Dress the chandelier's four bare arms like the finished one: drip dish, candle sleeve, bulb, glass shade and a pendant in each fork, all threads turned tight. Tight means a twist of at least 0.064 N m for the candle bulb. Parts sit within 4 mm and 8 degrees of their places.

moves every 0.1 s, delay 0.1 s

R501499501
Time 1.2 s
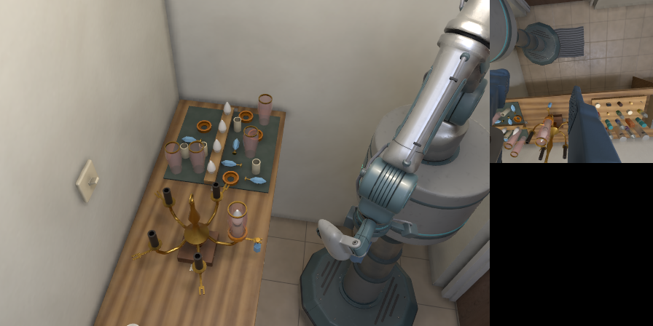C552 R565711352500600501450501414090e607584410

B501504500
B503513500
B505525500
R499500498 B507537499
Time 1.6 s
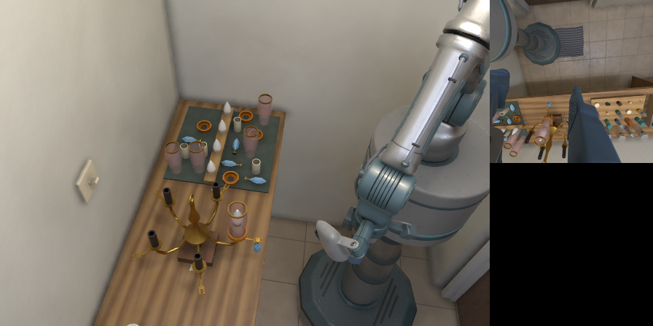C552 R563711350500600500450500414090e605584409

B510547499
B511554500
B512558500
B512559499
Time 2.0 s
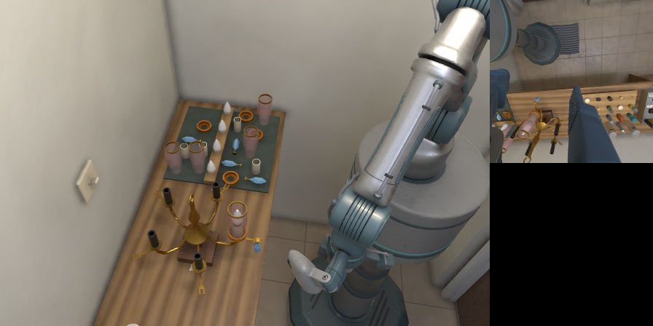C552 R548711334500600500449501414090e592584394

B512557499
B510551499
B508542500
B506532500
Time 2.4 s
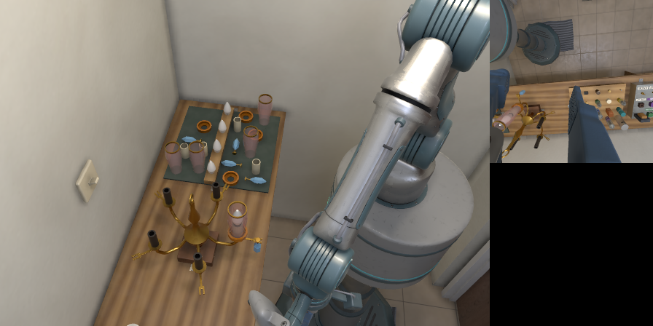C552 R532711316501600501449501414090e576584377

B504520500
hold
hold
hold
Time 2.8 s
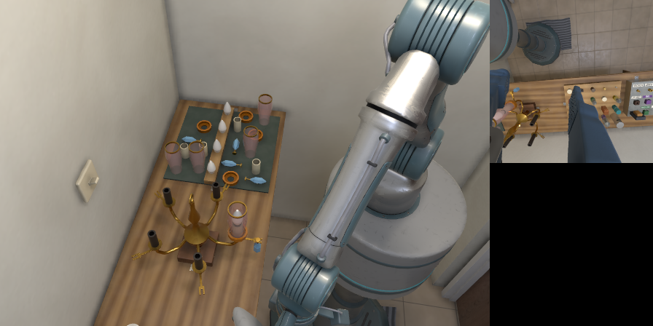C552 R527711311501600501449501414090e570584370

hold
hold
hold
hold
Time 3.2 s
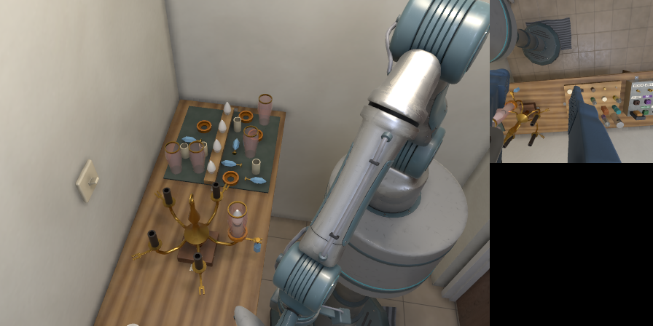C552 R528711311501600501449501414090e570584370

hold
R501499501
R501503500e499505498
R501508500e499510498
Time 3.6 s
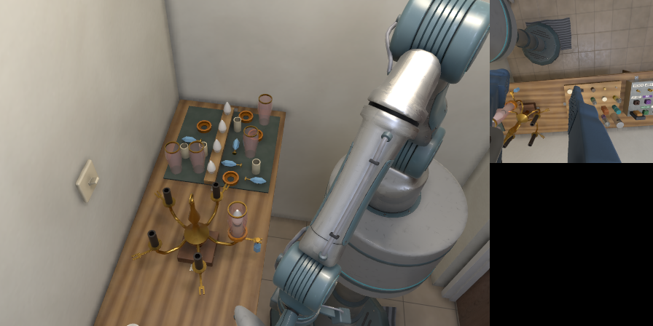C552 R528711311500600500449501414090e570584370

R502513501e499515499
R501517501e499519499
R501522501e498522497
R501524501e497523496
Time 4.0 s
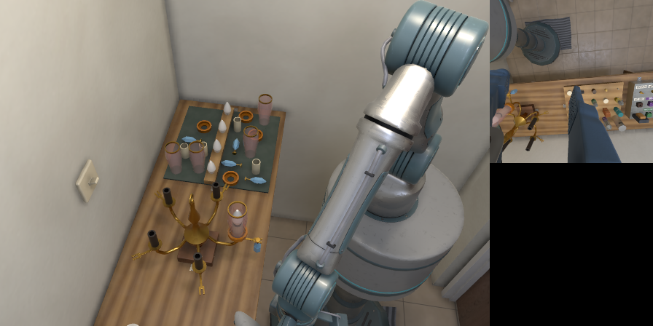C552 R528718311501600501449501414090e570590369

R501523501e498522497
R502521501e499522498
R502519501e499522499
R501518500e500521500
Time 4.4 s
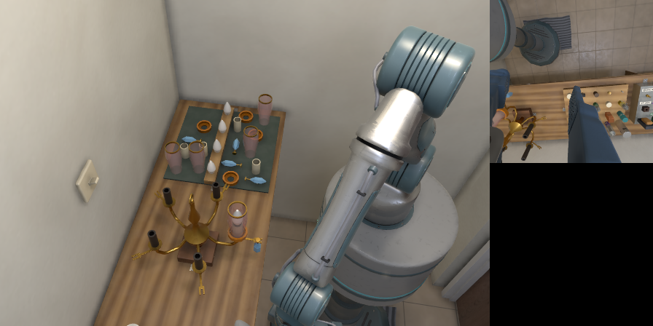C552 R528728311501600501449501414090e569599368

R501519500e499522499
R501520501e499522499
R501519501e499522499
R501519501e499522499
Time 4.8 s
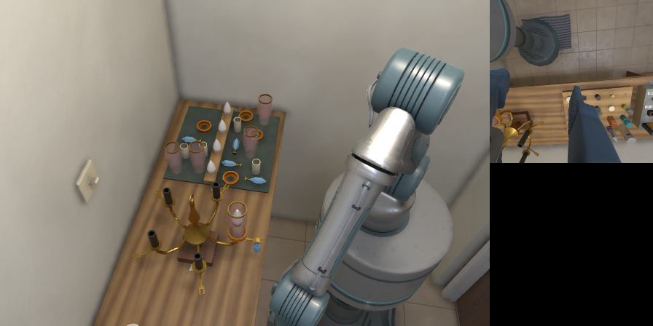C552 R528737311501600501449501414090e569608369

R501520500e499522499
R501521500e499522498
R501520500e499522499
R502519501e500522500
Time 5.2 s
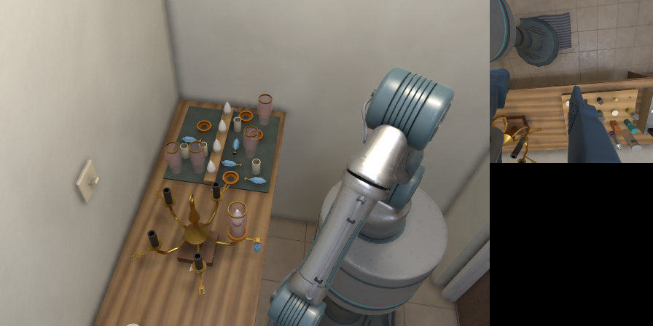C552 R528746311501600501449501414090e569617368

R502519501e500522500
R501520501e499522499
R501520501e499522499
R501520501e499522499
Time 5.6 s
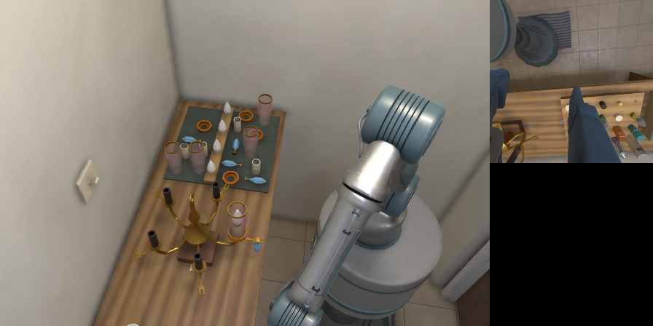C552 R528755311501600501449501414090e569626369

R501517501e500521500
R501513500e501519502
R501507500e501513501
hold
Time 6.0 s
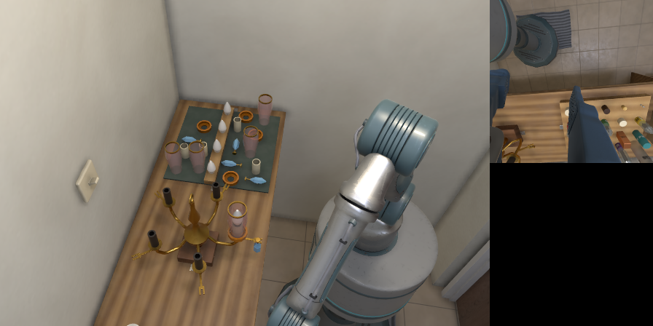C552 R528762311501600501449501414090e570635369

hold
hold
hold
hold
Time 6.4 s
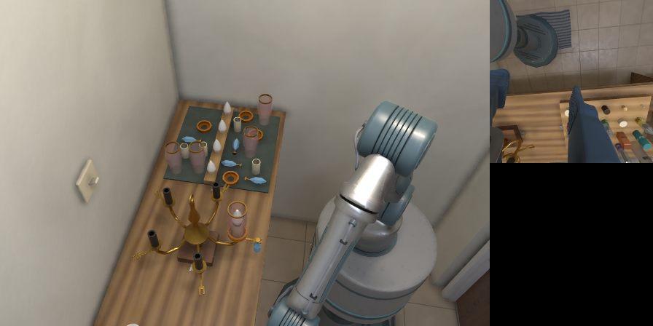C552 R528762311501600501449501414090e570636370

R499500511500500500482
R497500523
R496497538
R496493549
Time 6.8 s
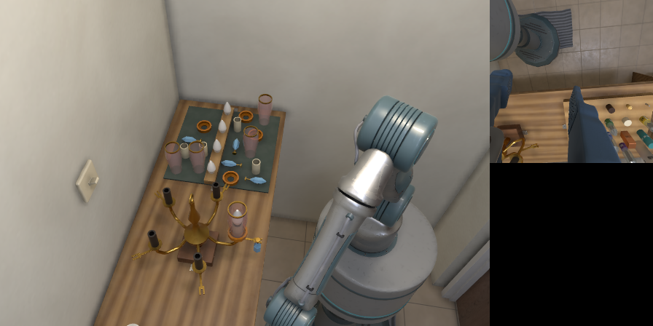C552 R527763317501600500449501414078e570635372

R498490555499501501500
R499489556
R501488556
R501487555
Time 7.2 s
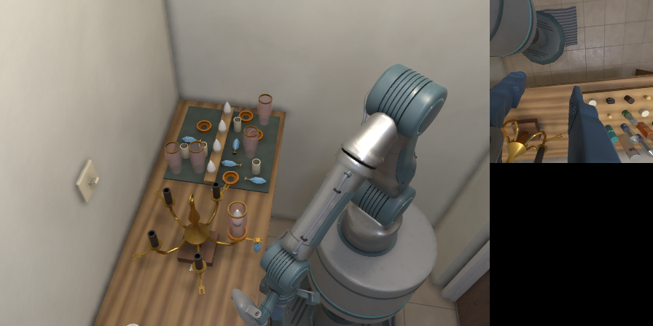C552 R525759340500600498448499414072e576630386

R500487555501500501500
R500488555
R499488556500500501500
R498489556
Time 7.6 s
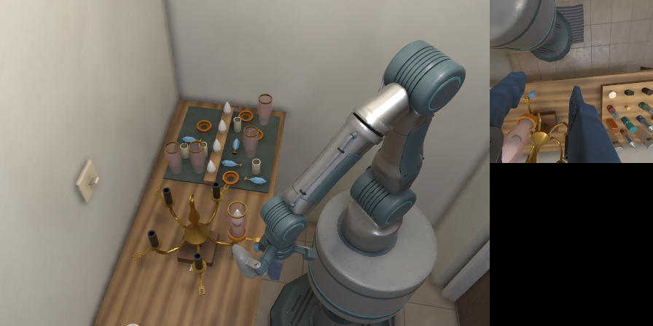C552 R525754363500600498449498414072e586627399

R496490556
R495492556
R492494556501501501500
R490496556
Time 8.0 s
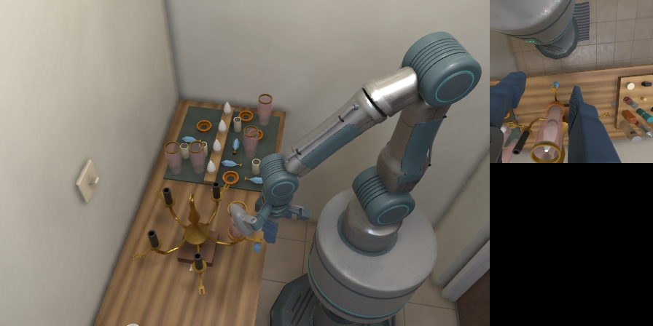C552 R522750387499600496448496414072e595627404

R489499556
R487500556
R485501555
R484503554501501500500
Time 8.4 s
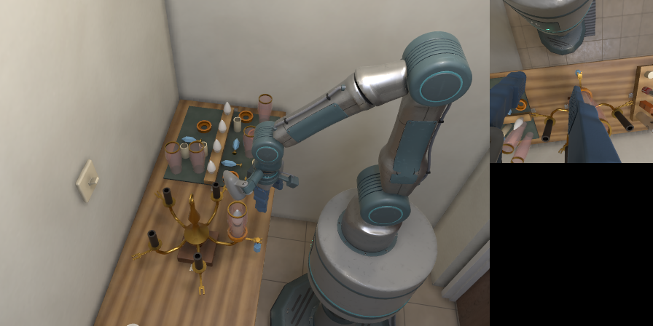C552 R517750410498600495448495415072e592627404

R483505554
R482506554502501501500
R481507553
R480508552
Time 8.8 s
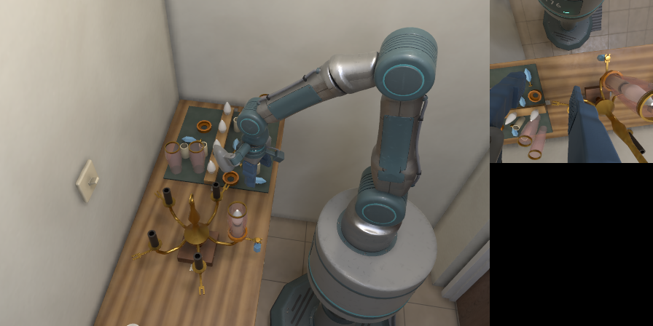C552 R509753432498600495447495416072e581628409

R479510552501501500500
R478511551
R477511551
R477512550501500501500
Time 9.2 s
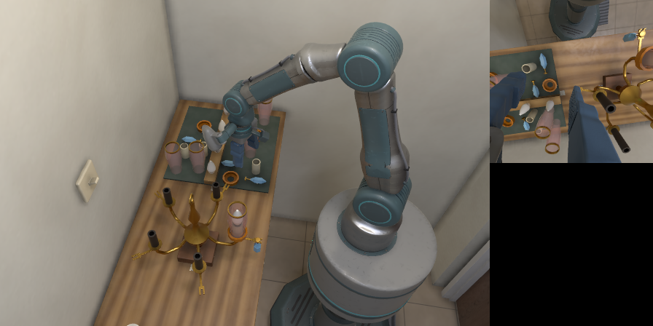C552 R499757453498600495446495416072e567632419

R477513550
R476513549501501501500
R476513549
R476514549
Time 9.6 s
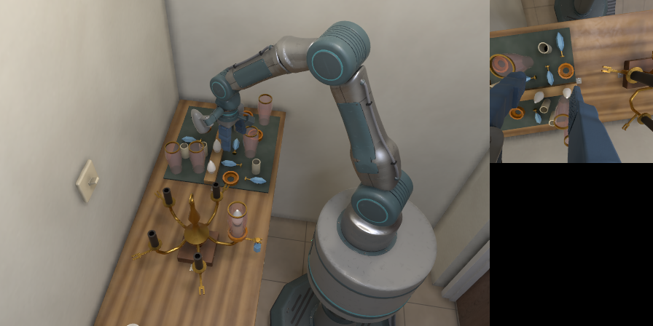C552 R489763474497600495445494417072e554639432

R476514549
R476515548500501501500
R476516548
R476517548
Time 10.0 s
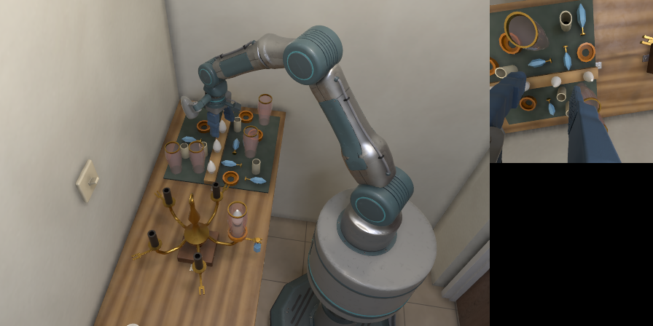C552 R479770495497600494444493417072e543651446

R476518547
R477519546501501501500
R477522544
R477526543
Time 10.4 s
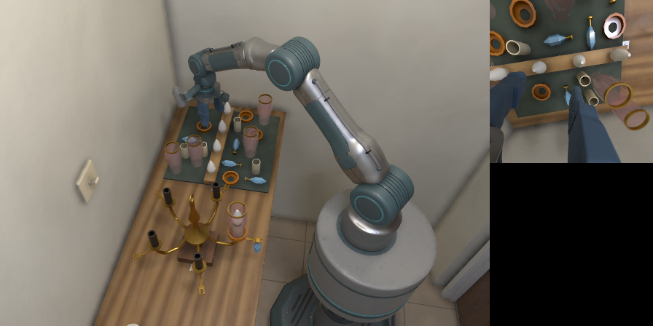C552 R469778515497600494444493418072e534667459

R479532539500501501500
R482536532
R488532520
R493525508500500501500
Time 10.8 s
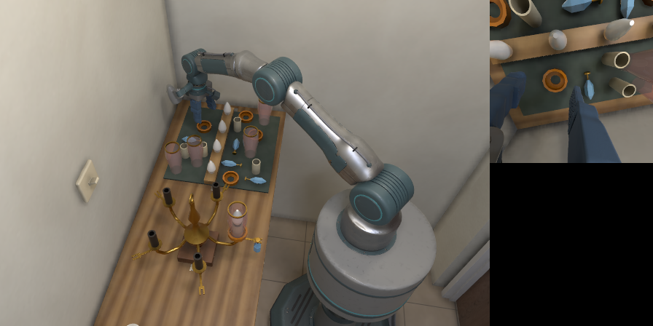C552 R460792530496600493443492418072e527691471

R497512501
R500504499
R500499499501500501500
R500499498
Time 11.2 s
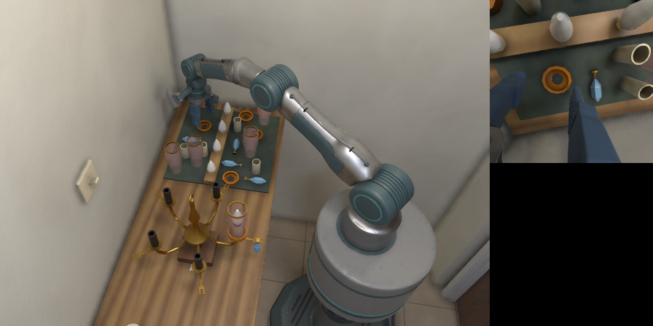C552 R459797532496600493443491418072e525699473

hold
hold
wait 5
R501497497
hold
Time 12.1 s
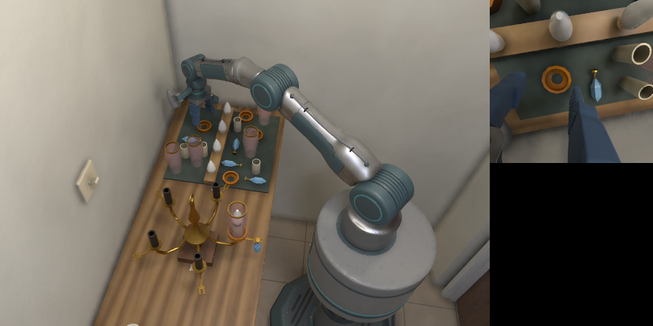C552 R459797532495600493443491418072e525699473

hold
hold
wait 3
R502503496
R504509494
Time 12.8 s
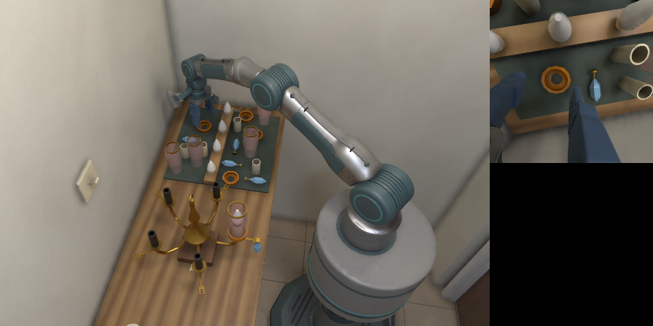C552 R459796531495600493443491418072e526698473

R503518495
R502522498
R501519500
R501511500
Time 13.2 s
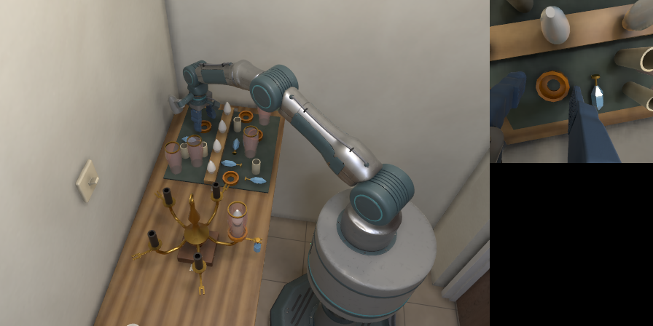C552 R460804530495600493443491418072e525700473

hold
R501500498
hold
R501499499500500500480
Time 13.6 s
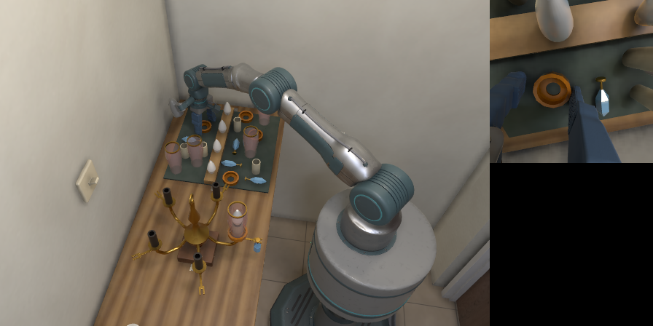C552 R460807530495600493443491418072e525702474

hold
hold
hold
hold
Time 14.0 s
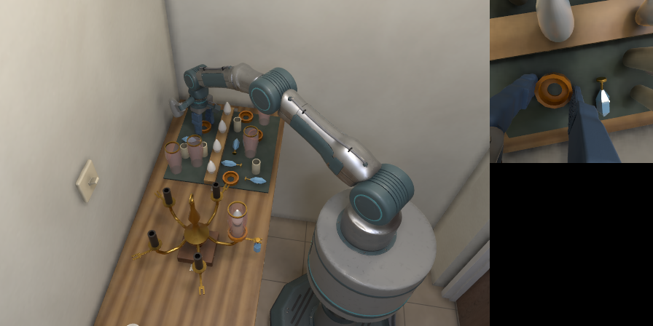C552 R460807531495600493443491418056e525703474

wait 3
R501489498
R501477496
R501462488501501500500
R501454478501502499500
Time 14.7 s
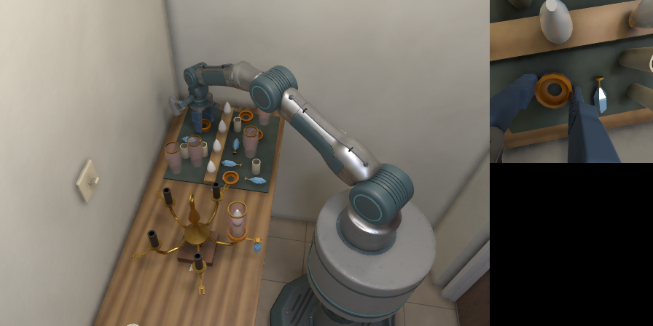C552 R460803530495600493443491418056e525699473

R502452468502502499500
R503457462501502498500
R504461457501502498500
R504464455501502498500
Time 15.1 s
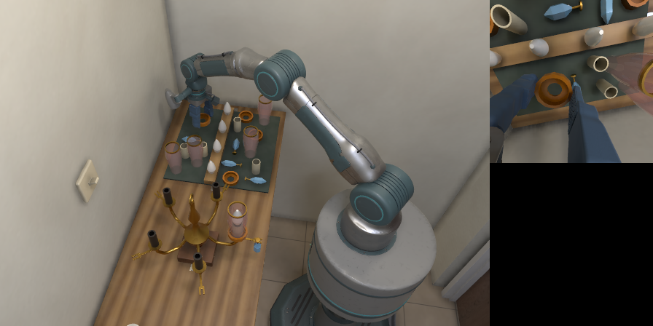C552 R461785518496600495441494420056e528679463

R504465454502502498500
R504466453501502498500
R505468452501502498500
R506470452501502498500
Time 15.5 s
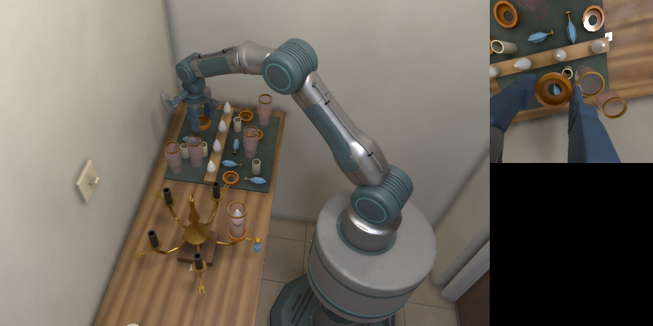C552 R463770499498600498438497421056e533662450

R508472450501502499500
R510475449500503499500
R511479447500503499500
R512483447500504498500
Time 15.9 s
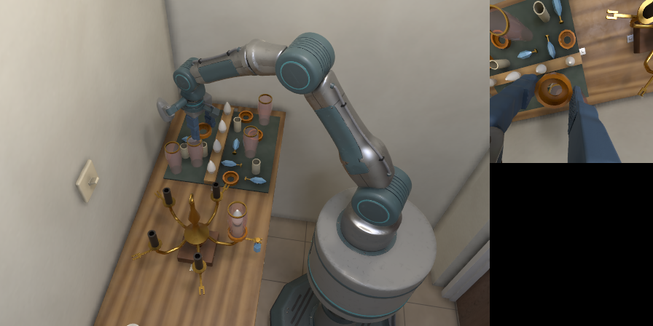C552 R466759479499600501435500424056e540649436

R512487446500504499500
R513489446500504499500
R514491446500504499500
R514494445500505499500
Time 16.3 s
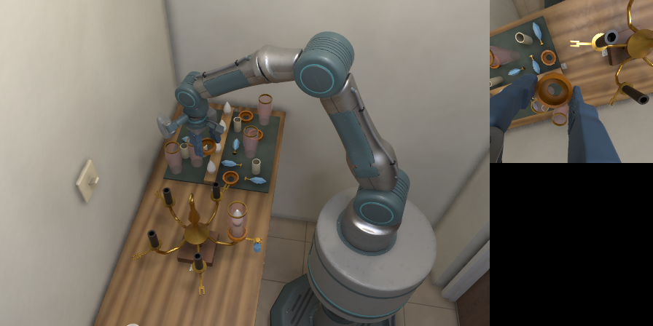C552 R471753456501600502431502427056e547640423

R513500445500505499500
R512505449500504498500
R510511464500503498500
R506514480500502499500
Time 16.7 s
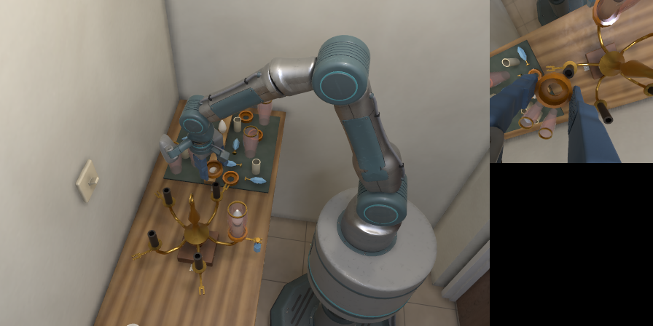C552 R477753433502600503426504432056e553636414

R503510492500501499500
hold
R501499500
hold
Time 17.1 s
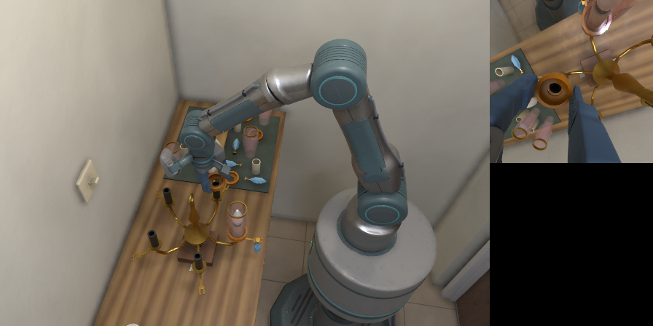C552 R479757428504600504425506434056e551637412

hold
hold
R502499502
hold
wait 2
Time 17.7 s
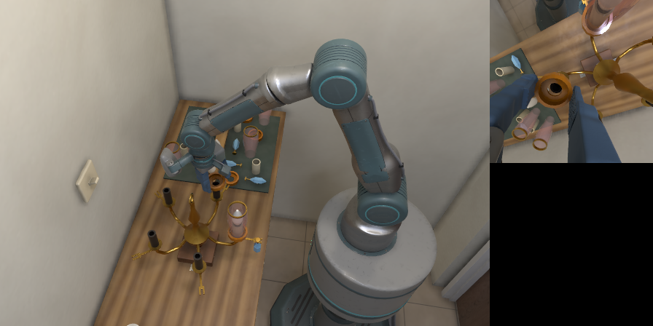C552 R479758428504600504425506434056e551637412

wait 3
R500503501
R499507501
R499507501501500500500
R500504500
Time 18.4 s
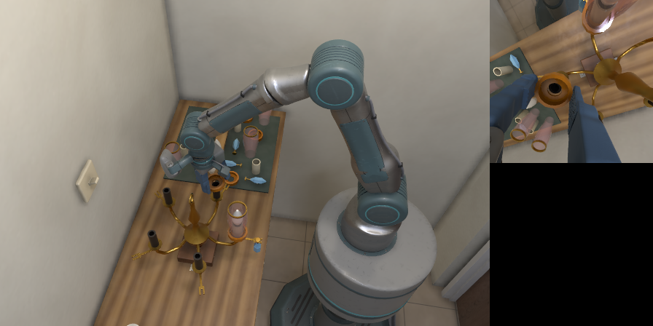C552 R478760429504600504425506434056e550637412

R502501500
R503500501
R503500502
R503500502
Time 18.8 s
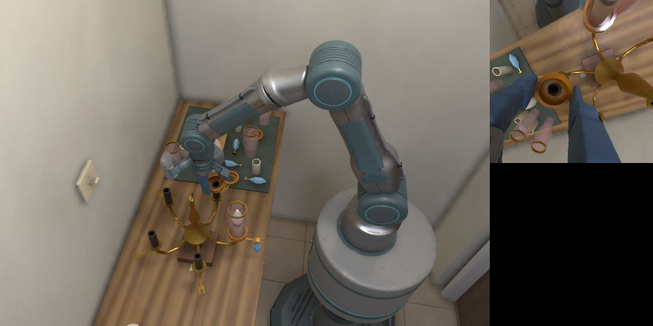C552 R478761429504600505425506434056e549638412

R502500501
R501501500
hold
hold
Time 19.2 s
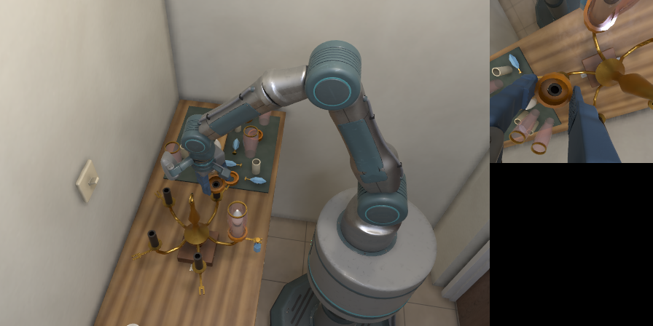C552 R478762429504600505425506434056e549638412

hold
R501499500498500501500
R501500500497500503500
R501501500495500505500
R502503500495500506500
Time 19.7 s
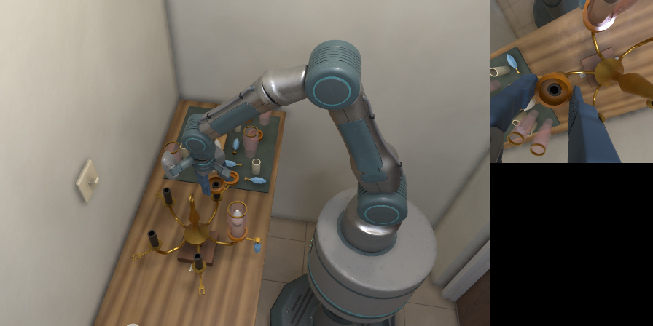C552 R478762429503600502425503434056e549638413

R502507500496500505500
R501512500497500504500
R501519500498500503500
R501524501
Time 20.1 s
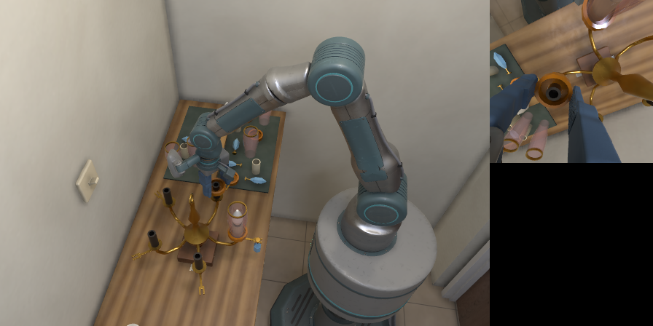C552 R478766429495600496425494434056e550637415

R501520500
R501513500500500500510
R502505500
hold
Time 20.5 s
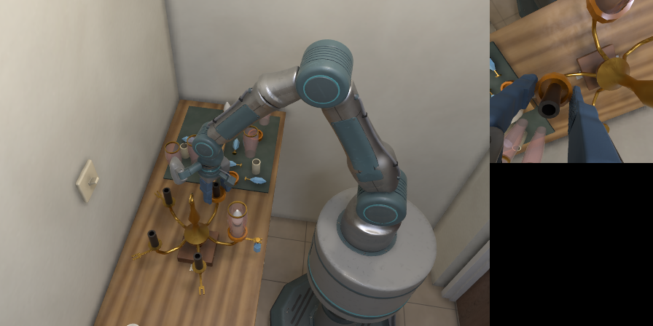C552 R478774429494600495425492434056e545640416

hold
hold
R501499500
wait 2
R500491499
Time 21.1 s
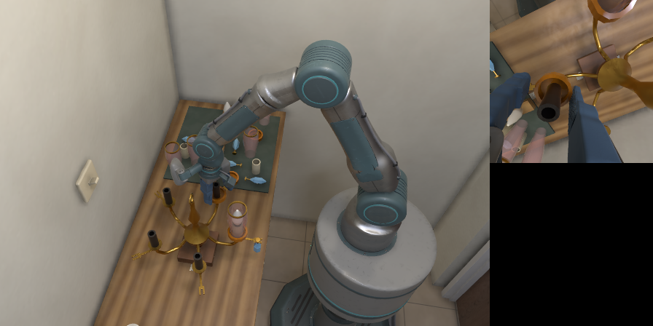C552 R478775429494600495425492434067e545640416

R499484499500501500500
R500482500500504500500
R500485502500510500505
R497486509500519500500
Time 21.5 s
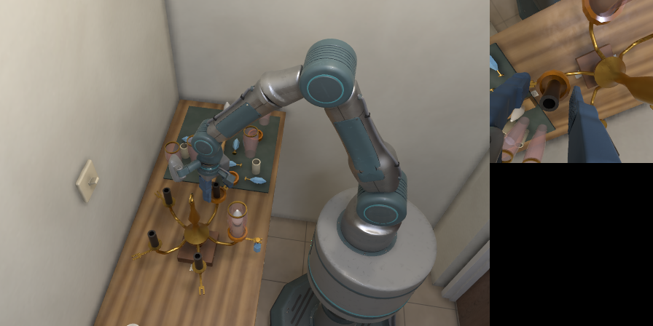C552 R478770429494600495424493436067e548639416

R495487517499526500500
R497491528499530501500
R500497537500531501500
R506503544500531500500
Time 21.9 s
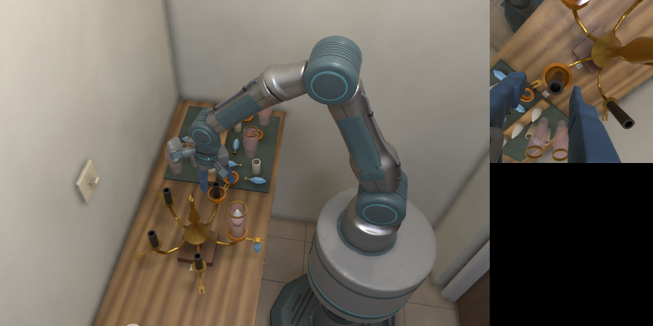C552 R476766436493600497406492466072e549638417

R511508548500530500500
R516512549501530500500
R518515548501530500500
R519518545501530500500
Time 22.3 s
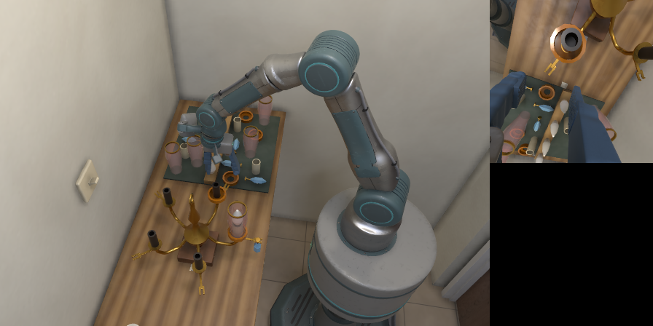C552 R479769455492600500401492510072e548640425

R518521542501530500500
R517526536501531500500
R514530529501531500500
R510536520501530500500
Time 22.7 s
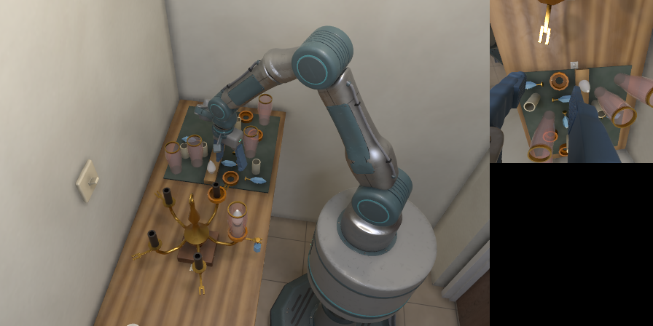C552 R486778473493600503415492553072e546645435

R506539513501529500500
R503533506501523500500
R501523502501515500500
R501511500501508500500
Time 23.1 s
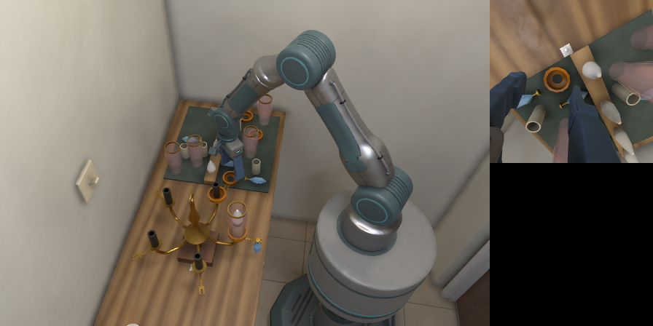C552 R489794480495600506444492582072e539653443

hold
hold
hold
hold
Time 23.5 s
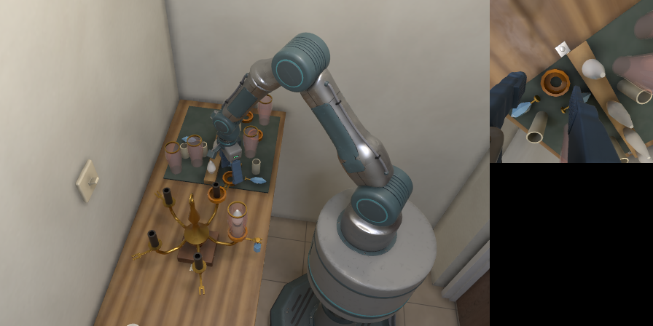C552 R489797480496600507450491586072e537655444

hold
hold
R500499499
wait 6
R501503500
R501509502
R500517502
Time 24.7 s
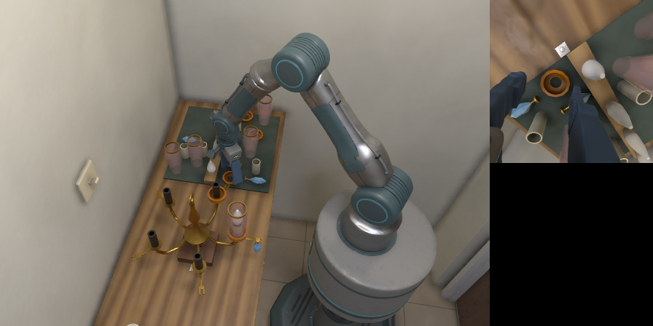C552 R489798480496600507449491586072e537655444

R501521500
R501517498
R502510498
R502504498
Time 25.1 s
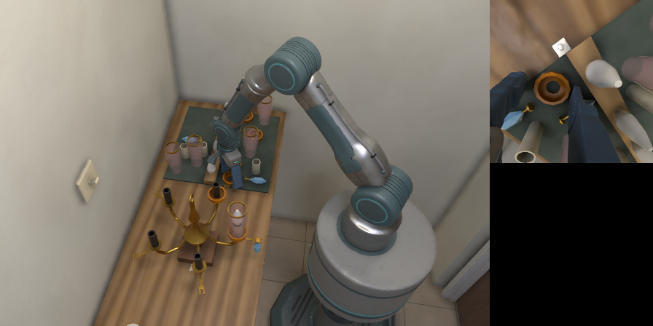C552 R489806481496600507449492586072e533660447

hold
hold
R500498499500499500480
hold
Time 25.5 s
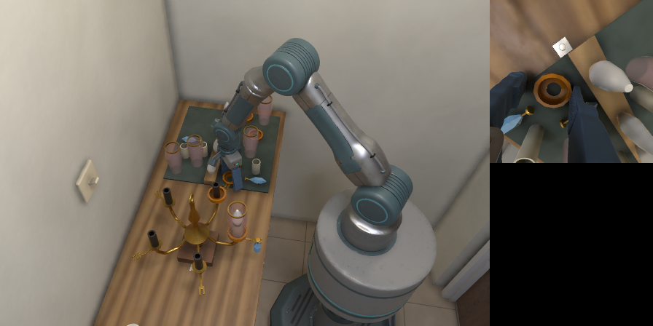C552 R489807480496600507449491586072e532661447

hold
hold
R501499500
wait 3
R501491499
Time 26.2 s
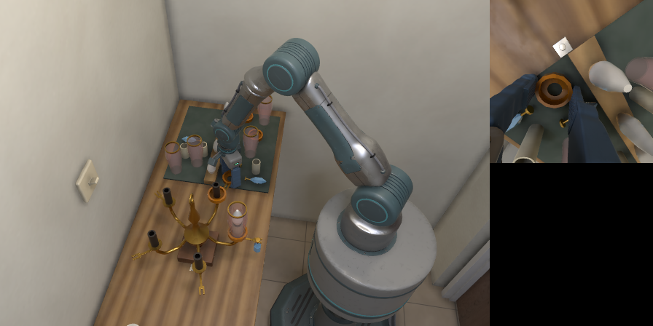C552 R489807480496600507449492585056e532661447

R501480498
R500466494498500499500
R498456490495501497500
R492452485494501497500
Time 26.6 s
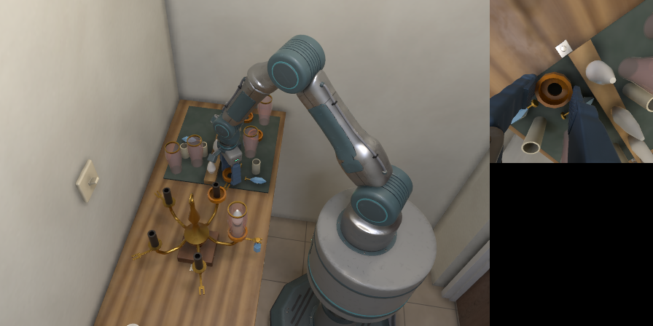C552 R489799479496600506449492585056e536656445

R486453481495500497500
R479457478496500498500
R475460477
R472462476498500499500
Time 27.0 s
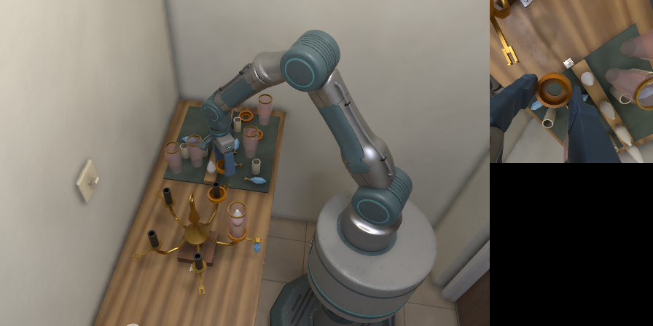C552 R484780472500600500449500586056e541648437

R471464475
R469467474
R469469473500501500500
R468471472
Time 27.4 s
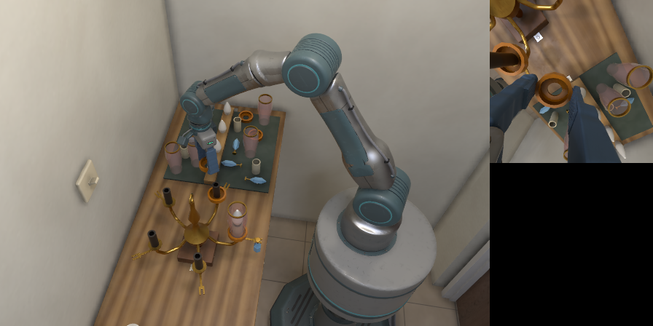C552 R471765462501600498449502586056e541646429

R467473470
R466478468499500501500
R466483466498500501500
R468493464498500500500
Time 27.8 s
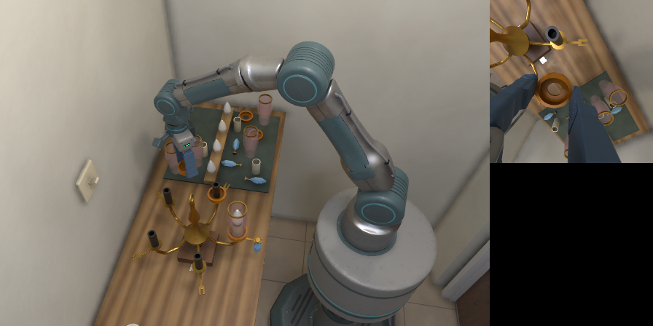C552 R457754449501600498450502587056e537647423

R471503465498500499500
R481511474
R491513486498501500500
R499508495
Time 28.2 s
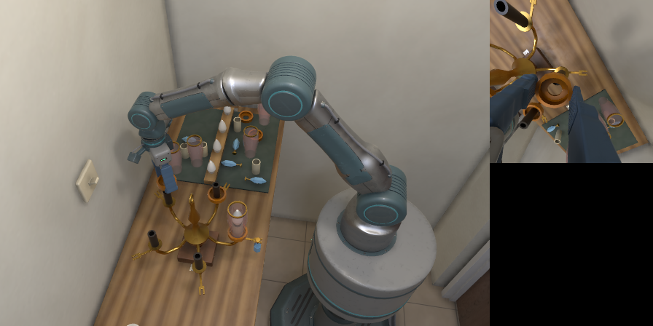C552 R444755435503600497450504587056e528652418

R501502500
hold
hold
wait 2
R502498501
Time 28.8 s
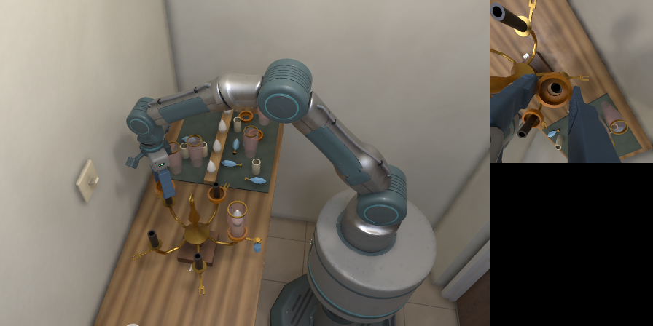C552 R444758434503600495451506587056e527654418

R503498502
hold
hold
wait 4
R501503501
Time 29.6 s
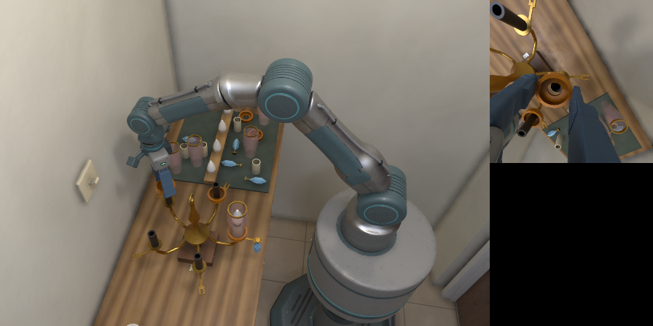C552 R444757434503600495451506587056e527653419

R501507502499500500500
R501507502
R502503501
R503500499
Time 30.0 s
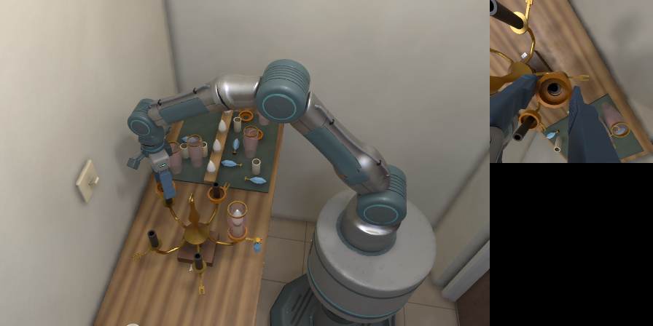C552 R444760435503600494451506587056e526655419

R503499498
R502499498
R502500499
R502501500
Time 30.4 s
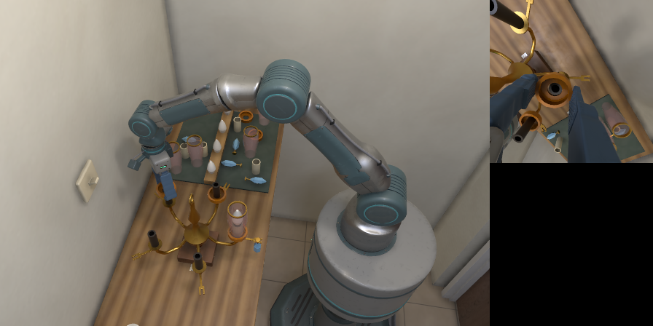C552 R444761434503600494451506587056e526654419

R502501500
hold
hold
hold
R501499500502500501500
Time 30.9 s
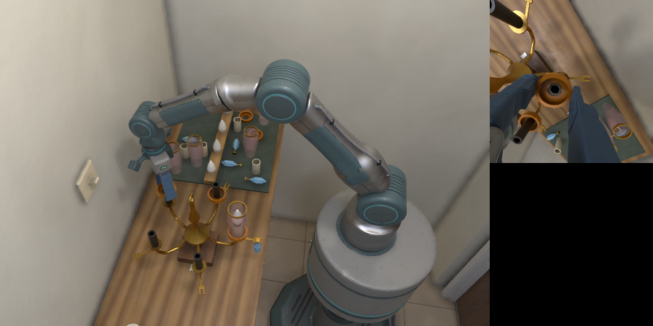C552 R444762434503600494451506587056e526655419

R501500500504500502500
R502502501506499503500
R502504501506500504500
R501507500505500503500
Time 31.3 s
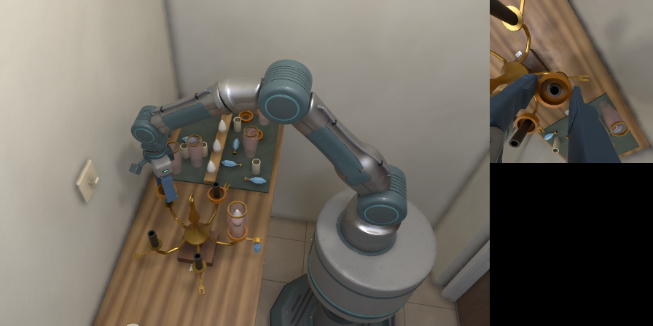C552 R444763434499600501450499587056e527653418

R501510500504500503500
R501519500503500502500
R502525500
R501522500
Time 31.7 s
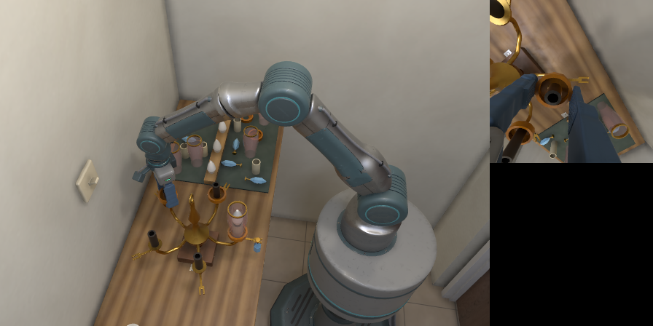C552 R444769434496600506451492587056e527653416

R502513501500500500510
R502504501
hold
hold
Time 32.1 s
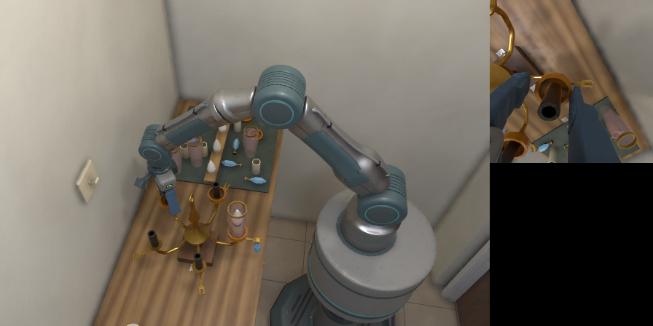C552 R444775434496600507451492587066e524656416

R501499500
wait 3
R501489501
R502479504500499500500
R507470511500492500500
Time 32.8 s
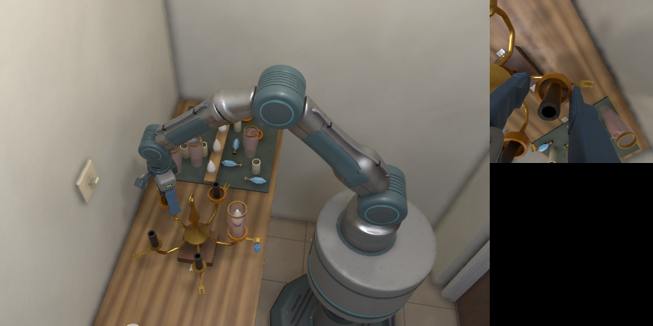C552 R444774434496600507451492587066e525656416

R514469518500484500505
R520475527500479500500
R524484534500476500500
R526492539500475500500
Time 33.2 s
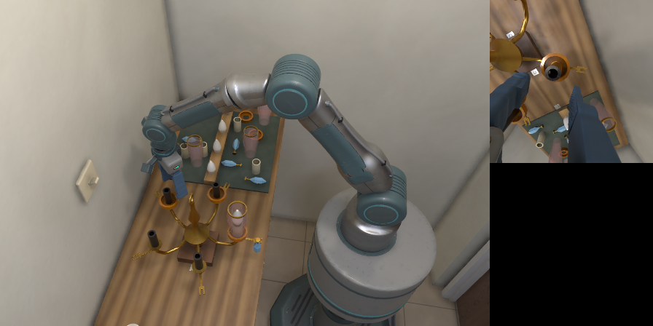C552 R449762441495600506434492575072e532649419

R526495540501475500500
R526497541501475500500
R526499542501475500500
R526501544501475500500
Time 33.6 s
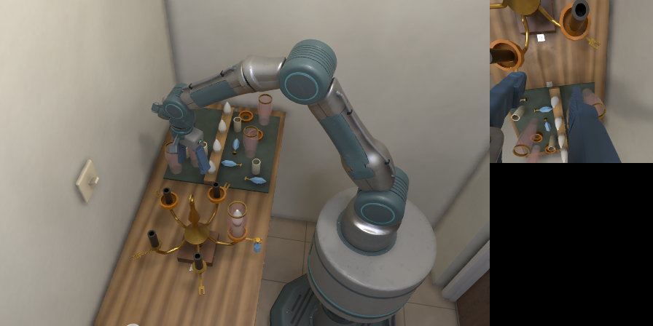C552 R459760458493600503412492546071e539646426

R526503544501475500500
R526504545500474500500
R527506546500474500500
R528509547501475500500
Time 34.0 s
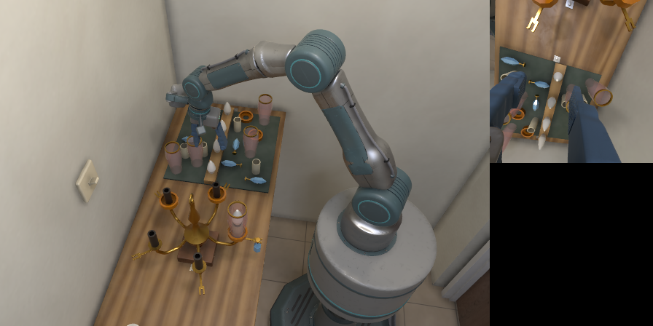C552 R469762477492600500401492511071e543646435

R529511546501476501500
R531514545501477500500
R532516543501478500500
R534521540501480500500
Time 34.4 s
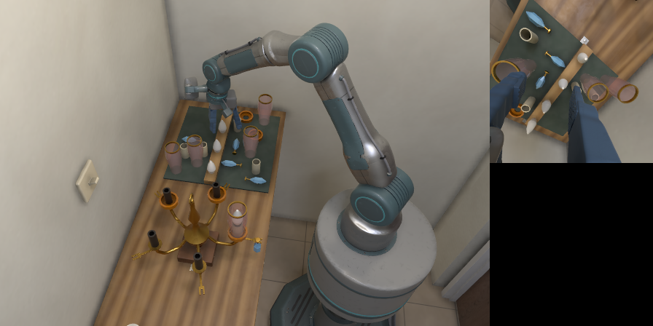C552 R481767497491600497404491475071e546649446

R536524536501482500500
R537529531501485500500
R537532526501488499500
R535537521501491499500
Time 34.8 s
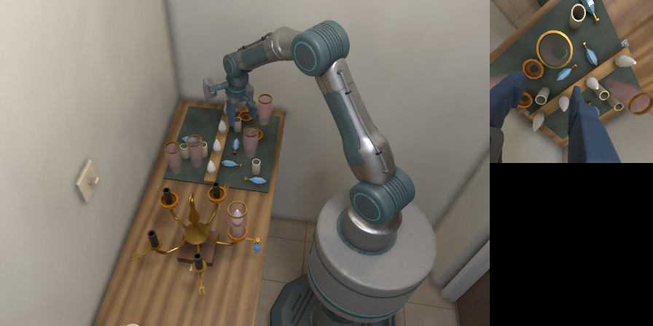C552 R496777514492600495414490451071e549655458

R532539516501493499500
R522534509500496500500
R511525504500498500500
R504512501
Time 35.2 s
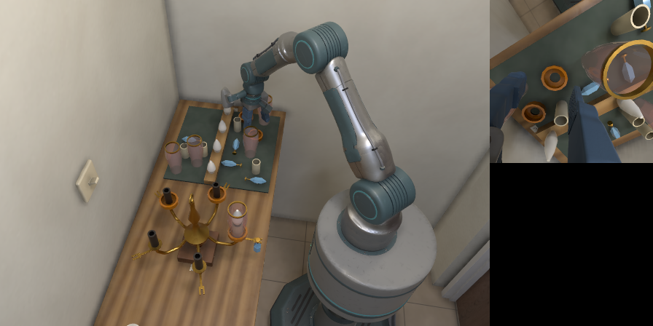C552 R508793521493600494419490442071e551662468

R501503499
hold
R500498498501500500500
hold
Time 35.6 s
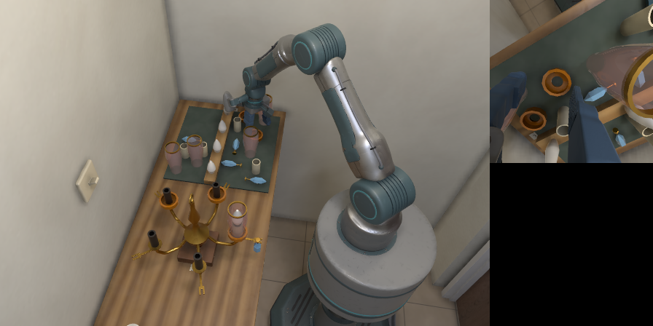C552 R509797522493600494420491441071e551664470

hold
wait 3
R499498498
hold
hold
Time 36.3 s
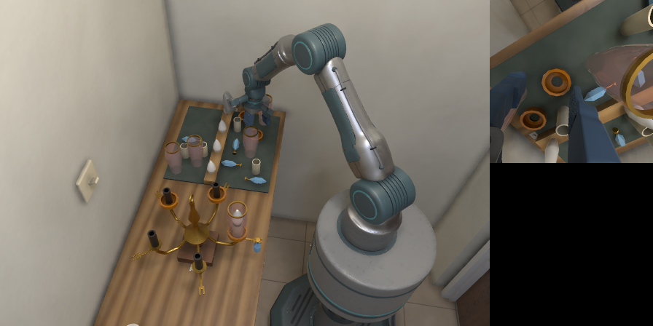C552 R509797522493600495420491441071e551664470

hold
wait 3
R499504497
R498510496
R499518497
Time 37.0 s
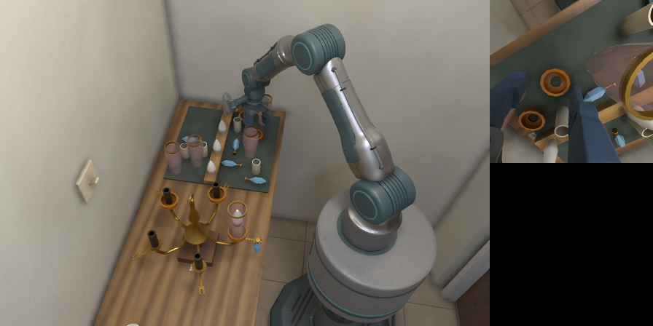C552 R509798521493600495420491441071e550664470

R501521499
R502517500
R502510499
R501503499
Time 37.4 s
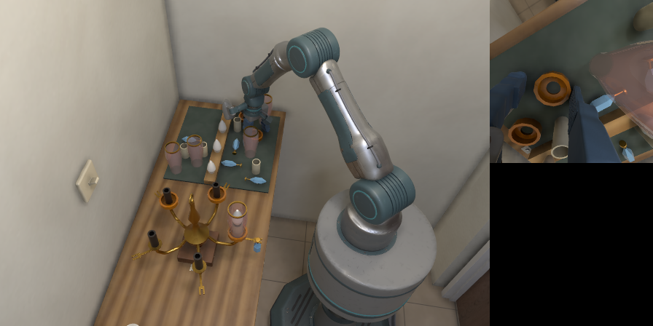C552 R509806521493600495420491441071e548669473

hold
hold
R500499499500500500480
hold
hold
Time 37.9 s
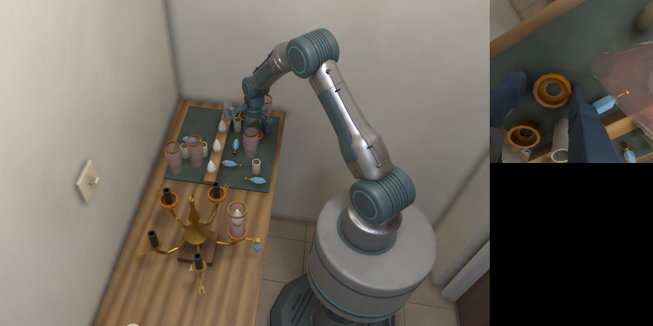C552 R509807521493600495420491441067e548670473

hold
hold
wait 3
R500488498
R500476498
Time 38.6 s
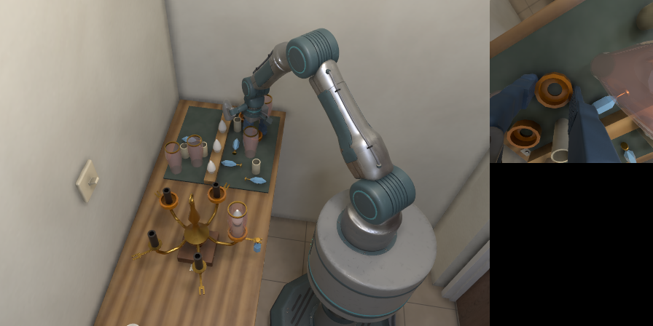C552 R509807521493600495420491441056e548670473

R500460498
R500449497500500499500
R499442495
R497442491500500499500
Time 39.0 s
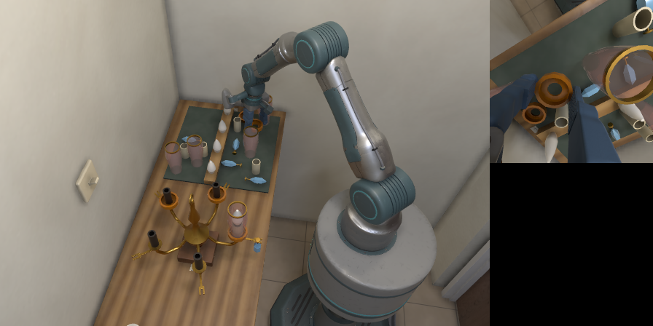C552 R508789521493600495420492441056e551661467

R494445483
R492450474
R490460463
R489469454500500499500
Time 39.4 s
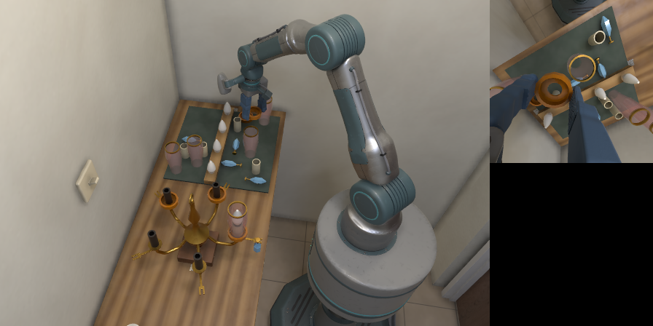C552 R506767513494600496420492441056e556649455

R490475448501500499500
R492477446501500499500
R494478446500500498500
R494479446500500498500
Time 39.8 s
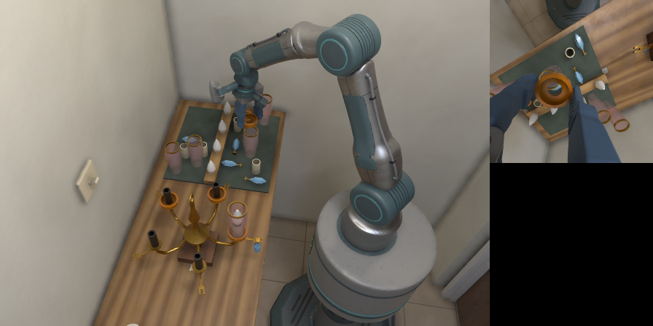C552 R502757491495600498419495441056e560639439

R494479446500500498500
R494479446501500498500
R494480446501500498500
R494481445500500498500
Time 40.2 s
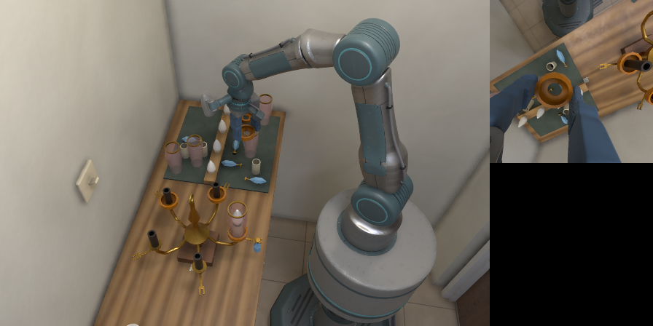C552 R500749468499600500419499441056e566633425

R493482445500500498500
R492483445
R491484445500500499500
R490486444500500498500
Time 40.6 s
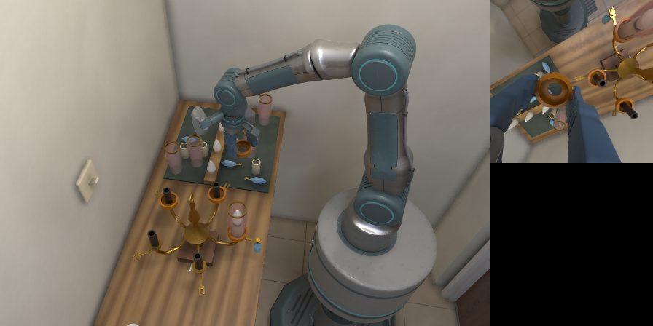C552 R497741445501600502419502441056e572630414

R488488444
R487490444500500499500
R486492445
R484495445
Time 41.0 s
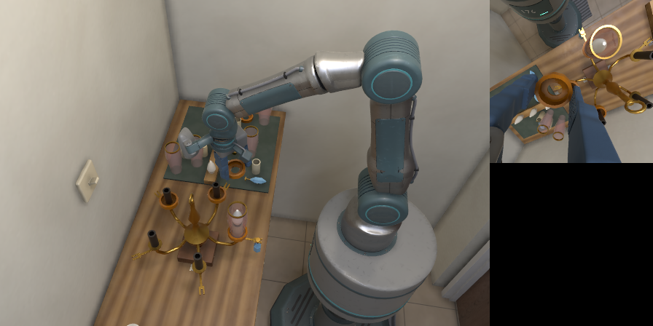C552 R492737422503600504419505441056e574629408

R481499445
R479502446
R477506447
R476510448
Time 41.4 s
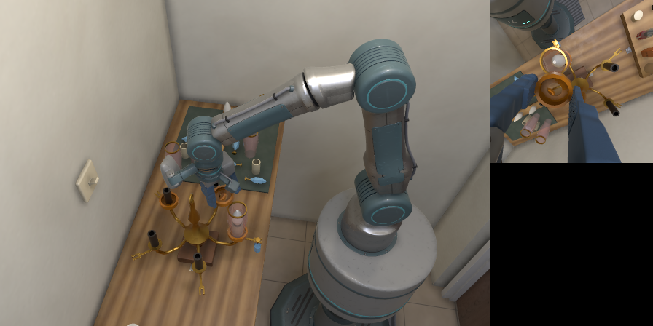C552 R484737399504600504419505441056e568630403

R475515450498500501500
R475520453
R476528459
R479535465499501500500
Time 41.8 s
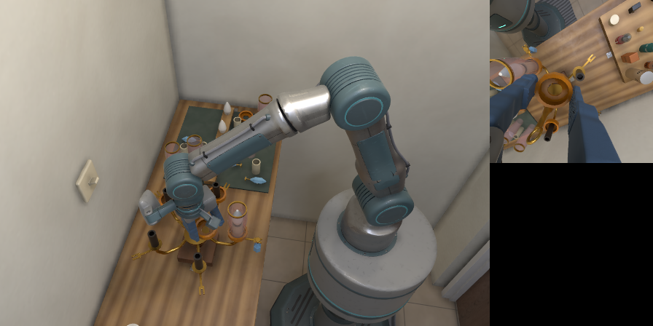C552 R474744379503600503419505441056e556635396

R486533477500501500500
R494526489500500500500
R499514498
hold
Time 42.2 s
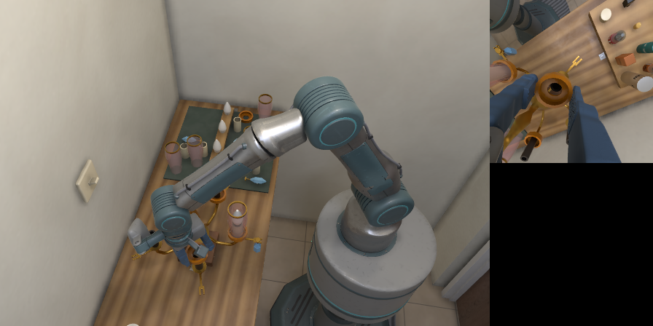C552 R469757370504600503419506442056e544641390

R501499500500500500500
R501499500
hold
hold
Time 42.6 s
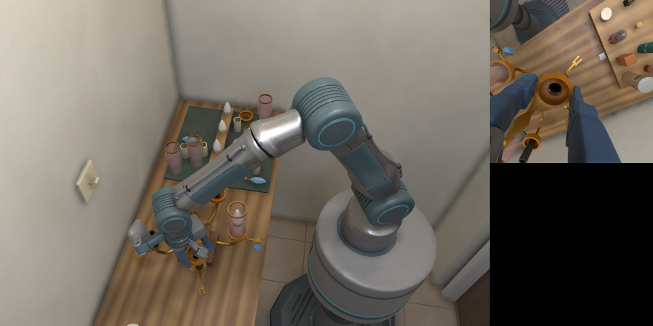C552 R469758370504600503419505442056e543642390

hold
hold
hold
hold
R502499501
hold
R502498501
R502498501
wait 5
R500503501
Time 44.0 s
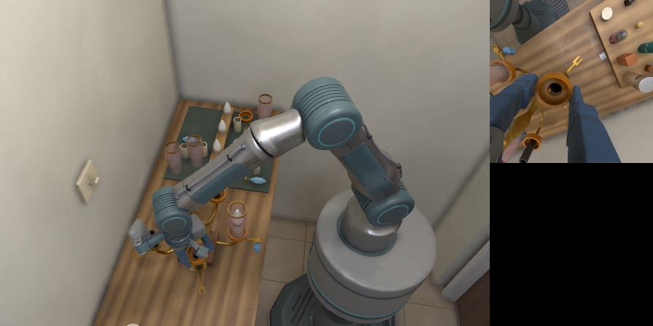C552 R469758371504600503419505442056e543642390

R499507501501500499500
R500507501
R501504500
R502501501
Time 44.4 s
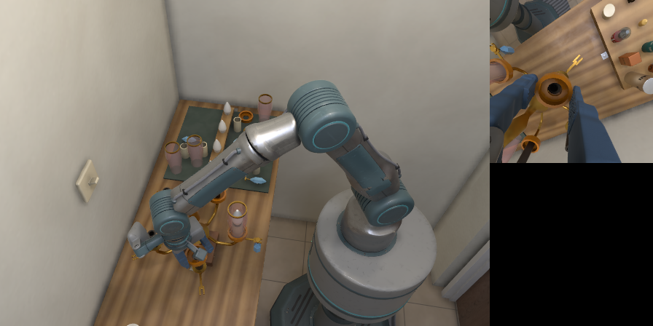C552 R468761371505600504419507442056e541643389

R503500502
R503499502
R503499501
R502500500
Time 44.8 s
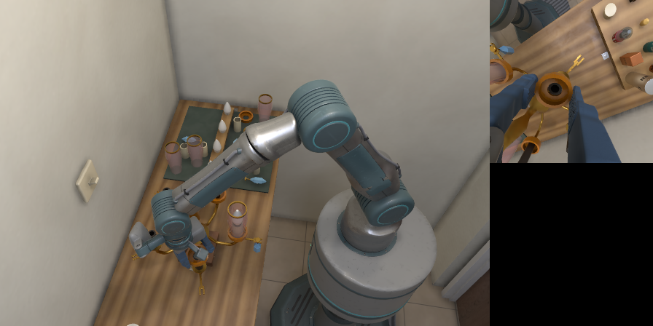C552 R469761371505600504419507442056e541643389

R501501500
R501501500
hold
hold
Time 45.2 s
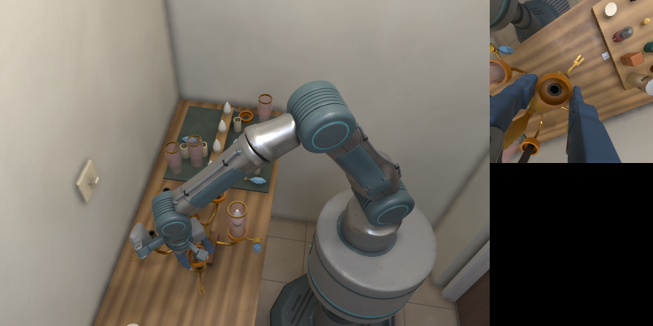C552 R469762371505600504419507442056e541643389

hold
R501499500498500502500
R501499500497500504500
R502501501496500506500
R501503501496500506500
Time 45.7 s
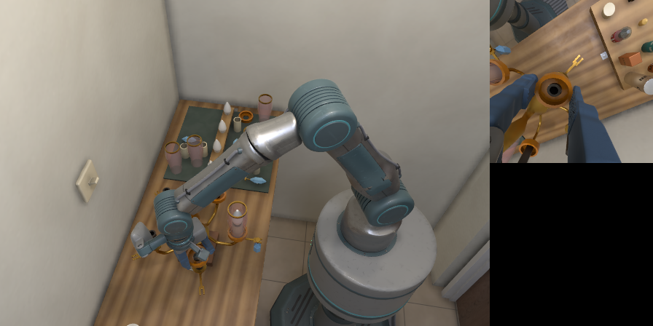C552 R469762371503600502419503442056e542642390

R501507500496500505500
R501511500497500504500
R501518500498500503500
R501524500
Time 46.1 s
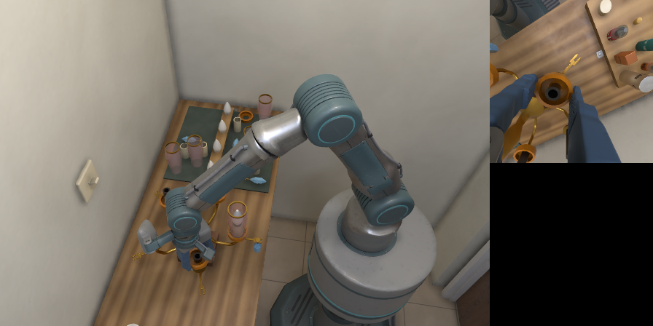C552 R469766371495600496419494442056e544641391

R502521501
R502513501500500500510
R502504500
R501500500
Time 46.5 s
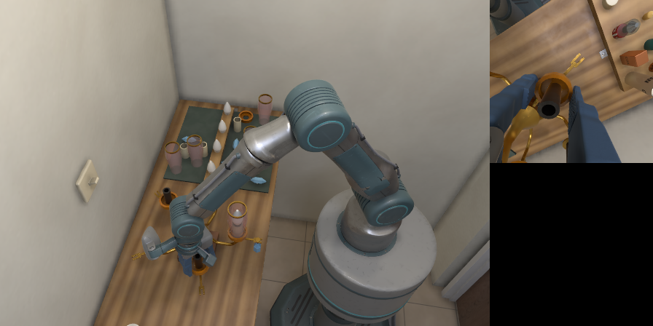C552 R469775371494600496419493442056e539644390

hold
hold
hold
R501490500
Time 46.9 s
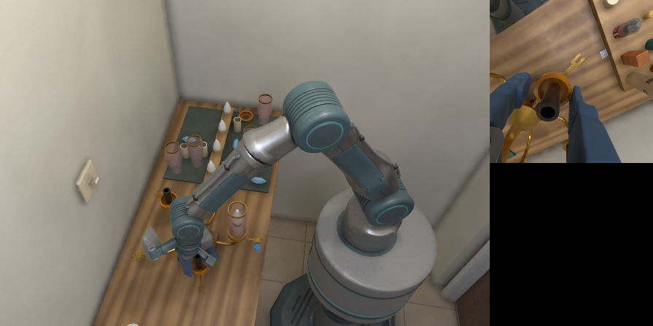C552 R469775371494600496419493442066e539644390

R500479499
R501463500
R504452504500500500506
R508446509
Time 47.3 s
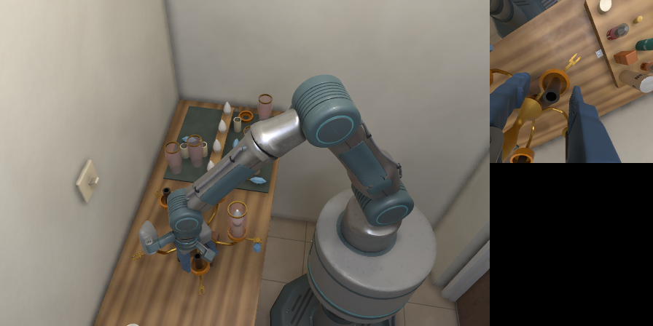C552 R468764371494600496419493442066e543641391

R512448515
R517454523
R521461532500500500500
R523470540
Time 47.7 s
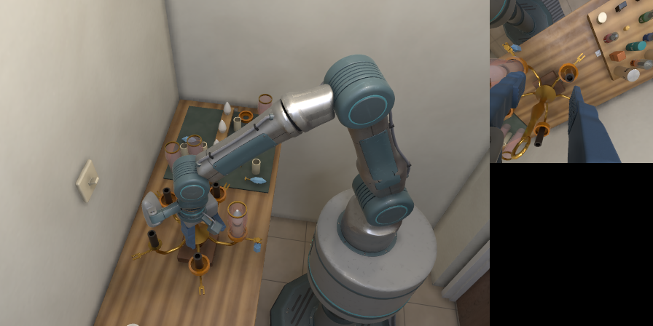C552 R474744379494600495419492442072e558634396

R524479545
R523489548
R522496551501500500500
R519501553
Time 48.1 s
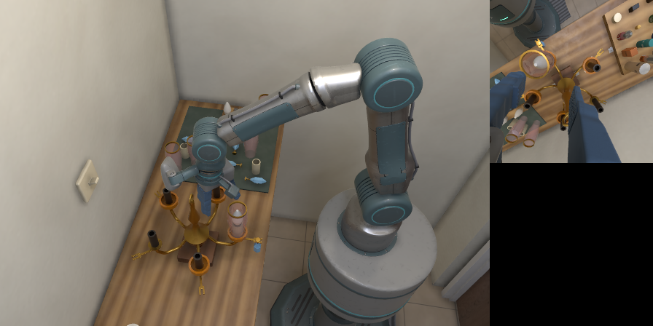C552 R483736398493600495419492442072e571629403

R516503554
R513505554
R511507555
R509508555
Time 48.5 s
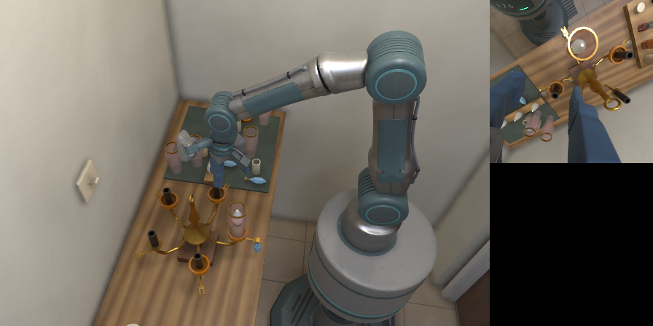C552 R488738420493600495419491442072e575629407

R506509555
R504510555
R503510555
R503511555
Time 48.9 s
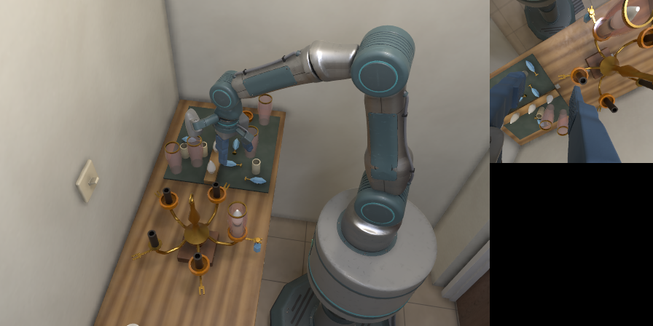C552 R490742444493600494419491442072e571630413

R502511555
R501511555
R500511555
R500512555
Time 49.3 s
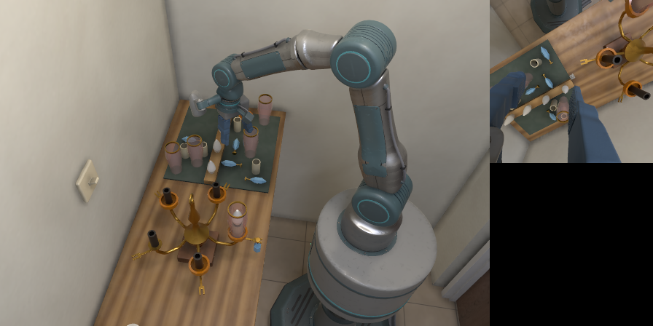C552 R491746467493600494419491442072e564633423

R499512555
R499511555
R499511554
R500511554
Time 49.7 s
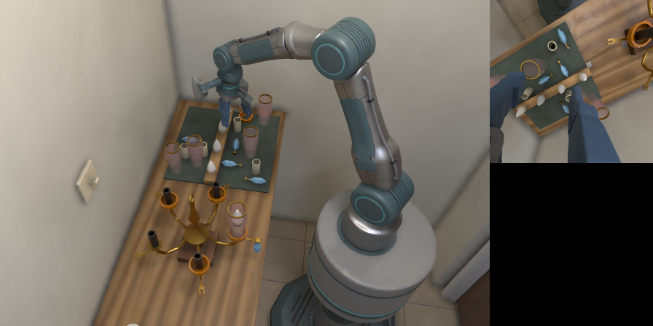C552 R490751490494600494419491442072e557639436

R500511554
R501510554
R503508554
R505506554
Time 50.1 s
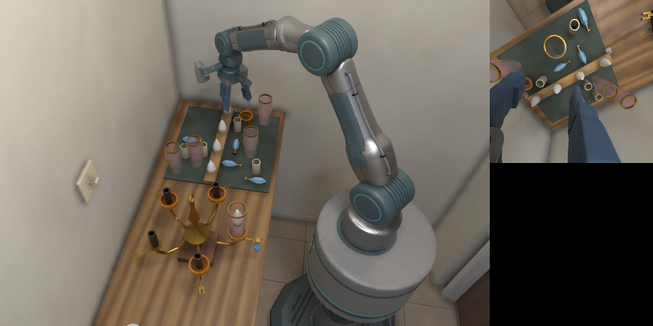C552 R490755513494600494419491442072e552649451

R508505553
R513506551
R517510548
R518523538501499501500
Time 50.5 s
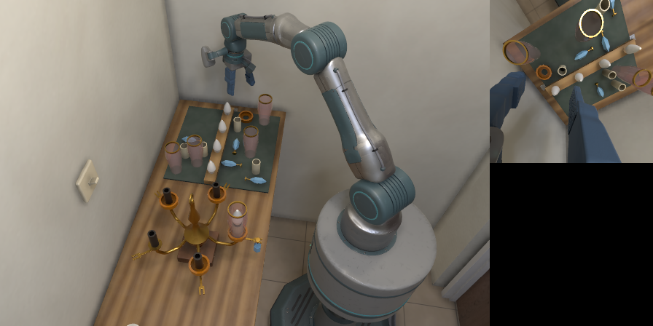C552 R494758536493600494419491442072e550660465

R516537527
R512547515
R507551507
R503553501
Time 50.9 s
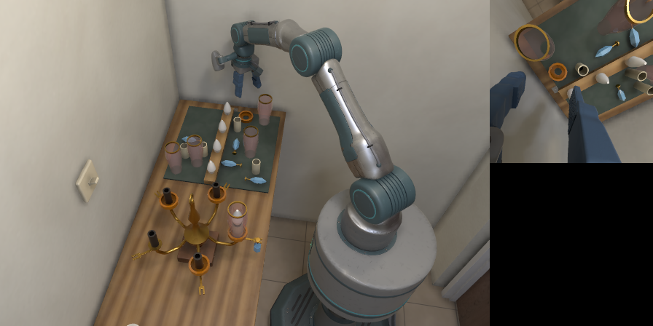C552 R499775547493600494420491441072e550671475

R501551500
R501540499
R500526498
R500512498
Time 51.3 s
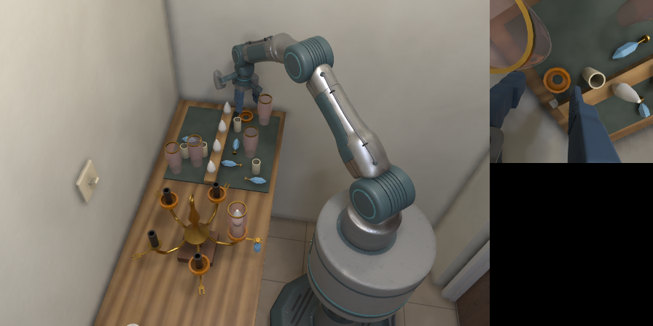C552 R500795547493600495420491441072e547680481

hold
hold
hold
hold
hold
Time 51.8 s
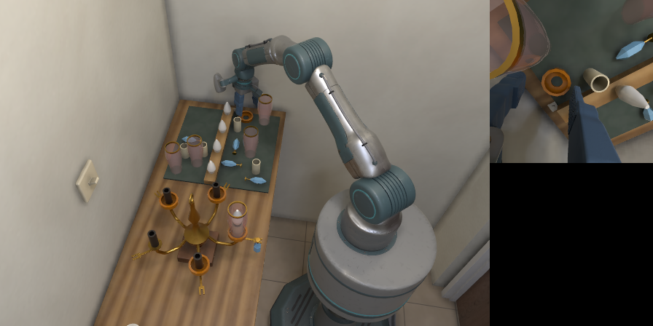C552 R500797547493600495420491441072e547682481

R500498497
hold
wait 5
R499503498
R498509497
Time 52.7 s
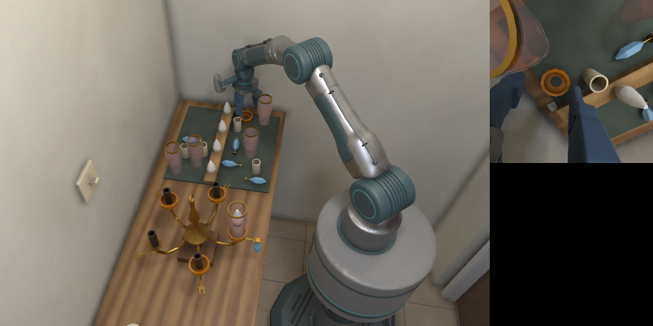C552 R500797547493600495420491441072e547682481

R498517498
R499521499
R501518499
R502509499
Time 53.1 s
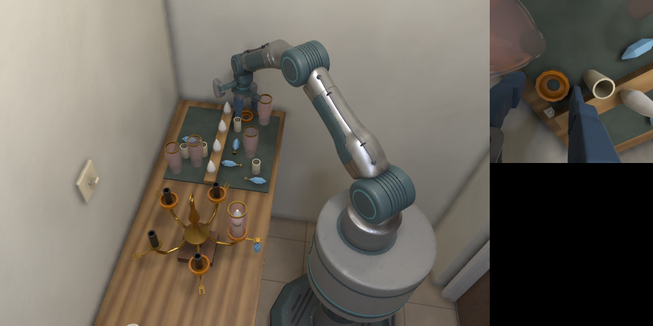C552 R499804546493600495420491441072e545686483

R502502499
hold
R500499499
R500499499500500500480
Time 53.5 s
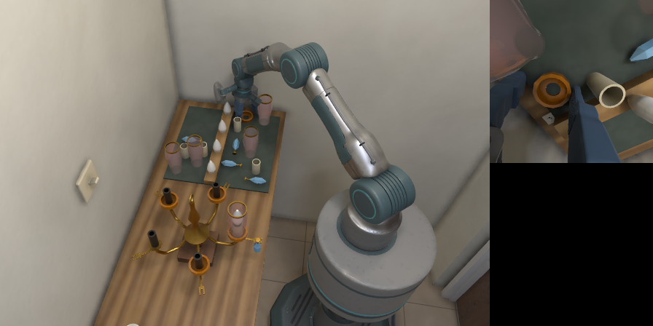C552 R499807547493600495420491441072e545687483

hold
hold
hold
hold
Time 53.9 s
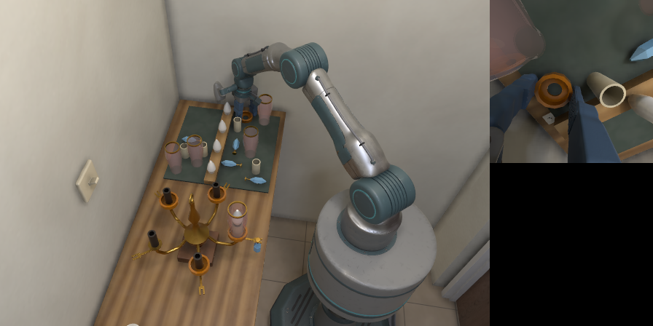C552 R499807547493600495420491441057e545688483

hold
R500498499500500500495
hold
hold
hold
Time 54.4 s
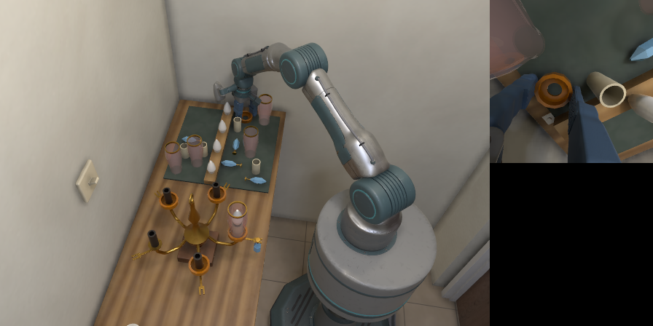C552 R499807547493600495420491441056e545688483

R501488498
R500477498
R497462495500498500500
R494452489500496500500
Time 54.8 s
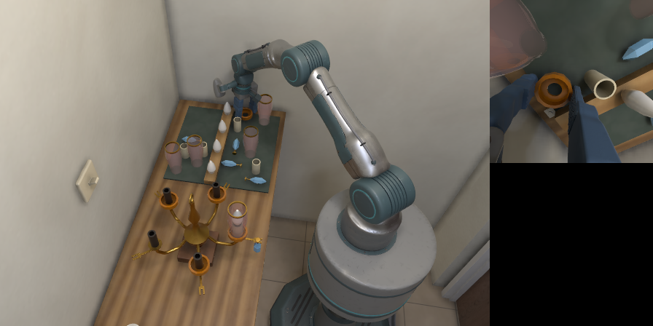C552 R499801546493600495420491441056e546685482

R488449481500494500500
R483453474499492500500
R479461466499490500500
R477467460500489500500
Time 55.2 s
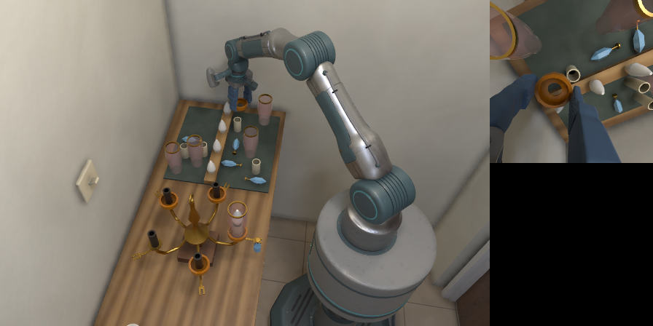C552 R493781538493600494426491433056e546673474

R477474455500489500500
R478478452500490499500
R479482450500491499500
R481484449500492499500
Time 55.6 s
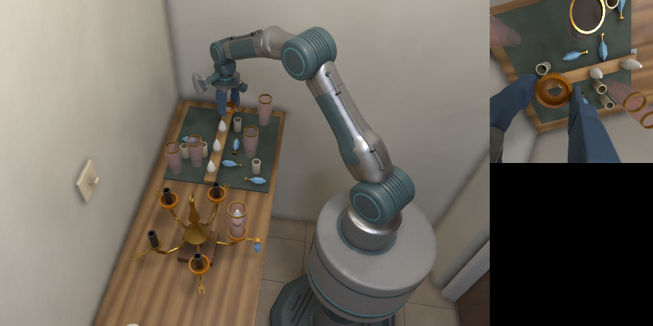C552 R484771519495600494438492422056e544662462

R483485448500493499500
R484486448501494499500
R485487447501494499500
R486488446501495499500
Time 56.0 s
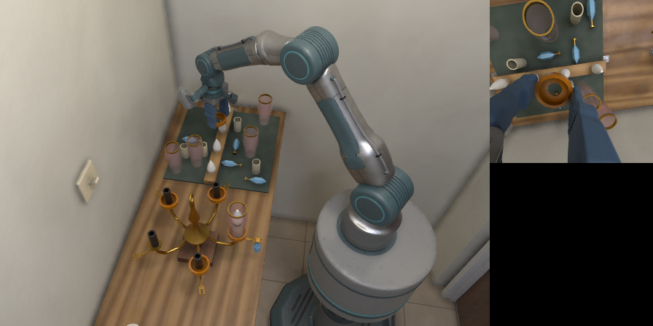C552 R476766497497600495446494416056e542654449

R487488446501496499500
R487489446502496499500
R487490446502496499500
R487490446502497499500
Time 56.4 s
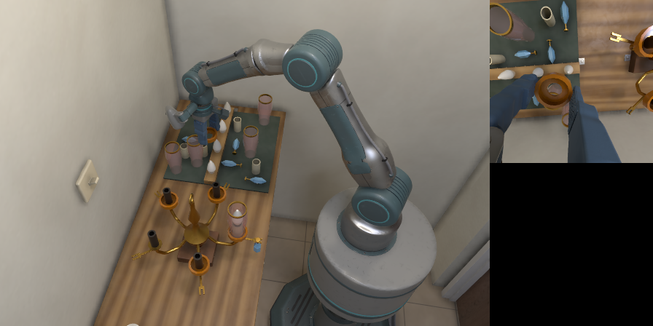C552 R471761475499600498451498413056e542647436

R488490447501498499500
R488491447501498499500
R488491447501498499500
R487492446502498499500
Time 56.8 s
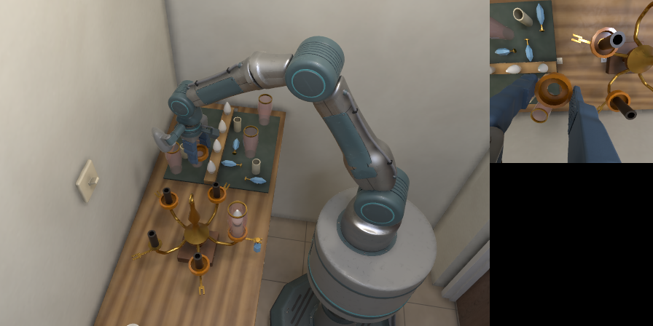C552 R465758452500600501454502411056e542644425

R487492446501498499500
R486492447501498499500
R485492448501498499500
R483493448
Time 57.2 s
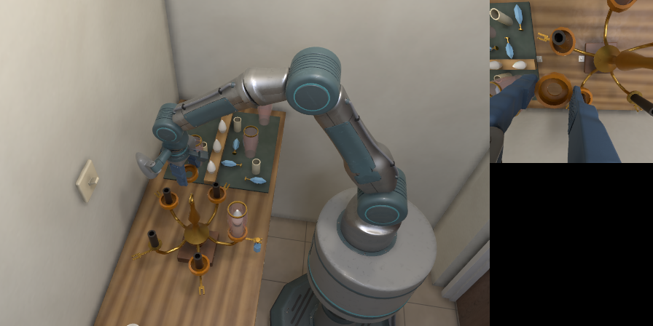C552 R459755429502600505457505410056e540643414

R482494448500499500500
R480494449
R479495450500499500500
R477496451
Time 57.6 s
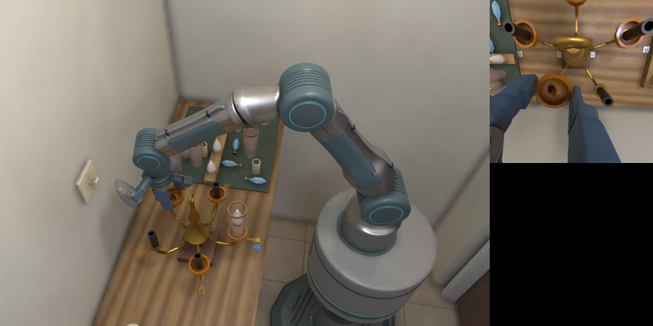C552 R451753407503600506458507410056e536645405

R475500452
R475504456499499501500
R482510468
R490513482498500501500
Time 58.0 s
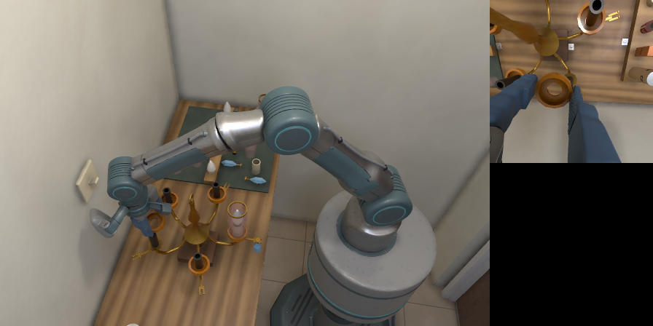C552 R440754387503600506459507409056e527653396

R497509494
R500502499
hold
hold
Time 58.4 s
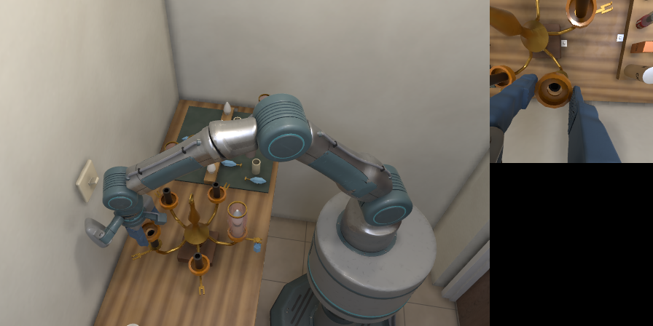C552 R439758384502600505459505409056e524656394

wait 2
R503498502
hold
R502498502
hold
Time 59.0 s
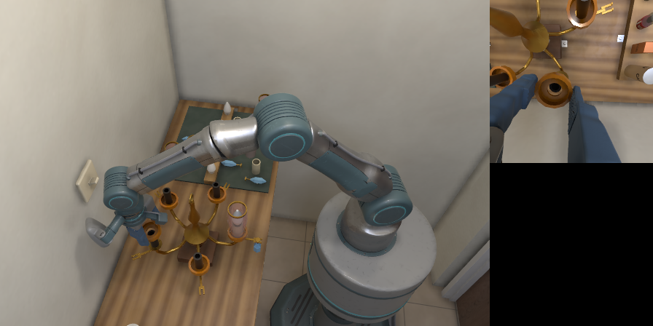C552 R439758385502600505459505409056e524655394

hold
hold
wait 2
R501503500501500500500
R500508500
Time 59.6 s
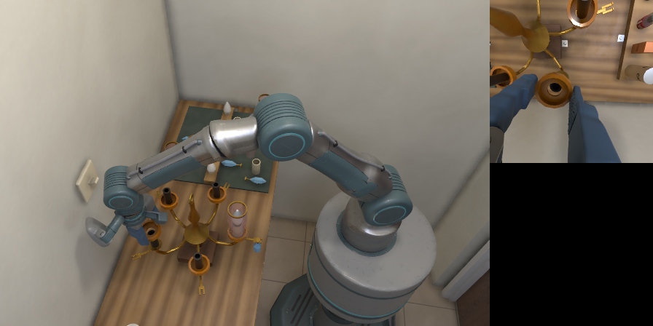C552 R439758385502600505459505409056e524655394

R500508500501500500500
R501504500
R502500501
R503499502
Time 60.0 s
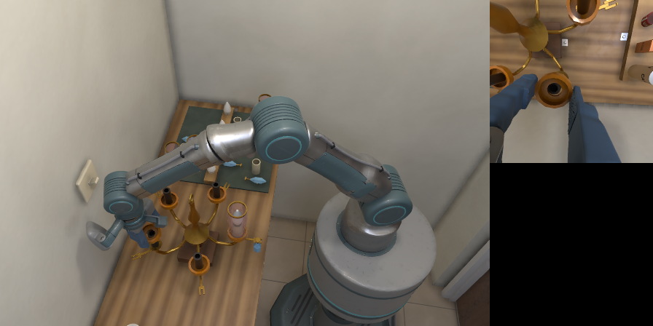C552 R438761385503600506459507409056e523657393

R503499503
R502500502
R502500501
R501501500
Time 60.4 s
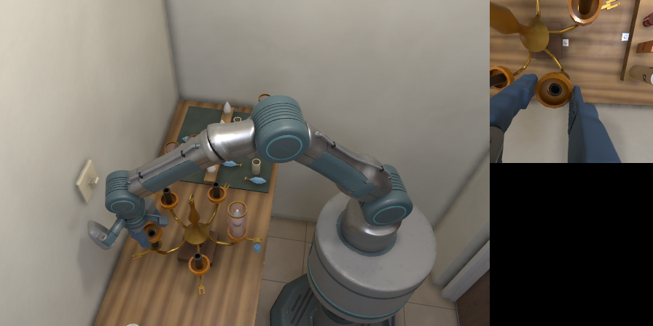C552 R439762385503600506459507409056e523657394

hold
hold
hold
R502499500498500501500
R502500500496500502500
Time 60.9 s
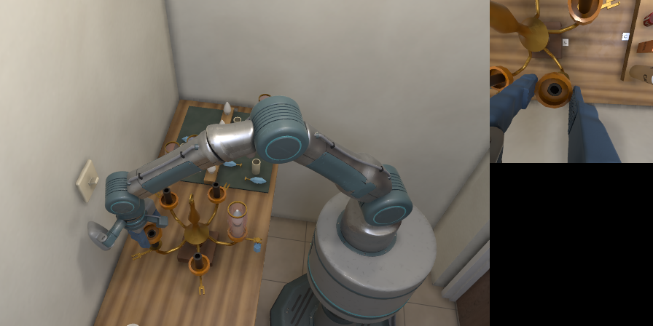C552 R439762385503600506459507409056e523657394

R501501500494500503500
R501503500493500504500
R501507501494500503500
R502511501495500503500
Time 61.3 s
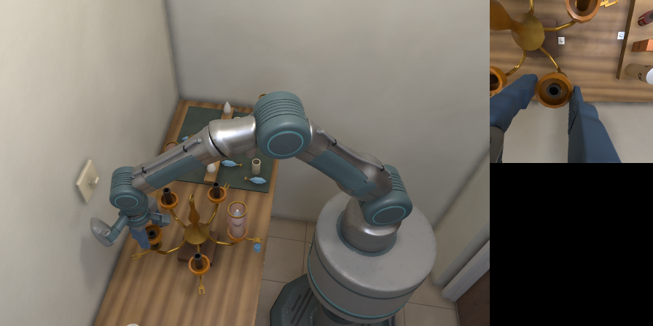C552 R439763385499600498459498409056e524655396

R501519500
R501524500
R502521500
R502512500500500500510
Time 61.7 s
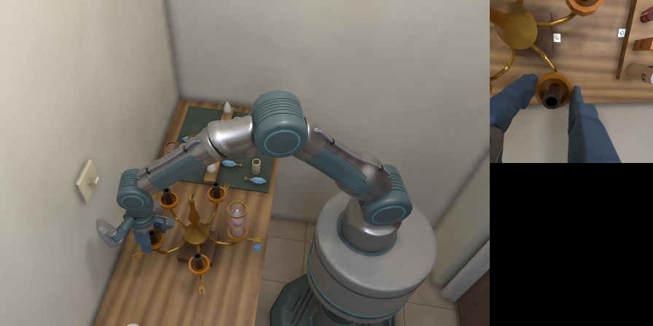C552 R439771385497600494459493409056e522657397

R502504501
hold
hold
hold
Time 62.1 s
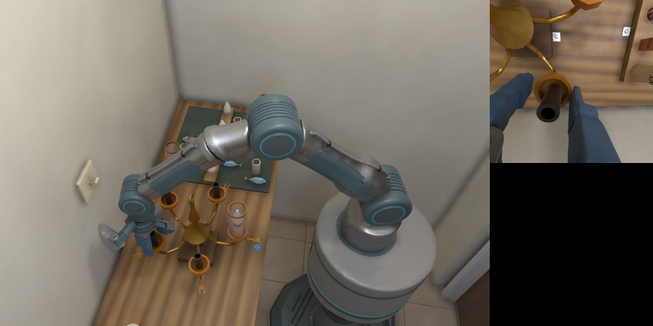C552 R439775385497600494459493409067e521659397

hold
R501489499
R501478499
R504462502
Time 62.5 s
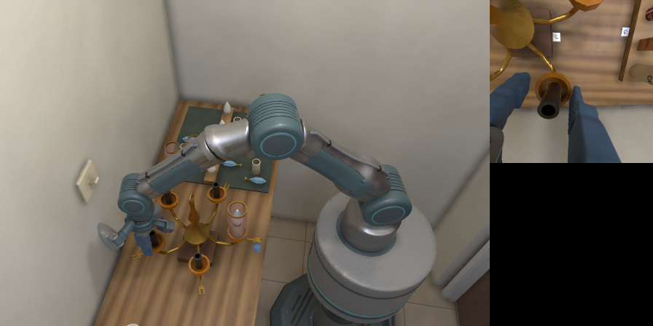C552 R438773385497600494459493409067e521658397

R509451508501500499500
R515448518501501499500
R520454526501503500481
R525463534500504500500
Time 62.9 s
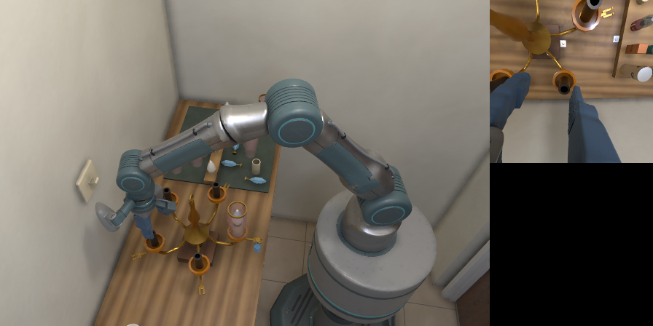C552 R443754390497600495458494410067e530650399

R527471540500505499500
R528483546501508499500
R527493549501510499500
R527503550501511499500
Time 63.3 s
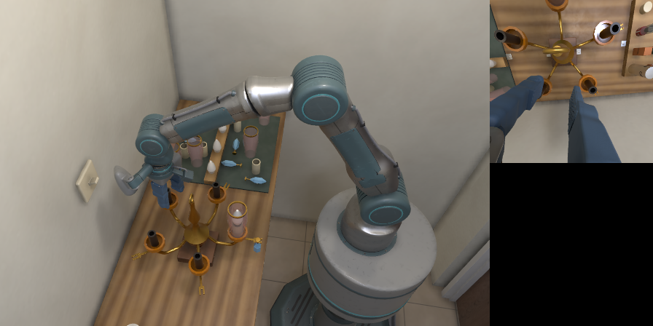C552 R453744408497600495449494414048e542641406

R527510550501511499500
R527516548502511499500
R527519547502511499500
R528522546501511499500
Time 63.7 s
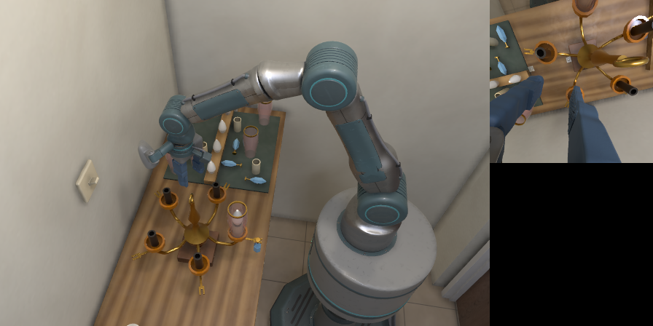C552 R464749428497600497436496423048e547639413

R529523544501510499500
R530524542501509499500
R531525540502509499500
R533526539502508499500
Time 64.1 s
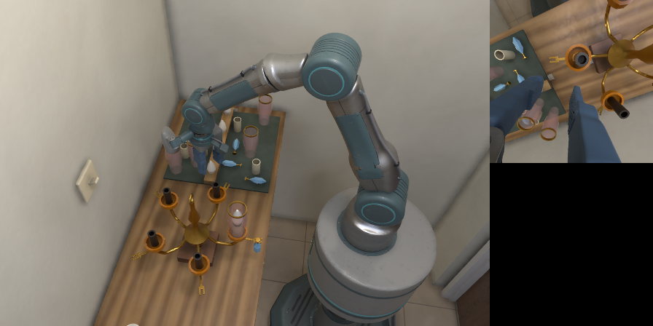C552 R476759447498600497425497434048e549639420

R535526537501507499500
R536526536501507500500
R537525534501507500500
R538526533501506500500
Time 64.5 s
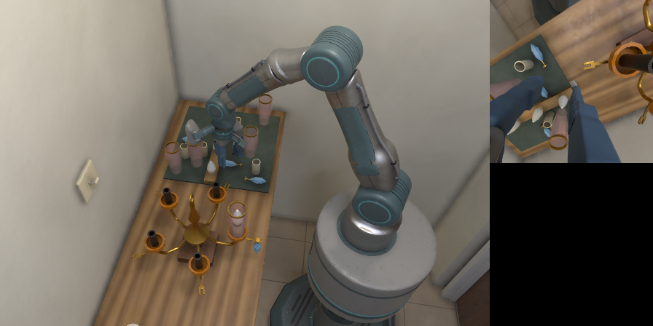C552 R490771463498600499418497442048e550640428

R539527532501505499500
R539528530501505499500
R536528528501504499500
R528524520501503499500
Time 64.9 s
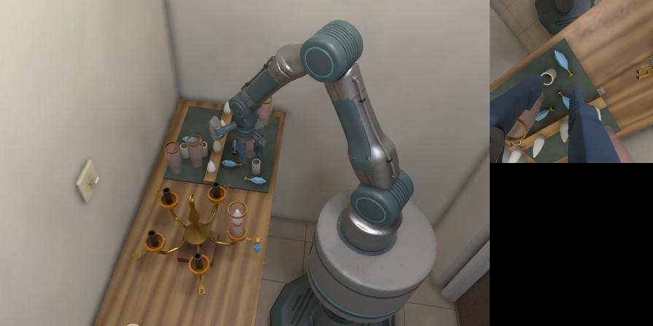C552 R506783476498600499414498449048e552643438

R518519512
R508510505502500499500
hold
hold
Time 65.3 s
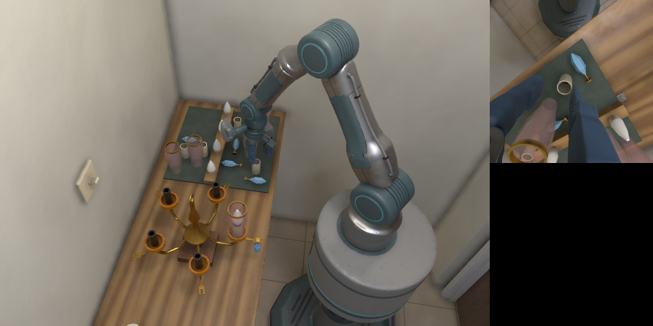C552 R512790482499600500413499450048e551646445

hold
hold
hold
R500499498
R499499498
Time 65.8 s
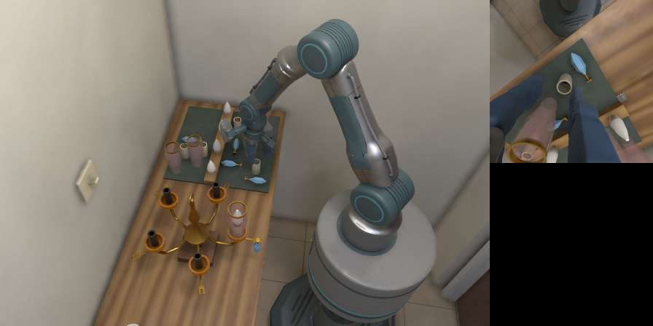C552 R512790482500600500413500450048e551646445

hold
hold
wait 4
R500504498
R499510498
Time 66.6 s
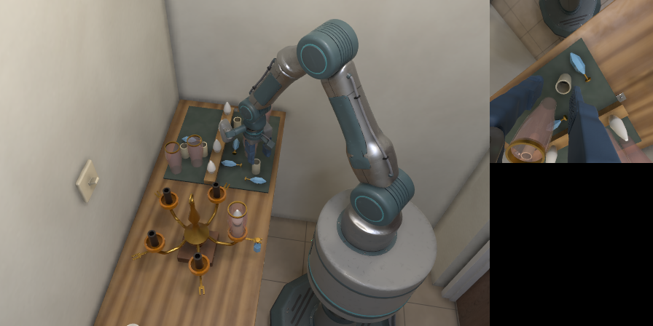C552 R512790481500600500413500450048e551646445

R499518498
R500522499
R502518500
R502511500
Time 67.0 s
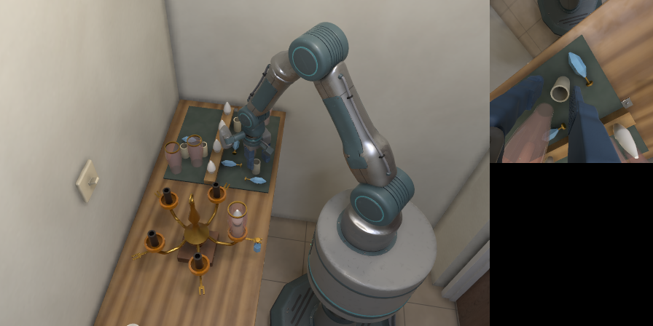C552 R511798481500600500413500450048e547650448

R502504499
hold
hold
R501498500500500500477
hold
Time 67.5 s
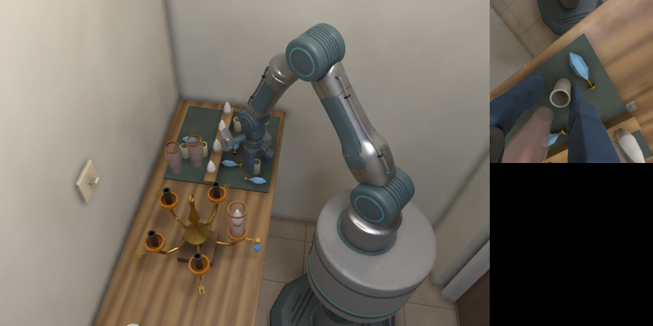C552 R512800481500600500413500450048e545652450

R500499499
hold
hold
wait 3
R500490499
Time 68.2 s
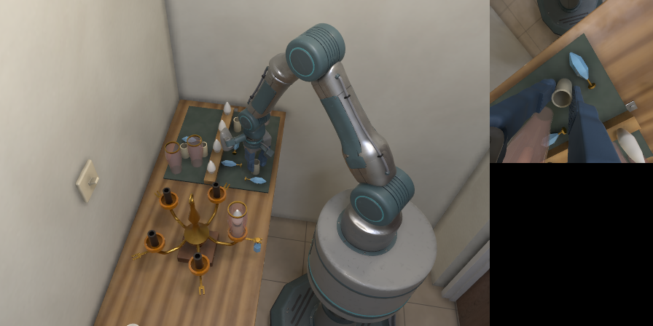C552 R512800481500600500413500450028e545652450

R499480497
R496467490
R492459482
R487455476
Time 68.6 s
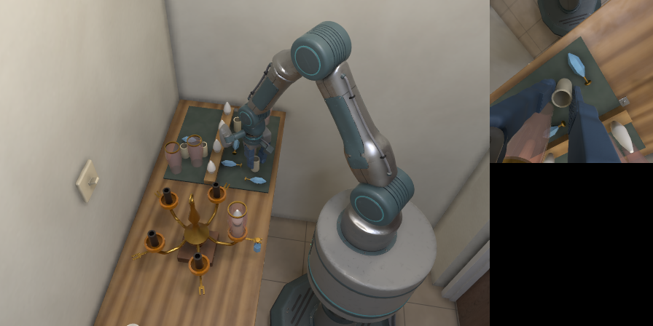C552 R511793480499600500413500450028e549647445

R484457472
R481459471
R480460470
R479460470
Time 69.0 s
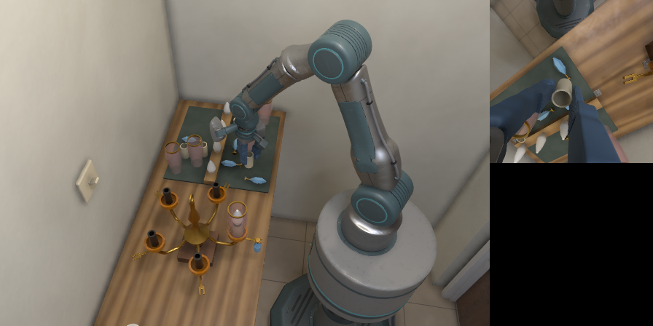C552 R504775469500600501413500450028e556639432

R478461471500500499500
R476463471500500498500
R474464470500500498500
R473467469501500497500
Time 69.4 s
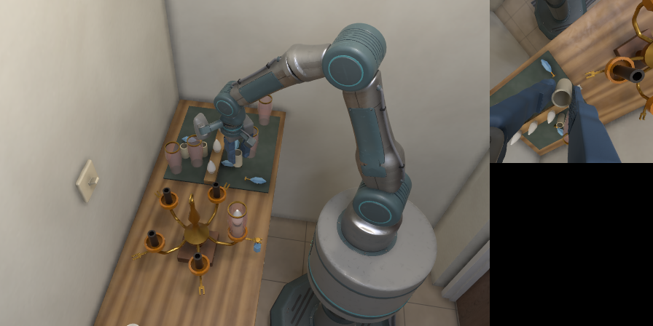C552 R495759456502600502413502450028e560634422

R472471468502500497500
R471481466502500496500
R473492466502500495500
R482504474502500496500
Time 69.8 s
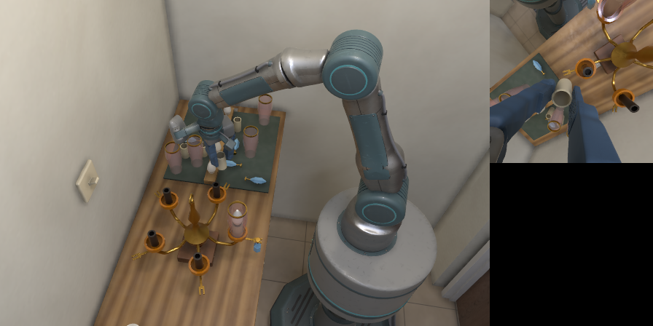C552 R483747443507600505413508451028e557635416

R491511485501500497500
R498508494
hold
R502499501
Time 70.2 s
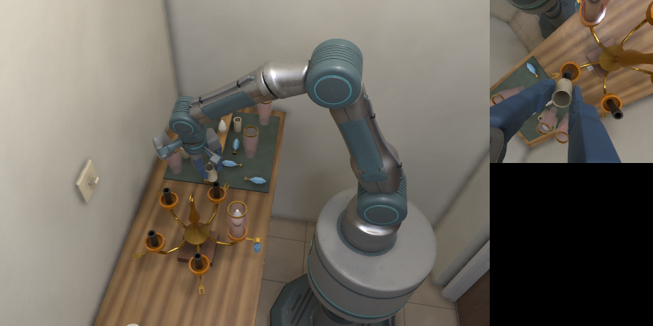C552 R477750435512599507414514451028e550638413

hold
hold
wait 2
R502499501
hold
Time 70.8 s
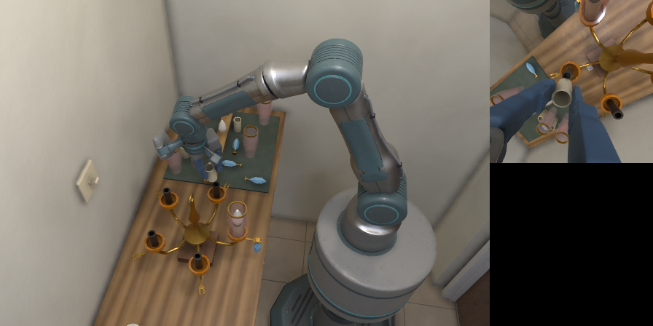C552 R477750435512599507414514451028e550638414

hold
R502499500
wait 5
R503501496
R505503492
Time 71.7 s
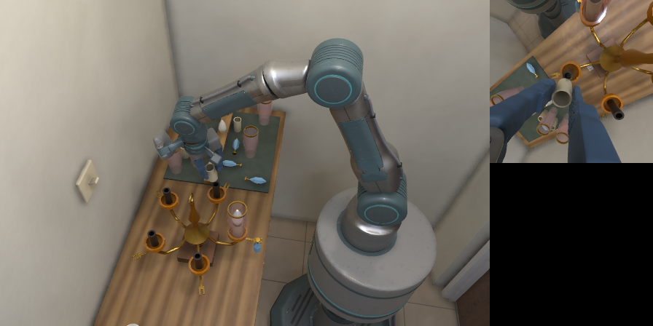C552 R478750435512599507414514451028e550637414

R506504490
R505505491
R503505495500500500500
R502503498
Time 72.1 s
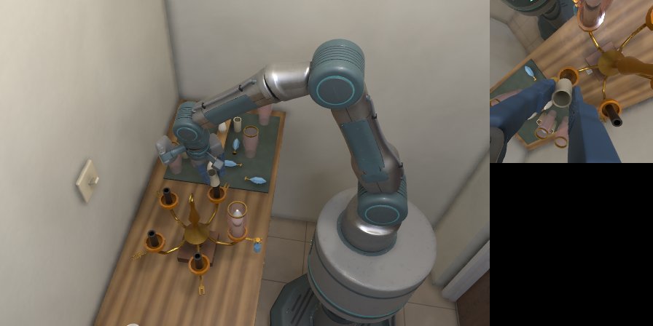C552 R479752432512599507414514451028e550637412

R503501501
R504500501
R504500502
hold
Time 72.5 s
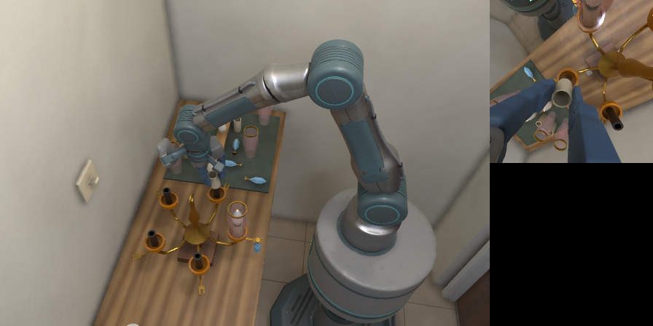C552 R480754431512599507414514451028e550637412

R502501501
R501502500
hold
hold
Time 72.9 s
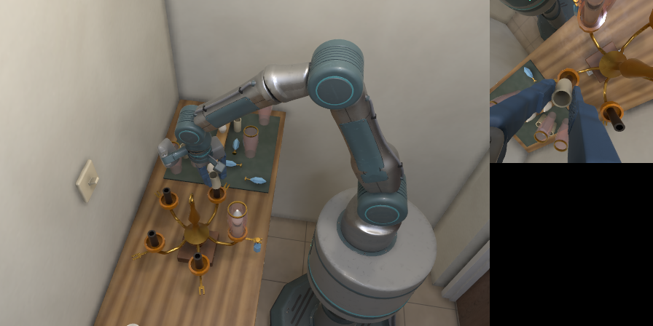C552 R480755432512599507414514451028e550637412

hold
R502499500499500503500
R502501501498500505500
R503505501496500507500
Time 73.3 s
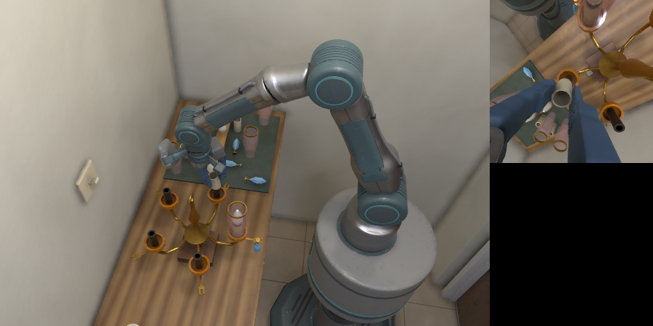C552 R480755432511599506414512451028e550637412

R503510501495500508500
R503517501497500506500
R502522501499500503500
R501522500
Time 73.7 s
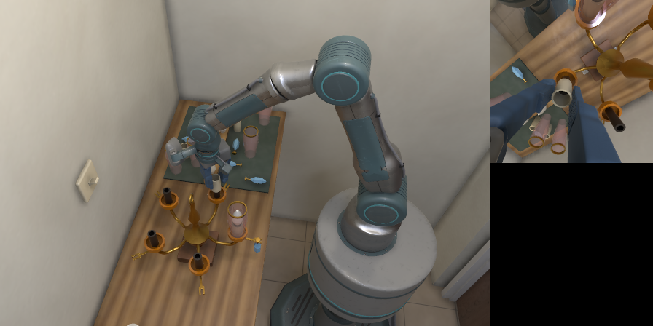C552 R481760432501600501413501450028e553636414

R501516500500500500512
R502508500
hold
R501499500
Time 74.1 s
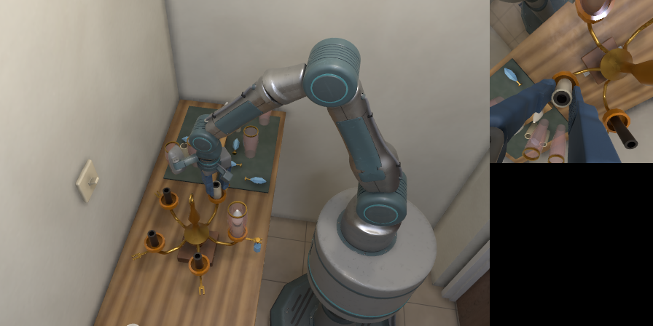C552 R481767432501600501413501450029e549638415

hold
hold
R500490499
R500482499
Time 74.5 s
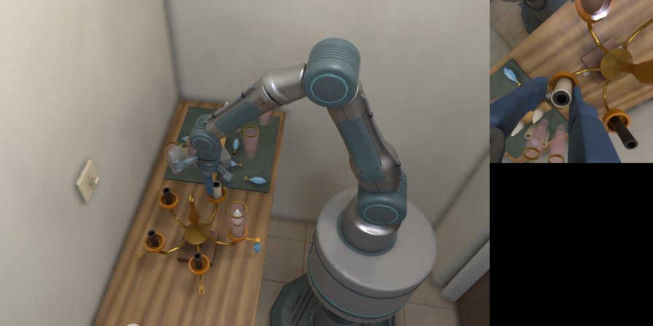C552 R481767432501600501413501450040e549638415

R500477499
R501478501500498500508
R502483505500493500500
R503489512500488500500
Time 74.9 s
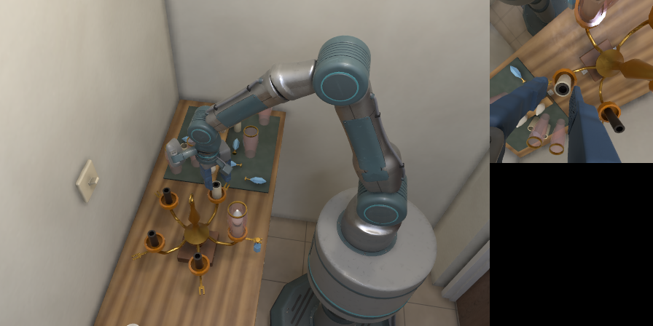C552 R480758432500600501414501448040e553636414

R505493527500487500500
R507494542500488500500
R510497550500490500500
R511501553500491500500
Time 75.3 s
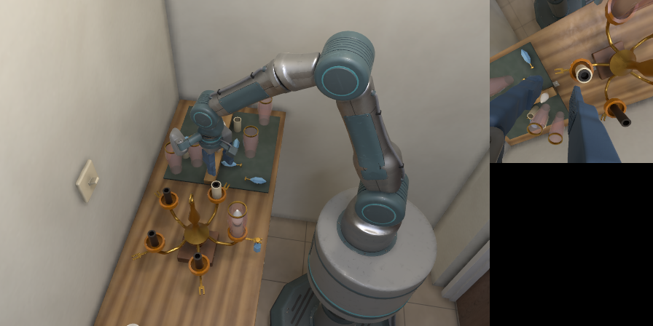C552 R482756445500600501425500434048e555636417

R512505553500491500500
R512507552501490500500
R512510551501489500500
R512512551501488500500
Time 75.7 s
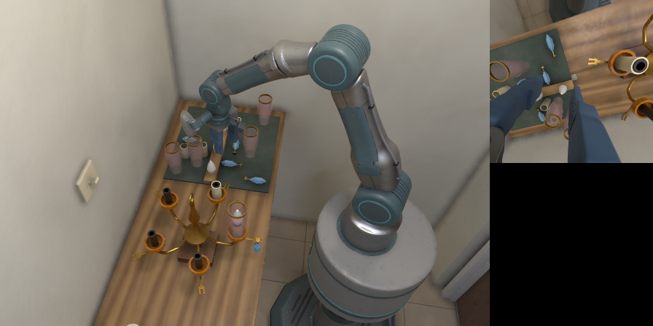C552 R486758468500600500436500424048e553638427

R512515551501487500500
R512517550501487500500
R512518549501488500500
R511519549501489500500
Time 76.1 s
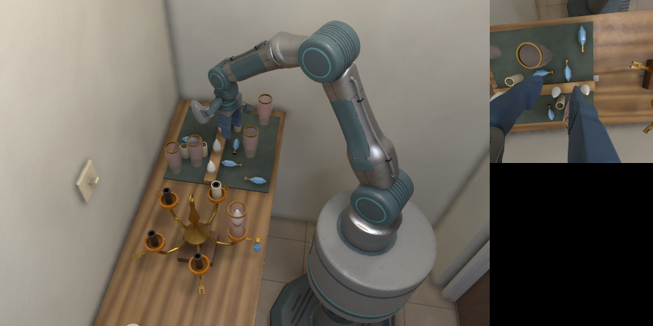C552 R491765489500600500451500413048e550644439

R510520548501490500500
R509521548501490500500
R508522547501492500500
R508523546501493500500
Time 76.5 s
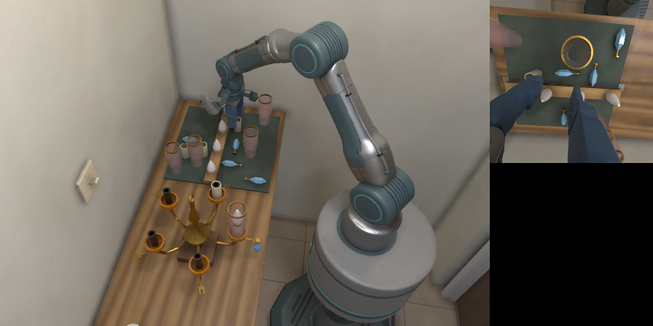C552 R494774510500600499465499406048e548652453

R507526545501493500500
R505527541501493500500
R503524529501494500500
R501518515501495500500
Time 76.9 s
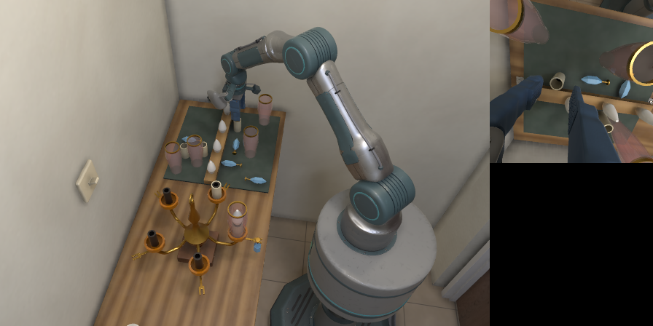C552 R497786529500600499475499403048e545665467

R500509505502497500500
R500502500
hold
R500499498500500500500
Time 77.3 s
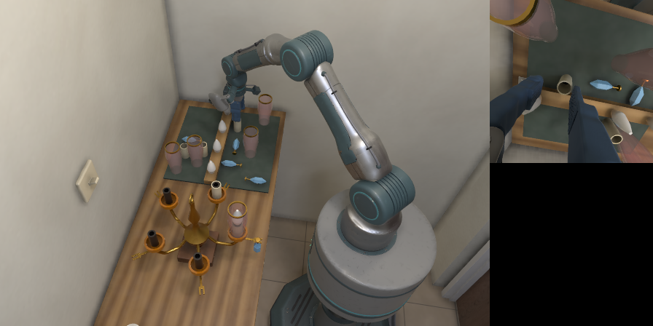C552 R497790532500600500478500402048e544670470

R500499499
hold
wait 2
R500498498
R500498497
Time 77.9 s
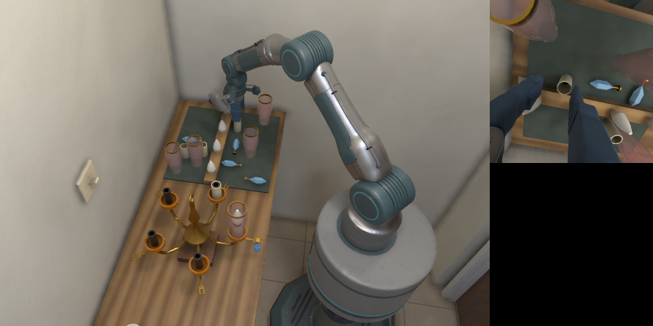C552 R497790532500600500478500402048e544670470

R500498497
hold
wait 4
R500503497
R499510496
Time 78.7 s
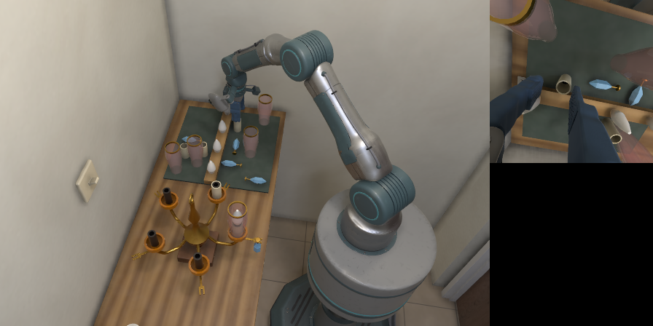C552 R497790531500600500478500402048e544669470

R499518497
R500522499
R501518500
R501511500
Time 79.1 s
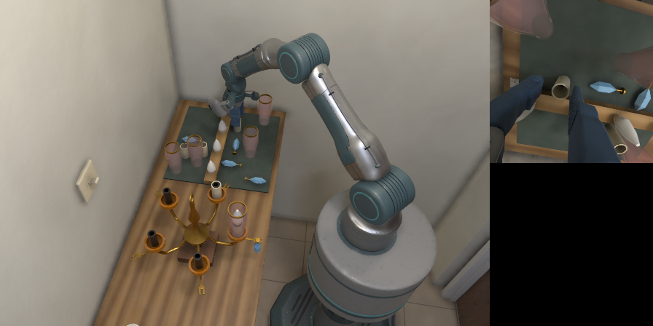C552 R496797531500600500478500402048e542673472

hold
R501500499
R501499499500500501477
hold
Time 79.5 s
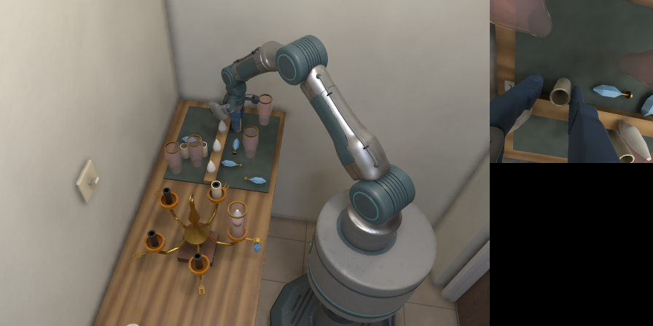C552 R497800531500600500478500402048e541675473

R500498499
hold
hold
R500498498500500500496
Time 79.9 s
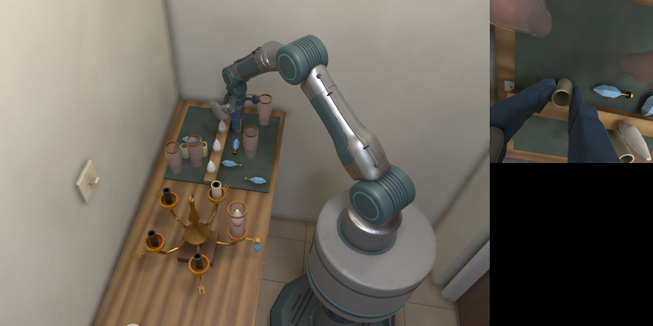C552 R497800531499600500478500402028e542675473

hold
hold
R501499499
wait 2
R500489497501499500500
R500478494502497499500
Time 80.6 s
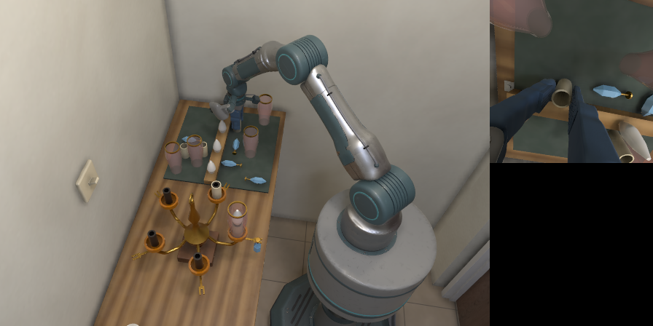C552 R497800531500600500478499402028e542675473

R498466482502496499500
R496461469502495499500
R493461460502495499500
R490465456502496500500
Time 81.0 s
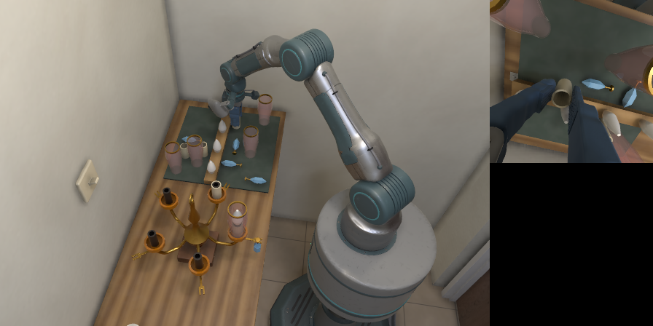C552 R496788525500600503484503401028e544664465

R486468454501497500500
R483469454
R479471455500498499500
R476473455
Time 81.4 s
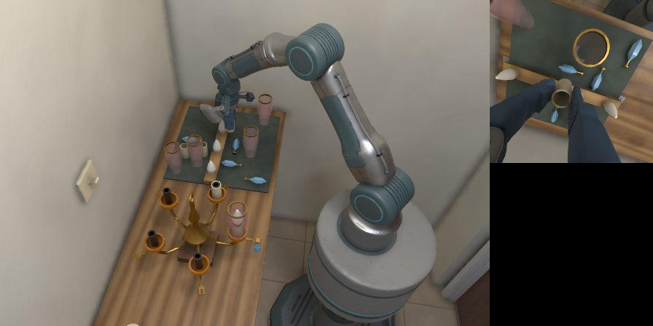C552 R490775506500600506488506401028e545652450

R474475455500498500500
R473477455
R473478455
R472479455500498500500
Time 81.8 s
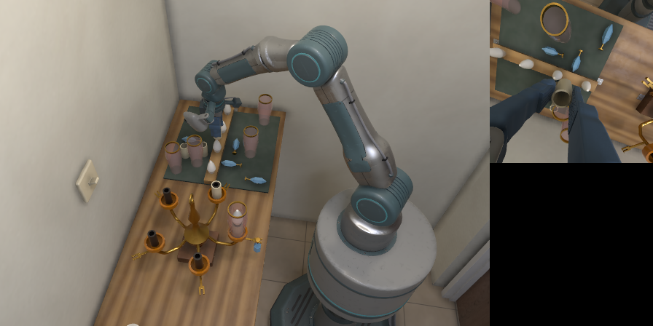C552 R480764487501600507491507401028e545646438

R472479455
R473481454500498500500
R473482454501498500500
R473482454
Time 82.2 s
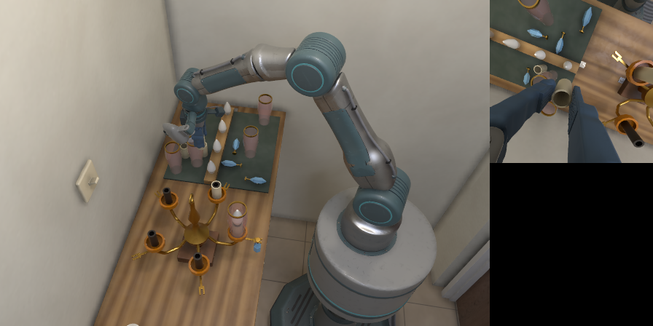C552 R468756468501600507493508401028e542644428

R474482453501498501500
R474484453501498501500
R475486453502498500500
R475488453502498500500
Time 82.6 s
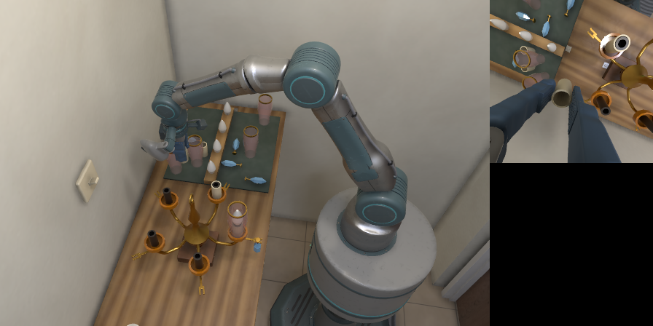C552 R456749448500599510496510401028e539644419

R475492452502498500500
R476498455501498501500
R483507468
R492512482500499501500
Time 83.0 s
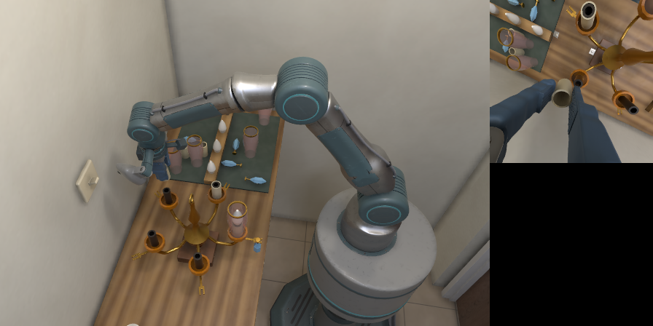C552 R445746428501599514499514401028e533647410

R498509494
hold
hold
hold
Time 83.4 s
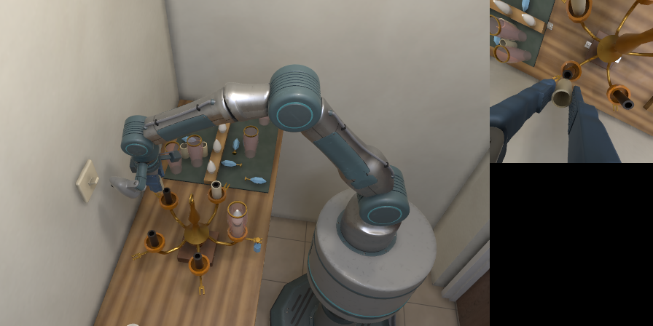C552 R443750423500599514500514401028e531649408

hold
hold
R502499501
R503499502
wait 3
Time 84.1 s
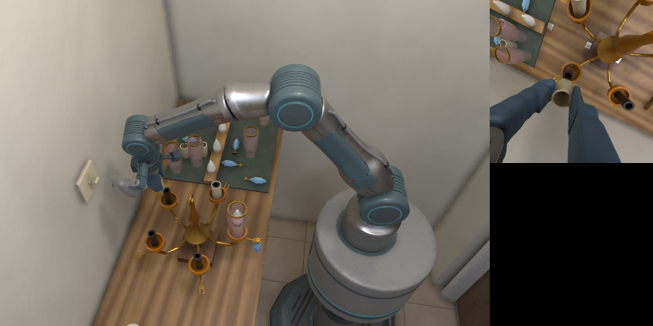C552 R443750423500599514500514401028e531649408

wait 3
R506501500
R510504499
R512505499
R511504499
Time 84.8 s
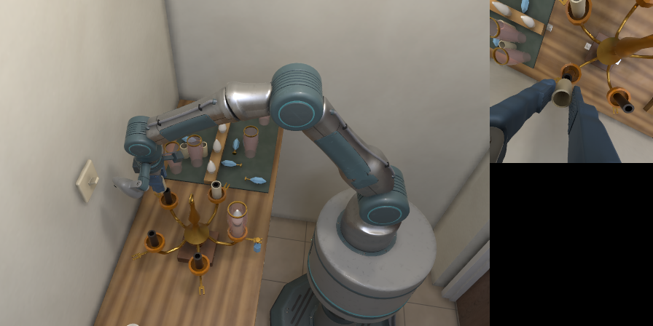C552 R445751423500599514500514401028e532648408

R507503499
R503503500
R502502501
R502501503
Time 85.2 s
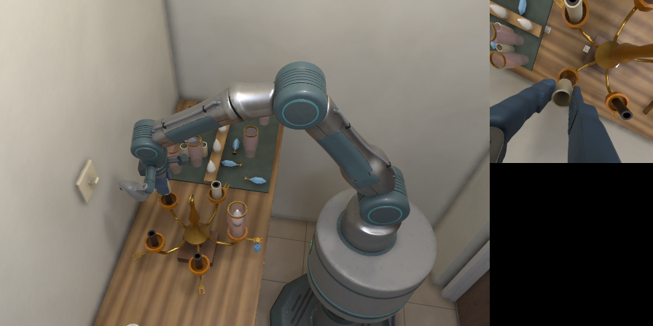C552 R447753423500599514499514401028e533647408

R502499503
R502500503
R501501501
R501501500501500500500
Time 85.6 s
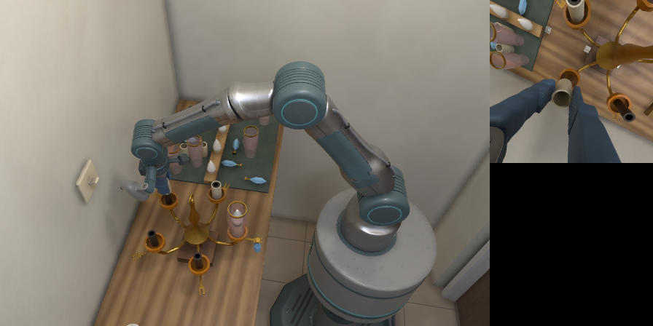C552 R447754424500599514500514401028e533647408

R501500500
hold
R502499500
hold
hold
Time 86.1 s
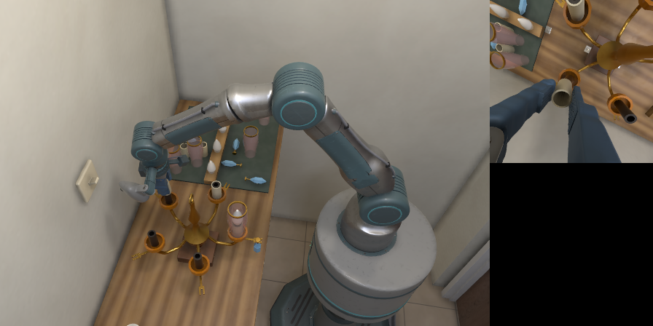C552 R447755424500599515500515401028e533648408

hold
R501499501498500500500
R501500501495500500500
R502502502493500500500
R502504502493500501500
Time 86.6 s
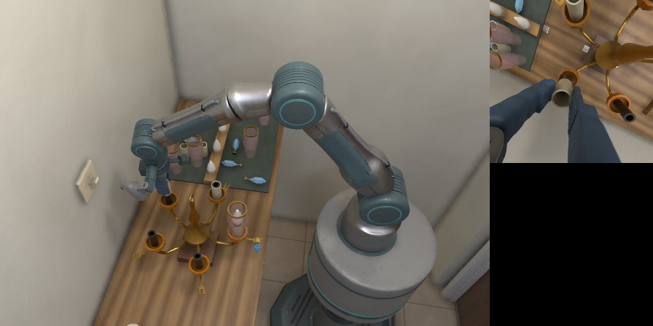C552 R447755424500599510500510401028e532648409

R501507502494500501500
R501511502494500500500
R502517502
R502522501
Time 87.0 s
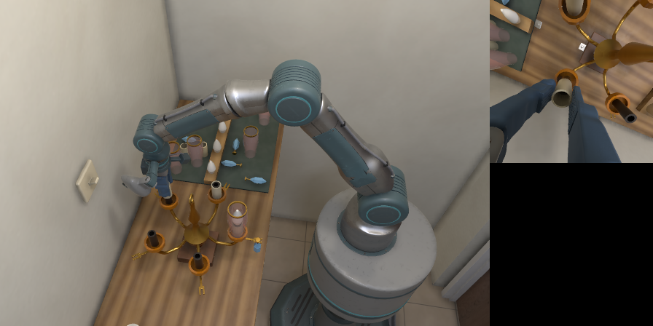C552 R447760424500600501499501400028e531649412

R502519500
R501512500500500501512
R501504500
R502500500
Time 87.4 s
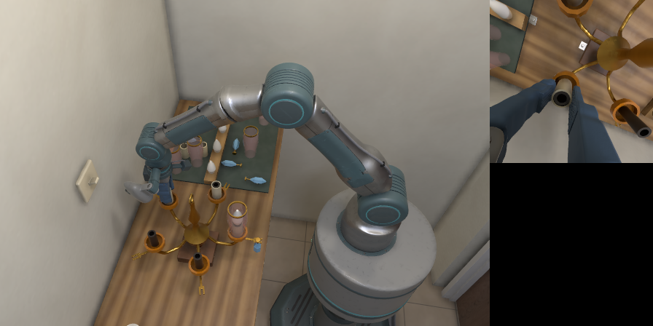C552 R447767424500600501499501400028e528652413

hold
hold
hold
R501493499
R501487498
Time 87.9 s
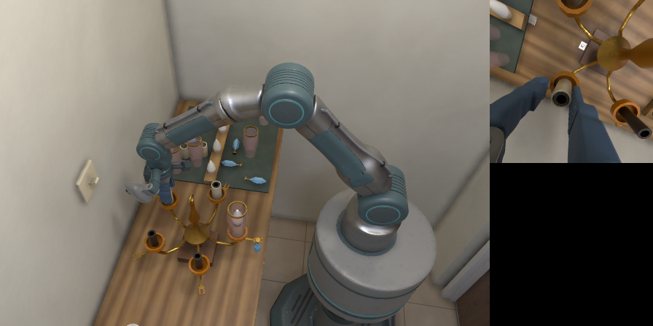C552 R447767424499600501499501400040e528652413

R502478498
R502473501500498500508
R502470510500490500500
R502471521500481500500
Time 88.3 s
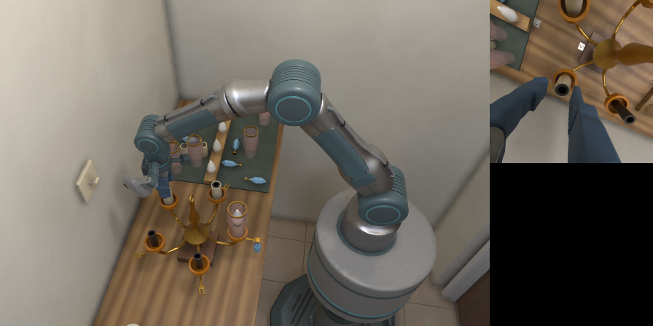C552 R447758424499600501502501400043e531649412

R503476535500475500500
R503482546500472499500
R502490552500472499500
R501497553500472500500
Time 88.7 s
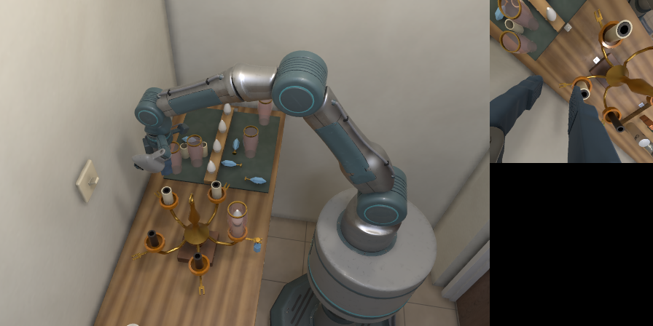C552 R448749440499600500539500408048e534648418

R501503553501471500500
R501508552501471500500
R500513551501471500500
R500516551501471500500
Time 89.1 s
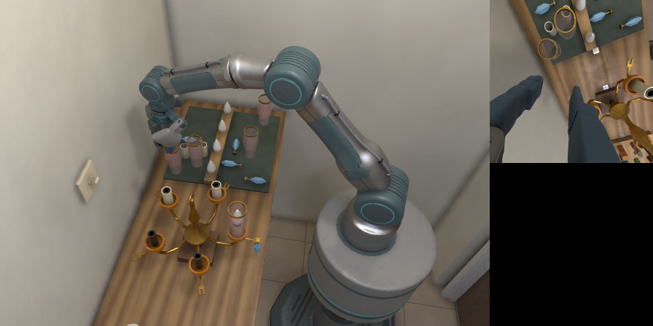C552 R447752462499600499573500432048e531652428

R500519550501470500500
R501521548501470500500
R502525545501470500500
R504528543501470500500
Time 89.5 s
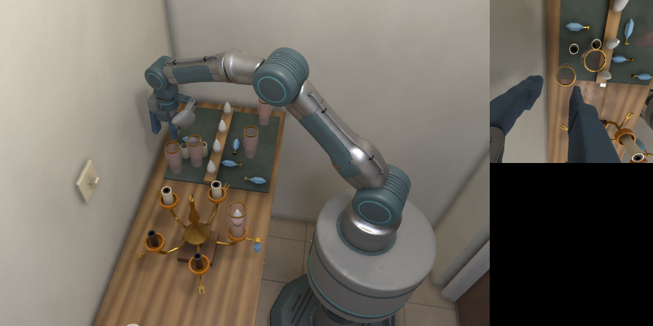C552 R447761483500600499595500469048e526662440

R507532539501470500500
R510536534501470500500
R514541525501471501500
R515543516501473501500
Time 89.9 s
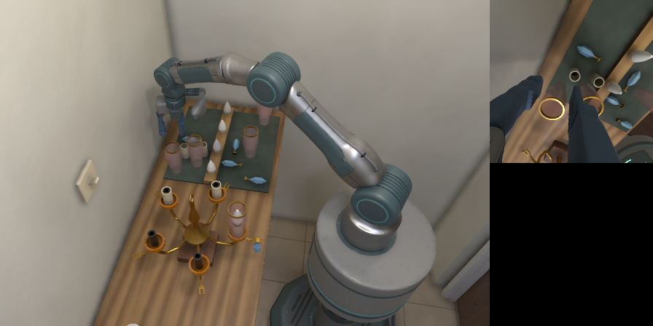C552 R449776499500600499599500513048e523673450

R512535507501479500500
R507524502501486500500
R503511499501493500500
R501503499
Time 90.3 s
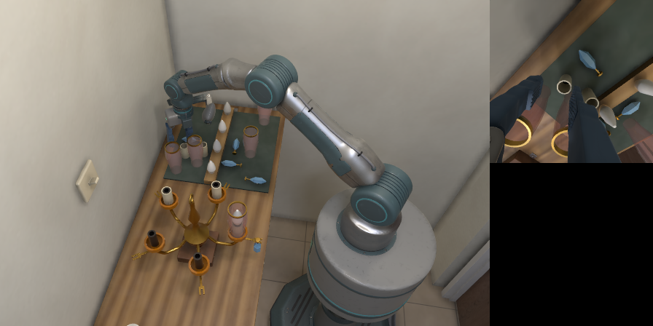C552 R453790503500600499592500540048e522678455

hold
hold
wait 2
R501498498
R500498498
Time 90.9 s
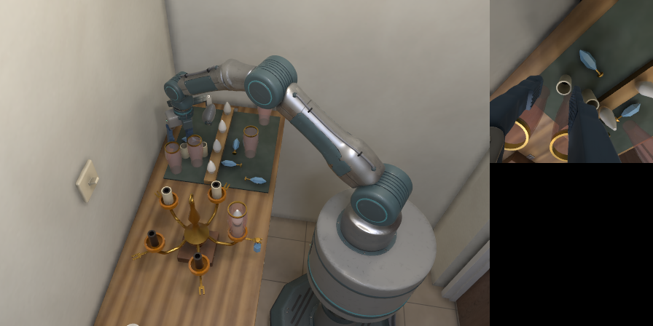C552 R453790503500600500592500540048e522679455

R500498498
hold
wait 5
R503504500
R505510501
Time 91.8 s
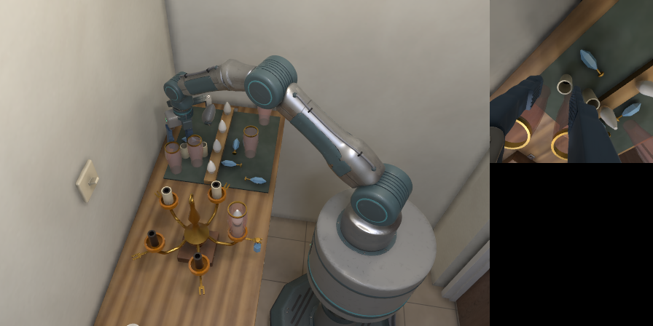C552 R453790502500600500592500540048e522678455

R504518500
R502522499
R500519499
R499511499
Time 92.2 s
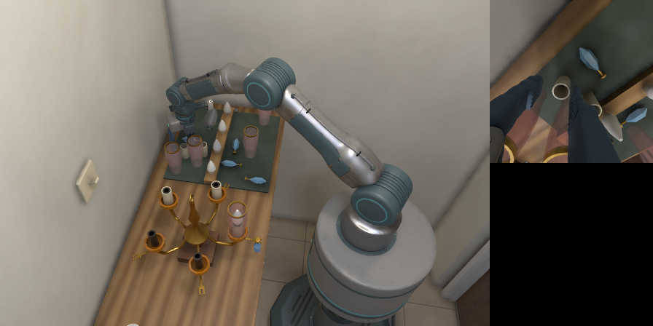C552 R454797502500600500592500540048e520682456

R499503499
hold
R501499499
R501499499500500500477
hold
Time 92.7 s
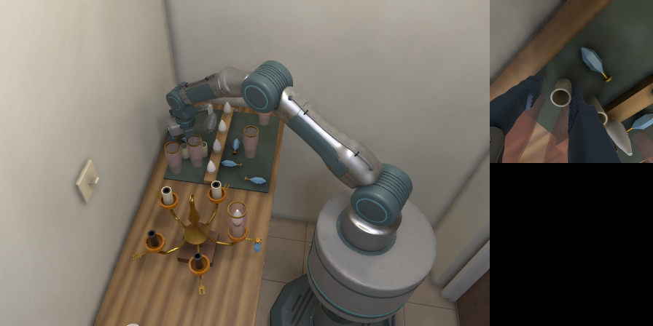C552 R454800502500600500592500540048e519684456

hold
hold
hold
hold
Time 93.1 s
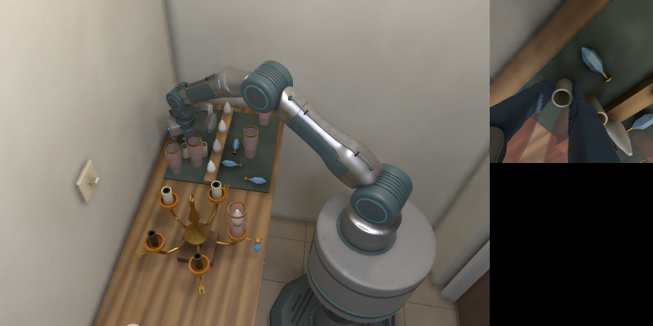C552 R454800502500600500592500540028e519684456

hold
R501499499500500501497
hold
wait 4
R500489500500500501500
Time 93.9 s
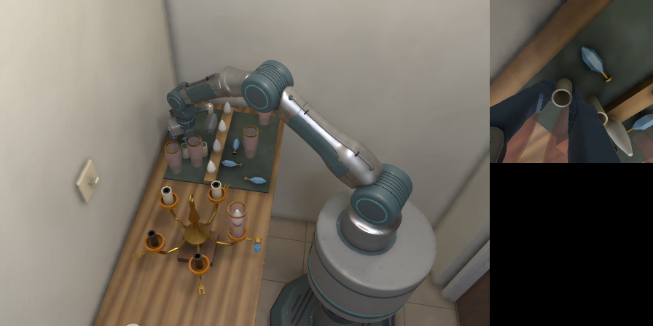C552 R454800502500600500592501540028e520683456

R499478500499500502500
R495461501499500502500
R492451501
R492444497
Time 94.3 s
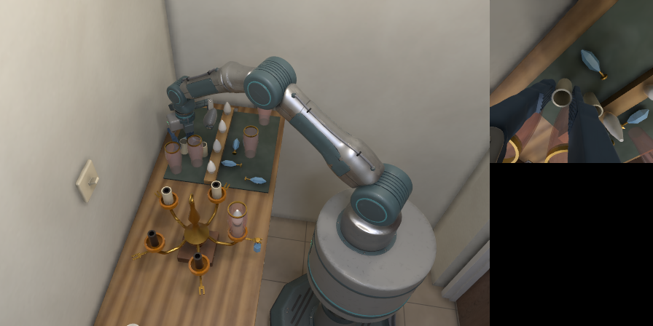C552 R453792503497600499592503540028e522679455

R497445491501500498500
R506448481501500497500
R514453473501500497500
R521459467501500497500
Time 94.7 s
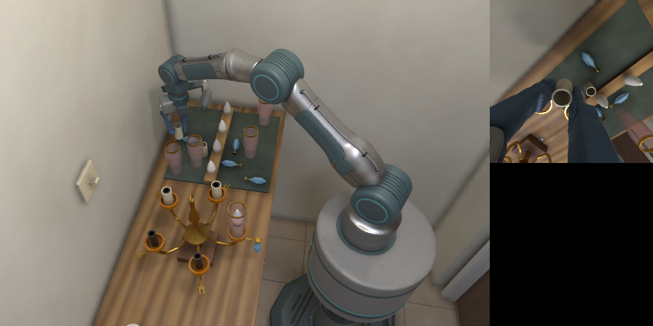C552 R451770499499600500592501540028e526669450

R525464463
R526468460500500498500
R527471459
R527474457
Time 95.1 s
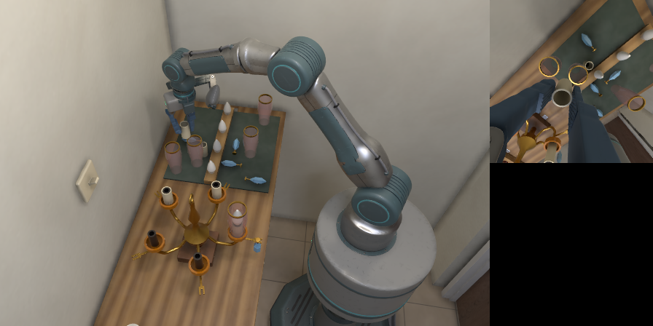C552 R461754484502600502592498540028e536653439

R527476456
R526477454
R526479453
R524481452499500500500
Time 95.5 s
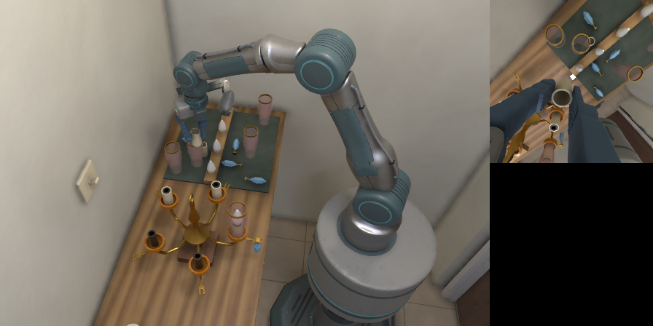C552 R472744466502600502592497540028e549640426

R523482451
R521483449498500501500
R519485448
R516487447498500501500
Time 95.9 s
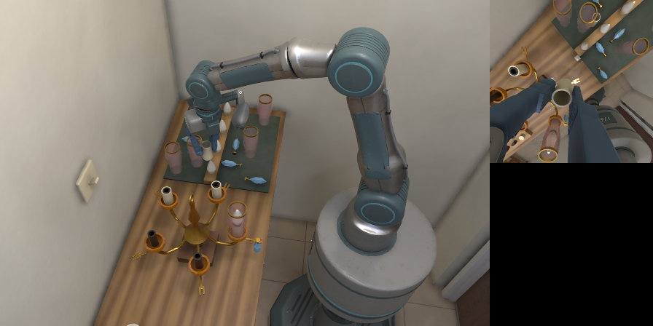C552 R482736446501600501592498540028e563632415

R513489446498500502500
R509490444498500503500
R506492443498500503500
R502495443497500503500
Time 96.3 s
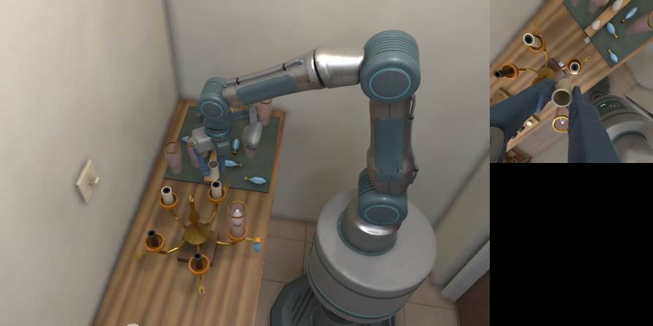C552 R488731423498600500592502540028e575629408

R498498443497500503500
R494501444497500503500
R492505444497499503500
R489512445497499504500
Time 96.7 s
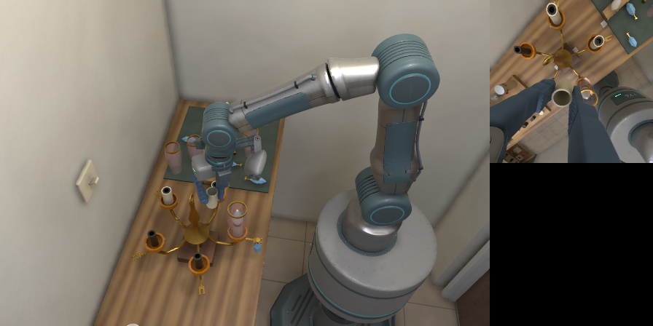C552 R487731400494600498592506540028e578628404

R487518448497500504500
R488529455497500504500
R489536465498500503500
R494534479
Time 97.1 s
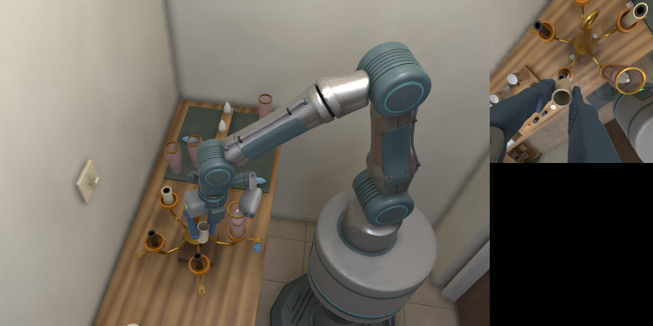C552 R482738378489599496591512540028e571629399

R497526491
R500514498499500501500
R501505500499500501500
hold
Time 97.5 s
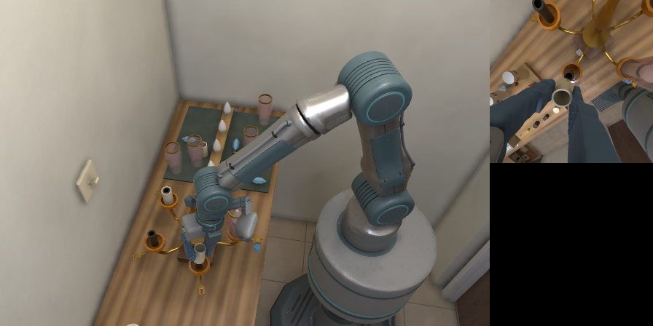C552 R480750373488599495591513540028e564632396

hold
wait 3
R502499501
hold
hold
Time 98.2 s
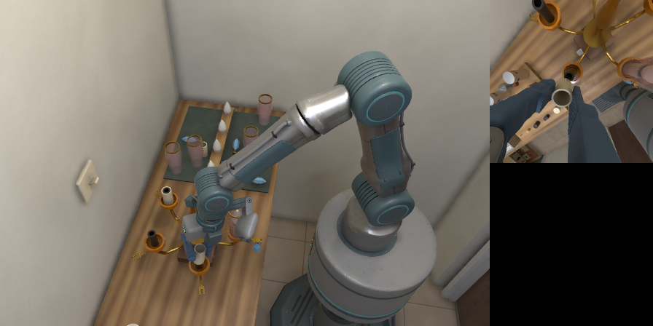C552 R480750373487599494591514540028e564632396

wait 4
R501501505
R500503509
R500504511500500501500
R500504509
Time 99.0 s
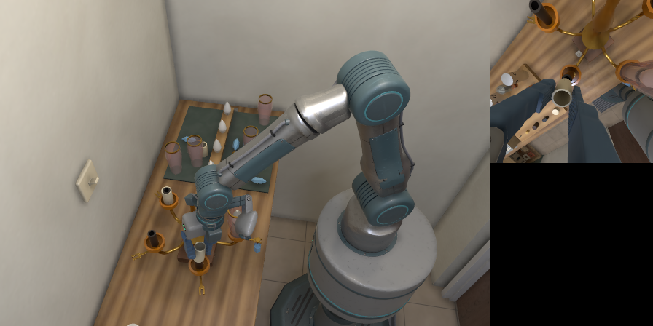C552 R480751375487599494591514540028e563632397

R501504506
R501503502
R500502500
R499500499
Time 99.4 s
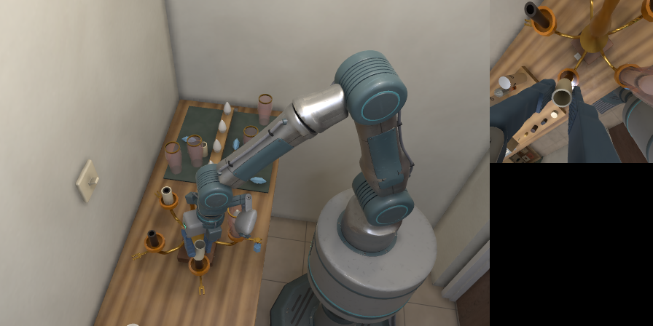C552 R480753377487599494591515540028e563632397

R499499499
R500500500
R501501500
R502501501
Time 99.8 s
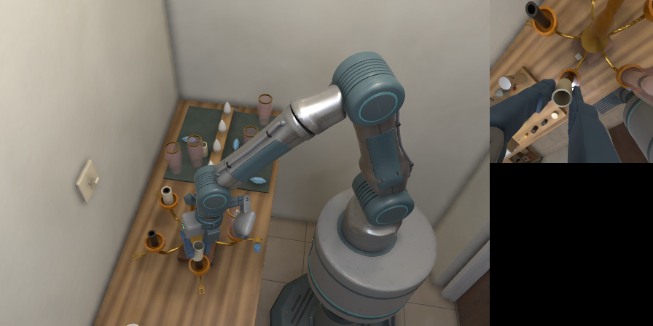C552 R479754377487599494591514540028e562632397

R502500501
hold
hold
R501500500501500498500
R501501500502500496500
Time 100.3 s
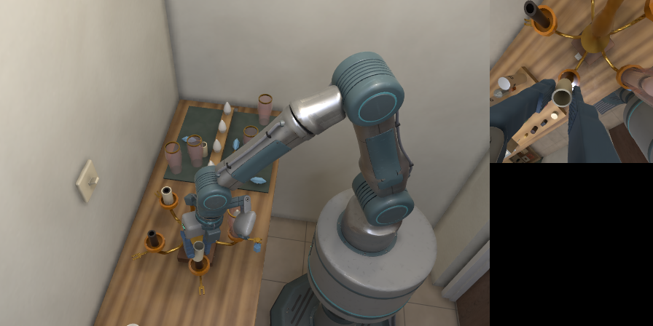C552 R479755377487599495591514540028e561633397

R500502499503500495500
R500504499503500494500
R500508500502500494500
R500511500502500495500
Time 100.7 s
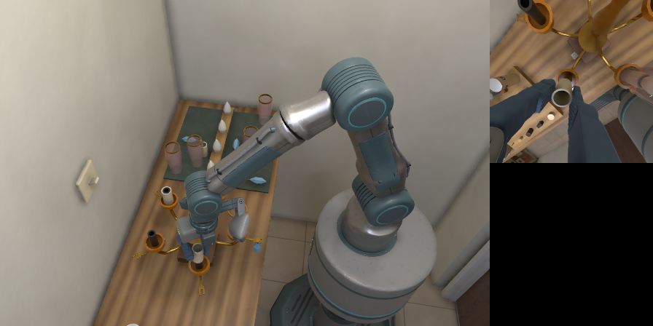C552 R478757376495600499591505540028e557634395

R501517500501500497500
R502522500
R502519501
R501512501500500500512
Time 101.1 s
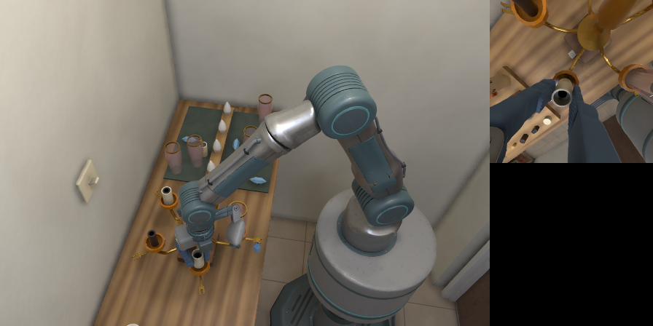C552 R478765376499600500592501540028e550638393

R501504500
hold
hold
hold
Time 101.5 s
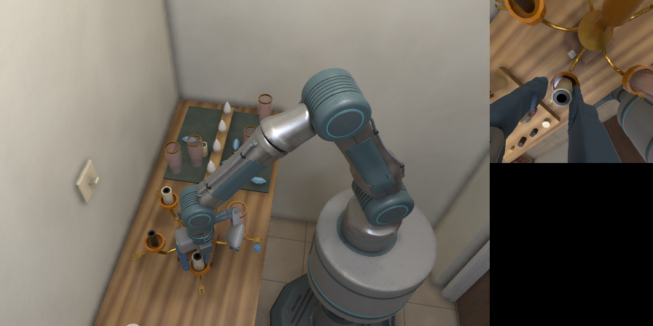C552 R478767376499600500592500540040e548639393

hold
R502495501
R503489501
R503479501
R503469502500501501508
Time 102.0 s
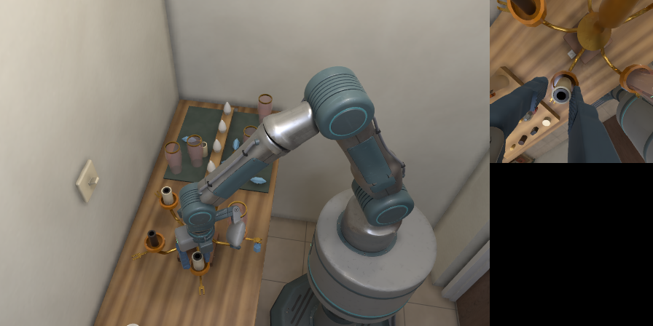C552 R479764377499600500592501540040e549638393

R502458507500503501500
R502451515500505500500
R502451525500508499500
R502454532500510499500
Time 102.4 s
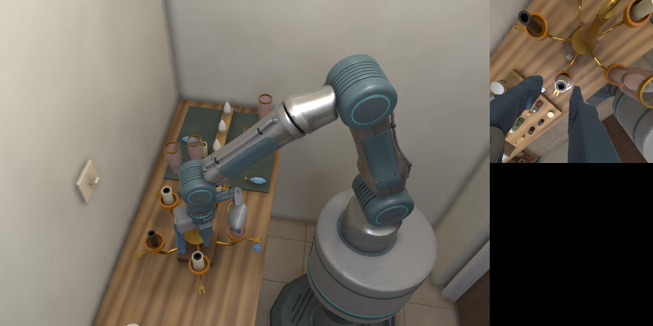C552 R479747381499600500594501535048e558634396

R502460539500513500500
R503466543500516500500
R503475544501518500500
R503483542501518500500
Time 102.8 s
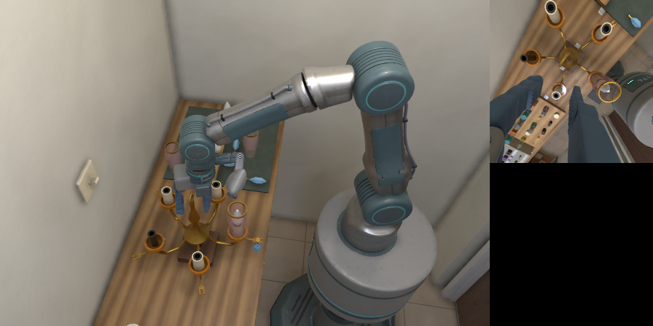C552 R479731397499600499599501515048e567630402

R503493539501519500500
R504500538501519500500
R504506537500519499500
R504510537500519500500
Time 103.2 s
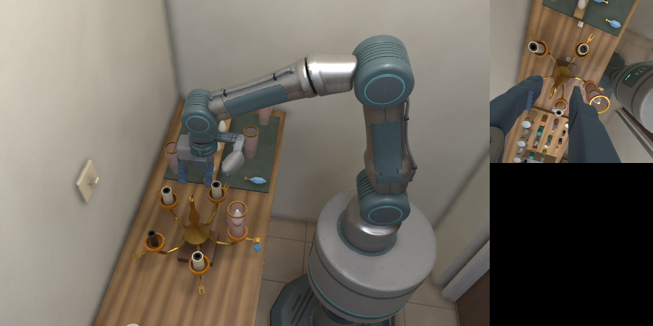C552 R480729414499600500599501487048e569630406

R503514538501519500500
R504517539501519500500
R504521541500519500500
R504523543500519500500
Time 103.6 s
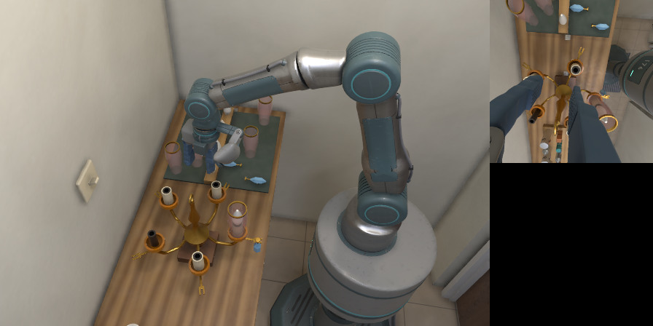C552 R480736430500600500592500460048e566631410

R503525545501519500500
R503526547501518500500
R502527548501517500500
R502527549501516500500
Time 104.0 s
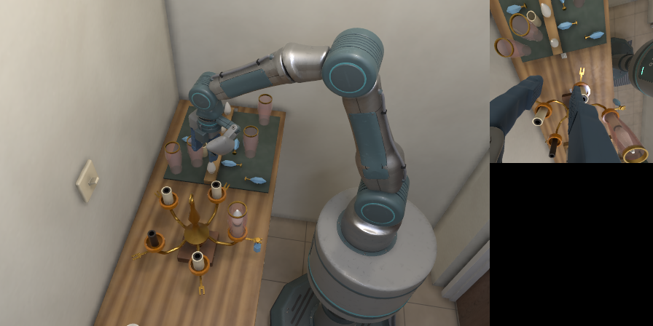C552 R481747450500600500577499436048e559634418

R502527548501514501500
R502527548501513501500
R502527547501513500500
R501528547501513500500
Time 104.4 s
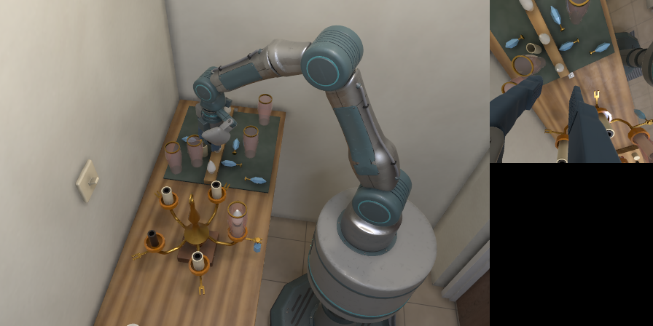C552 R481759470500600499562500422048e550640429

R500530546501512501500
R500532545501511501500
R501534542501510500500
R501536537501509500500
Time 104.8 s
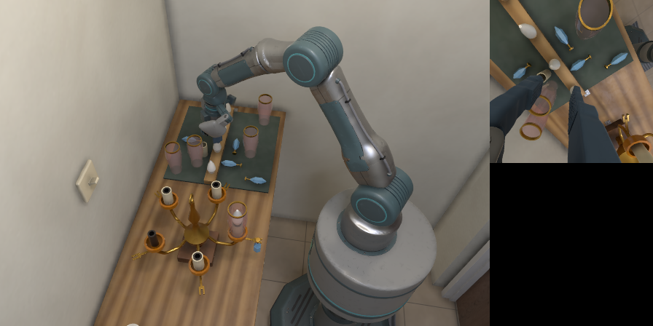C552 R481773490500600499547499412048e543649442

R500532524501506500500
R500524512
R499511503501500501500
R500503500
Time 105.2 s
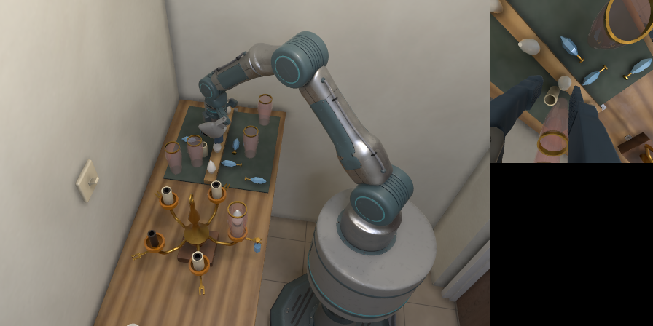C552 R481785499501600499540499408048e537659452

hold
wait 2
R500499498
R500498497
hold
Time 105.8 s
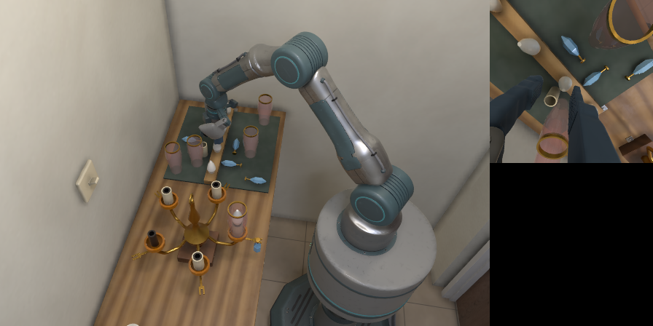C552 R481786499500600500540500409048e537659452

hold
R500499499
hold
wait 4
R501507498
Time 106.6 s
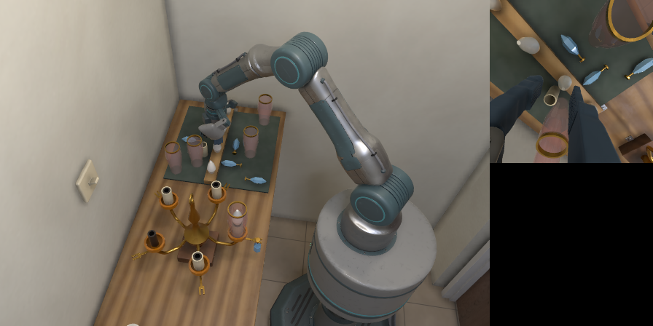C552 R481785499500600500540500409048e537659452

R502516497
R502527497
R501532499
R500527500
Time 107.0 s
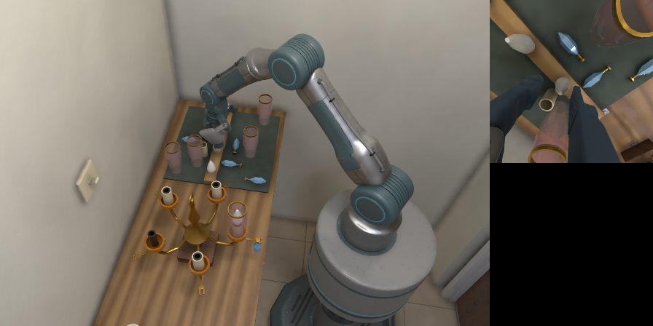C552 R481792498500600500540500409048e535662454

R500516501
R500506500
hold
R501499499
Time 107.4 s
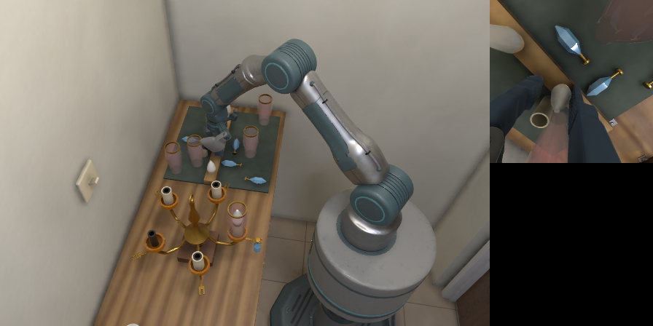C552 R481801499500600500540500409048e532667456

R501499499500500500478
hold
hold
hold
hold
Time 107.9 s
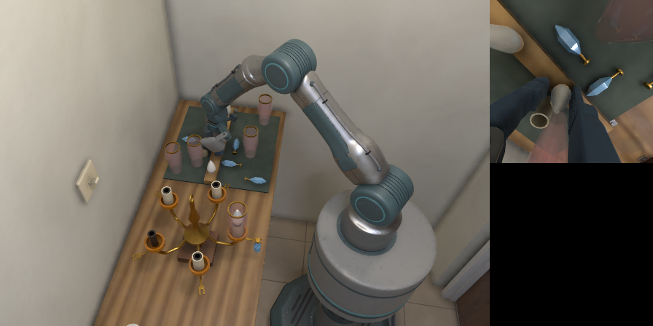C552 R481801499500600500540500409029e532667456

hold
R501499499500500500497
hold
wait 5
R501493499
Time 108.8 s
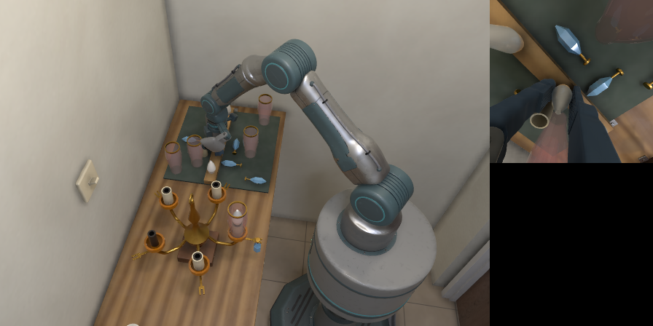C552 R481801499500600500540500409029e532667456

R501487499
R501481499501499500500
R501478498501496500500
R503473491500487500500
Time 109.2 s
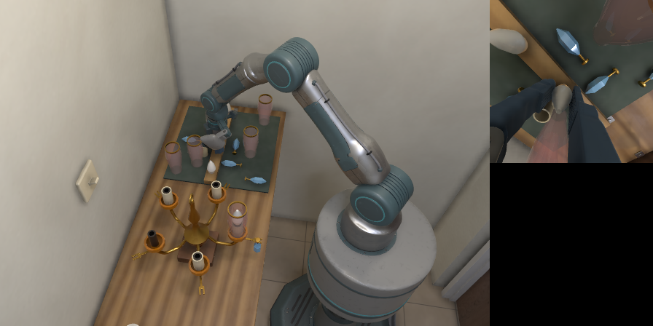C552 R481797499500600500541500409029e533665455

R506468482500477500500
R507464470500470500500
R507461462500468500500
R503462457500467499500
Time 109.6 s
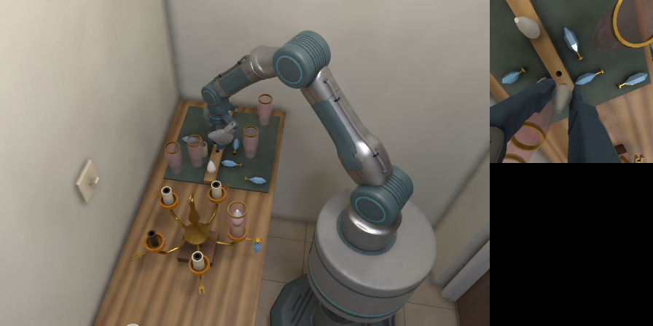C552 R483784492499600500566501425029e539655448

R498465455500467499500
R490468454500467499500
R485471454499466499500
R479474455499466499500
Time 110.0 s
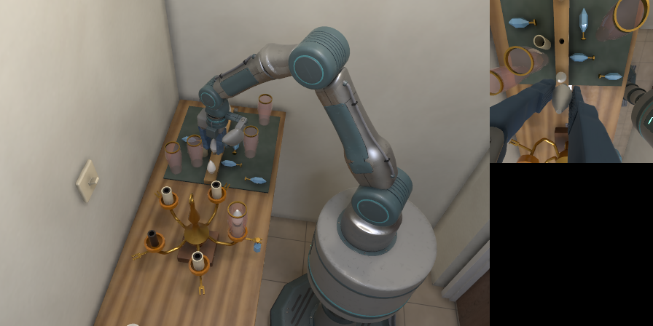C552 R483769474500600501593501464029e546644434

R476476456499467500500
R472477456500467500500
R470478457500467500500
R467480458499466500500
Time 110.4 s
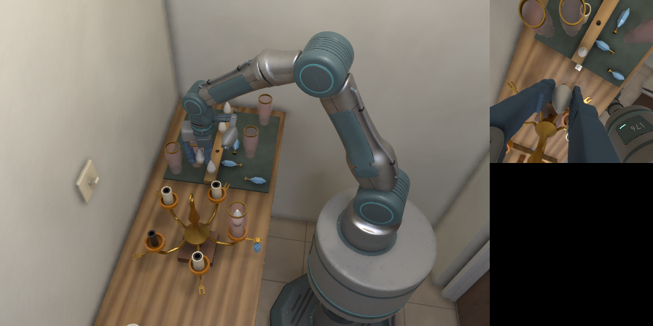C552 R473759455500600501599500514029e546641424

R467481460499466500500
R469484463499467500500
R472486467500467501500
R479491475500467501500
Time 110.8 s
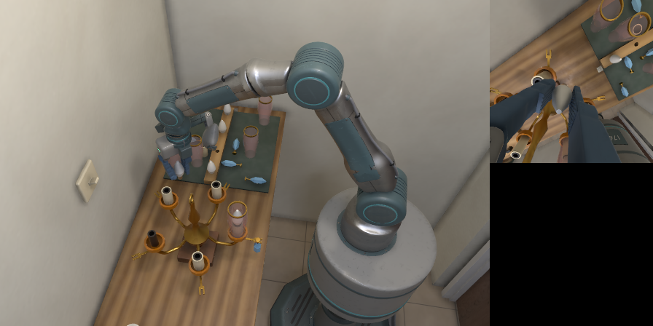C552 R459752438501600500580499559029e541643417

R487497484499468500500
R494501493499475500500
R498501498500483501500
R501500499500491501500
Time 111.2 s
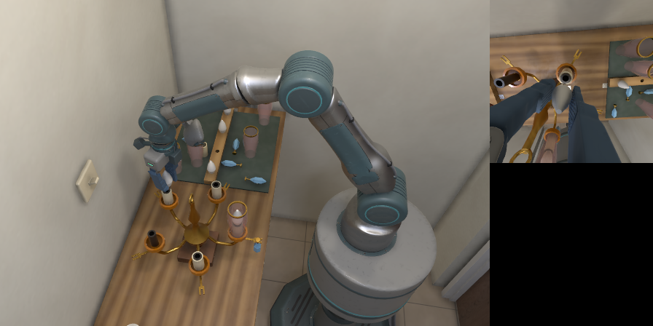C552 R452750430501600500547500588029e537645414

hold
hold
R501499501
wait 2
R502498501
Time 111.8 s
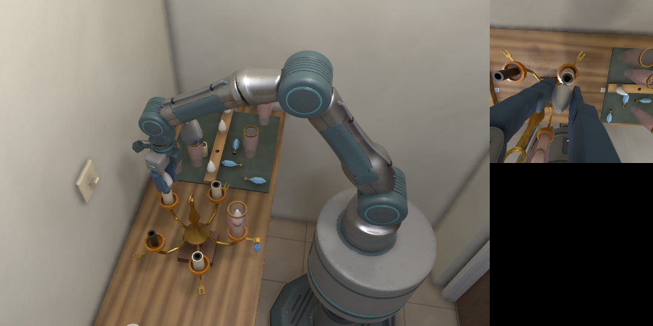C552 R452751430500600500539500592029e537645414

R502498502
hold
hold
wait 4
R500501502
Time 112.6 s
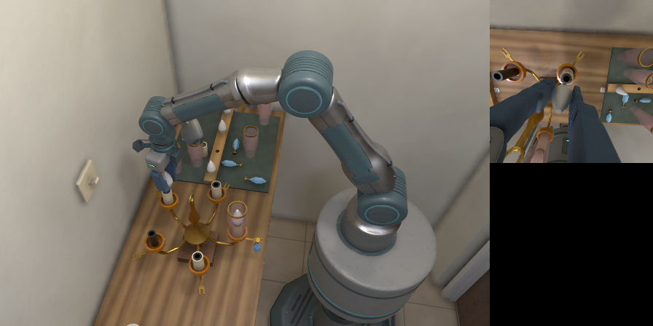C552 R452751430500600500540500592029e537645414

R497504503501500501500
R496506503
R496505503
R498505502
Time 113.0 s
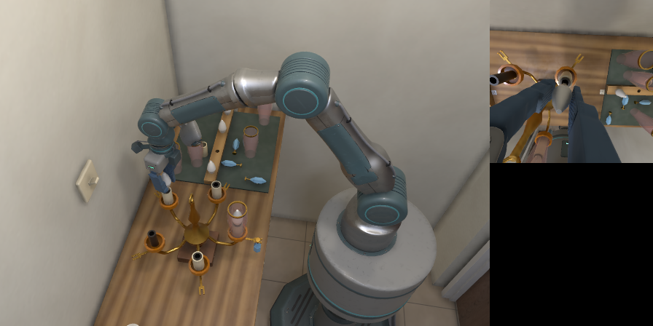C552 R450753431499600501540499592029e535646415

R501506501
R502507500
R502507500
hold
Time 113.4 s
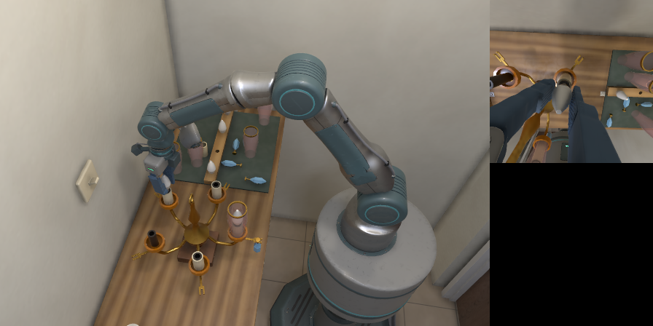C552 R449756431499600501540499592029e534648415

hold
hold
R505499499500524500500
R507499497500548500500
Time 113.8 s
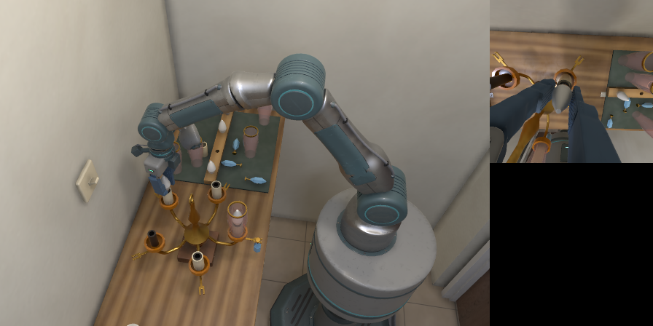C552 R449757431499600501543499590028e533648415

R507499495499559500500
R506499494499560500500
R504499494499560500500
R503499494499559500500
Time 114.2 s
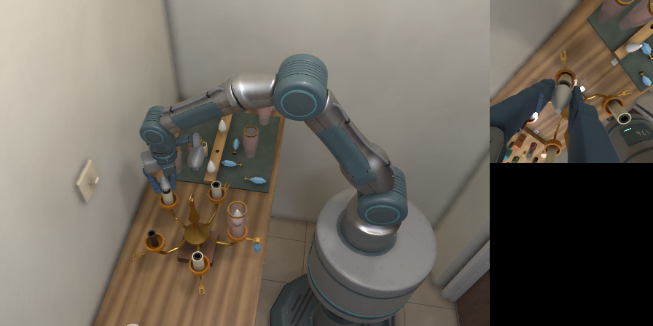C552 R451757429500600502596499527029e534647414

R501499494499560500500
R500499494499560500500
R498499495499560501500
R497499496499560501500
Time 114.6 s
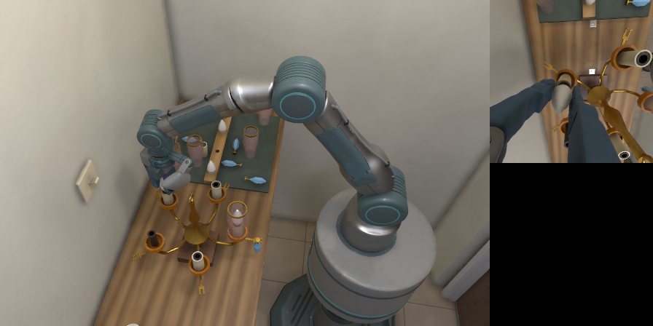C552 R451757426501600501582499443029e534647413

R497499498499560501500
R496499499499560501500
R496499501499560501500
R496499502499556500510
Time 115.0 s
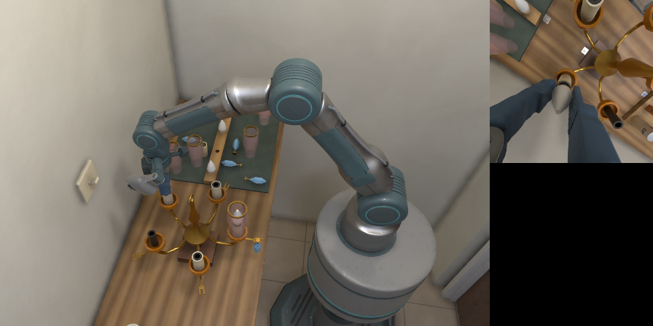C552 R448757424501600500509500400028e532649413

R499499502500536500500
R502499502
R503499502500502501500
hold
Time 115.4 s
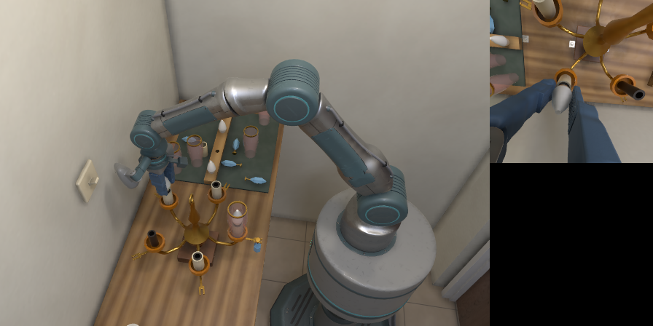C552 R446757424500600499467499406028e531649413

hold
R503499502
hold
R503499502500496500500
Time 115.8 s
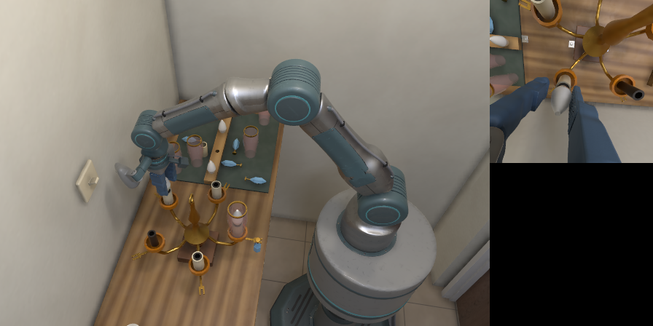C552 R446757424500600499466499406039e531649413

R506497500501476500500
R508494499501454500500
R510494499501443500500
R510496502500441500500
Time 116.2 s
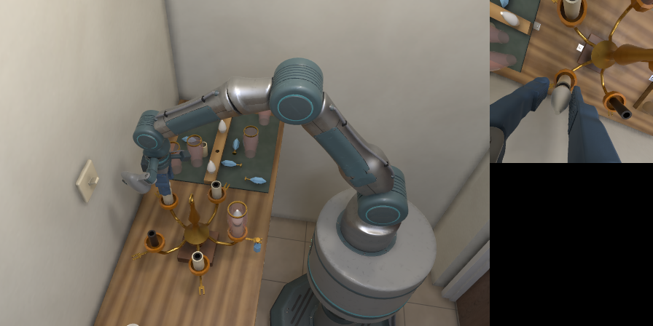C552 R448756424500600500509500400039e532648412

R509498503500442500500
R507499505500443500500
R507499506501443500500
R506498508501442500500
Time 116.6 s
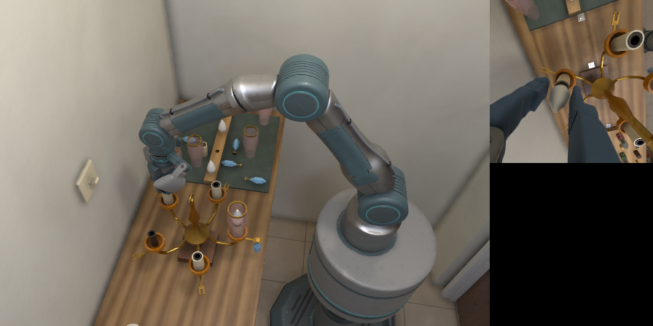C552 R451756425500600500581500442039e535646413

R504498509500442500500
R502499510500442499500
R500499509501442499500
R498498508501443500500
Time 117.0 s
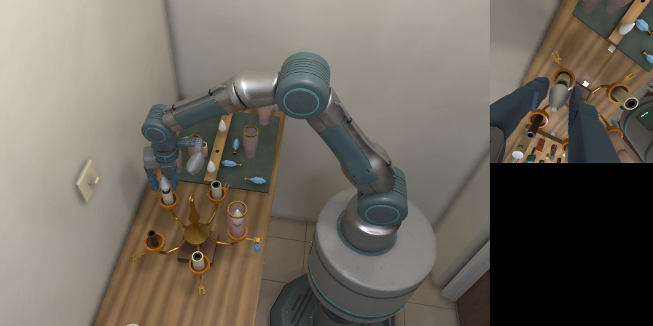C552 R452756429500600500597500523039e535646414

R496498506500443500500
R495499505500446500488
R496500503500466500500
R499499500501487500500
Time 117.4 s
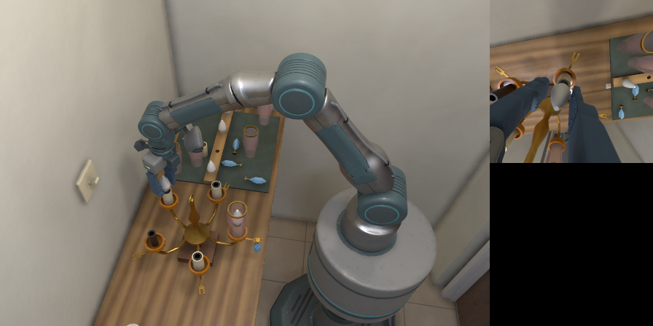C552 R450756431500600500552500585038e534648416

R502498499
R504498501500504501500
R506498499500524501500
R507498497500546500500
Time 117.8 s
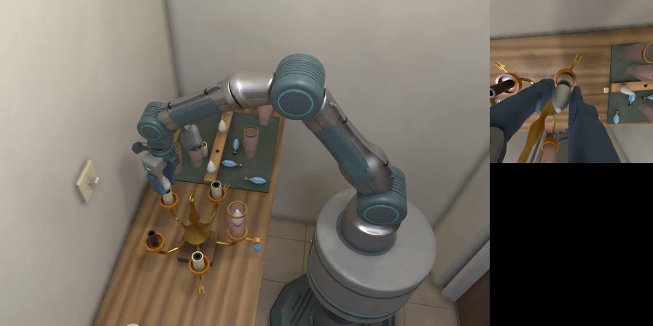C552 R449756431500600500553500585030e533648415

R508498495499557500500
R506498494499558500500
R505498493499558500500
R503498493499559500500
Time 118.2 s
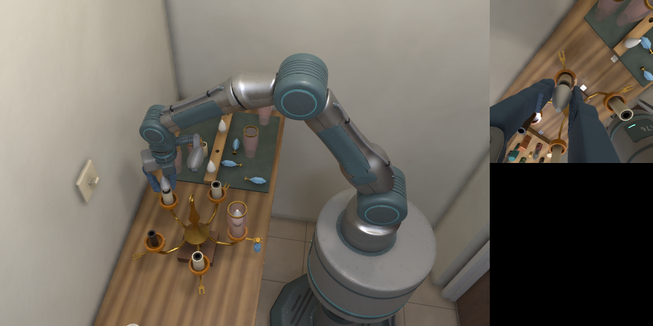C552 R451756429500600501598500521030e535647414

R502498493499559501500
R500498494499559501500
R499498494499559501500
R498498496499559501500
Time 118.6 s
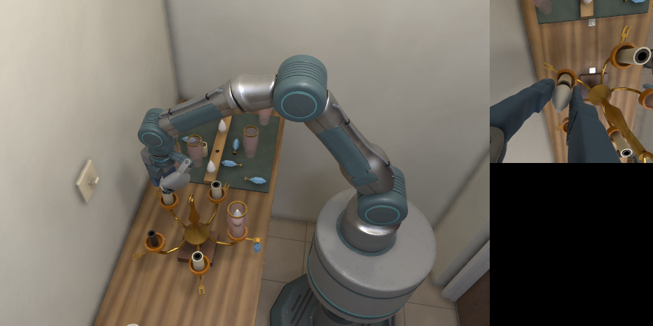C552 R451756426500600501580500440030e534647413

R497498497499559501500
R496498498500559501500
R495498500500559500500
R496498501500555501510
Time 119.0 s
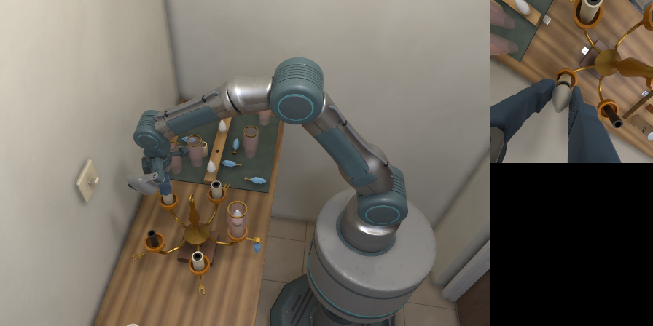C552 R448756424500600500508500400029e533648412

R499498502500536501500
hold
hold
R502498501500497500500
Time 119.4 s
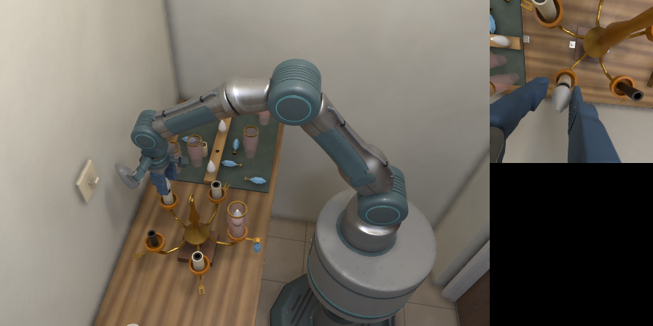C552 R447756424500600500467500406040e531649413

R505498500500477500500
R508498499500456500500
R510498499501444500500
R510498501501442500500
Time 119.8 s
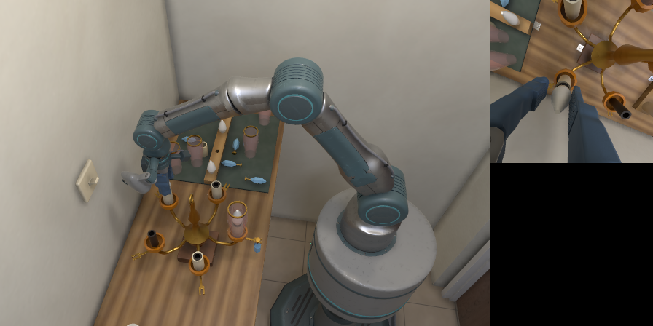C552 R448756424500600500510500400040e532648412

R509498503500442500500
R508499506500443500500
R507499508500443500500
R506498508500442500500
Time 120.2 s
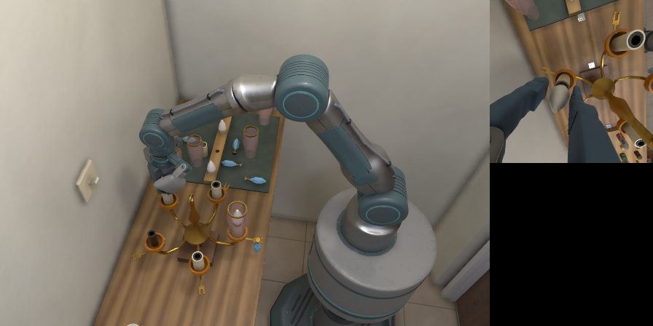C552 R452756426500600500581500442040e535646413

R504498508501442500500
R502499509501442500500
R500499509501442499500
R498499508501442499500
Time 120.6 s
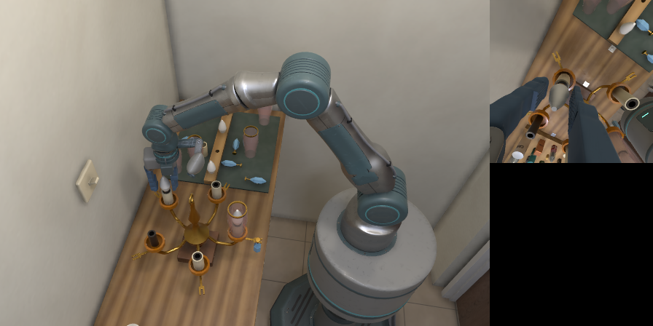C552 R452756429500600500597500523040e535646414

R496498507500443500500
R495498505500447500487
R497499502501466500500
R499499500501487500500
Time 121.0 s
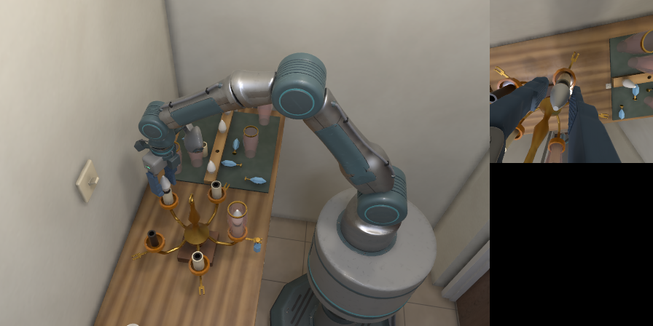C552 R450756432500600500553500585035e534648416

hold
hold
hold
R505498499500524500500
R507498497500547500500
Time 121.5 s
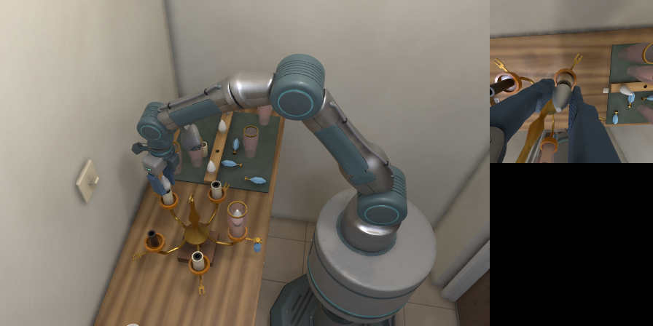C552 R449756431500600500548500588030e533648415

R507499495500558501500
R506499494499559500500
R505498494499559500500
R503498494499558500500
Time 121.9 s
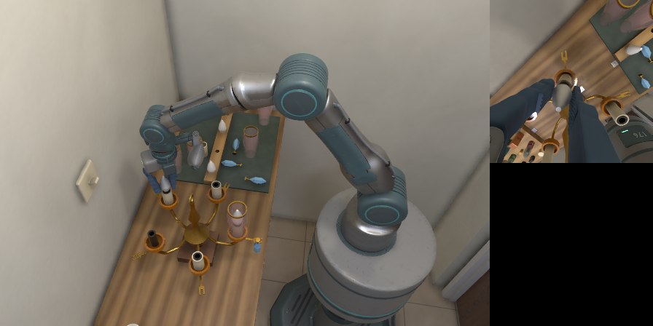C552 R451756429500600501595500531030e534647414

R502499494499558501500
R500499494499559501500
R499498495499559501500
R498498496499559501500
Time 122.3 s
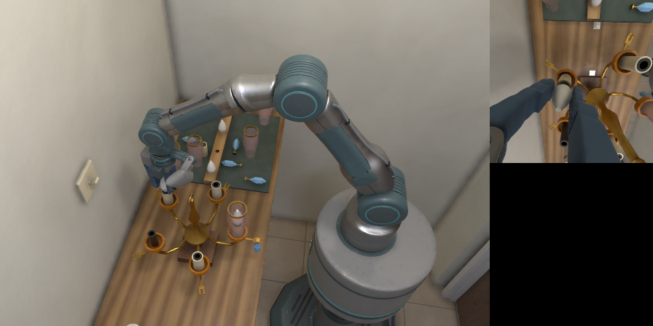C552 R451756426500600500586500449030e534647413

R497498497499559501500
R496498499500559500500
R496498500500559500500
R497498501500555501510
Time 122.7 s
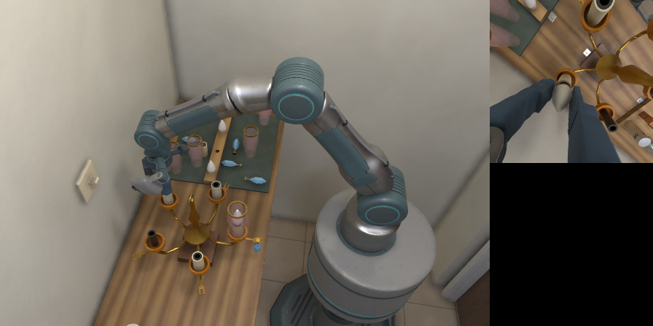C552 R448757424500600500519500402030e532648413

R499498502500536501509
hold
hold
R502498501500497500500
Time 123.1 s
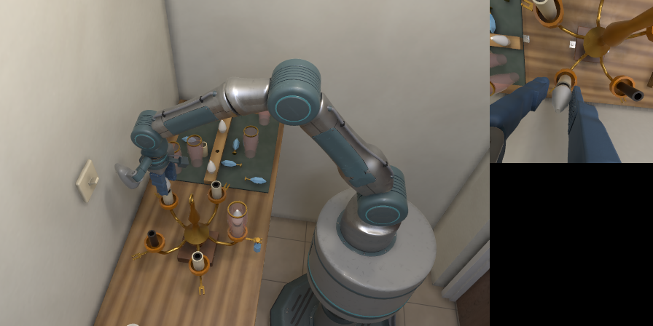C552 R447757424500600500467500405039e531649413

R505498500500477500500
R508498499500456500500
R510498499501445500500
R510499501501442500500
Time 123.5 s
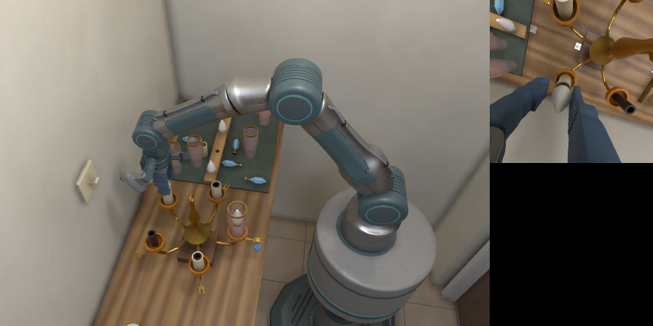C552 R448757424500600500499500400039e532648413

R509499503500442500500
R508499506500442500500
R507498508500442500500
R506498508500442500500
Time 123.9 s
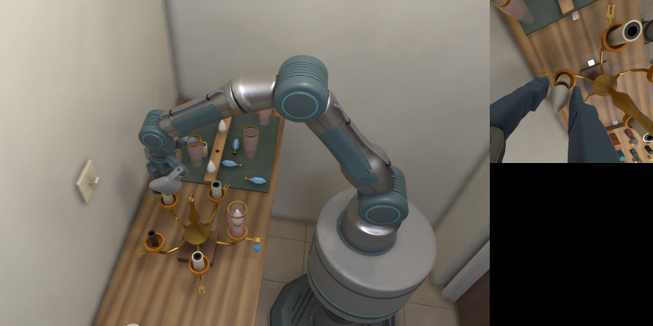C552 R451757425500600500575500434039e535647413

R504498508501443499500
R502499509501443500500
R500499509501442500500
R499499509500442500500
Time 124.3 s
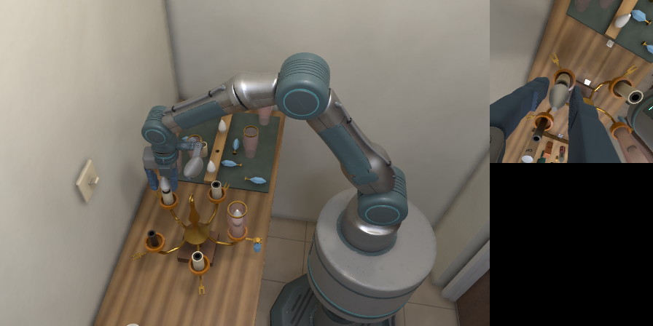C552 R452756429500600500599500512039e535646414

R496498506501442500500
R495498504501446500488
R497499501501466500500
R499499501500488500500
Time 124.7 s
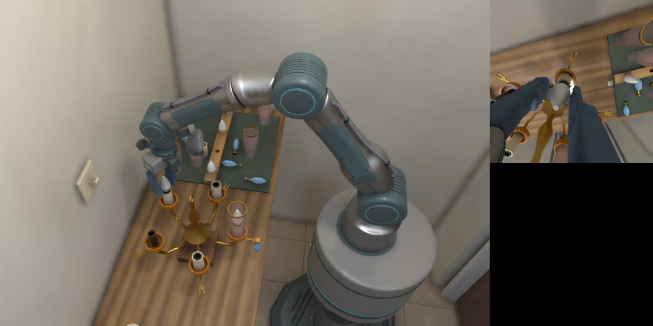C552 R450756431500600500558500582038e534648415

hold
R502499502500504500500
R504499500500524500500
R506499498500546500500
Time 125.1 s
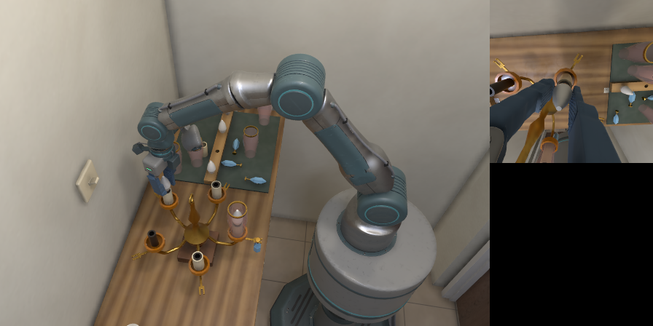C552 R450756431500600500550500587030e533648415

R506499496500557500500
R505499495500559500500
R504499495499559500500
R503499495499559501500
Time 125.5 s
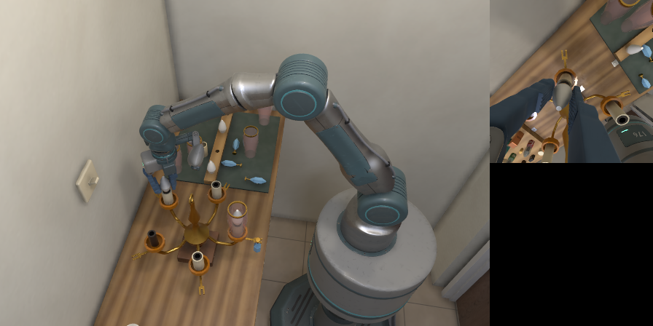C552 R451757429500600501595500531030e534647414

R502499495499559501500
R500499496499559500500
R499499496499559500500
R498499497500559500500
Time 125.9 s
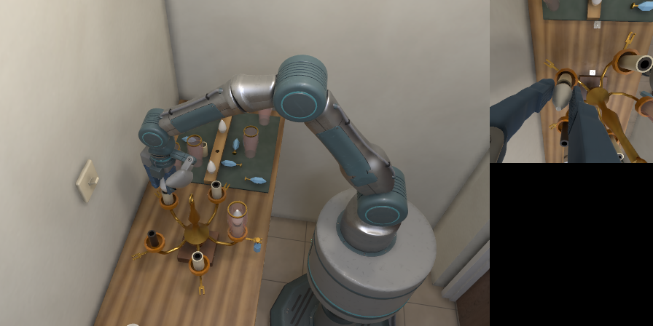C552 R451757426500600500586500450030e534647413

R498499498500559501500
R497499499500559501500
R497499501500560501500
R497499502500556500510
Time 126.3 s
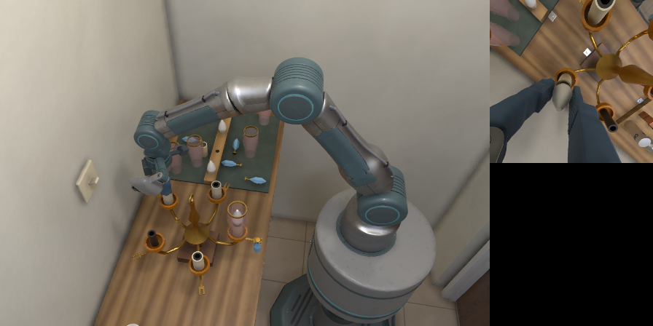C552 R448757424500600500520500402030e532648413

R500499502500536500509
hold
hold
R503499501500497500500
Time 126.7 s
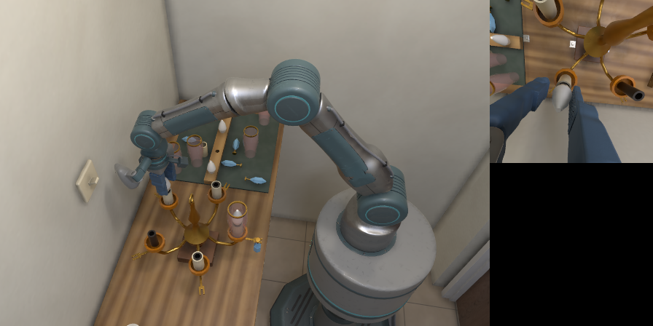C552 R446757424500600500468500405039e531649413

R505499500500477500500
R508499499500456500500
R510499499501445500500
R510498501501442500500
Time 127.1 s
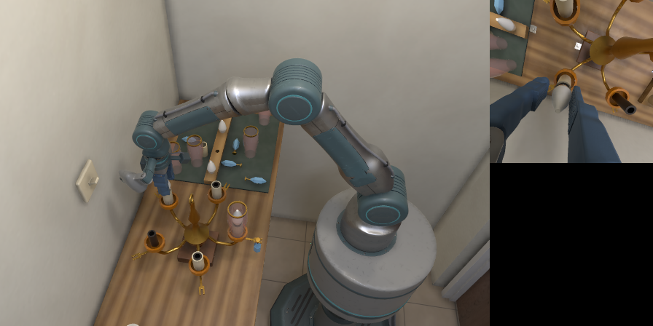C552 R448757424500600500499500400039e532648413

R509498503500442500500
R509499506500442500500
R508499508500443500500
R505498508500443499500
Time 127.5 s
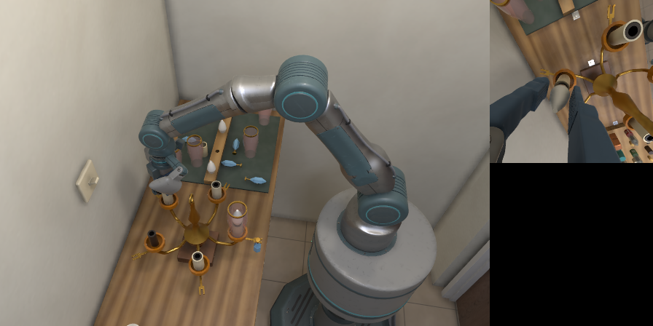C552 R451757425500600500575500434039e535647413

R503498508501442499500
R502499508501442500500
R501499509500442500500
R499498509500442500500
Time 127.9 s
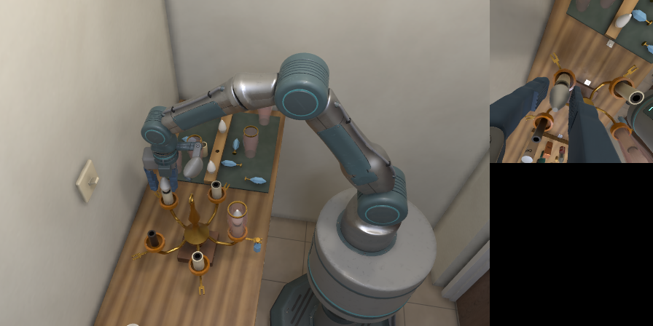C552 R452757428500600500599500512039e535646414

R496499507501443500500
R495499504501447500488
R497499501501466500500
R499498501500487500500
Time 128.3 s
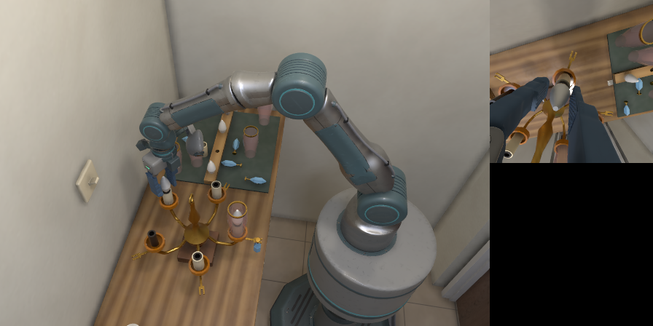C552 R450757431500600500558500581039e533648416

hold
hold
hold
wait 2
R504498500500524501500
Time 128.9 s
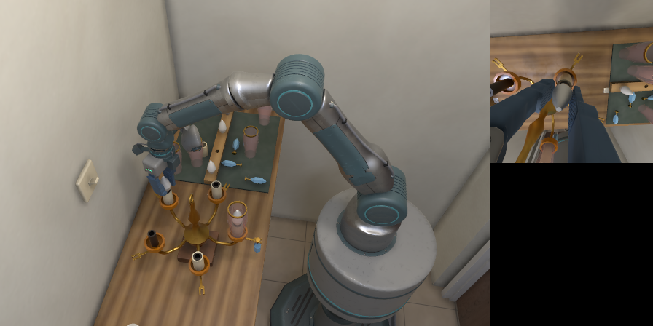C552 R450757431501600500548500588030e533648415

R506498497500548501500
R507498495500558501500
R505498495499559500500
R504498495499559500500
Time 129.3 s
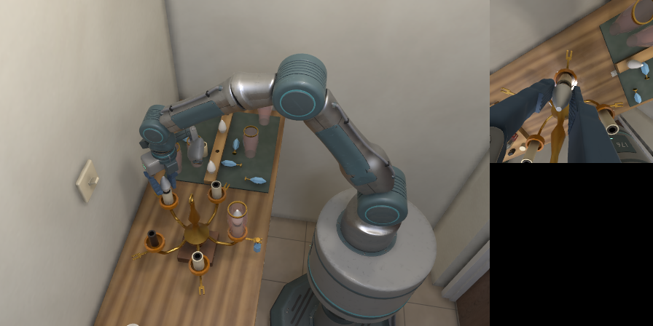C552 R451757430500600501586500551030e534647415

R503498495499559501500
R502498495499559501500
R500498495499559501500
R499498496499559500500
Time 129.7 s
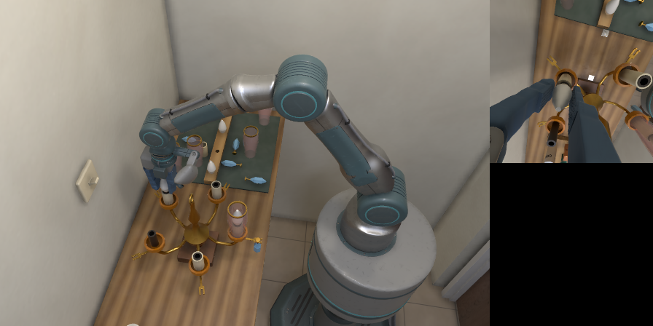C552 R451757426500600501595500469030e534647413

R498498497499559500500
R498498498500559501500
R497498499500559501500
R497498501499559501500
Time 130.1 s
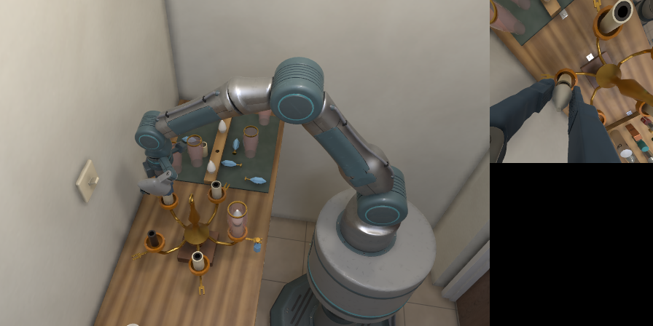C552 R449757424500600500540500408030e533648413

R497498502499556500509
R500498502500536500500
hold
R504498501500503501500
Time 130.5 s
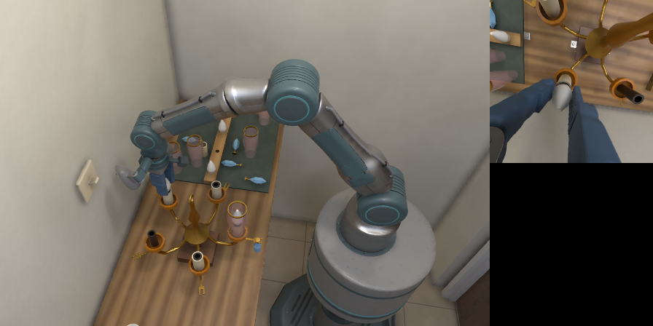C552 R446757424500600500469500405030e531649413

R502498502500497500500
R504498500501477500500
R507498499501456500500
R510498500500445500500
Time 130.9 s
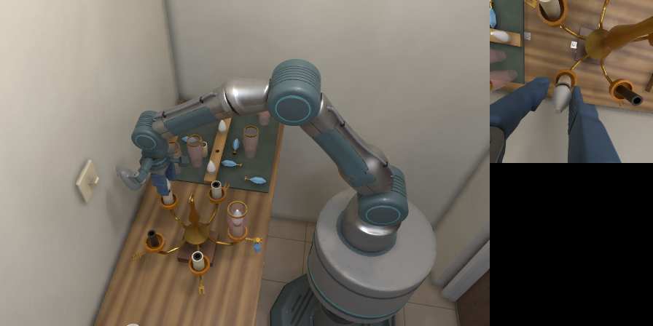C552 R447757424500600500481500402039e531649413

R510499501500443500500
R509499503500442500500
R509499505500442500500
R507499508500442500500
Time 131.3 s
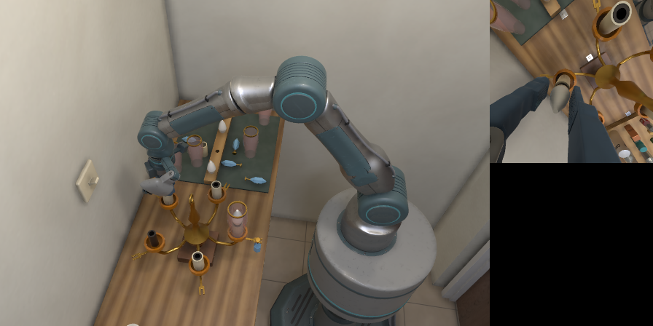C552 R451757425500600500559500419039e534647413

R505498509501442500500
R504498509501443500500
R502498508501443500500
R500499508501442499500
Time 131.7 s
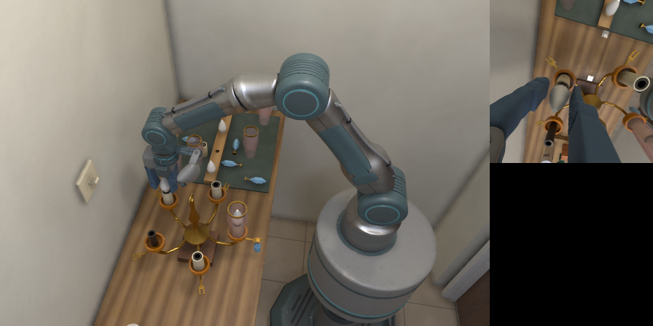C552 R452757428499600500600501491039e535646414

R498499508501442499500
R496499507500442500500
R495498505500446500488
R497499502501466500500
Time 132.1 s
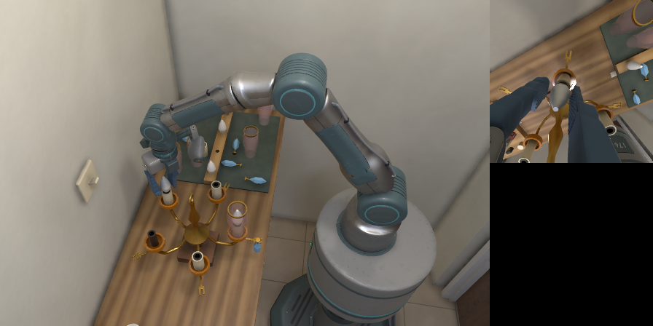C552 R451757431500600500572500569039e534648415

hold
hold
R503498501500504500500
R505498500499524500500
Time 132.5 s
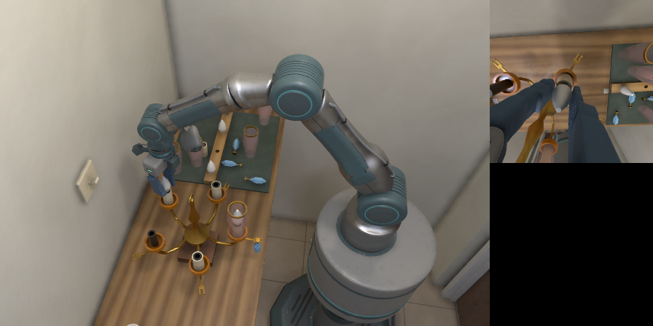C552 R449757431500600500548500587029e533648415

R507498497499545501500
R507498495500556501500
R506498494500559500500
R505498494499559500500
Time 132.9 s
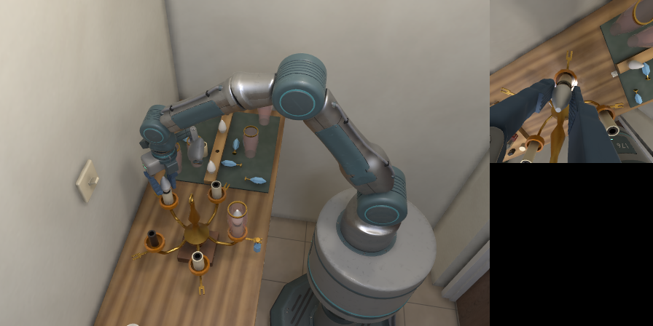C552 R451757430500600501586500551029e534647415

R503498494499559500500
R501498494499559500500
R500498494499559501500
R499498495499558501500
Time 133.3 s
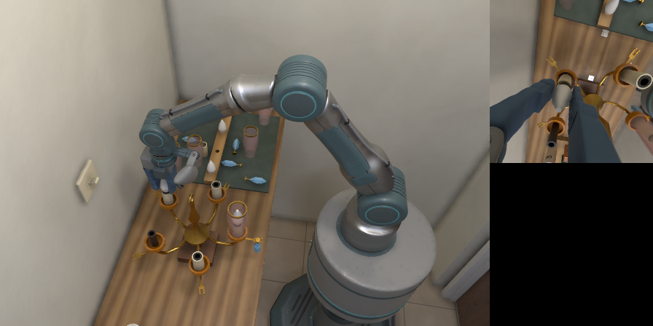C552 R451758427500600501595500468029e534647413

R498498496499558501500
R497498498499559500500
R496498499499559500500
R496498500499559501500
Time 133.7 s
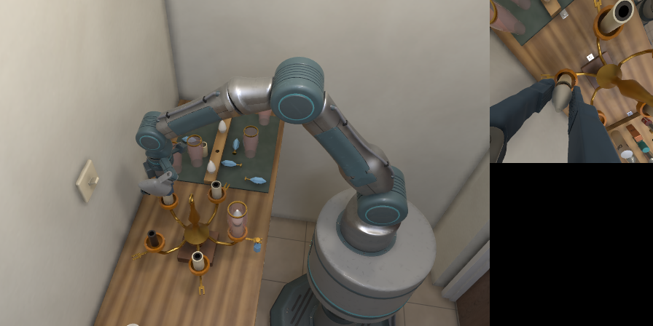C552 R449758424500600500539500408029e533648413

R497498501500555501510
R499498502500536500500
hold
R502498502500503501500
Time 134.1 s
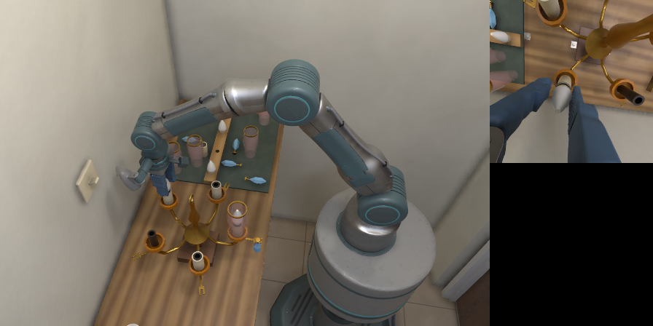C552 R447758424501600500469500405039e531649413

R502498501500497501500
R505498500500477500500
R508498499500455500500
R510498499501444500500
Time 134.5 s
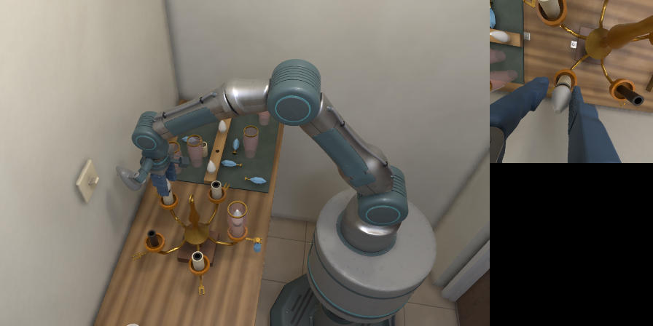C552 R447758424500600500480500402039e531649413

R510498501501442500500
R509498504500442500500
R508499506500443500500
R507499507500443500500
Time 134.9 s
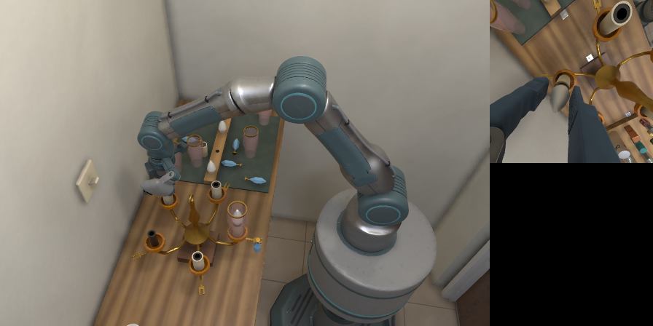C552 R451757425500600500559500419039e534647413

R505498508501442499500
R504498509501442499500
R502499509500442500500
R500499509500443500500
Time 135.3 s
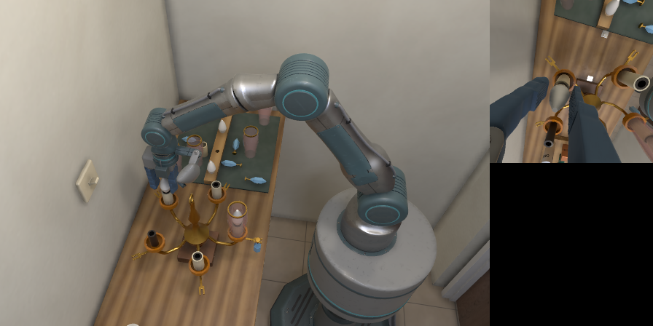C552 R452757428500600500600500491039e535647414

R498499508501443500500
R496499506501442500500
R495498504501446500487
R497498503500466500500
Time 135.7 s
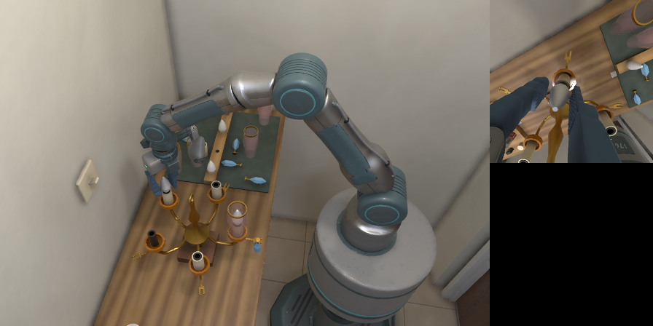C552 R451758431500600500572500569039e534648415

R500498501500487500500
hold
hold
hold
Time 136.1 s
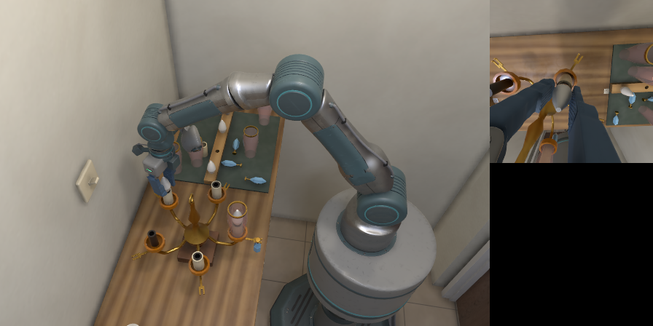C552 R450758431500600500548500588030e533648416

R505498499500524500500
R507499497500548500500
R507499495500558500500
R506499495499559500500
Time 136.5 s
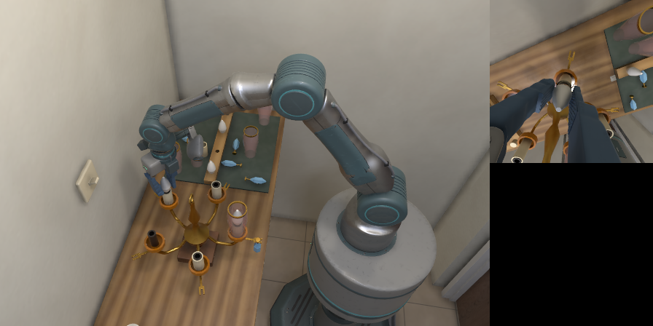C552 R451758430500600501580500560030e533648415

R504499494499559500500
R503499494499559500500
R502499494499559501500
R500499495499559501500
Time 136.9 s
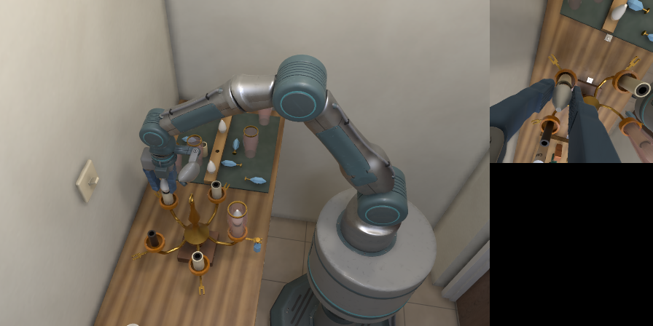C552 R451758427500600500598500479030e534647414

R499498495499559501500
R498498497499559500500
R497498498499560500500
R496498499500560500500
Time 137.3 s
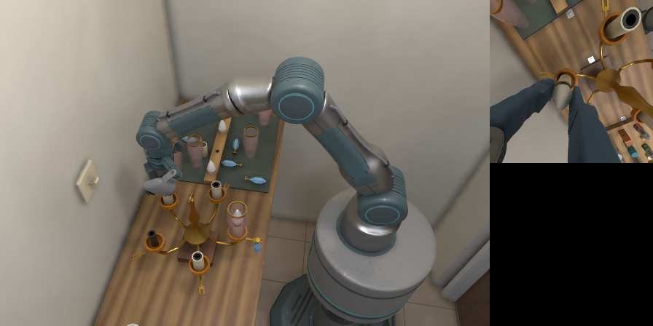C552 R449758425500600500549500413029e533648413

R496498500500559501500
R497498502500555501510
R500498502500536501500
hold
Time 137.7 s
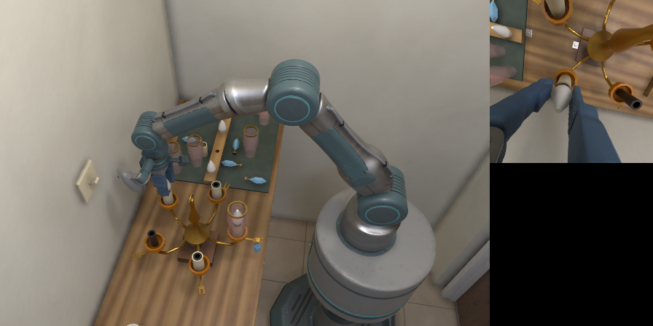C552 R447758424500600500472500404039e531649413

hold
R501498502500501500500
hold
hold
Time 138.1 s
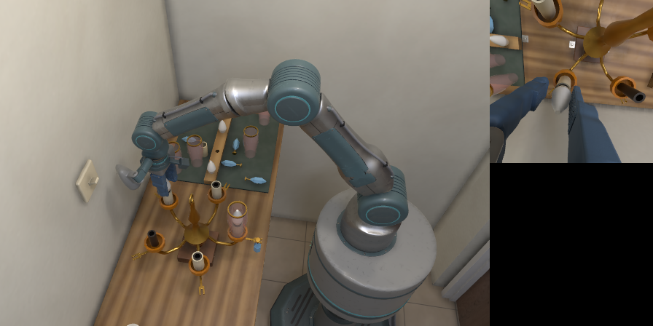C552 R447758424500600499467500405039e531649413

hold
R504497500501478500500
R508497499501454500500
R510497499501444500500
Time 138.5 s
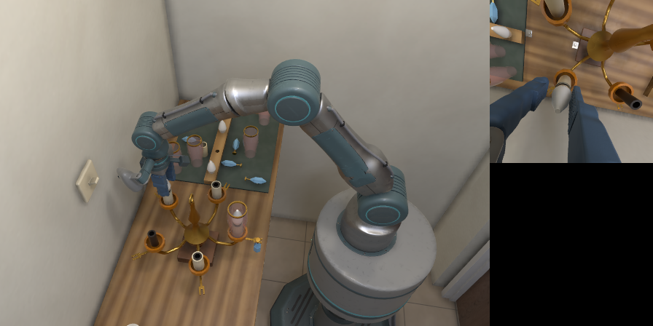C552 R447758424500600500488500401039e531649413

R510498501500443500500
R509499503500443500500
R508499506500443500500
R507499507500443500500
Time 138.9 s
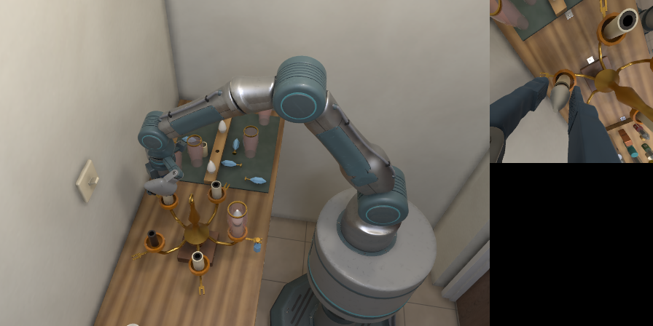C552 R451758425500600500566500425039e534647413

R506498508500443500500
R504499508501443500500
R502499509501443500500
R499499508501444499500
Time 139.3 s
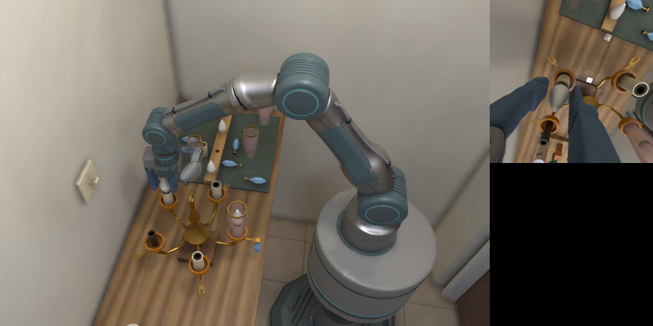C552 R452758428499600500600501499039e535646414

R497498507501447499487
R498498504500466500500
hold
hold
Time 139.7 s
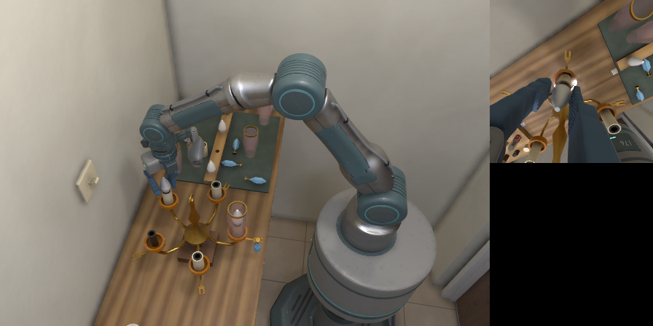C552 R451758430500600500582500557030e534648415

R504499500500504500500
R505499498500524500500
R505499495500545500500
R505499493500556500500
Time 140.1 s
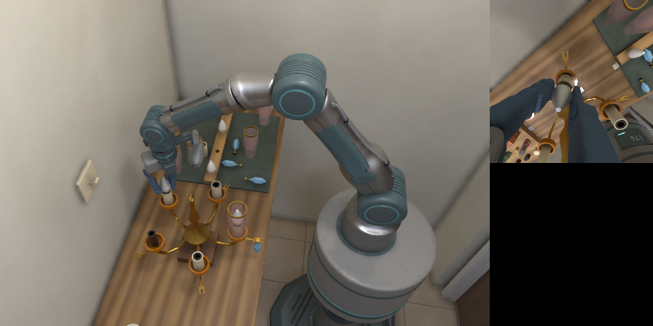C552 R451758429500600500593500537030e534647415

R503499493499557500500
R501499493499558500500
R500499494499558501500
R498498495499559501500
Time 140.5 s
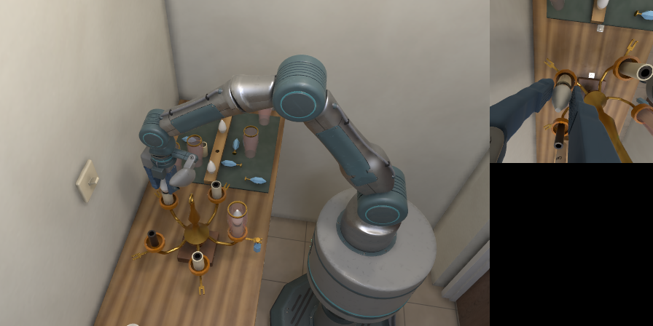C552 R451758426500600500590500457031e534647413

R497498495499558501500
R495498496499558500500
R493499497500558500500
R493499499500558501506
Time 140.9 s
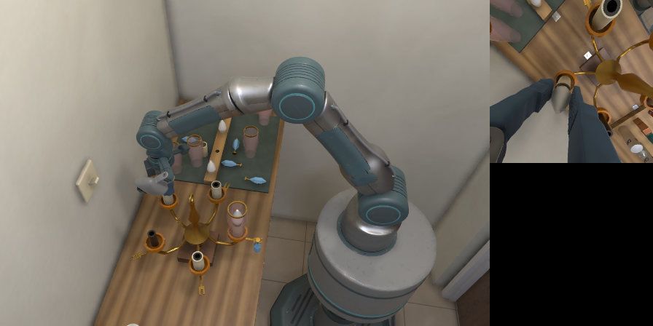C552 R449758424501600500528500404031e533648413

R493499502500554501510
R497498502500535501508
hold
R501498502
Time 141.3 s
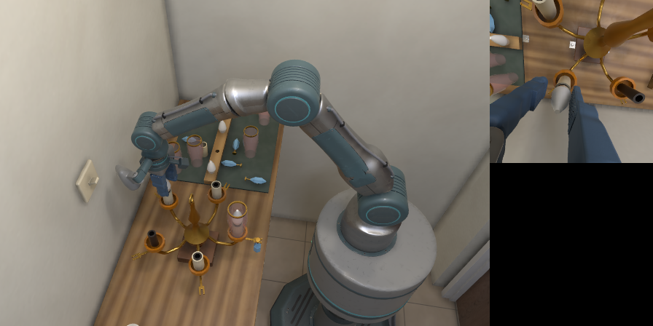C552 R447758424500600500467500406041e531650413

hold
hold
R501490501
R501480500
R501464500
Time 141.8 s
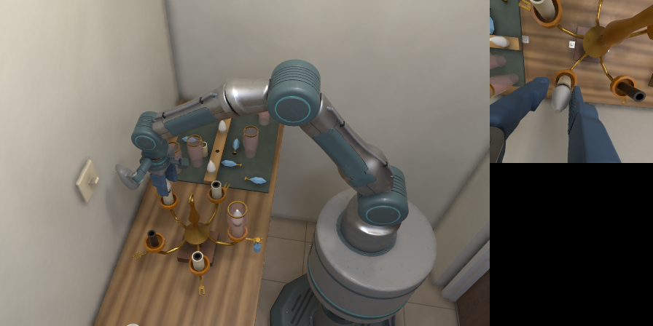C552 R447757424500600500466500406039e531649413

R503455502500501500509
R506459513500508500500
R511471527500516500500
R514485540499523500500
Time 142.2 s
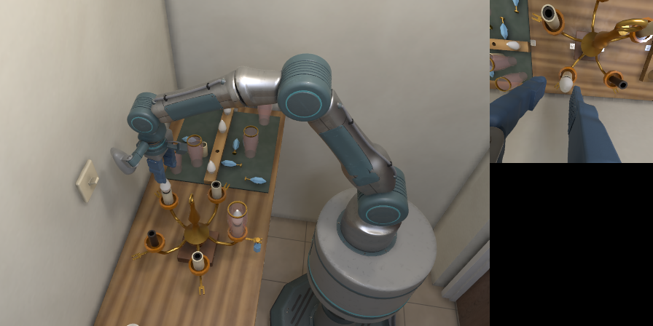C552 R447741426500600500462500407048e537645413

R515496546500527500500
R515505549500529500500
R515509548500529500500
R514512549500528500500
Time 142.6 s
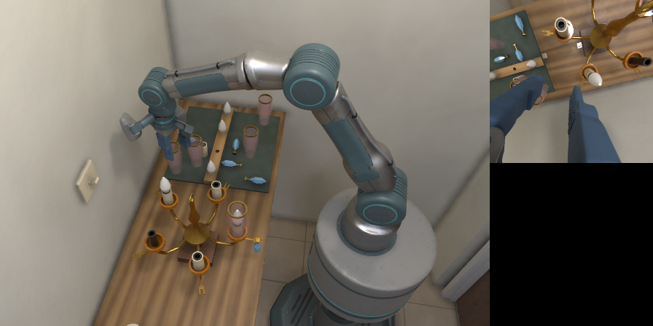C552 R452739445500600500430500428048e540644420

R513514549501528500500
R512517548501529500500
R511519547501529500500
R510520547501529500500
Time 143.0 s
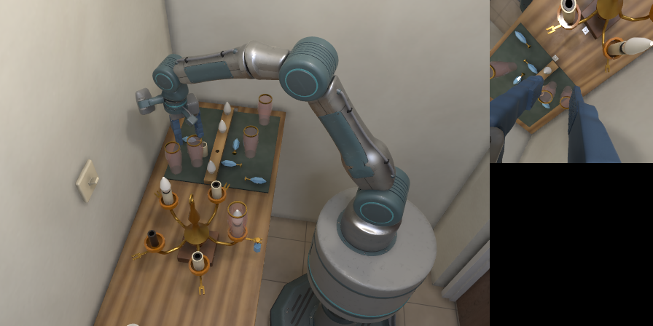C552 R457745465500600499407500464048e539647429

R510521547500529500500
R509523546500529500500
R509524545501528500500
R508526543501528500500
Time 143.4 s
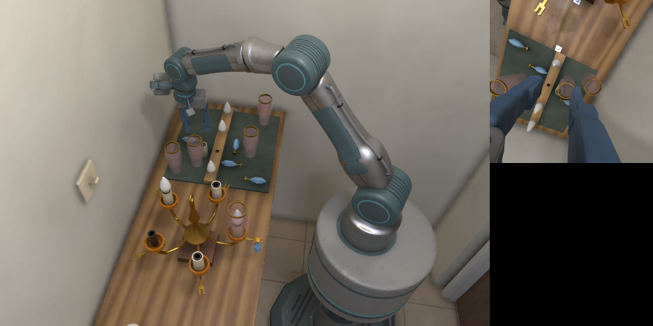C552 R461755485500600499400500506048e536653440

R508528540501528500500
R507533533501527500500
R505538524501524500500
R502544511501516500500
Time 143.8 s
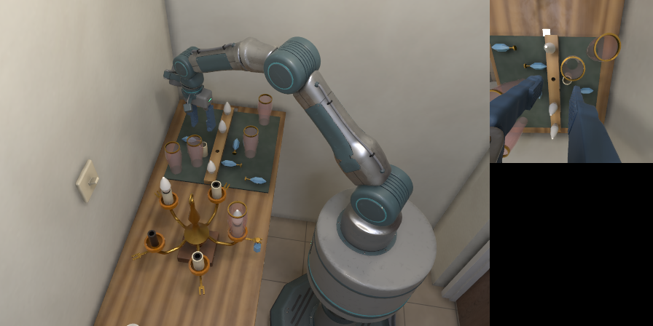C552 R464768503500600499411501546048e533662451

R500547502501508501500
R500539497
R500526497
R501512498
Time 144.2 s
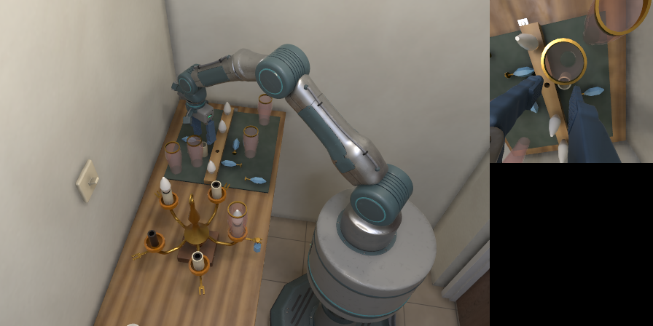C552 R464787506500600500420500560048e528671456

hold
hold
hold
hold
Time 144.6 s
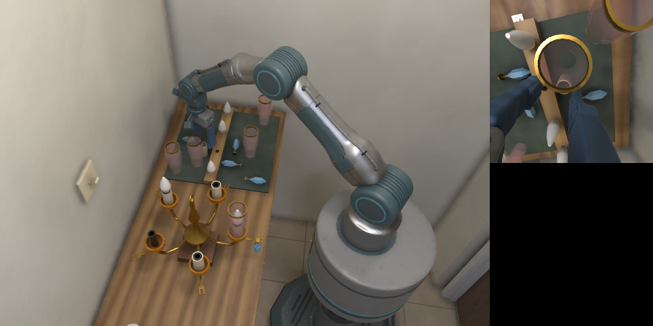C552 R464790505500600500419500559048e527672456

hold
R500499498
R499499497
hold
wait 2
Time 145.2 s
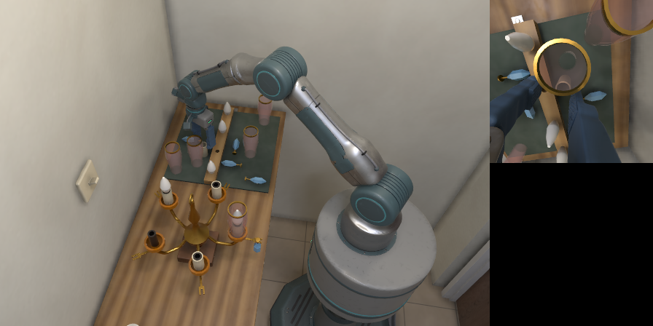C552 R464790505500600500419500559048e527673456

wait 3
R501503501
R500510502
R500518502
R501522500
R502518498
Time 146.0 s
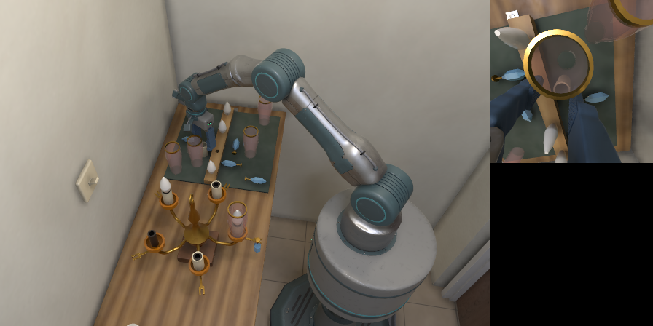C552 R463794506500600500419500559048e526676457

R502511498
hold
R501500499
hold
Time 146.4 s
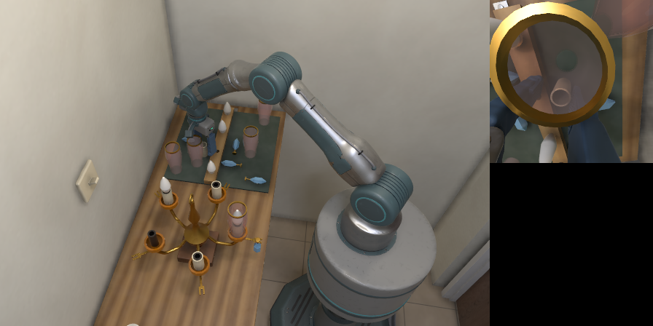C552 R464800506500600500419500559048e524678458

R501499499500500500477
hold
hold
hold
hold
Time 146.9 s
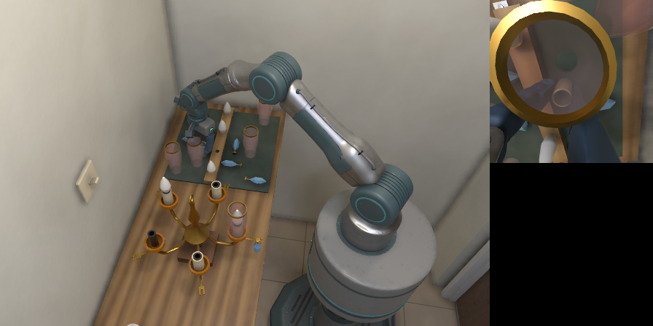C552 R464800506500600500419500559028e524678458

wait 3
R501489499
R501477499
R501461499
R501450499500501500500
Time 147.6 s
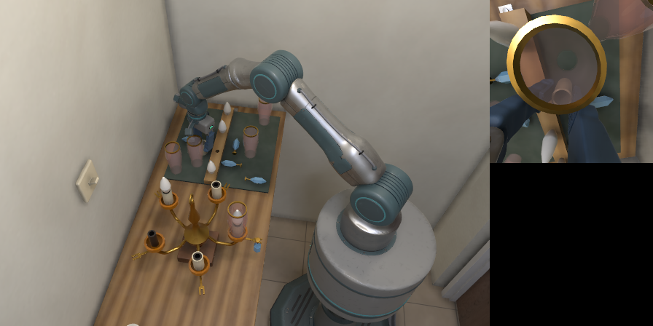C552 R464796506499600500419500559028e526676458

R501443499
R502443499500502499500
R503444495500504499500
R502447488500506499500
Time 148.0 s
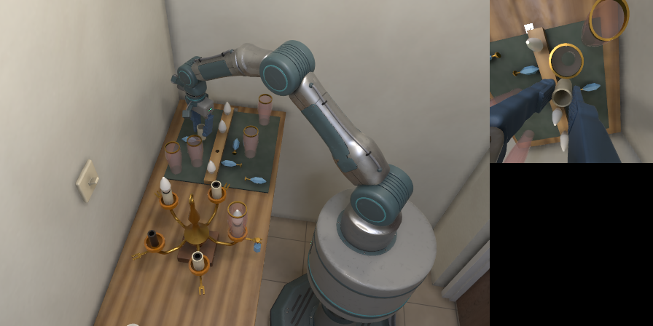C552 R464774505500600500420499560028e531665453

R498452475500506500500
R493460464500506500500
R490467456500504501500
R489471452500502501500
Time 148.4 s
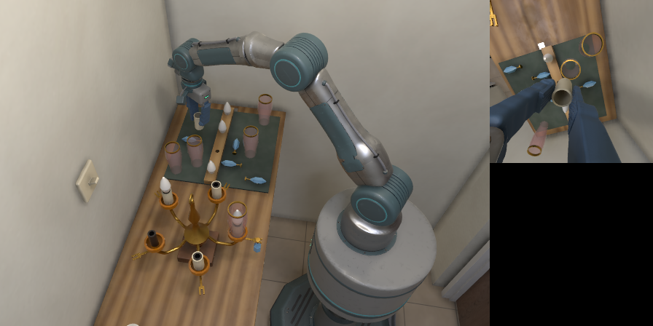C552 R463754496500600501426499567028e537655445

R488474450500502501500
R488477450501502501500
R488480449
R488481448500501501500
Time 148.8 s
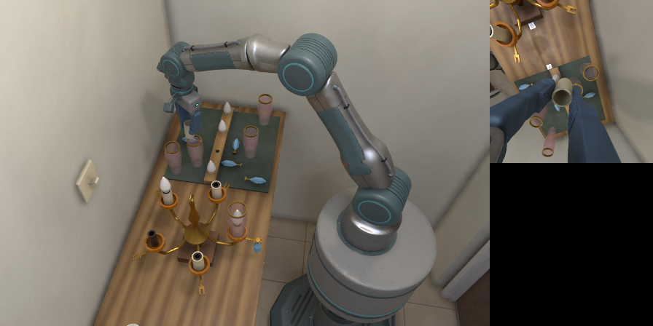C552 R458744476498600502428497570028e540648433

R488483448500501501500
R489485447501501501500
R490488446501501501500
R490490446500501502500
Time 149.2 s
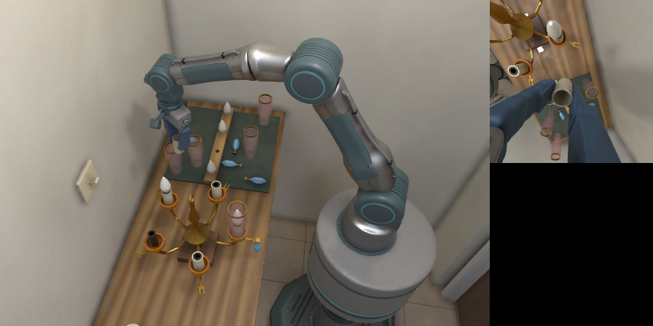C552 R453737454497600504429495571028e541643422

R490491446500501502500
R491493446500502501500
R492496446501502501500
R492499446501501502500
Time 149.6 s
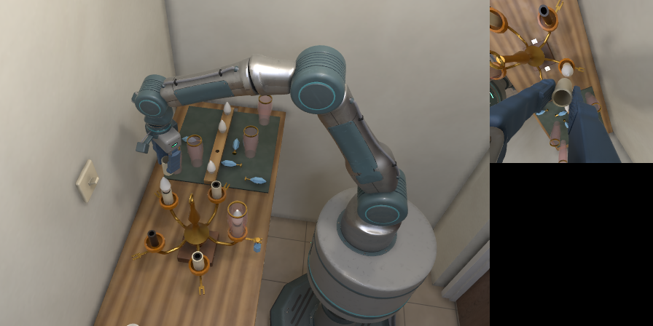C552 R449733430495600506431492572028e542642412

R492504446501501502500
R492511448501501502500
R493522454501501502500
R495531463501501502500
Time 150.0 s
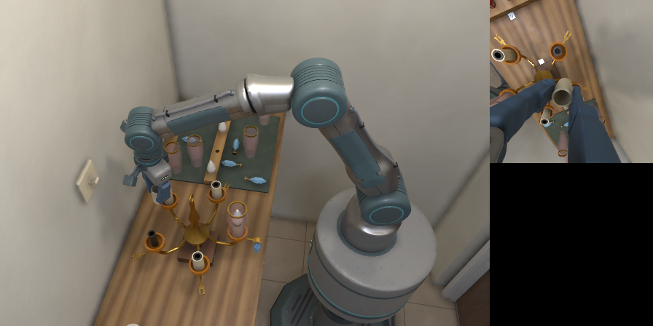C552 R445736407493599509433489573028e540642403

R498530478
R500524490500500501500
R501512498500500501500
hold
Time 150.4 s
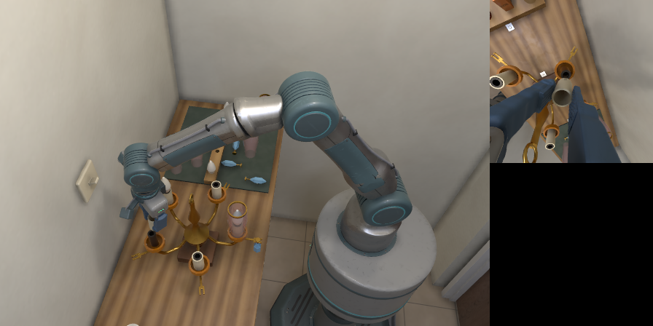C552 R443748396492599510434487574028e536645398

hold
hold
R502499501
hold
hold
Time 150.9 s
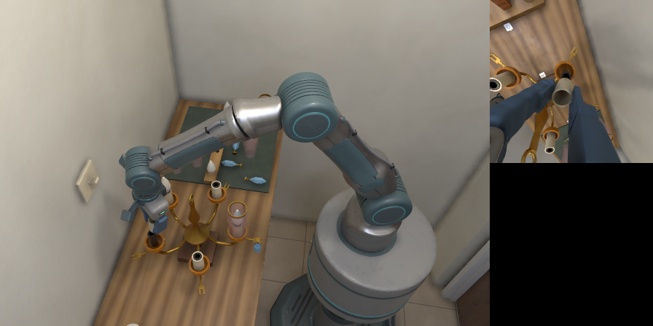C552 R443749396491599511434486574028e536646398

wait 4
R502498501
hold
hold
R502499501
hold
hold
hold
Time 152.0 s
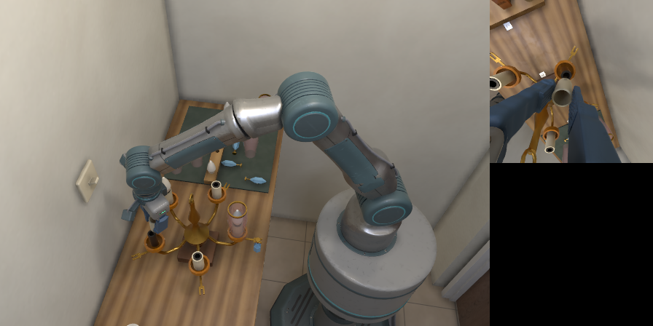C552 R443749397491599511434486574028e536646398

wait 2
R499501497
R497503494
R495505493500500501500
R496504494
R498503496499500501500
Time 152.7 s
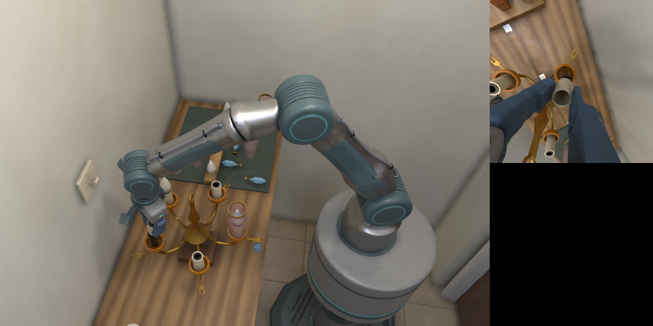C552 R442751395491599511434486574028e534647397

R500502499
R501501501
R501500502
R500500502
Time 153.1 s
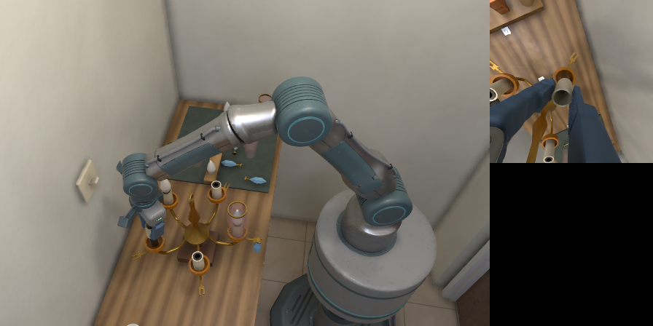C552 R441753394490599510434486574028e533648397

R500500502
R501500501
R502501500
hold
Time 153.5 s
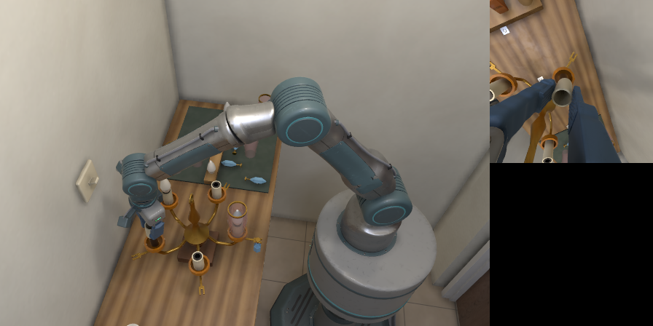C552 R440753394490599510434486574028e532648397

hold
hold
R501499501498500499500
R501501501497500497500
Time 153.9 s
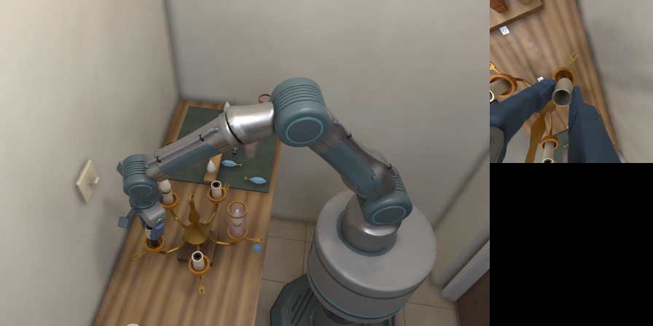C552 R441754394490599510434486574028e532648397

R501503501495500496500
R500506501495500495500
R501509502495500496500
R501513502495500497500
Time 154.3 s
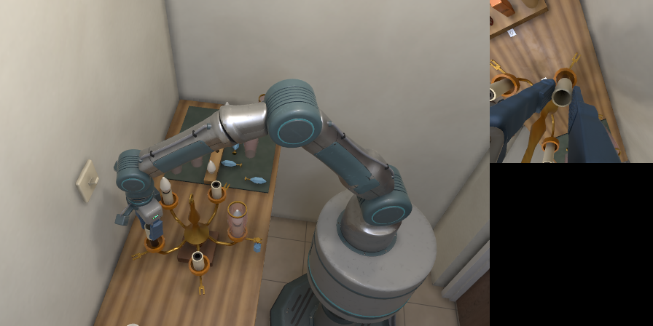C552 R440756394497600503434496575028e529651399

R501518501497500498500
R501522501
R502519500
R502512500500500500511
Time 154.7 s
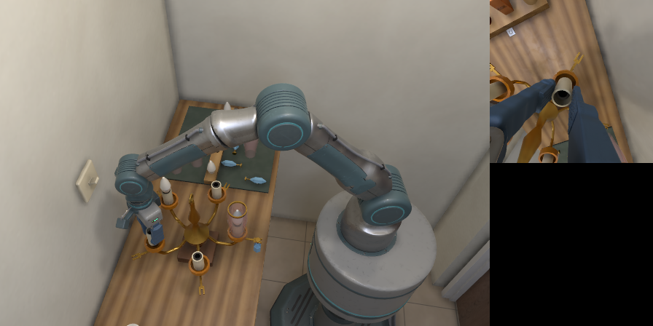C552 R440765395500600500433500575028e525655400

R502504500
hold
hold
hold
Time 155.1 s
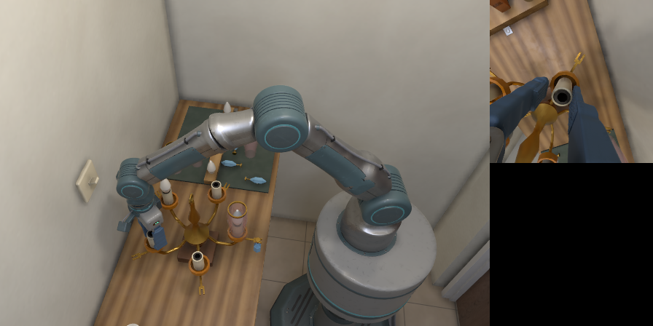C552 R440767395500600499433500575040e523656400

hold
R500495501
R500489502
R500479502
R501470503500499500508
R502461511500495500500
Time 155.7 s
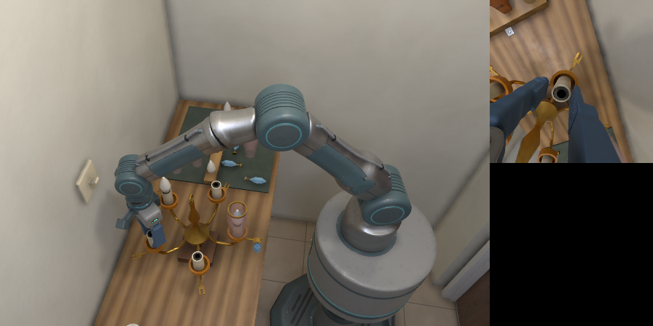C552 R440763395500600499433500575040e525655400

R504458522500490500500
R506461534500485500500
R508468542500480500500
R511475548501476500500
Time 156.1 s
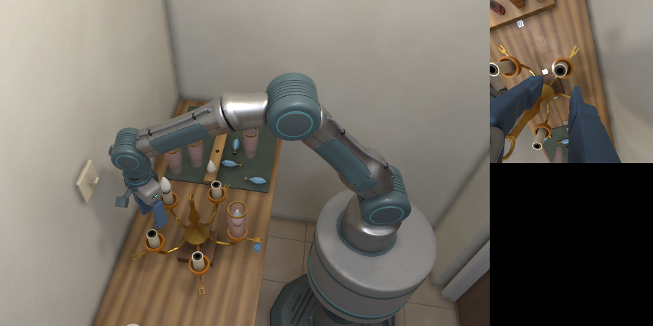C552 R440747404500600499424500565048e530649404

R514483551501473500500
R517492552501472500500
R519499552501471500500
R521504551501471500500
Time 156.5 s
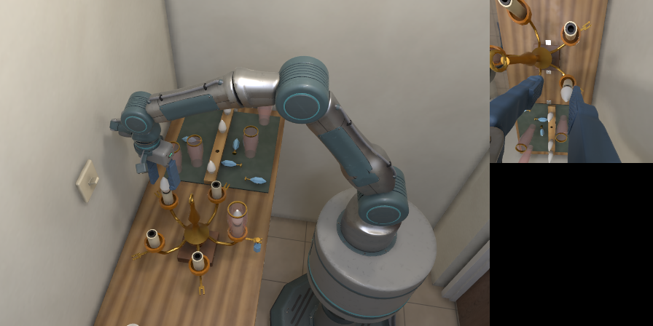C552 R445740425500600499405500532048e535646412

R522508550501471500500
R523512549501471500500
R523514548500471500500
R523516548500471500500
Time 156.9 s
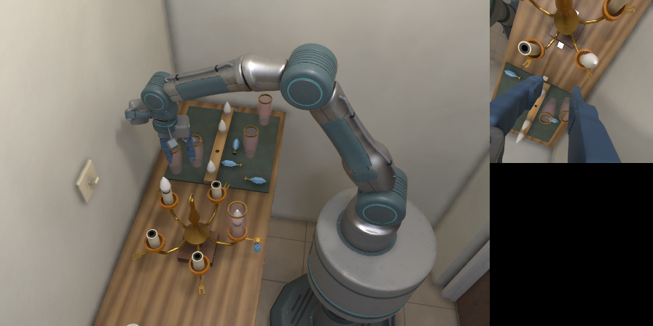C552 R453744446500600500401500489048e539645421

R523518548501471500500
R523519547501472500500
R522519546501472500500
R522519546501471500500
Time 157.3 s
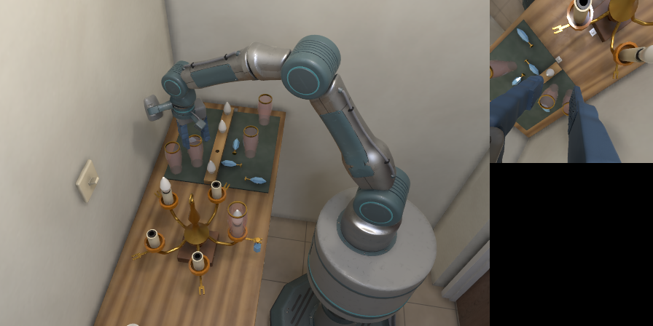C552 R462752467500600499414499449048e540646430

R521520546501471500500
R521520546501471500500
R520520546501471500500
R520520546501470500500
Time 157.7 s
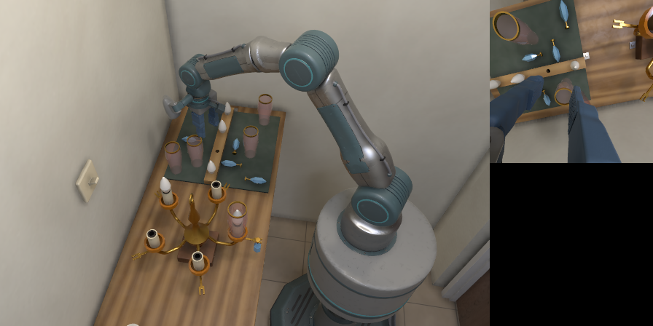C552 R471761486500600499442499418048e541650440

R519521546501470500500
R518521546501471500500
R518523545501471500500
R517526543501472500500
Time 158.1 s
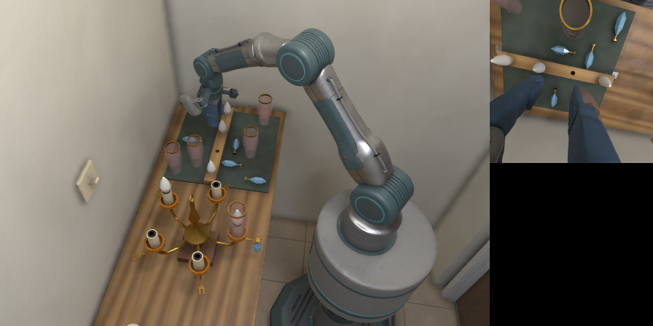C552 R478770506500600499482499402048e540657452

R514529539501475500500
R509527526501483500500
R505521513501491500500
R502510503
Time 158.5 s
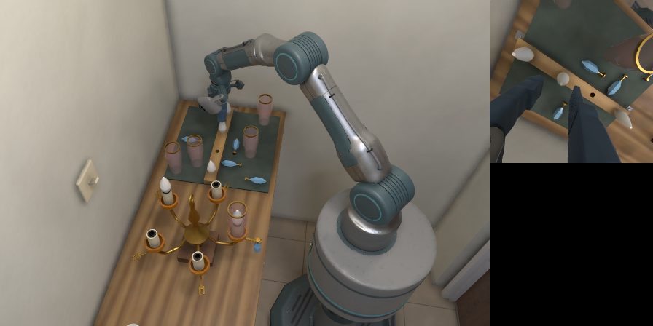C552 R484782523500600499517499402048e539667464

hold
R500499498501500500500
hold
hold
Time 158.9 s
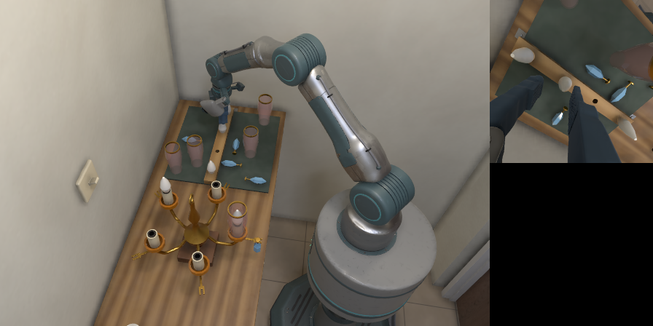C552 R484785524500600500520500402048e539669465

R500498499
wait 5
R500498497
hold
hold
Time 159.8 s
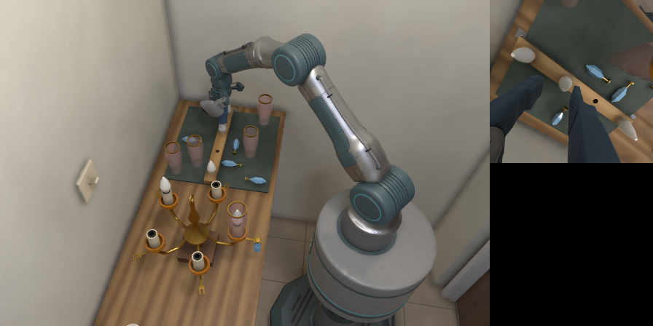C552 R484785524500600500520500402048e539669465

hold
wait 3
R500507497
R500516496
R500527496
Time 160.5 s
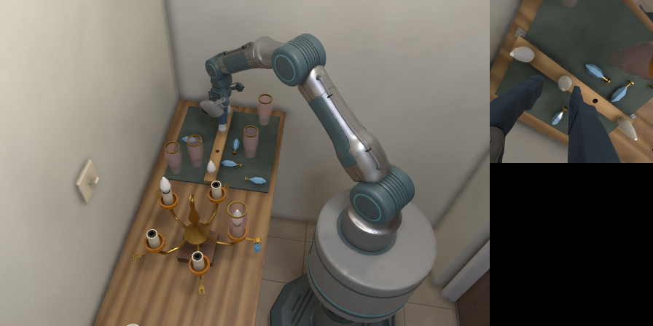C552 R484786523500600500520500402048e538669465

R501532498
R501528499
R500517500
R500506500
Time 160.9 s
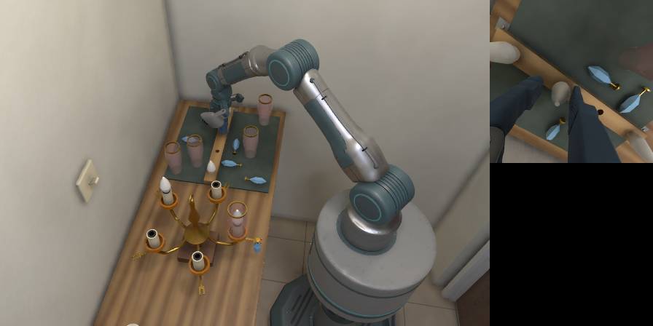C552 R484799523500600500520500402048e535675468

hold
hold
R500498499500500500478
hold
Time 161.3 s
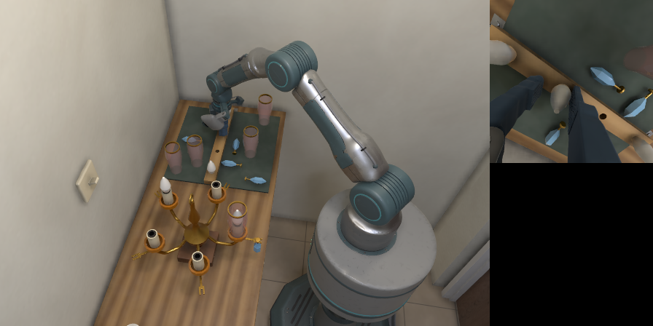C552 R484801523500600500520500402048e535677468

hold
hold
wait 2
R501493498
R501487498
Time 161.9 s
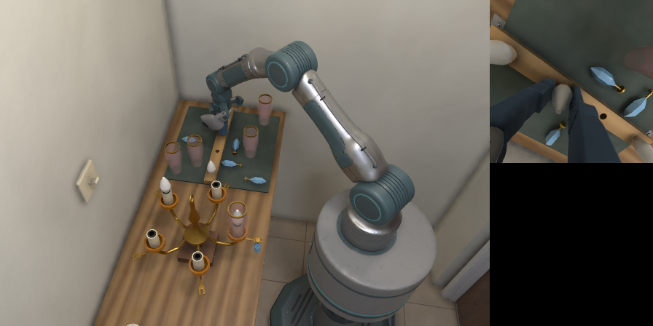C552 R484801523500600500520500402029e535677468

R500482499
R501481498500497500500
R501477496500488500500
R503474491500479500500
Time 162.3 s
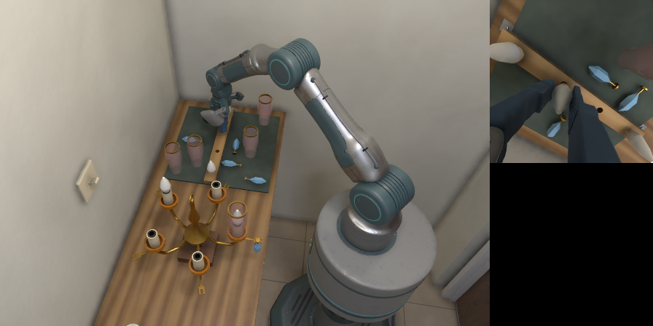C552 R484795523500600500522500402029e536673467

R505469480500473500500
R506466470500470500500
R506465462500469499500
R505467457500469499500
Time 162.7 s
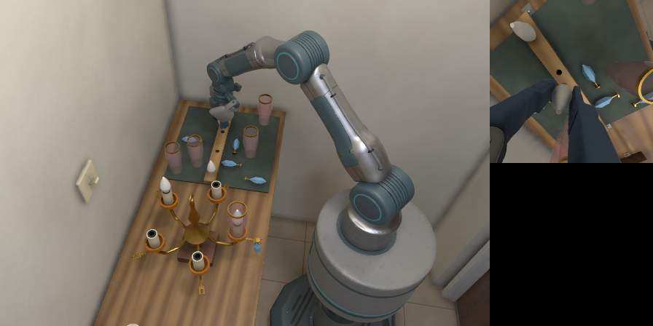C552 R486783516499600500556501417029e540662460

R503469454500469499500
R502470453500469499500
R501471452499469499500
R500472451499468500500
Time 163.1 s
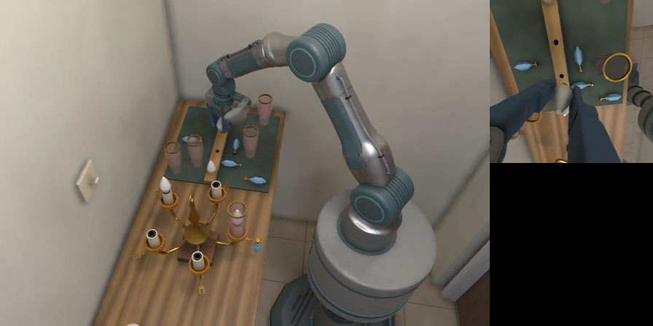C552 R487770498500600501587501451029e546649446

R499474450499468500500
R499476449500469499500
R499478449500469499500
R499479448499469500500
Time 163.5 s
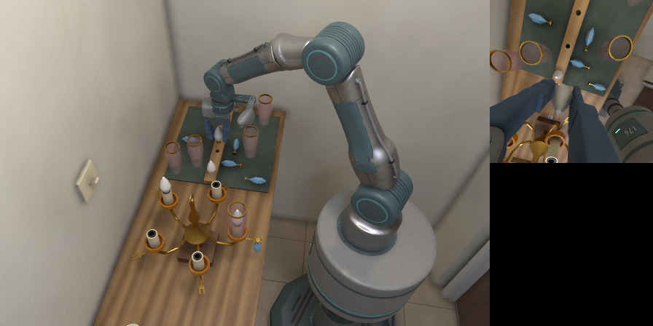C552 R487759477500600501600500495029e552640432

R500481448499469500500
R500484447499469500500
R501488447499469499500
R502491450499469499500
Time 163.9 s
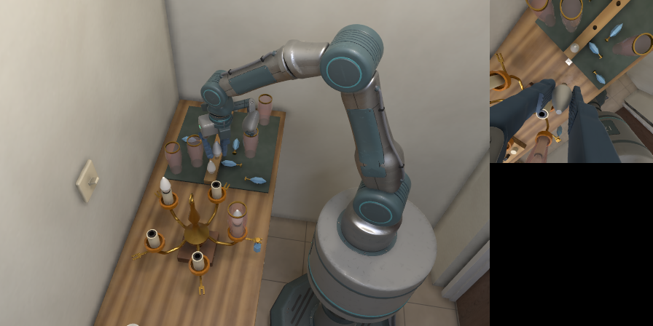C552 R487751455499600501592500540029e559634421

R502496458499469500500
R501500467499470500500
R501502480500476500500
R501502491500483500500
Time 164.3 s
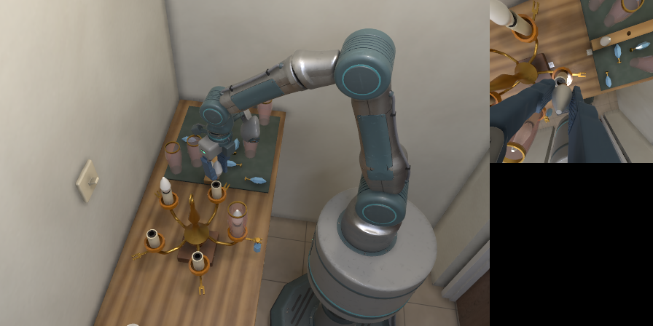C552 R488750437500600500564500577029e563632414

R501501498499491500500
hold
hold
hold
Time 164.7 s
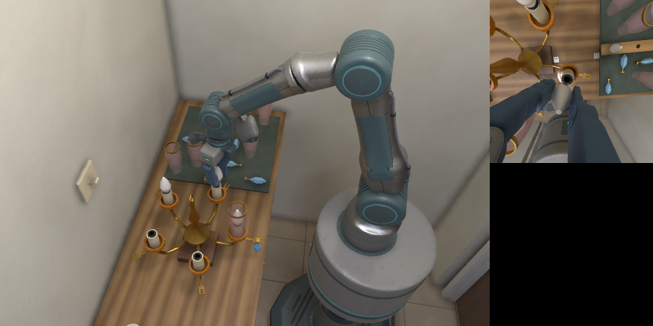C552 R488751435500600500551500586029e563632413

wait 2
R502499500
R503499501
R502499501
hold
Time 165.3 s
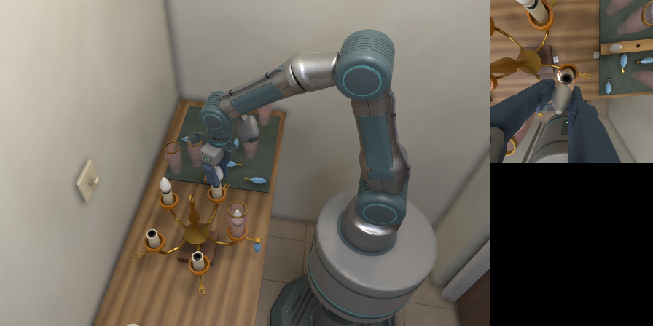C552 R488751435500600500551500586029e563632413

hold
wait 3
R500502501
R498504502501500500500
R497506503
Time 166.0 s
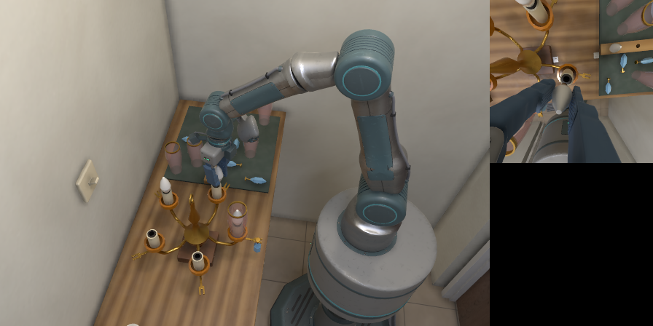C552 R488751435500600500551500586029e563632413

R497506503
R499506502
R500506501
R501507500
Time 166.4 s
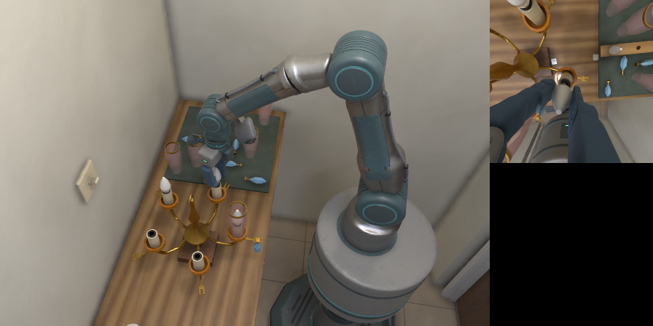C552 R486754437501600501551499586029e560633414

R501507500
hold
R502501499
hold
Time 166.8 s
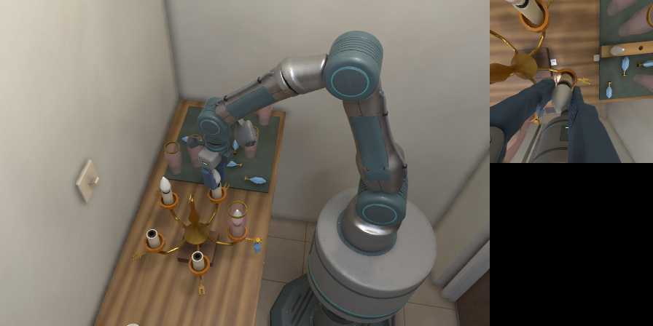C552 R486757437500600501551499586029e558634415

hold
R504501497500523501500
R506500495500546502500
R506500493500556501500
R504500493499557500500
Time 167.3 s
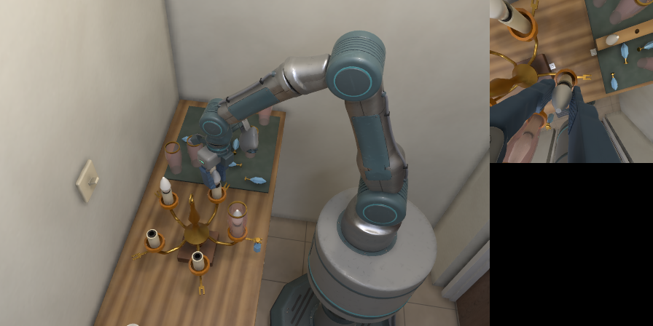C552 R487757436499600501576500565029e560633414

R503500493498557501500
R502500492499557501500
R500500493499557500500
R499500493499557500500
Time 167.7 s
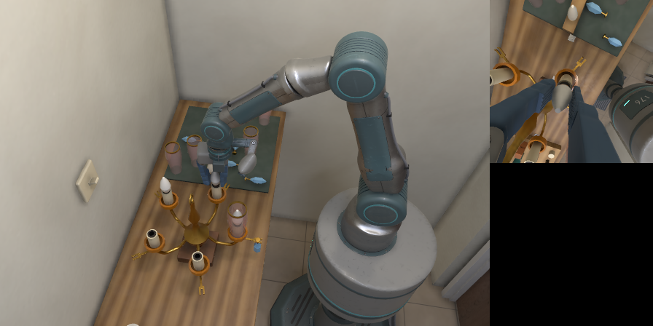C552 R487757433499600502599501487029e560633413

R498499495498556501500
R497499496498556501500
R496500497499557501500
R495499499499557500500
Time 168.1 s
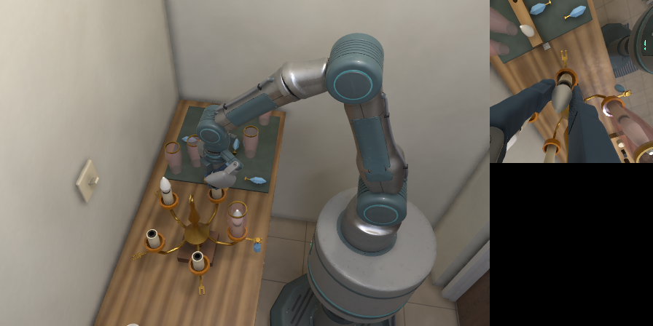C552 R486757430501600501557501418028e558634412

R495499500499557500500
R496499502499557501500
R496500503500556501500
R497499504500556501500
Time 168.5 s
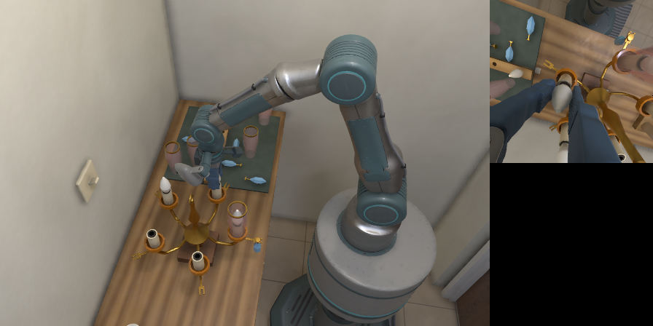C552 R483757430501600500477500403028e556635413

R498499506499557501500
R500499506499557501500
R501500507500557500500
R502499507500557500500
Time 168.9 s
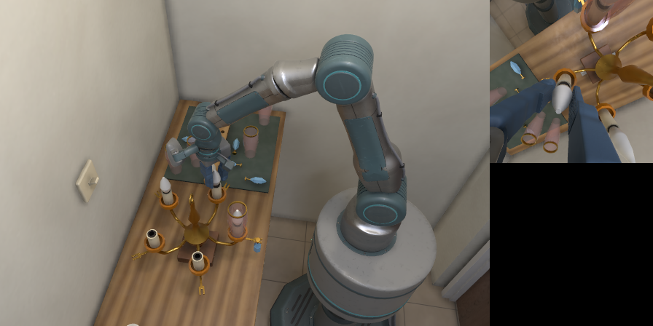C552 R480757432500600499413500451028e555635414

R504499507500557500500
R505499507500556500500
R507499506500556500500
R508499505500557500500
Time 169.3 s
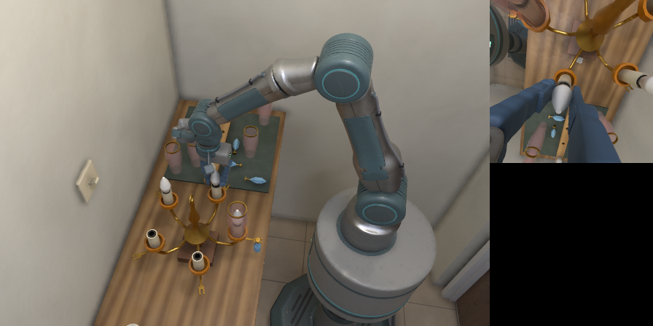C552 R480757435499600499405500531028e555635415

R509500504499557500500
R510500503499557500500
R510499501500556499500
R510499500500552499511
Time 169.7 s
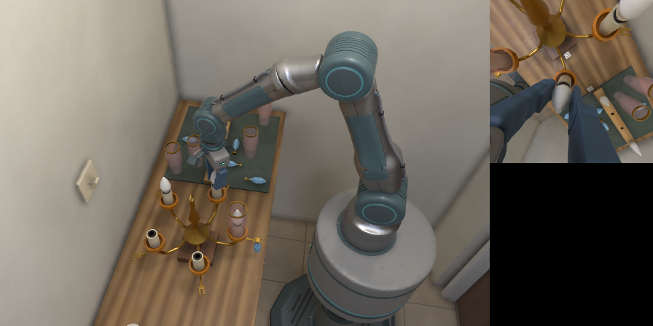C552 R483757437498600499460500592028e557635416

R507499499499533499500
R505499499499513499500
hold
R501499500500495500500
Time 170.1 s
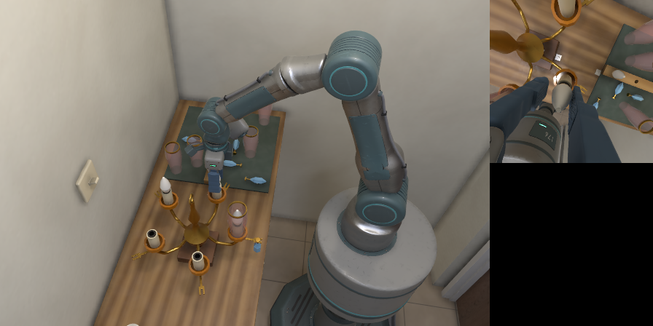C552 R485757437498600500510500600039e558634415

R496496501500475499500
R493494501501453499500
R491495499501442499500
R493497496501440500500
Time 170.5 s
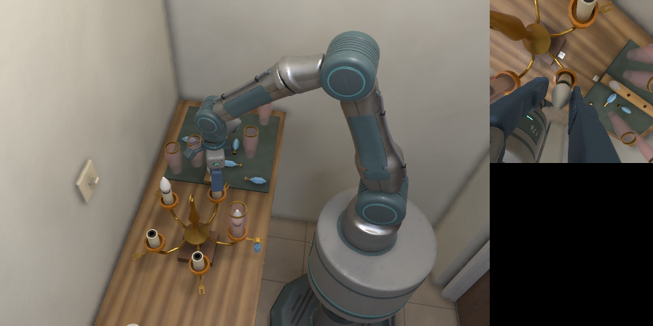C552 R483756438500600500475500597039e556635416

R494498494500440500500
R496499493500440500500
R498499492500440501500
R500499491500440501500
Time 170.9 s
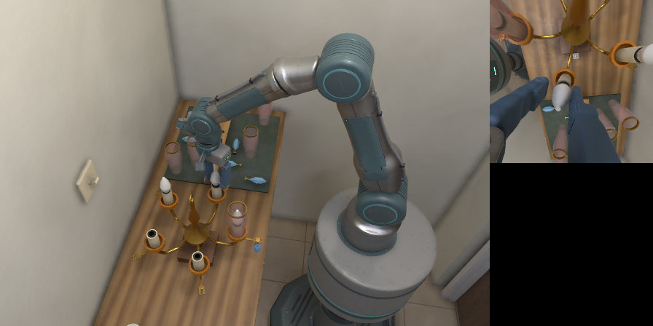C552 R480756435501600500409501542039e554636415

R502499490501440500500
R503499491501440500500
R505499492500440500500
R507498494499440500500
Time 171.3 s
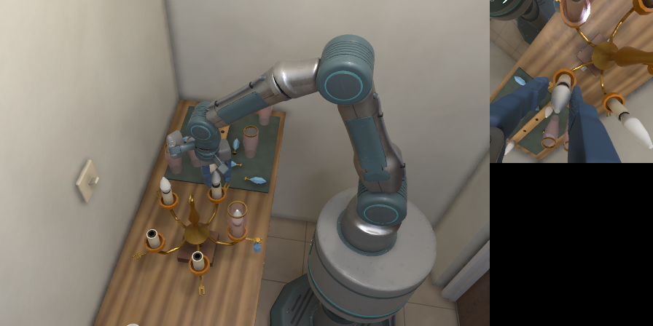C552 R480756432500600501410501457039e555635413

R508498495500441500500
R509499496500441500500
R511499498500440500500
R510499501500440500500
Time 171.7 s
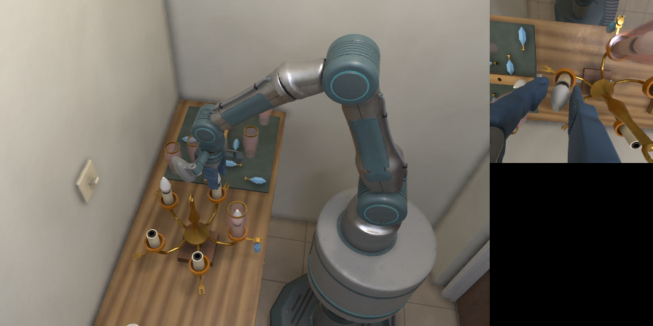C552 R483756429500600501476500403039e557634412

R510499503500440500500
R509499504500440499500
R508498505501440499500
R507499507501440500500
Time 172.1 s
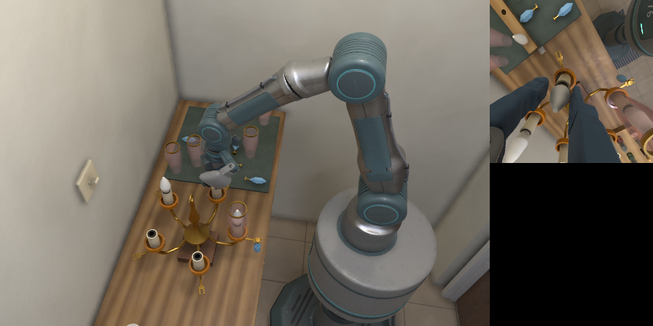C552 R487756430500600500560500420039e560633412

R506499508500440500500
R504499509500441500500
R500499508501441500500
R498499507501444500487
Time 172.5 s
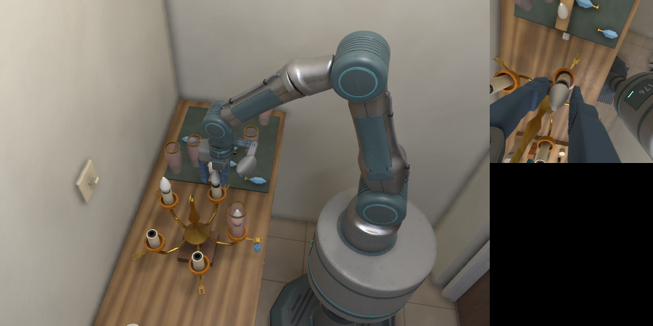C552 R489756433499600500600501495039e561633413

R498498504501464499500
hold
R502499501500498500500
hold
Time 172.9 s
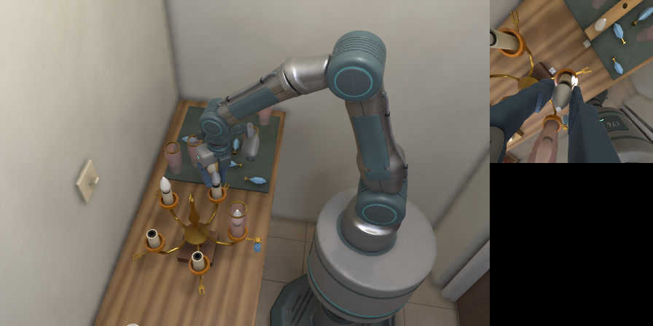C552 R487756435500600500588500547030e560633414

hold
R504499497500525500500
R504499494500549500500
R503499492500560500500
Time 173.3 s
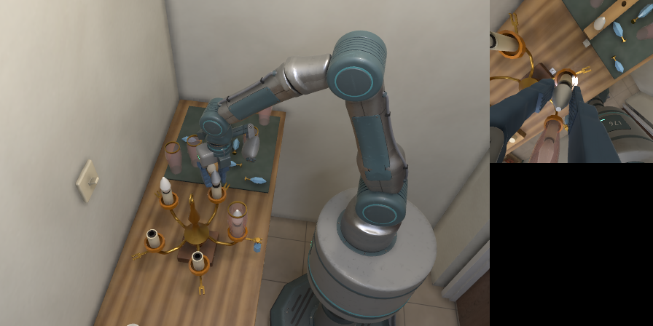C552 R487756435500600500593500536030e560633414

R501499493499561500500
R500499493498561501500
R499499494499561501500
R498499495499561501500
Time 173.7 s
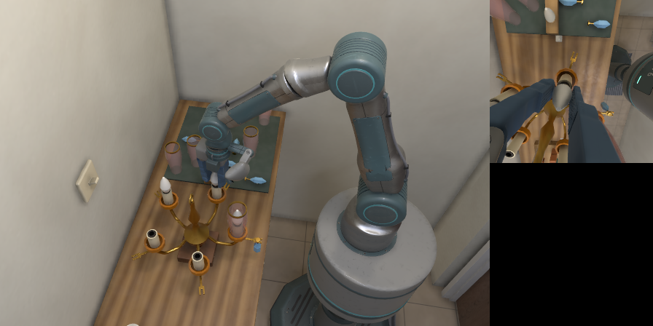C552 R487756432500600501587500451030e560633413

R497499496499561501500
R496499498499561501500
R495499499499561500500
R496499501499561500500
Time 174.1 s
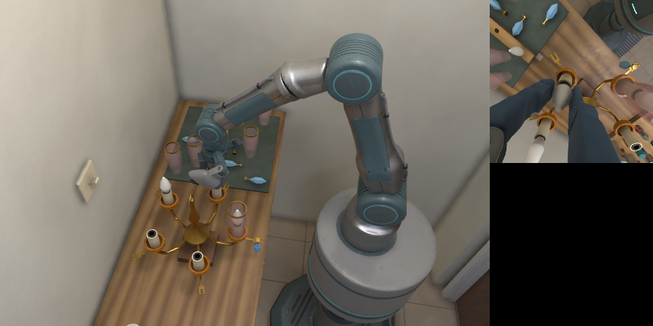C552 R484756430500600500518500402030e558634413

R496499502500562501500
R497499504500562501500
R498499505500561500500
R499499506499561500500
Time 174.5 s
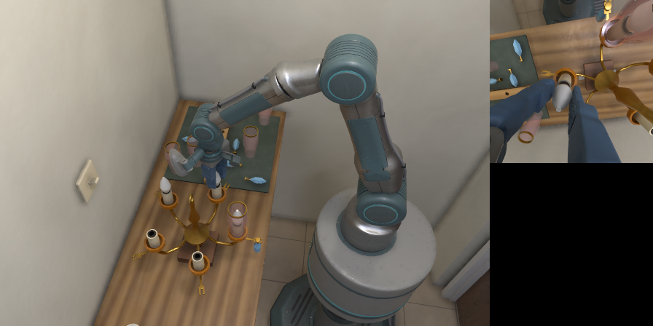C552 R481756431500600500435500424030e556635413

R500499507500561500500
R502499507500561500500
R503499507500561500500
R505499507500561500500
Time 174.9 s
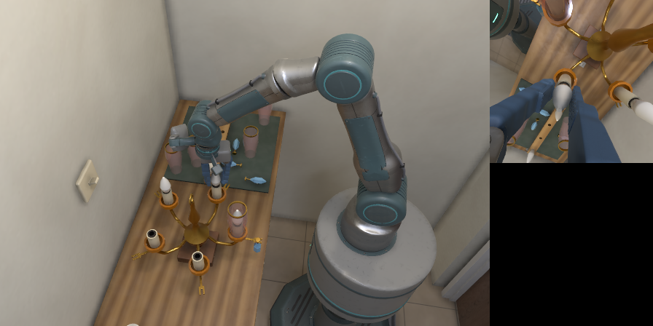C552 R480757434499600500400499501029e555635414

R507499506500561500500
R508499505500561500500
R509499504499561499500
R510499503499561499500
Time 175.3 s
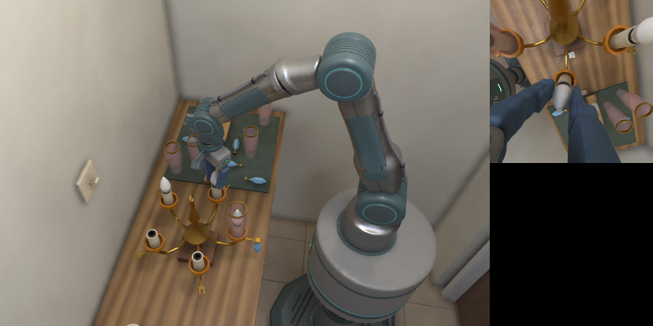C552 R482757437499600500437499578029e556635415

R510499501499557499510
R507499500499537499500
hold
hold
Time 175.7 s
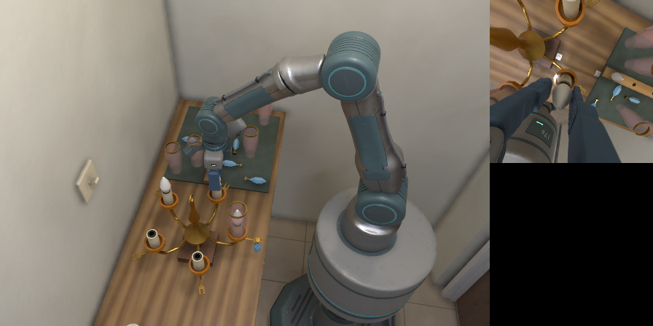C552 R484757437499600500507500600040e557634415

R501499500500496500500
R498498500501476500500
R494498501501453500500
R492499499500442500500
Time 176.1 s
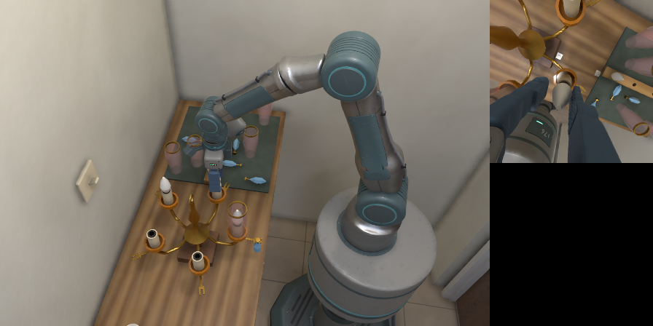C552 R484757438500600500495500600039e557635415

R493499496500440500500
R494499494500440500500
R496499492501440500500
R498499492501440501500
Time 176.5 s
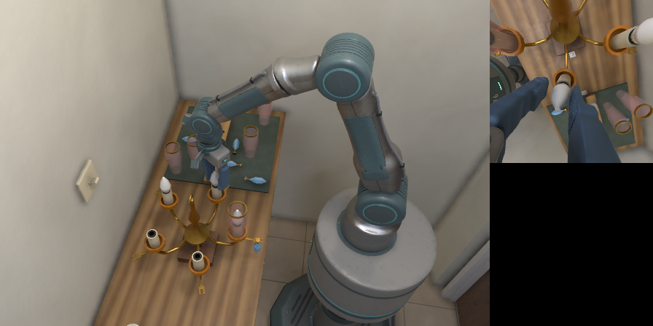C552 R481757436500600500421500561039e554636415

R500498491500440501500
R502498491500441500500
R504499492500441500500
R505499492500440500500
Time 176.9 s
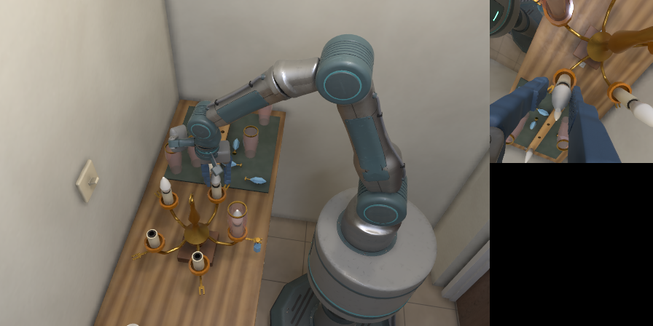C552 R480757433500600500403500478039e554635414

R507499493500440500500
R508499495500440500500
R510499497500440500500
R510499498500440500500
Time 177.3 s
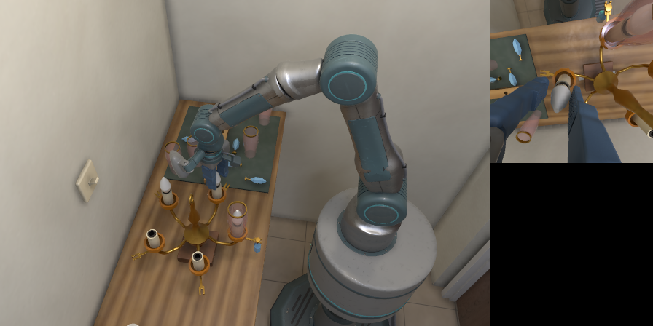C552 R482757430500600500455500410039e556634413

R510498500500440500500
R510498502500441500500
R509499504501441500500
R508499506501440499500
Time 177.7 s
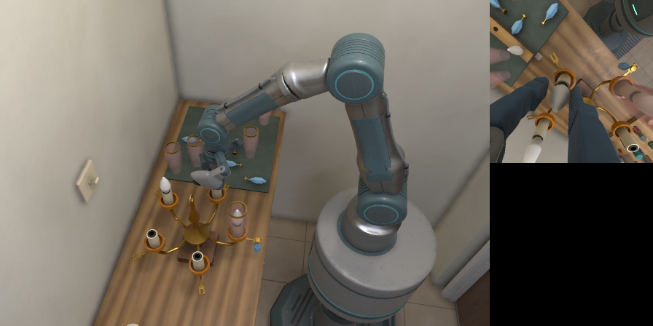C552 R486757430499600500541500409039e559633412

R507499507501440499500
R505499508500440499500
R504499509500440500500
R500499508501440500500
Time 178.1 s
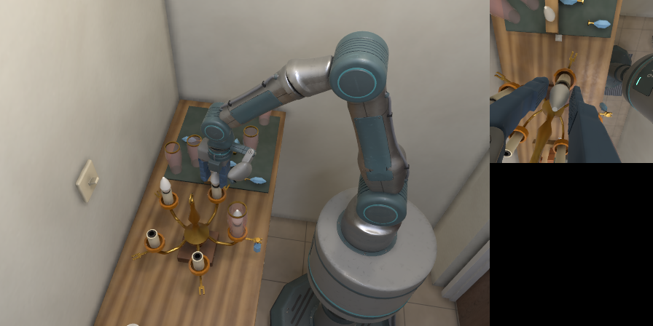C552 R488757432500600500596500473039e561633413

R498499507501444500487
R498499504501465500500
R500499502500487500500
hold
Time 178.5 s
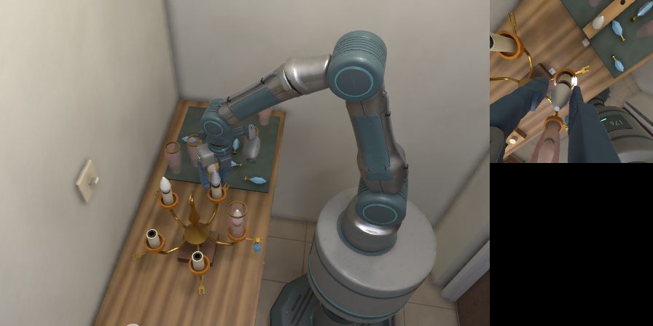C552 R488757435500600500589500545035e560633414

hold
hold
R504498497500525500500
R504498494500549500500
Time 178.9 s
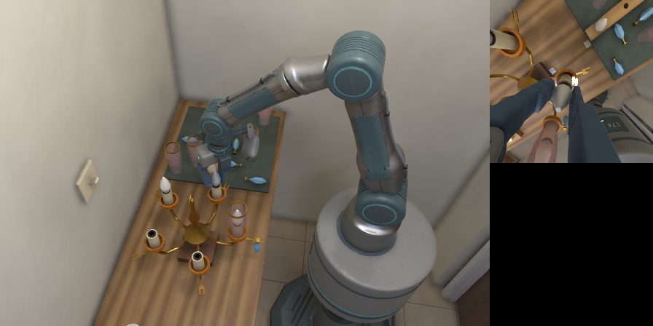C552 R487757435500600500590500544030e560633414

R503498493499560500500
R501498492499561500500
R500498493499561500500
R498499494499561501500
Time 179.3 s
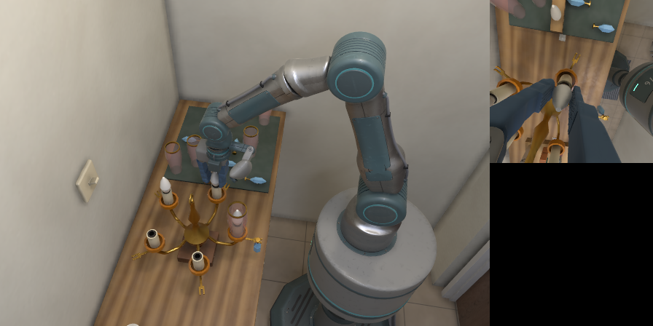C552 R487757432500600501592500461030e560633413

R497498495499561501500
R496498496499561501500
R496498498499561501500
R495499499500561501500
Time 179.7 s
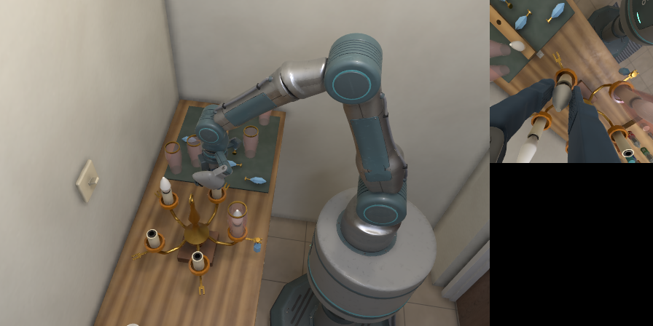C552 R485757430500600500529500404030e558634413

R495499501500561501500
R496498503499561501500
R497498504499561501500
R497499505500561500500
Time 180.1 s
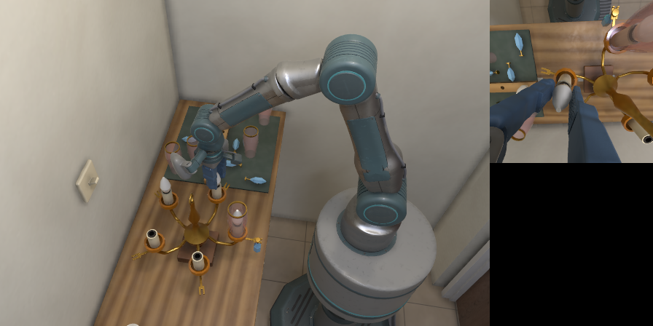C552 R482757431500600500444500417030e556635413

R499498506500561500500
R500498507500561500500
R502498508500561500500
R504498508500561500500
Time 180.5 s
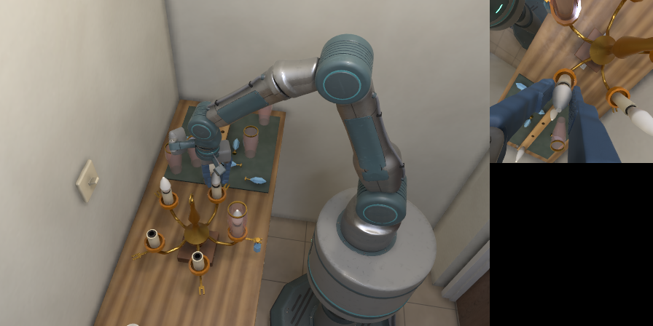C552 R480757433500600500400500490030e555635414

R505498507500561500500
R507498506500561500500
R508498505500561500500
R509498504500561500500
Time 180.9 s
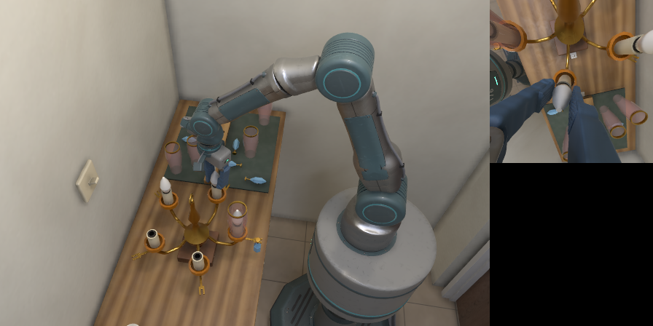C552 R481757436499600500429499571030e555635415

R510499503499561500500
R510499501499557499510
R508498500499536499509
R505498499500514499500
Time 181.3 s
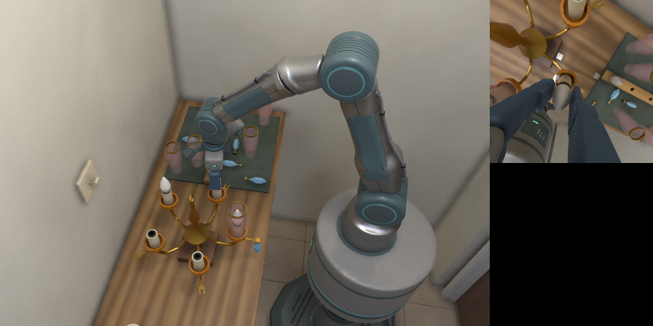C552 R484757437499600500504500600031e557635415

hold
R500499499500496500500
R497499501500475500500
R494499501500453500500
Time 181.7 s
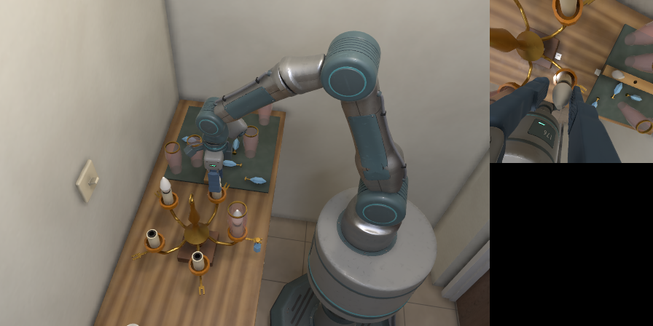C552 R485757438500600501503499600039e557634415

R492499499500443500500
R493499496500440500500
R495498493501440500500
R496499492501440500500
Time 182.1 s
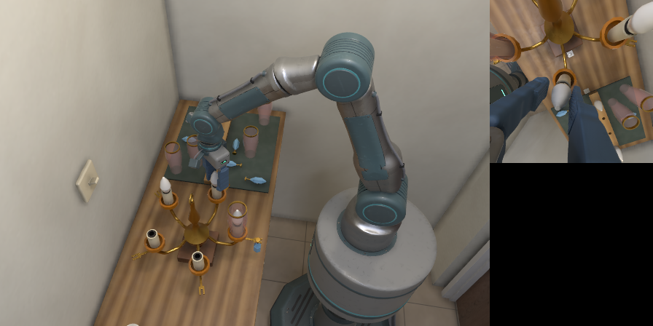C552 R481757437500600500428500569039e555635416

R498499492500440500500
R500499491500440500500
R501499491500440500500
R503499491500440500500
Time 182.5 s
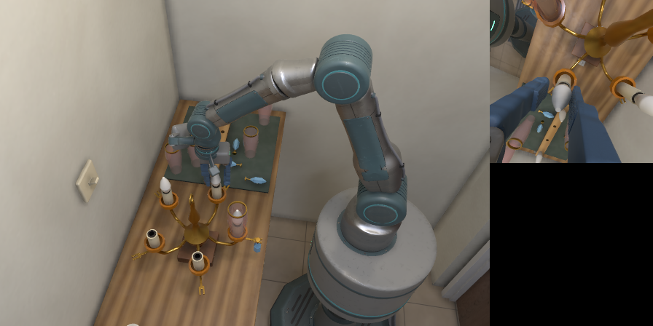C552 R480757433500600500401500488039e554636414

R505499493500441500500
R508498494500441501500
R509498494500440500500
R510499496500440500500
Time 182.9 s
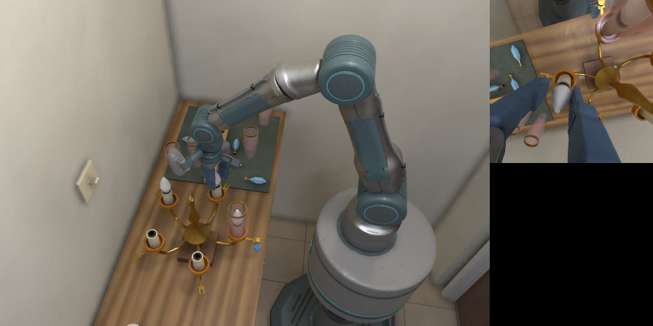C552 R482757430500600500446500416039e555635413

R509499498500440500500
R510499501500440500500
R510499502500440500500
R509498504500440499500
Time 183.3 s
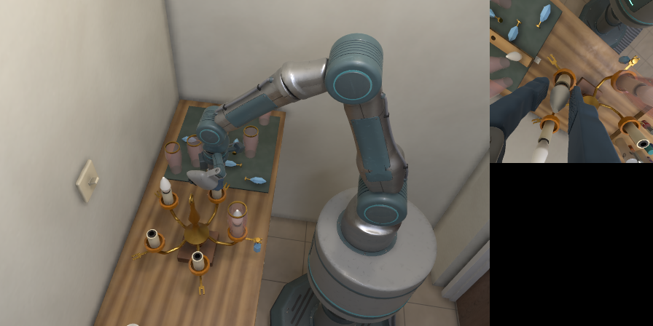C552 R486757430499600500531500405039e558634412

R508499506501440499500
R507499507501441500500
R506499508500441500500
R503498509500440499500
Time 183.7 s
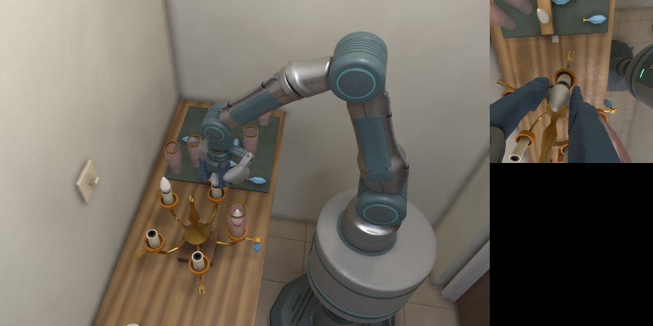C552 R488757432499600500593501463039e560633413

R500499508501440499500
R498499507501444500488
R498499504501464500500
hold
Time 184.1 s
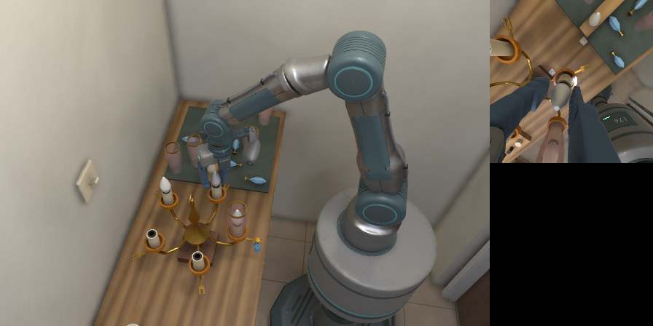C552 R488757435500600500590500543033e560633414

R502499500500498500500
R503499500
hold
hold
R504499497500525500500
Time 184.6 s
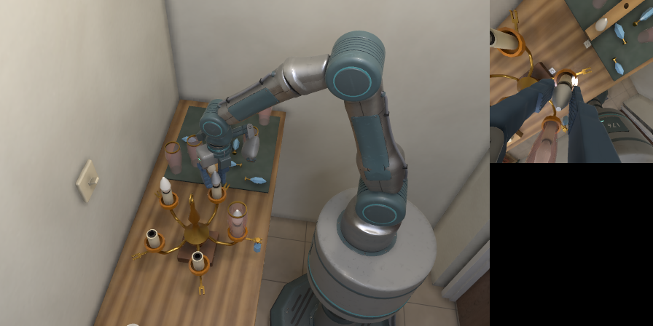C552 R487757435500600500588500547030e559633414

R504499494500550500500
R503499493499560500500
R501499492499560500500
R500499493499561501500
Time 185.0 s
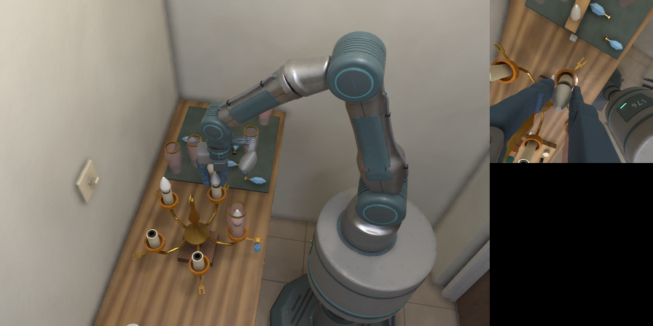C552 R488757433500600501600500493030e560633413

R498499494499561501500
R497499495499561501500
R496499496499561501500
R496499498499561501500
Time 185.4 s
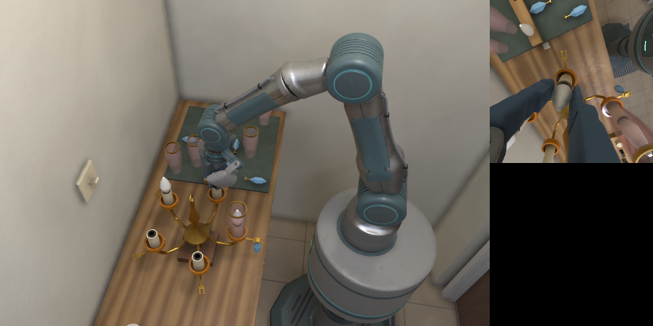C552 R486757431500600501558500418030e559634413

R495499499499561501500
R495499501500561501500
R496499502500561501500
R497499504499561501500
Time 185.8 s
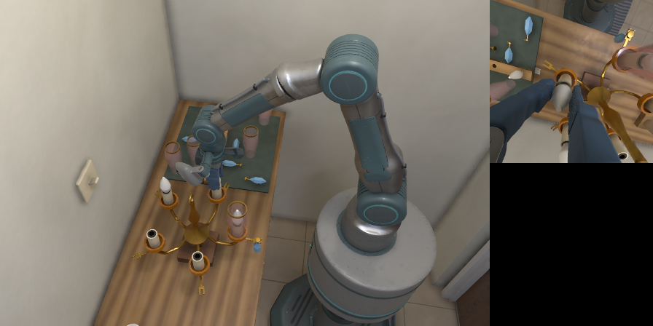C552 R483757430500600500474500403030e556634413

R497499505499561500500
R499499506499561500500
R500499507500561501500
R502499509500561501500
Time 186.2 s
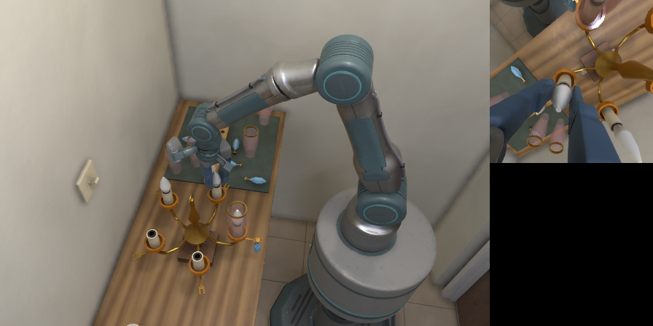C552 R481757432500600500409500458031e554635414

R504499510500562500500
R506498510500562499500
R508498508500562499500
R509498506499562500500
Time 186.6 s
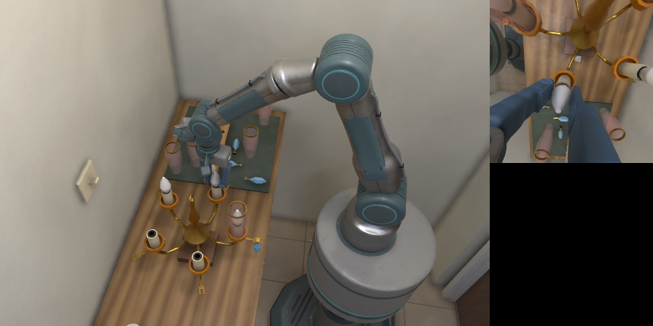C552 R480758435499600500410499543031e555635415

R510498504499562500500
R510498502499562499500
R510497501499557499510
R506497499499537499508
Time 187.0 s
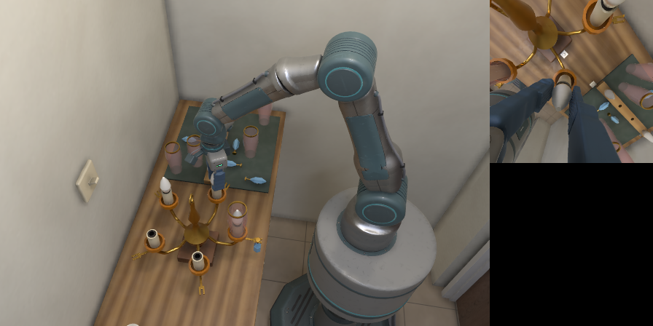C552 R483758438499600500476499597030e556635415

R503497499499515500500
hold
hold
hold
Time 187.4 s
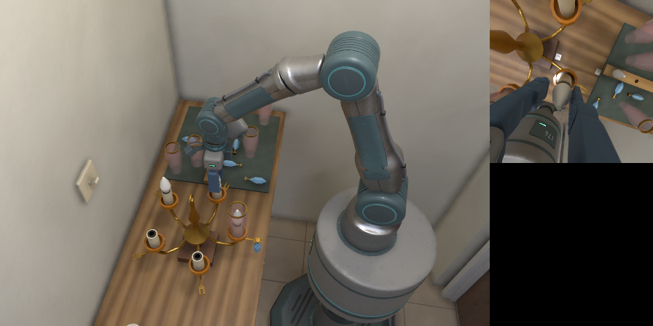C552 R485758437499600500509500600039e557634415

hold
hold
R501491501
R501481502
R502469501
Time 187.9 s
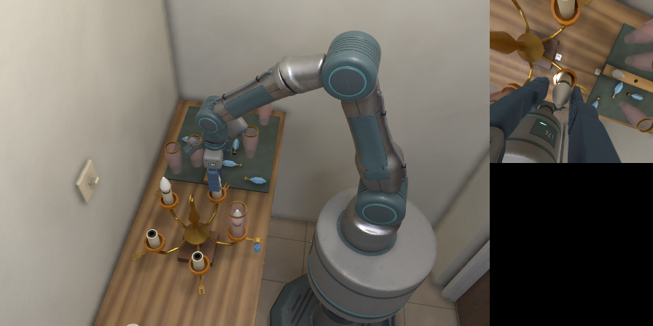C552 R484755438500600500509500600039e557634415

R502464501500499500500
R501472501500495500500
R501485504500489499509
R500493513501480499500
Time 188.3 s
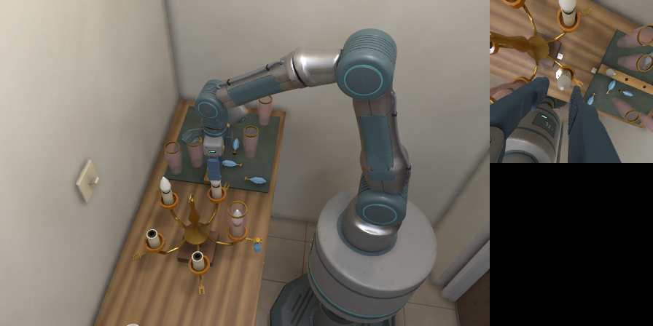C552 R485743438499600500504500600039e564632414

R499495524501472500500
R500496535500469500500
R500497545500469500500
R501498551500470500500
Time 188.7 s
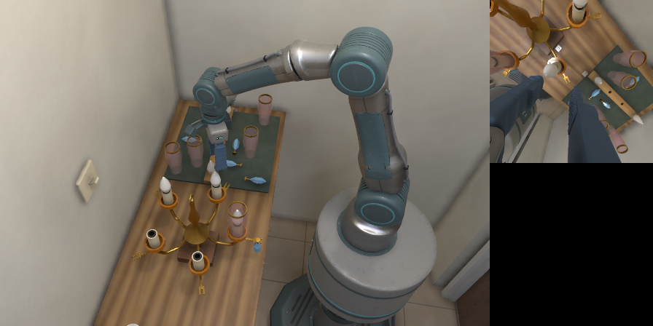C552 R484742450500600500465500594048e562633417

R503500553501470500500
R505502553501471500500
R507505553501471501500
R509508553501470501500
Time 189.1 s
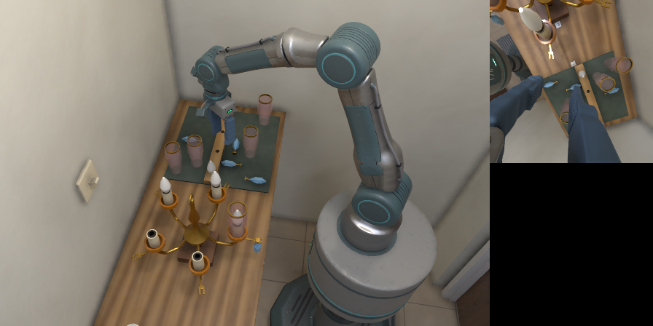C552 R484743472500600499428501570048e558636426

R510511552501469500500
R510515550502469500500
R509518549502469500500
R507521547501469500500
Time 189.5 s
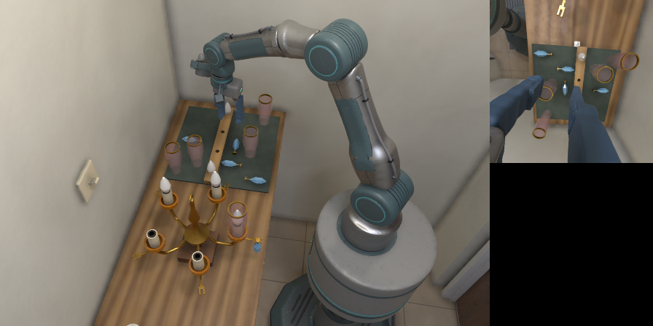C552 R488748494500600499405500531048e554641438

R504524547501468500500
R502526546501468500500
R500527545501469501500
R498528543501469501500
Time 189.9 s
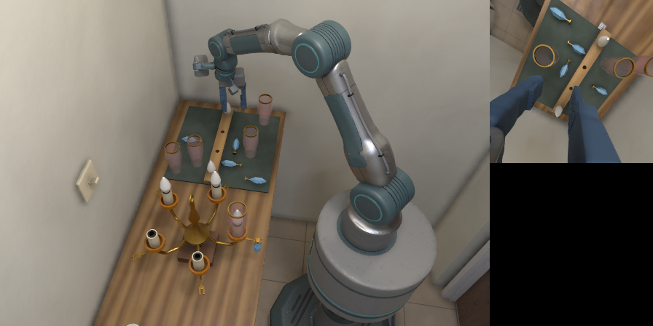C552 R489759515500600499401500485048e549651451

R497530543501469500500
R496530543502469500500
R496531542502469501500
R495531540501469501500
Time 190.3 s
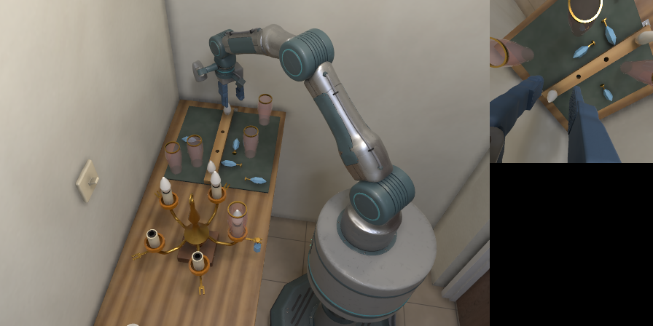C552 R488772534500600499418500443048e543665465

R494531537501470500500
R495525527501476500500
R497517515501484500500
R499507505501492501500
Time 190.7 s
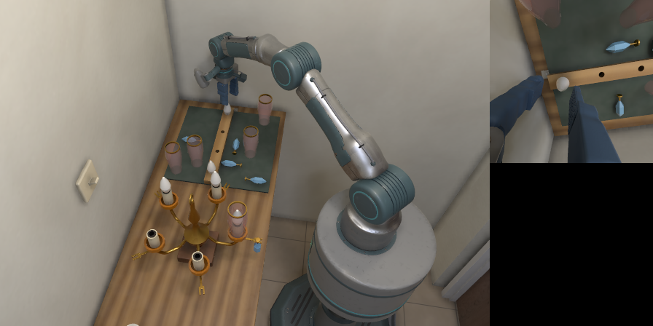C552 R485784548500600499446499416048e539683477

R500501500501497501500
R500498499
hold
hold
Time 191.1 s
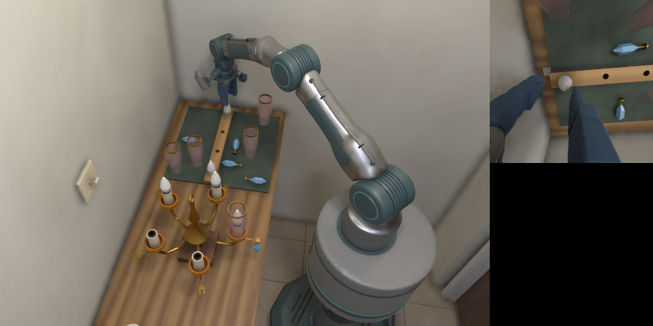C552 R485785549499600500450500414048e539686478

hold
R500498498
R499498497
hold
R500498498
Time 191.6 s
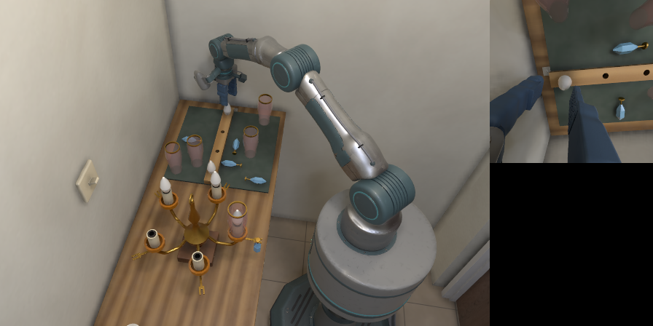C552 R485786549499600500450500414048e539686478

hold
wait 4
R501506497
R500516496
R500527497
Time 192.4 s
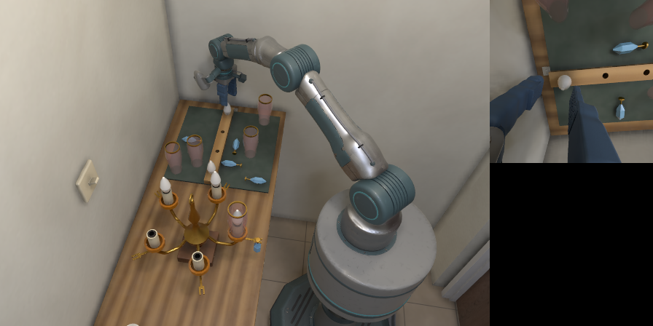C552 R485786549499600500450500414048e539686478

R500532498
R501527499
R502517500
R501506500
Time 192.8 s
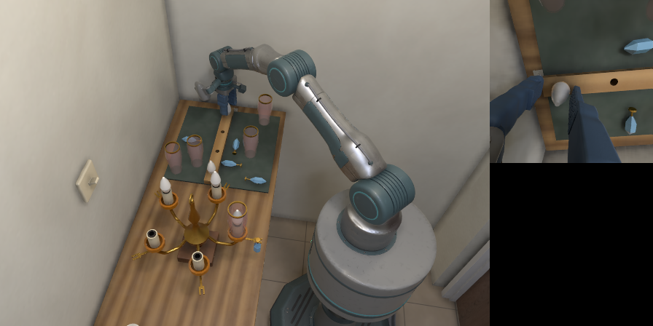C552 R485799548500600500450499414048e537692480

hold
hold
R501498498500500500478
hold
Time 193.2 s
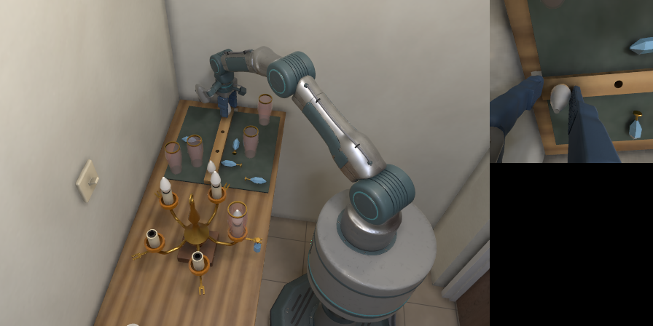C552 R485801549499600500450500414048e537693480

hold
hold
hold
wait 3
R500493499
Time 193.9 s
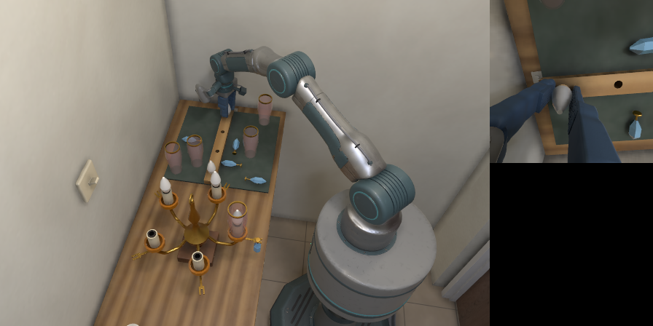C552 R485801548499600500450499414029e537693480

R500487499
R500480498501499500500
R500476496500496500500
R498468486500487500500
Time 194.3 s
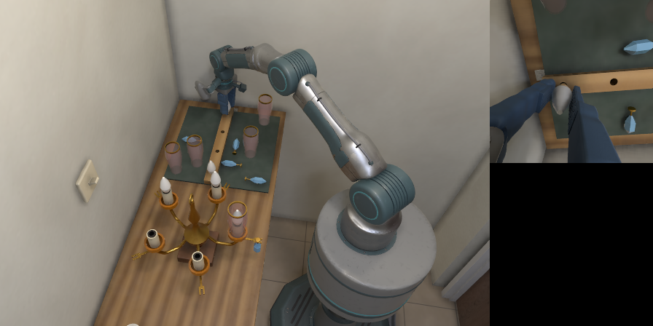C552 R485795548499600500451500413029e537691479

R495463473500477499500
R492462461501471499500
R491467456500469499500
R491471453499469500500
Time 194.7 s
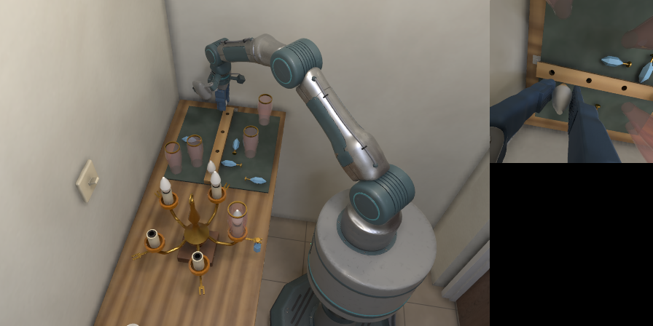C552 R482781536500600501483501401029e538677472

R491472453499469500500
R491472452499469499500
R491473451499469499500
R491473451499469500500
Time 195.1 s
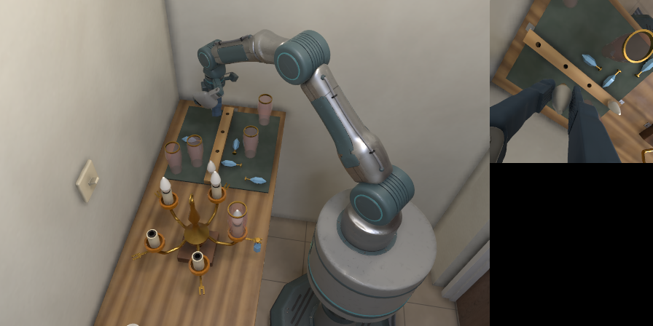C552 R479770517500600501529501404029e540662459

R492473451500470500500
R493473451500470499500
R493473451499470499500
R492473451499470500500
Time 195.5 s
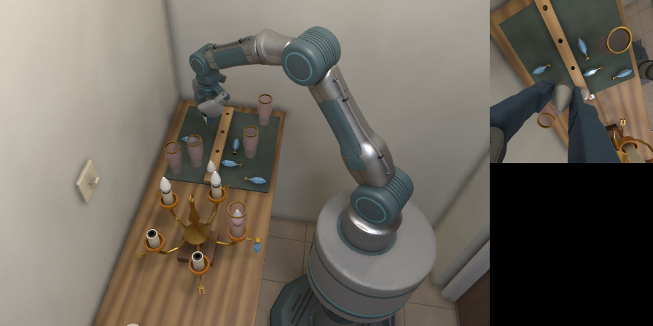C552 R476759496500600501568501427029e542651445

R492474451499471500500
R492476450500470500500
R492477450500470500500
R491478450499470500500
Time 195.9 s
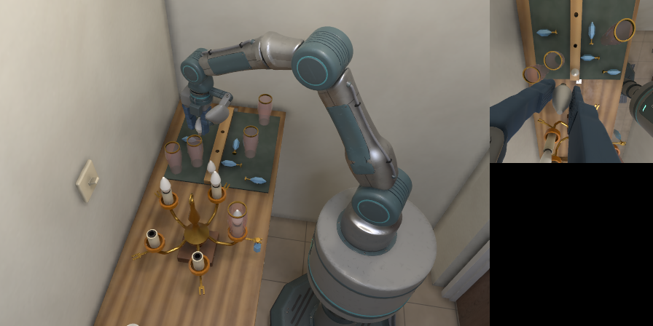C552 R472749475499600501593501463029e546644433

R490480450499470499500
R489483449500469499500
R488486448500469500500
R487489448499470500500
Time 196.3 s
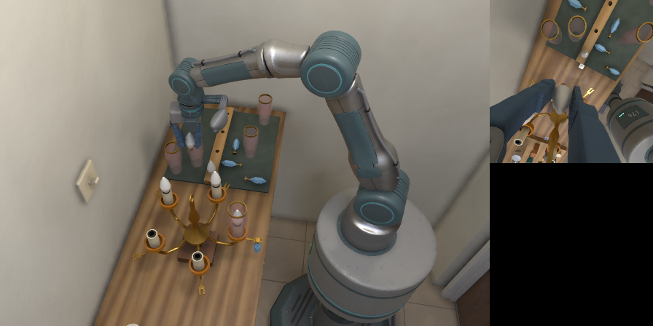C552 R468741454500600501600500508029e549639423

R486492448499470500500
R484496448499470500500
R483500449499470500500
R482505450499470500500
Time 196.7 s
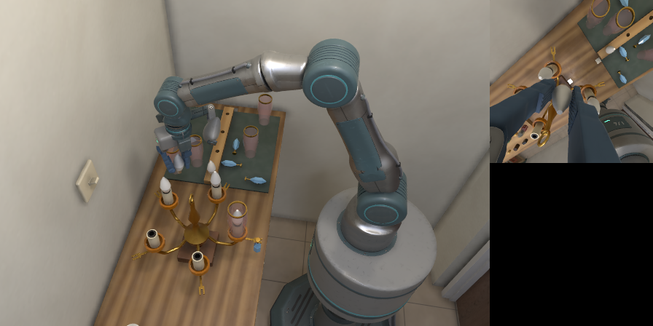C552 R461739432500600501586499551029e548638414

R481508450500470501500
R480510451500471501500
R480512452499471500500
R480515455499470500500
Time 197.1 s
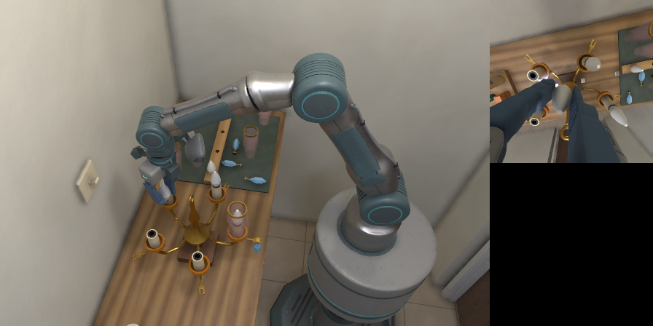C552 R453743410500600501556499583029e542641407

R481517459499470501500
R487515472499476501500
R494510485500484501500
R499504495500492501500
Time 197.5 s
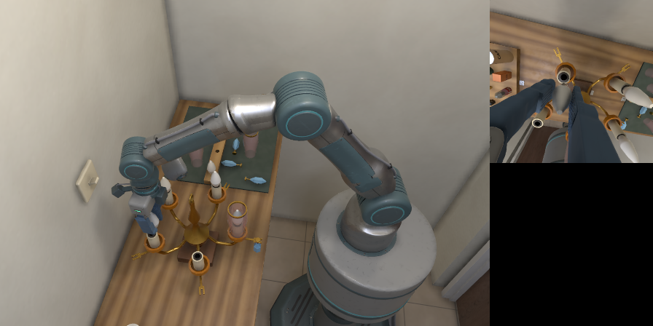C552 R446750395501600500520499598029e533647401

hold
hold
R501498501
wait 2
R502498502
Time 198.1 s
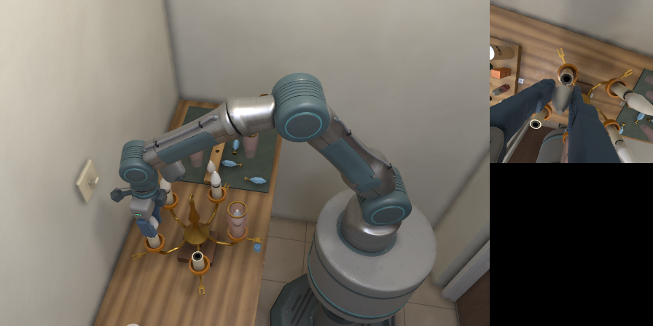C552 R445751395500600500516500599029e533648400

R503498503
hold
hold
hold
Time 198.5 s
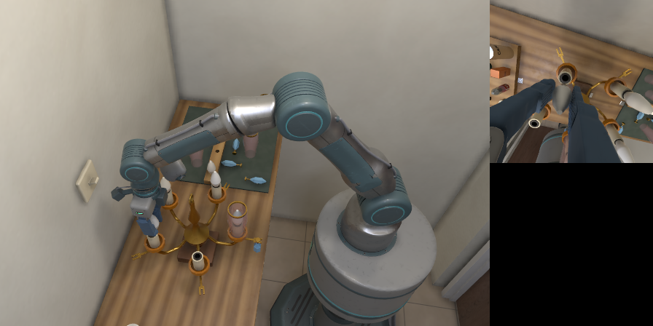C552 R446751395500600500516500599029e533647400

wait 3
R499501500
R496504501501500500500
R494505501502500500500
R495504501503500500500
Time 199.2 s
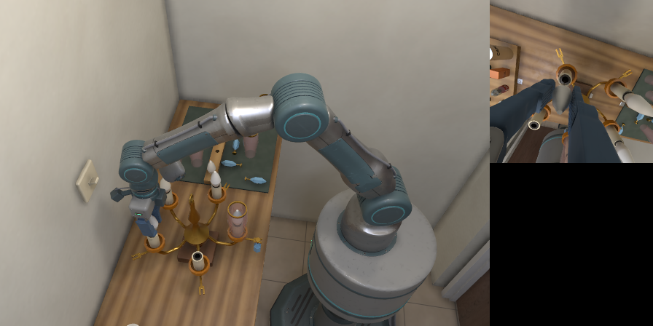C552 R445752395500600501516499599029e532648400

R498505500
R500506500
R501507501
R502507501
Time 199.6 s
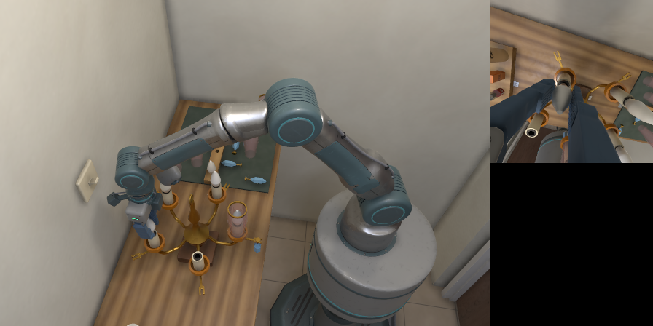C552 R443755395500600504516496599029e529650399

hold
hold
R502500500
hold
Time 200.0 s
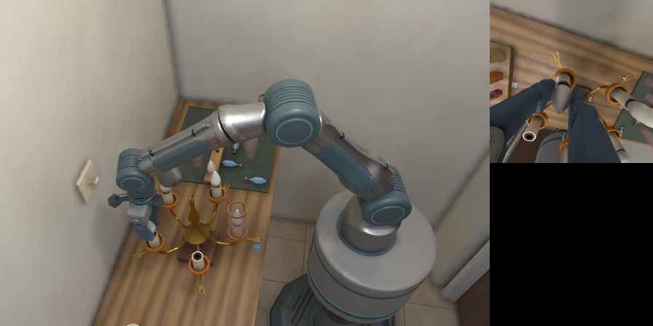C552 R443756396500600504516496599029e529651399

hold
R505500499499524501500
R508500497499549502500
R508500496499560501500
R507499495499560500500
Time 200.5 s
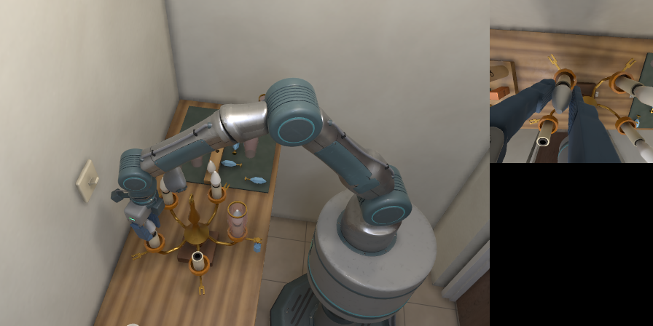C552 R444757395500600503548497587029e530650399

R506499494499560500500
R504499493499561500500
R502499493499560500500
R501499493499560501500
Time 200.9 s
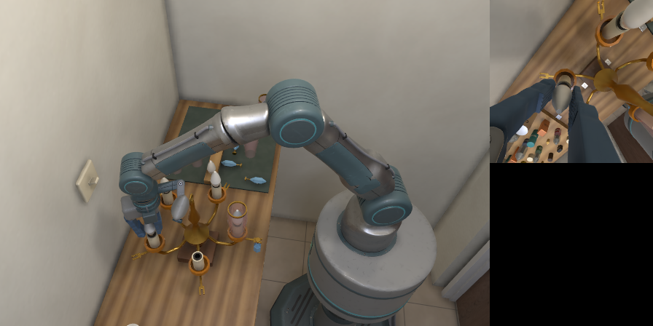C552 R446757392502600503598497518028e530650398

R499499493499560501500
R498499494499560501500
R497499496499560501500
R496499497499560501500
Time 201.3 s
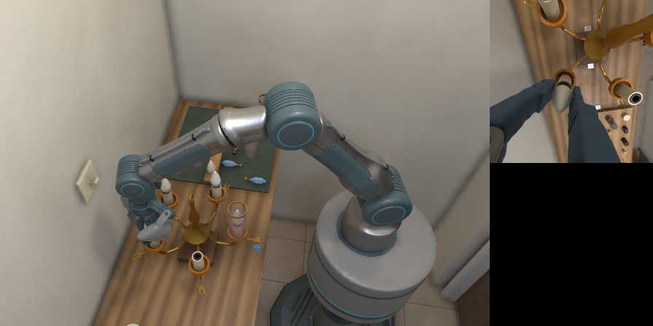C552 R445757389503600501576498435028e529651397

R495499499499560501500
R495499500499560501500
R495499502499560501500
R496499504499556500510
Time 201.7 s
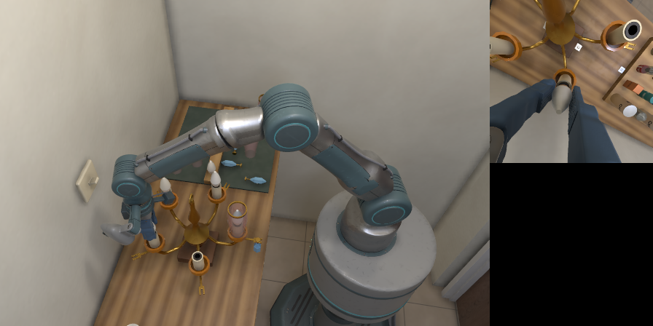C552 R442757388502600498499498400028e527652398

R498499503500536500500
R501499502
R503499502500502501500
R503498501500496501500
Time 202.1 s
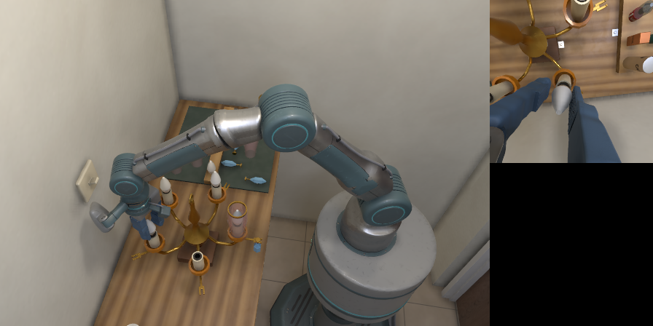C552 R440757388500600497447498415038e527653398

R505497499502477500500
R508494497503457500500
R510494498502446501500
R510496500501445501500
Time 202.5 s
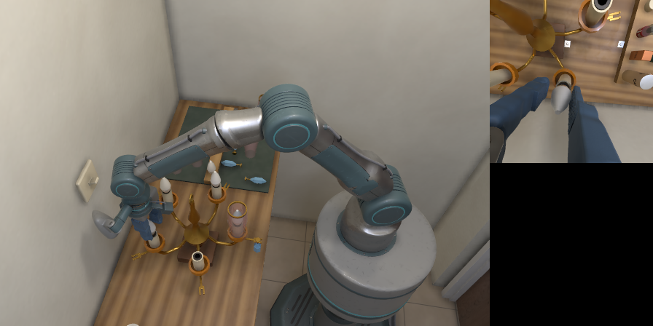C552 R441756388500600499476499403038e528652397

R509499502501445500500
R508499503501445500500
R508499505500446500500
R507498506500446500500
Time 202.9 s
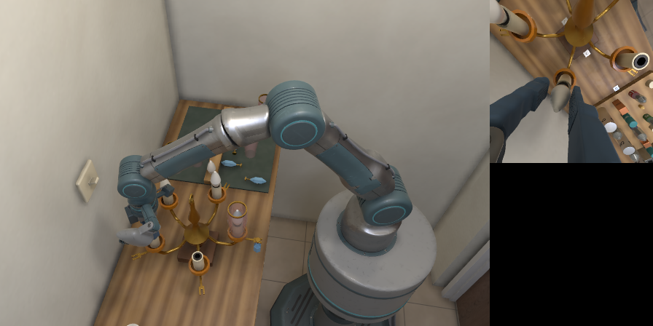C552 R444756388500600501554501416038e530650397

R506498507500446499500
R505499508501445499500
R503499508501445500500
R501498508500446500500
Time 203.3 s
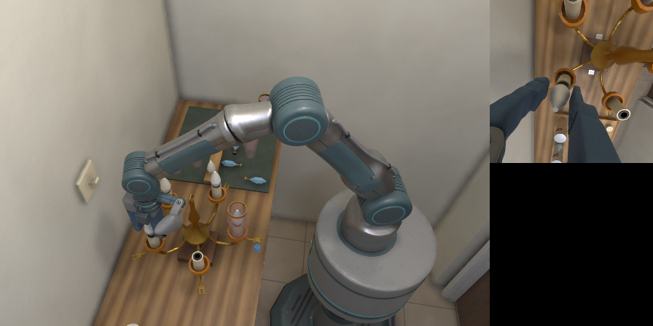C552 R446756391500600500598500480038e532649398

R500498508500446500500
R498499508501445500500
R496499506501445500500
R495498504501449500488
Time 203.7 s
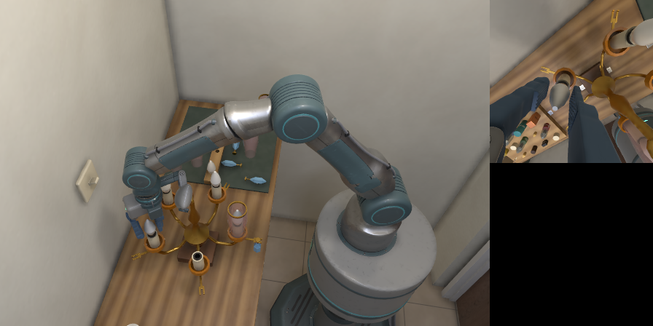C552 R446756394500600500582500557038e531649400

R497499502500468500500
hold
hold
hold
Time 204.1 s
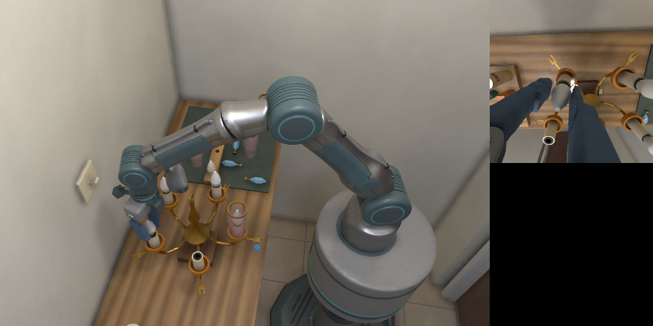C552 R444756395500600500546500589030e530650400

hold
R502498501500503500500
R504498499500522500500
R506498497500543500500
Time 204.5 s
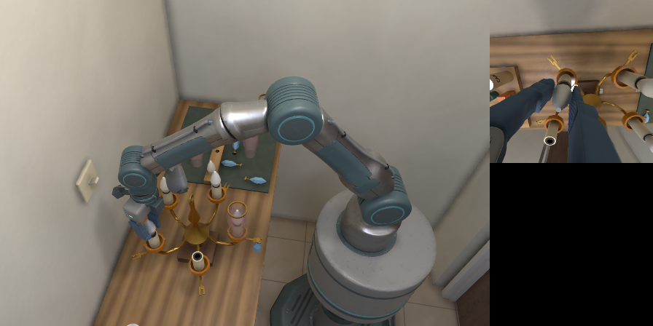C552 R444756395500600500550500586030e530650400

R506498496500553500500
R506498495499554500500
R505498494499555501500
R503498494499555501500
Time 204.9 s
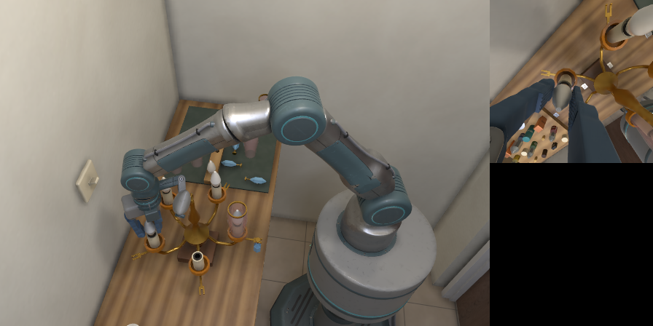C552 R446756393500600501596500528030e531649399

R502498494499555500500
R500498495499554500500
R499498495499554501500
R498498496499555501500
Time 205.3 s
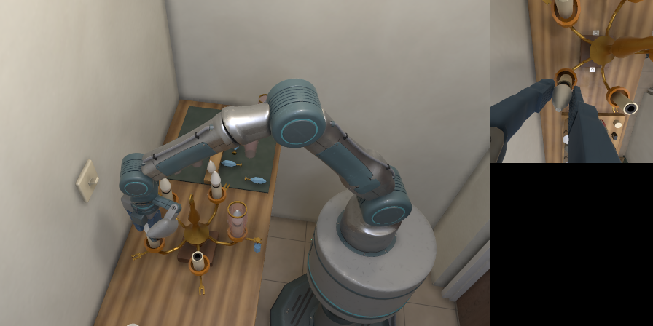C552 R445756390500600501587500450030e531649398

R498498497499555501500
R496498498500555500500
R496498499499555500500
R496498501499555501500
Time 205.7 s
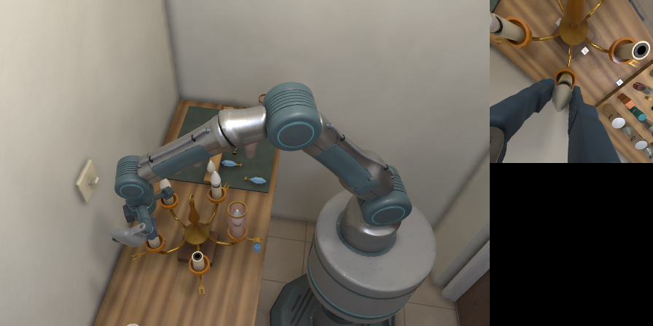C552 R443756388501600500524500403030e529651397

R496498502500555501500
R497498503500551500510
R499498502500532500509
R502498502500512500500
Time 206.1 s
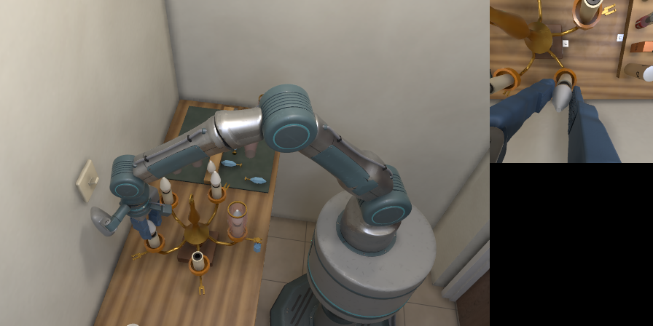C552 R440756388500600500451500413031e527652397

hold
R502498501500496500500
R504498499500477500500
R507498497500457500500
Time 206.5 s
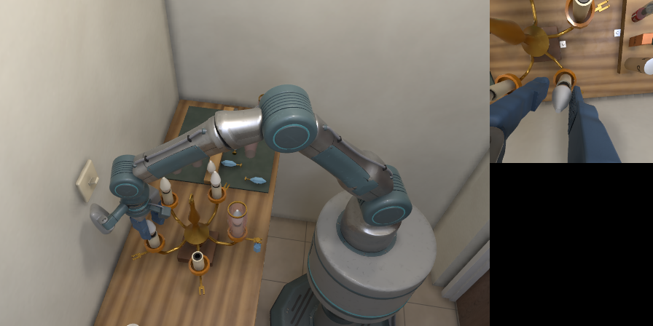C552 R440756388500600500452500412039e527653397

R509498497501447500500
R510498500500445501500
R510499502500445500500
R509499504500446500500
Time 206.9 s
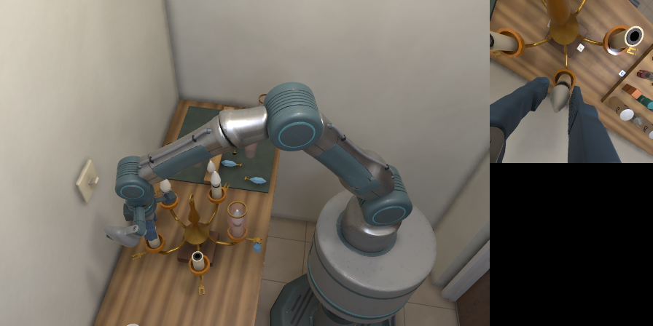C552 R443756388500600500526500404039e529651397

R508499504501446500500
R507498506501446500500
R506498508500445499500
R504498509500445499500
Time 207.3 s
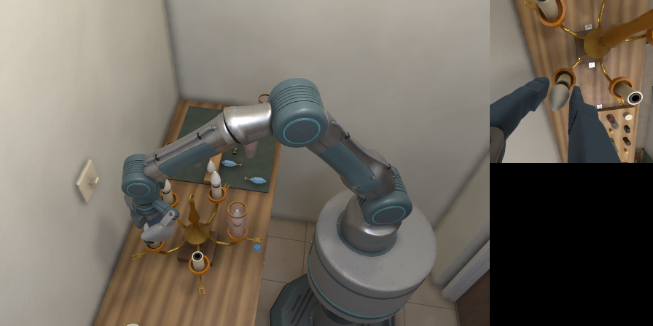C552 R446756390499600500588501452039e531649398

R502499509500446500500
R501499507501446500500
R500498508501445500500
R498498507501445500500
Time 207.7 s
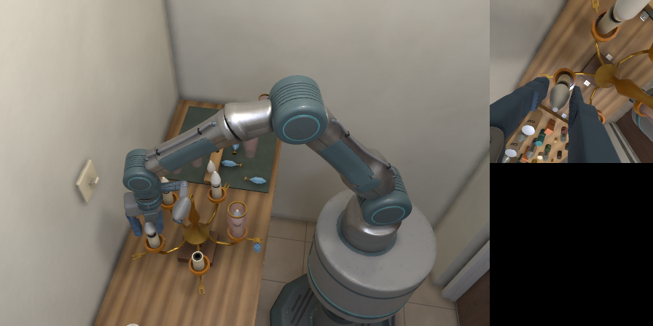C552 R446756393500600500595500530039e531649399

R496498507500446500500
R495499504500450500488
R497499502500468500500
R500499500501488500500
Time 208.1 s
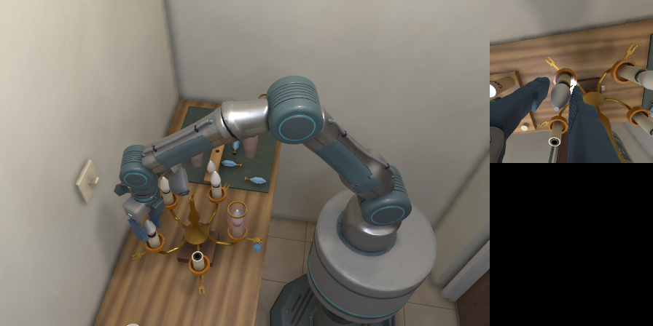C552 R444756395500600499550500587032e530650400

hold
R503498501500500501500
hold
hold
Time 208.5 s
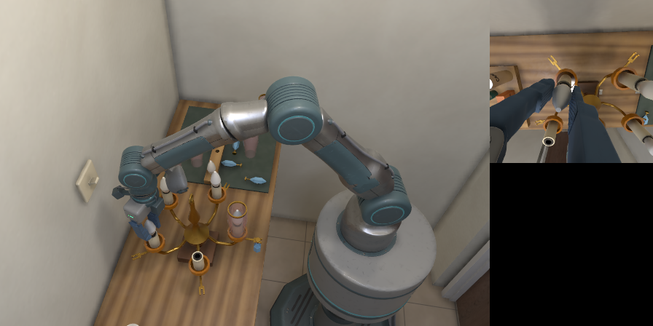C552 R444756395500600500546500589030e530650400

R505498499500523500500
R507498497500545500500
R507498496499554500500
R506498494499555500500
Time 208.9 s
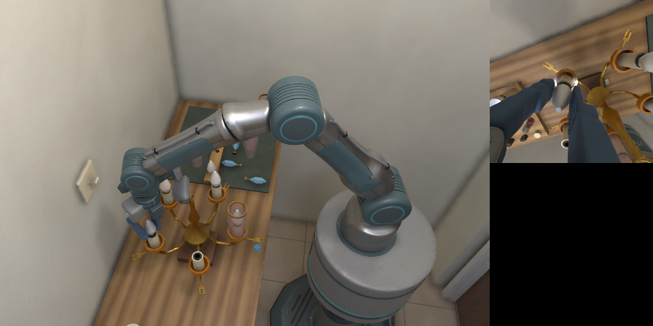C552 R445756394499600501577500563030e531649400

R505498494499556500500
R503498493499556500500
R502498494498555500500
R501498494499555501500
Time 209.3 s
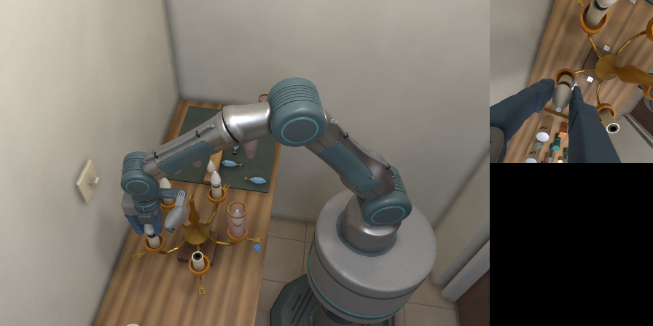C552 R446757391500600501599500488030e531649398

R499498495499555501500
R498498495499555501500
R497498497499555501500
R496498498499555500500
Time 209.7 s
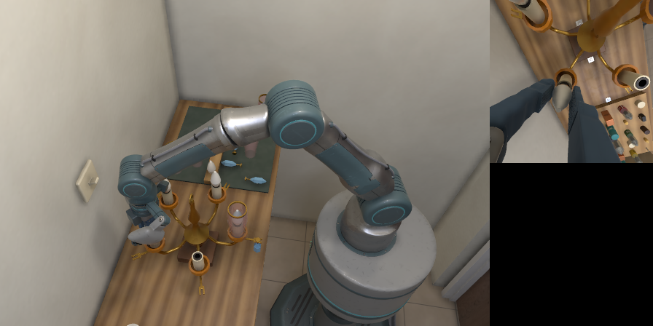C552 R444757389500600500560500420030e530650397

R496498499500555500500
R496498500500555501500
R496498502500555501500
R497498503500552501510
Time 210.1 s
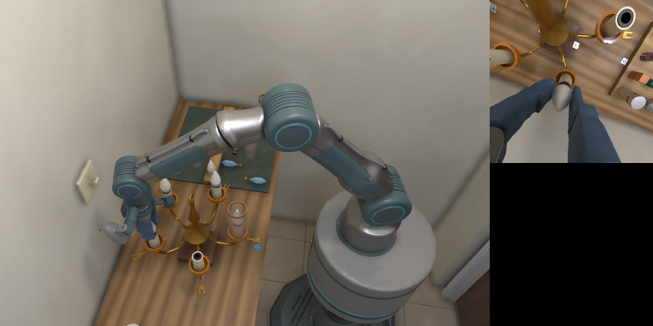C552 R441757388500600500485500401030e528652397

R499498503500533500509
R501498502500513500500
hold
R503498501500497501500
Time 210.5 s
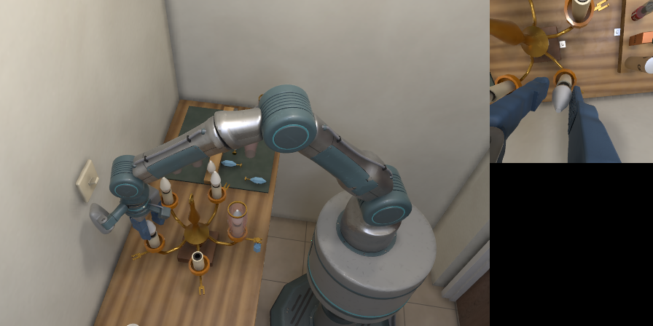C552 R440757388500600500448500415039e527653397

R505498499500478500500
R507498497501457500500
R509498498501447500500
R510498499500445500500
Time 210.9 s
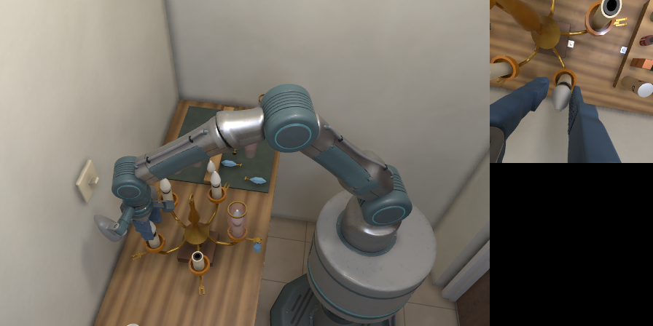C552 R441757388500600500486500401039e528652397

R510499502500445500500
R508499504500445500500
R508498505500446500500
R507498506500446500500
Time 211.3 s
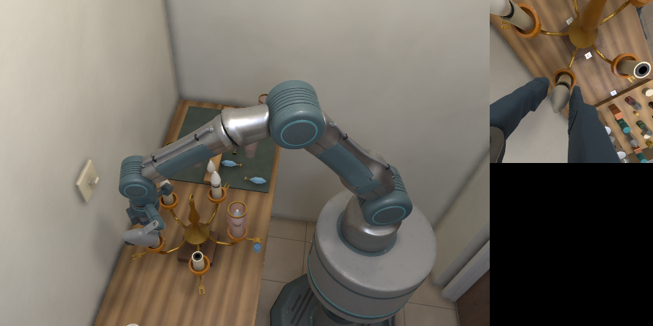C552 R445757389500600500562500422039e530650397

R506499507501446500500
R504499508501445500500
R503498508501445500500
R502498508501446500500
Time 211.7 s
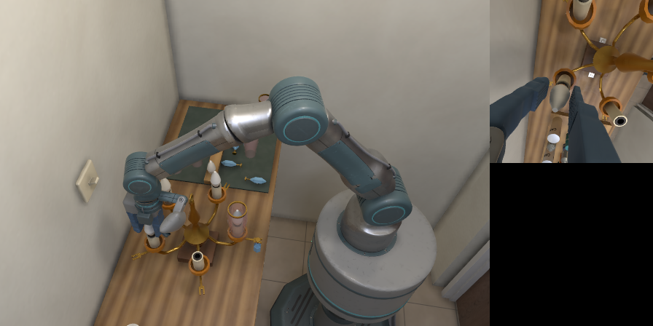C552 R446757391499600500600501490039e532649398

R500498508501446500500
R497499508500445499500
R495499507500445499500
R495499504501449500488
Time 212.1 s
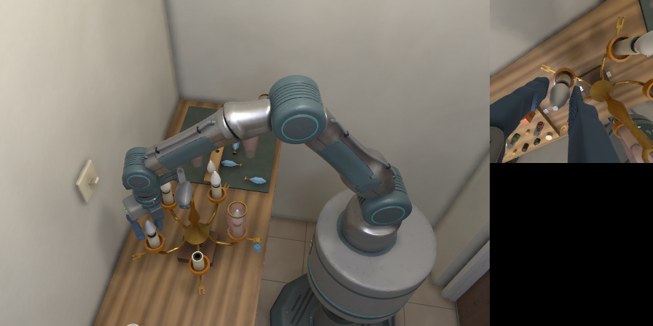C552 R445757395500600500576500565039e531649400

R498498501501468501500
hold
R501498500500499500500
hold
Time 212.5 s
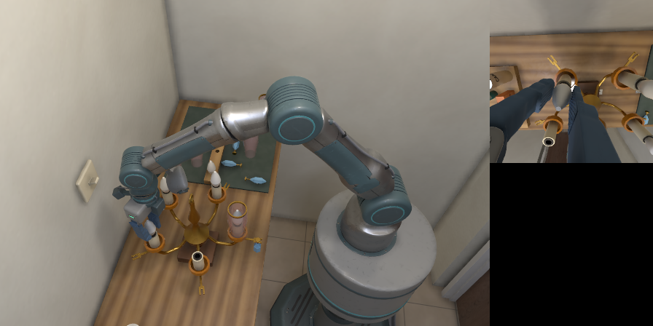C552 R444757395500600500546500589030e530650400

hold
R502499501500504500500
R504499499500522500500
R506499497500542500500
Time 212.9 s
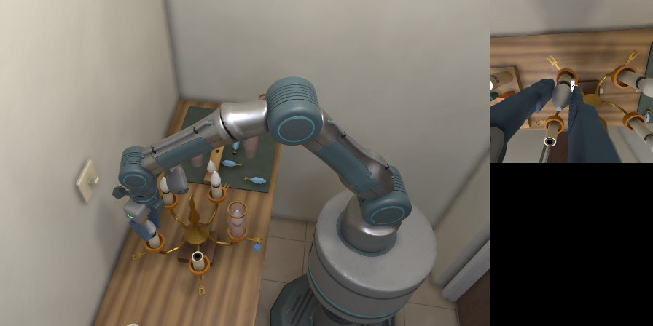C552 R444757395500600500551500586030e530650400

R506499496500553500500
R505499495499555500500
R504499495499555500500
R503499494499554501500
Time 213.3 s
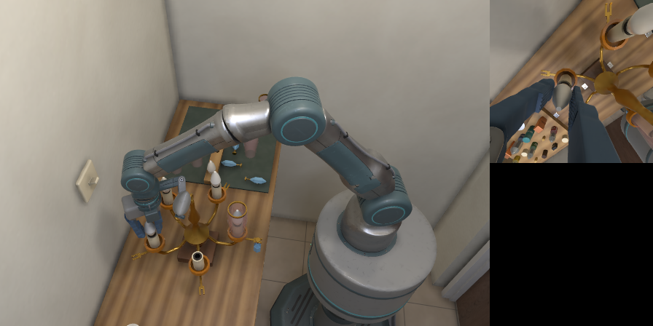C552 R446757393500600501596500527030e531649399

R502499495499554501500
R501499495499555501500
R499499495499555500500
R498499496499555500500
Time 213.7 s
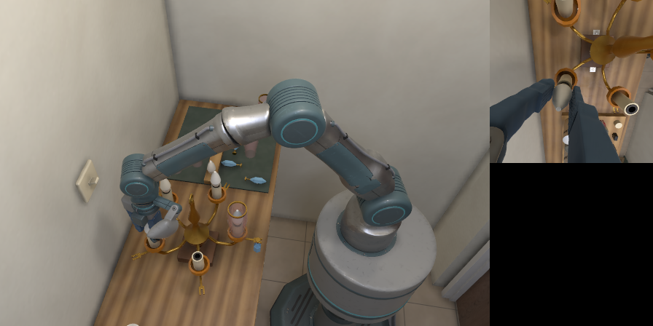C552 R445757390500600501586500450030e531649398

R498499497499555501500
R497499498499555501500
R497499500499555500500
R496499500500555500500
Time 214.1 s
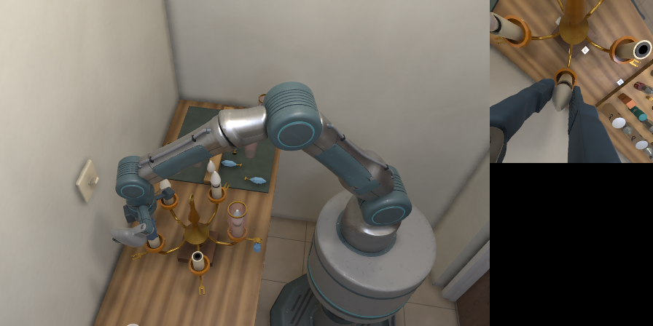C552 R443757388500600500524500403030e529651397

R496499502500555500500
R497499503499551500510
R500499502500532500509
R502498502500512500500
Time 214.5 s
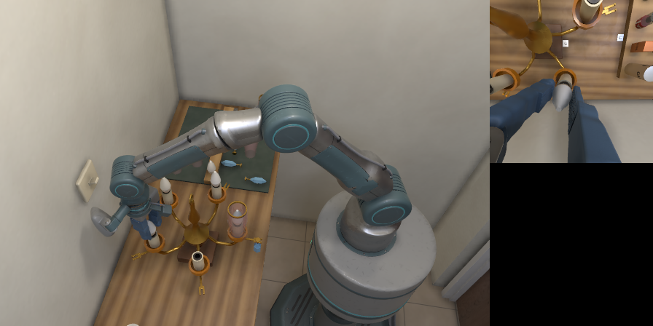C552 R440757389500600500451500413030e527653397

hold
R503498501500496501500
R505498499500477501500
R507499497501457500500
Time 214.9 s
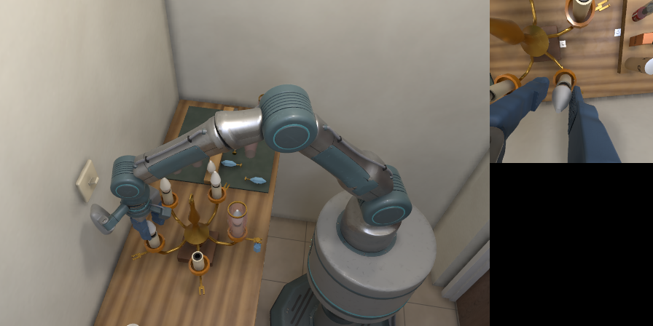C552 R440757388499600500452500412039e527653397

R509499498501447500500
R509499500500445500500
R509498502500445500500
R508498503500445499500
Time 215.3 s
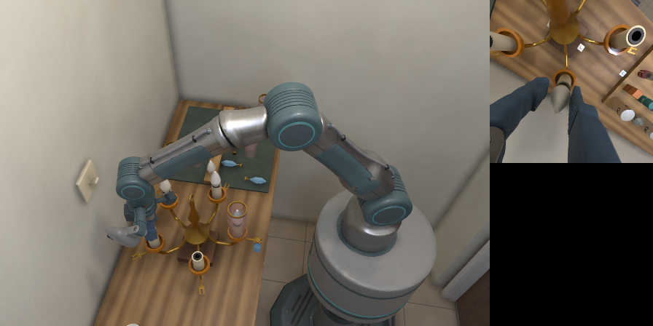C552 R443757388499600500526500404039e529651397

R508498504501446499500
R507498506501446500500
R506498508500446500500
R505499509500445500500
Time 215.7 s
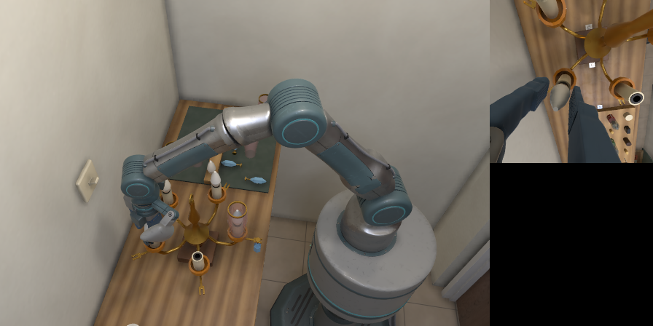C552 R446757390500600500588501452039e531649397

R503499509500445500500
R502499507501446500500
R500499507501446500500
R498499508501445500500
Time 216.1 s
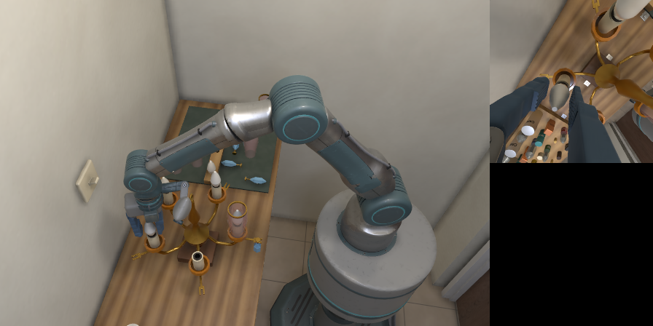C552 R446757393500600500596500530039e532649399

R496498507501445500500
R495498504501449500488
R497499501500468500500
R500499501
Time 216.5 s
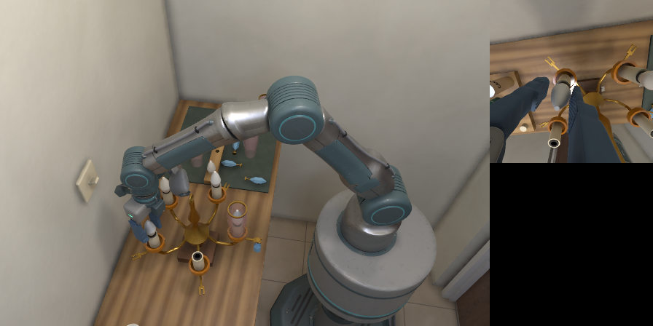C552 R444757395500600500549500587038e530650400

R501498501500499500500
hold
hold
R504498500500523500500
R506498497500545500500
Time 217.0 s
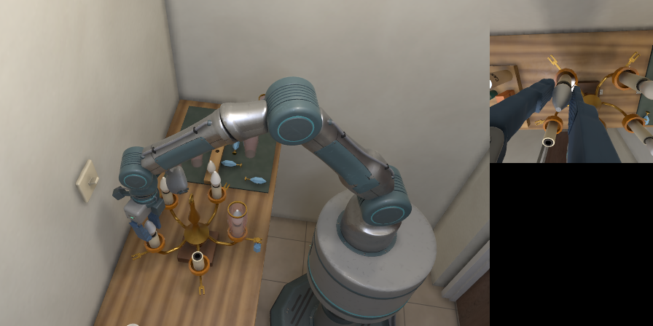C552 R444757395500600500546500589030e529650400

R506498496500555500500
R505498495500556500500
R504498495500555500500
R503498495499555500500
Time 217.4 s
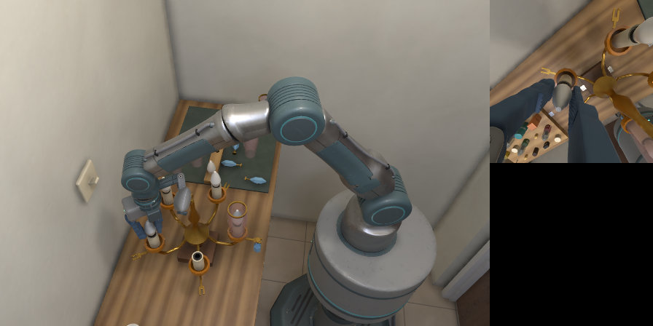C552 R445757393500600500593500537030e530649399

R502498494499556500500
R501498495499556501500
R500498495499556501500
R498498496499556500500
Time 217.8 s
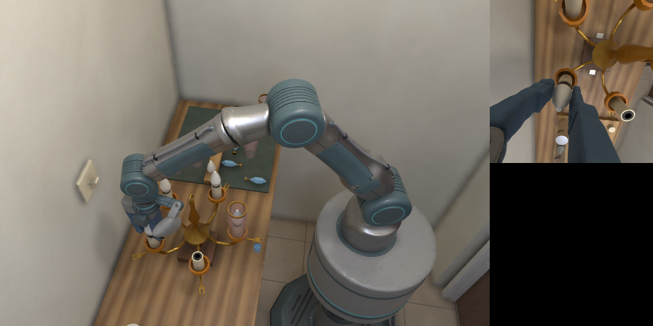C552 R445757390500600500591500459030e530650398

R498498497499555500500
R497498498500555500500
R496498499500556500500
R496498500500556501500
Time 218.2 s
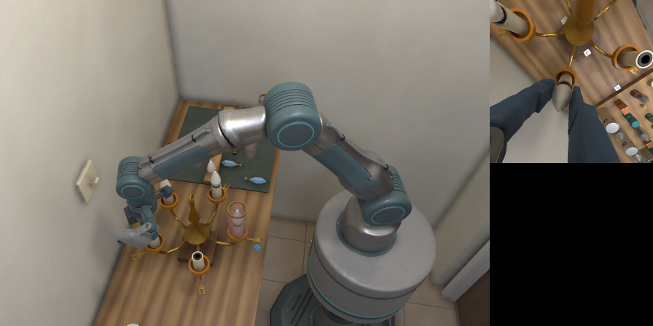C552 R443757388500600500535500406030e529651397

R496498502500556501500
R497498503500552501509
R499498502500533500500
R502498501500513500500
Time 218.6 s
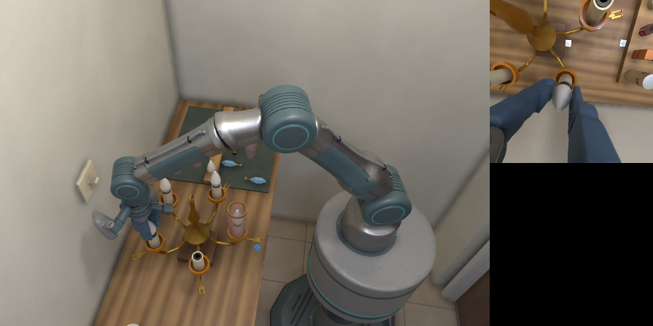C552 R440757388500600500458500409030e527653397

hold
R503498501500497501500
R505498499500478501500
R507498498500458500500
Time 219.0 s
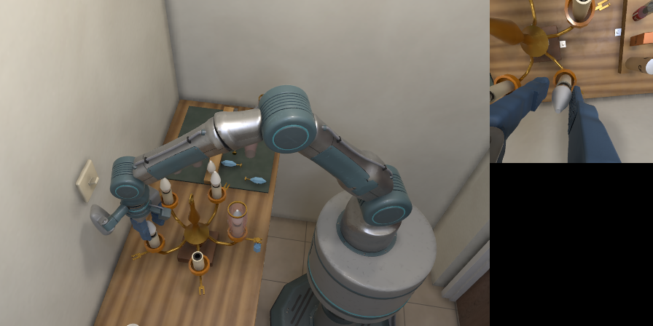C552 R440757388500600500450500414039e527653397

R509498498500448500500
R509498500500446500500
R509498501501445500500
R509499503501445500500
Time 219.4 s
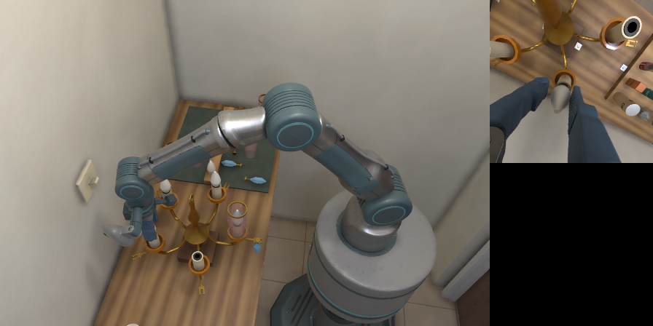C552 R443757388500600500516500401039e529651397

R509499505500445500500
R507498507500446500500
R506498507501446500500
R504499507501446500500
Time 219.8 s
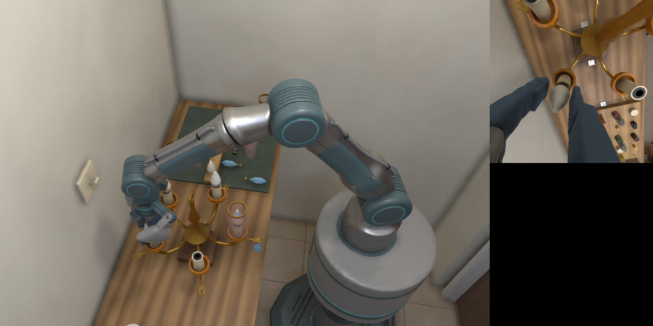C552 R446757390499600500582500443039e531649398

R502499508501445499500
R501499509500445499500
R500499509500446500500
R498498508501446500500
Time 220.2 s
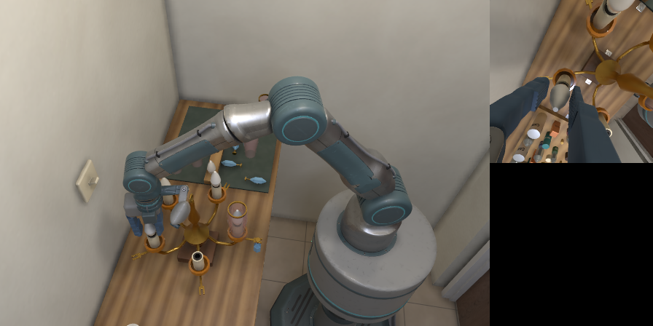C552 R446757393500600500598500520039e531649399

R496498506501445500500
R495499503501449500488
R497499502500468500500
R500498501500488500500
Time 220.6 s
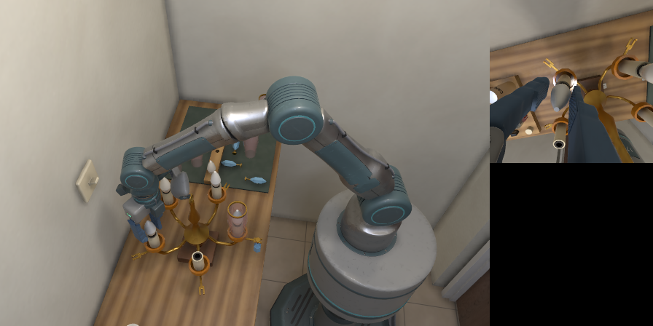C552 R444757395500600500555500583039e530650400

hold
R503498501500504501500
R505498499500523501500
R506498497500543500500
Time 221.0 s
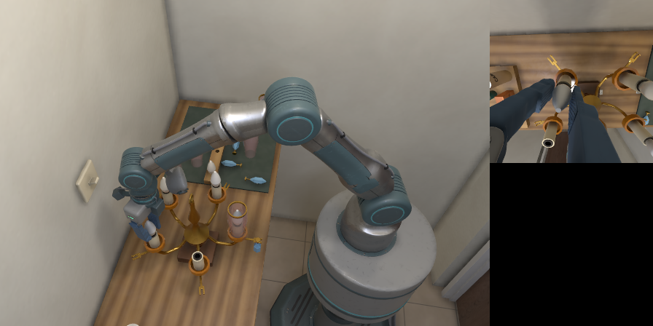C552 R444758395500600500547500588030e529650400

R507498495500554500500
R506498495499555500500
R504498494499555500500
R503498494499555500500
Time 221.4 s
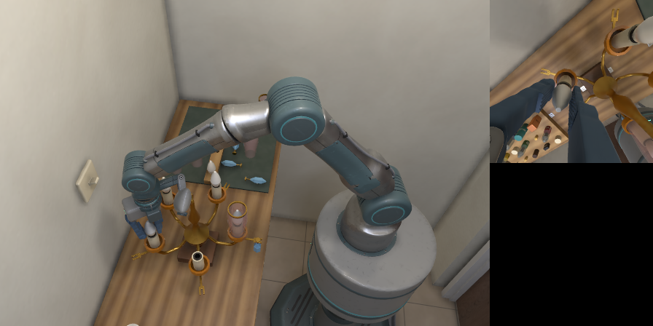C552 R445758393500600501593500537030e531649399

R502498494499555501500
R501498494499554501500
R499498495499555501500
R498498495499555501500
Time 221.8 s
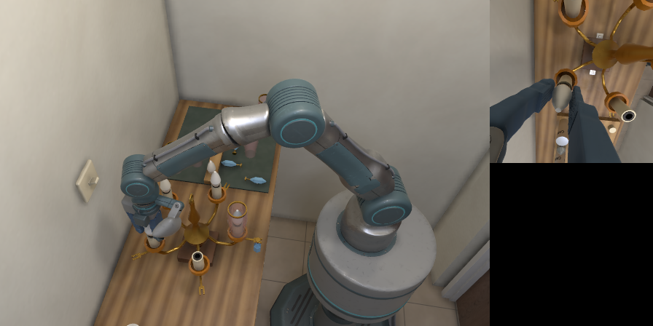C552 R445758390500600501591500459030e530650398

R497498497499555501500
R497498498499555501500
R496498499499555501500
R496498501499555500500
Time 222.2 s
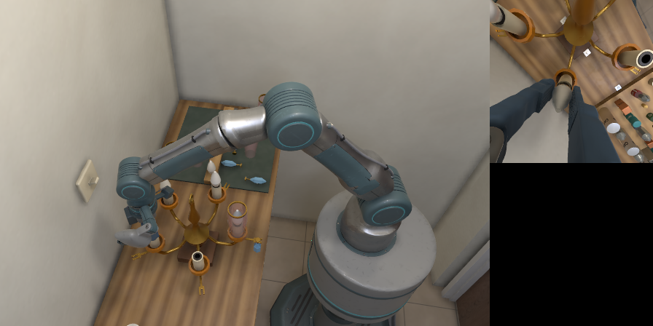C552 R443758388500600500533500406029e529651397

R496498502500555500500
R496498503500551500509
R499497502500532501500
R501497502500512501500
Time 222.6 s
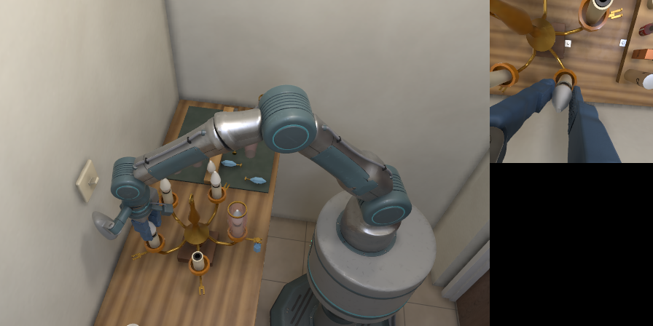C552 R440758388500600500457500410031e527653397

hold
R502498502500497500500
R504498499501478500500
R507498497501457500500
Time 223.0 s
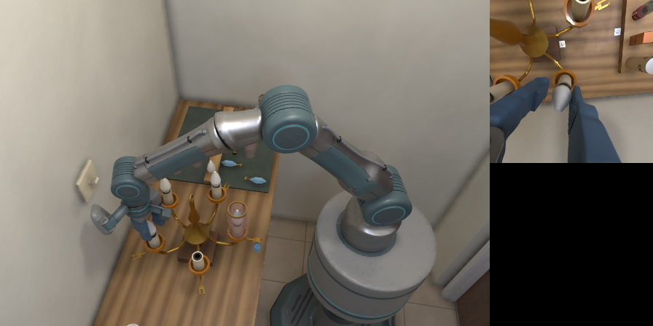C552 R440758388500600500449500414039e527653397

R509498498500446500500
R509499500500445500500
R509499502500446500500
R509499503500446500500
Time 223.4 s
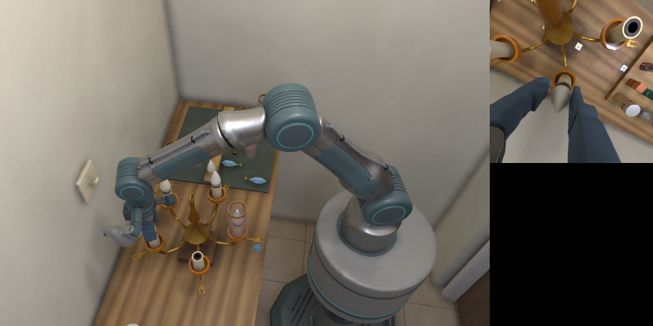C552 R443758388500600500516500401039e529651397

R509498505500445500500
R507498506501445500500
R506499507501446500500
R504499508501446500500
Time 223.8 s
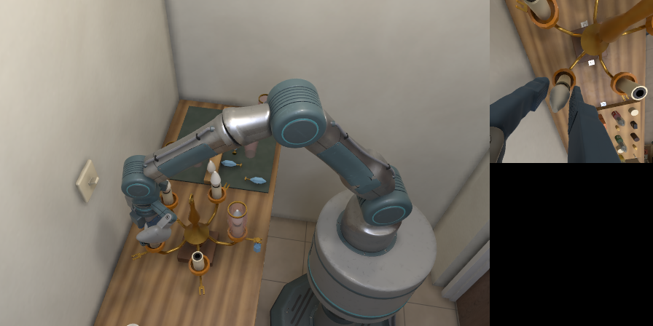C552 R446757389499600500583501444039e531649398

R502498509500445499500
R501498509500445499500
R500499508501446500500
R498499507501446500500
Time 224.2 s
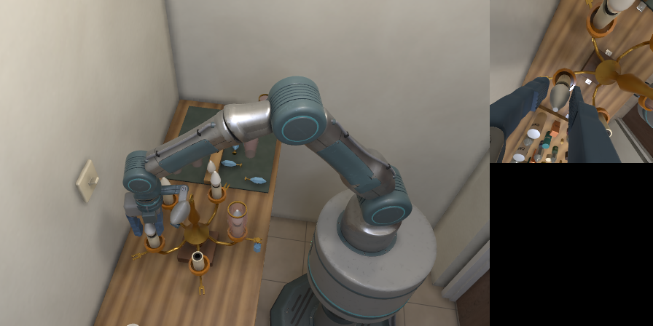C552 R446758393500600500598500520039e531649399

R496498505501446500500
R495499504500449500488
R497499502500467500500
R500498501
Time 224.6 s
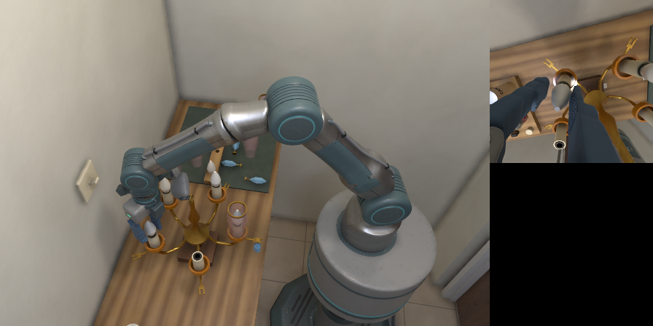C552 R444758395500600500555500583039e529650400

hold
hold
hold
R504497499500522500500
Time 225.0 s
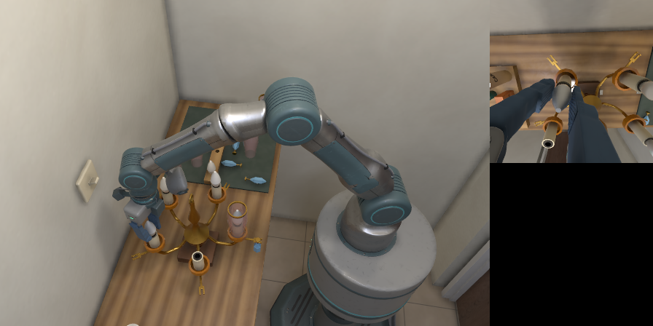C552 R444758395500600500546500589029e529651400

R506497497500545500500
R507498495500555501500
R506497495499555500500
R504497494499554500500
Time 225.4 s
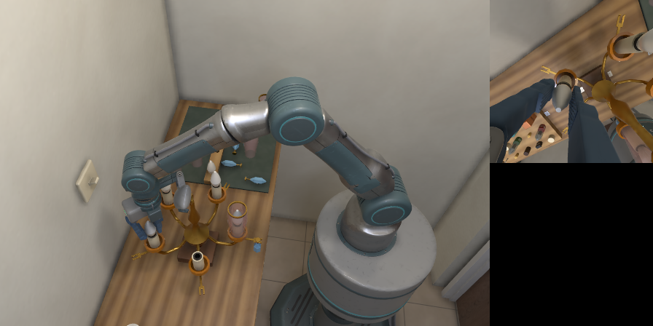C552 R445758393500600501589500546030e530650399

R503497494499554500500
R502497494499555501500
R500497494499555501500
R499497494499555501500
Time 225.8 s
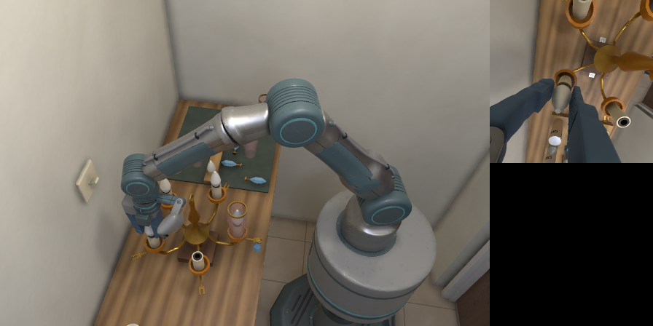C552 R446758391500600500595500469031e530650398

R497497494500556501500
R496497495500556501500
R495497497500555501500
R495496499499555501500
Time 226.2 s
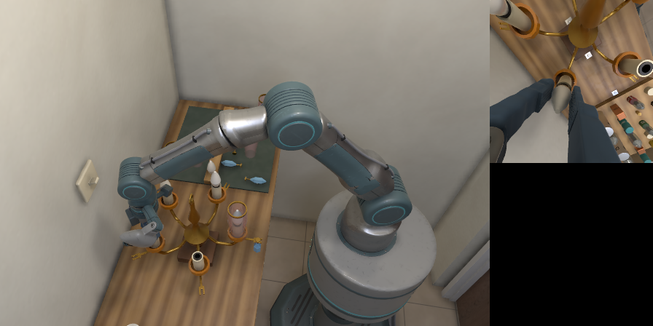C552 R444758388500600500543500410030e529651397

R494497500500556501500
R494497502500556500500
R494497504500552500510
R498497504500533501509
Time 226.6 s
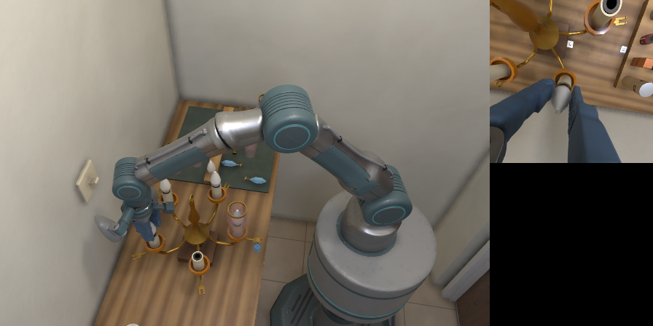C552 R441758388500600499466500406031e527653397

R501497503501513501500
R502498502501502500500
hold
hold
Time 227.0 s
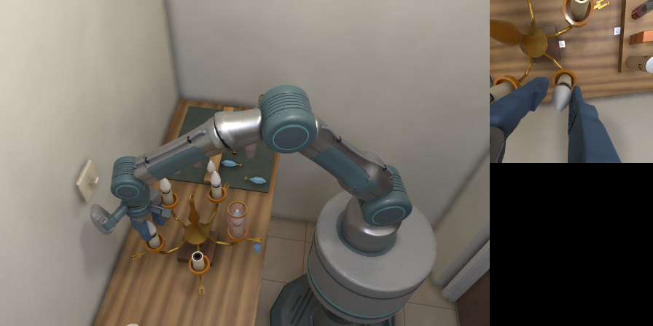C552 R440758388500600500447500415039e527653397

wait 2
R502489501
R501479500
R502467499
R503463500500498500500
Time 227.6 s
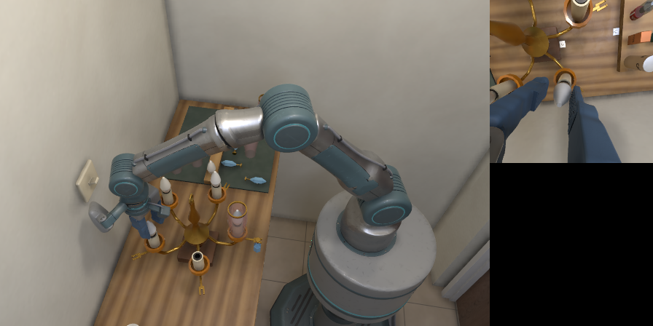C552 R440754388500600500447500415039e528652397

R503469503500491500500
R506478510500484500509
R514483524500478500500
R523484538500474500500
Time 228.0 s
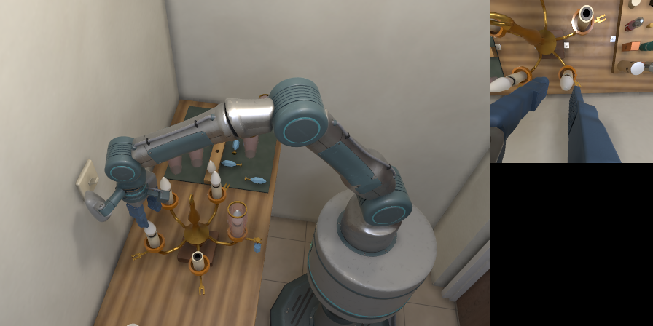C552 R441741390500600500458500409039e532648398

R528489547500475500500
R529495550501476499500
R527502551501476499500
R525507550501474500500
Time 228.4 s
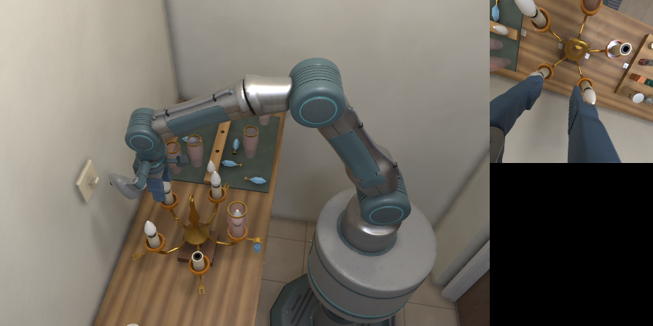C552 R451737408500600500493500400048e541642406

R524513550500471500500
R524517549501469499500
R522522548501468499500
R521525546501468500500
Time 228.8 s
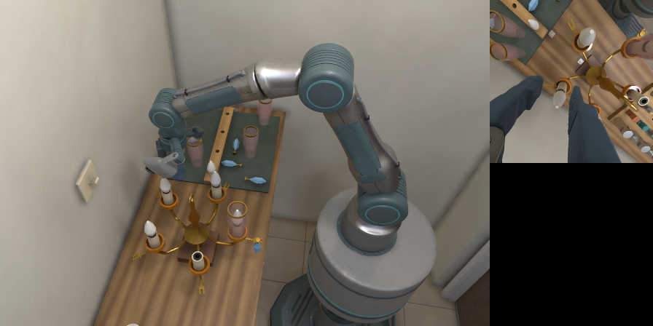C552 R460743430500600499534500406048e546639413

R520529545501467500500
R519531543501467500500
R518533542501467500500
R518534541501467500500
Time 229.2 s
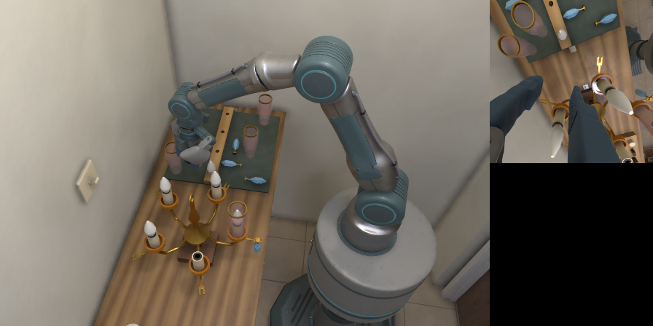C552 R468755449500600499574500433048e545641422

R517535540501467500500
R517536539501468500500
R517538538501469500500
R516537536502470500500
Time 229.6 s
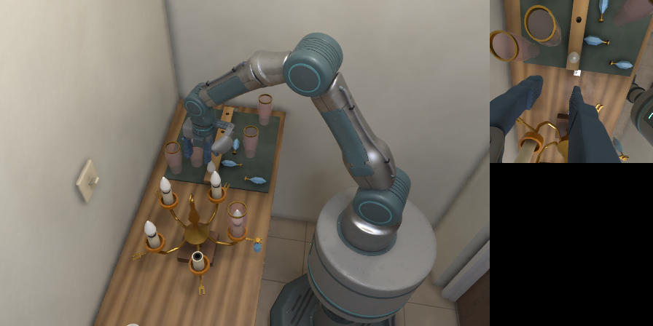C552 R475771466500600499597500475048e541647432

R512530527502477500500
R507521516501486500500
R504511507501493500500
hold
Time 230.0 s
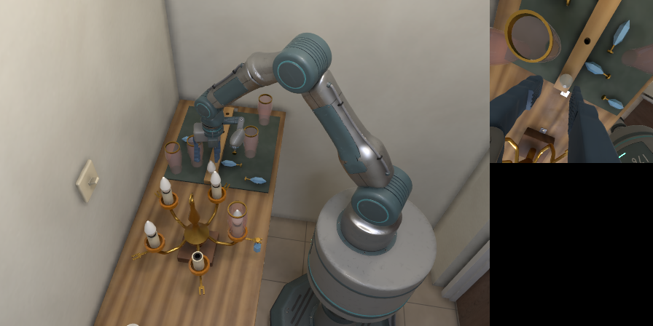C552 R480784478500600499600500508048e537653441

hold
hold
hold
hold
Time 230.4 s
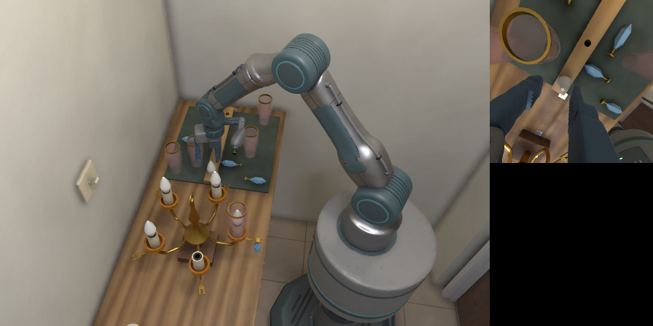C552 R480785479500600500599500510048e537653441

R500499499
R499499498
hold
hold
hold
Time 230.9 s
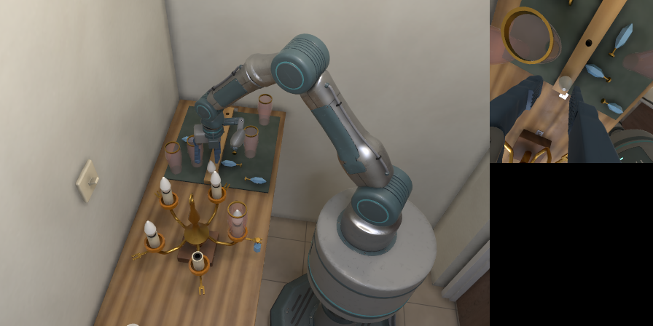C552 R479785478500600500599500510048e536654441

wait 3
R503507499
R505516500
R504527500
R502532500
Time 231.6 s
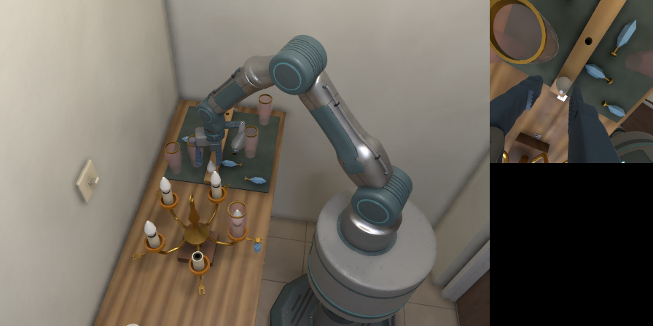C552 R480790478500600500599500510048e535655442

R500528499
R499517499
R500506499
R501501499
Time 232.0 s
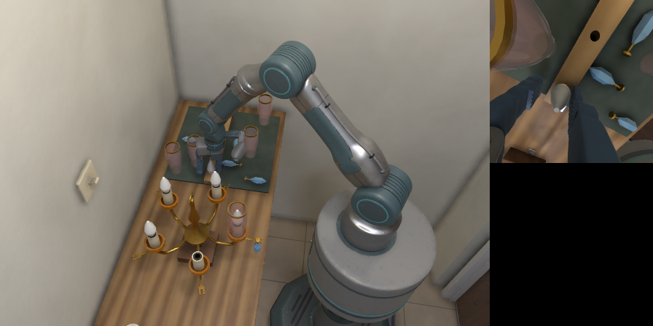C552 R480801478500600500599500510048e530661446

hold
R500499499500500500478
hold
hold
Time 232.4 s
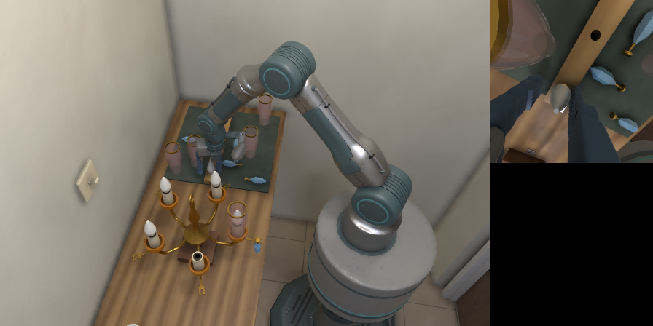C552 R480801478500600500599500510048e530662446

R501498500
hold
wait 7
R502493500
R502487500
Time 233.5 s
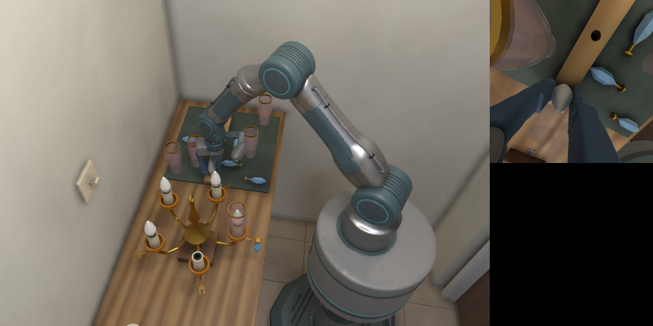C552 R480801478500600500599500510028e530662446

R502480499
R502475498500499500500
R507466494500495500500
R513458488500490500500
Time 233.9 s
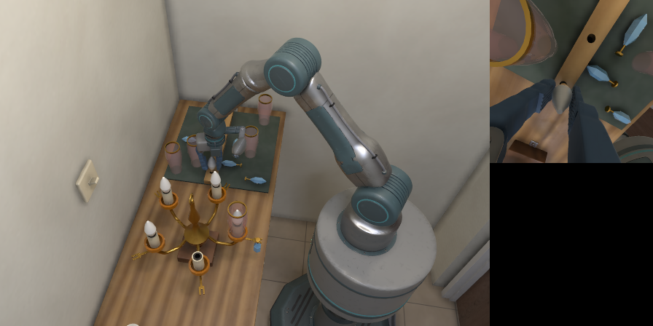C552 R481794478500600500599500511028e533657444

R517452483500486500500
R519452480500483500500
R520454477500482500500
R519456475500481499500
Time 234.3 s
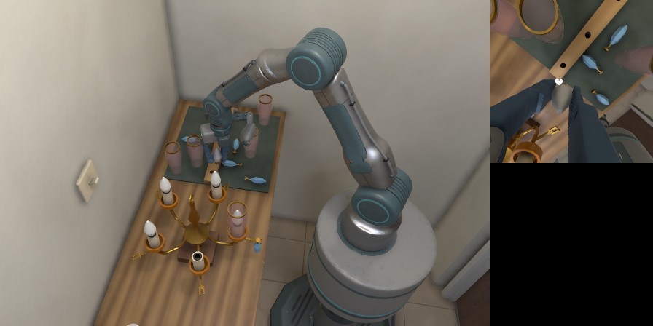C552 R487775472499600501596501529028e546645435

R518457473499481499500
R516459472499481499500
R514461469500481499500
R512463466500481500500
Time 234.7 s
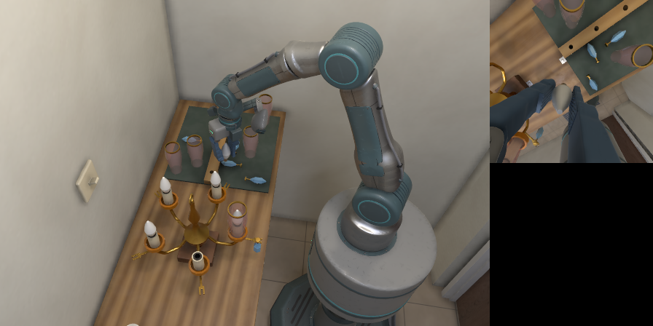C552 R494757461499600500584500554028e560635423

R508465461500481500500
R503468457499482499500
R498473453499482499500
R494478450499483500500
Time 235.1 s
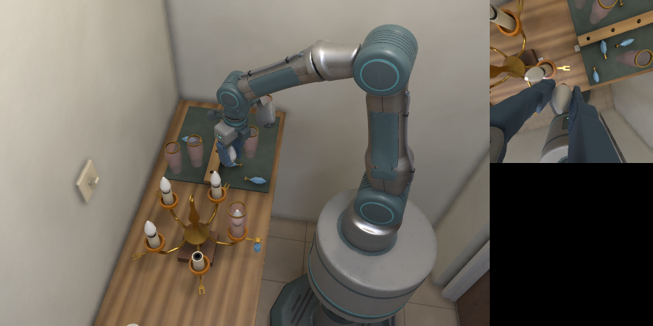C552 R498743445499600501566500575028e573629413

R491484448499484500500
R487489447499485500500
R484494447499486500500
R482498447499487500500
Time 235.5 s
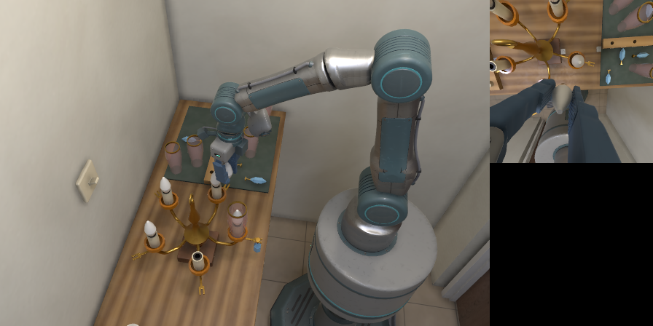C552 R494736424500600501546500589028e578628407

R481502448499487500500
R481506448499487500500
R481510449499486500500
R482514450499486500500
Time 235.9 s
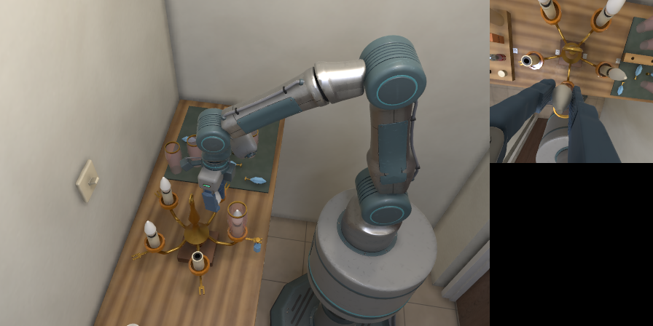C552 R487736402500600501528499596028e572629404

R483520452499486500500
R485525458499487501500
R490526472499491501500
R496522486499495501500
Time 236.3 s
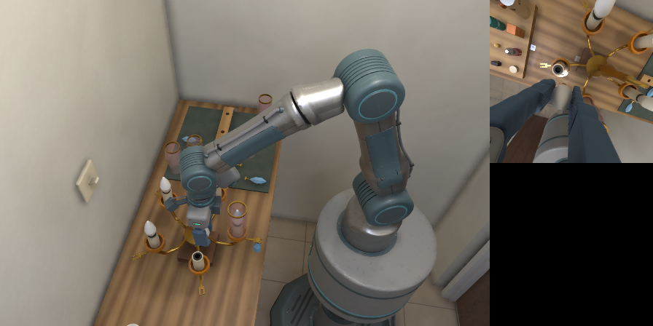C552 R480744382500600501508499600028e561633397

R499512495
hold
hold
hold
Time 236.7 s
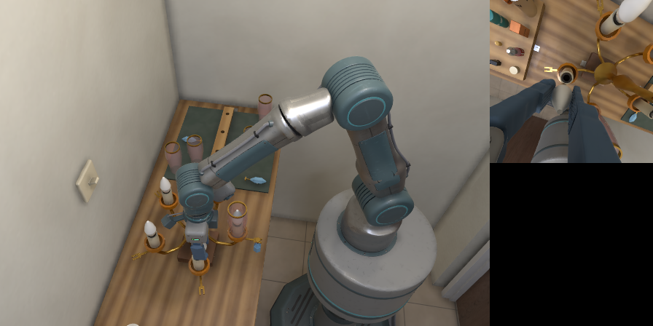C552 R478750379500600500504500600028e557634396

R501500500
hold
R502499500
hold
hold
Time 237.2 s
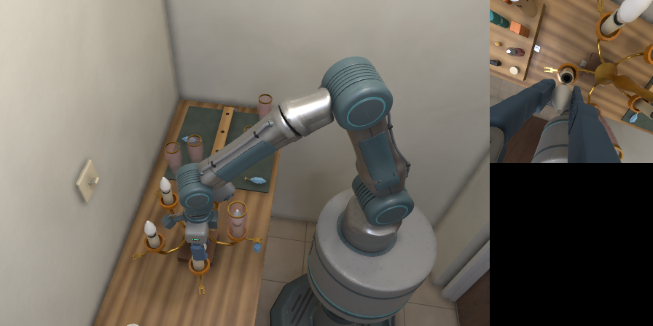C552 R478751379500600500504500600028e557634396

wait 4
R498501501
R496504502501500501500
R494506502502500501500
R495506501503500501500
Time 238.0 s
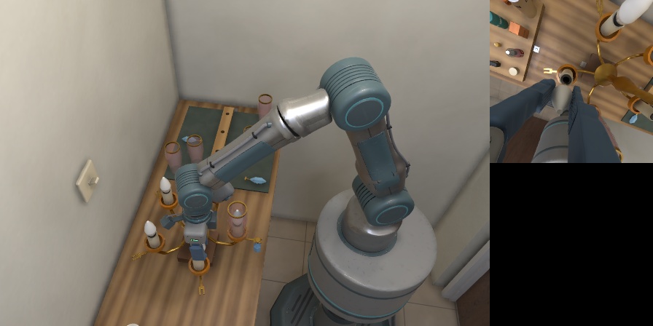C552 R477752379499600501504499600028e555635395

R497506501
R500506500
R502507501
R502506501500500501500
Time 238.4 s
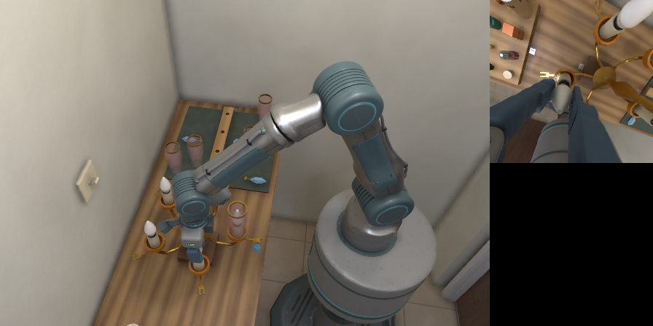C552 R475755379499600503504497600028e552636394

R502506500
hold
R502499500
hold
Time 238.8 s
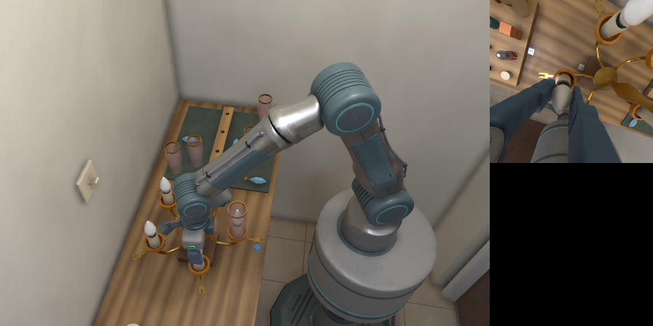C552 R475757379498600504504497600028e552637394

hold
R505499499499523501500
R508500498499546502500
R508500497499556501500
R507499495499557500500
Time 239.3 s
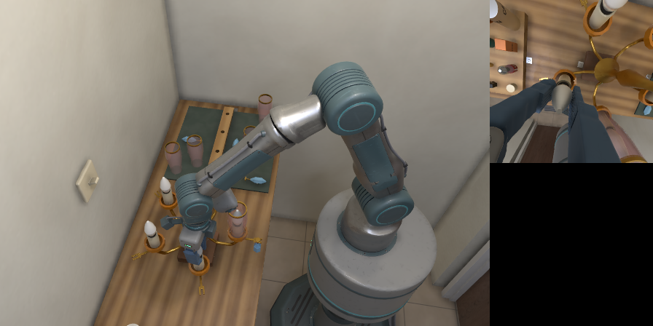C552 R476757379497600504536497593028e553636394

R506499494499557500500
R505499494499557500500
R503499493499557500500
R502499493499557500500
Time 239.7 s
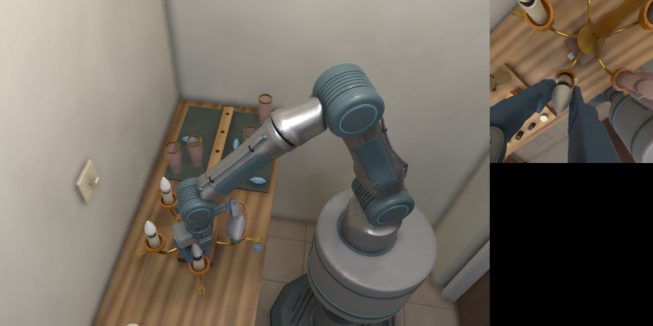C552 R478757376501600504593498536028e552636393

R500499494499556500500
R499499494499556500500
R498499495499557501500
R496499496499557501500
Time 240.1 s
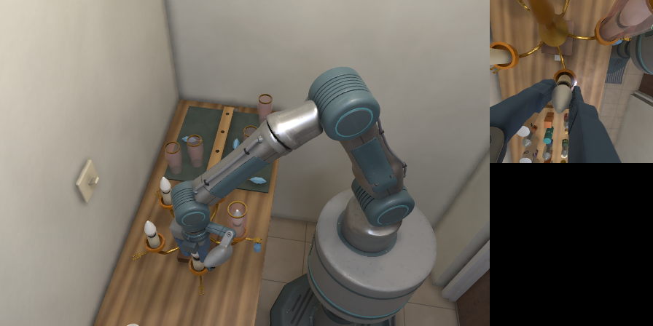C552 R478757373504600503589498455028e550637392

R496499497499557501500
R495499499499557501500
R495499501499556501500
R495499502499556500500
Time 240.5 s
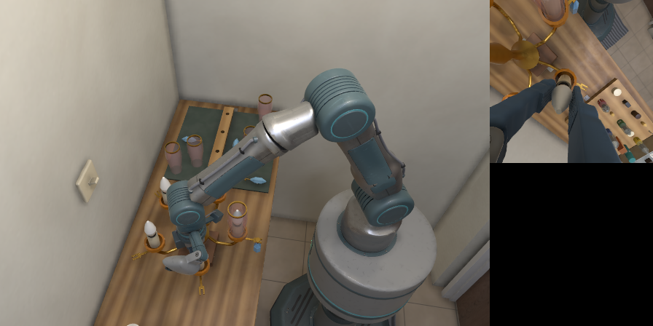C552 R475757371504600499527498404028e549638392

R495499503500557500500
R496499505500557500500
R497499506500557501500
R498499507500556501500
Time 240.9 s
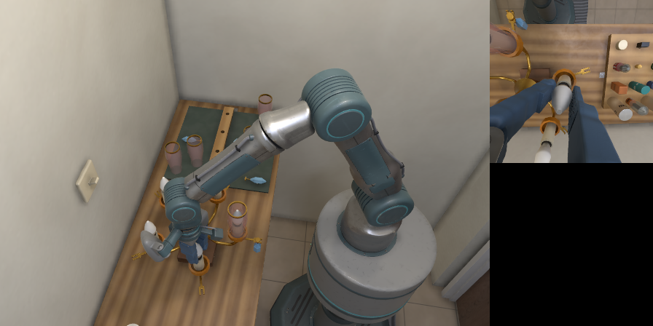C552 R472758372502600496447498415028e548639393

R499499508500556500500
R501499509500557500500
R503499509500557500500
R504499509500556500500
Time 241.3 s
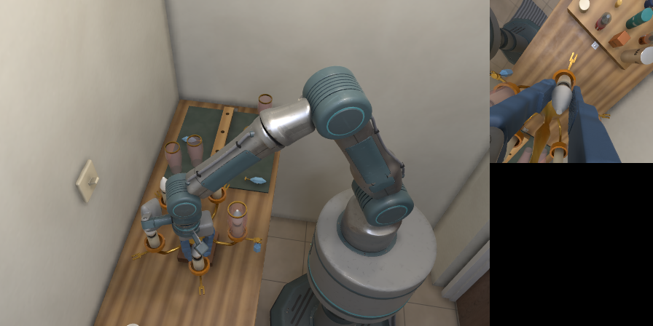C552 R471758375498600496402498483028e548638394

R506499508500556500500
R508499507500557500500
R508499506500557499500
R509499504500552499511
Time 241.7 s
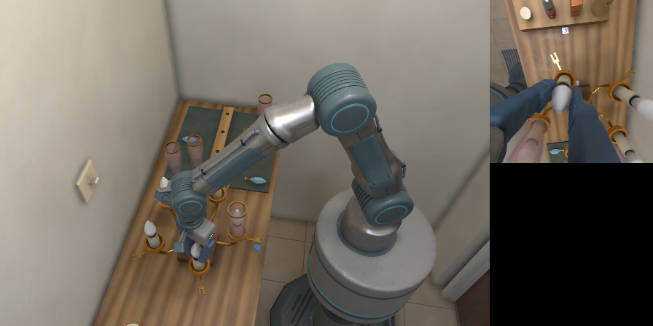C552 R472758378495600498421497562028e551637395

R507499502500533499500
hold
R502499500
R501498500500495499500
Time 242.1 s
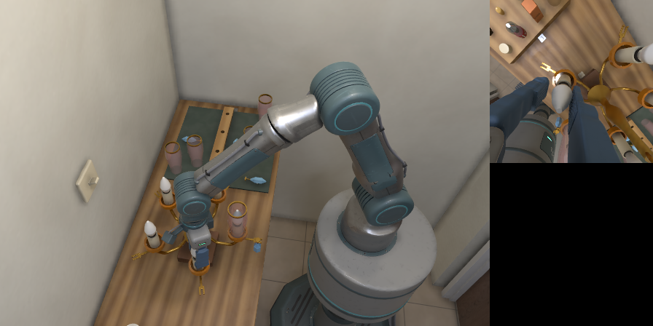C552 R474758379496600501461498592039e551637395

R498495499500475498500
R494492497500453497500
R494493495501442498500
R496497493501440499500
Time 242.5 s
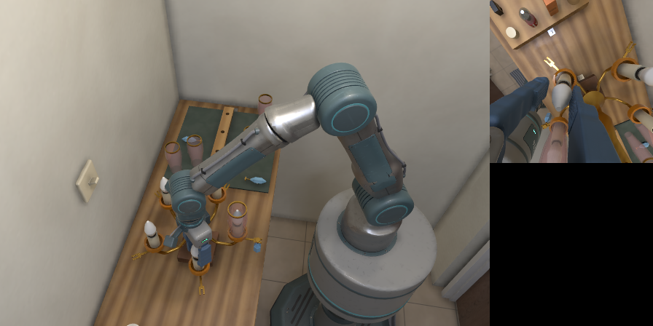C552 R472756378499600500432499573039e550638395

R498499492500440500500
R500499492500440500500
R502499492500440500500
R505499492500440501500
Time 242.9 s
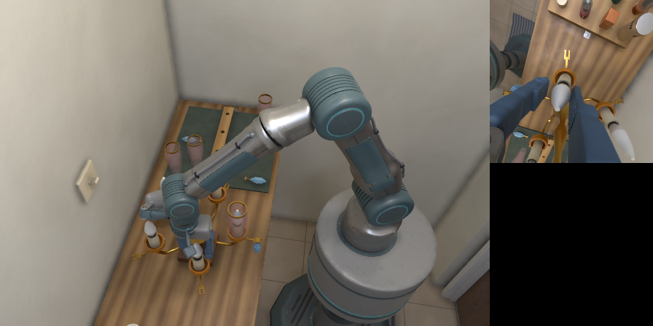C552 R471756375500600500400500494039e548639393

R506499493500440501500
R508498494500440500500
R508498495500441500500
R509498497500441500500
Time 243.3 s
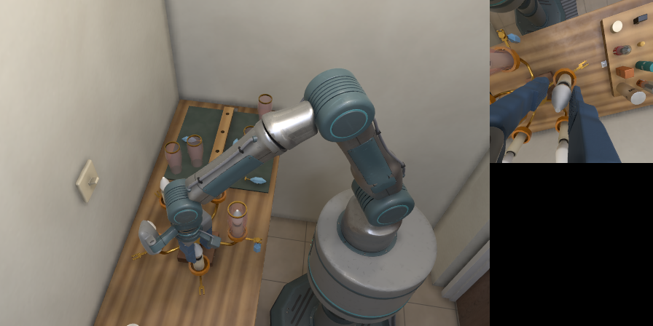C552 R472756372500600500442500419039e549638392

R511498499500440500500
R511499501500440500500
R510499503500440500500
R509499505500440500500
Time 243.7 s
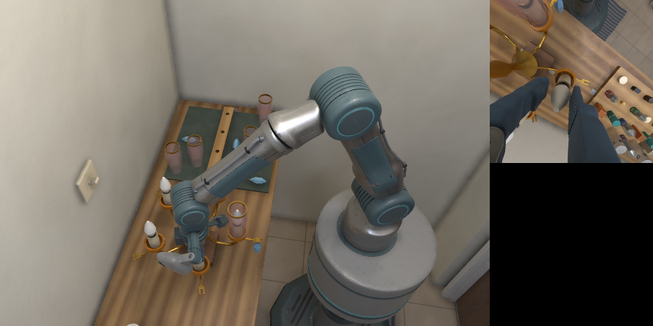C552 R476756371500600500525500403039e552637392

R508498506500440500500
R507498508500440500500
R505499509501440500500
R503499509501441500500
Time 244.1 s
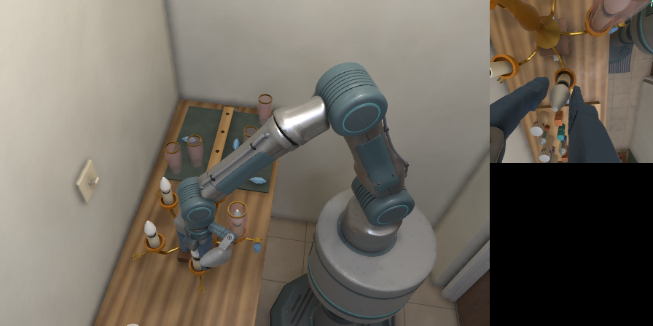C552 R479756374500600500591500458039e554636393

R501499509501441500500
R499499509501440500500
R496499507501440500500
R495498505501444500488
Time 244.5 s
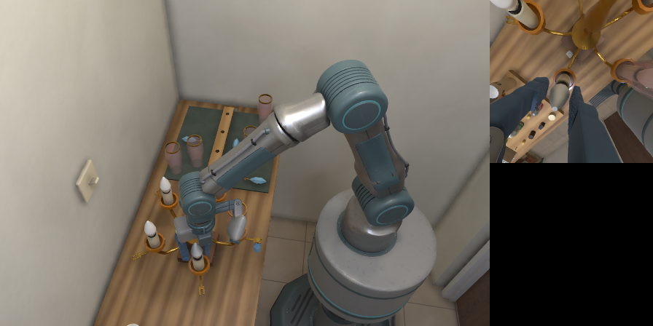C552 R479756377500600500590500543039e554635395

R497498503500464500500
hold
R502499501
hold
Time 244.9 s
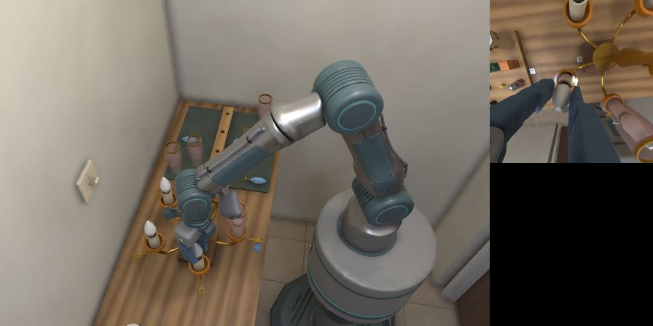C552 R477756378500600499555501584030e553636395

R502499501501500500496
hold
hold
R505499499500525500500
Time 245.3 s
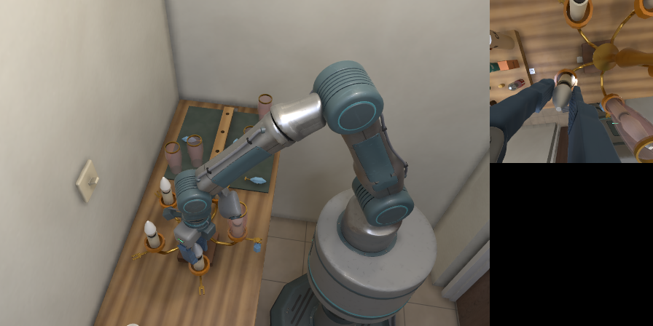C552 R477756378500600500555500584030e553636395

R507499496500550500500
R507499495499560500500
R505499494499561500500
R504499493499561500500
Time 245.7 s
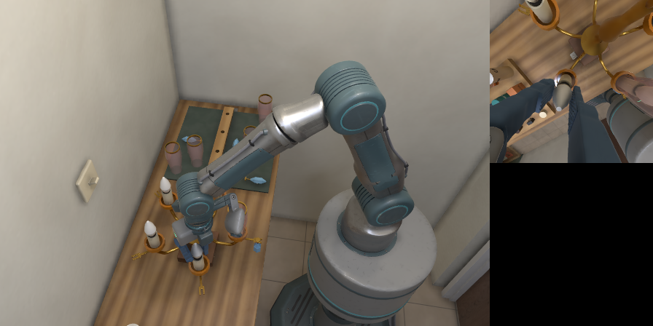C552 R478756377500600501591500542030e554636394

R502499493499561500500
R500499493499561500500
R498499494499561500500
R497499495499561501500
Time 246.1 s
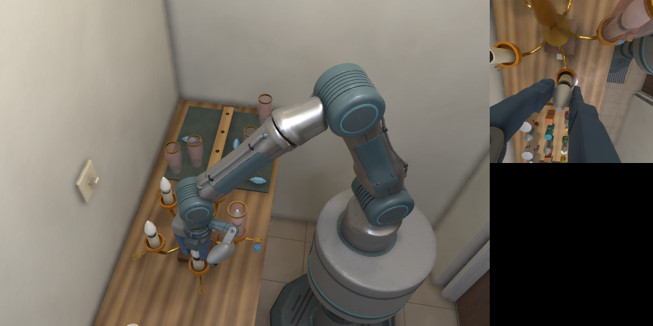C552 R478756374500600501590500456029e553636393

R496499496499561501500
R495499498499561501500
R495499500499561501500
R495499501500561501500
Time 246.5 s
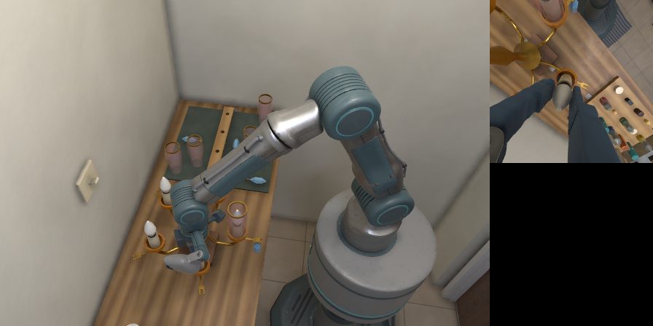C552 R475756372500600500523500403029e551637392

R495499503500561500500
R495499504500561500500
R497499506500561501500
R498499507500560501500
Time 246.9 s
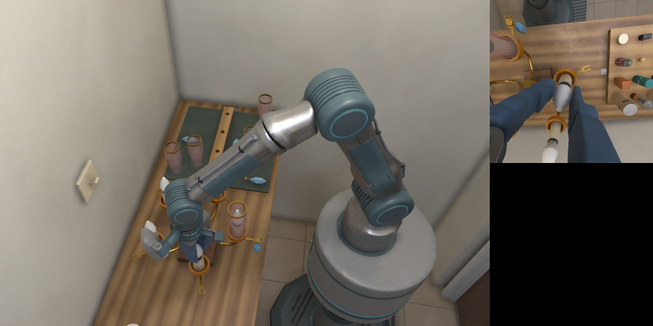C552 R472756372501600500439500420029e549638392

R499499508500560500500
R501499508500560500500
R503499509500560500500
R504499508500560500500
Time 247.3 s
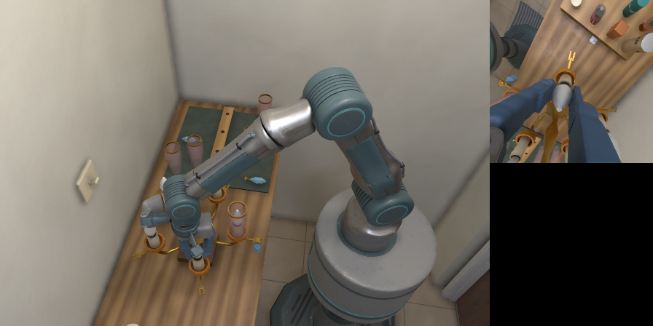C552 R471756375500600499400500497029e548638393

R506499508500560499500
R507499507500559499500
R508499505500555499510
R506499503500535499500
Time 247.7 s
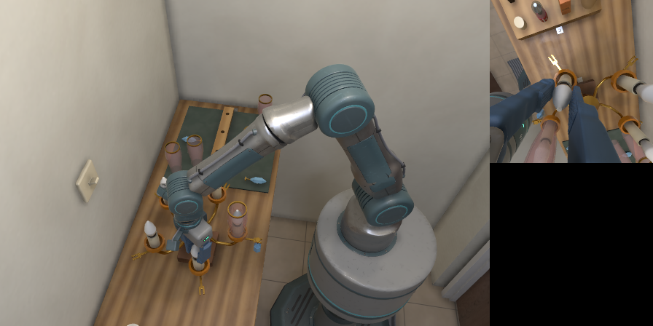C552 R472757378499600500434500575029e550638394

R503499501500513499500
R502499500
R501499500500496500500
R498499499500475500500
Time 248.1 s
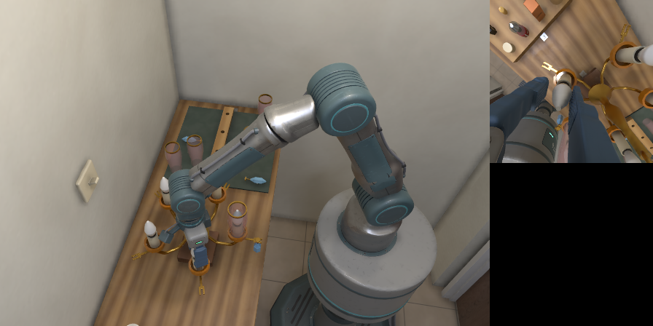C552 R473757379500600500461500592040e550637395

R495499498500453500500
R494498495500442500500
R496498494500440501500
R499498492500440501500
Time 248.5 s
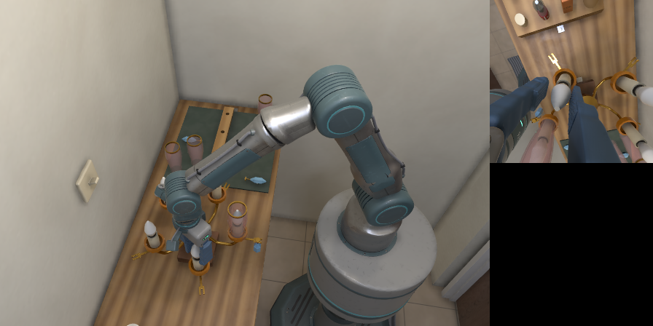C552 R471757378501600500418500557040e548638394

R501499492500440501500
R502499491500440500500
R504499492500440500500
R506498493500441501500
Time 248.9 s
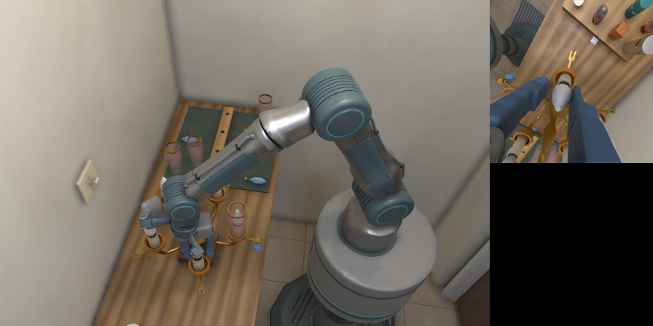C552 R471757374500600500404500472040e548639393

R508498494500441501500
R509498495500440500500
R509499497500440500500
R510499499500440500500
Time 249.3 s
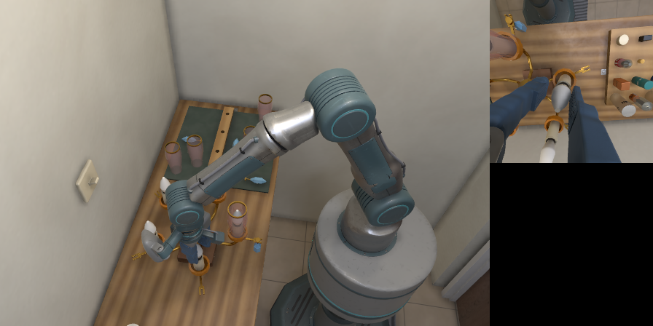C552 R473757371500600500460500408040e549638392

R510498501500440500500
R510498503500440500500
R510499505500440500500
R508499506500441500500
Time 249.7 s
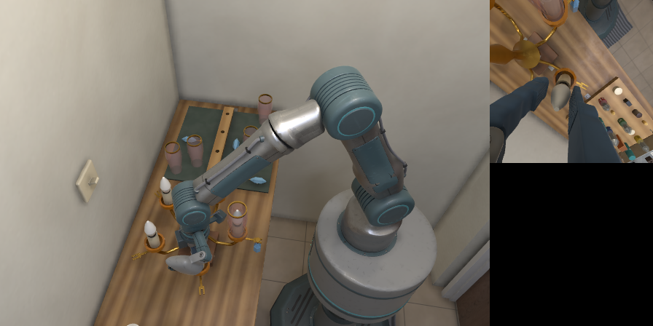C552 R477757371500600500546500411040e552637392

R506499507501441500500
R505499509501440500500
R503498510500440500500
R501498510500440500500
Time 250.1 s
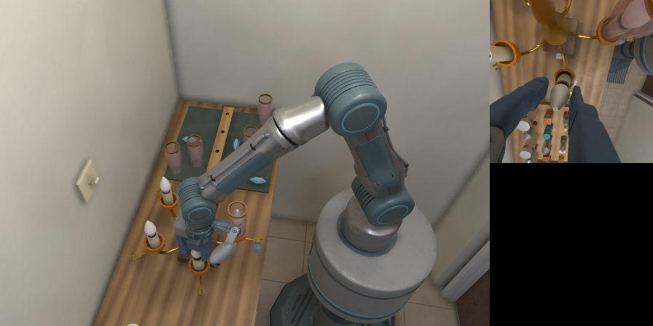C552 R479757374500600500598500479040e554636393

R499499509501440500500
R497499507501440500500
R495499505501444500487
R497499502501465500500
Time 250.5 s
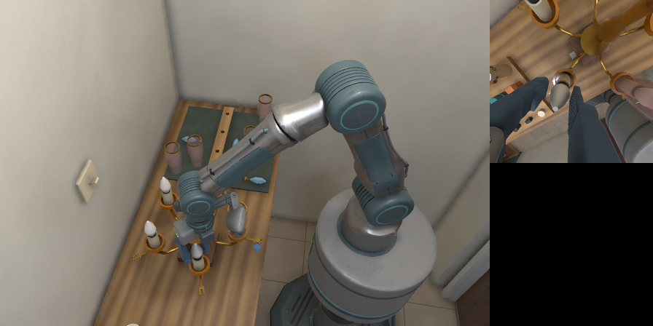C552 R478757378500600500578500562040e553636395

R499499501500487500500
hold
R502498501
hold
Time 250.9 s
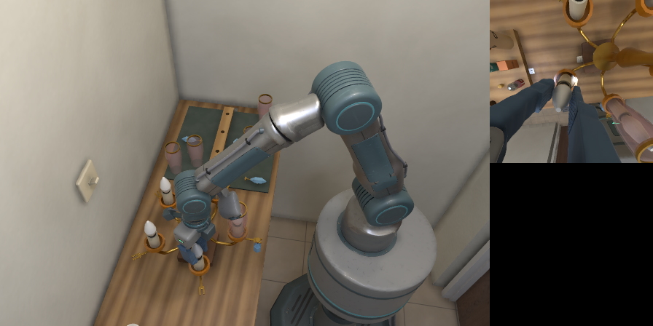C552 R477757378500600500555500583030e552636395

hold
R505498499500525501500
R507498496500549501500
R506498494500560500500
R505498493499560500500
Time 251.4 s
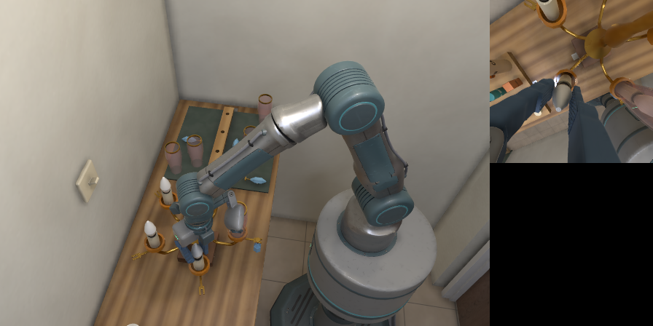C552 R478757377500600501586500551030e553636394

R503498493498560500500
R501498493498560500500
R500498493499561501500
R498498494500561501500
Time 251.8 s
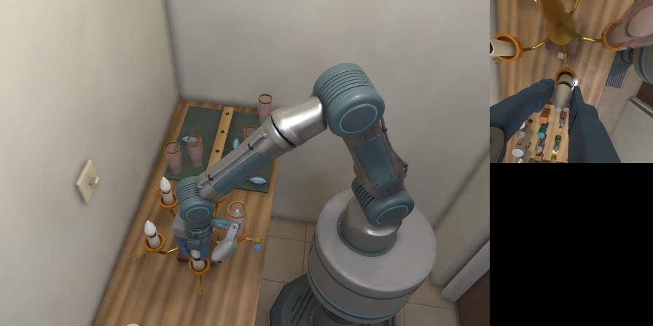C552 R478757374500600500594500466030e553636393

R497498495499560501500
R496498497499560501500
R495498498499560501500
R495498500500560500500
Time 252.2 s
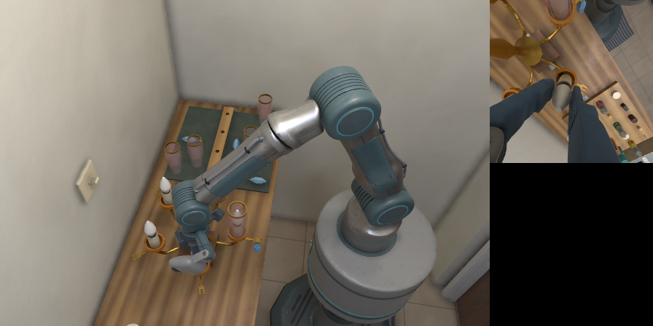C552 R476757372500600500533500406030e551637392

R494498501500561500500
R495498503500561501500
R495498505500560501500
R497498506500560501500
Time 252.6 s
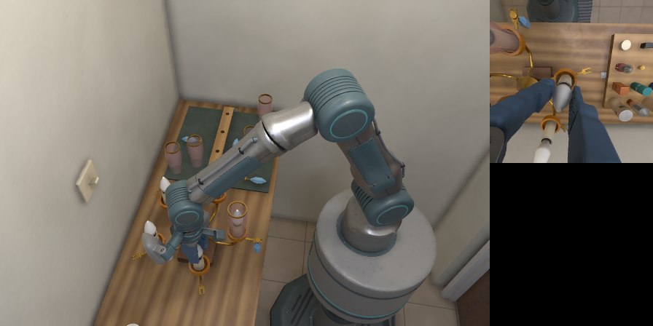C552 R473757372500600500448500415030e549638392

R498498507500560501500
R499498508500560500500
R501498508500560500500
R502498509500560500500
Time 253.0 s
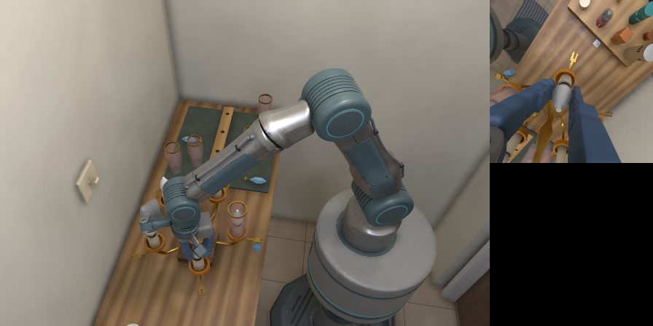C552 R471757375500600500401500486030e548639393

R504498508500560500500
R506498508500560500500
R507498507500559500500
R508498505500555500510
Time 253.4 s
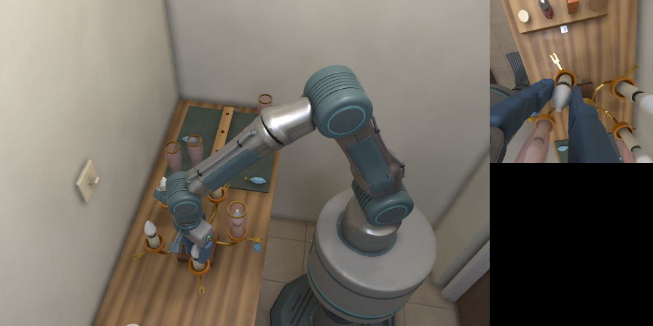C552 R472757378499600500426500568030e549638394

R506498503500535499509
R504498502500513499500
R502499500
R501499500500496500500
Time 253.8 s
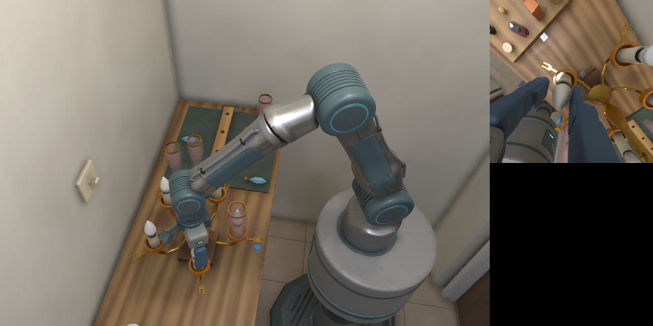C552 R473757379500600500461500592039e550637395

R498499499500475500500
R495499498500453500500
R494499495501442500500
R496498493501440501500
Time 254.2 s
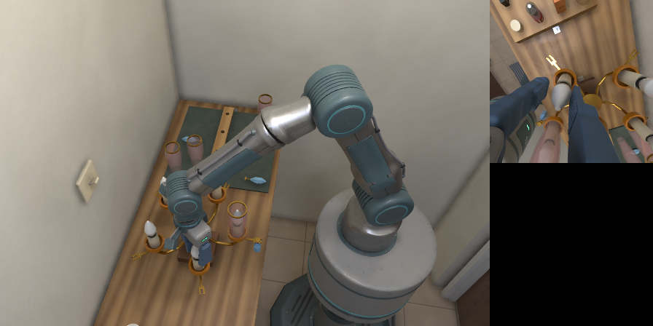C552 R472757378500600500424500565039e548638394

R499498492500440501500
R501498492500440500500
R502499492500440500500
R504499492500440500500
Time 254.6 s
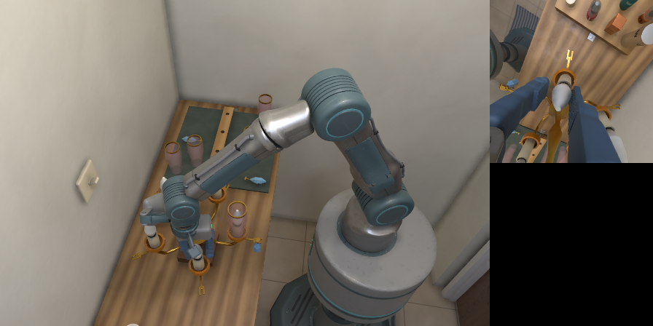C552 R471757375500600500402500483039e547639393

R506499493500441500500
R507498494500441500500
R509498495500440500500
R510499497500440500500
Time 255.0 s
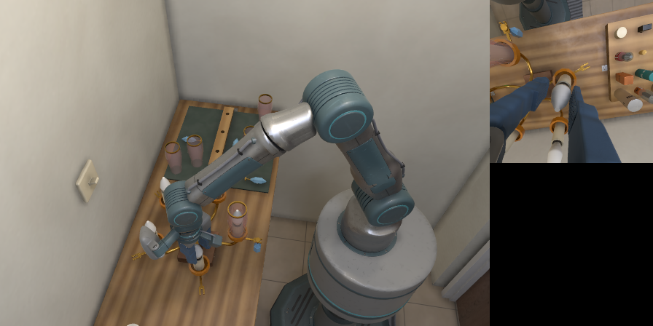C552 R473757372500600501450501413039e548639392

R510499499500440500500
R510498501499440500500
R510498503500440500500
R510499505500441500500
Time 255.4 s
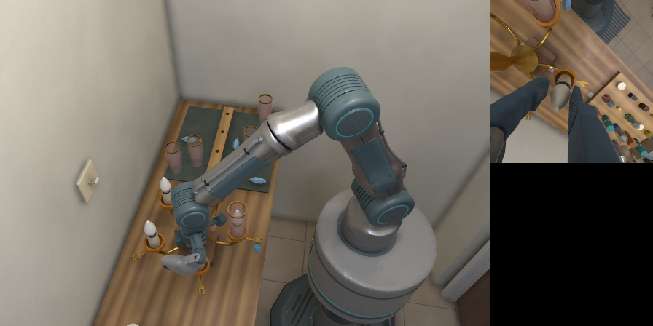C552 R476757371500600500536500407039e551637392

R508499506500440500500
R506499508500440500500
R505498509501440500500
R503498509501440500500
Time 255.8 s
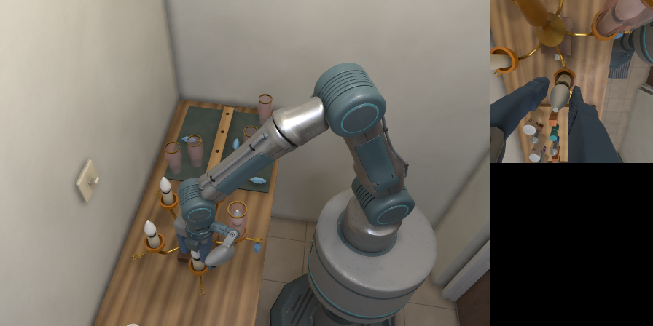C552 R479757374499600500595500468039e553636393

R501499509501440500500
R499499509501441500500
R497499507501441499500
R495499505501444499488
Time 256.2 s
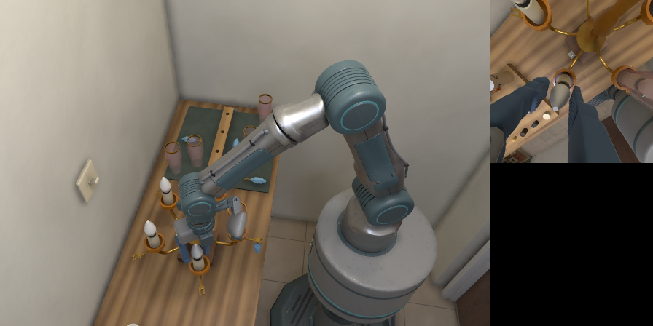C552 R479757378499600500585500553039e554636394

R496499503500464500500
hold
hold
hold
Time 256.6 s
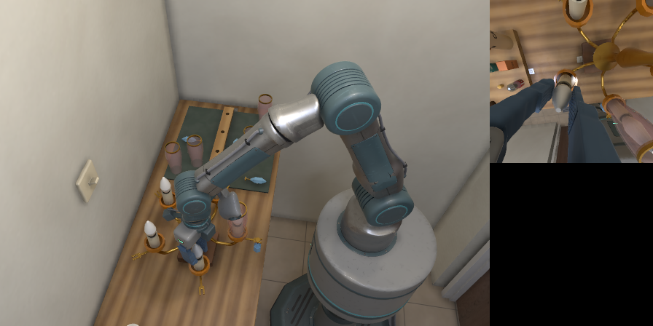C552 R477757378500600500555500583030e552636395

hold
R505498499500524500500
R506498496500549500500
R506498494500560500500
R505498493499561500500
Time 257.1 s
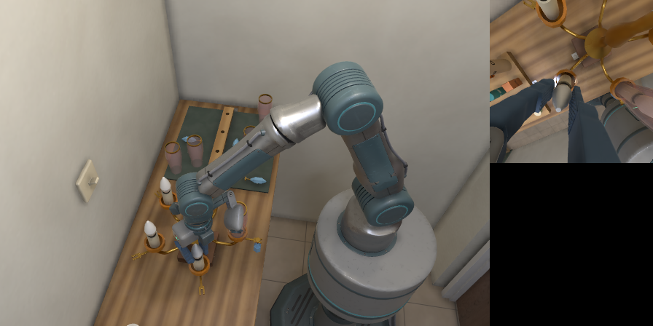C552 R478757377500600501586500551030e553636394

R503498493499560500500
R501498493499560500500
R500498493499560501500
R498498494499560501500
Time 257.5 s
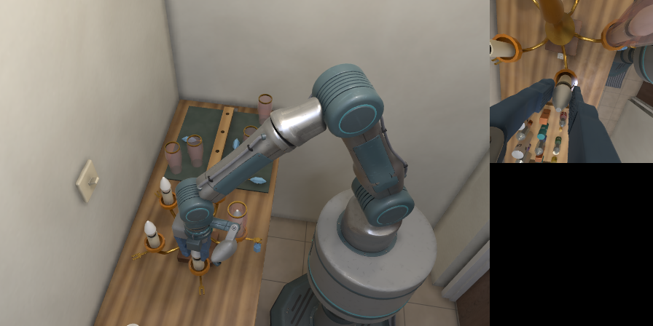C552 R478757374500600501594500465030e552636393

R497498495499560501500
R496498496499560501500
R495498498499560501500
R494498500499560500500
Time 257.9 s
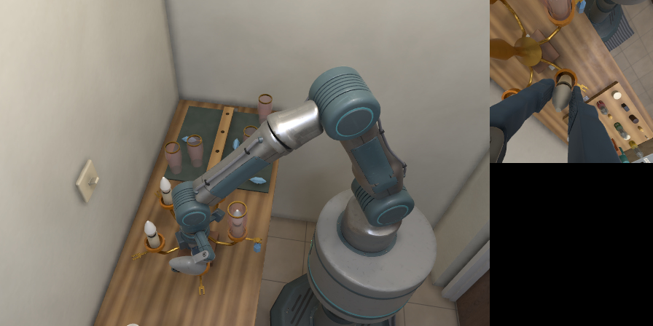C552 R476758372500600500533500406030e551637392

R494498501499560500500
R495498503499560501500
R495499505500560501500
R495499507500561500500
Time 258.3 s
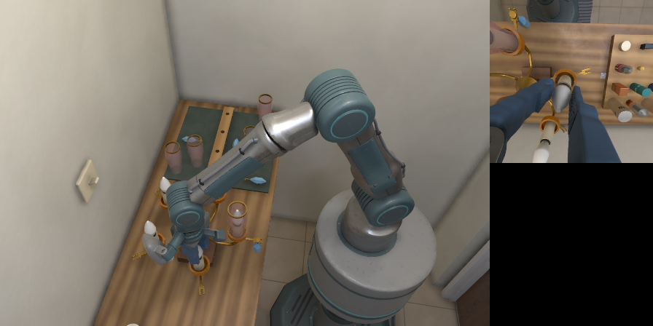C552 R473757372500600500449500414031e549638392

R496499509500561500495
R499499510500561500500
R501499509500561501500
R503499509500561500500
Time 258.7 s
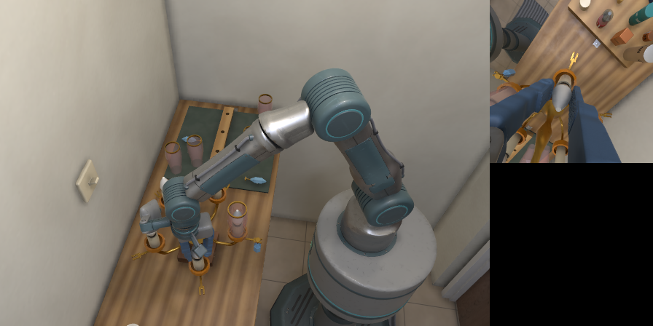C552 R471758375500600499401500485031e548639393

R505498509500561499500
R507498508500561499500
R507497506500561499500
R508497505499557499510
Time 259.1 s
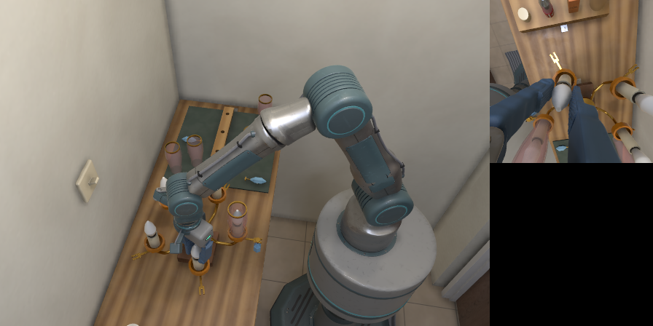C552 R472758378499600500425499567030e549638394

R506497502499537500508
hold
hold
R501499500500500499500
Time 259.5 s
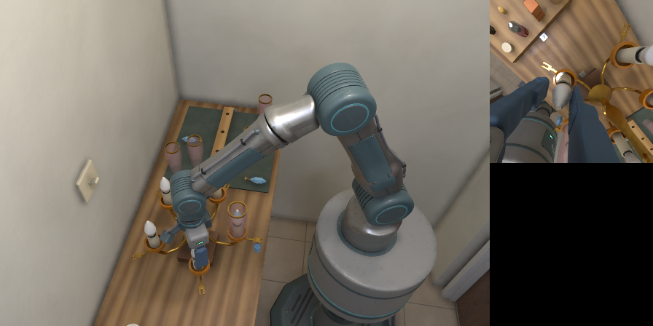C552 R473757379499600500461500592039e550637395

hold
hold
hold
R502490501
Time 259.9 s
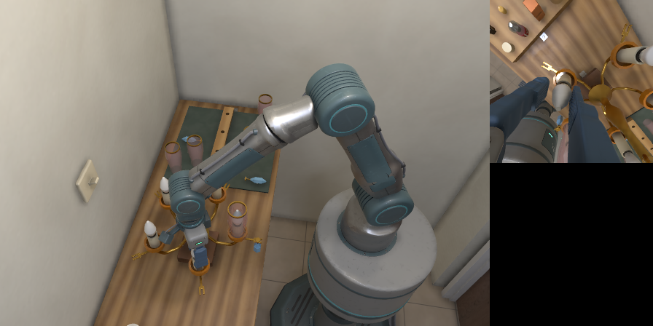C552 R473757379500600500461500592039e549638395

R501480502
R501468502
R501462503
R500463509
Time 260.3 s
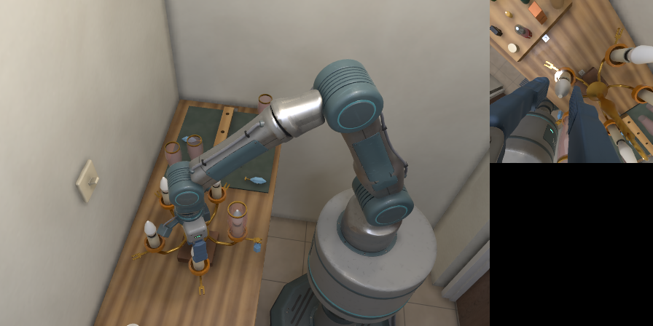C552 R473748379500600500460500592039e553636396

R498467517500500500531
R496469529
R495468539
R495471547501500500500
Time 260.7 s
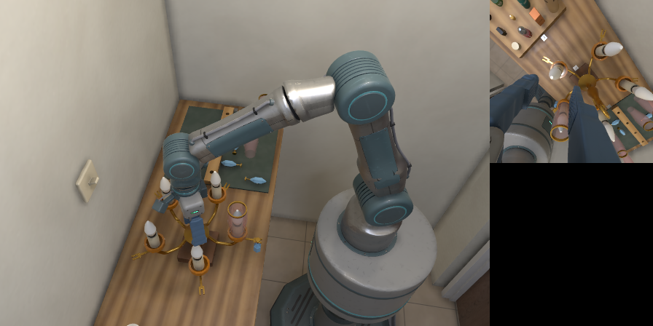C552 R471734388500600500460500592067e558633399

R495477551
R495486553
R495493554
R496500554501500501500
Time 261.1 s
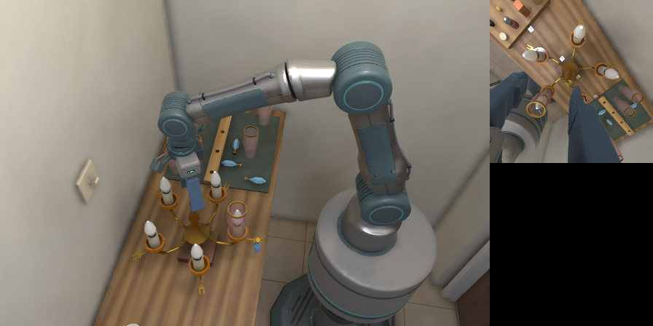C552 R468726410500600500460500592070e559633405

R496505554502500501500
R496510554
R496513554
R497516553
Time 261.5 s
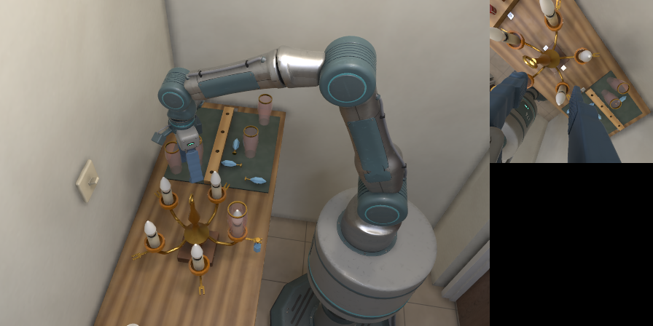C552 R466729433500600501460499592070e555635412

R497518552502500501500
R496520551
R497522549
R497524549
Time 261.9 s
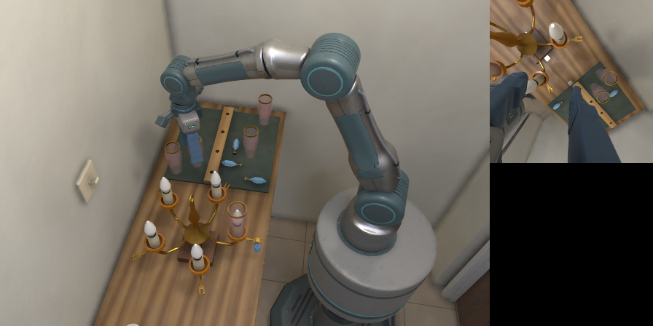C552 R464737455499600501460498592070e549639421

R497526548502500500500
R496528547
R496529545502500501500
R497531544
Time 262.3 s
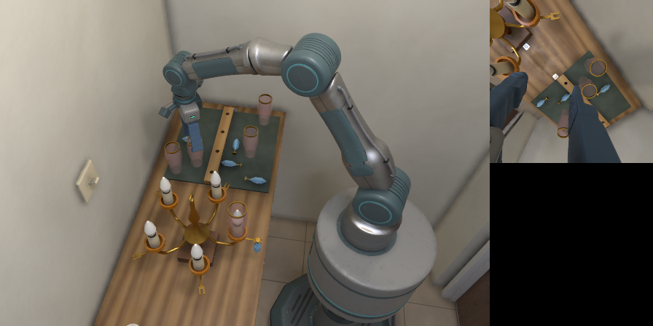C552 R461749475499600502460498592070e541646431

R497532543
R496535540
R496536536
R498531525502500501500
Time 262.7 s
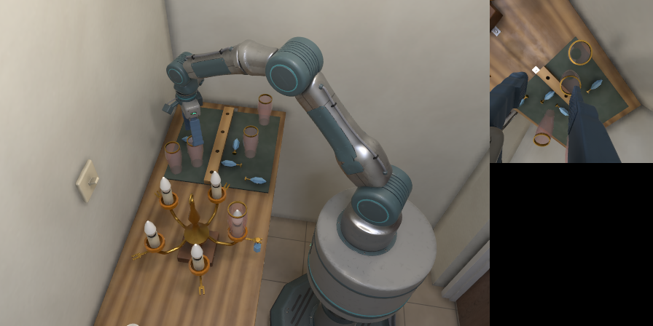C552 R459764493499600503460497592070e533657443

R499523513
R500511503
hold
hold
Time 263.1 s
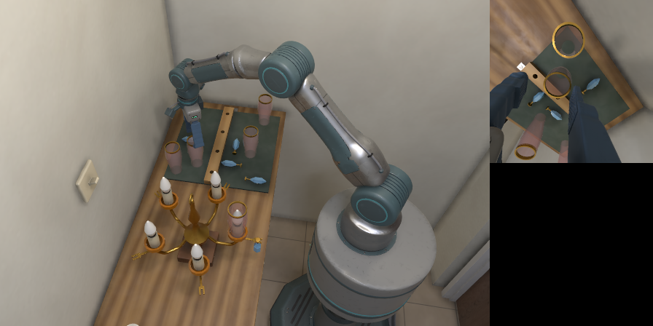C552 R459772499498600504460496592070e530663448

hold
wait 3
R500499499
hold
hold
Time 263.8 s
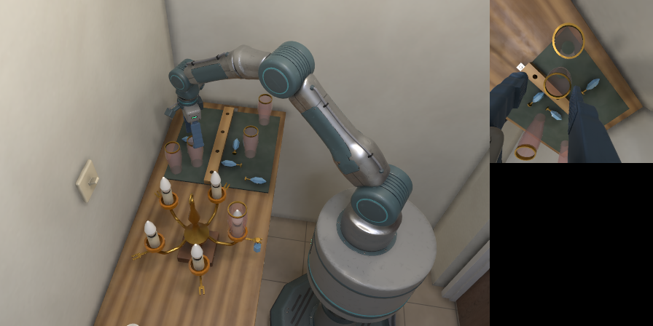C552 R459772498498600504460495592070e530663448

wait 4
R501504501
R501510502
R501519502
R501523500
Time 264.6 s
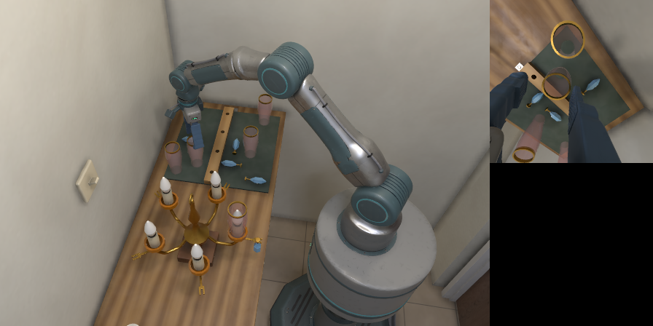C552 R459775499498600504460495592070e529664449

R501520498
R501511498
R502504498
hold
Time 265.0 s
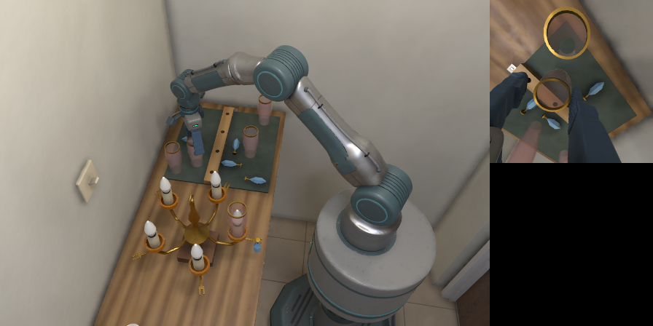C552 R459783499498600504460495592070e527668450

hold
R500498499500500500479
hold
R501499499
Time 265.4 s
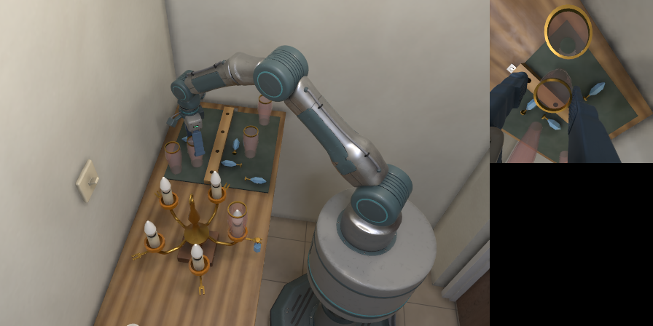C552 R459783499498600504460495592069e527668450

hold
hold
hold
R501499500500500500495
hold
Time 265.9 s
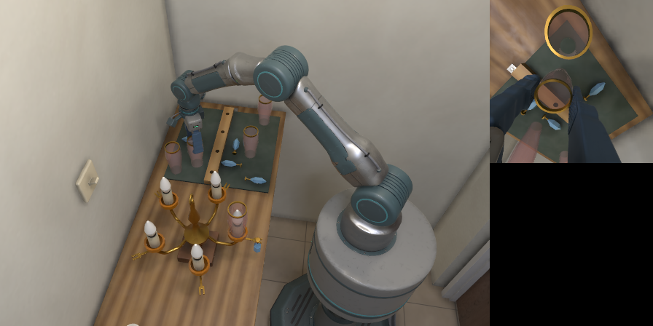C552 R459783499498600504460496592053e527668450

hold
hold
R501489498
R502478496
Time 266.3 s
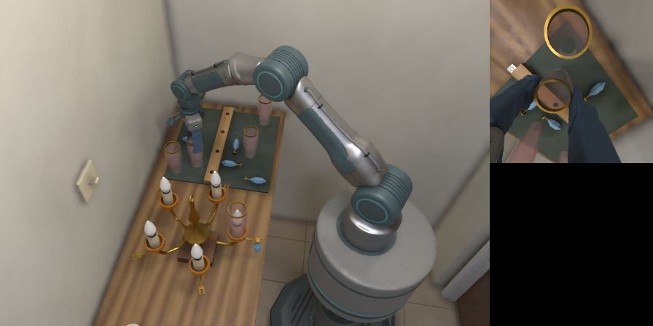C552 R459783499498600504460496592053e527668450

R504464488
R506454480
R505450473
R503451469
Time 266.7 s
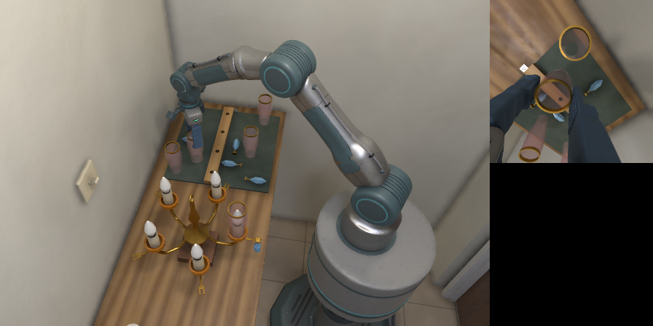C552 R460770494498600504460495592053e532660445

R499453468
R496453468
R493453467
R491453467
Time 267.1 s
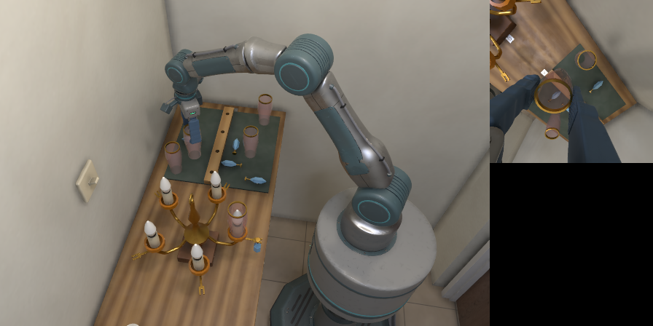C552 R460750482498600505460495592053e538649435

R490455467
R490457466
R489458464
R488459462
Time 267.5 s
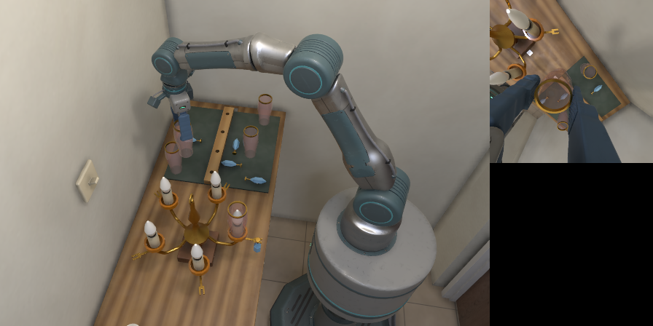C552 R456732467498600505460495592053e542644427

R487464459
R486470456
R485480452
R486491452
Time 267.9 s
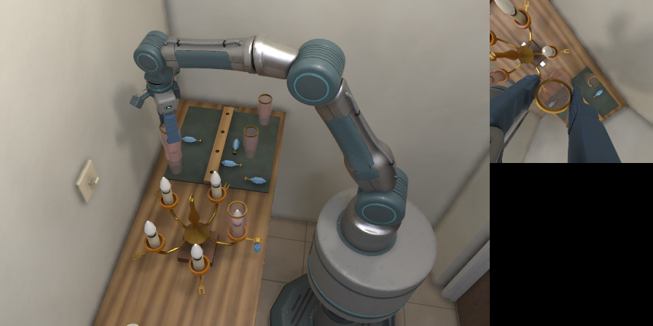C552 R450717450498600505460495592053e542643420

R490503464
R496510479
R500509492
hold
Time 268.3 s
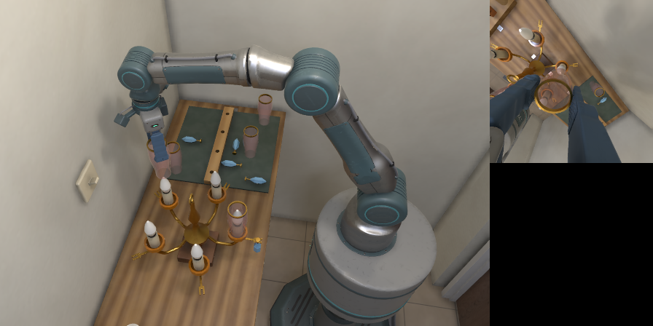C552 R445717434499600505460495592053e540643414

hold
R502498500
hold
hold
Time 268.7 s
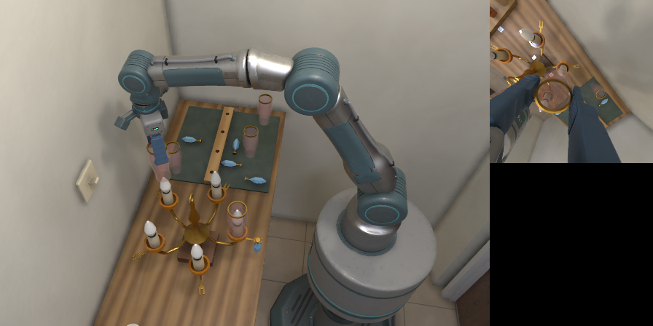C552 R445718434498600504460495592053e540643414

R502498501
R503498502
hold
hold
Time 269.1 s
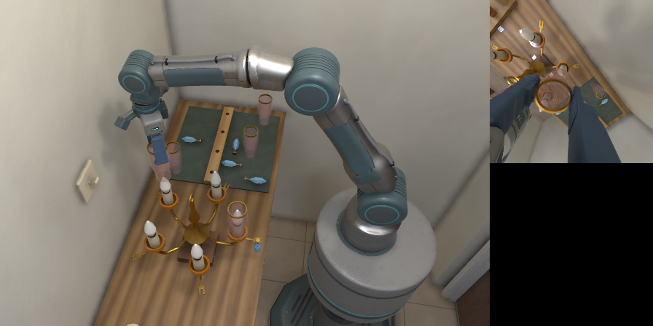C552 R445718434498600504460495592053e540643414

hold
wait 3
R502508501
R502518501
R501527501
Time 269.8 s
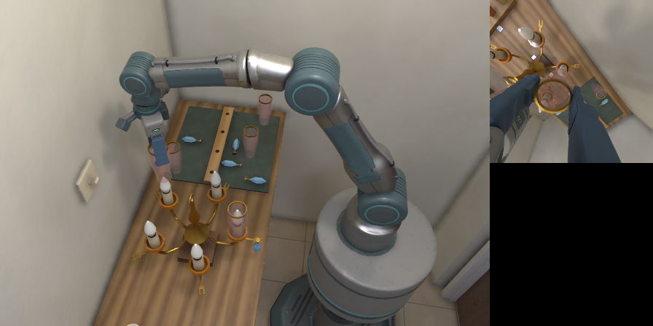C552 R446721434498600504460495592053e540643414

R501532501
R502535500
R502535500
R502534500
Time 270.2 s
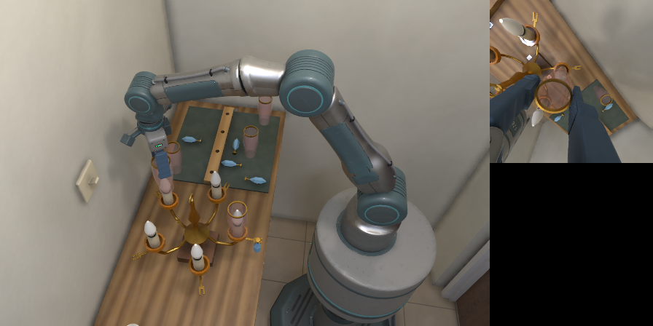C552 R445735434498600504460495592053e537645415

R502533501
R501525501
R501515500
R502506500
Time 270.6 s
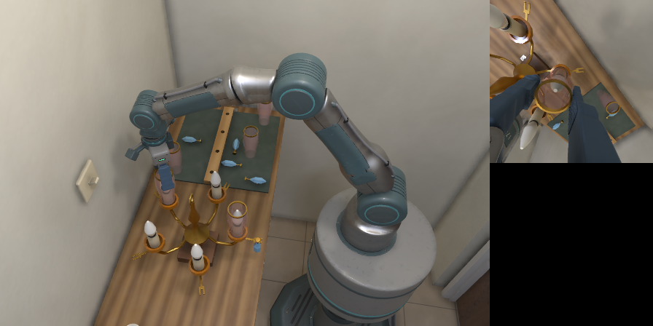C552 R445748434498600504460495592053e534647415

hold
hold
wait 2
R501500500
R501502500500500501510
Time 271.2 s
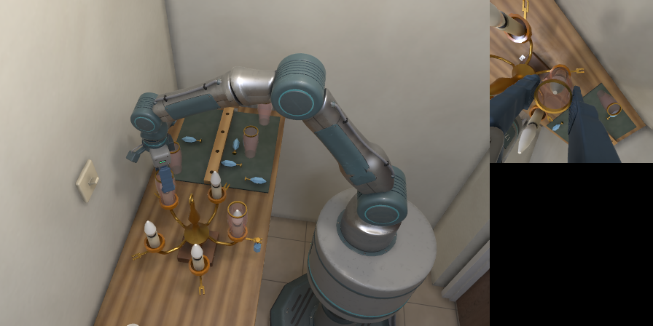C552 R445749434498600504460495592053e533648415

hold
hold
hold
hold
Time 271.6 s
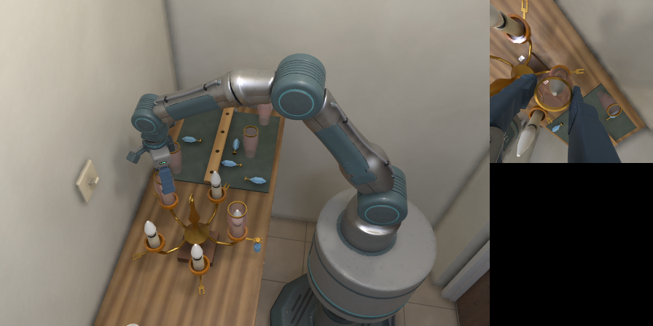C552 R445750434498600504460495592063e533648415

R502499500
hold
hold
R501494501
R501487502
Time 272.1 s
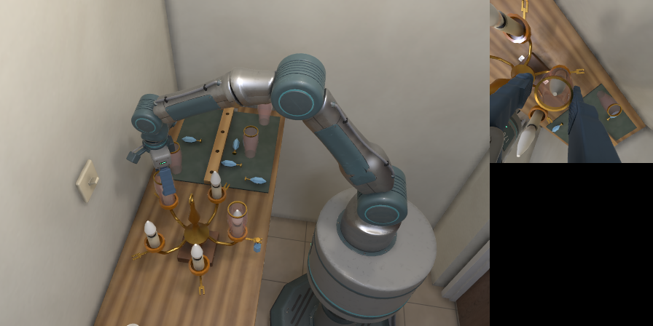C552 R445750434498600504460495592063e533648415

R501476502
R503468503500500500507
R511466511
R519470522
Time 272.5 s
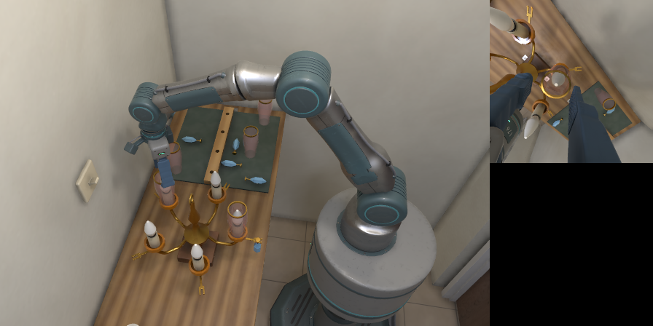C552 R446740435498600504460495592069e536646415

R529481533
R535492540
R537504542
R537512541
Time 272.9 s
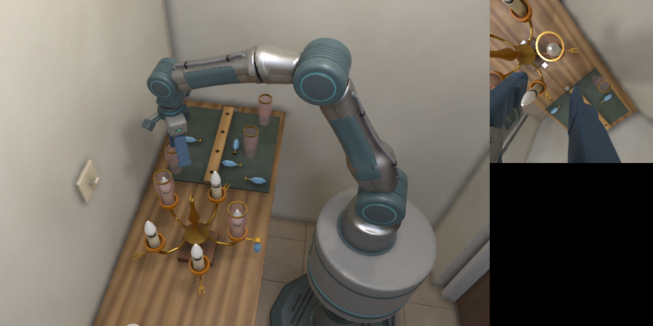C552 R458734450497600504460495592070e545641419

R536519540
R535521539
R535522539
R535521539
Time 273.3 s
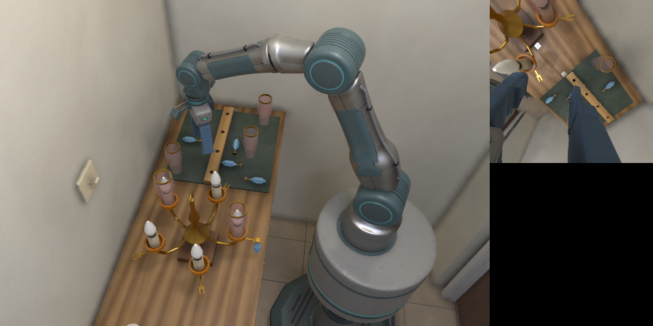C552 R472742467497600504460496592070e551639425

R535521540
R535521540501500499500
R535520540
R535520539
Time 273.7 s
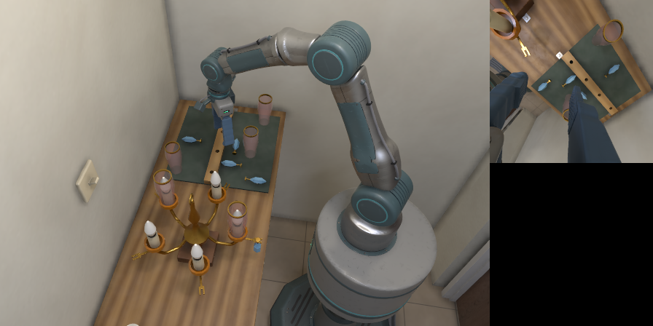C552 R486752484498600504460496592070e554639432

R534521539
R534523539
R532525538
R529528534
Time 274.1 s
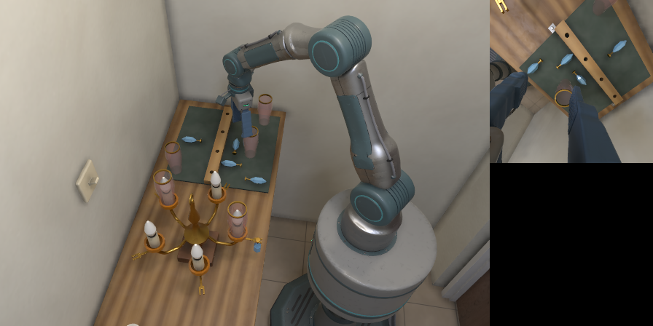C552 R501761502498600504460496592070e556642442

R520526523
R511521512
R504511503
hold
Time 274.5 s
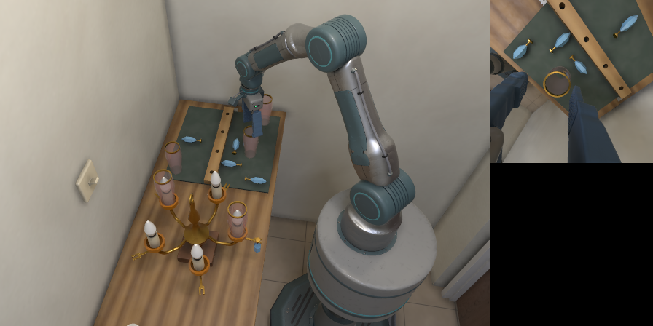C552 R508772511498600504460496592070e556647451

hold
R500499499
hold
hold
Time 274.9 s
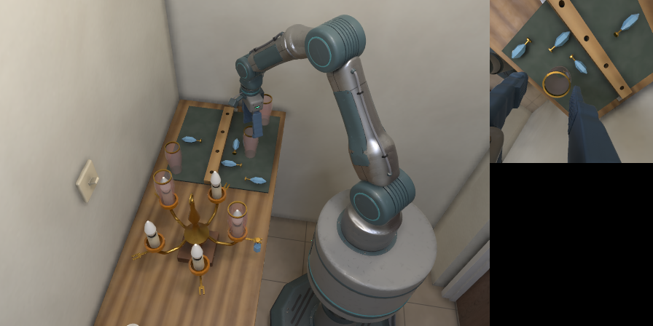C552 R508773511498600504460495592070e556647451

hold
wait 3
R499498497
hold
hold
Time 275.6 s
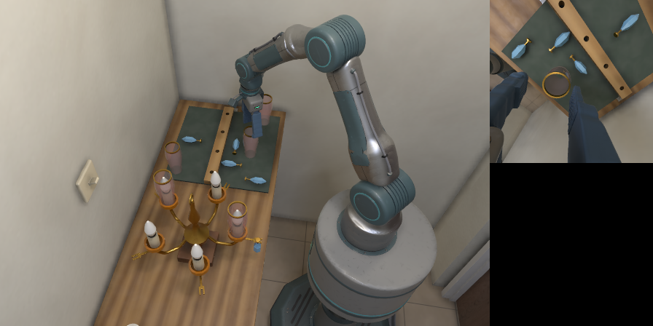C552 R507772510498600504460495592070e556647451

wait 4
R500504500
R500511501
R501519501
R501523499
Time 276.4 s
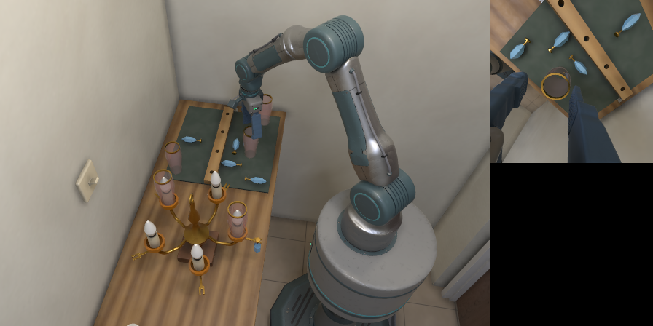C552 R507775511498600504460495592070e555648452

R501519498
R501511497
R501504497
hold
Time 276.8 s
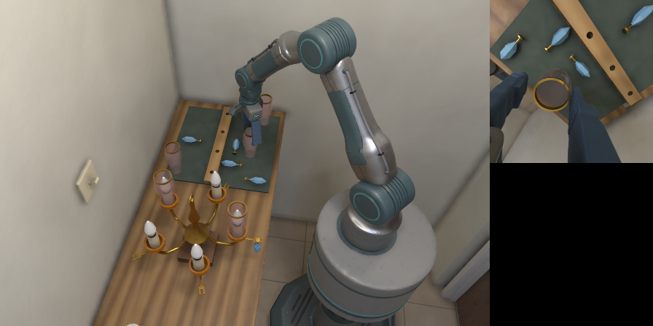C552 R508783511498600504460496592070e552651455

hold
R500498499500500500479
hold
hold
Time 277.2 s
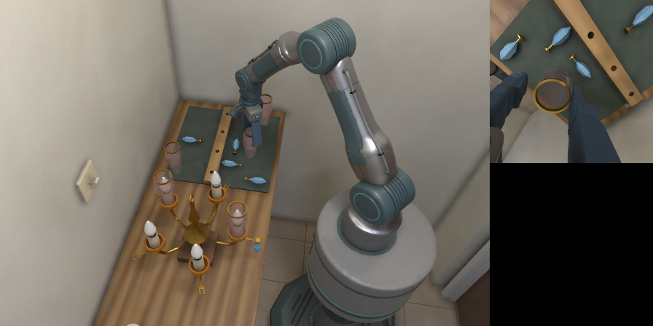C552 R508783511498600504460496592067e552652456

hold
hold
hold
R501499499500500500495
hold
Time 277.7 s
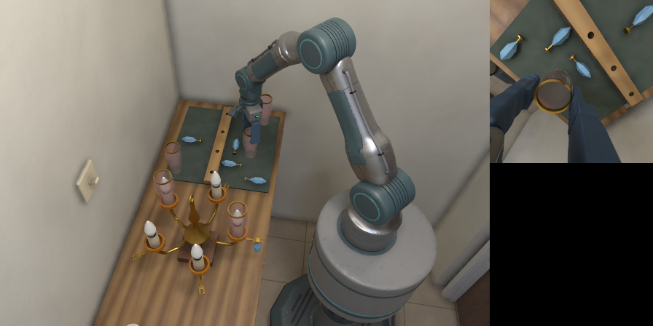C552 R508783511498600504460496592053e552652456

hold
hold
R500490498
R499480496
R495467488
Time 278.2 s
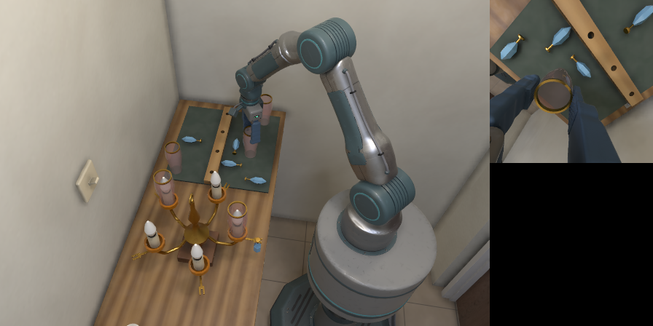C552 R508782511498600504460496592053e552651455

R491458479
R488456471
R486458467
R485460466
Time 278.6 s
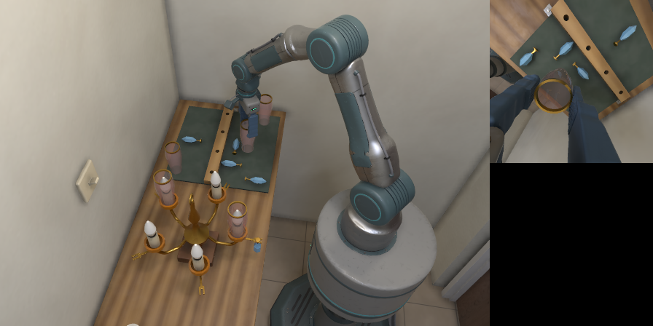C552 R504767503498600505460495592053e556643445

R486460465
R487460465
R488459465
R488459465
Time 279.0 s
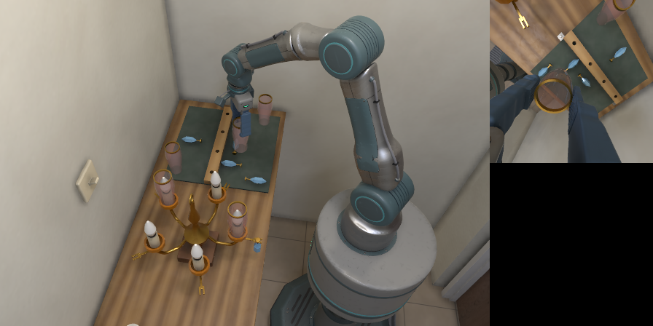C552 R498750489498600505460495592053e561636432

R488460464
R488461464
R488461464
R488461463
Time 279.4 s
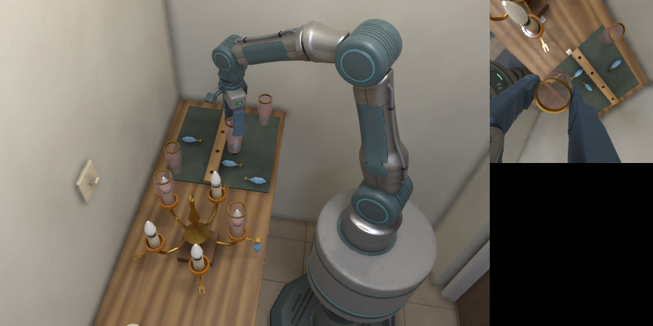C552 R493734474498600505460495592053e567632422

R488463462
R487466460
R486470458
R485481456
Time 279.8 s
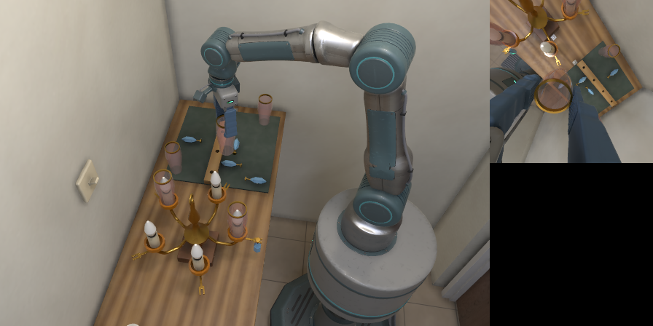C552 R488718458498600505460495592053e572630415

R485495457
R489507468
R494513482
R498510493
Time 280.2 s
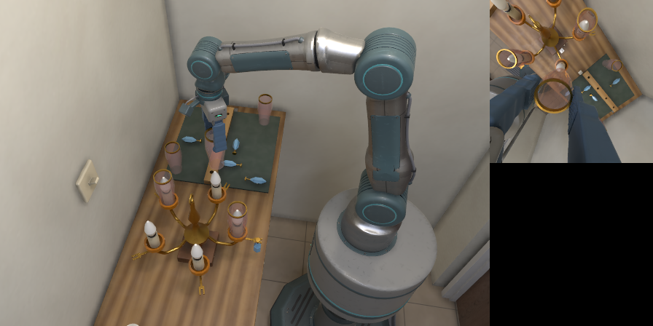C552 R482715441499600505460495592053e572629411

R500503498500500501500
hold
hold
hold
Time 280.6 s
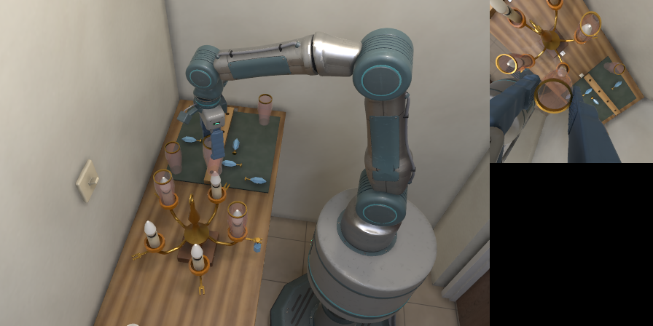C552 R481718439498600505460495592053e571630411

hold
R502499502
hold
hold
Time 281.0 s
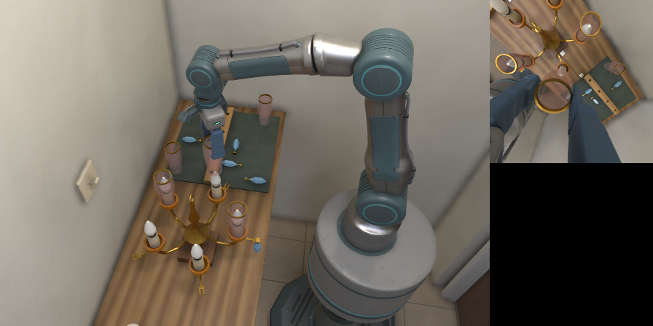C552 R481718440498600505460495592053e571630411

hold
hold
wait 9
R502507501
R503517502499500500500
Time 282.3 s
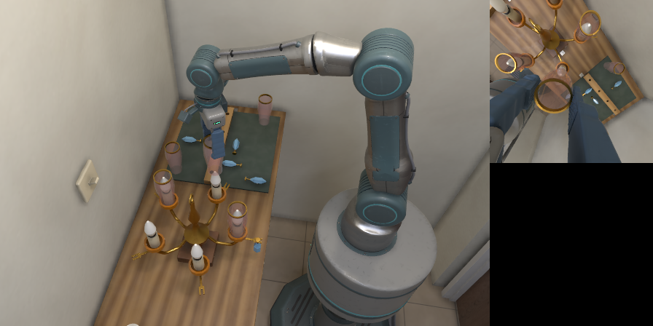C552 R481718440498600505460495592053e571630411

R503527502
R502533501
R501535499
R501535499
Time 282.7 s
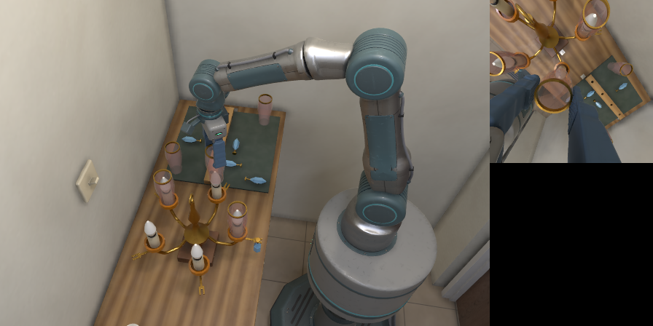C552 R482731441498600504460496592053e568630412

R501535500
R502533500
R502525500
R502516500
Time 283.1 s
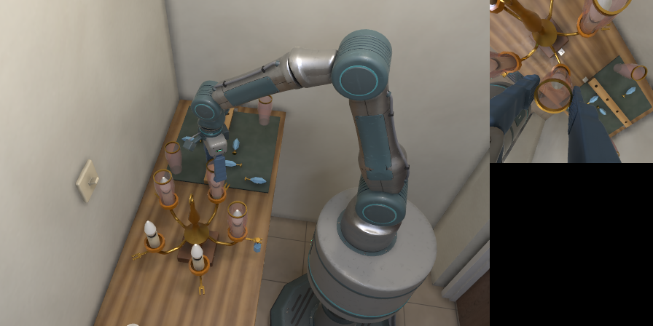C552 R482746441498600504460496592053e562632414

R501506500
hold
hold
hold
R501501500
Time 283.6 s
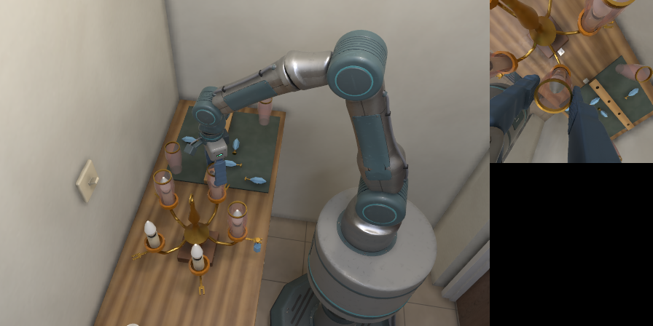C552 R482749441498600504460495592053e560633414

R501503500500500500510
hold
hold
hold
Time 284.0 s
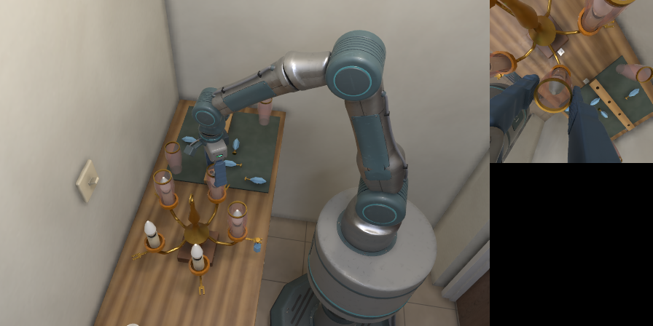C552 R482750441498600504460495592061e559633415

hold
hold
hold
hold
R501494501
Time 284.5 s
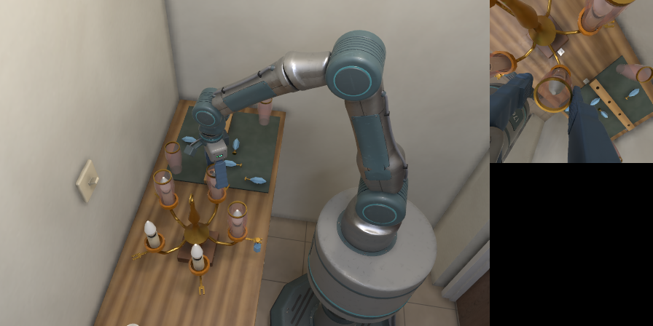C552 R482750441498600504460495592063e559633415

R501487502
R501477501
R500469501500499500507
R492467508
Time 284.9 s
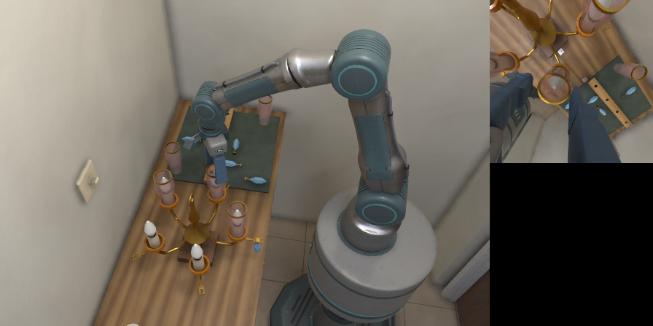C552 R482744441498600504460495592063e562633414

R483472517500499500500
R474485528500498500500
R468498534500497500500
R467510537500497500500
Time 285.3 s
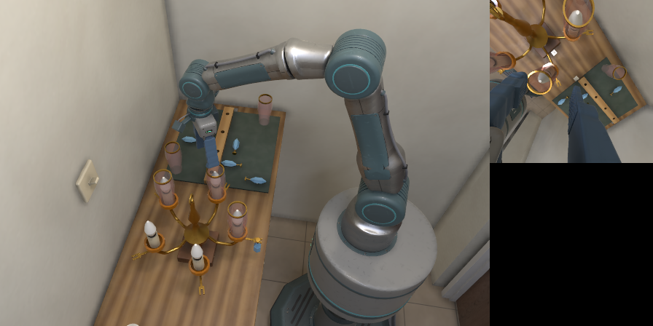C552 R473734450498600504457496590070e559634416

R470518537500497500500
R473524536501497500500
R474528535501497501500
R475530534
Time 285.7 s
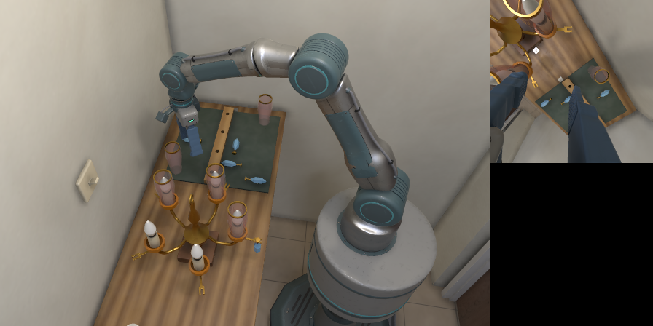C552 R460743465499600503453496588070e544643426

R475531534501499501500
R475532534501499501500
R475533532
R476534531501499501500
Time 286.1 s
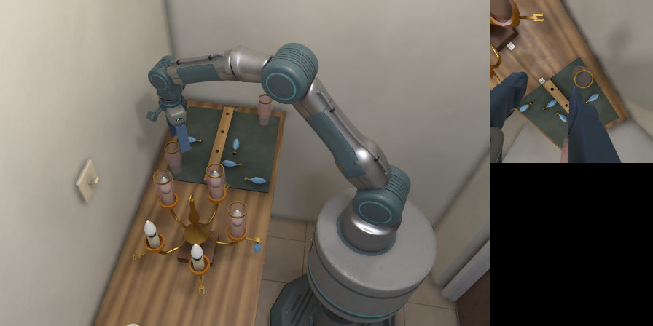C552 R448757479499600503452496587070e530656436

R479535528
R486530519
R493522510500499501500
R498510503
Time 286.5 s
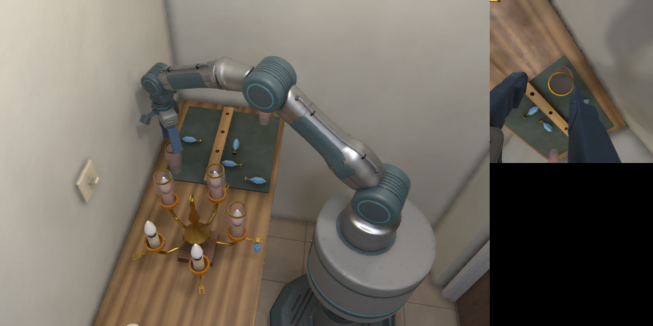C552 R440770489499600503451496587070e520671444

R500503500
hold
hold
hold
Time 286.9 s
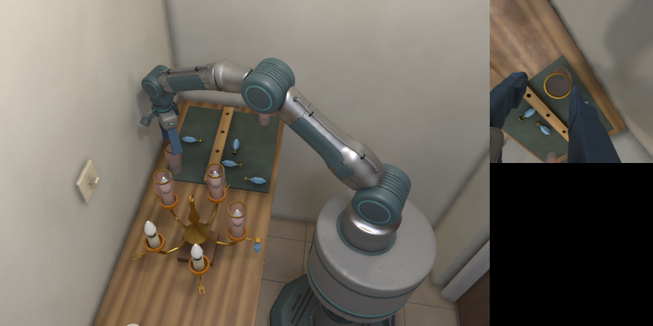C552 R440772490498600503450496587070e519673445

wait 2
R501504502
R501510503
R501519502
R500523500
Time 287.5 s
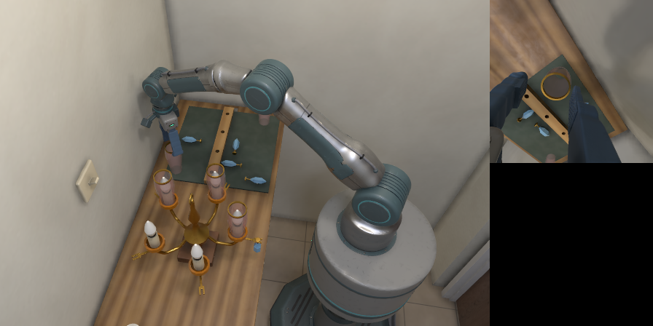C552 R440776491498600503450496587070e519674446

R501520499
R502512498
hold
hold
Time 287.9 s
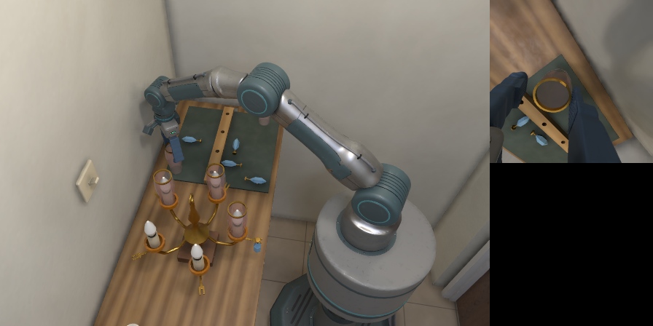C552 R440783490498600503450496587070e517678447

hold
R501499500500500500478
hold
hold
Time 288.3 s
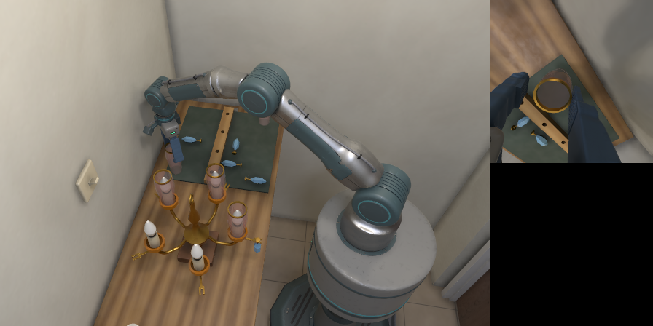C552 R440783491498600503450496587060e517678446

hold
hold
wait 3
R501490498
R502479496
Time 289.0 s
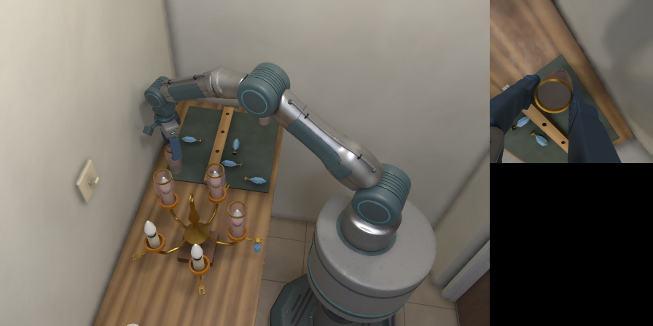C552 R440783491498600503450496587053e517678447

R504464488
R507455481
R508450475
R509451473
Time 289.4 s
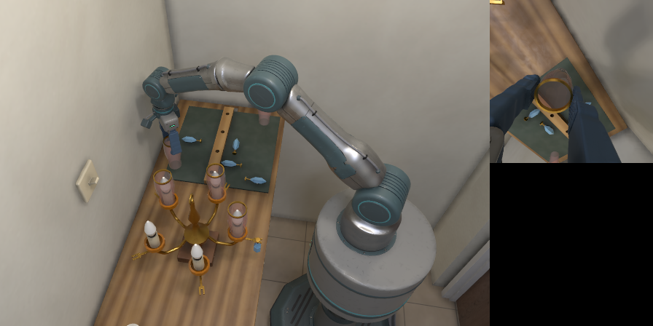C552 R442768485498600504450495587053e521669442

R508453471
R508453471
R508453470
R507453470
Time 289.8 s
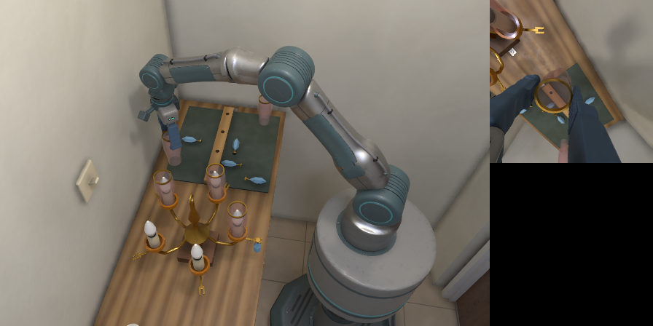C552 R445748473498600504450495587053e529657434

R506454470
R505454470500500500500
R503455468
R501456466
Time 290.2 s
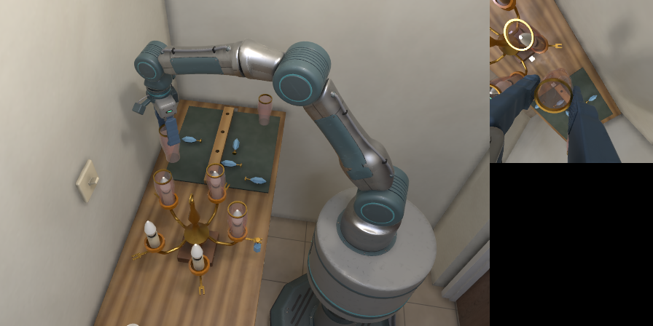C552 R447729460498600504450495587053e536648426

R496460463
R493464460
R491474455
R490482451
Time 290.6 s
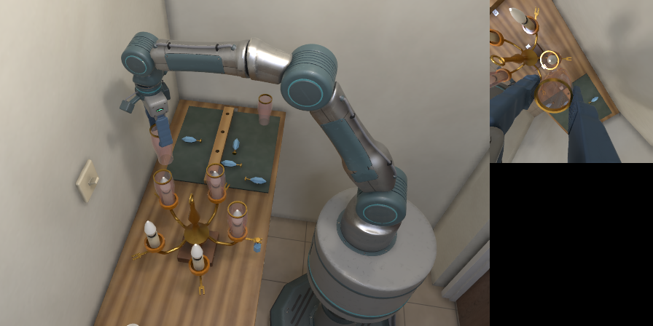C552 R445713444498600505450495587053e539645419

R491489448
R493494446
R495498446
R496501447
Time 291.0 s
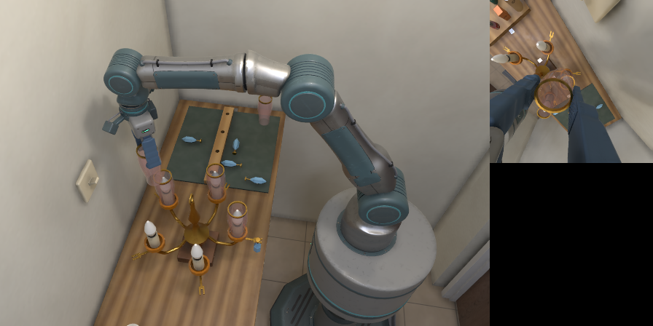C552 R441710421498600505450495587053e537645410

R497507449
R498513452
R499516466
R500516482
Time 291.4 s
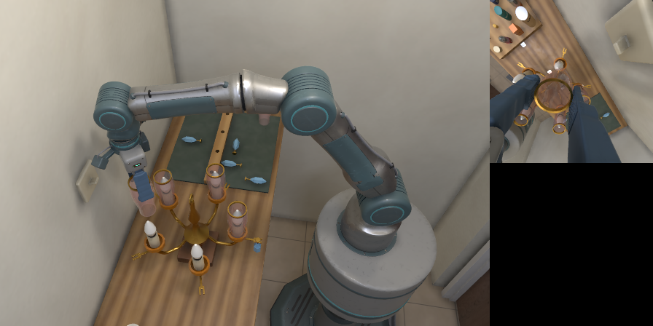C552 R439714400498600505450495587053e536645402

R501510495
hold
hold
hold
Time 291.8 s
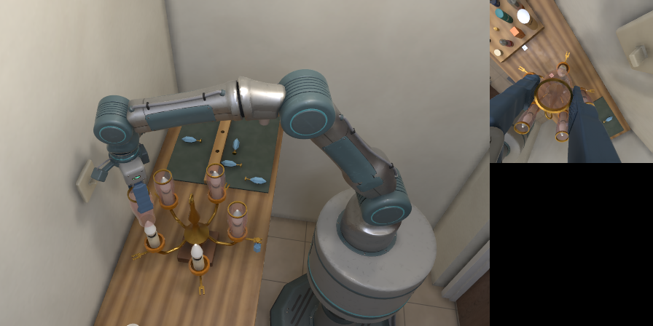C552 R439718397498600504450495587053e535646400

R502498500
hold
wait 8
R502506502
R503516504499500501500
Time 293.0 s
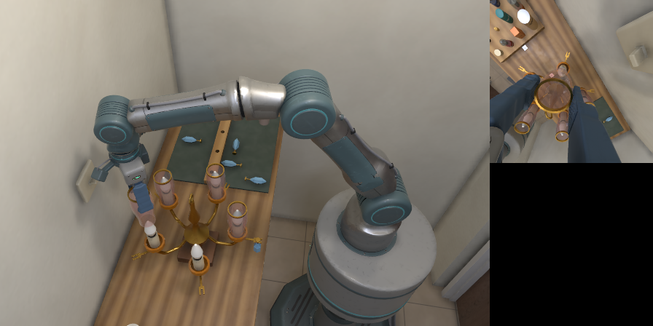C552 R439718397498600504450495587053e535646400

R503526503
R502532501
R501536500
R501536500
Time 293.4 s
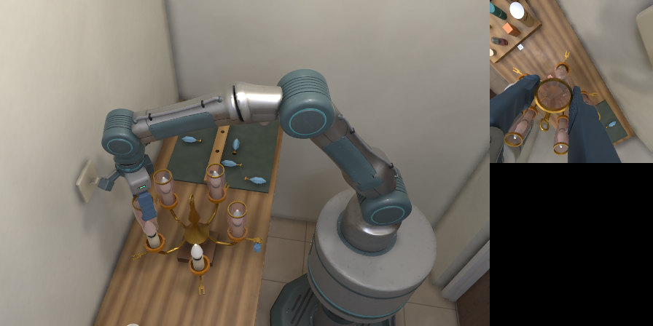C552 R439731398497600504450496587053e535646401

R502534501
R502533501
R502525500
R502516500
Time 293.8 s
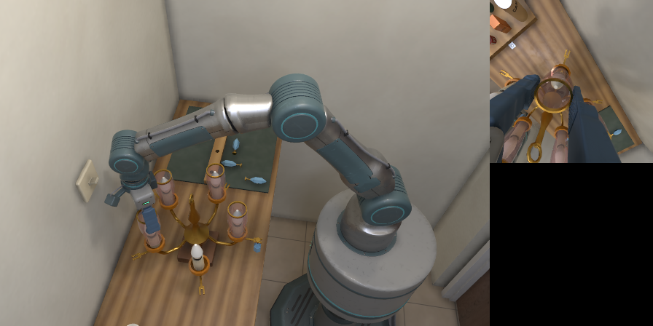C552 R439746398497600504450496587053e531649401

R502506500
hold
hold
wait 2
R502500500
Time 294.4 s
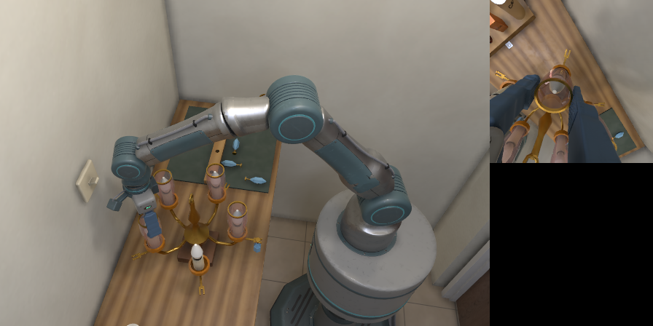C552 R439749398497600504450495587053e530650401

R502502500500500500510
hold
R501499501
hold
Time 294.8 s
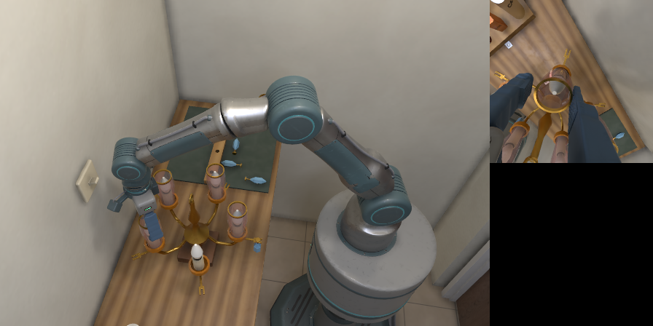C552 R439750398497600504450495587063e530650400

hold
hold
R501490501
R501481502
R501473502
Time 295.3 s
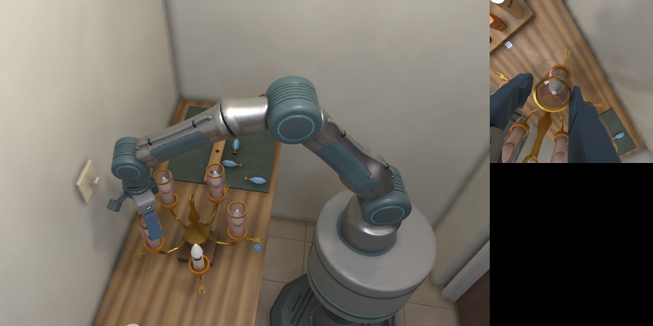C552 R439749398497600504450496587063e530650401

R502470502500498500507
R504470506500492500500
R506472512500486500500
R511476522500483500500
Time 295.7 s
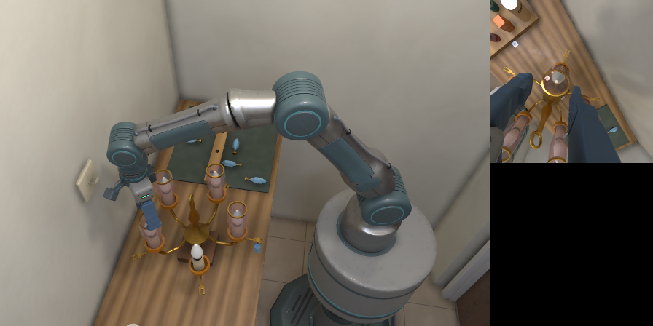C552 R439738400497600503446495584063e533647401

R514479530500482500500
R518483536500481500500
R519487540500481500500
R520492543501481500500
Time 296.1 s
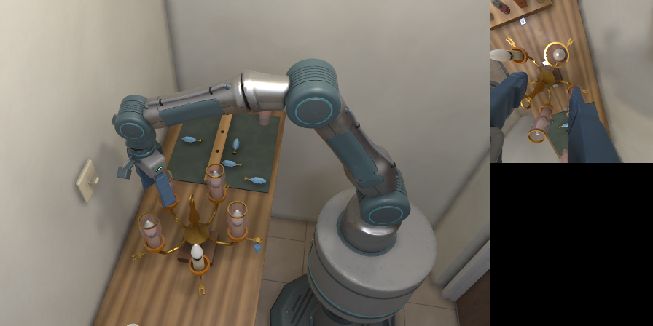C552 R444729411496600502426496567070e540643406

R521496544501481500500
R523501543501481500500
R524505543501482500500
R525511543501482500500
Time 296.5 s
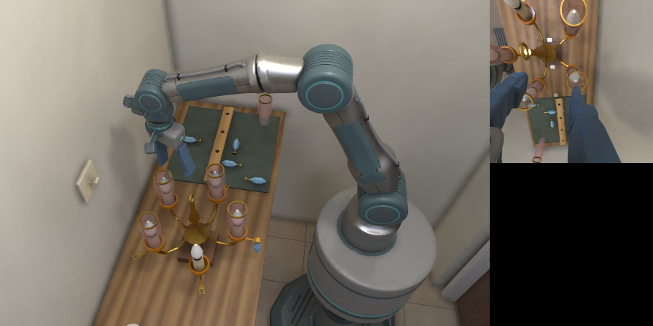C552 R452728430496600501410495543070e546639413

R526517543500483500500
R527521543500486500500
R527521543501489500500
R527520543501491500500
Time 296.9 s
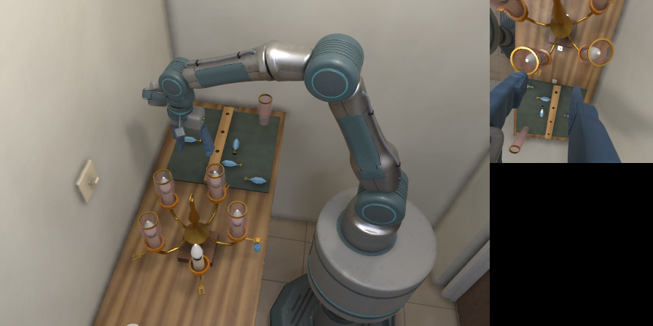C552 R463735448495600500402495520070e551638419

R527520543501492500500
R527520544501494499500
R527519544501495499500
R527517544501496500500
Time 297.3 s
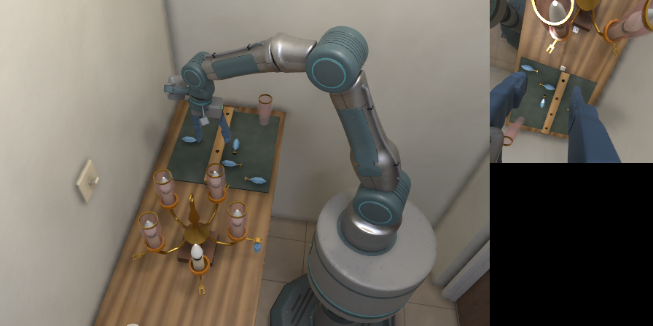C552 R473744467495600499400495508070e552639427

R528516544501496500500
R528515545501496500500
R527515545501496500500
R526514546501497500500
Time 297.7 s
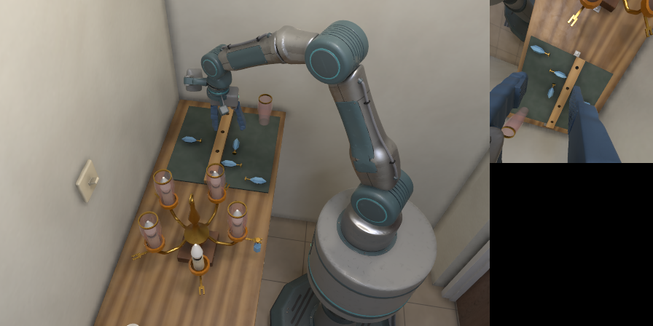C552 R485752486495600499400495502070e554641436

R526514546501497499500
R527514545501497499500
R527514545501498500500
R527513545501498500500
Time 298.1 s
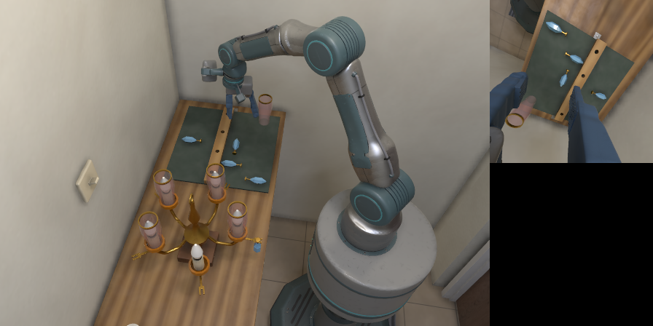C552 R495758506496600499400496497070e554645447

R526513545501498500500
R526513545501497500500
R526514544
R526514544501498500500
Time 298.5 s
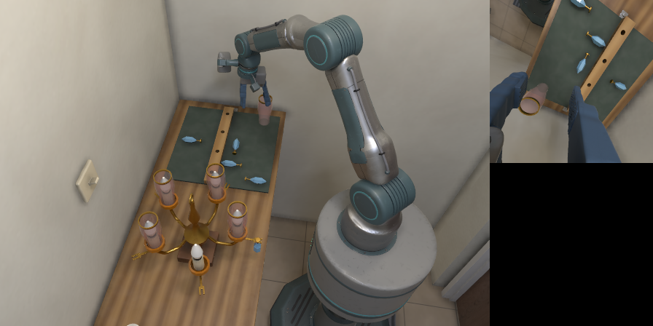C552 R506764526495600499400495493070e556652459

R524514542501498500500
R519512533
R513509521501499499500
R506504509
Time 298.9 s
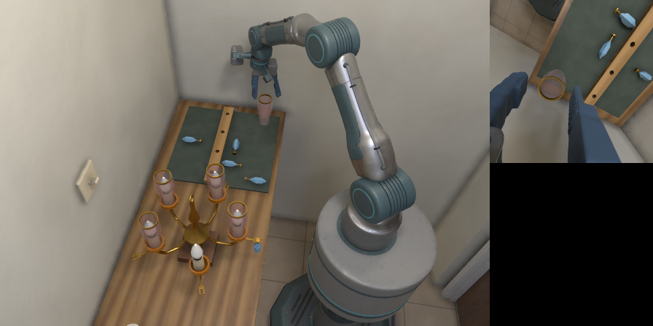C552 R516771544495600498401495491070e559660471

hold
hold
hold
hold
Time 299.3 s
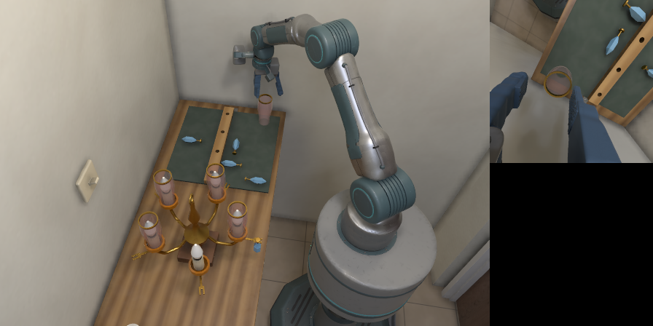C552 R517772546496600499401496490070e559662472

hold
R500498498
R499498497
hold
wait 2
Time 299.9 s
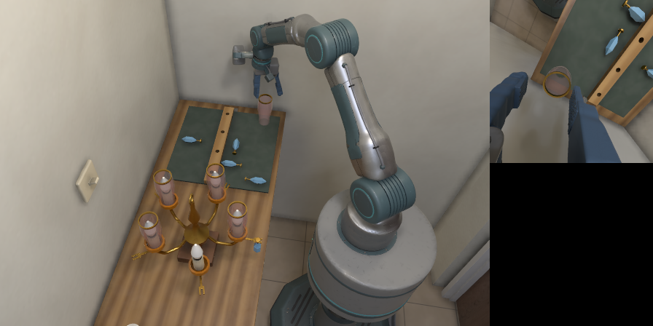C552 R517772546496600499401496490070e559662472

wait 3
R499504499
R498511498
R499519498
R501523498
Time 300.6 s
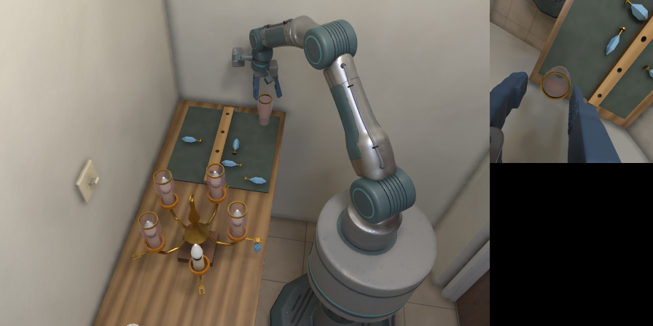C552 R516776546496600499401496490070e558663473

R502519499
R502512499
hold
hold
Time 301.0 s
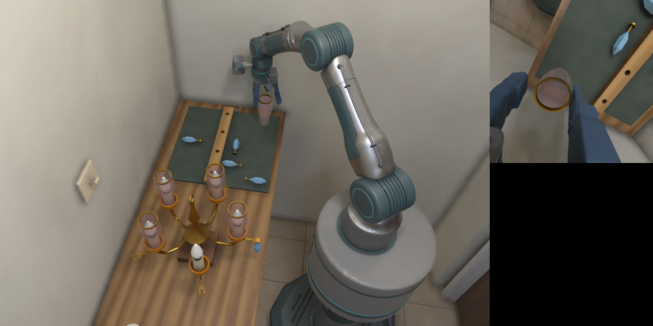C552 R517783546496600499401496490070e557666476

R501498498
R501499498501500500479
hold
R500498499
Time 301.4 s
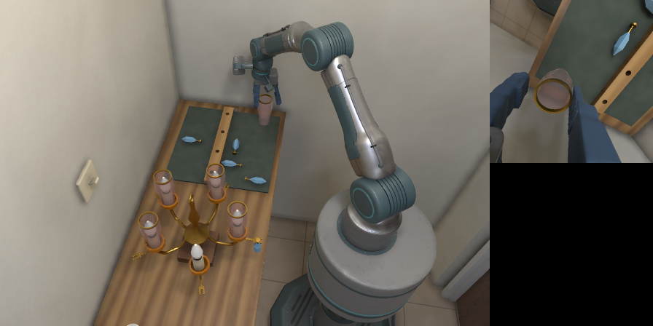C552 R517784546496600500401496490060e557666475

hold
hold
R500498499500500500496
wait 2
R500488496
R499478492
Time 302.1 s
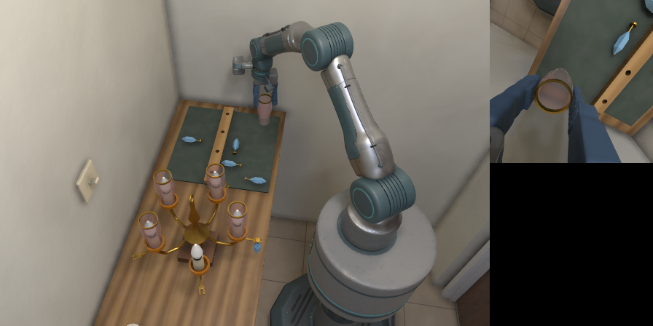C552 R517784546496600500401496490052e557666475

R496468479
R494465464
R491464455
R491467452499500500500
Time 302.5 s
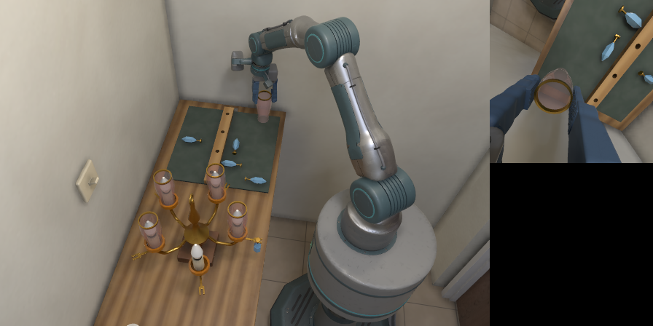C552 R515772538496600500401496490052e558657467

R491470451
R491472450
R491472449
R490472448
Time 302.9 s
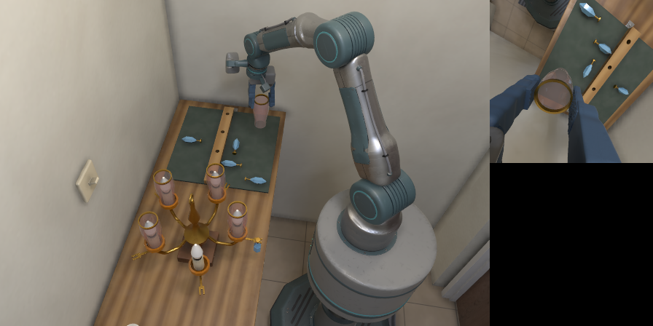C552 R512760518495600500401495490052e561645451

R491472448
R491473448
R492473448
R492472449
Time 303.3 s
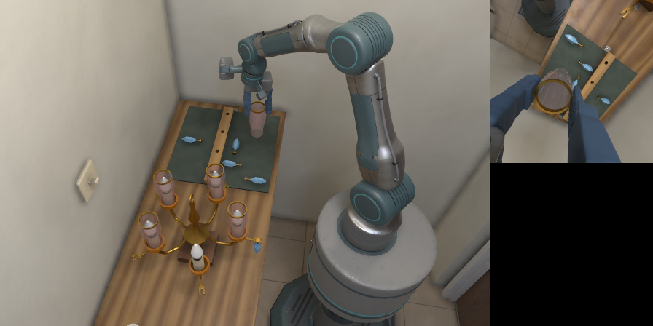C552 R508749497496600500401496490052e566636435

R492471449
R492472449
R492472449
R492472449
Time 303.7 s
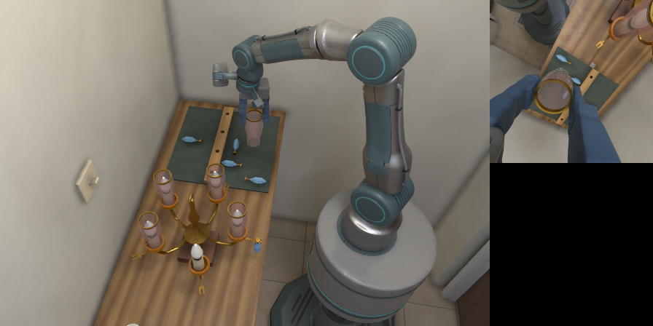C552 R505737476496600500401496490052e574630421

R491472449499500501500
R491473448
R490474448
R489474448
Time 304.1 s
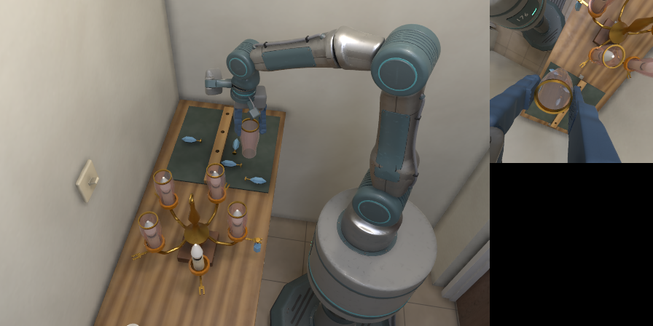C552 R501726454495600501401495490052e582628411

R487476448
R486478448
R484481448
R482483447
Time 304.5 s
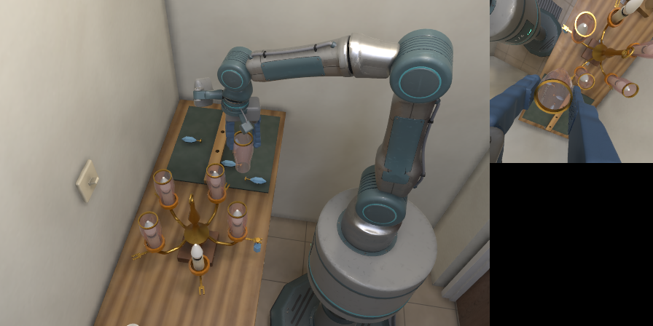C552 R496716433495600501401495490052e587627406

R479486447
R477489447
R475492448
R475494448
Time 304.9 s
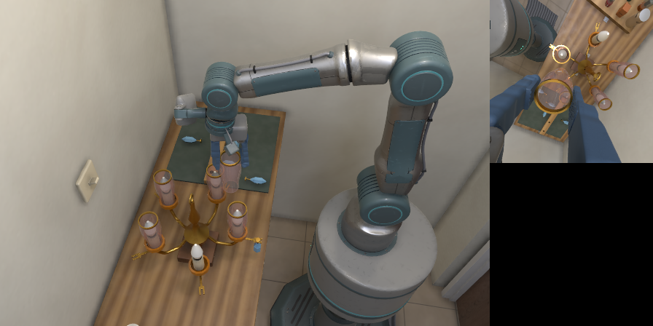C552 R488711411495600501401495490052e584627405

R474497449
R473501449
R472507451
R473513455
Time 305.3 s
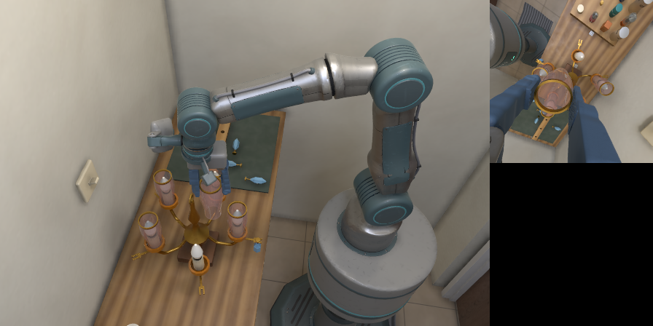C552 R477710389495600501401495490052e573629401

R481517468
R490517482
R497510493
R500503498
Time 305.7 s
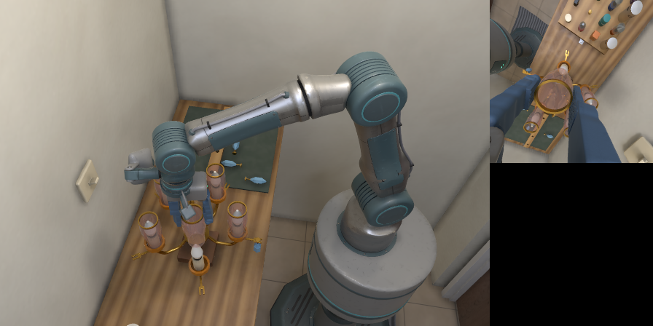C552 R468717375495600500401495490052e562632396

hold
hold
hold
hold
R502498502
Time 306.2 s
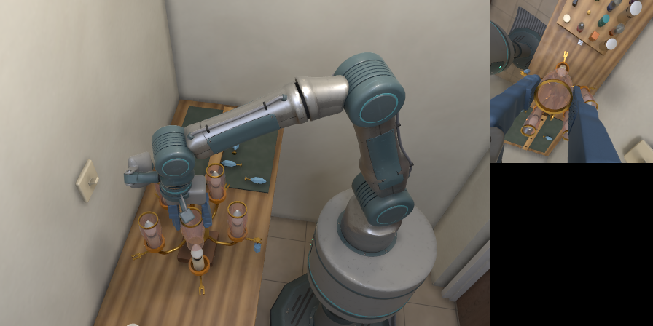C552 R468718374495600500401495490052e562632396

R503499502
R503499502
hold
hold
hold
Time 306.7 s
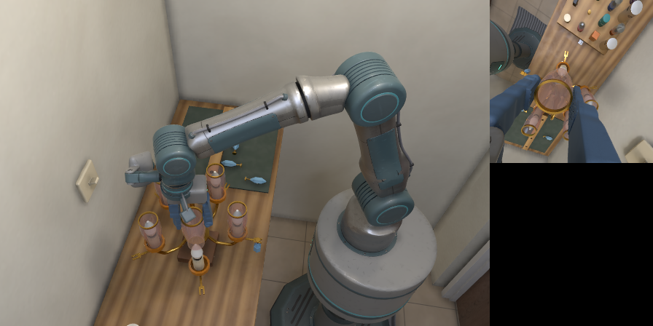C552 R468718375495600500401495490052e562632396

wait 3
R501507501
R500517501
R500527501500500499500
R501533500
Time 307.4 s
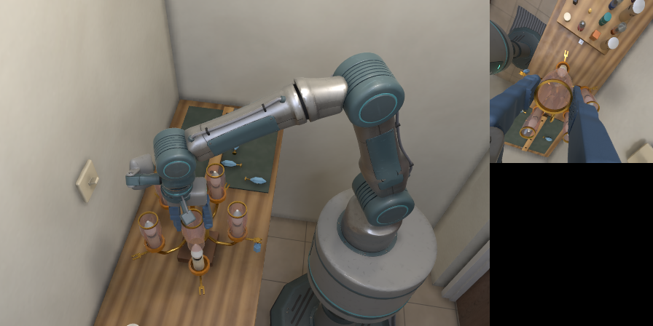C552 R468722375495600500401495490052e561633396

R501536500
R502536500
R502534501
R502533501
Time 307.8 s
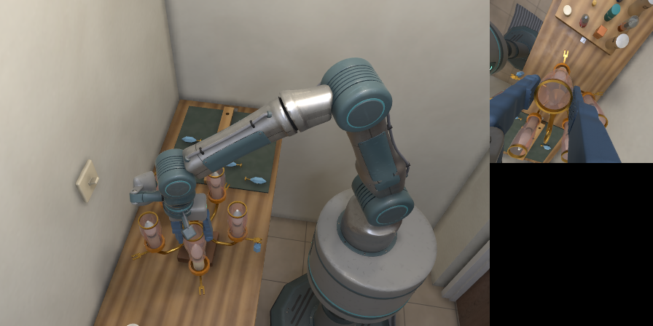C552 R468737375496600500401496490052e556635395

R501525501
R501516500
R502506500
hold
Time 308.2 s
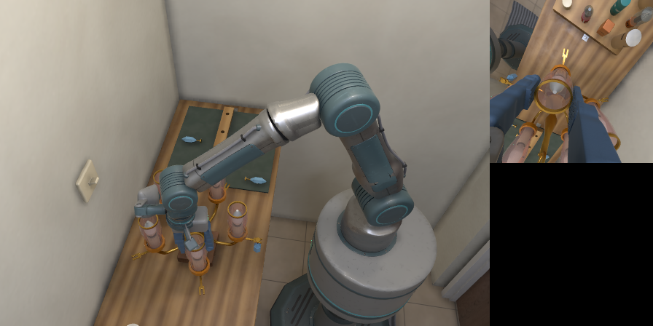C552 R468749375496600500401496490052e551637394

hold
hold
hold
R501500500
R501502500500500500511
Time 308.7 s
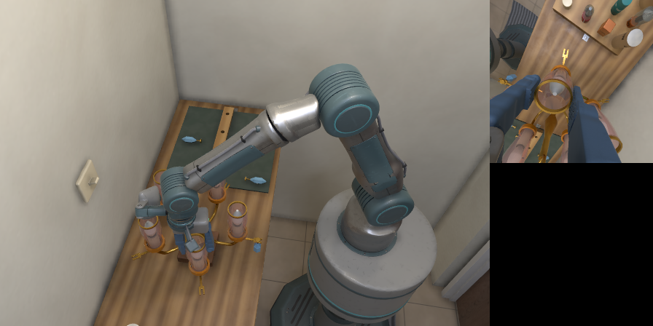C552 R468749375496600500401496490052e551637394

hold
hold
hold
hold
hold
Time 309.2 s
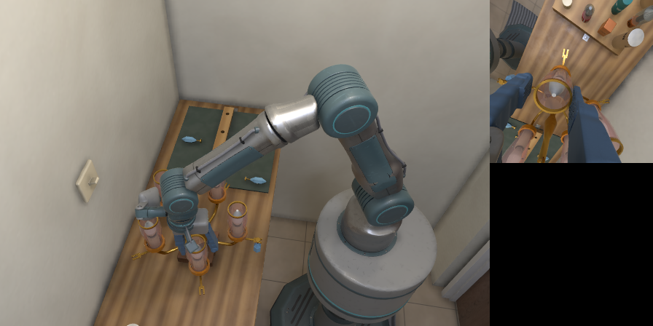C552 R468750375496600500401496490063e550637394

R501494501
R500488501
R500477500
R502468502501501500475
R508464510503506500500
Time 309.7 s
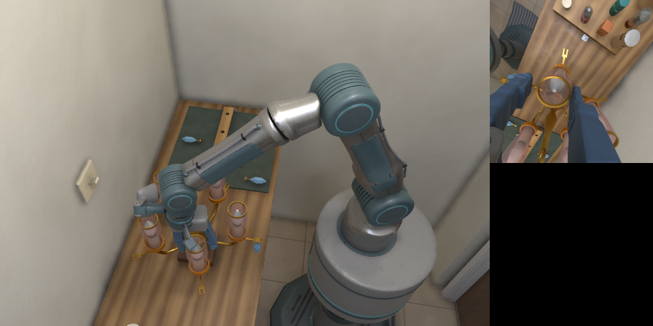C552 R467746375496600500401496490063e552637394

R516467519505513499500
R522475527505519499500
R525484532504522499500
R526491535502523499500
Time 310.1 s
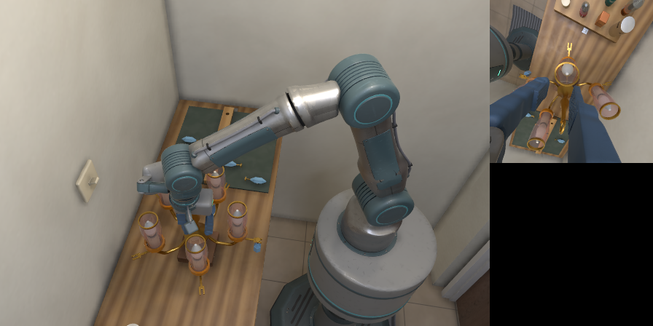C552 R472733382497600506400497507038e561633397

R526495536501524499500
R526498536501524499500
R525499536501524499500
R525502537501524498500
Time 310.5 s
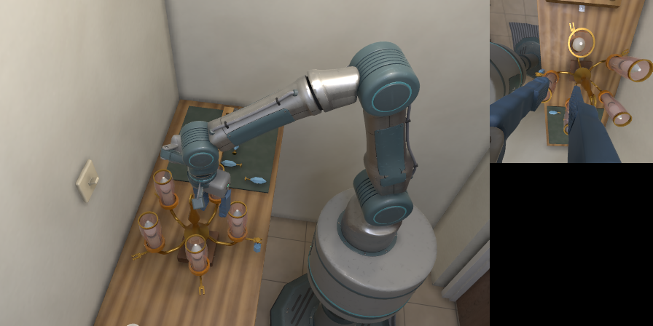C552 R483731397501600508409497541038e570630401

R525505539502524498500
R524508540502524498500
R524510541502523498500
R524514542502523497500
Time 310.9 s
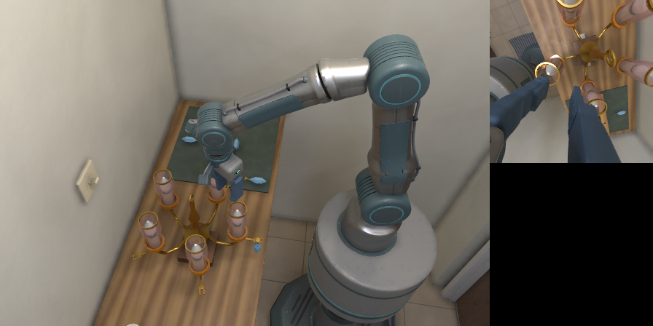C552 R492733413506599508429498570038e575629405

R523519543502523497500
R522524544502523496500
R521528543502521496500
R519532541501519496500
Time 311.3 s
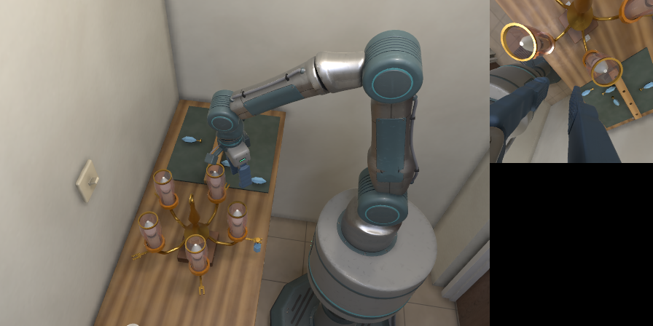C552 R502741431513599507457499590038e573629409

R518534539501517496500
R516537538501516496500
R515540536501514496500
R513542534501513496500
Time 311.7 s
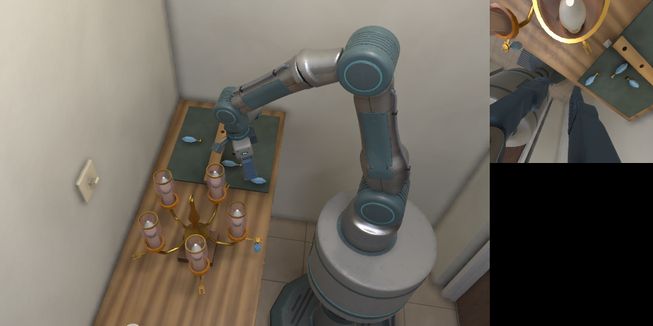C552 R509755448520598503482501598038e564632417

R512542532500511496500
R512543531500510496500
R511544530500510496500
R510545528500509495500
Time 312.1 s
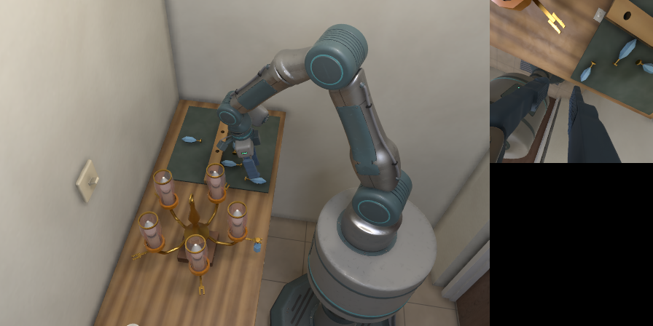C552 R514774462526596498500502600038e551640431

R509544526499508494500
R508536519499506494500
R506524511499504495500
R504511504
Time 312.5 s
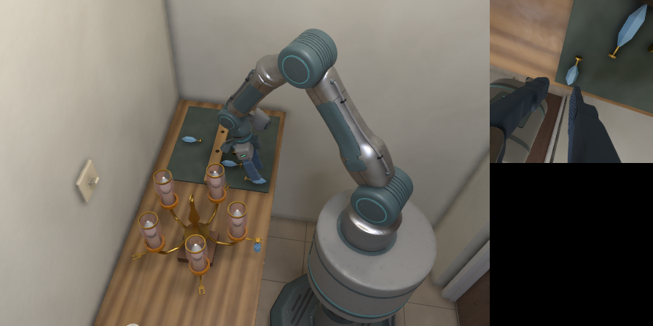C552 R517792473534594492513504599038e539653445

hold
R500499499
hold
hold
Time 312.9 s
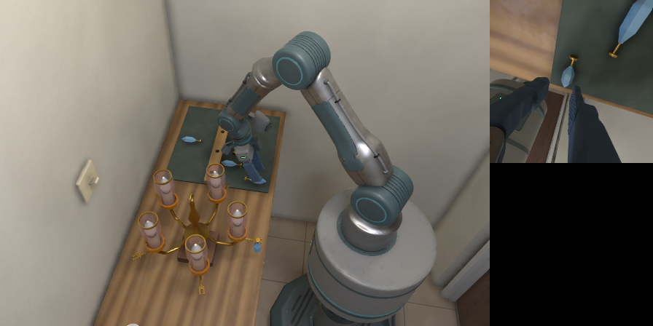C552 R518795474536593491515504599038e538656447

hold
R500499499
R500499498
hold
hold
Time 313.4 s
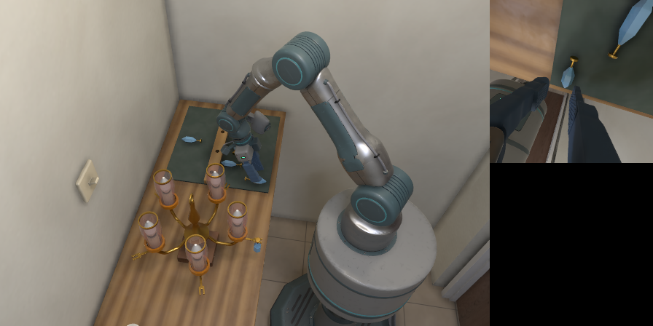C552 R518795474536593491514504599038e537656447

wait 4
R503504501
R505510501
R507518500500500499500
R508522498
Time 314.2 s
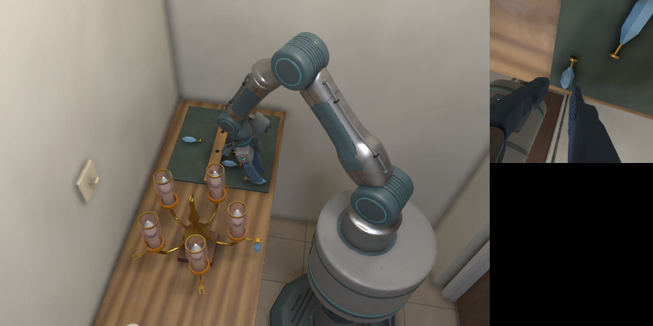C552 R519797475536593491514504599038e537657448

R506518497
R504510497
R502504497
hold
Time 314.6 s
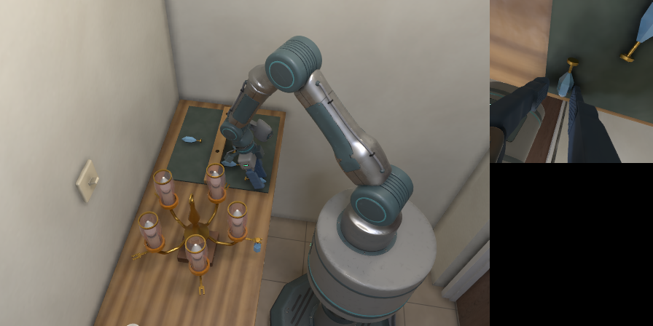C552 R521805474537593491514504599038e534662451

hold
R501499499500500500478
hold
hold
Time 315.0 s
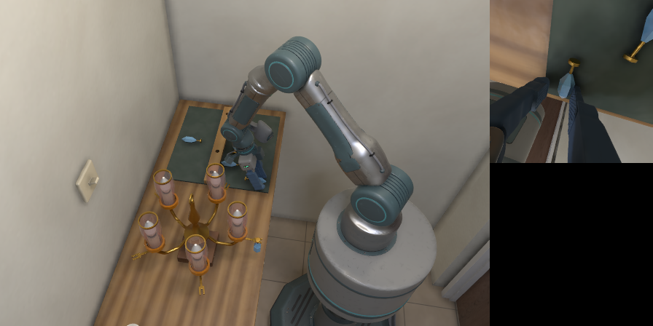C552 R521805474537593491514503599037e533662451

hold
hold
hold
R500499500500500501495
hold
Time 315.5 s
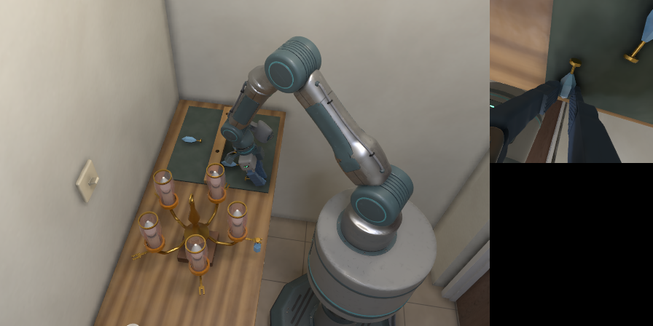C552 R521805474537593491514504599020e533662451

hold
R501499499
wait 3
R500494499
R499488499501499503500
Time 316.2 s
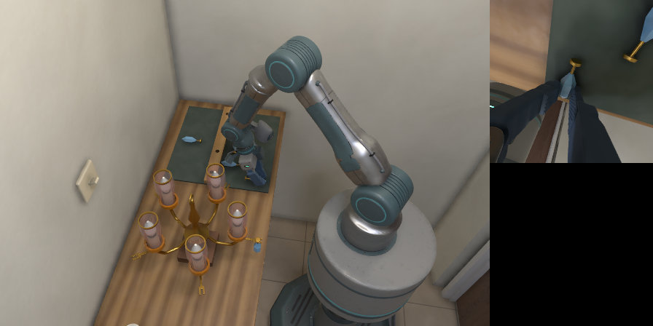C552 R521805474536593491514504599020e534662451

R492482498502497512500
R483479497503494520500
R470475495503491525500
R458473493502489526500
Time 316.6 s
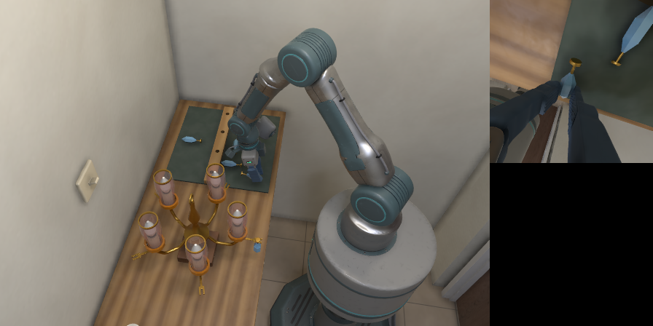C552 R516798473517598496507503600020e541653447

R451473492500489524500
R449475492499489521500
R448477492499488519500
R447480491498487518500
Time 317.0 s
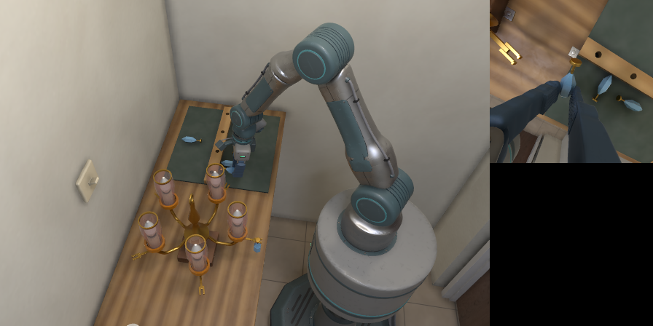C552 R496787469486599496490503599020e548645440

R446484491497487518500
R445489491496486518500
R444495490495486519500
R444500488494486520500
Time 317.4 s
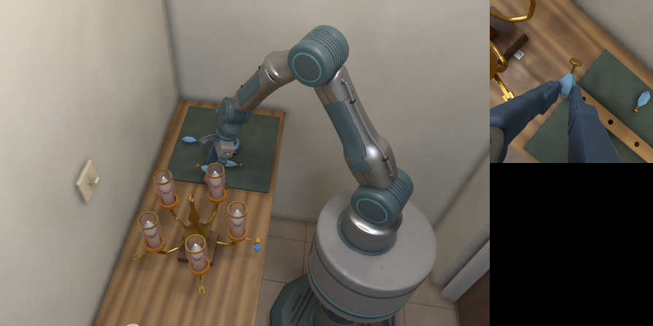C552 R473782466464592487470502595020e545647440

R445506487493487521500
R447510486491488522500
R449513484489488523500
R451515481488488524500
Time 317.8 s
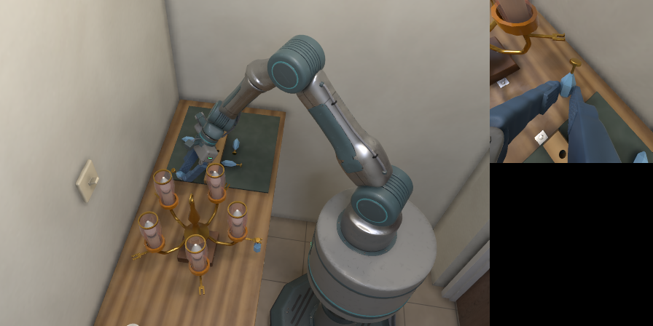C552 R450786460444576468453501588020e535658446

R454516475486489524500
R460515471485490523500
R473510473487492519500
R485505479491495514500
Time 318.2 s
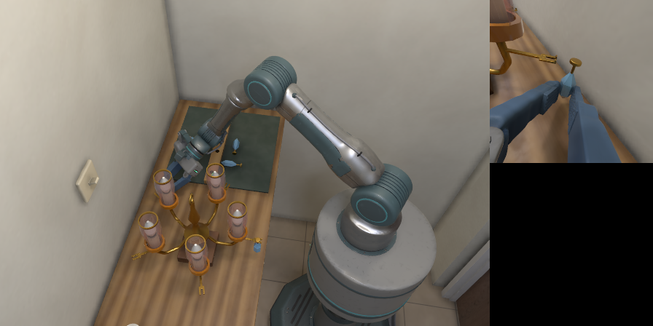C552 R432792450431548446439501579020e521679455

R494501487495498508500
hold
hold
hold
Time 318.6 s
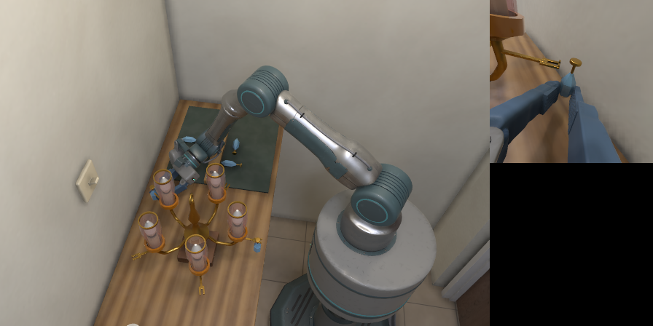C552 R429793445428538441437500577020e517687456

hold
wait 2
R504499495
R507499491500499501500
R508498490
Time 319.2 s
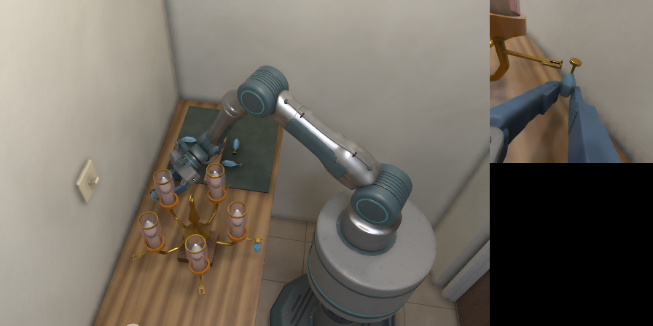C552 R430793444428537441437500577020e517687456

R507499493
R507499493
R508499493
R507502494
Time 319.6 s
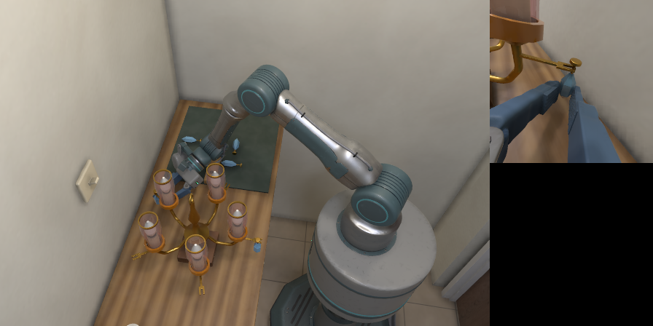C552 R433793441428537441436499577020e517686455

R504504496
R502504497
hold
hold
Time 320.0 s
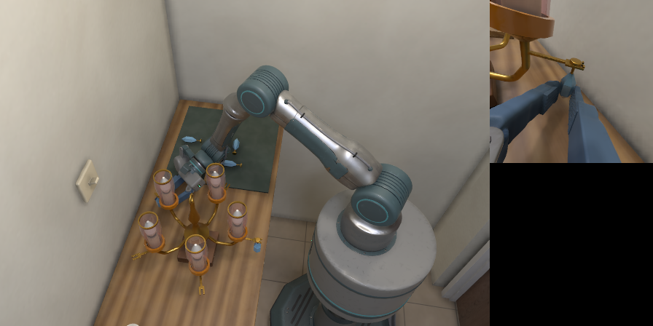C552 R434795440428537441436499577020e517686455

hold
hold
R501499500500500500514
hold
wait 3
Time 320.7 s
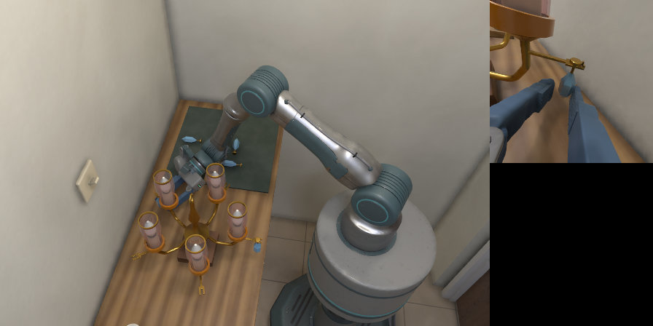C552 R434795440429537441436499577034e517686455

hold
hold
hold
R503497502
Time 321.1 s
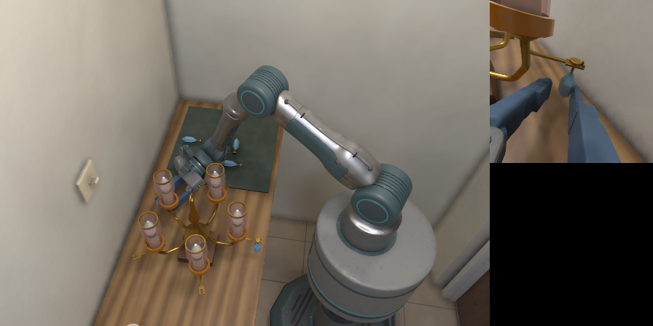C552 R434795440428537441436499577034e517686455

R507495506
R514491513
R521488518501500499505
R528487524509498491500
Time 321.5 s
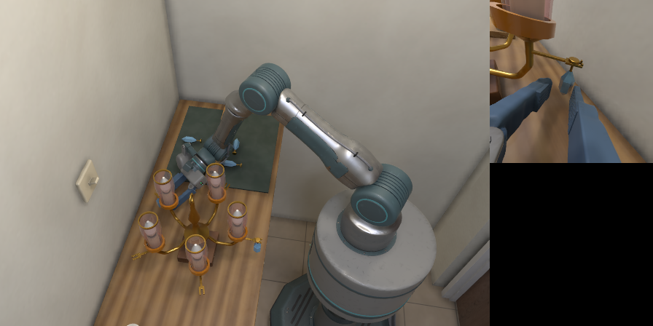C552 R437794443428537441436499577034e519685457

R532489529517495482500
R531489531521493478500
R529491531522492478500
R527492531524491479500
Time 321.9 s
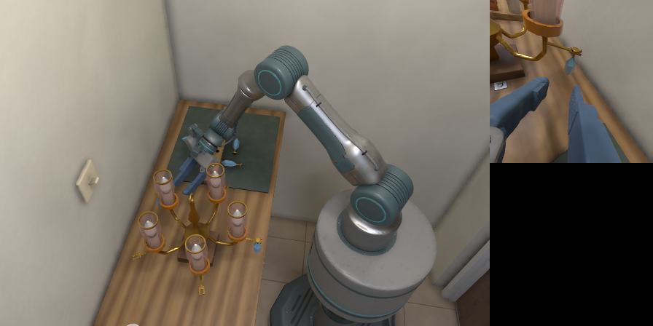C552 R449789454442561446431498573039e529671456

R526492532525490480500
R525491531526489480500
R524491531526489481500
R524490530527489483500
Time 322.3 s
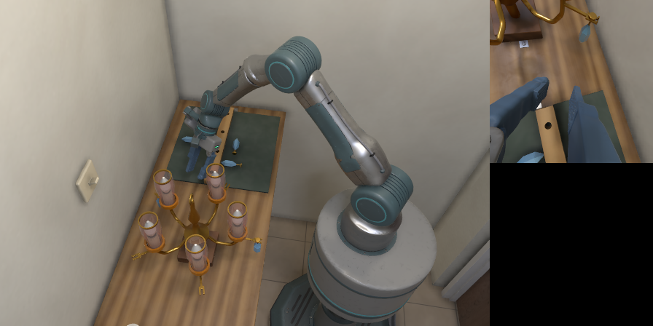C552 R461786468470589467421496561039e534660449

R523490530527488485500
R523489530527487486500
R524490532528486488500
R529493536527486490500
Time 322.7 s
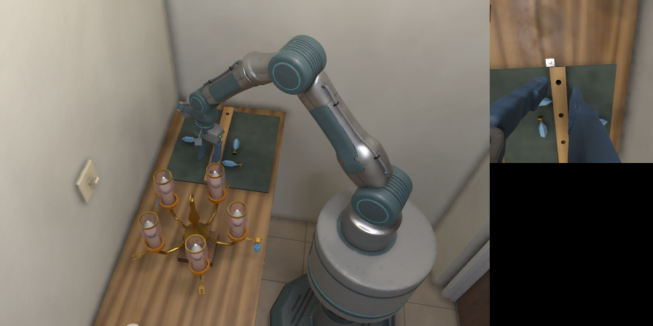C552 R470783481493600500410494544039e535655442

R533497540525487491500
R535503542522489493500
R534508542519491495500
R531518539515492497500
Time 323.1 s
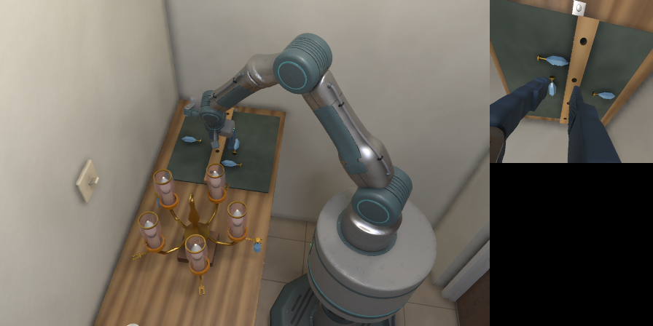C552 R483782498501594534403493524039e538652440

R525526534512493498500
R515527523507494498500
R506522512503496499500
R502512504
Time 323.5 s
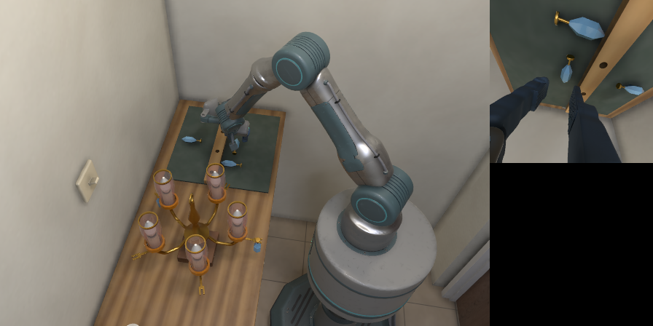C552 R493792512500587549401493512039e537657447

R501504500
hold
hold
hold
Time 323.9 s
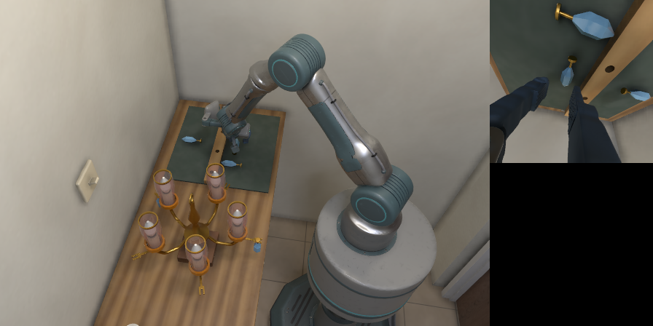C552 R494795513499587550401493511039e535659449

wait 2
R500503502
R500509505501499500500
R500517508
R501522509
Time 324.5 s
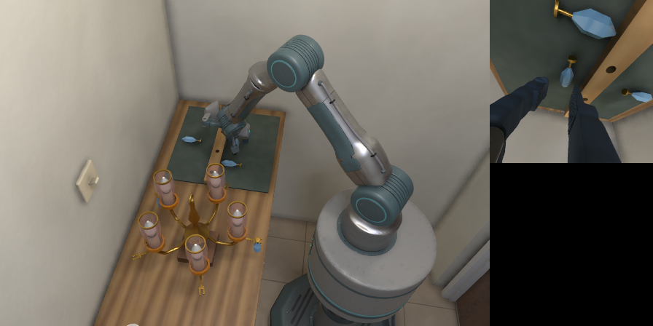C552 R494797515499586550401493510039e534661451

R502518507
R502510504
R502503501
hold
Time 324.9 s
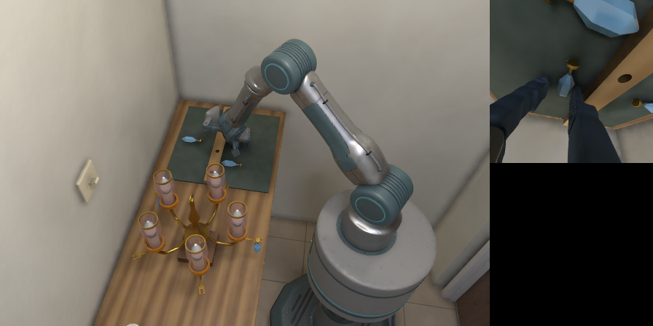C552 R494805518499586550401493510039e532666455

hold
R500498499500500500477
hold
hold
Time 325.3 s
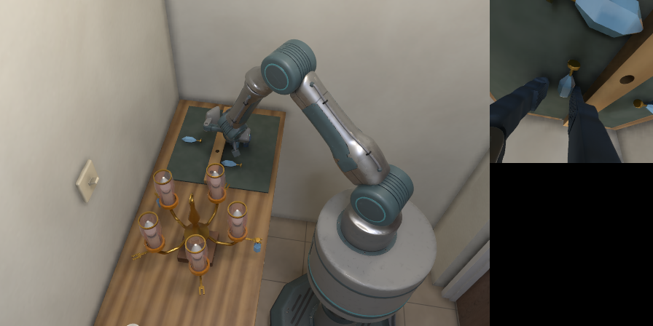C552 R494805518499586550401493510039e532667455

R501499499
hold
hold
R501499499500500500494
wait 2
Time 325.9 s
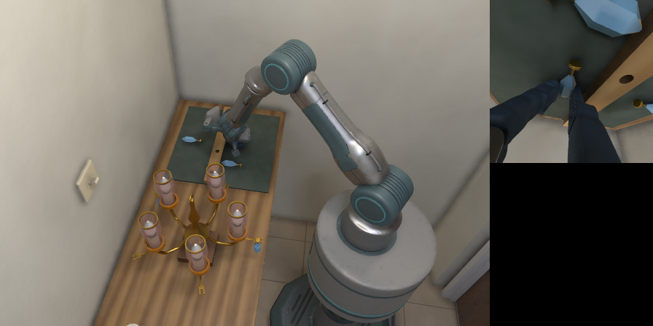C552 R494805518499586550401493510022e532667455

R501489499
R501478498499501501500
R500463492497502501500
R501454485494503501500
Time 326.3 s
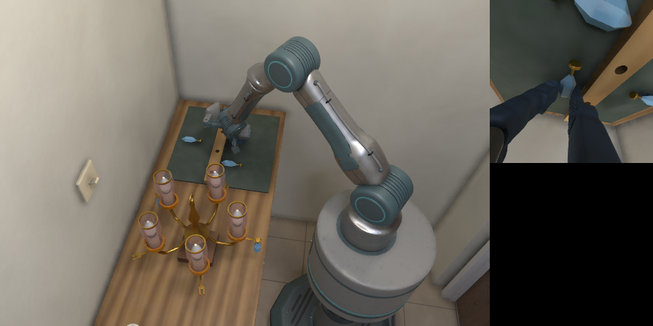C552 R494799517499587549401493511022e534664453

R500452474490504501500
R500457464487505501500
R500466454484505502500
R500475447481506503500
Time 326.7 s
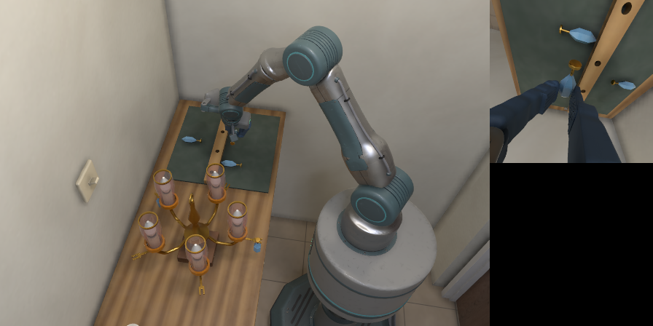C552 R494780506500593536402493518022e543650444

R502486442477506505500
R504497441473505506500
R505510447469504507500
R505520455467504508500
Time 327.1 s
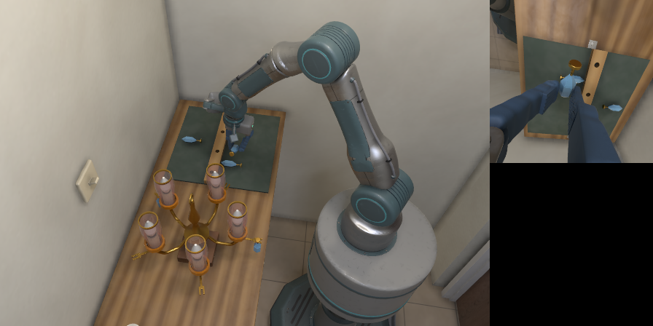C552 R495776482495600504404494528022e550643438

R502524464467504509500
R500523469467504510500
R498520472467504511500
R497518475468504512500
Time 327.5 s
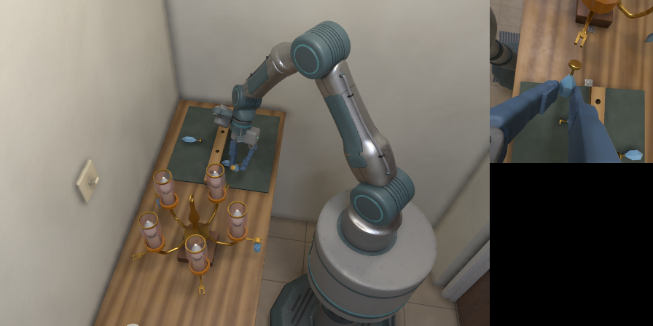C552 R496786468483590459406498535022e548651450

R495516476469505512500
R493515477470505512500
R493513481476503510500
R494511486484502508500
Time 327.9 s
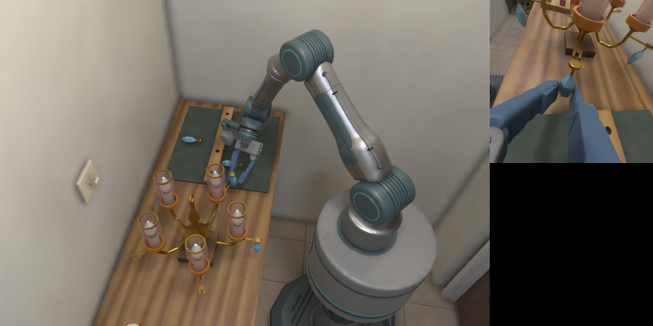C552 R493793458467560427409500542022e543668468

R497506491492501504500
R500501495
hold
R501499498500500500500
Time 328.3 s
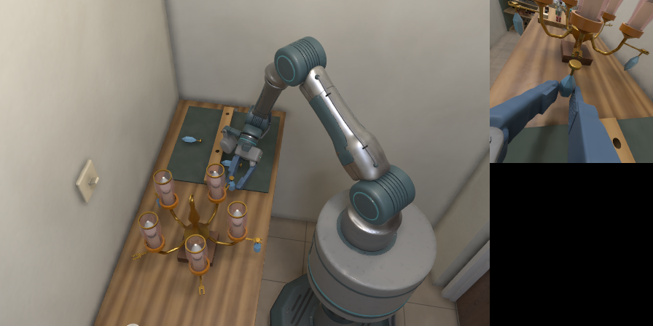C552 R492795456463550422410500543022e541677474

hold
hold
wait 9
R499497494
R497496491499500500500
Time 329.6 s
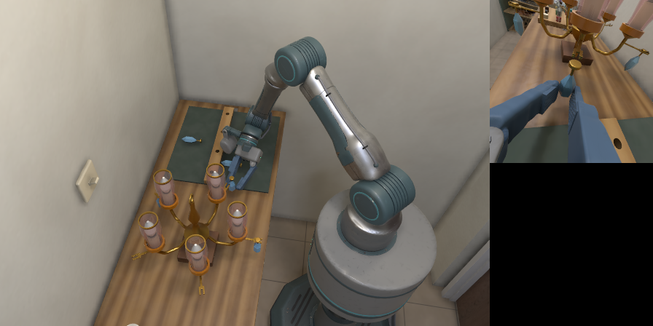C552 R492795456463550422410500543022e541677474

R495495489
R495495490
R496496491
R497498491
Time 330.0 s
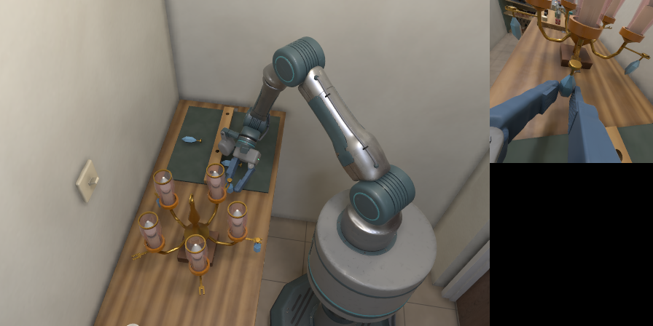C552 R490793452463549421410500543022e540675471

R496499491
R496500491
R497503492
R498505494
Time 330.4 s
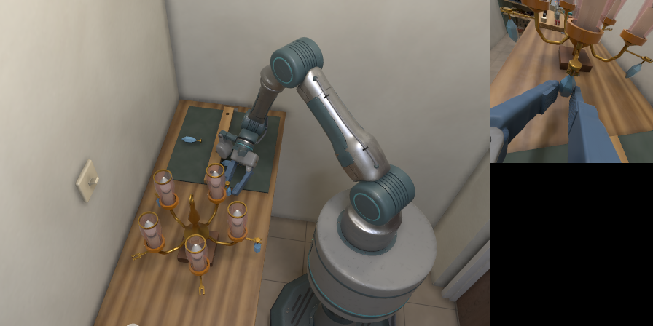C552 R488793449463549421410500543022e538675470

R499504497
hold
hold
hold
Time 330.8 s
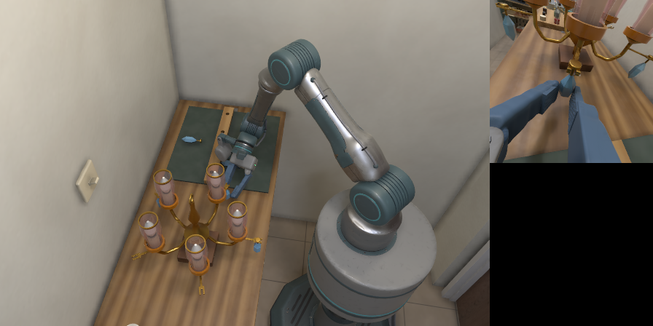C552 R488795447463549421410500543022e537676470

hold
R500498499500500500512
hold
hold
hold
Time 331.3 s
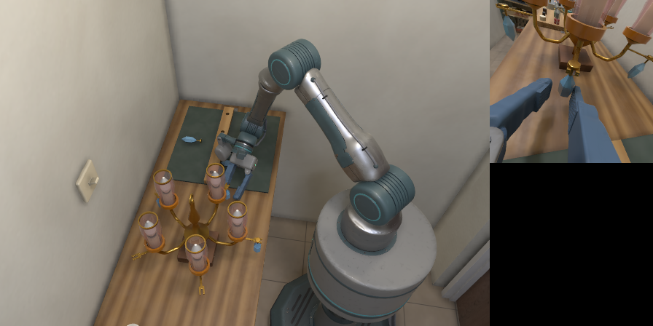C552 R488795447463549421410500543034e537676470

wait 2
R503495505
R505491512
R508488517500501500500
R509488520501504500505
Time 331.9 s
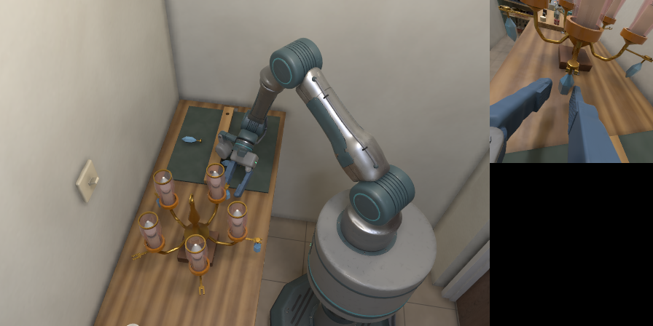C552 R488793450463549421410500543034e538675470

R508488526503513499500
R507489532504522499500
R506494537505529498500
R505499540506532497500
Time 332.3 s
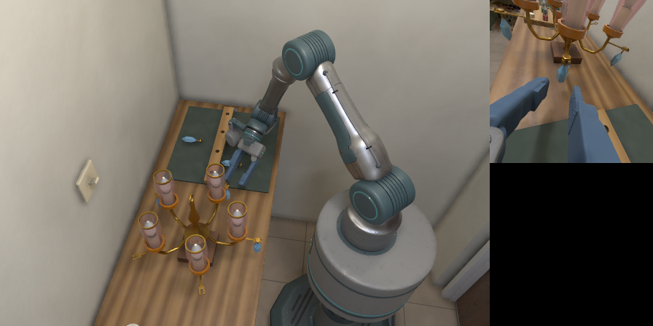C552 R491789461450552431419499558039e547669472

R504502539506534497500
R504504536505533497500
R504505533504533497500
R503506530503533497500
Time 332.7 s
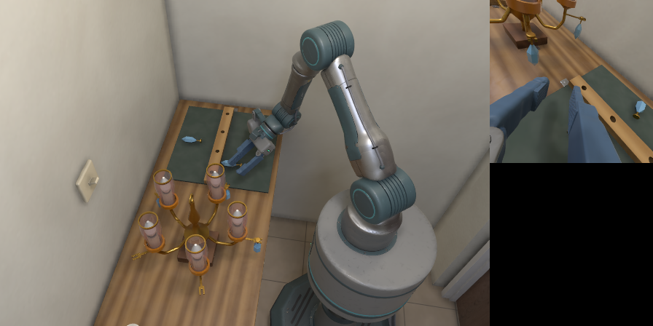C552 R493790478427559465455496589039e556663472

R502507526503533497500
R501507521502531497500
R501506513502524497500
R500504505501517498500
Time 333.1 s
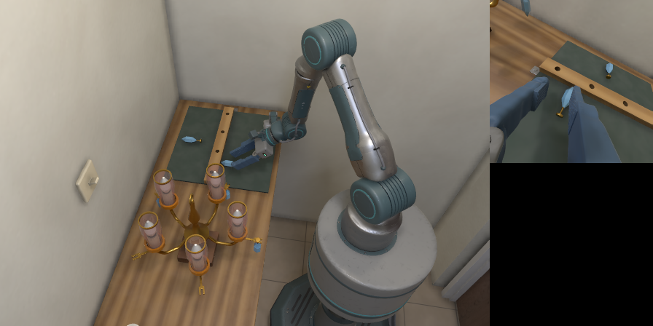C552 R494793490422563504501494600039e556660469

R499502501501509499500
hold
hold
hold
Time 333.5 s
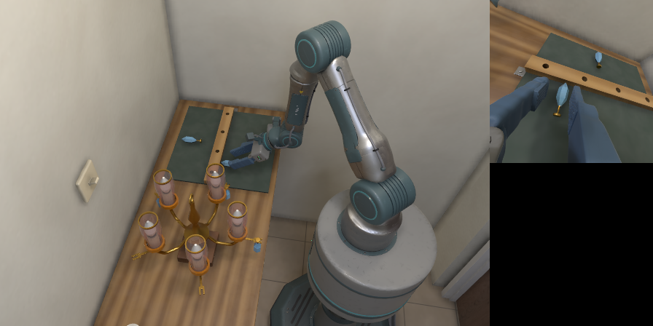C552 R494795492425564517516493598039e552660466

hold
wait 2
R497503501
R493508503500501500500
R489516503
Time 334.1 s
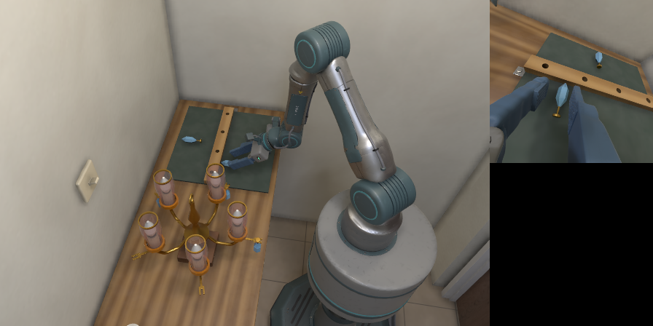C552 R493796492425564517516493598039e552661467

R486519503
R489516501
R493509499
R498503498
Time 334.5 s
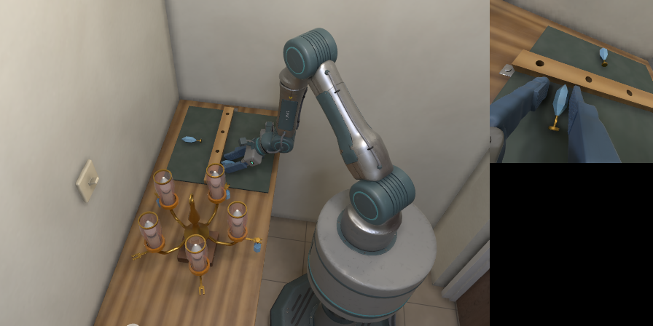C552 R488803494425564517517493598039e546668470

hold
R500498499
R500498499500500500477
hold
hold
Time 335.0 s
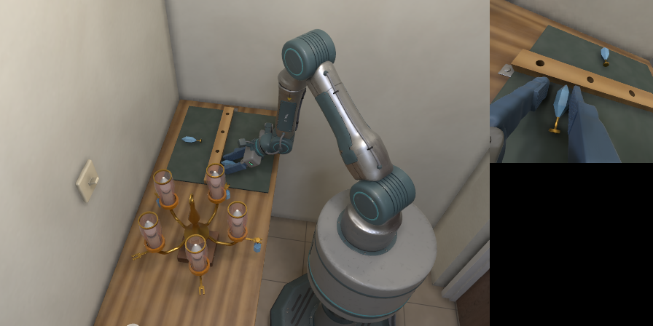C552 R487804493425564517517493598037e545669470

hold
hold
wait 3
R500489498500499500500
R501477497500496500500
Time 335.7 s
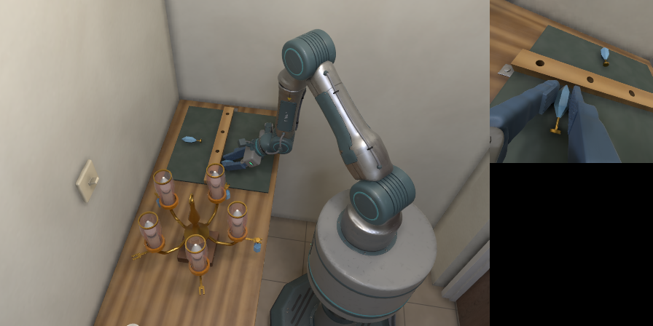C552 R487804493425564517517493598022e545669470

R502462491500491498500
R504452483500486496500
R506449475500482493500
R507451468500480492500
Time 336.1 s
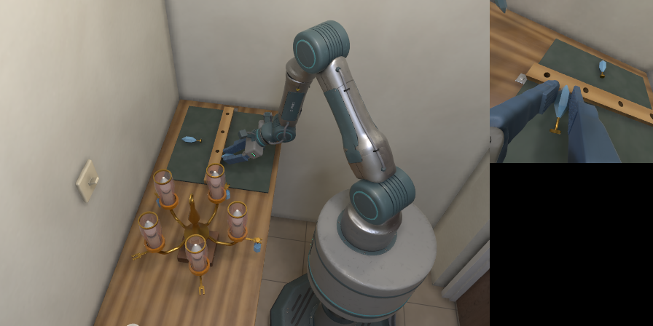C552 R488790490425566509505493600022e553656462

R508455464501479490500
R509457460502479489500
R511460458503478489500
R511462455504478489500
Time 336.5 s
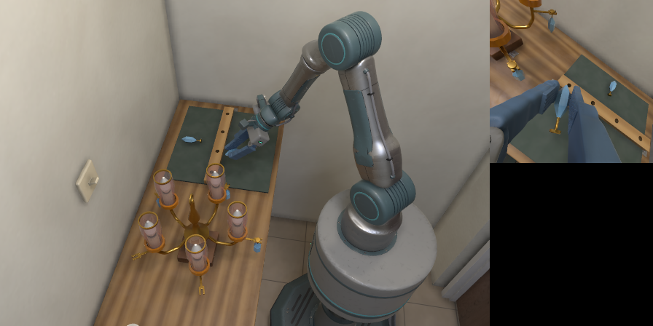C552 R492771476435576490475492597022e563640444

R512465454504478488500
R512466453505479488500
R512467452506479488500
R512468451507480489500
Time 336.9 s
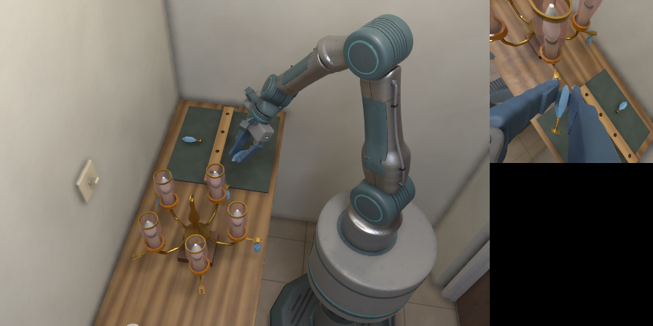C552 R497756458454586478446492584022e573631425

R512469451508481490500
R511471451508482490500
R510473450509483490500
R509474449509484491500
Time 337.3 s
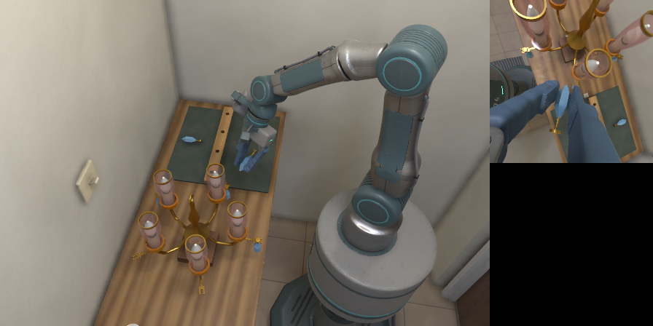C552 R502743438473594480424492565022e585627410

R509477447509484492500
R508481446510485492500
R505487445510485493500
R502493444510484494500
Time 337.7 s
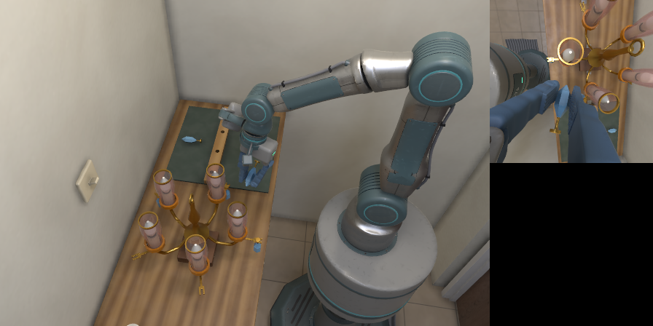C552 R505734417488599492411493545022e595627404

R500501444511482494500
R498508444511481495500
R495514445510479496500
R493520447510478497500
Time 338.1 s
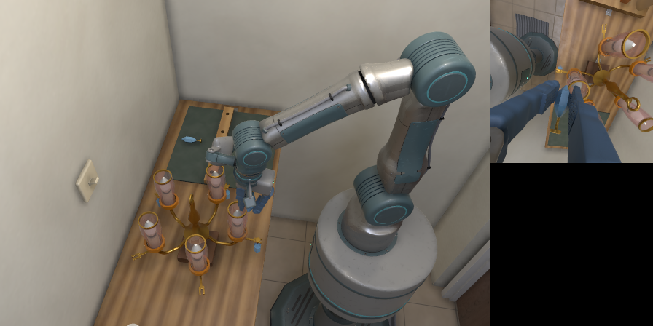C552 R505734394496600508402495520022e591627404

R491524451510476499500
R490528454509475500500
R490530458508475500500
R489532461508475501500
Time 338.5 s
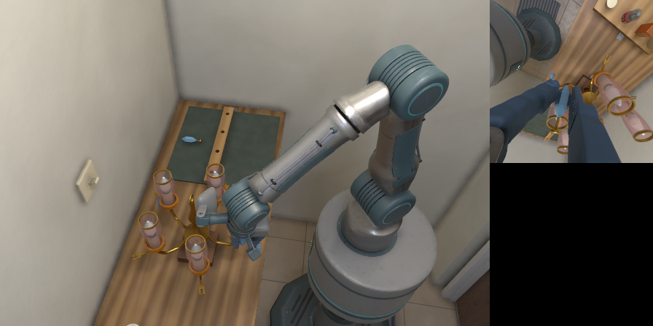C552 R501743374493597522401496486022e577629395

R487534464508475502500
R485536466509475504500
R483539469509475505500
R482543472509475506500
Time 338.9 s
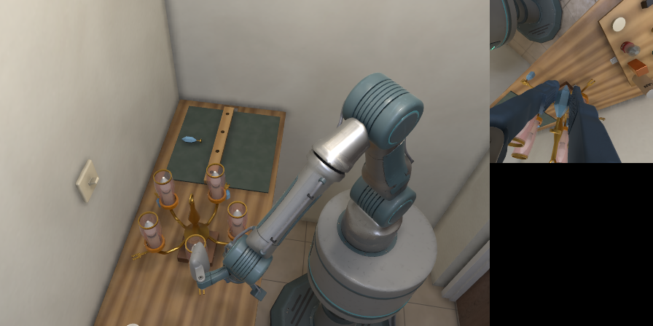C552 R495757358481593530413498451022e564634381

R481546478509477507500
R479549484509480508500
R478550493509484509500
R478548500508488510500
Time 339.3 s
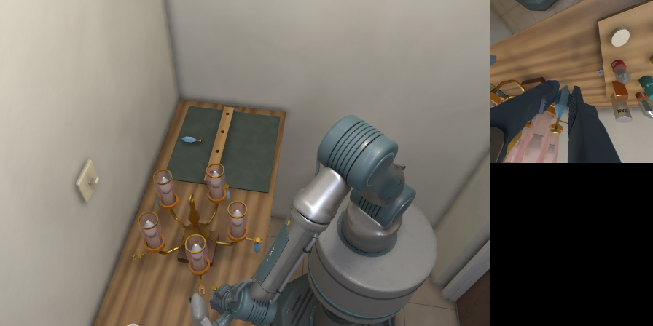C552 R486776349462586534433499426022e552644365

R483538505507493508500
R489526507505497506500
R495513506
hold
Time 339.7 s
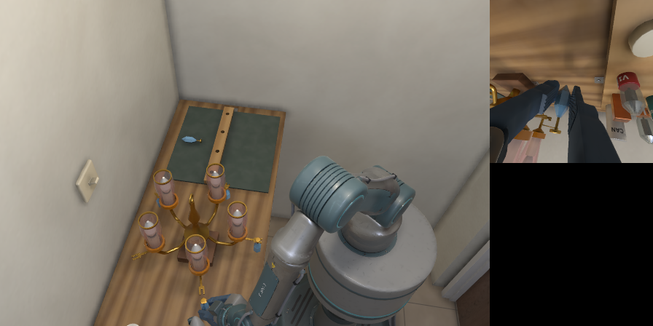C552 R478793350449577537442500419022e542657354

hold
hold
hold
hold
R502499501
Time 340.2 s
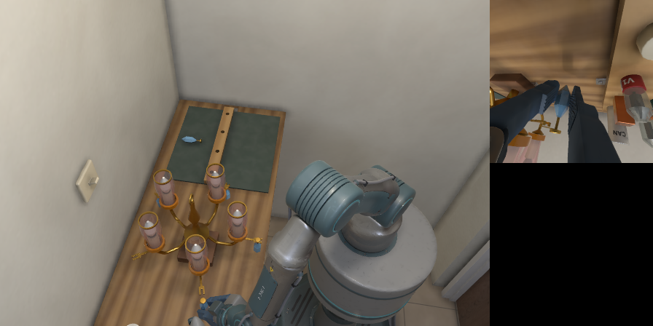C552 R477794350448577537442500418022e541658354

R502499502
hold
hold
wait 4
R501498504
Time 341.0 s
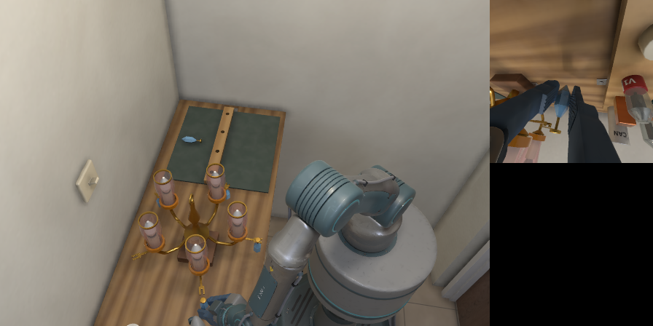C552 R477794351448577537442500418022e541658354

R500497507499500500500
R500497508
R501497508499500500500
R500498508499500500500
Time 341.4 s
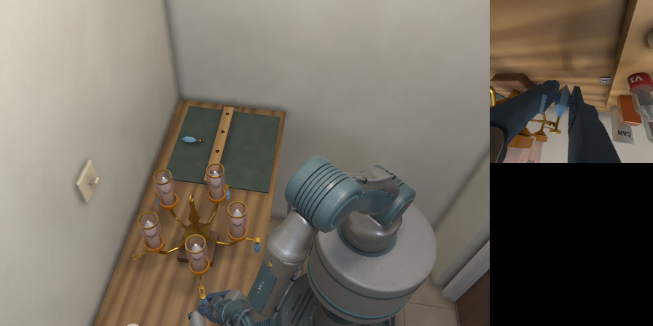C552 R477794353448577536442499418022e541657355

R500498508
R500499509
R501499510
R501502509
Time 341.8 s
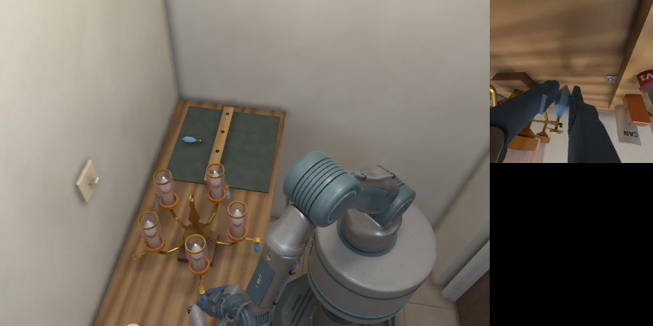C552 R476794356448578536442499418022e540656358

R501504506
R501503503
R502500501
hold
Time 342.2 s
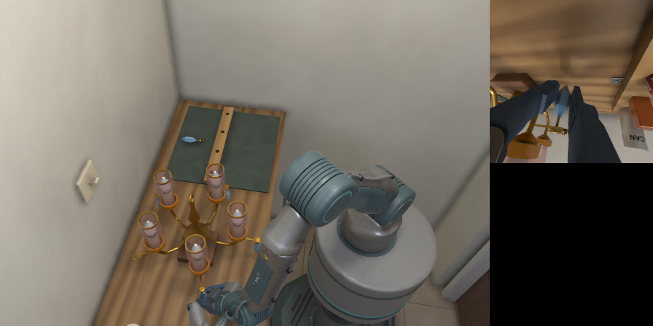C552 R476795358448578536442499418022e538657358

hold
hold
R502499501500500500512
hold
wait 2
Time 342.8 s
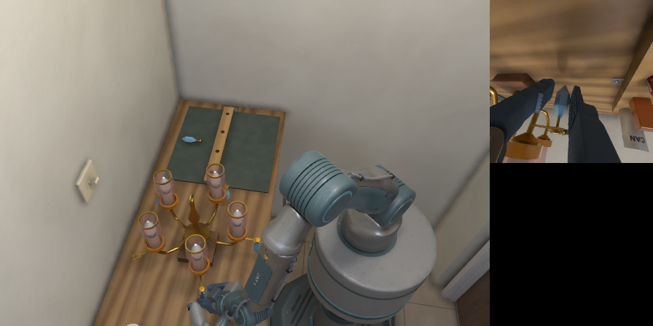C552 R476795359448578536442500418034e538657358

hold
hold
R502495497
R505491494
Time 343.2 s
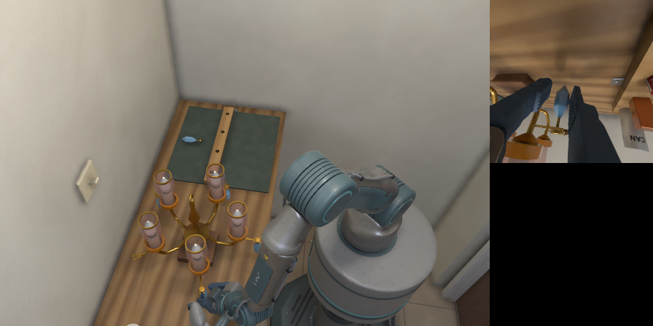C552 R476795359448578536442499418034e538657358

R510483492
R516475491500500501505
R521464491500499501500
R524456494500498500500
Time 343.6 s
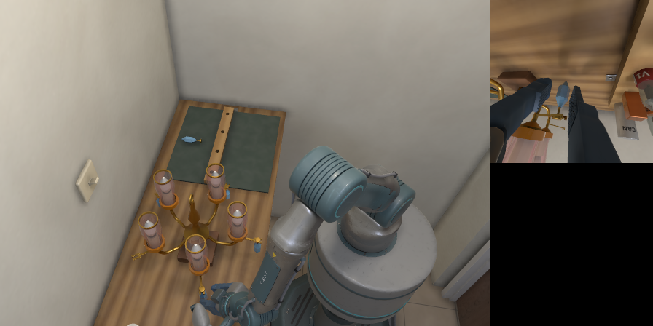C552 R480789355448577536442499418034e544653359

R522451502500497500500
R518449511500496500500
R514450519500495499500
R511451525500495499500
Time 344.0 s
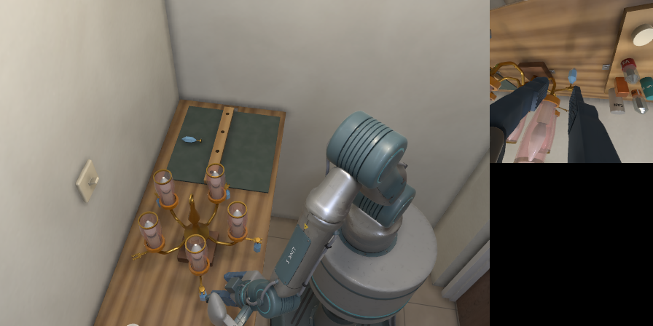C552 R488769356446577533446498416039e560639370

R508454530500494500500
R505456533500494500500
R502458536501494499500
R500460538501494499500
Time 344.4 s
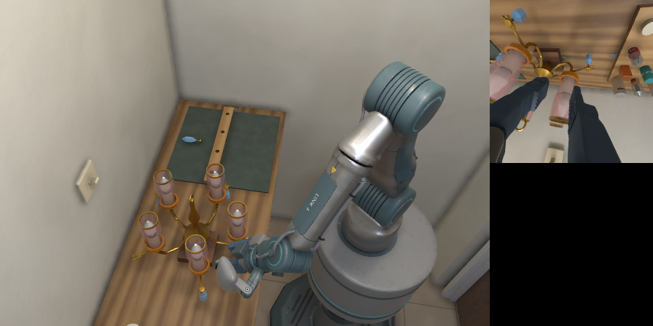C552 R491750368444578527454498411039e577629390

R497463541501495499500
R494465543501495500500
R491469545501495500500
R489474547501495500500
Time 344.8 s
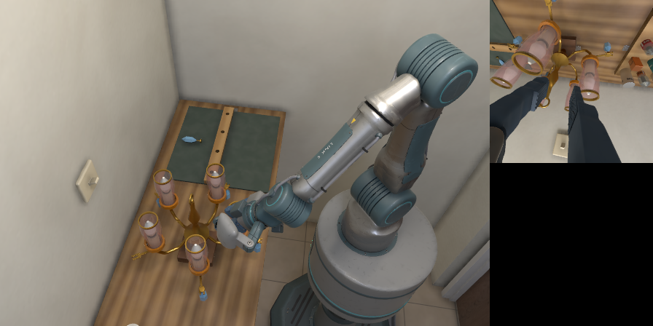C552 R490735385443579523462499408039e594627404

R485479548501495500500
R482483549501496500500
R479488549501497500500
R478493550502497500500
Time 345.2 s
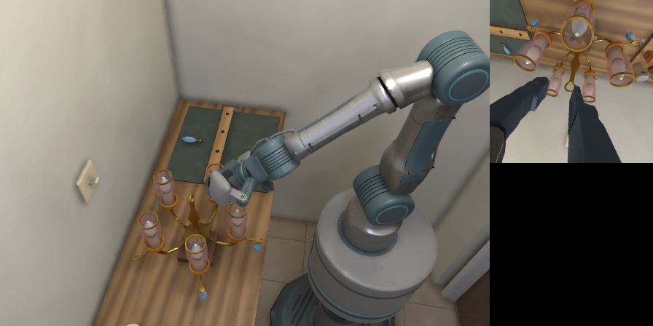C552 R483726405442579518469499405039e602627405

R477498550
R477503550501498500500
R477507549
R477509549501499500500
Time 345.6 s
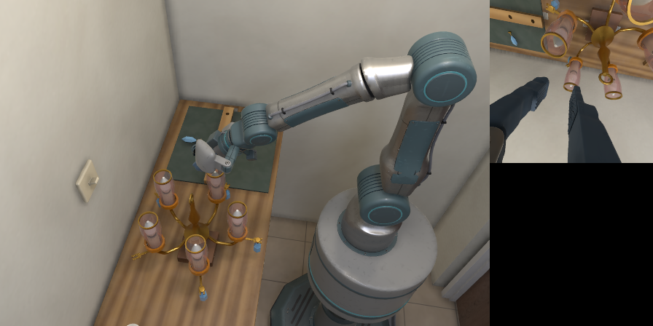C552 R473725425441579516473500404039e593627404

R478513549501499501500
R479517548501499501500
R480520548500499501500
R481523546500499501500
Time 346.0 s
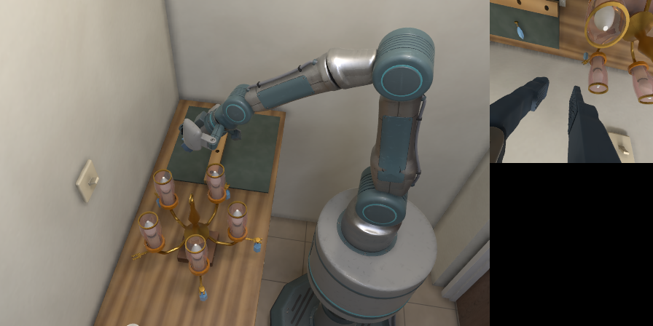C552 R463730446440579515475500403039e578628410

R483526546
R486528545500499501500
R488530544500499502500
R491531543500499502500
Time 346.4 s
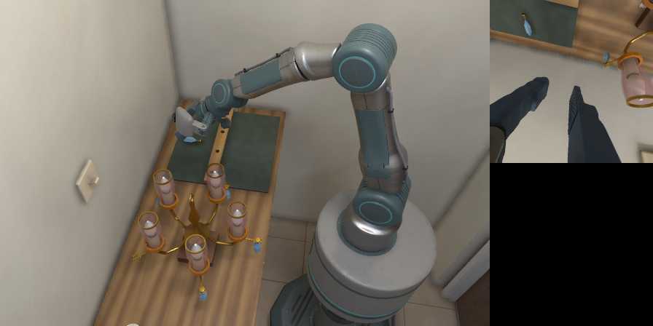C552 R455740465439578514476499403039e562633421

R494533541500499502500
R497534540500499502500
R500535540500498503500
R502536539500498503500
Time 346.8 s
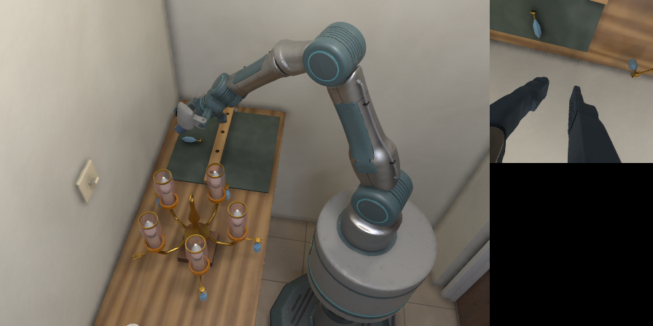C552 R451754484437577512478497403039e551642435

R505537539500498503500
R506538537500498503500
R507539535499498503500
R507540533499498503500
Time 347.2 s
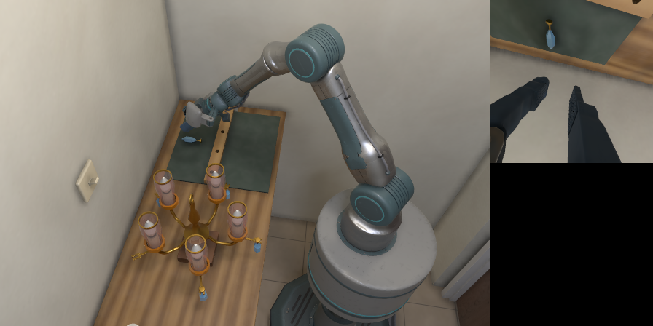C552 R452770501433574509481495402039e544653450

R506542530500497503500
R504542525500497503500
R501535516500497502500
R498524507500498501500
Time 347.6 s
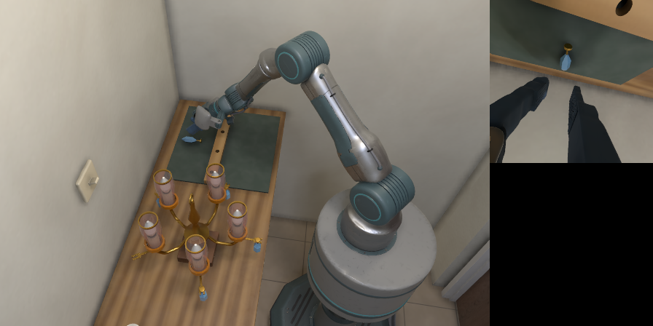C552 R454788514430571505486493401039e540668466

R498511501
R499503499
R500499499501500500500
hold
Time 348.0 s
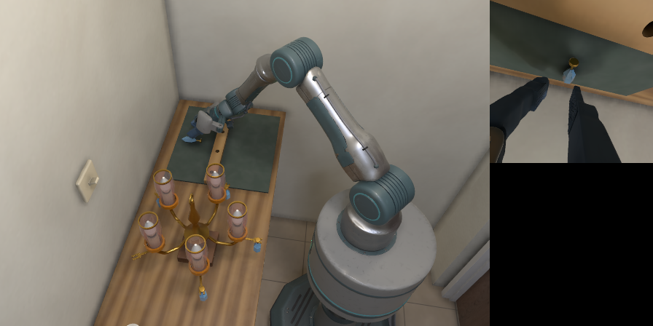C552 R454795516429570503488493401039e538674469

hold
R501498498
hold
hold
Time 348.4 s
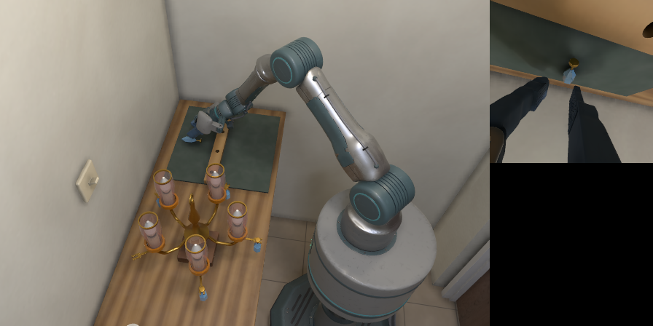C552 R454795516429570504488493401039e538674469

hold
hold
hold
hold
hold
R499498497
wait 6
R498503498
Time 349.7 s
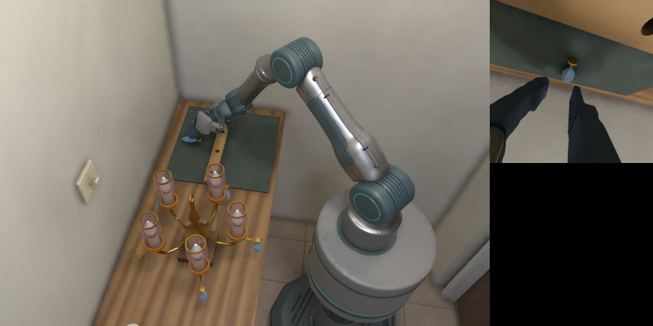C552 R453795516429570504488493401039e538674469

R494508497500499500500
R489515497
R487519499
R489516500
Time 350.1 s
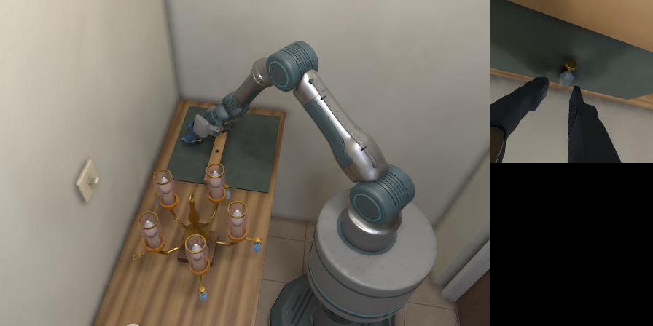C552 R450800515429571503489493401039e536678470

R494509501
R498502500
hold
hold
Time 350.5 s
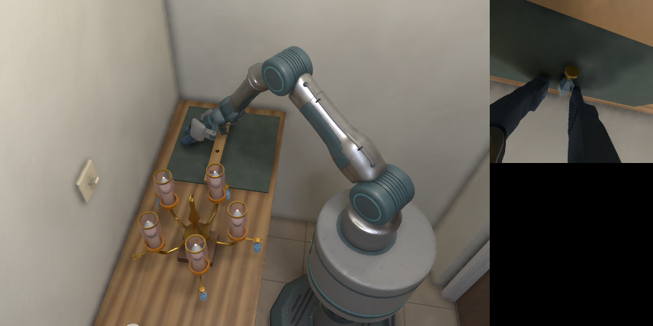C552 R447804516429571503489493401039e533683471

R501499499500500500477
hold
hold
hold
hold
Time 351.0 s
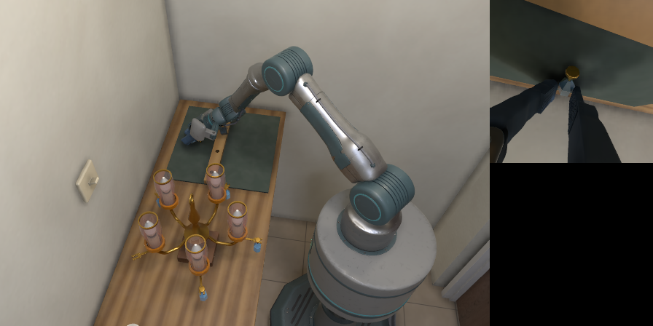C552 R448804516429571503489493401022e533683471

hold
R500498498500500500493
R500498498500500500504
hold
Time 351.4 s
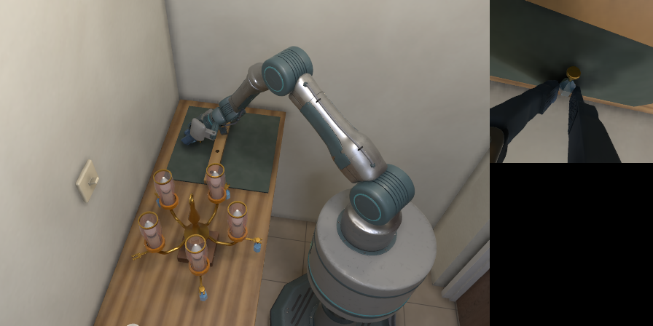C552 R447804516429571503489493401022e533683471

hold
hold
hold
R501489498500500499500
R501478495500499498500
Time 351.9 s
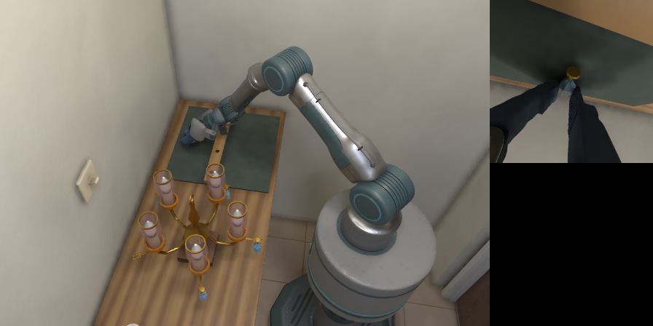C552 R447804516429571503489493401022e533683471

R501464483500496497500
R502457470500492496500
R502456461500489496500
R502459457500487496500
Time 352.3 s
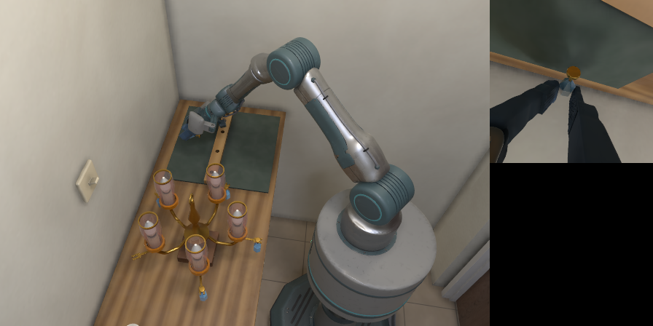C552 R448789508432574498496493400022e536672465

R502461454499485497500
R502462453499485497500
R502463452500484497500
R502464451500484497500
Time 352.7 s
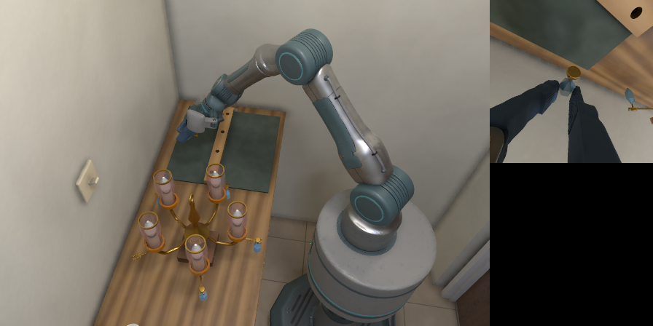C552 R449773489438577484516493402022e540659454

R501465450500483496500
R501465451501483495500
R501465451502483494500
R501466451502482494500
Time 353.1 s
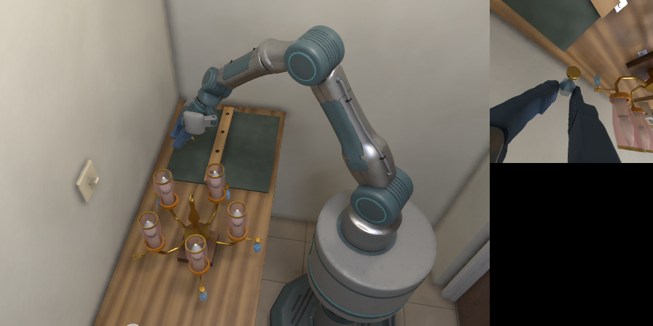C552 R449758469447580472538493408022e544649443

R500468452503482493500
R499470455505483492500
R499472458506483491500
R499474461507484490500
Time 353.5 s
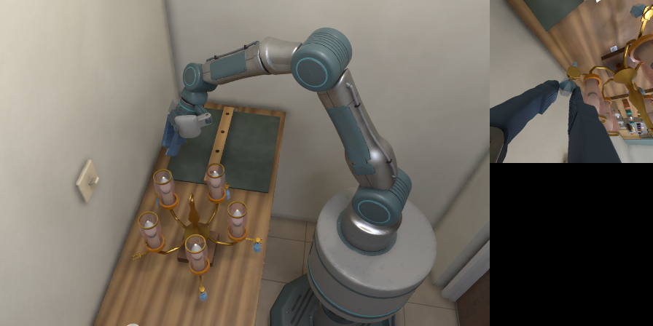C552 R449746450464587467559494420022e546643432

R499477465508485490500
R498479467509485491500
R497481468510486492500
R496483469510486492500
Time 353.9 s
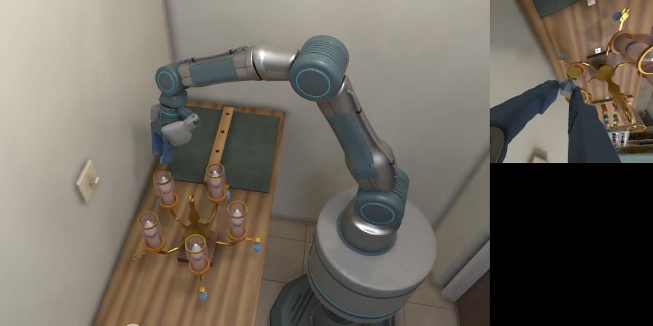C552 R449736435484595473575494434022e544642423

R496486470511487492500
R496488471512487492500
R495490471513487492500
R494493470513487493500
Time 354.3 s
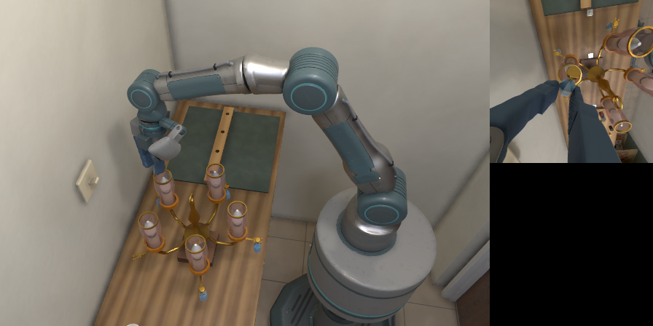C552 R446731422499599489586495449022e539644415

R493496469514488494500
R492498468514488495500
R491501464514488495500
R489505461514488496500
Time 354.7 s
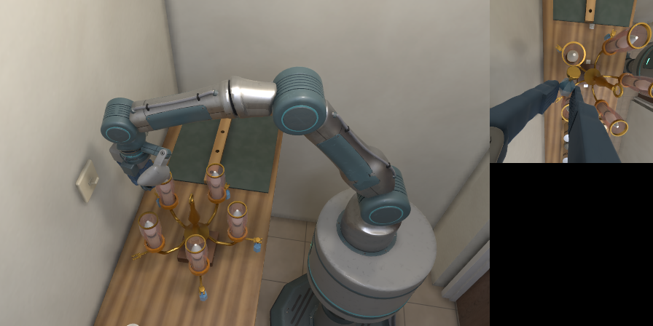C552 R443730409508599510593496464022e532648405

R488510457514488497500
R487514454513488498500
R487519452512489498500
R487523453510490499500
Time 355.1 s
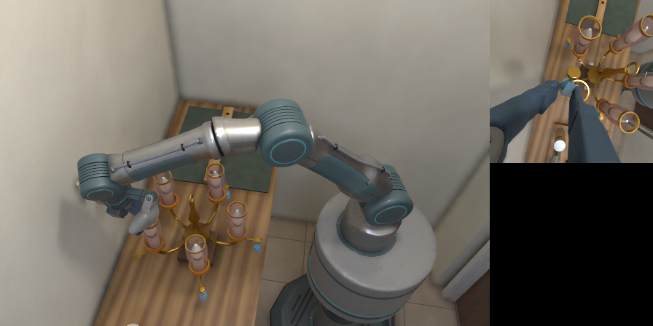C552 R437735390509594532598497481022e524656391

R487528456508491500500
R488531459508491500500
R488538465508490500500
R489544472509490501500
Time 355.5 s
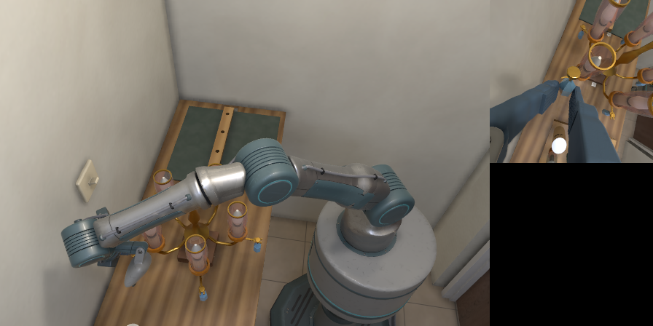C552 R431748371505589545600498494022e516669376

R491549485509490501500
R492551497509489502500
R494552511509489502500
R497550520510490502500
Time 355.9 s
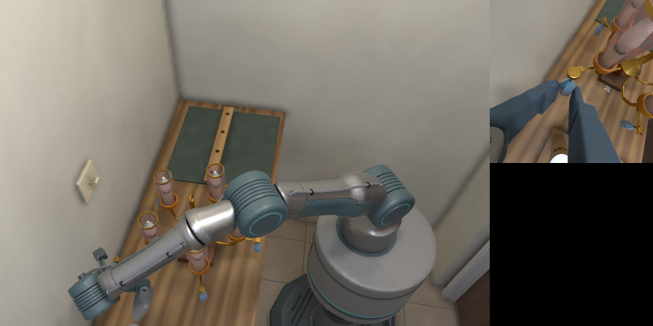C552 R426770366496582557600499509022e511683367

R499547528510490502500
R500542531509491503500
R501532528507493503500
R501520521504495502500
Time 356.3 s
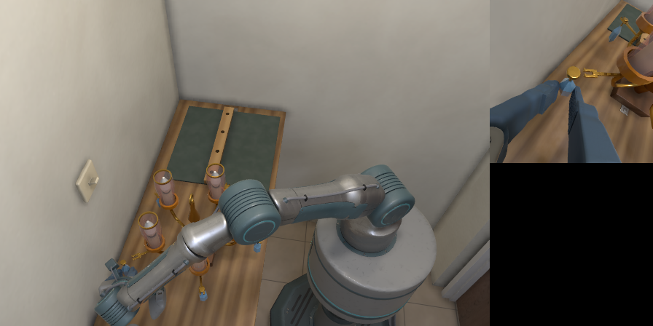C552 R425790377485573567598500522022e509689366

R502509512
R502501504501499500500
hold
hold
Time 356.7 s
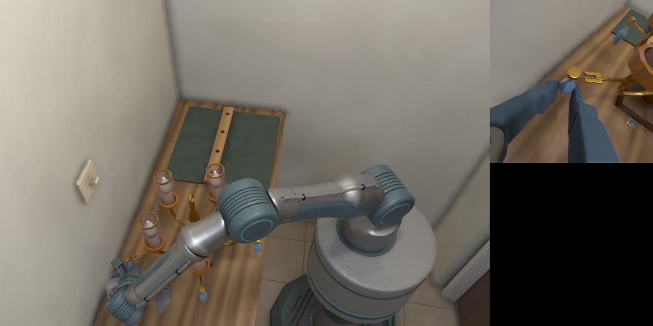C552 R425794382482571568597500526022e508690367

hold
hold
R502498502
R502498503
hold
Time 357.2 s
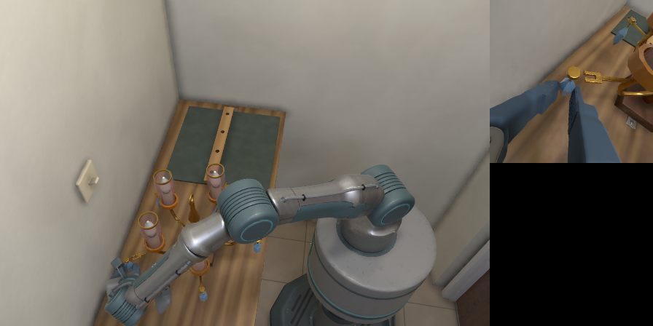C552 R425794382482571568597500526022e508691367

hold
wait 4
R505498502
R508497505
R509497505
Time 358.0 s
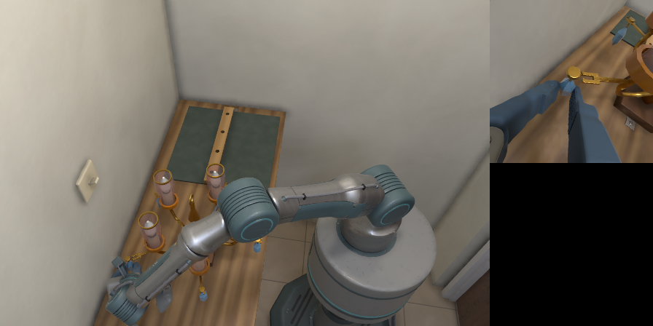C552 R426794383482571568597500526022e508690367

R509498504
R509498504500501500500
R510499505
R509502504
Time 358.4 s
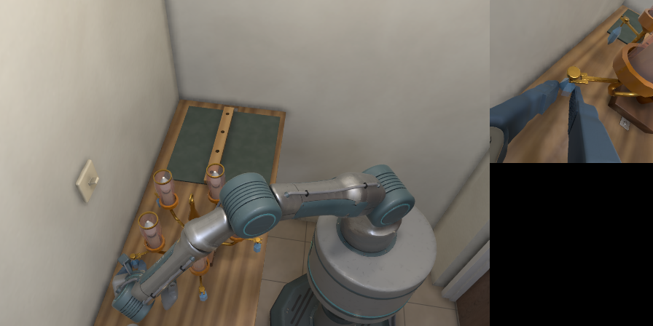C552 R430793384482571568597500525022e509687368

R506504503
R503503501
hold
hold
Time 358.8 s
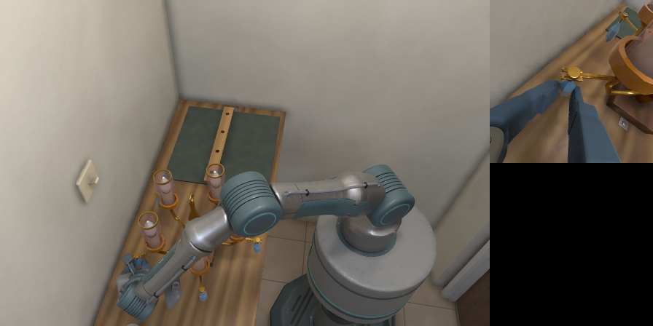C552 R431795385482571569597500525022e509686368

hold
hold
R501498501500500500512
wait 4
R502499500
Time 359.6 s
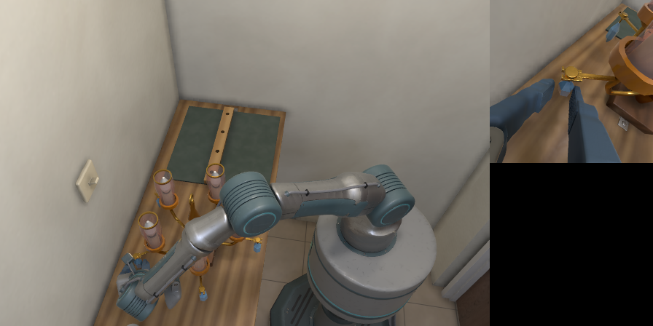C552 R431795386482571569597500525034e509686368

hold
hold
hold
hold
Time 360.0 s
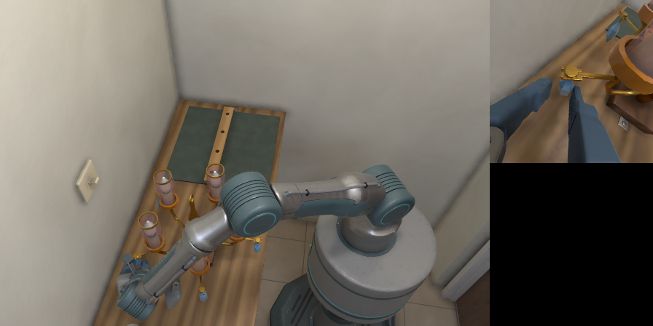C552 R431795385482571569597500525034e509686368

R504493496
R506487490
R508478481
R511471473
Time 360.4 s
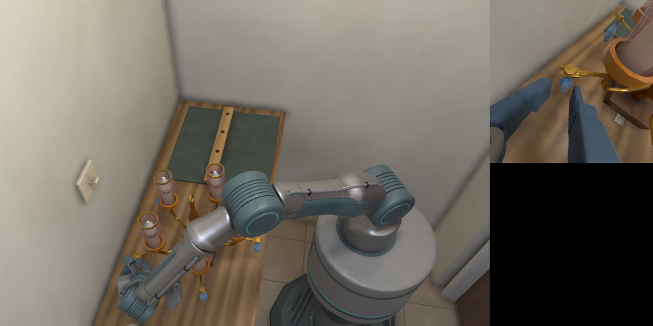C552 R433792383482571569597500525034e510685367

R516467470
R522467470500500500516
R527470475
R530472480
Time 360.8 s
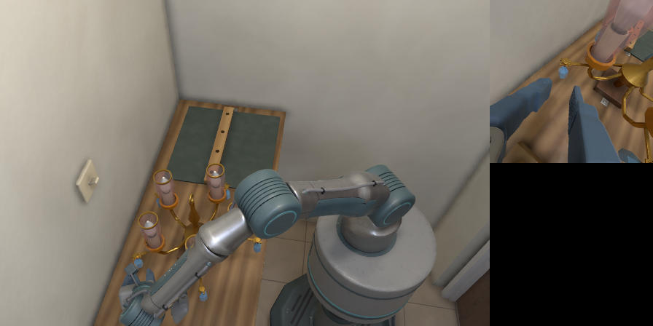C552 R440779370482571568597500526034e517677363

R526479487
R520487493
R510494498
hold
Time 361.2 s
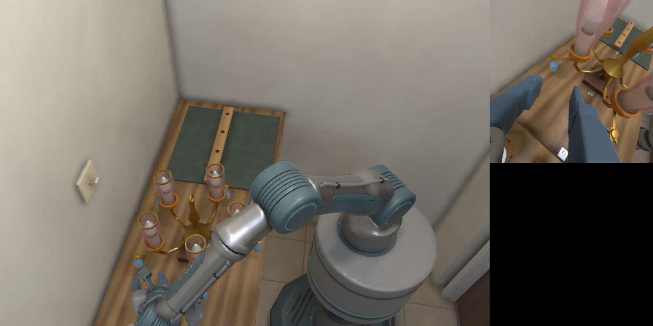C552 R450772365482571568597500526050e525668361

hold
hold
hold
hold
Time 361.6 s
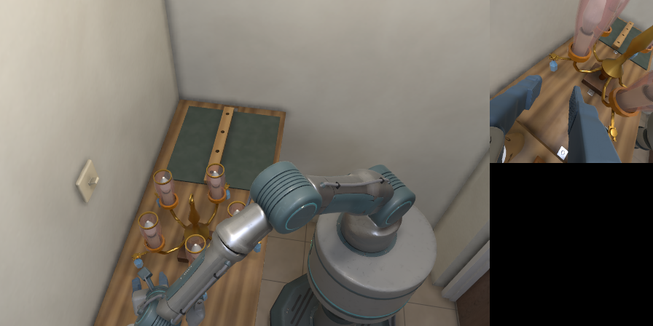C552 R449772365482571569597500525050e525668361

hold
hold
hold
hold
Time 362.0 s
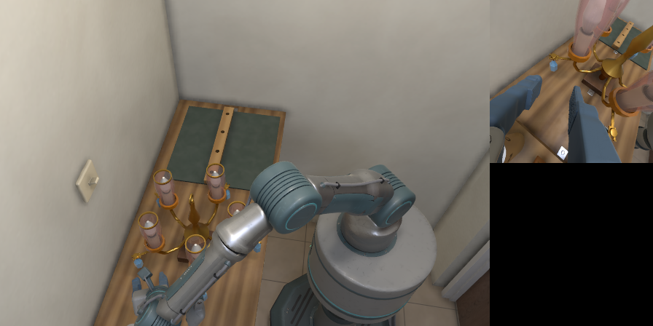C552 R449772365482571569597500525050e525668361

hold
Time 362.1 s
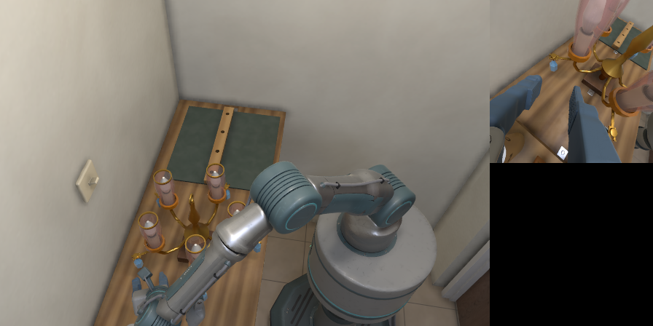C552 R449772365482571569597500525050e525668361

hold
hold
hold
hold
hold
R502498500
done
